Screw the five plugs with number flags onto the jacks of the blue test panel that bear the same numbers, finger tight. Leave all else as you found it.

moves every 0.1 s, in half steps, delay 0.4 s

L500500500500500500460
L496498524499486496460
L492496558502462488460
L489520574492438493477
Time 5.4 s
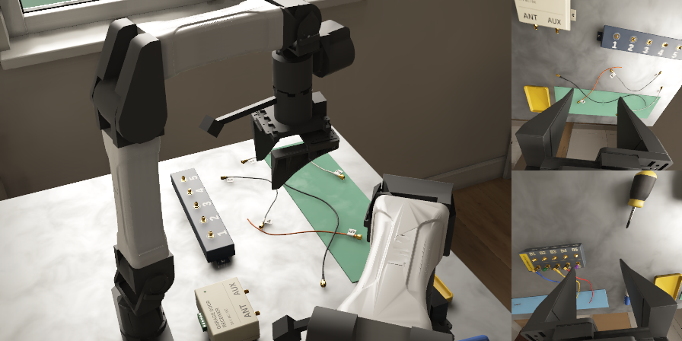C536 R523659363499600499463501593075 L498645452499600499464500593075

L490560564477422507500
L494598544460414521500
L498618533453410529500
L498622527452412533500
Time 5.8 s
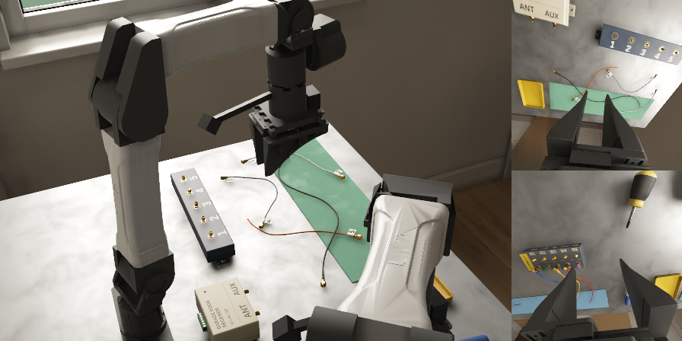C536 R523659363499600499463501593075 L497644457503600500453501588026

L495626522452416533500
L493618515459434529500
L491602503470456520500
L493572496484476512500
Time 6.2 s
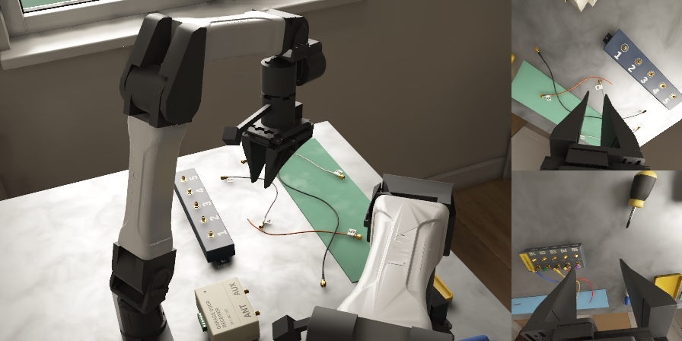C536 R523659363499600499463501593075 L496660464496597478416509554026

L494542494
hold
L499512496495498503500
hold
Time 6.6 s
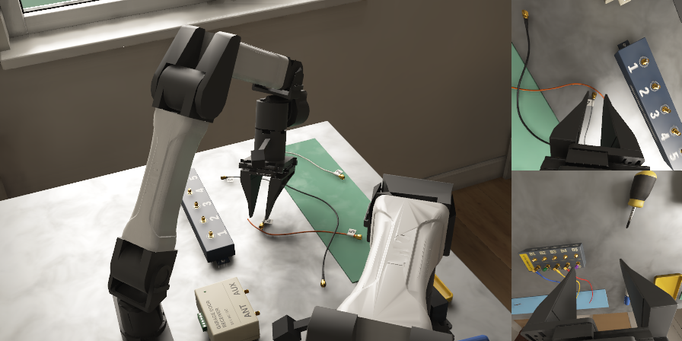C536 R523659363499600499463501593075 L494677466493589455402503520026

hold
L499506497
hold
hold
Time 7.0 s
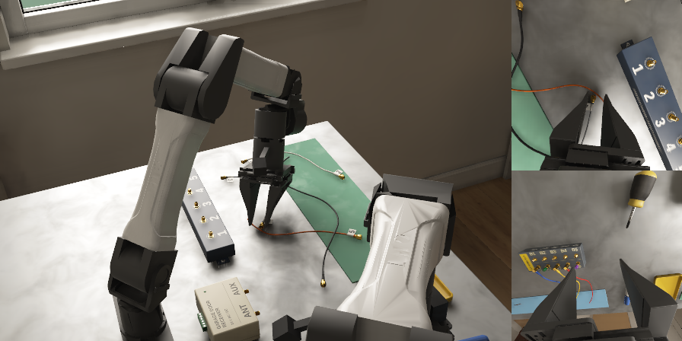C536 R523659363499600499463501593075 L494680465493588454402501518026

L506506506498508499491
L512508514500516500500
L508514513500516500500
L504518506
L504524506
L506530506
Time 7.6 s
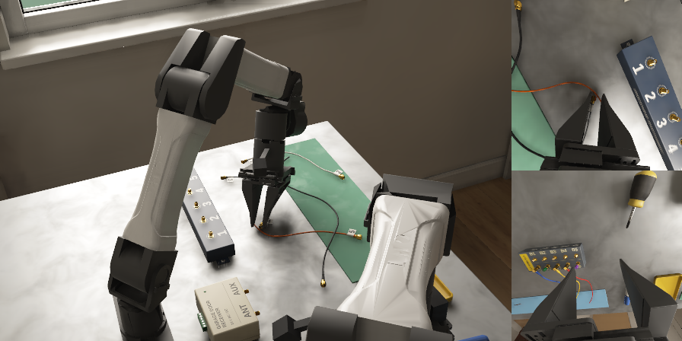C536 R523659363499600499463501593075 L494681465492588453402502520017

L506530506
L506530508
hold
hold
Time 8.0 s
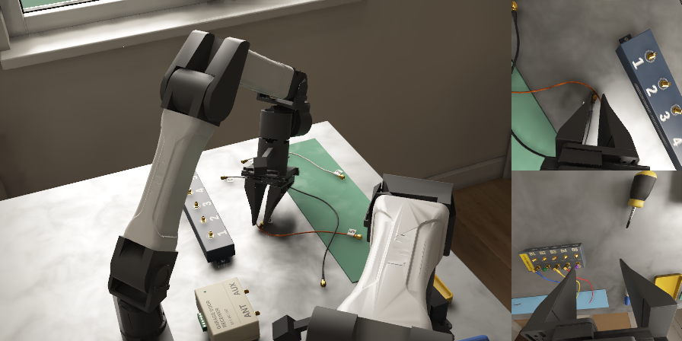C536 R523659363499600499463501593075 L494681466490588453403502524017

hold
hold
hold
L504502508
L506480508503502497500
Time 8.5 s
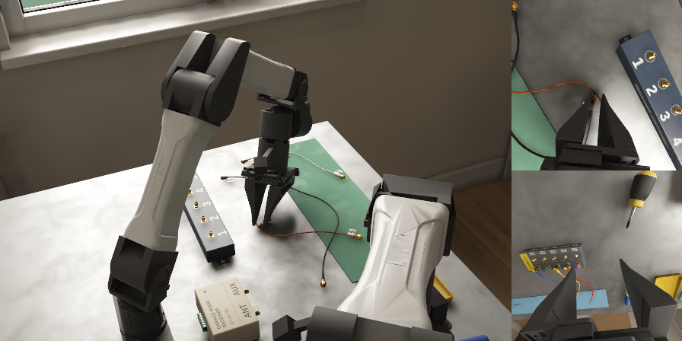C536 R523659363499600499463501593075 L494681466489588453403501524017

L516484509503498497500
L526496511503494497500
L521508507
L509518499498496499500
L503524499499500502500
L500528500501500504500
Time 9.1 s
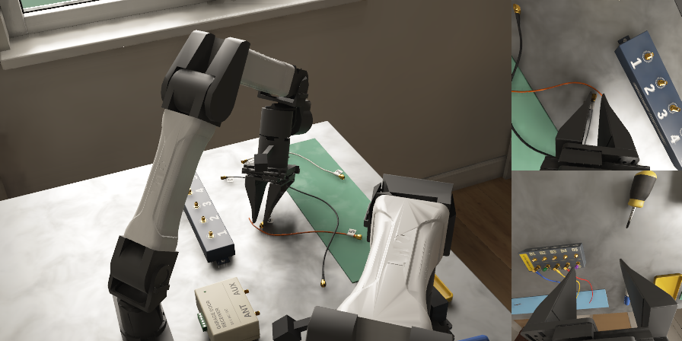C536 R523659363499600499463501593075 L495679467490588453403502524017

hold
L496518499
hold
hold
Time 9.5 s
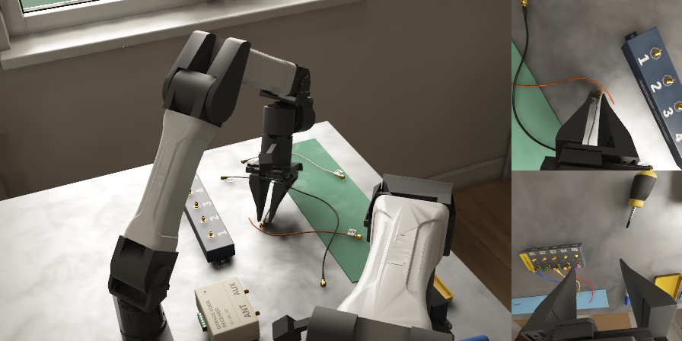C536 R523659363499600499463501593075 L497680468492588454403502522017

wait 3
L499496502500502500500
L498480506503502499500
L493480502501502498500
L487490500501504496500
L485502499501502498500
L487512500
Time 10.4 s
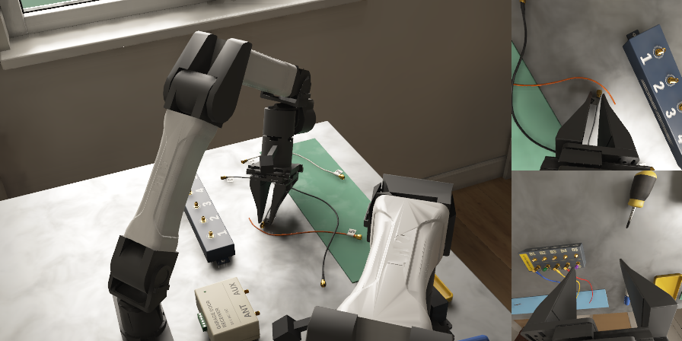C536 R523659363499600499463501593075 L497681468491588454402502522017

L492516504
L496516507503502499500
L496518507
hold
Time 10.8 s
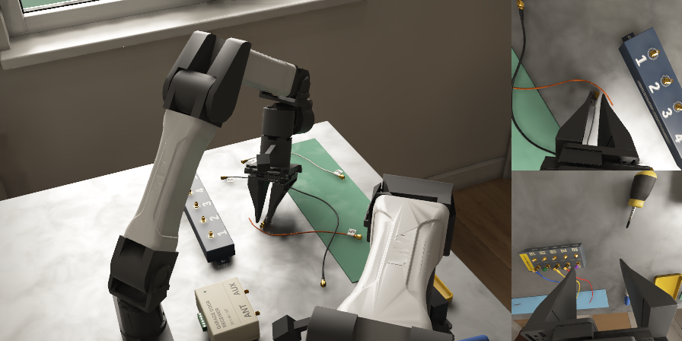C536 R523659363499600499463501593075 L495681467491588453403502523017

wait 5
L496518507504502501483
hold
hold
hold
hold
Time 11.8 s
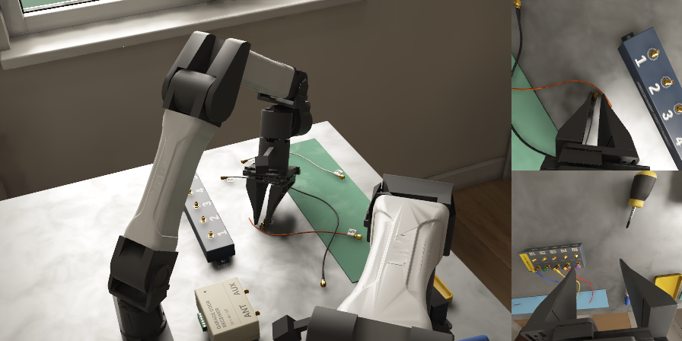C536 R523659363499600499463501593075 L495681467490588453403502523011

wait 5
L492474504502504482500
L486434504501510465500
L477412512504516442500
L472410520508520429500
L466430527514522425500
L464450528520524425500
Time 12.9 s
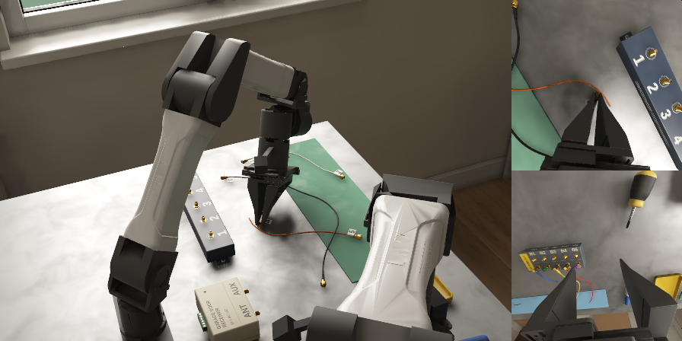C536 R523659363499600499463501593075 L494680467493588452403506525008

L458468526528524427500
L453480527536524428500
L453486527548522431500
L453490527555520434500
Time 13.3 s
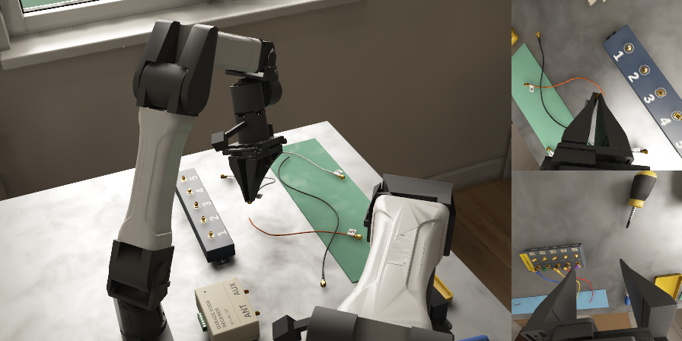C536 R523659363499600499463501593075 L489667472523587457416540537008

L453490527563518441500
L451492526568518446500
L449492528574516453500
L446494531577514456500
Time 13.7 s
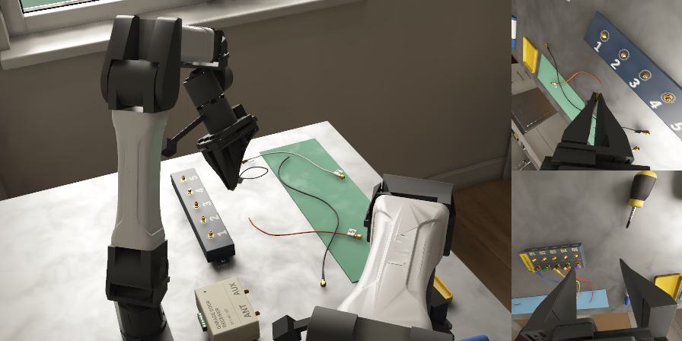C536 R523659363499600499463501593075 L482665476552580470444559558008

L445500535581512463500
L445508535581510470500
L454524525564506479500
L468536515540502486500
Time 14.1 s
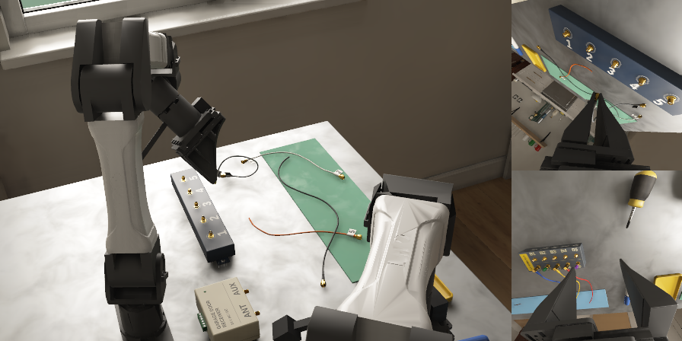C536 R523659363499600499463501593075 L474664481571570490465547581008

L484530505
hold
L499510497501500496500
hold
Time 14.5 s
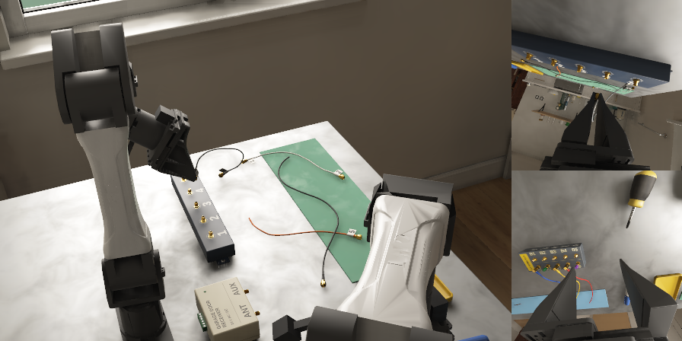C536 R523659363499600499463501593075 L465666487583555514476512596008

hold
hold
hold
L497512495496500501500
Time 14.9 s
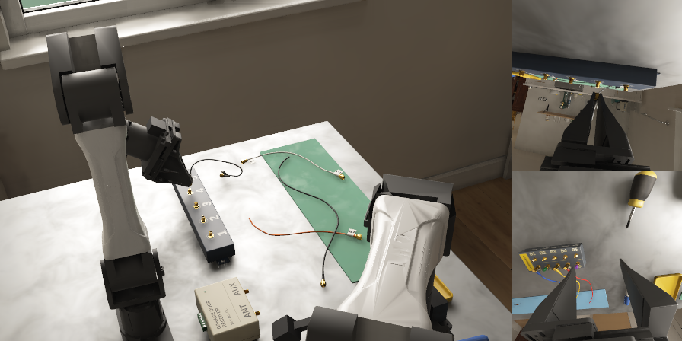C536 R523659363499600499463501593075 L463669488584552518477503597008

L496518492493500502500
L494516494
L495512496497500503500
hold
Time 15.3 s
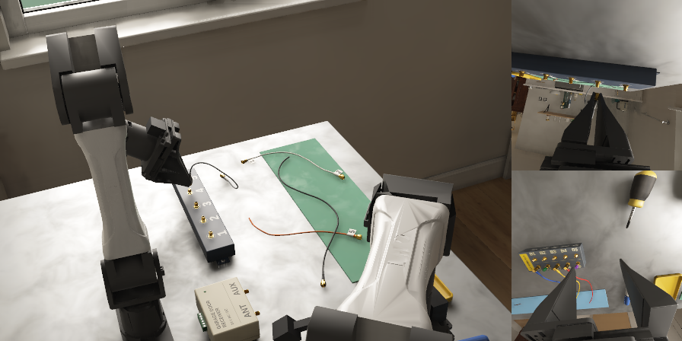C536 R523659363499600499463501593075 L463669488584551518477503597008

L497508497497500501500
hold
hold
hold
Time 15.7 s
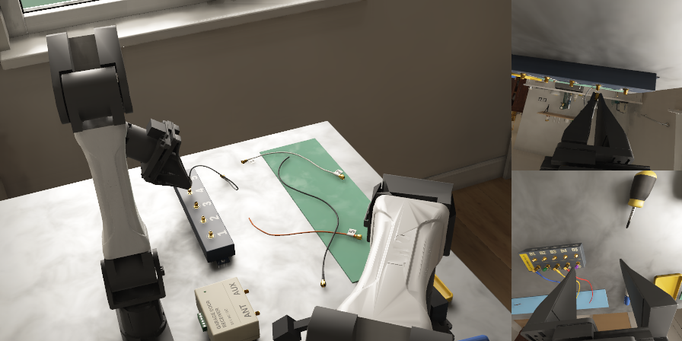C536 R523659363499600499463501593075 L462671487583553517477504597008

L501506496497500497504
L503506497497500495500
L505506497
L503506497497500495500
L504508495
L504508495495500496500
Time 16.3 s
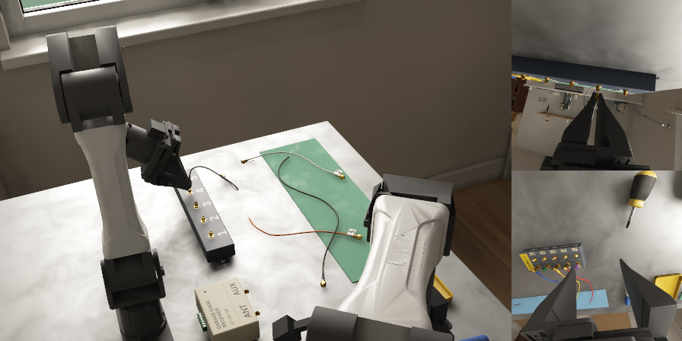C536 R523659363499600499463501593075 L462671487584552517477505597008

L501510496
L501512496
L504514495494500498504
L500516494493500502500
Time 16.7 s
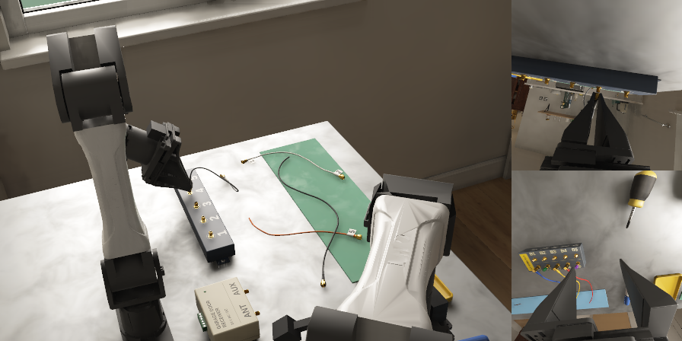C536 R523659363499600499463501593075 L463671487584552517477506597008

L498518493
hold
hold
hold
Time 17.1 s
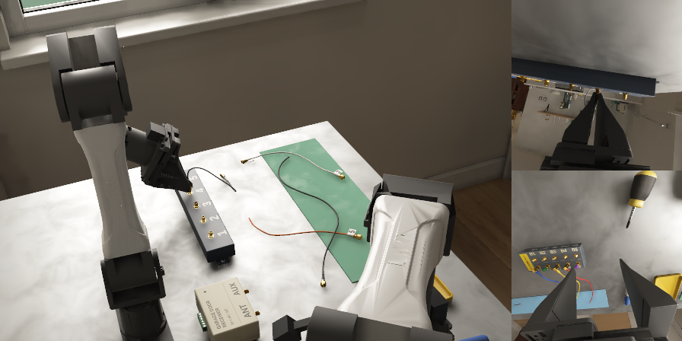C536 R523659363499600499463501593075 L462672487584552516477506597007

hold
hold
hold
L500514494499500491500
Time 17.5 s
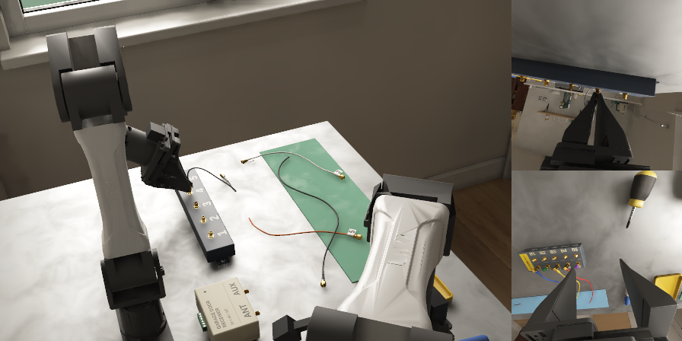C536 R523659363499600499463501593075 L462672487584552516477506597007

L500512494503498484500
L502510492503500484500
hold
hold
hold
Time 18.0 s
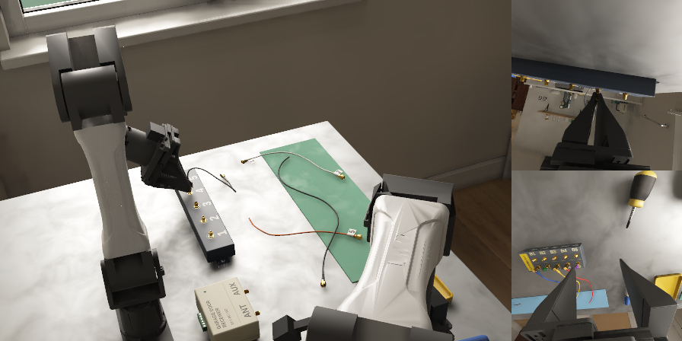C536 R523659363499600499463501593075 L462672487584551517477506597007

hold
hold
hold
L503512490496500499528
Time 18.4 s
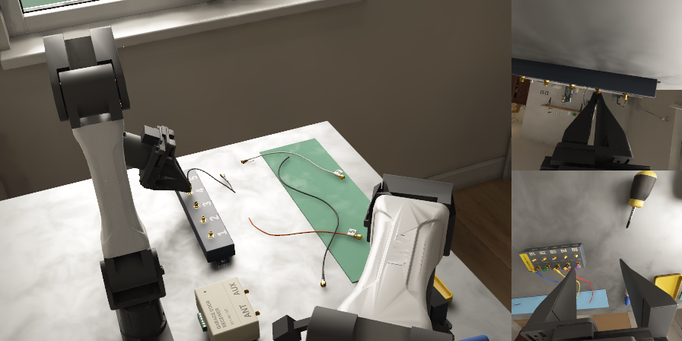C536 R523659363499600499463501593075 L462672487587545519477504597007

hold
L502512492
hold
L503502499485500508500
L506496500463500524500
L506492502445496539500
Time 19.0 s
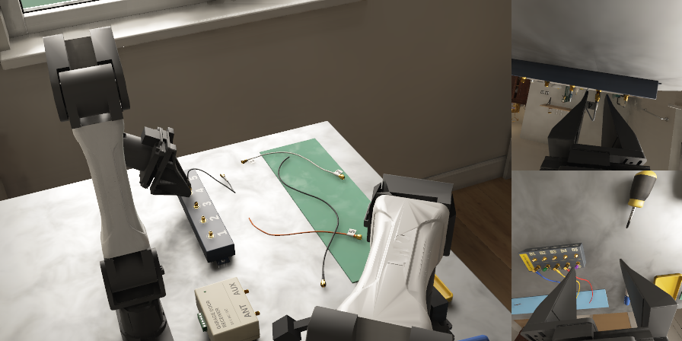C536 R523659363499600499463501593075 L462673487587545519477505597035

L504492506440492548500
L503498503442484555500
L502504501447480559500
L501506504457474562500
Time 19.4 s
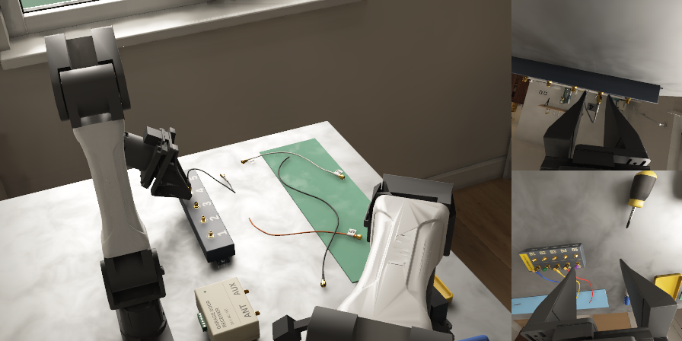C536 R523659363499600499463501593075 L463673486585550514477513596035

L501508504464470564500
L500508506473464565500
L501510511483460566500
L501508511493456567500
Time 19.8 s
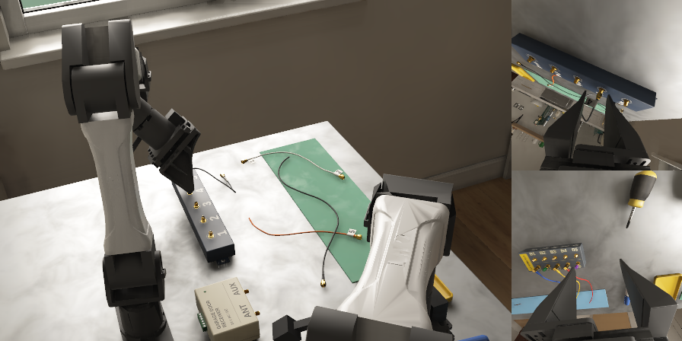C536 R523659363499600499463501593075 L463672486563578496460537584035

L501508504502454566500
L502506501506460552500
hold
L502500501504488514500
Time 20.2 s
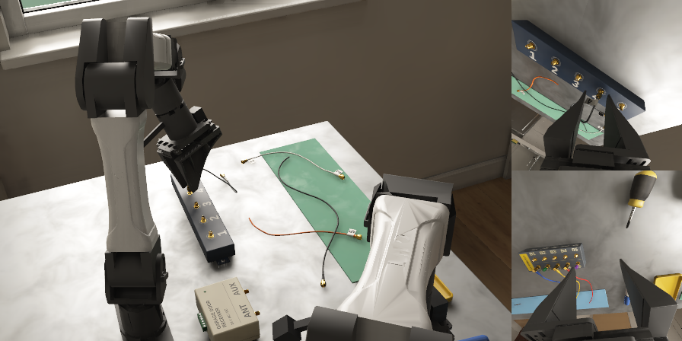C536 R523659363499600499463501593075 L463673485531595491431529566035

hold
hold
L500498500502500501500
hold
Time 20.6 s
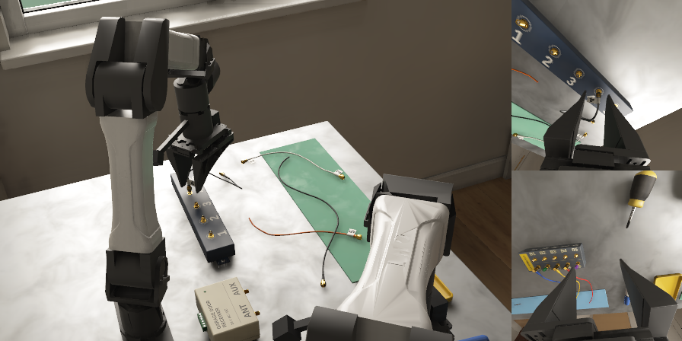C536 R523659363499600499463501593075 L463674486506600496414508551035

hold
hold
hold
hold
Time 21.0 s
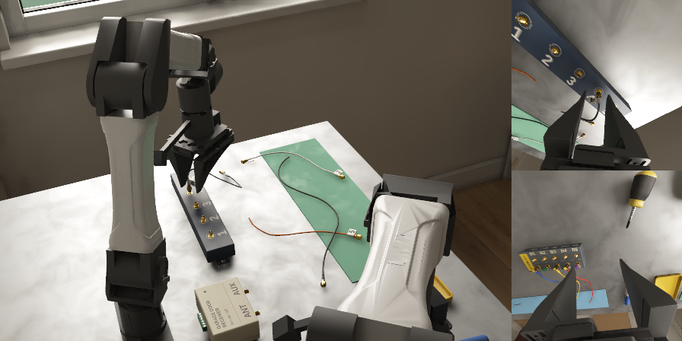C536 R523659363499600499463501593075 L463674486505600496414506550035

hold
hold
hold
hold
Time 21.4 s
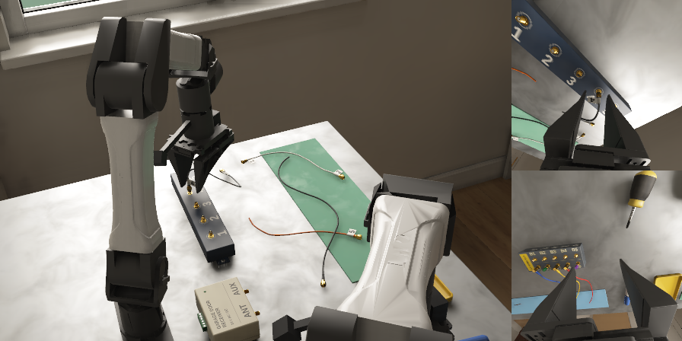C536 R523659363499600499463501593075 L463674486505600496414506550035

hold
hold
L493500502502502501500
L486502504
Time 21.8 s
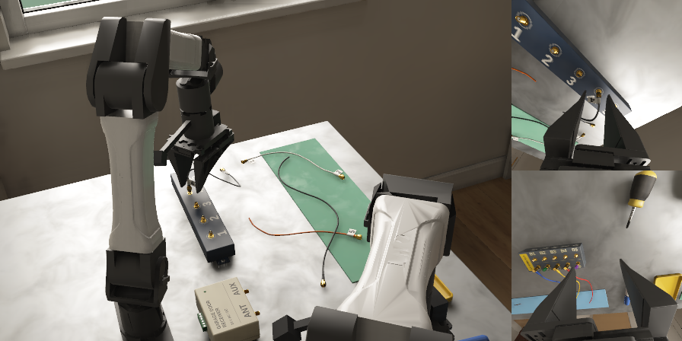C536 R523659363499600499463501593075 L463674486505600496414506550035

hold
L489500503
L493500502502500501500
hold
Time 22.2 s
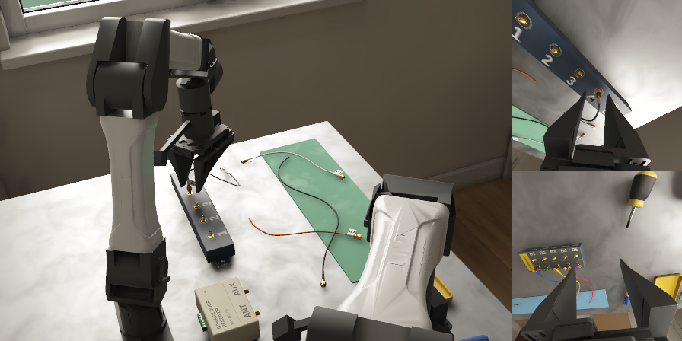C536 R523659363499600499463501593075 L463674486505600496414506550035

hold
hold
hold
L501500498503542499465
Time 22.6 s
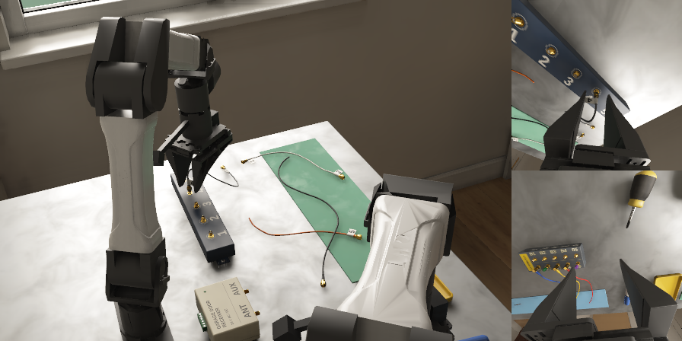C536 R523659363499600499463501593075 L462674486505600497414506551035

L505500497505584497500
L503500497507614498500
L496498507511622499500
L496498507511624497500
L498498508510618495500
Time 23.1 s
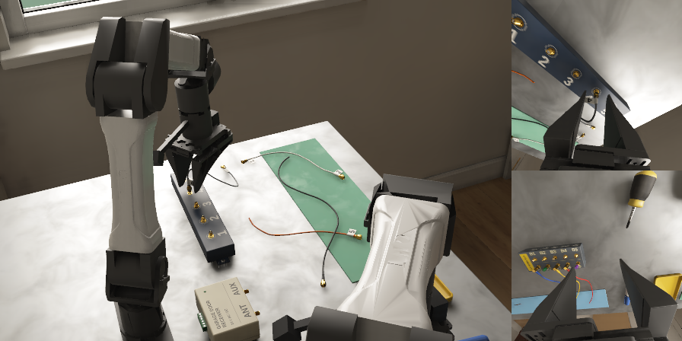C536 R523659363499600499463501593075 L462674486505600496417506555034

L499498510509584497500
L501496511509546499500
hold
hold
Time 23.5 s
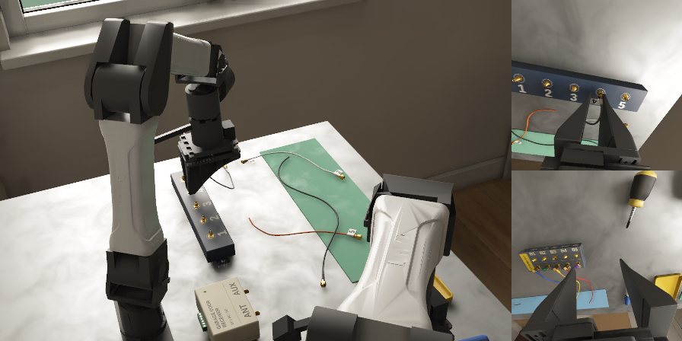C536 R523659363499600499463501593075 L463675484504600494470507595020

L504496508503502499519
L503496503500494500500
L504496508502452501500
L504496514501404503500
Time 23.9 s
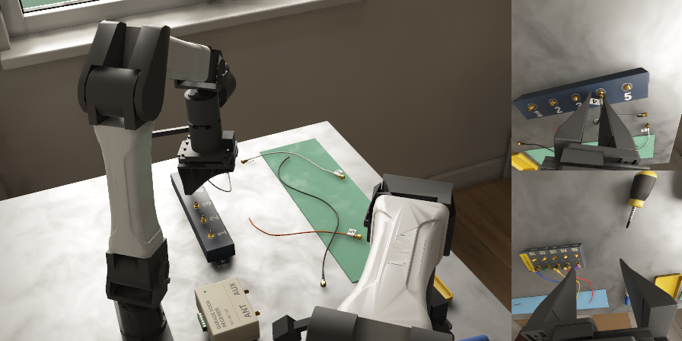C536 R523659363499600499463501593075 L462675484504600494505506600019

L506498515499370504500
L505500512494354504500
L503500509492352504500
L505500510492352504500
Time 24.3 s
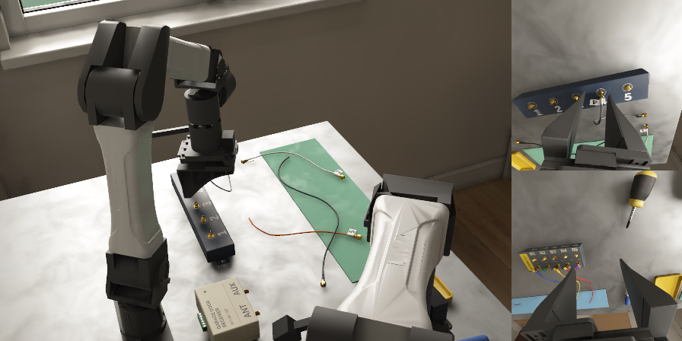C536 R523659363499600499463501593075 L462675484504600494497506600038

L502500513492354504500
L502500513494356504500
L499500510495356503500
L498498506495364503500
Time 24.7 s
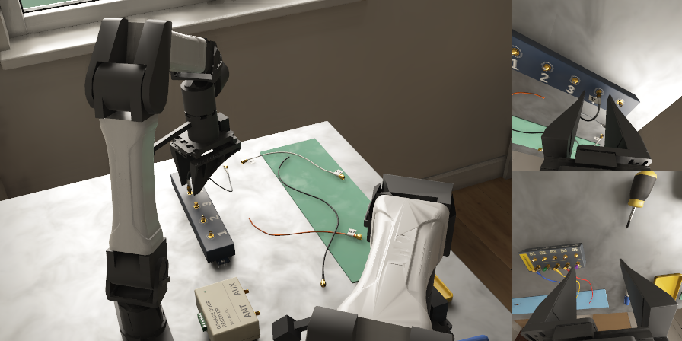C536 R523659363499600499463501593075 L463674485505600496426507566038

L497500501497402501500
hold
hold
hold
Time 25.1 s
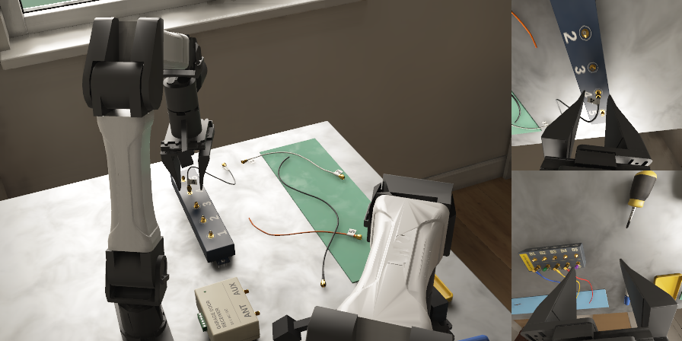C536 R523659363499600499463501593075 L463674487506600497403505477038

L497494501
hold
hold
L502496501503546499500
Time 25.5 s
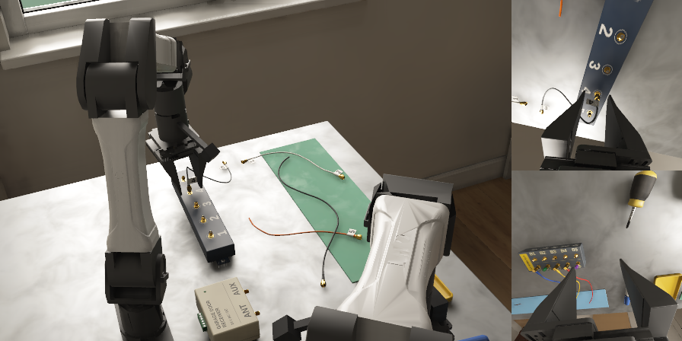C536 R523659363499600499463501593075 L463674487506600497415503448038

L503498499504594499500
L502498501504624499500
L501502503505632497500
L500504500505632497500
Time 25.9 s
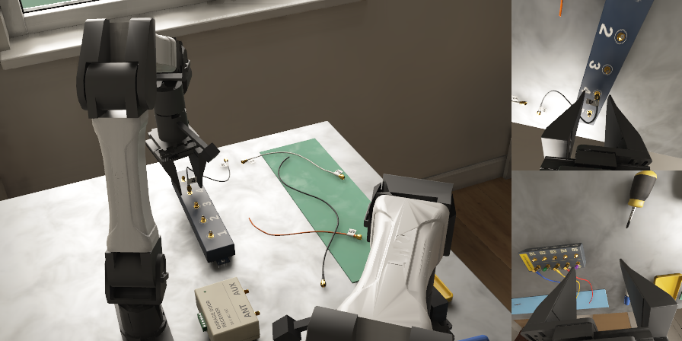C536 R523659363499600499463501593075 L463674487506600497415503447038

L496502499505624497500
L498502499505588497500
hold
hold
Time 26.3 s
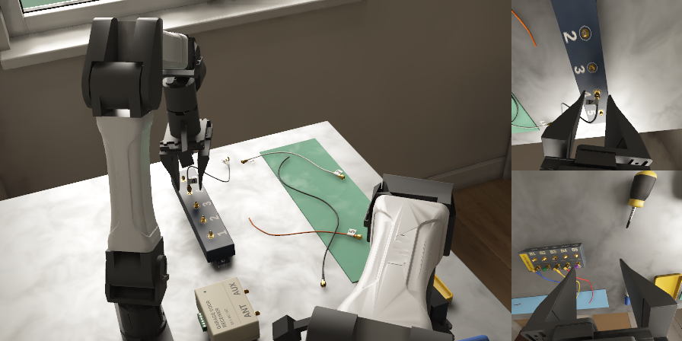C536 R523659363499600499463501593075 L463674486505600496400505506038

hold
hold
hold
hold
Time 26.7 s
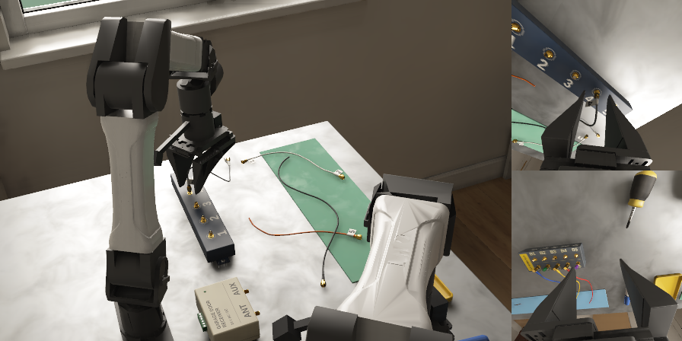C536 R523659363499600499463501593075 L462675486504600496419506558038

L503496497503538497500
L505496497506572496500
L505498497506596494500
L503500499506598494500
L503500499504570495500
L503500499503538497500
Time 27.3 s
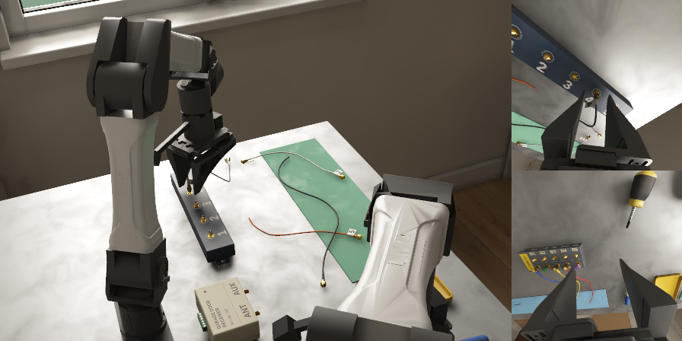C536 R523659363499600499463501593075 L462675486505600496422506563038

hold
hold
hold
hold
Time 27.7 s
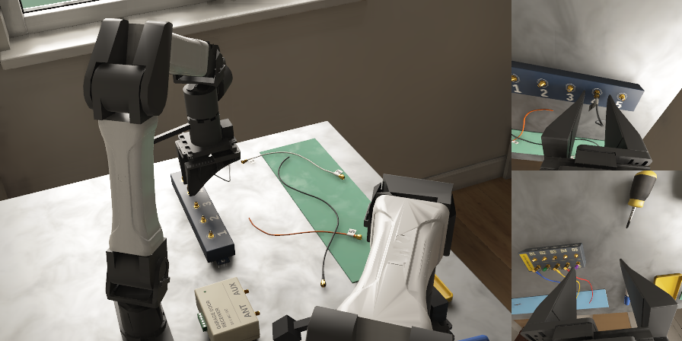C536 R523659363499600499463501593075 L462675485505600496465506593038

hold
L501496498504542499462
L498496499506576500500
L498496499504574499500
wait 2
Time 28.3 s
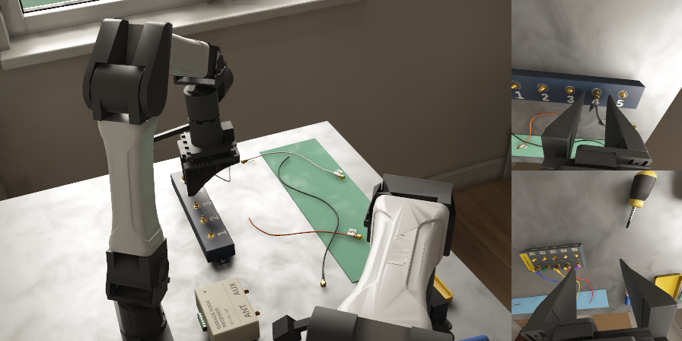C536 R523659363499600499463501593075 L462675486505600496474505596030

L497496501504506501500
hold
hold
hold
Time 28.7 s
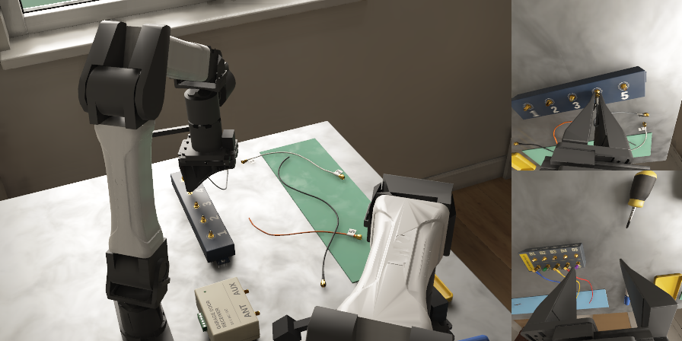C536 R523659363499600499463501593075 L462675485504600495505505600007

L495494503501452504512
L492494506496404507500
L495494509496366507500
L496498511494354506500
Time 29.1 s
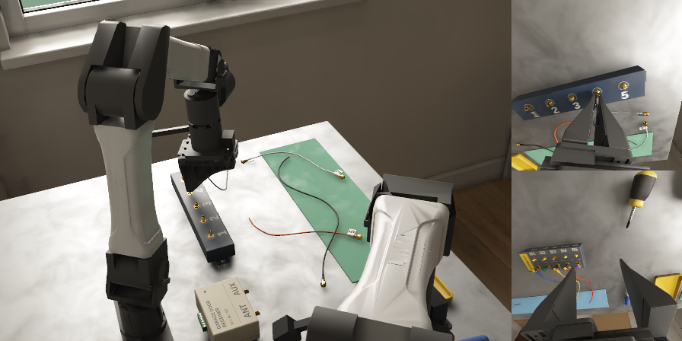C536 R523659363499600499463501593075 L462675485505600495505504600007

L498500508494350506500
L498500508494350506500
L499500504494350506500
L499500502494352506500
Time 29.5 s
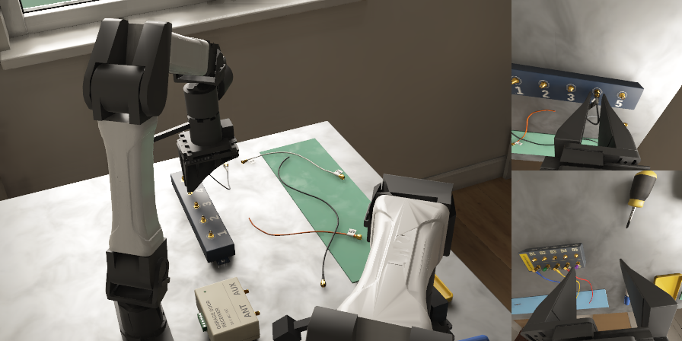C536 R523659363499600499463501593075 L462674486504600496453506588019

L500500506494354506500
L499498508496362505500
L496498507499402504500
L496498501499448502500
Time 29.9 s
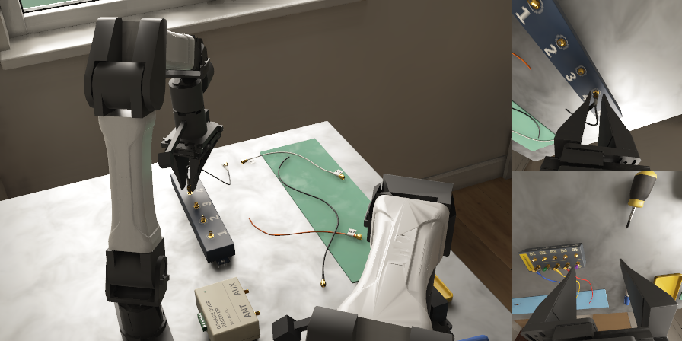C536 R523659363499600499463501593075 L462674486505600496402506519019

hold
hold
hold
hold
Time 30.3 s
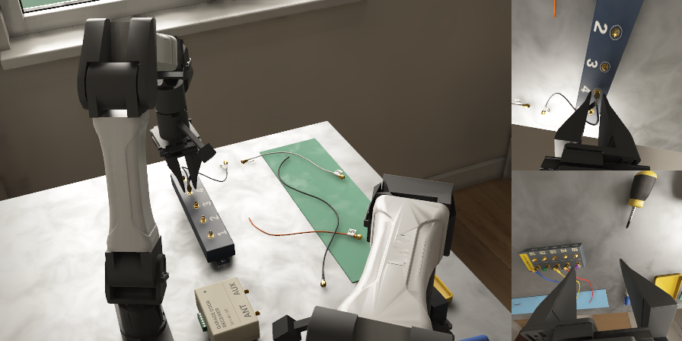C536 R523659363499600499463501593075 L462674487505600497413503450019

L501496498503546499481
L503498499503596499500
L504498501505634497500
L502500501505648497500
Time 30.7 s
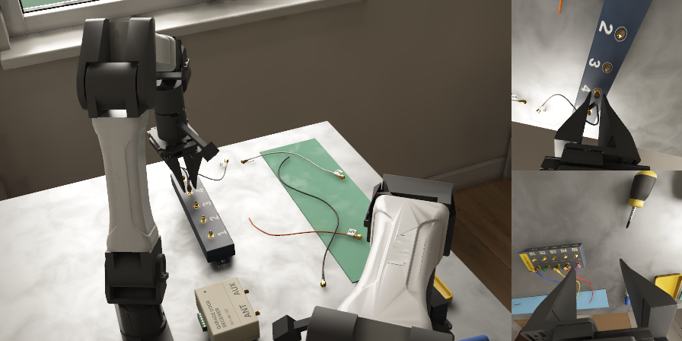C536 R523659363499600499463501593075 L462674487505600497415503447019

L500498500508650496500
L499498497509652497500
L497498497509650497500
L497498497509648497500
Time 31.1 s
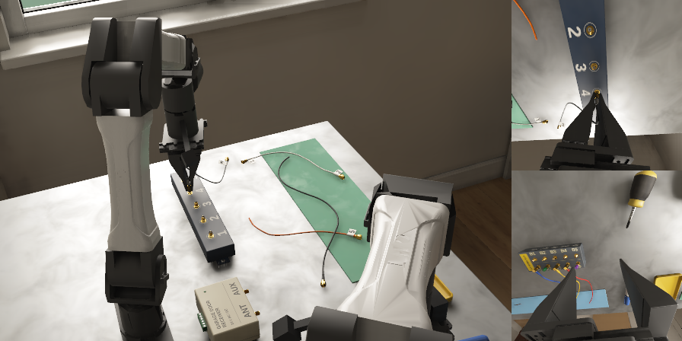C536 R523659363499600499463501593075 L463674486505600496400505499007

L496498499508646496500
L498498499508636496500
L498496499505596497500
L499496502504552499500
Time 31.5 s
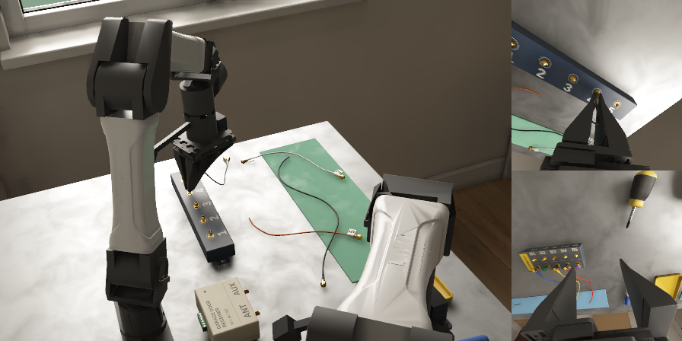C536 R523659363499600499463501593075 L462675486504600496436506577007

hold
L499494502
hold
hold
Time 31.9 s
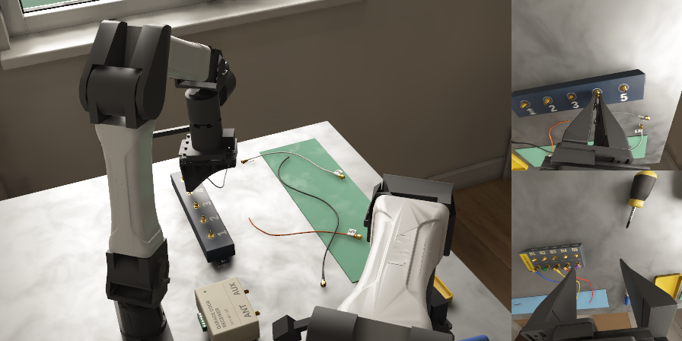C536 R523659363499600499463501593075 L462675485504600496501504600007

L501496504501454498512
L502496507498404499500
L504496506496366501500
L503498505492352504500
L501500503490350505500
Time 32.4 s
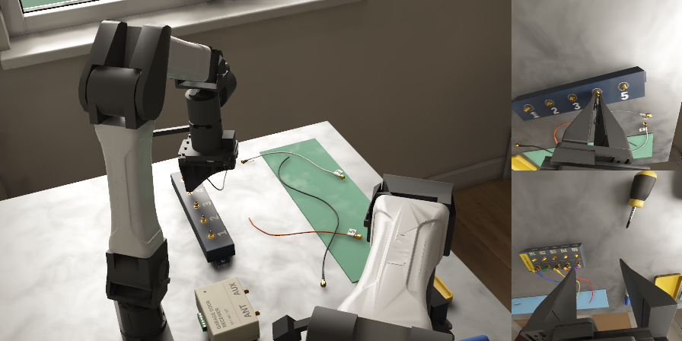C536 R523659363499600499463501593075 L462675485503600495504505600007

L503500503488350505500
L503500505491350503500
L501500504492352504500
L500498506492356504500
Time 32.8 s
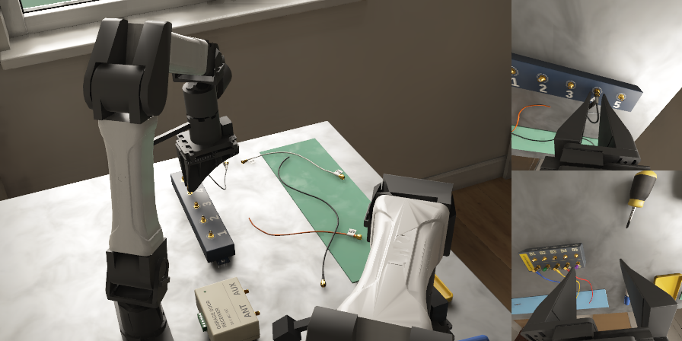C536 R523659363499600499463501593075 L462675486505600497443506582019

L502498507495362503500
L501498504497402501500
hold
L498494499500482500500
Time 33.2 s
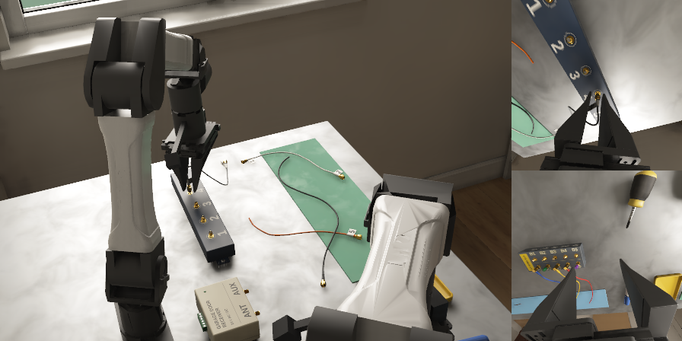C536 R523659363499600499463501593075 L463674485506600496401506508019

hold
hold
hold
L498496499503506499481
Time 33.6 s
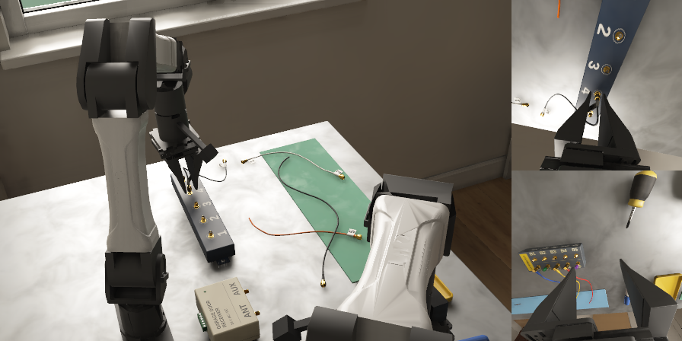C536 R523659363499600499463501593075 L463675487506600497414504449019

L498498499502548501500
L499500497504596501500
L498500499504630499500
L496500501505646497500
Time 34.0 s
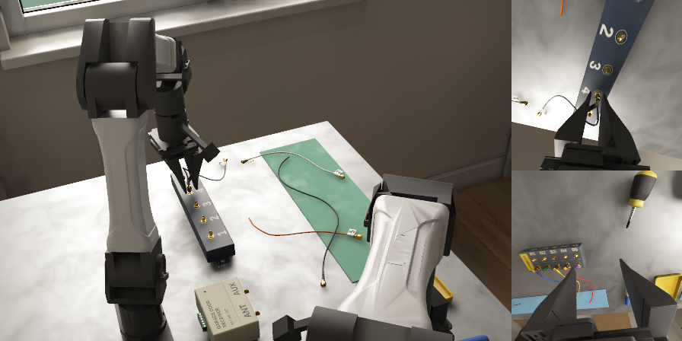C536 R523659363499600499463501593075 L463675486506600497415504447019

L496500499508650496500
L496500499509650497500
L496500499509648497500
L496500499508646496500
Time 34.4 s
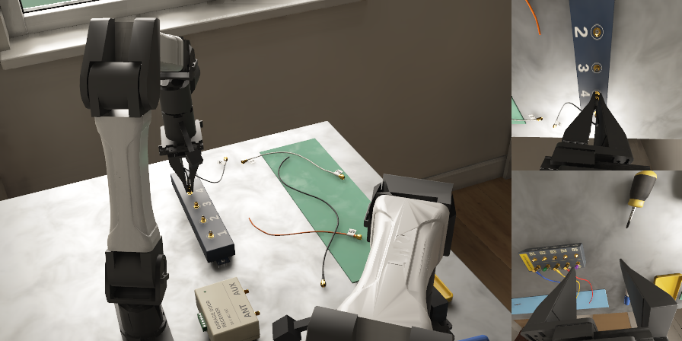C536 R523659363499600499463501593075 L463675486505600496401505488007

L496498501508646496500
L497498501508638496500
L497498501506598496500
L499496502505552497500
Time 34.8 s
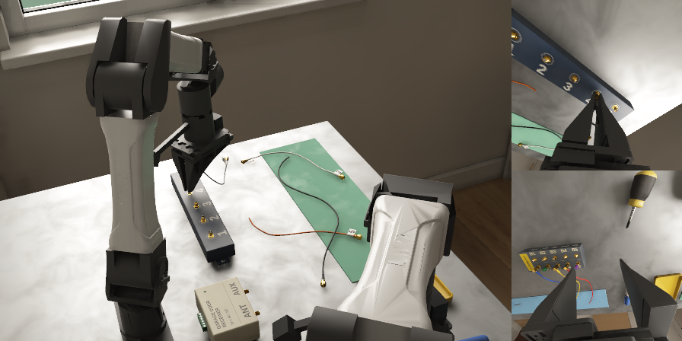C536 R523659363499600499463501593075 L462675485504600496436506576007

hold
hold
hold
hold
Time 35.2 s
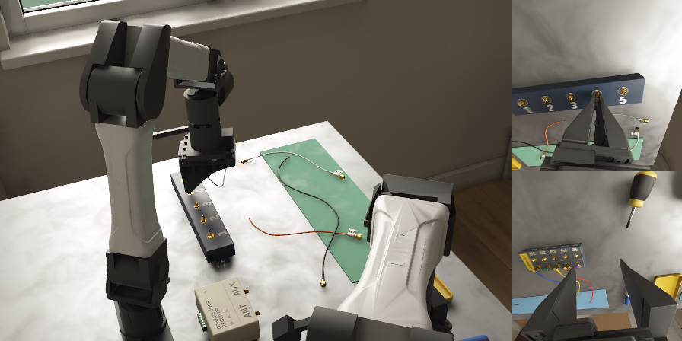C536 R523659363499600499463501593075 L461676485504600496498504600007

L498496499497452501512
L498496499495404503500
L502496501492364504500
L504500506492354504500
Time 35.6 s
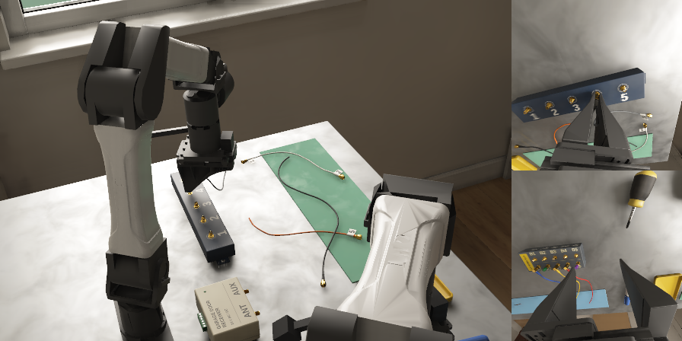C536 R523659363499600499463501593075 L461676485504600496506504600007

L506500506492350504500
L506498508491348503500
L505498510492350504500
L505498510492354504500
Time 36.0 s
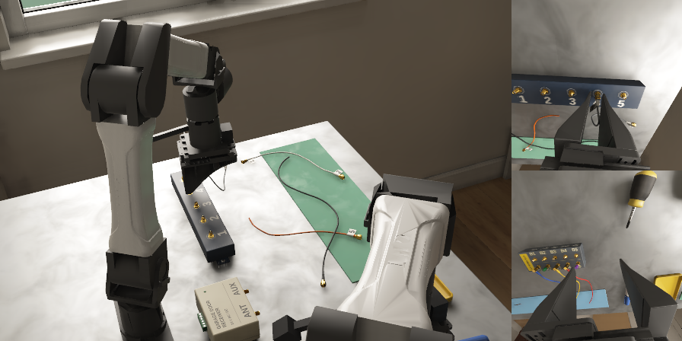C536 R523659363499600499463501593075 L461675485505600496463506593019

L504496508492356504500
L502496507495362503500
L499498504497402501500
L498498499498448499500
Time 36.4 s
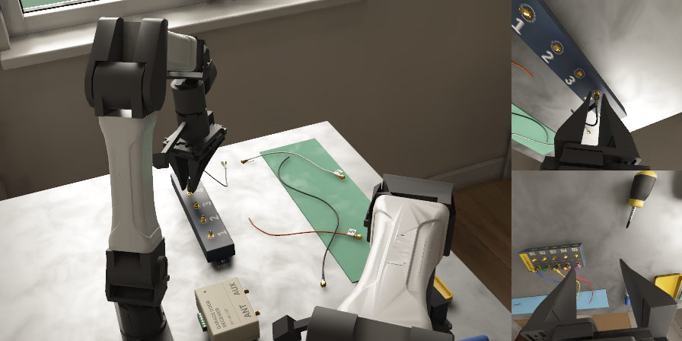C536 R523659363499600499463501593075 L462675486506600496405507529019

hold
hold
hold
hold
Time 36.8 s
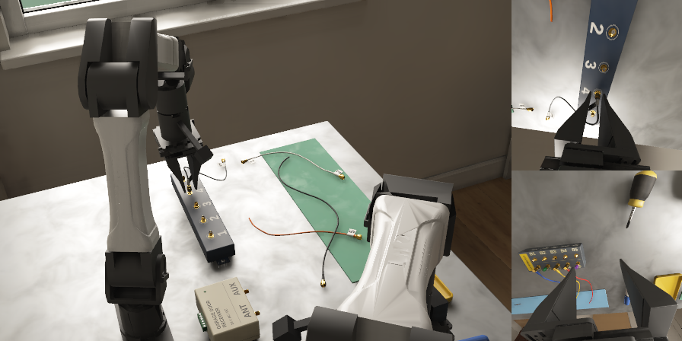C536 R523659363499600499463501593075 L463675487506600497411504454019

L503496499502546501481
L503498499504596501500
L500500500504634499500
L500500500505648497500
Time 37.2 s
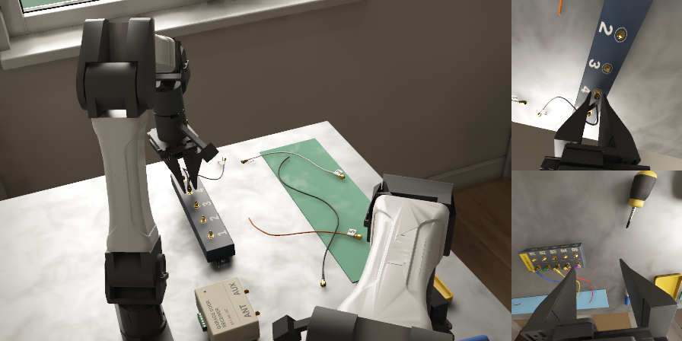C536 R523659363499600499463501593075 L462675487506600497415504448019

L499498497507650498500
L497498497509650497500
L495498496509650497500
L494498498508648496500
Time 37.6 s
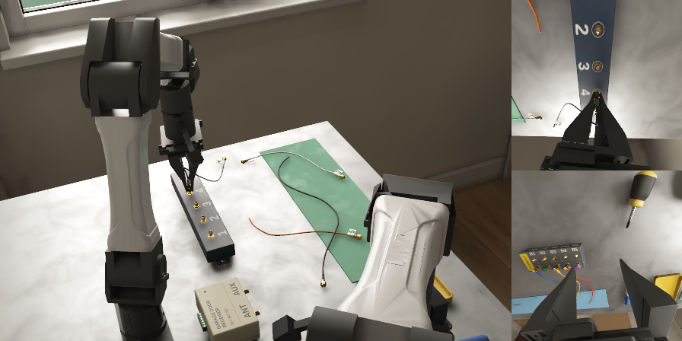C536 R523659363499600499463501593075 L463675486505600496400505499007

L494496498508646496500
L494496500508636496500
L496496501507596498500
L497494501504552499500
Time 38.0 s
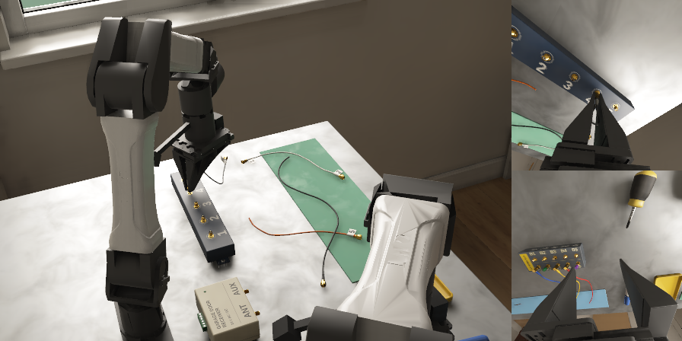C536 R523659363499600499463501593075 L462675486504600496428506569007

hold
L497494501
hold
L497494501504502501512
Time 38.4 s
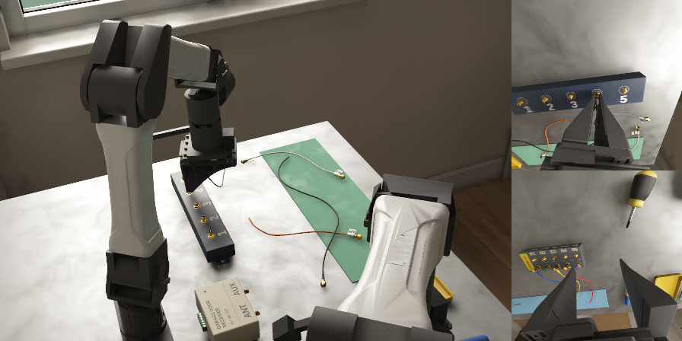C536 R523659363499600499463501593075 L462676485504600496498504600007

L495494503503472503500
L491494503499424504500
L494494506498382506500
L494496511496358507500
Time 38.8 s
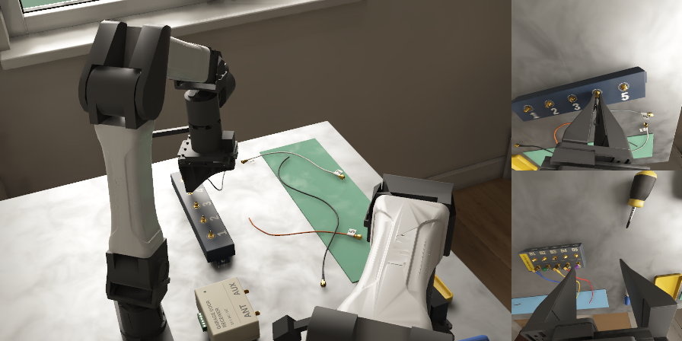C536 R523659363499600499463501593075 L462676485504600495505505600007

L498498508494350506500
L500498506494348506500
L499498508494350506500
L501498509496354505500
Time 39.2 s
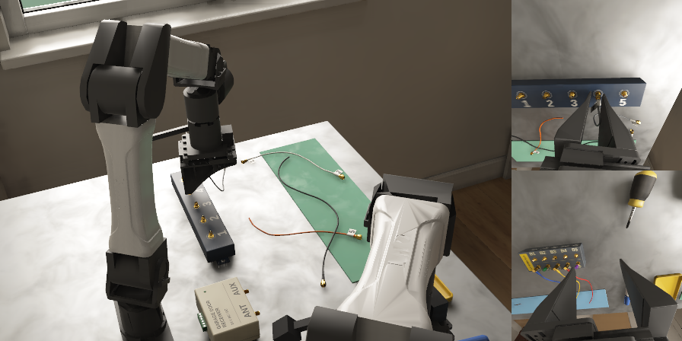C536 R523659363499600499463501593075 L461675485504600496461505592019

L499498508496354505500
L500500506497356503500
L499500504499386504500
L498500499499432502500
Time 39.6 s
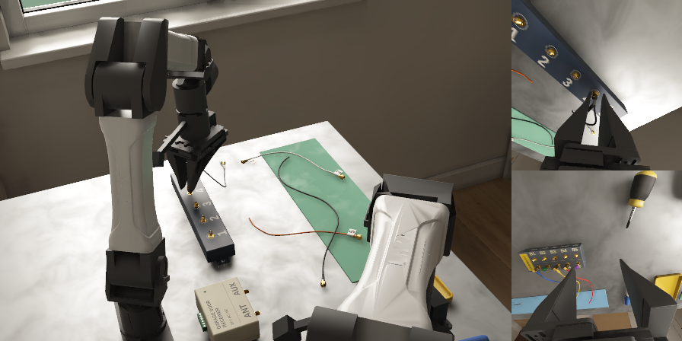C536 R523659363499600499463501593075 L461674486504600496404505527019

hold
L496496501502490501500
L496494501
hold
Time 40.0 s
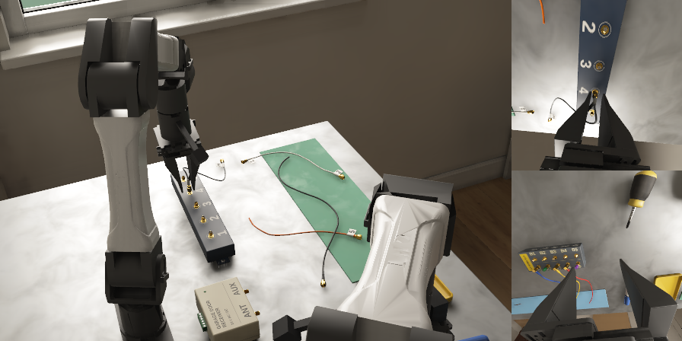C536 R523659363499600499463501593075 L462675486505600497409503458019

hold
L506494500503548497481
L515496499504598493500
L513496500506634494500
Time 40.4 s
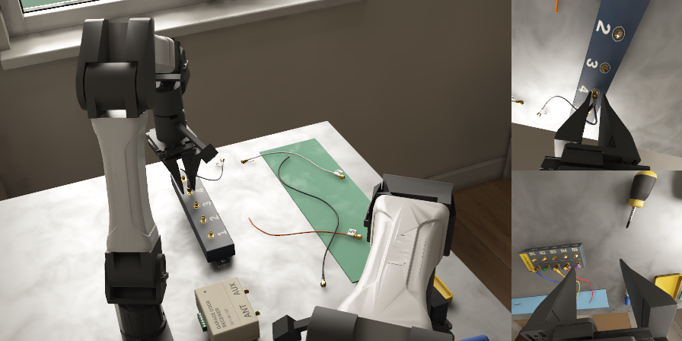C536 R523659363499600499463501593075 L462675486505600497415502447019

L507498498506648496500
L505498497508652494500
L506498496508650494500
L503498497509648492500
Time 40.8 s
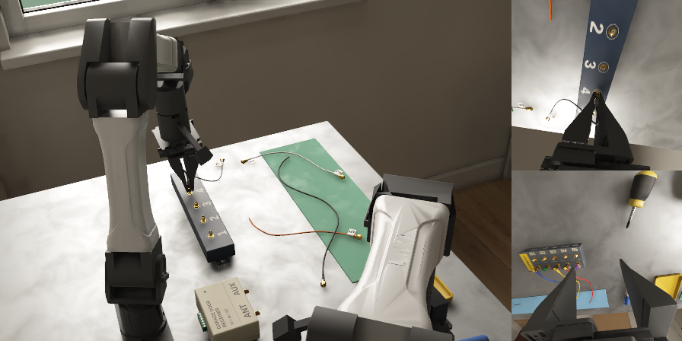C536 R523659363499600499463501593075 L463675486506600497405505468007

L503498497511646493500
L503498497509646492500
L503498497509638492500
L505498497506598494500
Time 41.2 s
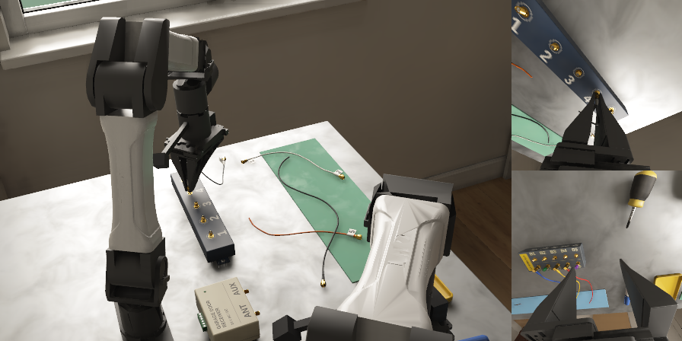C536 R523659363499600499463501593075 L463675486505600496415507552007

hold
hold
hold
hold
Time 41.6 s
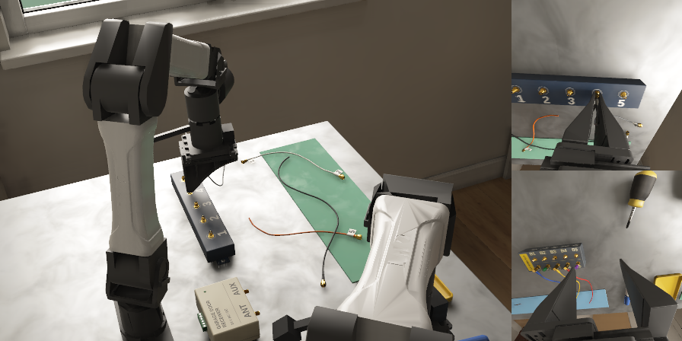C536 R523659363499600499463501593075 L462676485505600495492505600007

L502494501500454500512
L497492503497404503500
L498492506494366506500
L499498510494352506500
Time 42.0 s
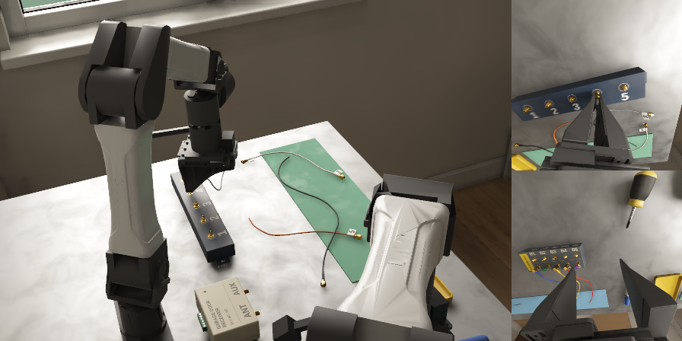C536 R523659363499600499463501593075 L462676485505600495505505600007

L501500509492350506500
L502500507492350506500
L502498507494352504500
L502496507494352504500
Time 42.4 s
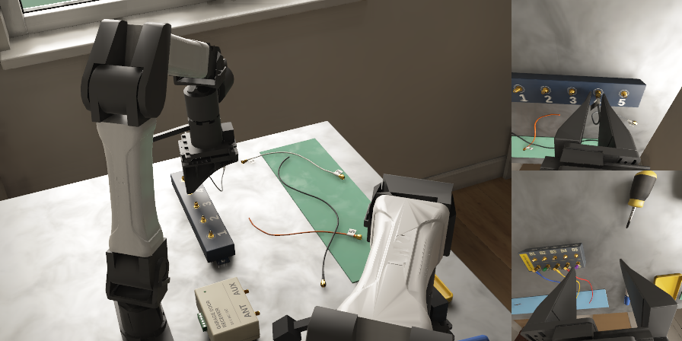C536 R523659363499600499463501593075 L462675485505600496463506593019

L501496509495354503500
L499496510497362503500
L498498506497402501500
L497498501500448500500
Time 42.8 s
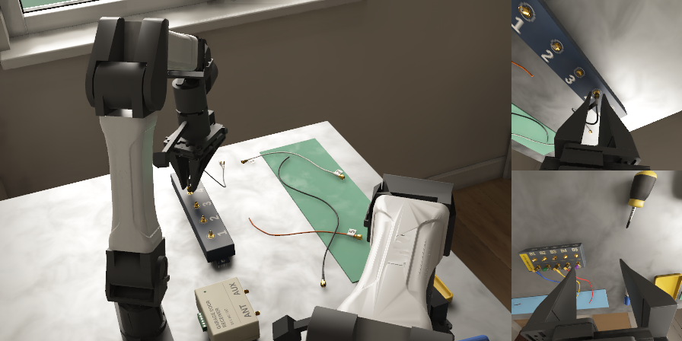C536 R523659363499600499463501593075 L462674486505600496405506530019

L498496499
L500496500502494501500
hold
hold
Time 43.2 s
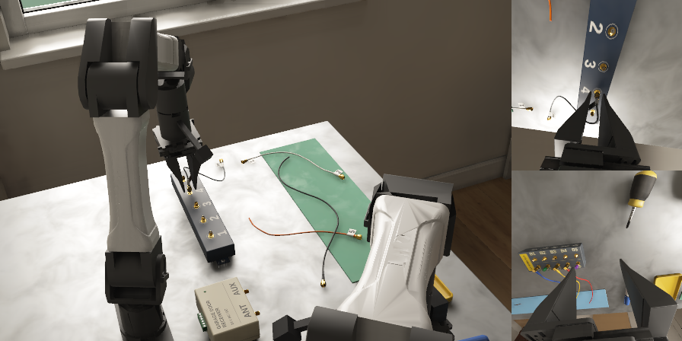C536 R523659363499600499463501593075 L462674487506600497411504454019

L503496499503548499481
L507498498503598497500
L504500499505636497500
L504500499506646496500
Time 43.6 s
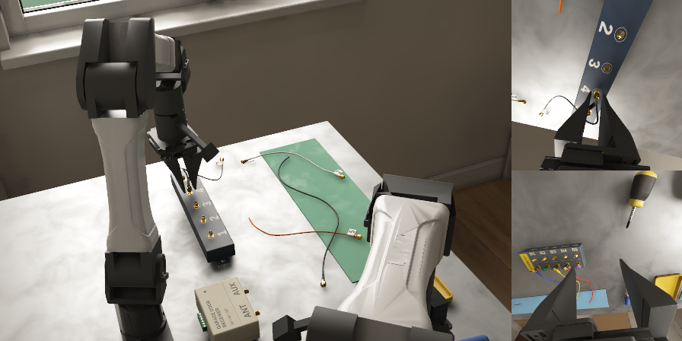C536 R523659363499600499463501593075 L462674487505600497415503447019

L505500497508650494500
L503500497508650494500
L501498496508648494500
L501498496508648494500
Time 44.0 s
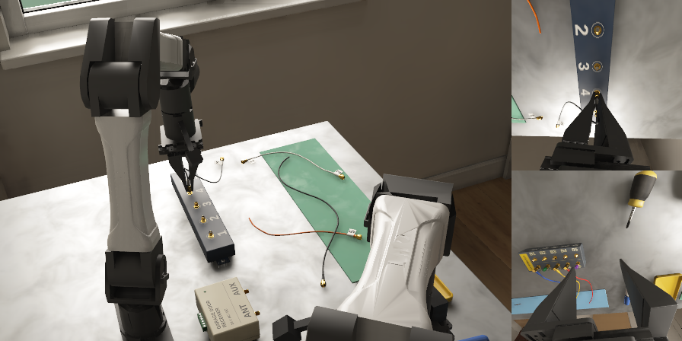C536 R523659363499600499463501593075 L463675486505600497401505488007

L501498496508646494500
L501498496509636492500
L503496497506596494500
L503496499505552497500
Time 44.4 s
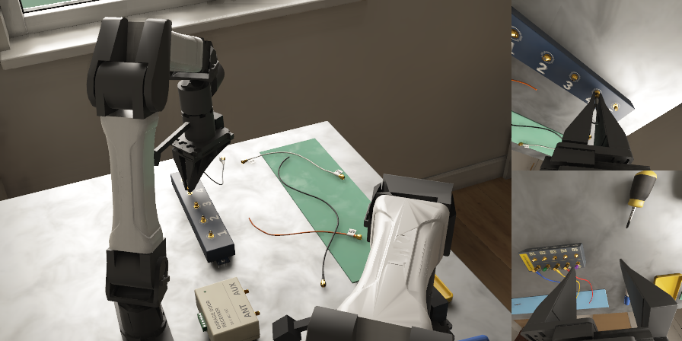C536 R523659363499600499463501593075 L462675486505600495436506577007

hold
hold
hold
hold
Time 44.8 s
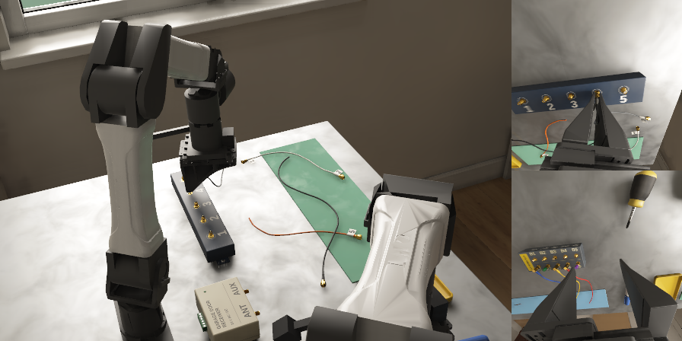C536 R523659363499600499463501593075 L462676485504600495498505600007

L502494501498454499512
L499494502496404501500
L503494503493366502500
L502498507492352504500
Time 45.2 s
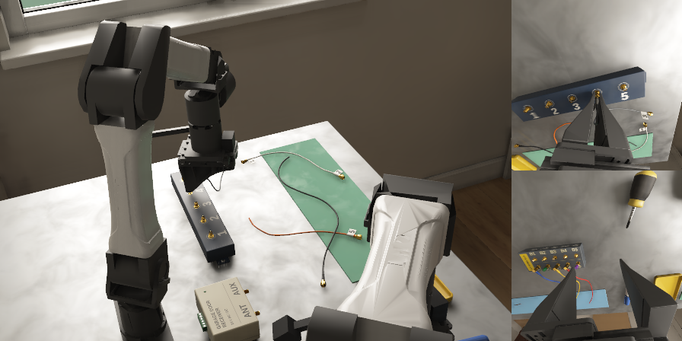C536 R523659363499600499463501593075 L462676485504600495505504600007

L504500506490348505500
L506500506490350505500
L504498506492352504500
L503498505492354504500
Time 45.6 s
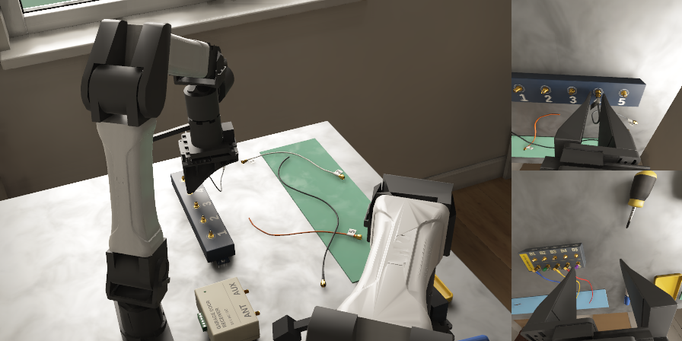C536 R523659363499600499463501593075 L462675485505600496453506588019

L501498509493354502500
L499498508495362503500
L498498506497402501500
L500498500499448502500
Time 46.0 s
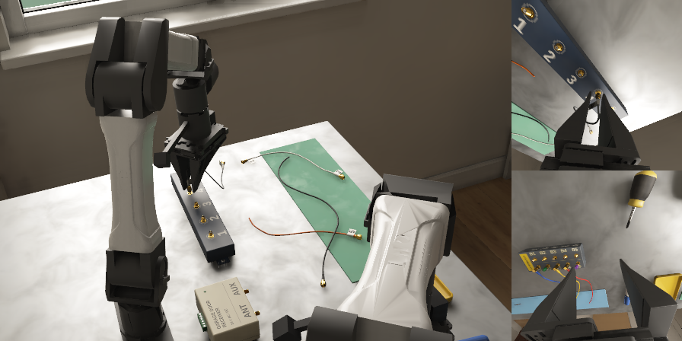C536 R523659363499600499463501593075 L463674485506600496405507530019

hold
hold
L499496497502546501481
L499498496504598501500
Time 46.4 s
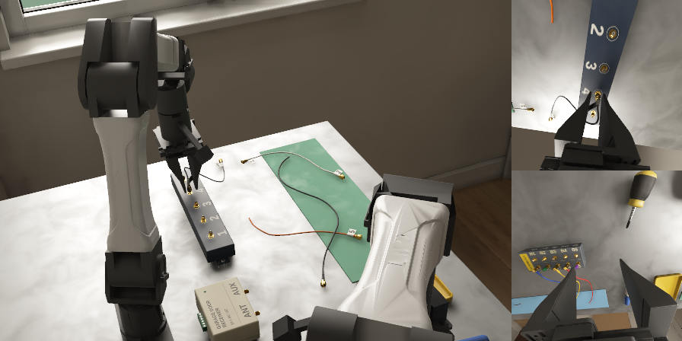C536 R523659363499600499463501593075 L463674487507600497411505454019

L502500501505634497500
L500500500505648497500
L500500500508650496500
L500498500508650494500
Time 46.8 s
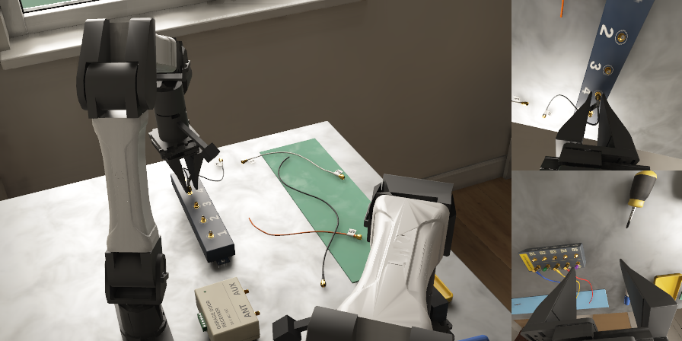C536 R523659363499600499463501593075 L463675486506600497409504459007

L500498500508648494500
L498498499508648494500
L500498500508648494500
L502498501508638494500
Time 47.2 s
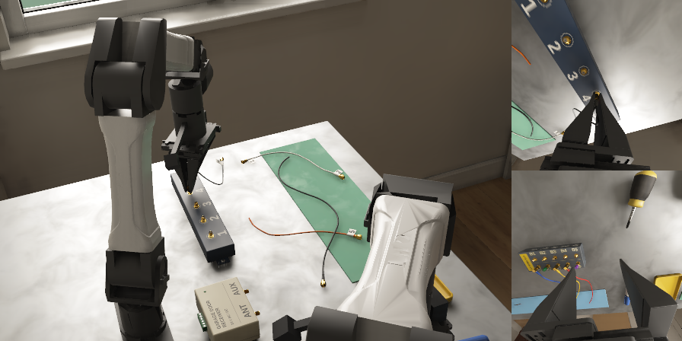C536 R523659363499600499463501593075 L462675485504600496405505532007

L502496501506598496500
hold
hold
hold
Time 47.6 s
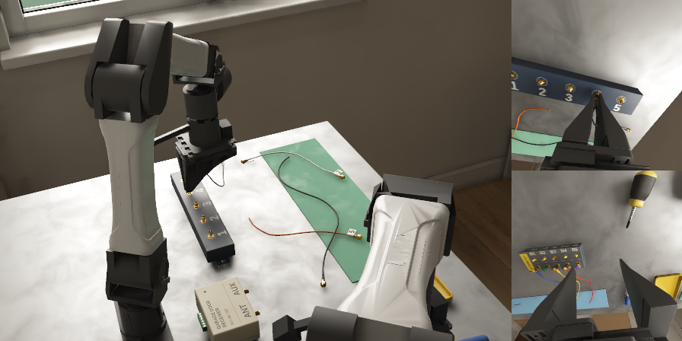C536 R523659363499600499463501593075 L462676485503600495464505593007

L504494499
L504494499503496499512
L502496501501454498500
L501496503498406499500
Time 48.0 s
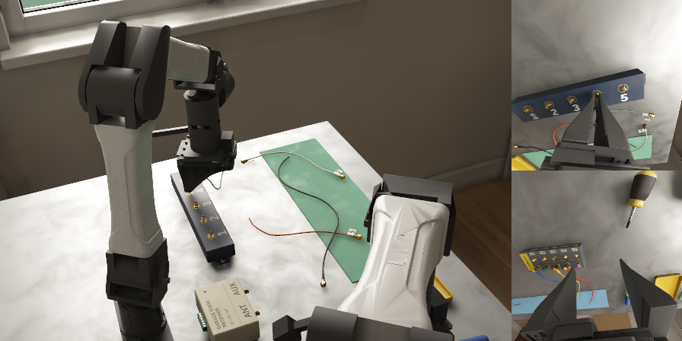C536 R523659363499600499463501593075 L461676485503600495505505600007

L504496506496370501500
L504498508492354504500
L503500505490350505500
L504498506490350505500
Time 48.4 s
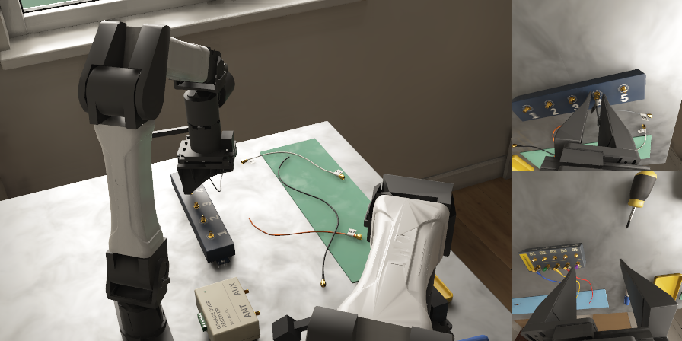C536 R523659363499600499463501593075 L461676485504600495498505600019

L504498508491350503500
L505498510492352504500
L501498509492354504500
L502498507495364503500
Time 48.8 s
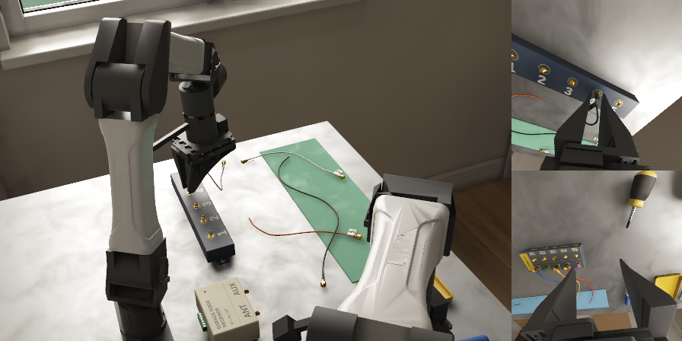C536 R523659363499600499463501593075 L462675485505600496427507568019

L501498504497404501500
L500498500500448500500
hold
hold
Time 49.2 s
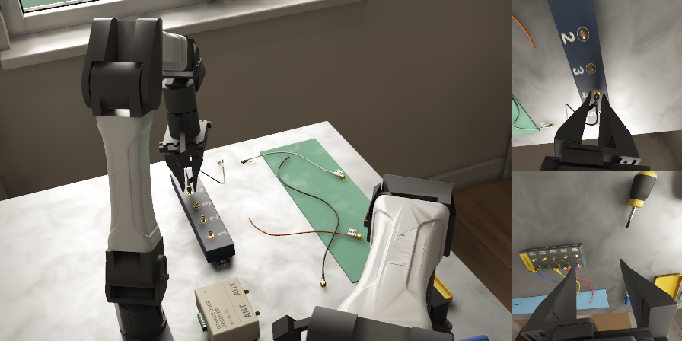C536 R523659363499600499463501593075 L463674486506600497403505477019

hold
L498496499503506499481
L498496499502546501500
L501498498504596501500
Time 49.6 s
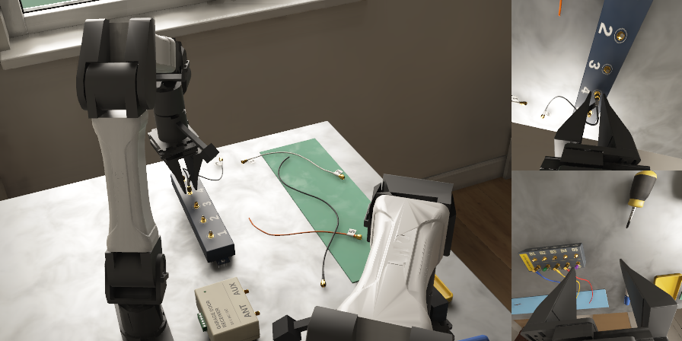C536 R523659363499600499463501593075 L463675487506600497415504448019

L500498500504632499500
L498498499505646497500
L496498499507650498500
L496496499508652496500
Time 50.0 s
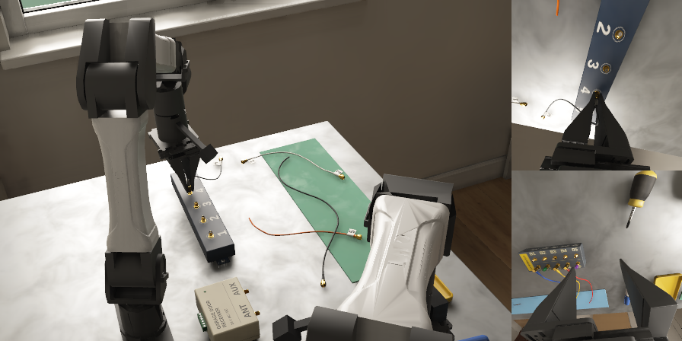C536 R523659363499600499463501593075 L463675486506600497409504460007

L496496499508650496500
L496496499509646497500
L496496499509644497500
L496496501508638496500
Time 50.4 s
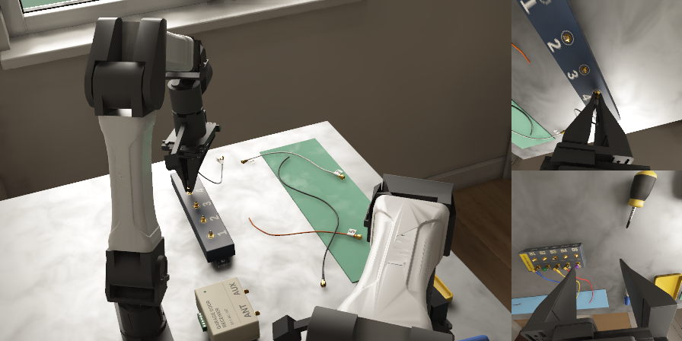C536 R523659363499600499463501593075 L462675486505600496409506542007

L497496501505598497500
L499494502504554499500
hold
hold
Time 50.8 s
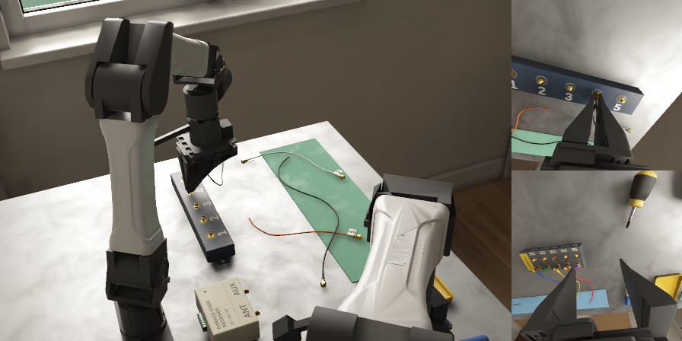C536 R523659363499600499463501593075 L462676485504600496464505593007

hold
hold
L500496506503452499512
L501496511501404498500
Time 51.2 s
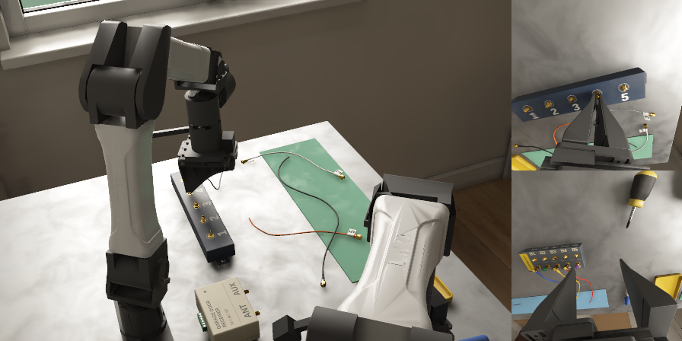C536 R523659363499600499463501593075 L462676485504600495505505600007

L503496509496366501500
L501496504491354503500
L500498500488350505500
L501498503490350505500
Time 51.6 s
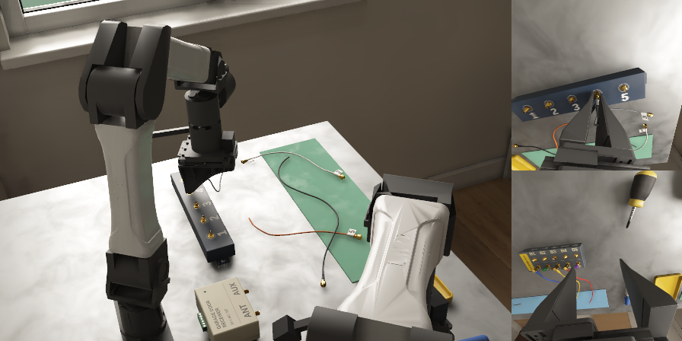C536 R523659363499600499463501593075 L462676485504600495499505600019

L504498508490350505500
L504496508492354504500
L502496507492356504500
L502496507495362503500
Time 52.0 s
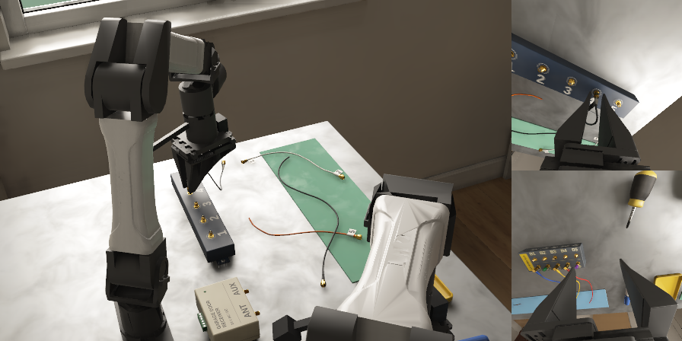C536 R523659363499600499463501593075 L462675485506600496427507568019

L501498503497402501500
L499496497
hold
hold
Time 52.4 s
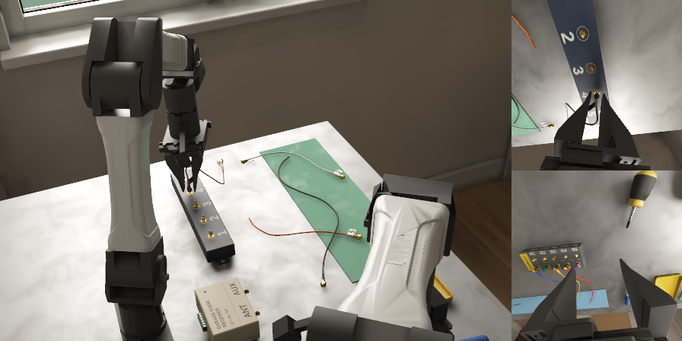C536 R523659363499600499463501593075 L462674486506600497401506487019

hold
L500496500503506499481
L501496498502546501500
L501498498504594501500
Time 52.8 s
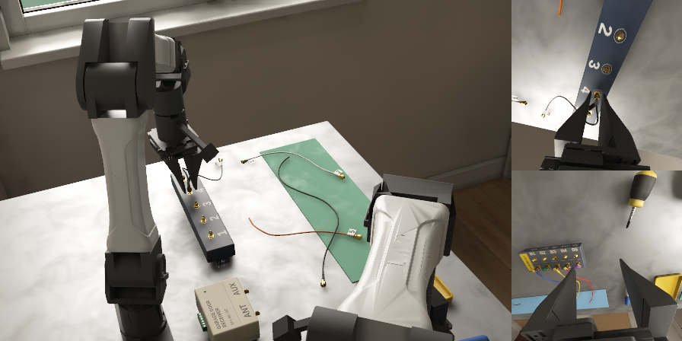C536 R523659363499600499463501593075 L463674487506600497415504448019

L498498499504632501500
L498498499504646499500
L496498499507652498500
L496498499508652496500
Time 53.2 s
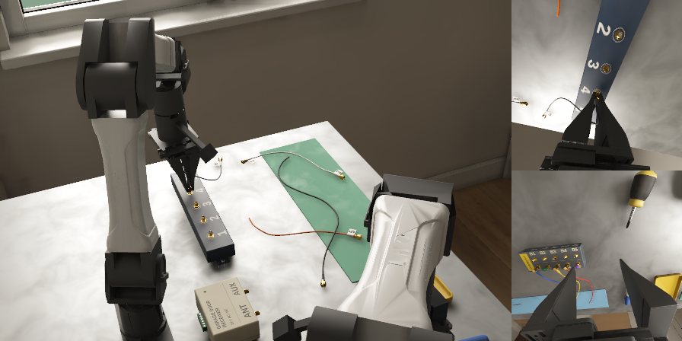C536 R523659363499600499463501593075 L463674486506600498412504454007

L495498496508650496500
L495498496509648497500
L494496498508646496500
L496496499508638496500
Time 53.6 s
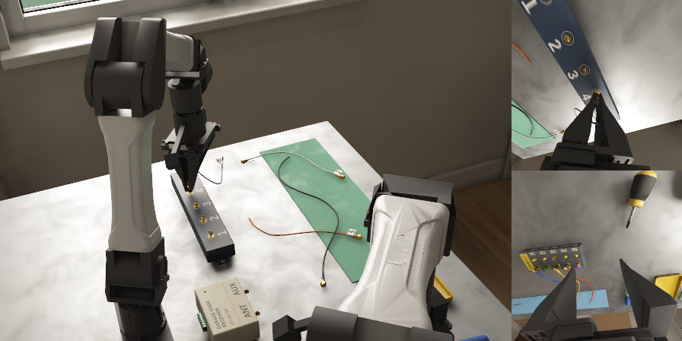C536 R523659363499600499463501593075 L462675486505600496409506542007

L496496501505598497500
L498494499504552499500
L500494500
hold
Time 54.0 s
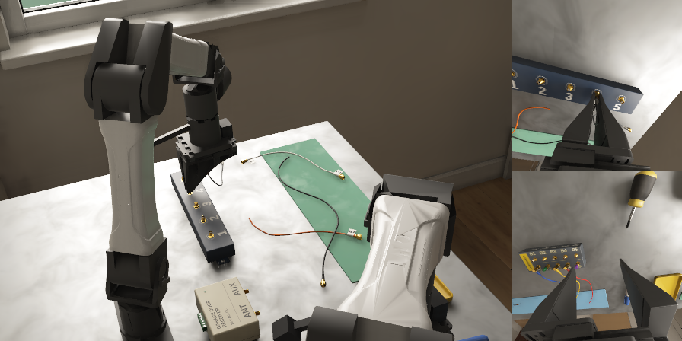C536 R523659363499600499463501593075 L462675485504600496464505593007

hold
hold
L498494499500452500512
L498496499496402501500
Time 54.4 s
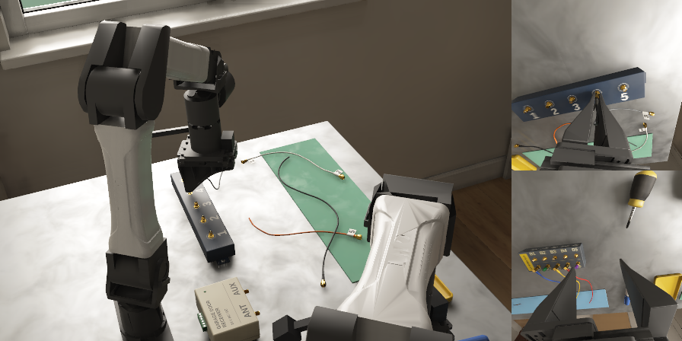C536 R523659363499600499463501593075 L462676485504600495506504600007

L502496501493366502500
L503498505492352504500
L504500506490350505500
L506500508490350505500
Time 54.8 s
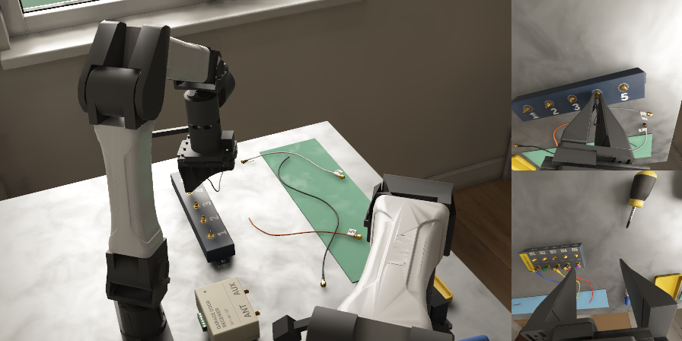C536 R523659363499600499463501593075 L461676485504600496499504600019

L503500509492350506500
L503498509492352504500
L501498509492354504500
L499498508495362503500
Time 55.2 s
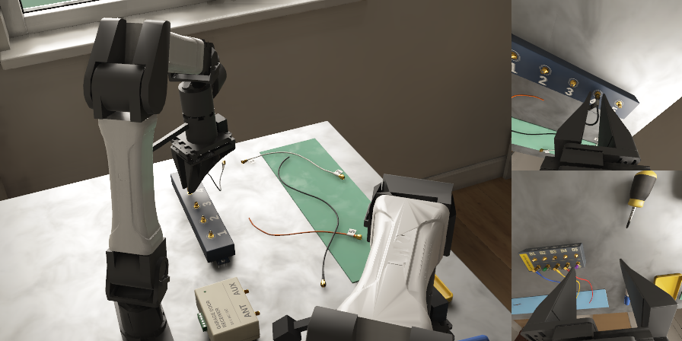C536 R523659363499600499463501593075 L462675485506600496427507568019

L498498506497402501500
L498498499
hold
hold
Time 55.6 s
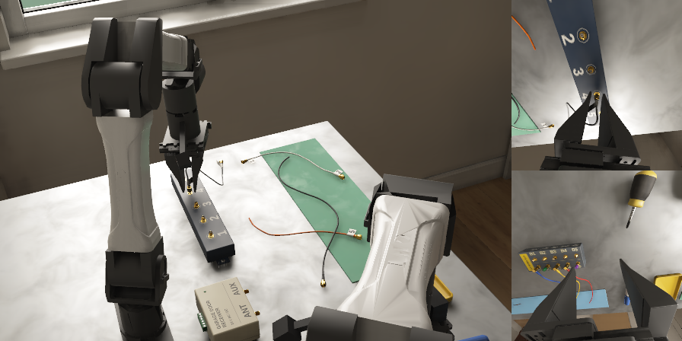C536 R523659363499600499463501593075 L463674486506600496401506487019

hold
hold
L501496498502546501481
L503498499504596501500
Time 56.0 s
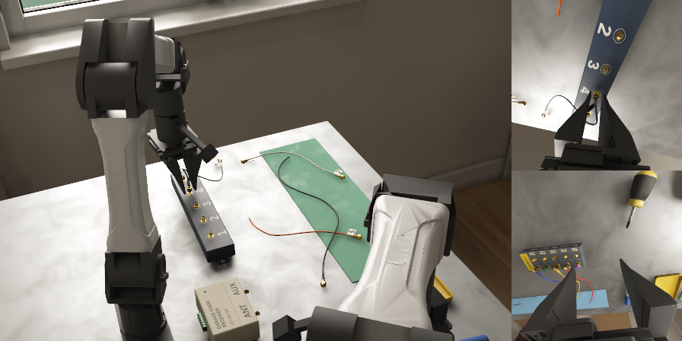C536 R523659363499600499463501593075 L462675486506600497415504448019

L500500500504634499500
L497500501504648499500
L496500499507650498500
L496500499509650497500
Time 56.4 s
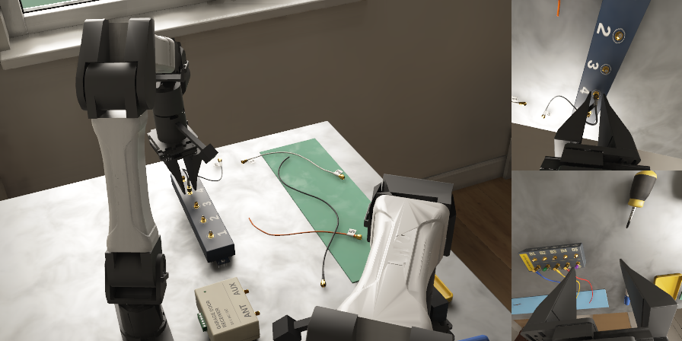C536 R523659363499600499463501593075 L463675486507600497409505459008

L496500499509650497500
L496500499508650496500
L498498499508648496500
L497498501506638496500
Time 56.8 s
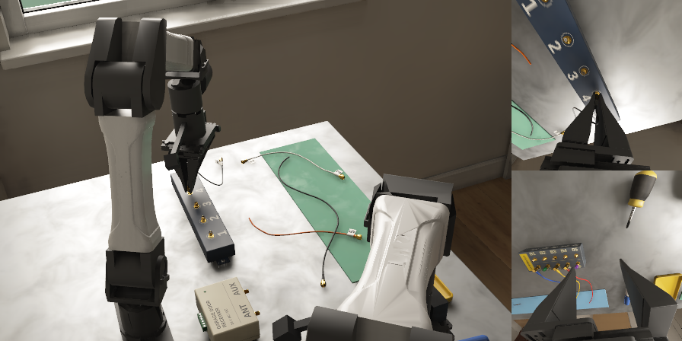C536 R523659363499600499463501593075 L462675485504600496405506531007

L500498500505596497500
L500496500505552497500
hold
hold
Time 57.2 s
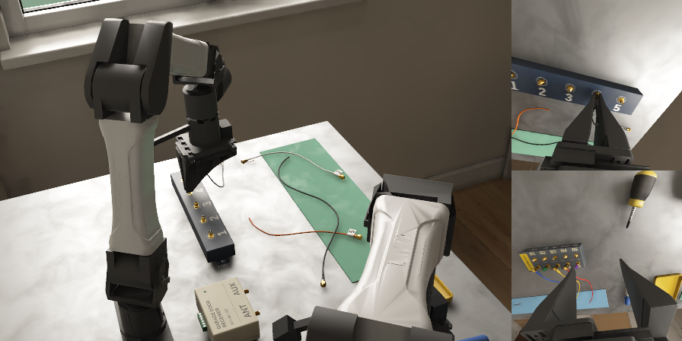C536 R523659363499600499463501593075 L462676485504600496464505593007

hold
L503496499502502501500
L500496500500476500512
L498498499496428499500
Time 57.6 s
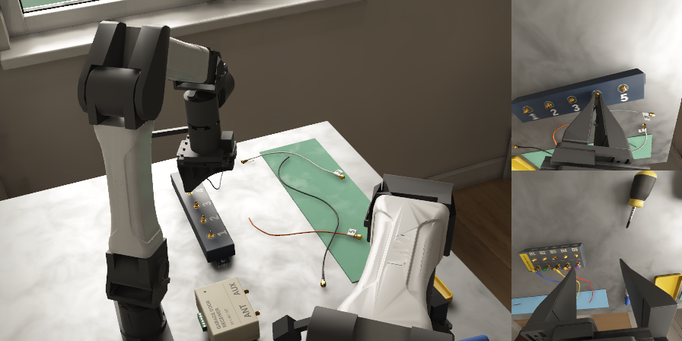C536 R523659363499600499463501593075 L461676485503600496505504600007

L500496500494384500500
L503498505493360502500
L504500506492352504500
L506500506490350505500
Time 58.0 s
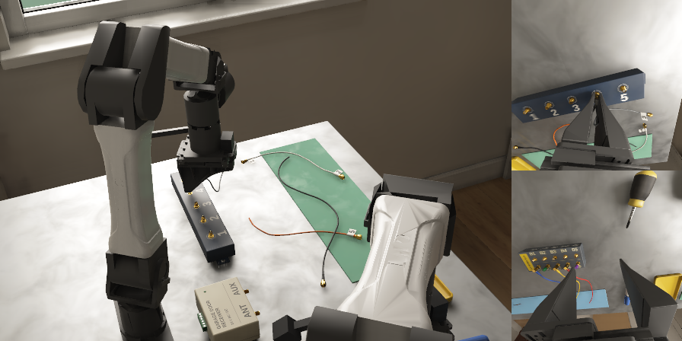C536 R523659363499600499463501593075 L461676485503600496503504600018

L506498508490350505500
L503498509492352504500
L503498509492354504500
L501498509495356503500
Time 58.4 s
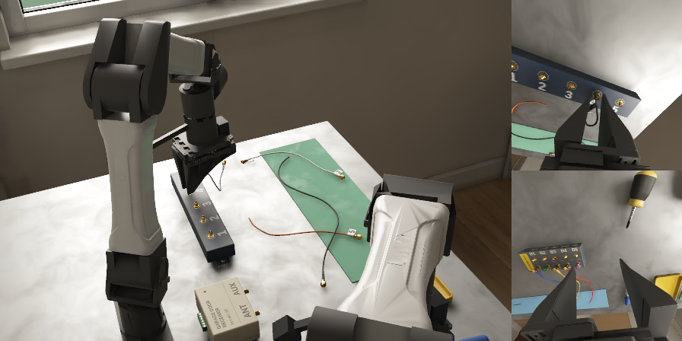C536 R523659363499600499463501593075 L461675485505600496435507575019

L500498506495380503500
L499498502497424501500
hold
L500494500503490499500
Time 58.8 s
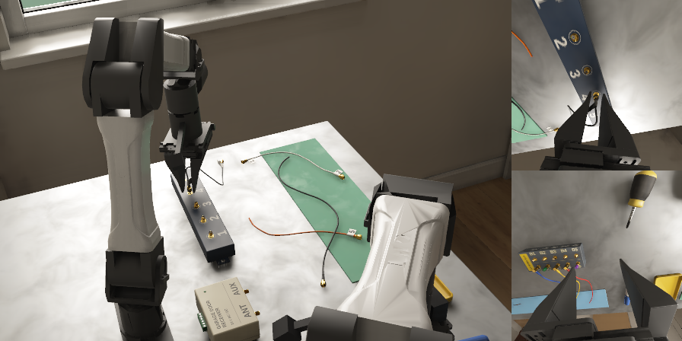C536 R523659363499600499463501593075 L462675486506600496401505487019

hold
L500496500503500499481
L500498500504538499500
L503498499504586499500
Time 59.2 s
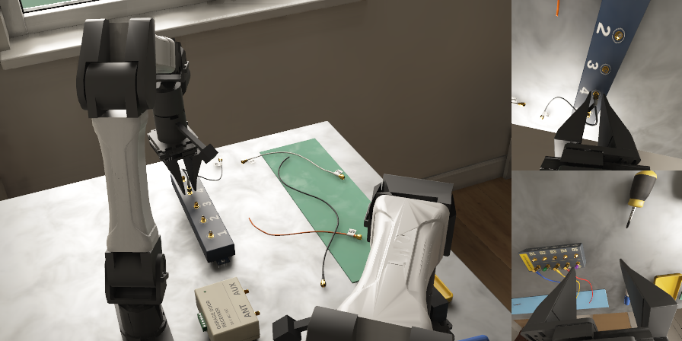C536 R523659363499600499463501593075 L462675486506600496415503448019

L499500497504626501500
L498500499504644499500
L498500499507652498500
L496498499509654497500
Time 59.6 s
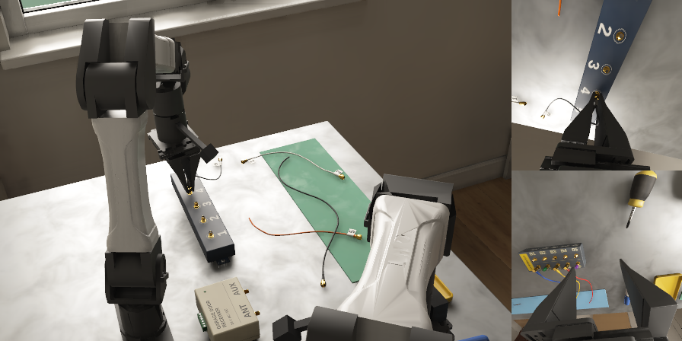C536 R523659363499600499463501593075 L463675486507600497413504451007

L496498499509650497500
L496498499508646496500
L498498499508646496500
L497498501508642496500
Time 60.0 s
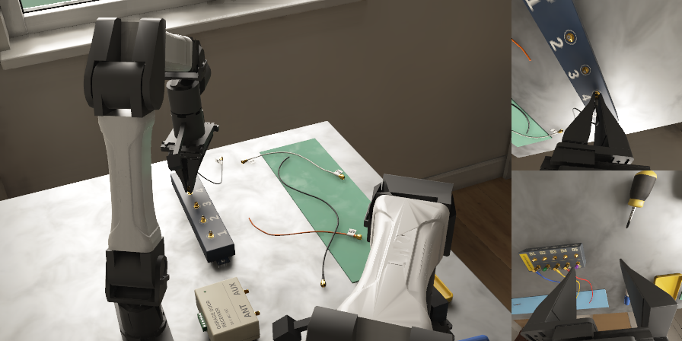C536 R523659363499600499463501593075 L462675486505600496404506527007

L499496502508608496500
L500496500505560497500
hold
hold
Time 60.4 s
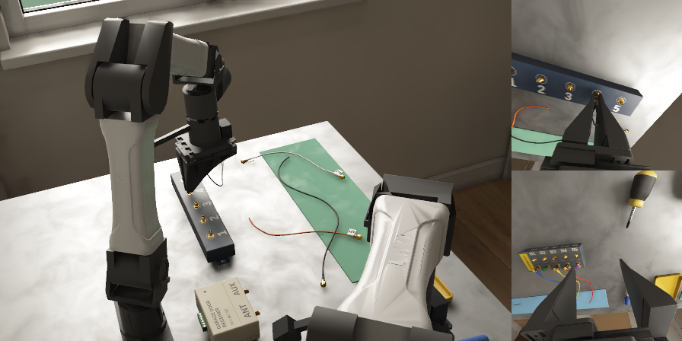C536 R523659363499600499463501593075 L462676485504600496470505595007

hold
hold
L500494500500454500512
L497496501496404501500
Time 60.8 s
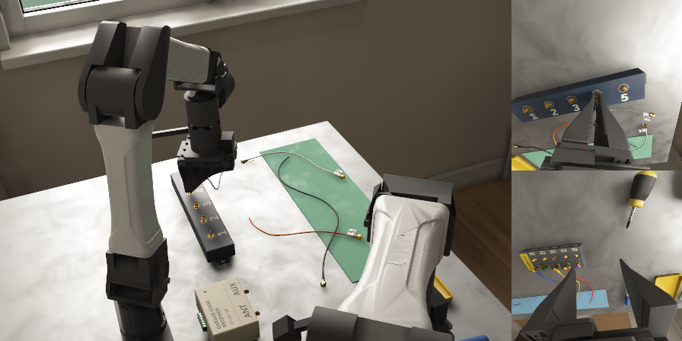C536 R523659363499600499463501593075 L462676485504600496505504600007

L501494503493366502500
L502498507491352503500
L504500506490348505500
L504500508490350505500
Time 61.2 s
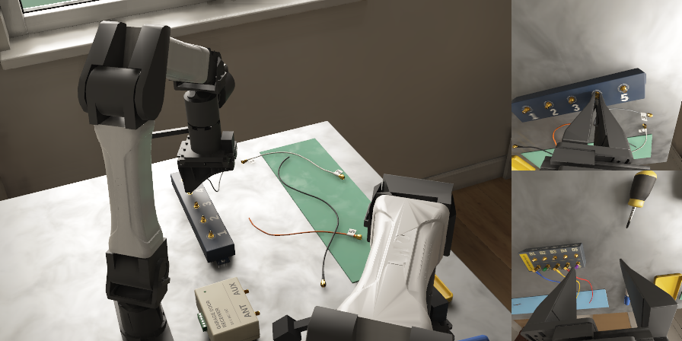C536 R523659363499600499463501593075 L461676485504600496499504600014

L506498508492350504500
L503496509492352504500
L503496509494354504500
L501496511495364503500
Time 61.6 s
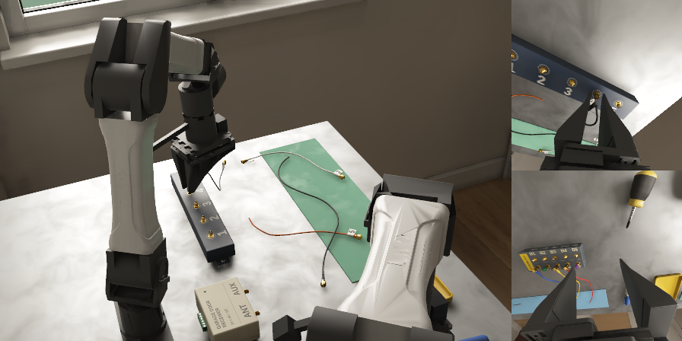C536 R523659363499600499463501593075 L462675485505600496427507568019

L500496506497402501500
hold
hold
hold
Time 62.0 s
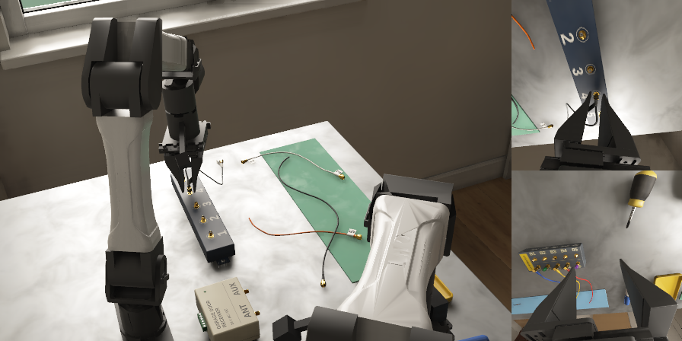C536 R523659363499600499463501593075 L462675486505600497401505486019

hold
L501496498504546501481
L501498498504596501500
L500498500506634500500
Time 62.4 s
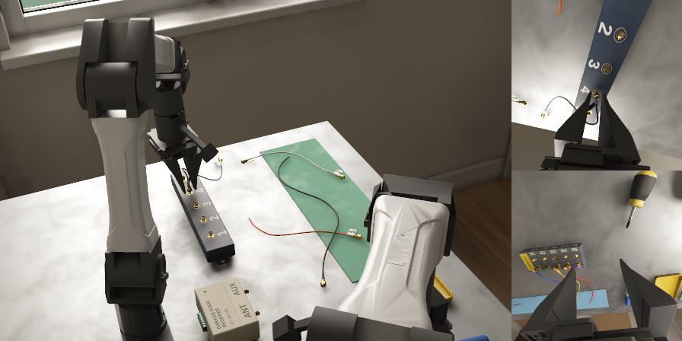C536 R523659363499600499463501593075 L462675487506600497415504448019

L499498502504648499500
L500498500507652498500
L498496499509652497500
L498496499510650495500
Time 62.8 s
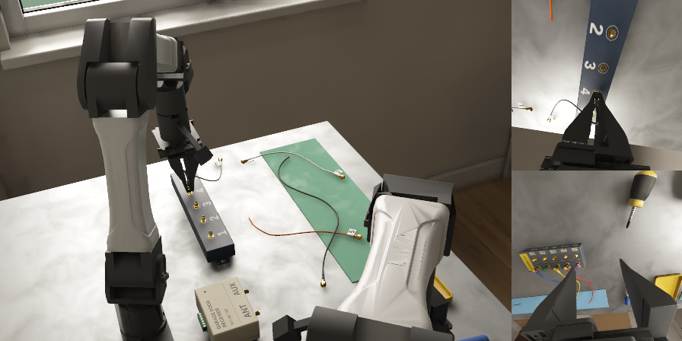C536 R523659363499600499463501593075 L463675486506600497405505468007

L498496499510648495500
L498496499508646496500
L497496501508638496500
L499494502508598496500
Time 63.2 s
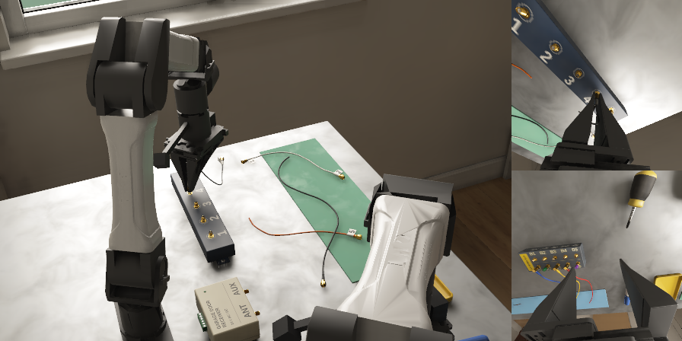C536 R523659363499600499463501593075 L462675486504600495415506552007

L499494502505552497500
hold
L502492501
L502492501504504499500
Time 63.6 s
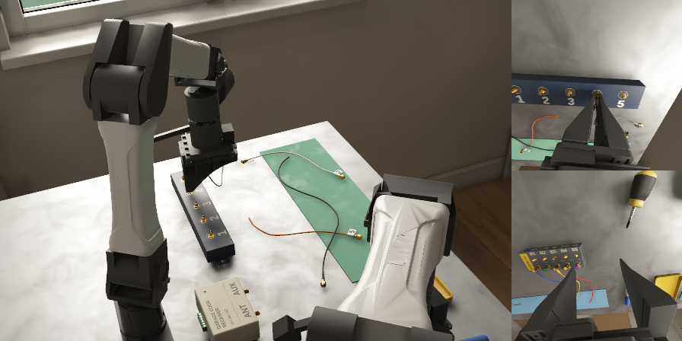C536 R523659363499600499463501593075 L462676485504600495492505600007

hold
L501492503504498499512
L501494504502458501500
L499496508500408500500
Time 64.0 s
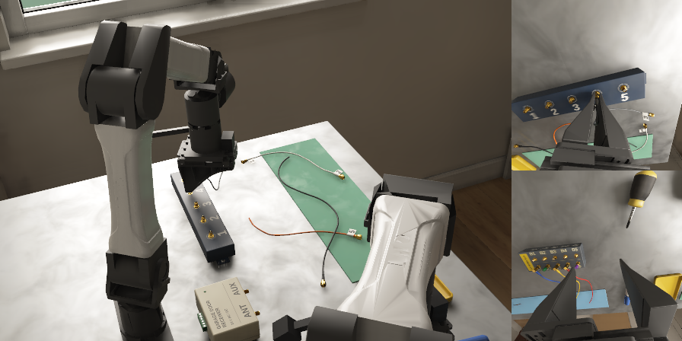C536 R523659363499600499463501593075 L462676485504600495505505600007

L501496509496372501500
L500500506491354503500
L500500500488350505500
L504500501488350505500
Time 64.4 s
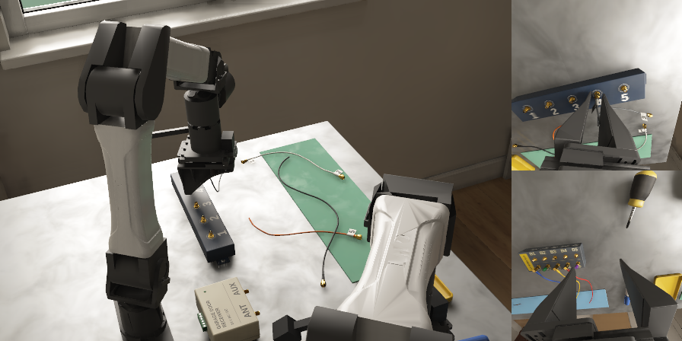C536 R523659363499600499463501593075 L461676485504600496499504600019

L504498506491350503500
L505498510492352504500
L501498509494354504500
L501498509495360503500
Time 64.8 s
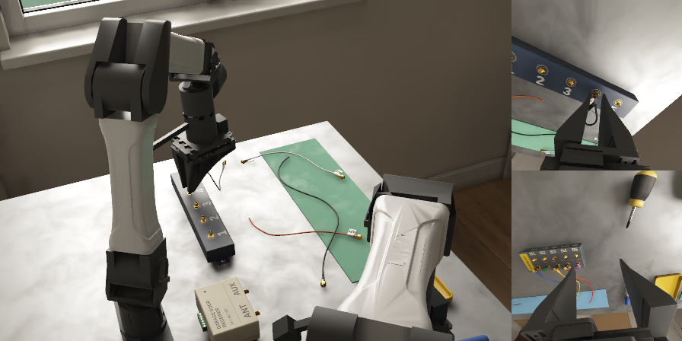C536 R523659363499600499463501593075 L462675485505600496428507569019

L498500506497398501500
L498498499500444500500
hold
hold
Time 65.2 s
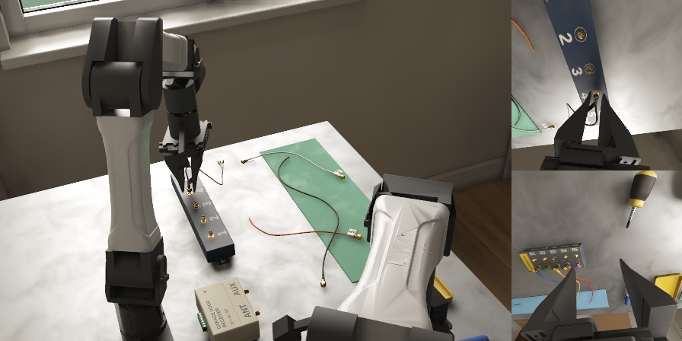C536 R523659363499600499463501593075 L462674486506600496401506489019

hold
L502496501502538501481
L504498501502578501500
L500498500504604501500
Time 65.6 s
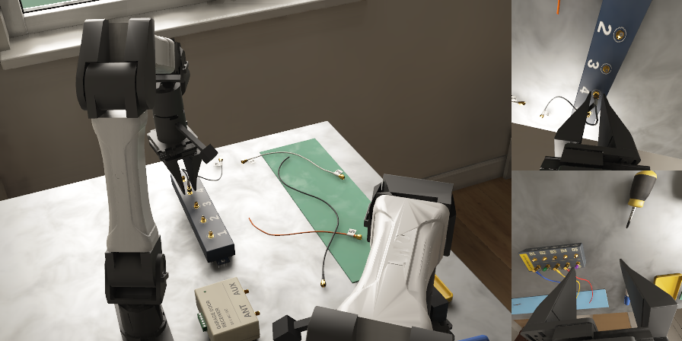C536 R523659363499600499463501593075 L462675487506600497415504447019

L500498500504606501500
L499496497504598499500
L499496496504588499500
L499496497504580499500
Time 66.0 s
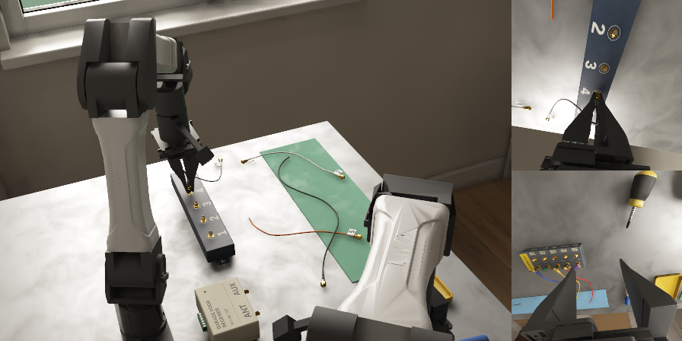C536 R523659363499600499463501593075 L463675486506600497407504464007

L500496500504576499500
L499496497504562499500
L500500500500488500500
hold
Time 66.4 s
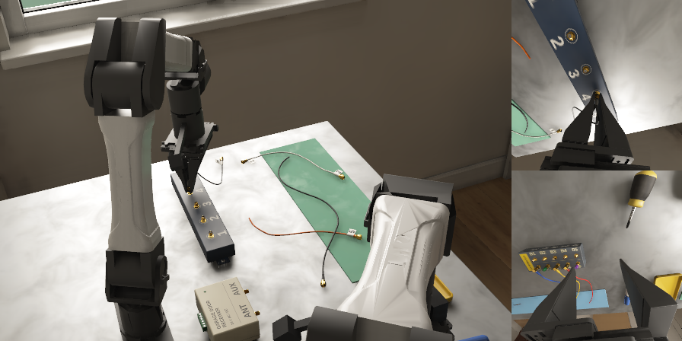C536 R523659363499600499463501593075 L463675486505600496402505520007

hold
R500500500
hold
L503500499498502499500
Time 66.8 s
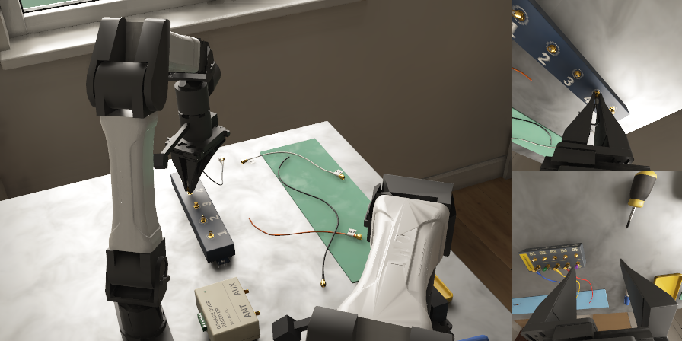C536 R523659363499600499463501593075 L462676486504600497410505543008

L504498493497514497500
L503496490497526495500
L503498490499534496500
L504500493501532498500
L504500493501522498500
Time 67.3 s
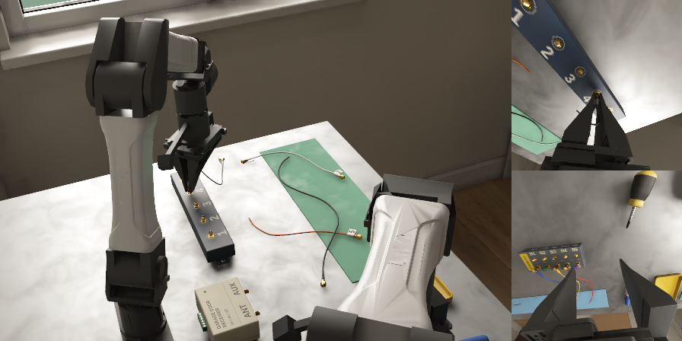C536 R523659363499600499463501593075 L463675486504600497407505536008

hold
L502498492499514497500
hold
hold
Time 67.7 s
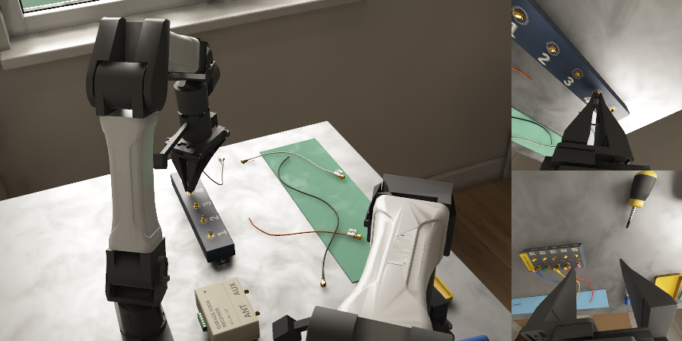C536 R523659363499600499463501593075 L463676486505600497412506548008

L501498496498506499518
L501496498498498499500
L500480500500496500500
L501460504
L502438507504500499500
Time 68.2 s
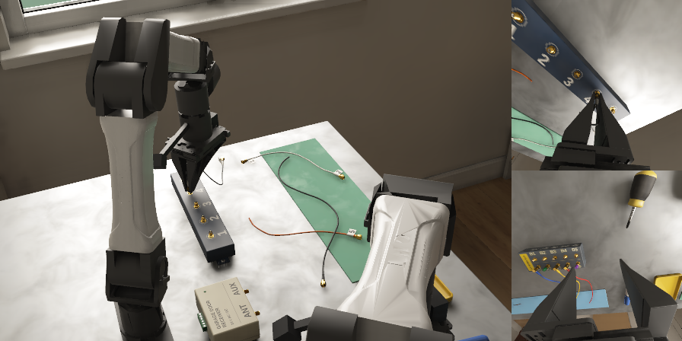C536 R523659363499600499463501593075 L463676486505600497413506548008

L502420507
L501408504
L501408503
L499430502
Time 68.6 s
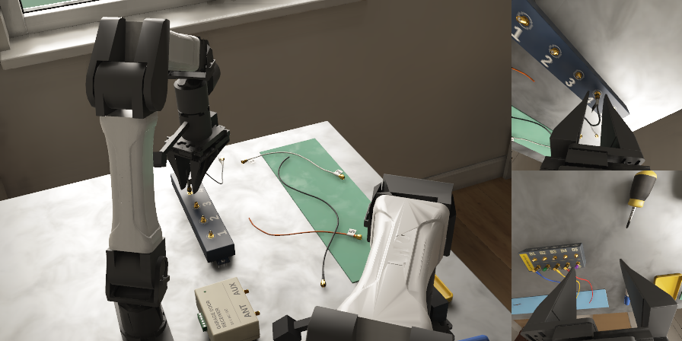C536 R523659363499600499463501593075 L462674485505600495412507547026

hold
hold
hold
L517488545516486501500
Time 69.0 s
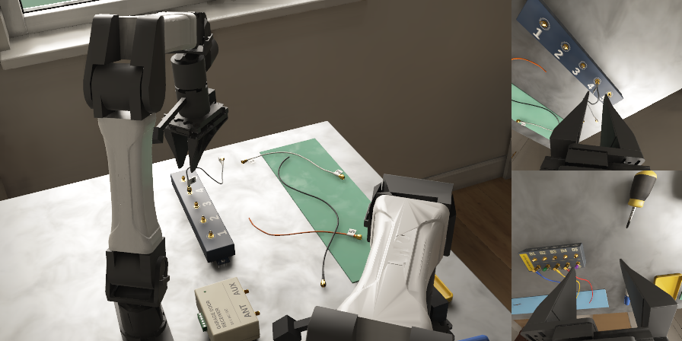C536 R523659363499600499463501593075 L463661486505600496412506547026

L532490588530470504500
L542496623545456504500
L546510629552450500500
L543534615557446493500
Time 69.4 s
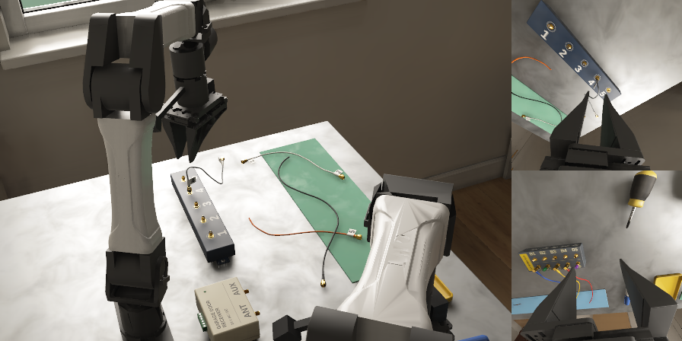C536 R523659363499600499463501593075 L463657486505600496412506547026

L538558596559446488500
L532600576554448484500
L529618560548452482500
L523604545538464485500
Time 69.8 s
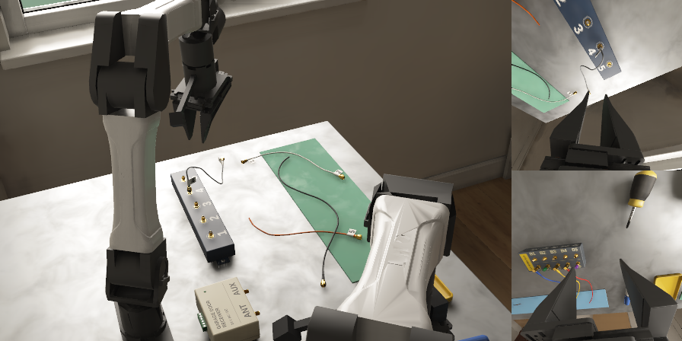C536 R523659363499600499463501593075 L468656502502598518404496527026

L515578532525478489500
L507548517512490495500
L503534505
hold
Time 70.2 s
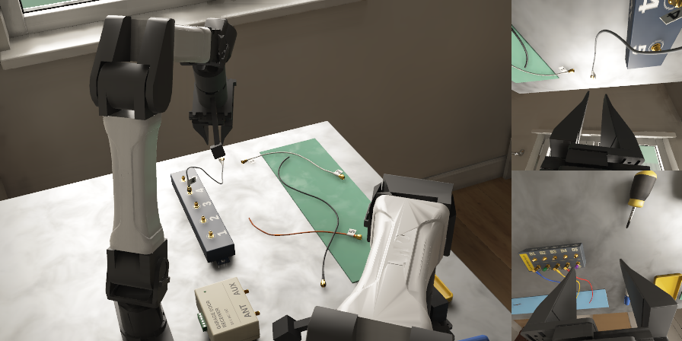C536 R523659363499600499463501593075 L474671517499588548400500496026

hold
hold
hold
hold
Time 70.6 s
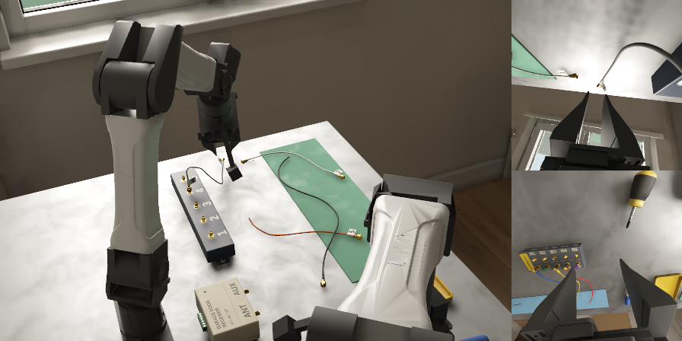C536 R523659363499600499463501593075 L476679522498581559401507488026

L496526492497494503491
L494534494496492505500
L493538496
L497534497
L499530496498498499500
L502526494496500499500
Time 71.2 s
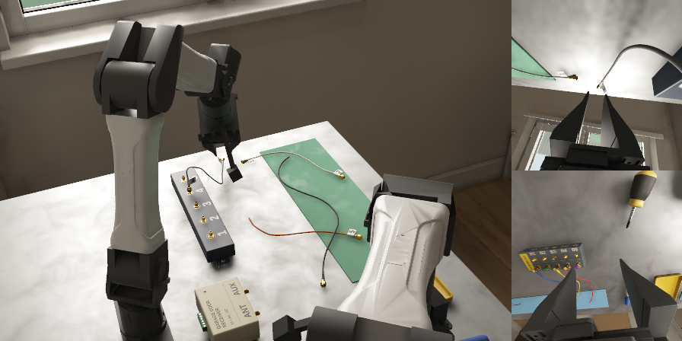C536 R523659363499600499463501593075 L476680522498581559401507487019

L504526493
hold
L502526494496500499500
hold
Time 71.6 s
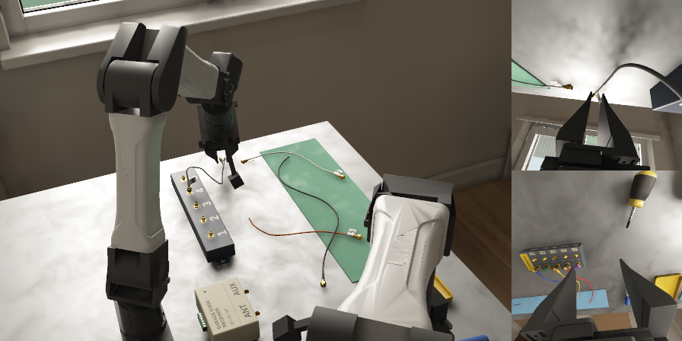C536 R523659363499600499463501593075 L475683522495582558401505485017

hold
hold
hold
L504526493496500499483
hold
hold
L499508491496500501500
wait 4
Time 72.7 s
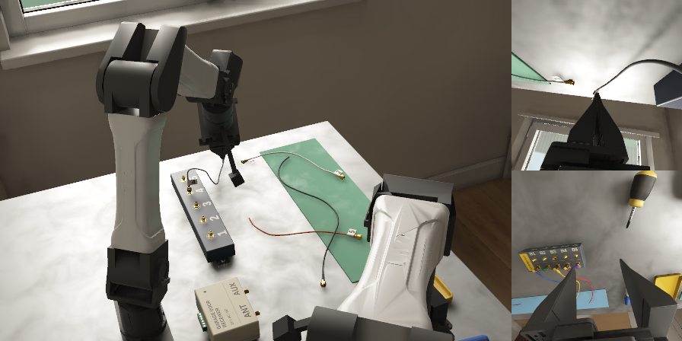C536 R523659363499600499463501593075 L475682523495580560401506484000

L499508491496500501526
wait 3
L499498491
L498478493497500501500
L500466494498500499500
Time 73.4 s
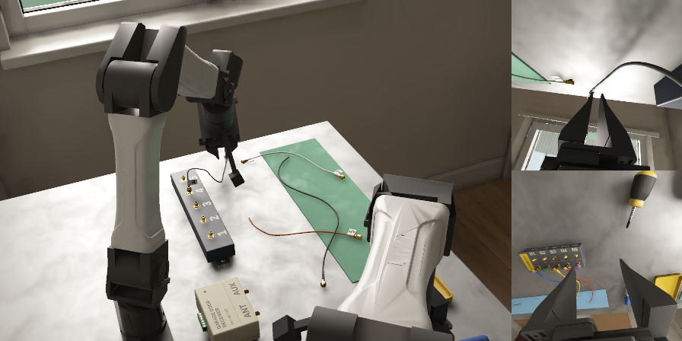C536 R523659363499600499463501593075 L475682523495580560401506484024

L498466499
hold
L504474508
hold
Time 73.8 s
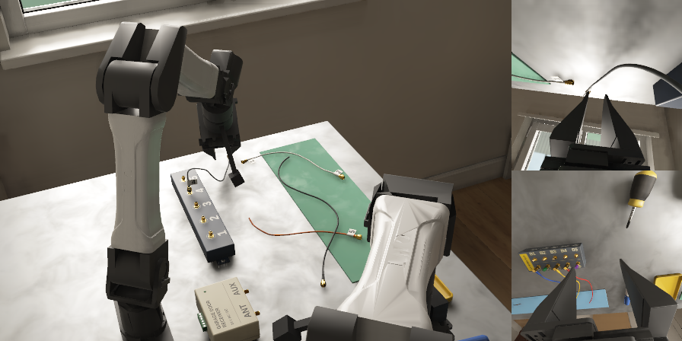C536 R523659363499600499463501593075 L475682523495580559401505484026

hold
hold
hold
L491492501503502499500
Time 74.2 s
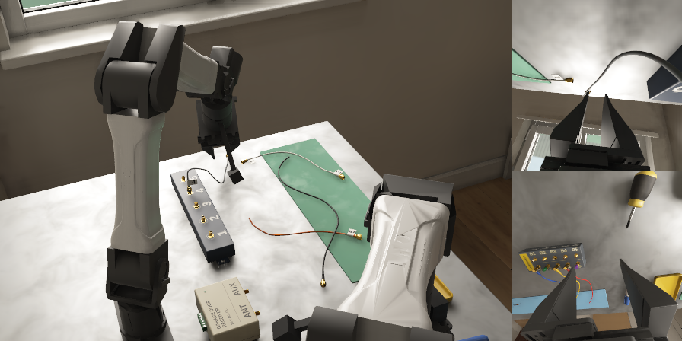C536 R523659363499600499463501593075 L474680521494581558401504484026

L478500495500504500500
L477500488499502502500
L481494481497500501500
L496486480
L502480480500498500500
L503484484500496500500
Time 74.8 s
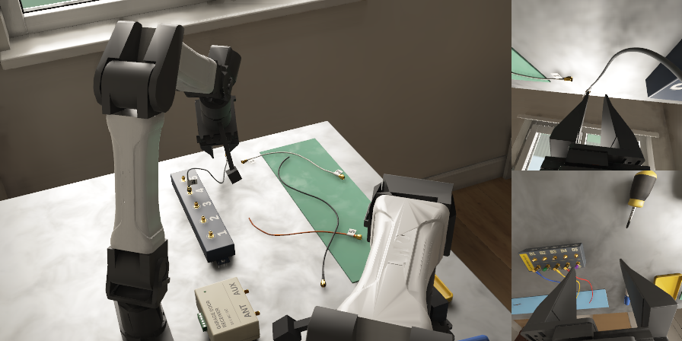C536 R523659363499600499463501593075 L473680521495581558401504485026

hold
hold
hold
hold
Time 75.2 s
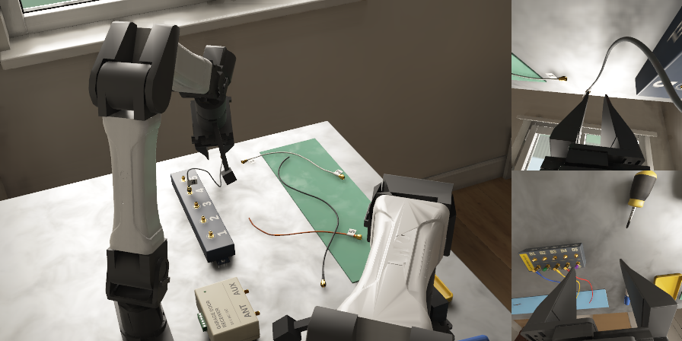C536 R523659363499600499463501593075 L472678519494582557401504484026

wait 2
L509500518500516500500
L515506543498532499500
L525510565501544498500
L527510572503546497500
L523510560503542499500
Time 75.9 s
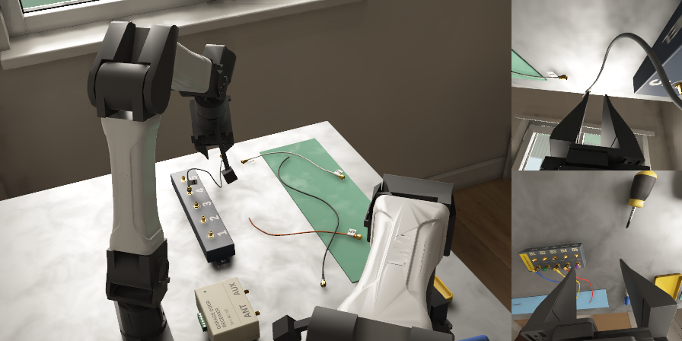C536 R523659363499600499463501593075 L472678518494582557401504483026

L519510546503532499500
L513506532500520500500
L507504517500510500500
L501502511
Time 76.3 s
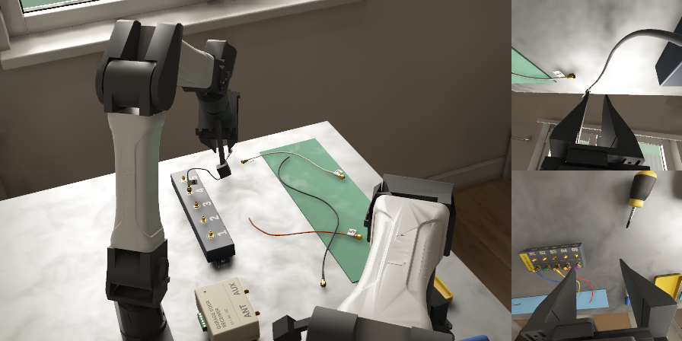C536 R523659363499600499463501593075 L476679526507582557400505505026

hold
hold
hold
hold
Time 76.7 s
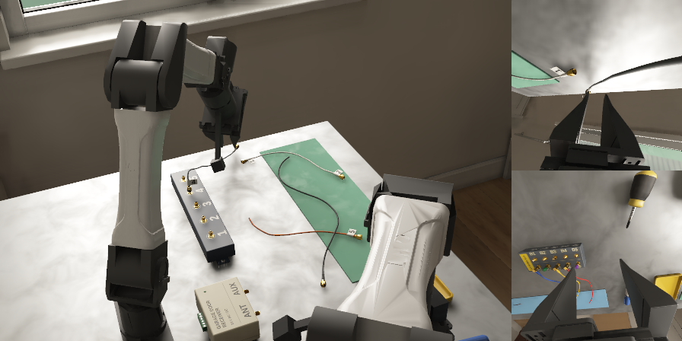C536 R523659363499600499463501593075 L478680531515582556402504520026

hold
hold
hold
hold
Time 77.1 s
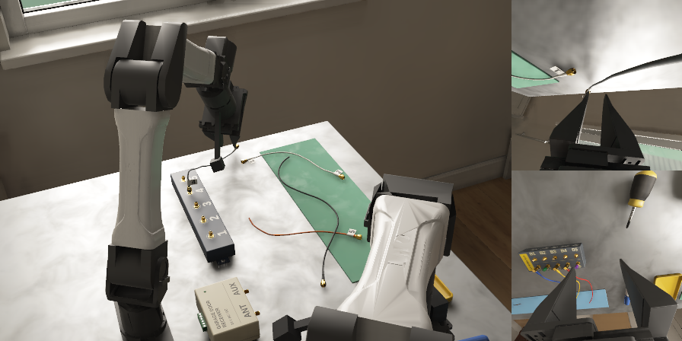C536 R523659363499600499463501593075 L478680531515582556402504520026

hold
hold
L504504506
L509504505
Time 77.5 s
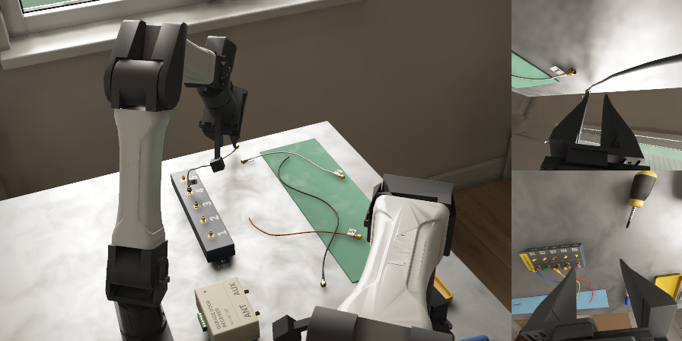C536 R523659363499600499463501593075 L478680531515582556402504520026

L511504506498500499500
L513502504
L513502504
L513502506500498500500
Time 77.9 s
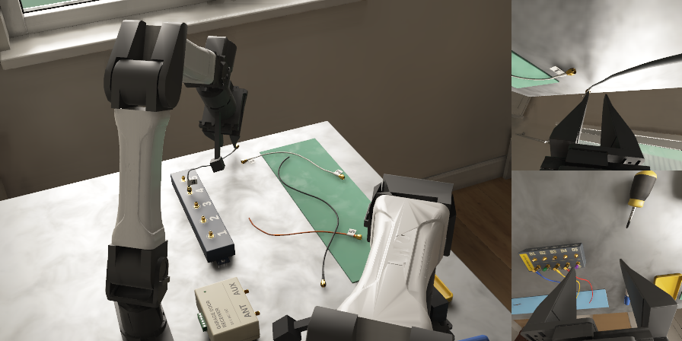C536 R523659363499600499463501593075 L478680531515582556402504520026

L510502508
L510502509
hold
L508502509
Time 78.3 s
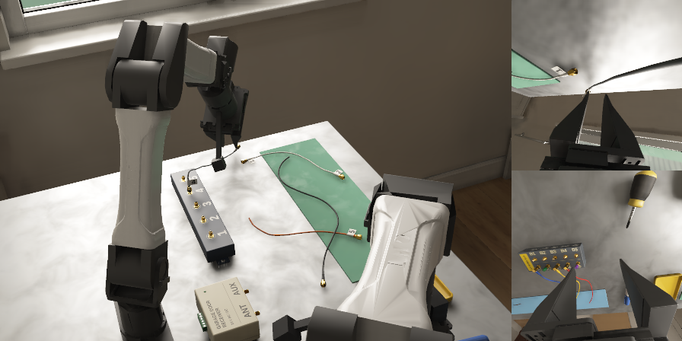C536 R523659363499600499463501593075 L479680531515582555402505520026

L508502509
L509502511
L509502511
L509500511
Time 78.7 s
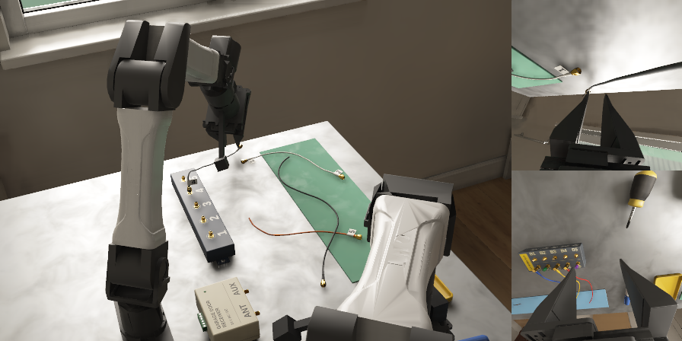C536 R523659363499600499463501593075 L480680532515582555402505519026

L510500514
L510498514
L512500514
L498500499500500500500
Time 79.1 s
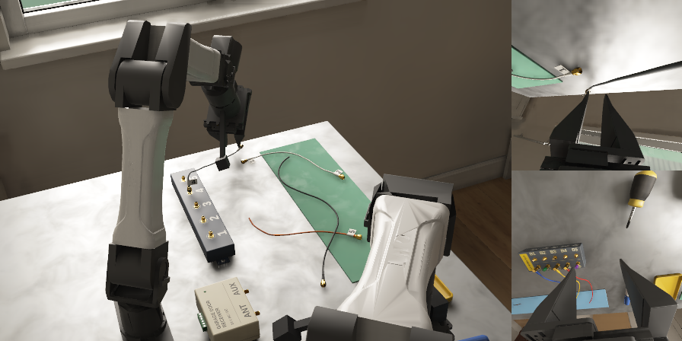C536 R523659363499600499463501593075 L481681532514583555402505519026

L498500499503500499500
hold
hold
hold
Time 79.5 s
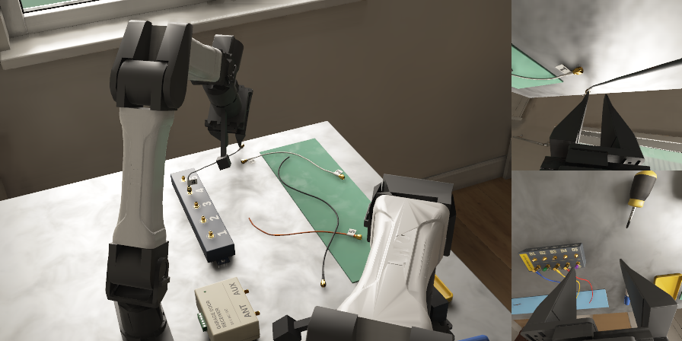C536 R523659363499600499463501593075 L481681533514583554402504519026

hold
L501498503
L504500506503498499500
L508500507
L508500509
L509500511
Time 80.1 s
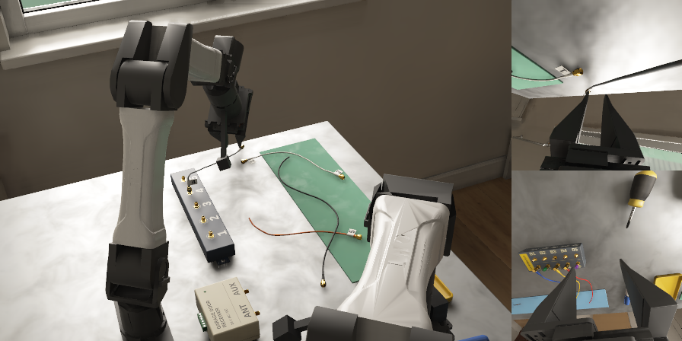C536 R523659363499600499463501593075 L481681532514583554402504519026

L511498512
L512498514
L512496514
L512496516
L512496516
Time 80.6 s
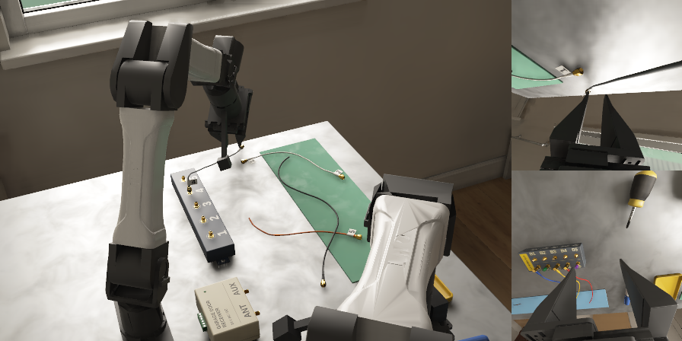C536 R523659363499600499463501593075 L481681532514583554402504518026

L500500500500500500500
L500500500503500499500
L499500502
hold
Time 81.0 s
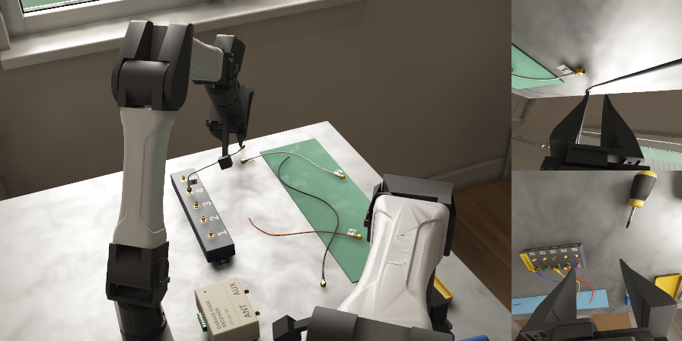C536 R523659363499600499463501593075 L482681533513584553402504518026

hold
hold
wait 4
L504502506503498499500
L508502507
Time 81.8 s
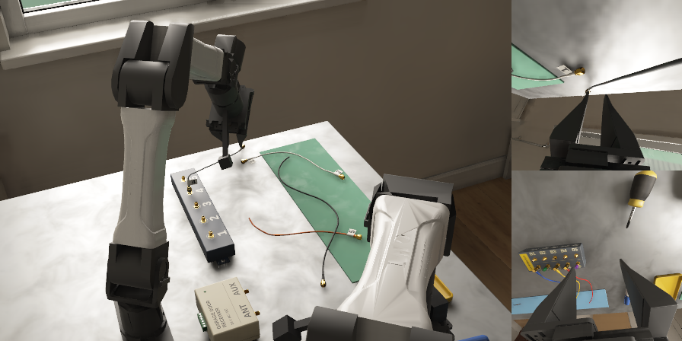C536 R523659363499600499463501593075 L481681533513584553402504518026

L509502511
L512500514
L513498519
L516496522
hold
L515496520
hold
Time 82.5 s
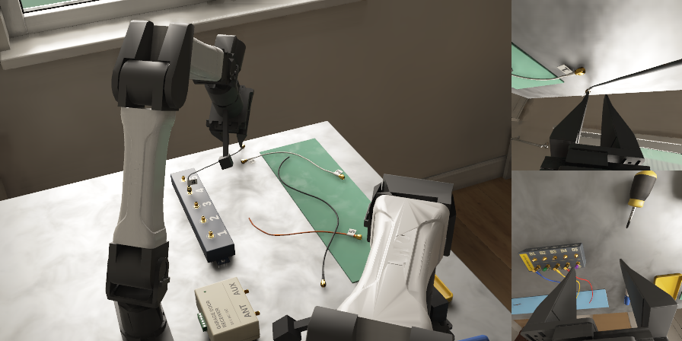C536 R523659363499600499463501593075 L482681533513584553402504517026

hold
hold
hold
hold
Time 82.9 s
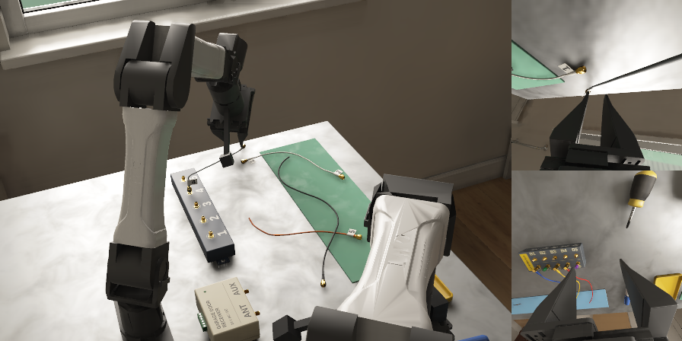C536 R523659363499600499463501593075 L482681533512585552402504517026

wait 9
L491492501507490498500
L471490484507480498500
L464488463505466497500
L467488447503456499500
L468484443496448501500
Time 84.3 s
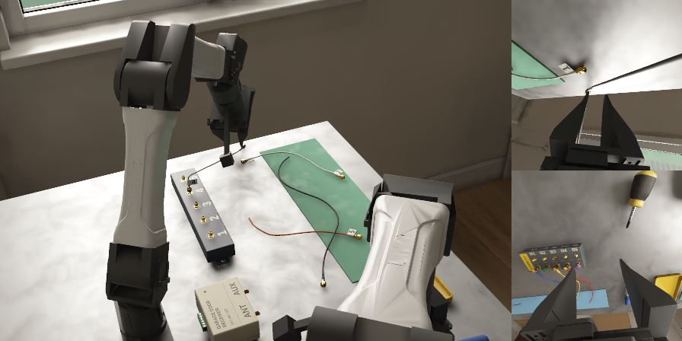C536 R523659363499600499463501593075 L482681533512585552402504517026

L469484448487446500500
L479496447472454497500
L487508443456466492500
L496504454452482491500
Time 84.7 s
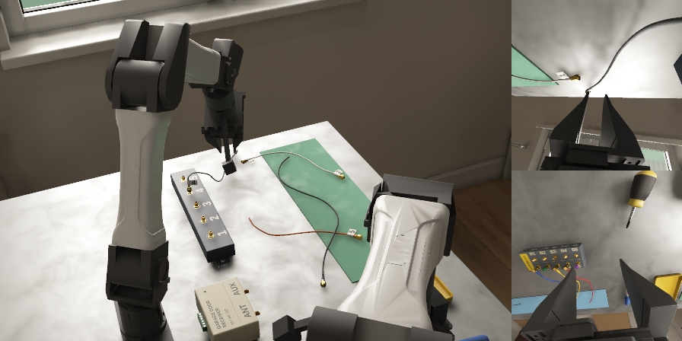C536 R523659363499600499463501593075 L476681525500585553400504494026

L496508461449494488500
L497508463447500487500
L500510462444500486500
L502512463443500488500
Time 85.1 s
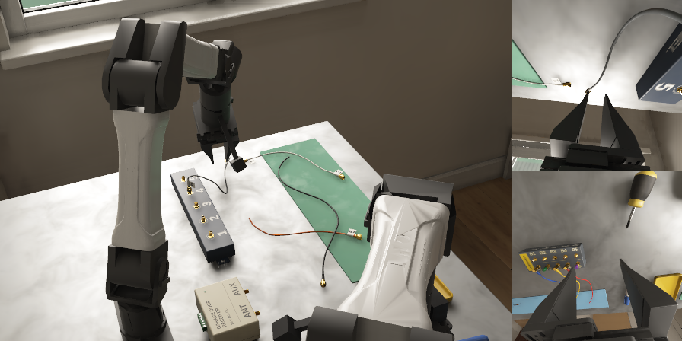C536 R523659363499600499463501593075 L474680517493593537404503473026

L502514463447500489500
L500518468460500493500
hold
L495520482484502499500
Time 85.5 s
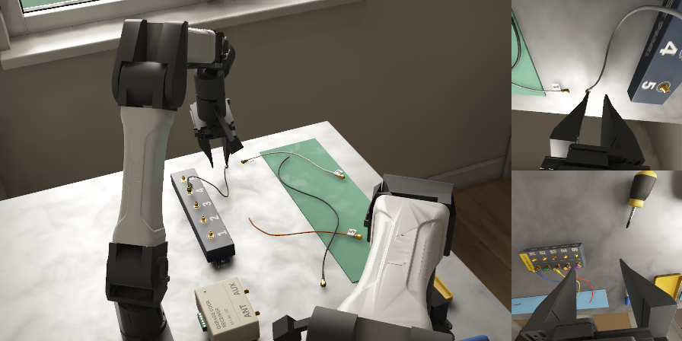C536 R523659363499600499463501593075 L474679513501599511405504471026

hold
hold
hold
L496522486
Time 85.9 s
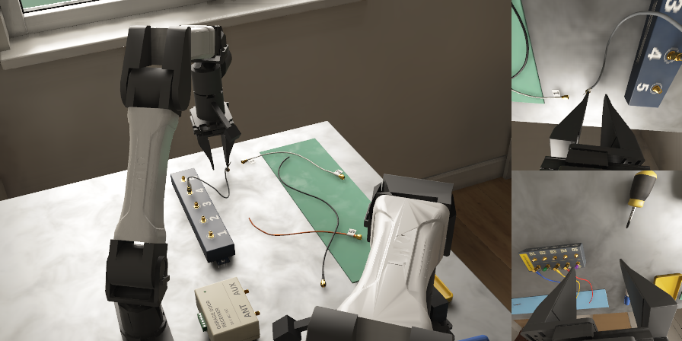C536 R523659363499600499463501593075 L475679510505600495405504469026

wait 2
L502518492499500523500
L509514497505500542500
L509514497508500559500
L508516496507504563500
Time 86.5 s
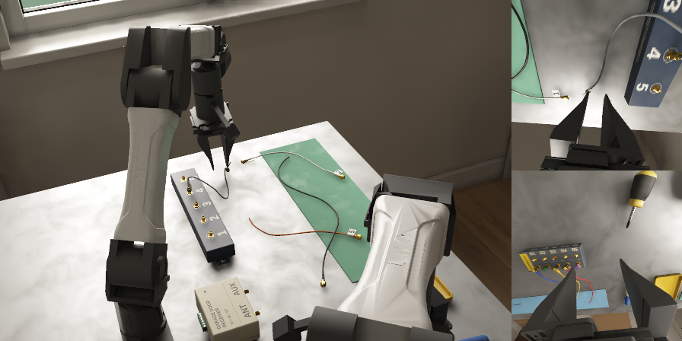C536 R523659363499600499463501593075 L475679510506600494405504470026

L507516498507508563500
L507516498504508558500
L505524497501506542500
L503532497
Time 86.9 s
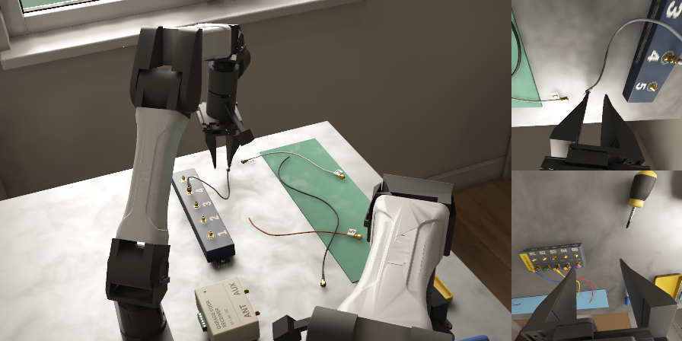C536 R523659363499600499463501593075 L476679510484599498406484469026

L504536495497502510500
L503540497
L501540496495498503500
L499542496
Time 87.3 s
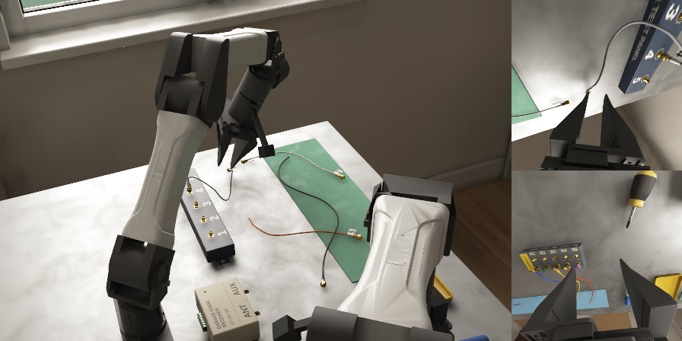C536 R523659363499600499463501593075 L476679509455589502414457472026

hold
hold
hold
hold
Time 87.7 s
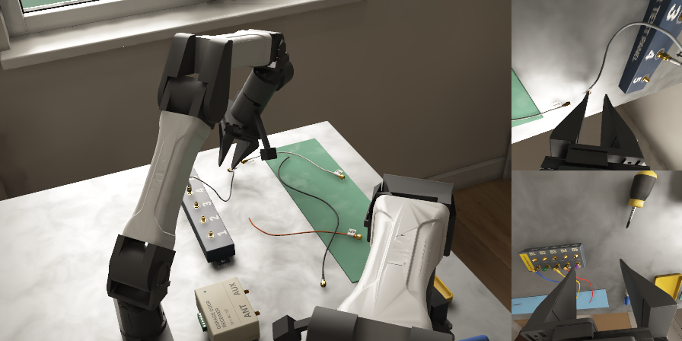C536 R523659363499600499463501593075 L477679509454589504414456473026

hold
hold
hold
L498516499500500500500
L499496502504500499500
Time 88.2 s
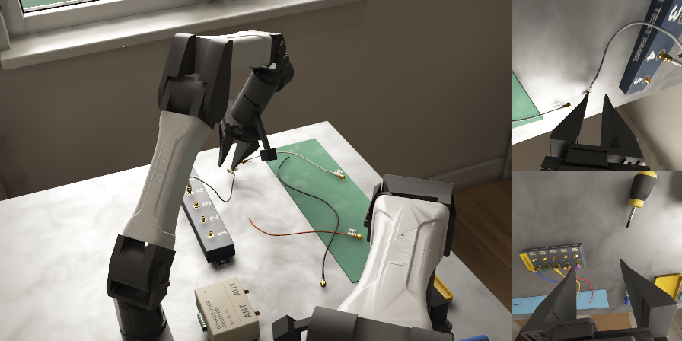C536 R523659363499600499463501593075 L477679509454589503414456473026

L501480503506500500500
L501470503507500498500
L501468496
L502470492504498499500
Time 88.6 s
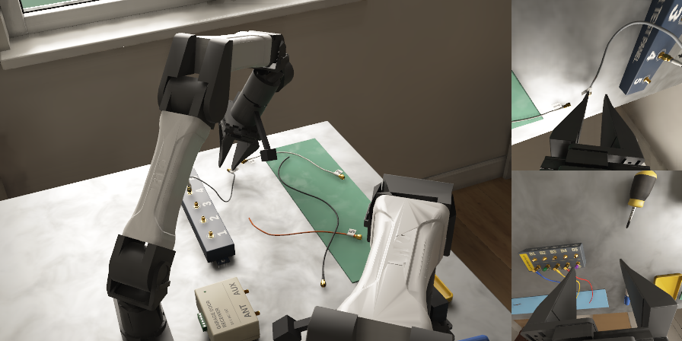C536 R523659363499600499463501593075 L477680509454589504414456473026

hold
L504482495
hold
L503484499
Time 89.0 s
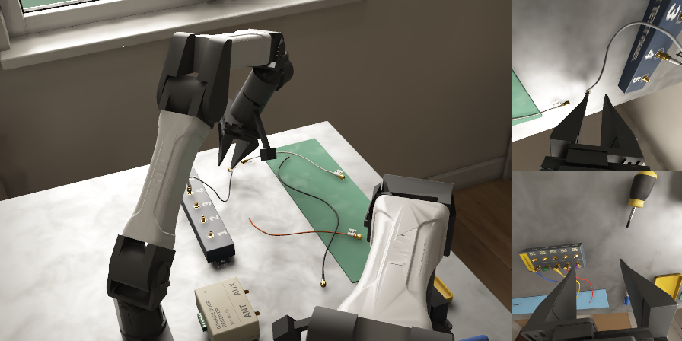C536 R523659363499600499463501593075 L477678509454588505414456473026

hold
hold
hold
L499480504509510484500
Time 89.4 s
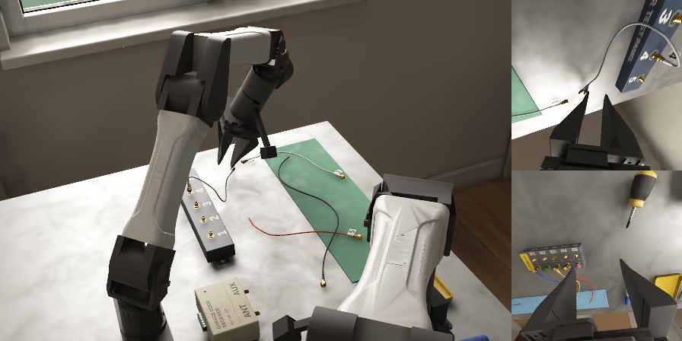C536 R523659363499600499463501593075 L477677508453588504415456472026

L498472508519518468500
L503468511529528457500
R500500500 L503472516538530455500
L506482515541534459500
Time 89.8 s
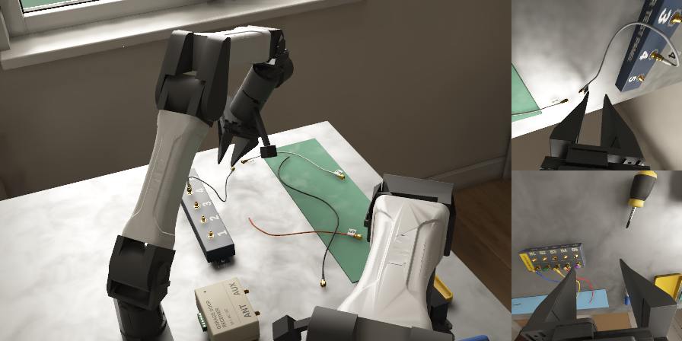C536 R523659363499600499463501593075 L477676508453588505415456472026

L505496510541536463500
L505508510544538468500
L505514510545538472500
L504520508538530481500
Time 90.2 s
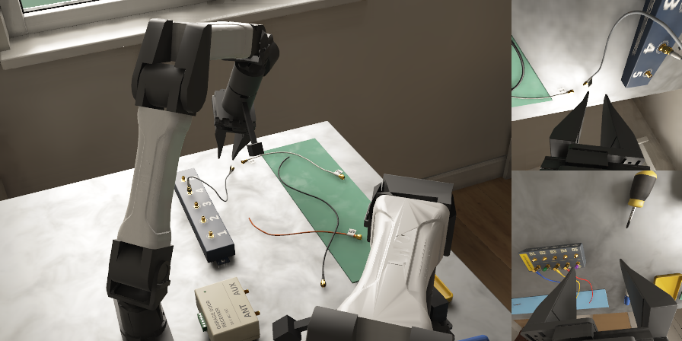C536 R523659363499600499463501593075 L477673510474594523405478480026

L504524506527522488500
L501518503517512493500
hold
hold
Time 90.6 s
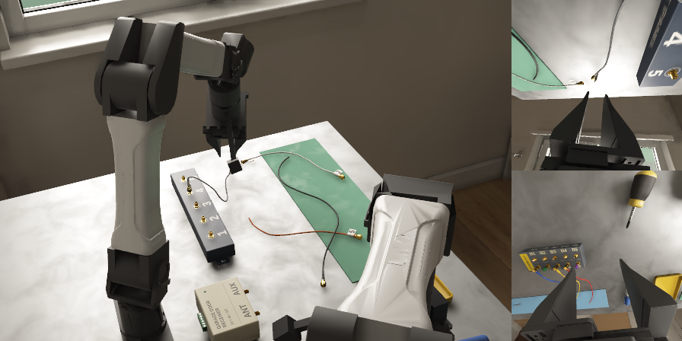C536 R523659363499600499463501593075 L479675513500587549400501499026

hold
hold
hold
hold
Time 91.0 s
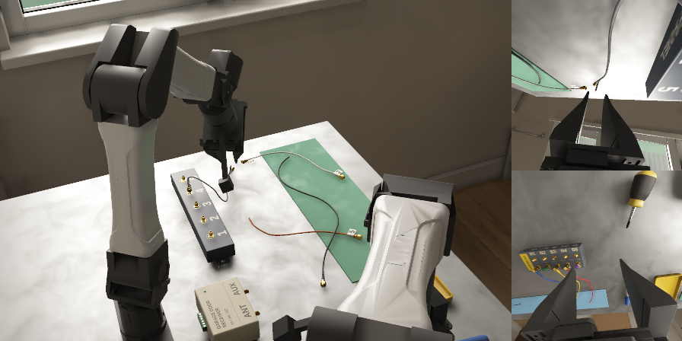C536 R523659363499600499463501593075 L479679514509581558401506508026

L504508501489518501491
L506522500477530501500
L504534499477530501500
L501540496485516501500
L498536493
L497526495496502501500
hold
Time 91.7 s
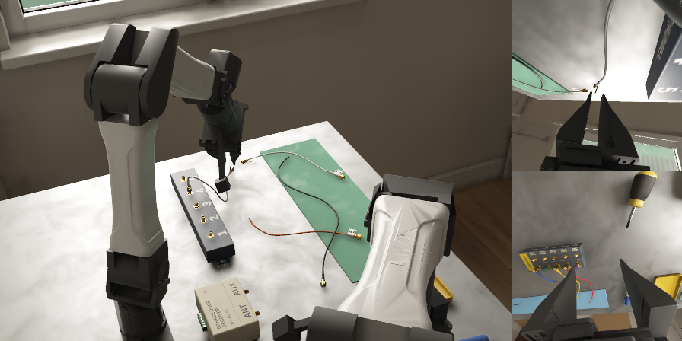C536 R523659363499600499463501593075 L480680513513584553401506516017

hold
L500526494496502501500
hold
L497524495
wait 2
L502500501500502500500
L504480506503502499500
L510484508
L514496509502504501500
L513506506500504500500
L509518499497504501500
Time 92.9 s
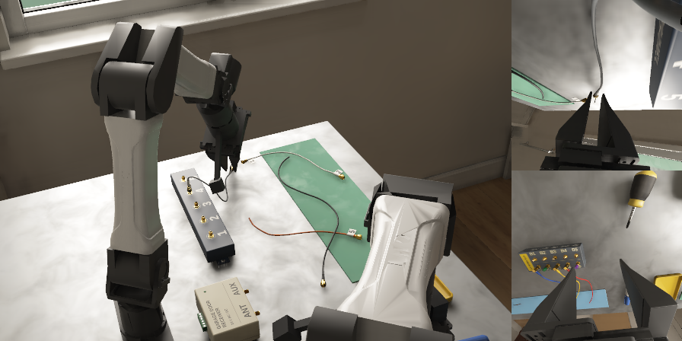C536 R523659363499600499463501593075 L480683513516586548403506522017

L505520497
L506524496
hold
L504524495
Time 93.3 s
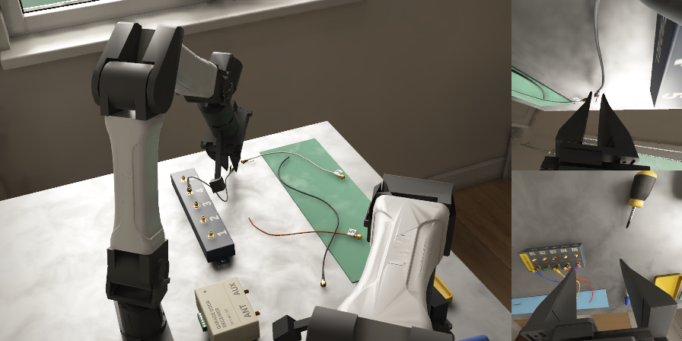C536 R523659363499600499463501593075 L481683513516587547403506523017

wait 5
L504498501500502500500
L504478508503500499500
L502482513503500497500
L502494520503498497500
L499508515501498496500
L498518506499498497500
L496522501
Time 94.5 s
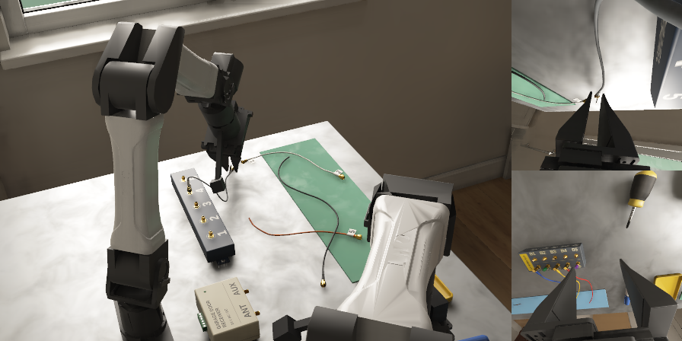C536 R523659363499600499463501593075 L481683512516587547403506523017

L496524499
L496526499498498499500
hold
hold
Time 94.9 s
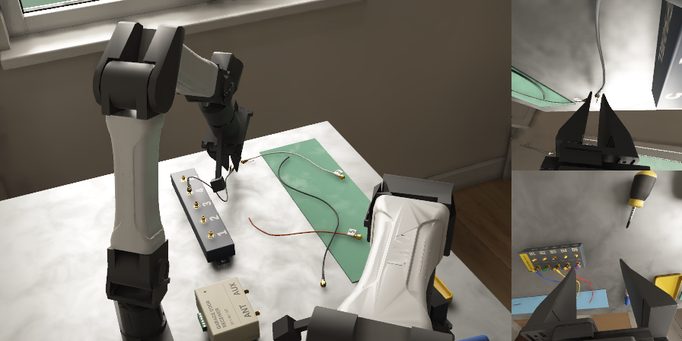C536 R523659363499600499463501593075 L481683513516587547403507522017

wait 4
L496526499496500499483
hold
hold
L504524495496500499500
hold
hold
hold
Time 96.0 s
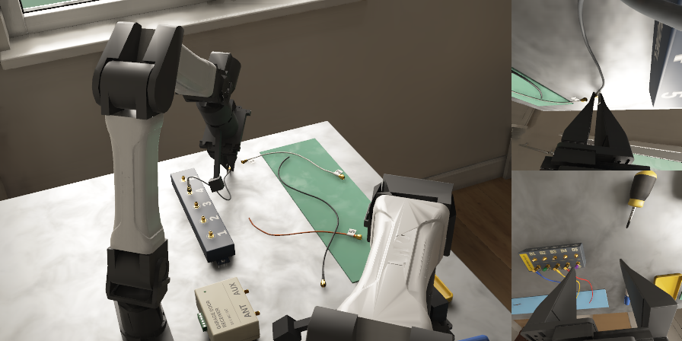C536 R523659363499600499463501593075 L480683514516587547403506522008

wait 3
L500470494492490491500
L498418493488476479500
L495372482476458465500
L491344476467442453500
L489344469460430447500
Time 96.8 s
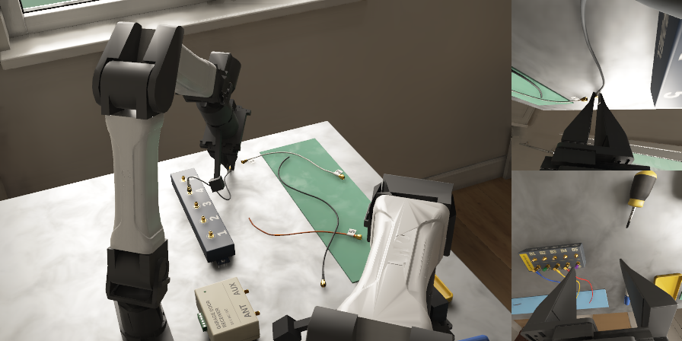C536 R523659363499600499463501593075 L480683514517587547402508520008

L486360464455424445500
L485384457451422444500
L481406450448422445500
L474436437445422444500
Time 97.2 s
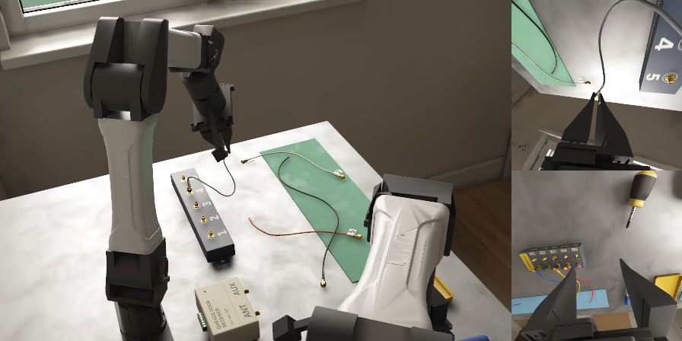C536 R523659363499600499463501593075 L479666510523590536404527493008

L471462427444422446500
L468488424445420444500
L468510424444422446500
L472538432444424446500
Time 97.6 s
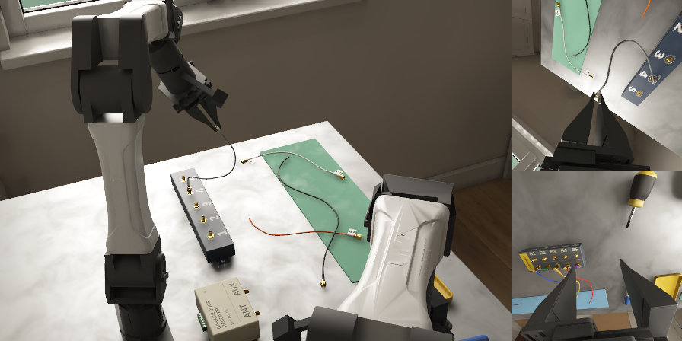C536 R523659363499600499463501593075 L476650502538590523431544442008

L476564439445424444500
L479590443444428446500
L478600445447434449500
L483586455462452462500
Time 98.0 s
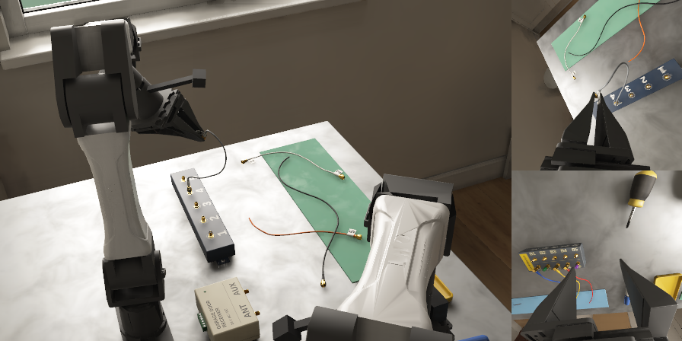C536 R523659363499600499463501593075 L471648491556581517480534408008

L491568470475472475500
L497542482488486486500
hold
L501510492
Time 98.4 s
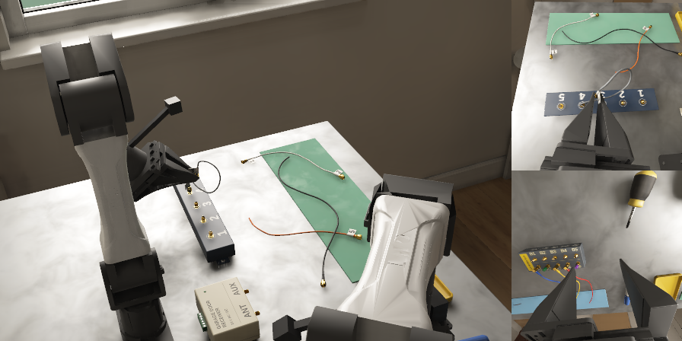C536 R523659363499600499463501593075 L466663482571567521526503403008

hold
hold
hold
hold
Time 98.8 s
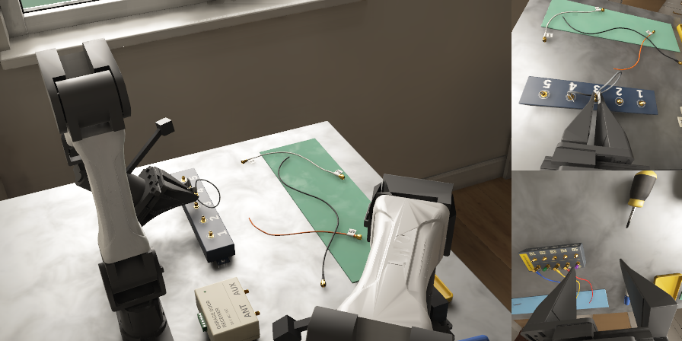C536 R523659363499600499463501593075 L466670479574564523534495406008

L499512496494500500504
L498518493493500502500
L496518494492500504500
L497514495
L497512497496500501500
L496512499
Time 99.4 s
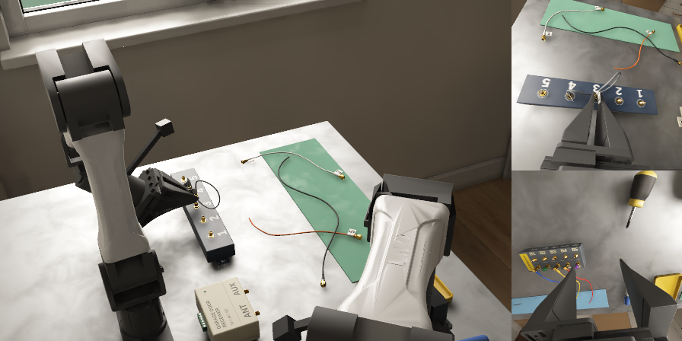C536 R523659363499600499463501593075 L465671478574564521534493406008

L499514497
L499516497496500501500
L497516497495500503500
L497518495
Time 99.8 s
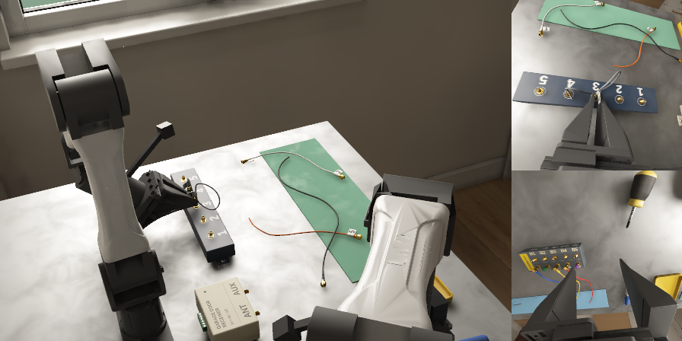C536 R523659363499600499463501593075 L465672478573565521534492406008

hold
hold
L497518495
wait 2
L497520495494500504500
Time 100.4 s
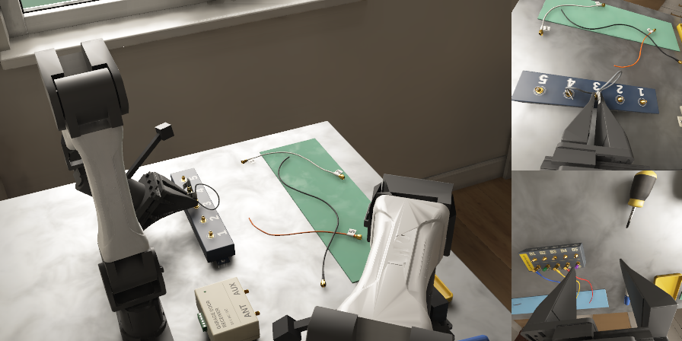C536 R523659363499600499463501593075 L465672478574564521534491406008

hold
hold
L497514497503500497500
L497512497509502490500
L499510496509502490500
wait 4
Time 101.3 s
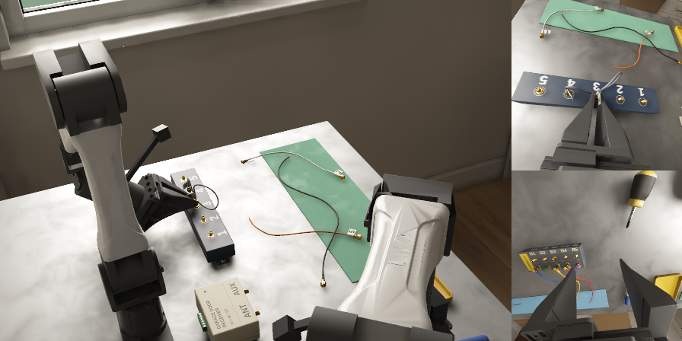C536 R523659363499600499463501593075 L465672479577560523533493406008

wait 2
L501512496497500501527
hold
L499512496
hold
L503492499504508506500
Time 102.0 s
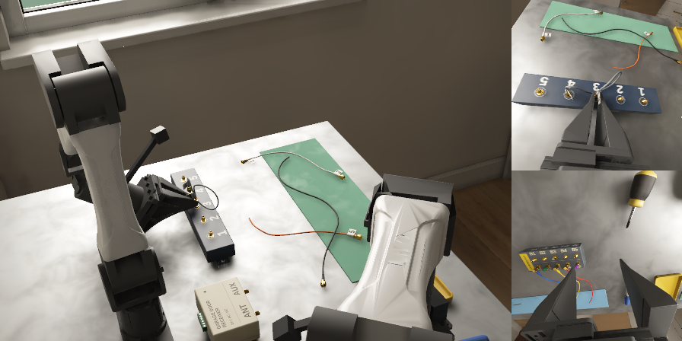C536 R523659363499600499463501593075 L465672479577559524533495406010

L505460504513520513500
L504442506524538524500
L504444508537558535500
L503460503544574540500
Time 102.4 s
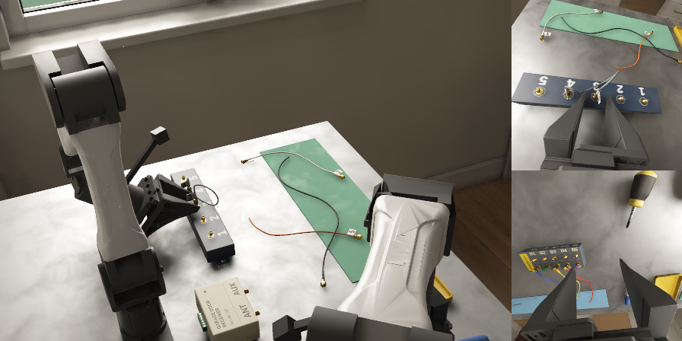C536 R523659363499600499463501593075 L465673478577559523532495406035

L504470501548582541500
L503476499548588539500
L503482497545590536500
L502486494541594534500
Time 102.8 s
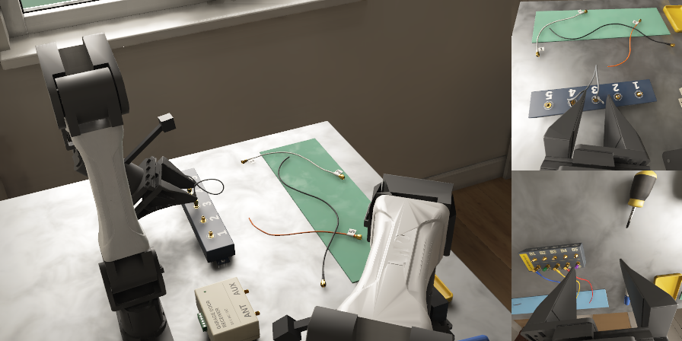C536 R523659363499600499463501593075 L466665478572569511503513401035

L502486494542594533500
L501486496540596532500
L501486496539600529500
L499482496537602529500
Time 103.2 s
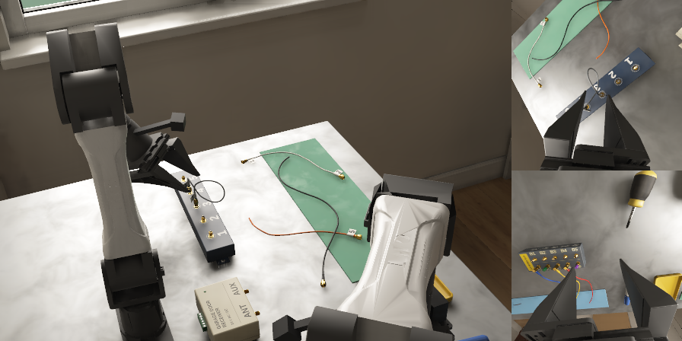C536 R523659363499600499463501593075 L467661477557582498449534421035

L499476496537602529500
L497476497537602529500
L497480497535604528500
L495490496531604527500
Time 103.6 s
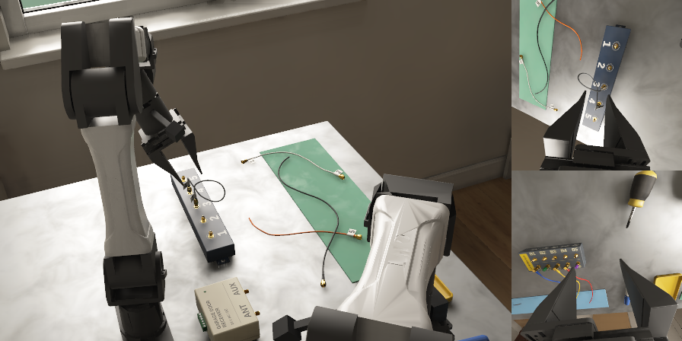C536 R523659363499600499463501593075 L467659476538592491411534471035

L495506496527606528500
L495512496520586523500
L498512493512554514500
hold
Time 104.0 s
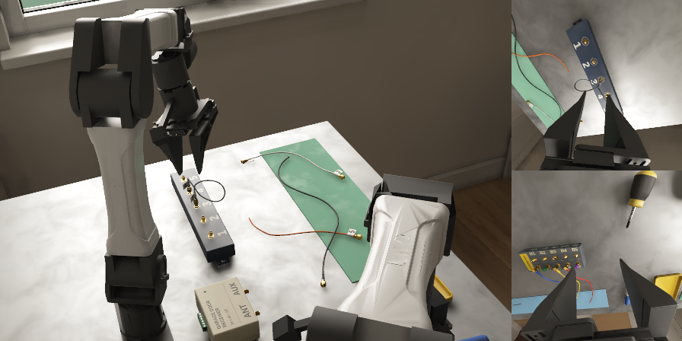C536 R523659363499600499463501593075 L466657475516598491408518534035

hold
hold
hold
hold
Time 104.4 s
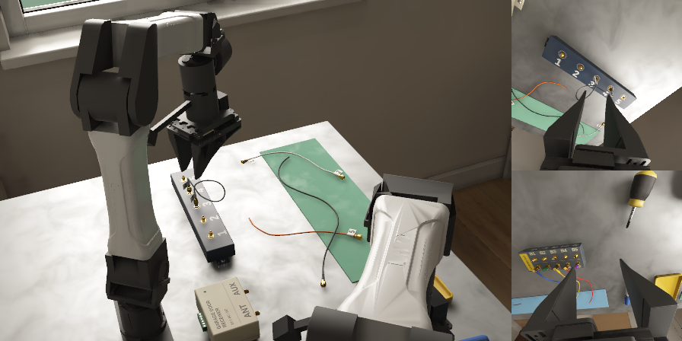C536 R523659363499600499463501593075 L466659475504600496425506566035

hold
L497540495499498502500
L496578492497496503500
L497596491
L500586494497498503500
L499560497
hold
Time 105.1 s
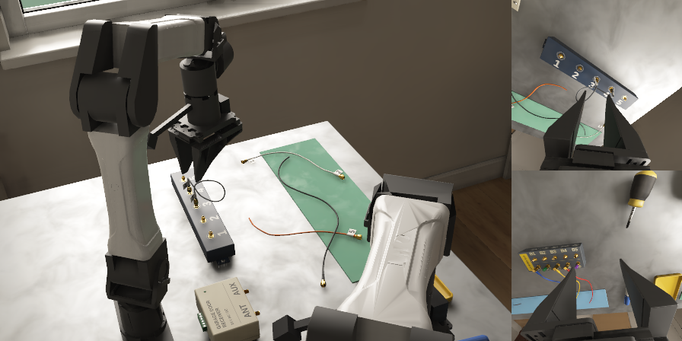C536 R523659363499600499463501593075 L466664474504600496425506566035

hold
hold
hold
hold
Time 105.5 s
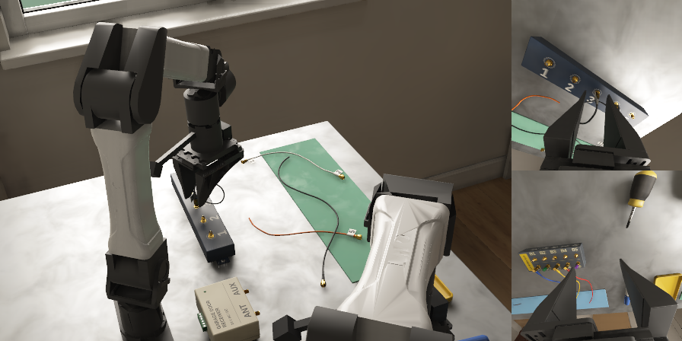C536 R523659363499600499463501593075 L466674474504600495425506566035

hold
L503506503499500502500
L507504511502500501500
L507502511503500499500
L506500513
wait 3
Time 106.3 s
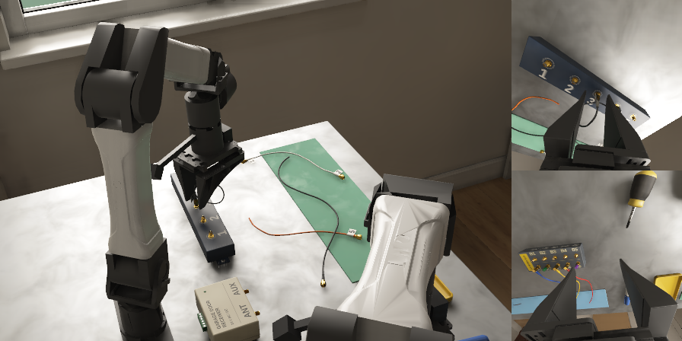C536 R523659363499600499463501593075 L466675474504600495425506566035

hold
hold
L501500504503548497490
L500500500506596494490
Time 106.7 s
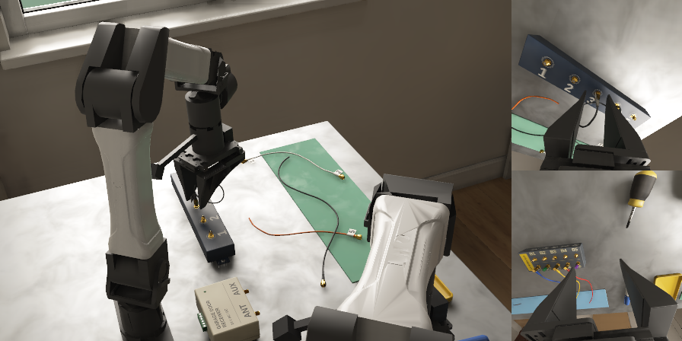C536 R523659363499600499463501593075 L466675474504600495425506566035

L499500497507630492490
L497500495507636492490
L498500499506636494479
L500500500506636494500
L497500501506634494500
L495500503507628492500
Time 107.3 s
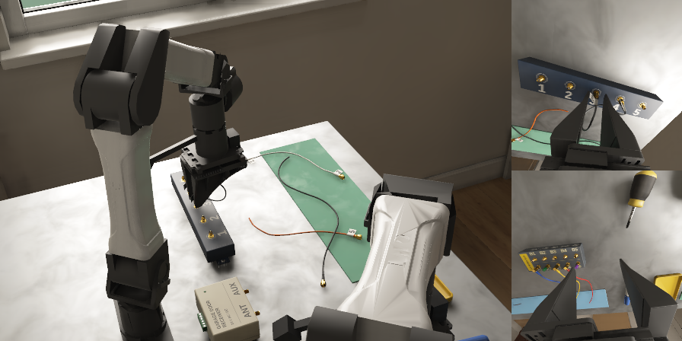C536 R523659363499600499463501593075 L466675475504600495459506591021

L497500503506590496500
L497500501503548497500
hold
hold
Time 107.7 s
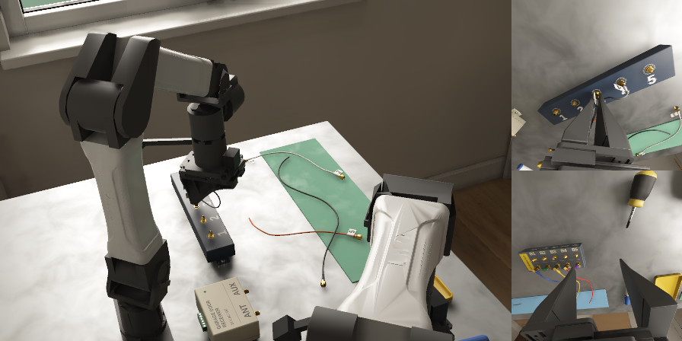C536 R523659363499600499463501593075 L465675475504600495546502589008

L501498503501452503511
L505498504498402506500
L503498503495366509500
L503498503493356508500
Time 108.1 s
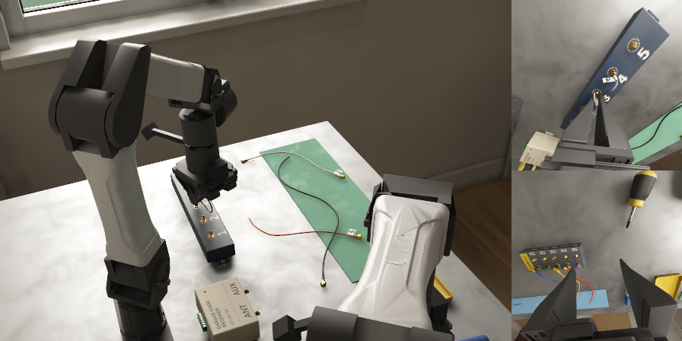C536 R523659363499600499463501593075 L465675475504600495570501571008

L504498501495354509500
L504498501495354509500
L503500505496352507500
L502500507496354507500
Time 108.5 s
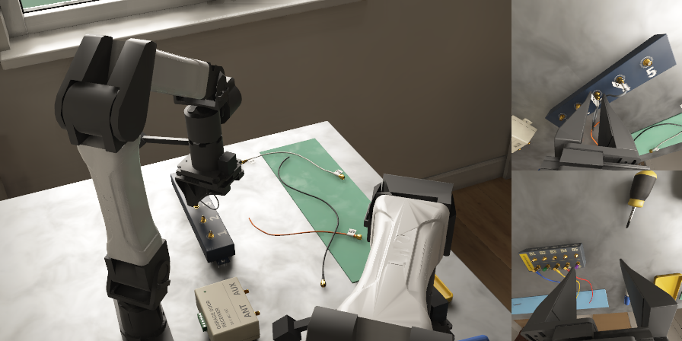C536 R523659363499600499463501593075 L465675475504600495533503594019

L501498509496354507500
L503498509496364507500
L501498509496402505500
hold
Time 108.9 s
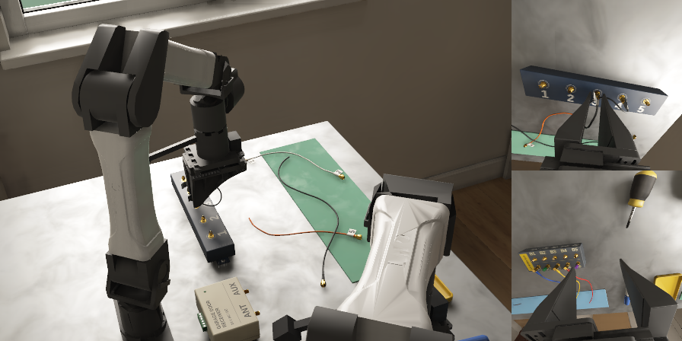C536 R523659363499600499463501593075 L465675474504600495450506587019

L498500506499480502500
L497502503
hold
hold
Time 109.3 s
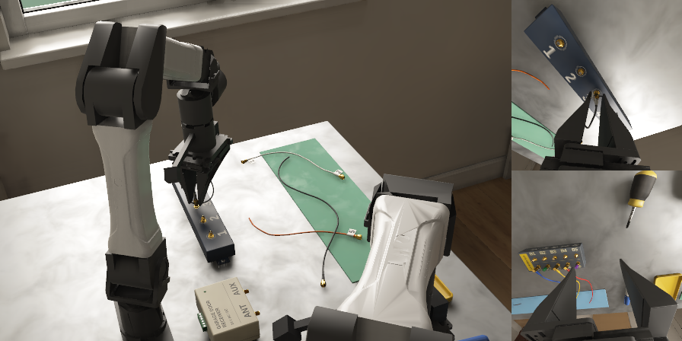C536 R523659363499600499463501593075 L466675475504600496404505527019

L498500499503548499491
L499500496506598496491
L500500494506634496491
L498500493508646496495
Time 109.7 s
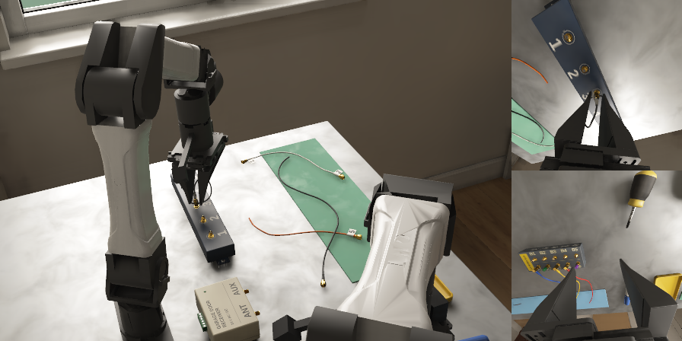C536 R523659363499600499463501593075 L466675476504600496402505519019

L497500495508648496495
L497498497508648494500
L497498497508648494500
L496498499508646494500
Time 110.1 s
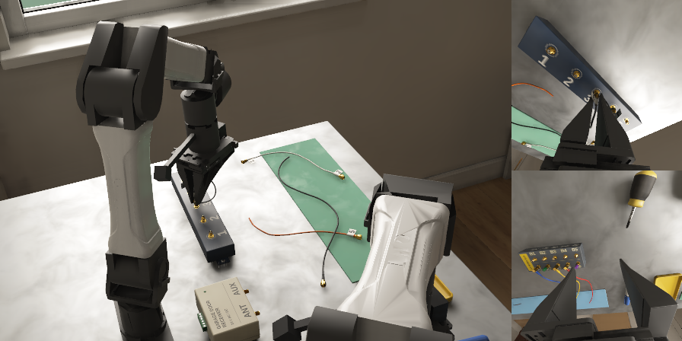C536 R523659363499600499463501593075 L466675475505600495426507567008

L494498500508644494500
L491496501508634496500
L493496502505596497500
hold
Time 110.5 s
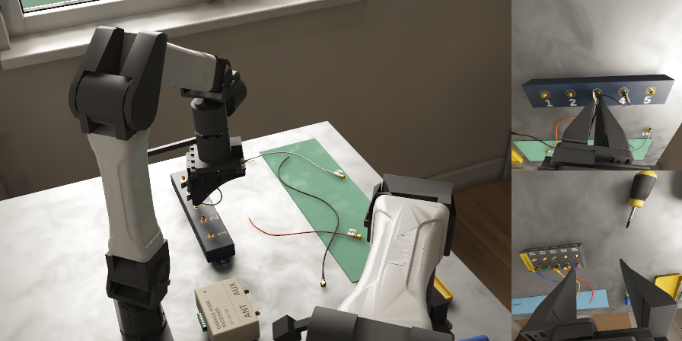C536 R523659363499600499463501593075 L466676475504600495494505600007

L496496501503518499500
hold
hold
L499496502501452504512
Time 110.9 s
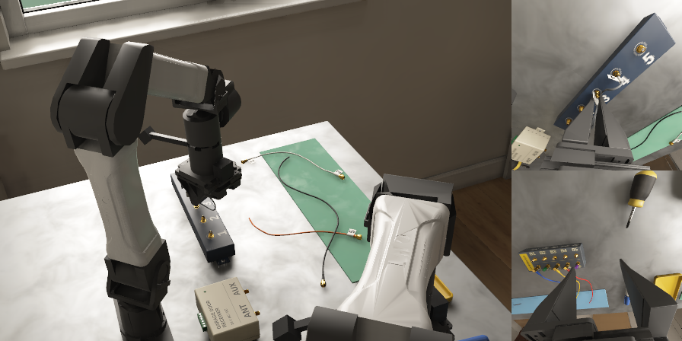C536 R523659363499600499463501593075 L465676475504600495565501576007

L503498503498402506500
L501496504495364509500
L499498504494356511500
L501498503495354509500
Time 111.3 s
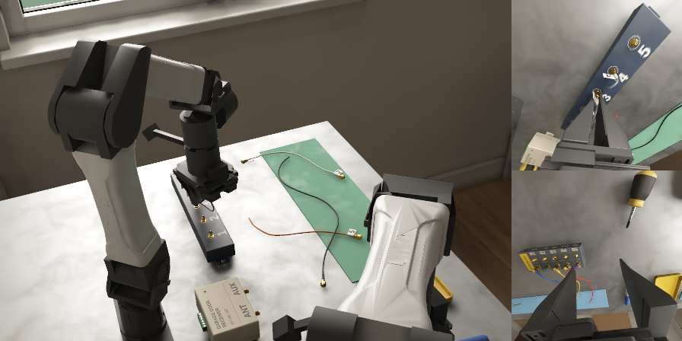C536 R523659363499600499463501593075 L465676475504600495571500570007

L501498503495352509500
L501498504496354507500
L500498506496352507500
L501500504494354506500
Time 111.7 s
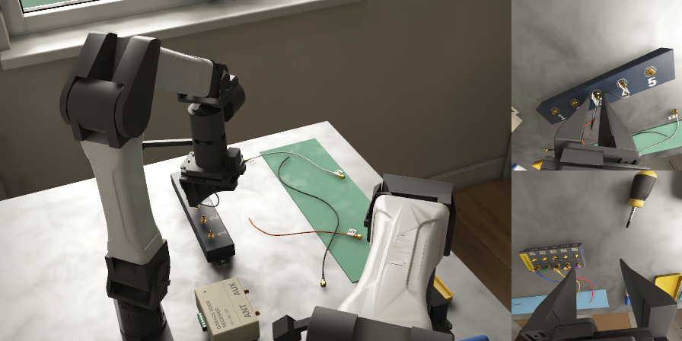C536 R523659363499600499463501593075 L465675475503600495513504599019

L501500504494362506500
L499502502494402504500
L498502499495448503500
hold
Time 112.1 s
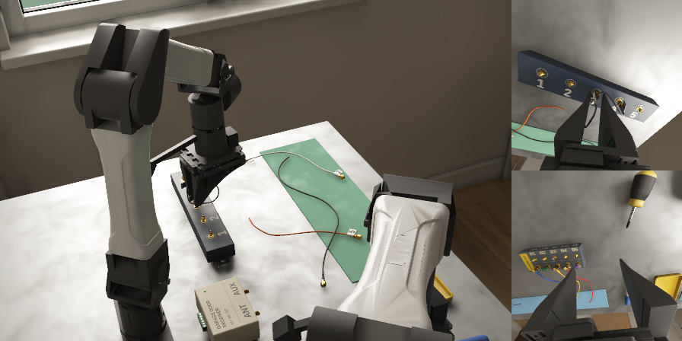C536 R523659363499600499463501593075 L466675475504600496425505566019

hold
hold
L504502489496546499490
L507502484497596495490
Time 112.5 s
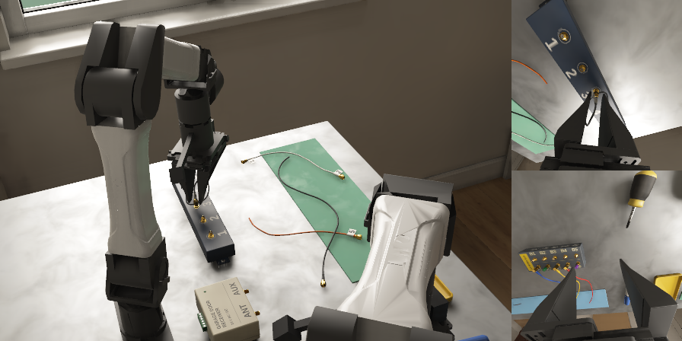C536 R523659363499600499463501593075 L466675476504600497402505521019

L504502487502634494495
L501502490506646494500
L499500489506650494500
L499500489506648494500
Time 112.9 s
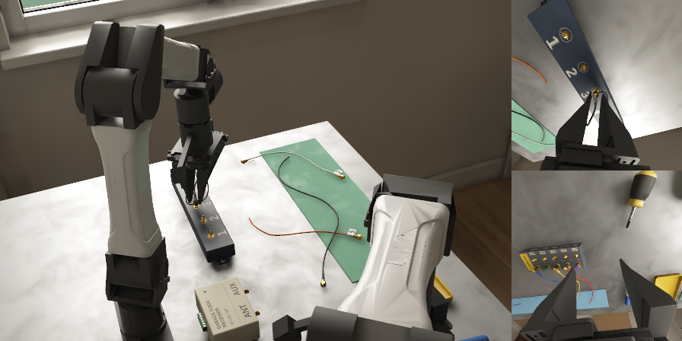C536 R523659363499600499463501593075 L467675476505600497403506525009

L499500491506646494500
L498500493506646494500
L493500496506644494500
L490500497506634494500
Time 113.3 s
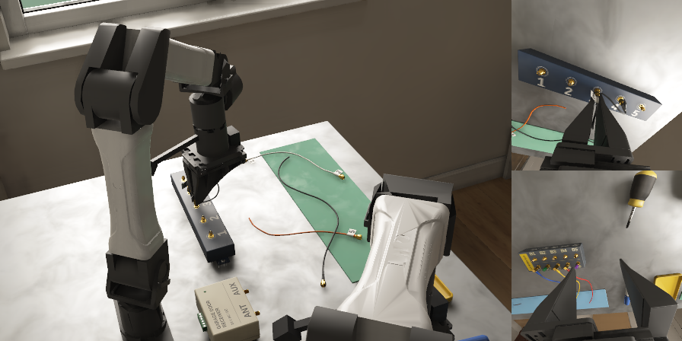C536 R523659363499600499463501593075 L467675475505600496453506588007

L494500498506596496500
L496498499503550497500
hold
hold
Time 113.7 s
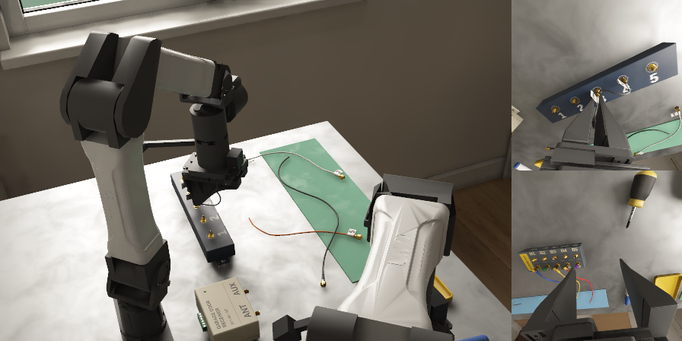C536 R523659363499600499463501593075 L466676474505600495535503593007

L499500502501452504512
L503502503499402508500
L499502504496364511500
L500500506494354511500
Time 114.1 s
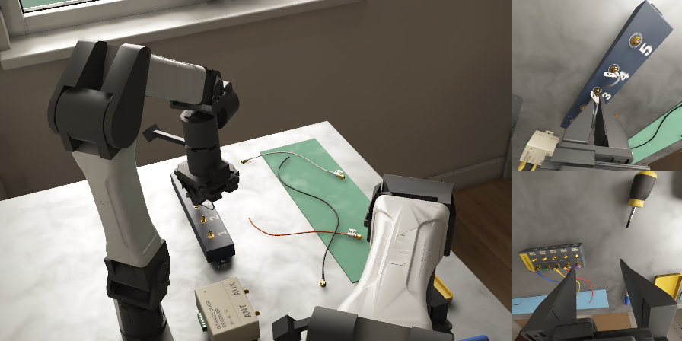C536 R523659363499600499463501593075 L466676474505600495571501571007

L501498509495352509500
L501498509496354507500
L499500508498354508500
L500500506496354507500
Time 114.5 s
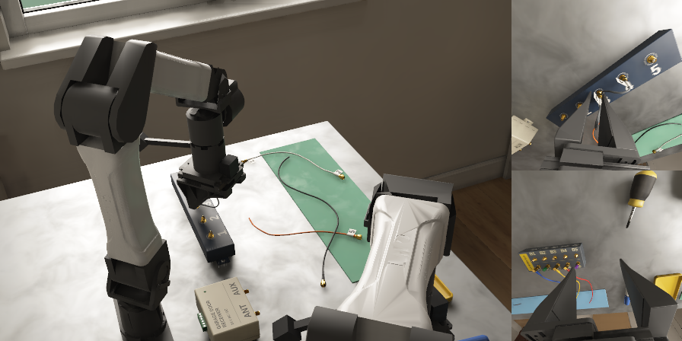C536 R523659363499600499463501593075 L465676474503600495523505597019

L501500504496354507500
L501500504494360506500
L499502502494400504500
hold
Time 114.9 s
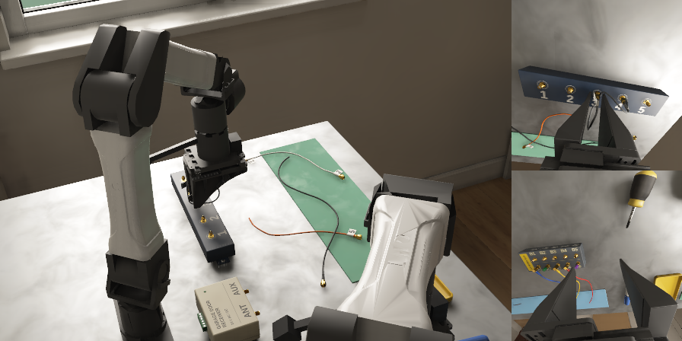C536 R523659363499600499463501593075 L466676475503600495451506587019

hold
hold
hold
hold
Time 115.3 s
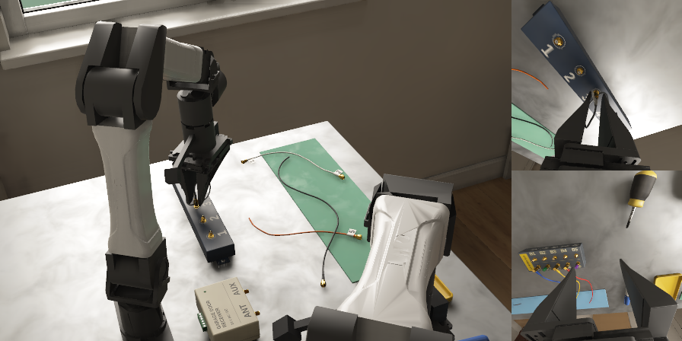C536 R523659363499600499463501593075 L466675476504600497404505526019

L501500490497546497491
L506498487499596496491
L504500489504632495495
L503500490506646496490
L501500492506648494500
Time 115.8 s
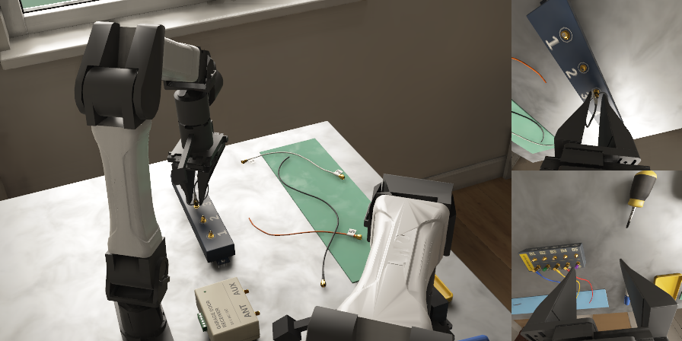C536 R523659363499600499463501593075 L466675476504600497402505520019

L501500492506648494500
L498500493506648494500
L497500495508646494500
L495500496509644492500
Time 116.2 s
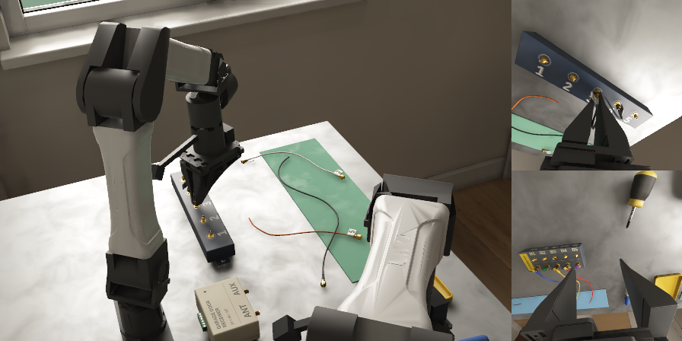C536 R523659363499600499463501593075 L467676475505600496434506575007

L492498499509636492500
L494498500506596496500
L496498501505550497500
hold
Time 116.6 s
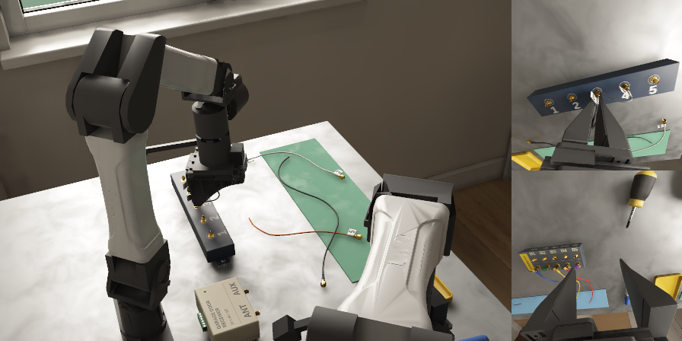C536 R523659363499600499463501593075 L466676475505600495515504599007

hold
hold
hold
L501498503501452504512
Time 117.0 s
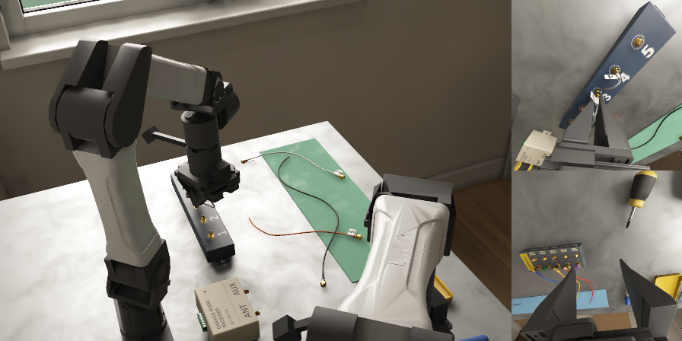C536 R523659363499600499463501593075 L466676474505600495570500572007

L504498501498402508500
L501498503494364511500
L501498504494354511500
L501498504495354509500
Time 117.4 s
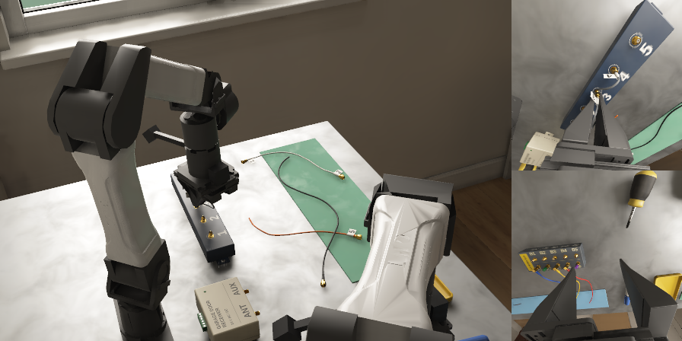C536 R523659363499600499463501593075 L466676474505600495571500571007

L501498504496356507500
L500498506496356507500
L500498506496354507500
L501498504496354507500
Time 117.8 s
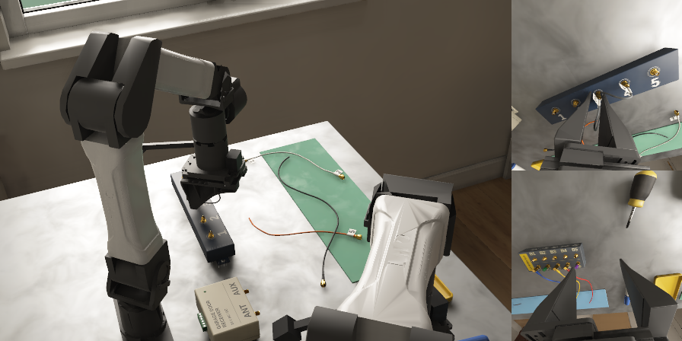C536 R523659363499600499463501593075 L465676474503600495512505599019

L501498504494362506500
L501500504494402504500
L499502502495448503500
L497502495
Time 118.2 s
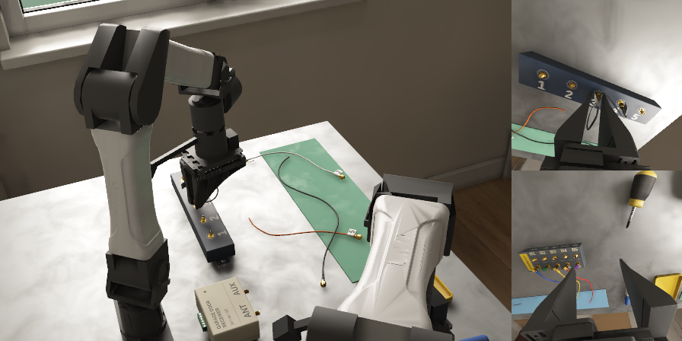C536 R523659363499600499463501593075 L466676474504600496425506566019

hold
hold
L499506489494546498490
L503508484495596496490
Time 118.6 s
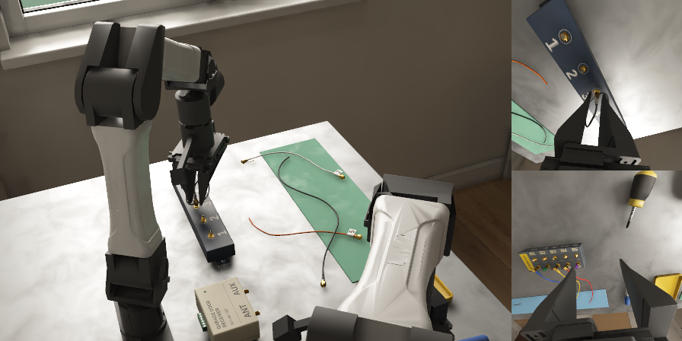C536 R523659363499600499463501593075 L466675476504600498402505521019

L504504487500634494495
L501502490504646495491
L501500490506648494500
L501500492507648492500
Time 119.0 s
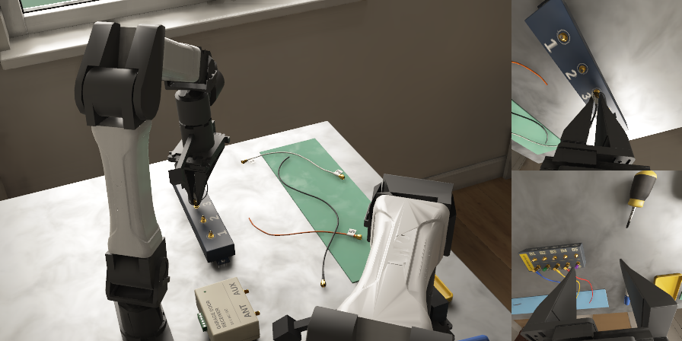C536 R523659363499600499463501593075 L467675476505600497406506532009

L500500494507648492500
L499500496507646492500
L495498496509644492500
L492498498509634492500
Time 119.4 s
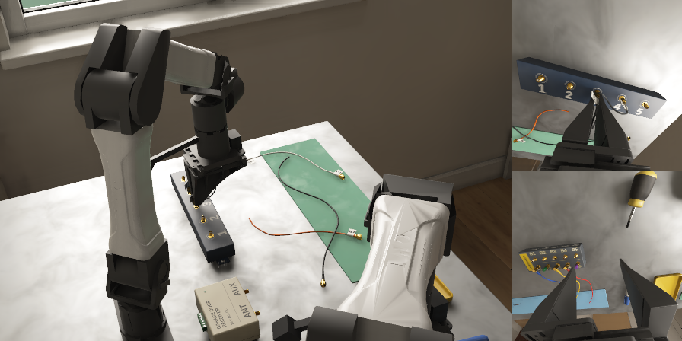C536 R523659363499600499463501593075 L467676475505600495462506592007

L496498499506596496500
L498498499503552497500
hold
hold
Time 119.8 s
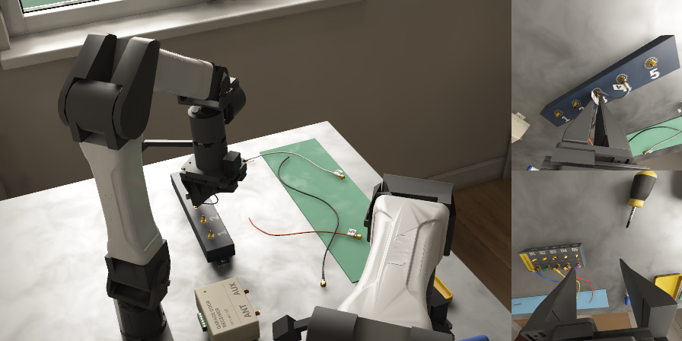C536 R523659363499600499463501593075 L466676474505600495553502585007

L503498499501452503512
L504500499499402508500
L501498498494364511500
L499498502494354511500
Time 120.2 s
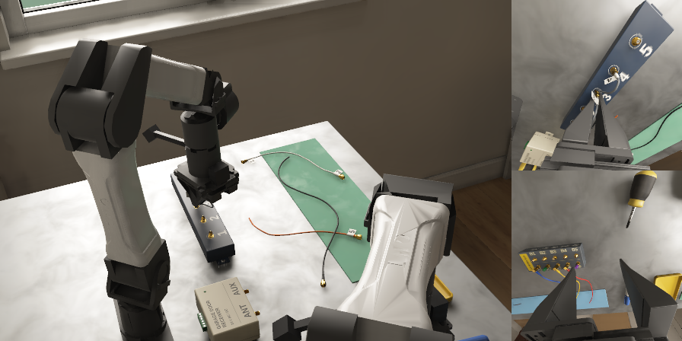C536 R523659363499600499463501593075 L466676474504600495571501571007

L501496504495354509500
L500496506496356507500
L499498508496356507500
L500498506496354507500
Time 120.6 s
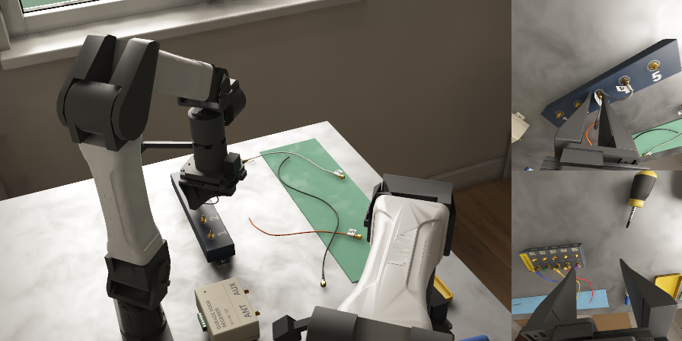C536 R523659363499600499463501593075 L465676474503600495512505599019

L503498505496354507500
L503498505496362507500
L500498506496402505500
hold
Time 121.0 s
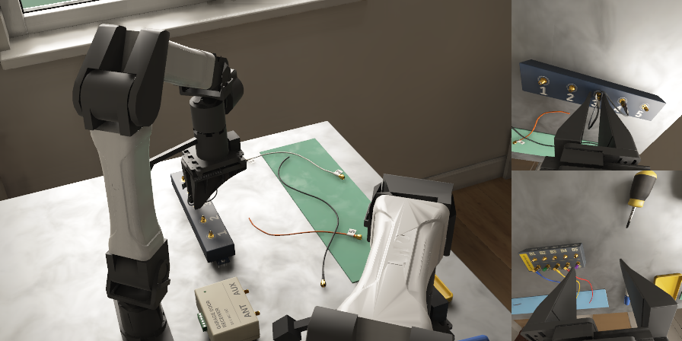C536 R523659363499600499463501593075 L466676474504600495442506581019

L498502499496480501500
hold
hold
hold
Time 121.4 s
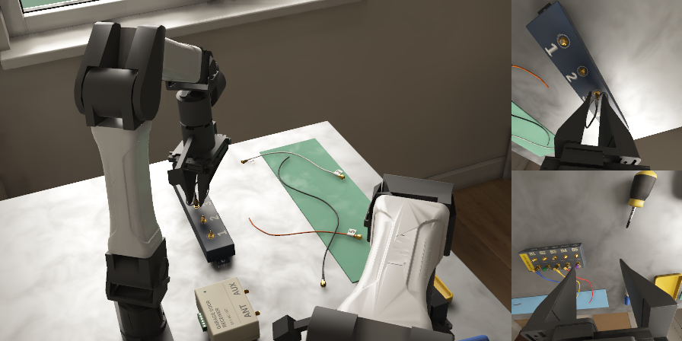C536 R523659363499600499463501593075 L466675475504600497403505523019

L501500492499548497490
L502498488500596494490
L501500490502634492495
L499500491506644494500
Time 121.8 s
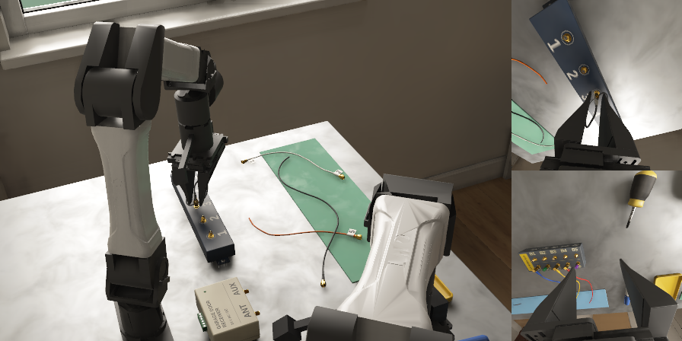C536 R523659363499600499463501593075 L466675475504600497402505519019

L498500493508648494500
L499502496506648494500
L499500496506648494500
L499500496506646494500
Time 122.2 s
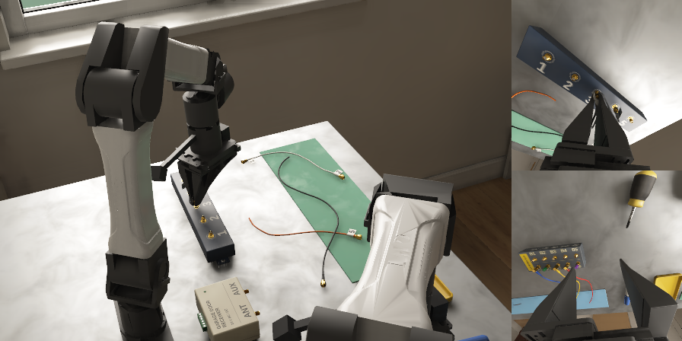C536 R523659363499600499463501593075 L466675475505600496427507568007

L496500499507644492500
L494500500507634492500
L496498499506594496500
L498498499503550497500
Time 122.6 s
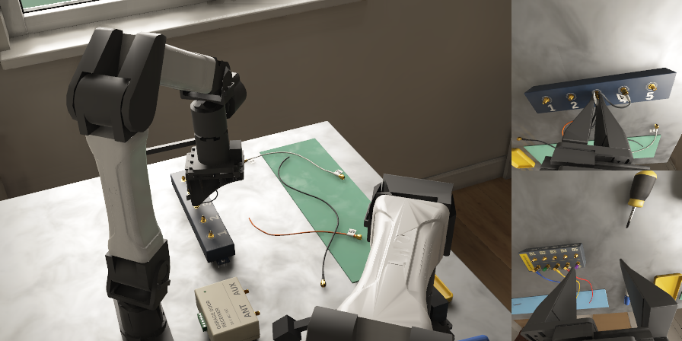C536 R523659363499600499463501593075 L466676475504600495505504600007

L499498497
hold
L499498497500492500512
L501500496499452502500
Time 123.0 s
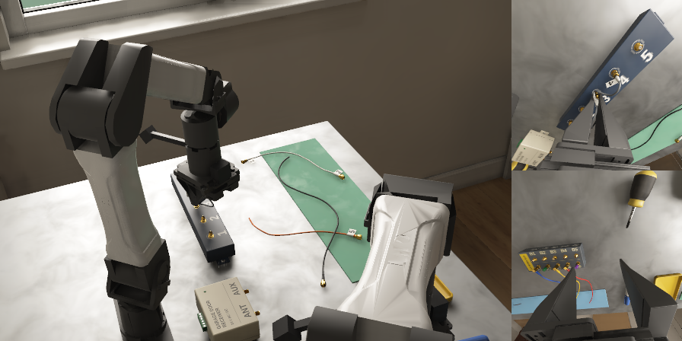C536 R523659363499600499463501593075 L465676475504600495568500573007

L506502496498404506500
L504502499495370509500
L502500501493356508500
L501498503495354509500
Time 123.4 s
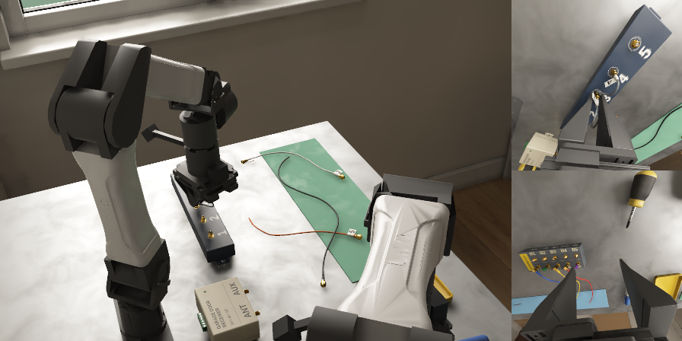C536 R523659363499600499463501593075 L465676475504600495569500572019

L501498503495354509500
L503498505495354509500
L502498507494354506500
L503496509496356507500
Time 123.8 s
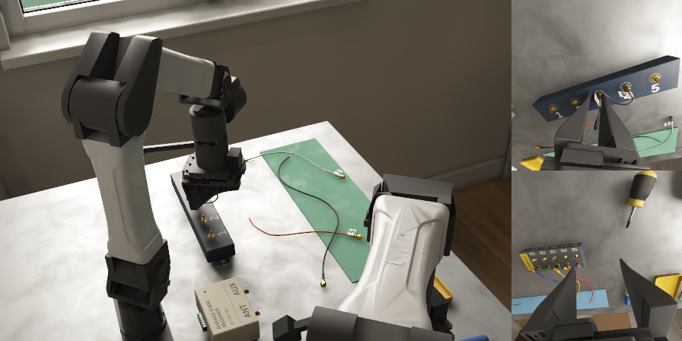C536 R523659363499600499463501593075 L465676474504600495502505600019

L501496509496362507500
L503498505494402504500
L499500502495446503500
hold
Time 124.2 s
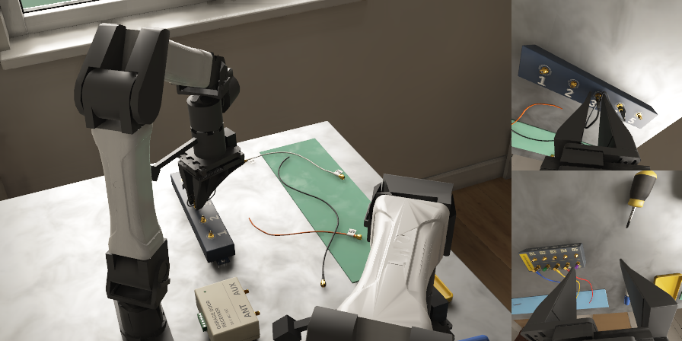C536 R523659363499600499463501593075 L466676474504600495425506566019

hold
hold
L497502495497506501490
L501500492499548497490
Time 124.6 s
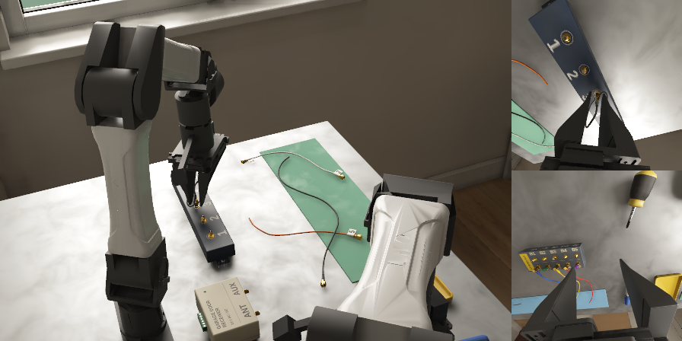C536 R523659363499600499463501593075 L466675475504600497402505519019

L501498490500594494492
L501500490504630495500
L500500494506646494500
L500500494506650494500
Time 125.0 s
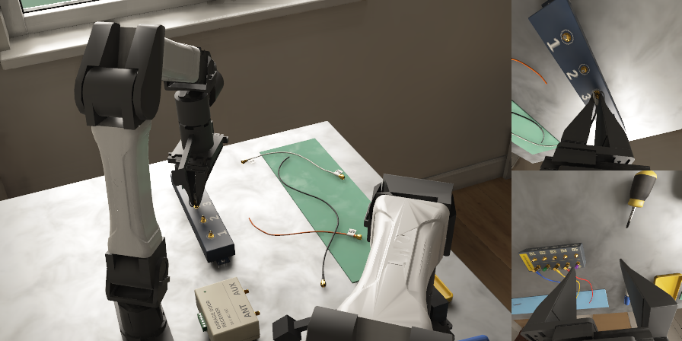C536 R523659363499600499463501593075 L467675475504600497403505522009

L499500496506650494500
L499500496506646494500
L499500497507644492500
L496500499509642492500
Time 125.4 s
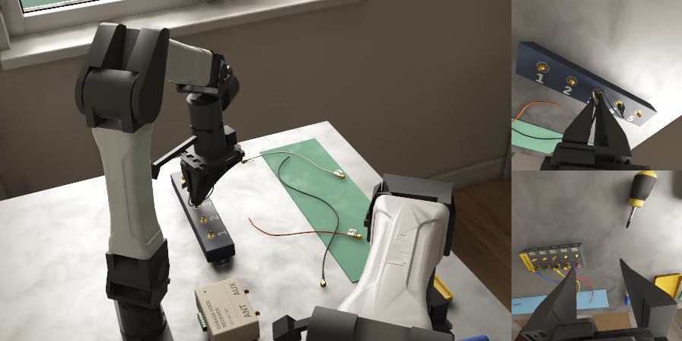C536 R523659363499600499463501593075 L466676475505600496443506582007

L494500500509634492500
L496498501508596496500
L498498499503552497500
L498498499
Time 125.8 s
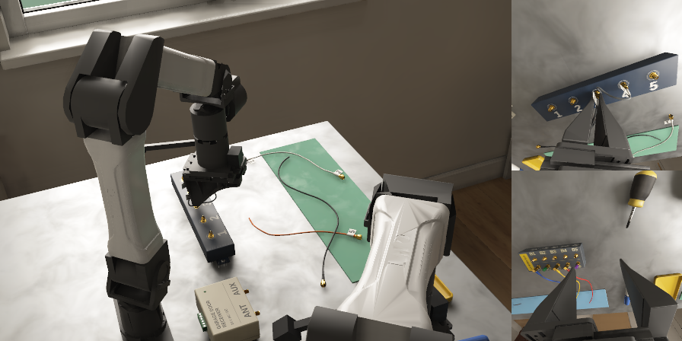C536 R523659363499600499463501593075 L466676475505600495525504597007

hold
L498498499503492499512
L503500499501450503500
L505500497499404508500
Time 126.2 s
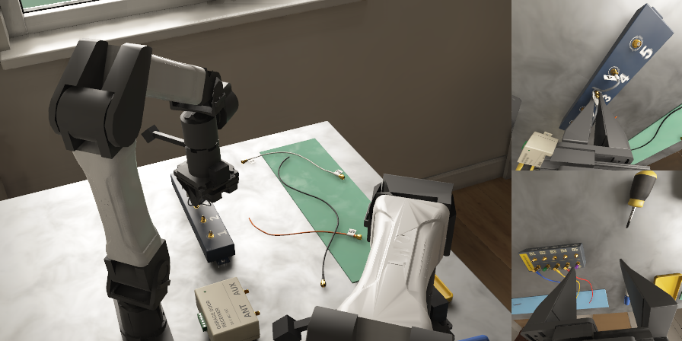C536 R523659363499600499463501593075 L465676475504600495570501571007

L503500499495370509500
L501498504495356509500
L501498504495354509500
L501498504496354507500
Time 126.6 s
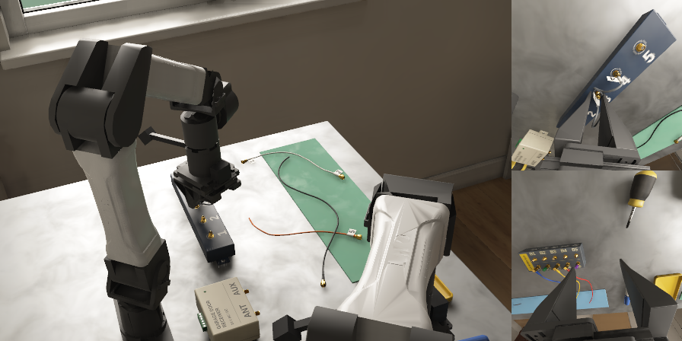C536 R523659363499600499463501593075 L465676474504600496559501581019

L500498506496354507500
L500496506496354507500
L502496507496354507500
L502498507496362507500
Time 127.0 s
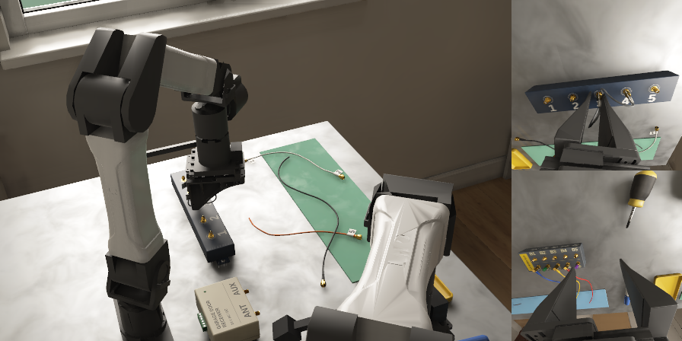C536 R523659363499600499463501593075 L465676474503600495480506598019

L500498506496402505500
hold
hold
hold
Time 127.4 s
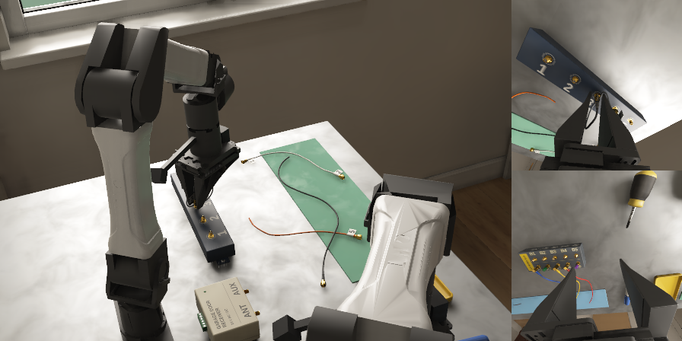C536 R523659363499600499463501593075 L466676474504600496413505549019

hold
L499502491496546499491
L502502488497596495491
L503502490502634494493
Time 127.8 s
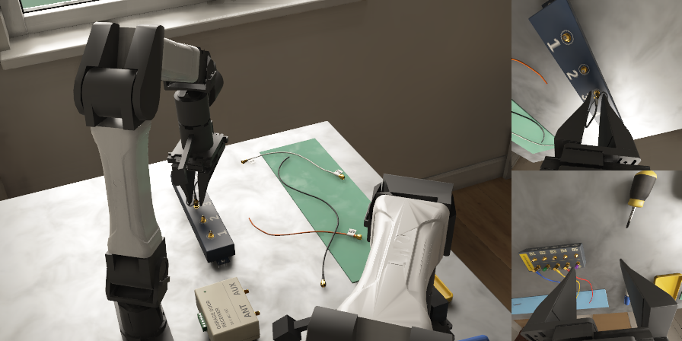C536 R523659363499600499463501593075 L466675475504600497402505520019

L500500494506648494495
L497500495506648494500
L497500495506648494500
L499500497508648494500
L498500499508648494500
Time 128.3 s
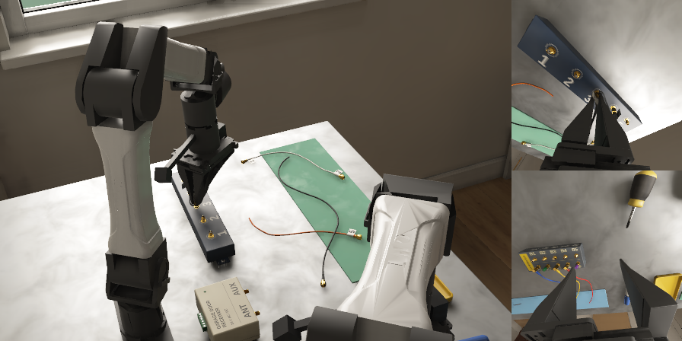C536 R523659363499600499463501593075 L467675475505600496420507559008

L496500501509644492500
L493500502509636492500
L495500503508596496500
hold
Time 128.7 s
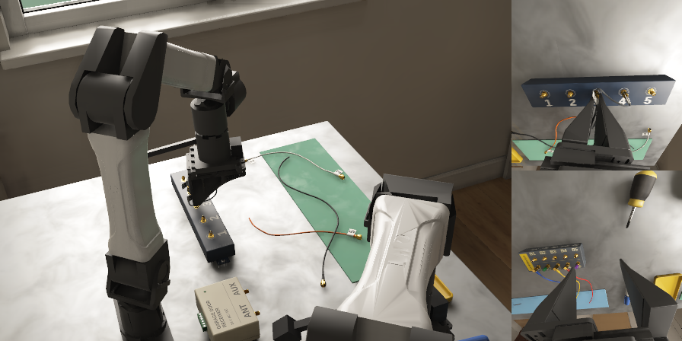C536 R523659363499600499463501593075 L466676475505600495493505600007

L497498501
L497498501503504499500
hold
hold
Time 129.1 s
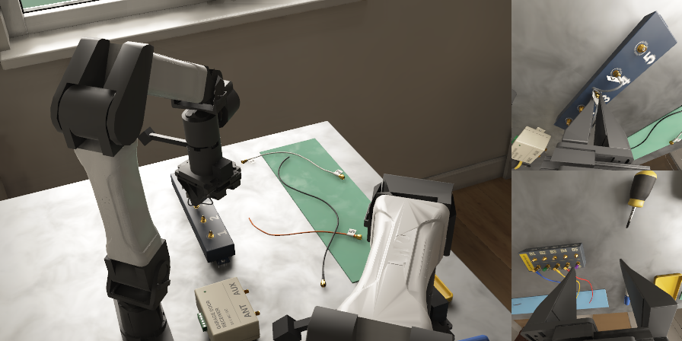C536 R523659363499600499463501593075 L465676475505600495565500576007

L502500501501452504512
L504500499498404508500
L500498500494366511500
L499498502494356511500
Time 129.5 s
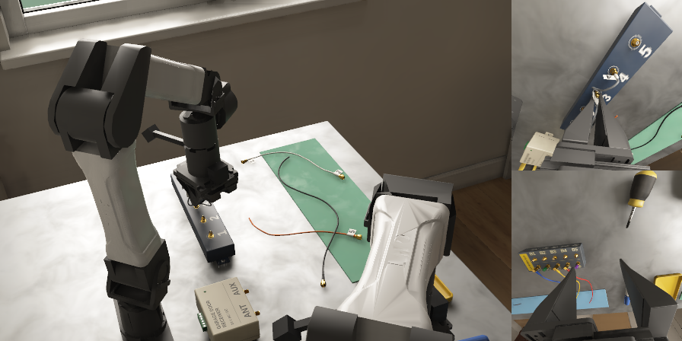C536 R523659363499600499463501593075 L465676475505600495571500571007

L501496503495354509500
L503498503496356507500
L500498506496354507500
L500498506496354507500
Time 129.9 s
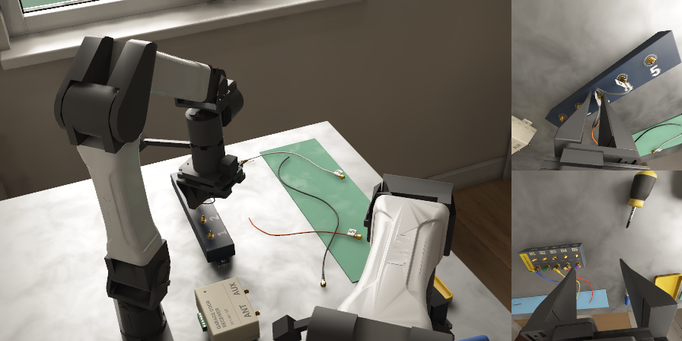C536 R523659363499600499463501593075 L465676474504600495533503594019

L502498507496354507500
L501498509496362507500
L501498509496404505500
L499500504497448503500
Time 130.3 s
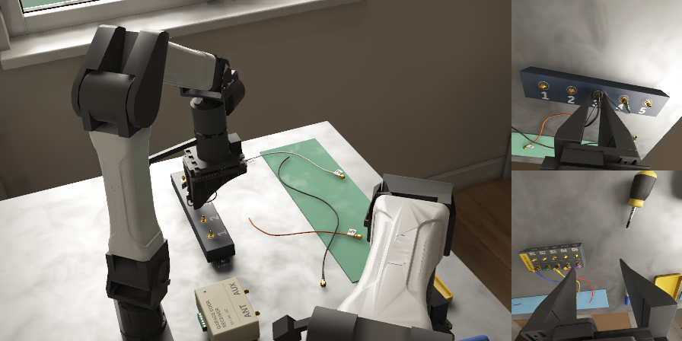C536 R523659363499600499463501593075 L465676474504600495451506587019

hold
L498502499497494501500
L496502499
L497500497498516499490
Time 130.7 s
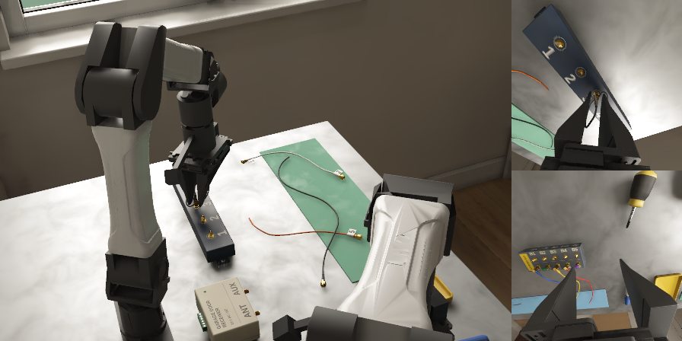C536 R523659363499600499463501593075 L466675475504600496404505527019

L501498492499562496490
L501498490502608494494
L501500492506638496491
L500500494508648494500
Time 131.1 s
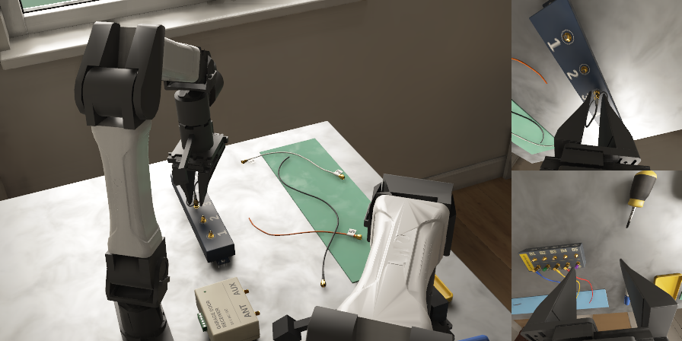C536 R523659363499600499463501593075 L466675476504600497402505519019

L499500496506648494500
L499500496506648494500
L499500497508648494500
L499500497509646492500
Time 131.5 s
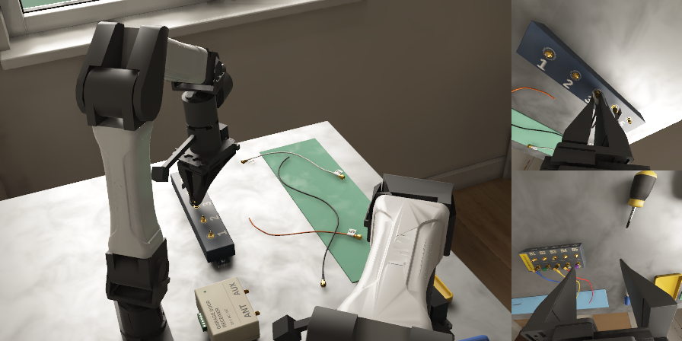C536 R523659363499600499463501593075 L466676475505600496431507572007

L496498499509644492500
L496498501506626494500
L498498499506582496500
hold
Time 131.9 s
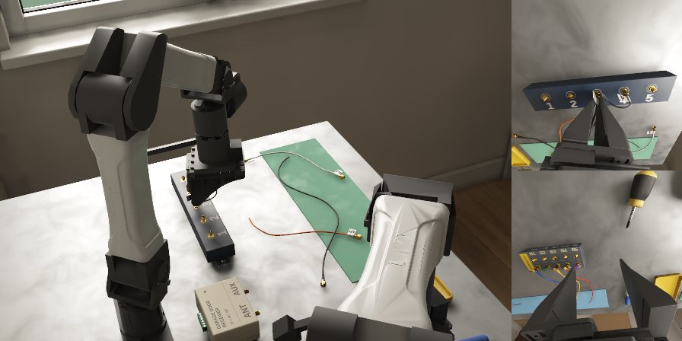C536 R523659363499600499463501593075 L466676475505600495511504599007

hold
hold
L503498499499452502512
L505500497498402506500
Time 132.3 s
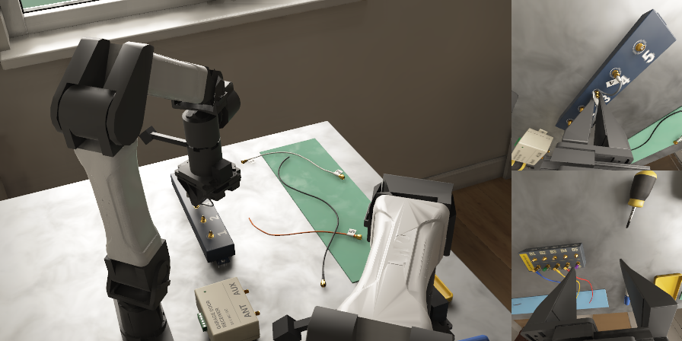C536 R523659363499600499463501593075 L465676475504600495567501574007

L503500499495366509500
L504500501495356509500
L503498505495354509500
L504498506496354507500
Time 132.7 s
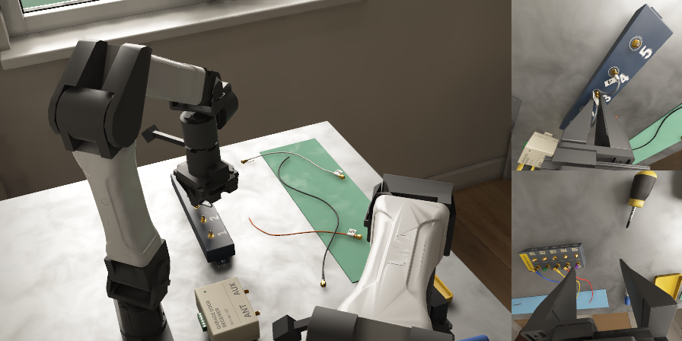C536 R523659363499600499463501593075 L465676475504600495566501575019

L502498507496354507500
L500498506496354507500
L502498507494354506500
L501498509494362506500
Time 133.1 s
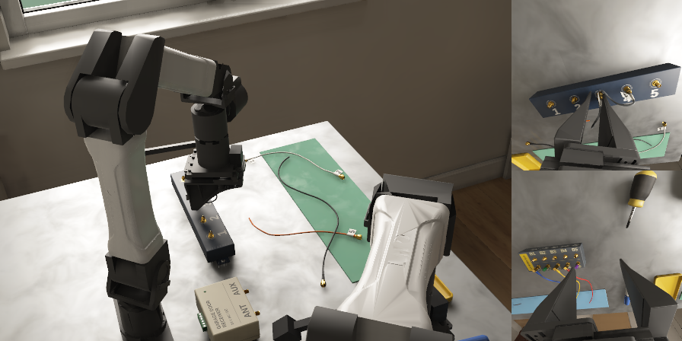C536 R523659363499600499463501593075 L466676474504600495480506598019

L501498509496404505500
hold
L498502499497482501500
hold
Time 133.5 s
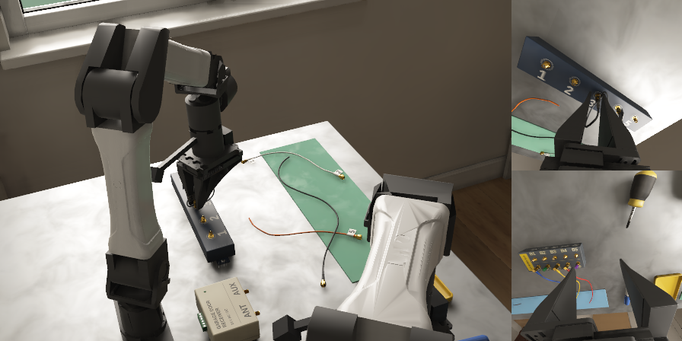C536 R523659363499600499463501593075 L466676474504600495418506557019

L496502499
hold
L497500497498520499490
L498498493501566498490
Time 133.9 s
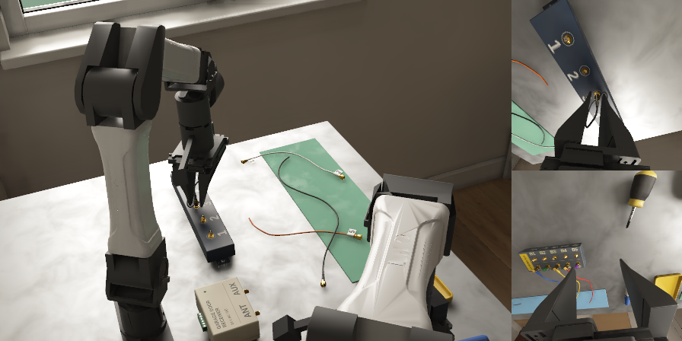C536 R523659363499600499463501593075 L466675475505600497402505519019

L501498492504612495495
L499500496506640496500
L497500497508648494500
L497500497508650494500
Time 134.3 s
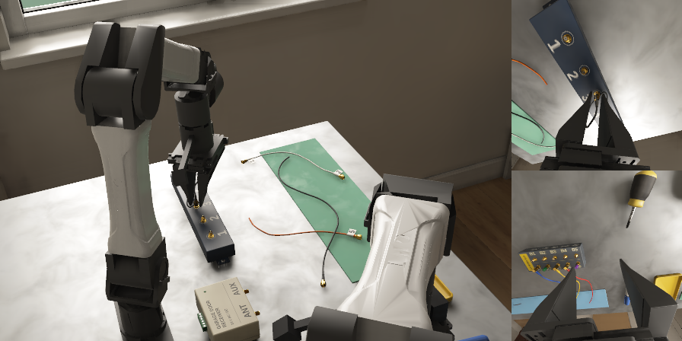C536 R523659363499600499463501593075 L466675475505600497403505522008

L498500499508648494500
L498500499508646494500
L497498501506644494500
L495498503508644494500
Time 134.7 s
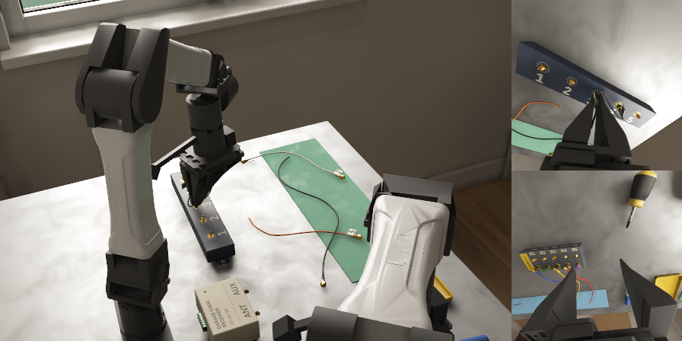C536 R523659363499600499463501593075 L466676475505600496441506581007

L495498503508622494500
L497496503506576496500
L497496501503534497500
hold
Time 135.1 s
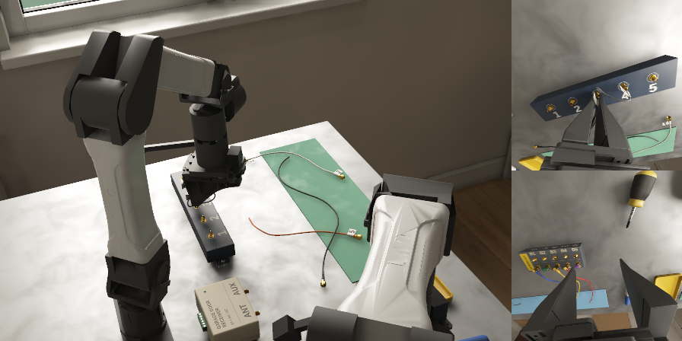C536 R523659363499600499463501593075 L465676475505600495523504597007

hold
L500498500501452504512
L504500499499402508500
L503500499495366509500
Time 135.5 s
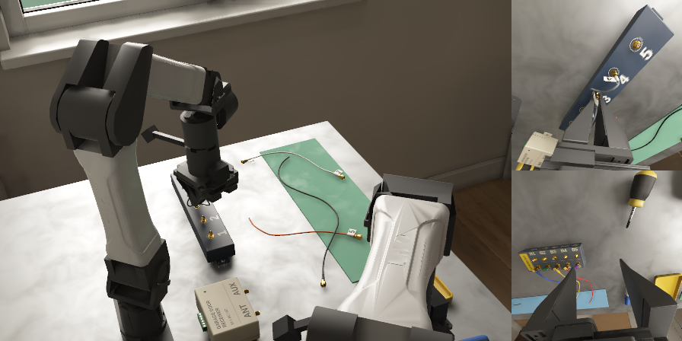C536 R523659363499600499463501593075 L465677475504600495570501571007

L499500502495356509500
L501498503495354509500
L503498505496354507500
L502498507496354507500
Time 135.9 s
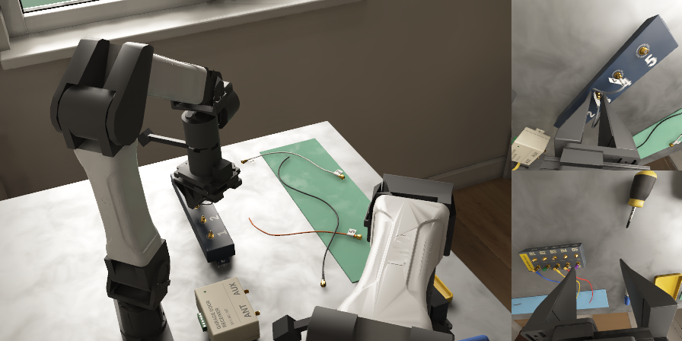C536 R523659363499600499463501593075 L465677474504600495552502585019

L504498508496356507500
L504498508496354507500
L504496508496362507500
L500498506496402505500
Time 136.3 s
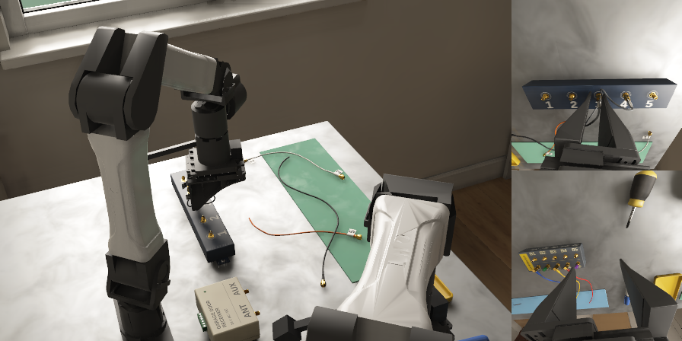C536 R523659363499600499463501593075 L465676474503600495469506595019

L499500504497448503500
hold
hold
L500500494499546497491
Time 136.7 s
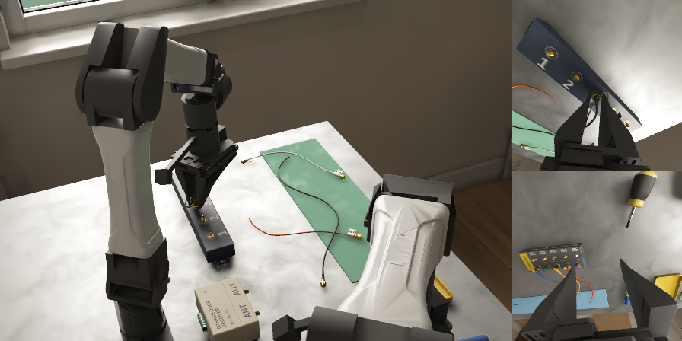C536 R523659363499600499463501593075 L466676475504600496409505540019

L501498490502596494491
L502500492504634493491
L500500494506648494495
L499500496506650494490
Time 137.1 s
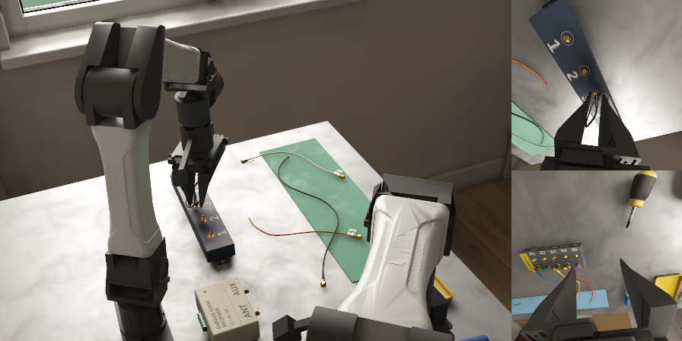C536 R523659363499600499463501593075 L466676475504600496402505520019

L499500496507650492500
L499500497507648492500
L498500499509646492500
L496498501509642492500
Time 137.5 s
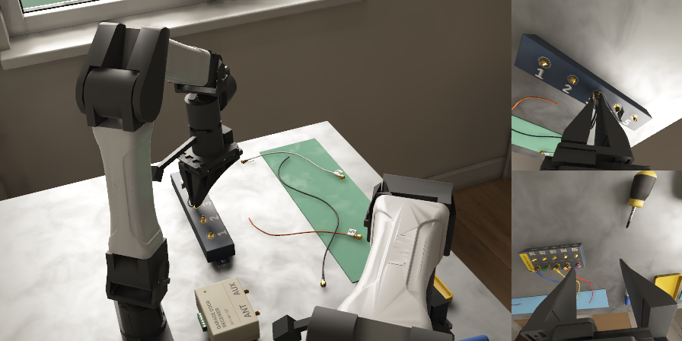C536 R523659363499600499463501593075 L466676475505600495443506582008

L493498502507632492500
L496498501506594496500
L497496501503550497500
hold
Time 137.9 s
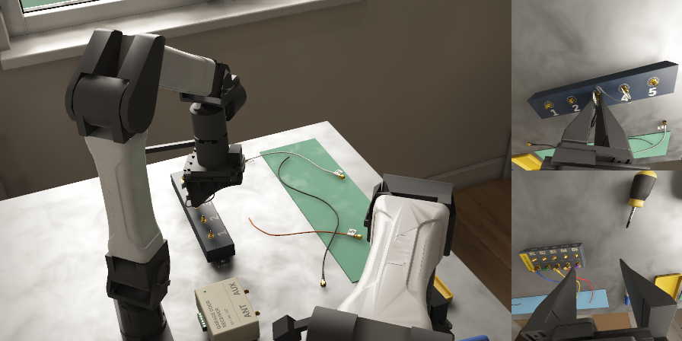C536 R523659363499600499463501593075 L466677475504600495516504599008

L498496499503504499500
hold
L498496499503492499511
L500498500501452503500
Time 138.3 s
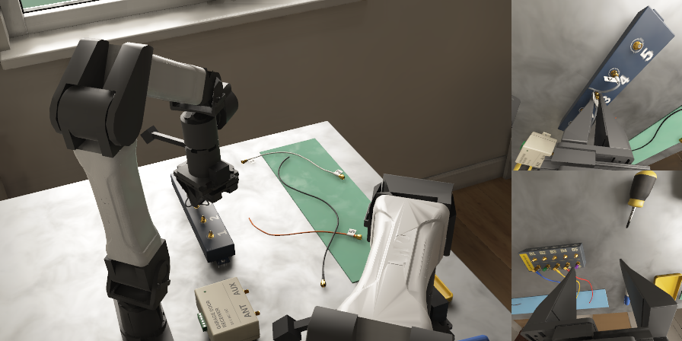C536 R523659363499600499463501593075 L465677475504600495570501572008

L502500501498404508500
L502498501495370509500
L502498501495356509500
L502496501495354509500
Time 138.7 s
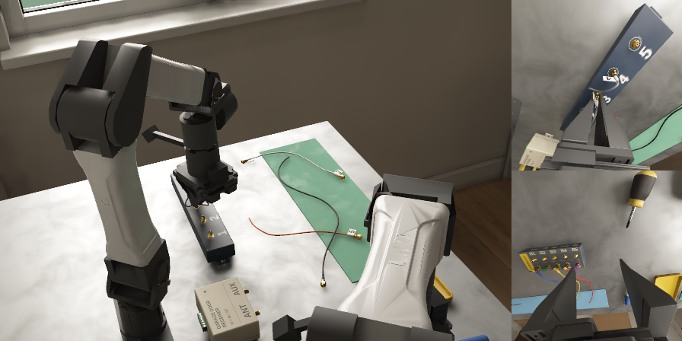C536 R523659363499600499463501593075 L465677475504600495570500571008

L504496501495354509500
L503496505496354507500
L502496507496354507500
L503498509496354507500
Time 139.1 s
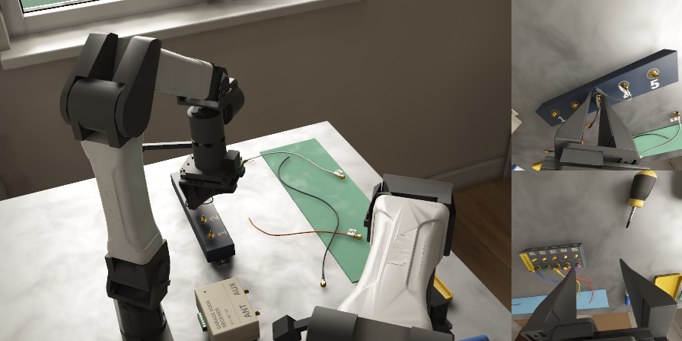C536 R523659363499600499463501593075 L465677474504600495513504599019

L503498509496364507500
L502500507496402505500
hold
hold
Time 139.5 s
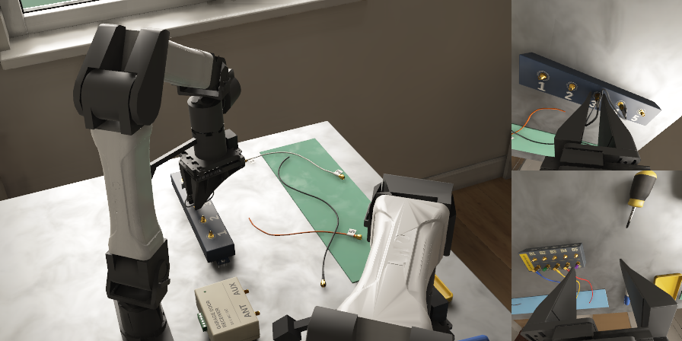C536 R523659363499600499463501593075 L465676474504600495433506574019

hold
L498500499501544498481
L499498496503590497500
L497498495506622496500
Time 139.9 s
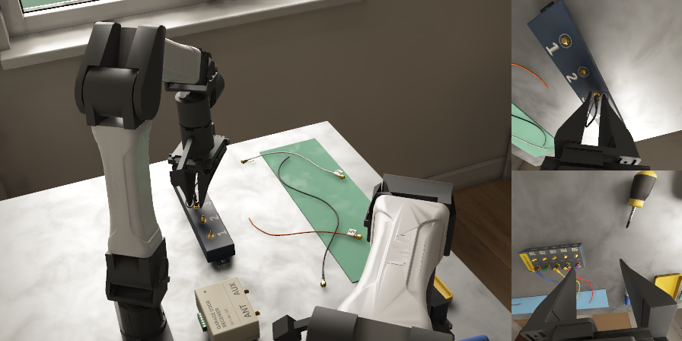C536 R523659363499600499463501593075 L466676475504600496402505521019

L497500497506630496500
L496498499506630494500
L496498499506630494500
L498498499508630494500
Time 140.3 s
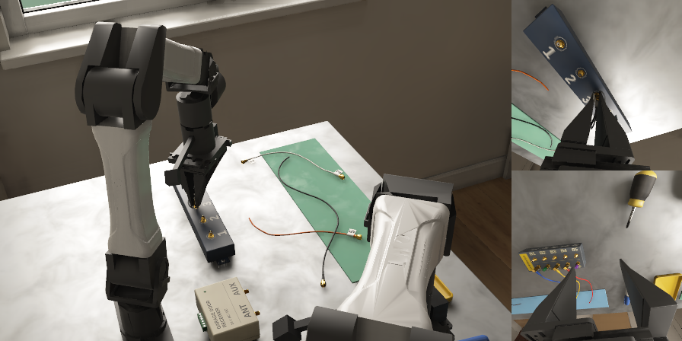C536 R523659363499600499463501593075 L466676475505600496408506540008

L498498499508626494500
L500498500506610496500
L500496500506592496500
L496496501505576497500
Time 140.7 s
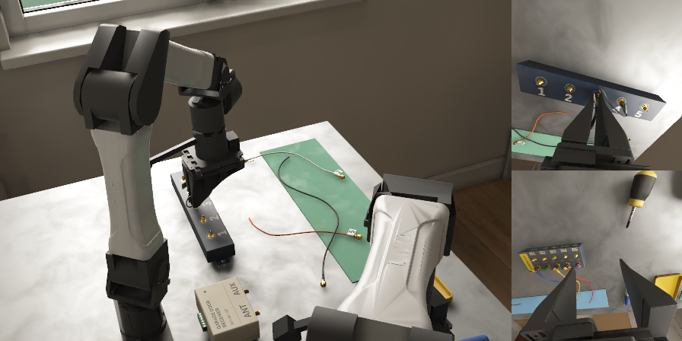C536 R523659363499600499463501593075 L466676475505600495461506592008

L493496502505570497500
L493496502505568497500
L496496501503566497500
L496496501503546497500
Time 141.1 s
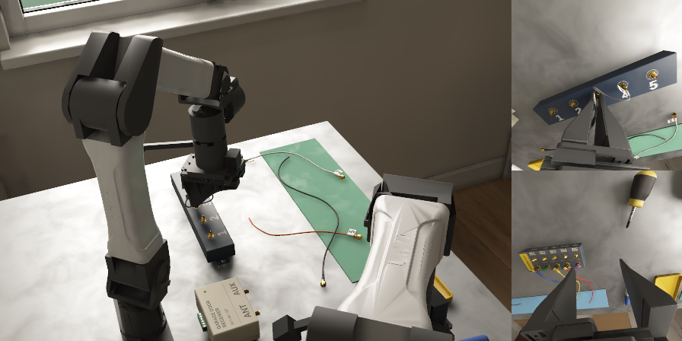C536 R523659363499600499463501593075 L465677475504600495526504596008

L496496501503524499500
hold
hold
L500496500501452503511
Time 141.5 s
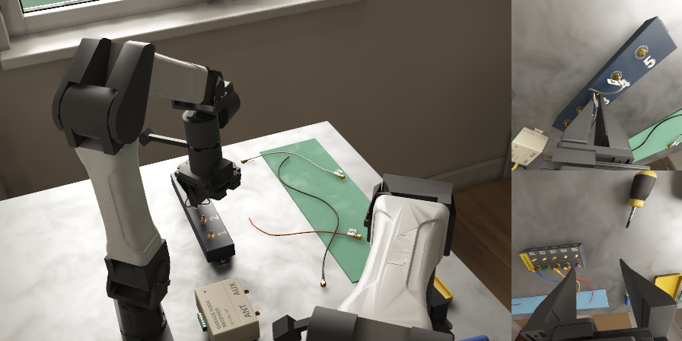C536 R523659363499600499463501593075 L465677475504600495563501578008

L504498499498402506500
L503498499495366509500
L500498500493356508500
L500498500493356508500
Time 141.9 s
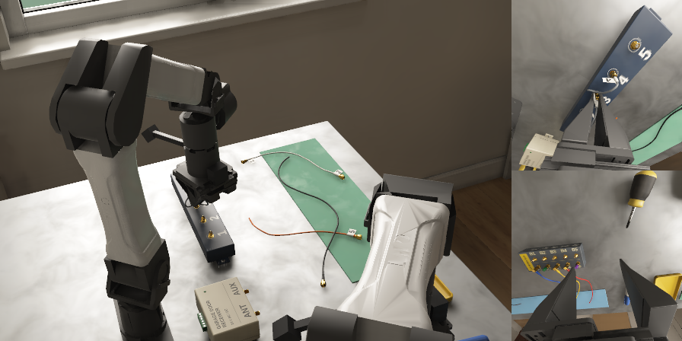C536 R523659363499600499463501593075 L465677475504600495571501571008

L504498501495356509500
L504498506496352507500
L504498506496352507500
L503498509496354507500
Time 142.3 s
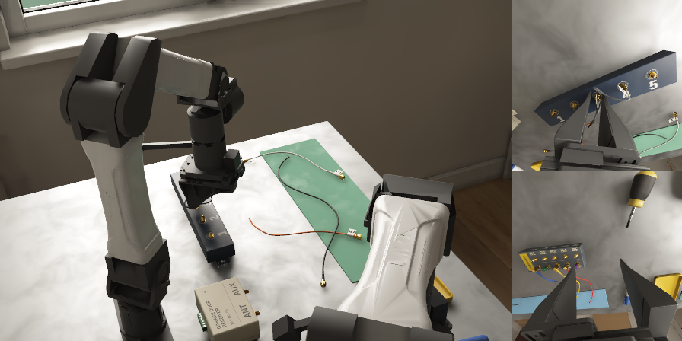C536 R523659363499600499463501593075 L465677475504600495512504599019

L503498509496362507500
L501498509496402505500
hold
L499500504
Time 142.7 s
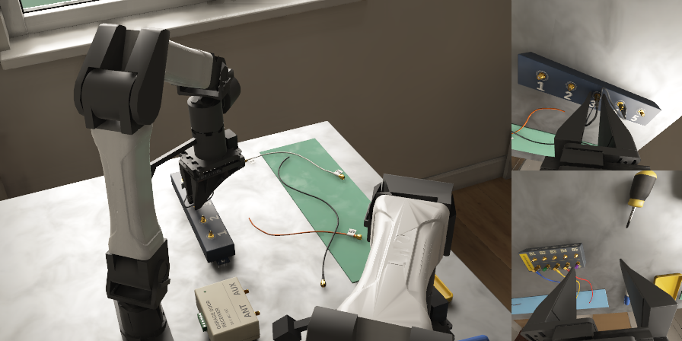C536 R523659363499600499463501593075 L465676474504600495433506574019

hold
L497500501500502500491
L500498500501526498491
L503498497503552497495
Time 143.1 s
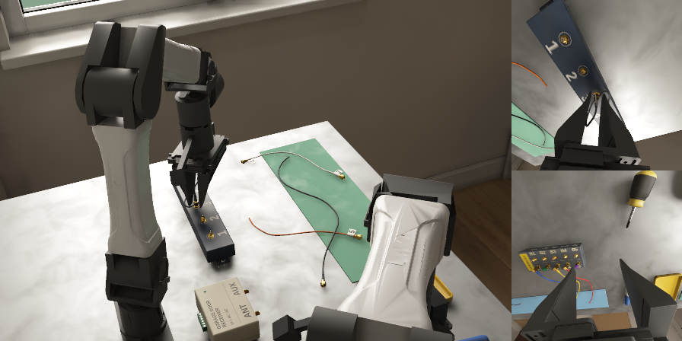C536 R523659363499600499463501593075 L466676475504600496402505521019

L501498498505570497490
L501498498505576497500
L499498497505574497500
L501498498505574497500
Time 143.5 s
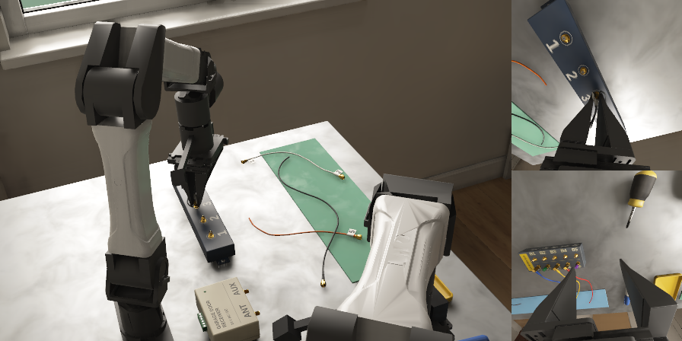C536 R523659363499600499463501593075 L467676475505600496404506527009

L501498498505574497500
L501498498506574496500
L501498498506572496500
L500496500506574496500
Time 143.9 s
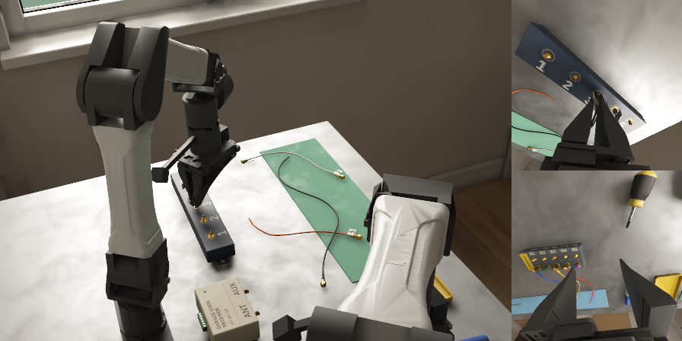C536 R523659363499600499463501593075 L466676475505600496421506560008

L500498500505574497500
L500498500505574497500
L500498500506574496500
L502498501506574496500
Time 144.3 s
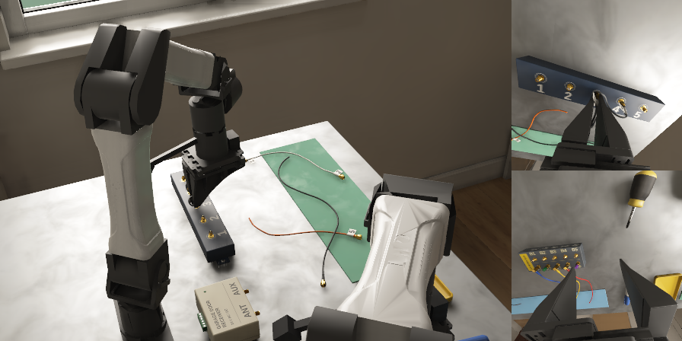C536 R523659363499600499463501593075 L466676475505600496453506588008

L500498500506574496500
L500496500505572497500
L497496501506572496500
L495496503506568496500
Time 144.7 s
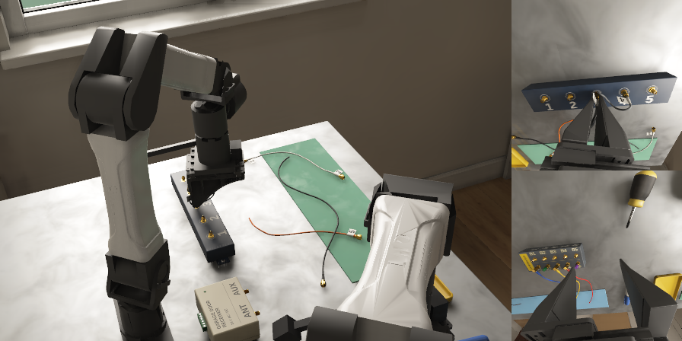C536 R523659363499600499463501593075 L466677475504600495494505600008

L495496503505556497500
L497496503503540497500
L497496503503530499500
L497496503503528499500
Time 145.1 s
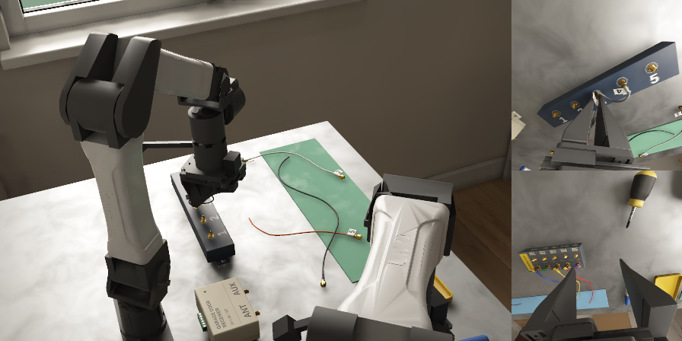C536 R523659363499600499463501593075 L465677475504600495540503592008

L500500500500496500500
hold
hold
hold
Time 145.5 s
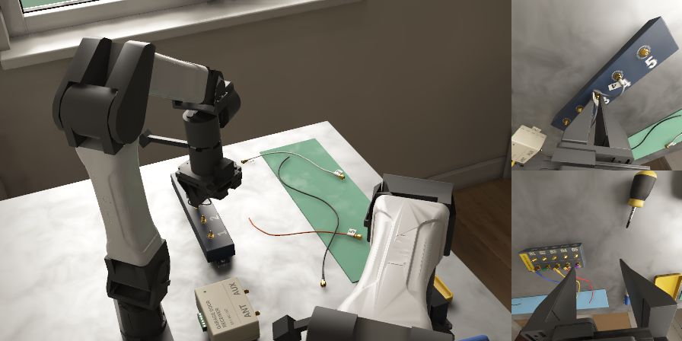C536 R523659363499600499463501593075 L465677475505600495558501581008

hold
L494498500501512504500
L490496499501524504500
L488496498503532505500
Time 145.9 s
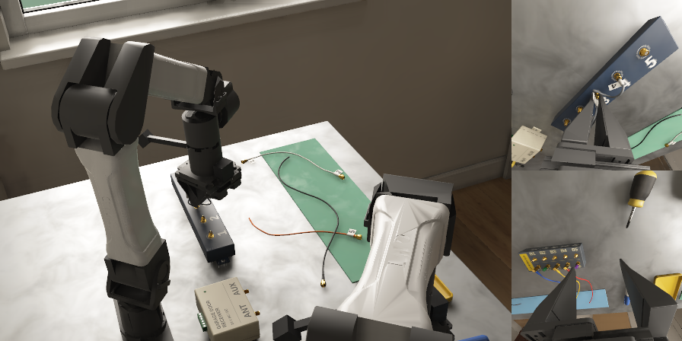C536 R523659363499600499463501593075 L465677475505600495557501582008

L490496499503532503500
L490496499503524503500
hold
L490496497
L490496497501506504500
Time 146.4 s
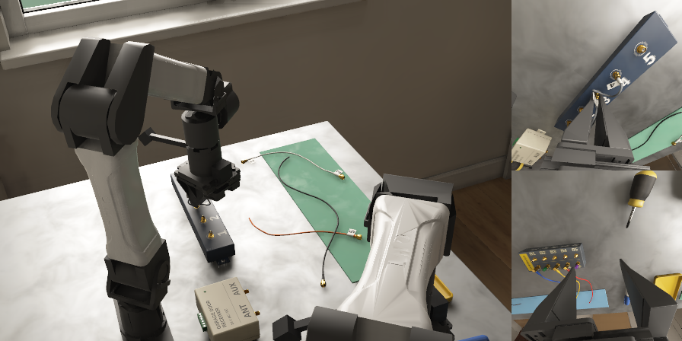C536 R523659363499600499463501593075 L465677475504600495564501577008

L490496497501506504511
L494498498501502503500
L497500501499492502500
L502500501498456506500
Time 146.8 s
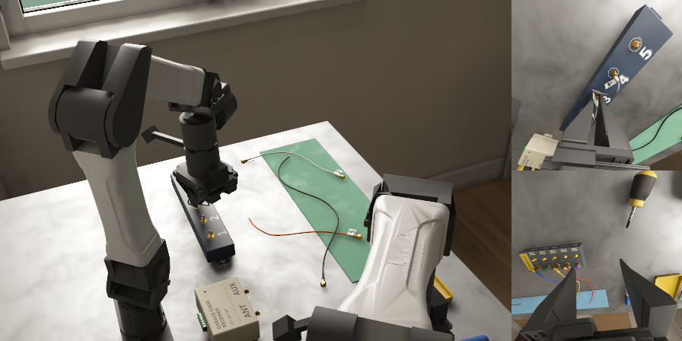C536 R523659363499600499463501593075 L465677475504600495570500571008

L504500501498420508500
L503498503497394510500
L499496502495382509500
L499496504496380507500
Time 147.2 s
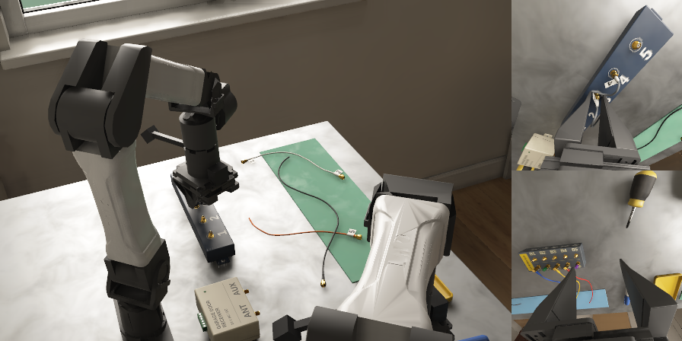C536 R523659363499600499463501593075 L465677475504600495568500573019

L501496503496382507500
L501496504498382506500
L502498507498388506500
L502498507499420504500
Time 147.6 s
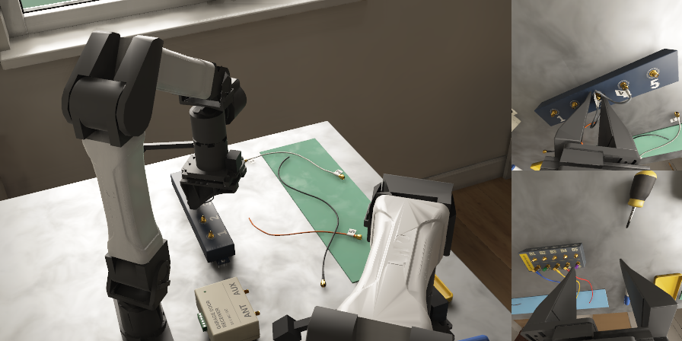C536 R523659363499600499463501593075 L465677474503600494514505599019

hold
hold
hold
L504500499501524496490
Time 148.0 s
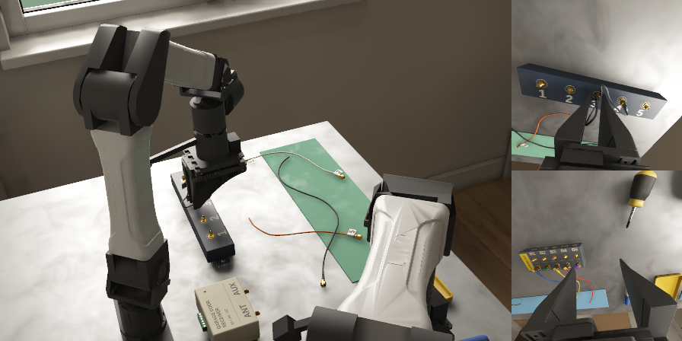C536 R523659363499600499463501593075 L465676475503600495445506583019

L508500496502550494490
L506500496504568493491
L504500495504572495500
L502500494504572495500
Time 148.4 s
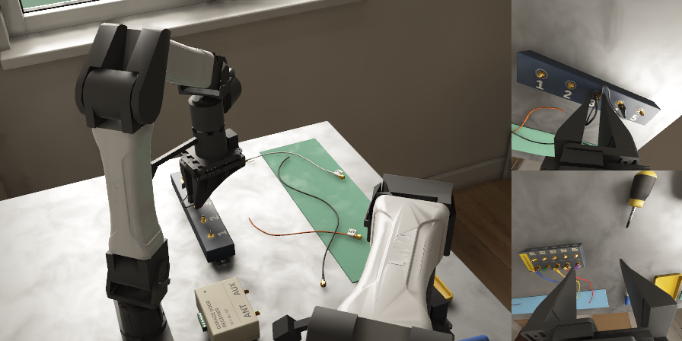C536 R523659363499600499463501593075 L466676475503600495441506580015

L500500500500486500500
hold
hold
hold
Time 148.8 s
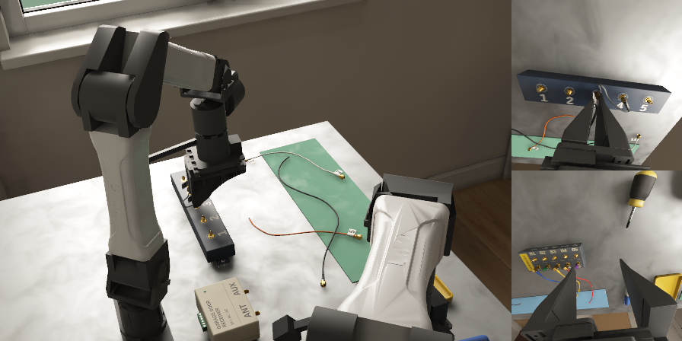C536 R523659363499600499463501593075 L466676475504600496471506596008

hold
L501500496496510499500
L501498492494524498500
L502498492495532496500
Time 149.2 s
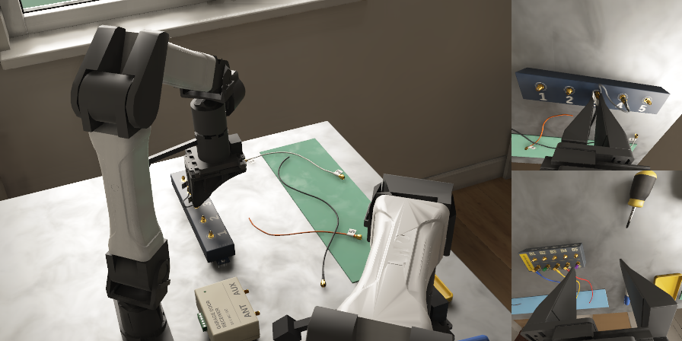C536 R523659363499600499463501593075 L466676475504600497463505593008

L504500495497532497500
L504500495499524497500
hold
hold
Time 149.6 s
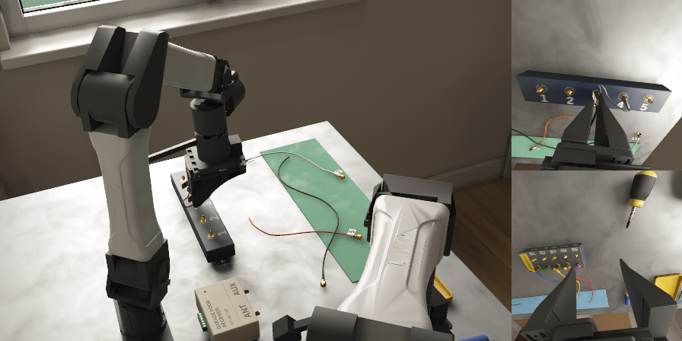C536 R523659363499600499463501593075 L466676475505600495470506595008

L501498496502518501500
L498498499502530501500
L498500499502542501500
L498500499503550499500
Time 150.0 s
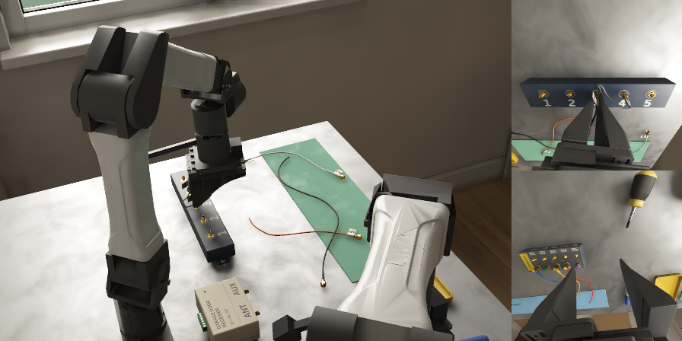C536 R523659363499600499463501593075 L466676475505600495480506598008

L498500499503554499500
L498500499503554499500
L500500500503552499500
L500500500503552499500
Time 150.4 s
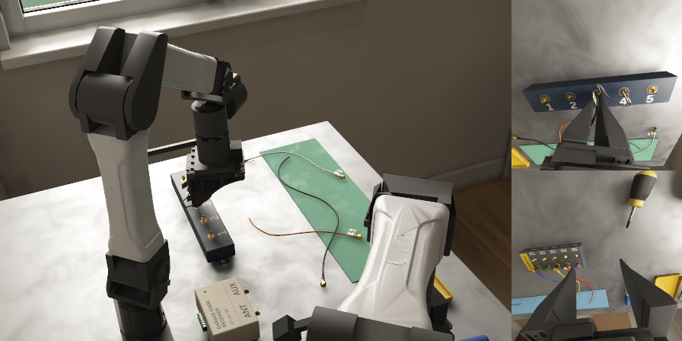C536 R523659363499600499463501593075 L466676475504600495493506600008

L497498501504552499500
L495498503504552499500
L493498502504554499500
L493498502502554501500
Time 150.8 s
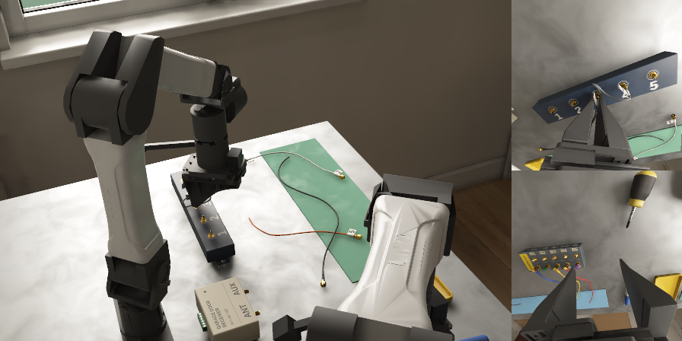C536 R523659363499600499463501593075 L466677475503600495525504597007

L493498502502546501500
L495498503502536501500
L496498501504530501500
L496498501504526501500
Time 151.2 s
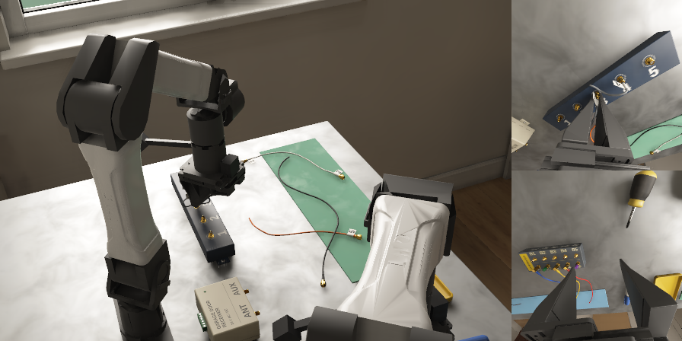C536 R523659363499600499463501593075 L465677475504600495548502587008

L496498501502524501500
L496498501501524503500
hold
hold
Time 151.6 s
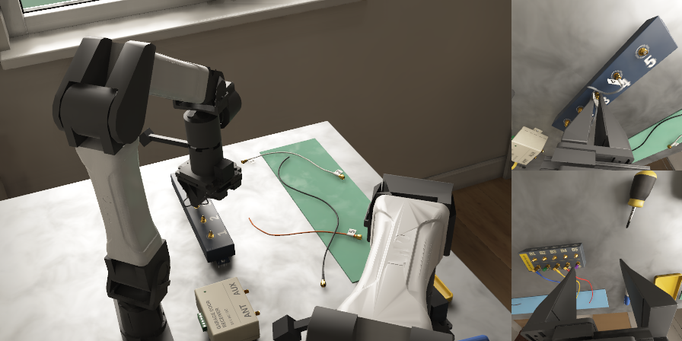C536 R523659363499600499463501593075 L465677475504600496561501579008

hold
hold
L500498500499502502511
L504500499497490501500
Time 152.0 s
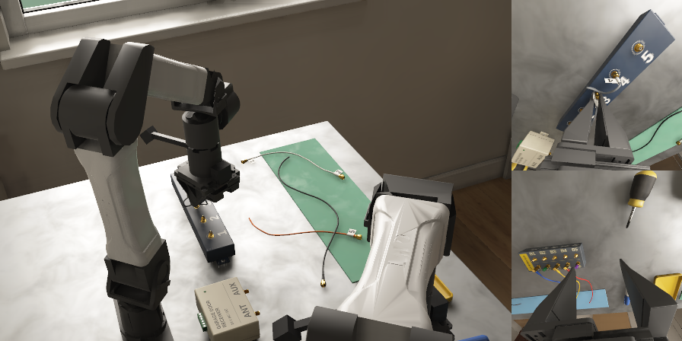C536 R523659363499600499463501593075 L465677475503600495566501575008

L509500499497456503500
L515500501495422503500
L512498502495398503500
L504496501494388504500
L502496501494386504500
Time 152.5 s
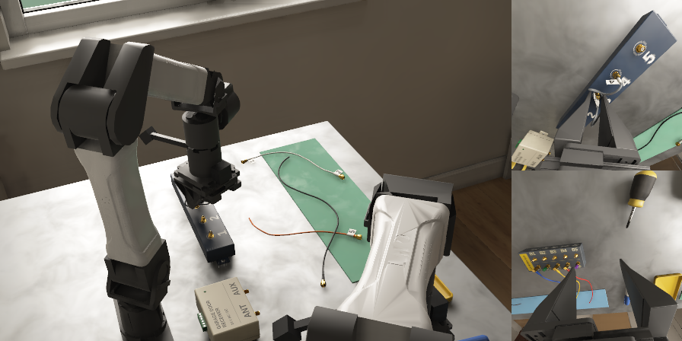C536 R523659363499600499463501593075 L465677475503600495563502578019

L504498501492386504500
L503498503494386504500
L503496505494392504500
L503496503495422503500
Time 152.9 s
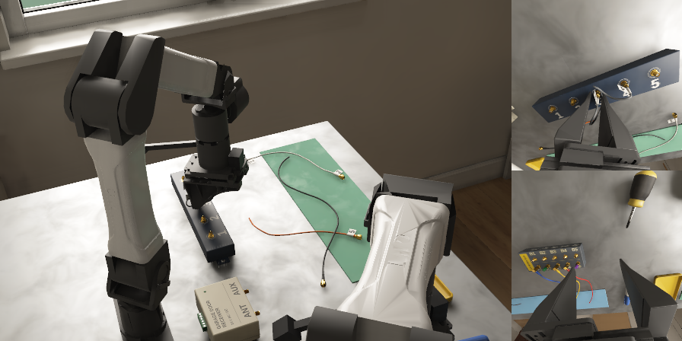C536 R523659363499600499463501593075 L466676474504600494510506599019

L503498503
hold
hold
hold
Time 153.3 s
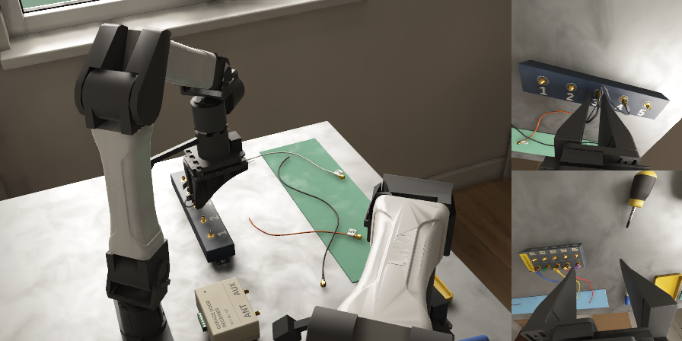C536 R523659363499600499463501593075 L466676474505600494448508585019

L499500502502524501490
L499498502504550499490
L498498499506568500494
L499498496504570499500
L499498497505572497500
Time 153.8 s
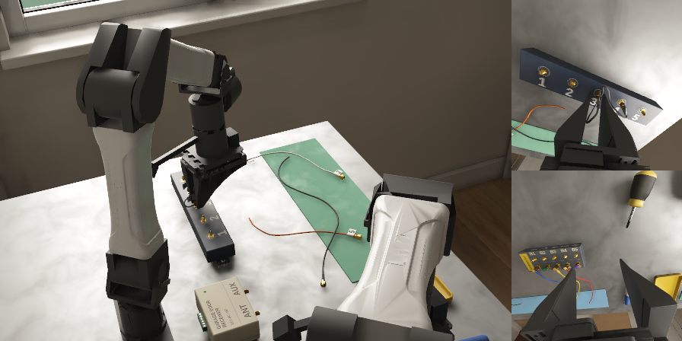C536 R523659363499600499463501593075 L467676475505600494440508579019

L501498498503570497500
L501498498503558497500
L503498499503542499500
L501498498503530499500
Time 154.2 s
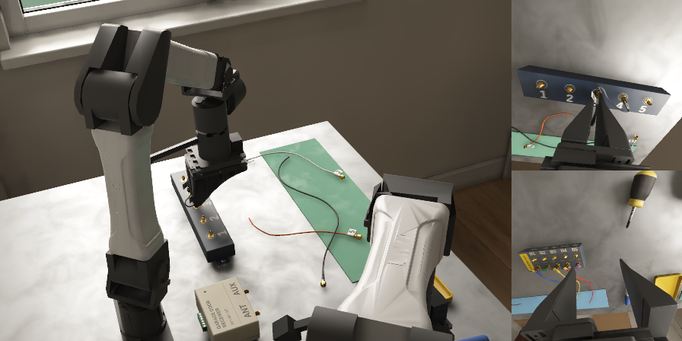C536 R523659363499600499463501593075 L466676475504600495467506594008

L501498498503526499500
L501498498503524499500
L501498498503526499500
L501498498503538499500
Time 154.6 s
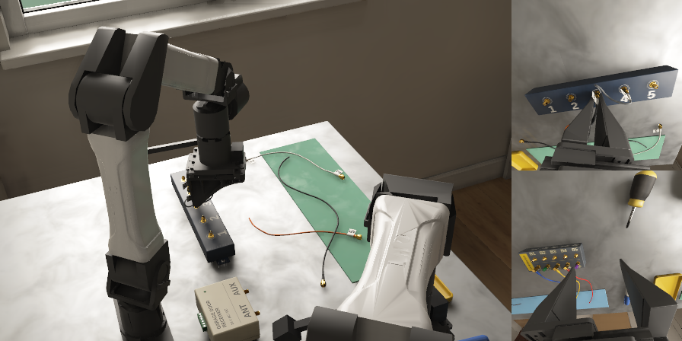C536 R523659363499600499463501593075 L466676475503600494500506600008

L498498499503554497500
L496498501503562497500
L493498502505564497500
L493498502504554499500
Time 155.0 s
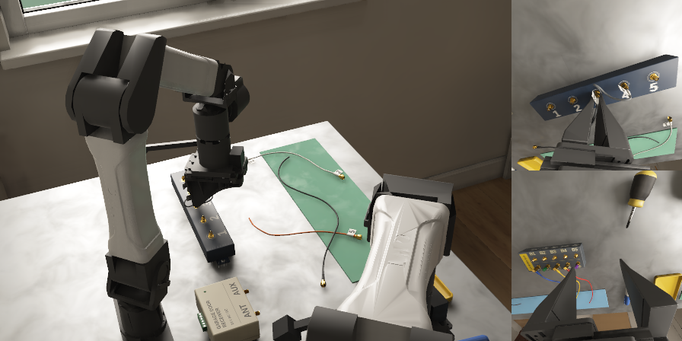C536 R523659363499600499463501593075 L466676475503600495514505599008

L496498501503540499500
L496498501503530499500
L496498501502526501500
L496498501502526501500
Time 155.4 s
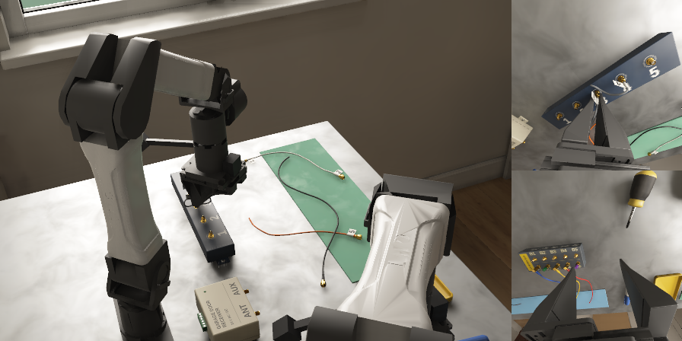C536 R523659363499600499463501593075 L466676475503600495544504590008

L496498501502524501500
L496498501502518501500
L496498499502512501500
hold
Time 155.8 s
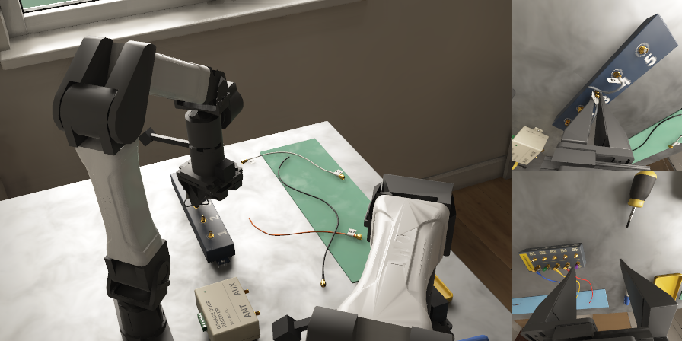C536 R523659363499600499463501593075 L465677475503600495560502580008

hold
L506498502498460499511
L512500502496418501500
L508500502492386504500
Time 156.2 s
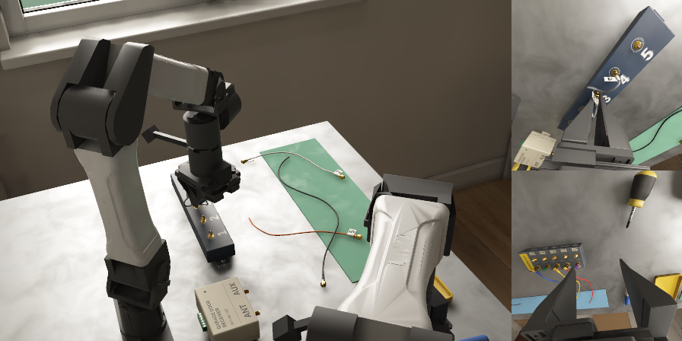C536 R523659363499600499463501593075 L465677475503600495568502573008

L504498501492380506500
L502498501492382506500
L504498501494384504500
L503498503494384504500
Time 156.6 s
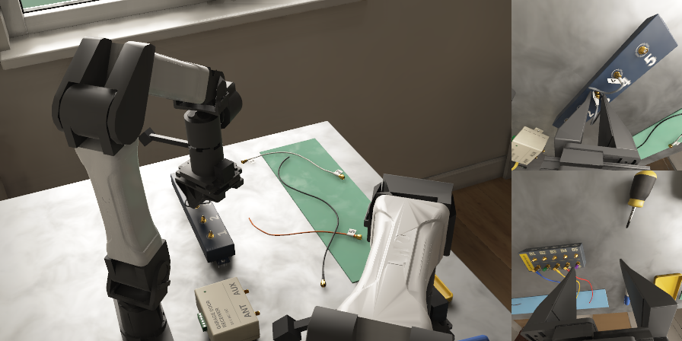C536 R523659363499600499463501593075 L466677475504600495553502585019

L503498503494390504500
L503498503495422503500
L501498503497458501500
L501500503
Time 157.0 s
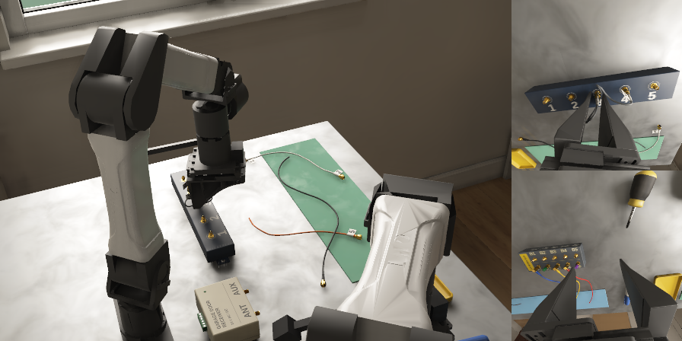C536 R523659363499600499463501593075 L466676474504600494478507597019

hold
L501500503498502499490
L499498502502524501490
L497498501504550499492
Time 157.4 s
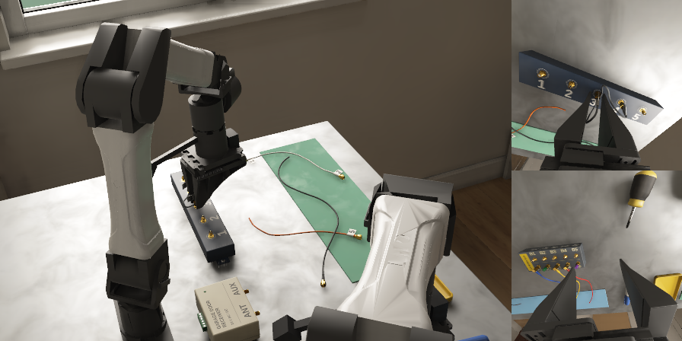C536 R523659363499600499463501593075 L466676474505600494441508580019

L499498497504566499500
L497498497505570497500
L497498497504570499500
L497498497503568499500
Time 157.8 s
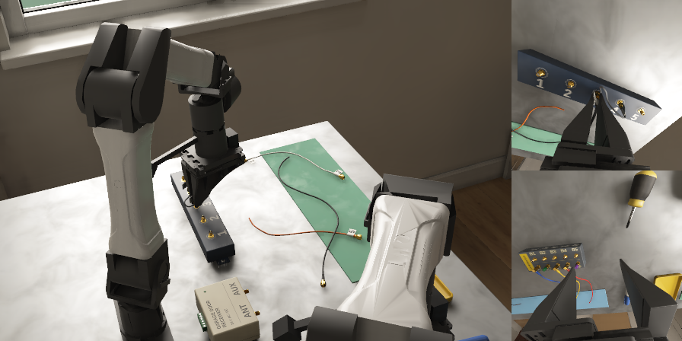C536 R523659363499600499463501593075 L466676475505600494443507582009

L497498497503556499500
L496498499502542501500
L494498498502530501500
L494498498502524501500
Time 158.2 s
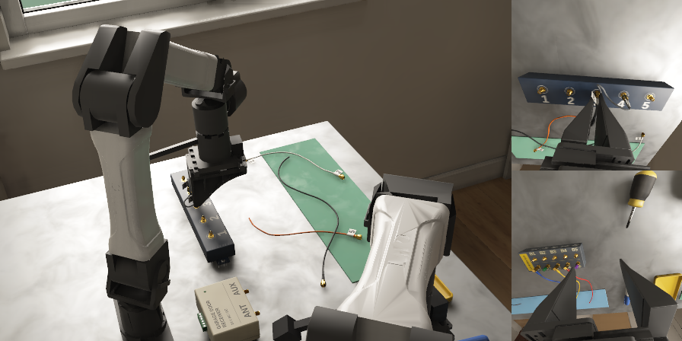C536 R523659363499600499463501593075 L466676475504600495477506597009

L494498498504524501500
L494498498504526501500
L494498498504538501500
L494498498504552501500
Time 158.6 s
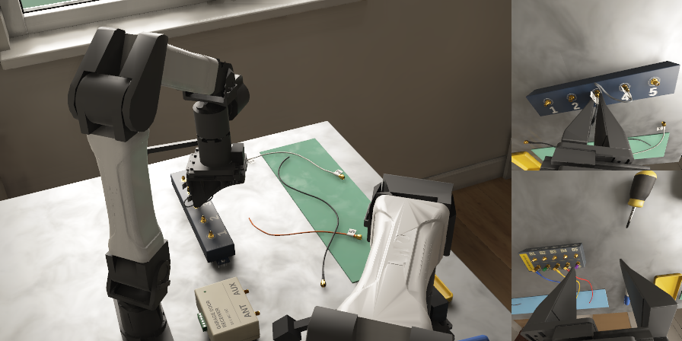C536 R523659363499600499463501593075 L466676475504600494505506600008

L490500499504562501500
L487500500504564501500
L487500500504554501500
L491500501502540501500
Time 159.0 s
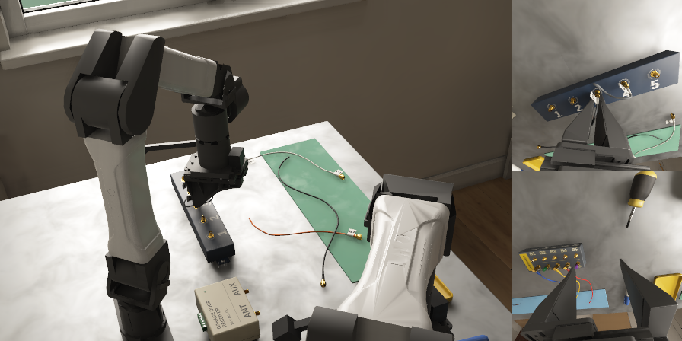C536 R523659363499600499463501593075 L466676474504600495519505598008

L492498499502530501500
L492498499502526501500
L492498499502524501500
L492498499502522501500
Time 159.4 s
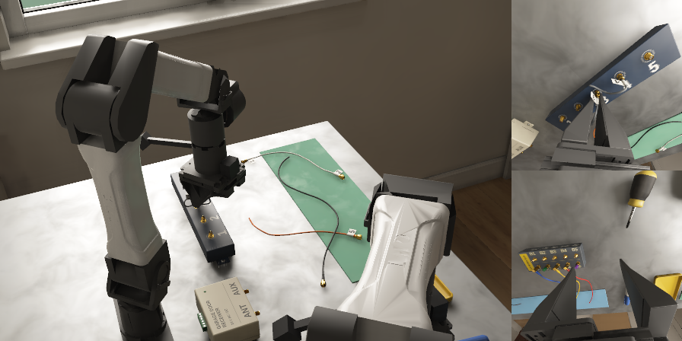C536 R523659363499600499463501593075 L465677475503600495553502585008

L492498499501516503500
L492498498501510503500
hold
hold
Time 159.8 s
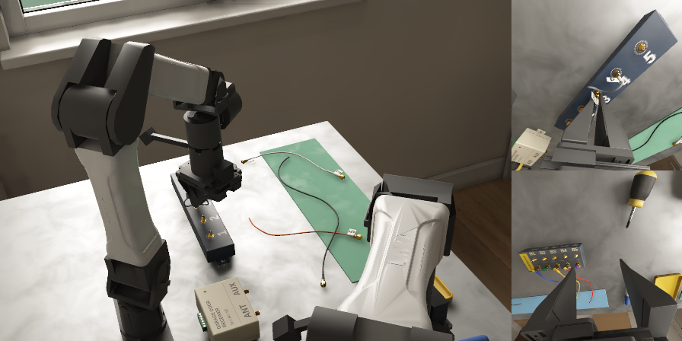C536 R523659363499600499463501593075 L465677475503600495563502577008

L502500501497460501511
L510500503495418503500
L508498502492386504500
L504498501492380506500
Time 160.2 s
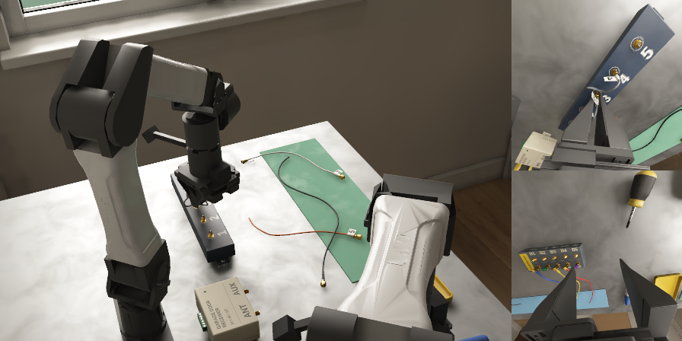C536 R523659363499600499463501593075 L465677475503600495569501573008

L502498501492382506500
L504498501494384506500
L503498503494384504500
L503496503494390504500
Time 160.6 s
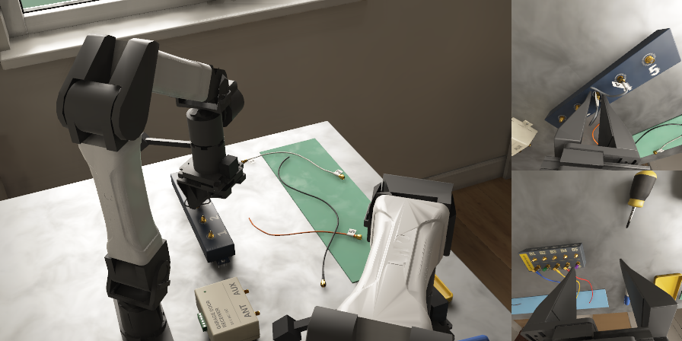C536 R523659363499600499463501593075 L466677475504600494537504593019

L503498503495420503500
hold
hold
hold
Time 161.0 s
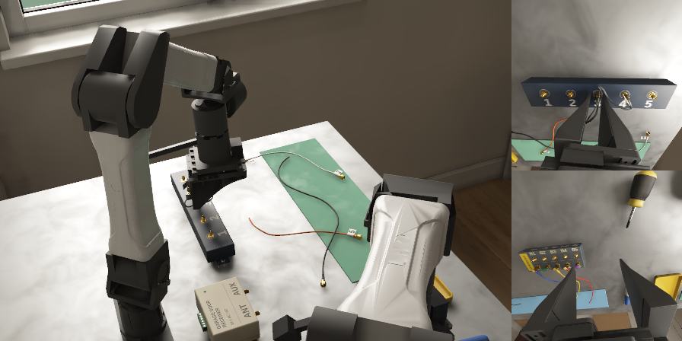C536 R523659363499600499463501593075 L466676474504600494470507595019

L499500502502524501490
L500500500506550500490
L498500499506566500494
L499500496504570499500
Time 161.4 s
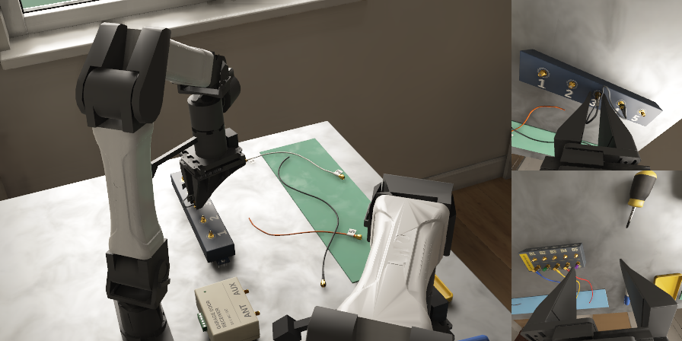C536 R523659363499600499463501593075 L466676474505600494440508579019

L499500496503572499500
L497498495503568499500
L497498495503556499500
L497498497503540499500
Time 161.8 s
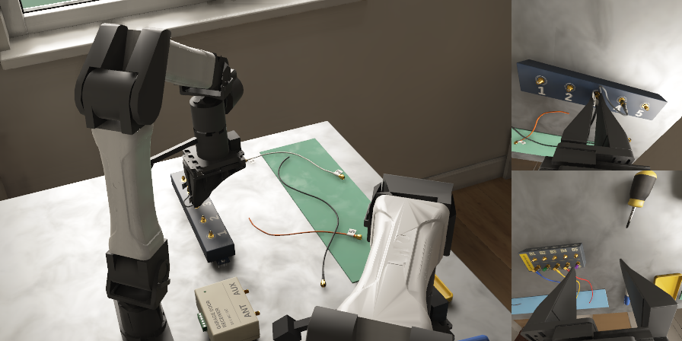C536 R523659363499600499463501593075 L466676475504600495458506590009

L497498497502530501500
L497498497502526501500
L497498497502524501500
L497498497502526501500
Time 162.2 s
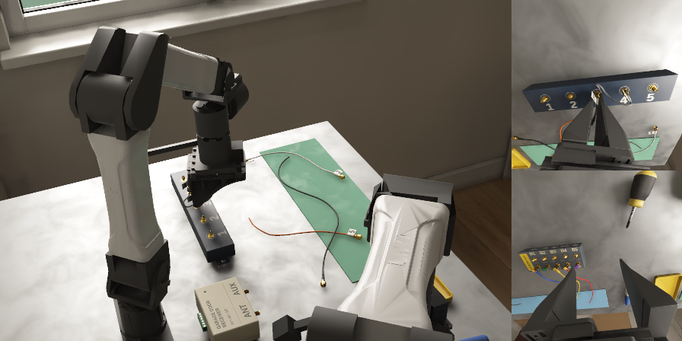C536 R523659363499600499463501593075 L466676475503600495495505600008

L494498498502538501500
L494498498503552499500
L492498499503562499500
L489498501504564499500
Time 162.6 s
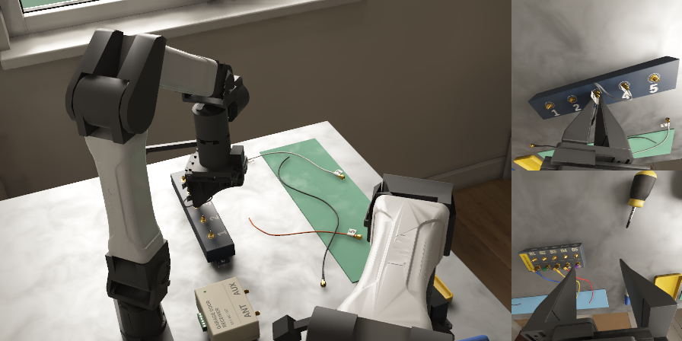C536 R523659363499600499463501593075 L466677475504600495511505599008

L491498501504554501500
L491498501502540501500
L494498500502530501500
L494498500502526501500
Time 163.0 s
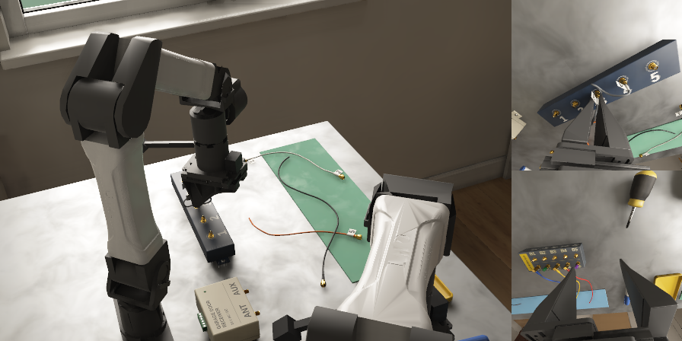C536 R523659363499600499463501593075 L466677475504600495535504594008

L494498500502524501500
L494498500502524501500
hold
hold
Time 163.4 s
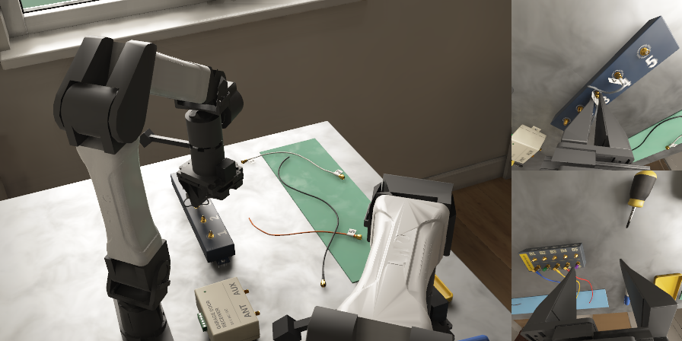C536 R523659363499600499463501593075 L465677475503600495558502581008

hold
L504498501499460502511
L511498504495418503500
L509498505492386504500
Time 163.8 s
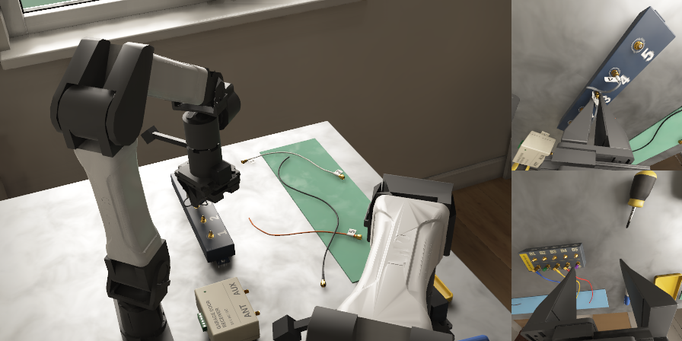C536 R523659363499600499463501593075 L465677475503600495567502574008

L505498504492382504500
L502498501494382506500
L502496501494384506500
L503496503494384504500
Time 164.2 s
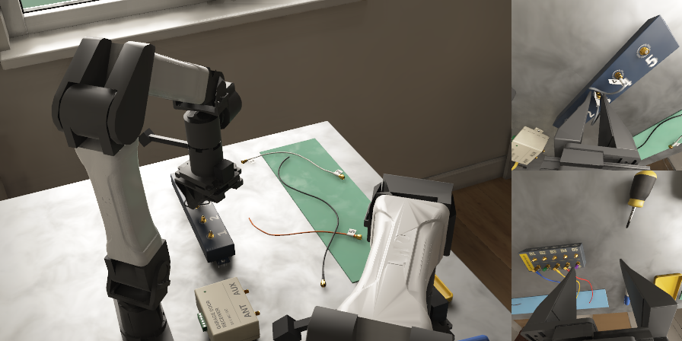C536 R523659363499600499463501593075 L465677474503600495552503585019

L505496504494390504500
L505498504495422503500
L503500503497458501500
hold
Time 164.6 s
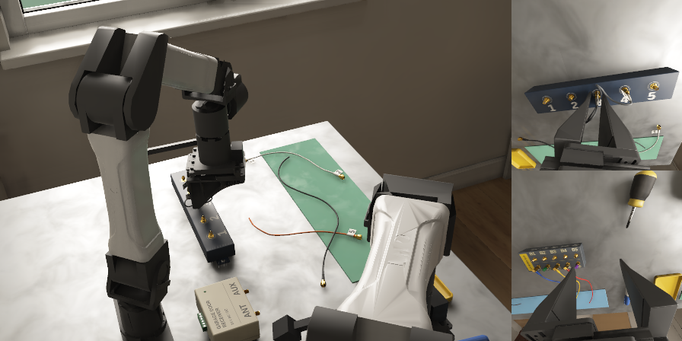C536 R523659363499600499463501593075 L466676475504600494486507599019

hold
hold
L499500502503524499490
L500500500504550499490
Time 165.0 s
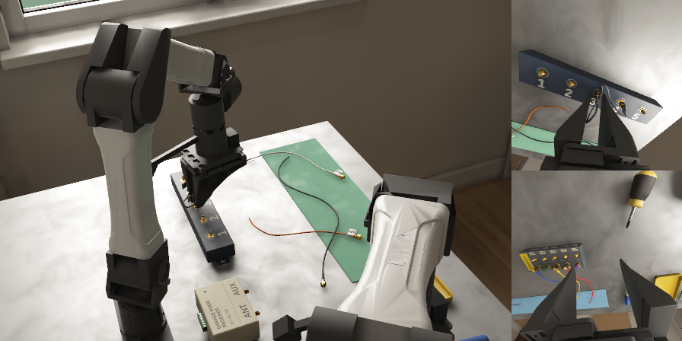C536 R523659363499600499463501593075 L466676475505600494440508580019

L499500497504568499491
L497500495504572499500
L499500497504574499500
L500500500500486500500
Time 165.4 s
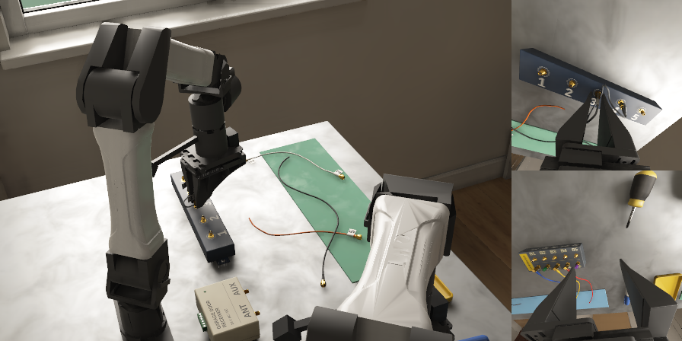C536 R523659363499600499463501593075 L466676475505600494442507581009

L502500501497464501500
L502498501
R500500500 L502500501
hold
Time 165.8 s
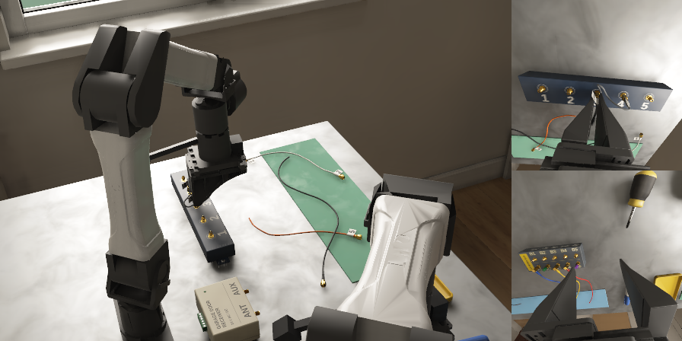C536 R523659363499600499463501593075 L466676475504600495475506597008

L504500501499500497500
L507500498499514496500
L509500499502528494500
L507500498502534494500
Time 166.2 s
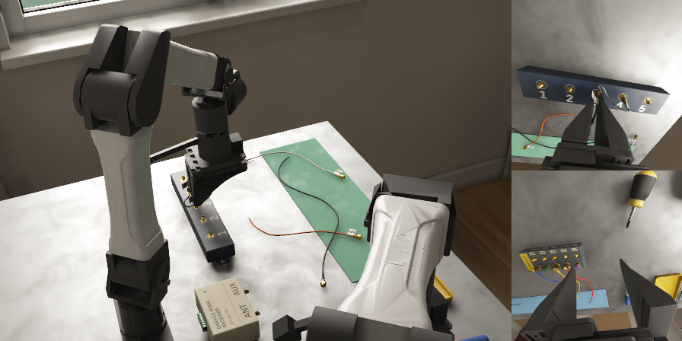C536 R523659363499600499463501593075 L466676475503600495462506592008

L507500498502532494500
hold
L507498498501512496500
hold
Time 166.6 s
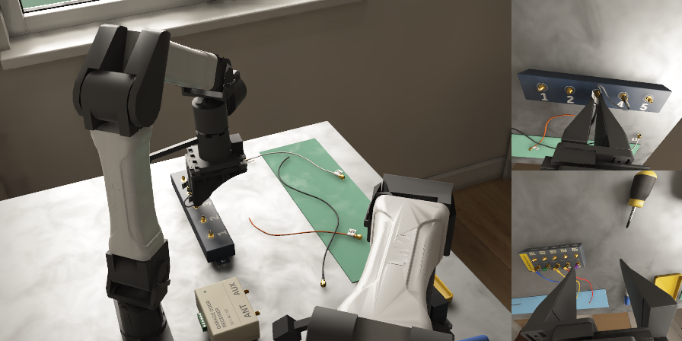C536 R523659363499600499463501593075 L466676475504600495470506595008

hold
L504500499503518497500
L502500501503530499500
L502500501503542497500
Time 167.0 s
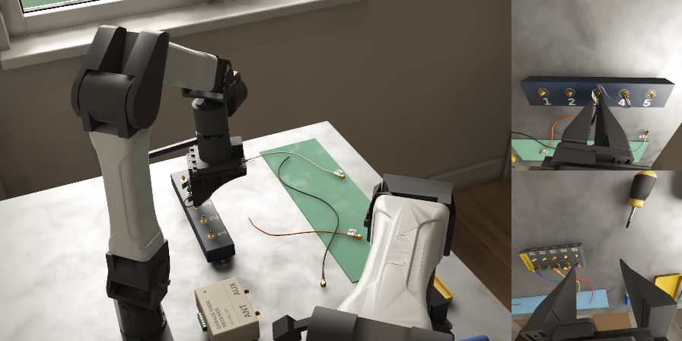C536 R523659363499600499463501593075 L466676475504600495478506597008

L502500501503550497500
L502500501503554497500
L502500501503554497500
L504500501503554497500
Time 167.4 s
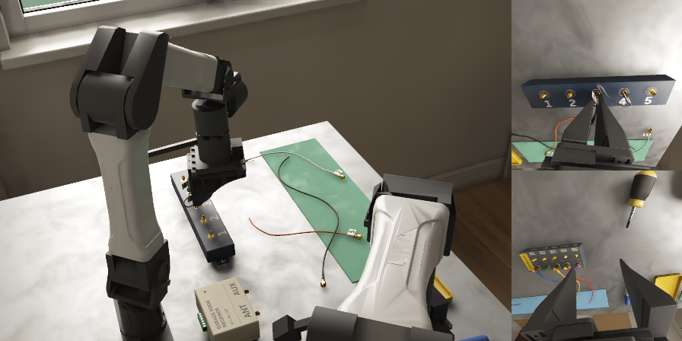C536 R523659363499600499463501593075 L466676475504600495486506599008

L504498501503554497500
L502498501503552497500
L501498503504552495500
L499500502504554495500
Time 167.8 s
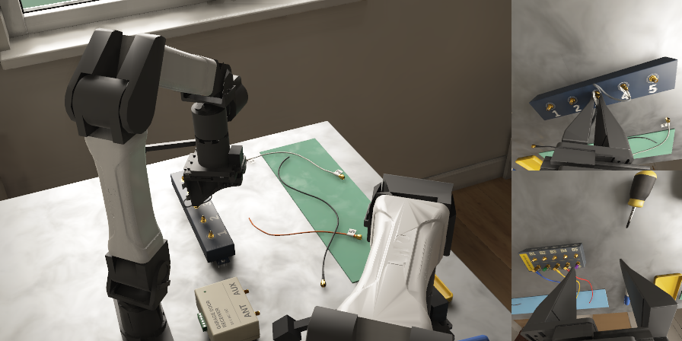C536 R523659363499600499463501593075 L466676475503600495514505599007

L497498503503556497500
L501500498499488502500
L503500499
hold
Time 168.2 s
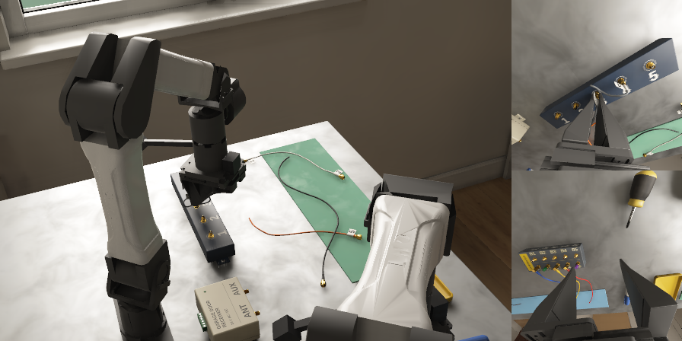C536 R523659363499600499463501593075 L465676475504600495542503591008

hold
hold
L501500496499512497500
L502500494499524497500
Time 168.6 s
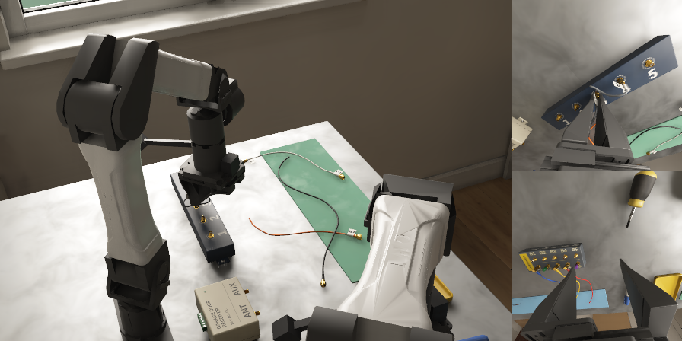C536 R523659363499600499463501593075 L465676475503600496538503592008

L502500494499532496500
L500500494499530496500
L502500494499522496500
L502500494499516497500
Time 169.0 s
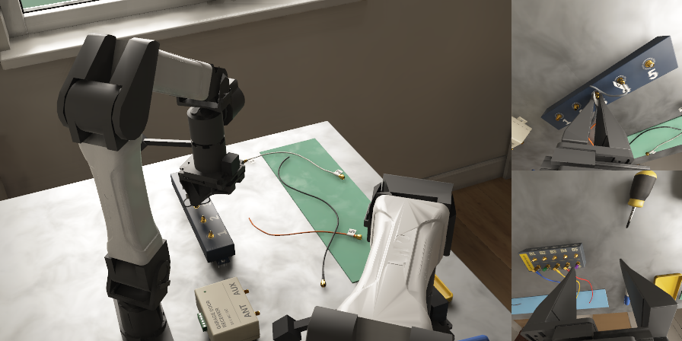C536 R523659363499600499463501593075 L465676475504600495540503592008

hold
hold
L501500496498504499518
L502498501498500499500
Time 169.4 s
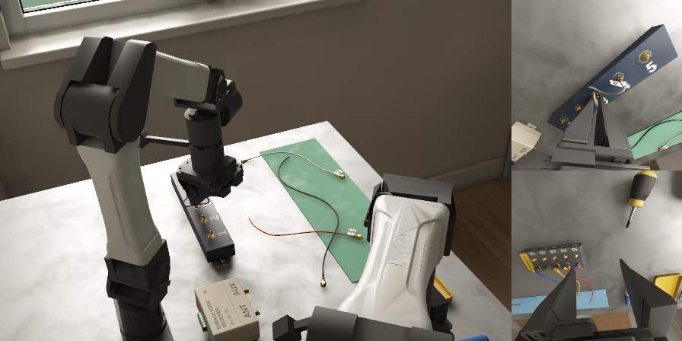C536 R523659363499600499463501593075 L465676475504600495551502586008

L503482503500498500500
L506462506503498499500
L506442508
L506424508
L503412505
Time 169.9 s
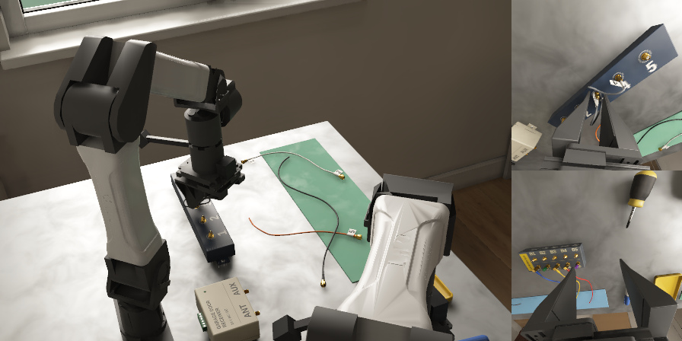C536 R523659363499600499463501593075 L465676475504600495551502586026

L501408503
L500432500
L501460498
hold
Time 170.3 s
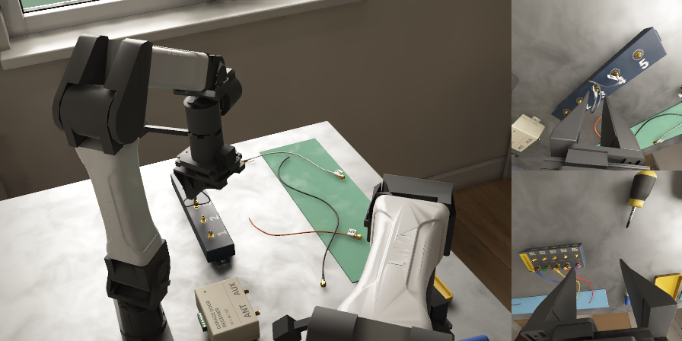C536 R523659363499600499463501593075 L465670475504600495550503586026

hold
L540490513497472497500
L579488523490442497500
L610492536484412497500
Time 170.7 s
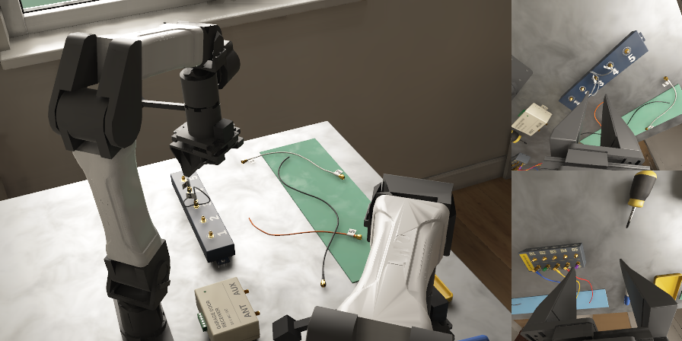C536 R523659363499600499463501593075 L466659475504600495550502586026

L619498536480396496500
L613500533476388496500
L605498532475384498500
L596498535475382498500
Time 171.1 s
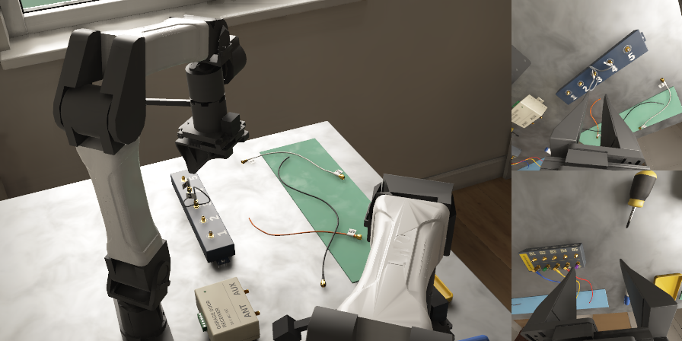C536 R523659363499600499463501593075 L472657477506600494532504595026

L588498541473382498500
L586498540474384496500
L582498539472384495500
L578500538470386496500
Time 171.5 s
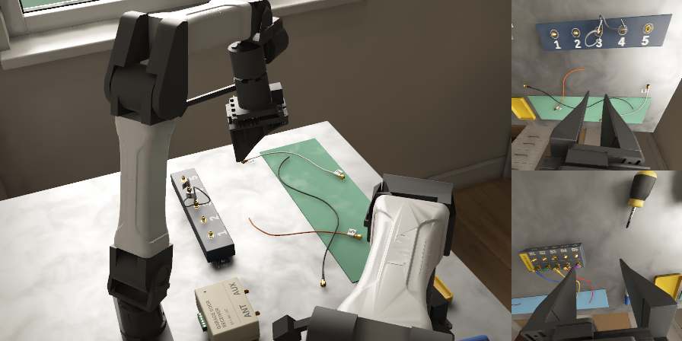C536 R523659363499600499463501593075 L490656484515598488467516593026

L578500538466386495500
L580502539461388496500
L582506537456390498500
L582526537448392504500
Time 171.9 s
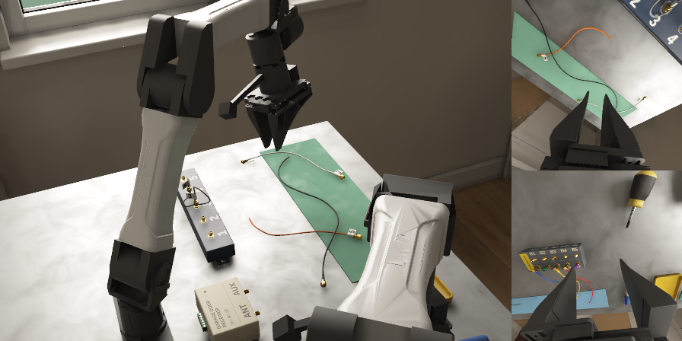C536 R523659363499600499463501593075 L505655490526596487417529548026

L579548536440392510500
L577578529434396516500
L575596520432406520500
L563598512448430517500
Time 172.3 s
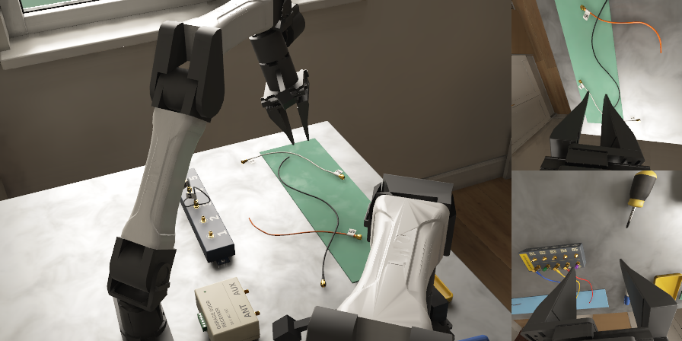C536 R523659363499600499463501593075 L516655495534593487406533489026

L546588507465456512500
L528560503481478506500
hold
hold
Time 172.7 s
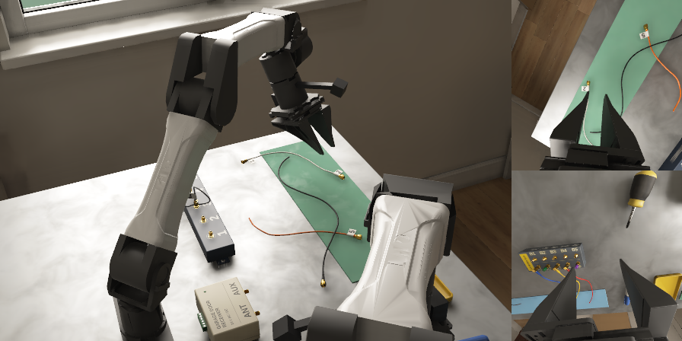C536 R523659363499600499463501593075 L529665499538589475431510428026

L506516496
hold
hold
hold
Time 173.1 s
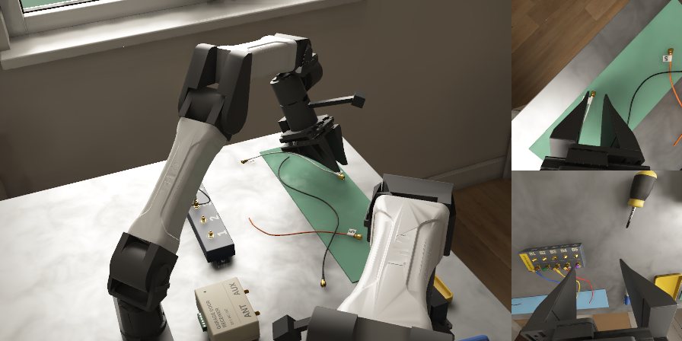C536 R523659363499600499463501593075 L534674501539587470446495416026

L499526504496498499491
L494538511496496499500
L496546507
L494546504
L492542506497498501500
L490538505499498504500
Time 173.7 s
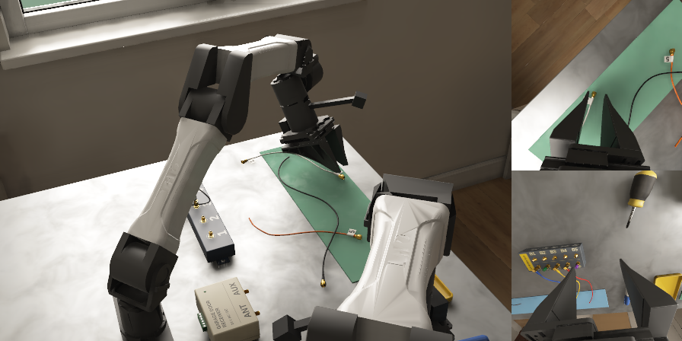C536 R523659363499600499463501593075 L534675501539587471447496415022

L490534505500500506500
hold
hold
hold
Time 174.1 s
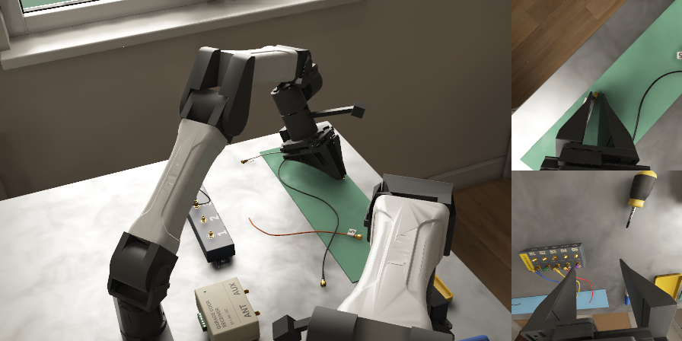C536 R523659363499600499463501593075 L534680502540587471447496415017

hold
hold
hold
L490534505500500506483
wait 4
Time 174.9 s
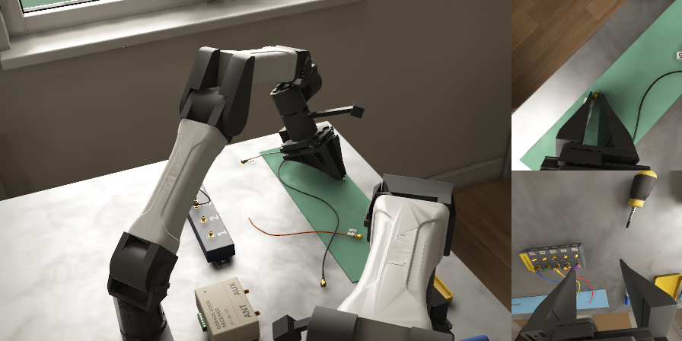C536 R523659363499600499463501593075 L534680502540587471447496415017

hold
hold
hold
hold
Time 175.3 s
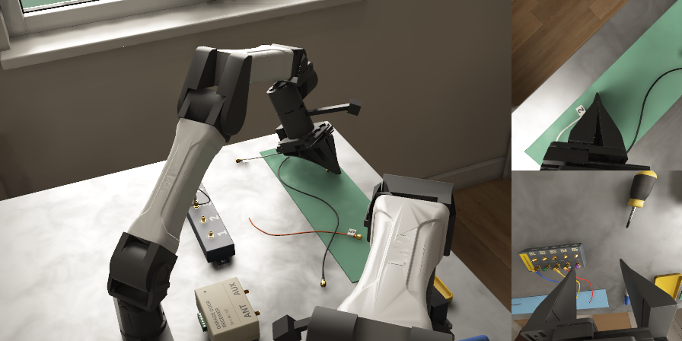C536 R523659363499600499463501593075 L533680504541587472448497415000

hold
L497518495499502504526
L500500500500502500500
L501480503503502499500
L503464503505502497500
L505464504
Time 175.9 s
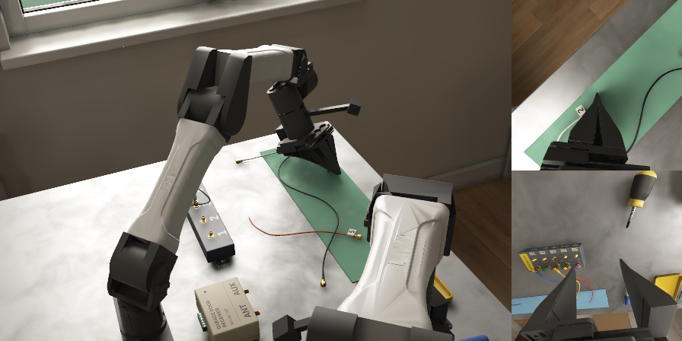C536 R523659363499600499463501593075 L533680504541587472448497415000

hold
hold
hold
L503476505
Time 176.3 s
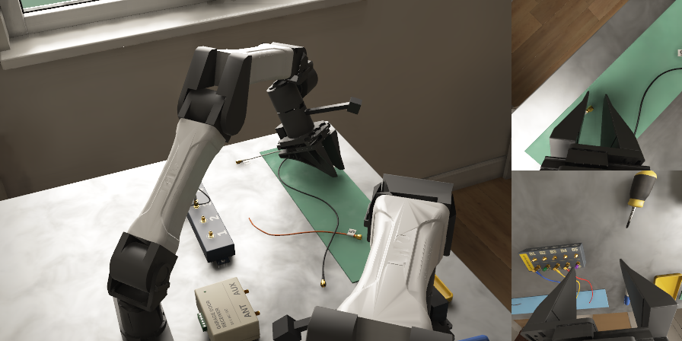C536 R523659363499600499463501593075 L533678504541587472448497415026

hold
hold
hold
L499492502523524507500
L495504503540548519500
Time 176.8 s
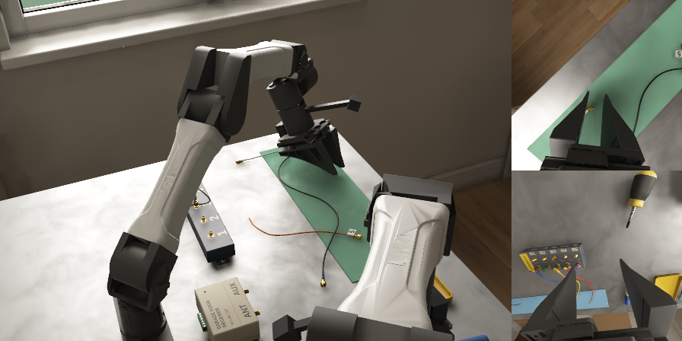C536 R523659363499600499463501593075 L533678504541587472448497415026

L494506506553562526500
L491510508555566531500
L491510508555564532500
L491504510557564533500
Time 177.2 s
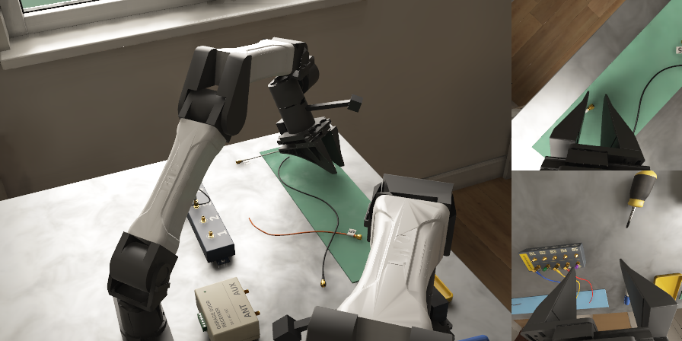C536 R523659363499600499463501593075 L533677504537589474442500418026

L490498511556562535500
L486498510549558537500
L492490510536540524500
L496486505521522513500
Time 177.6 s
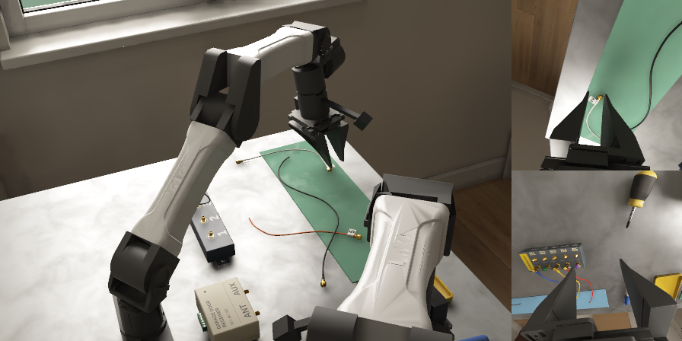C536 R523659363499600499463501593075 L531678506512599500413511452026

hold
hold
L503480505505502497500
L504478506
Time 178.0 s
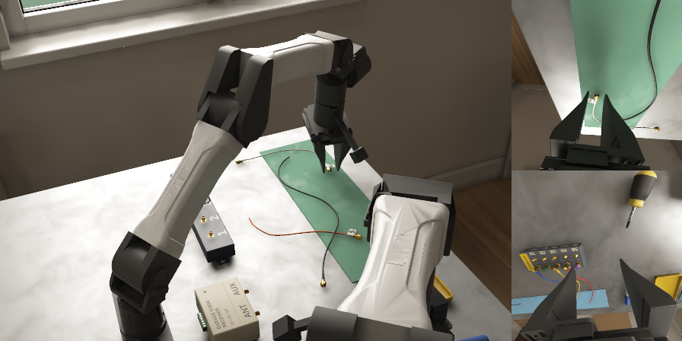C536 R523659363499600499463501593075 L529680507498598519403502477026

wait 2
L498486514506492496491
L491492520506486496500
L494496517506486496500
L492496512
L493498508
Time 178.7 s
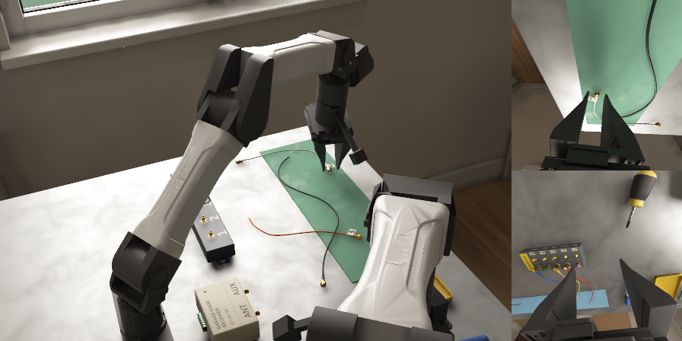C536 R523659363499600499463501593075 L529681507496598519402501479026

L494502506
hold
hold
hold
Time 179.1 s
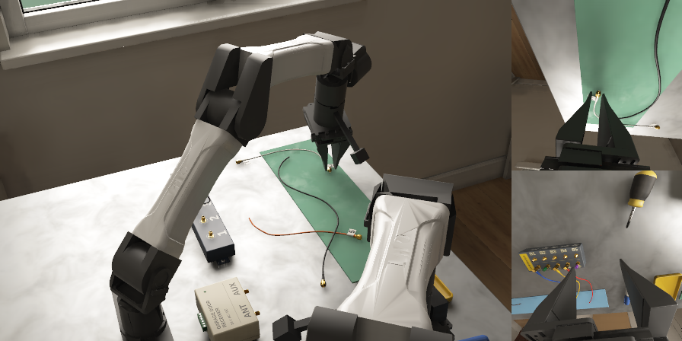C536 R523659363499600499463501593075 L528681508497598520404503473017

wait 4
L496494505502498501497
hold
L498494506503498499497
hold
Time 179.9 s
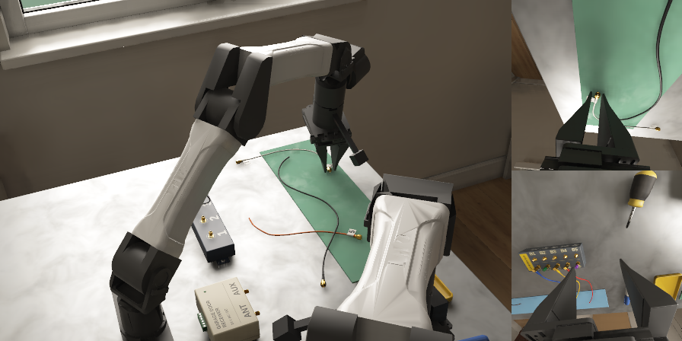C536 R523659363499600499463501593075 L528682509497598521404503473017

L498494506503498499497
hold
L499494504503498499497
hold
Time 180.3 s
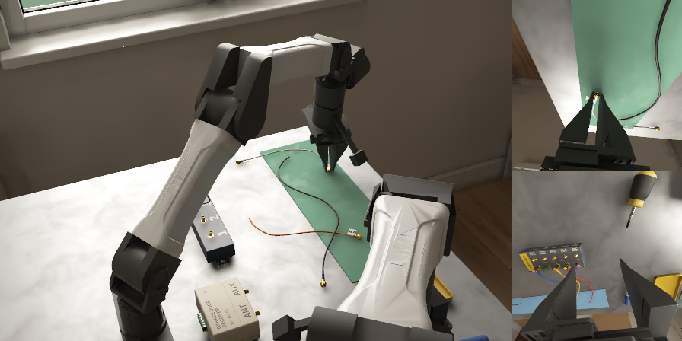C536 R523659363499600499463501593075 L528682509497598521404503473011

hold
hold
hold
hold
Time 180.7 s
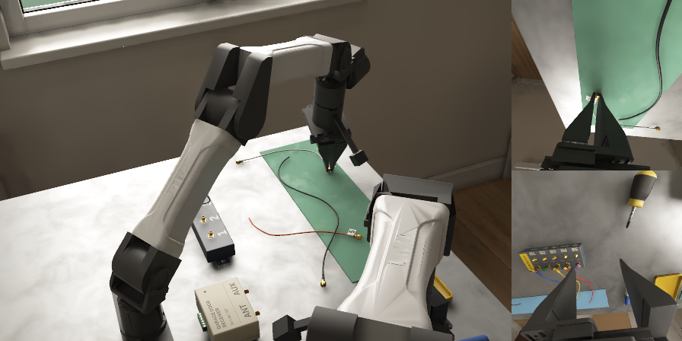C536 R523659363499600499463501593075 L528682509497598521404503473007

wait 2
L501486485500468500500
L502480467496440501500
L497478459494416504500
L498482455498410506500
L497490457502416507500
L497494459504432508500
L497494472503456505500
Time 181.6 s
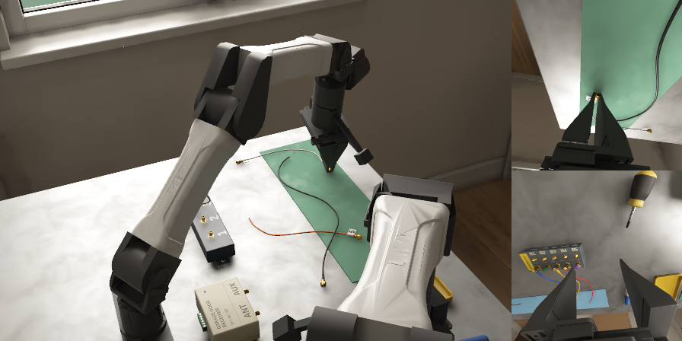C536 R523659363499600499463501593075 L528682506493598518411502454007

hold
hold
L497490497502498501500
hold
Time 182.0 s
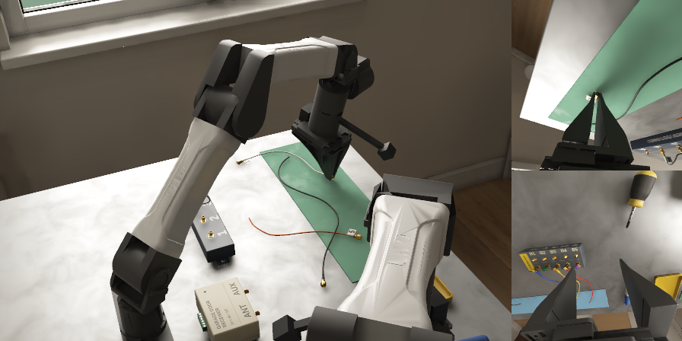C536 R523659363499600499463501593075 L528682500483598511439498421007

L497490497502500501515
L500492500
L501496503500502500500
L501496504
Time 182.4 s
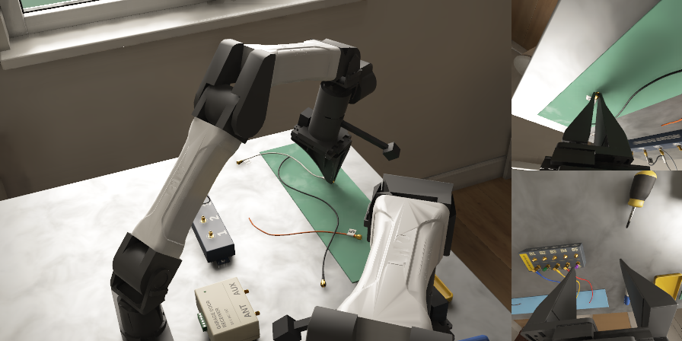C536 R523659363499600499463501593075 L528682498481598510447498415007

L503496503499502496500
L503494505485500482500
L500492506469500467500
L498492508457498450500
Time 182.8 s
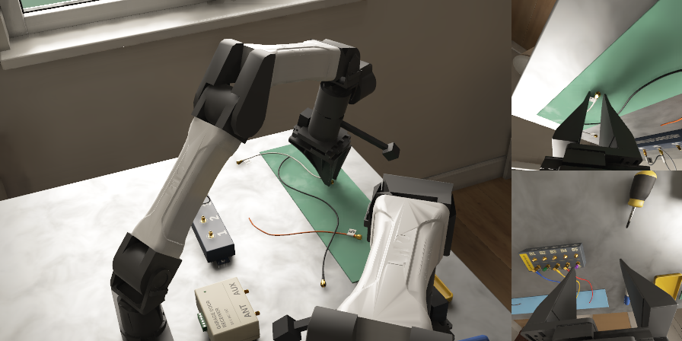C536 R523659363499600499463501593075 L527682498480598509447497415022

L498496508456496441500
L504486508460496435500
L507480504467498434500
L504484501478498453500
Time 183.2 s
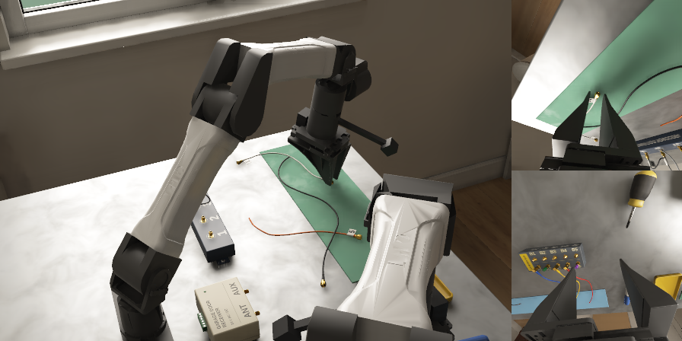C536 R523659363499600499463501593075 L528681498489599502446495416022

hold
hold
L498498499499500496500
hold
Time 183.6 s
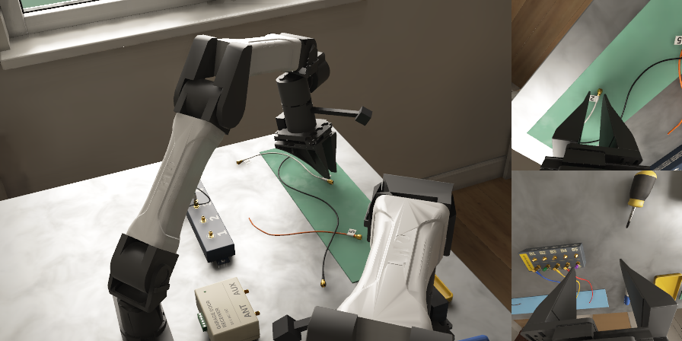C536 R523659363499600499463501593075 L529677499525595480446497416022

hold
hold
hold
L503508490500510500495
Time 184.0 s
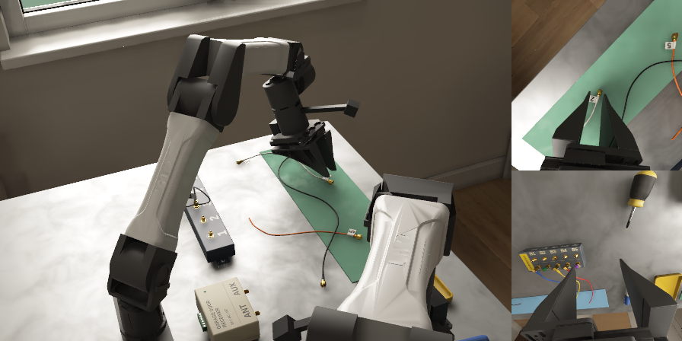C536 R523659363499600499463501593075 L529676500535591476446498416022

L505522485497518503500
L501534485497516503500
L502540488
L500538494499506504500
L498540493
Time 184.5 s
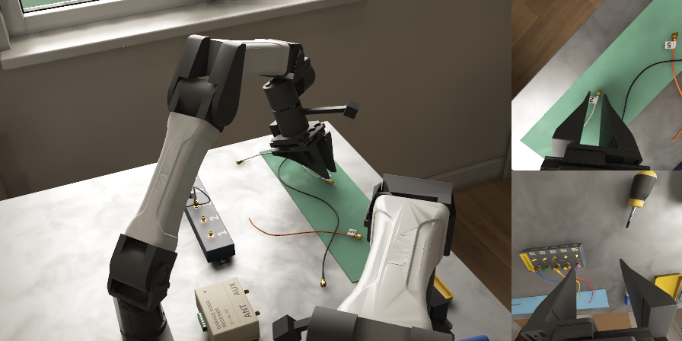C536 R523659363499600499463501593075 L529677499535590475445498417022

L496534492498502506500
hold
hold
hold
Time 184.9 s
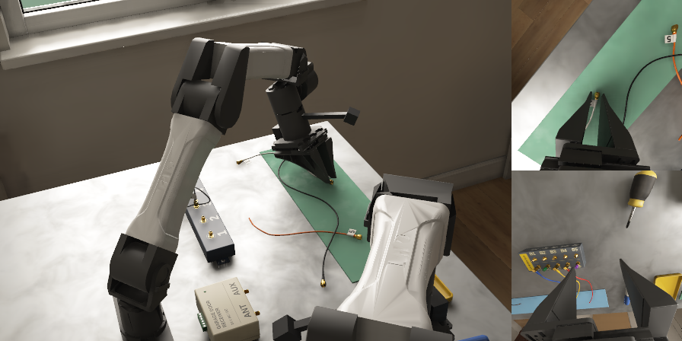C536 R523659363499600499463501593075 L529680498533591473440498420017

hold
hold
hold
L498528493498502506497
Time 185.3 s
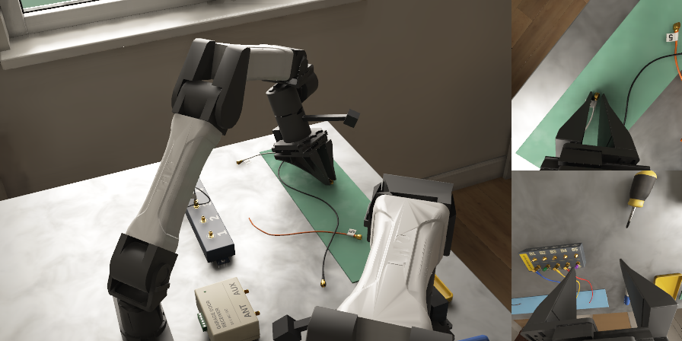C536 R523659363499600499463501593075 L529681498533591473440498420017

hold
L497528495499502504497
hold
L499528496499502504497
hold
L497528497500502506497
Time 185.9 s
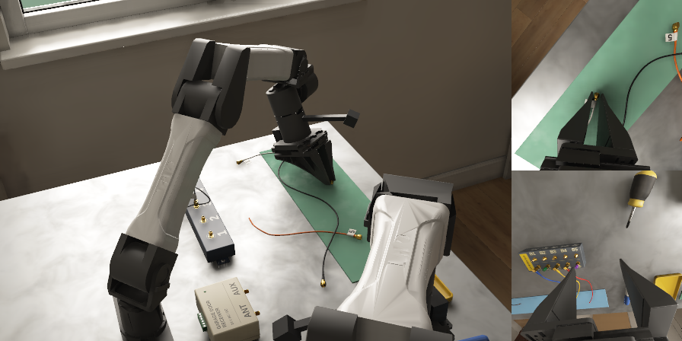C536 R523659363499600499463501593075 L529681498532591473440498420014

hold
hold
hold
hold
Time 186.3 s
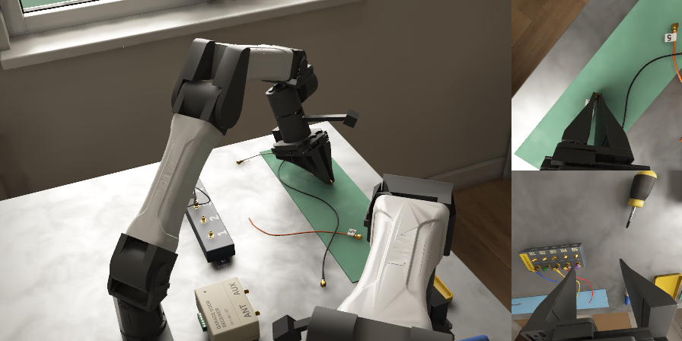C536 R523659363499600499463501593075 L529681497533590472440498420008

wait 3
L492470506504506495500
L482414515512514483500
L468372527525528468500
L455350542540542456500
L438346549557554449500
L426356545569560444500
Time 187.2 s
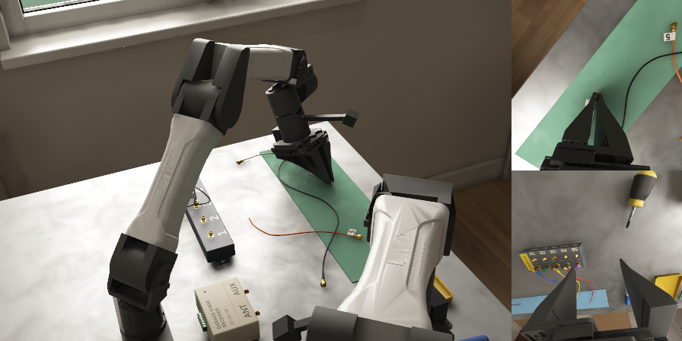C536 R523659363499600499463501593075 L527678498534590472437499422007

L419384518572564448500
L415420489570566453500
L414456453572564460500
L415482426575560463500
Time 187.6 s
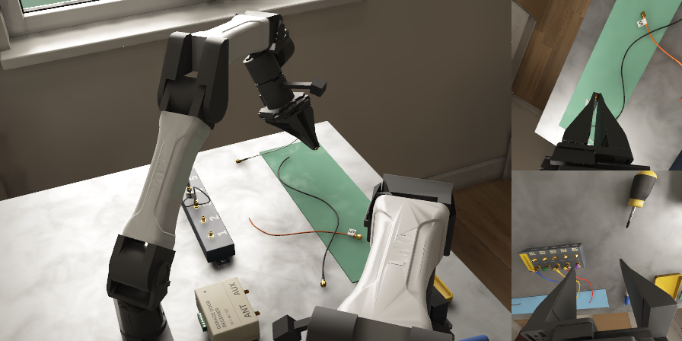C536 R523659363499600499463501593075 L520660504547586480424528442007

L415498411582558468500
L415506407589556472500
L416520408595552478500
L418534408598548483500
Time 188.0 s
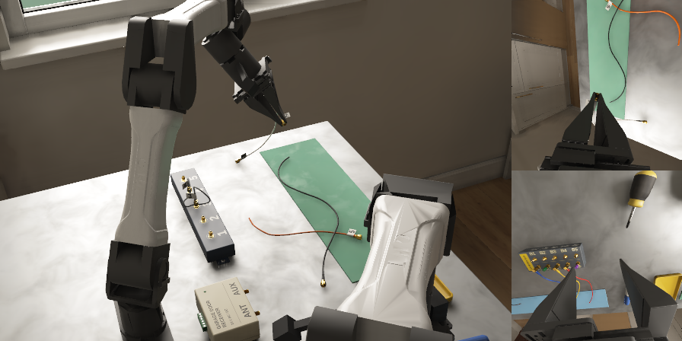C536 R523659363499600499463501593075 L506648502564576494423564493007

L417548406599544488500
L418558404597540494500
L420570409589534497500
L430576418578526500500
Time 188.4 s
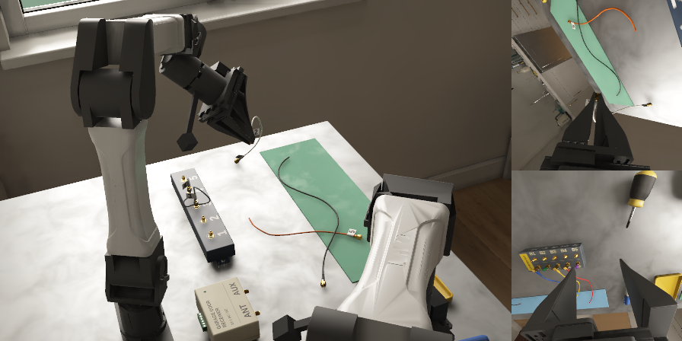C536 R523659363499600499463501593075 L491650487575565509440562550007

L448576439552518500500
L469570458530510499500
L485548476
hold
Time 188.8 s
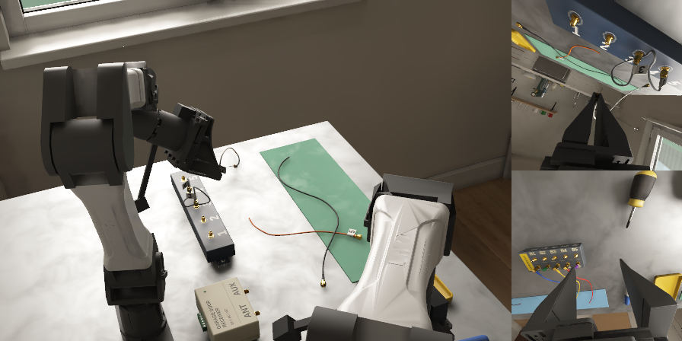C536 R523659363499600499463501593075 L476662471581552527458519589007

L501510492
hold
hold
hold
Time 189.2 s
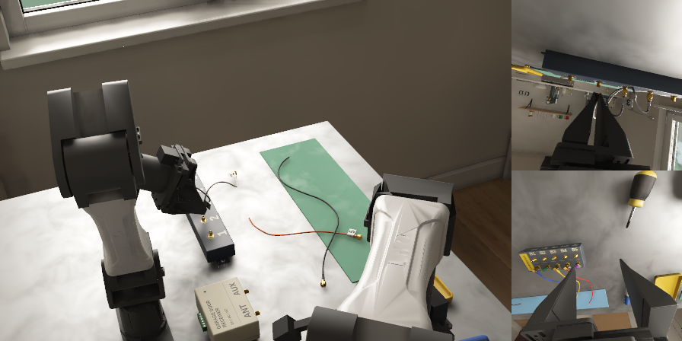C536 R523659363499600499463501593075 L471670466582549530462507592007

hold
hold
hold
hold
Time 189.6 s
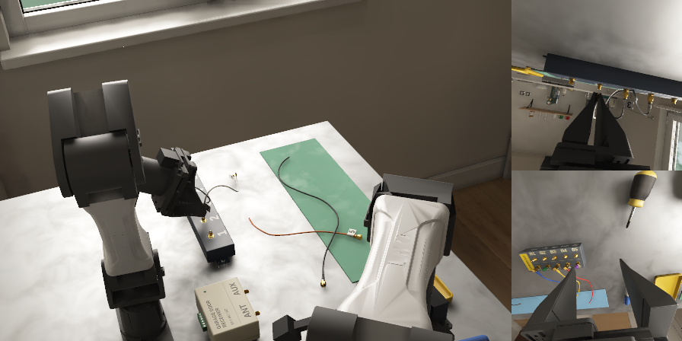C536 R523659363499600499463501593075 L471671466582549530462507592007

hold
L501506498
L500508500499500497500
L502510501497500497500
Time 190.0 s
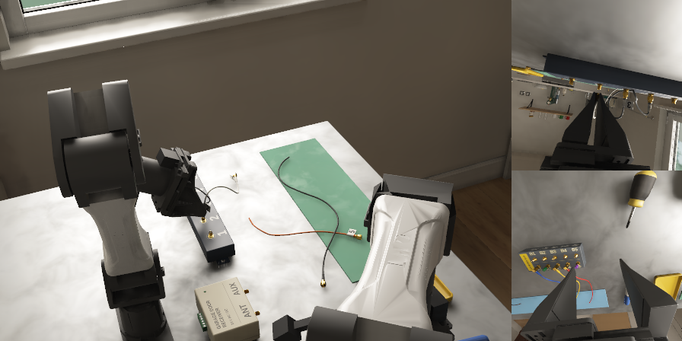C536 R523659363499600499463501593075 L471671466582549530462507592007

L503508499497500497500
L503508499497500497500
L503508499495500496500
L501510498
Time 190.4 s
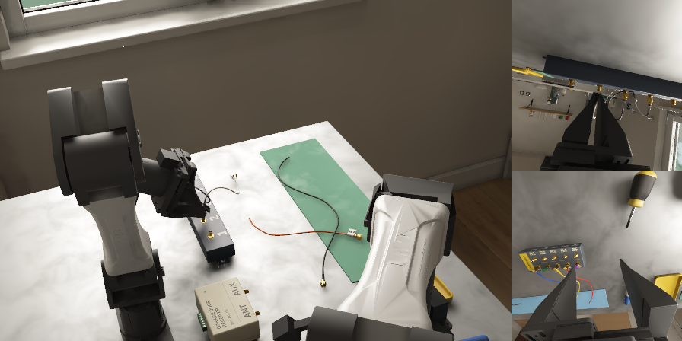C536 R523659363499600499463501593075 L471671466582549530462507592007

L501508496494500498500
L499512497496500501500
L495518496492500504500
L495518496
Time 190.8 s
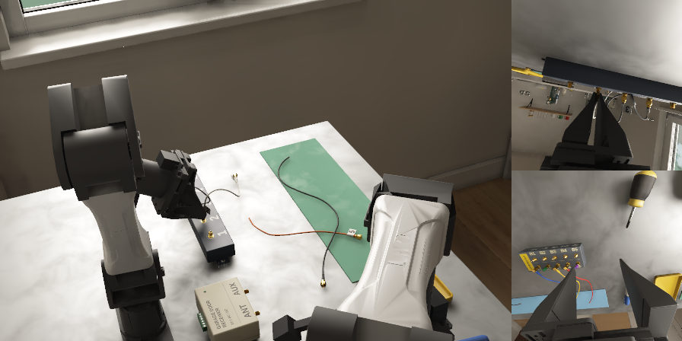C536 R523659363499600499463501593075 L471673466582550529462509592008

hold
L494518498496500505500
hold
hold
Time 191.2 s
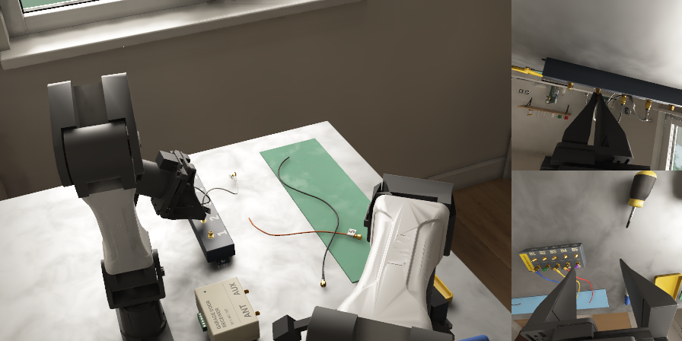C536 R523659363499600499463501593075 L471673466582549528462511592007

hold
hold
L497514497500500500500
L499512497504500493500
L501512496
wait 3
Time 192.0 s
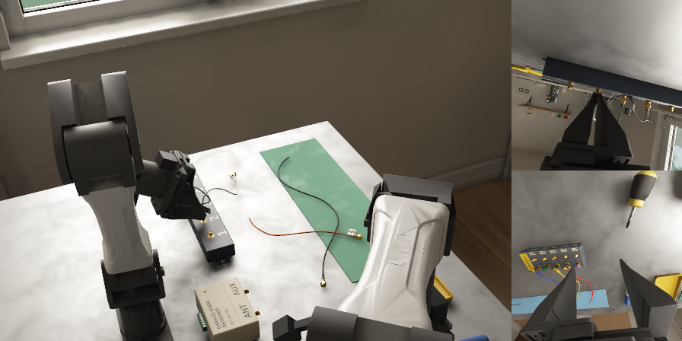C536 R523659363499600499463501593075 L471673466582549529461511592007

hold
hold
hold
L502512494498502499528
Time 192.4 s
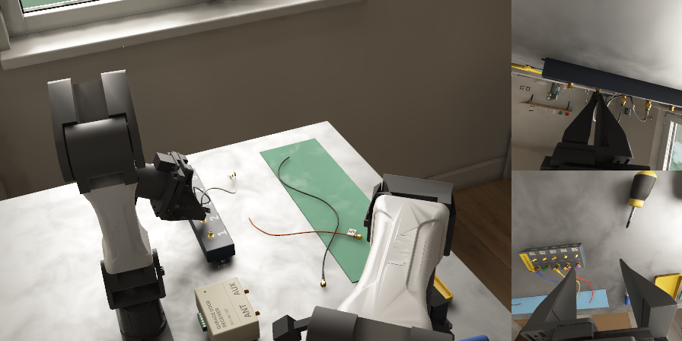C536 R523659363499600499463501593075 L471673466584546530462510592007

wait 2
L501508496500500500500
L501504496487498506500
L503498497462498519500
L503494499443494534500
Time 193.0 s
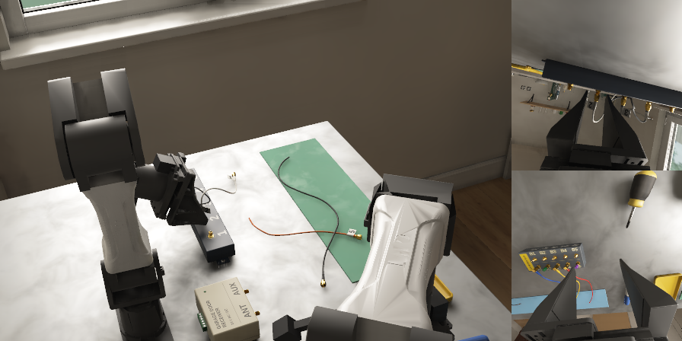C536 R523659363499600499463501593075 L471673466584546529462511592035

L501496498436490542500
L500498500440486548500
L497502501445482552500
L496504505452480556500
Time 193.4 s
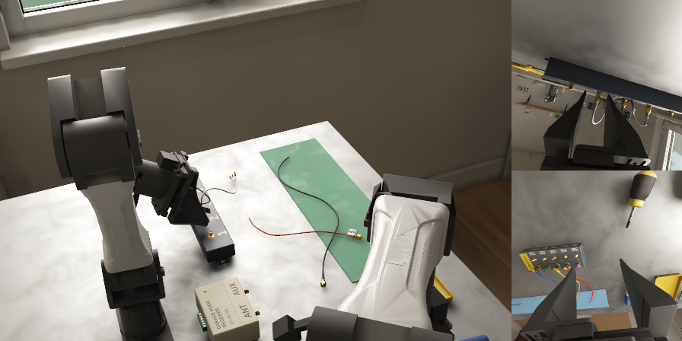C536 R523659363499600499463501593075 L472673465580556521460523589035

L496506505459478560500
L496508505467476563500
L495508503475474565500
L495508503482472568500
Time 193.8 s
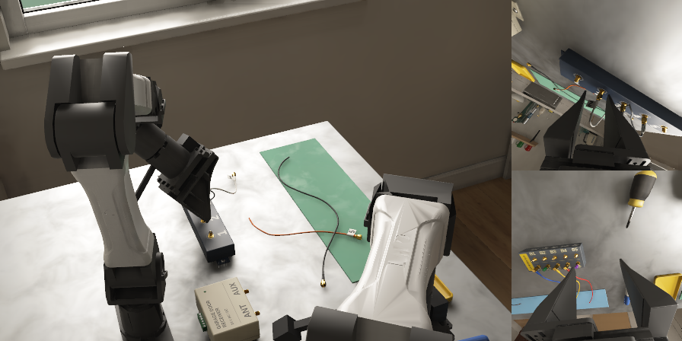C536 R523659363499600499463501593075 L472673465559580503445538574035

L496508501491472566500
L497508501499478556500
hold
L503500505501494515500
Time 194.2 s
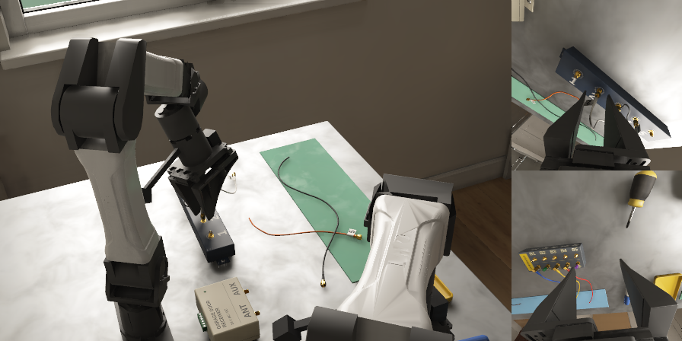C536 R523659363499600499463501593075 L471674465531595495426528561035

L503498505
hold
hold
hold
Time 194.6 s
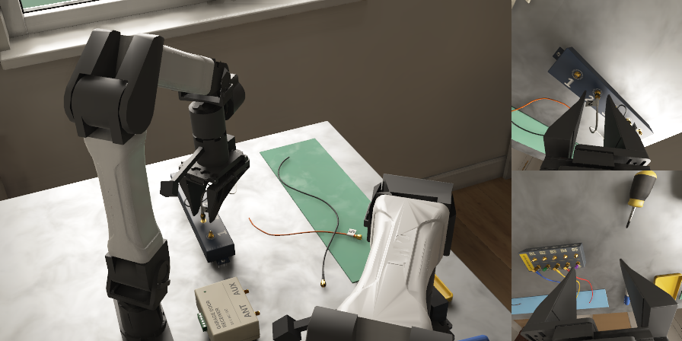C536 R523659363499600499463501593075 L471675464504600495414506551035

L501500504
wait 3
L497500501504546499504
L496500501505590497500
L492500498506622496500
L491500495506622496500
L494500498505588497500
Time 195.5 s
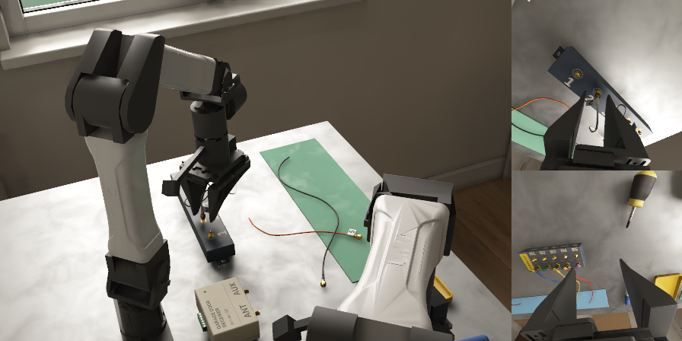C536 R523659363499600499463501593075 L471675465503600495414506551035

hold
L498500499502518501500
hold
hold
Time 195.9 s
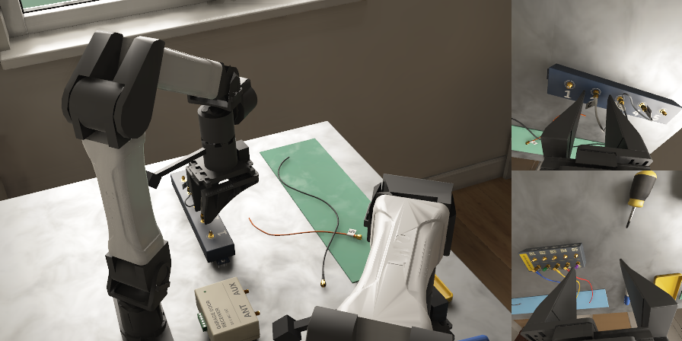C536 R523659363499600499463501593075 L470675464503600495464506593039

hold
hold
L501500496503542497500
L504502495502576492500
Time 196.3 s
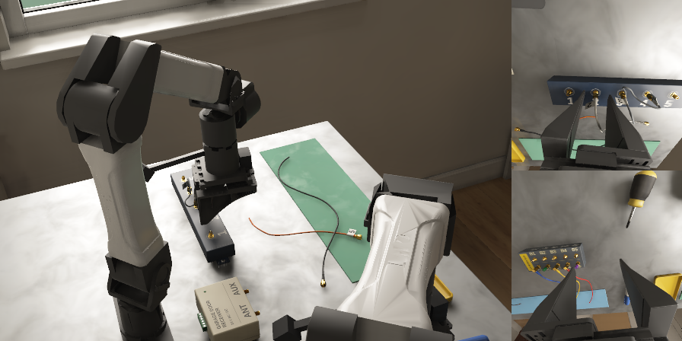C536 R523659363499600499463501593075 L470675464503600495476505597039

L506502496502572492500
L505500497501544496500
hold
hold
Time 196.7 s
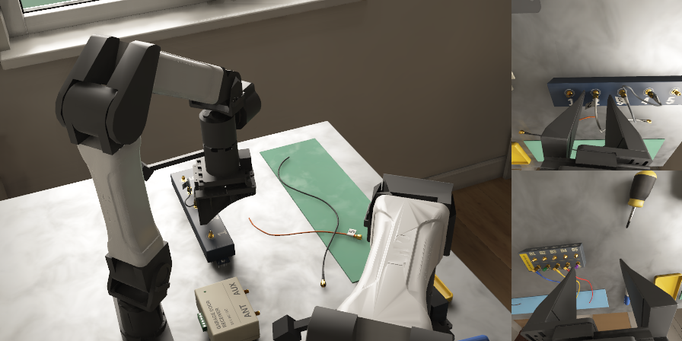C536 R523659363499600499463501593075 L470676464503600495487505599039

hold
hold
hold
L496498494500540500461
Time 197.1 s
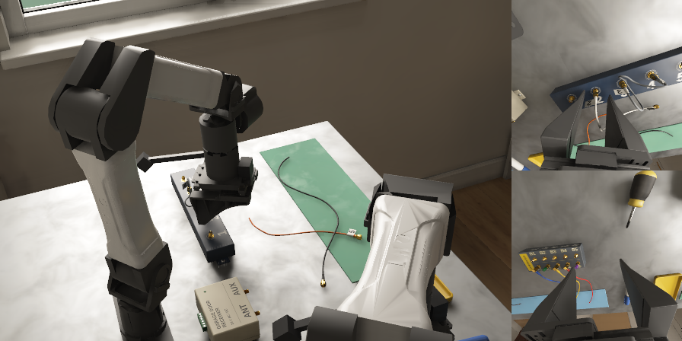C536 R523659363499600499463501593075 L470676464504600495512504599039

L492498493502576501500
L487498494503604499500
L487500502505604497500
L487500500504576499500
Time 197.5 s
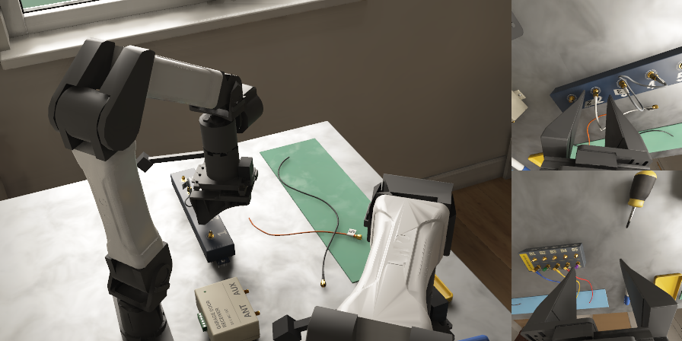C536 R523659363499600499463501593075 L470676464504600495513504599039

hold
hold
hold
hold
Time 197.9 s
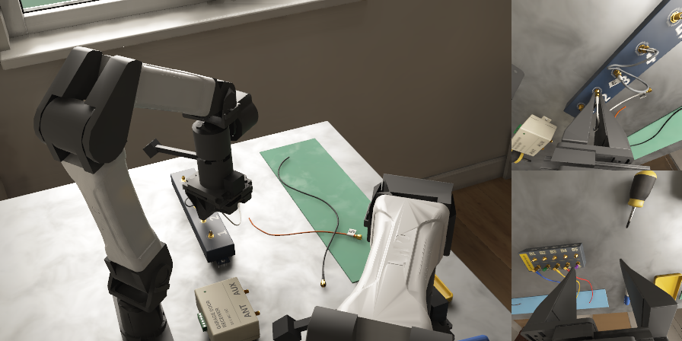C536 R523659363499600499463501593075 L469676464503600494564503577008

L499498504501452504511
L504498508499402508500
L505498512497366510500
L504498514499354508500
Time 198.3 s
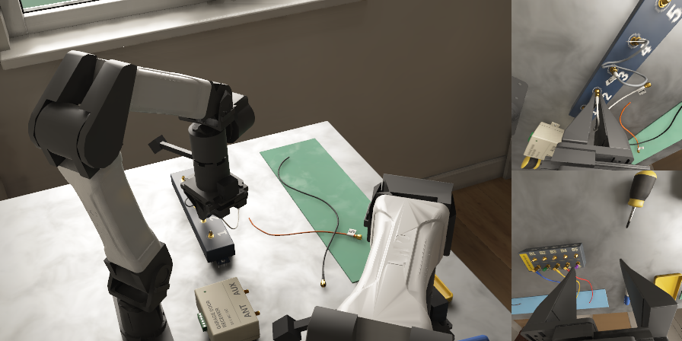C536 R523659363499600499463501593075 L469676464503600495571502570008

L504498514500354506500
L504498514500354506500
L504498514499354508500
L505500512499356508500
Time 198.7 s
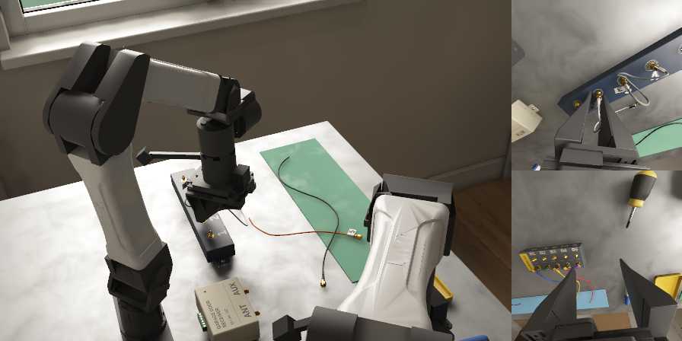C536 R523659363499600499463501593075 L469676464502600493524506597019

L505500512500354506500
L502500513500364506500
L502500513501402504500
L500500513
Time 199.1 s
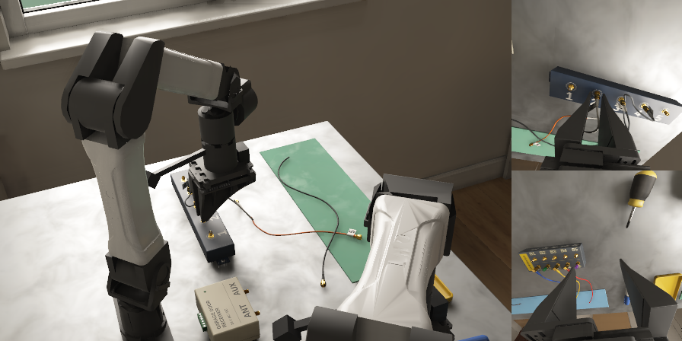C536 R523659363499600499463501593075 L470675464502600494442507581019

hold
L499500510502494501500
hold
hold
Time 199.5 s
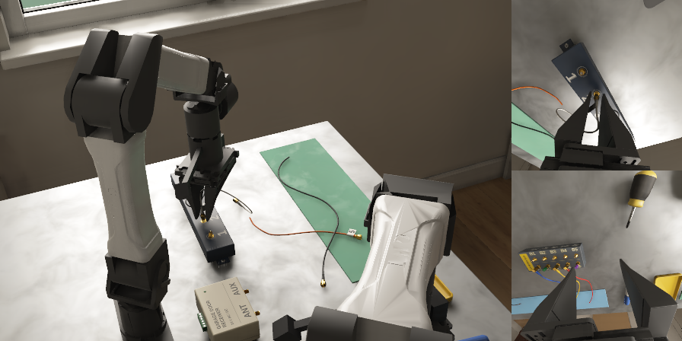C536 R523659363499600499463501593075 L470675465504600495402505521019

L499500504505548497481
L499498497506596496500
L499500497508636494500
L496498499508648494500
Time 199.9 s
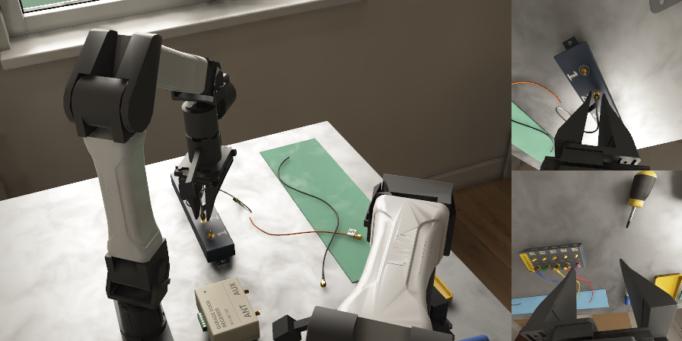C536 R523659363499600499463501593075 L470675465504600495402505520019

L496498499508650494500
L496498501508650494500
L494498498506648494500
L494498498504646495500
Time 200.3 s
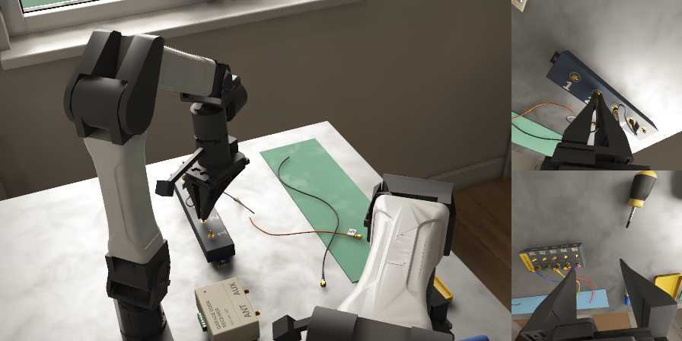C536 R523659363499600499463501593075 L470676464504600495426506567008

L492498499504644495500
L491496501506634494500
L493496502506594496500
hold
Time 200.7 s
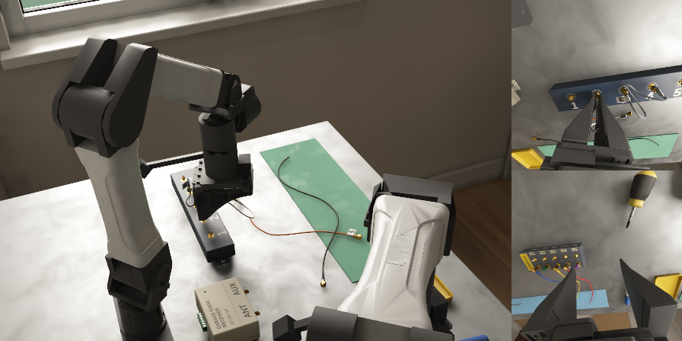C536 R523659363499600499463501593075 L469676464503600495506505600008

L494496500502516501500
hold
hold
hold
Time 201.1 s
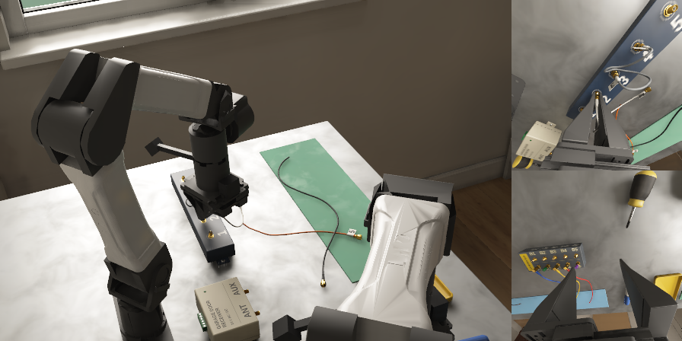C536 R523659363499600499463501593075 L469676464503600495569502573008

L501496503501452504512
L506496506498402506500
L506496508498364508500
L504496508498354508500
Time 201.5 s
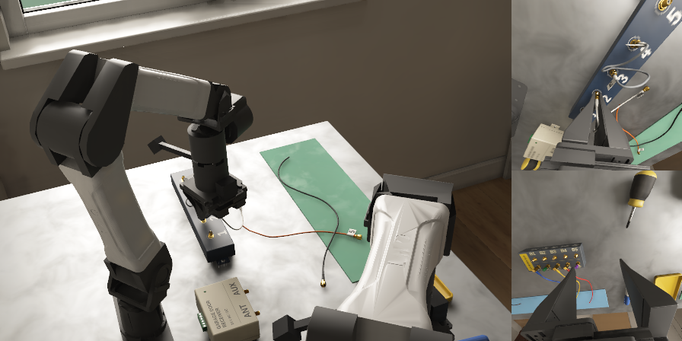C536 R523659363499600499463501593075 L469676464503600494571502570007

L504496506498354508500
L503496505497352510500
L504496508495354509500
L504496508496354507500
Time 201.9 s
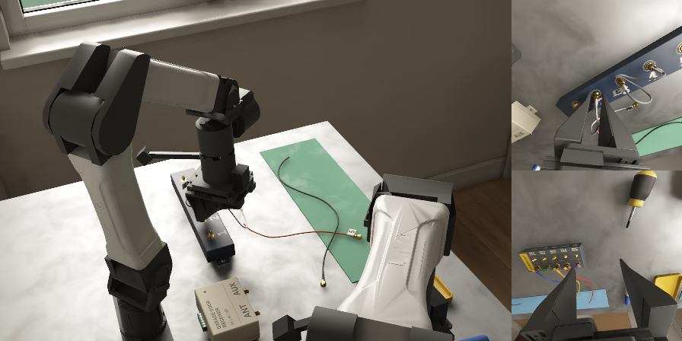C536 R523659363499600499463501593075 L469676464503600494524505597019

L504496508498354508500
L504496508498362508500
L504498508496402505500
L501498509499448502500
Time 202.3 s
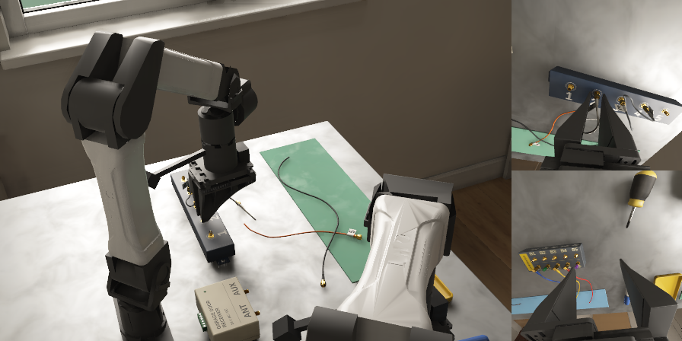C536 R523659363499600499463501593075 L470675464503600494434507574019

hold
hold
hold
hold
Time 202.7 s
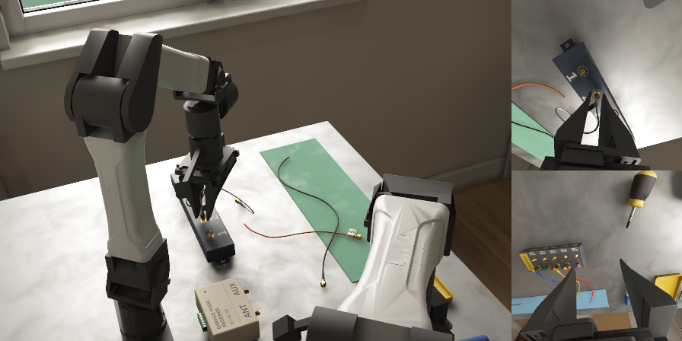C536 R523659363499600499463501593075 L470675465504600494402505521019

L499498502503546497481
L498498499508596496500
L498498499508634494500
L496498499510646495500
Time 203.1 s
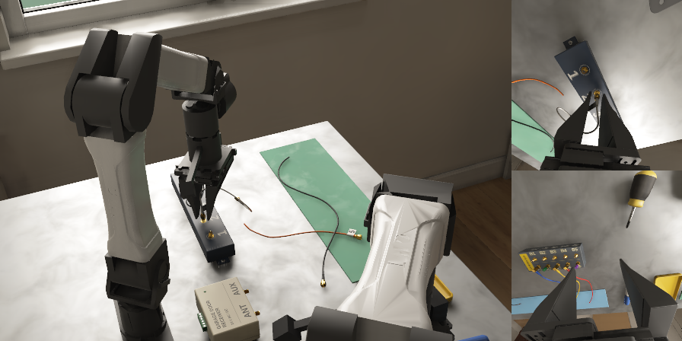C536 R523659363499600499463501593075 L470675465504600494402505520019

L496498501508648494500
L497498501508648494500
L496498501506646494500
L494498498504646493500
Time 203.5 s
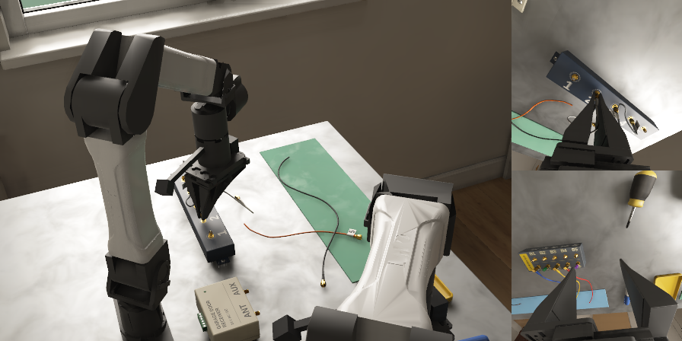C536 R523659363499600499463501593075 L470675464504600494427506568007

L491498501506644494500
L491498503506634494500
L493498502505596497500
hold
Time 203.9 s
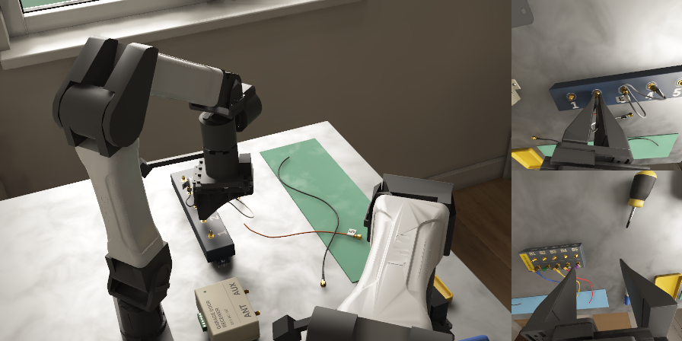C536 R523659363499600499463501593075 L469676464503600494516505599007

L494496500502518501500
hold
hold
hold
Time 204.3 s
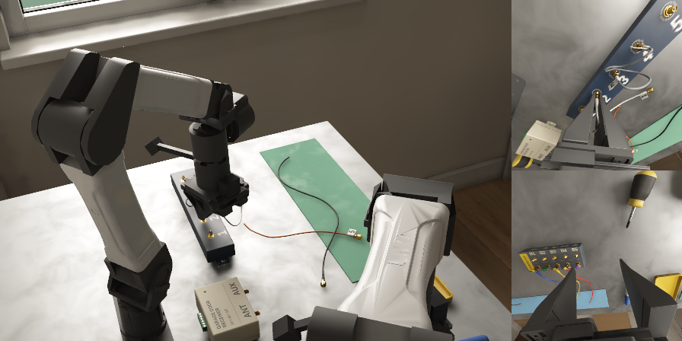C536 R523659363499600499463501593075 L469676464503600495570502572007

hold
L503498503499450502512
L511498504497402503500
L511500506494366506500
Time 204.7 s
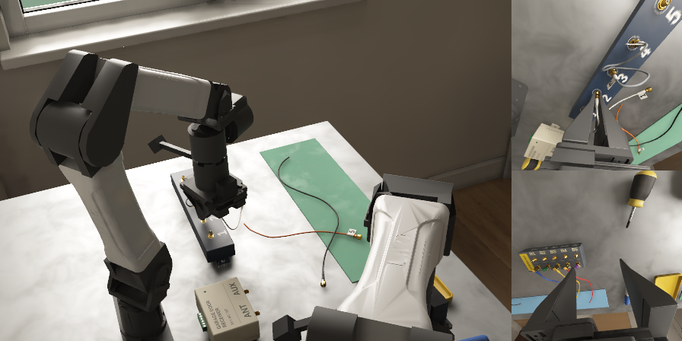C536 R523659363499600499463501593075 L469676464503600494572502570007

L510498508496356507500
L508498507496352507500
L506498506496352507500
L506498506496352507500
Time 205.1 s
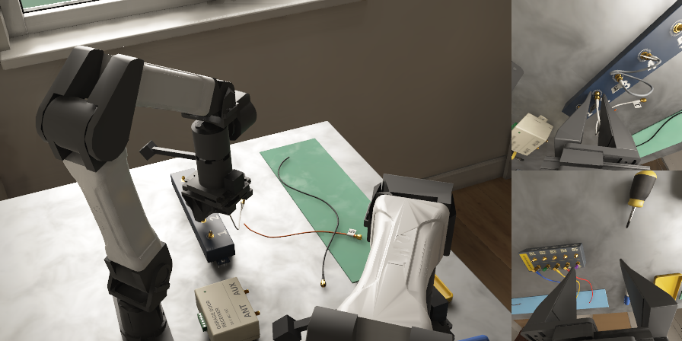C536 R523659363499600499463501593075 L469676464503600494535505594019

L508496507496354507500
L508496509496354507500
L507496511496362505500
L505498510497402503500
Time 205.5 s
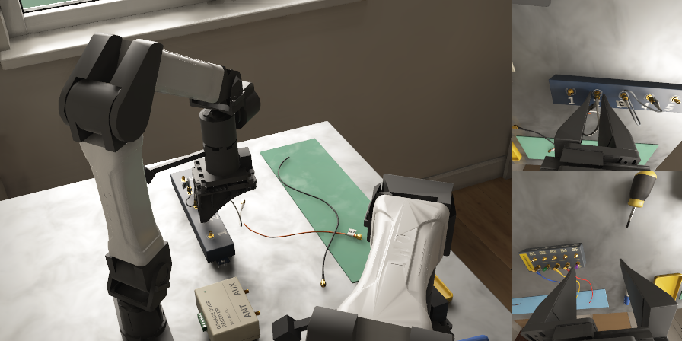C536 R523659363499600499463501593075 L470676464503600493451507587019

L504498508497448501500
hold
hold
L501500504
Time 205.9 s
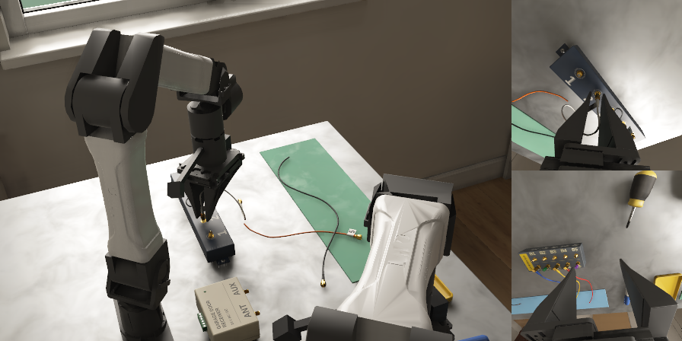C536 R523659363499600499463501593075 L470675464504600494406506532019

hold
L499500502503524499481
L498500499507572498500
L497498497508616496500
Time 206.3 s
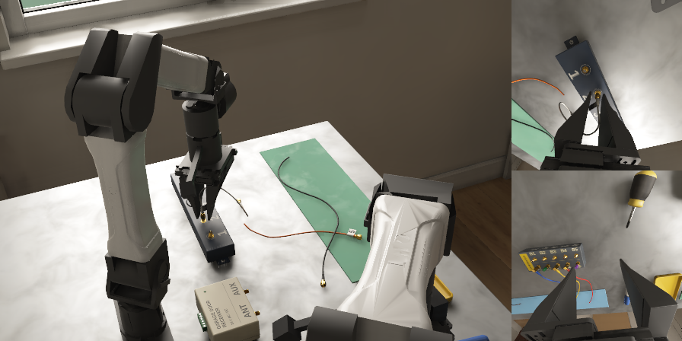C536 R523659363499600499463501593075 L471675465504600494402505520019

L494498498509642497500
L494498498508650494500
L494498500508650494500
L494498500506648496500
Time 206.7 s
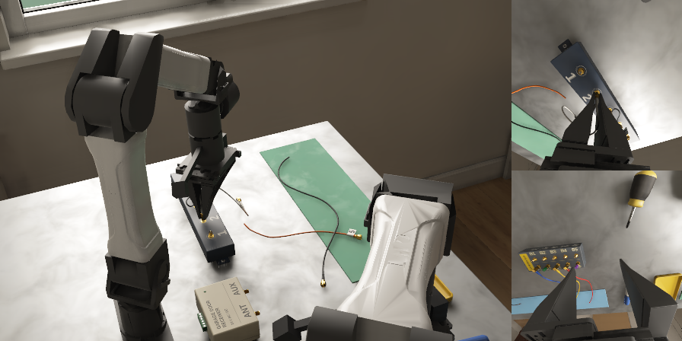C536 R523659363499600499463501593075 L470675465504600495409506541007

L492498499506646496500
L490498499506644496500
L487498502506644494500
L489496503506618496500
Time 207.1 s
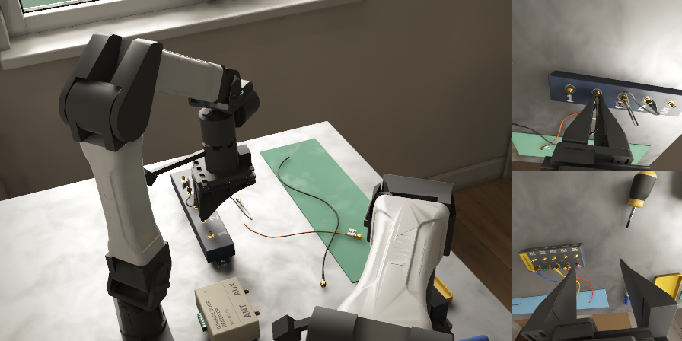C536 R523659363499600499463501593075 L470676464503600495474506596007

L489496503504572499500
hold
hold
L491494501503502503500
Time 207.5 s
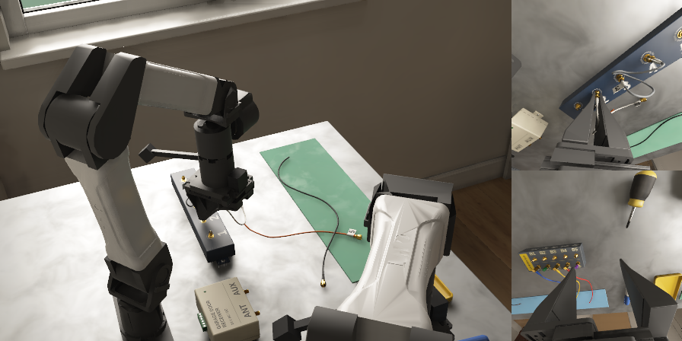C536 R523659363499600499463501593075 L469676464503600494555503584007

hold
L492496504503478503512
L500496506502430507500
L503498509499386508500
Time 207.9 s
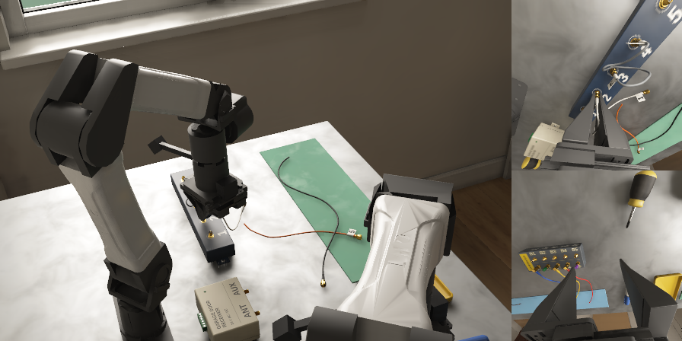C536 R523659363499600499463501593075 L469676464503600494571502570007

L504498514498360508500
L505498512499354508500
L503496509498354508500
L501496509498356508500
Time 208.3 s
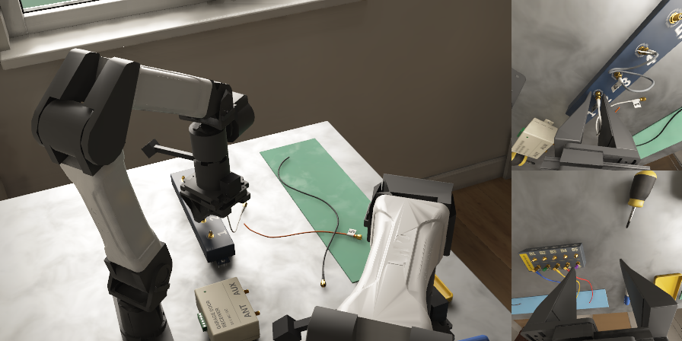C536 R523659363499600499463501593075 L469676464503600494554503584019

L501496509498354508500
L501498509497356510500
L503498509496356507500
L501498509496378507500
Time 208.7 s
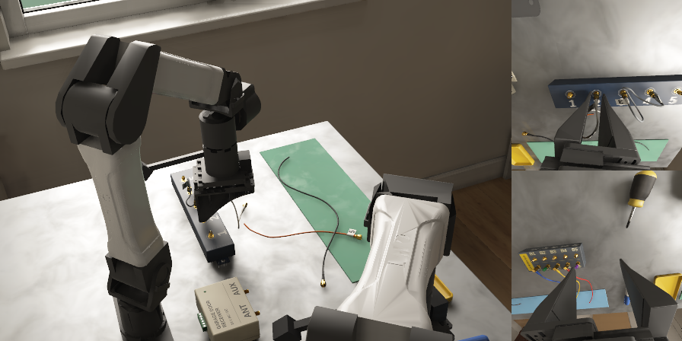C536 R523659363499600499463501593075 L469676464503600494472506596019

L502498507499422504500
hold
hold
hold
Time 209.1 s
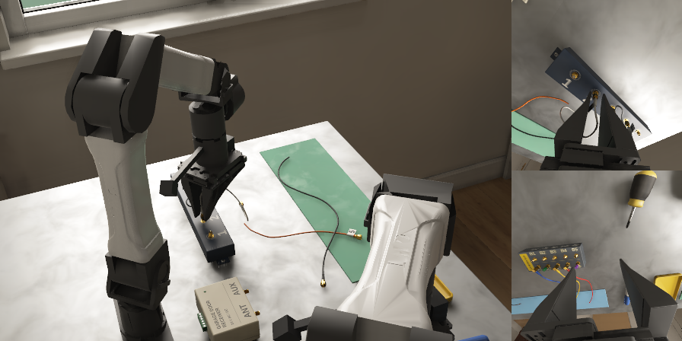C536 R523659363499600499463501593075 L470675465503600494409505542019

hold
L502498501504546495481
L508498496507596492500
L506500494508634490500
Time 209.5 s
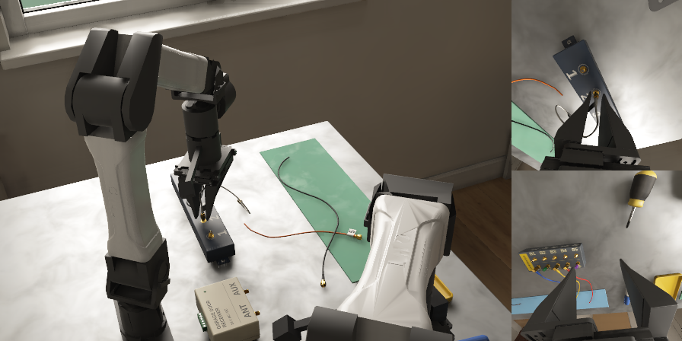C536 R523659363499600499463501593075 L470675465503600494402504520019

L504500495509648490500
L503500497509650490500
L501500496509650490500
L502500494507646492500
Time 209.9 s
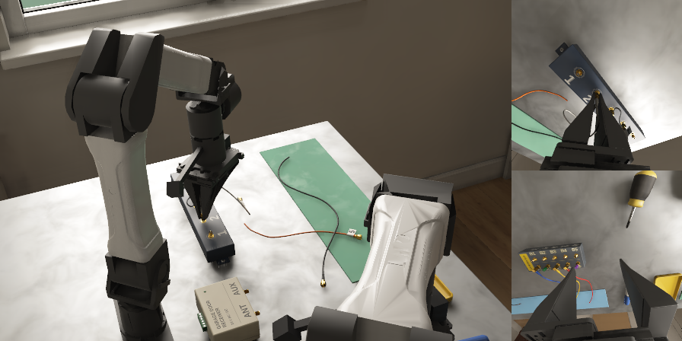C536 R523659363499600499463501593075 L471675465505600494414507550007

L500500494505646491500
L497498495505644491500
L495498496504634489500
L497498497502596492500
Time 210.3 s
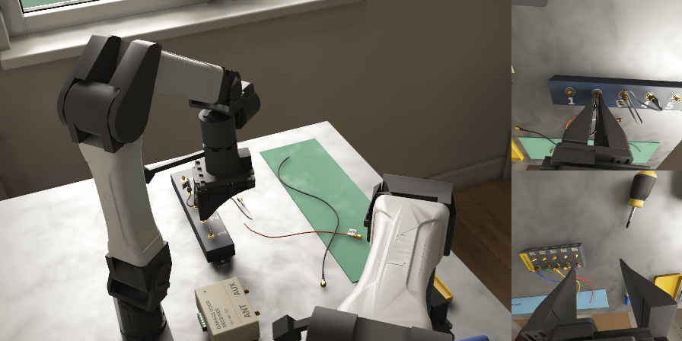C536 R523659363499600499463501593075 L470676464503600494495506600007

hold
hold
hold
hold
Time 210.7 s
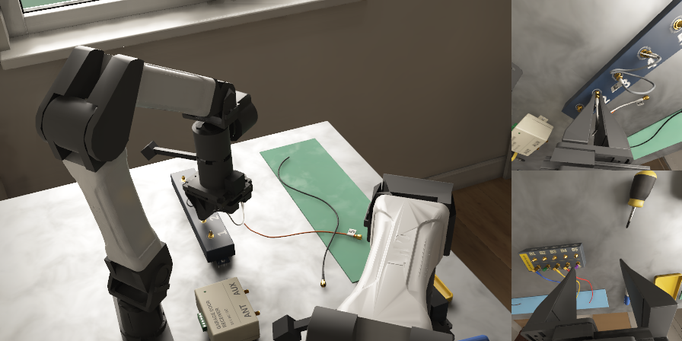C536 R523659363499600499463501593075 L469676464503600494561503579007

L504498499498452499512
L510498503497402503500
L511498506496364507500
L511498510496352507500
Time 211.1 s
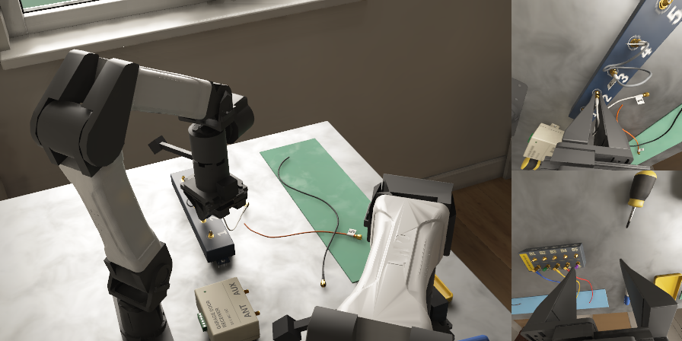C536 R523659363499600499463501593075 L469676464503600494571502570007

L510498508496354507500
L506496506494354506500
L506496506494354506500
L506496506494354506500
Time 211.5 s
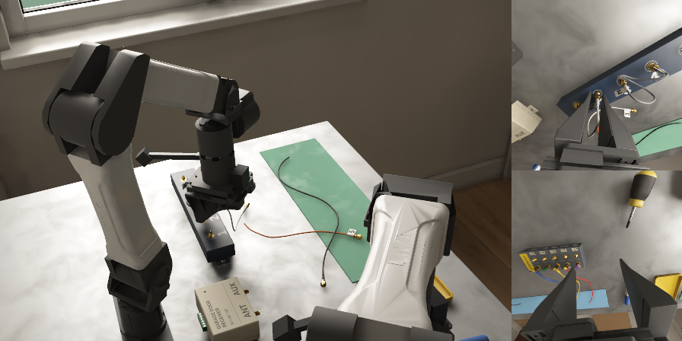C536 R523659363499600499463501593075 L469676464503600494523505597019

L506496508496354507500
L506498508496364507500
L506498508496404505500
L504500508497448501500
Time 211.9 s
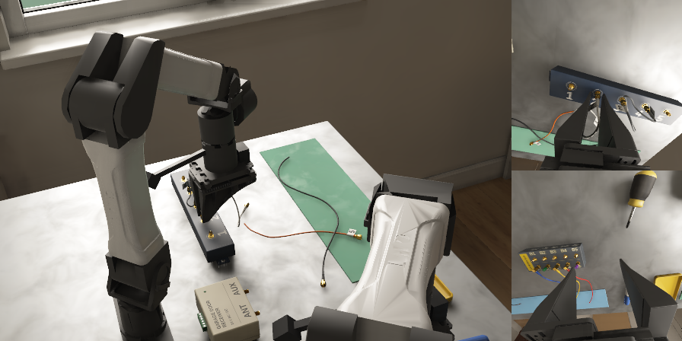C536 R523659363499600499463501593075 L470675464504600493442508581019

hold
hold
hold
L497498503504546499481
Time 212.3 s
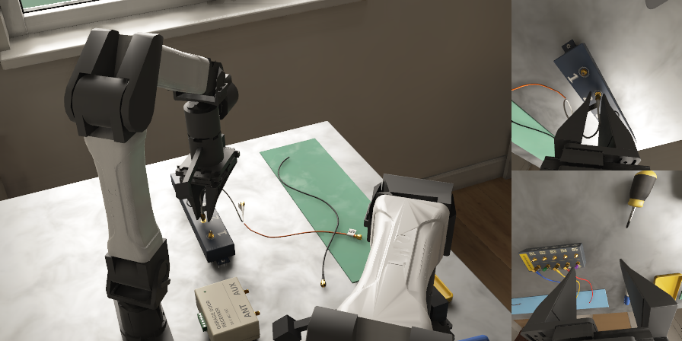C536 R523659363499600499463501593075 L471675464505600494403506523019

L493498502509596499500
L491498501511634497500
L493498502510646495500
L493498502510650495500
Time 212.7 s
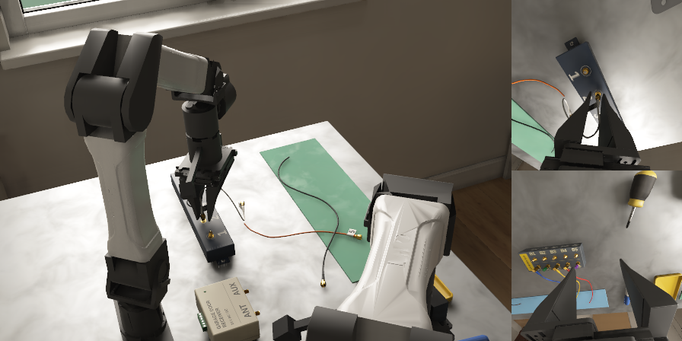C536 R523659363499600499463501593075 L471675464505600494402506521019

L493498502508648494500
L493496502506646496500
L492496499506644496500
L489496501506642496500
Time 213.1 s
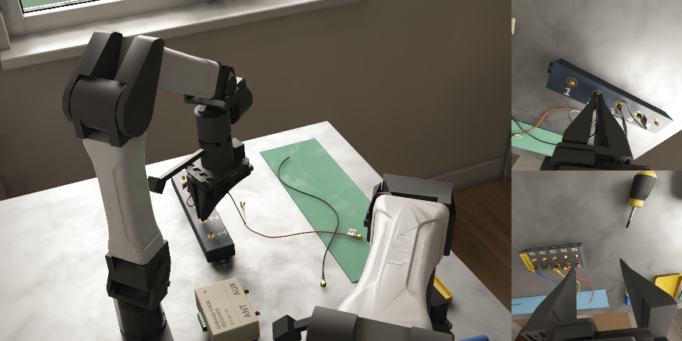C536 R523659363499600499463501593075 L470676464503600495444506582007

L489496503506634494500
L491494501505594497500
L491494501504550501500
hold
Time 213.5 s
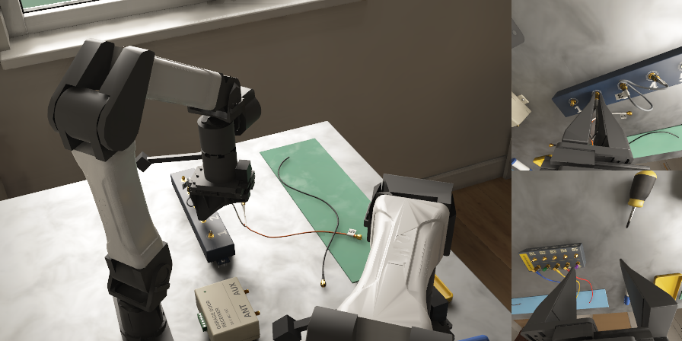C536 R523659363499600499463501593075 L469676464503600494527505596007

hold
hold
hold
L497496503501450503512
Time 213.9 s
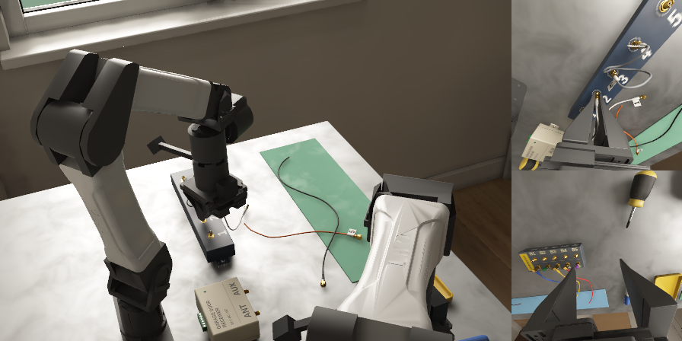C536 R523659363499600499463501593075 L469676464502600494571502570007

L504496506499400504500
L504498508496364507500
L506498508495354509500
L504498506495354509500
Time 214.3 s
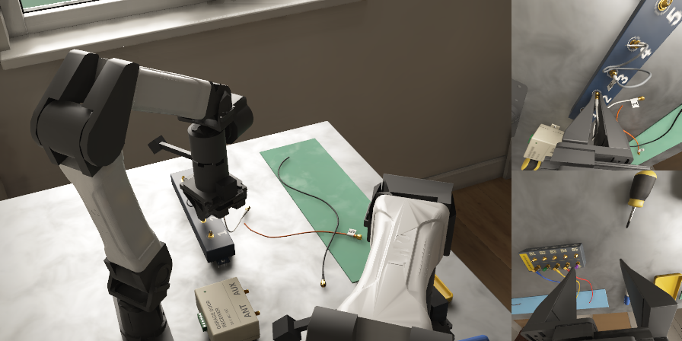C536 R523659363499600499463501593075 L469676464503600494571502571007

L505496504495354509500
L506496506496354507500
L506496506496354507500
L506496508496354507500
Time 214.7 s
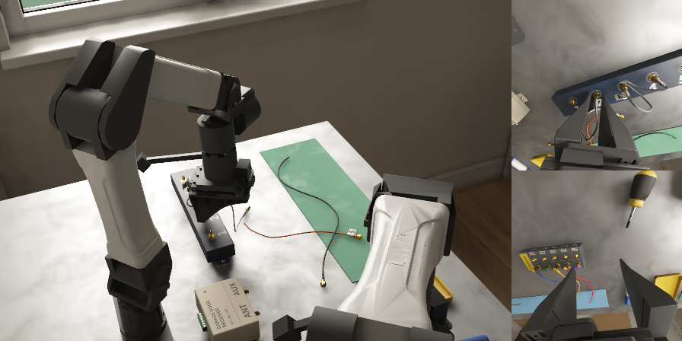C536 R523659363499600499463501593075 L469676464503600494503506600019

L505496510496362507500
L505496510496404505500
L504498508499448502500
L503498505500480500500
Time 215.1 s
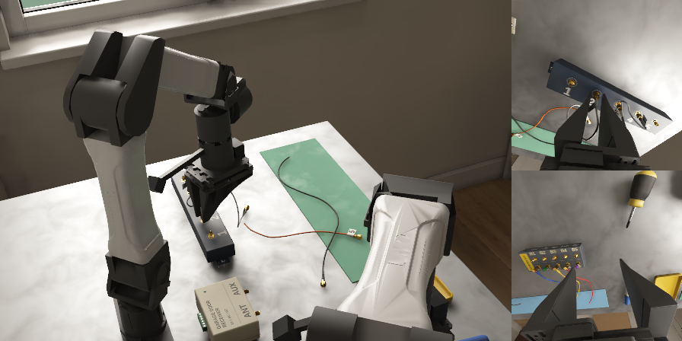C536 R523659363499600499463501593075 L470675464504600494426507567019

hold
L499500504
L499500504500498500481
L499498502503530499500
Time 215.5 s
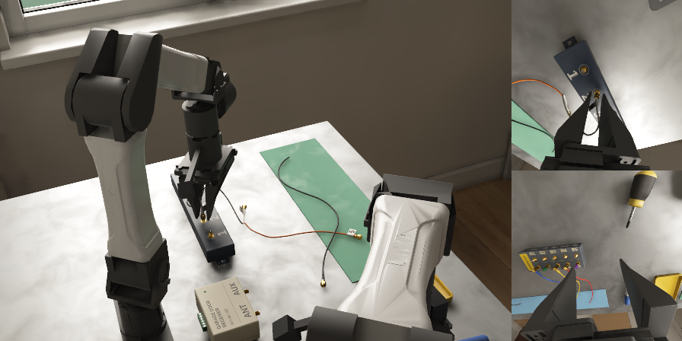C536 R523659363499600499463501593075 L470675465504600494402505521019

L499498497507578498500
L497498497509620497500
L497498497510642495500
L497498497508648494500
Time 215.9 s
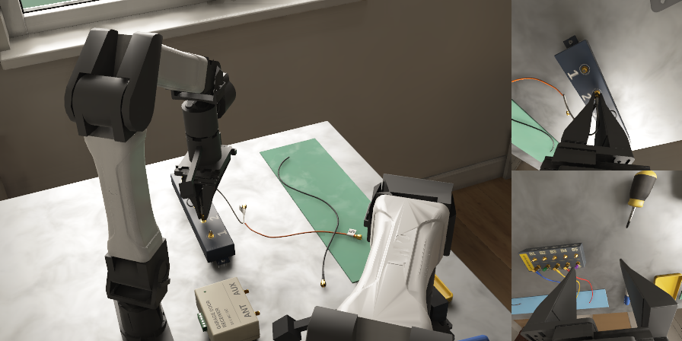C536 R523659363499600499463501593075 L470675465504600494402505520007

L494498498506648496500
L494498498506646496500
L493498496506646496500
L490498497504646495500
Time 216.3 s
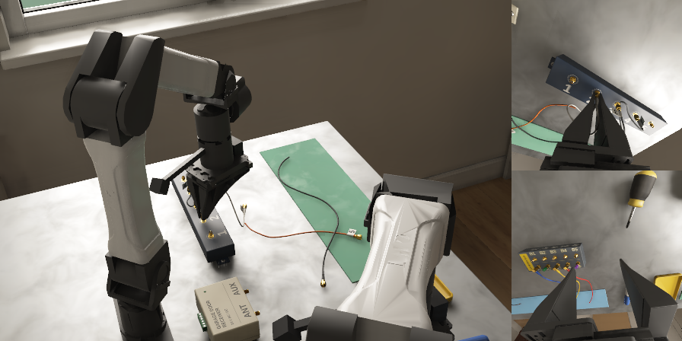C536 R523659363499600499463501593075 L470676464504600495446506584007

L489498501504644495500
L489498501504612495500
L492496499504568499500
hold
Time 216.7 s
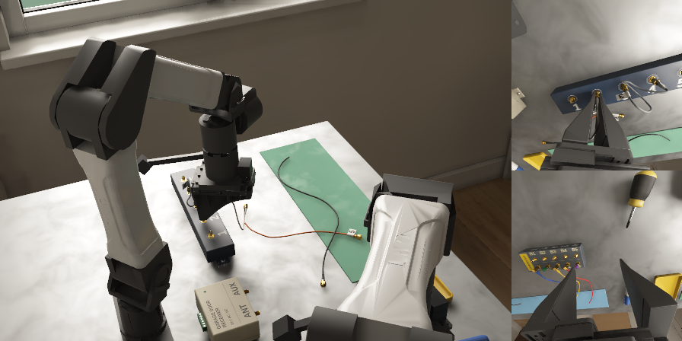C536 R523659363499600499463501593075 L469676464503600495518505598007

hold
hold
hold
L497496503499452502512
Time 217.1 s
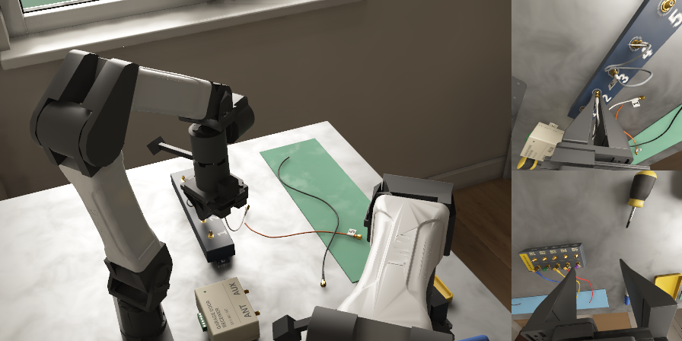C536 R523659363499600499463501593075 L469676464503600495570502571007

L503498505497402503500
L506498506494364504500
L510498508494354506500
L510498508496352507500
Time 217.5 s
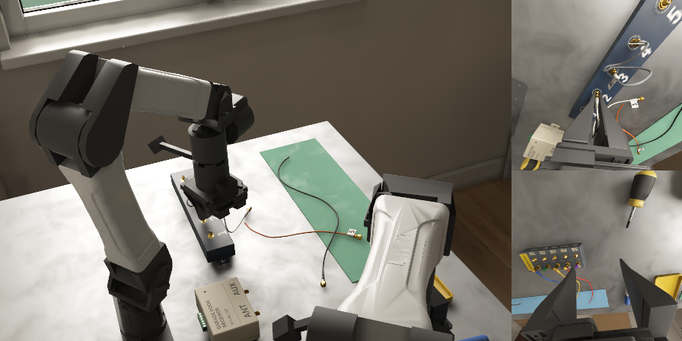C536 R523659363499600499463501593075 L469676464503600495570502571007

L510498508496354507500
L508498507496356507500
L508496509496356507500
L507498511496356507500
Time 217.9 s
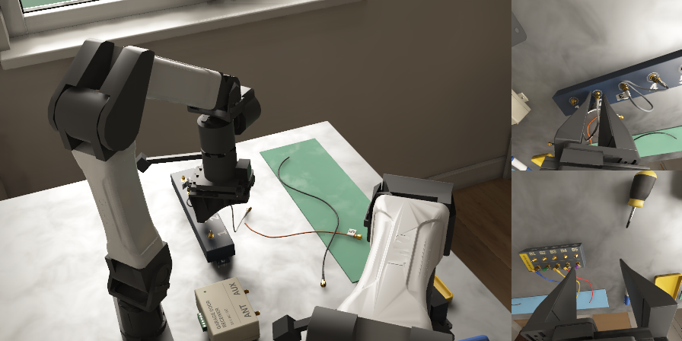C536 R523659363499600499463501593075 L469676464503600494491507599019

L507498511494364504500
L505498510497404503500
L503498509497448501500
hold
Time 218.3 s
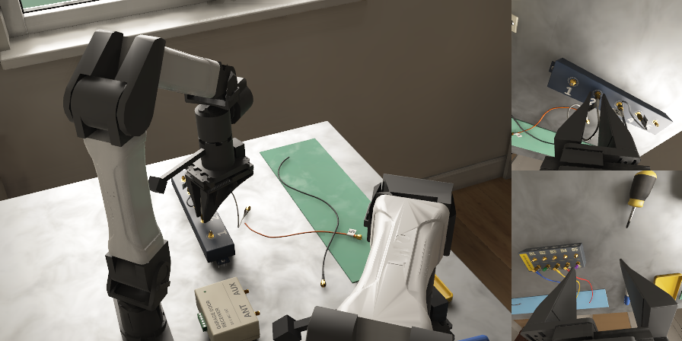C536 R523659363499600499463501593075 L470675464504600494419507558019

L501500504500494500500
hold
hold
L498500499504548499481
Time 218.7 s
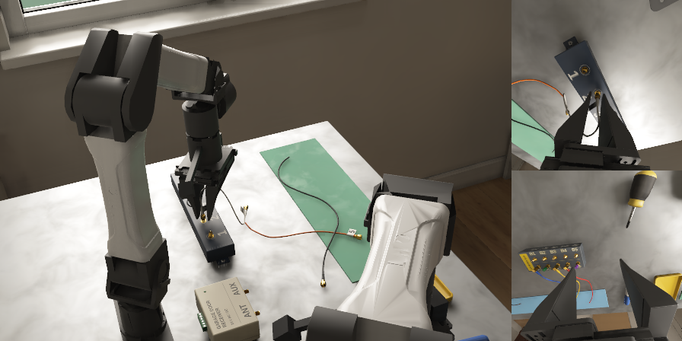C536 R523659363499600499463501593075 L471675465505600494402506520019

L497498497509598499500
L495498496509634497500
L495498496508648494500
L494498498508650494500
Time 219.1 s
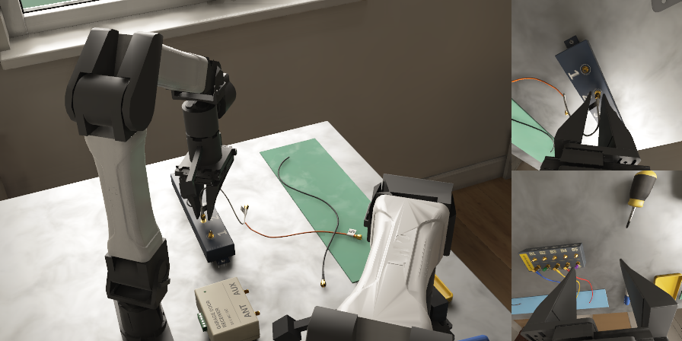C536 R523659363499600499463501593075 L471675465505600494402506521019

L494498498508650494500
L493498496506648496500
L491498495504646495500
L488498498504644495500
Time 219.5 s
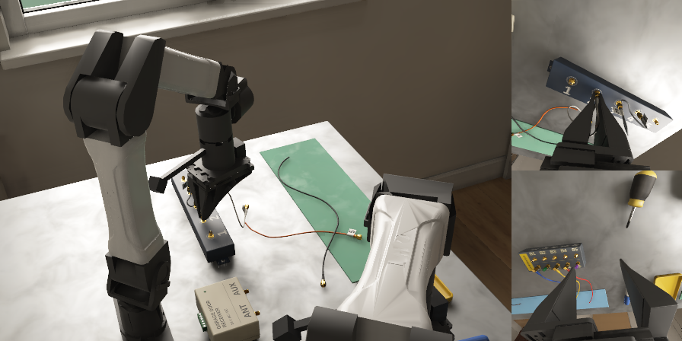C536 R523659363499600499463501593075 L470676464503600495443506582007

L487498500506634496500
L489496501505596497500
L490496499504550501500
hold
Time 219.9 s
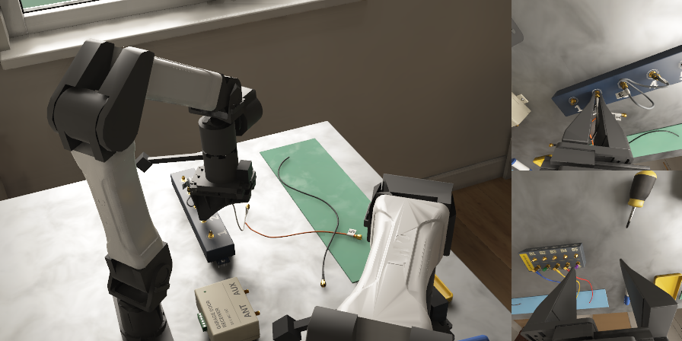C536 R523659363499600499463501593075 L469676464503600494536504593007

hold
hold
L492496504501450504512
L495498509500400506500
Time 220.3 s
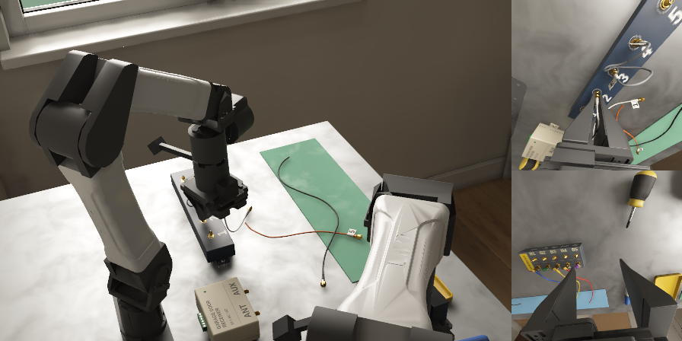C536 R523659363499600499463501593075 L469676464503600495571502570007

L498498512497364510500
L505498512497354510500
L505496510497354510500
L503496509499354508500
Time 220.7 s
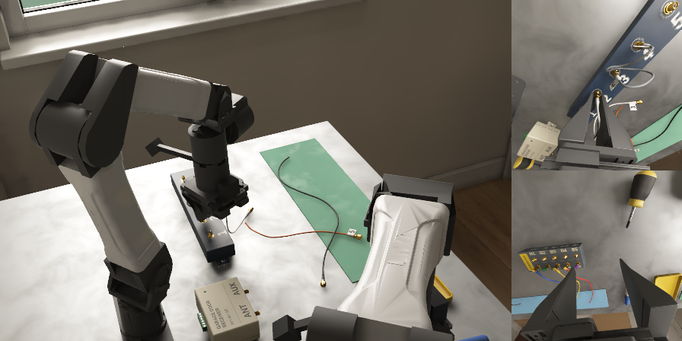C536 R523659363499600499463501593075 L469676464503600495561502579019

L501496509499356508500
L501496509497356510500
L503496509498356508500
L501498511498364508500
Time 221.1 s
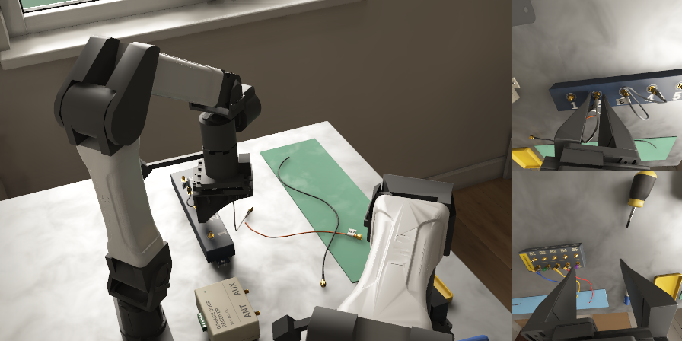C536 R523659363499600499463501593075 L469676464503600494480507598019

L499498508498402506500
L499500508
L499500508499482502500
hold
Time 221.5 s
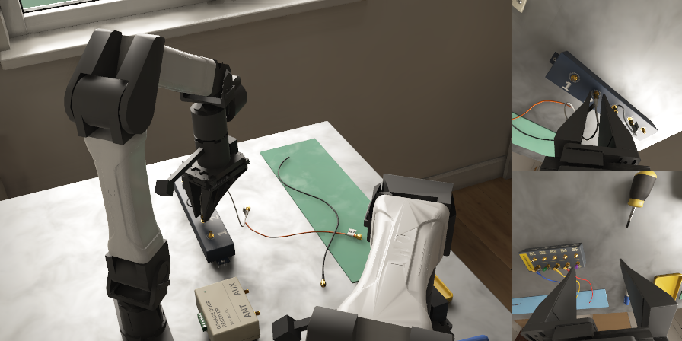C536 R523659363499600499463501593075 L470675464503600494413506549019

hold
hold
L499500502504546499481
L501498498508596496500
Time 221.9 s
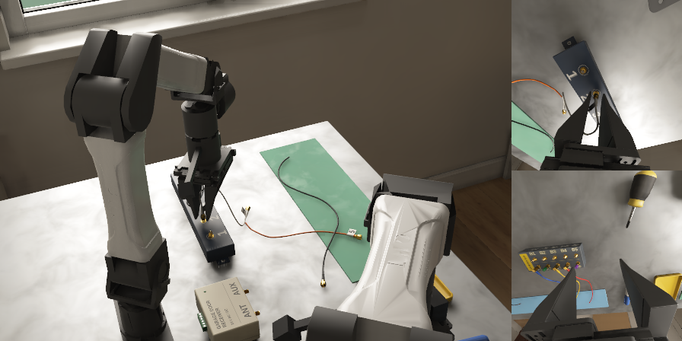C536 R523659363499600499463501593075 L470675465504600494402505520019

L496498499509636497500
L494498498510648495500
L494498500508650494500
L494498500508650494500
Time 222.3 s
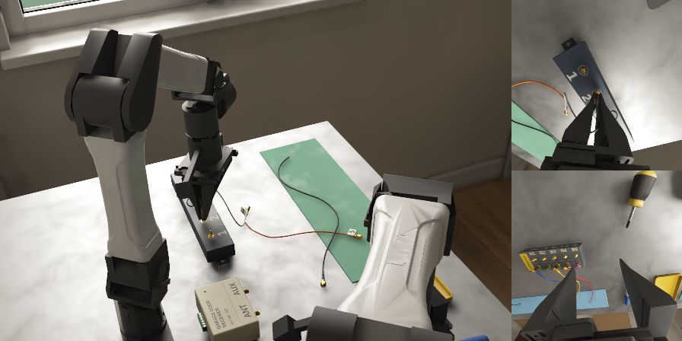C536 R523659363499600499463501593075 L470675465504600494406506532007

L494498500506648496500
L492498498506646496500
L492498499506644496500
L491498501506634496500
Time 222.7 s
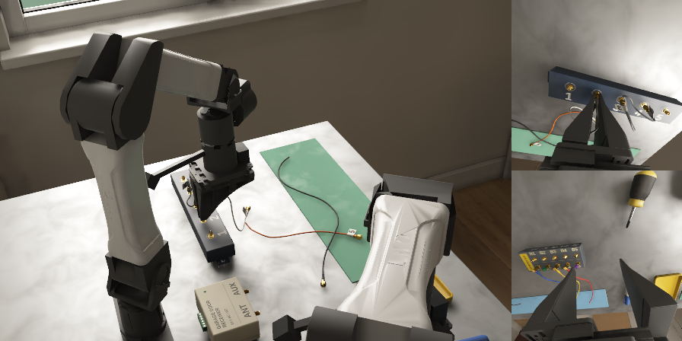C536 R523659363499600499463501593075 L470676464503600495473506596007

L491496501505596497500
hold
L494496500
hold
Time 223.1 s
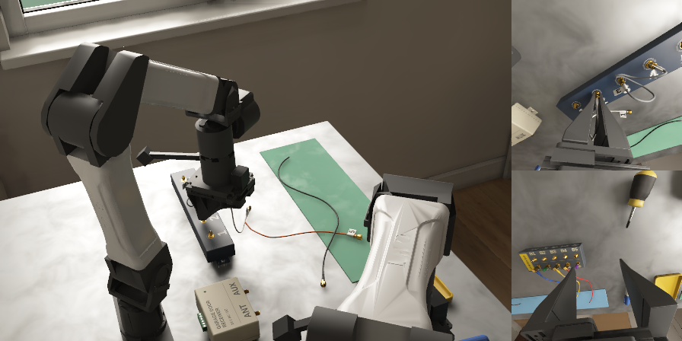C536 R523659363499600499463501593075 L469676464503600495546503589007

hold
hold
L499498504497452501512
L503498505495402503500
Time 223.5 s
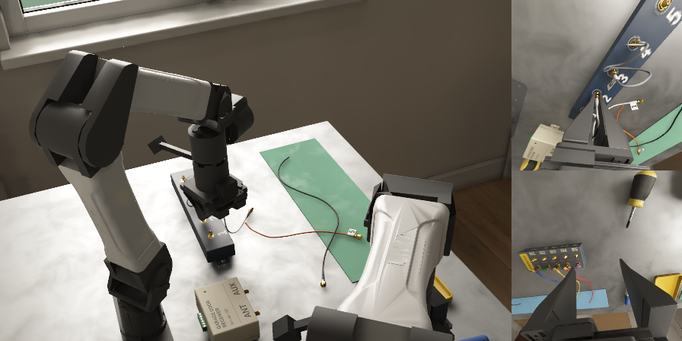C536 R523659363499600499463501593075 L469676464503600495571502570007

L506498506494366504500
L511498506494354506500
L511498506494352506500
L511498506494354506500
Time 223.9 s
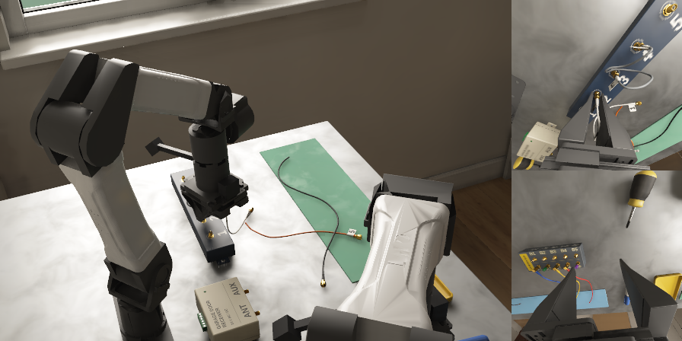C536 R523659363499600499463501593075 L469676464503600495561502579019

L511498506496354507500
L508498507496356507500
L508496509496356507500
L506496513496362505500
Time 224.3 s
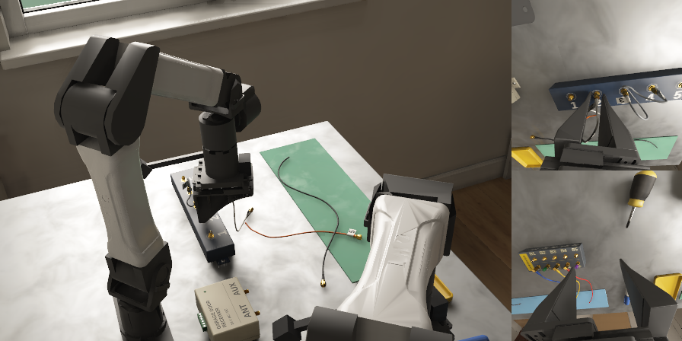C536 R523659363499600499463501593075 L469676464504600493481507598019

L507498511497404503500
L505498510497448501500
L504500508
hold
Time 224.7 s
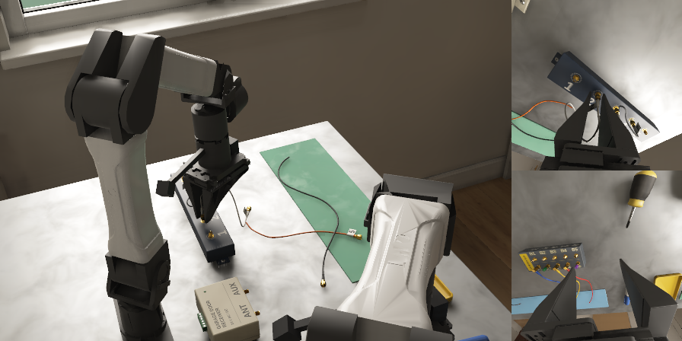C536 R523659363499600499463501593075 L470675464504600494413507549019

hold
L497498501505548497481
L494500498509596497500
L494500498509634497500
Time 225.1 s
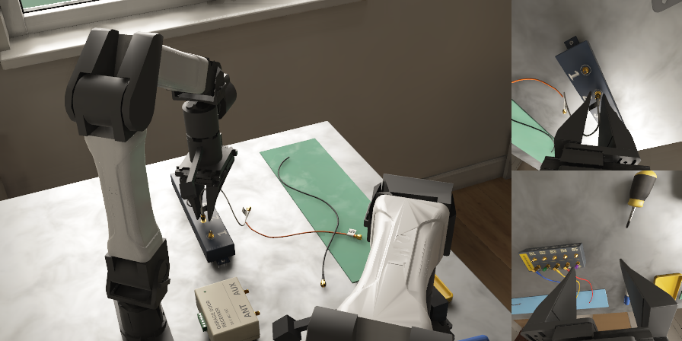C536 R523659363499600499463501593075 L471675465505600494402506520019

L494500498509648497500
L494500498508650496500
L494500500508650494500
L492498499506646496500
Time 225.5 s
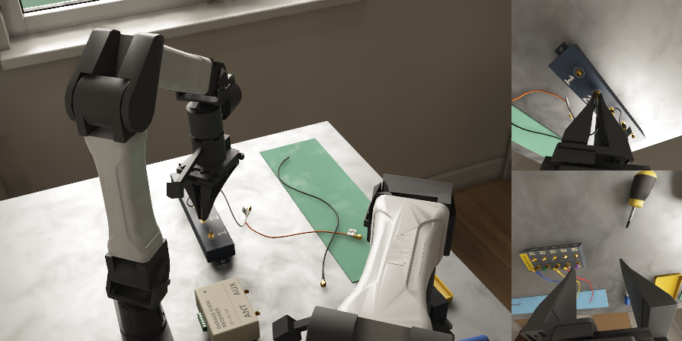C536 R523659363499600499463501593075 L470676465504600495414506550007

L490498497506646496500
L489498501506644496500
L489498503506634496500
L491498503505596497500
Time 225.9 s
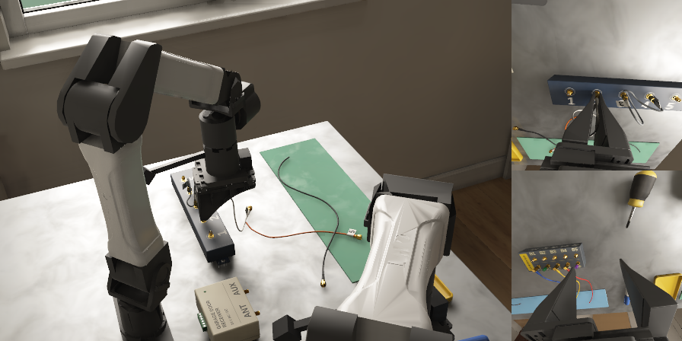C536 R523659363499600499463501593075 L470676464503600495483506598007

hold
hold
hold
hold
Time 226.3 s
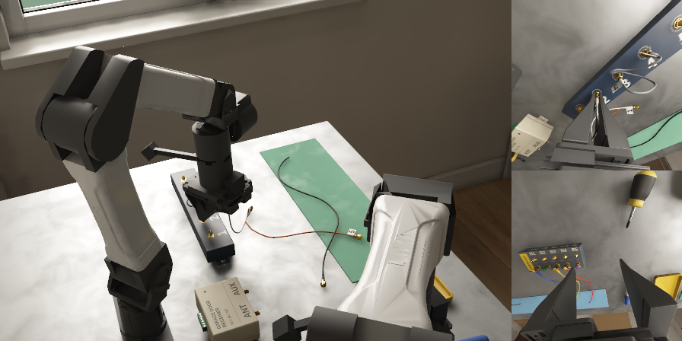C536 R523659363499600499463501593075 L469677464503600494561502579007

L496498507501450504512
L499498510500400506500
L502498513499364508500
L506496515499354508500
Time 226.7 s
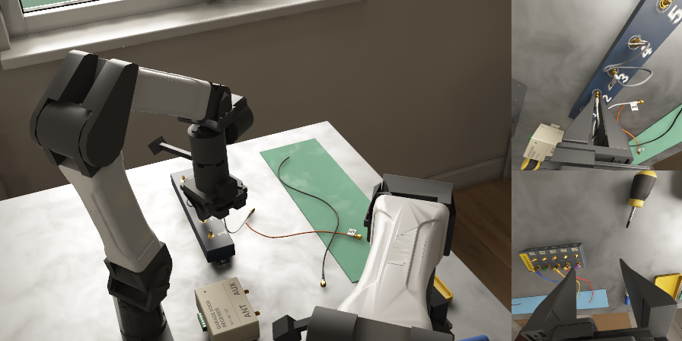C536 R523659363499600499463501593075 L469677464503600494571502570007

L505496510498352508500
L503496509497354510500
L503496509497356510500
L504496508498356508500
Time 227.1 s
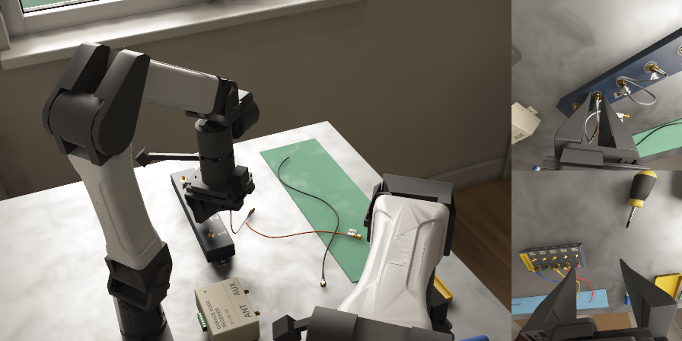C536 R523659363499600499463501593075 L469676464503600494513505599019

L503496509498354508500
L501498509498364508500
L501498509498402506500
hold
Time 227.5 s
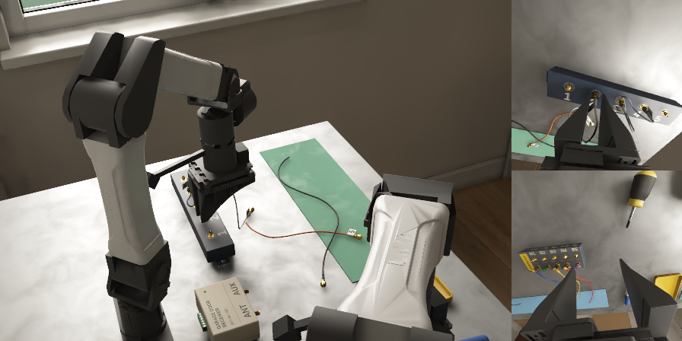C536 R523659363499600499463501593075 L469676465503600494433506574019

hold
hold
hold
L502498501503546497481
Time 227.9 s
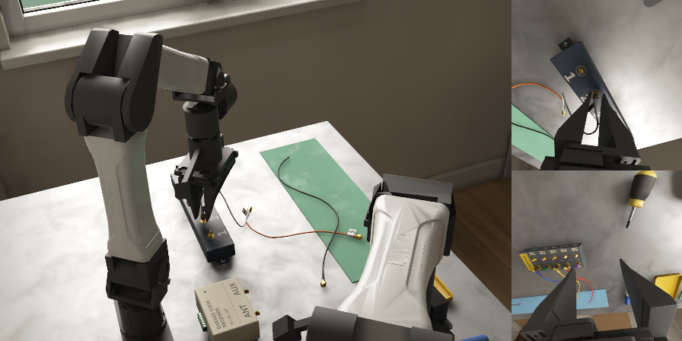C536 R523659363499600499463501593075 L470675465503600494402505521019

L504498495506596494500
L504498495509634492500
L499500497509648492500
L499500497509650492500
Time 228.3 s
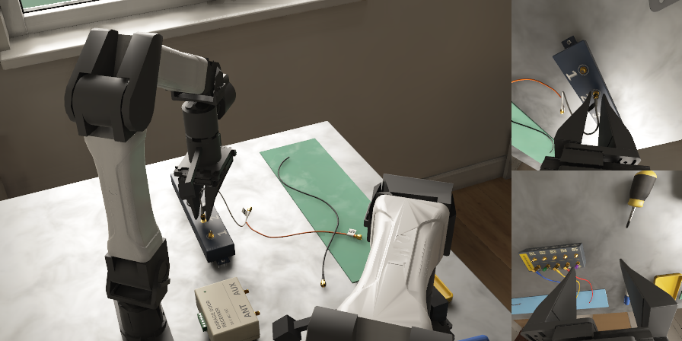C536 R523659363499600499463501593075 L470675465504600494403505526013

L499498497507648492500
L497498495506648494500
L496498494504646493500
L495498496504644493500
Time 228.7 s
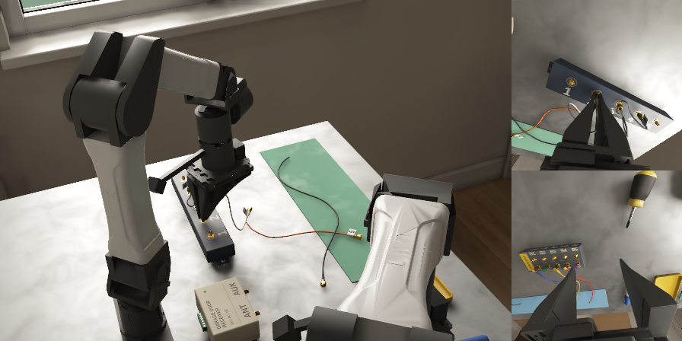C536 R523659363499600499463501593075 L470676464504600494443507582007

L492498499504634493500
L494496498504592495500
L497496497501548496500
hold
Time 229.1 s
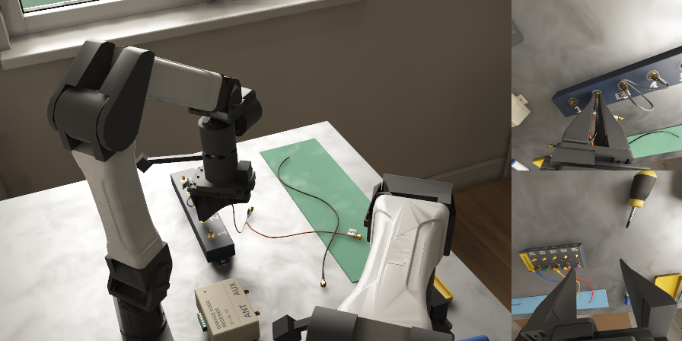C536 R523659363499600499463501593075 L469676464503600494527505596007

hold
hold
L499498502500452500512
L504498508497402503500
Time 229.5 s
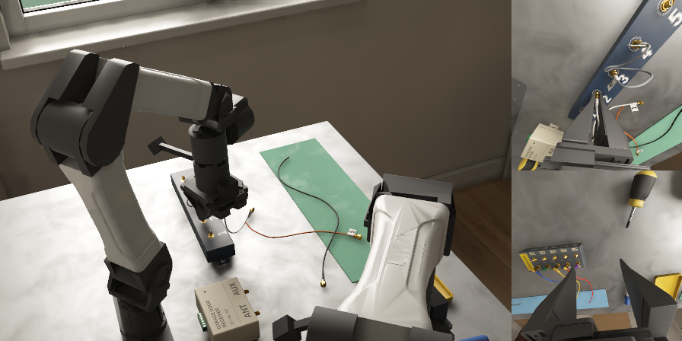C536 R523659363499600499463501593075 L469677464503600494571502571007

L508498509494366504500
L511498510494354504500
L511496506496352507500
L509496505493352508500
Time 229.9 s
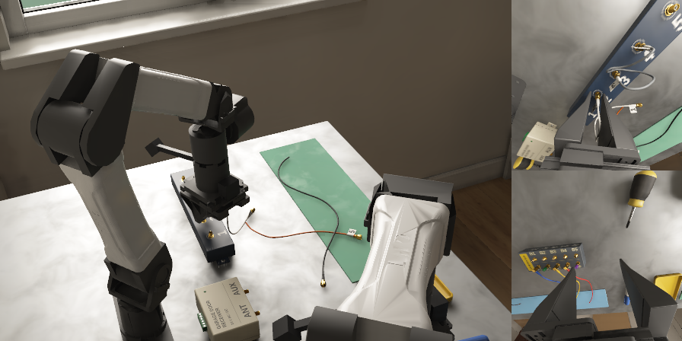C536 R523659363499600499463501593075 L469677464503600495561502579019

L508496507494354506500
L506496506494354506500
L506494506494354506500
L508494509494362506500
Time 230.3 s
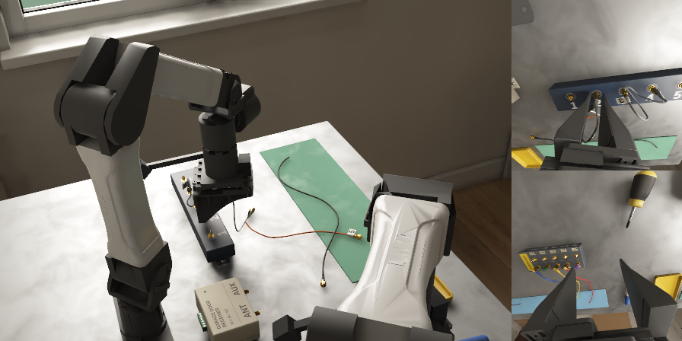C536 R523659363499600499463501593075 L470676464503600494470507595019

L508496509496404505500
L504498508497448501500
hold
L501500504
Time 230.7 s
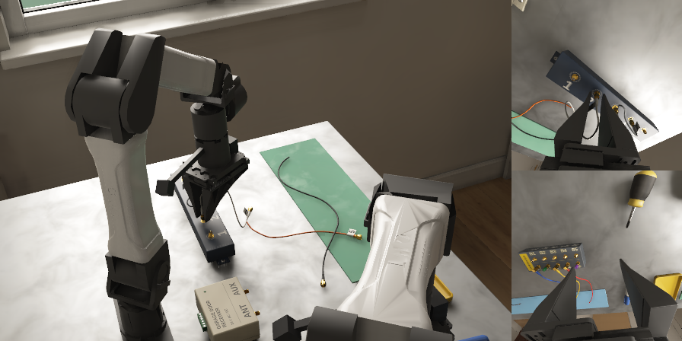C536 R523659363499600499463501593075 L470675465505600494409507540019

hold
hold
L497498501504548499481
L496498499509598499500
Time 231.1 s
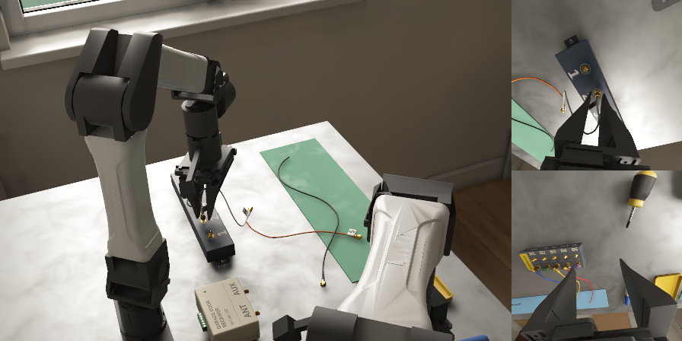C536 R523659363499600499463501593075 L471675465505600494402506520019

L494500498509634497500
L494500498510648495500
L494500500508648494500
L492500499508650496500
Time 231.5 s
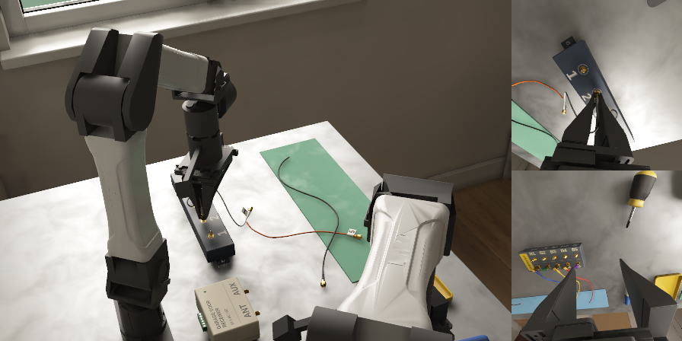C536 R523659363499600499463501593075 L471675465504600494409506541007

L492500499508648496500
L490498497506646496500
L488498498506644496500
L487498500506636496500
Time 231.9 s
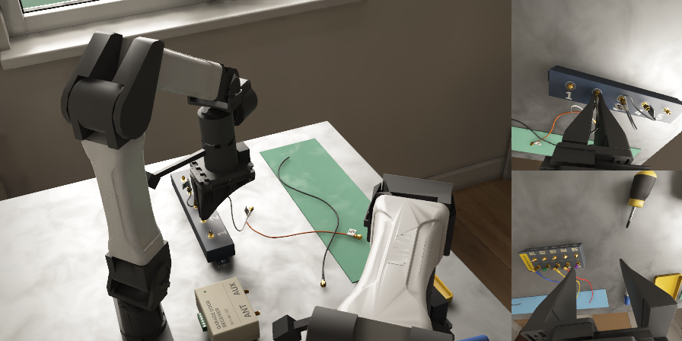C536 R523659363499600499463501593075 L470676464504600494473506596007

L489496501505596497500
L489496501504550501500
hold
hold
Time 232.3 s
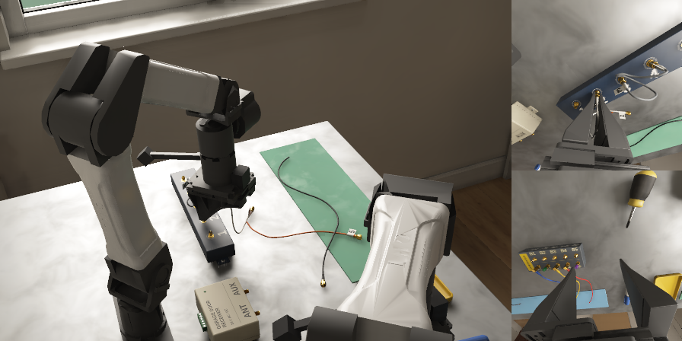C536 R523659363499600499463501593075 L469676464503600494545504589007

hold
hold
L496498505501450504512
L501498509500402506500
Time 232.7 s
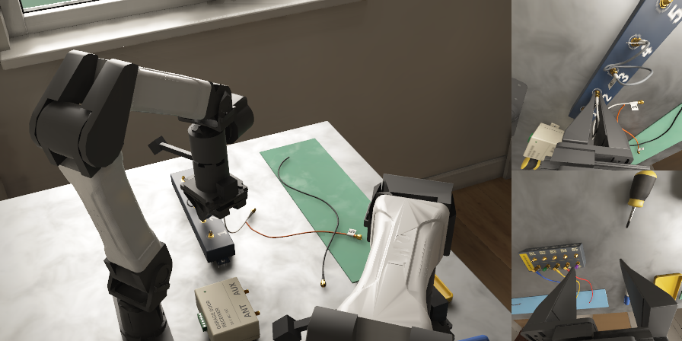C536 R523659363499600499463501593075 L469676464503600494571502570007

L505498512499364510500
L504498514499354510500
L505498512499354508500
L503500511499354508500
L503500511498356508500
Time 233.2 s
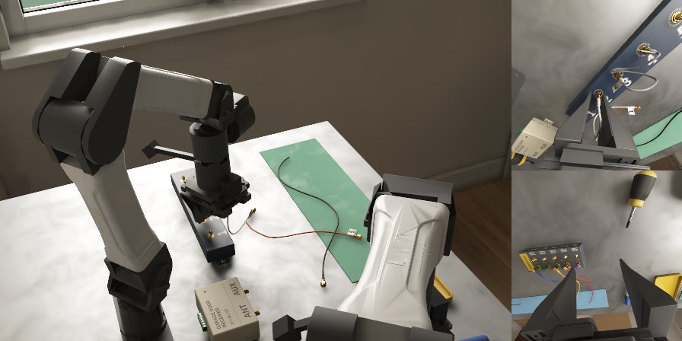C536 R523659363499600499463501593075 L469676464503600494543504590019

L503500509498356508500
L503498511498354508500
L503498511498362506500
L503498511499402504500
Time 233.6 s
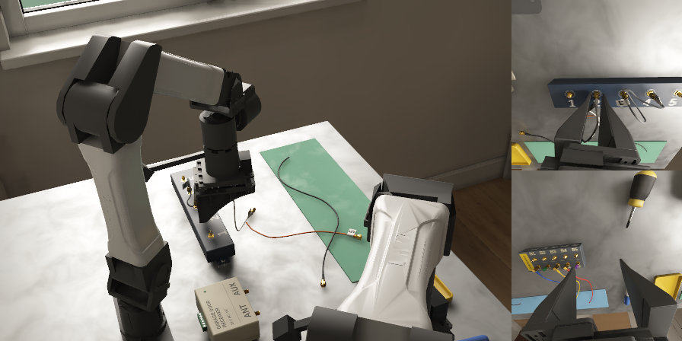C536 R523659363499600499463501593075 L469676464502600494470506595019

L503500509499448502500
L501500509
hold
hold
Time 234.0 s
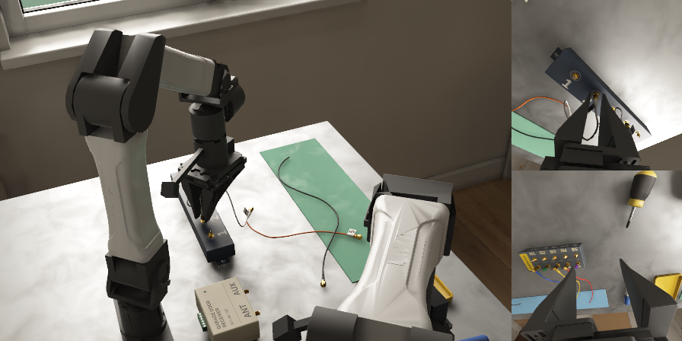C536 R523659363499600499463501593075 L470676465503600494409505541019

hold
L506500500504546495481
L510500495505592491500
L508500494507610492500
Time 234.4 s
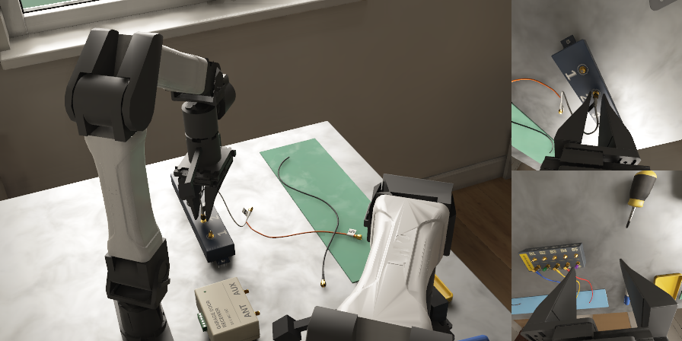C536 R523659363499600499463501593075 L470676465503600495402504520019

L506500496508602494500
L504500495506588494500
L506498496504580493500
L504498495504576493500
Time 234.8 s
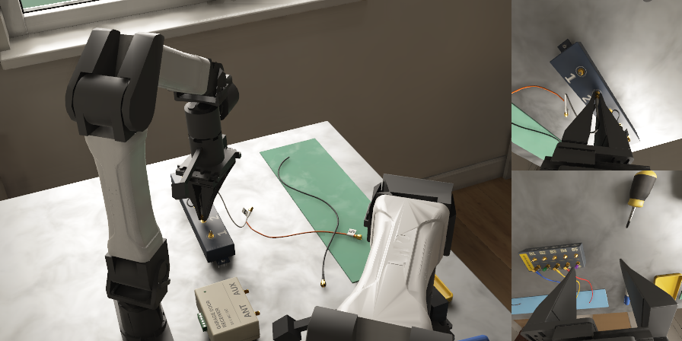C536 R523659363499600499463501593075 L471676465505600494409507541007

L503498497504574493500
L503498497504574493500
L503498497504572493500
L504498495504572493500
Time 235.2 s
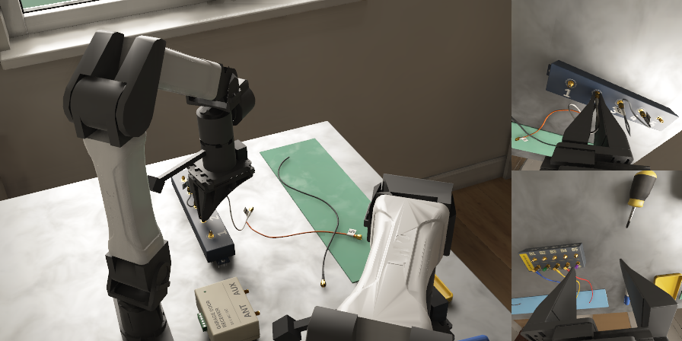C536 R523659363499600499463501593075 L470676464504600494445507583007

L504498495502572494500
L502498494502572494500
L502496494502574494500
L502498494502574494500
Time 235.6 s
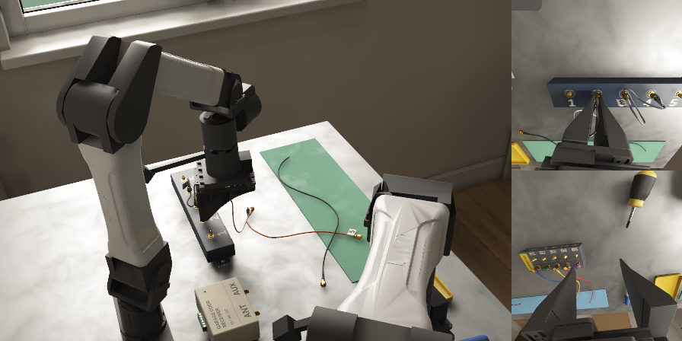C536 R523659363499600499463501593075 L470677464503600495484506599007

L502498494502574494500
L499496496502572492500
L497496497502568492500
L497496497502548494500
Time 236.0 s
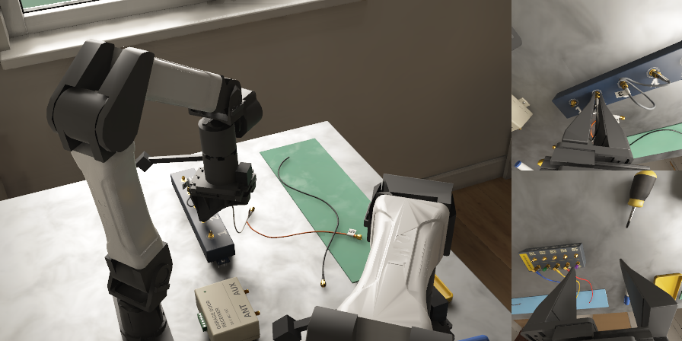C536 R523659363499600499463501593075 L470677464503600494526505596007

hold
L500500500499494502500
hold
hold
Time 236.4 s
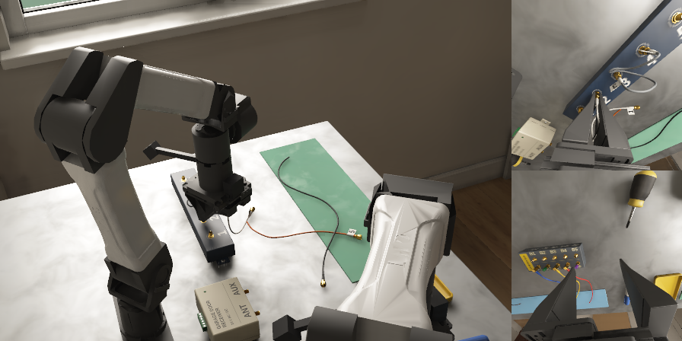C536 R523659363499600499463501593075 L469677464503600495563502578007

hold
hold
L499500502496456505512
L501498504494414511500
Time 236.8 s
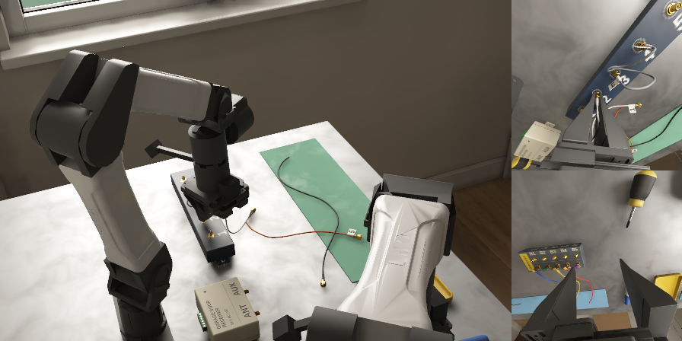C536 R523659363499600499463501593075 L469677464504600495565501576007

L500498506494382511500
L500496506497372510500
L500494506498372508500
L500494506498372508500
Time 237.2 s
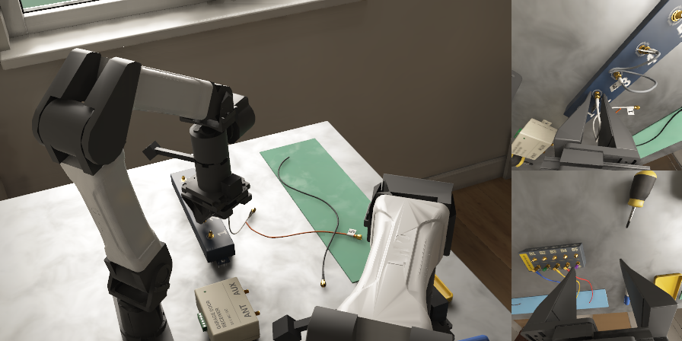C536 R523659363499600499463501593075 L469677464504600494555503583019

L502496507498374508500
L504496508498380508500
L504498508498416506500
L502498507499454504500
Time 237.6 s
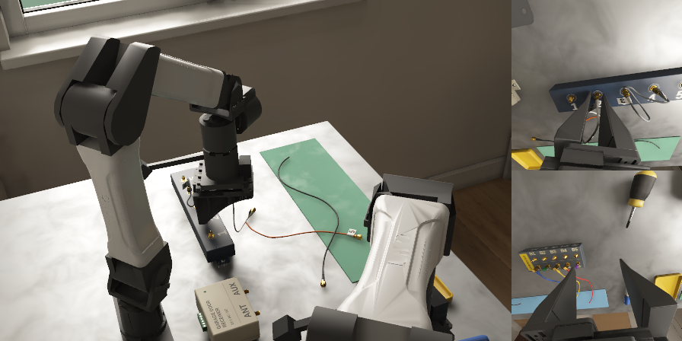C536 R523659363499600499463501593075 L469676464503600493475507596019

hold
hold
hold
hold
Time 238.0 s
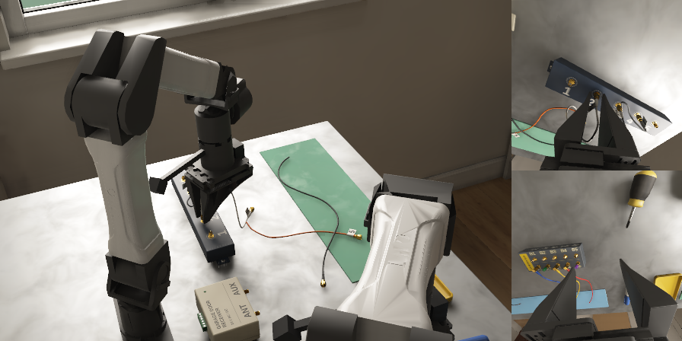C536 R523659363499600499463501593075 L470676464503600494428507570019

L499500502504528499481
L498500499506556496500
L496500499506574496500
L494500498505580497500
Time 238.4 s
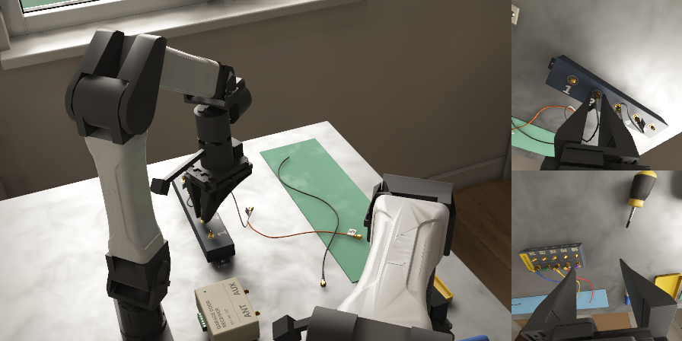C536 R523659363499600499463501593075 L470676464503600494427507568019

L494500498504580499500
L494500498504576499500
L492498498504564499500
L500500500499486502500
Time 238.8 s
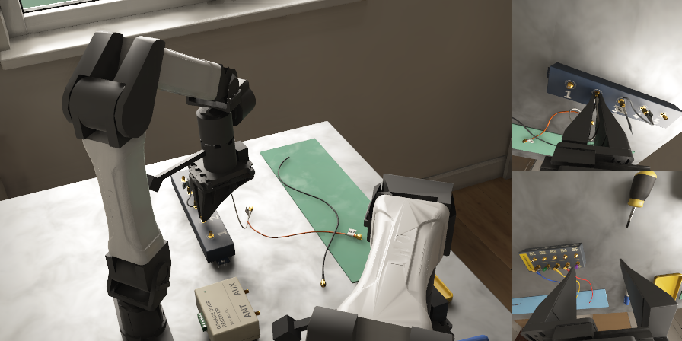C536 R523659363499600499463501593075 L470676464504600494456507590007

hold
hold
R500500500
hold
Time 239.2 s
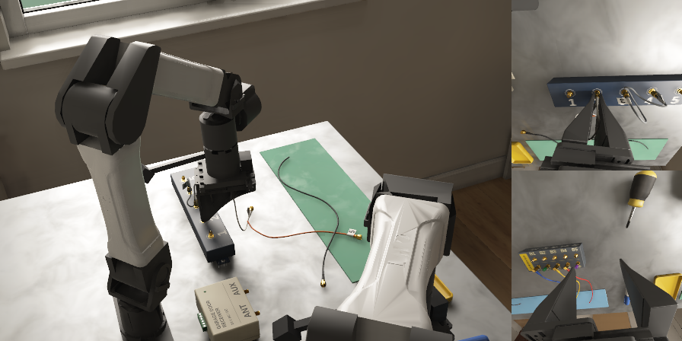C536 R523659363499600499463501593075 L470676464504600495484506598008

L498500499498502499500
L494498498497516501500
L491496495497528501500
L491496495499534502500
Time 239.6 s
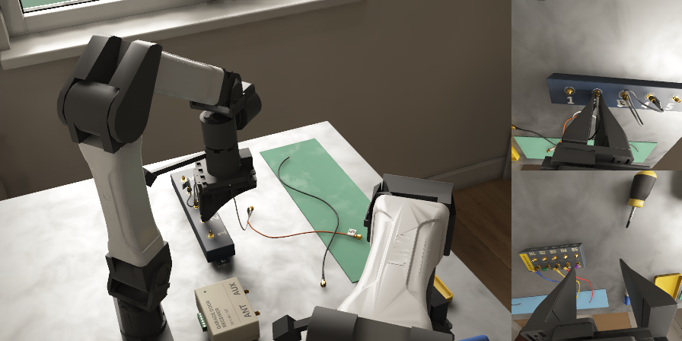C536 R523659363499600499463501593075 L470676464504600496470505595008

L493496496502530501500
L492496498501522503500
hold
L490496497
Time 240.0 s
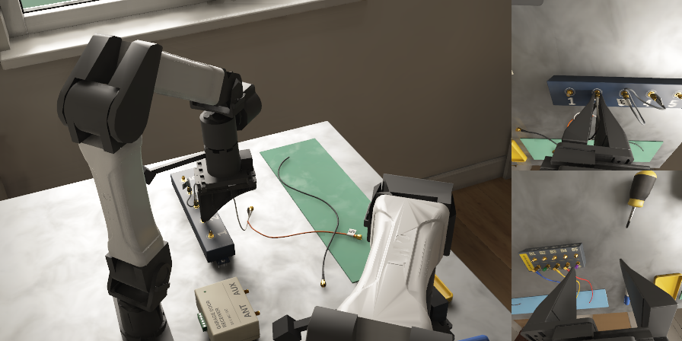C536 R523659363499600499463501593075 L470676464504600494481506598008

hold
L492496498499510502518
L496498499499502502500
L500494500499494502500
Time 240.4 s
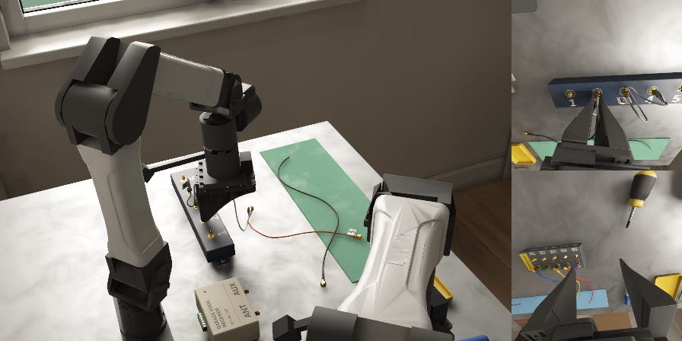C536 R523659363499600499463501593075 L470676464504600494485506599008

L501476503501492503500
L502456507503492503500
L502434507
L503418505
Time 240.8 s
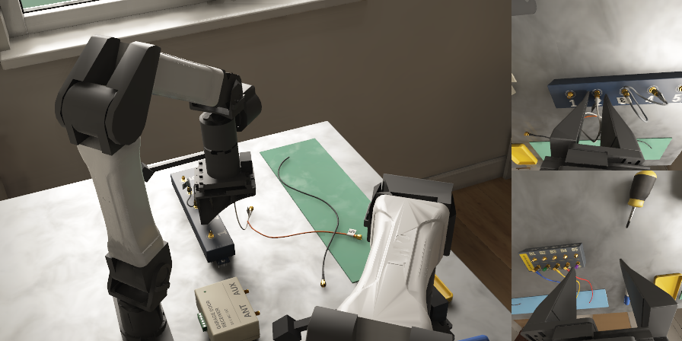C536 R523659363499600499463501593075 L470676464504600494485506599026

L502408501
L500414500
L498440499
hold
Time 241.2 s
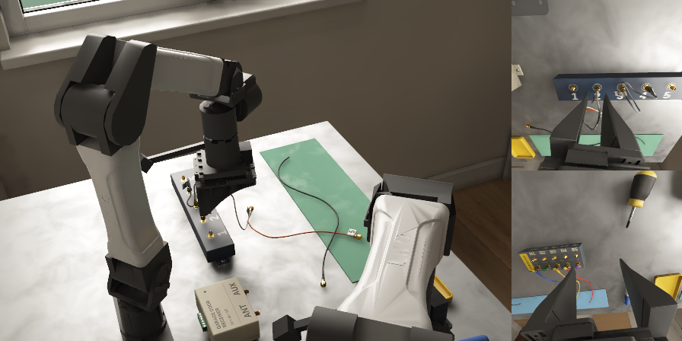C536 R523659363499600499463501593075 L470668464503600494481506598026

hold
hold
L527492526515476501500
L552492548523450501500
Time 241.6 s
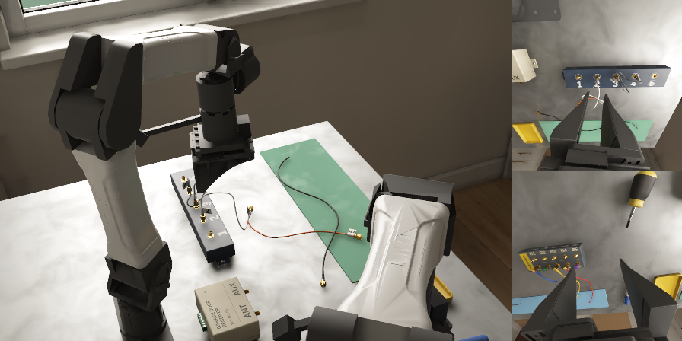C536 R523659363499600499463501593075 L470658464503600494481506598026

L571496561533430496500
L571504559537418491500
L561516545539414483500
L550528535539414477500
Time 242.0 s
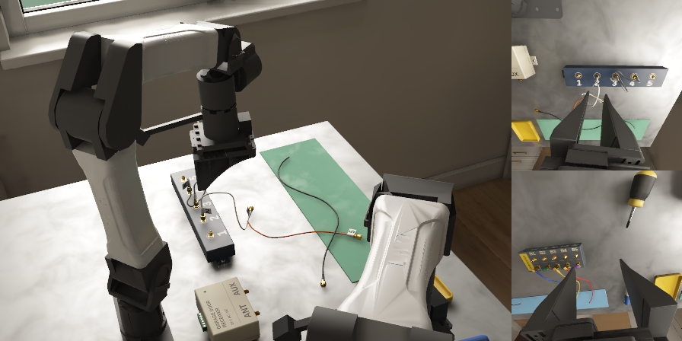C536 R523659363499600499463501593075 L472658465503600498474503597026

L538548525537414470500
L530562516535416465500
L528572518534418461500
L527580519530424459500
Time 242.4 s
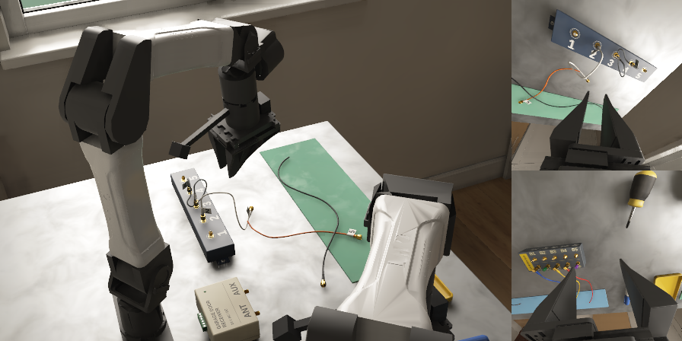C536 R523659363499600499463501593075 L484659475505597523428487568026

L518582514521444469500
L511574506510464482500
L504550499
L501532498
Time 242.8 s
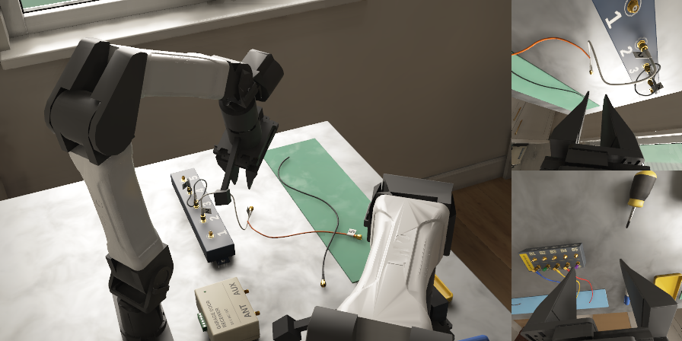C536 R523659363499600499463501593075 L488670478508590542405495530026

hold
hold
hold
hold
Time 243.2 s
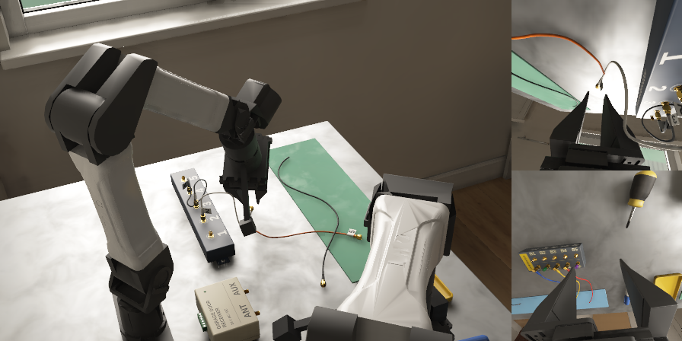C536 R523659363499600499463501593075 L491680479509586550401505510026

hold
L494516498499496502491
L494524498501492503500
L496528499
L496526499
L499522496497498501500
L502520492496500501500
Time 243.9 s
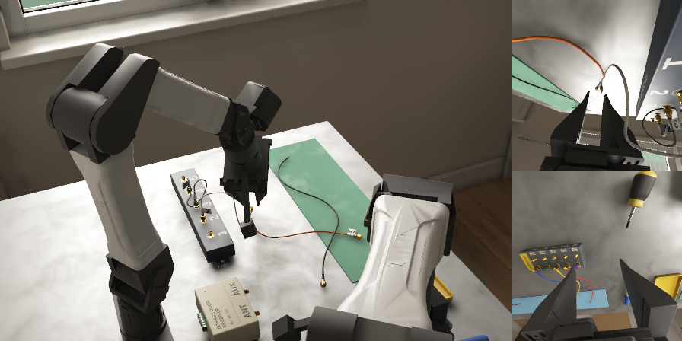C536 R523659363499600499463501593075 L490681480508586551400505509017

L502518492
hold
L501518492
hold
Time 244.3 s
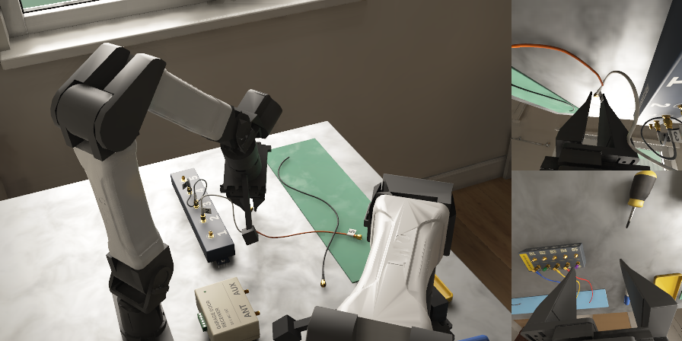C536 R523659363499600499463501593075 L490684479507586551400504507017

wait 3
L502518492496500499497
hold
L502518492496500499497
hold
L503518490494502500497
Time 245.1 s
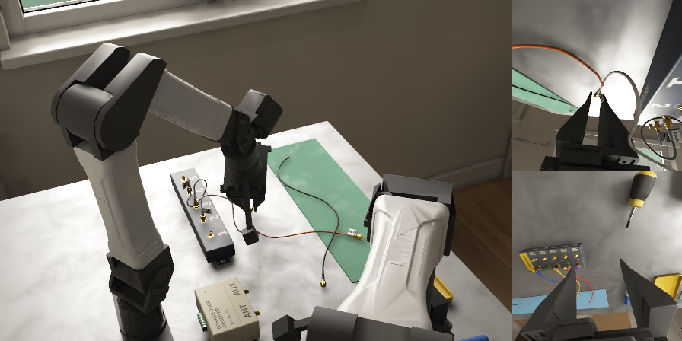C536 R523659363499600499463501593075 L490684479507586551400504507015

hold
hold
hold
L501518490494500500497
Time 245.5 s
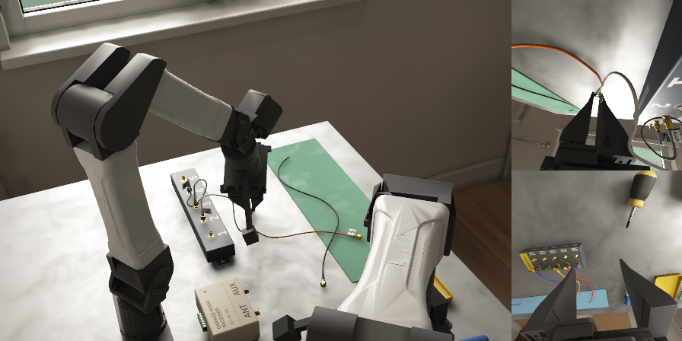C536 R523659363499600499463501593075 L490684480507586551400504507008

hold
hold
hold
hold
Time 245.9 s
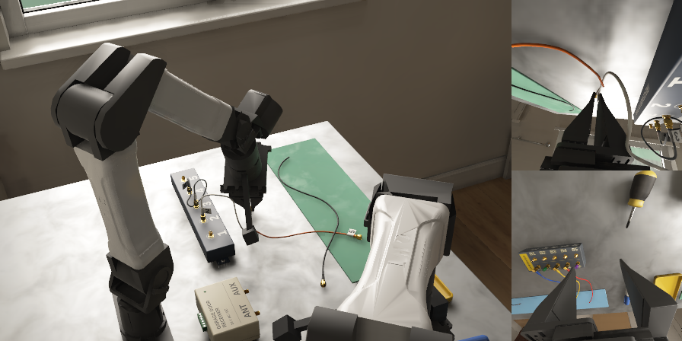C536 R523659363499600499463501593075 L490684480507586551400504507008

hold
L497466495490490492500
L492414498484478484500
L492368493471462472500
L492346493462446460500
L490358484451436457500
L488376477443430456500
L487388475443428454500
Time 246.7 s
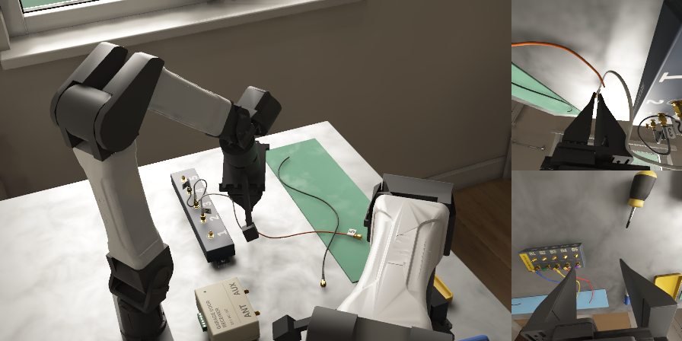C536 R523659363499600499463501593075 L489681478506588546400506502007

L484398472447426451500
L474428458449424450500
L464464442447424449500
L462494441452424447500
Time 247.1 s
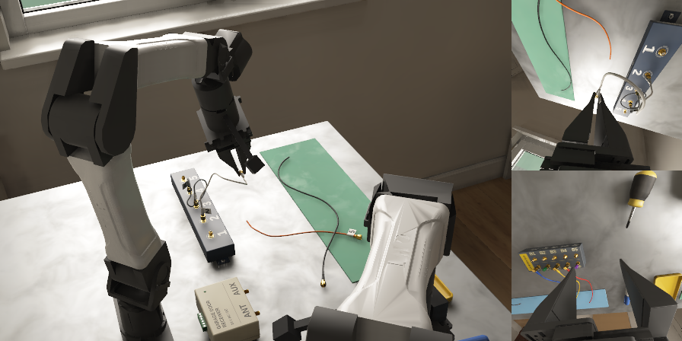C536 R523659363499600499463501593075 L487655475517596523413525459007

L465520446455424445500
L470550457455424445500
L474574464457424444500
L475594467457428444500
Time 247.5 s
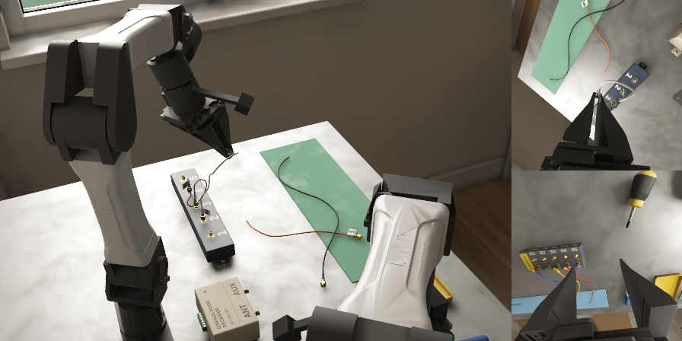C536 R523659363499600499463501593075 L483645469539592506449527418007

L477602467460434447500
L484590472473452462500
L491570476485472476500
L495542484494488487500
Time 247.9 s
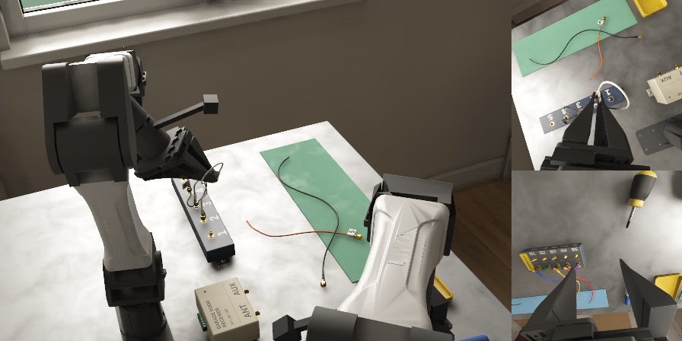C536 R523659363499600499463501593075 L477654462563577508497512401007

hold
hold
hold
hold
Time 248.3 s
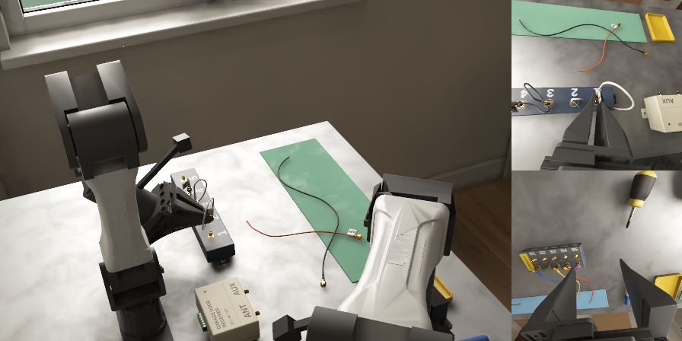C536 R523659363499600499463501593075 L474667459574565516523497403007

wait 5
L502508488494502500500
L499514483491502503500
hold
hold
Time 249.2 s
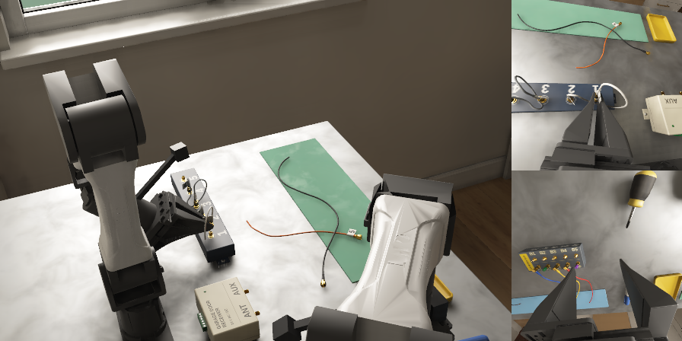C536 R523659363499600499463501593075 L474670458575564516525496403007

hold
hold
hold
hold
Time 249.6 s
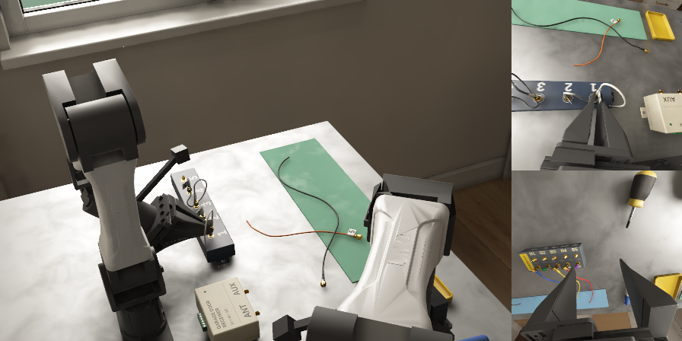C536 R523659363499600499463501593075 L474671457575565514524493403007

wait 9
L497508497499500504500
L496508499501500504500
hold
L498506499
hold
hold
hold
hold
hold
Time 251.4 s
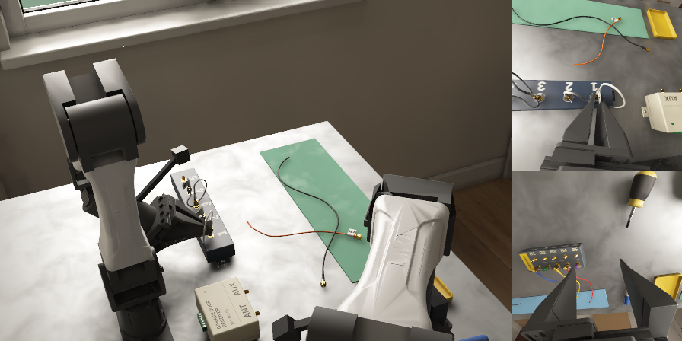C536 R523659363499600499463501593075 L474671457574566515524494403007

L500504500499500497500
L500504500497498495500
L500504500
L500504500497498497500
L500506500497500497500
L501508498
L497514495496502501500
L496518492494502504500
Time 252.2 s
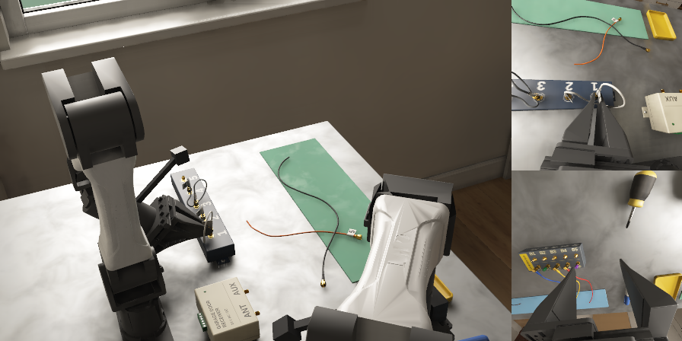C536 R523659363499600499463501593075 L474672457575565515525493403007

L496520492
hold
hold
hold
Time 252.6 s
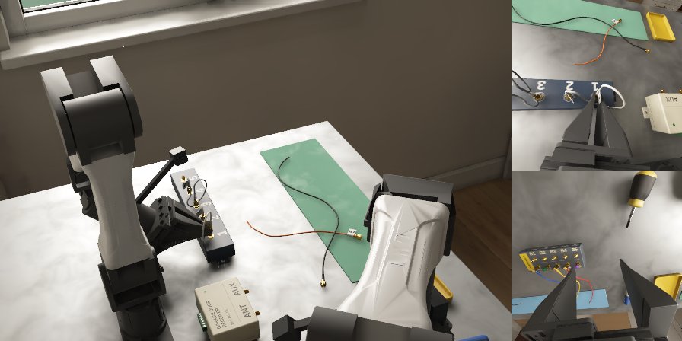C536 R523659363499600499463501593075 L474672458576563514525492403007

L496518492496502507500
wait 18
L496518494496502505500
L495512496501500496500
L494508498508498488500
L494508498508498488500
hold
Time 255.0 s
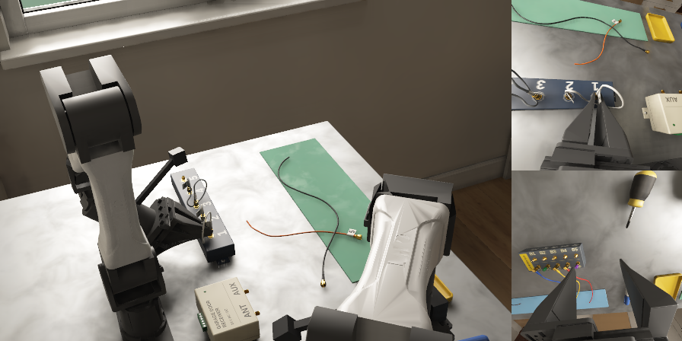C536 R523659363499600499463501593075 L474672458576563514525491403007

hold
L497508495
hold
hold
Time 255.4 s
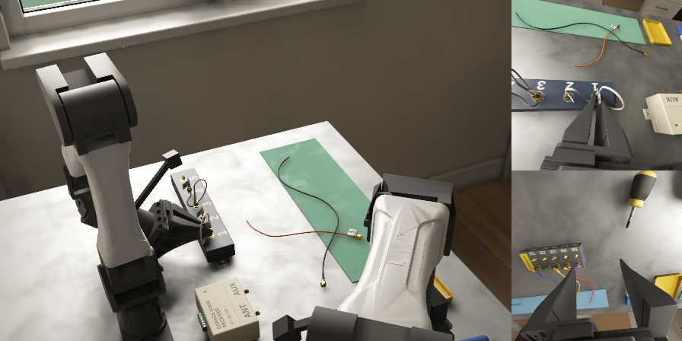C536 R523659363499600499463501593075 L473672458581557517525493404007

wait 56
L497508495499502502528
hold
hold
L499508497
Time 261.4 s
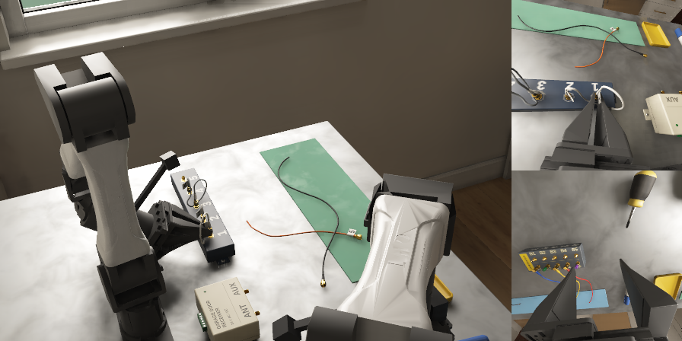C536 R523659363499600499463501593075 L473672458581556518526493404007

L494500498501502504500
L481472500505508510500
L473450500513522517500
L479448500525544525500
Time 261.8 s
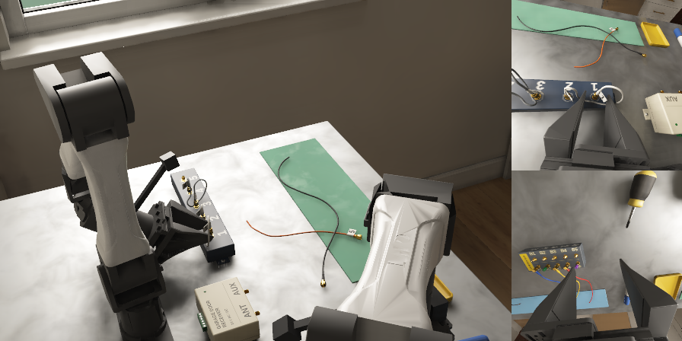C536 R523659363499600499463501593075 L473672458581556517525493403035

L493462496532564529500
L502474492538576531500
L506476494542582533500
L504478495543584531500
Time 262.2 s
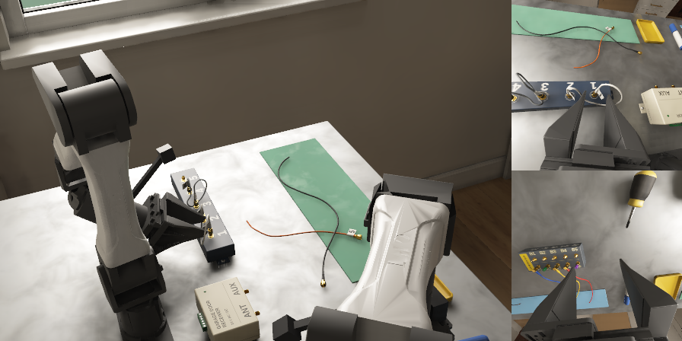C536 R523659363499600499463501593075 L471667457580559513518498402035

L501480496544586527500
L501482496544588525500
L503482497543590524500
L505484497541592522500
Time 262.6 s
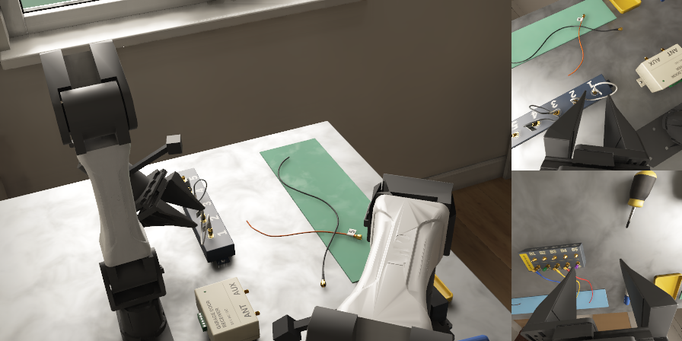C536 R523659363499600499463501593075 L471663456570572494473519405035

L505482497542594520500
L505478497542594520500
L505476497544594519500
L503474497543596518500
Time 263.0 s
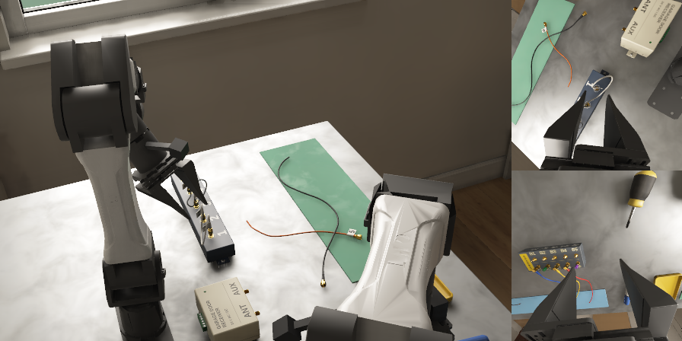C536 R523659363499600499463501593075 L471660455552584482428532438035

L503476499541596517500
L503482503539596517500
L505492504539598517500
L504508499534600517500
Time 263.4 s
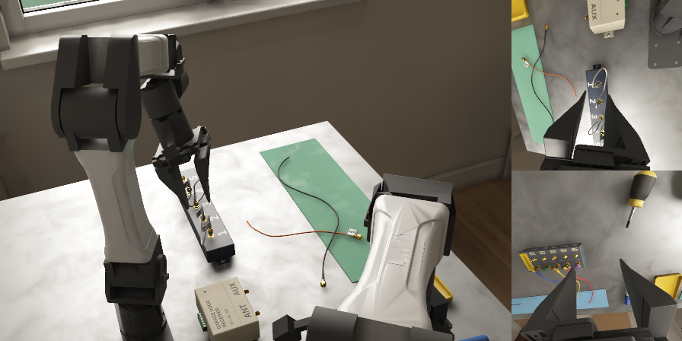C536 R523659363499600499463501593075 L472657454531593480405530494035

L503516497529590516500
L499516496517560512500
L499510496508530507500
hold
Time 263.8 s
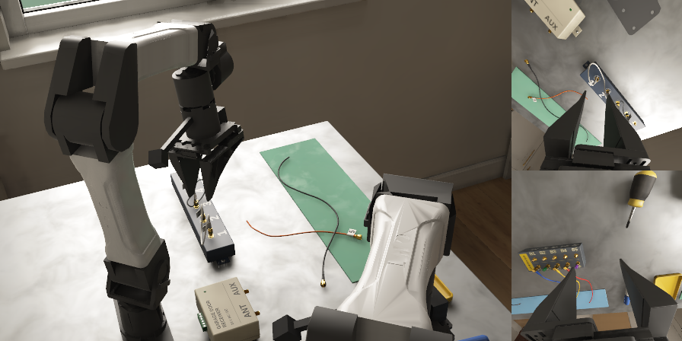C536 R523659363499600499463501593075 L472656454512599489416516552035

hold
hold
hold
hold
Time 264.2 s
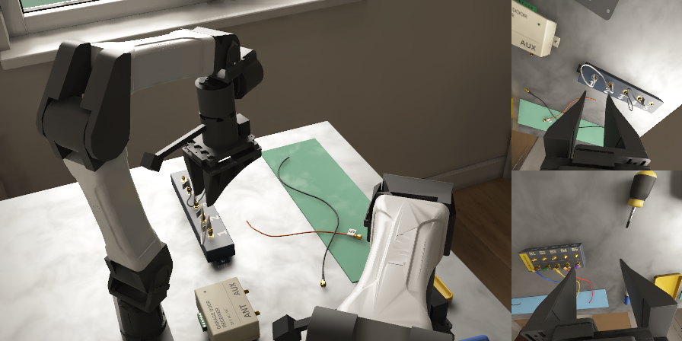C536 R523659363499600499463501593075 L473658454503600496437505578035

L501516498497454501488
L505532497492410504500
L505556497490394505500
L503574499492408506500
L501586496495440503500
L499582496
L499558496
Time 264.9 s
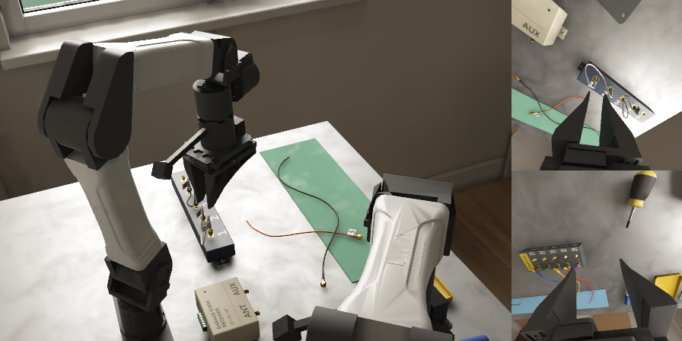C536 R523659363499600499463501593075 L474660454504600495417506556023

L499532496
hold
hold
hold
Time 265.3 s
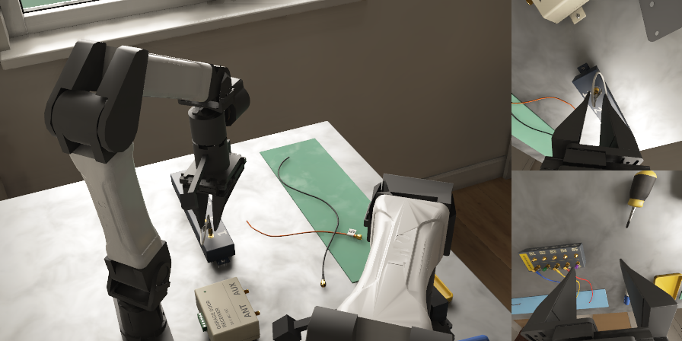C536 R523659363499600499463501593075 L474673454504600495404505526023

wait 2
L496504499500548500477
L494502500503596499500
L490502497505632497500
L487502496505642497500
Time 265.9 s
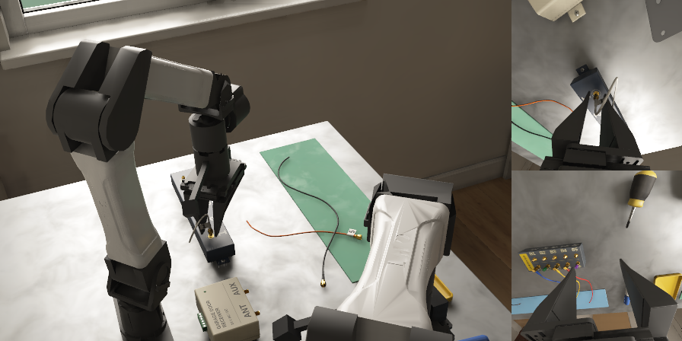C536 R523659363499600499463501593075 L474675454504600495403505525023

L487502496506640496500
L487502496506640496500
L488502498506638496500
L490500499503638497500
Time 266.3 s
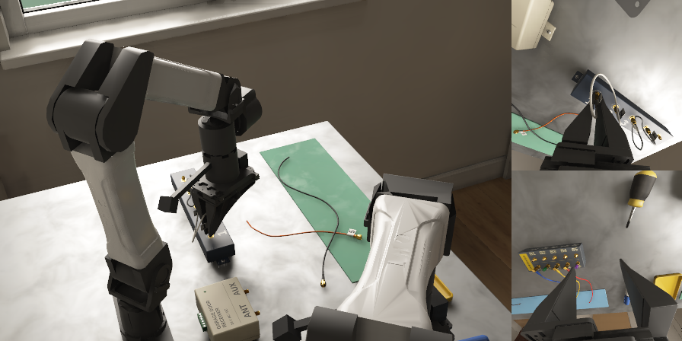C536 R523659363499600499463501593075 L473676453504600494431507572007

L490500499503638497500
L490500499503632497500
L492500498503594497500
L492500498502550501500
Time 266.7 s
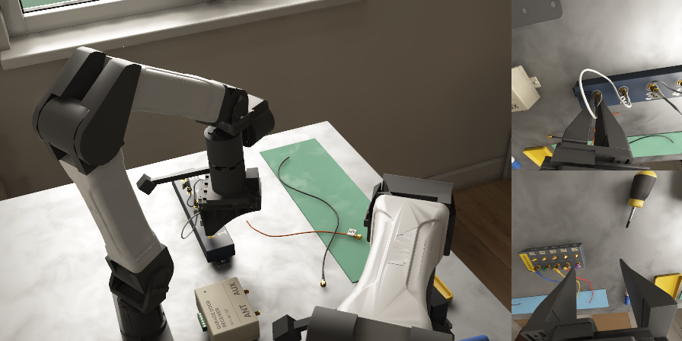C536 R523659363499600499463501593075 L473676453504600495505505600007

hold
hold
hold
L498498499501452504512
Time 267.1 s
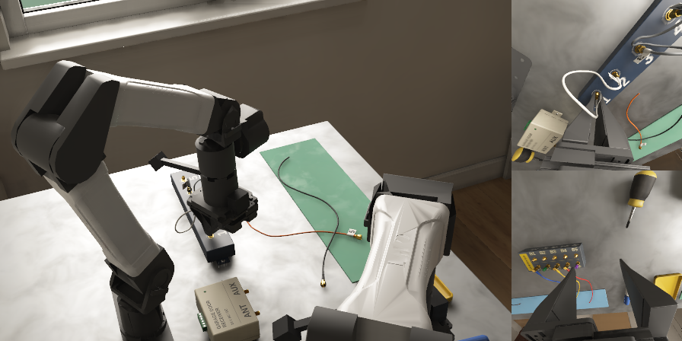C536 R523659363499600499463501593075 L473676454503600494567502575007

L505498504500402506500
L504496508499364508500
L504494514499354508500
L504494514500352506500
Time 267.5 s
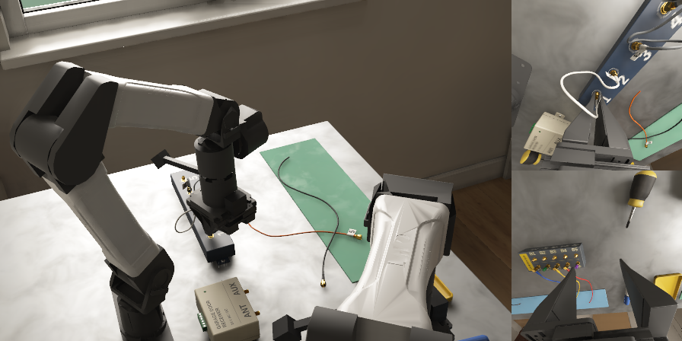C536 R523659363499600499463501593075 L473676454503600494569502573007

L505496512500350506500
L507498511500352506500
L507498511498354506500
L503494509498354506500
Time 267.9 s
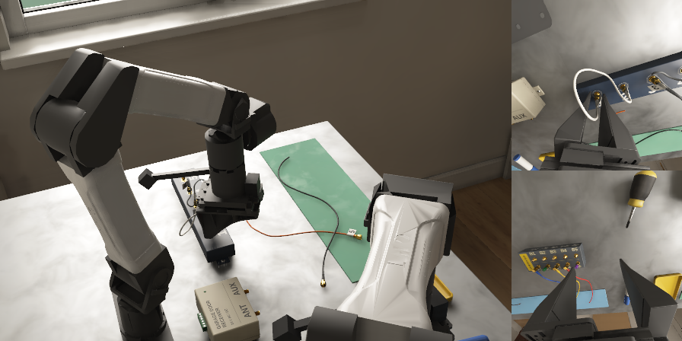C536 R523659363499600499463501593075 L473676454503600495500505600019

L502492507501362504500
L500494506501402504500
hold
L499496504502482501500
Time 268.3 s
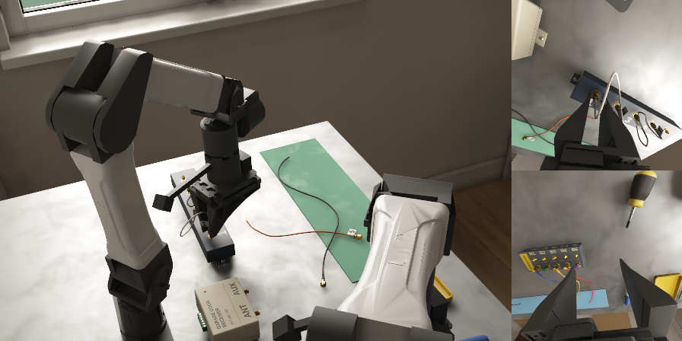C536 R523659363499600499463501593075 L473675454503600496417505555019

hold
L497496501502506501481
L501498498501548496500
L504500495500596494500
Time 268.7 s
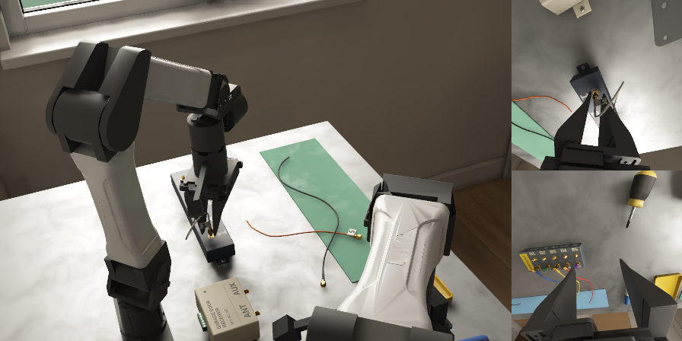C536 R523659363499600499463501593075 L474675454503600496401504517019

L497502491502632494500
L494502487504646495500
L491502489504650493500
L491502489504650493500
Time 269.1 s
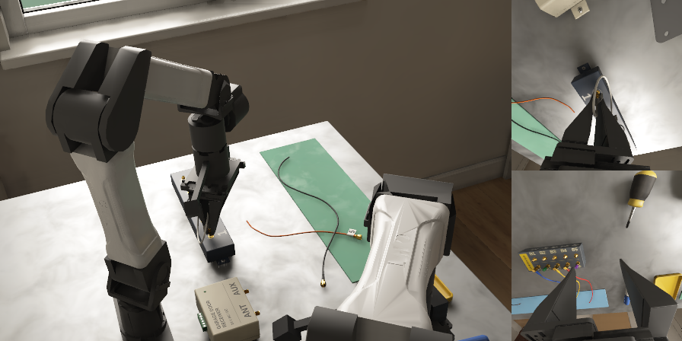C536 R523659363499600499463501593075 L474675454505600496405506530007

L492502491504648493500
L492502491502646494500
L494502494502646492500
L494502494502638492500
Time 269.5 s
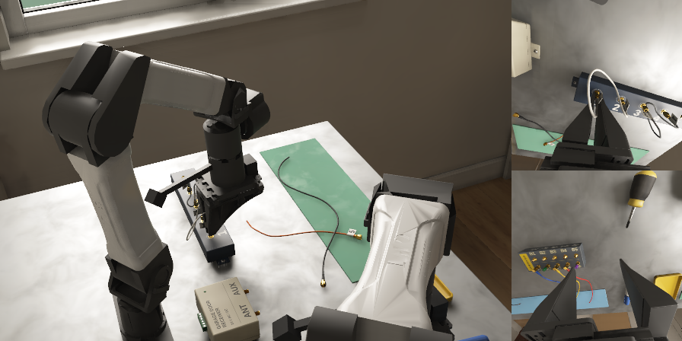C536 R523659363499600499463501593075 L474676453505600495469506595007

L496502494502596494500
L496500492501550498500
L496500492
hold
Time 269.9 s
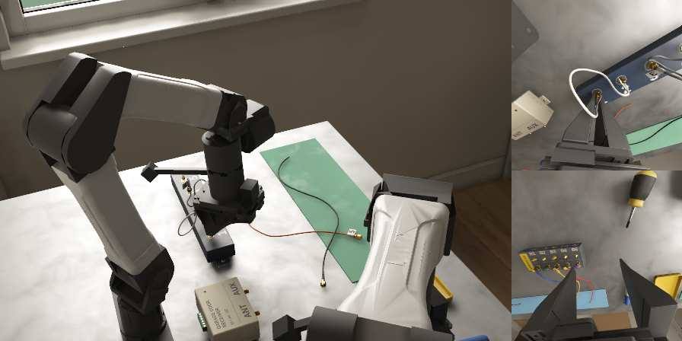C536 R523659363499600499463501593075 L473676453504600494544504590007

hold
L500498500501452504512
L504496506501404509500
L505496510499366510500
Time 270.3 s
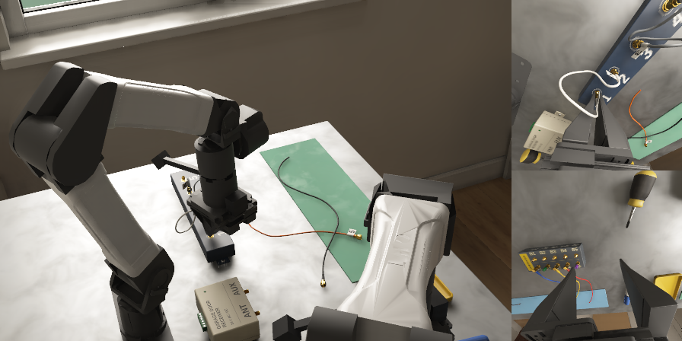C536 R523659363499600499463501593075 L473676453504600494569502572007

L508494513499354508500
L506496513500350506500
L506496513500350506500
L506498513500354506500
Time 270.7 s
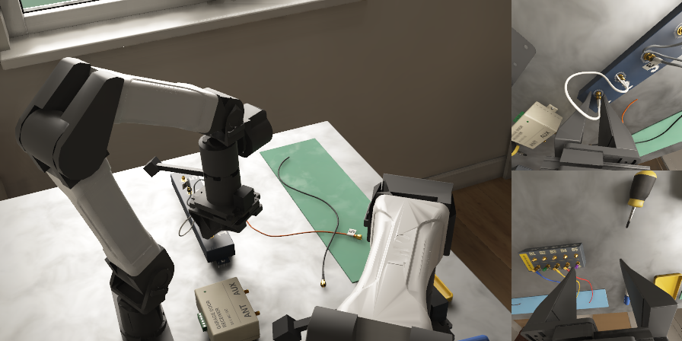C536 R523659363499600499463501593075 L473676453502600494532505595019

L506498513500356506500
L501498509498356506500
L499496504499364504500
L498496506501402504500
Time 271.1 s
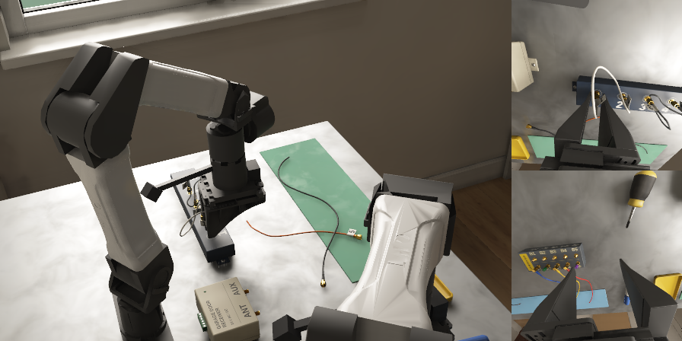C536 R523659363499600499463501593075 L473676454503600495456506590019

L499498504501448503500
hold
hold
hold
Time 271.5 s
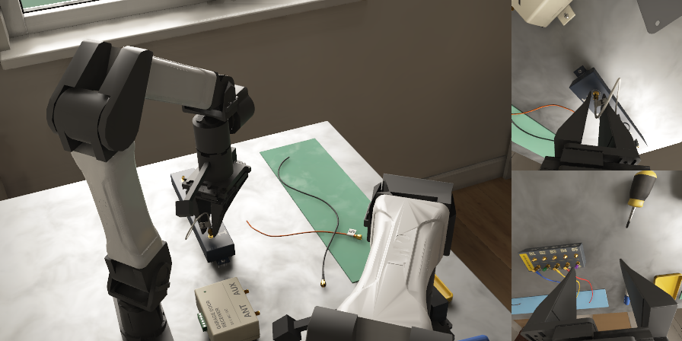C536 R523659363499600499463501593075 L474675454503600496404504529019

hold
L501500498501548496481
L504500495500598494500
L501500492501636492500
L495502490502646492500
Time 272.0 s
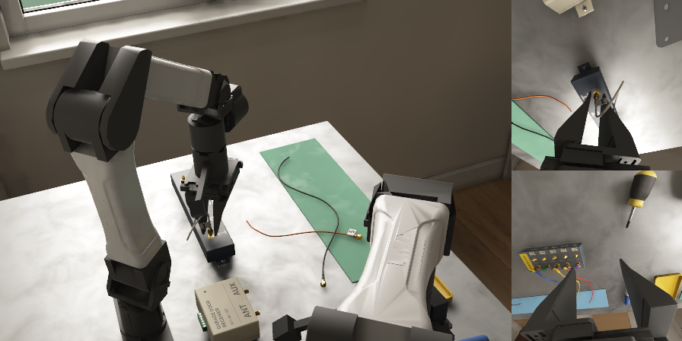C536 R523659363499600499463501593075 L474675454503600496401504516019

L493502489504648493500
L493502489505648491500
L492502491503648490500
L494502494502646492500
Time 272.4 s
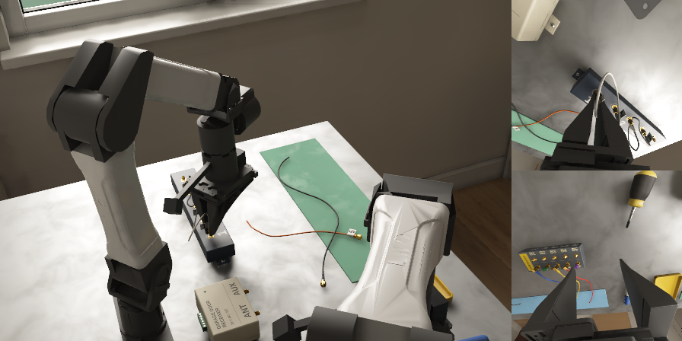C536 R523659363499600499463501593075 L474676453504600494432507573007

L494502494502644492500
L496502492502636492500
L496502492502596494500
L496500492501552498500
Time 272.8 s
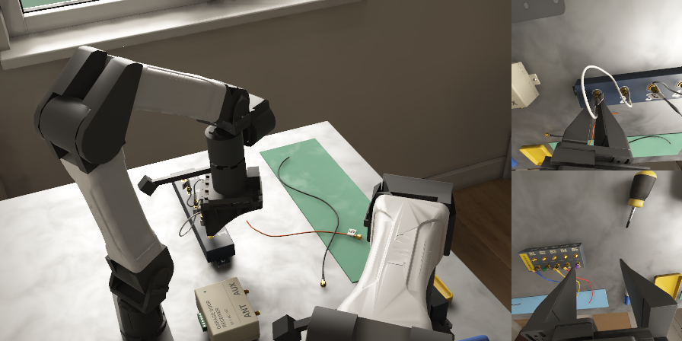C536 R523659363499600499463501593075 L473676453504600494514505599007

hold
hold
hold
hold
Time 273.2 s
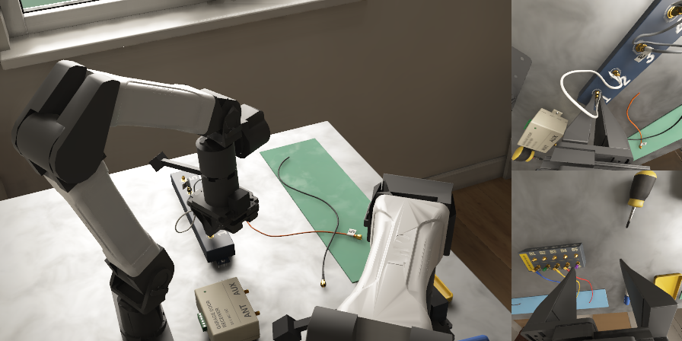C536 R523659363499600499463501593075 L473676453504600494567502575007

L500498500501452504512
L502494507502402507500
L503494509499364510500
L506494513499352508500
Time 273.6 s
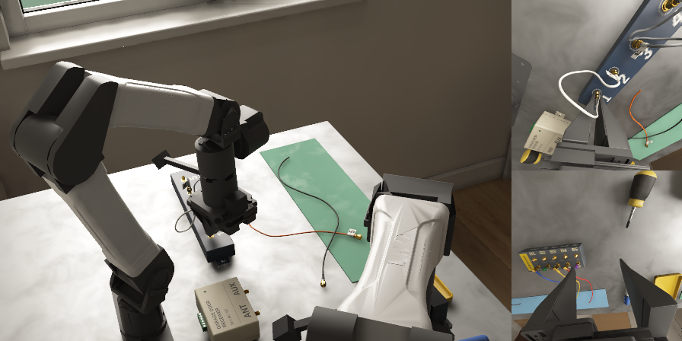C536 R523659363499600499463501593075 L473676453503600494569502572007

L506496513500352506500
L505496510500350506500
L507496511498352506500
L507496511498354506500
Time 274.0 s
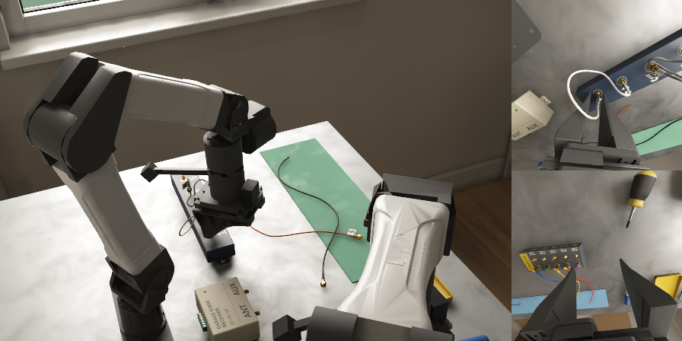C536 R523659363499600499463501593075 L473676453502600495521505598019

L504498508500356506500
L501498503500364506500
L501498503501402504500
L499500504501448503500
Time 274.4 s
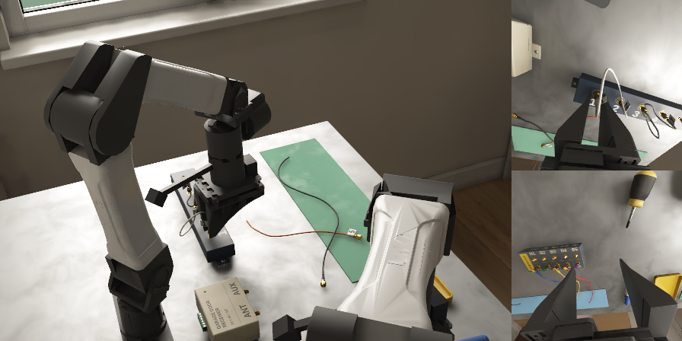C536 R523659363499600499463501593075 L473675454502600495438505578019

hold
hold
L500500500501546496481
L504502499502596492500
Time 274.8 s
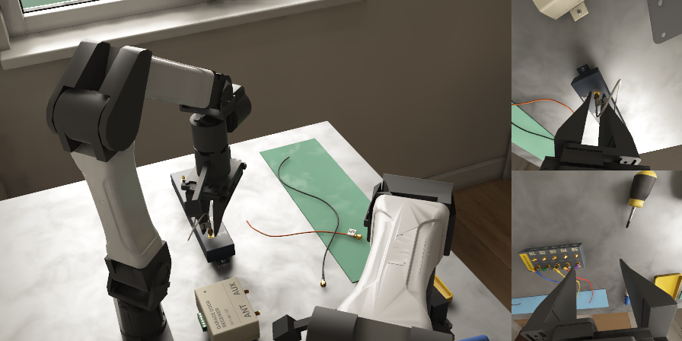C536 R523659363499600499463501593075 L474675454503600496402503520019

L499502496503636490500
L495502490505648491500
L492502491505650491500
L492502491505650491500
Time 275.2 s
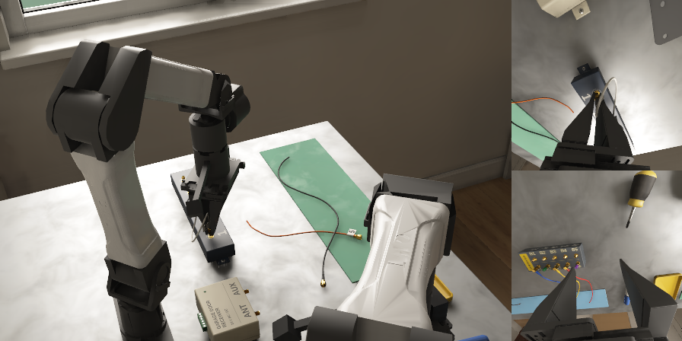C536 R523659363499600499463501593075 L474675454504600496404505529007

L492504493502648492500
L494504494502646492500
L493504496502644492500
L495504496504638493500
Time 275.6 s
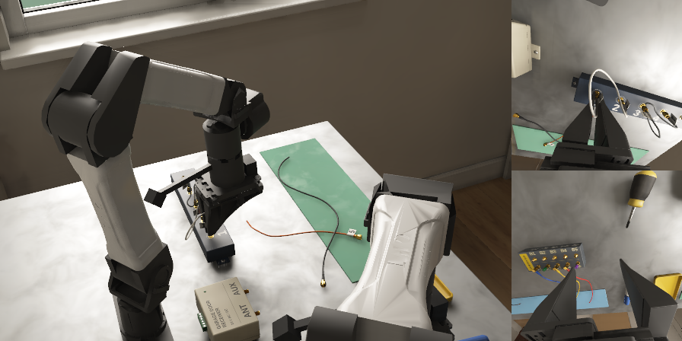C536 R523659363499600499463501593075 L474676453504600495459506591007

L496502494502596494500
L497502495501552498500
L498502493
hold
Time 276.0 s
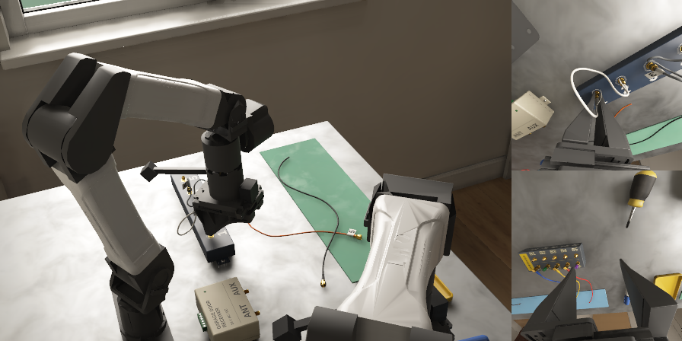C536 R523659363499600499463501593075 L473676453504600494543504590007

L497502495500494500512
L500500500501454504500
L504498506500406506500
L505496510499370508500
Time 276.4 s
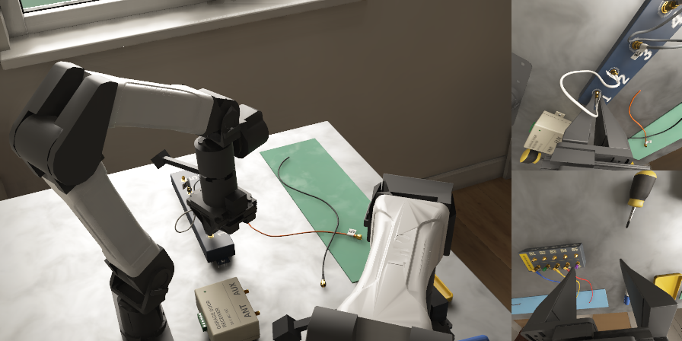C536 R523659363499600499463501593075 L473676453504600494569502572007

L508494513499356508500
L508494513500350506500
L508496513500350506500
L506496513500352506500
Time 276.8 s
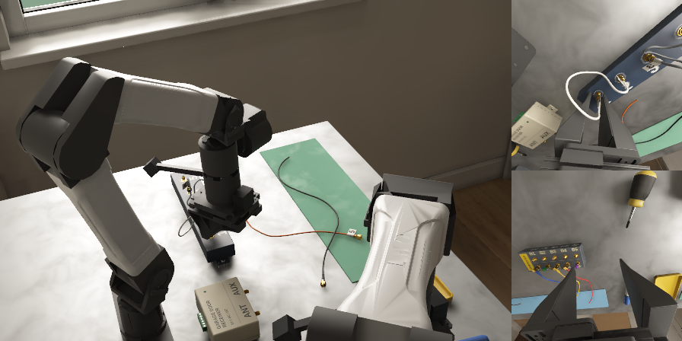C536 R523659363499600499463501593075 L473676453502600494532505595019

L505496510500354506500
L504496508500354506500
L501498504501364504500
L500498506501404503500
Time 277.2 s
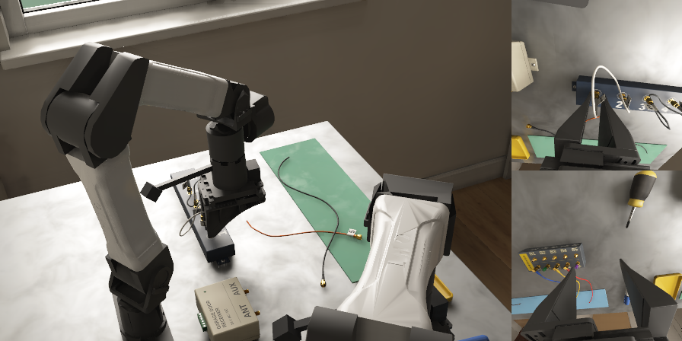C536 R523659363499600499463501593075 L473676454503600495448506585019

L498500506501448503500
L497500503
hold
hold
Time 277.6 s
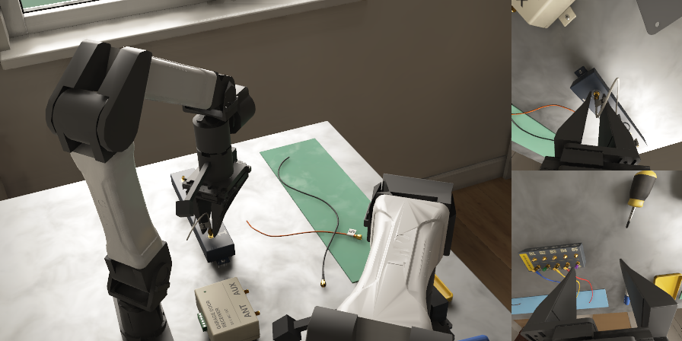C536 R523659363499600499463501593075 L474675454503600496404504529019

L501500498501548496481
L501502496500596494500
L499502491501634492500
L495504490502646492500
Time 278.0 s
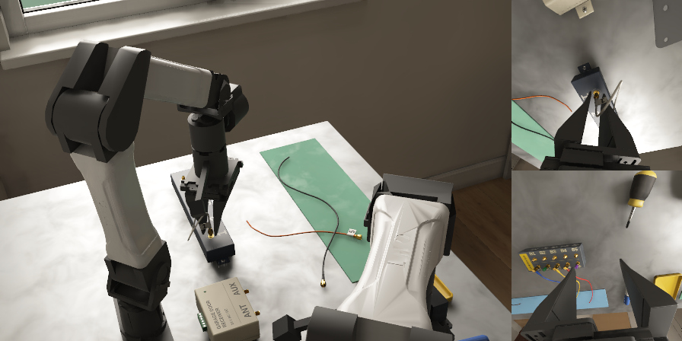C536 R523659363499600499463501593075 L474675454503600496401503516019

L492504491502650492500
L492504491503648490500
L492504493503648490500
L494504494502646492500
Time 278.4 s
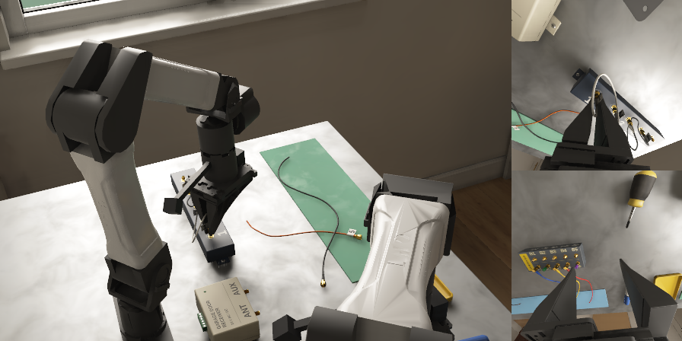C536 R523659363499600499463501593075 L474675453504600495432507573007

L494504494504646493500
L496504494502638492500
L496502492502596494500
L496502492501552498500
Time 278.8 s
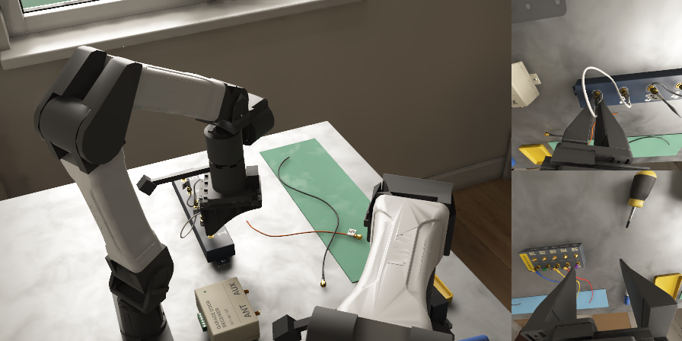C536 R523659363499600499463501593075 L473676453504600494501506600007

hold
hold
hold
L500500500499452504512
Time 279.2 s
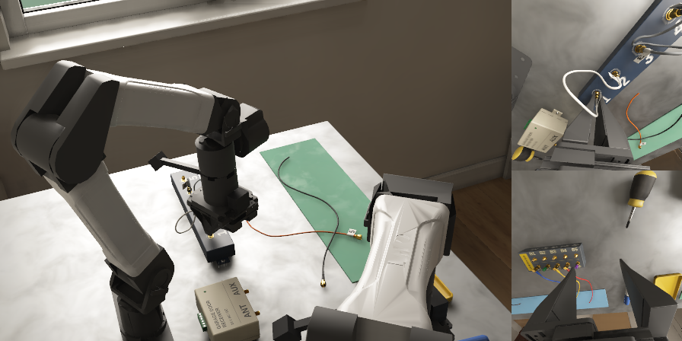C536 R523659363499600499463501593075 L473676453504600494566502575007

L504498506499402508500
L505498510499366510500
L508496513499354508500
L509496511500350506500
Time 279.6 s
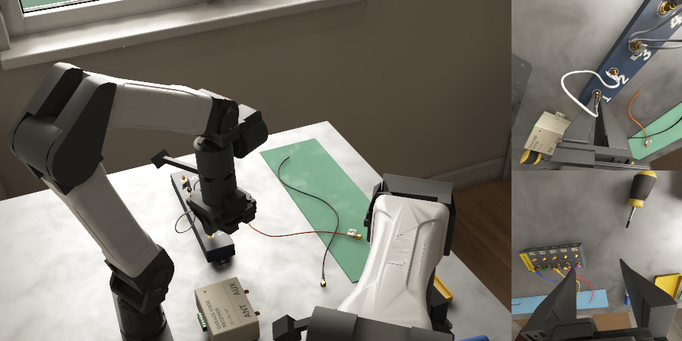C536 R523659363499600499463501593075 L473676453504600495565502576016

L507496511500350506500
L507498511500352506500
L507498511500352506500
L504496508499354504500
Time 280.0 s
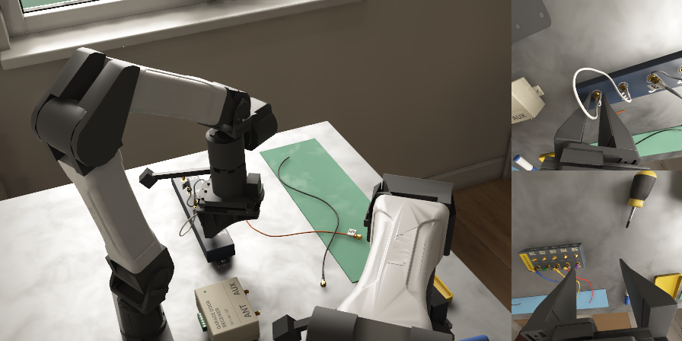C536 R523659363499600499463501593075 L473676454502600495500505600019

L501496504499362504500
L500498506501404503500
L501498504501450503500
L499498502502482501500
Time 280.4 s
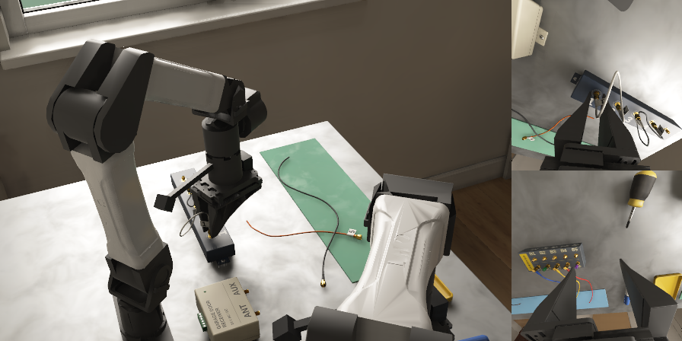C536 R523659363499600499463501593075 L474676454503600496423505563019

hold
hold
L501500496501548496481
L502502492500598494500
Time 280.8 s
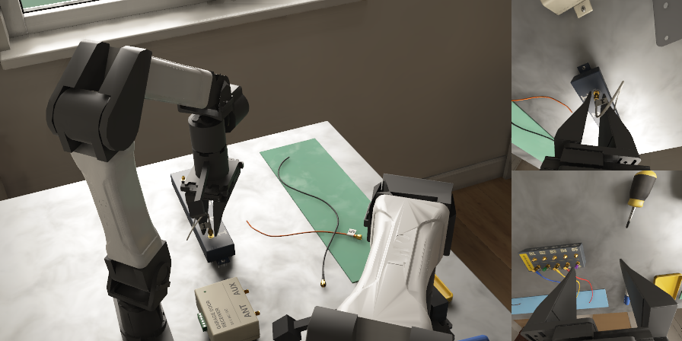C536 R523659363499600499463501593075 L474675454503600496401504516019

L501502490501636492500
L495502488502646492500
L493502489502650492500
L493502489503650490500
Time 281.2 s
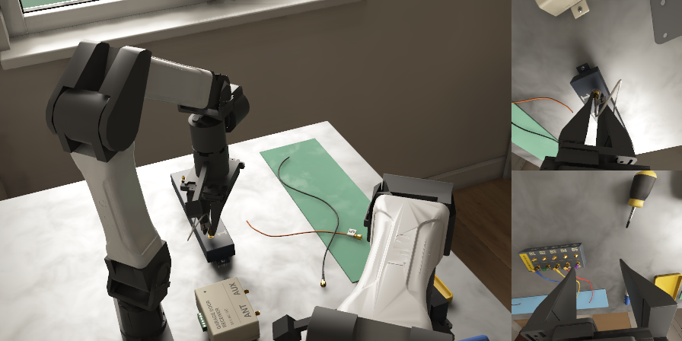C536 R523659363499600499463501593075 L474675454504600496404505529008

L495504490502646492500
L494504492502644492500
L494504492502646492500
L494504492502638492500
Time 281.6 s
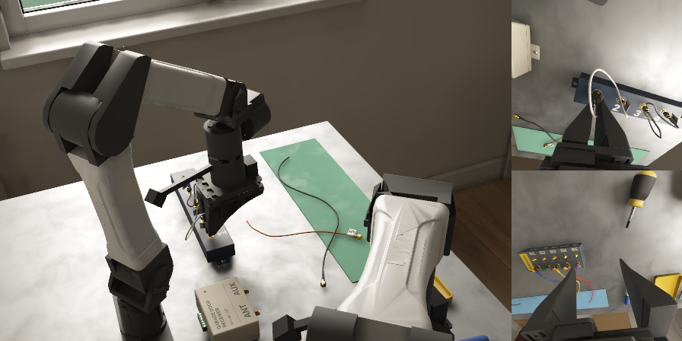C536 R523659363499600499463501593075 L474676453504600495460506591007

L496504492500598494500
L496502492499552497500
hold
L497502491498506499500
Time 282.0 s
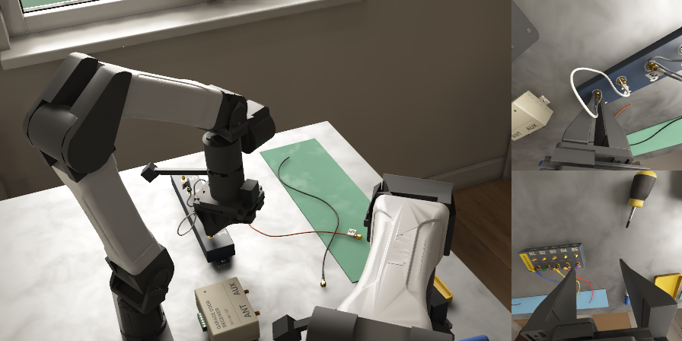C536 R523659363499600499463501593075 L473676453504600494543504590007

hold
L498502493498492499512
L503500499499450504500
L506498506499404508500
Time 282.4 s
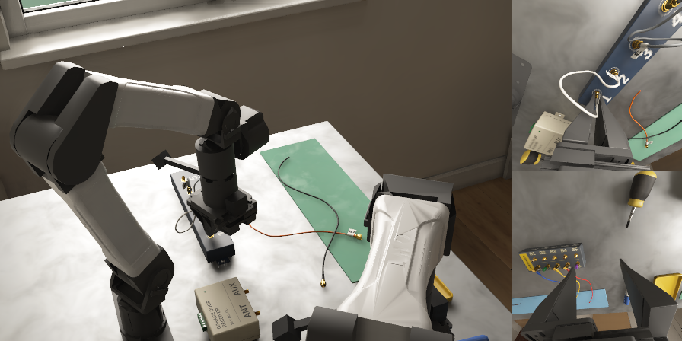C536 R523659363499600499463501593075 L473677453503600494570502572007

L509496511499370508500
L510494516502356507500
L508494513500352506500
L506496513500350506500
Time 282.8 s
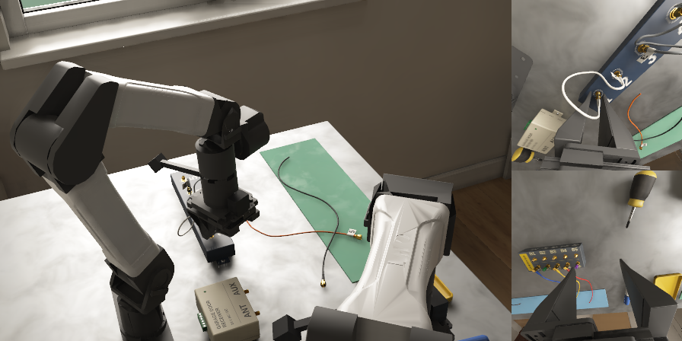C536 R523659363499600499463501593075 L472677453503600494558503582019

L506498513500350506500
L506498513501354504500
L502496507499356504500
L499496504498362506500
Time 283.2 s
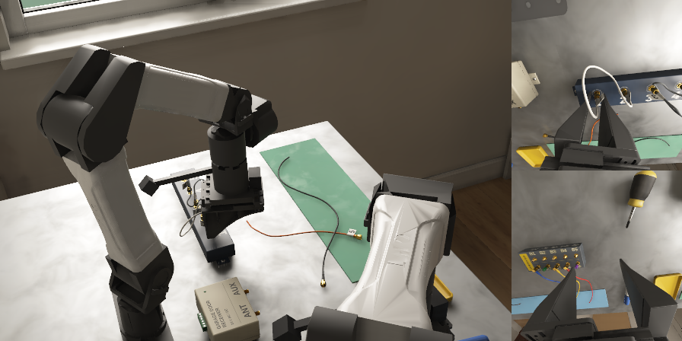C536 R523659363499600499463501593075 L473676454502600495478506597019

L499496504499402504500
hold
L499498502502482501500
hold
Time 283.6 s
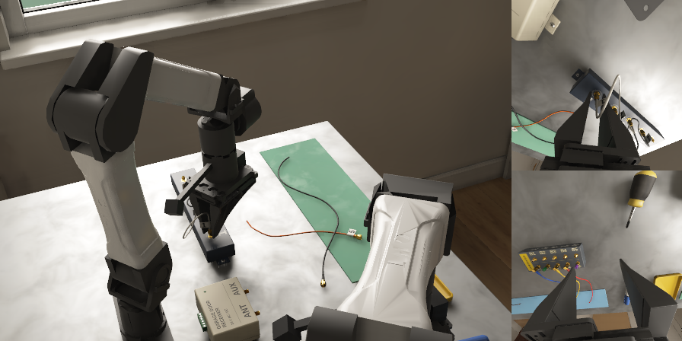C536 R523659363499600499463501593075 L474676454503600496411505546019

hold
hold
L501500498501548498481
L502500494500598494500
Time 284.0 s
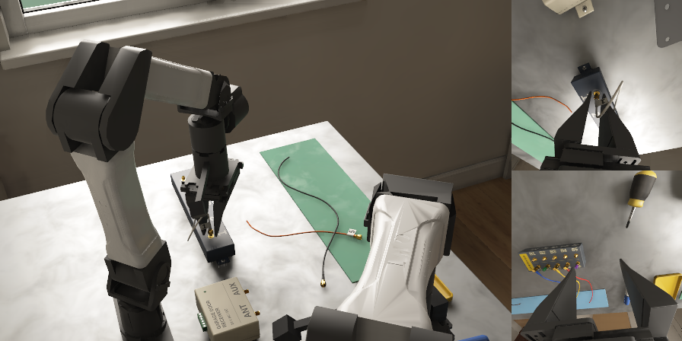C536 R523659363499600499463501593075 L474676454503600496401504516019

L501502492501634492500
L495502490502646492500
L495504490503650490500
L495504490503648490500
L495504490503646490500
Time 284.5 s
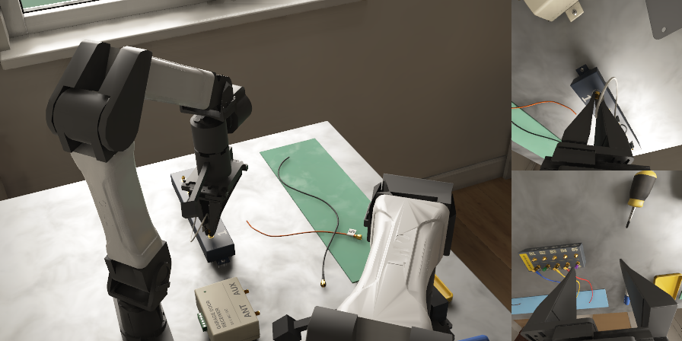C536 R523659363499600499463501593075 L474676454504600496408505538007

L495504490502644492500
L494504492502644492500
L494502492502638492500
L497502491500598494500
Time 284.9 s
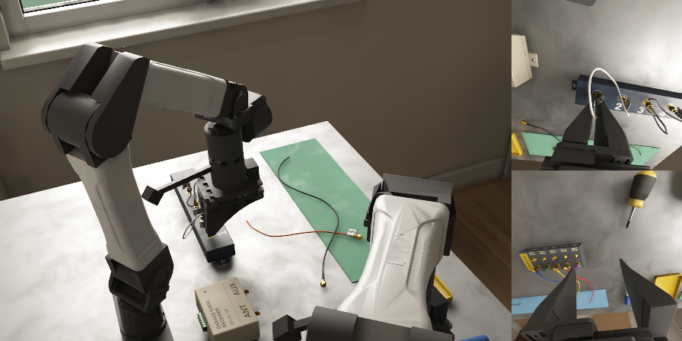C536 R523659363499600499463501593075 L473676453504600495470506595007

hold
hold
hold
L501498496499454504512
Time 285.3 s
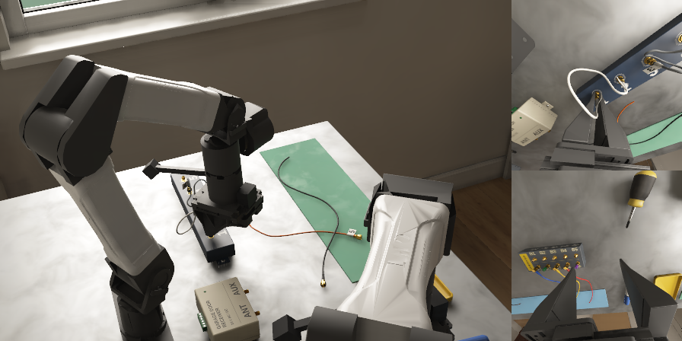C536 R523659363499600499463501593075 L473677453504600494552503585007

L505496504500404506500
L504494506497366510500
L507494511499352508500
L506494513500348506500
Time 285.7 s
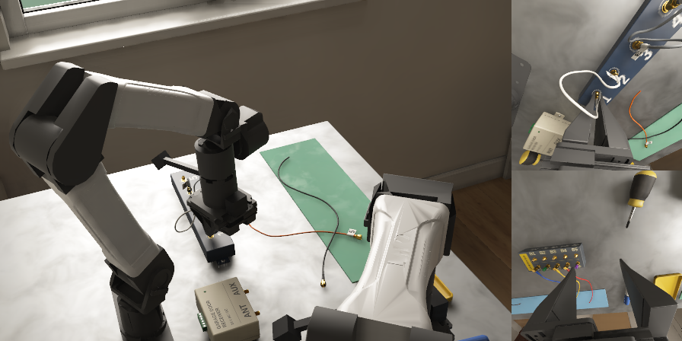C536 R523659363499600499463501593075 L473677453504600494569502572007

L506496513500348506500
L508496513498350506500
L509496511498354506500
L504496508500354506500
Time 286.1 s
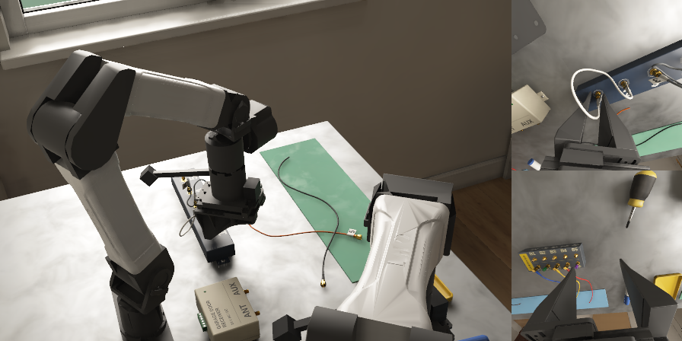C536 R523659363499600499463501593075 L473676453502600494512505599019

L499496502500364506500
L499498504501402504500
hold
hold
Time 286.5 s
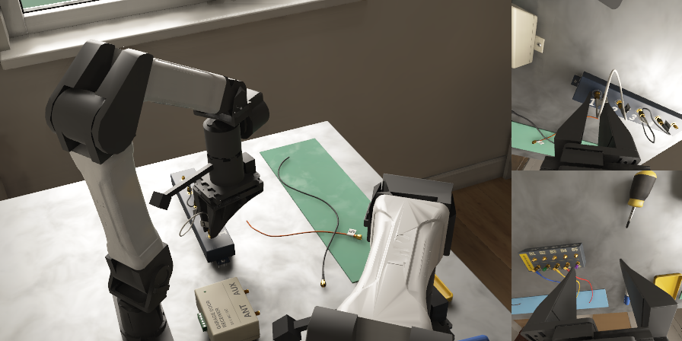C536 R523659363499600499463501593075 L474676454503600495430506571019

hold
hold
L499500497501546496481
L499502496500596494500
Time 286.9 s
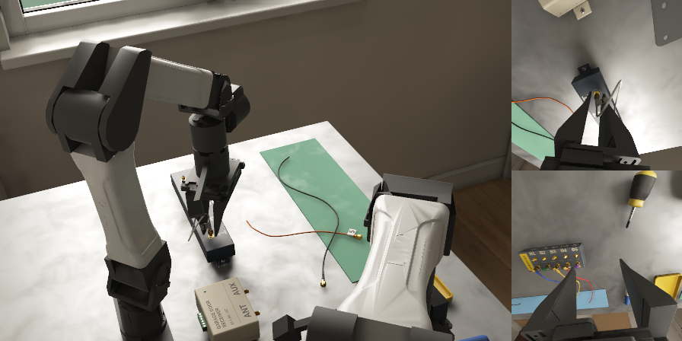C536 R523659363499600499463501593075 L474675454503600496402504518019

L498502493502634492500
L495502490504648493500
L492504491505648491500
L492504491503648490500
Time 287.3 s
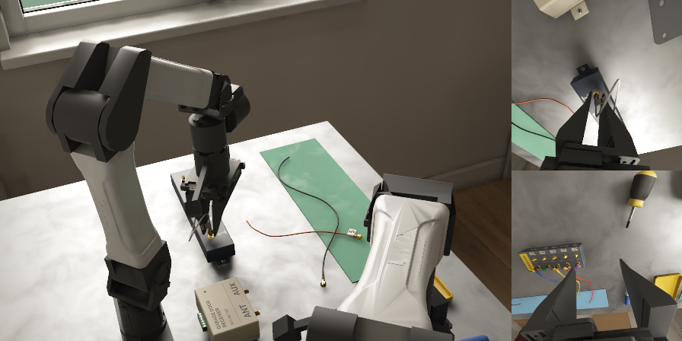C536 R523659363499600499463501593075 L474675454504600495404505529008

L494504492502646492500
L494504494502646492500
L496504494502646492500
L497504495502636492500
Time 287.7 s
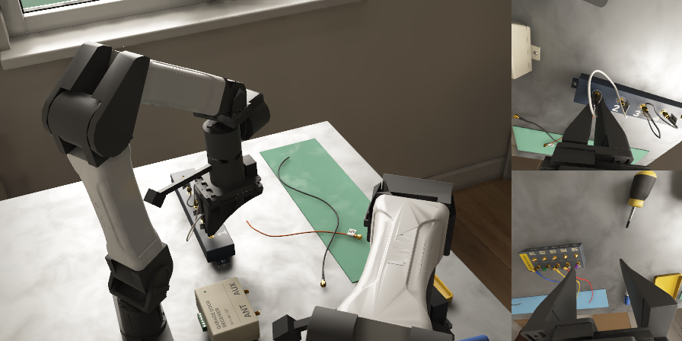C536 R523659363499600499463501593075 L473676453504600495459506591007

L498504493502598494500
hold
hold
hold
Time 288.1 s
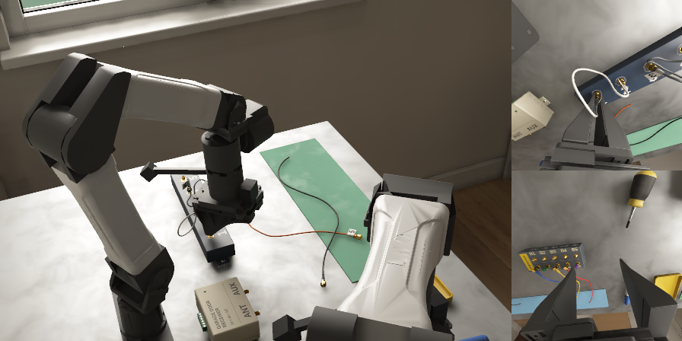C536 R523659363499600499463501593075 L473676453504600494543504590007

hold
L503500499499454504512
L507498504500404506500
L508496509499364508500
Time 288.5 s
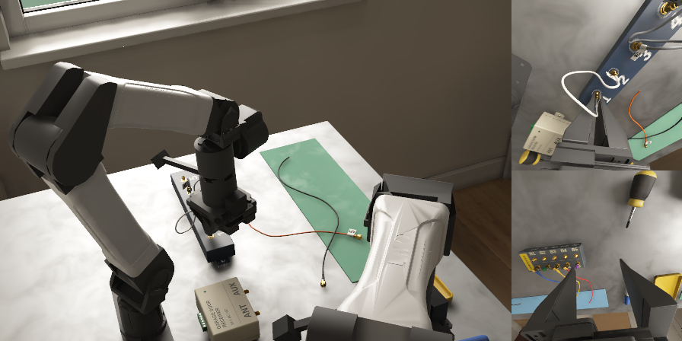C536 R523659363499600499463501593075 L473676454504600494569502572007

L510494514500352506500
L510496514500350506500
L508496513500350506500
L509498511498352506500
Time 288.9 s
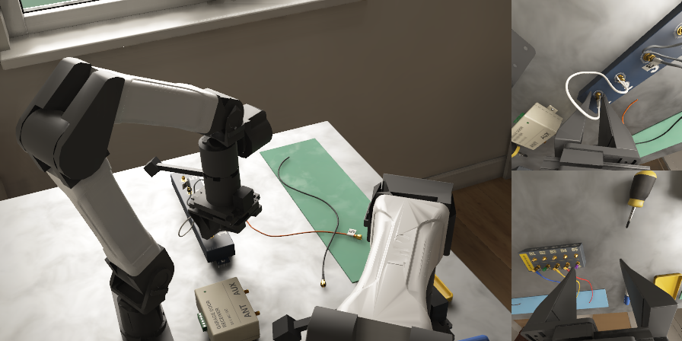C536 R523659363499600499463501593075 L473676453502600495532505595019

L507498511498354506500
L503498509499356504500
L502496507501364504500
L500496506501402503500
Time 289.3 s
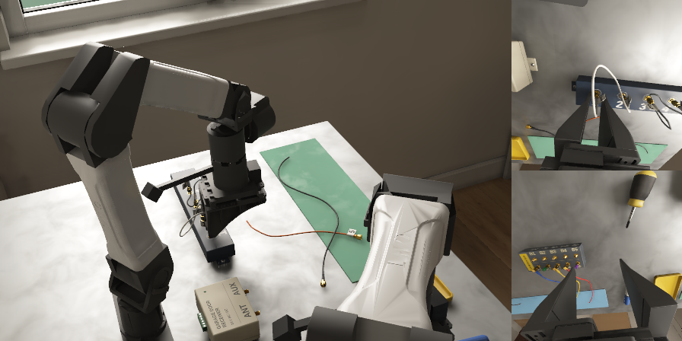C536 R523659363499600499463501593075 L474676454503600495447505585019

hold
hold
hold
L501500498501546498481
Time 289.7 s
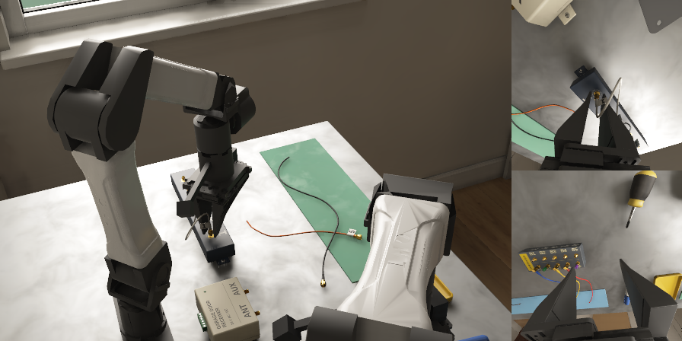C536 R523659363499600499463501593075 L474676454503600496403504523019

L501500496500596494500
L499502491502634492500
L495502490502648492500
L493502489504650493500
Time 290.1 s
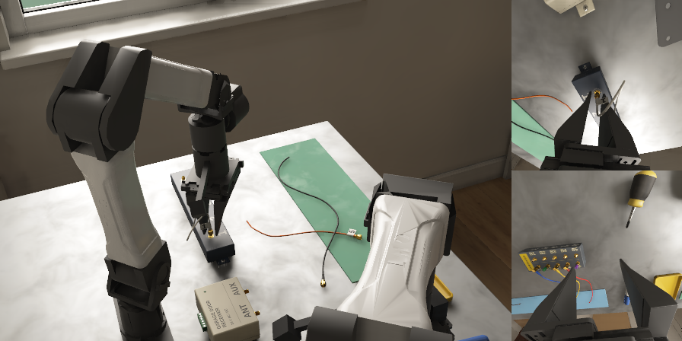C536 R523659363499600499463501593075 L474675454503600496402504517019

L492502491505650491500
L492502491505648491500
L492502493502646492500
L494502494504646493500
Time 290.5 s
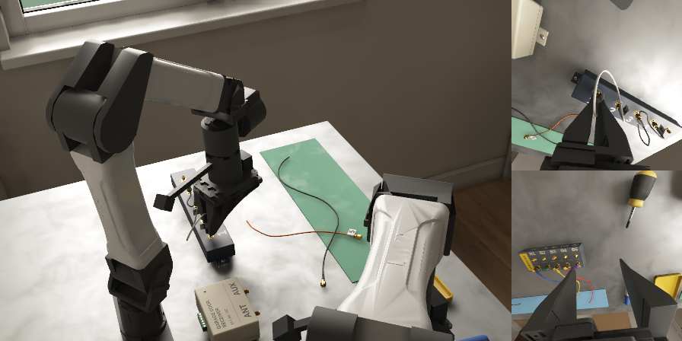C536 R523659363499600499463501593075 L474676453504600495440507580007

L494502494504638493500
L496502494502596494500
L496500494501550498500
hold
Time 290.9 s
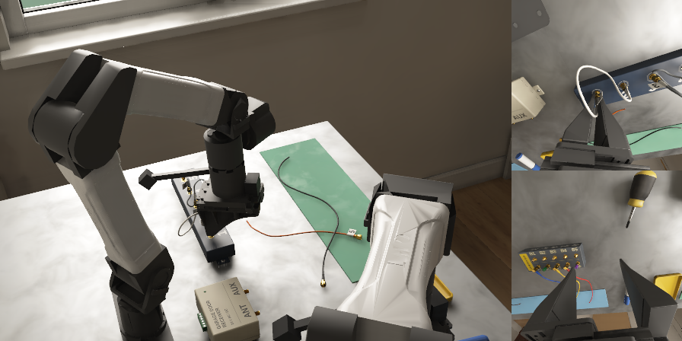C536 R523659363499600499463501593075 L473676453504600494523505597007

hold
L500498500499452504512
L504496506499402508500
L505496510499366510500
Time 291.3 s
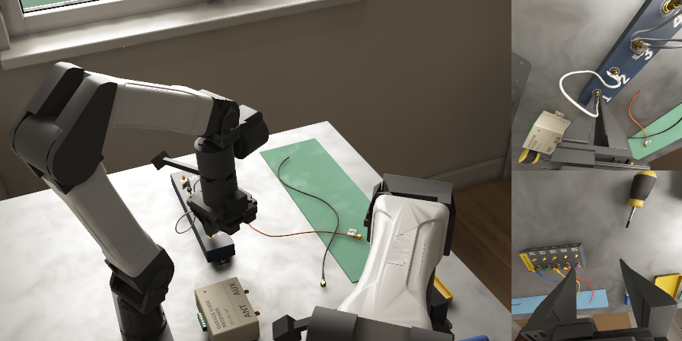C536 R523659363499600499463501593075 L473677453504600494569502572007

L506494513499356508500
L506496513500350506500
L506496513500348506500
L506498513500352506500
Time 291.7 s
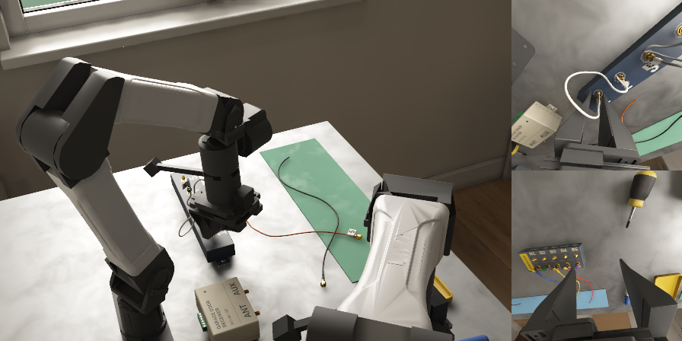C536 R523659363499600499463501593075 L473676453503600494541504591019

L506498513498354506500
L504496508498356506500
L501496504498364506500
L499498504501402504500
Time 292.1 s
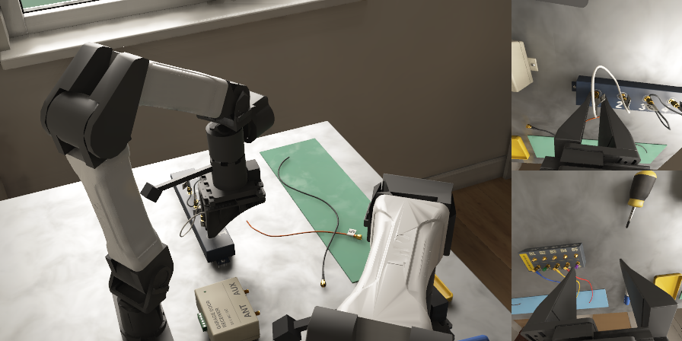C536 R523659363499600499463501593075 L473676454503600495456505590019

L499498504
L497498501502482501500
hold
L496500499500504500481
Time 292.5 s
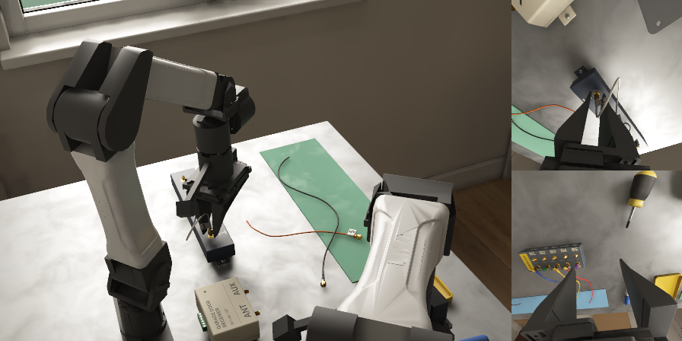C536 R523659363499600499463501593075 L474675454503600496404504529019

L499500497501546496500
L502500494500596494500
L497500491502632492500
L492502487504648493500
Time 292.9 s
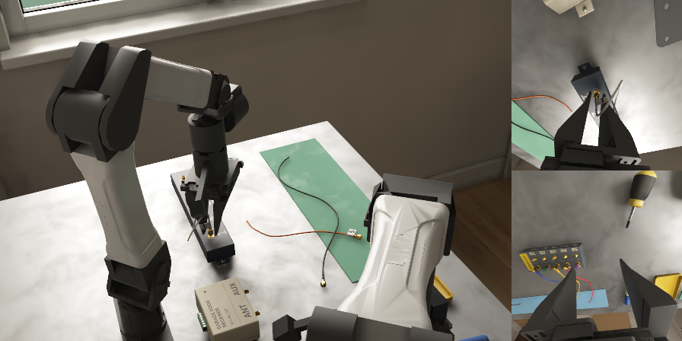C536 R523659363499600499463501593075 L474675454503600496401504516019

L491502489504648493500
L491502489504648493500
L490502491502648492500
L492502493502648492500
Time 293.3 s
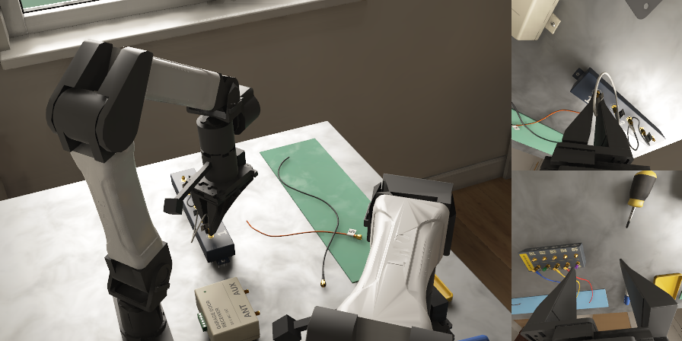C536 R523659363499600499463501593075 L474675454504600495424507565007

L492502493504646495500
L494502494504638495500
L494502494501596496500
L496500494501550498500
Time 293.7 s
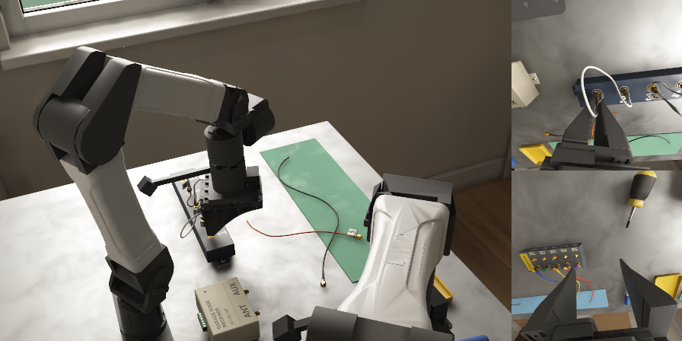C536 R523659363499600499463501593075 L473676453505600494512505599007

hold
hold
L502498501499452504512
L506496508499402508500
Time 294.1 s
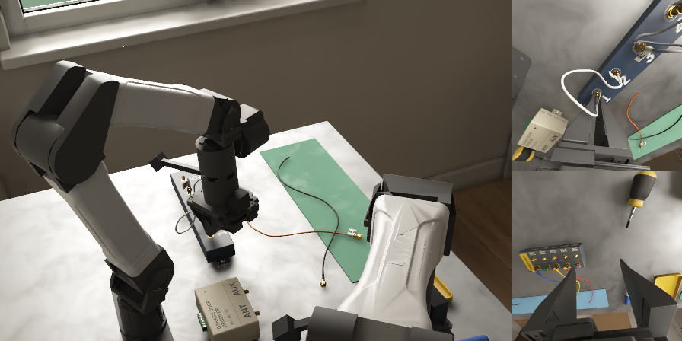C536 R523659363499600499463501593075 L473676453504600494567502575007

L507496511499366510500
L506496513499354508500
L506496513500350506500
L505496512500350506500
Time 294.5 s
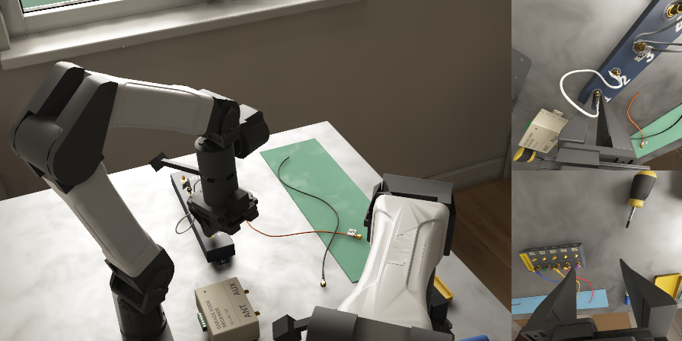C536 R523659363499600499463501593075 L473676453504600494559502581019

L507496511500352506500
L507498511498356506500
L504498508498354506500
L500498506499362504500
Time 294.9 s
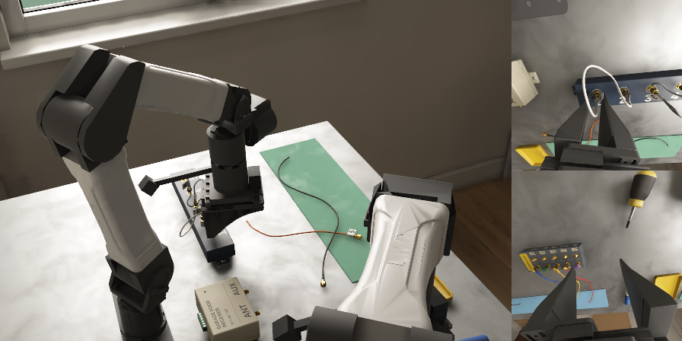C536 R523659363499600499463501593075 L473676454503600495477506597019

L500498506501402503500
L498498506501448503500
hold
hold
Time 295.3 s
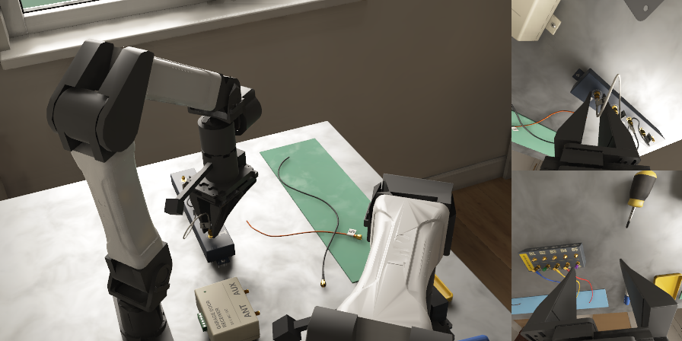C536 R523659363499600499463501593075 L474675454503600496407505537019

hold
L498500499502506501481
L501500498501548496500
L502500494500596494500
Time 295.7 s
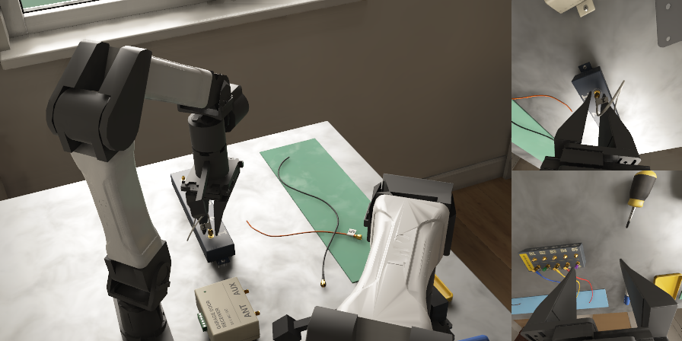C536 R523659363499600499463501593075 L474675454503600496401504516019

L499500491502632492500
L495502488502646492500
L493502489502648492500
L493502489504650493500
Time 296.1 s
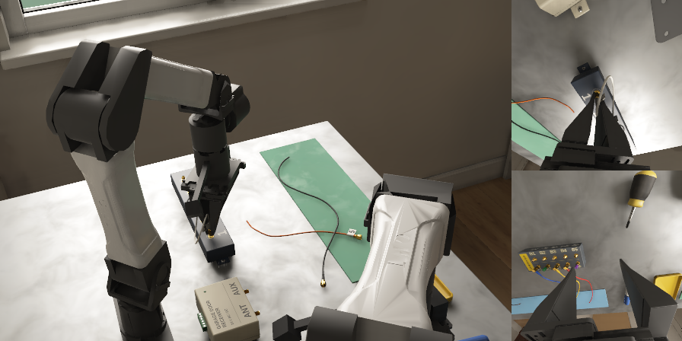C536 R523659363499600499463501593075 L474675454504600496405505530007

L492502491504650493500
L492502491502648492500
L494502492502646492500
L494502492502638492500
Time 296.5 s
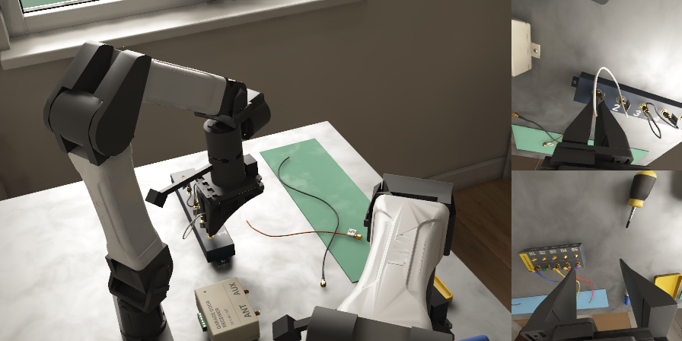C536 R523659363499600499463501593075 L474676453504600495459507591007

L496502492502598494500
L496500492
hold
hold
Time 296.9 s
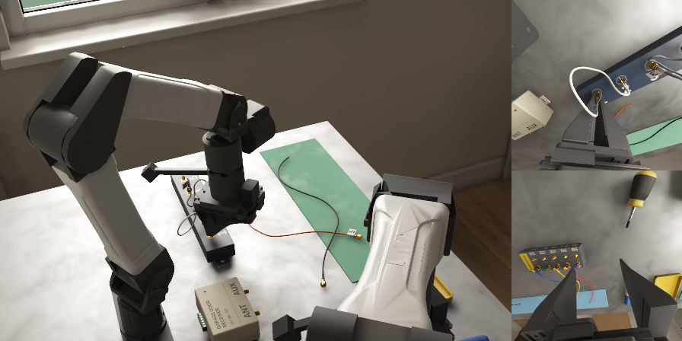C536 R523659363499600499463501593075 L473676453504600494543504590007

L502498501499454504512
L506496506500404506500
L507496511499366510500
L508496515499354508500
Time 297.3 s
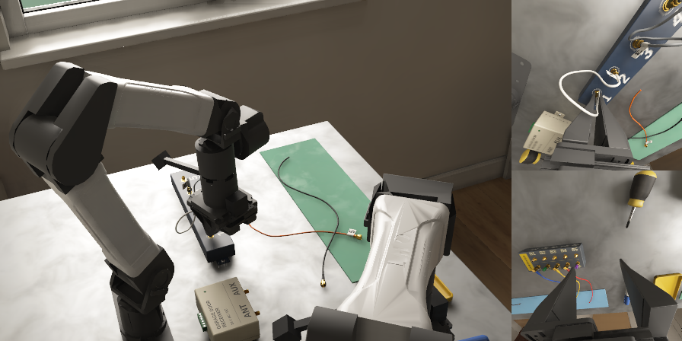C536 R523659363499600499463501593075 L473677453504600494569502572007

L506498515500350506500
L505498512500350506500
L505498510500352506500
L507498511498352506500
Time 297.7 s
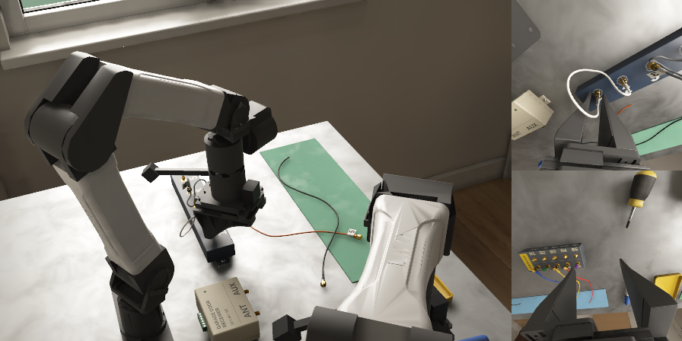C536 R523659363499600499463501593075 L473676453502600494522505598019

L503498509498354506500
L500498506501364504500
L500498506501402503500
hold
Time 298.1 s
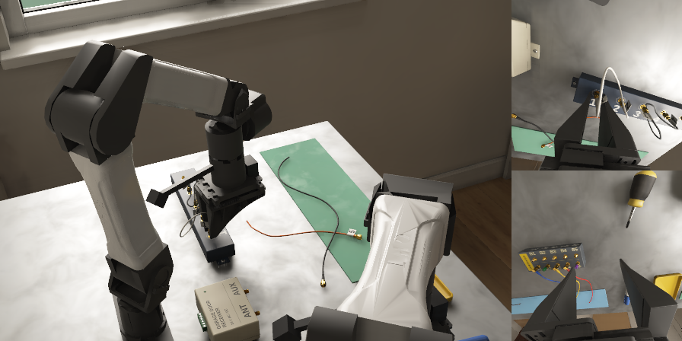C536 R523659363499600499463501593075 L474676454503600495439505579019

L497500501502480501500
hold
hold
hold
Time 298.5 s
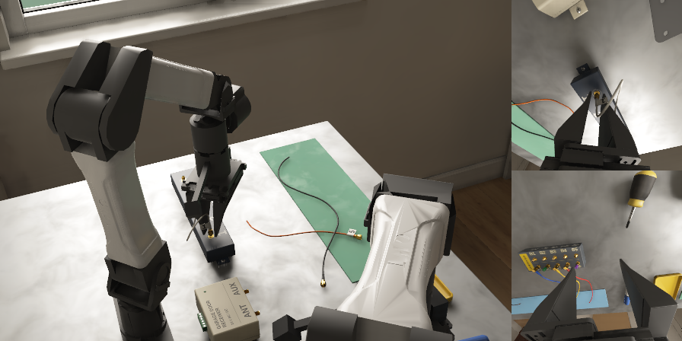C536 R523659363499600499463501593075 L474676454503600496402504518019

L501500498501544498481
L502502494500590494500
L499502491500620494500
L495502488502624494500
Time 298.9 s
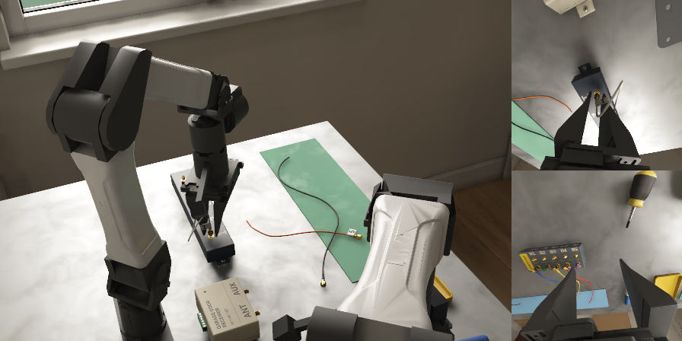C536 R523659363499600499463501593075 L474676454503600496401504516019

L494502487502626494500
L494504487502622494500
L495502490500608494500
L495502488499590496500
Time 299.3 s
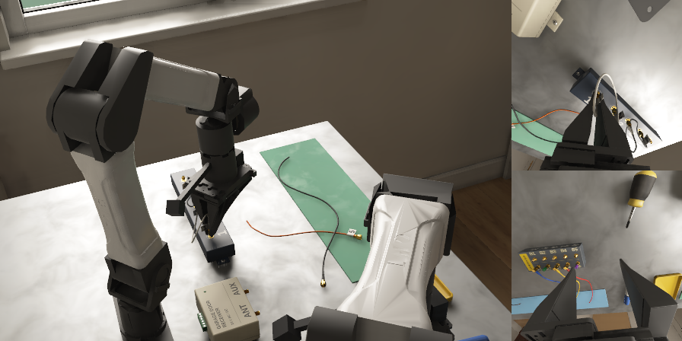C536 R523659363499600499463501593075 L474676454504600495421506560007

L495502490499576496500
L497502491499572496500
L497502491499572496500
L495502490499572496500
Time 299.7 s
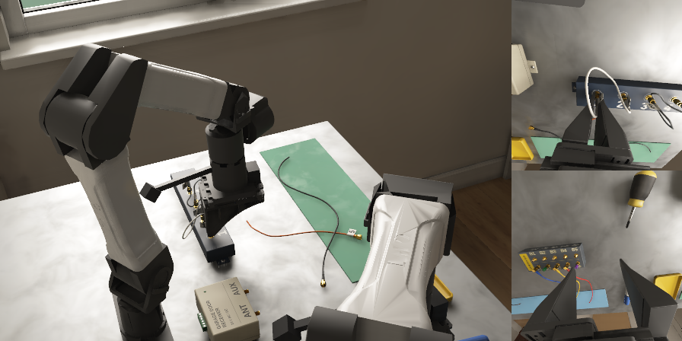C536 R523659363499600499463501593075 L474676453504600495477506597007

L495502490499570496500
L495502490499570496500
L495502490499570497500
L495502490499568497500
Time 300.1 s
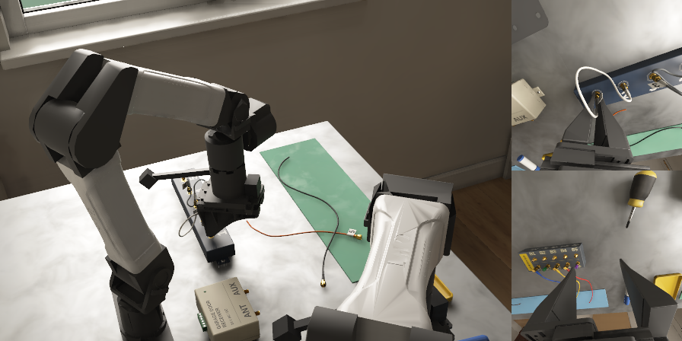C536 R523659363499600499463501593075 L473677453504600494520505598007

L497502489499548497500
L497502489
hold
hold
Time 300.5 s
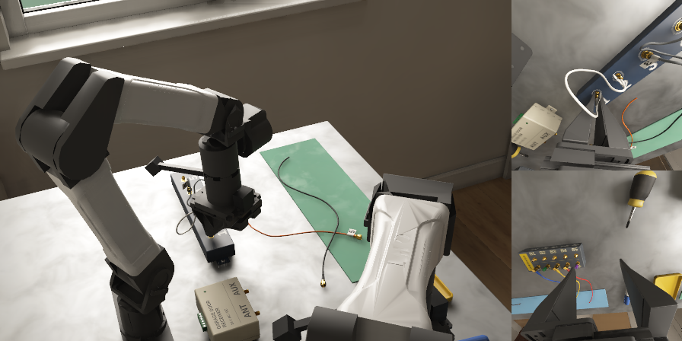C536 R523659363499600499463501593075 L473677453504600494557503582007

L501500496499456504512
L505498504499406508500
L506496508497366510500
L508494513499354508500
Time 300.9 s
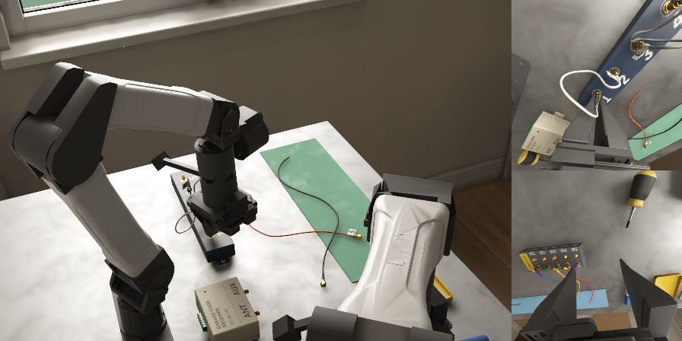C536 R523659363499600499463501593075 L473677453504600494568501573007

L508494513500350506500
L506496513500350506500
L506496513500352506500
L505496510500354506500
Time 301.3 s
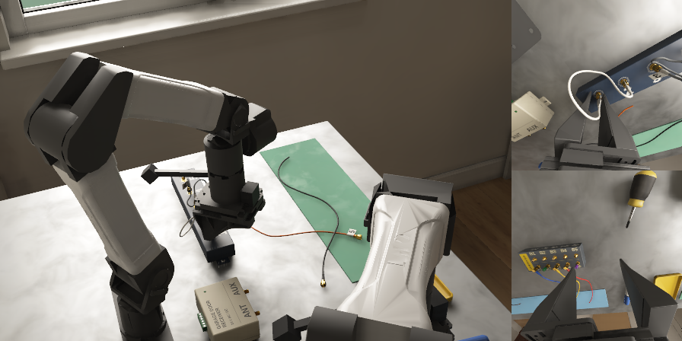C536 R523659363499600499463501593075 L473677453502600494522505597019

L504496508500354506500
L501498504499364504500
L500498506499404502500
L499500504501450503500
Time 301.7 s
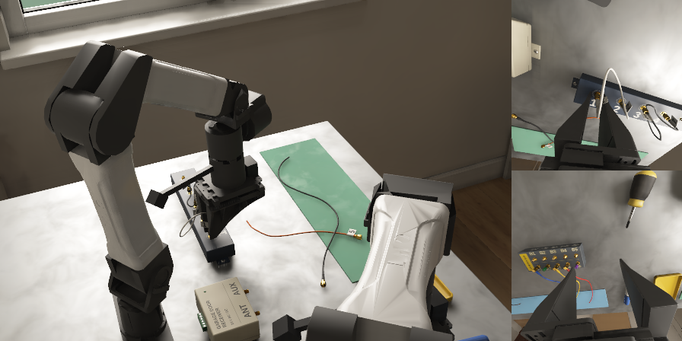C536 R523659363499600499463501593075 L474676453503600495438505579019

hold
hold
hold
L498500499501502498481
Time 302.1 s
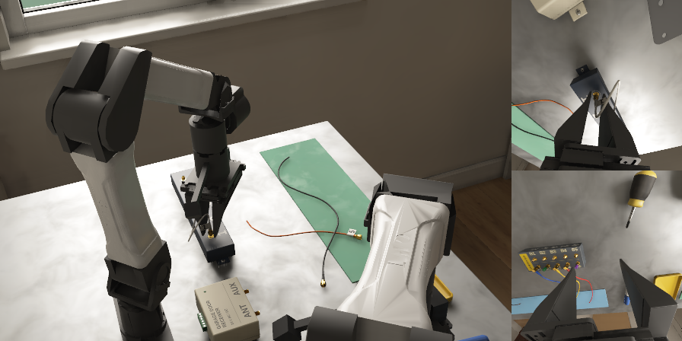C536 R523659363499600499463501593075 L474676454503600496402504520019

L501500498499526496500
L505500497500554494500
L501500496500572494500
L500502494501576496500
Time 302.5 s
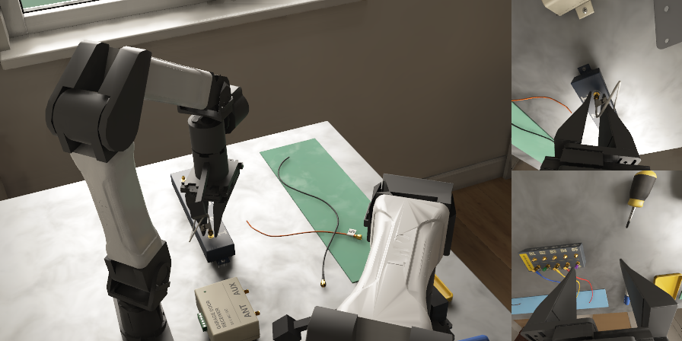C536 R523659363499600499463501593075 L474676454503600496401504516013

L498502493501562496500
L500500500500490500500
hold
hold
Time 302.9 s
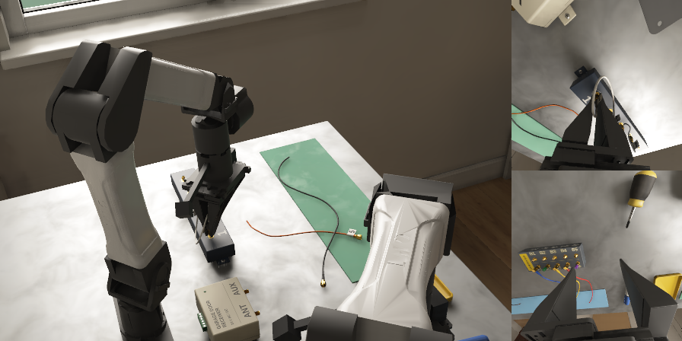C536 R523659363499600499463501593075 L474676453504600495411506546007

R500500500
hold
L501500496498500499500
L505498497496512499500
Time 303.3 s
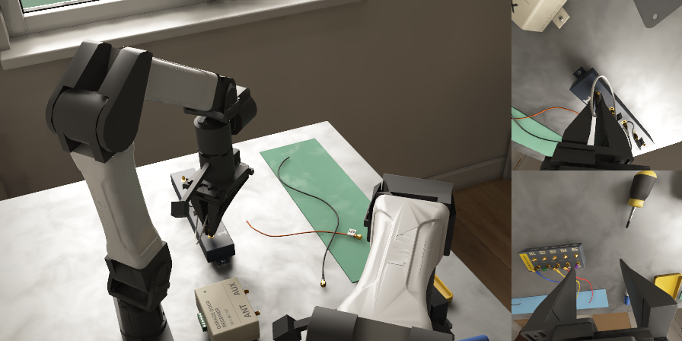C536 R523659363499600499463501593075 L474676454504600496410505543008

L508498496495526496500
L504498493495534496500
L502498492497534497500
L502498492497528497500
hold
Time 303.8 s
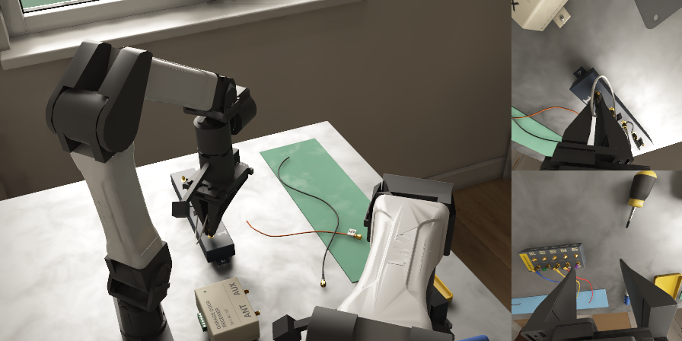C536 R523659363499600499463501593075 L474676454504600496411505544007

hold
L502500494498506499518
L501496496498498499500
L503480499500496500500
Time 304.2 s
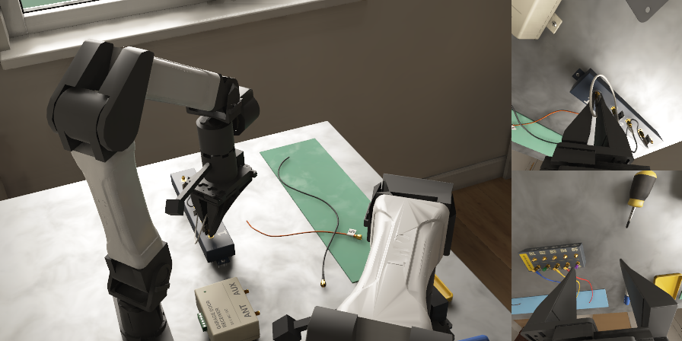C536 R523659363499600499463501593075 L474676453504600495417506555008

L503460503502494501500
L504438506504496499500
L504422508
L501414504
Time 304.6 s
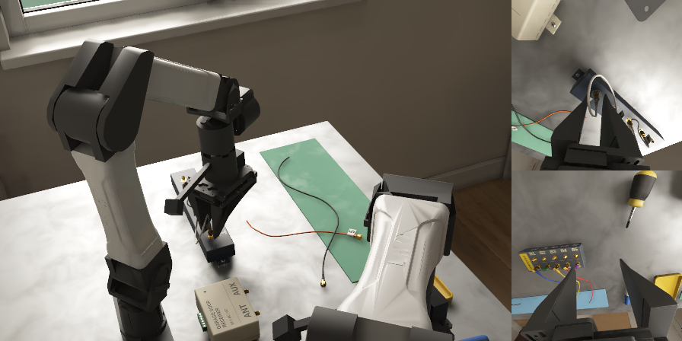C536 R523659363499600499463501593075 L474676453504600495416506554026

L499416502
L498438499
L498464499
hold
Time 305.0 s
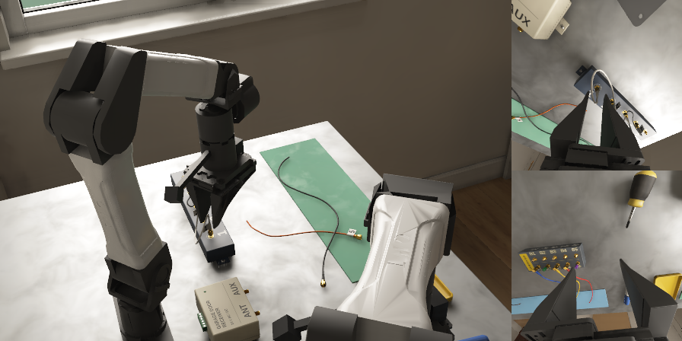C536 R523659363499600499463501593075 L474666453503600495415506553026

hold
L541488505497480495500
L585484504492460493500
L623488509489436490500
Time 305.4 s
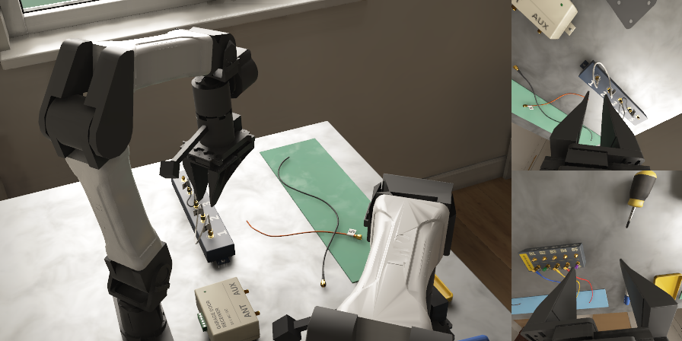C536 R523659363499600499463501593075 L474658453503600495415506553026

L642494510485418489500
L647498512479404487500
L649498513475396488500
L644498509470392490500
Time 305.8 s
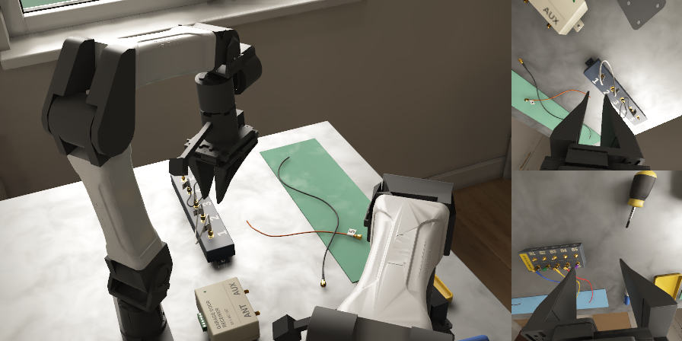C536 R523659363499600499463501593075 L482656454507600493409509540026

L641502506465392493500
L632528503459394497500
L620558499456400500500
L600588497455412502500
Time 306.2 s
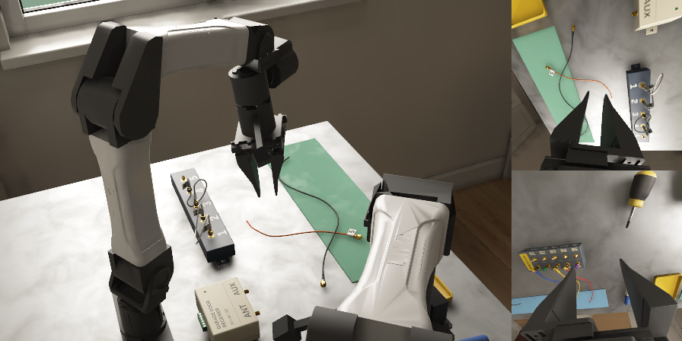C536 R523659363499600499463501593075 L503656455517598489402516492026

L582606495458426505500
L557602493469450505500
L537582495480470504500
L519552494
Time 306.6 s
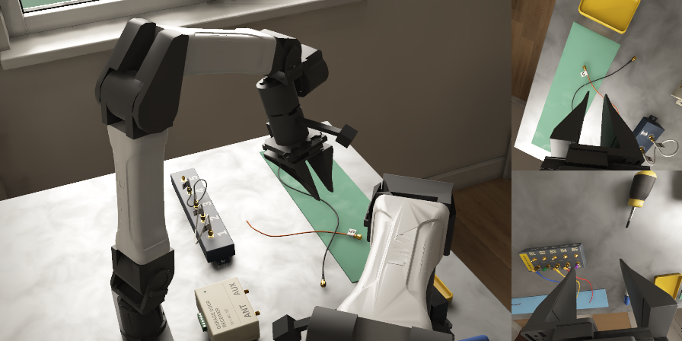C536 R523659363499600499463501593075 L527661456530594482431508428026

hold
hold
hold
hold
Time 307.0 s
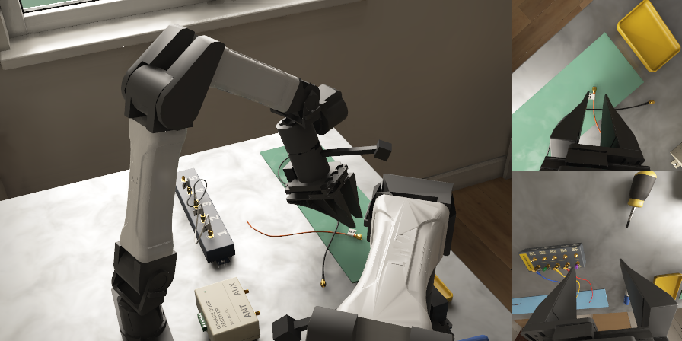C536 R523659363499600499463501593075 L536674456534591476454495411026

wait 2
L498524493499502504491
L496534494501506504500
L493540496
L495538496
L497534497501502503500
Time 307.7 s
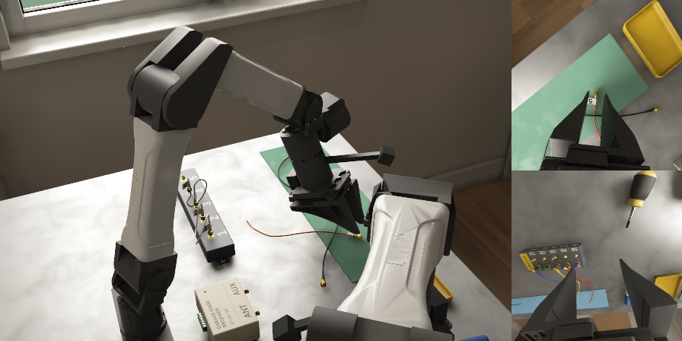C536 R523659363499600499463501593075 L537677457535591476456494411026

L496530499
L494526498
hold
hold
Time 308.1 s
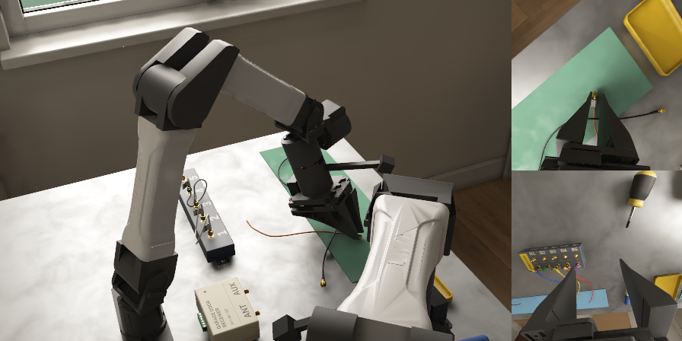C536 R523659363499600499463501593075 L537681456533591476454494411017

hold
hold
hold
hold
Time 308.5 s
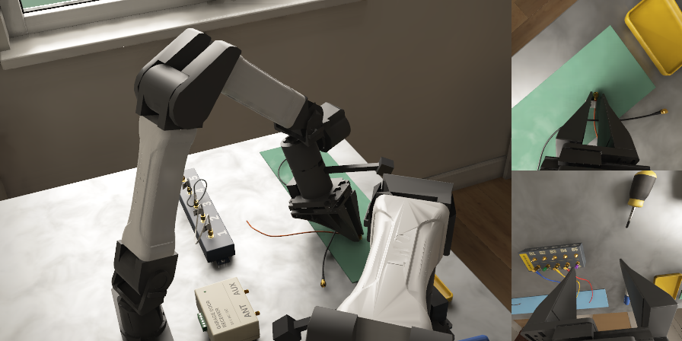C536 R523659363499600499463501593075 L537682456534591476454494411017

hold
L494526498503502505497
hold
L496526501503500505497
hold
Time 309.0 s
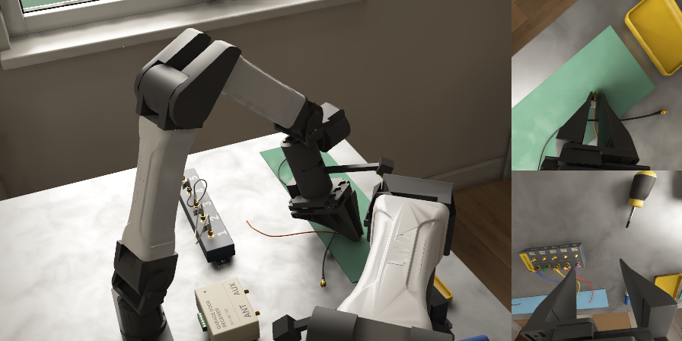C536 R523659363499600499463501593075 L537682456534591476454494411017

L496526501503500505497
hold
hold
hold
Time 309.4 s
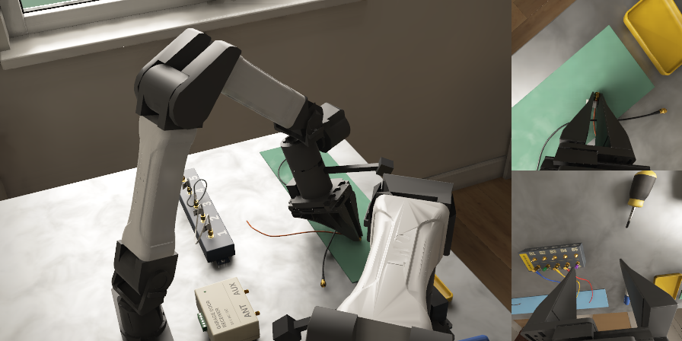C536 R523659363499600499463501593075 L536682456534591475454493412011

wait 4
L510472495503506499497
L528422490503514490500
L557392481504524487500
L586384473508534482500
L609392464512542477500
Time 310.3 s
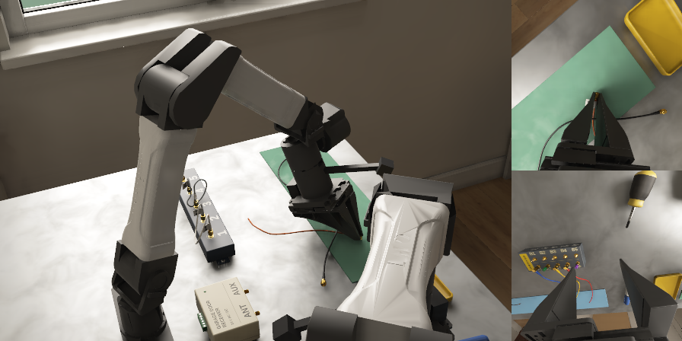C536 R523659363499600499463501593075 L537681456534591476454494412009

L615410457514546475500
L605426456515554473500
L579432463518558470500
L508436494524560466500
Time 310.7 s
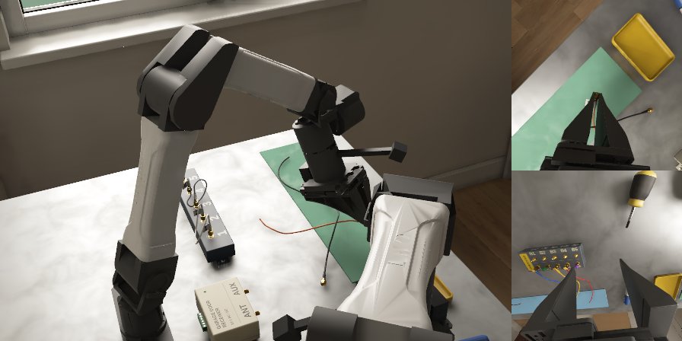C536 R523659363499600499463501593075 L544669453535590473444497417008

L435438525527556462500
L390440548529554461500
L370434557533554456500
L367436553538554454500
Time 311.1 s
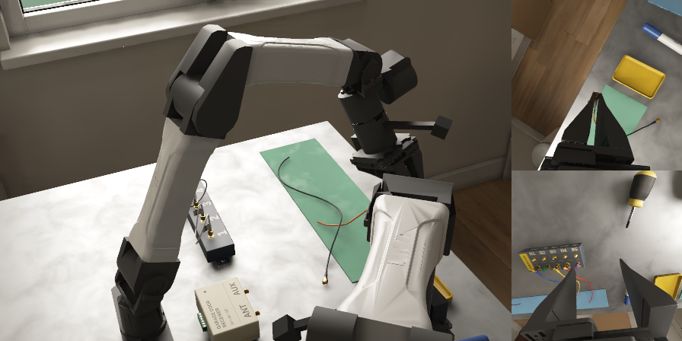C536 R523659363499600499463501593075 L562653447543586471421519442008

L367442547543554453500
L367450547546552454500
L368458550551550453500
L373480562557548455500
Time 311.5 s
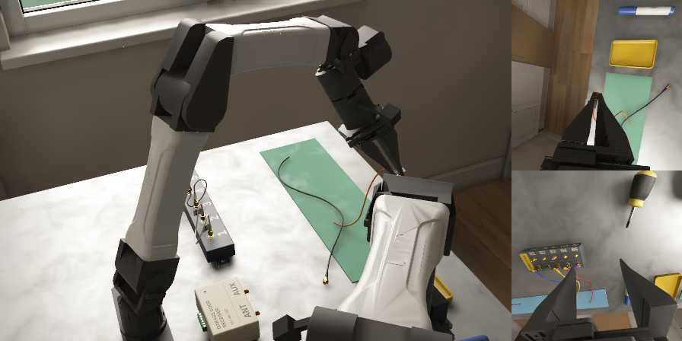C536 R523659363499600499463501593075 L545644455552581471415546475008

L380504572562546457500
L383528582562542459500
L384542584560538463500
L384544586562534465500
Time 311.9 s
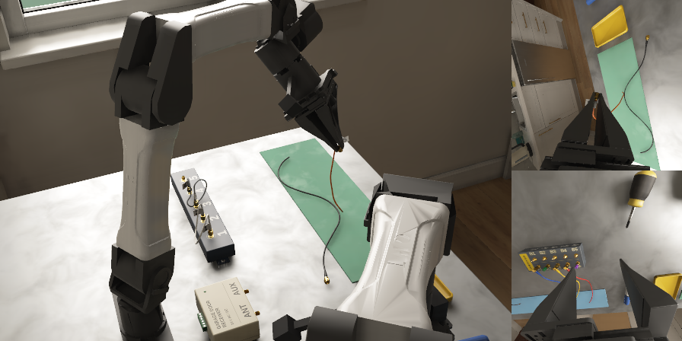C536 R523659363499600499463501593075 L526637464562574475426566511008

L384546586560530469500
L386544587561526474500
L388546586564522477500
L388558567566520479500
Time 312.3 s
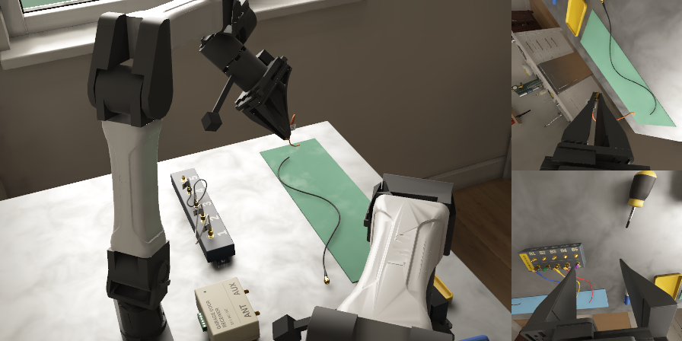C536 R523659363499600499463501593075 L504641480575564486454567559008

L386572539562516482500
L384590515555512486500
L387600505548510488500
L408596499537506491500
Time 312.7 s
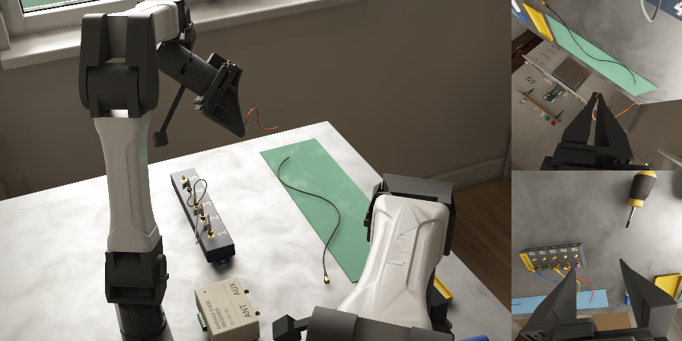C536 R523659363499600499463501593075 L487648493582557495472547583008

L434580497525504493500
L463552496
L484528499
hold
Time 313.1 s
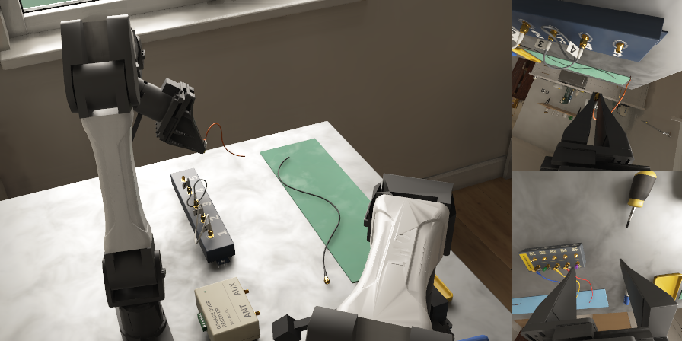C536 R523659363499600499463501593075 L467660499586551508482516597008

hold
hold
hold
hold
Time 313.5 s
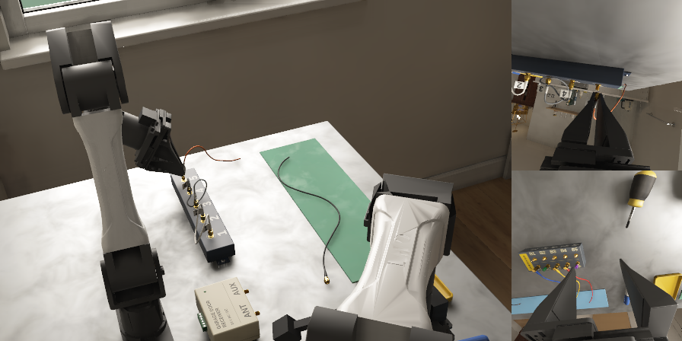C536 R523659363499600499463501593075 L458670498587548511484505599008

L501512498
L501516496497500497500
L501516496
L501514498497498497500
L503514497
L503518497495500496500
L497524495496500501500
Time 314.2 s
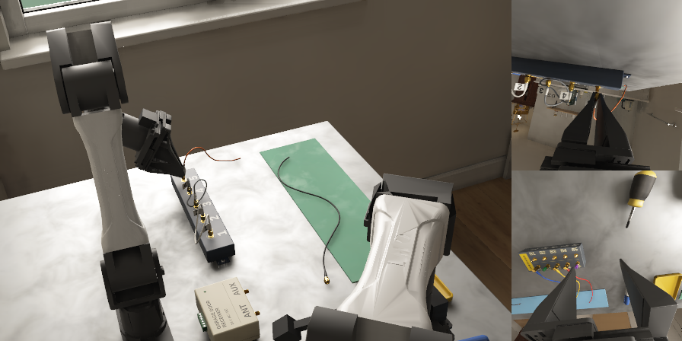C536 R523659363499600499463501593075 L458671498587548511484506599008

L496530494494502504500
hold
hold
hold
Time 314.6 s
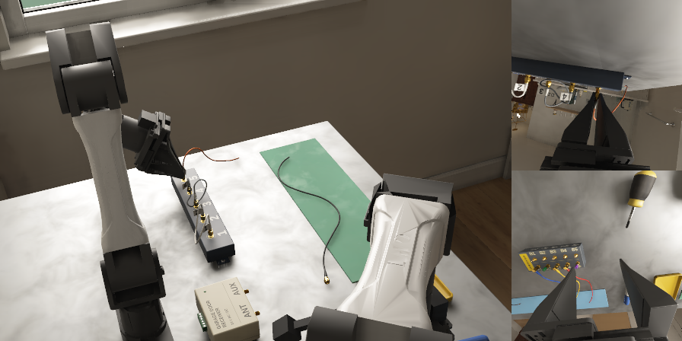C536 R523659363499600499463501593075 L458671498588547512483506598008

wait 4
L497524495497500501500
L499520497499498496500
L501520496
hold
L501520496
hold
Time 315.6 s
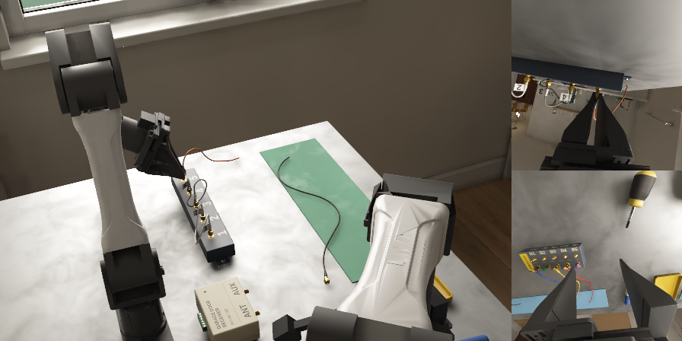C536 R523659363499600499463501593075 L458671498588546512483507598008

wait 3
L501520496498502499532
hold
L501518496
hold
L503506497484498510500
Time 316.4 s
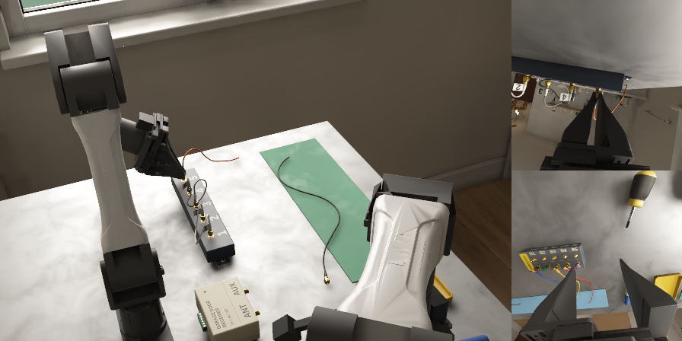C536 R523659363499600499463501593075 L458671498589544513482507598008

L508500496457494522500
L508496496438486537500
L506498496430482547500
L502502494431474551500
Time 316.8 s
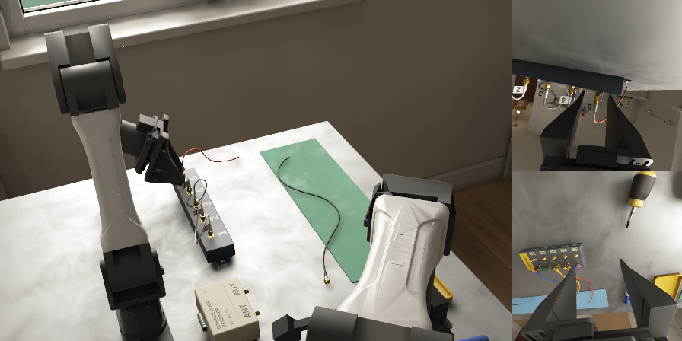C536 R523659363499600499463501593075 L458672498589544513483507598040

L501506496435466552500
L500508500442460557500
L499512502449454559500
L497514503457448560500
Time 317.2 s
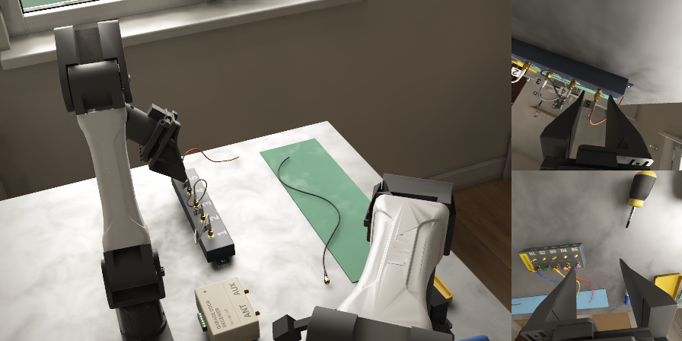C536 R523659363499600499463501593075 L459672497580560503474531591040

L496514505466442560500
L497512503473440558500
L498506499481436559500
L499504497490434558500
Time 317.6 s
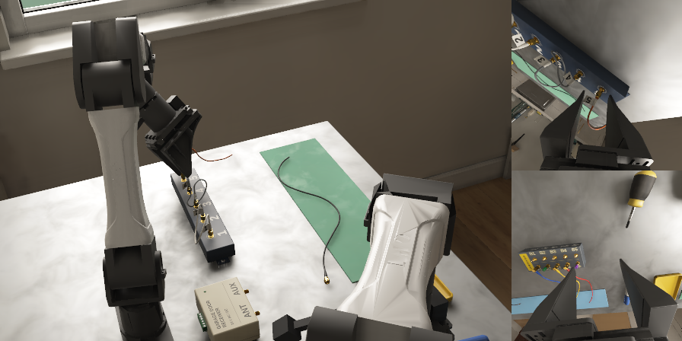C536 R523659363499600499463501593075 L460672497559580493444547568040

L500502500499430556500
L499498502505440544500
L499494502506464527500
L499494502505484512500
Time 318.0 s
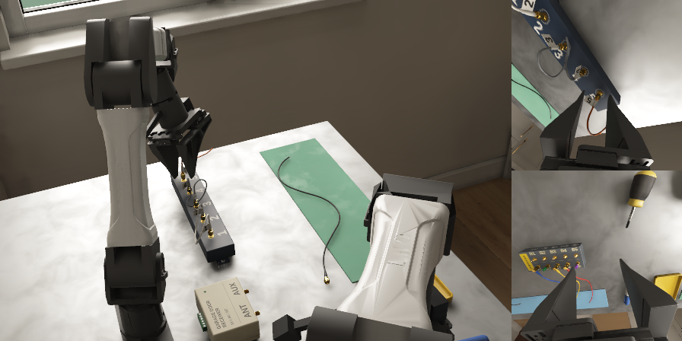C536 R523659363499600499463501593075 L459674496531595491412532534040

hold
hold
hold
hold
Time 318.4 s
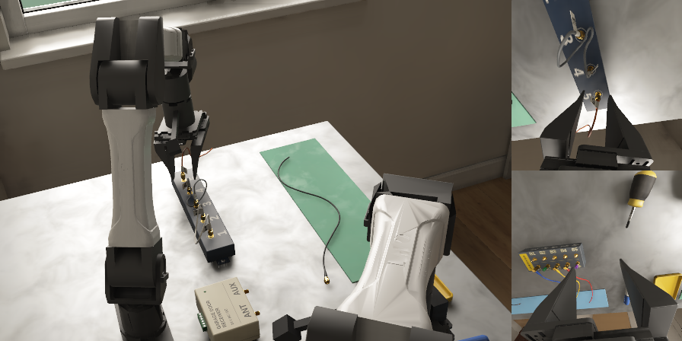C536 R523659363499600499463501593075 L459675496507600496400507501040

hold
L496496499506550500460
L492498498508598501500
L492500498509634499500
L494500498509642499500
L494500498509644499500
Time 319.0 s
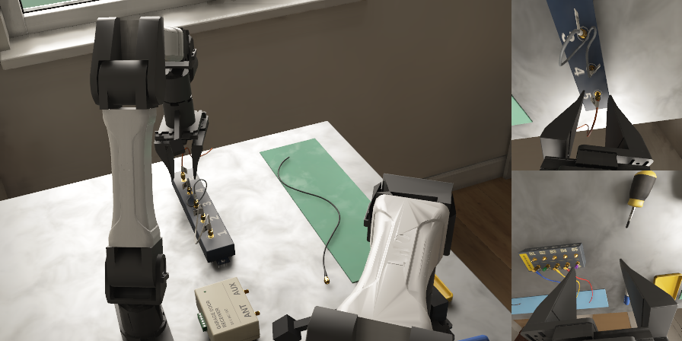C536 R523659363499600499463501593075 L459675496506600496400506500039

L496500499507642498500
L496498501507644498500
L496498501507642498500
L493498502509640497500
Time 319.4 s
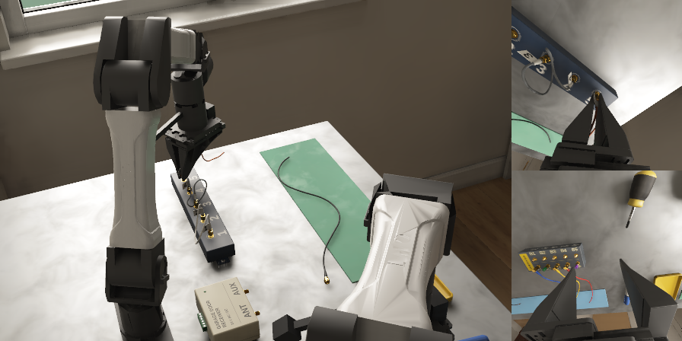C536 R523659363499600499463501593075 L458675496505600497427505568007

L489498503509632497500
L491496501506594500500
L493496502
L494496500502516501500
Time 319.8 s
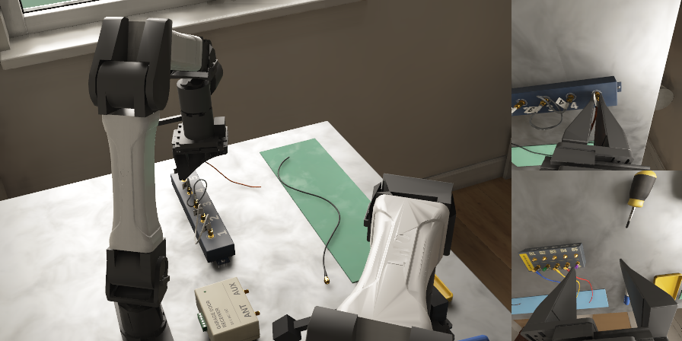C536 R523659363499600499463501593075 L457676496505600497502503600007

hold
hold
L504498499497452501512
L511500497493402502500
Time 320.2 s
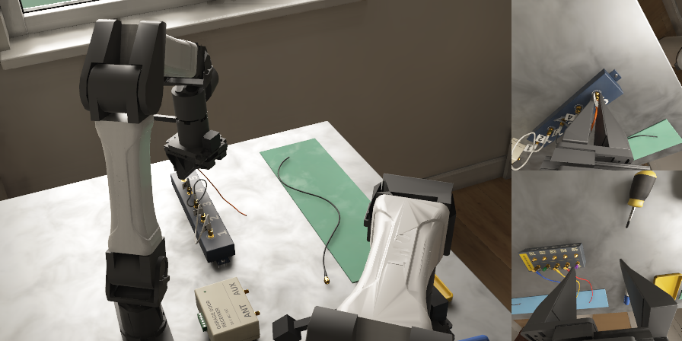C536 R523659363499600499463501593075 L457676496504600496551501586007

L509500499491366503500
L505500504491354503500
L506500502491354503500
L505500504491354503500
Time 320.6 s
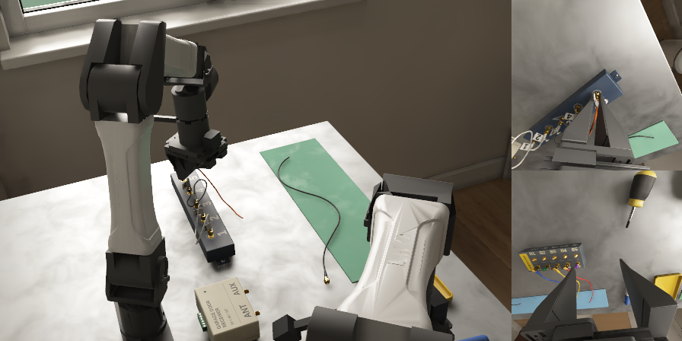C536 R523659363499600499463501593075 L457676496505600496539501592019

L504500506490354505500
L504498506490354505500
L504498508492354504500
L504498508492364504500
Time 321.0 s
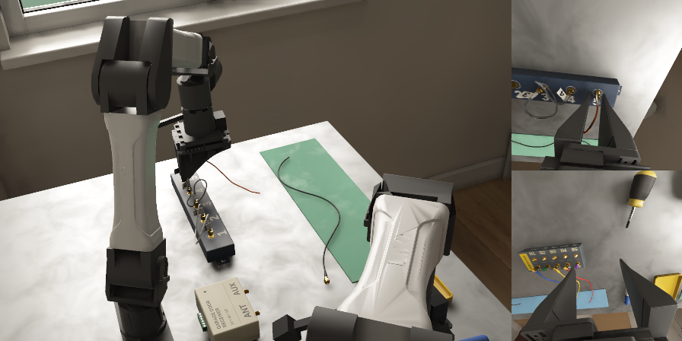C536 R523659363499600499463501593075 L458676496506600496458506590019

L502500507493402502500
L500502506496448501500
hold
hold
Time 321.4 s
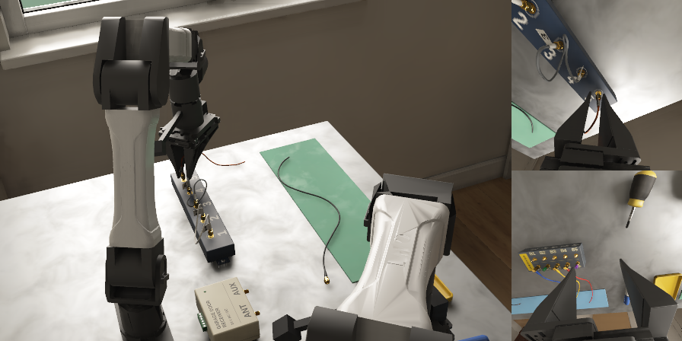C536 R523659363499600499463501593075 L459675496506600497404507526019

hold
L498502499502548501481
L495500496506598502500
L497500497509634499500
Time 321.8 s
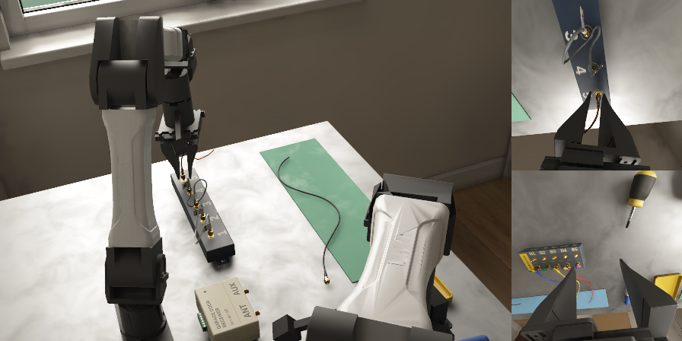C536 R523659363499600499463501593075 L459675497506600497400506495019

L495500496509648499500
L495500496509650499500
L497500497509648499500
L497500497507646498500
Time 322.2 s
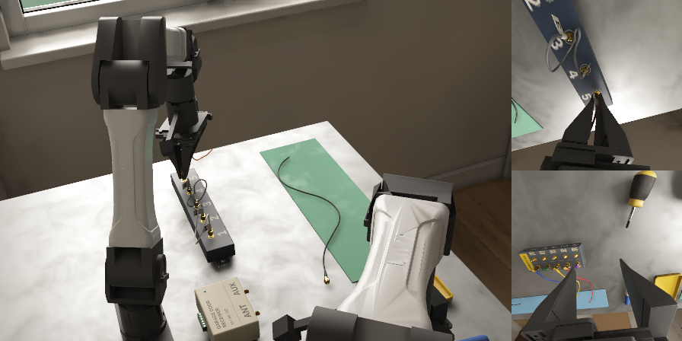C536 R523659363499600499463501593075 L459675496505600497408506538007

L496500499507644498500
L491500501507644498500
L489500503508634496500
L491500501507594498500
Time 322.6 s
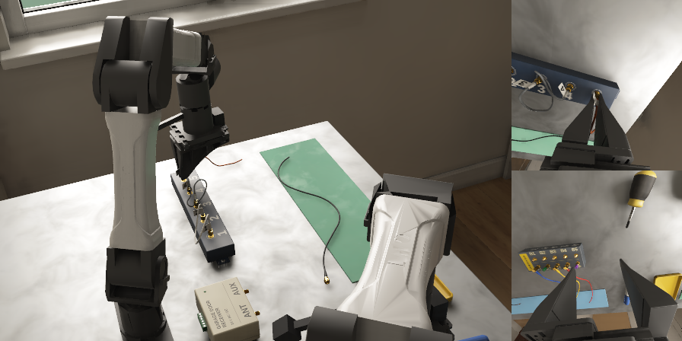C536 R523659363499600499463501593075 L458676496504600497460504592007

L491498501504550499500
hold
hold
hold
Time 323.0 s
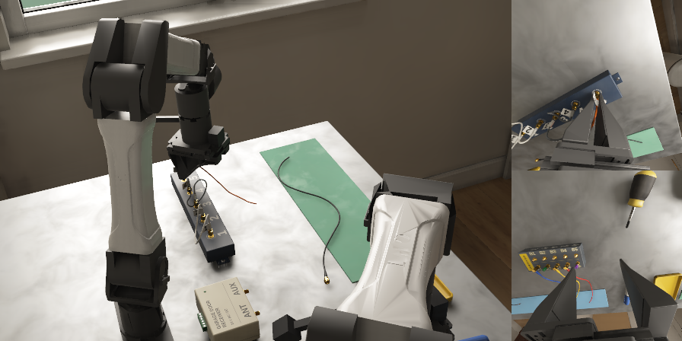C536 R523659363499600499463501593075 L457676496504600497540501592007

hold
L500500500497450501512
L508502501494402500500
L508502502491364503500
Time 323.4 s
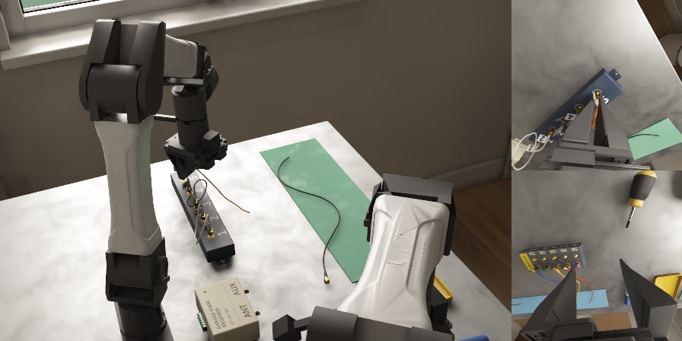C536 R523659363499600499463501593075 L457676496504600496552501586007

L505500504491356503500
L505500504491354503500
L503500503492356504500
L503500505492354506500
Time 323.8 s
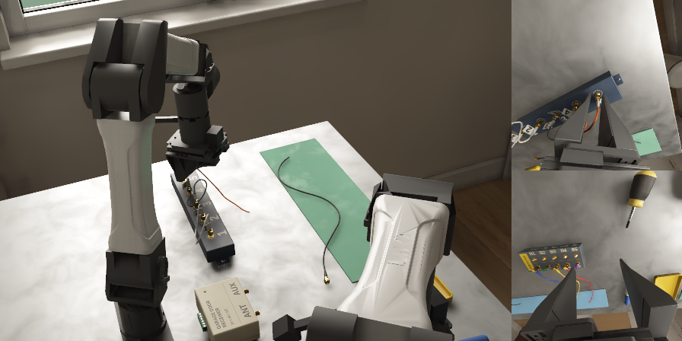C536 R523659363499600499463501593075 L457676496505600496509503600019

L504498506491354503500
L504498508491354503500
L501498509491362503500
L501500509493402502500
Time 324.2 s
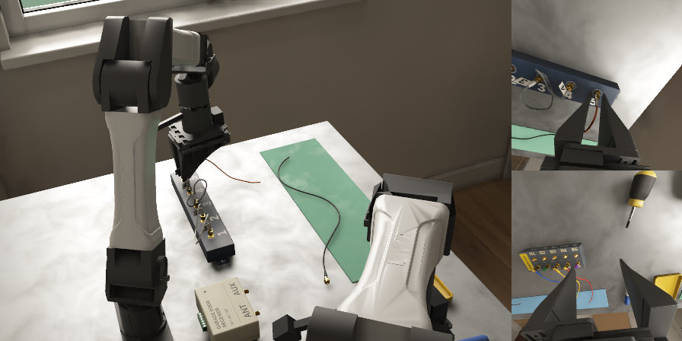C536 R523659363499600499463501593075 L458675496506600497431507572019

hold
hold
L499502502498494499500
hold
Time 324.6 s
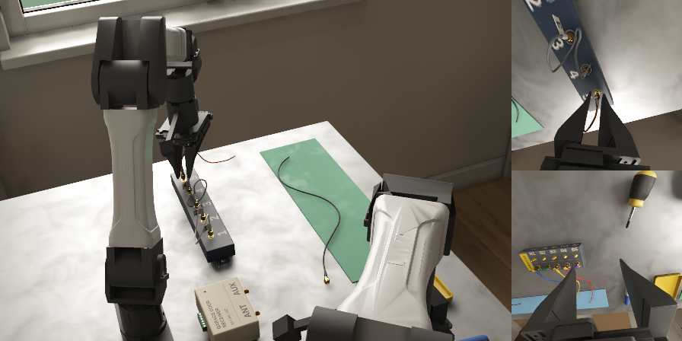C536 R523659363499600499463501593075 L459675497506600497401507508019

L499502502500506500481
L500502500504548501500
L499500496506594500500
L497500495508632501500
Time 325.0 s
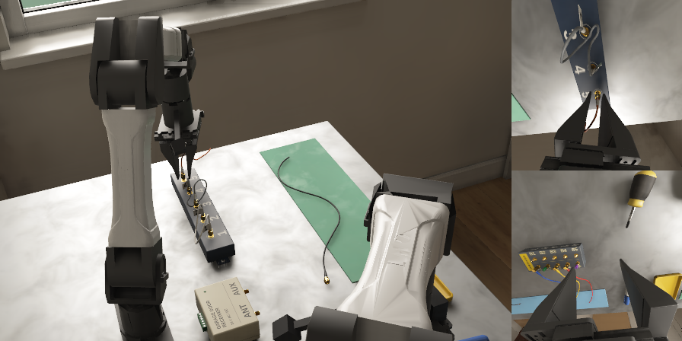C536 R523659363499600499463501593075 L459675497506600497400506495019

L497500495509646499500
L497500495509650499500
L497500497507650498500
L497500497507648498500
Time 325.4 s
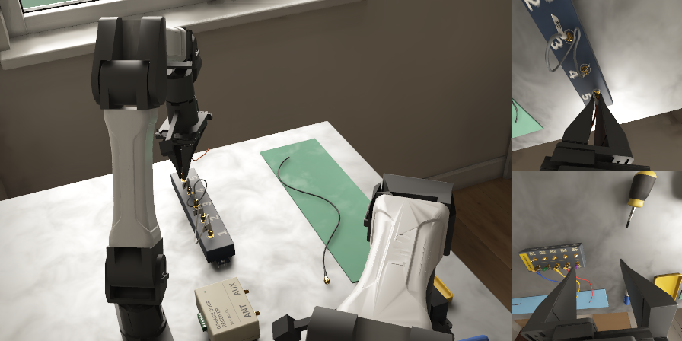C536 R523659363499600499463501593075 L459675497505600497407506537007

L496500499507646498500
L494500500509644497500
L489498501508636496500
L494498500507596498500
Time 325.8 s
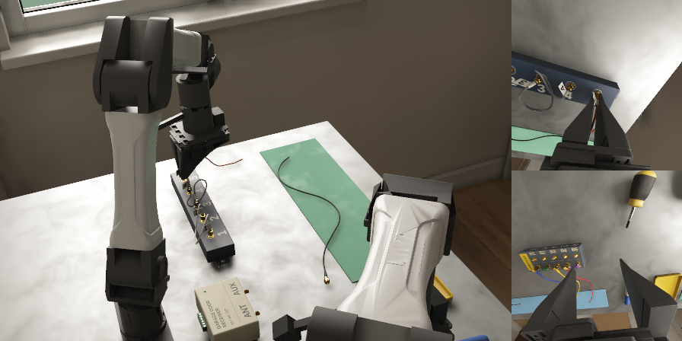C536 R523659363499600499463501593075 L458676496504600497459505591007

L494498500504550499500
hold
L494496500502504501500
hold
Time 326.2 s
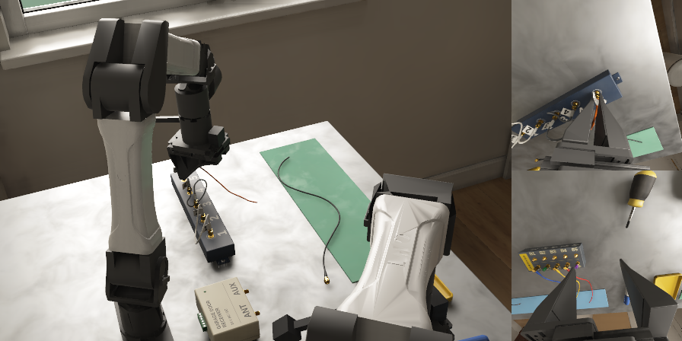C536 R523659363499600499463501593075 L457676496504600497540501592007

L496496501502492501512
L496498499498450499500
L498500499494402500500
L503502505491370501500
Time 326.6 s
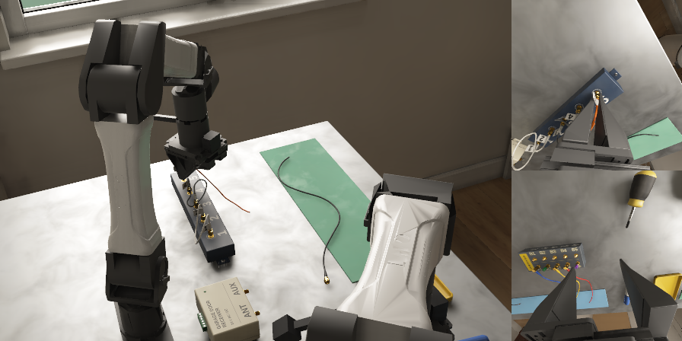C536 R523659363499600499463501593075 L457676496504600497552501586007

L508502507491358503500
L507502504491354503500
L505500504491354503500
L504500506491354503500
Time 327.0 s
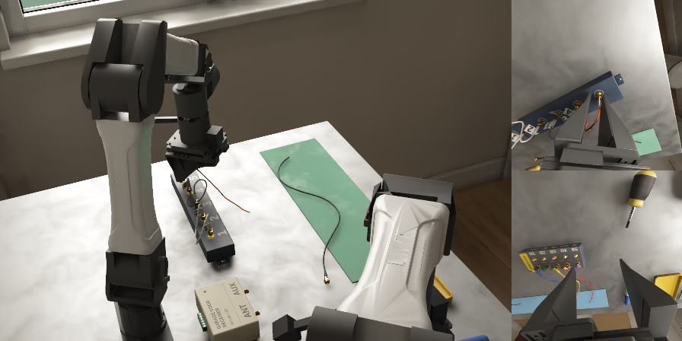C536 R523659363499600499463501593075 L457676496505600496509503600019

L504498506490354505500
L504498508491354503500
L501498509492362504500
L500500506493404502500
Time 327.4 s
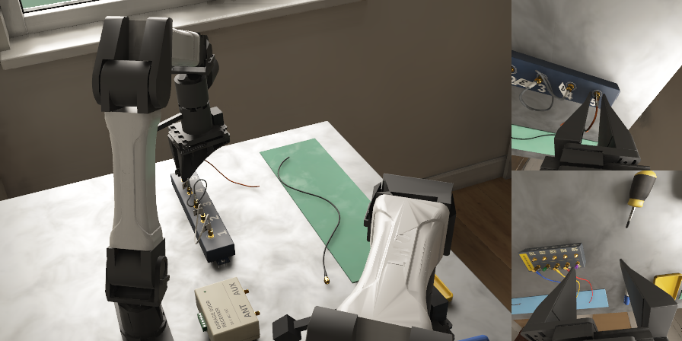C536 R523659363499600499463501593075 L458675496506600496439507579019

L501500504496450501500
hold
hold
hold
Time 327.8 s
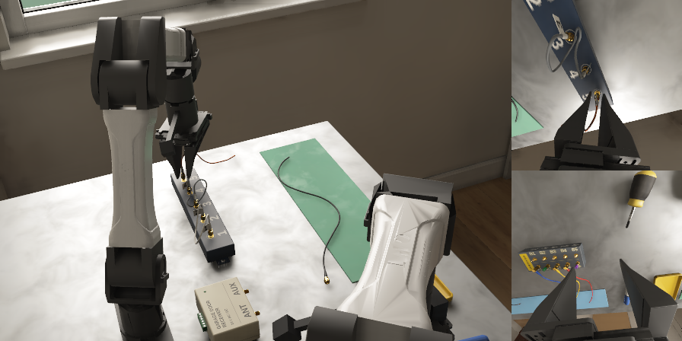C536 R523659363499600499463501593075 L458675497506600497401507508019

L500502500502546501481
L499500496506596502500
L497502495508634501500
L497502495509648499500
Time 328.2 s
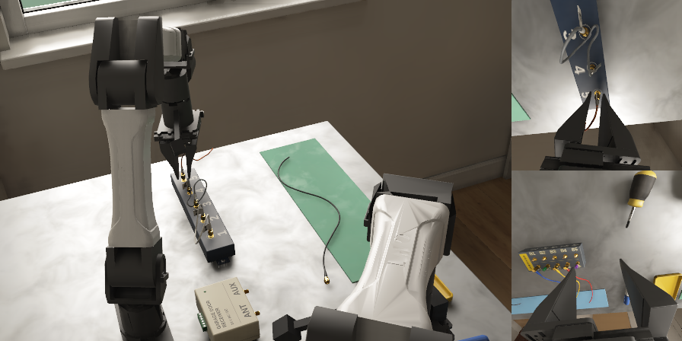C536 R523659363499600499463501593075 L459675497506600497400506495019

L497502495509650499500
L497502497509650499500
L499500497507648498500
L499500497507646498500
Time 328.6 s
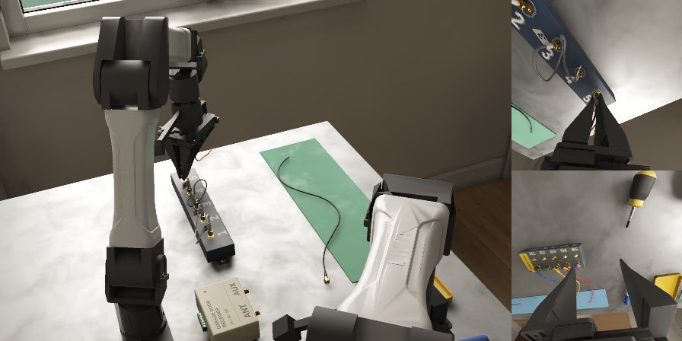C536 R523659363499600499463501593075 L458675496505600497412506547007

L494500498507644498500
L492498499508634496500
L494498500505596497500
hold
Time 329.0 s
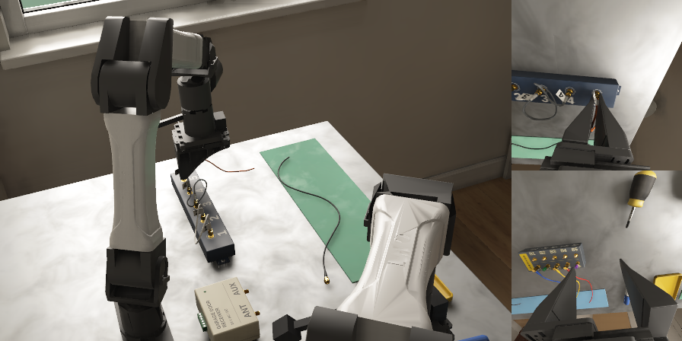C536 R523659363499600499463501593075 L458676496504600497480504598007

hold
hold
L498500499498452499512
L501502498494402500500
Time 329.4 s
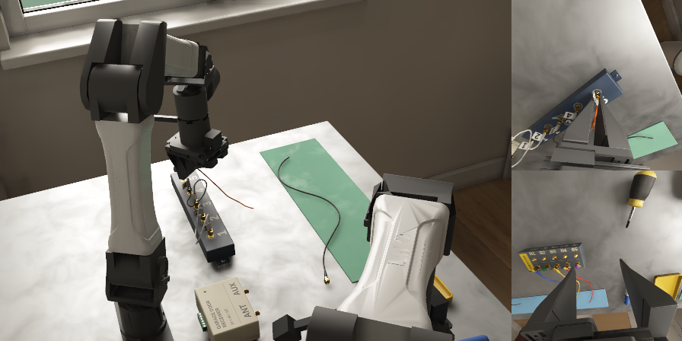C536 R523659363499600499463501593075 L457676496504600497548501587007

L501502503491366501500
L504500506491354503500
L507500504491352503500
L505500504491354503500
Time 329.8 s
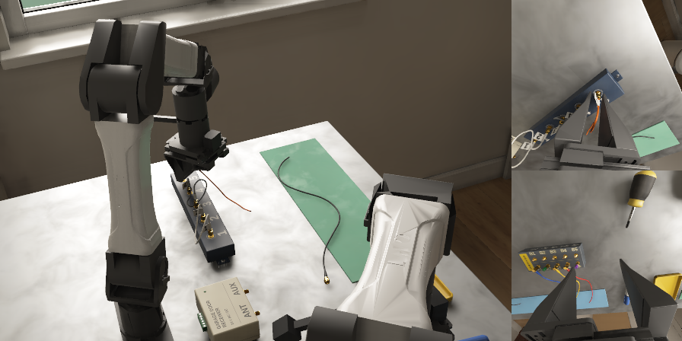C536 R523659363499600499463501593075 L457676495505600496539501592019

L504500506491356503500
L504500506490356505500
L504498508490356505500
L502498507492364504500
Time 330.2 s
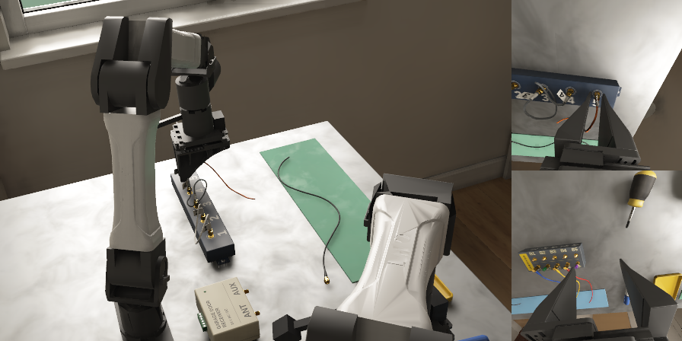C536 R523659363499600499463501593075 L458676496506600496456506590019

L499498508495404503500
L499500508497448501500
hold
hold
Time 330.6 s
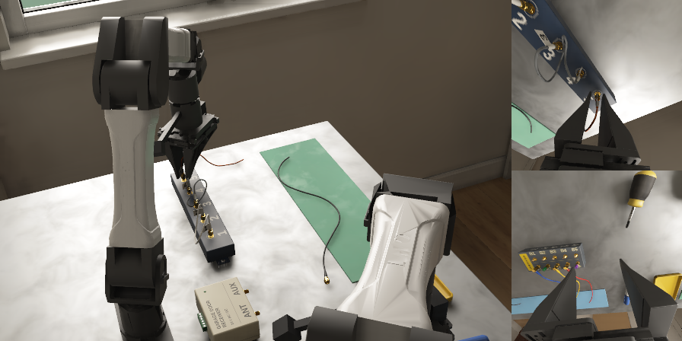C536 R523659363499600499463501593075 L458675496506600496404507526019

hold
L498502499504548501481
L499500496508598502500
L497500495510636501500
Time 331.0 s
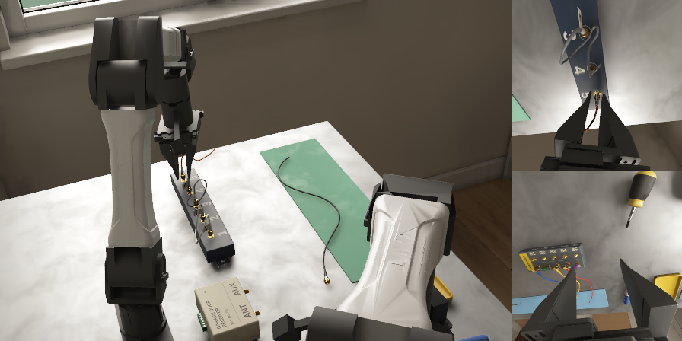C536 R523659363499600499463501593075 L459675497506600497400506495019

L497500495508646501500
L497500497507648498500
L496500499507648498500
L496500499507648498500
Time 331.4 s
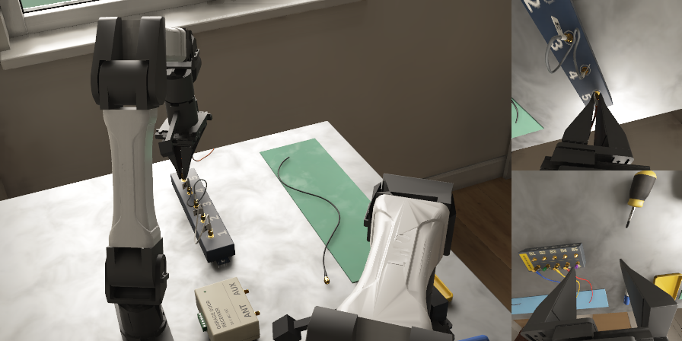C536 R523659363499600499463501593075 L459675496505600497404506528007

L496500501509646497500
L493500502509642497500
L489498503509634497500
L493498502506596500500
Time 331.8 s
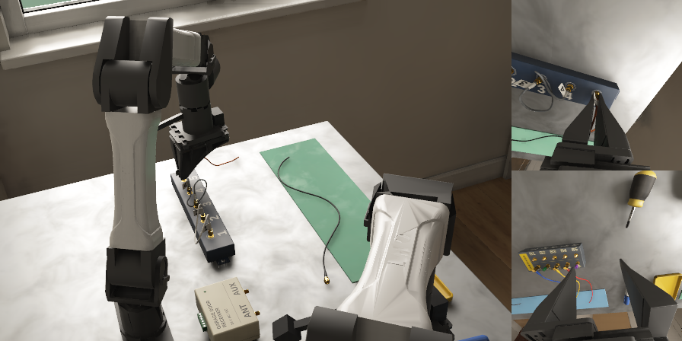C536 R523659363499600499463501593075 L458676496504600497471504595007

hold
L494496500
hold
L494496500502492501512
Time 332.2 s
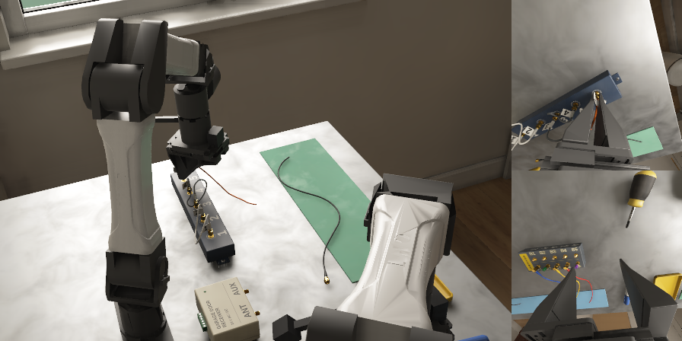C536 R523659363499600499463501593075 L457676496505600497540500592007

L496498499498450499500
L500500500494402500500
L503502503491368501500
L506502506491354503500
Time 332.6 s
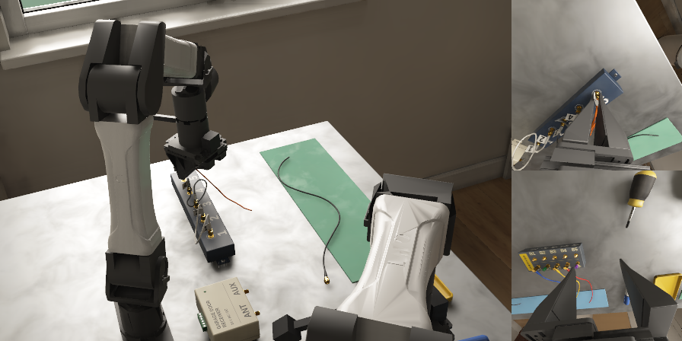C536 R523659363499600499463501593075 L457676496504600497552500586007

L508502502491352503500
L505500504491354503500
L504500506491356503500
L504500508491356503500
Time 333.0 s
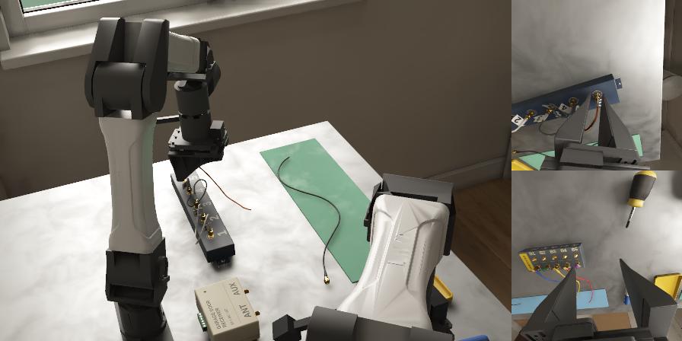C536 R523659363499600499463501593075 L457676496505600497499503600019

L504500508491354503500
L504498508492362504500
L502500507493402502500
L502502507496446501500
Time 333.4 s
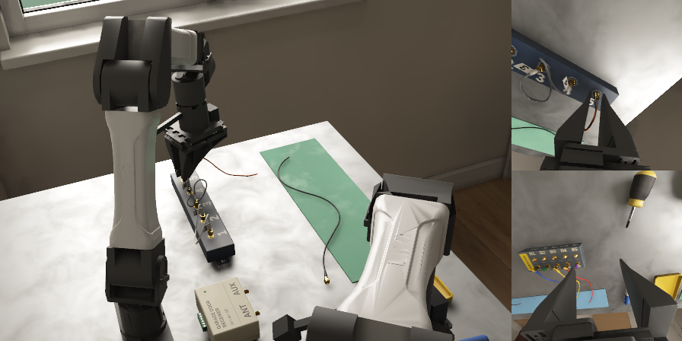C536 R523659363499600499463501593075 L458675496506600496424507564019

hold
L499502502
hold
L500502500500516500481
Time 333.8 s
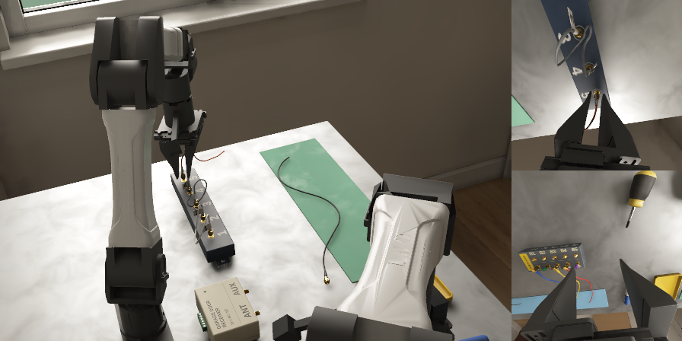C536 R523659363499600499463501593075 L458675497506600497400506497019

L501502498504562501500
L499502496506608500500
L499502496508638501500
L499500496509650499500
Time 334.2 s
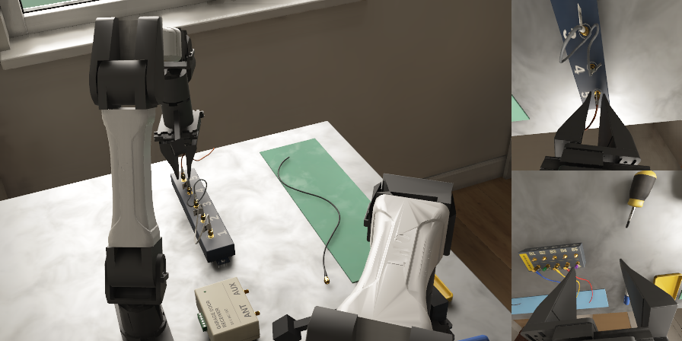C536 R523659363499600499463501593075 L459675497506600497400506495019

L499500497509650499500
L497500497509648499500
L499500497509646499500
L496500499508646496500
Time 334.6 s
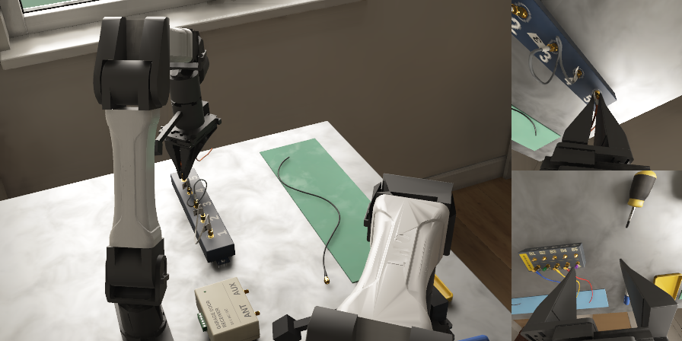C536 R523659363499600499463501593075 L459675496505600497422506562007

L491498501508642496500
L491498501507624498500
L493498502506582500500
hold
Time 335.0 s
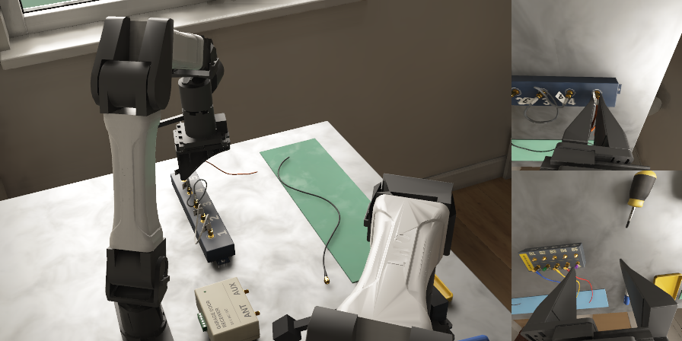C536 R523659363499600499463501593075 L458676496504600497487503599007

hold
hold
L496498501498452499512
L497502501494402500500
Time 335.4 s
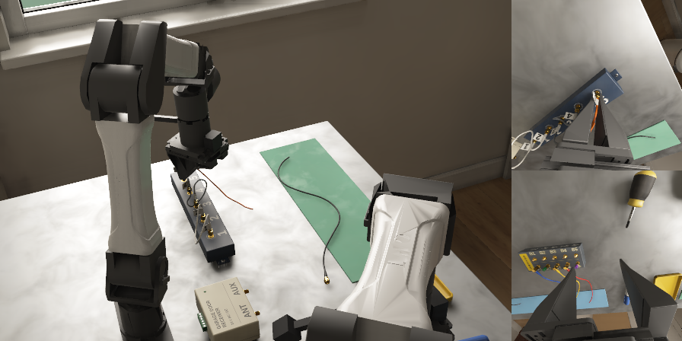C536 R523659363499600499463501593075 L457676496504600497551501586007

L501502503491364501500
L504502506491352503500
L504500506492352504500
L504500506492352506500
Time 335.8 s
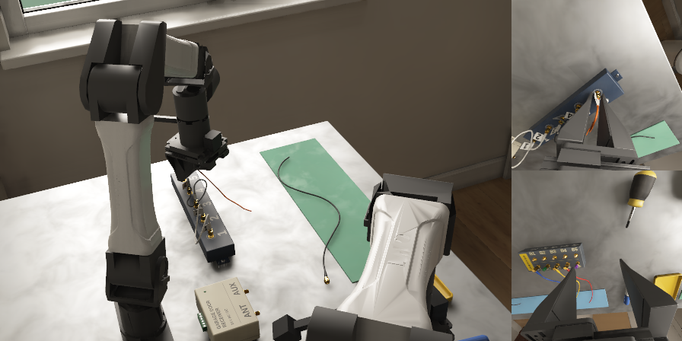C536 R523659363499600499463501593075 L457676495505600496531502595019

L504498506491354503500
L503498505491354503500
L502498507491356503500
L502498507491364503500
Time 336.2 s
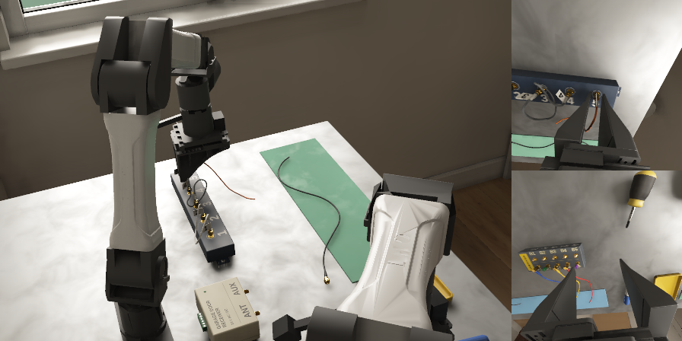C536 R523659363499600499463501593075 L457676496506600497457506590019

L502500507493404502500
hold
L501502504498482499500
hold
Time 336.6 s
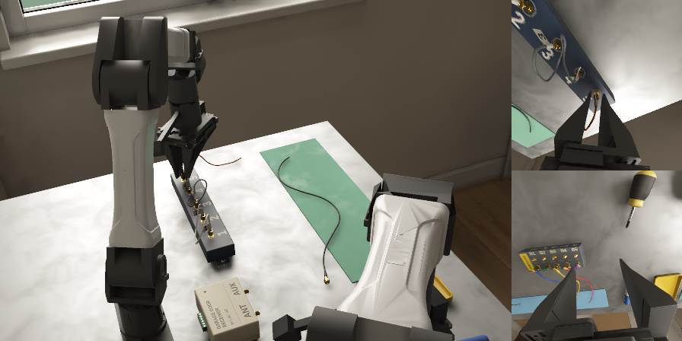C536 R523659363499600499463501593075 L458675497506600497402507517019

hold
L501502498502546501481
L502500494506596502500
L497500495508636501500
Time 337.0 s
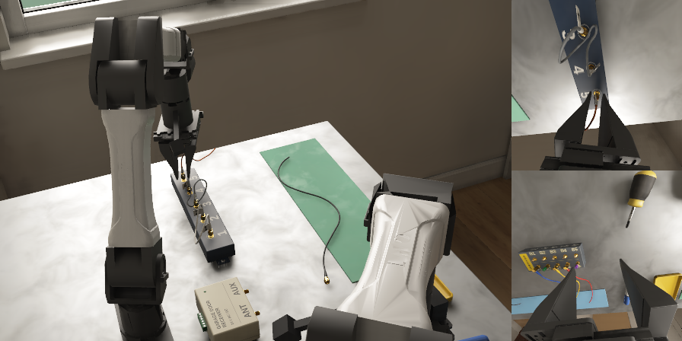C536 R523659363499600499463501593075 L458675497506600497400506495019

L497500495509648499500
L497500495509648499500
L497500497509648499500
L497500497509648499500
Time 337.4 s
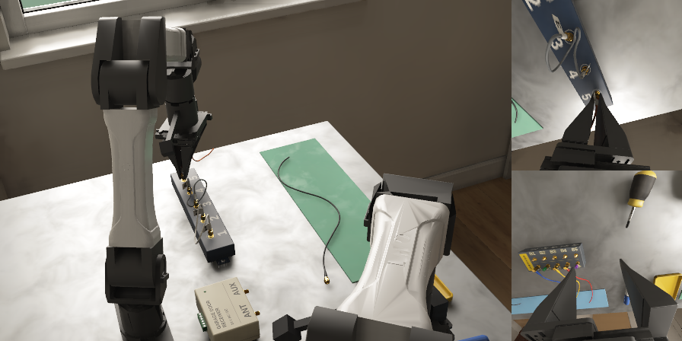C536 R523659363499600499463501593075 L459675497505600497404506527007

L497500497507646498500
L494500498507642498500
L490498499507634498500
L492498499505596497500
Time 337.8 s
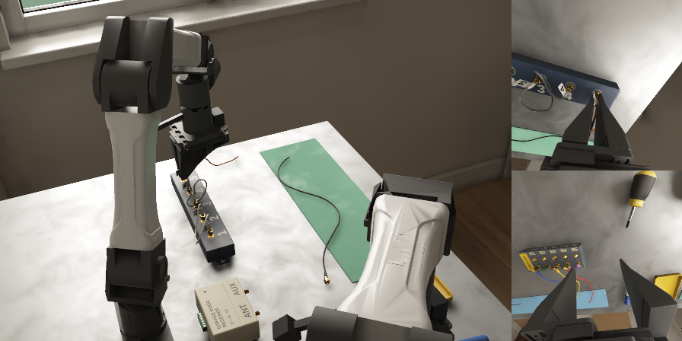C536 R523659363499600499463501593075 L458676496504600497460504592007

hold
L494498498502516501500
hold
hold
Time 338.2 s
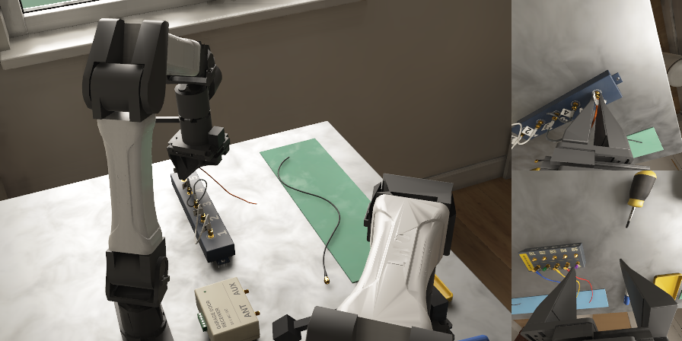C536 R523659363499600499463501593075 L457676496504600497540501592007

L496500499496450499512
L501500498492400499500
L504500501491366501500
L505502504491356503500
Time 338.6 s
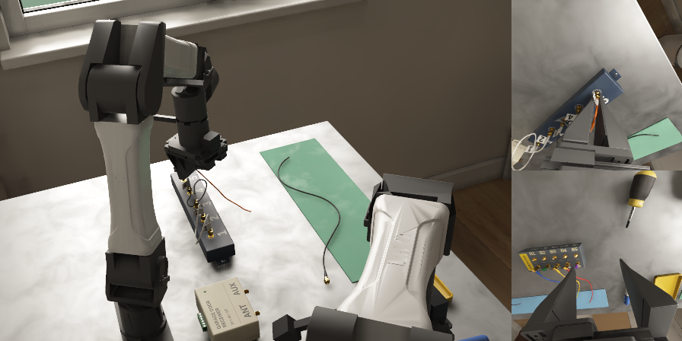C536 R523659363499600499463501593075 L457676496504600497552500586007

L507502504491354503500
L507500504490352505500
L504500506490352505500
L504500506491354503500
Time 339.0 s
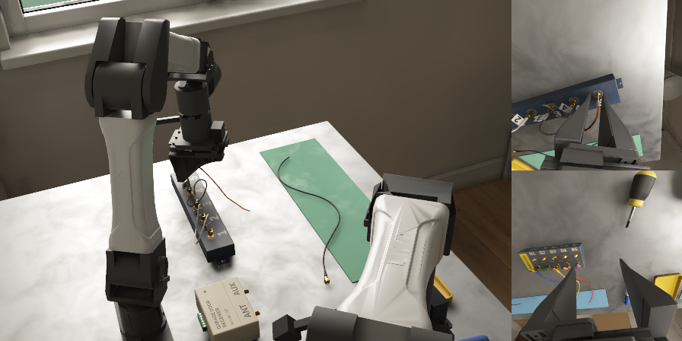C536 R523659363499600499463501593075 L457676496506600496489504599019

L503500509492356504500
L503498509492364504500
L501500509493402502500
L500500506496448501500
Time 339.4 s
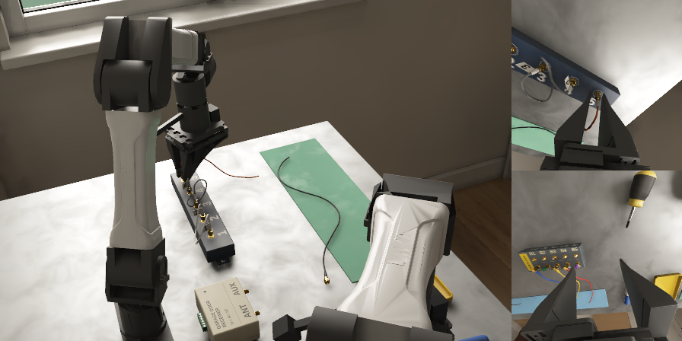C536 R523659363499600499463501593075 L458676496506600496423507564019

hold
hold
hold
hold
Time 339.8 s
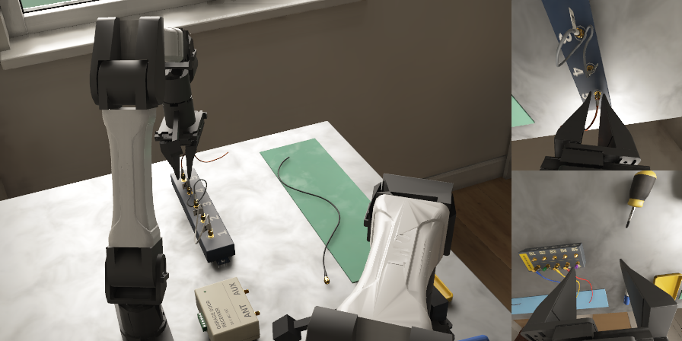C536 R523659363499600499463501593075 L459675497506600497400506499019

L501502498502546501481
L501500496506596502500
L500500494508634501500
L500500494509648499500
L499500496509650499500
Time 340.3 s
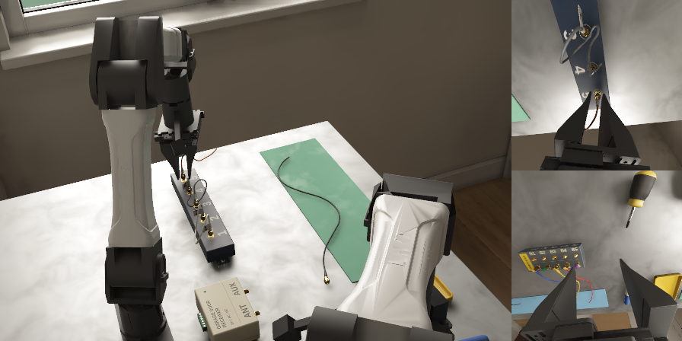C536 R523659363499600499463501593075 L459675497506600497400506496019

L499500496507648498500
L499500497507646498500
L499500497508646496500
L494500498508644496500
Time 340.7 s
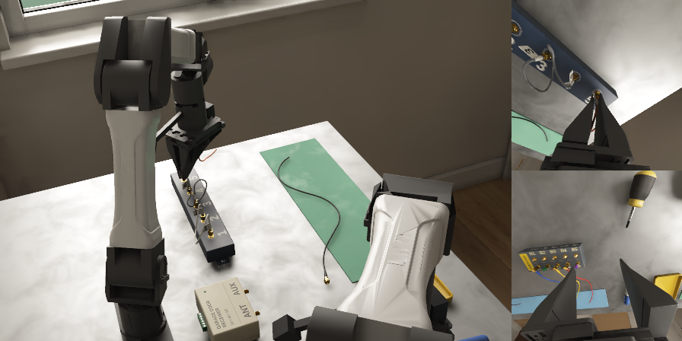C536 R523659363499600499463501593075 L458675496505600497425505566007

L490500499508636496500
L492498499505596497500
hold
L494498498502516501500
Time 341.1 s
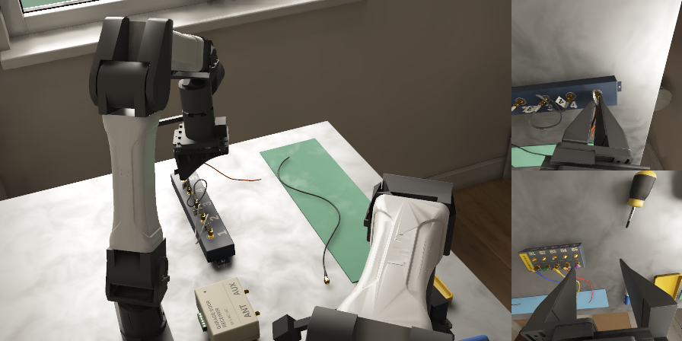C536 R523659363499600499463501593075 L458676496504600497501503600007

hold
hold
L496500499498450499512
L498502499494400500500
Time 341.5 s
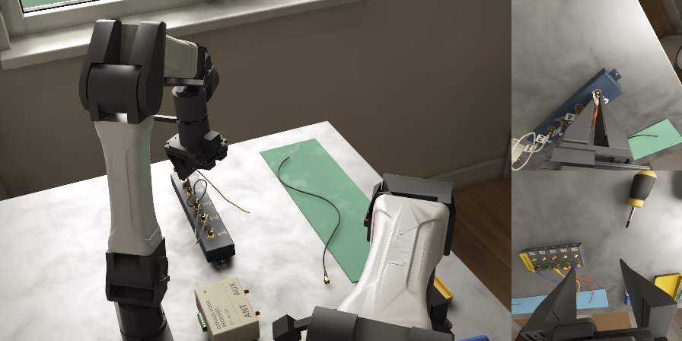C536 R523659363499600499463501593075 L457676496504600497552500586007

L501500503491366501500
L504500506491356503500
L505500504491354503500
L505500504491352503500
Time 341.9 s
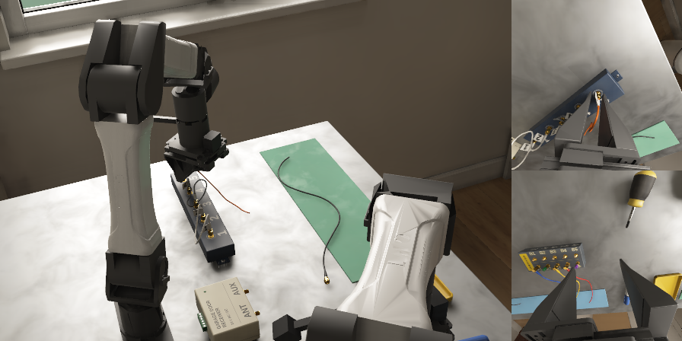C536 R523659363499600499463501593075 L457676495505600497539501592019

L504498506491354503500
L504498508491354503500
L504498508491354503500
L503500509491362503500
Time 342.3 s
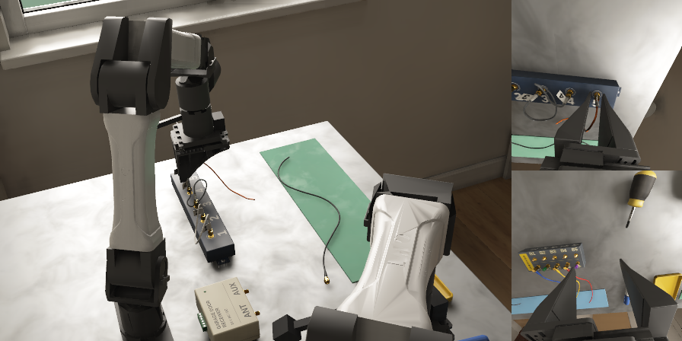C536 R523659363499600499463501593075 L457676496506600497458505590019

L502500507493400502500
hold
L501502504
hold
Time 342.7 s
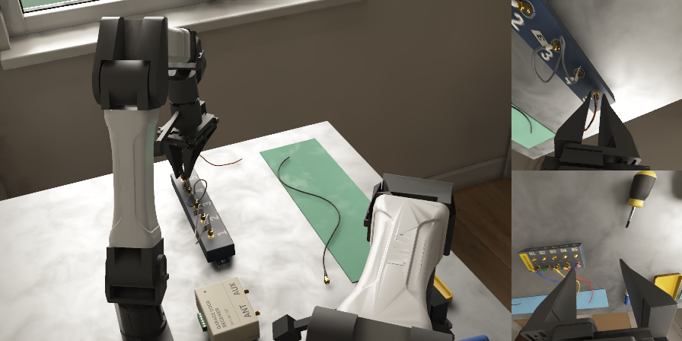C536 R523659363499600499463501593075 L458675496506600497402506517019

hold
L503502499502546501481
L504502495506596500500
L502502494508634501500
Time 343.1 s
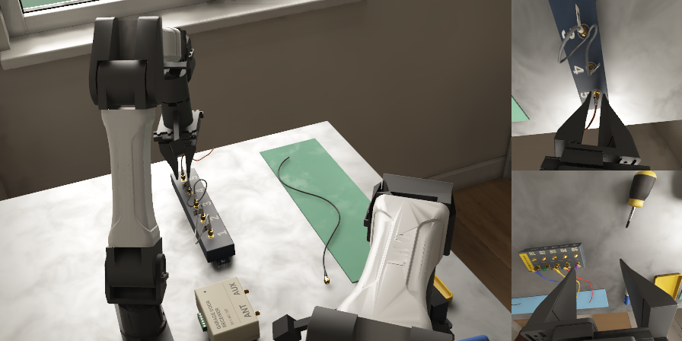C536 R523659363499600499463501593075 L458675497506600497400506495019

L497502495509646499500
L497502495509650499500
L497500495507650498500
L497500497507648498500
L496500499507646498500
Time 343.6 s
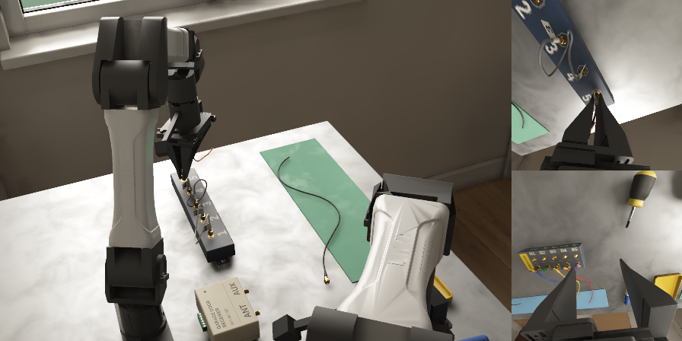C536 R523659363499600499463501593075 L459675497505600497407506537007

L494498500508644496500
L491498501508636496500
L494498500507596498500
L496498501506550500500
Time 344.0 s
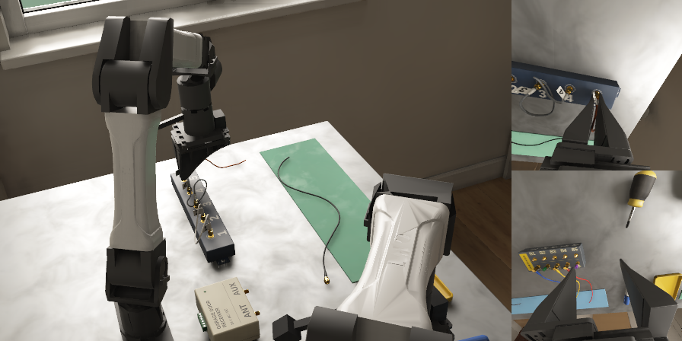C536 R523659363499600499463501593075 L458676496504600497470504595007

hold
L496496501502504501500
hold
hold
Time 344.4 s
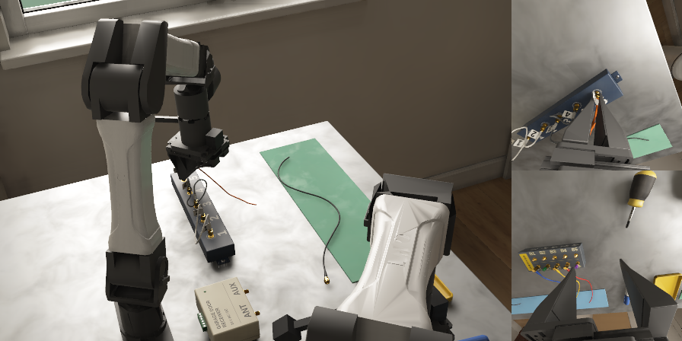C536 R523659363499600499463501593075 L457676496504600497545501589007

L498498499498450499512
L500500500494402500500
L503500503491364501500
L504502506491356503500
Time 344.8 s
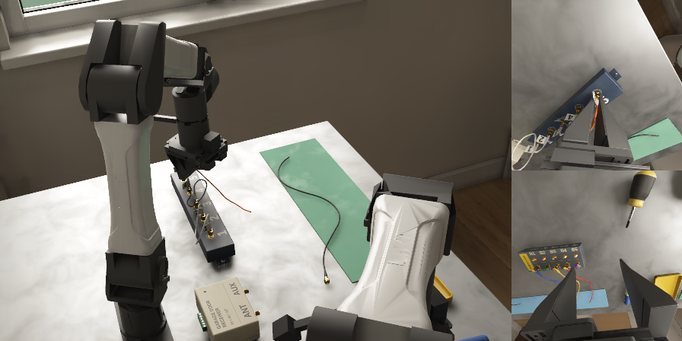C536 R523659363499600499463501593075 L457676496504600497552500586007

L505502504491354503500
L505500504491354503500
L504498506491354503500
L504498508491354503500
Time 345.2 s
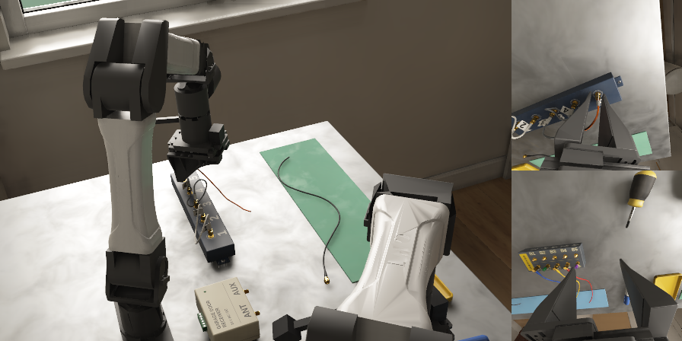C536 R523659363499600499463501593075 L457676496505600497509503600019

L502498507491354503500
L502500507492362504500
L502500507493404502500
L502502507496450501500
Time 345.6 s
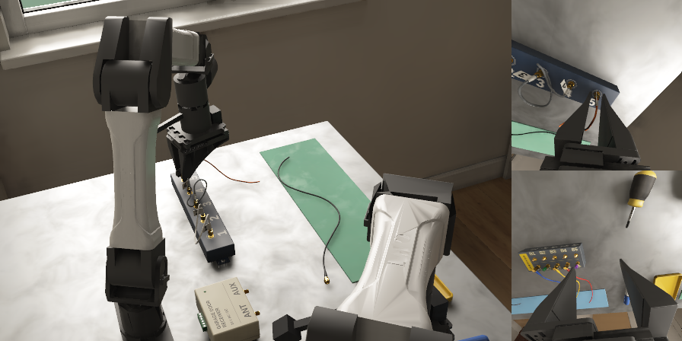C536 R523659363499600499463501593075 L458676496506600496431506572019

L500502506498482499500
L499502504
hold
L499502502498498499481
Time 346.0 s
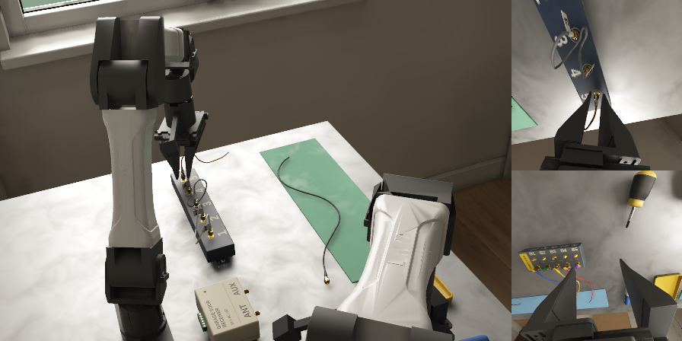C536 R523659363499600499463501593075 L458675497506600497400506502019

L500502500502528501500
L503500499506576500500
L499500497508620501500
L499500496511644499500
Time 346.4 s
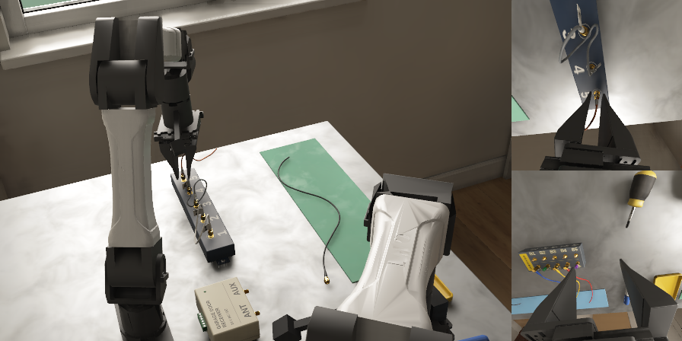C536 R523659363499600499463501593075 L458675497506600497400506495019

L499500497509650499500
L497500497509650499500
L498500499509648499500
L498498499509646497500
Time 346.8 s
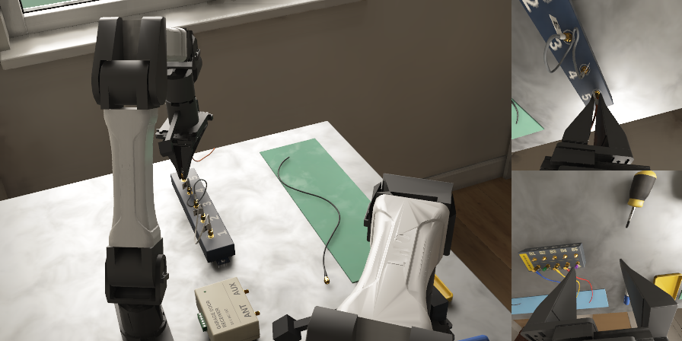C536 R523659363499600499463501593075 L459675497505600497405506529007

L496498501508644496500
L491498503509642497500
L491496503509614499500
L493496502506568500500
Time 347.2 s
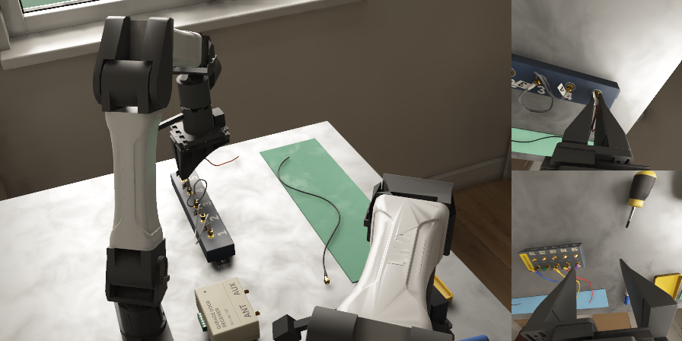C536 R523659363499600499463501593075 L458676496504600497472504596007

L495496503
hold
L495496503504502499512
L495496503500470500500
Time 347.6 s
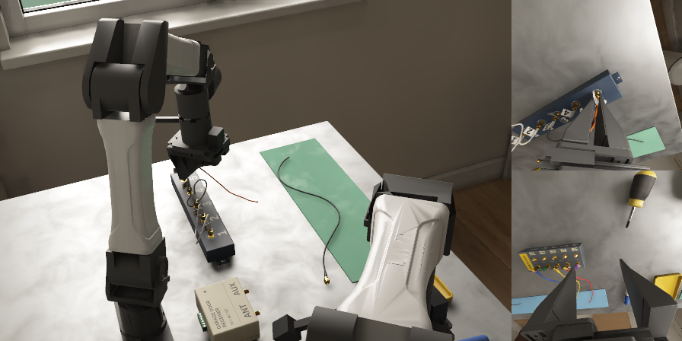C536 R523659363499600499463501593075 L457676496504600497541501591007

L497500501496422501500
L501500503491380501500
L504502506491358501500
L507502504491354503500
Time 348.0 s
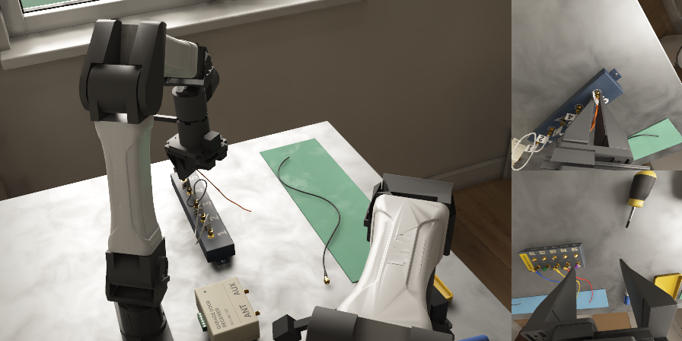C536 R523659363499600499463501593075 L457676496504600497551501586009

L505502504491354503500
L505500504491354503500
L504500506491354503500
L504498508491354503500
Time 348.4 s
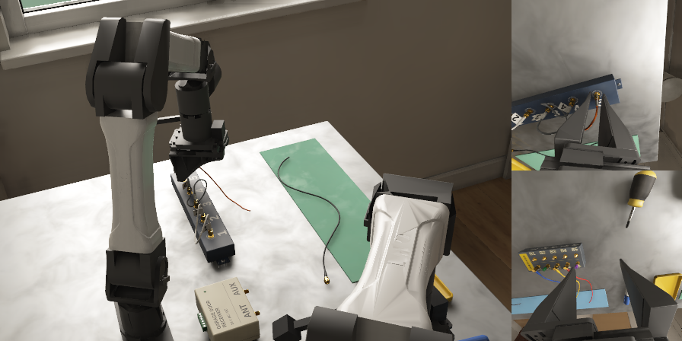C536 R523659363499600499463501593075 L457676496505600496497504600019

L503500509491354503500
L501500509492384504500
L500500506495430503500
hold
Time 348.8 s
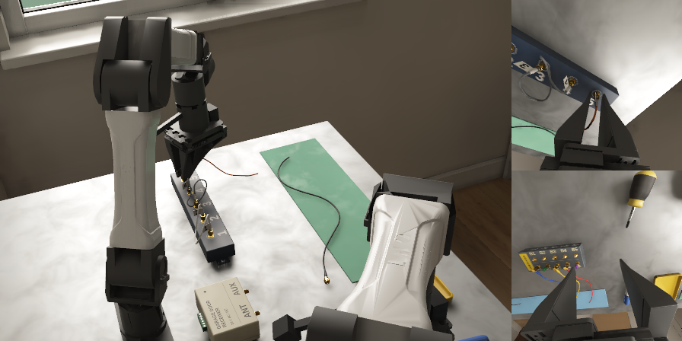C536 R523659363499600499463501593075 L458675496506600496422507563019

L499502504
hold
L499502502500510500481
L501500498504552501500
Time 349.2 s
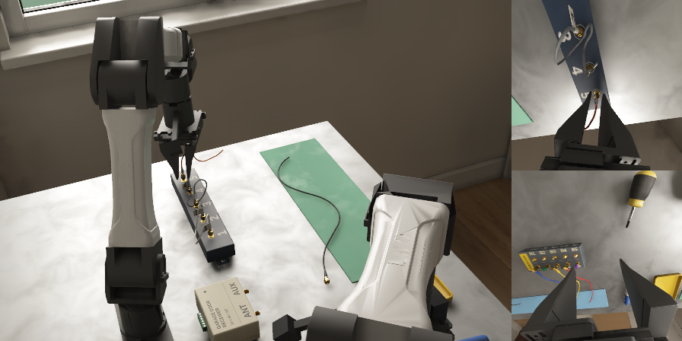C536 R523659363499600499463501593075 L458675497506600497400506498019

L499500496508600501500
L497500495508634501500
L497500495509648499500
L497500495509650499500
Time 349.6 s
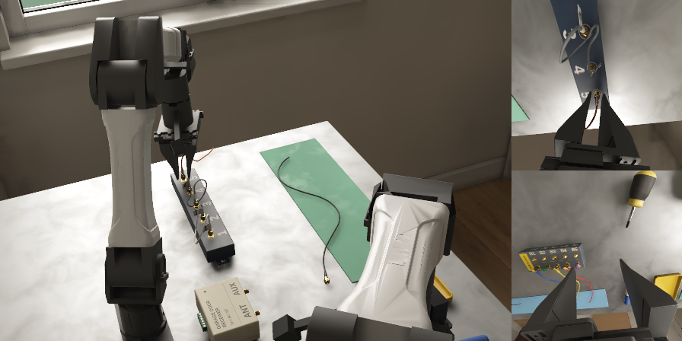C536 R523659363499600499463501593075 L459675497506600497400506498008

L497500495509650499500
L497498497507648498500
L497498497507646498500
L492498498507642498500
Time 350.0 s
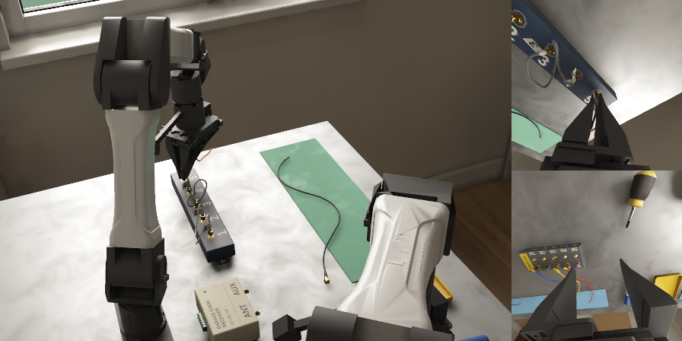C536 R523659363499600499463501593075 L458675496505600497426506567007

L490498499508630496500
L492498498505590497500
L494498498504546499500
hold
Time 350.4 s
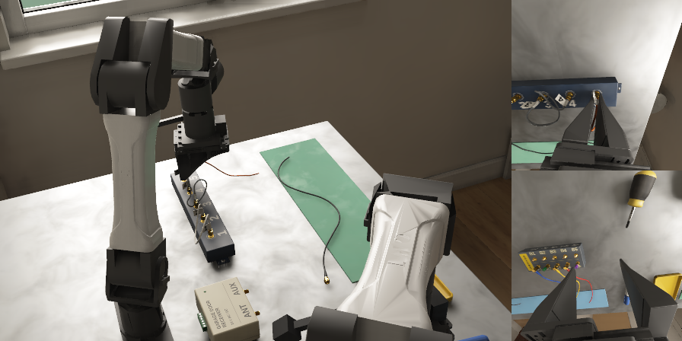C536 R523659363499600499463501593075 L458676496504600497494504600007

hold
L497498497496450501512
L499500497492402499500
L501500503489364501500
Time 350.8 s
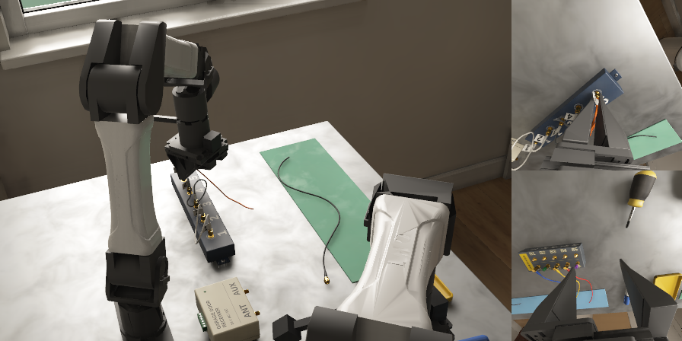C536 R523659363499600499463501593075 L457676496504600497551500586007

L506502506491354503500
L506502506491352503500
L507500504491352503500
L504498506492354504500
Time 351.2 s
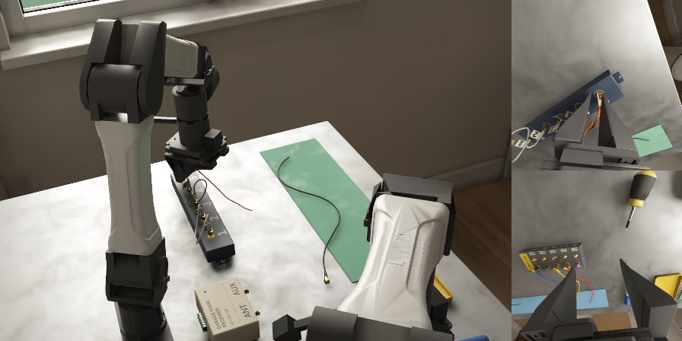C536 R523659363499600499463501593075 L457676495505600497531502595019

L504498508492356504500
L504498508491356503500
L501498509491362503500
L499500508493402502500
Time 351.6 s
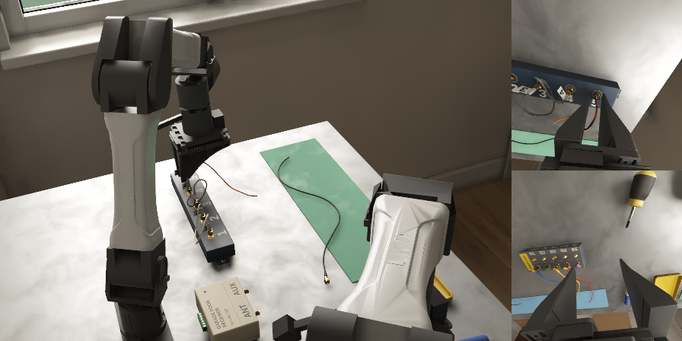C536 R523659363499600499463501593075 L458676496506600496448506585019

hold
L501502504498482499500
hold
L499502502500504500481
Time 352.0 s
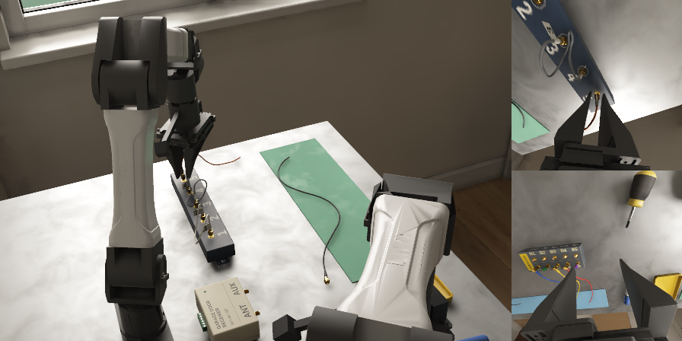C536 R523659363499600499463501593075 L458675496506600497402507516019

L500502500502540501500
L501500496506582502500
L499500496508610502500
L499500497508618501500
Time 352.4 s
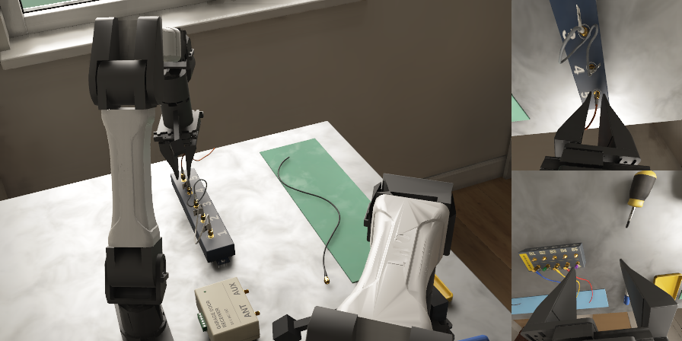C536 R523659363499600499463501593075 L458675497506600497400506495019

L499500497506620500500
L499500497506618500500
L499500497504604499500
L501500498505590497500
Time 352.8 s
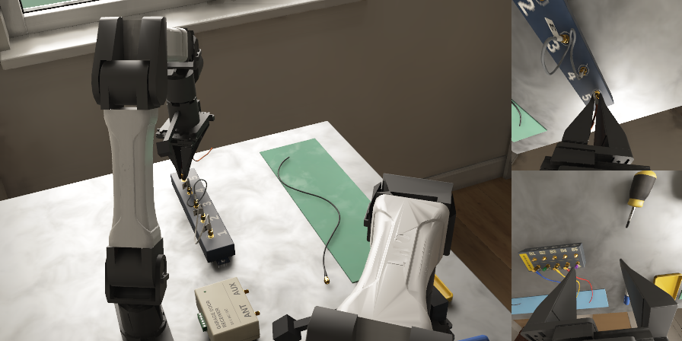C536 R523659363499600499463501593075 L459675497505600497405506532007

L500500500505580497500
L498498499505576497500
L498498499504574499500
L498498499505574497500
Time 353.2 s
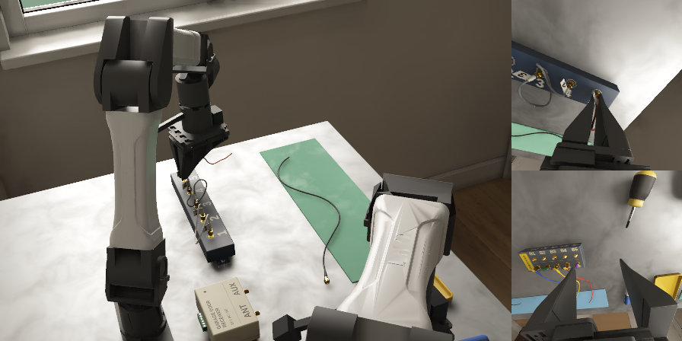C536 R523659363499600499463501593075 L458676496504600497447505584007

L498498499505574497500
L496500501507574498500
L494498500506572500500
L493498502504570499500
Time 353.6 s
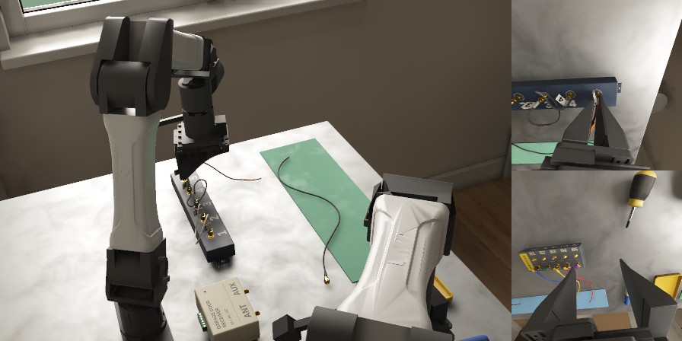C536 R523659363499600499463501593075 L458676496504600497495504600007

L494498500503548499500
L494498500503526499500
hold
L494498500502504501500
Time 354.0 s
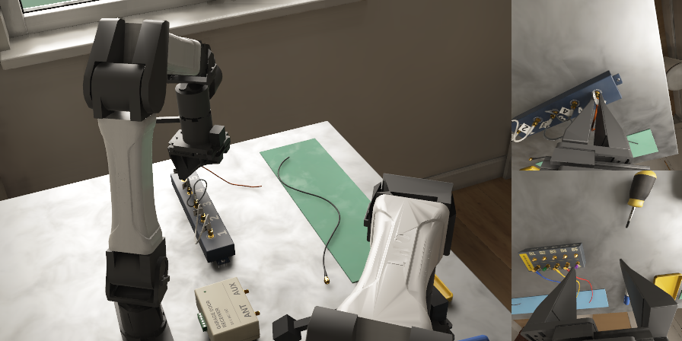C536 R523659363499600499463501593075 L457676496504600497532501595007

hold
L496498501502494501512
L497500501497452501500
L499502502494404500500
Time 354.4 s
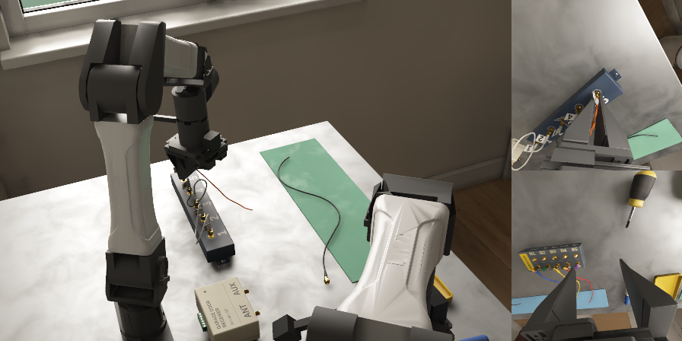C536 R523659363499600499463501593075 L457676496504600497551500586007

L503502505491370501500
L506502506491358501500
L505500504491356503500
L503500503491356503500
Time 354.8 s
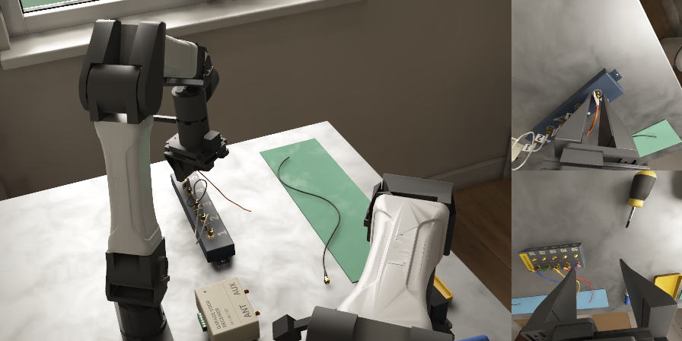C536 R523659363499600499463501593075 L457676496504600497538501593019

L505500504491356503500
L504500506491356503500
L504498508491356503500
L501498509492364504500
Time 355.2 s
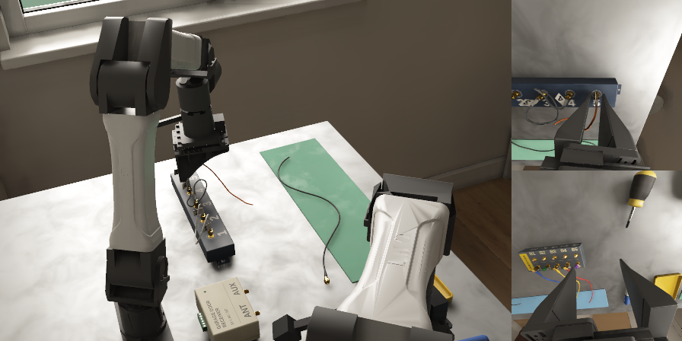C536 R523659363499600499463501593075 L457676496506600496468505594019

L502500507493404502500
L501502504496448501500
hold
hold
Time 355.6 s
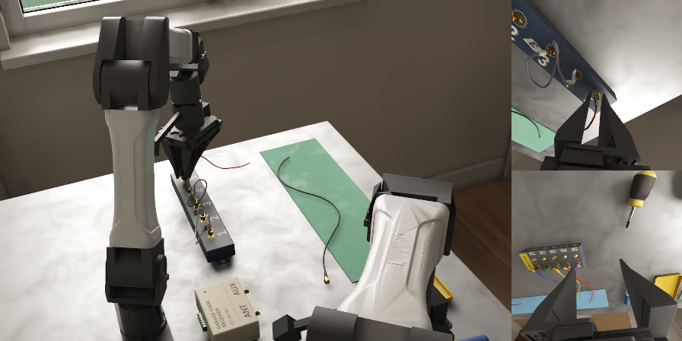C536 R523659363499600499463501593075 L458675496506600497408507538019

hold
L501506498499526502481
L502506494501554503500
L499504496503572503500
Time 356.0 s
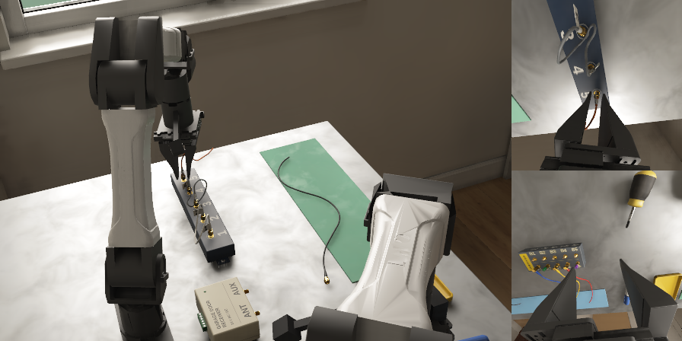C536 R523659363499600499463501593075 L458675497506600497400506497019

L501500498504576501500
L500500500500490500500
hold
hold
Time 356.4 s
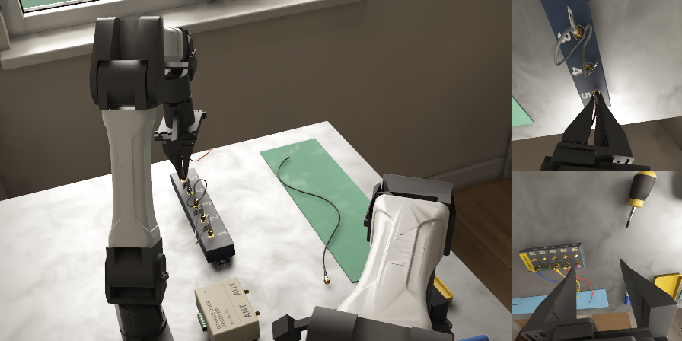C536 R523659363499600499463501593075 L459675497506600497400506507007

R500500500
hold
L504500501501500498500
L506502502501514498500
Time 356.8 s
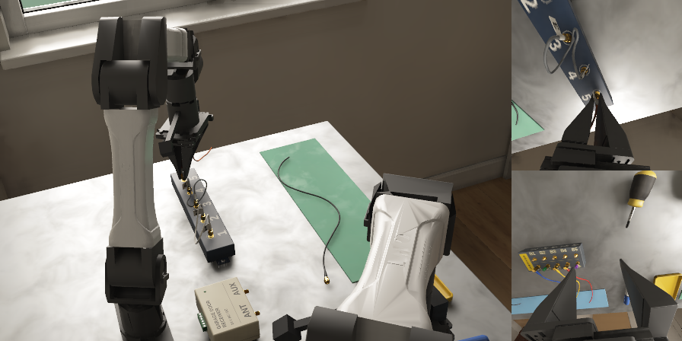C536 R523659363499600499463501593075 L458675497505600497401505514008

L506502502503526497500
L504502501503534497500
L504500501505534497500
hold
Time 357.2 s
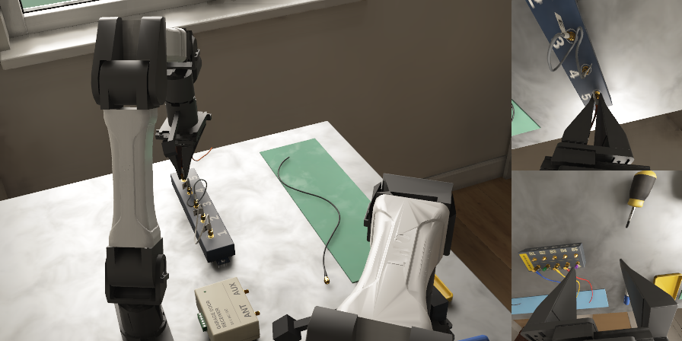C536 R523659363499600499463501593075 L459675497505600497401505514008

hold
L506500502503512499518
L504500501501504498500
L502496501501496498500
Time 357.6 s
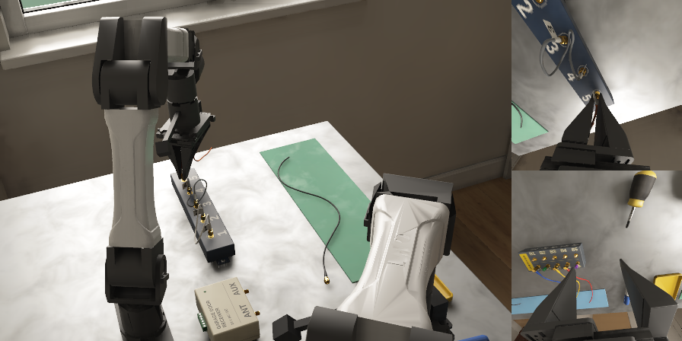C536 R523659363499600499463501593075 L459675497505600497404506527008

L501480504503492499500
L501458509504494501500
L501432511
L499408510506498500500
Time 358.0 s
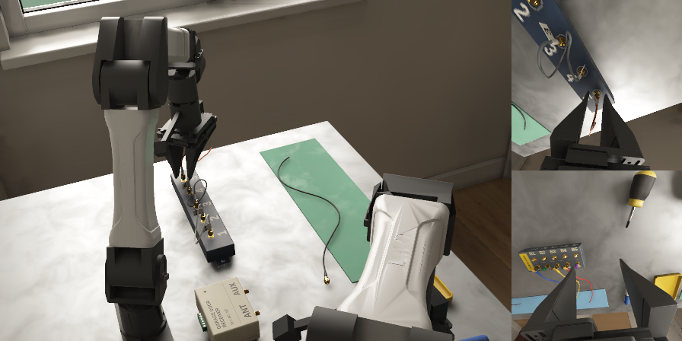C536 R523659363499600499463501593075 L459675497505600497405506530026

L501388504
L499370502511498499500
L496362501524498497500
L496364499535500497500
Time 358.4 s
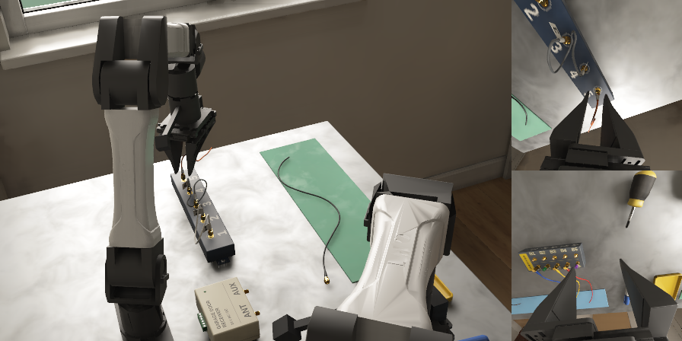C536 R523659363499600499463501593075 L459669497505600497404506526026

L495400496530500497500
hold
hold
hold
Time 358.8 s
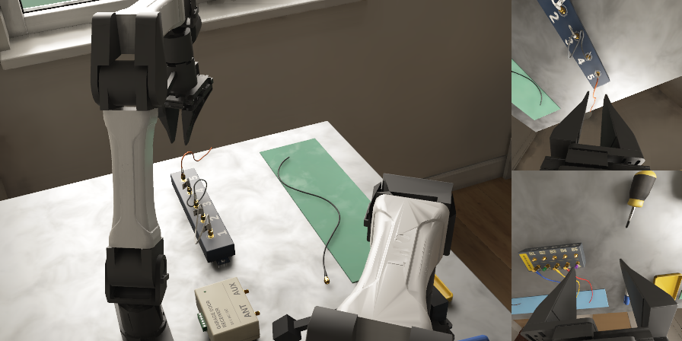C536 R523659363499600499463501593075 L459653498506600502404505527026

hold
hold
hold
hold
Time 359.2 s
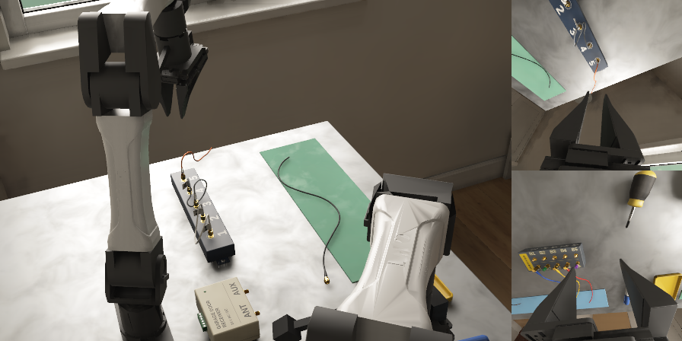C536 R523659363499600499463501593075 L459641497507599514404503527026

hold
hold
hold
hold
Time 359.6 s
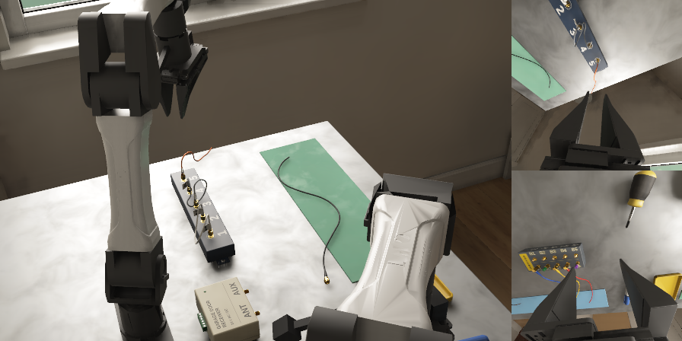C536 R523659363499600499463501593075 L459641497507599514404503527026

hold
hold
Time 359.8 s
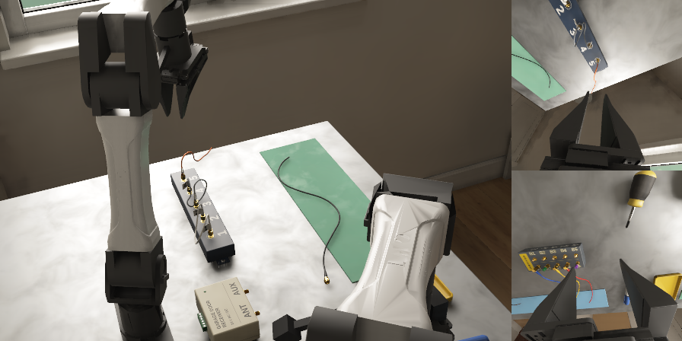C536 R523659363499600499463501593075 L459641497507599514404503527026

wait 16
L496490499
done
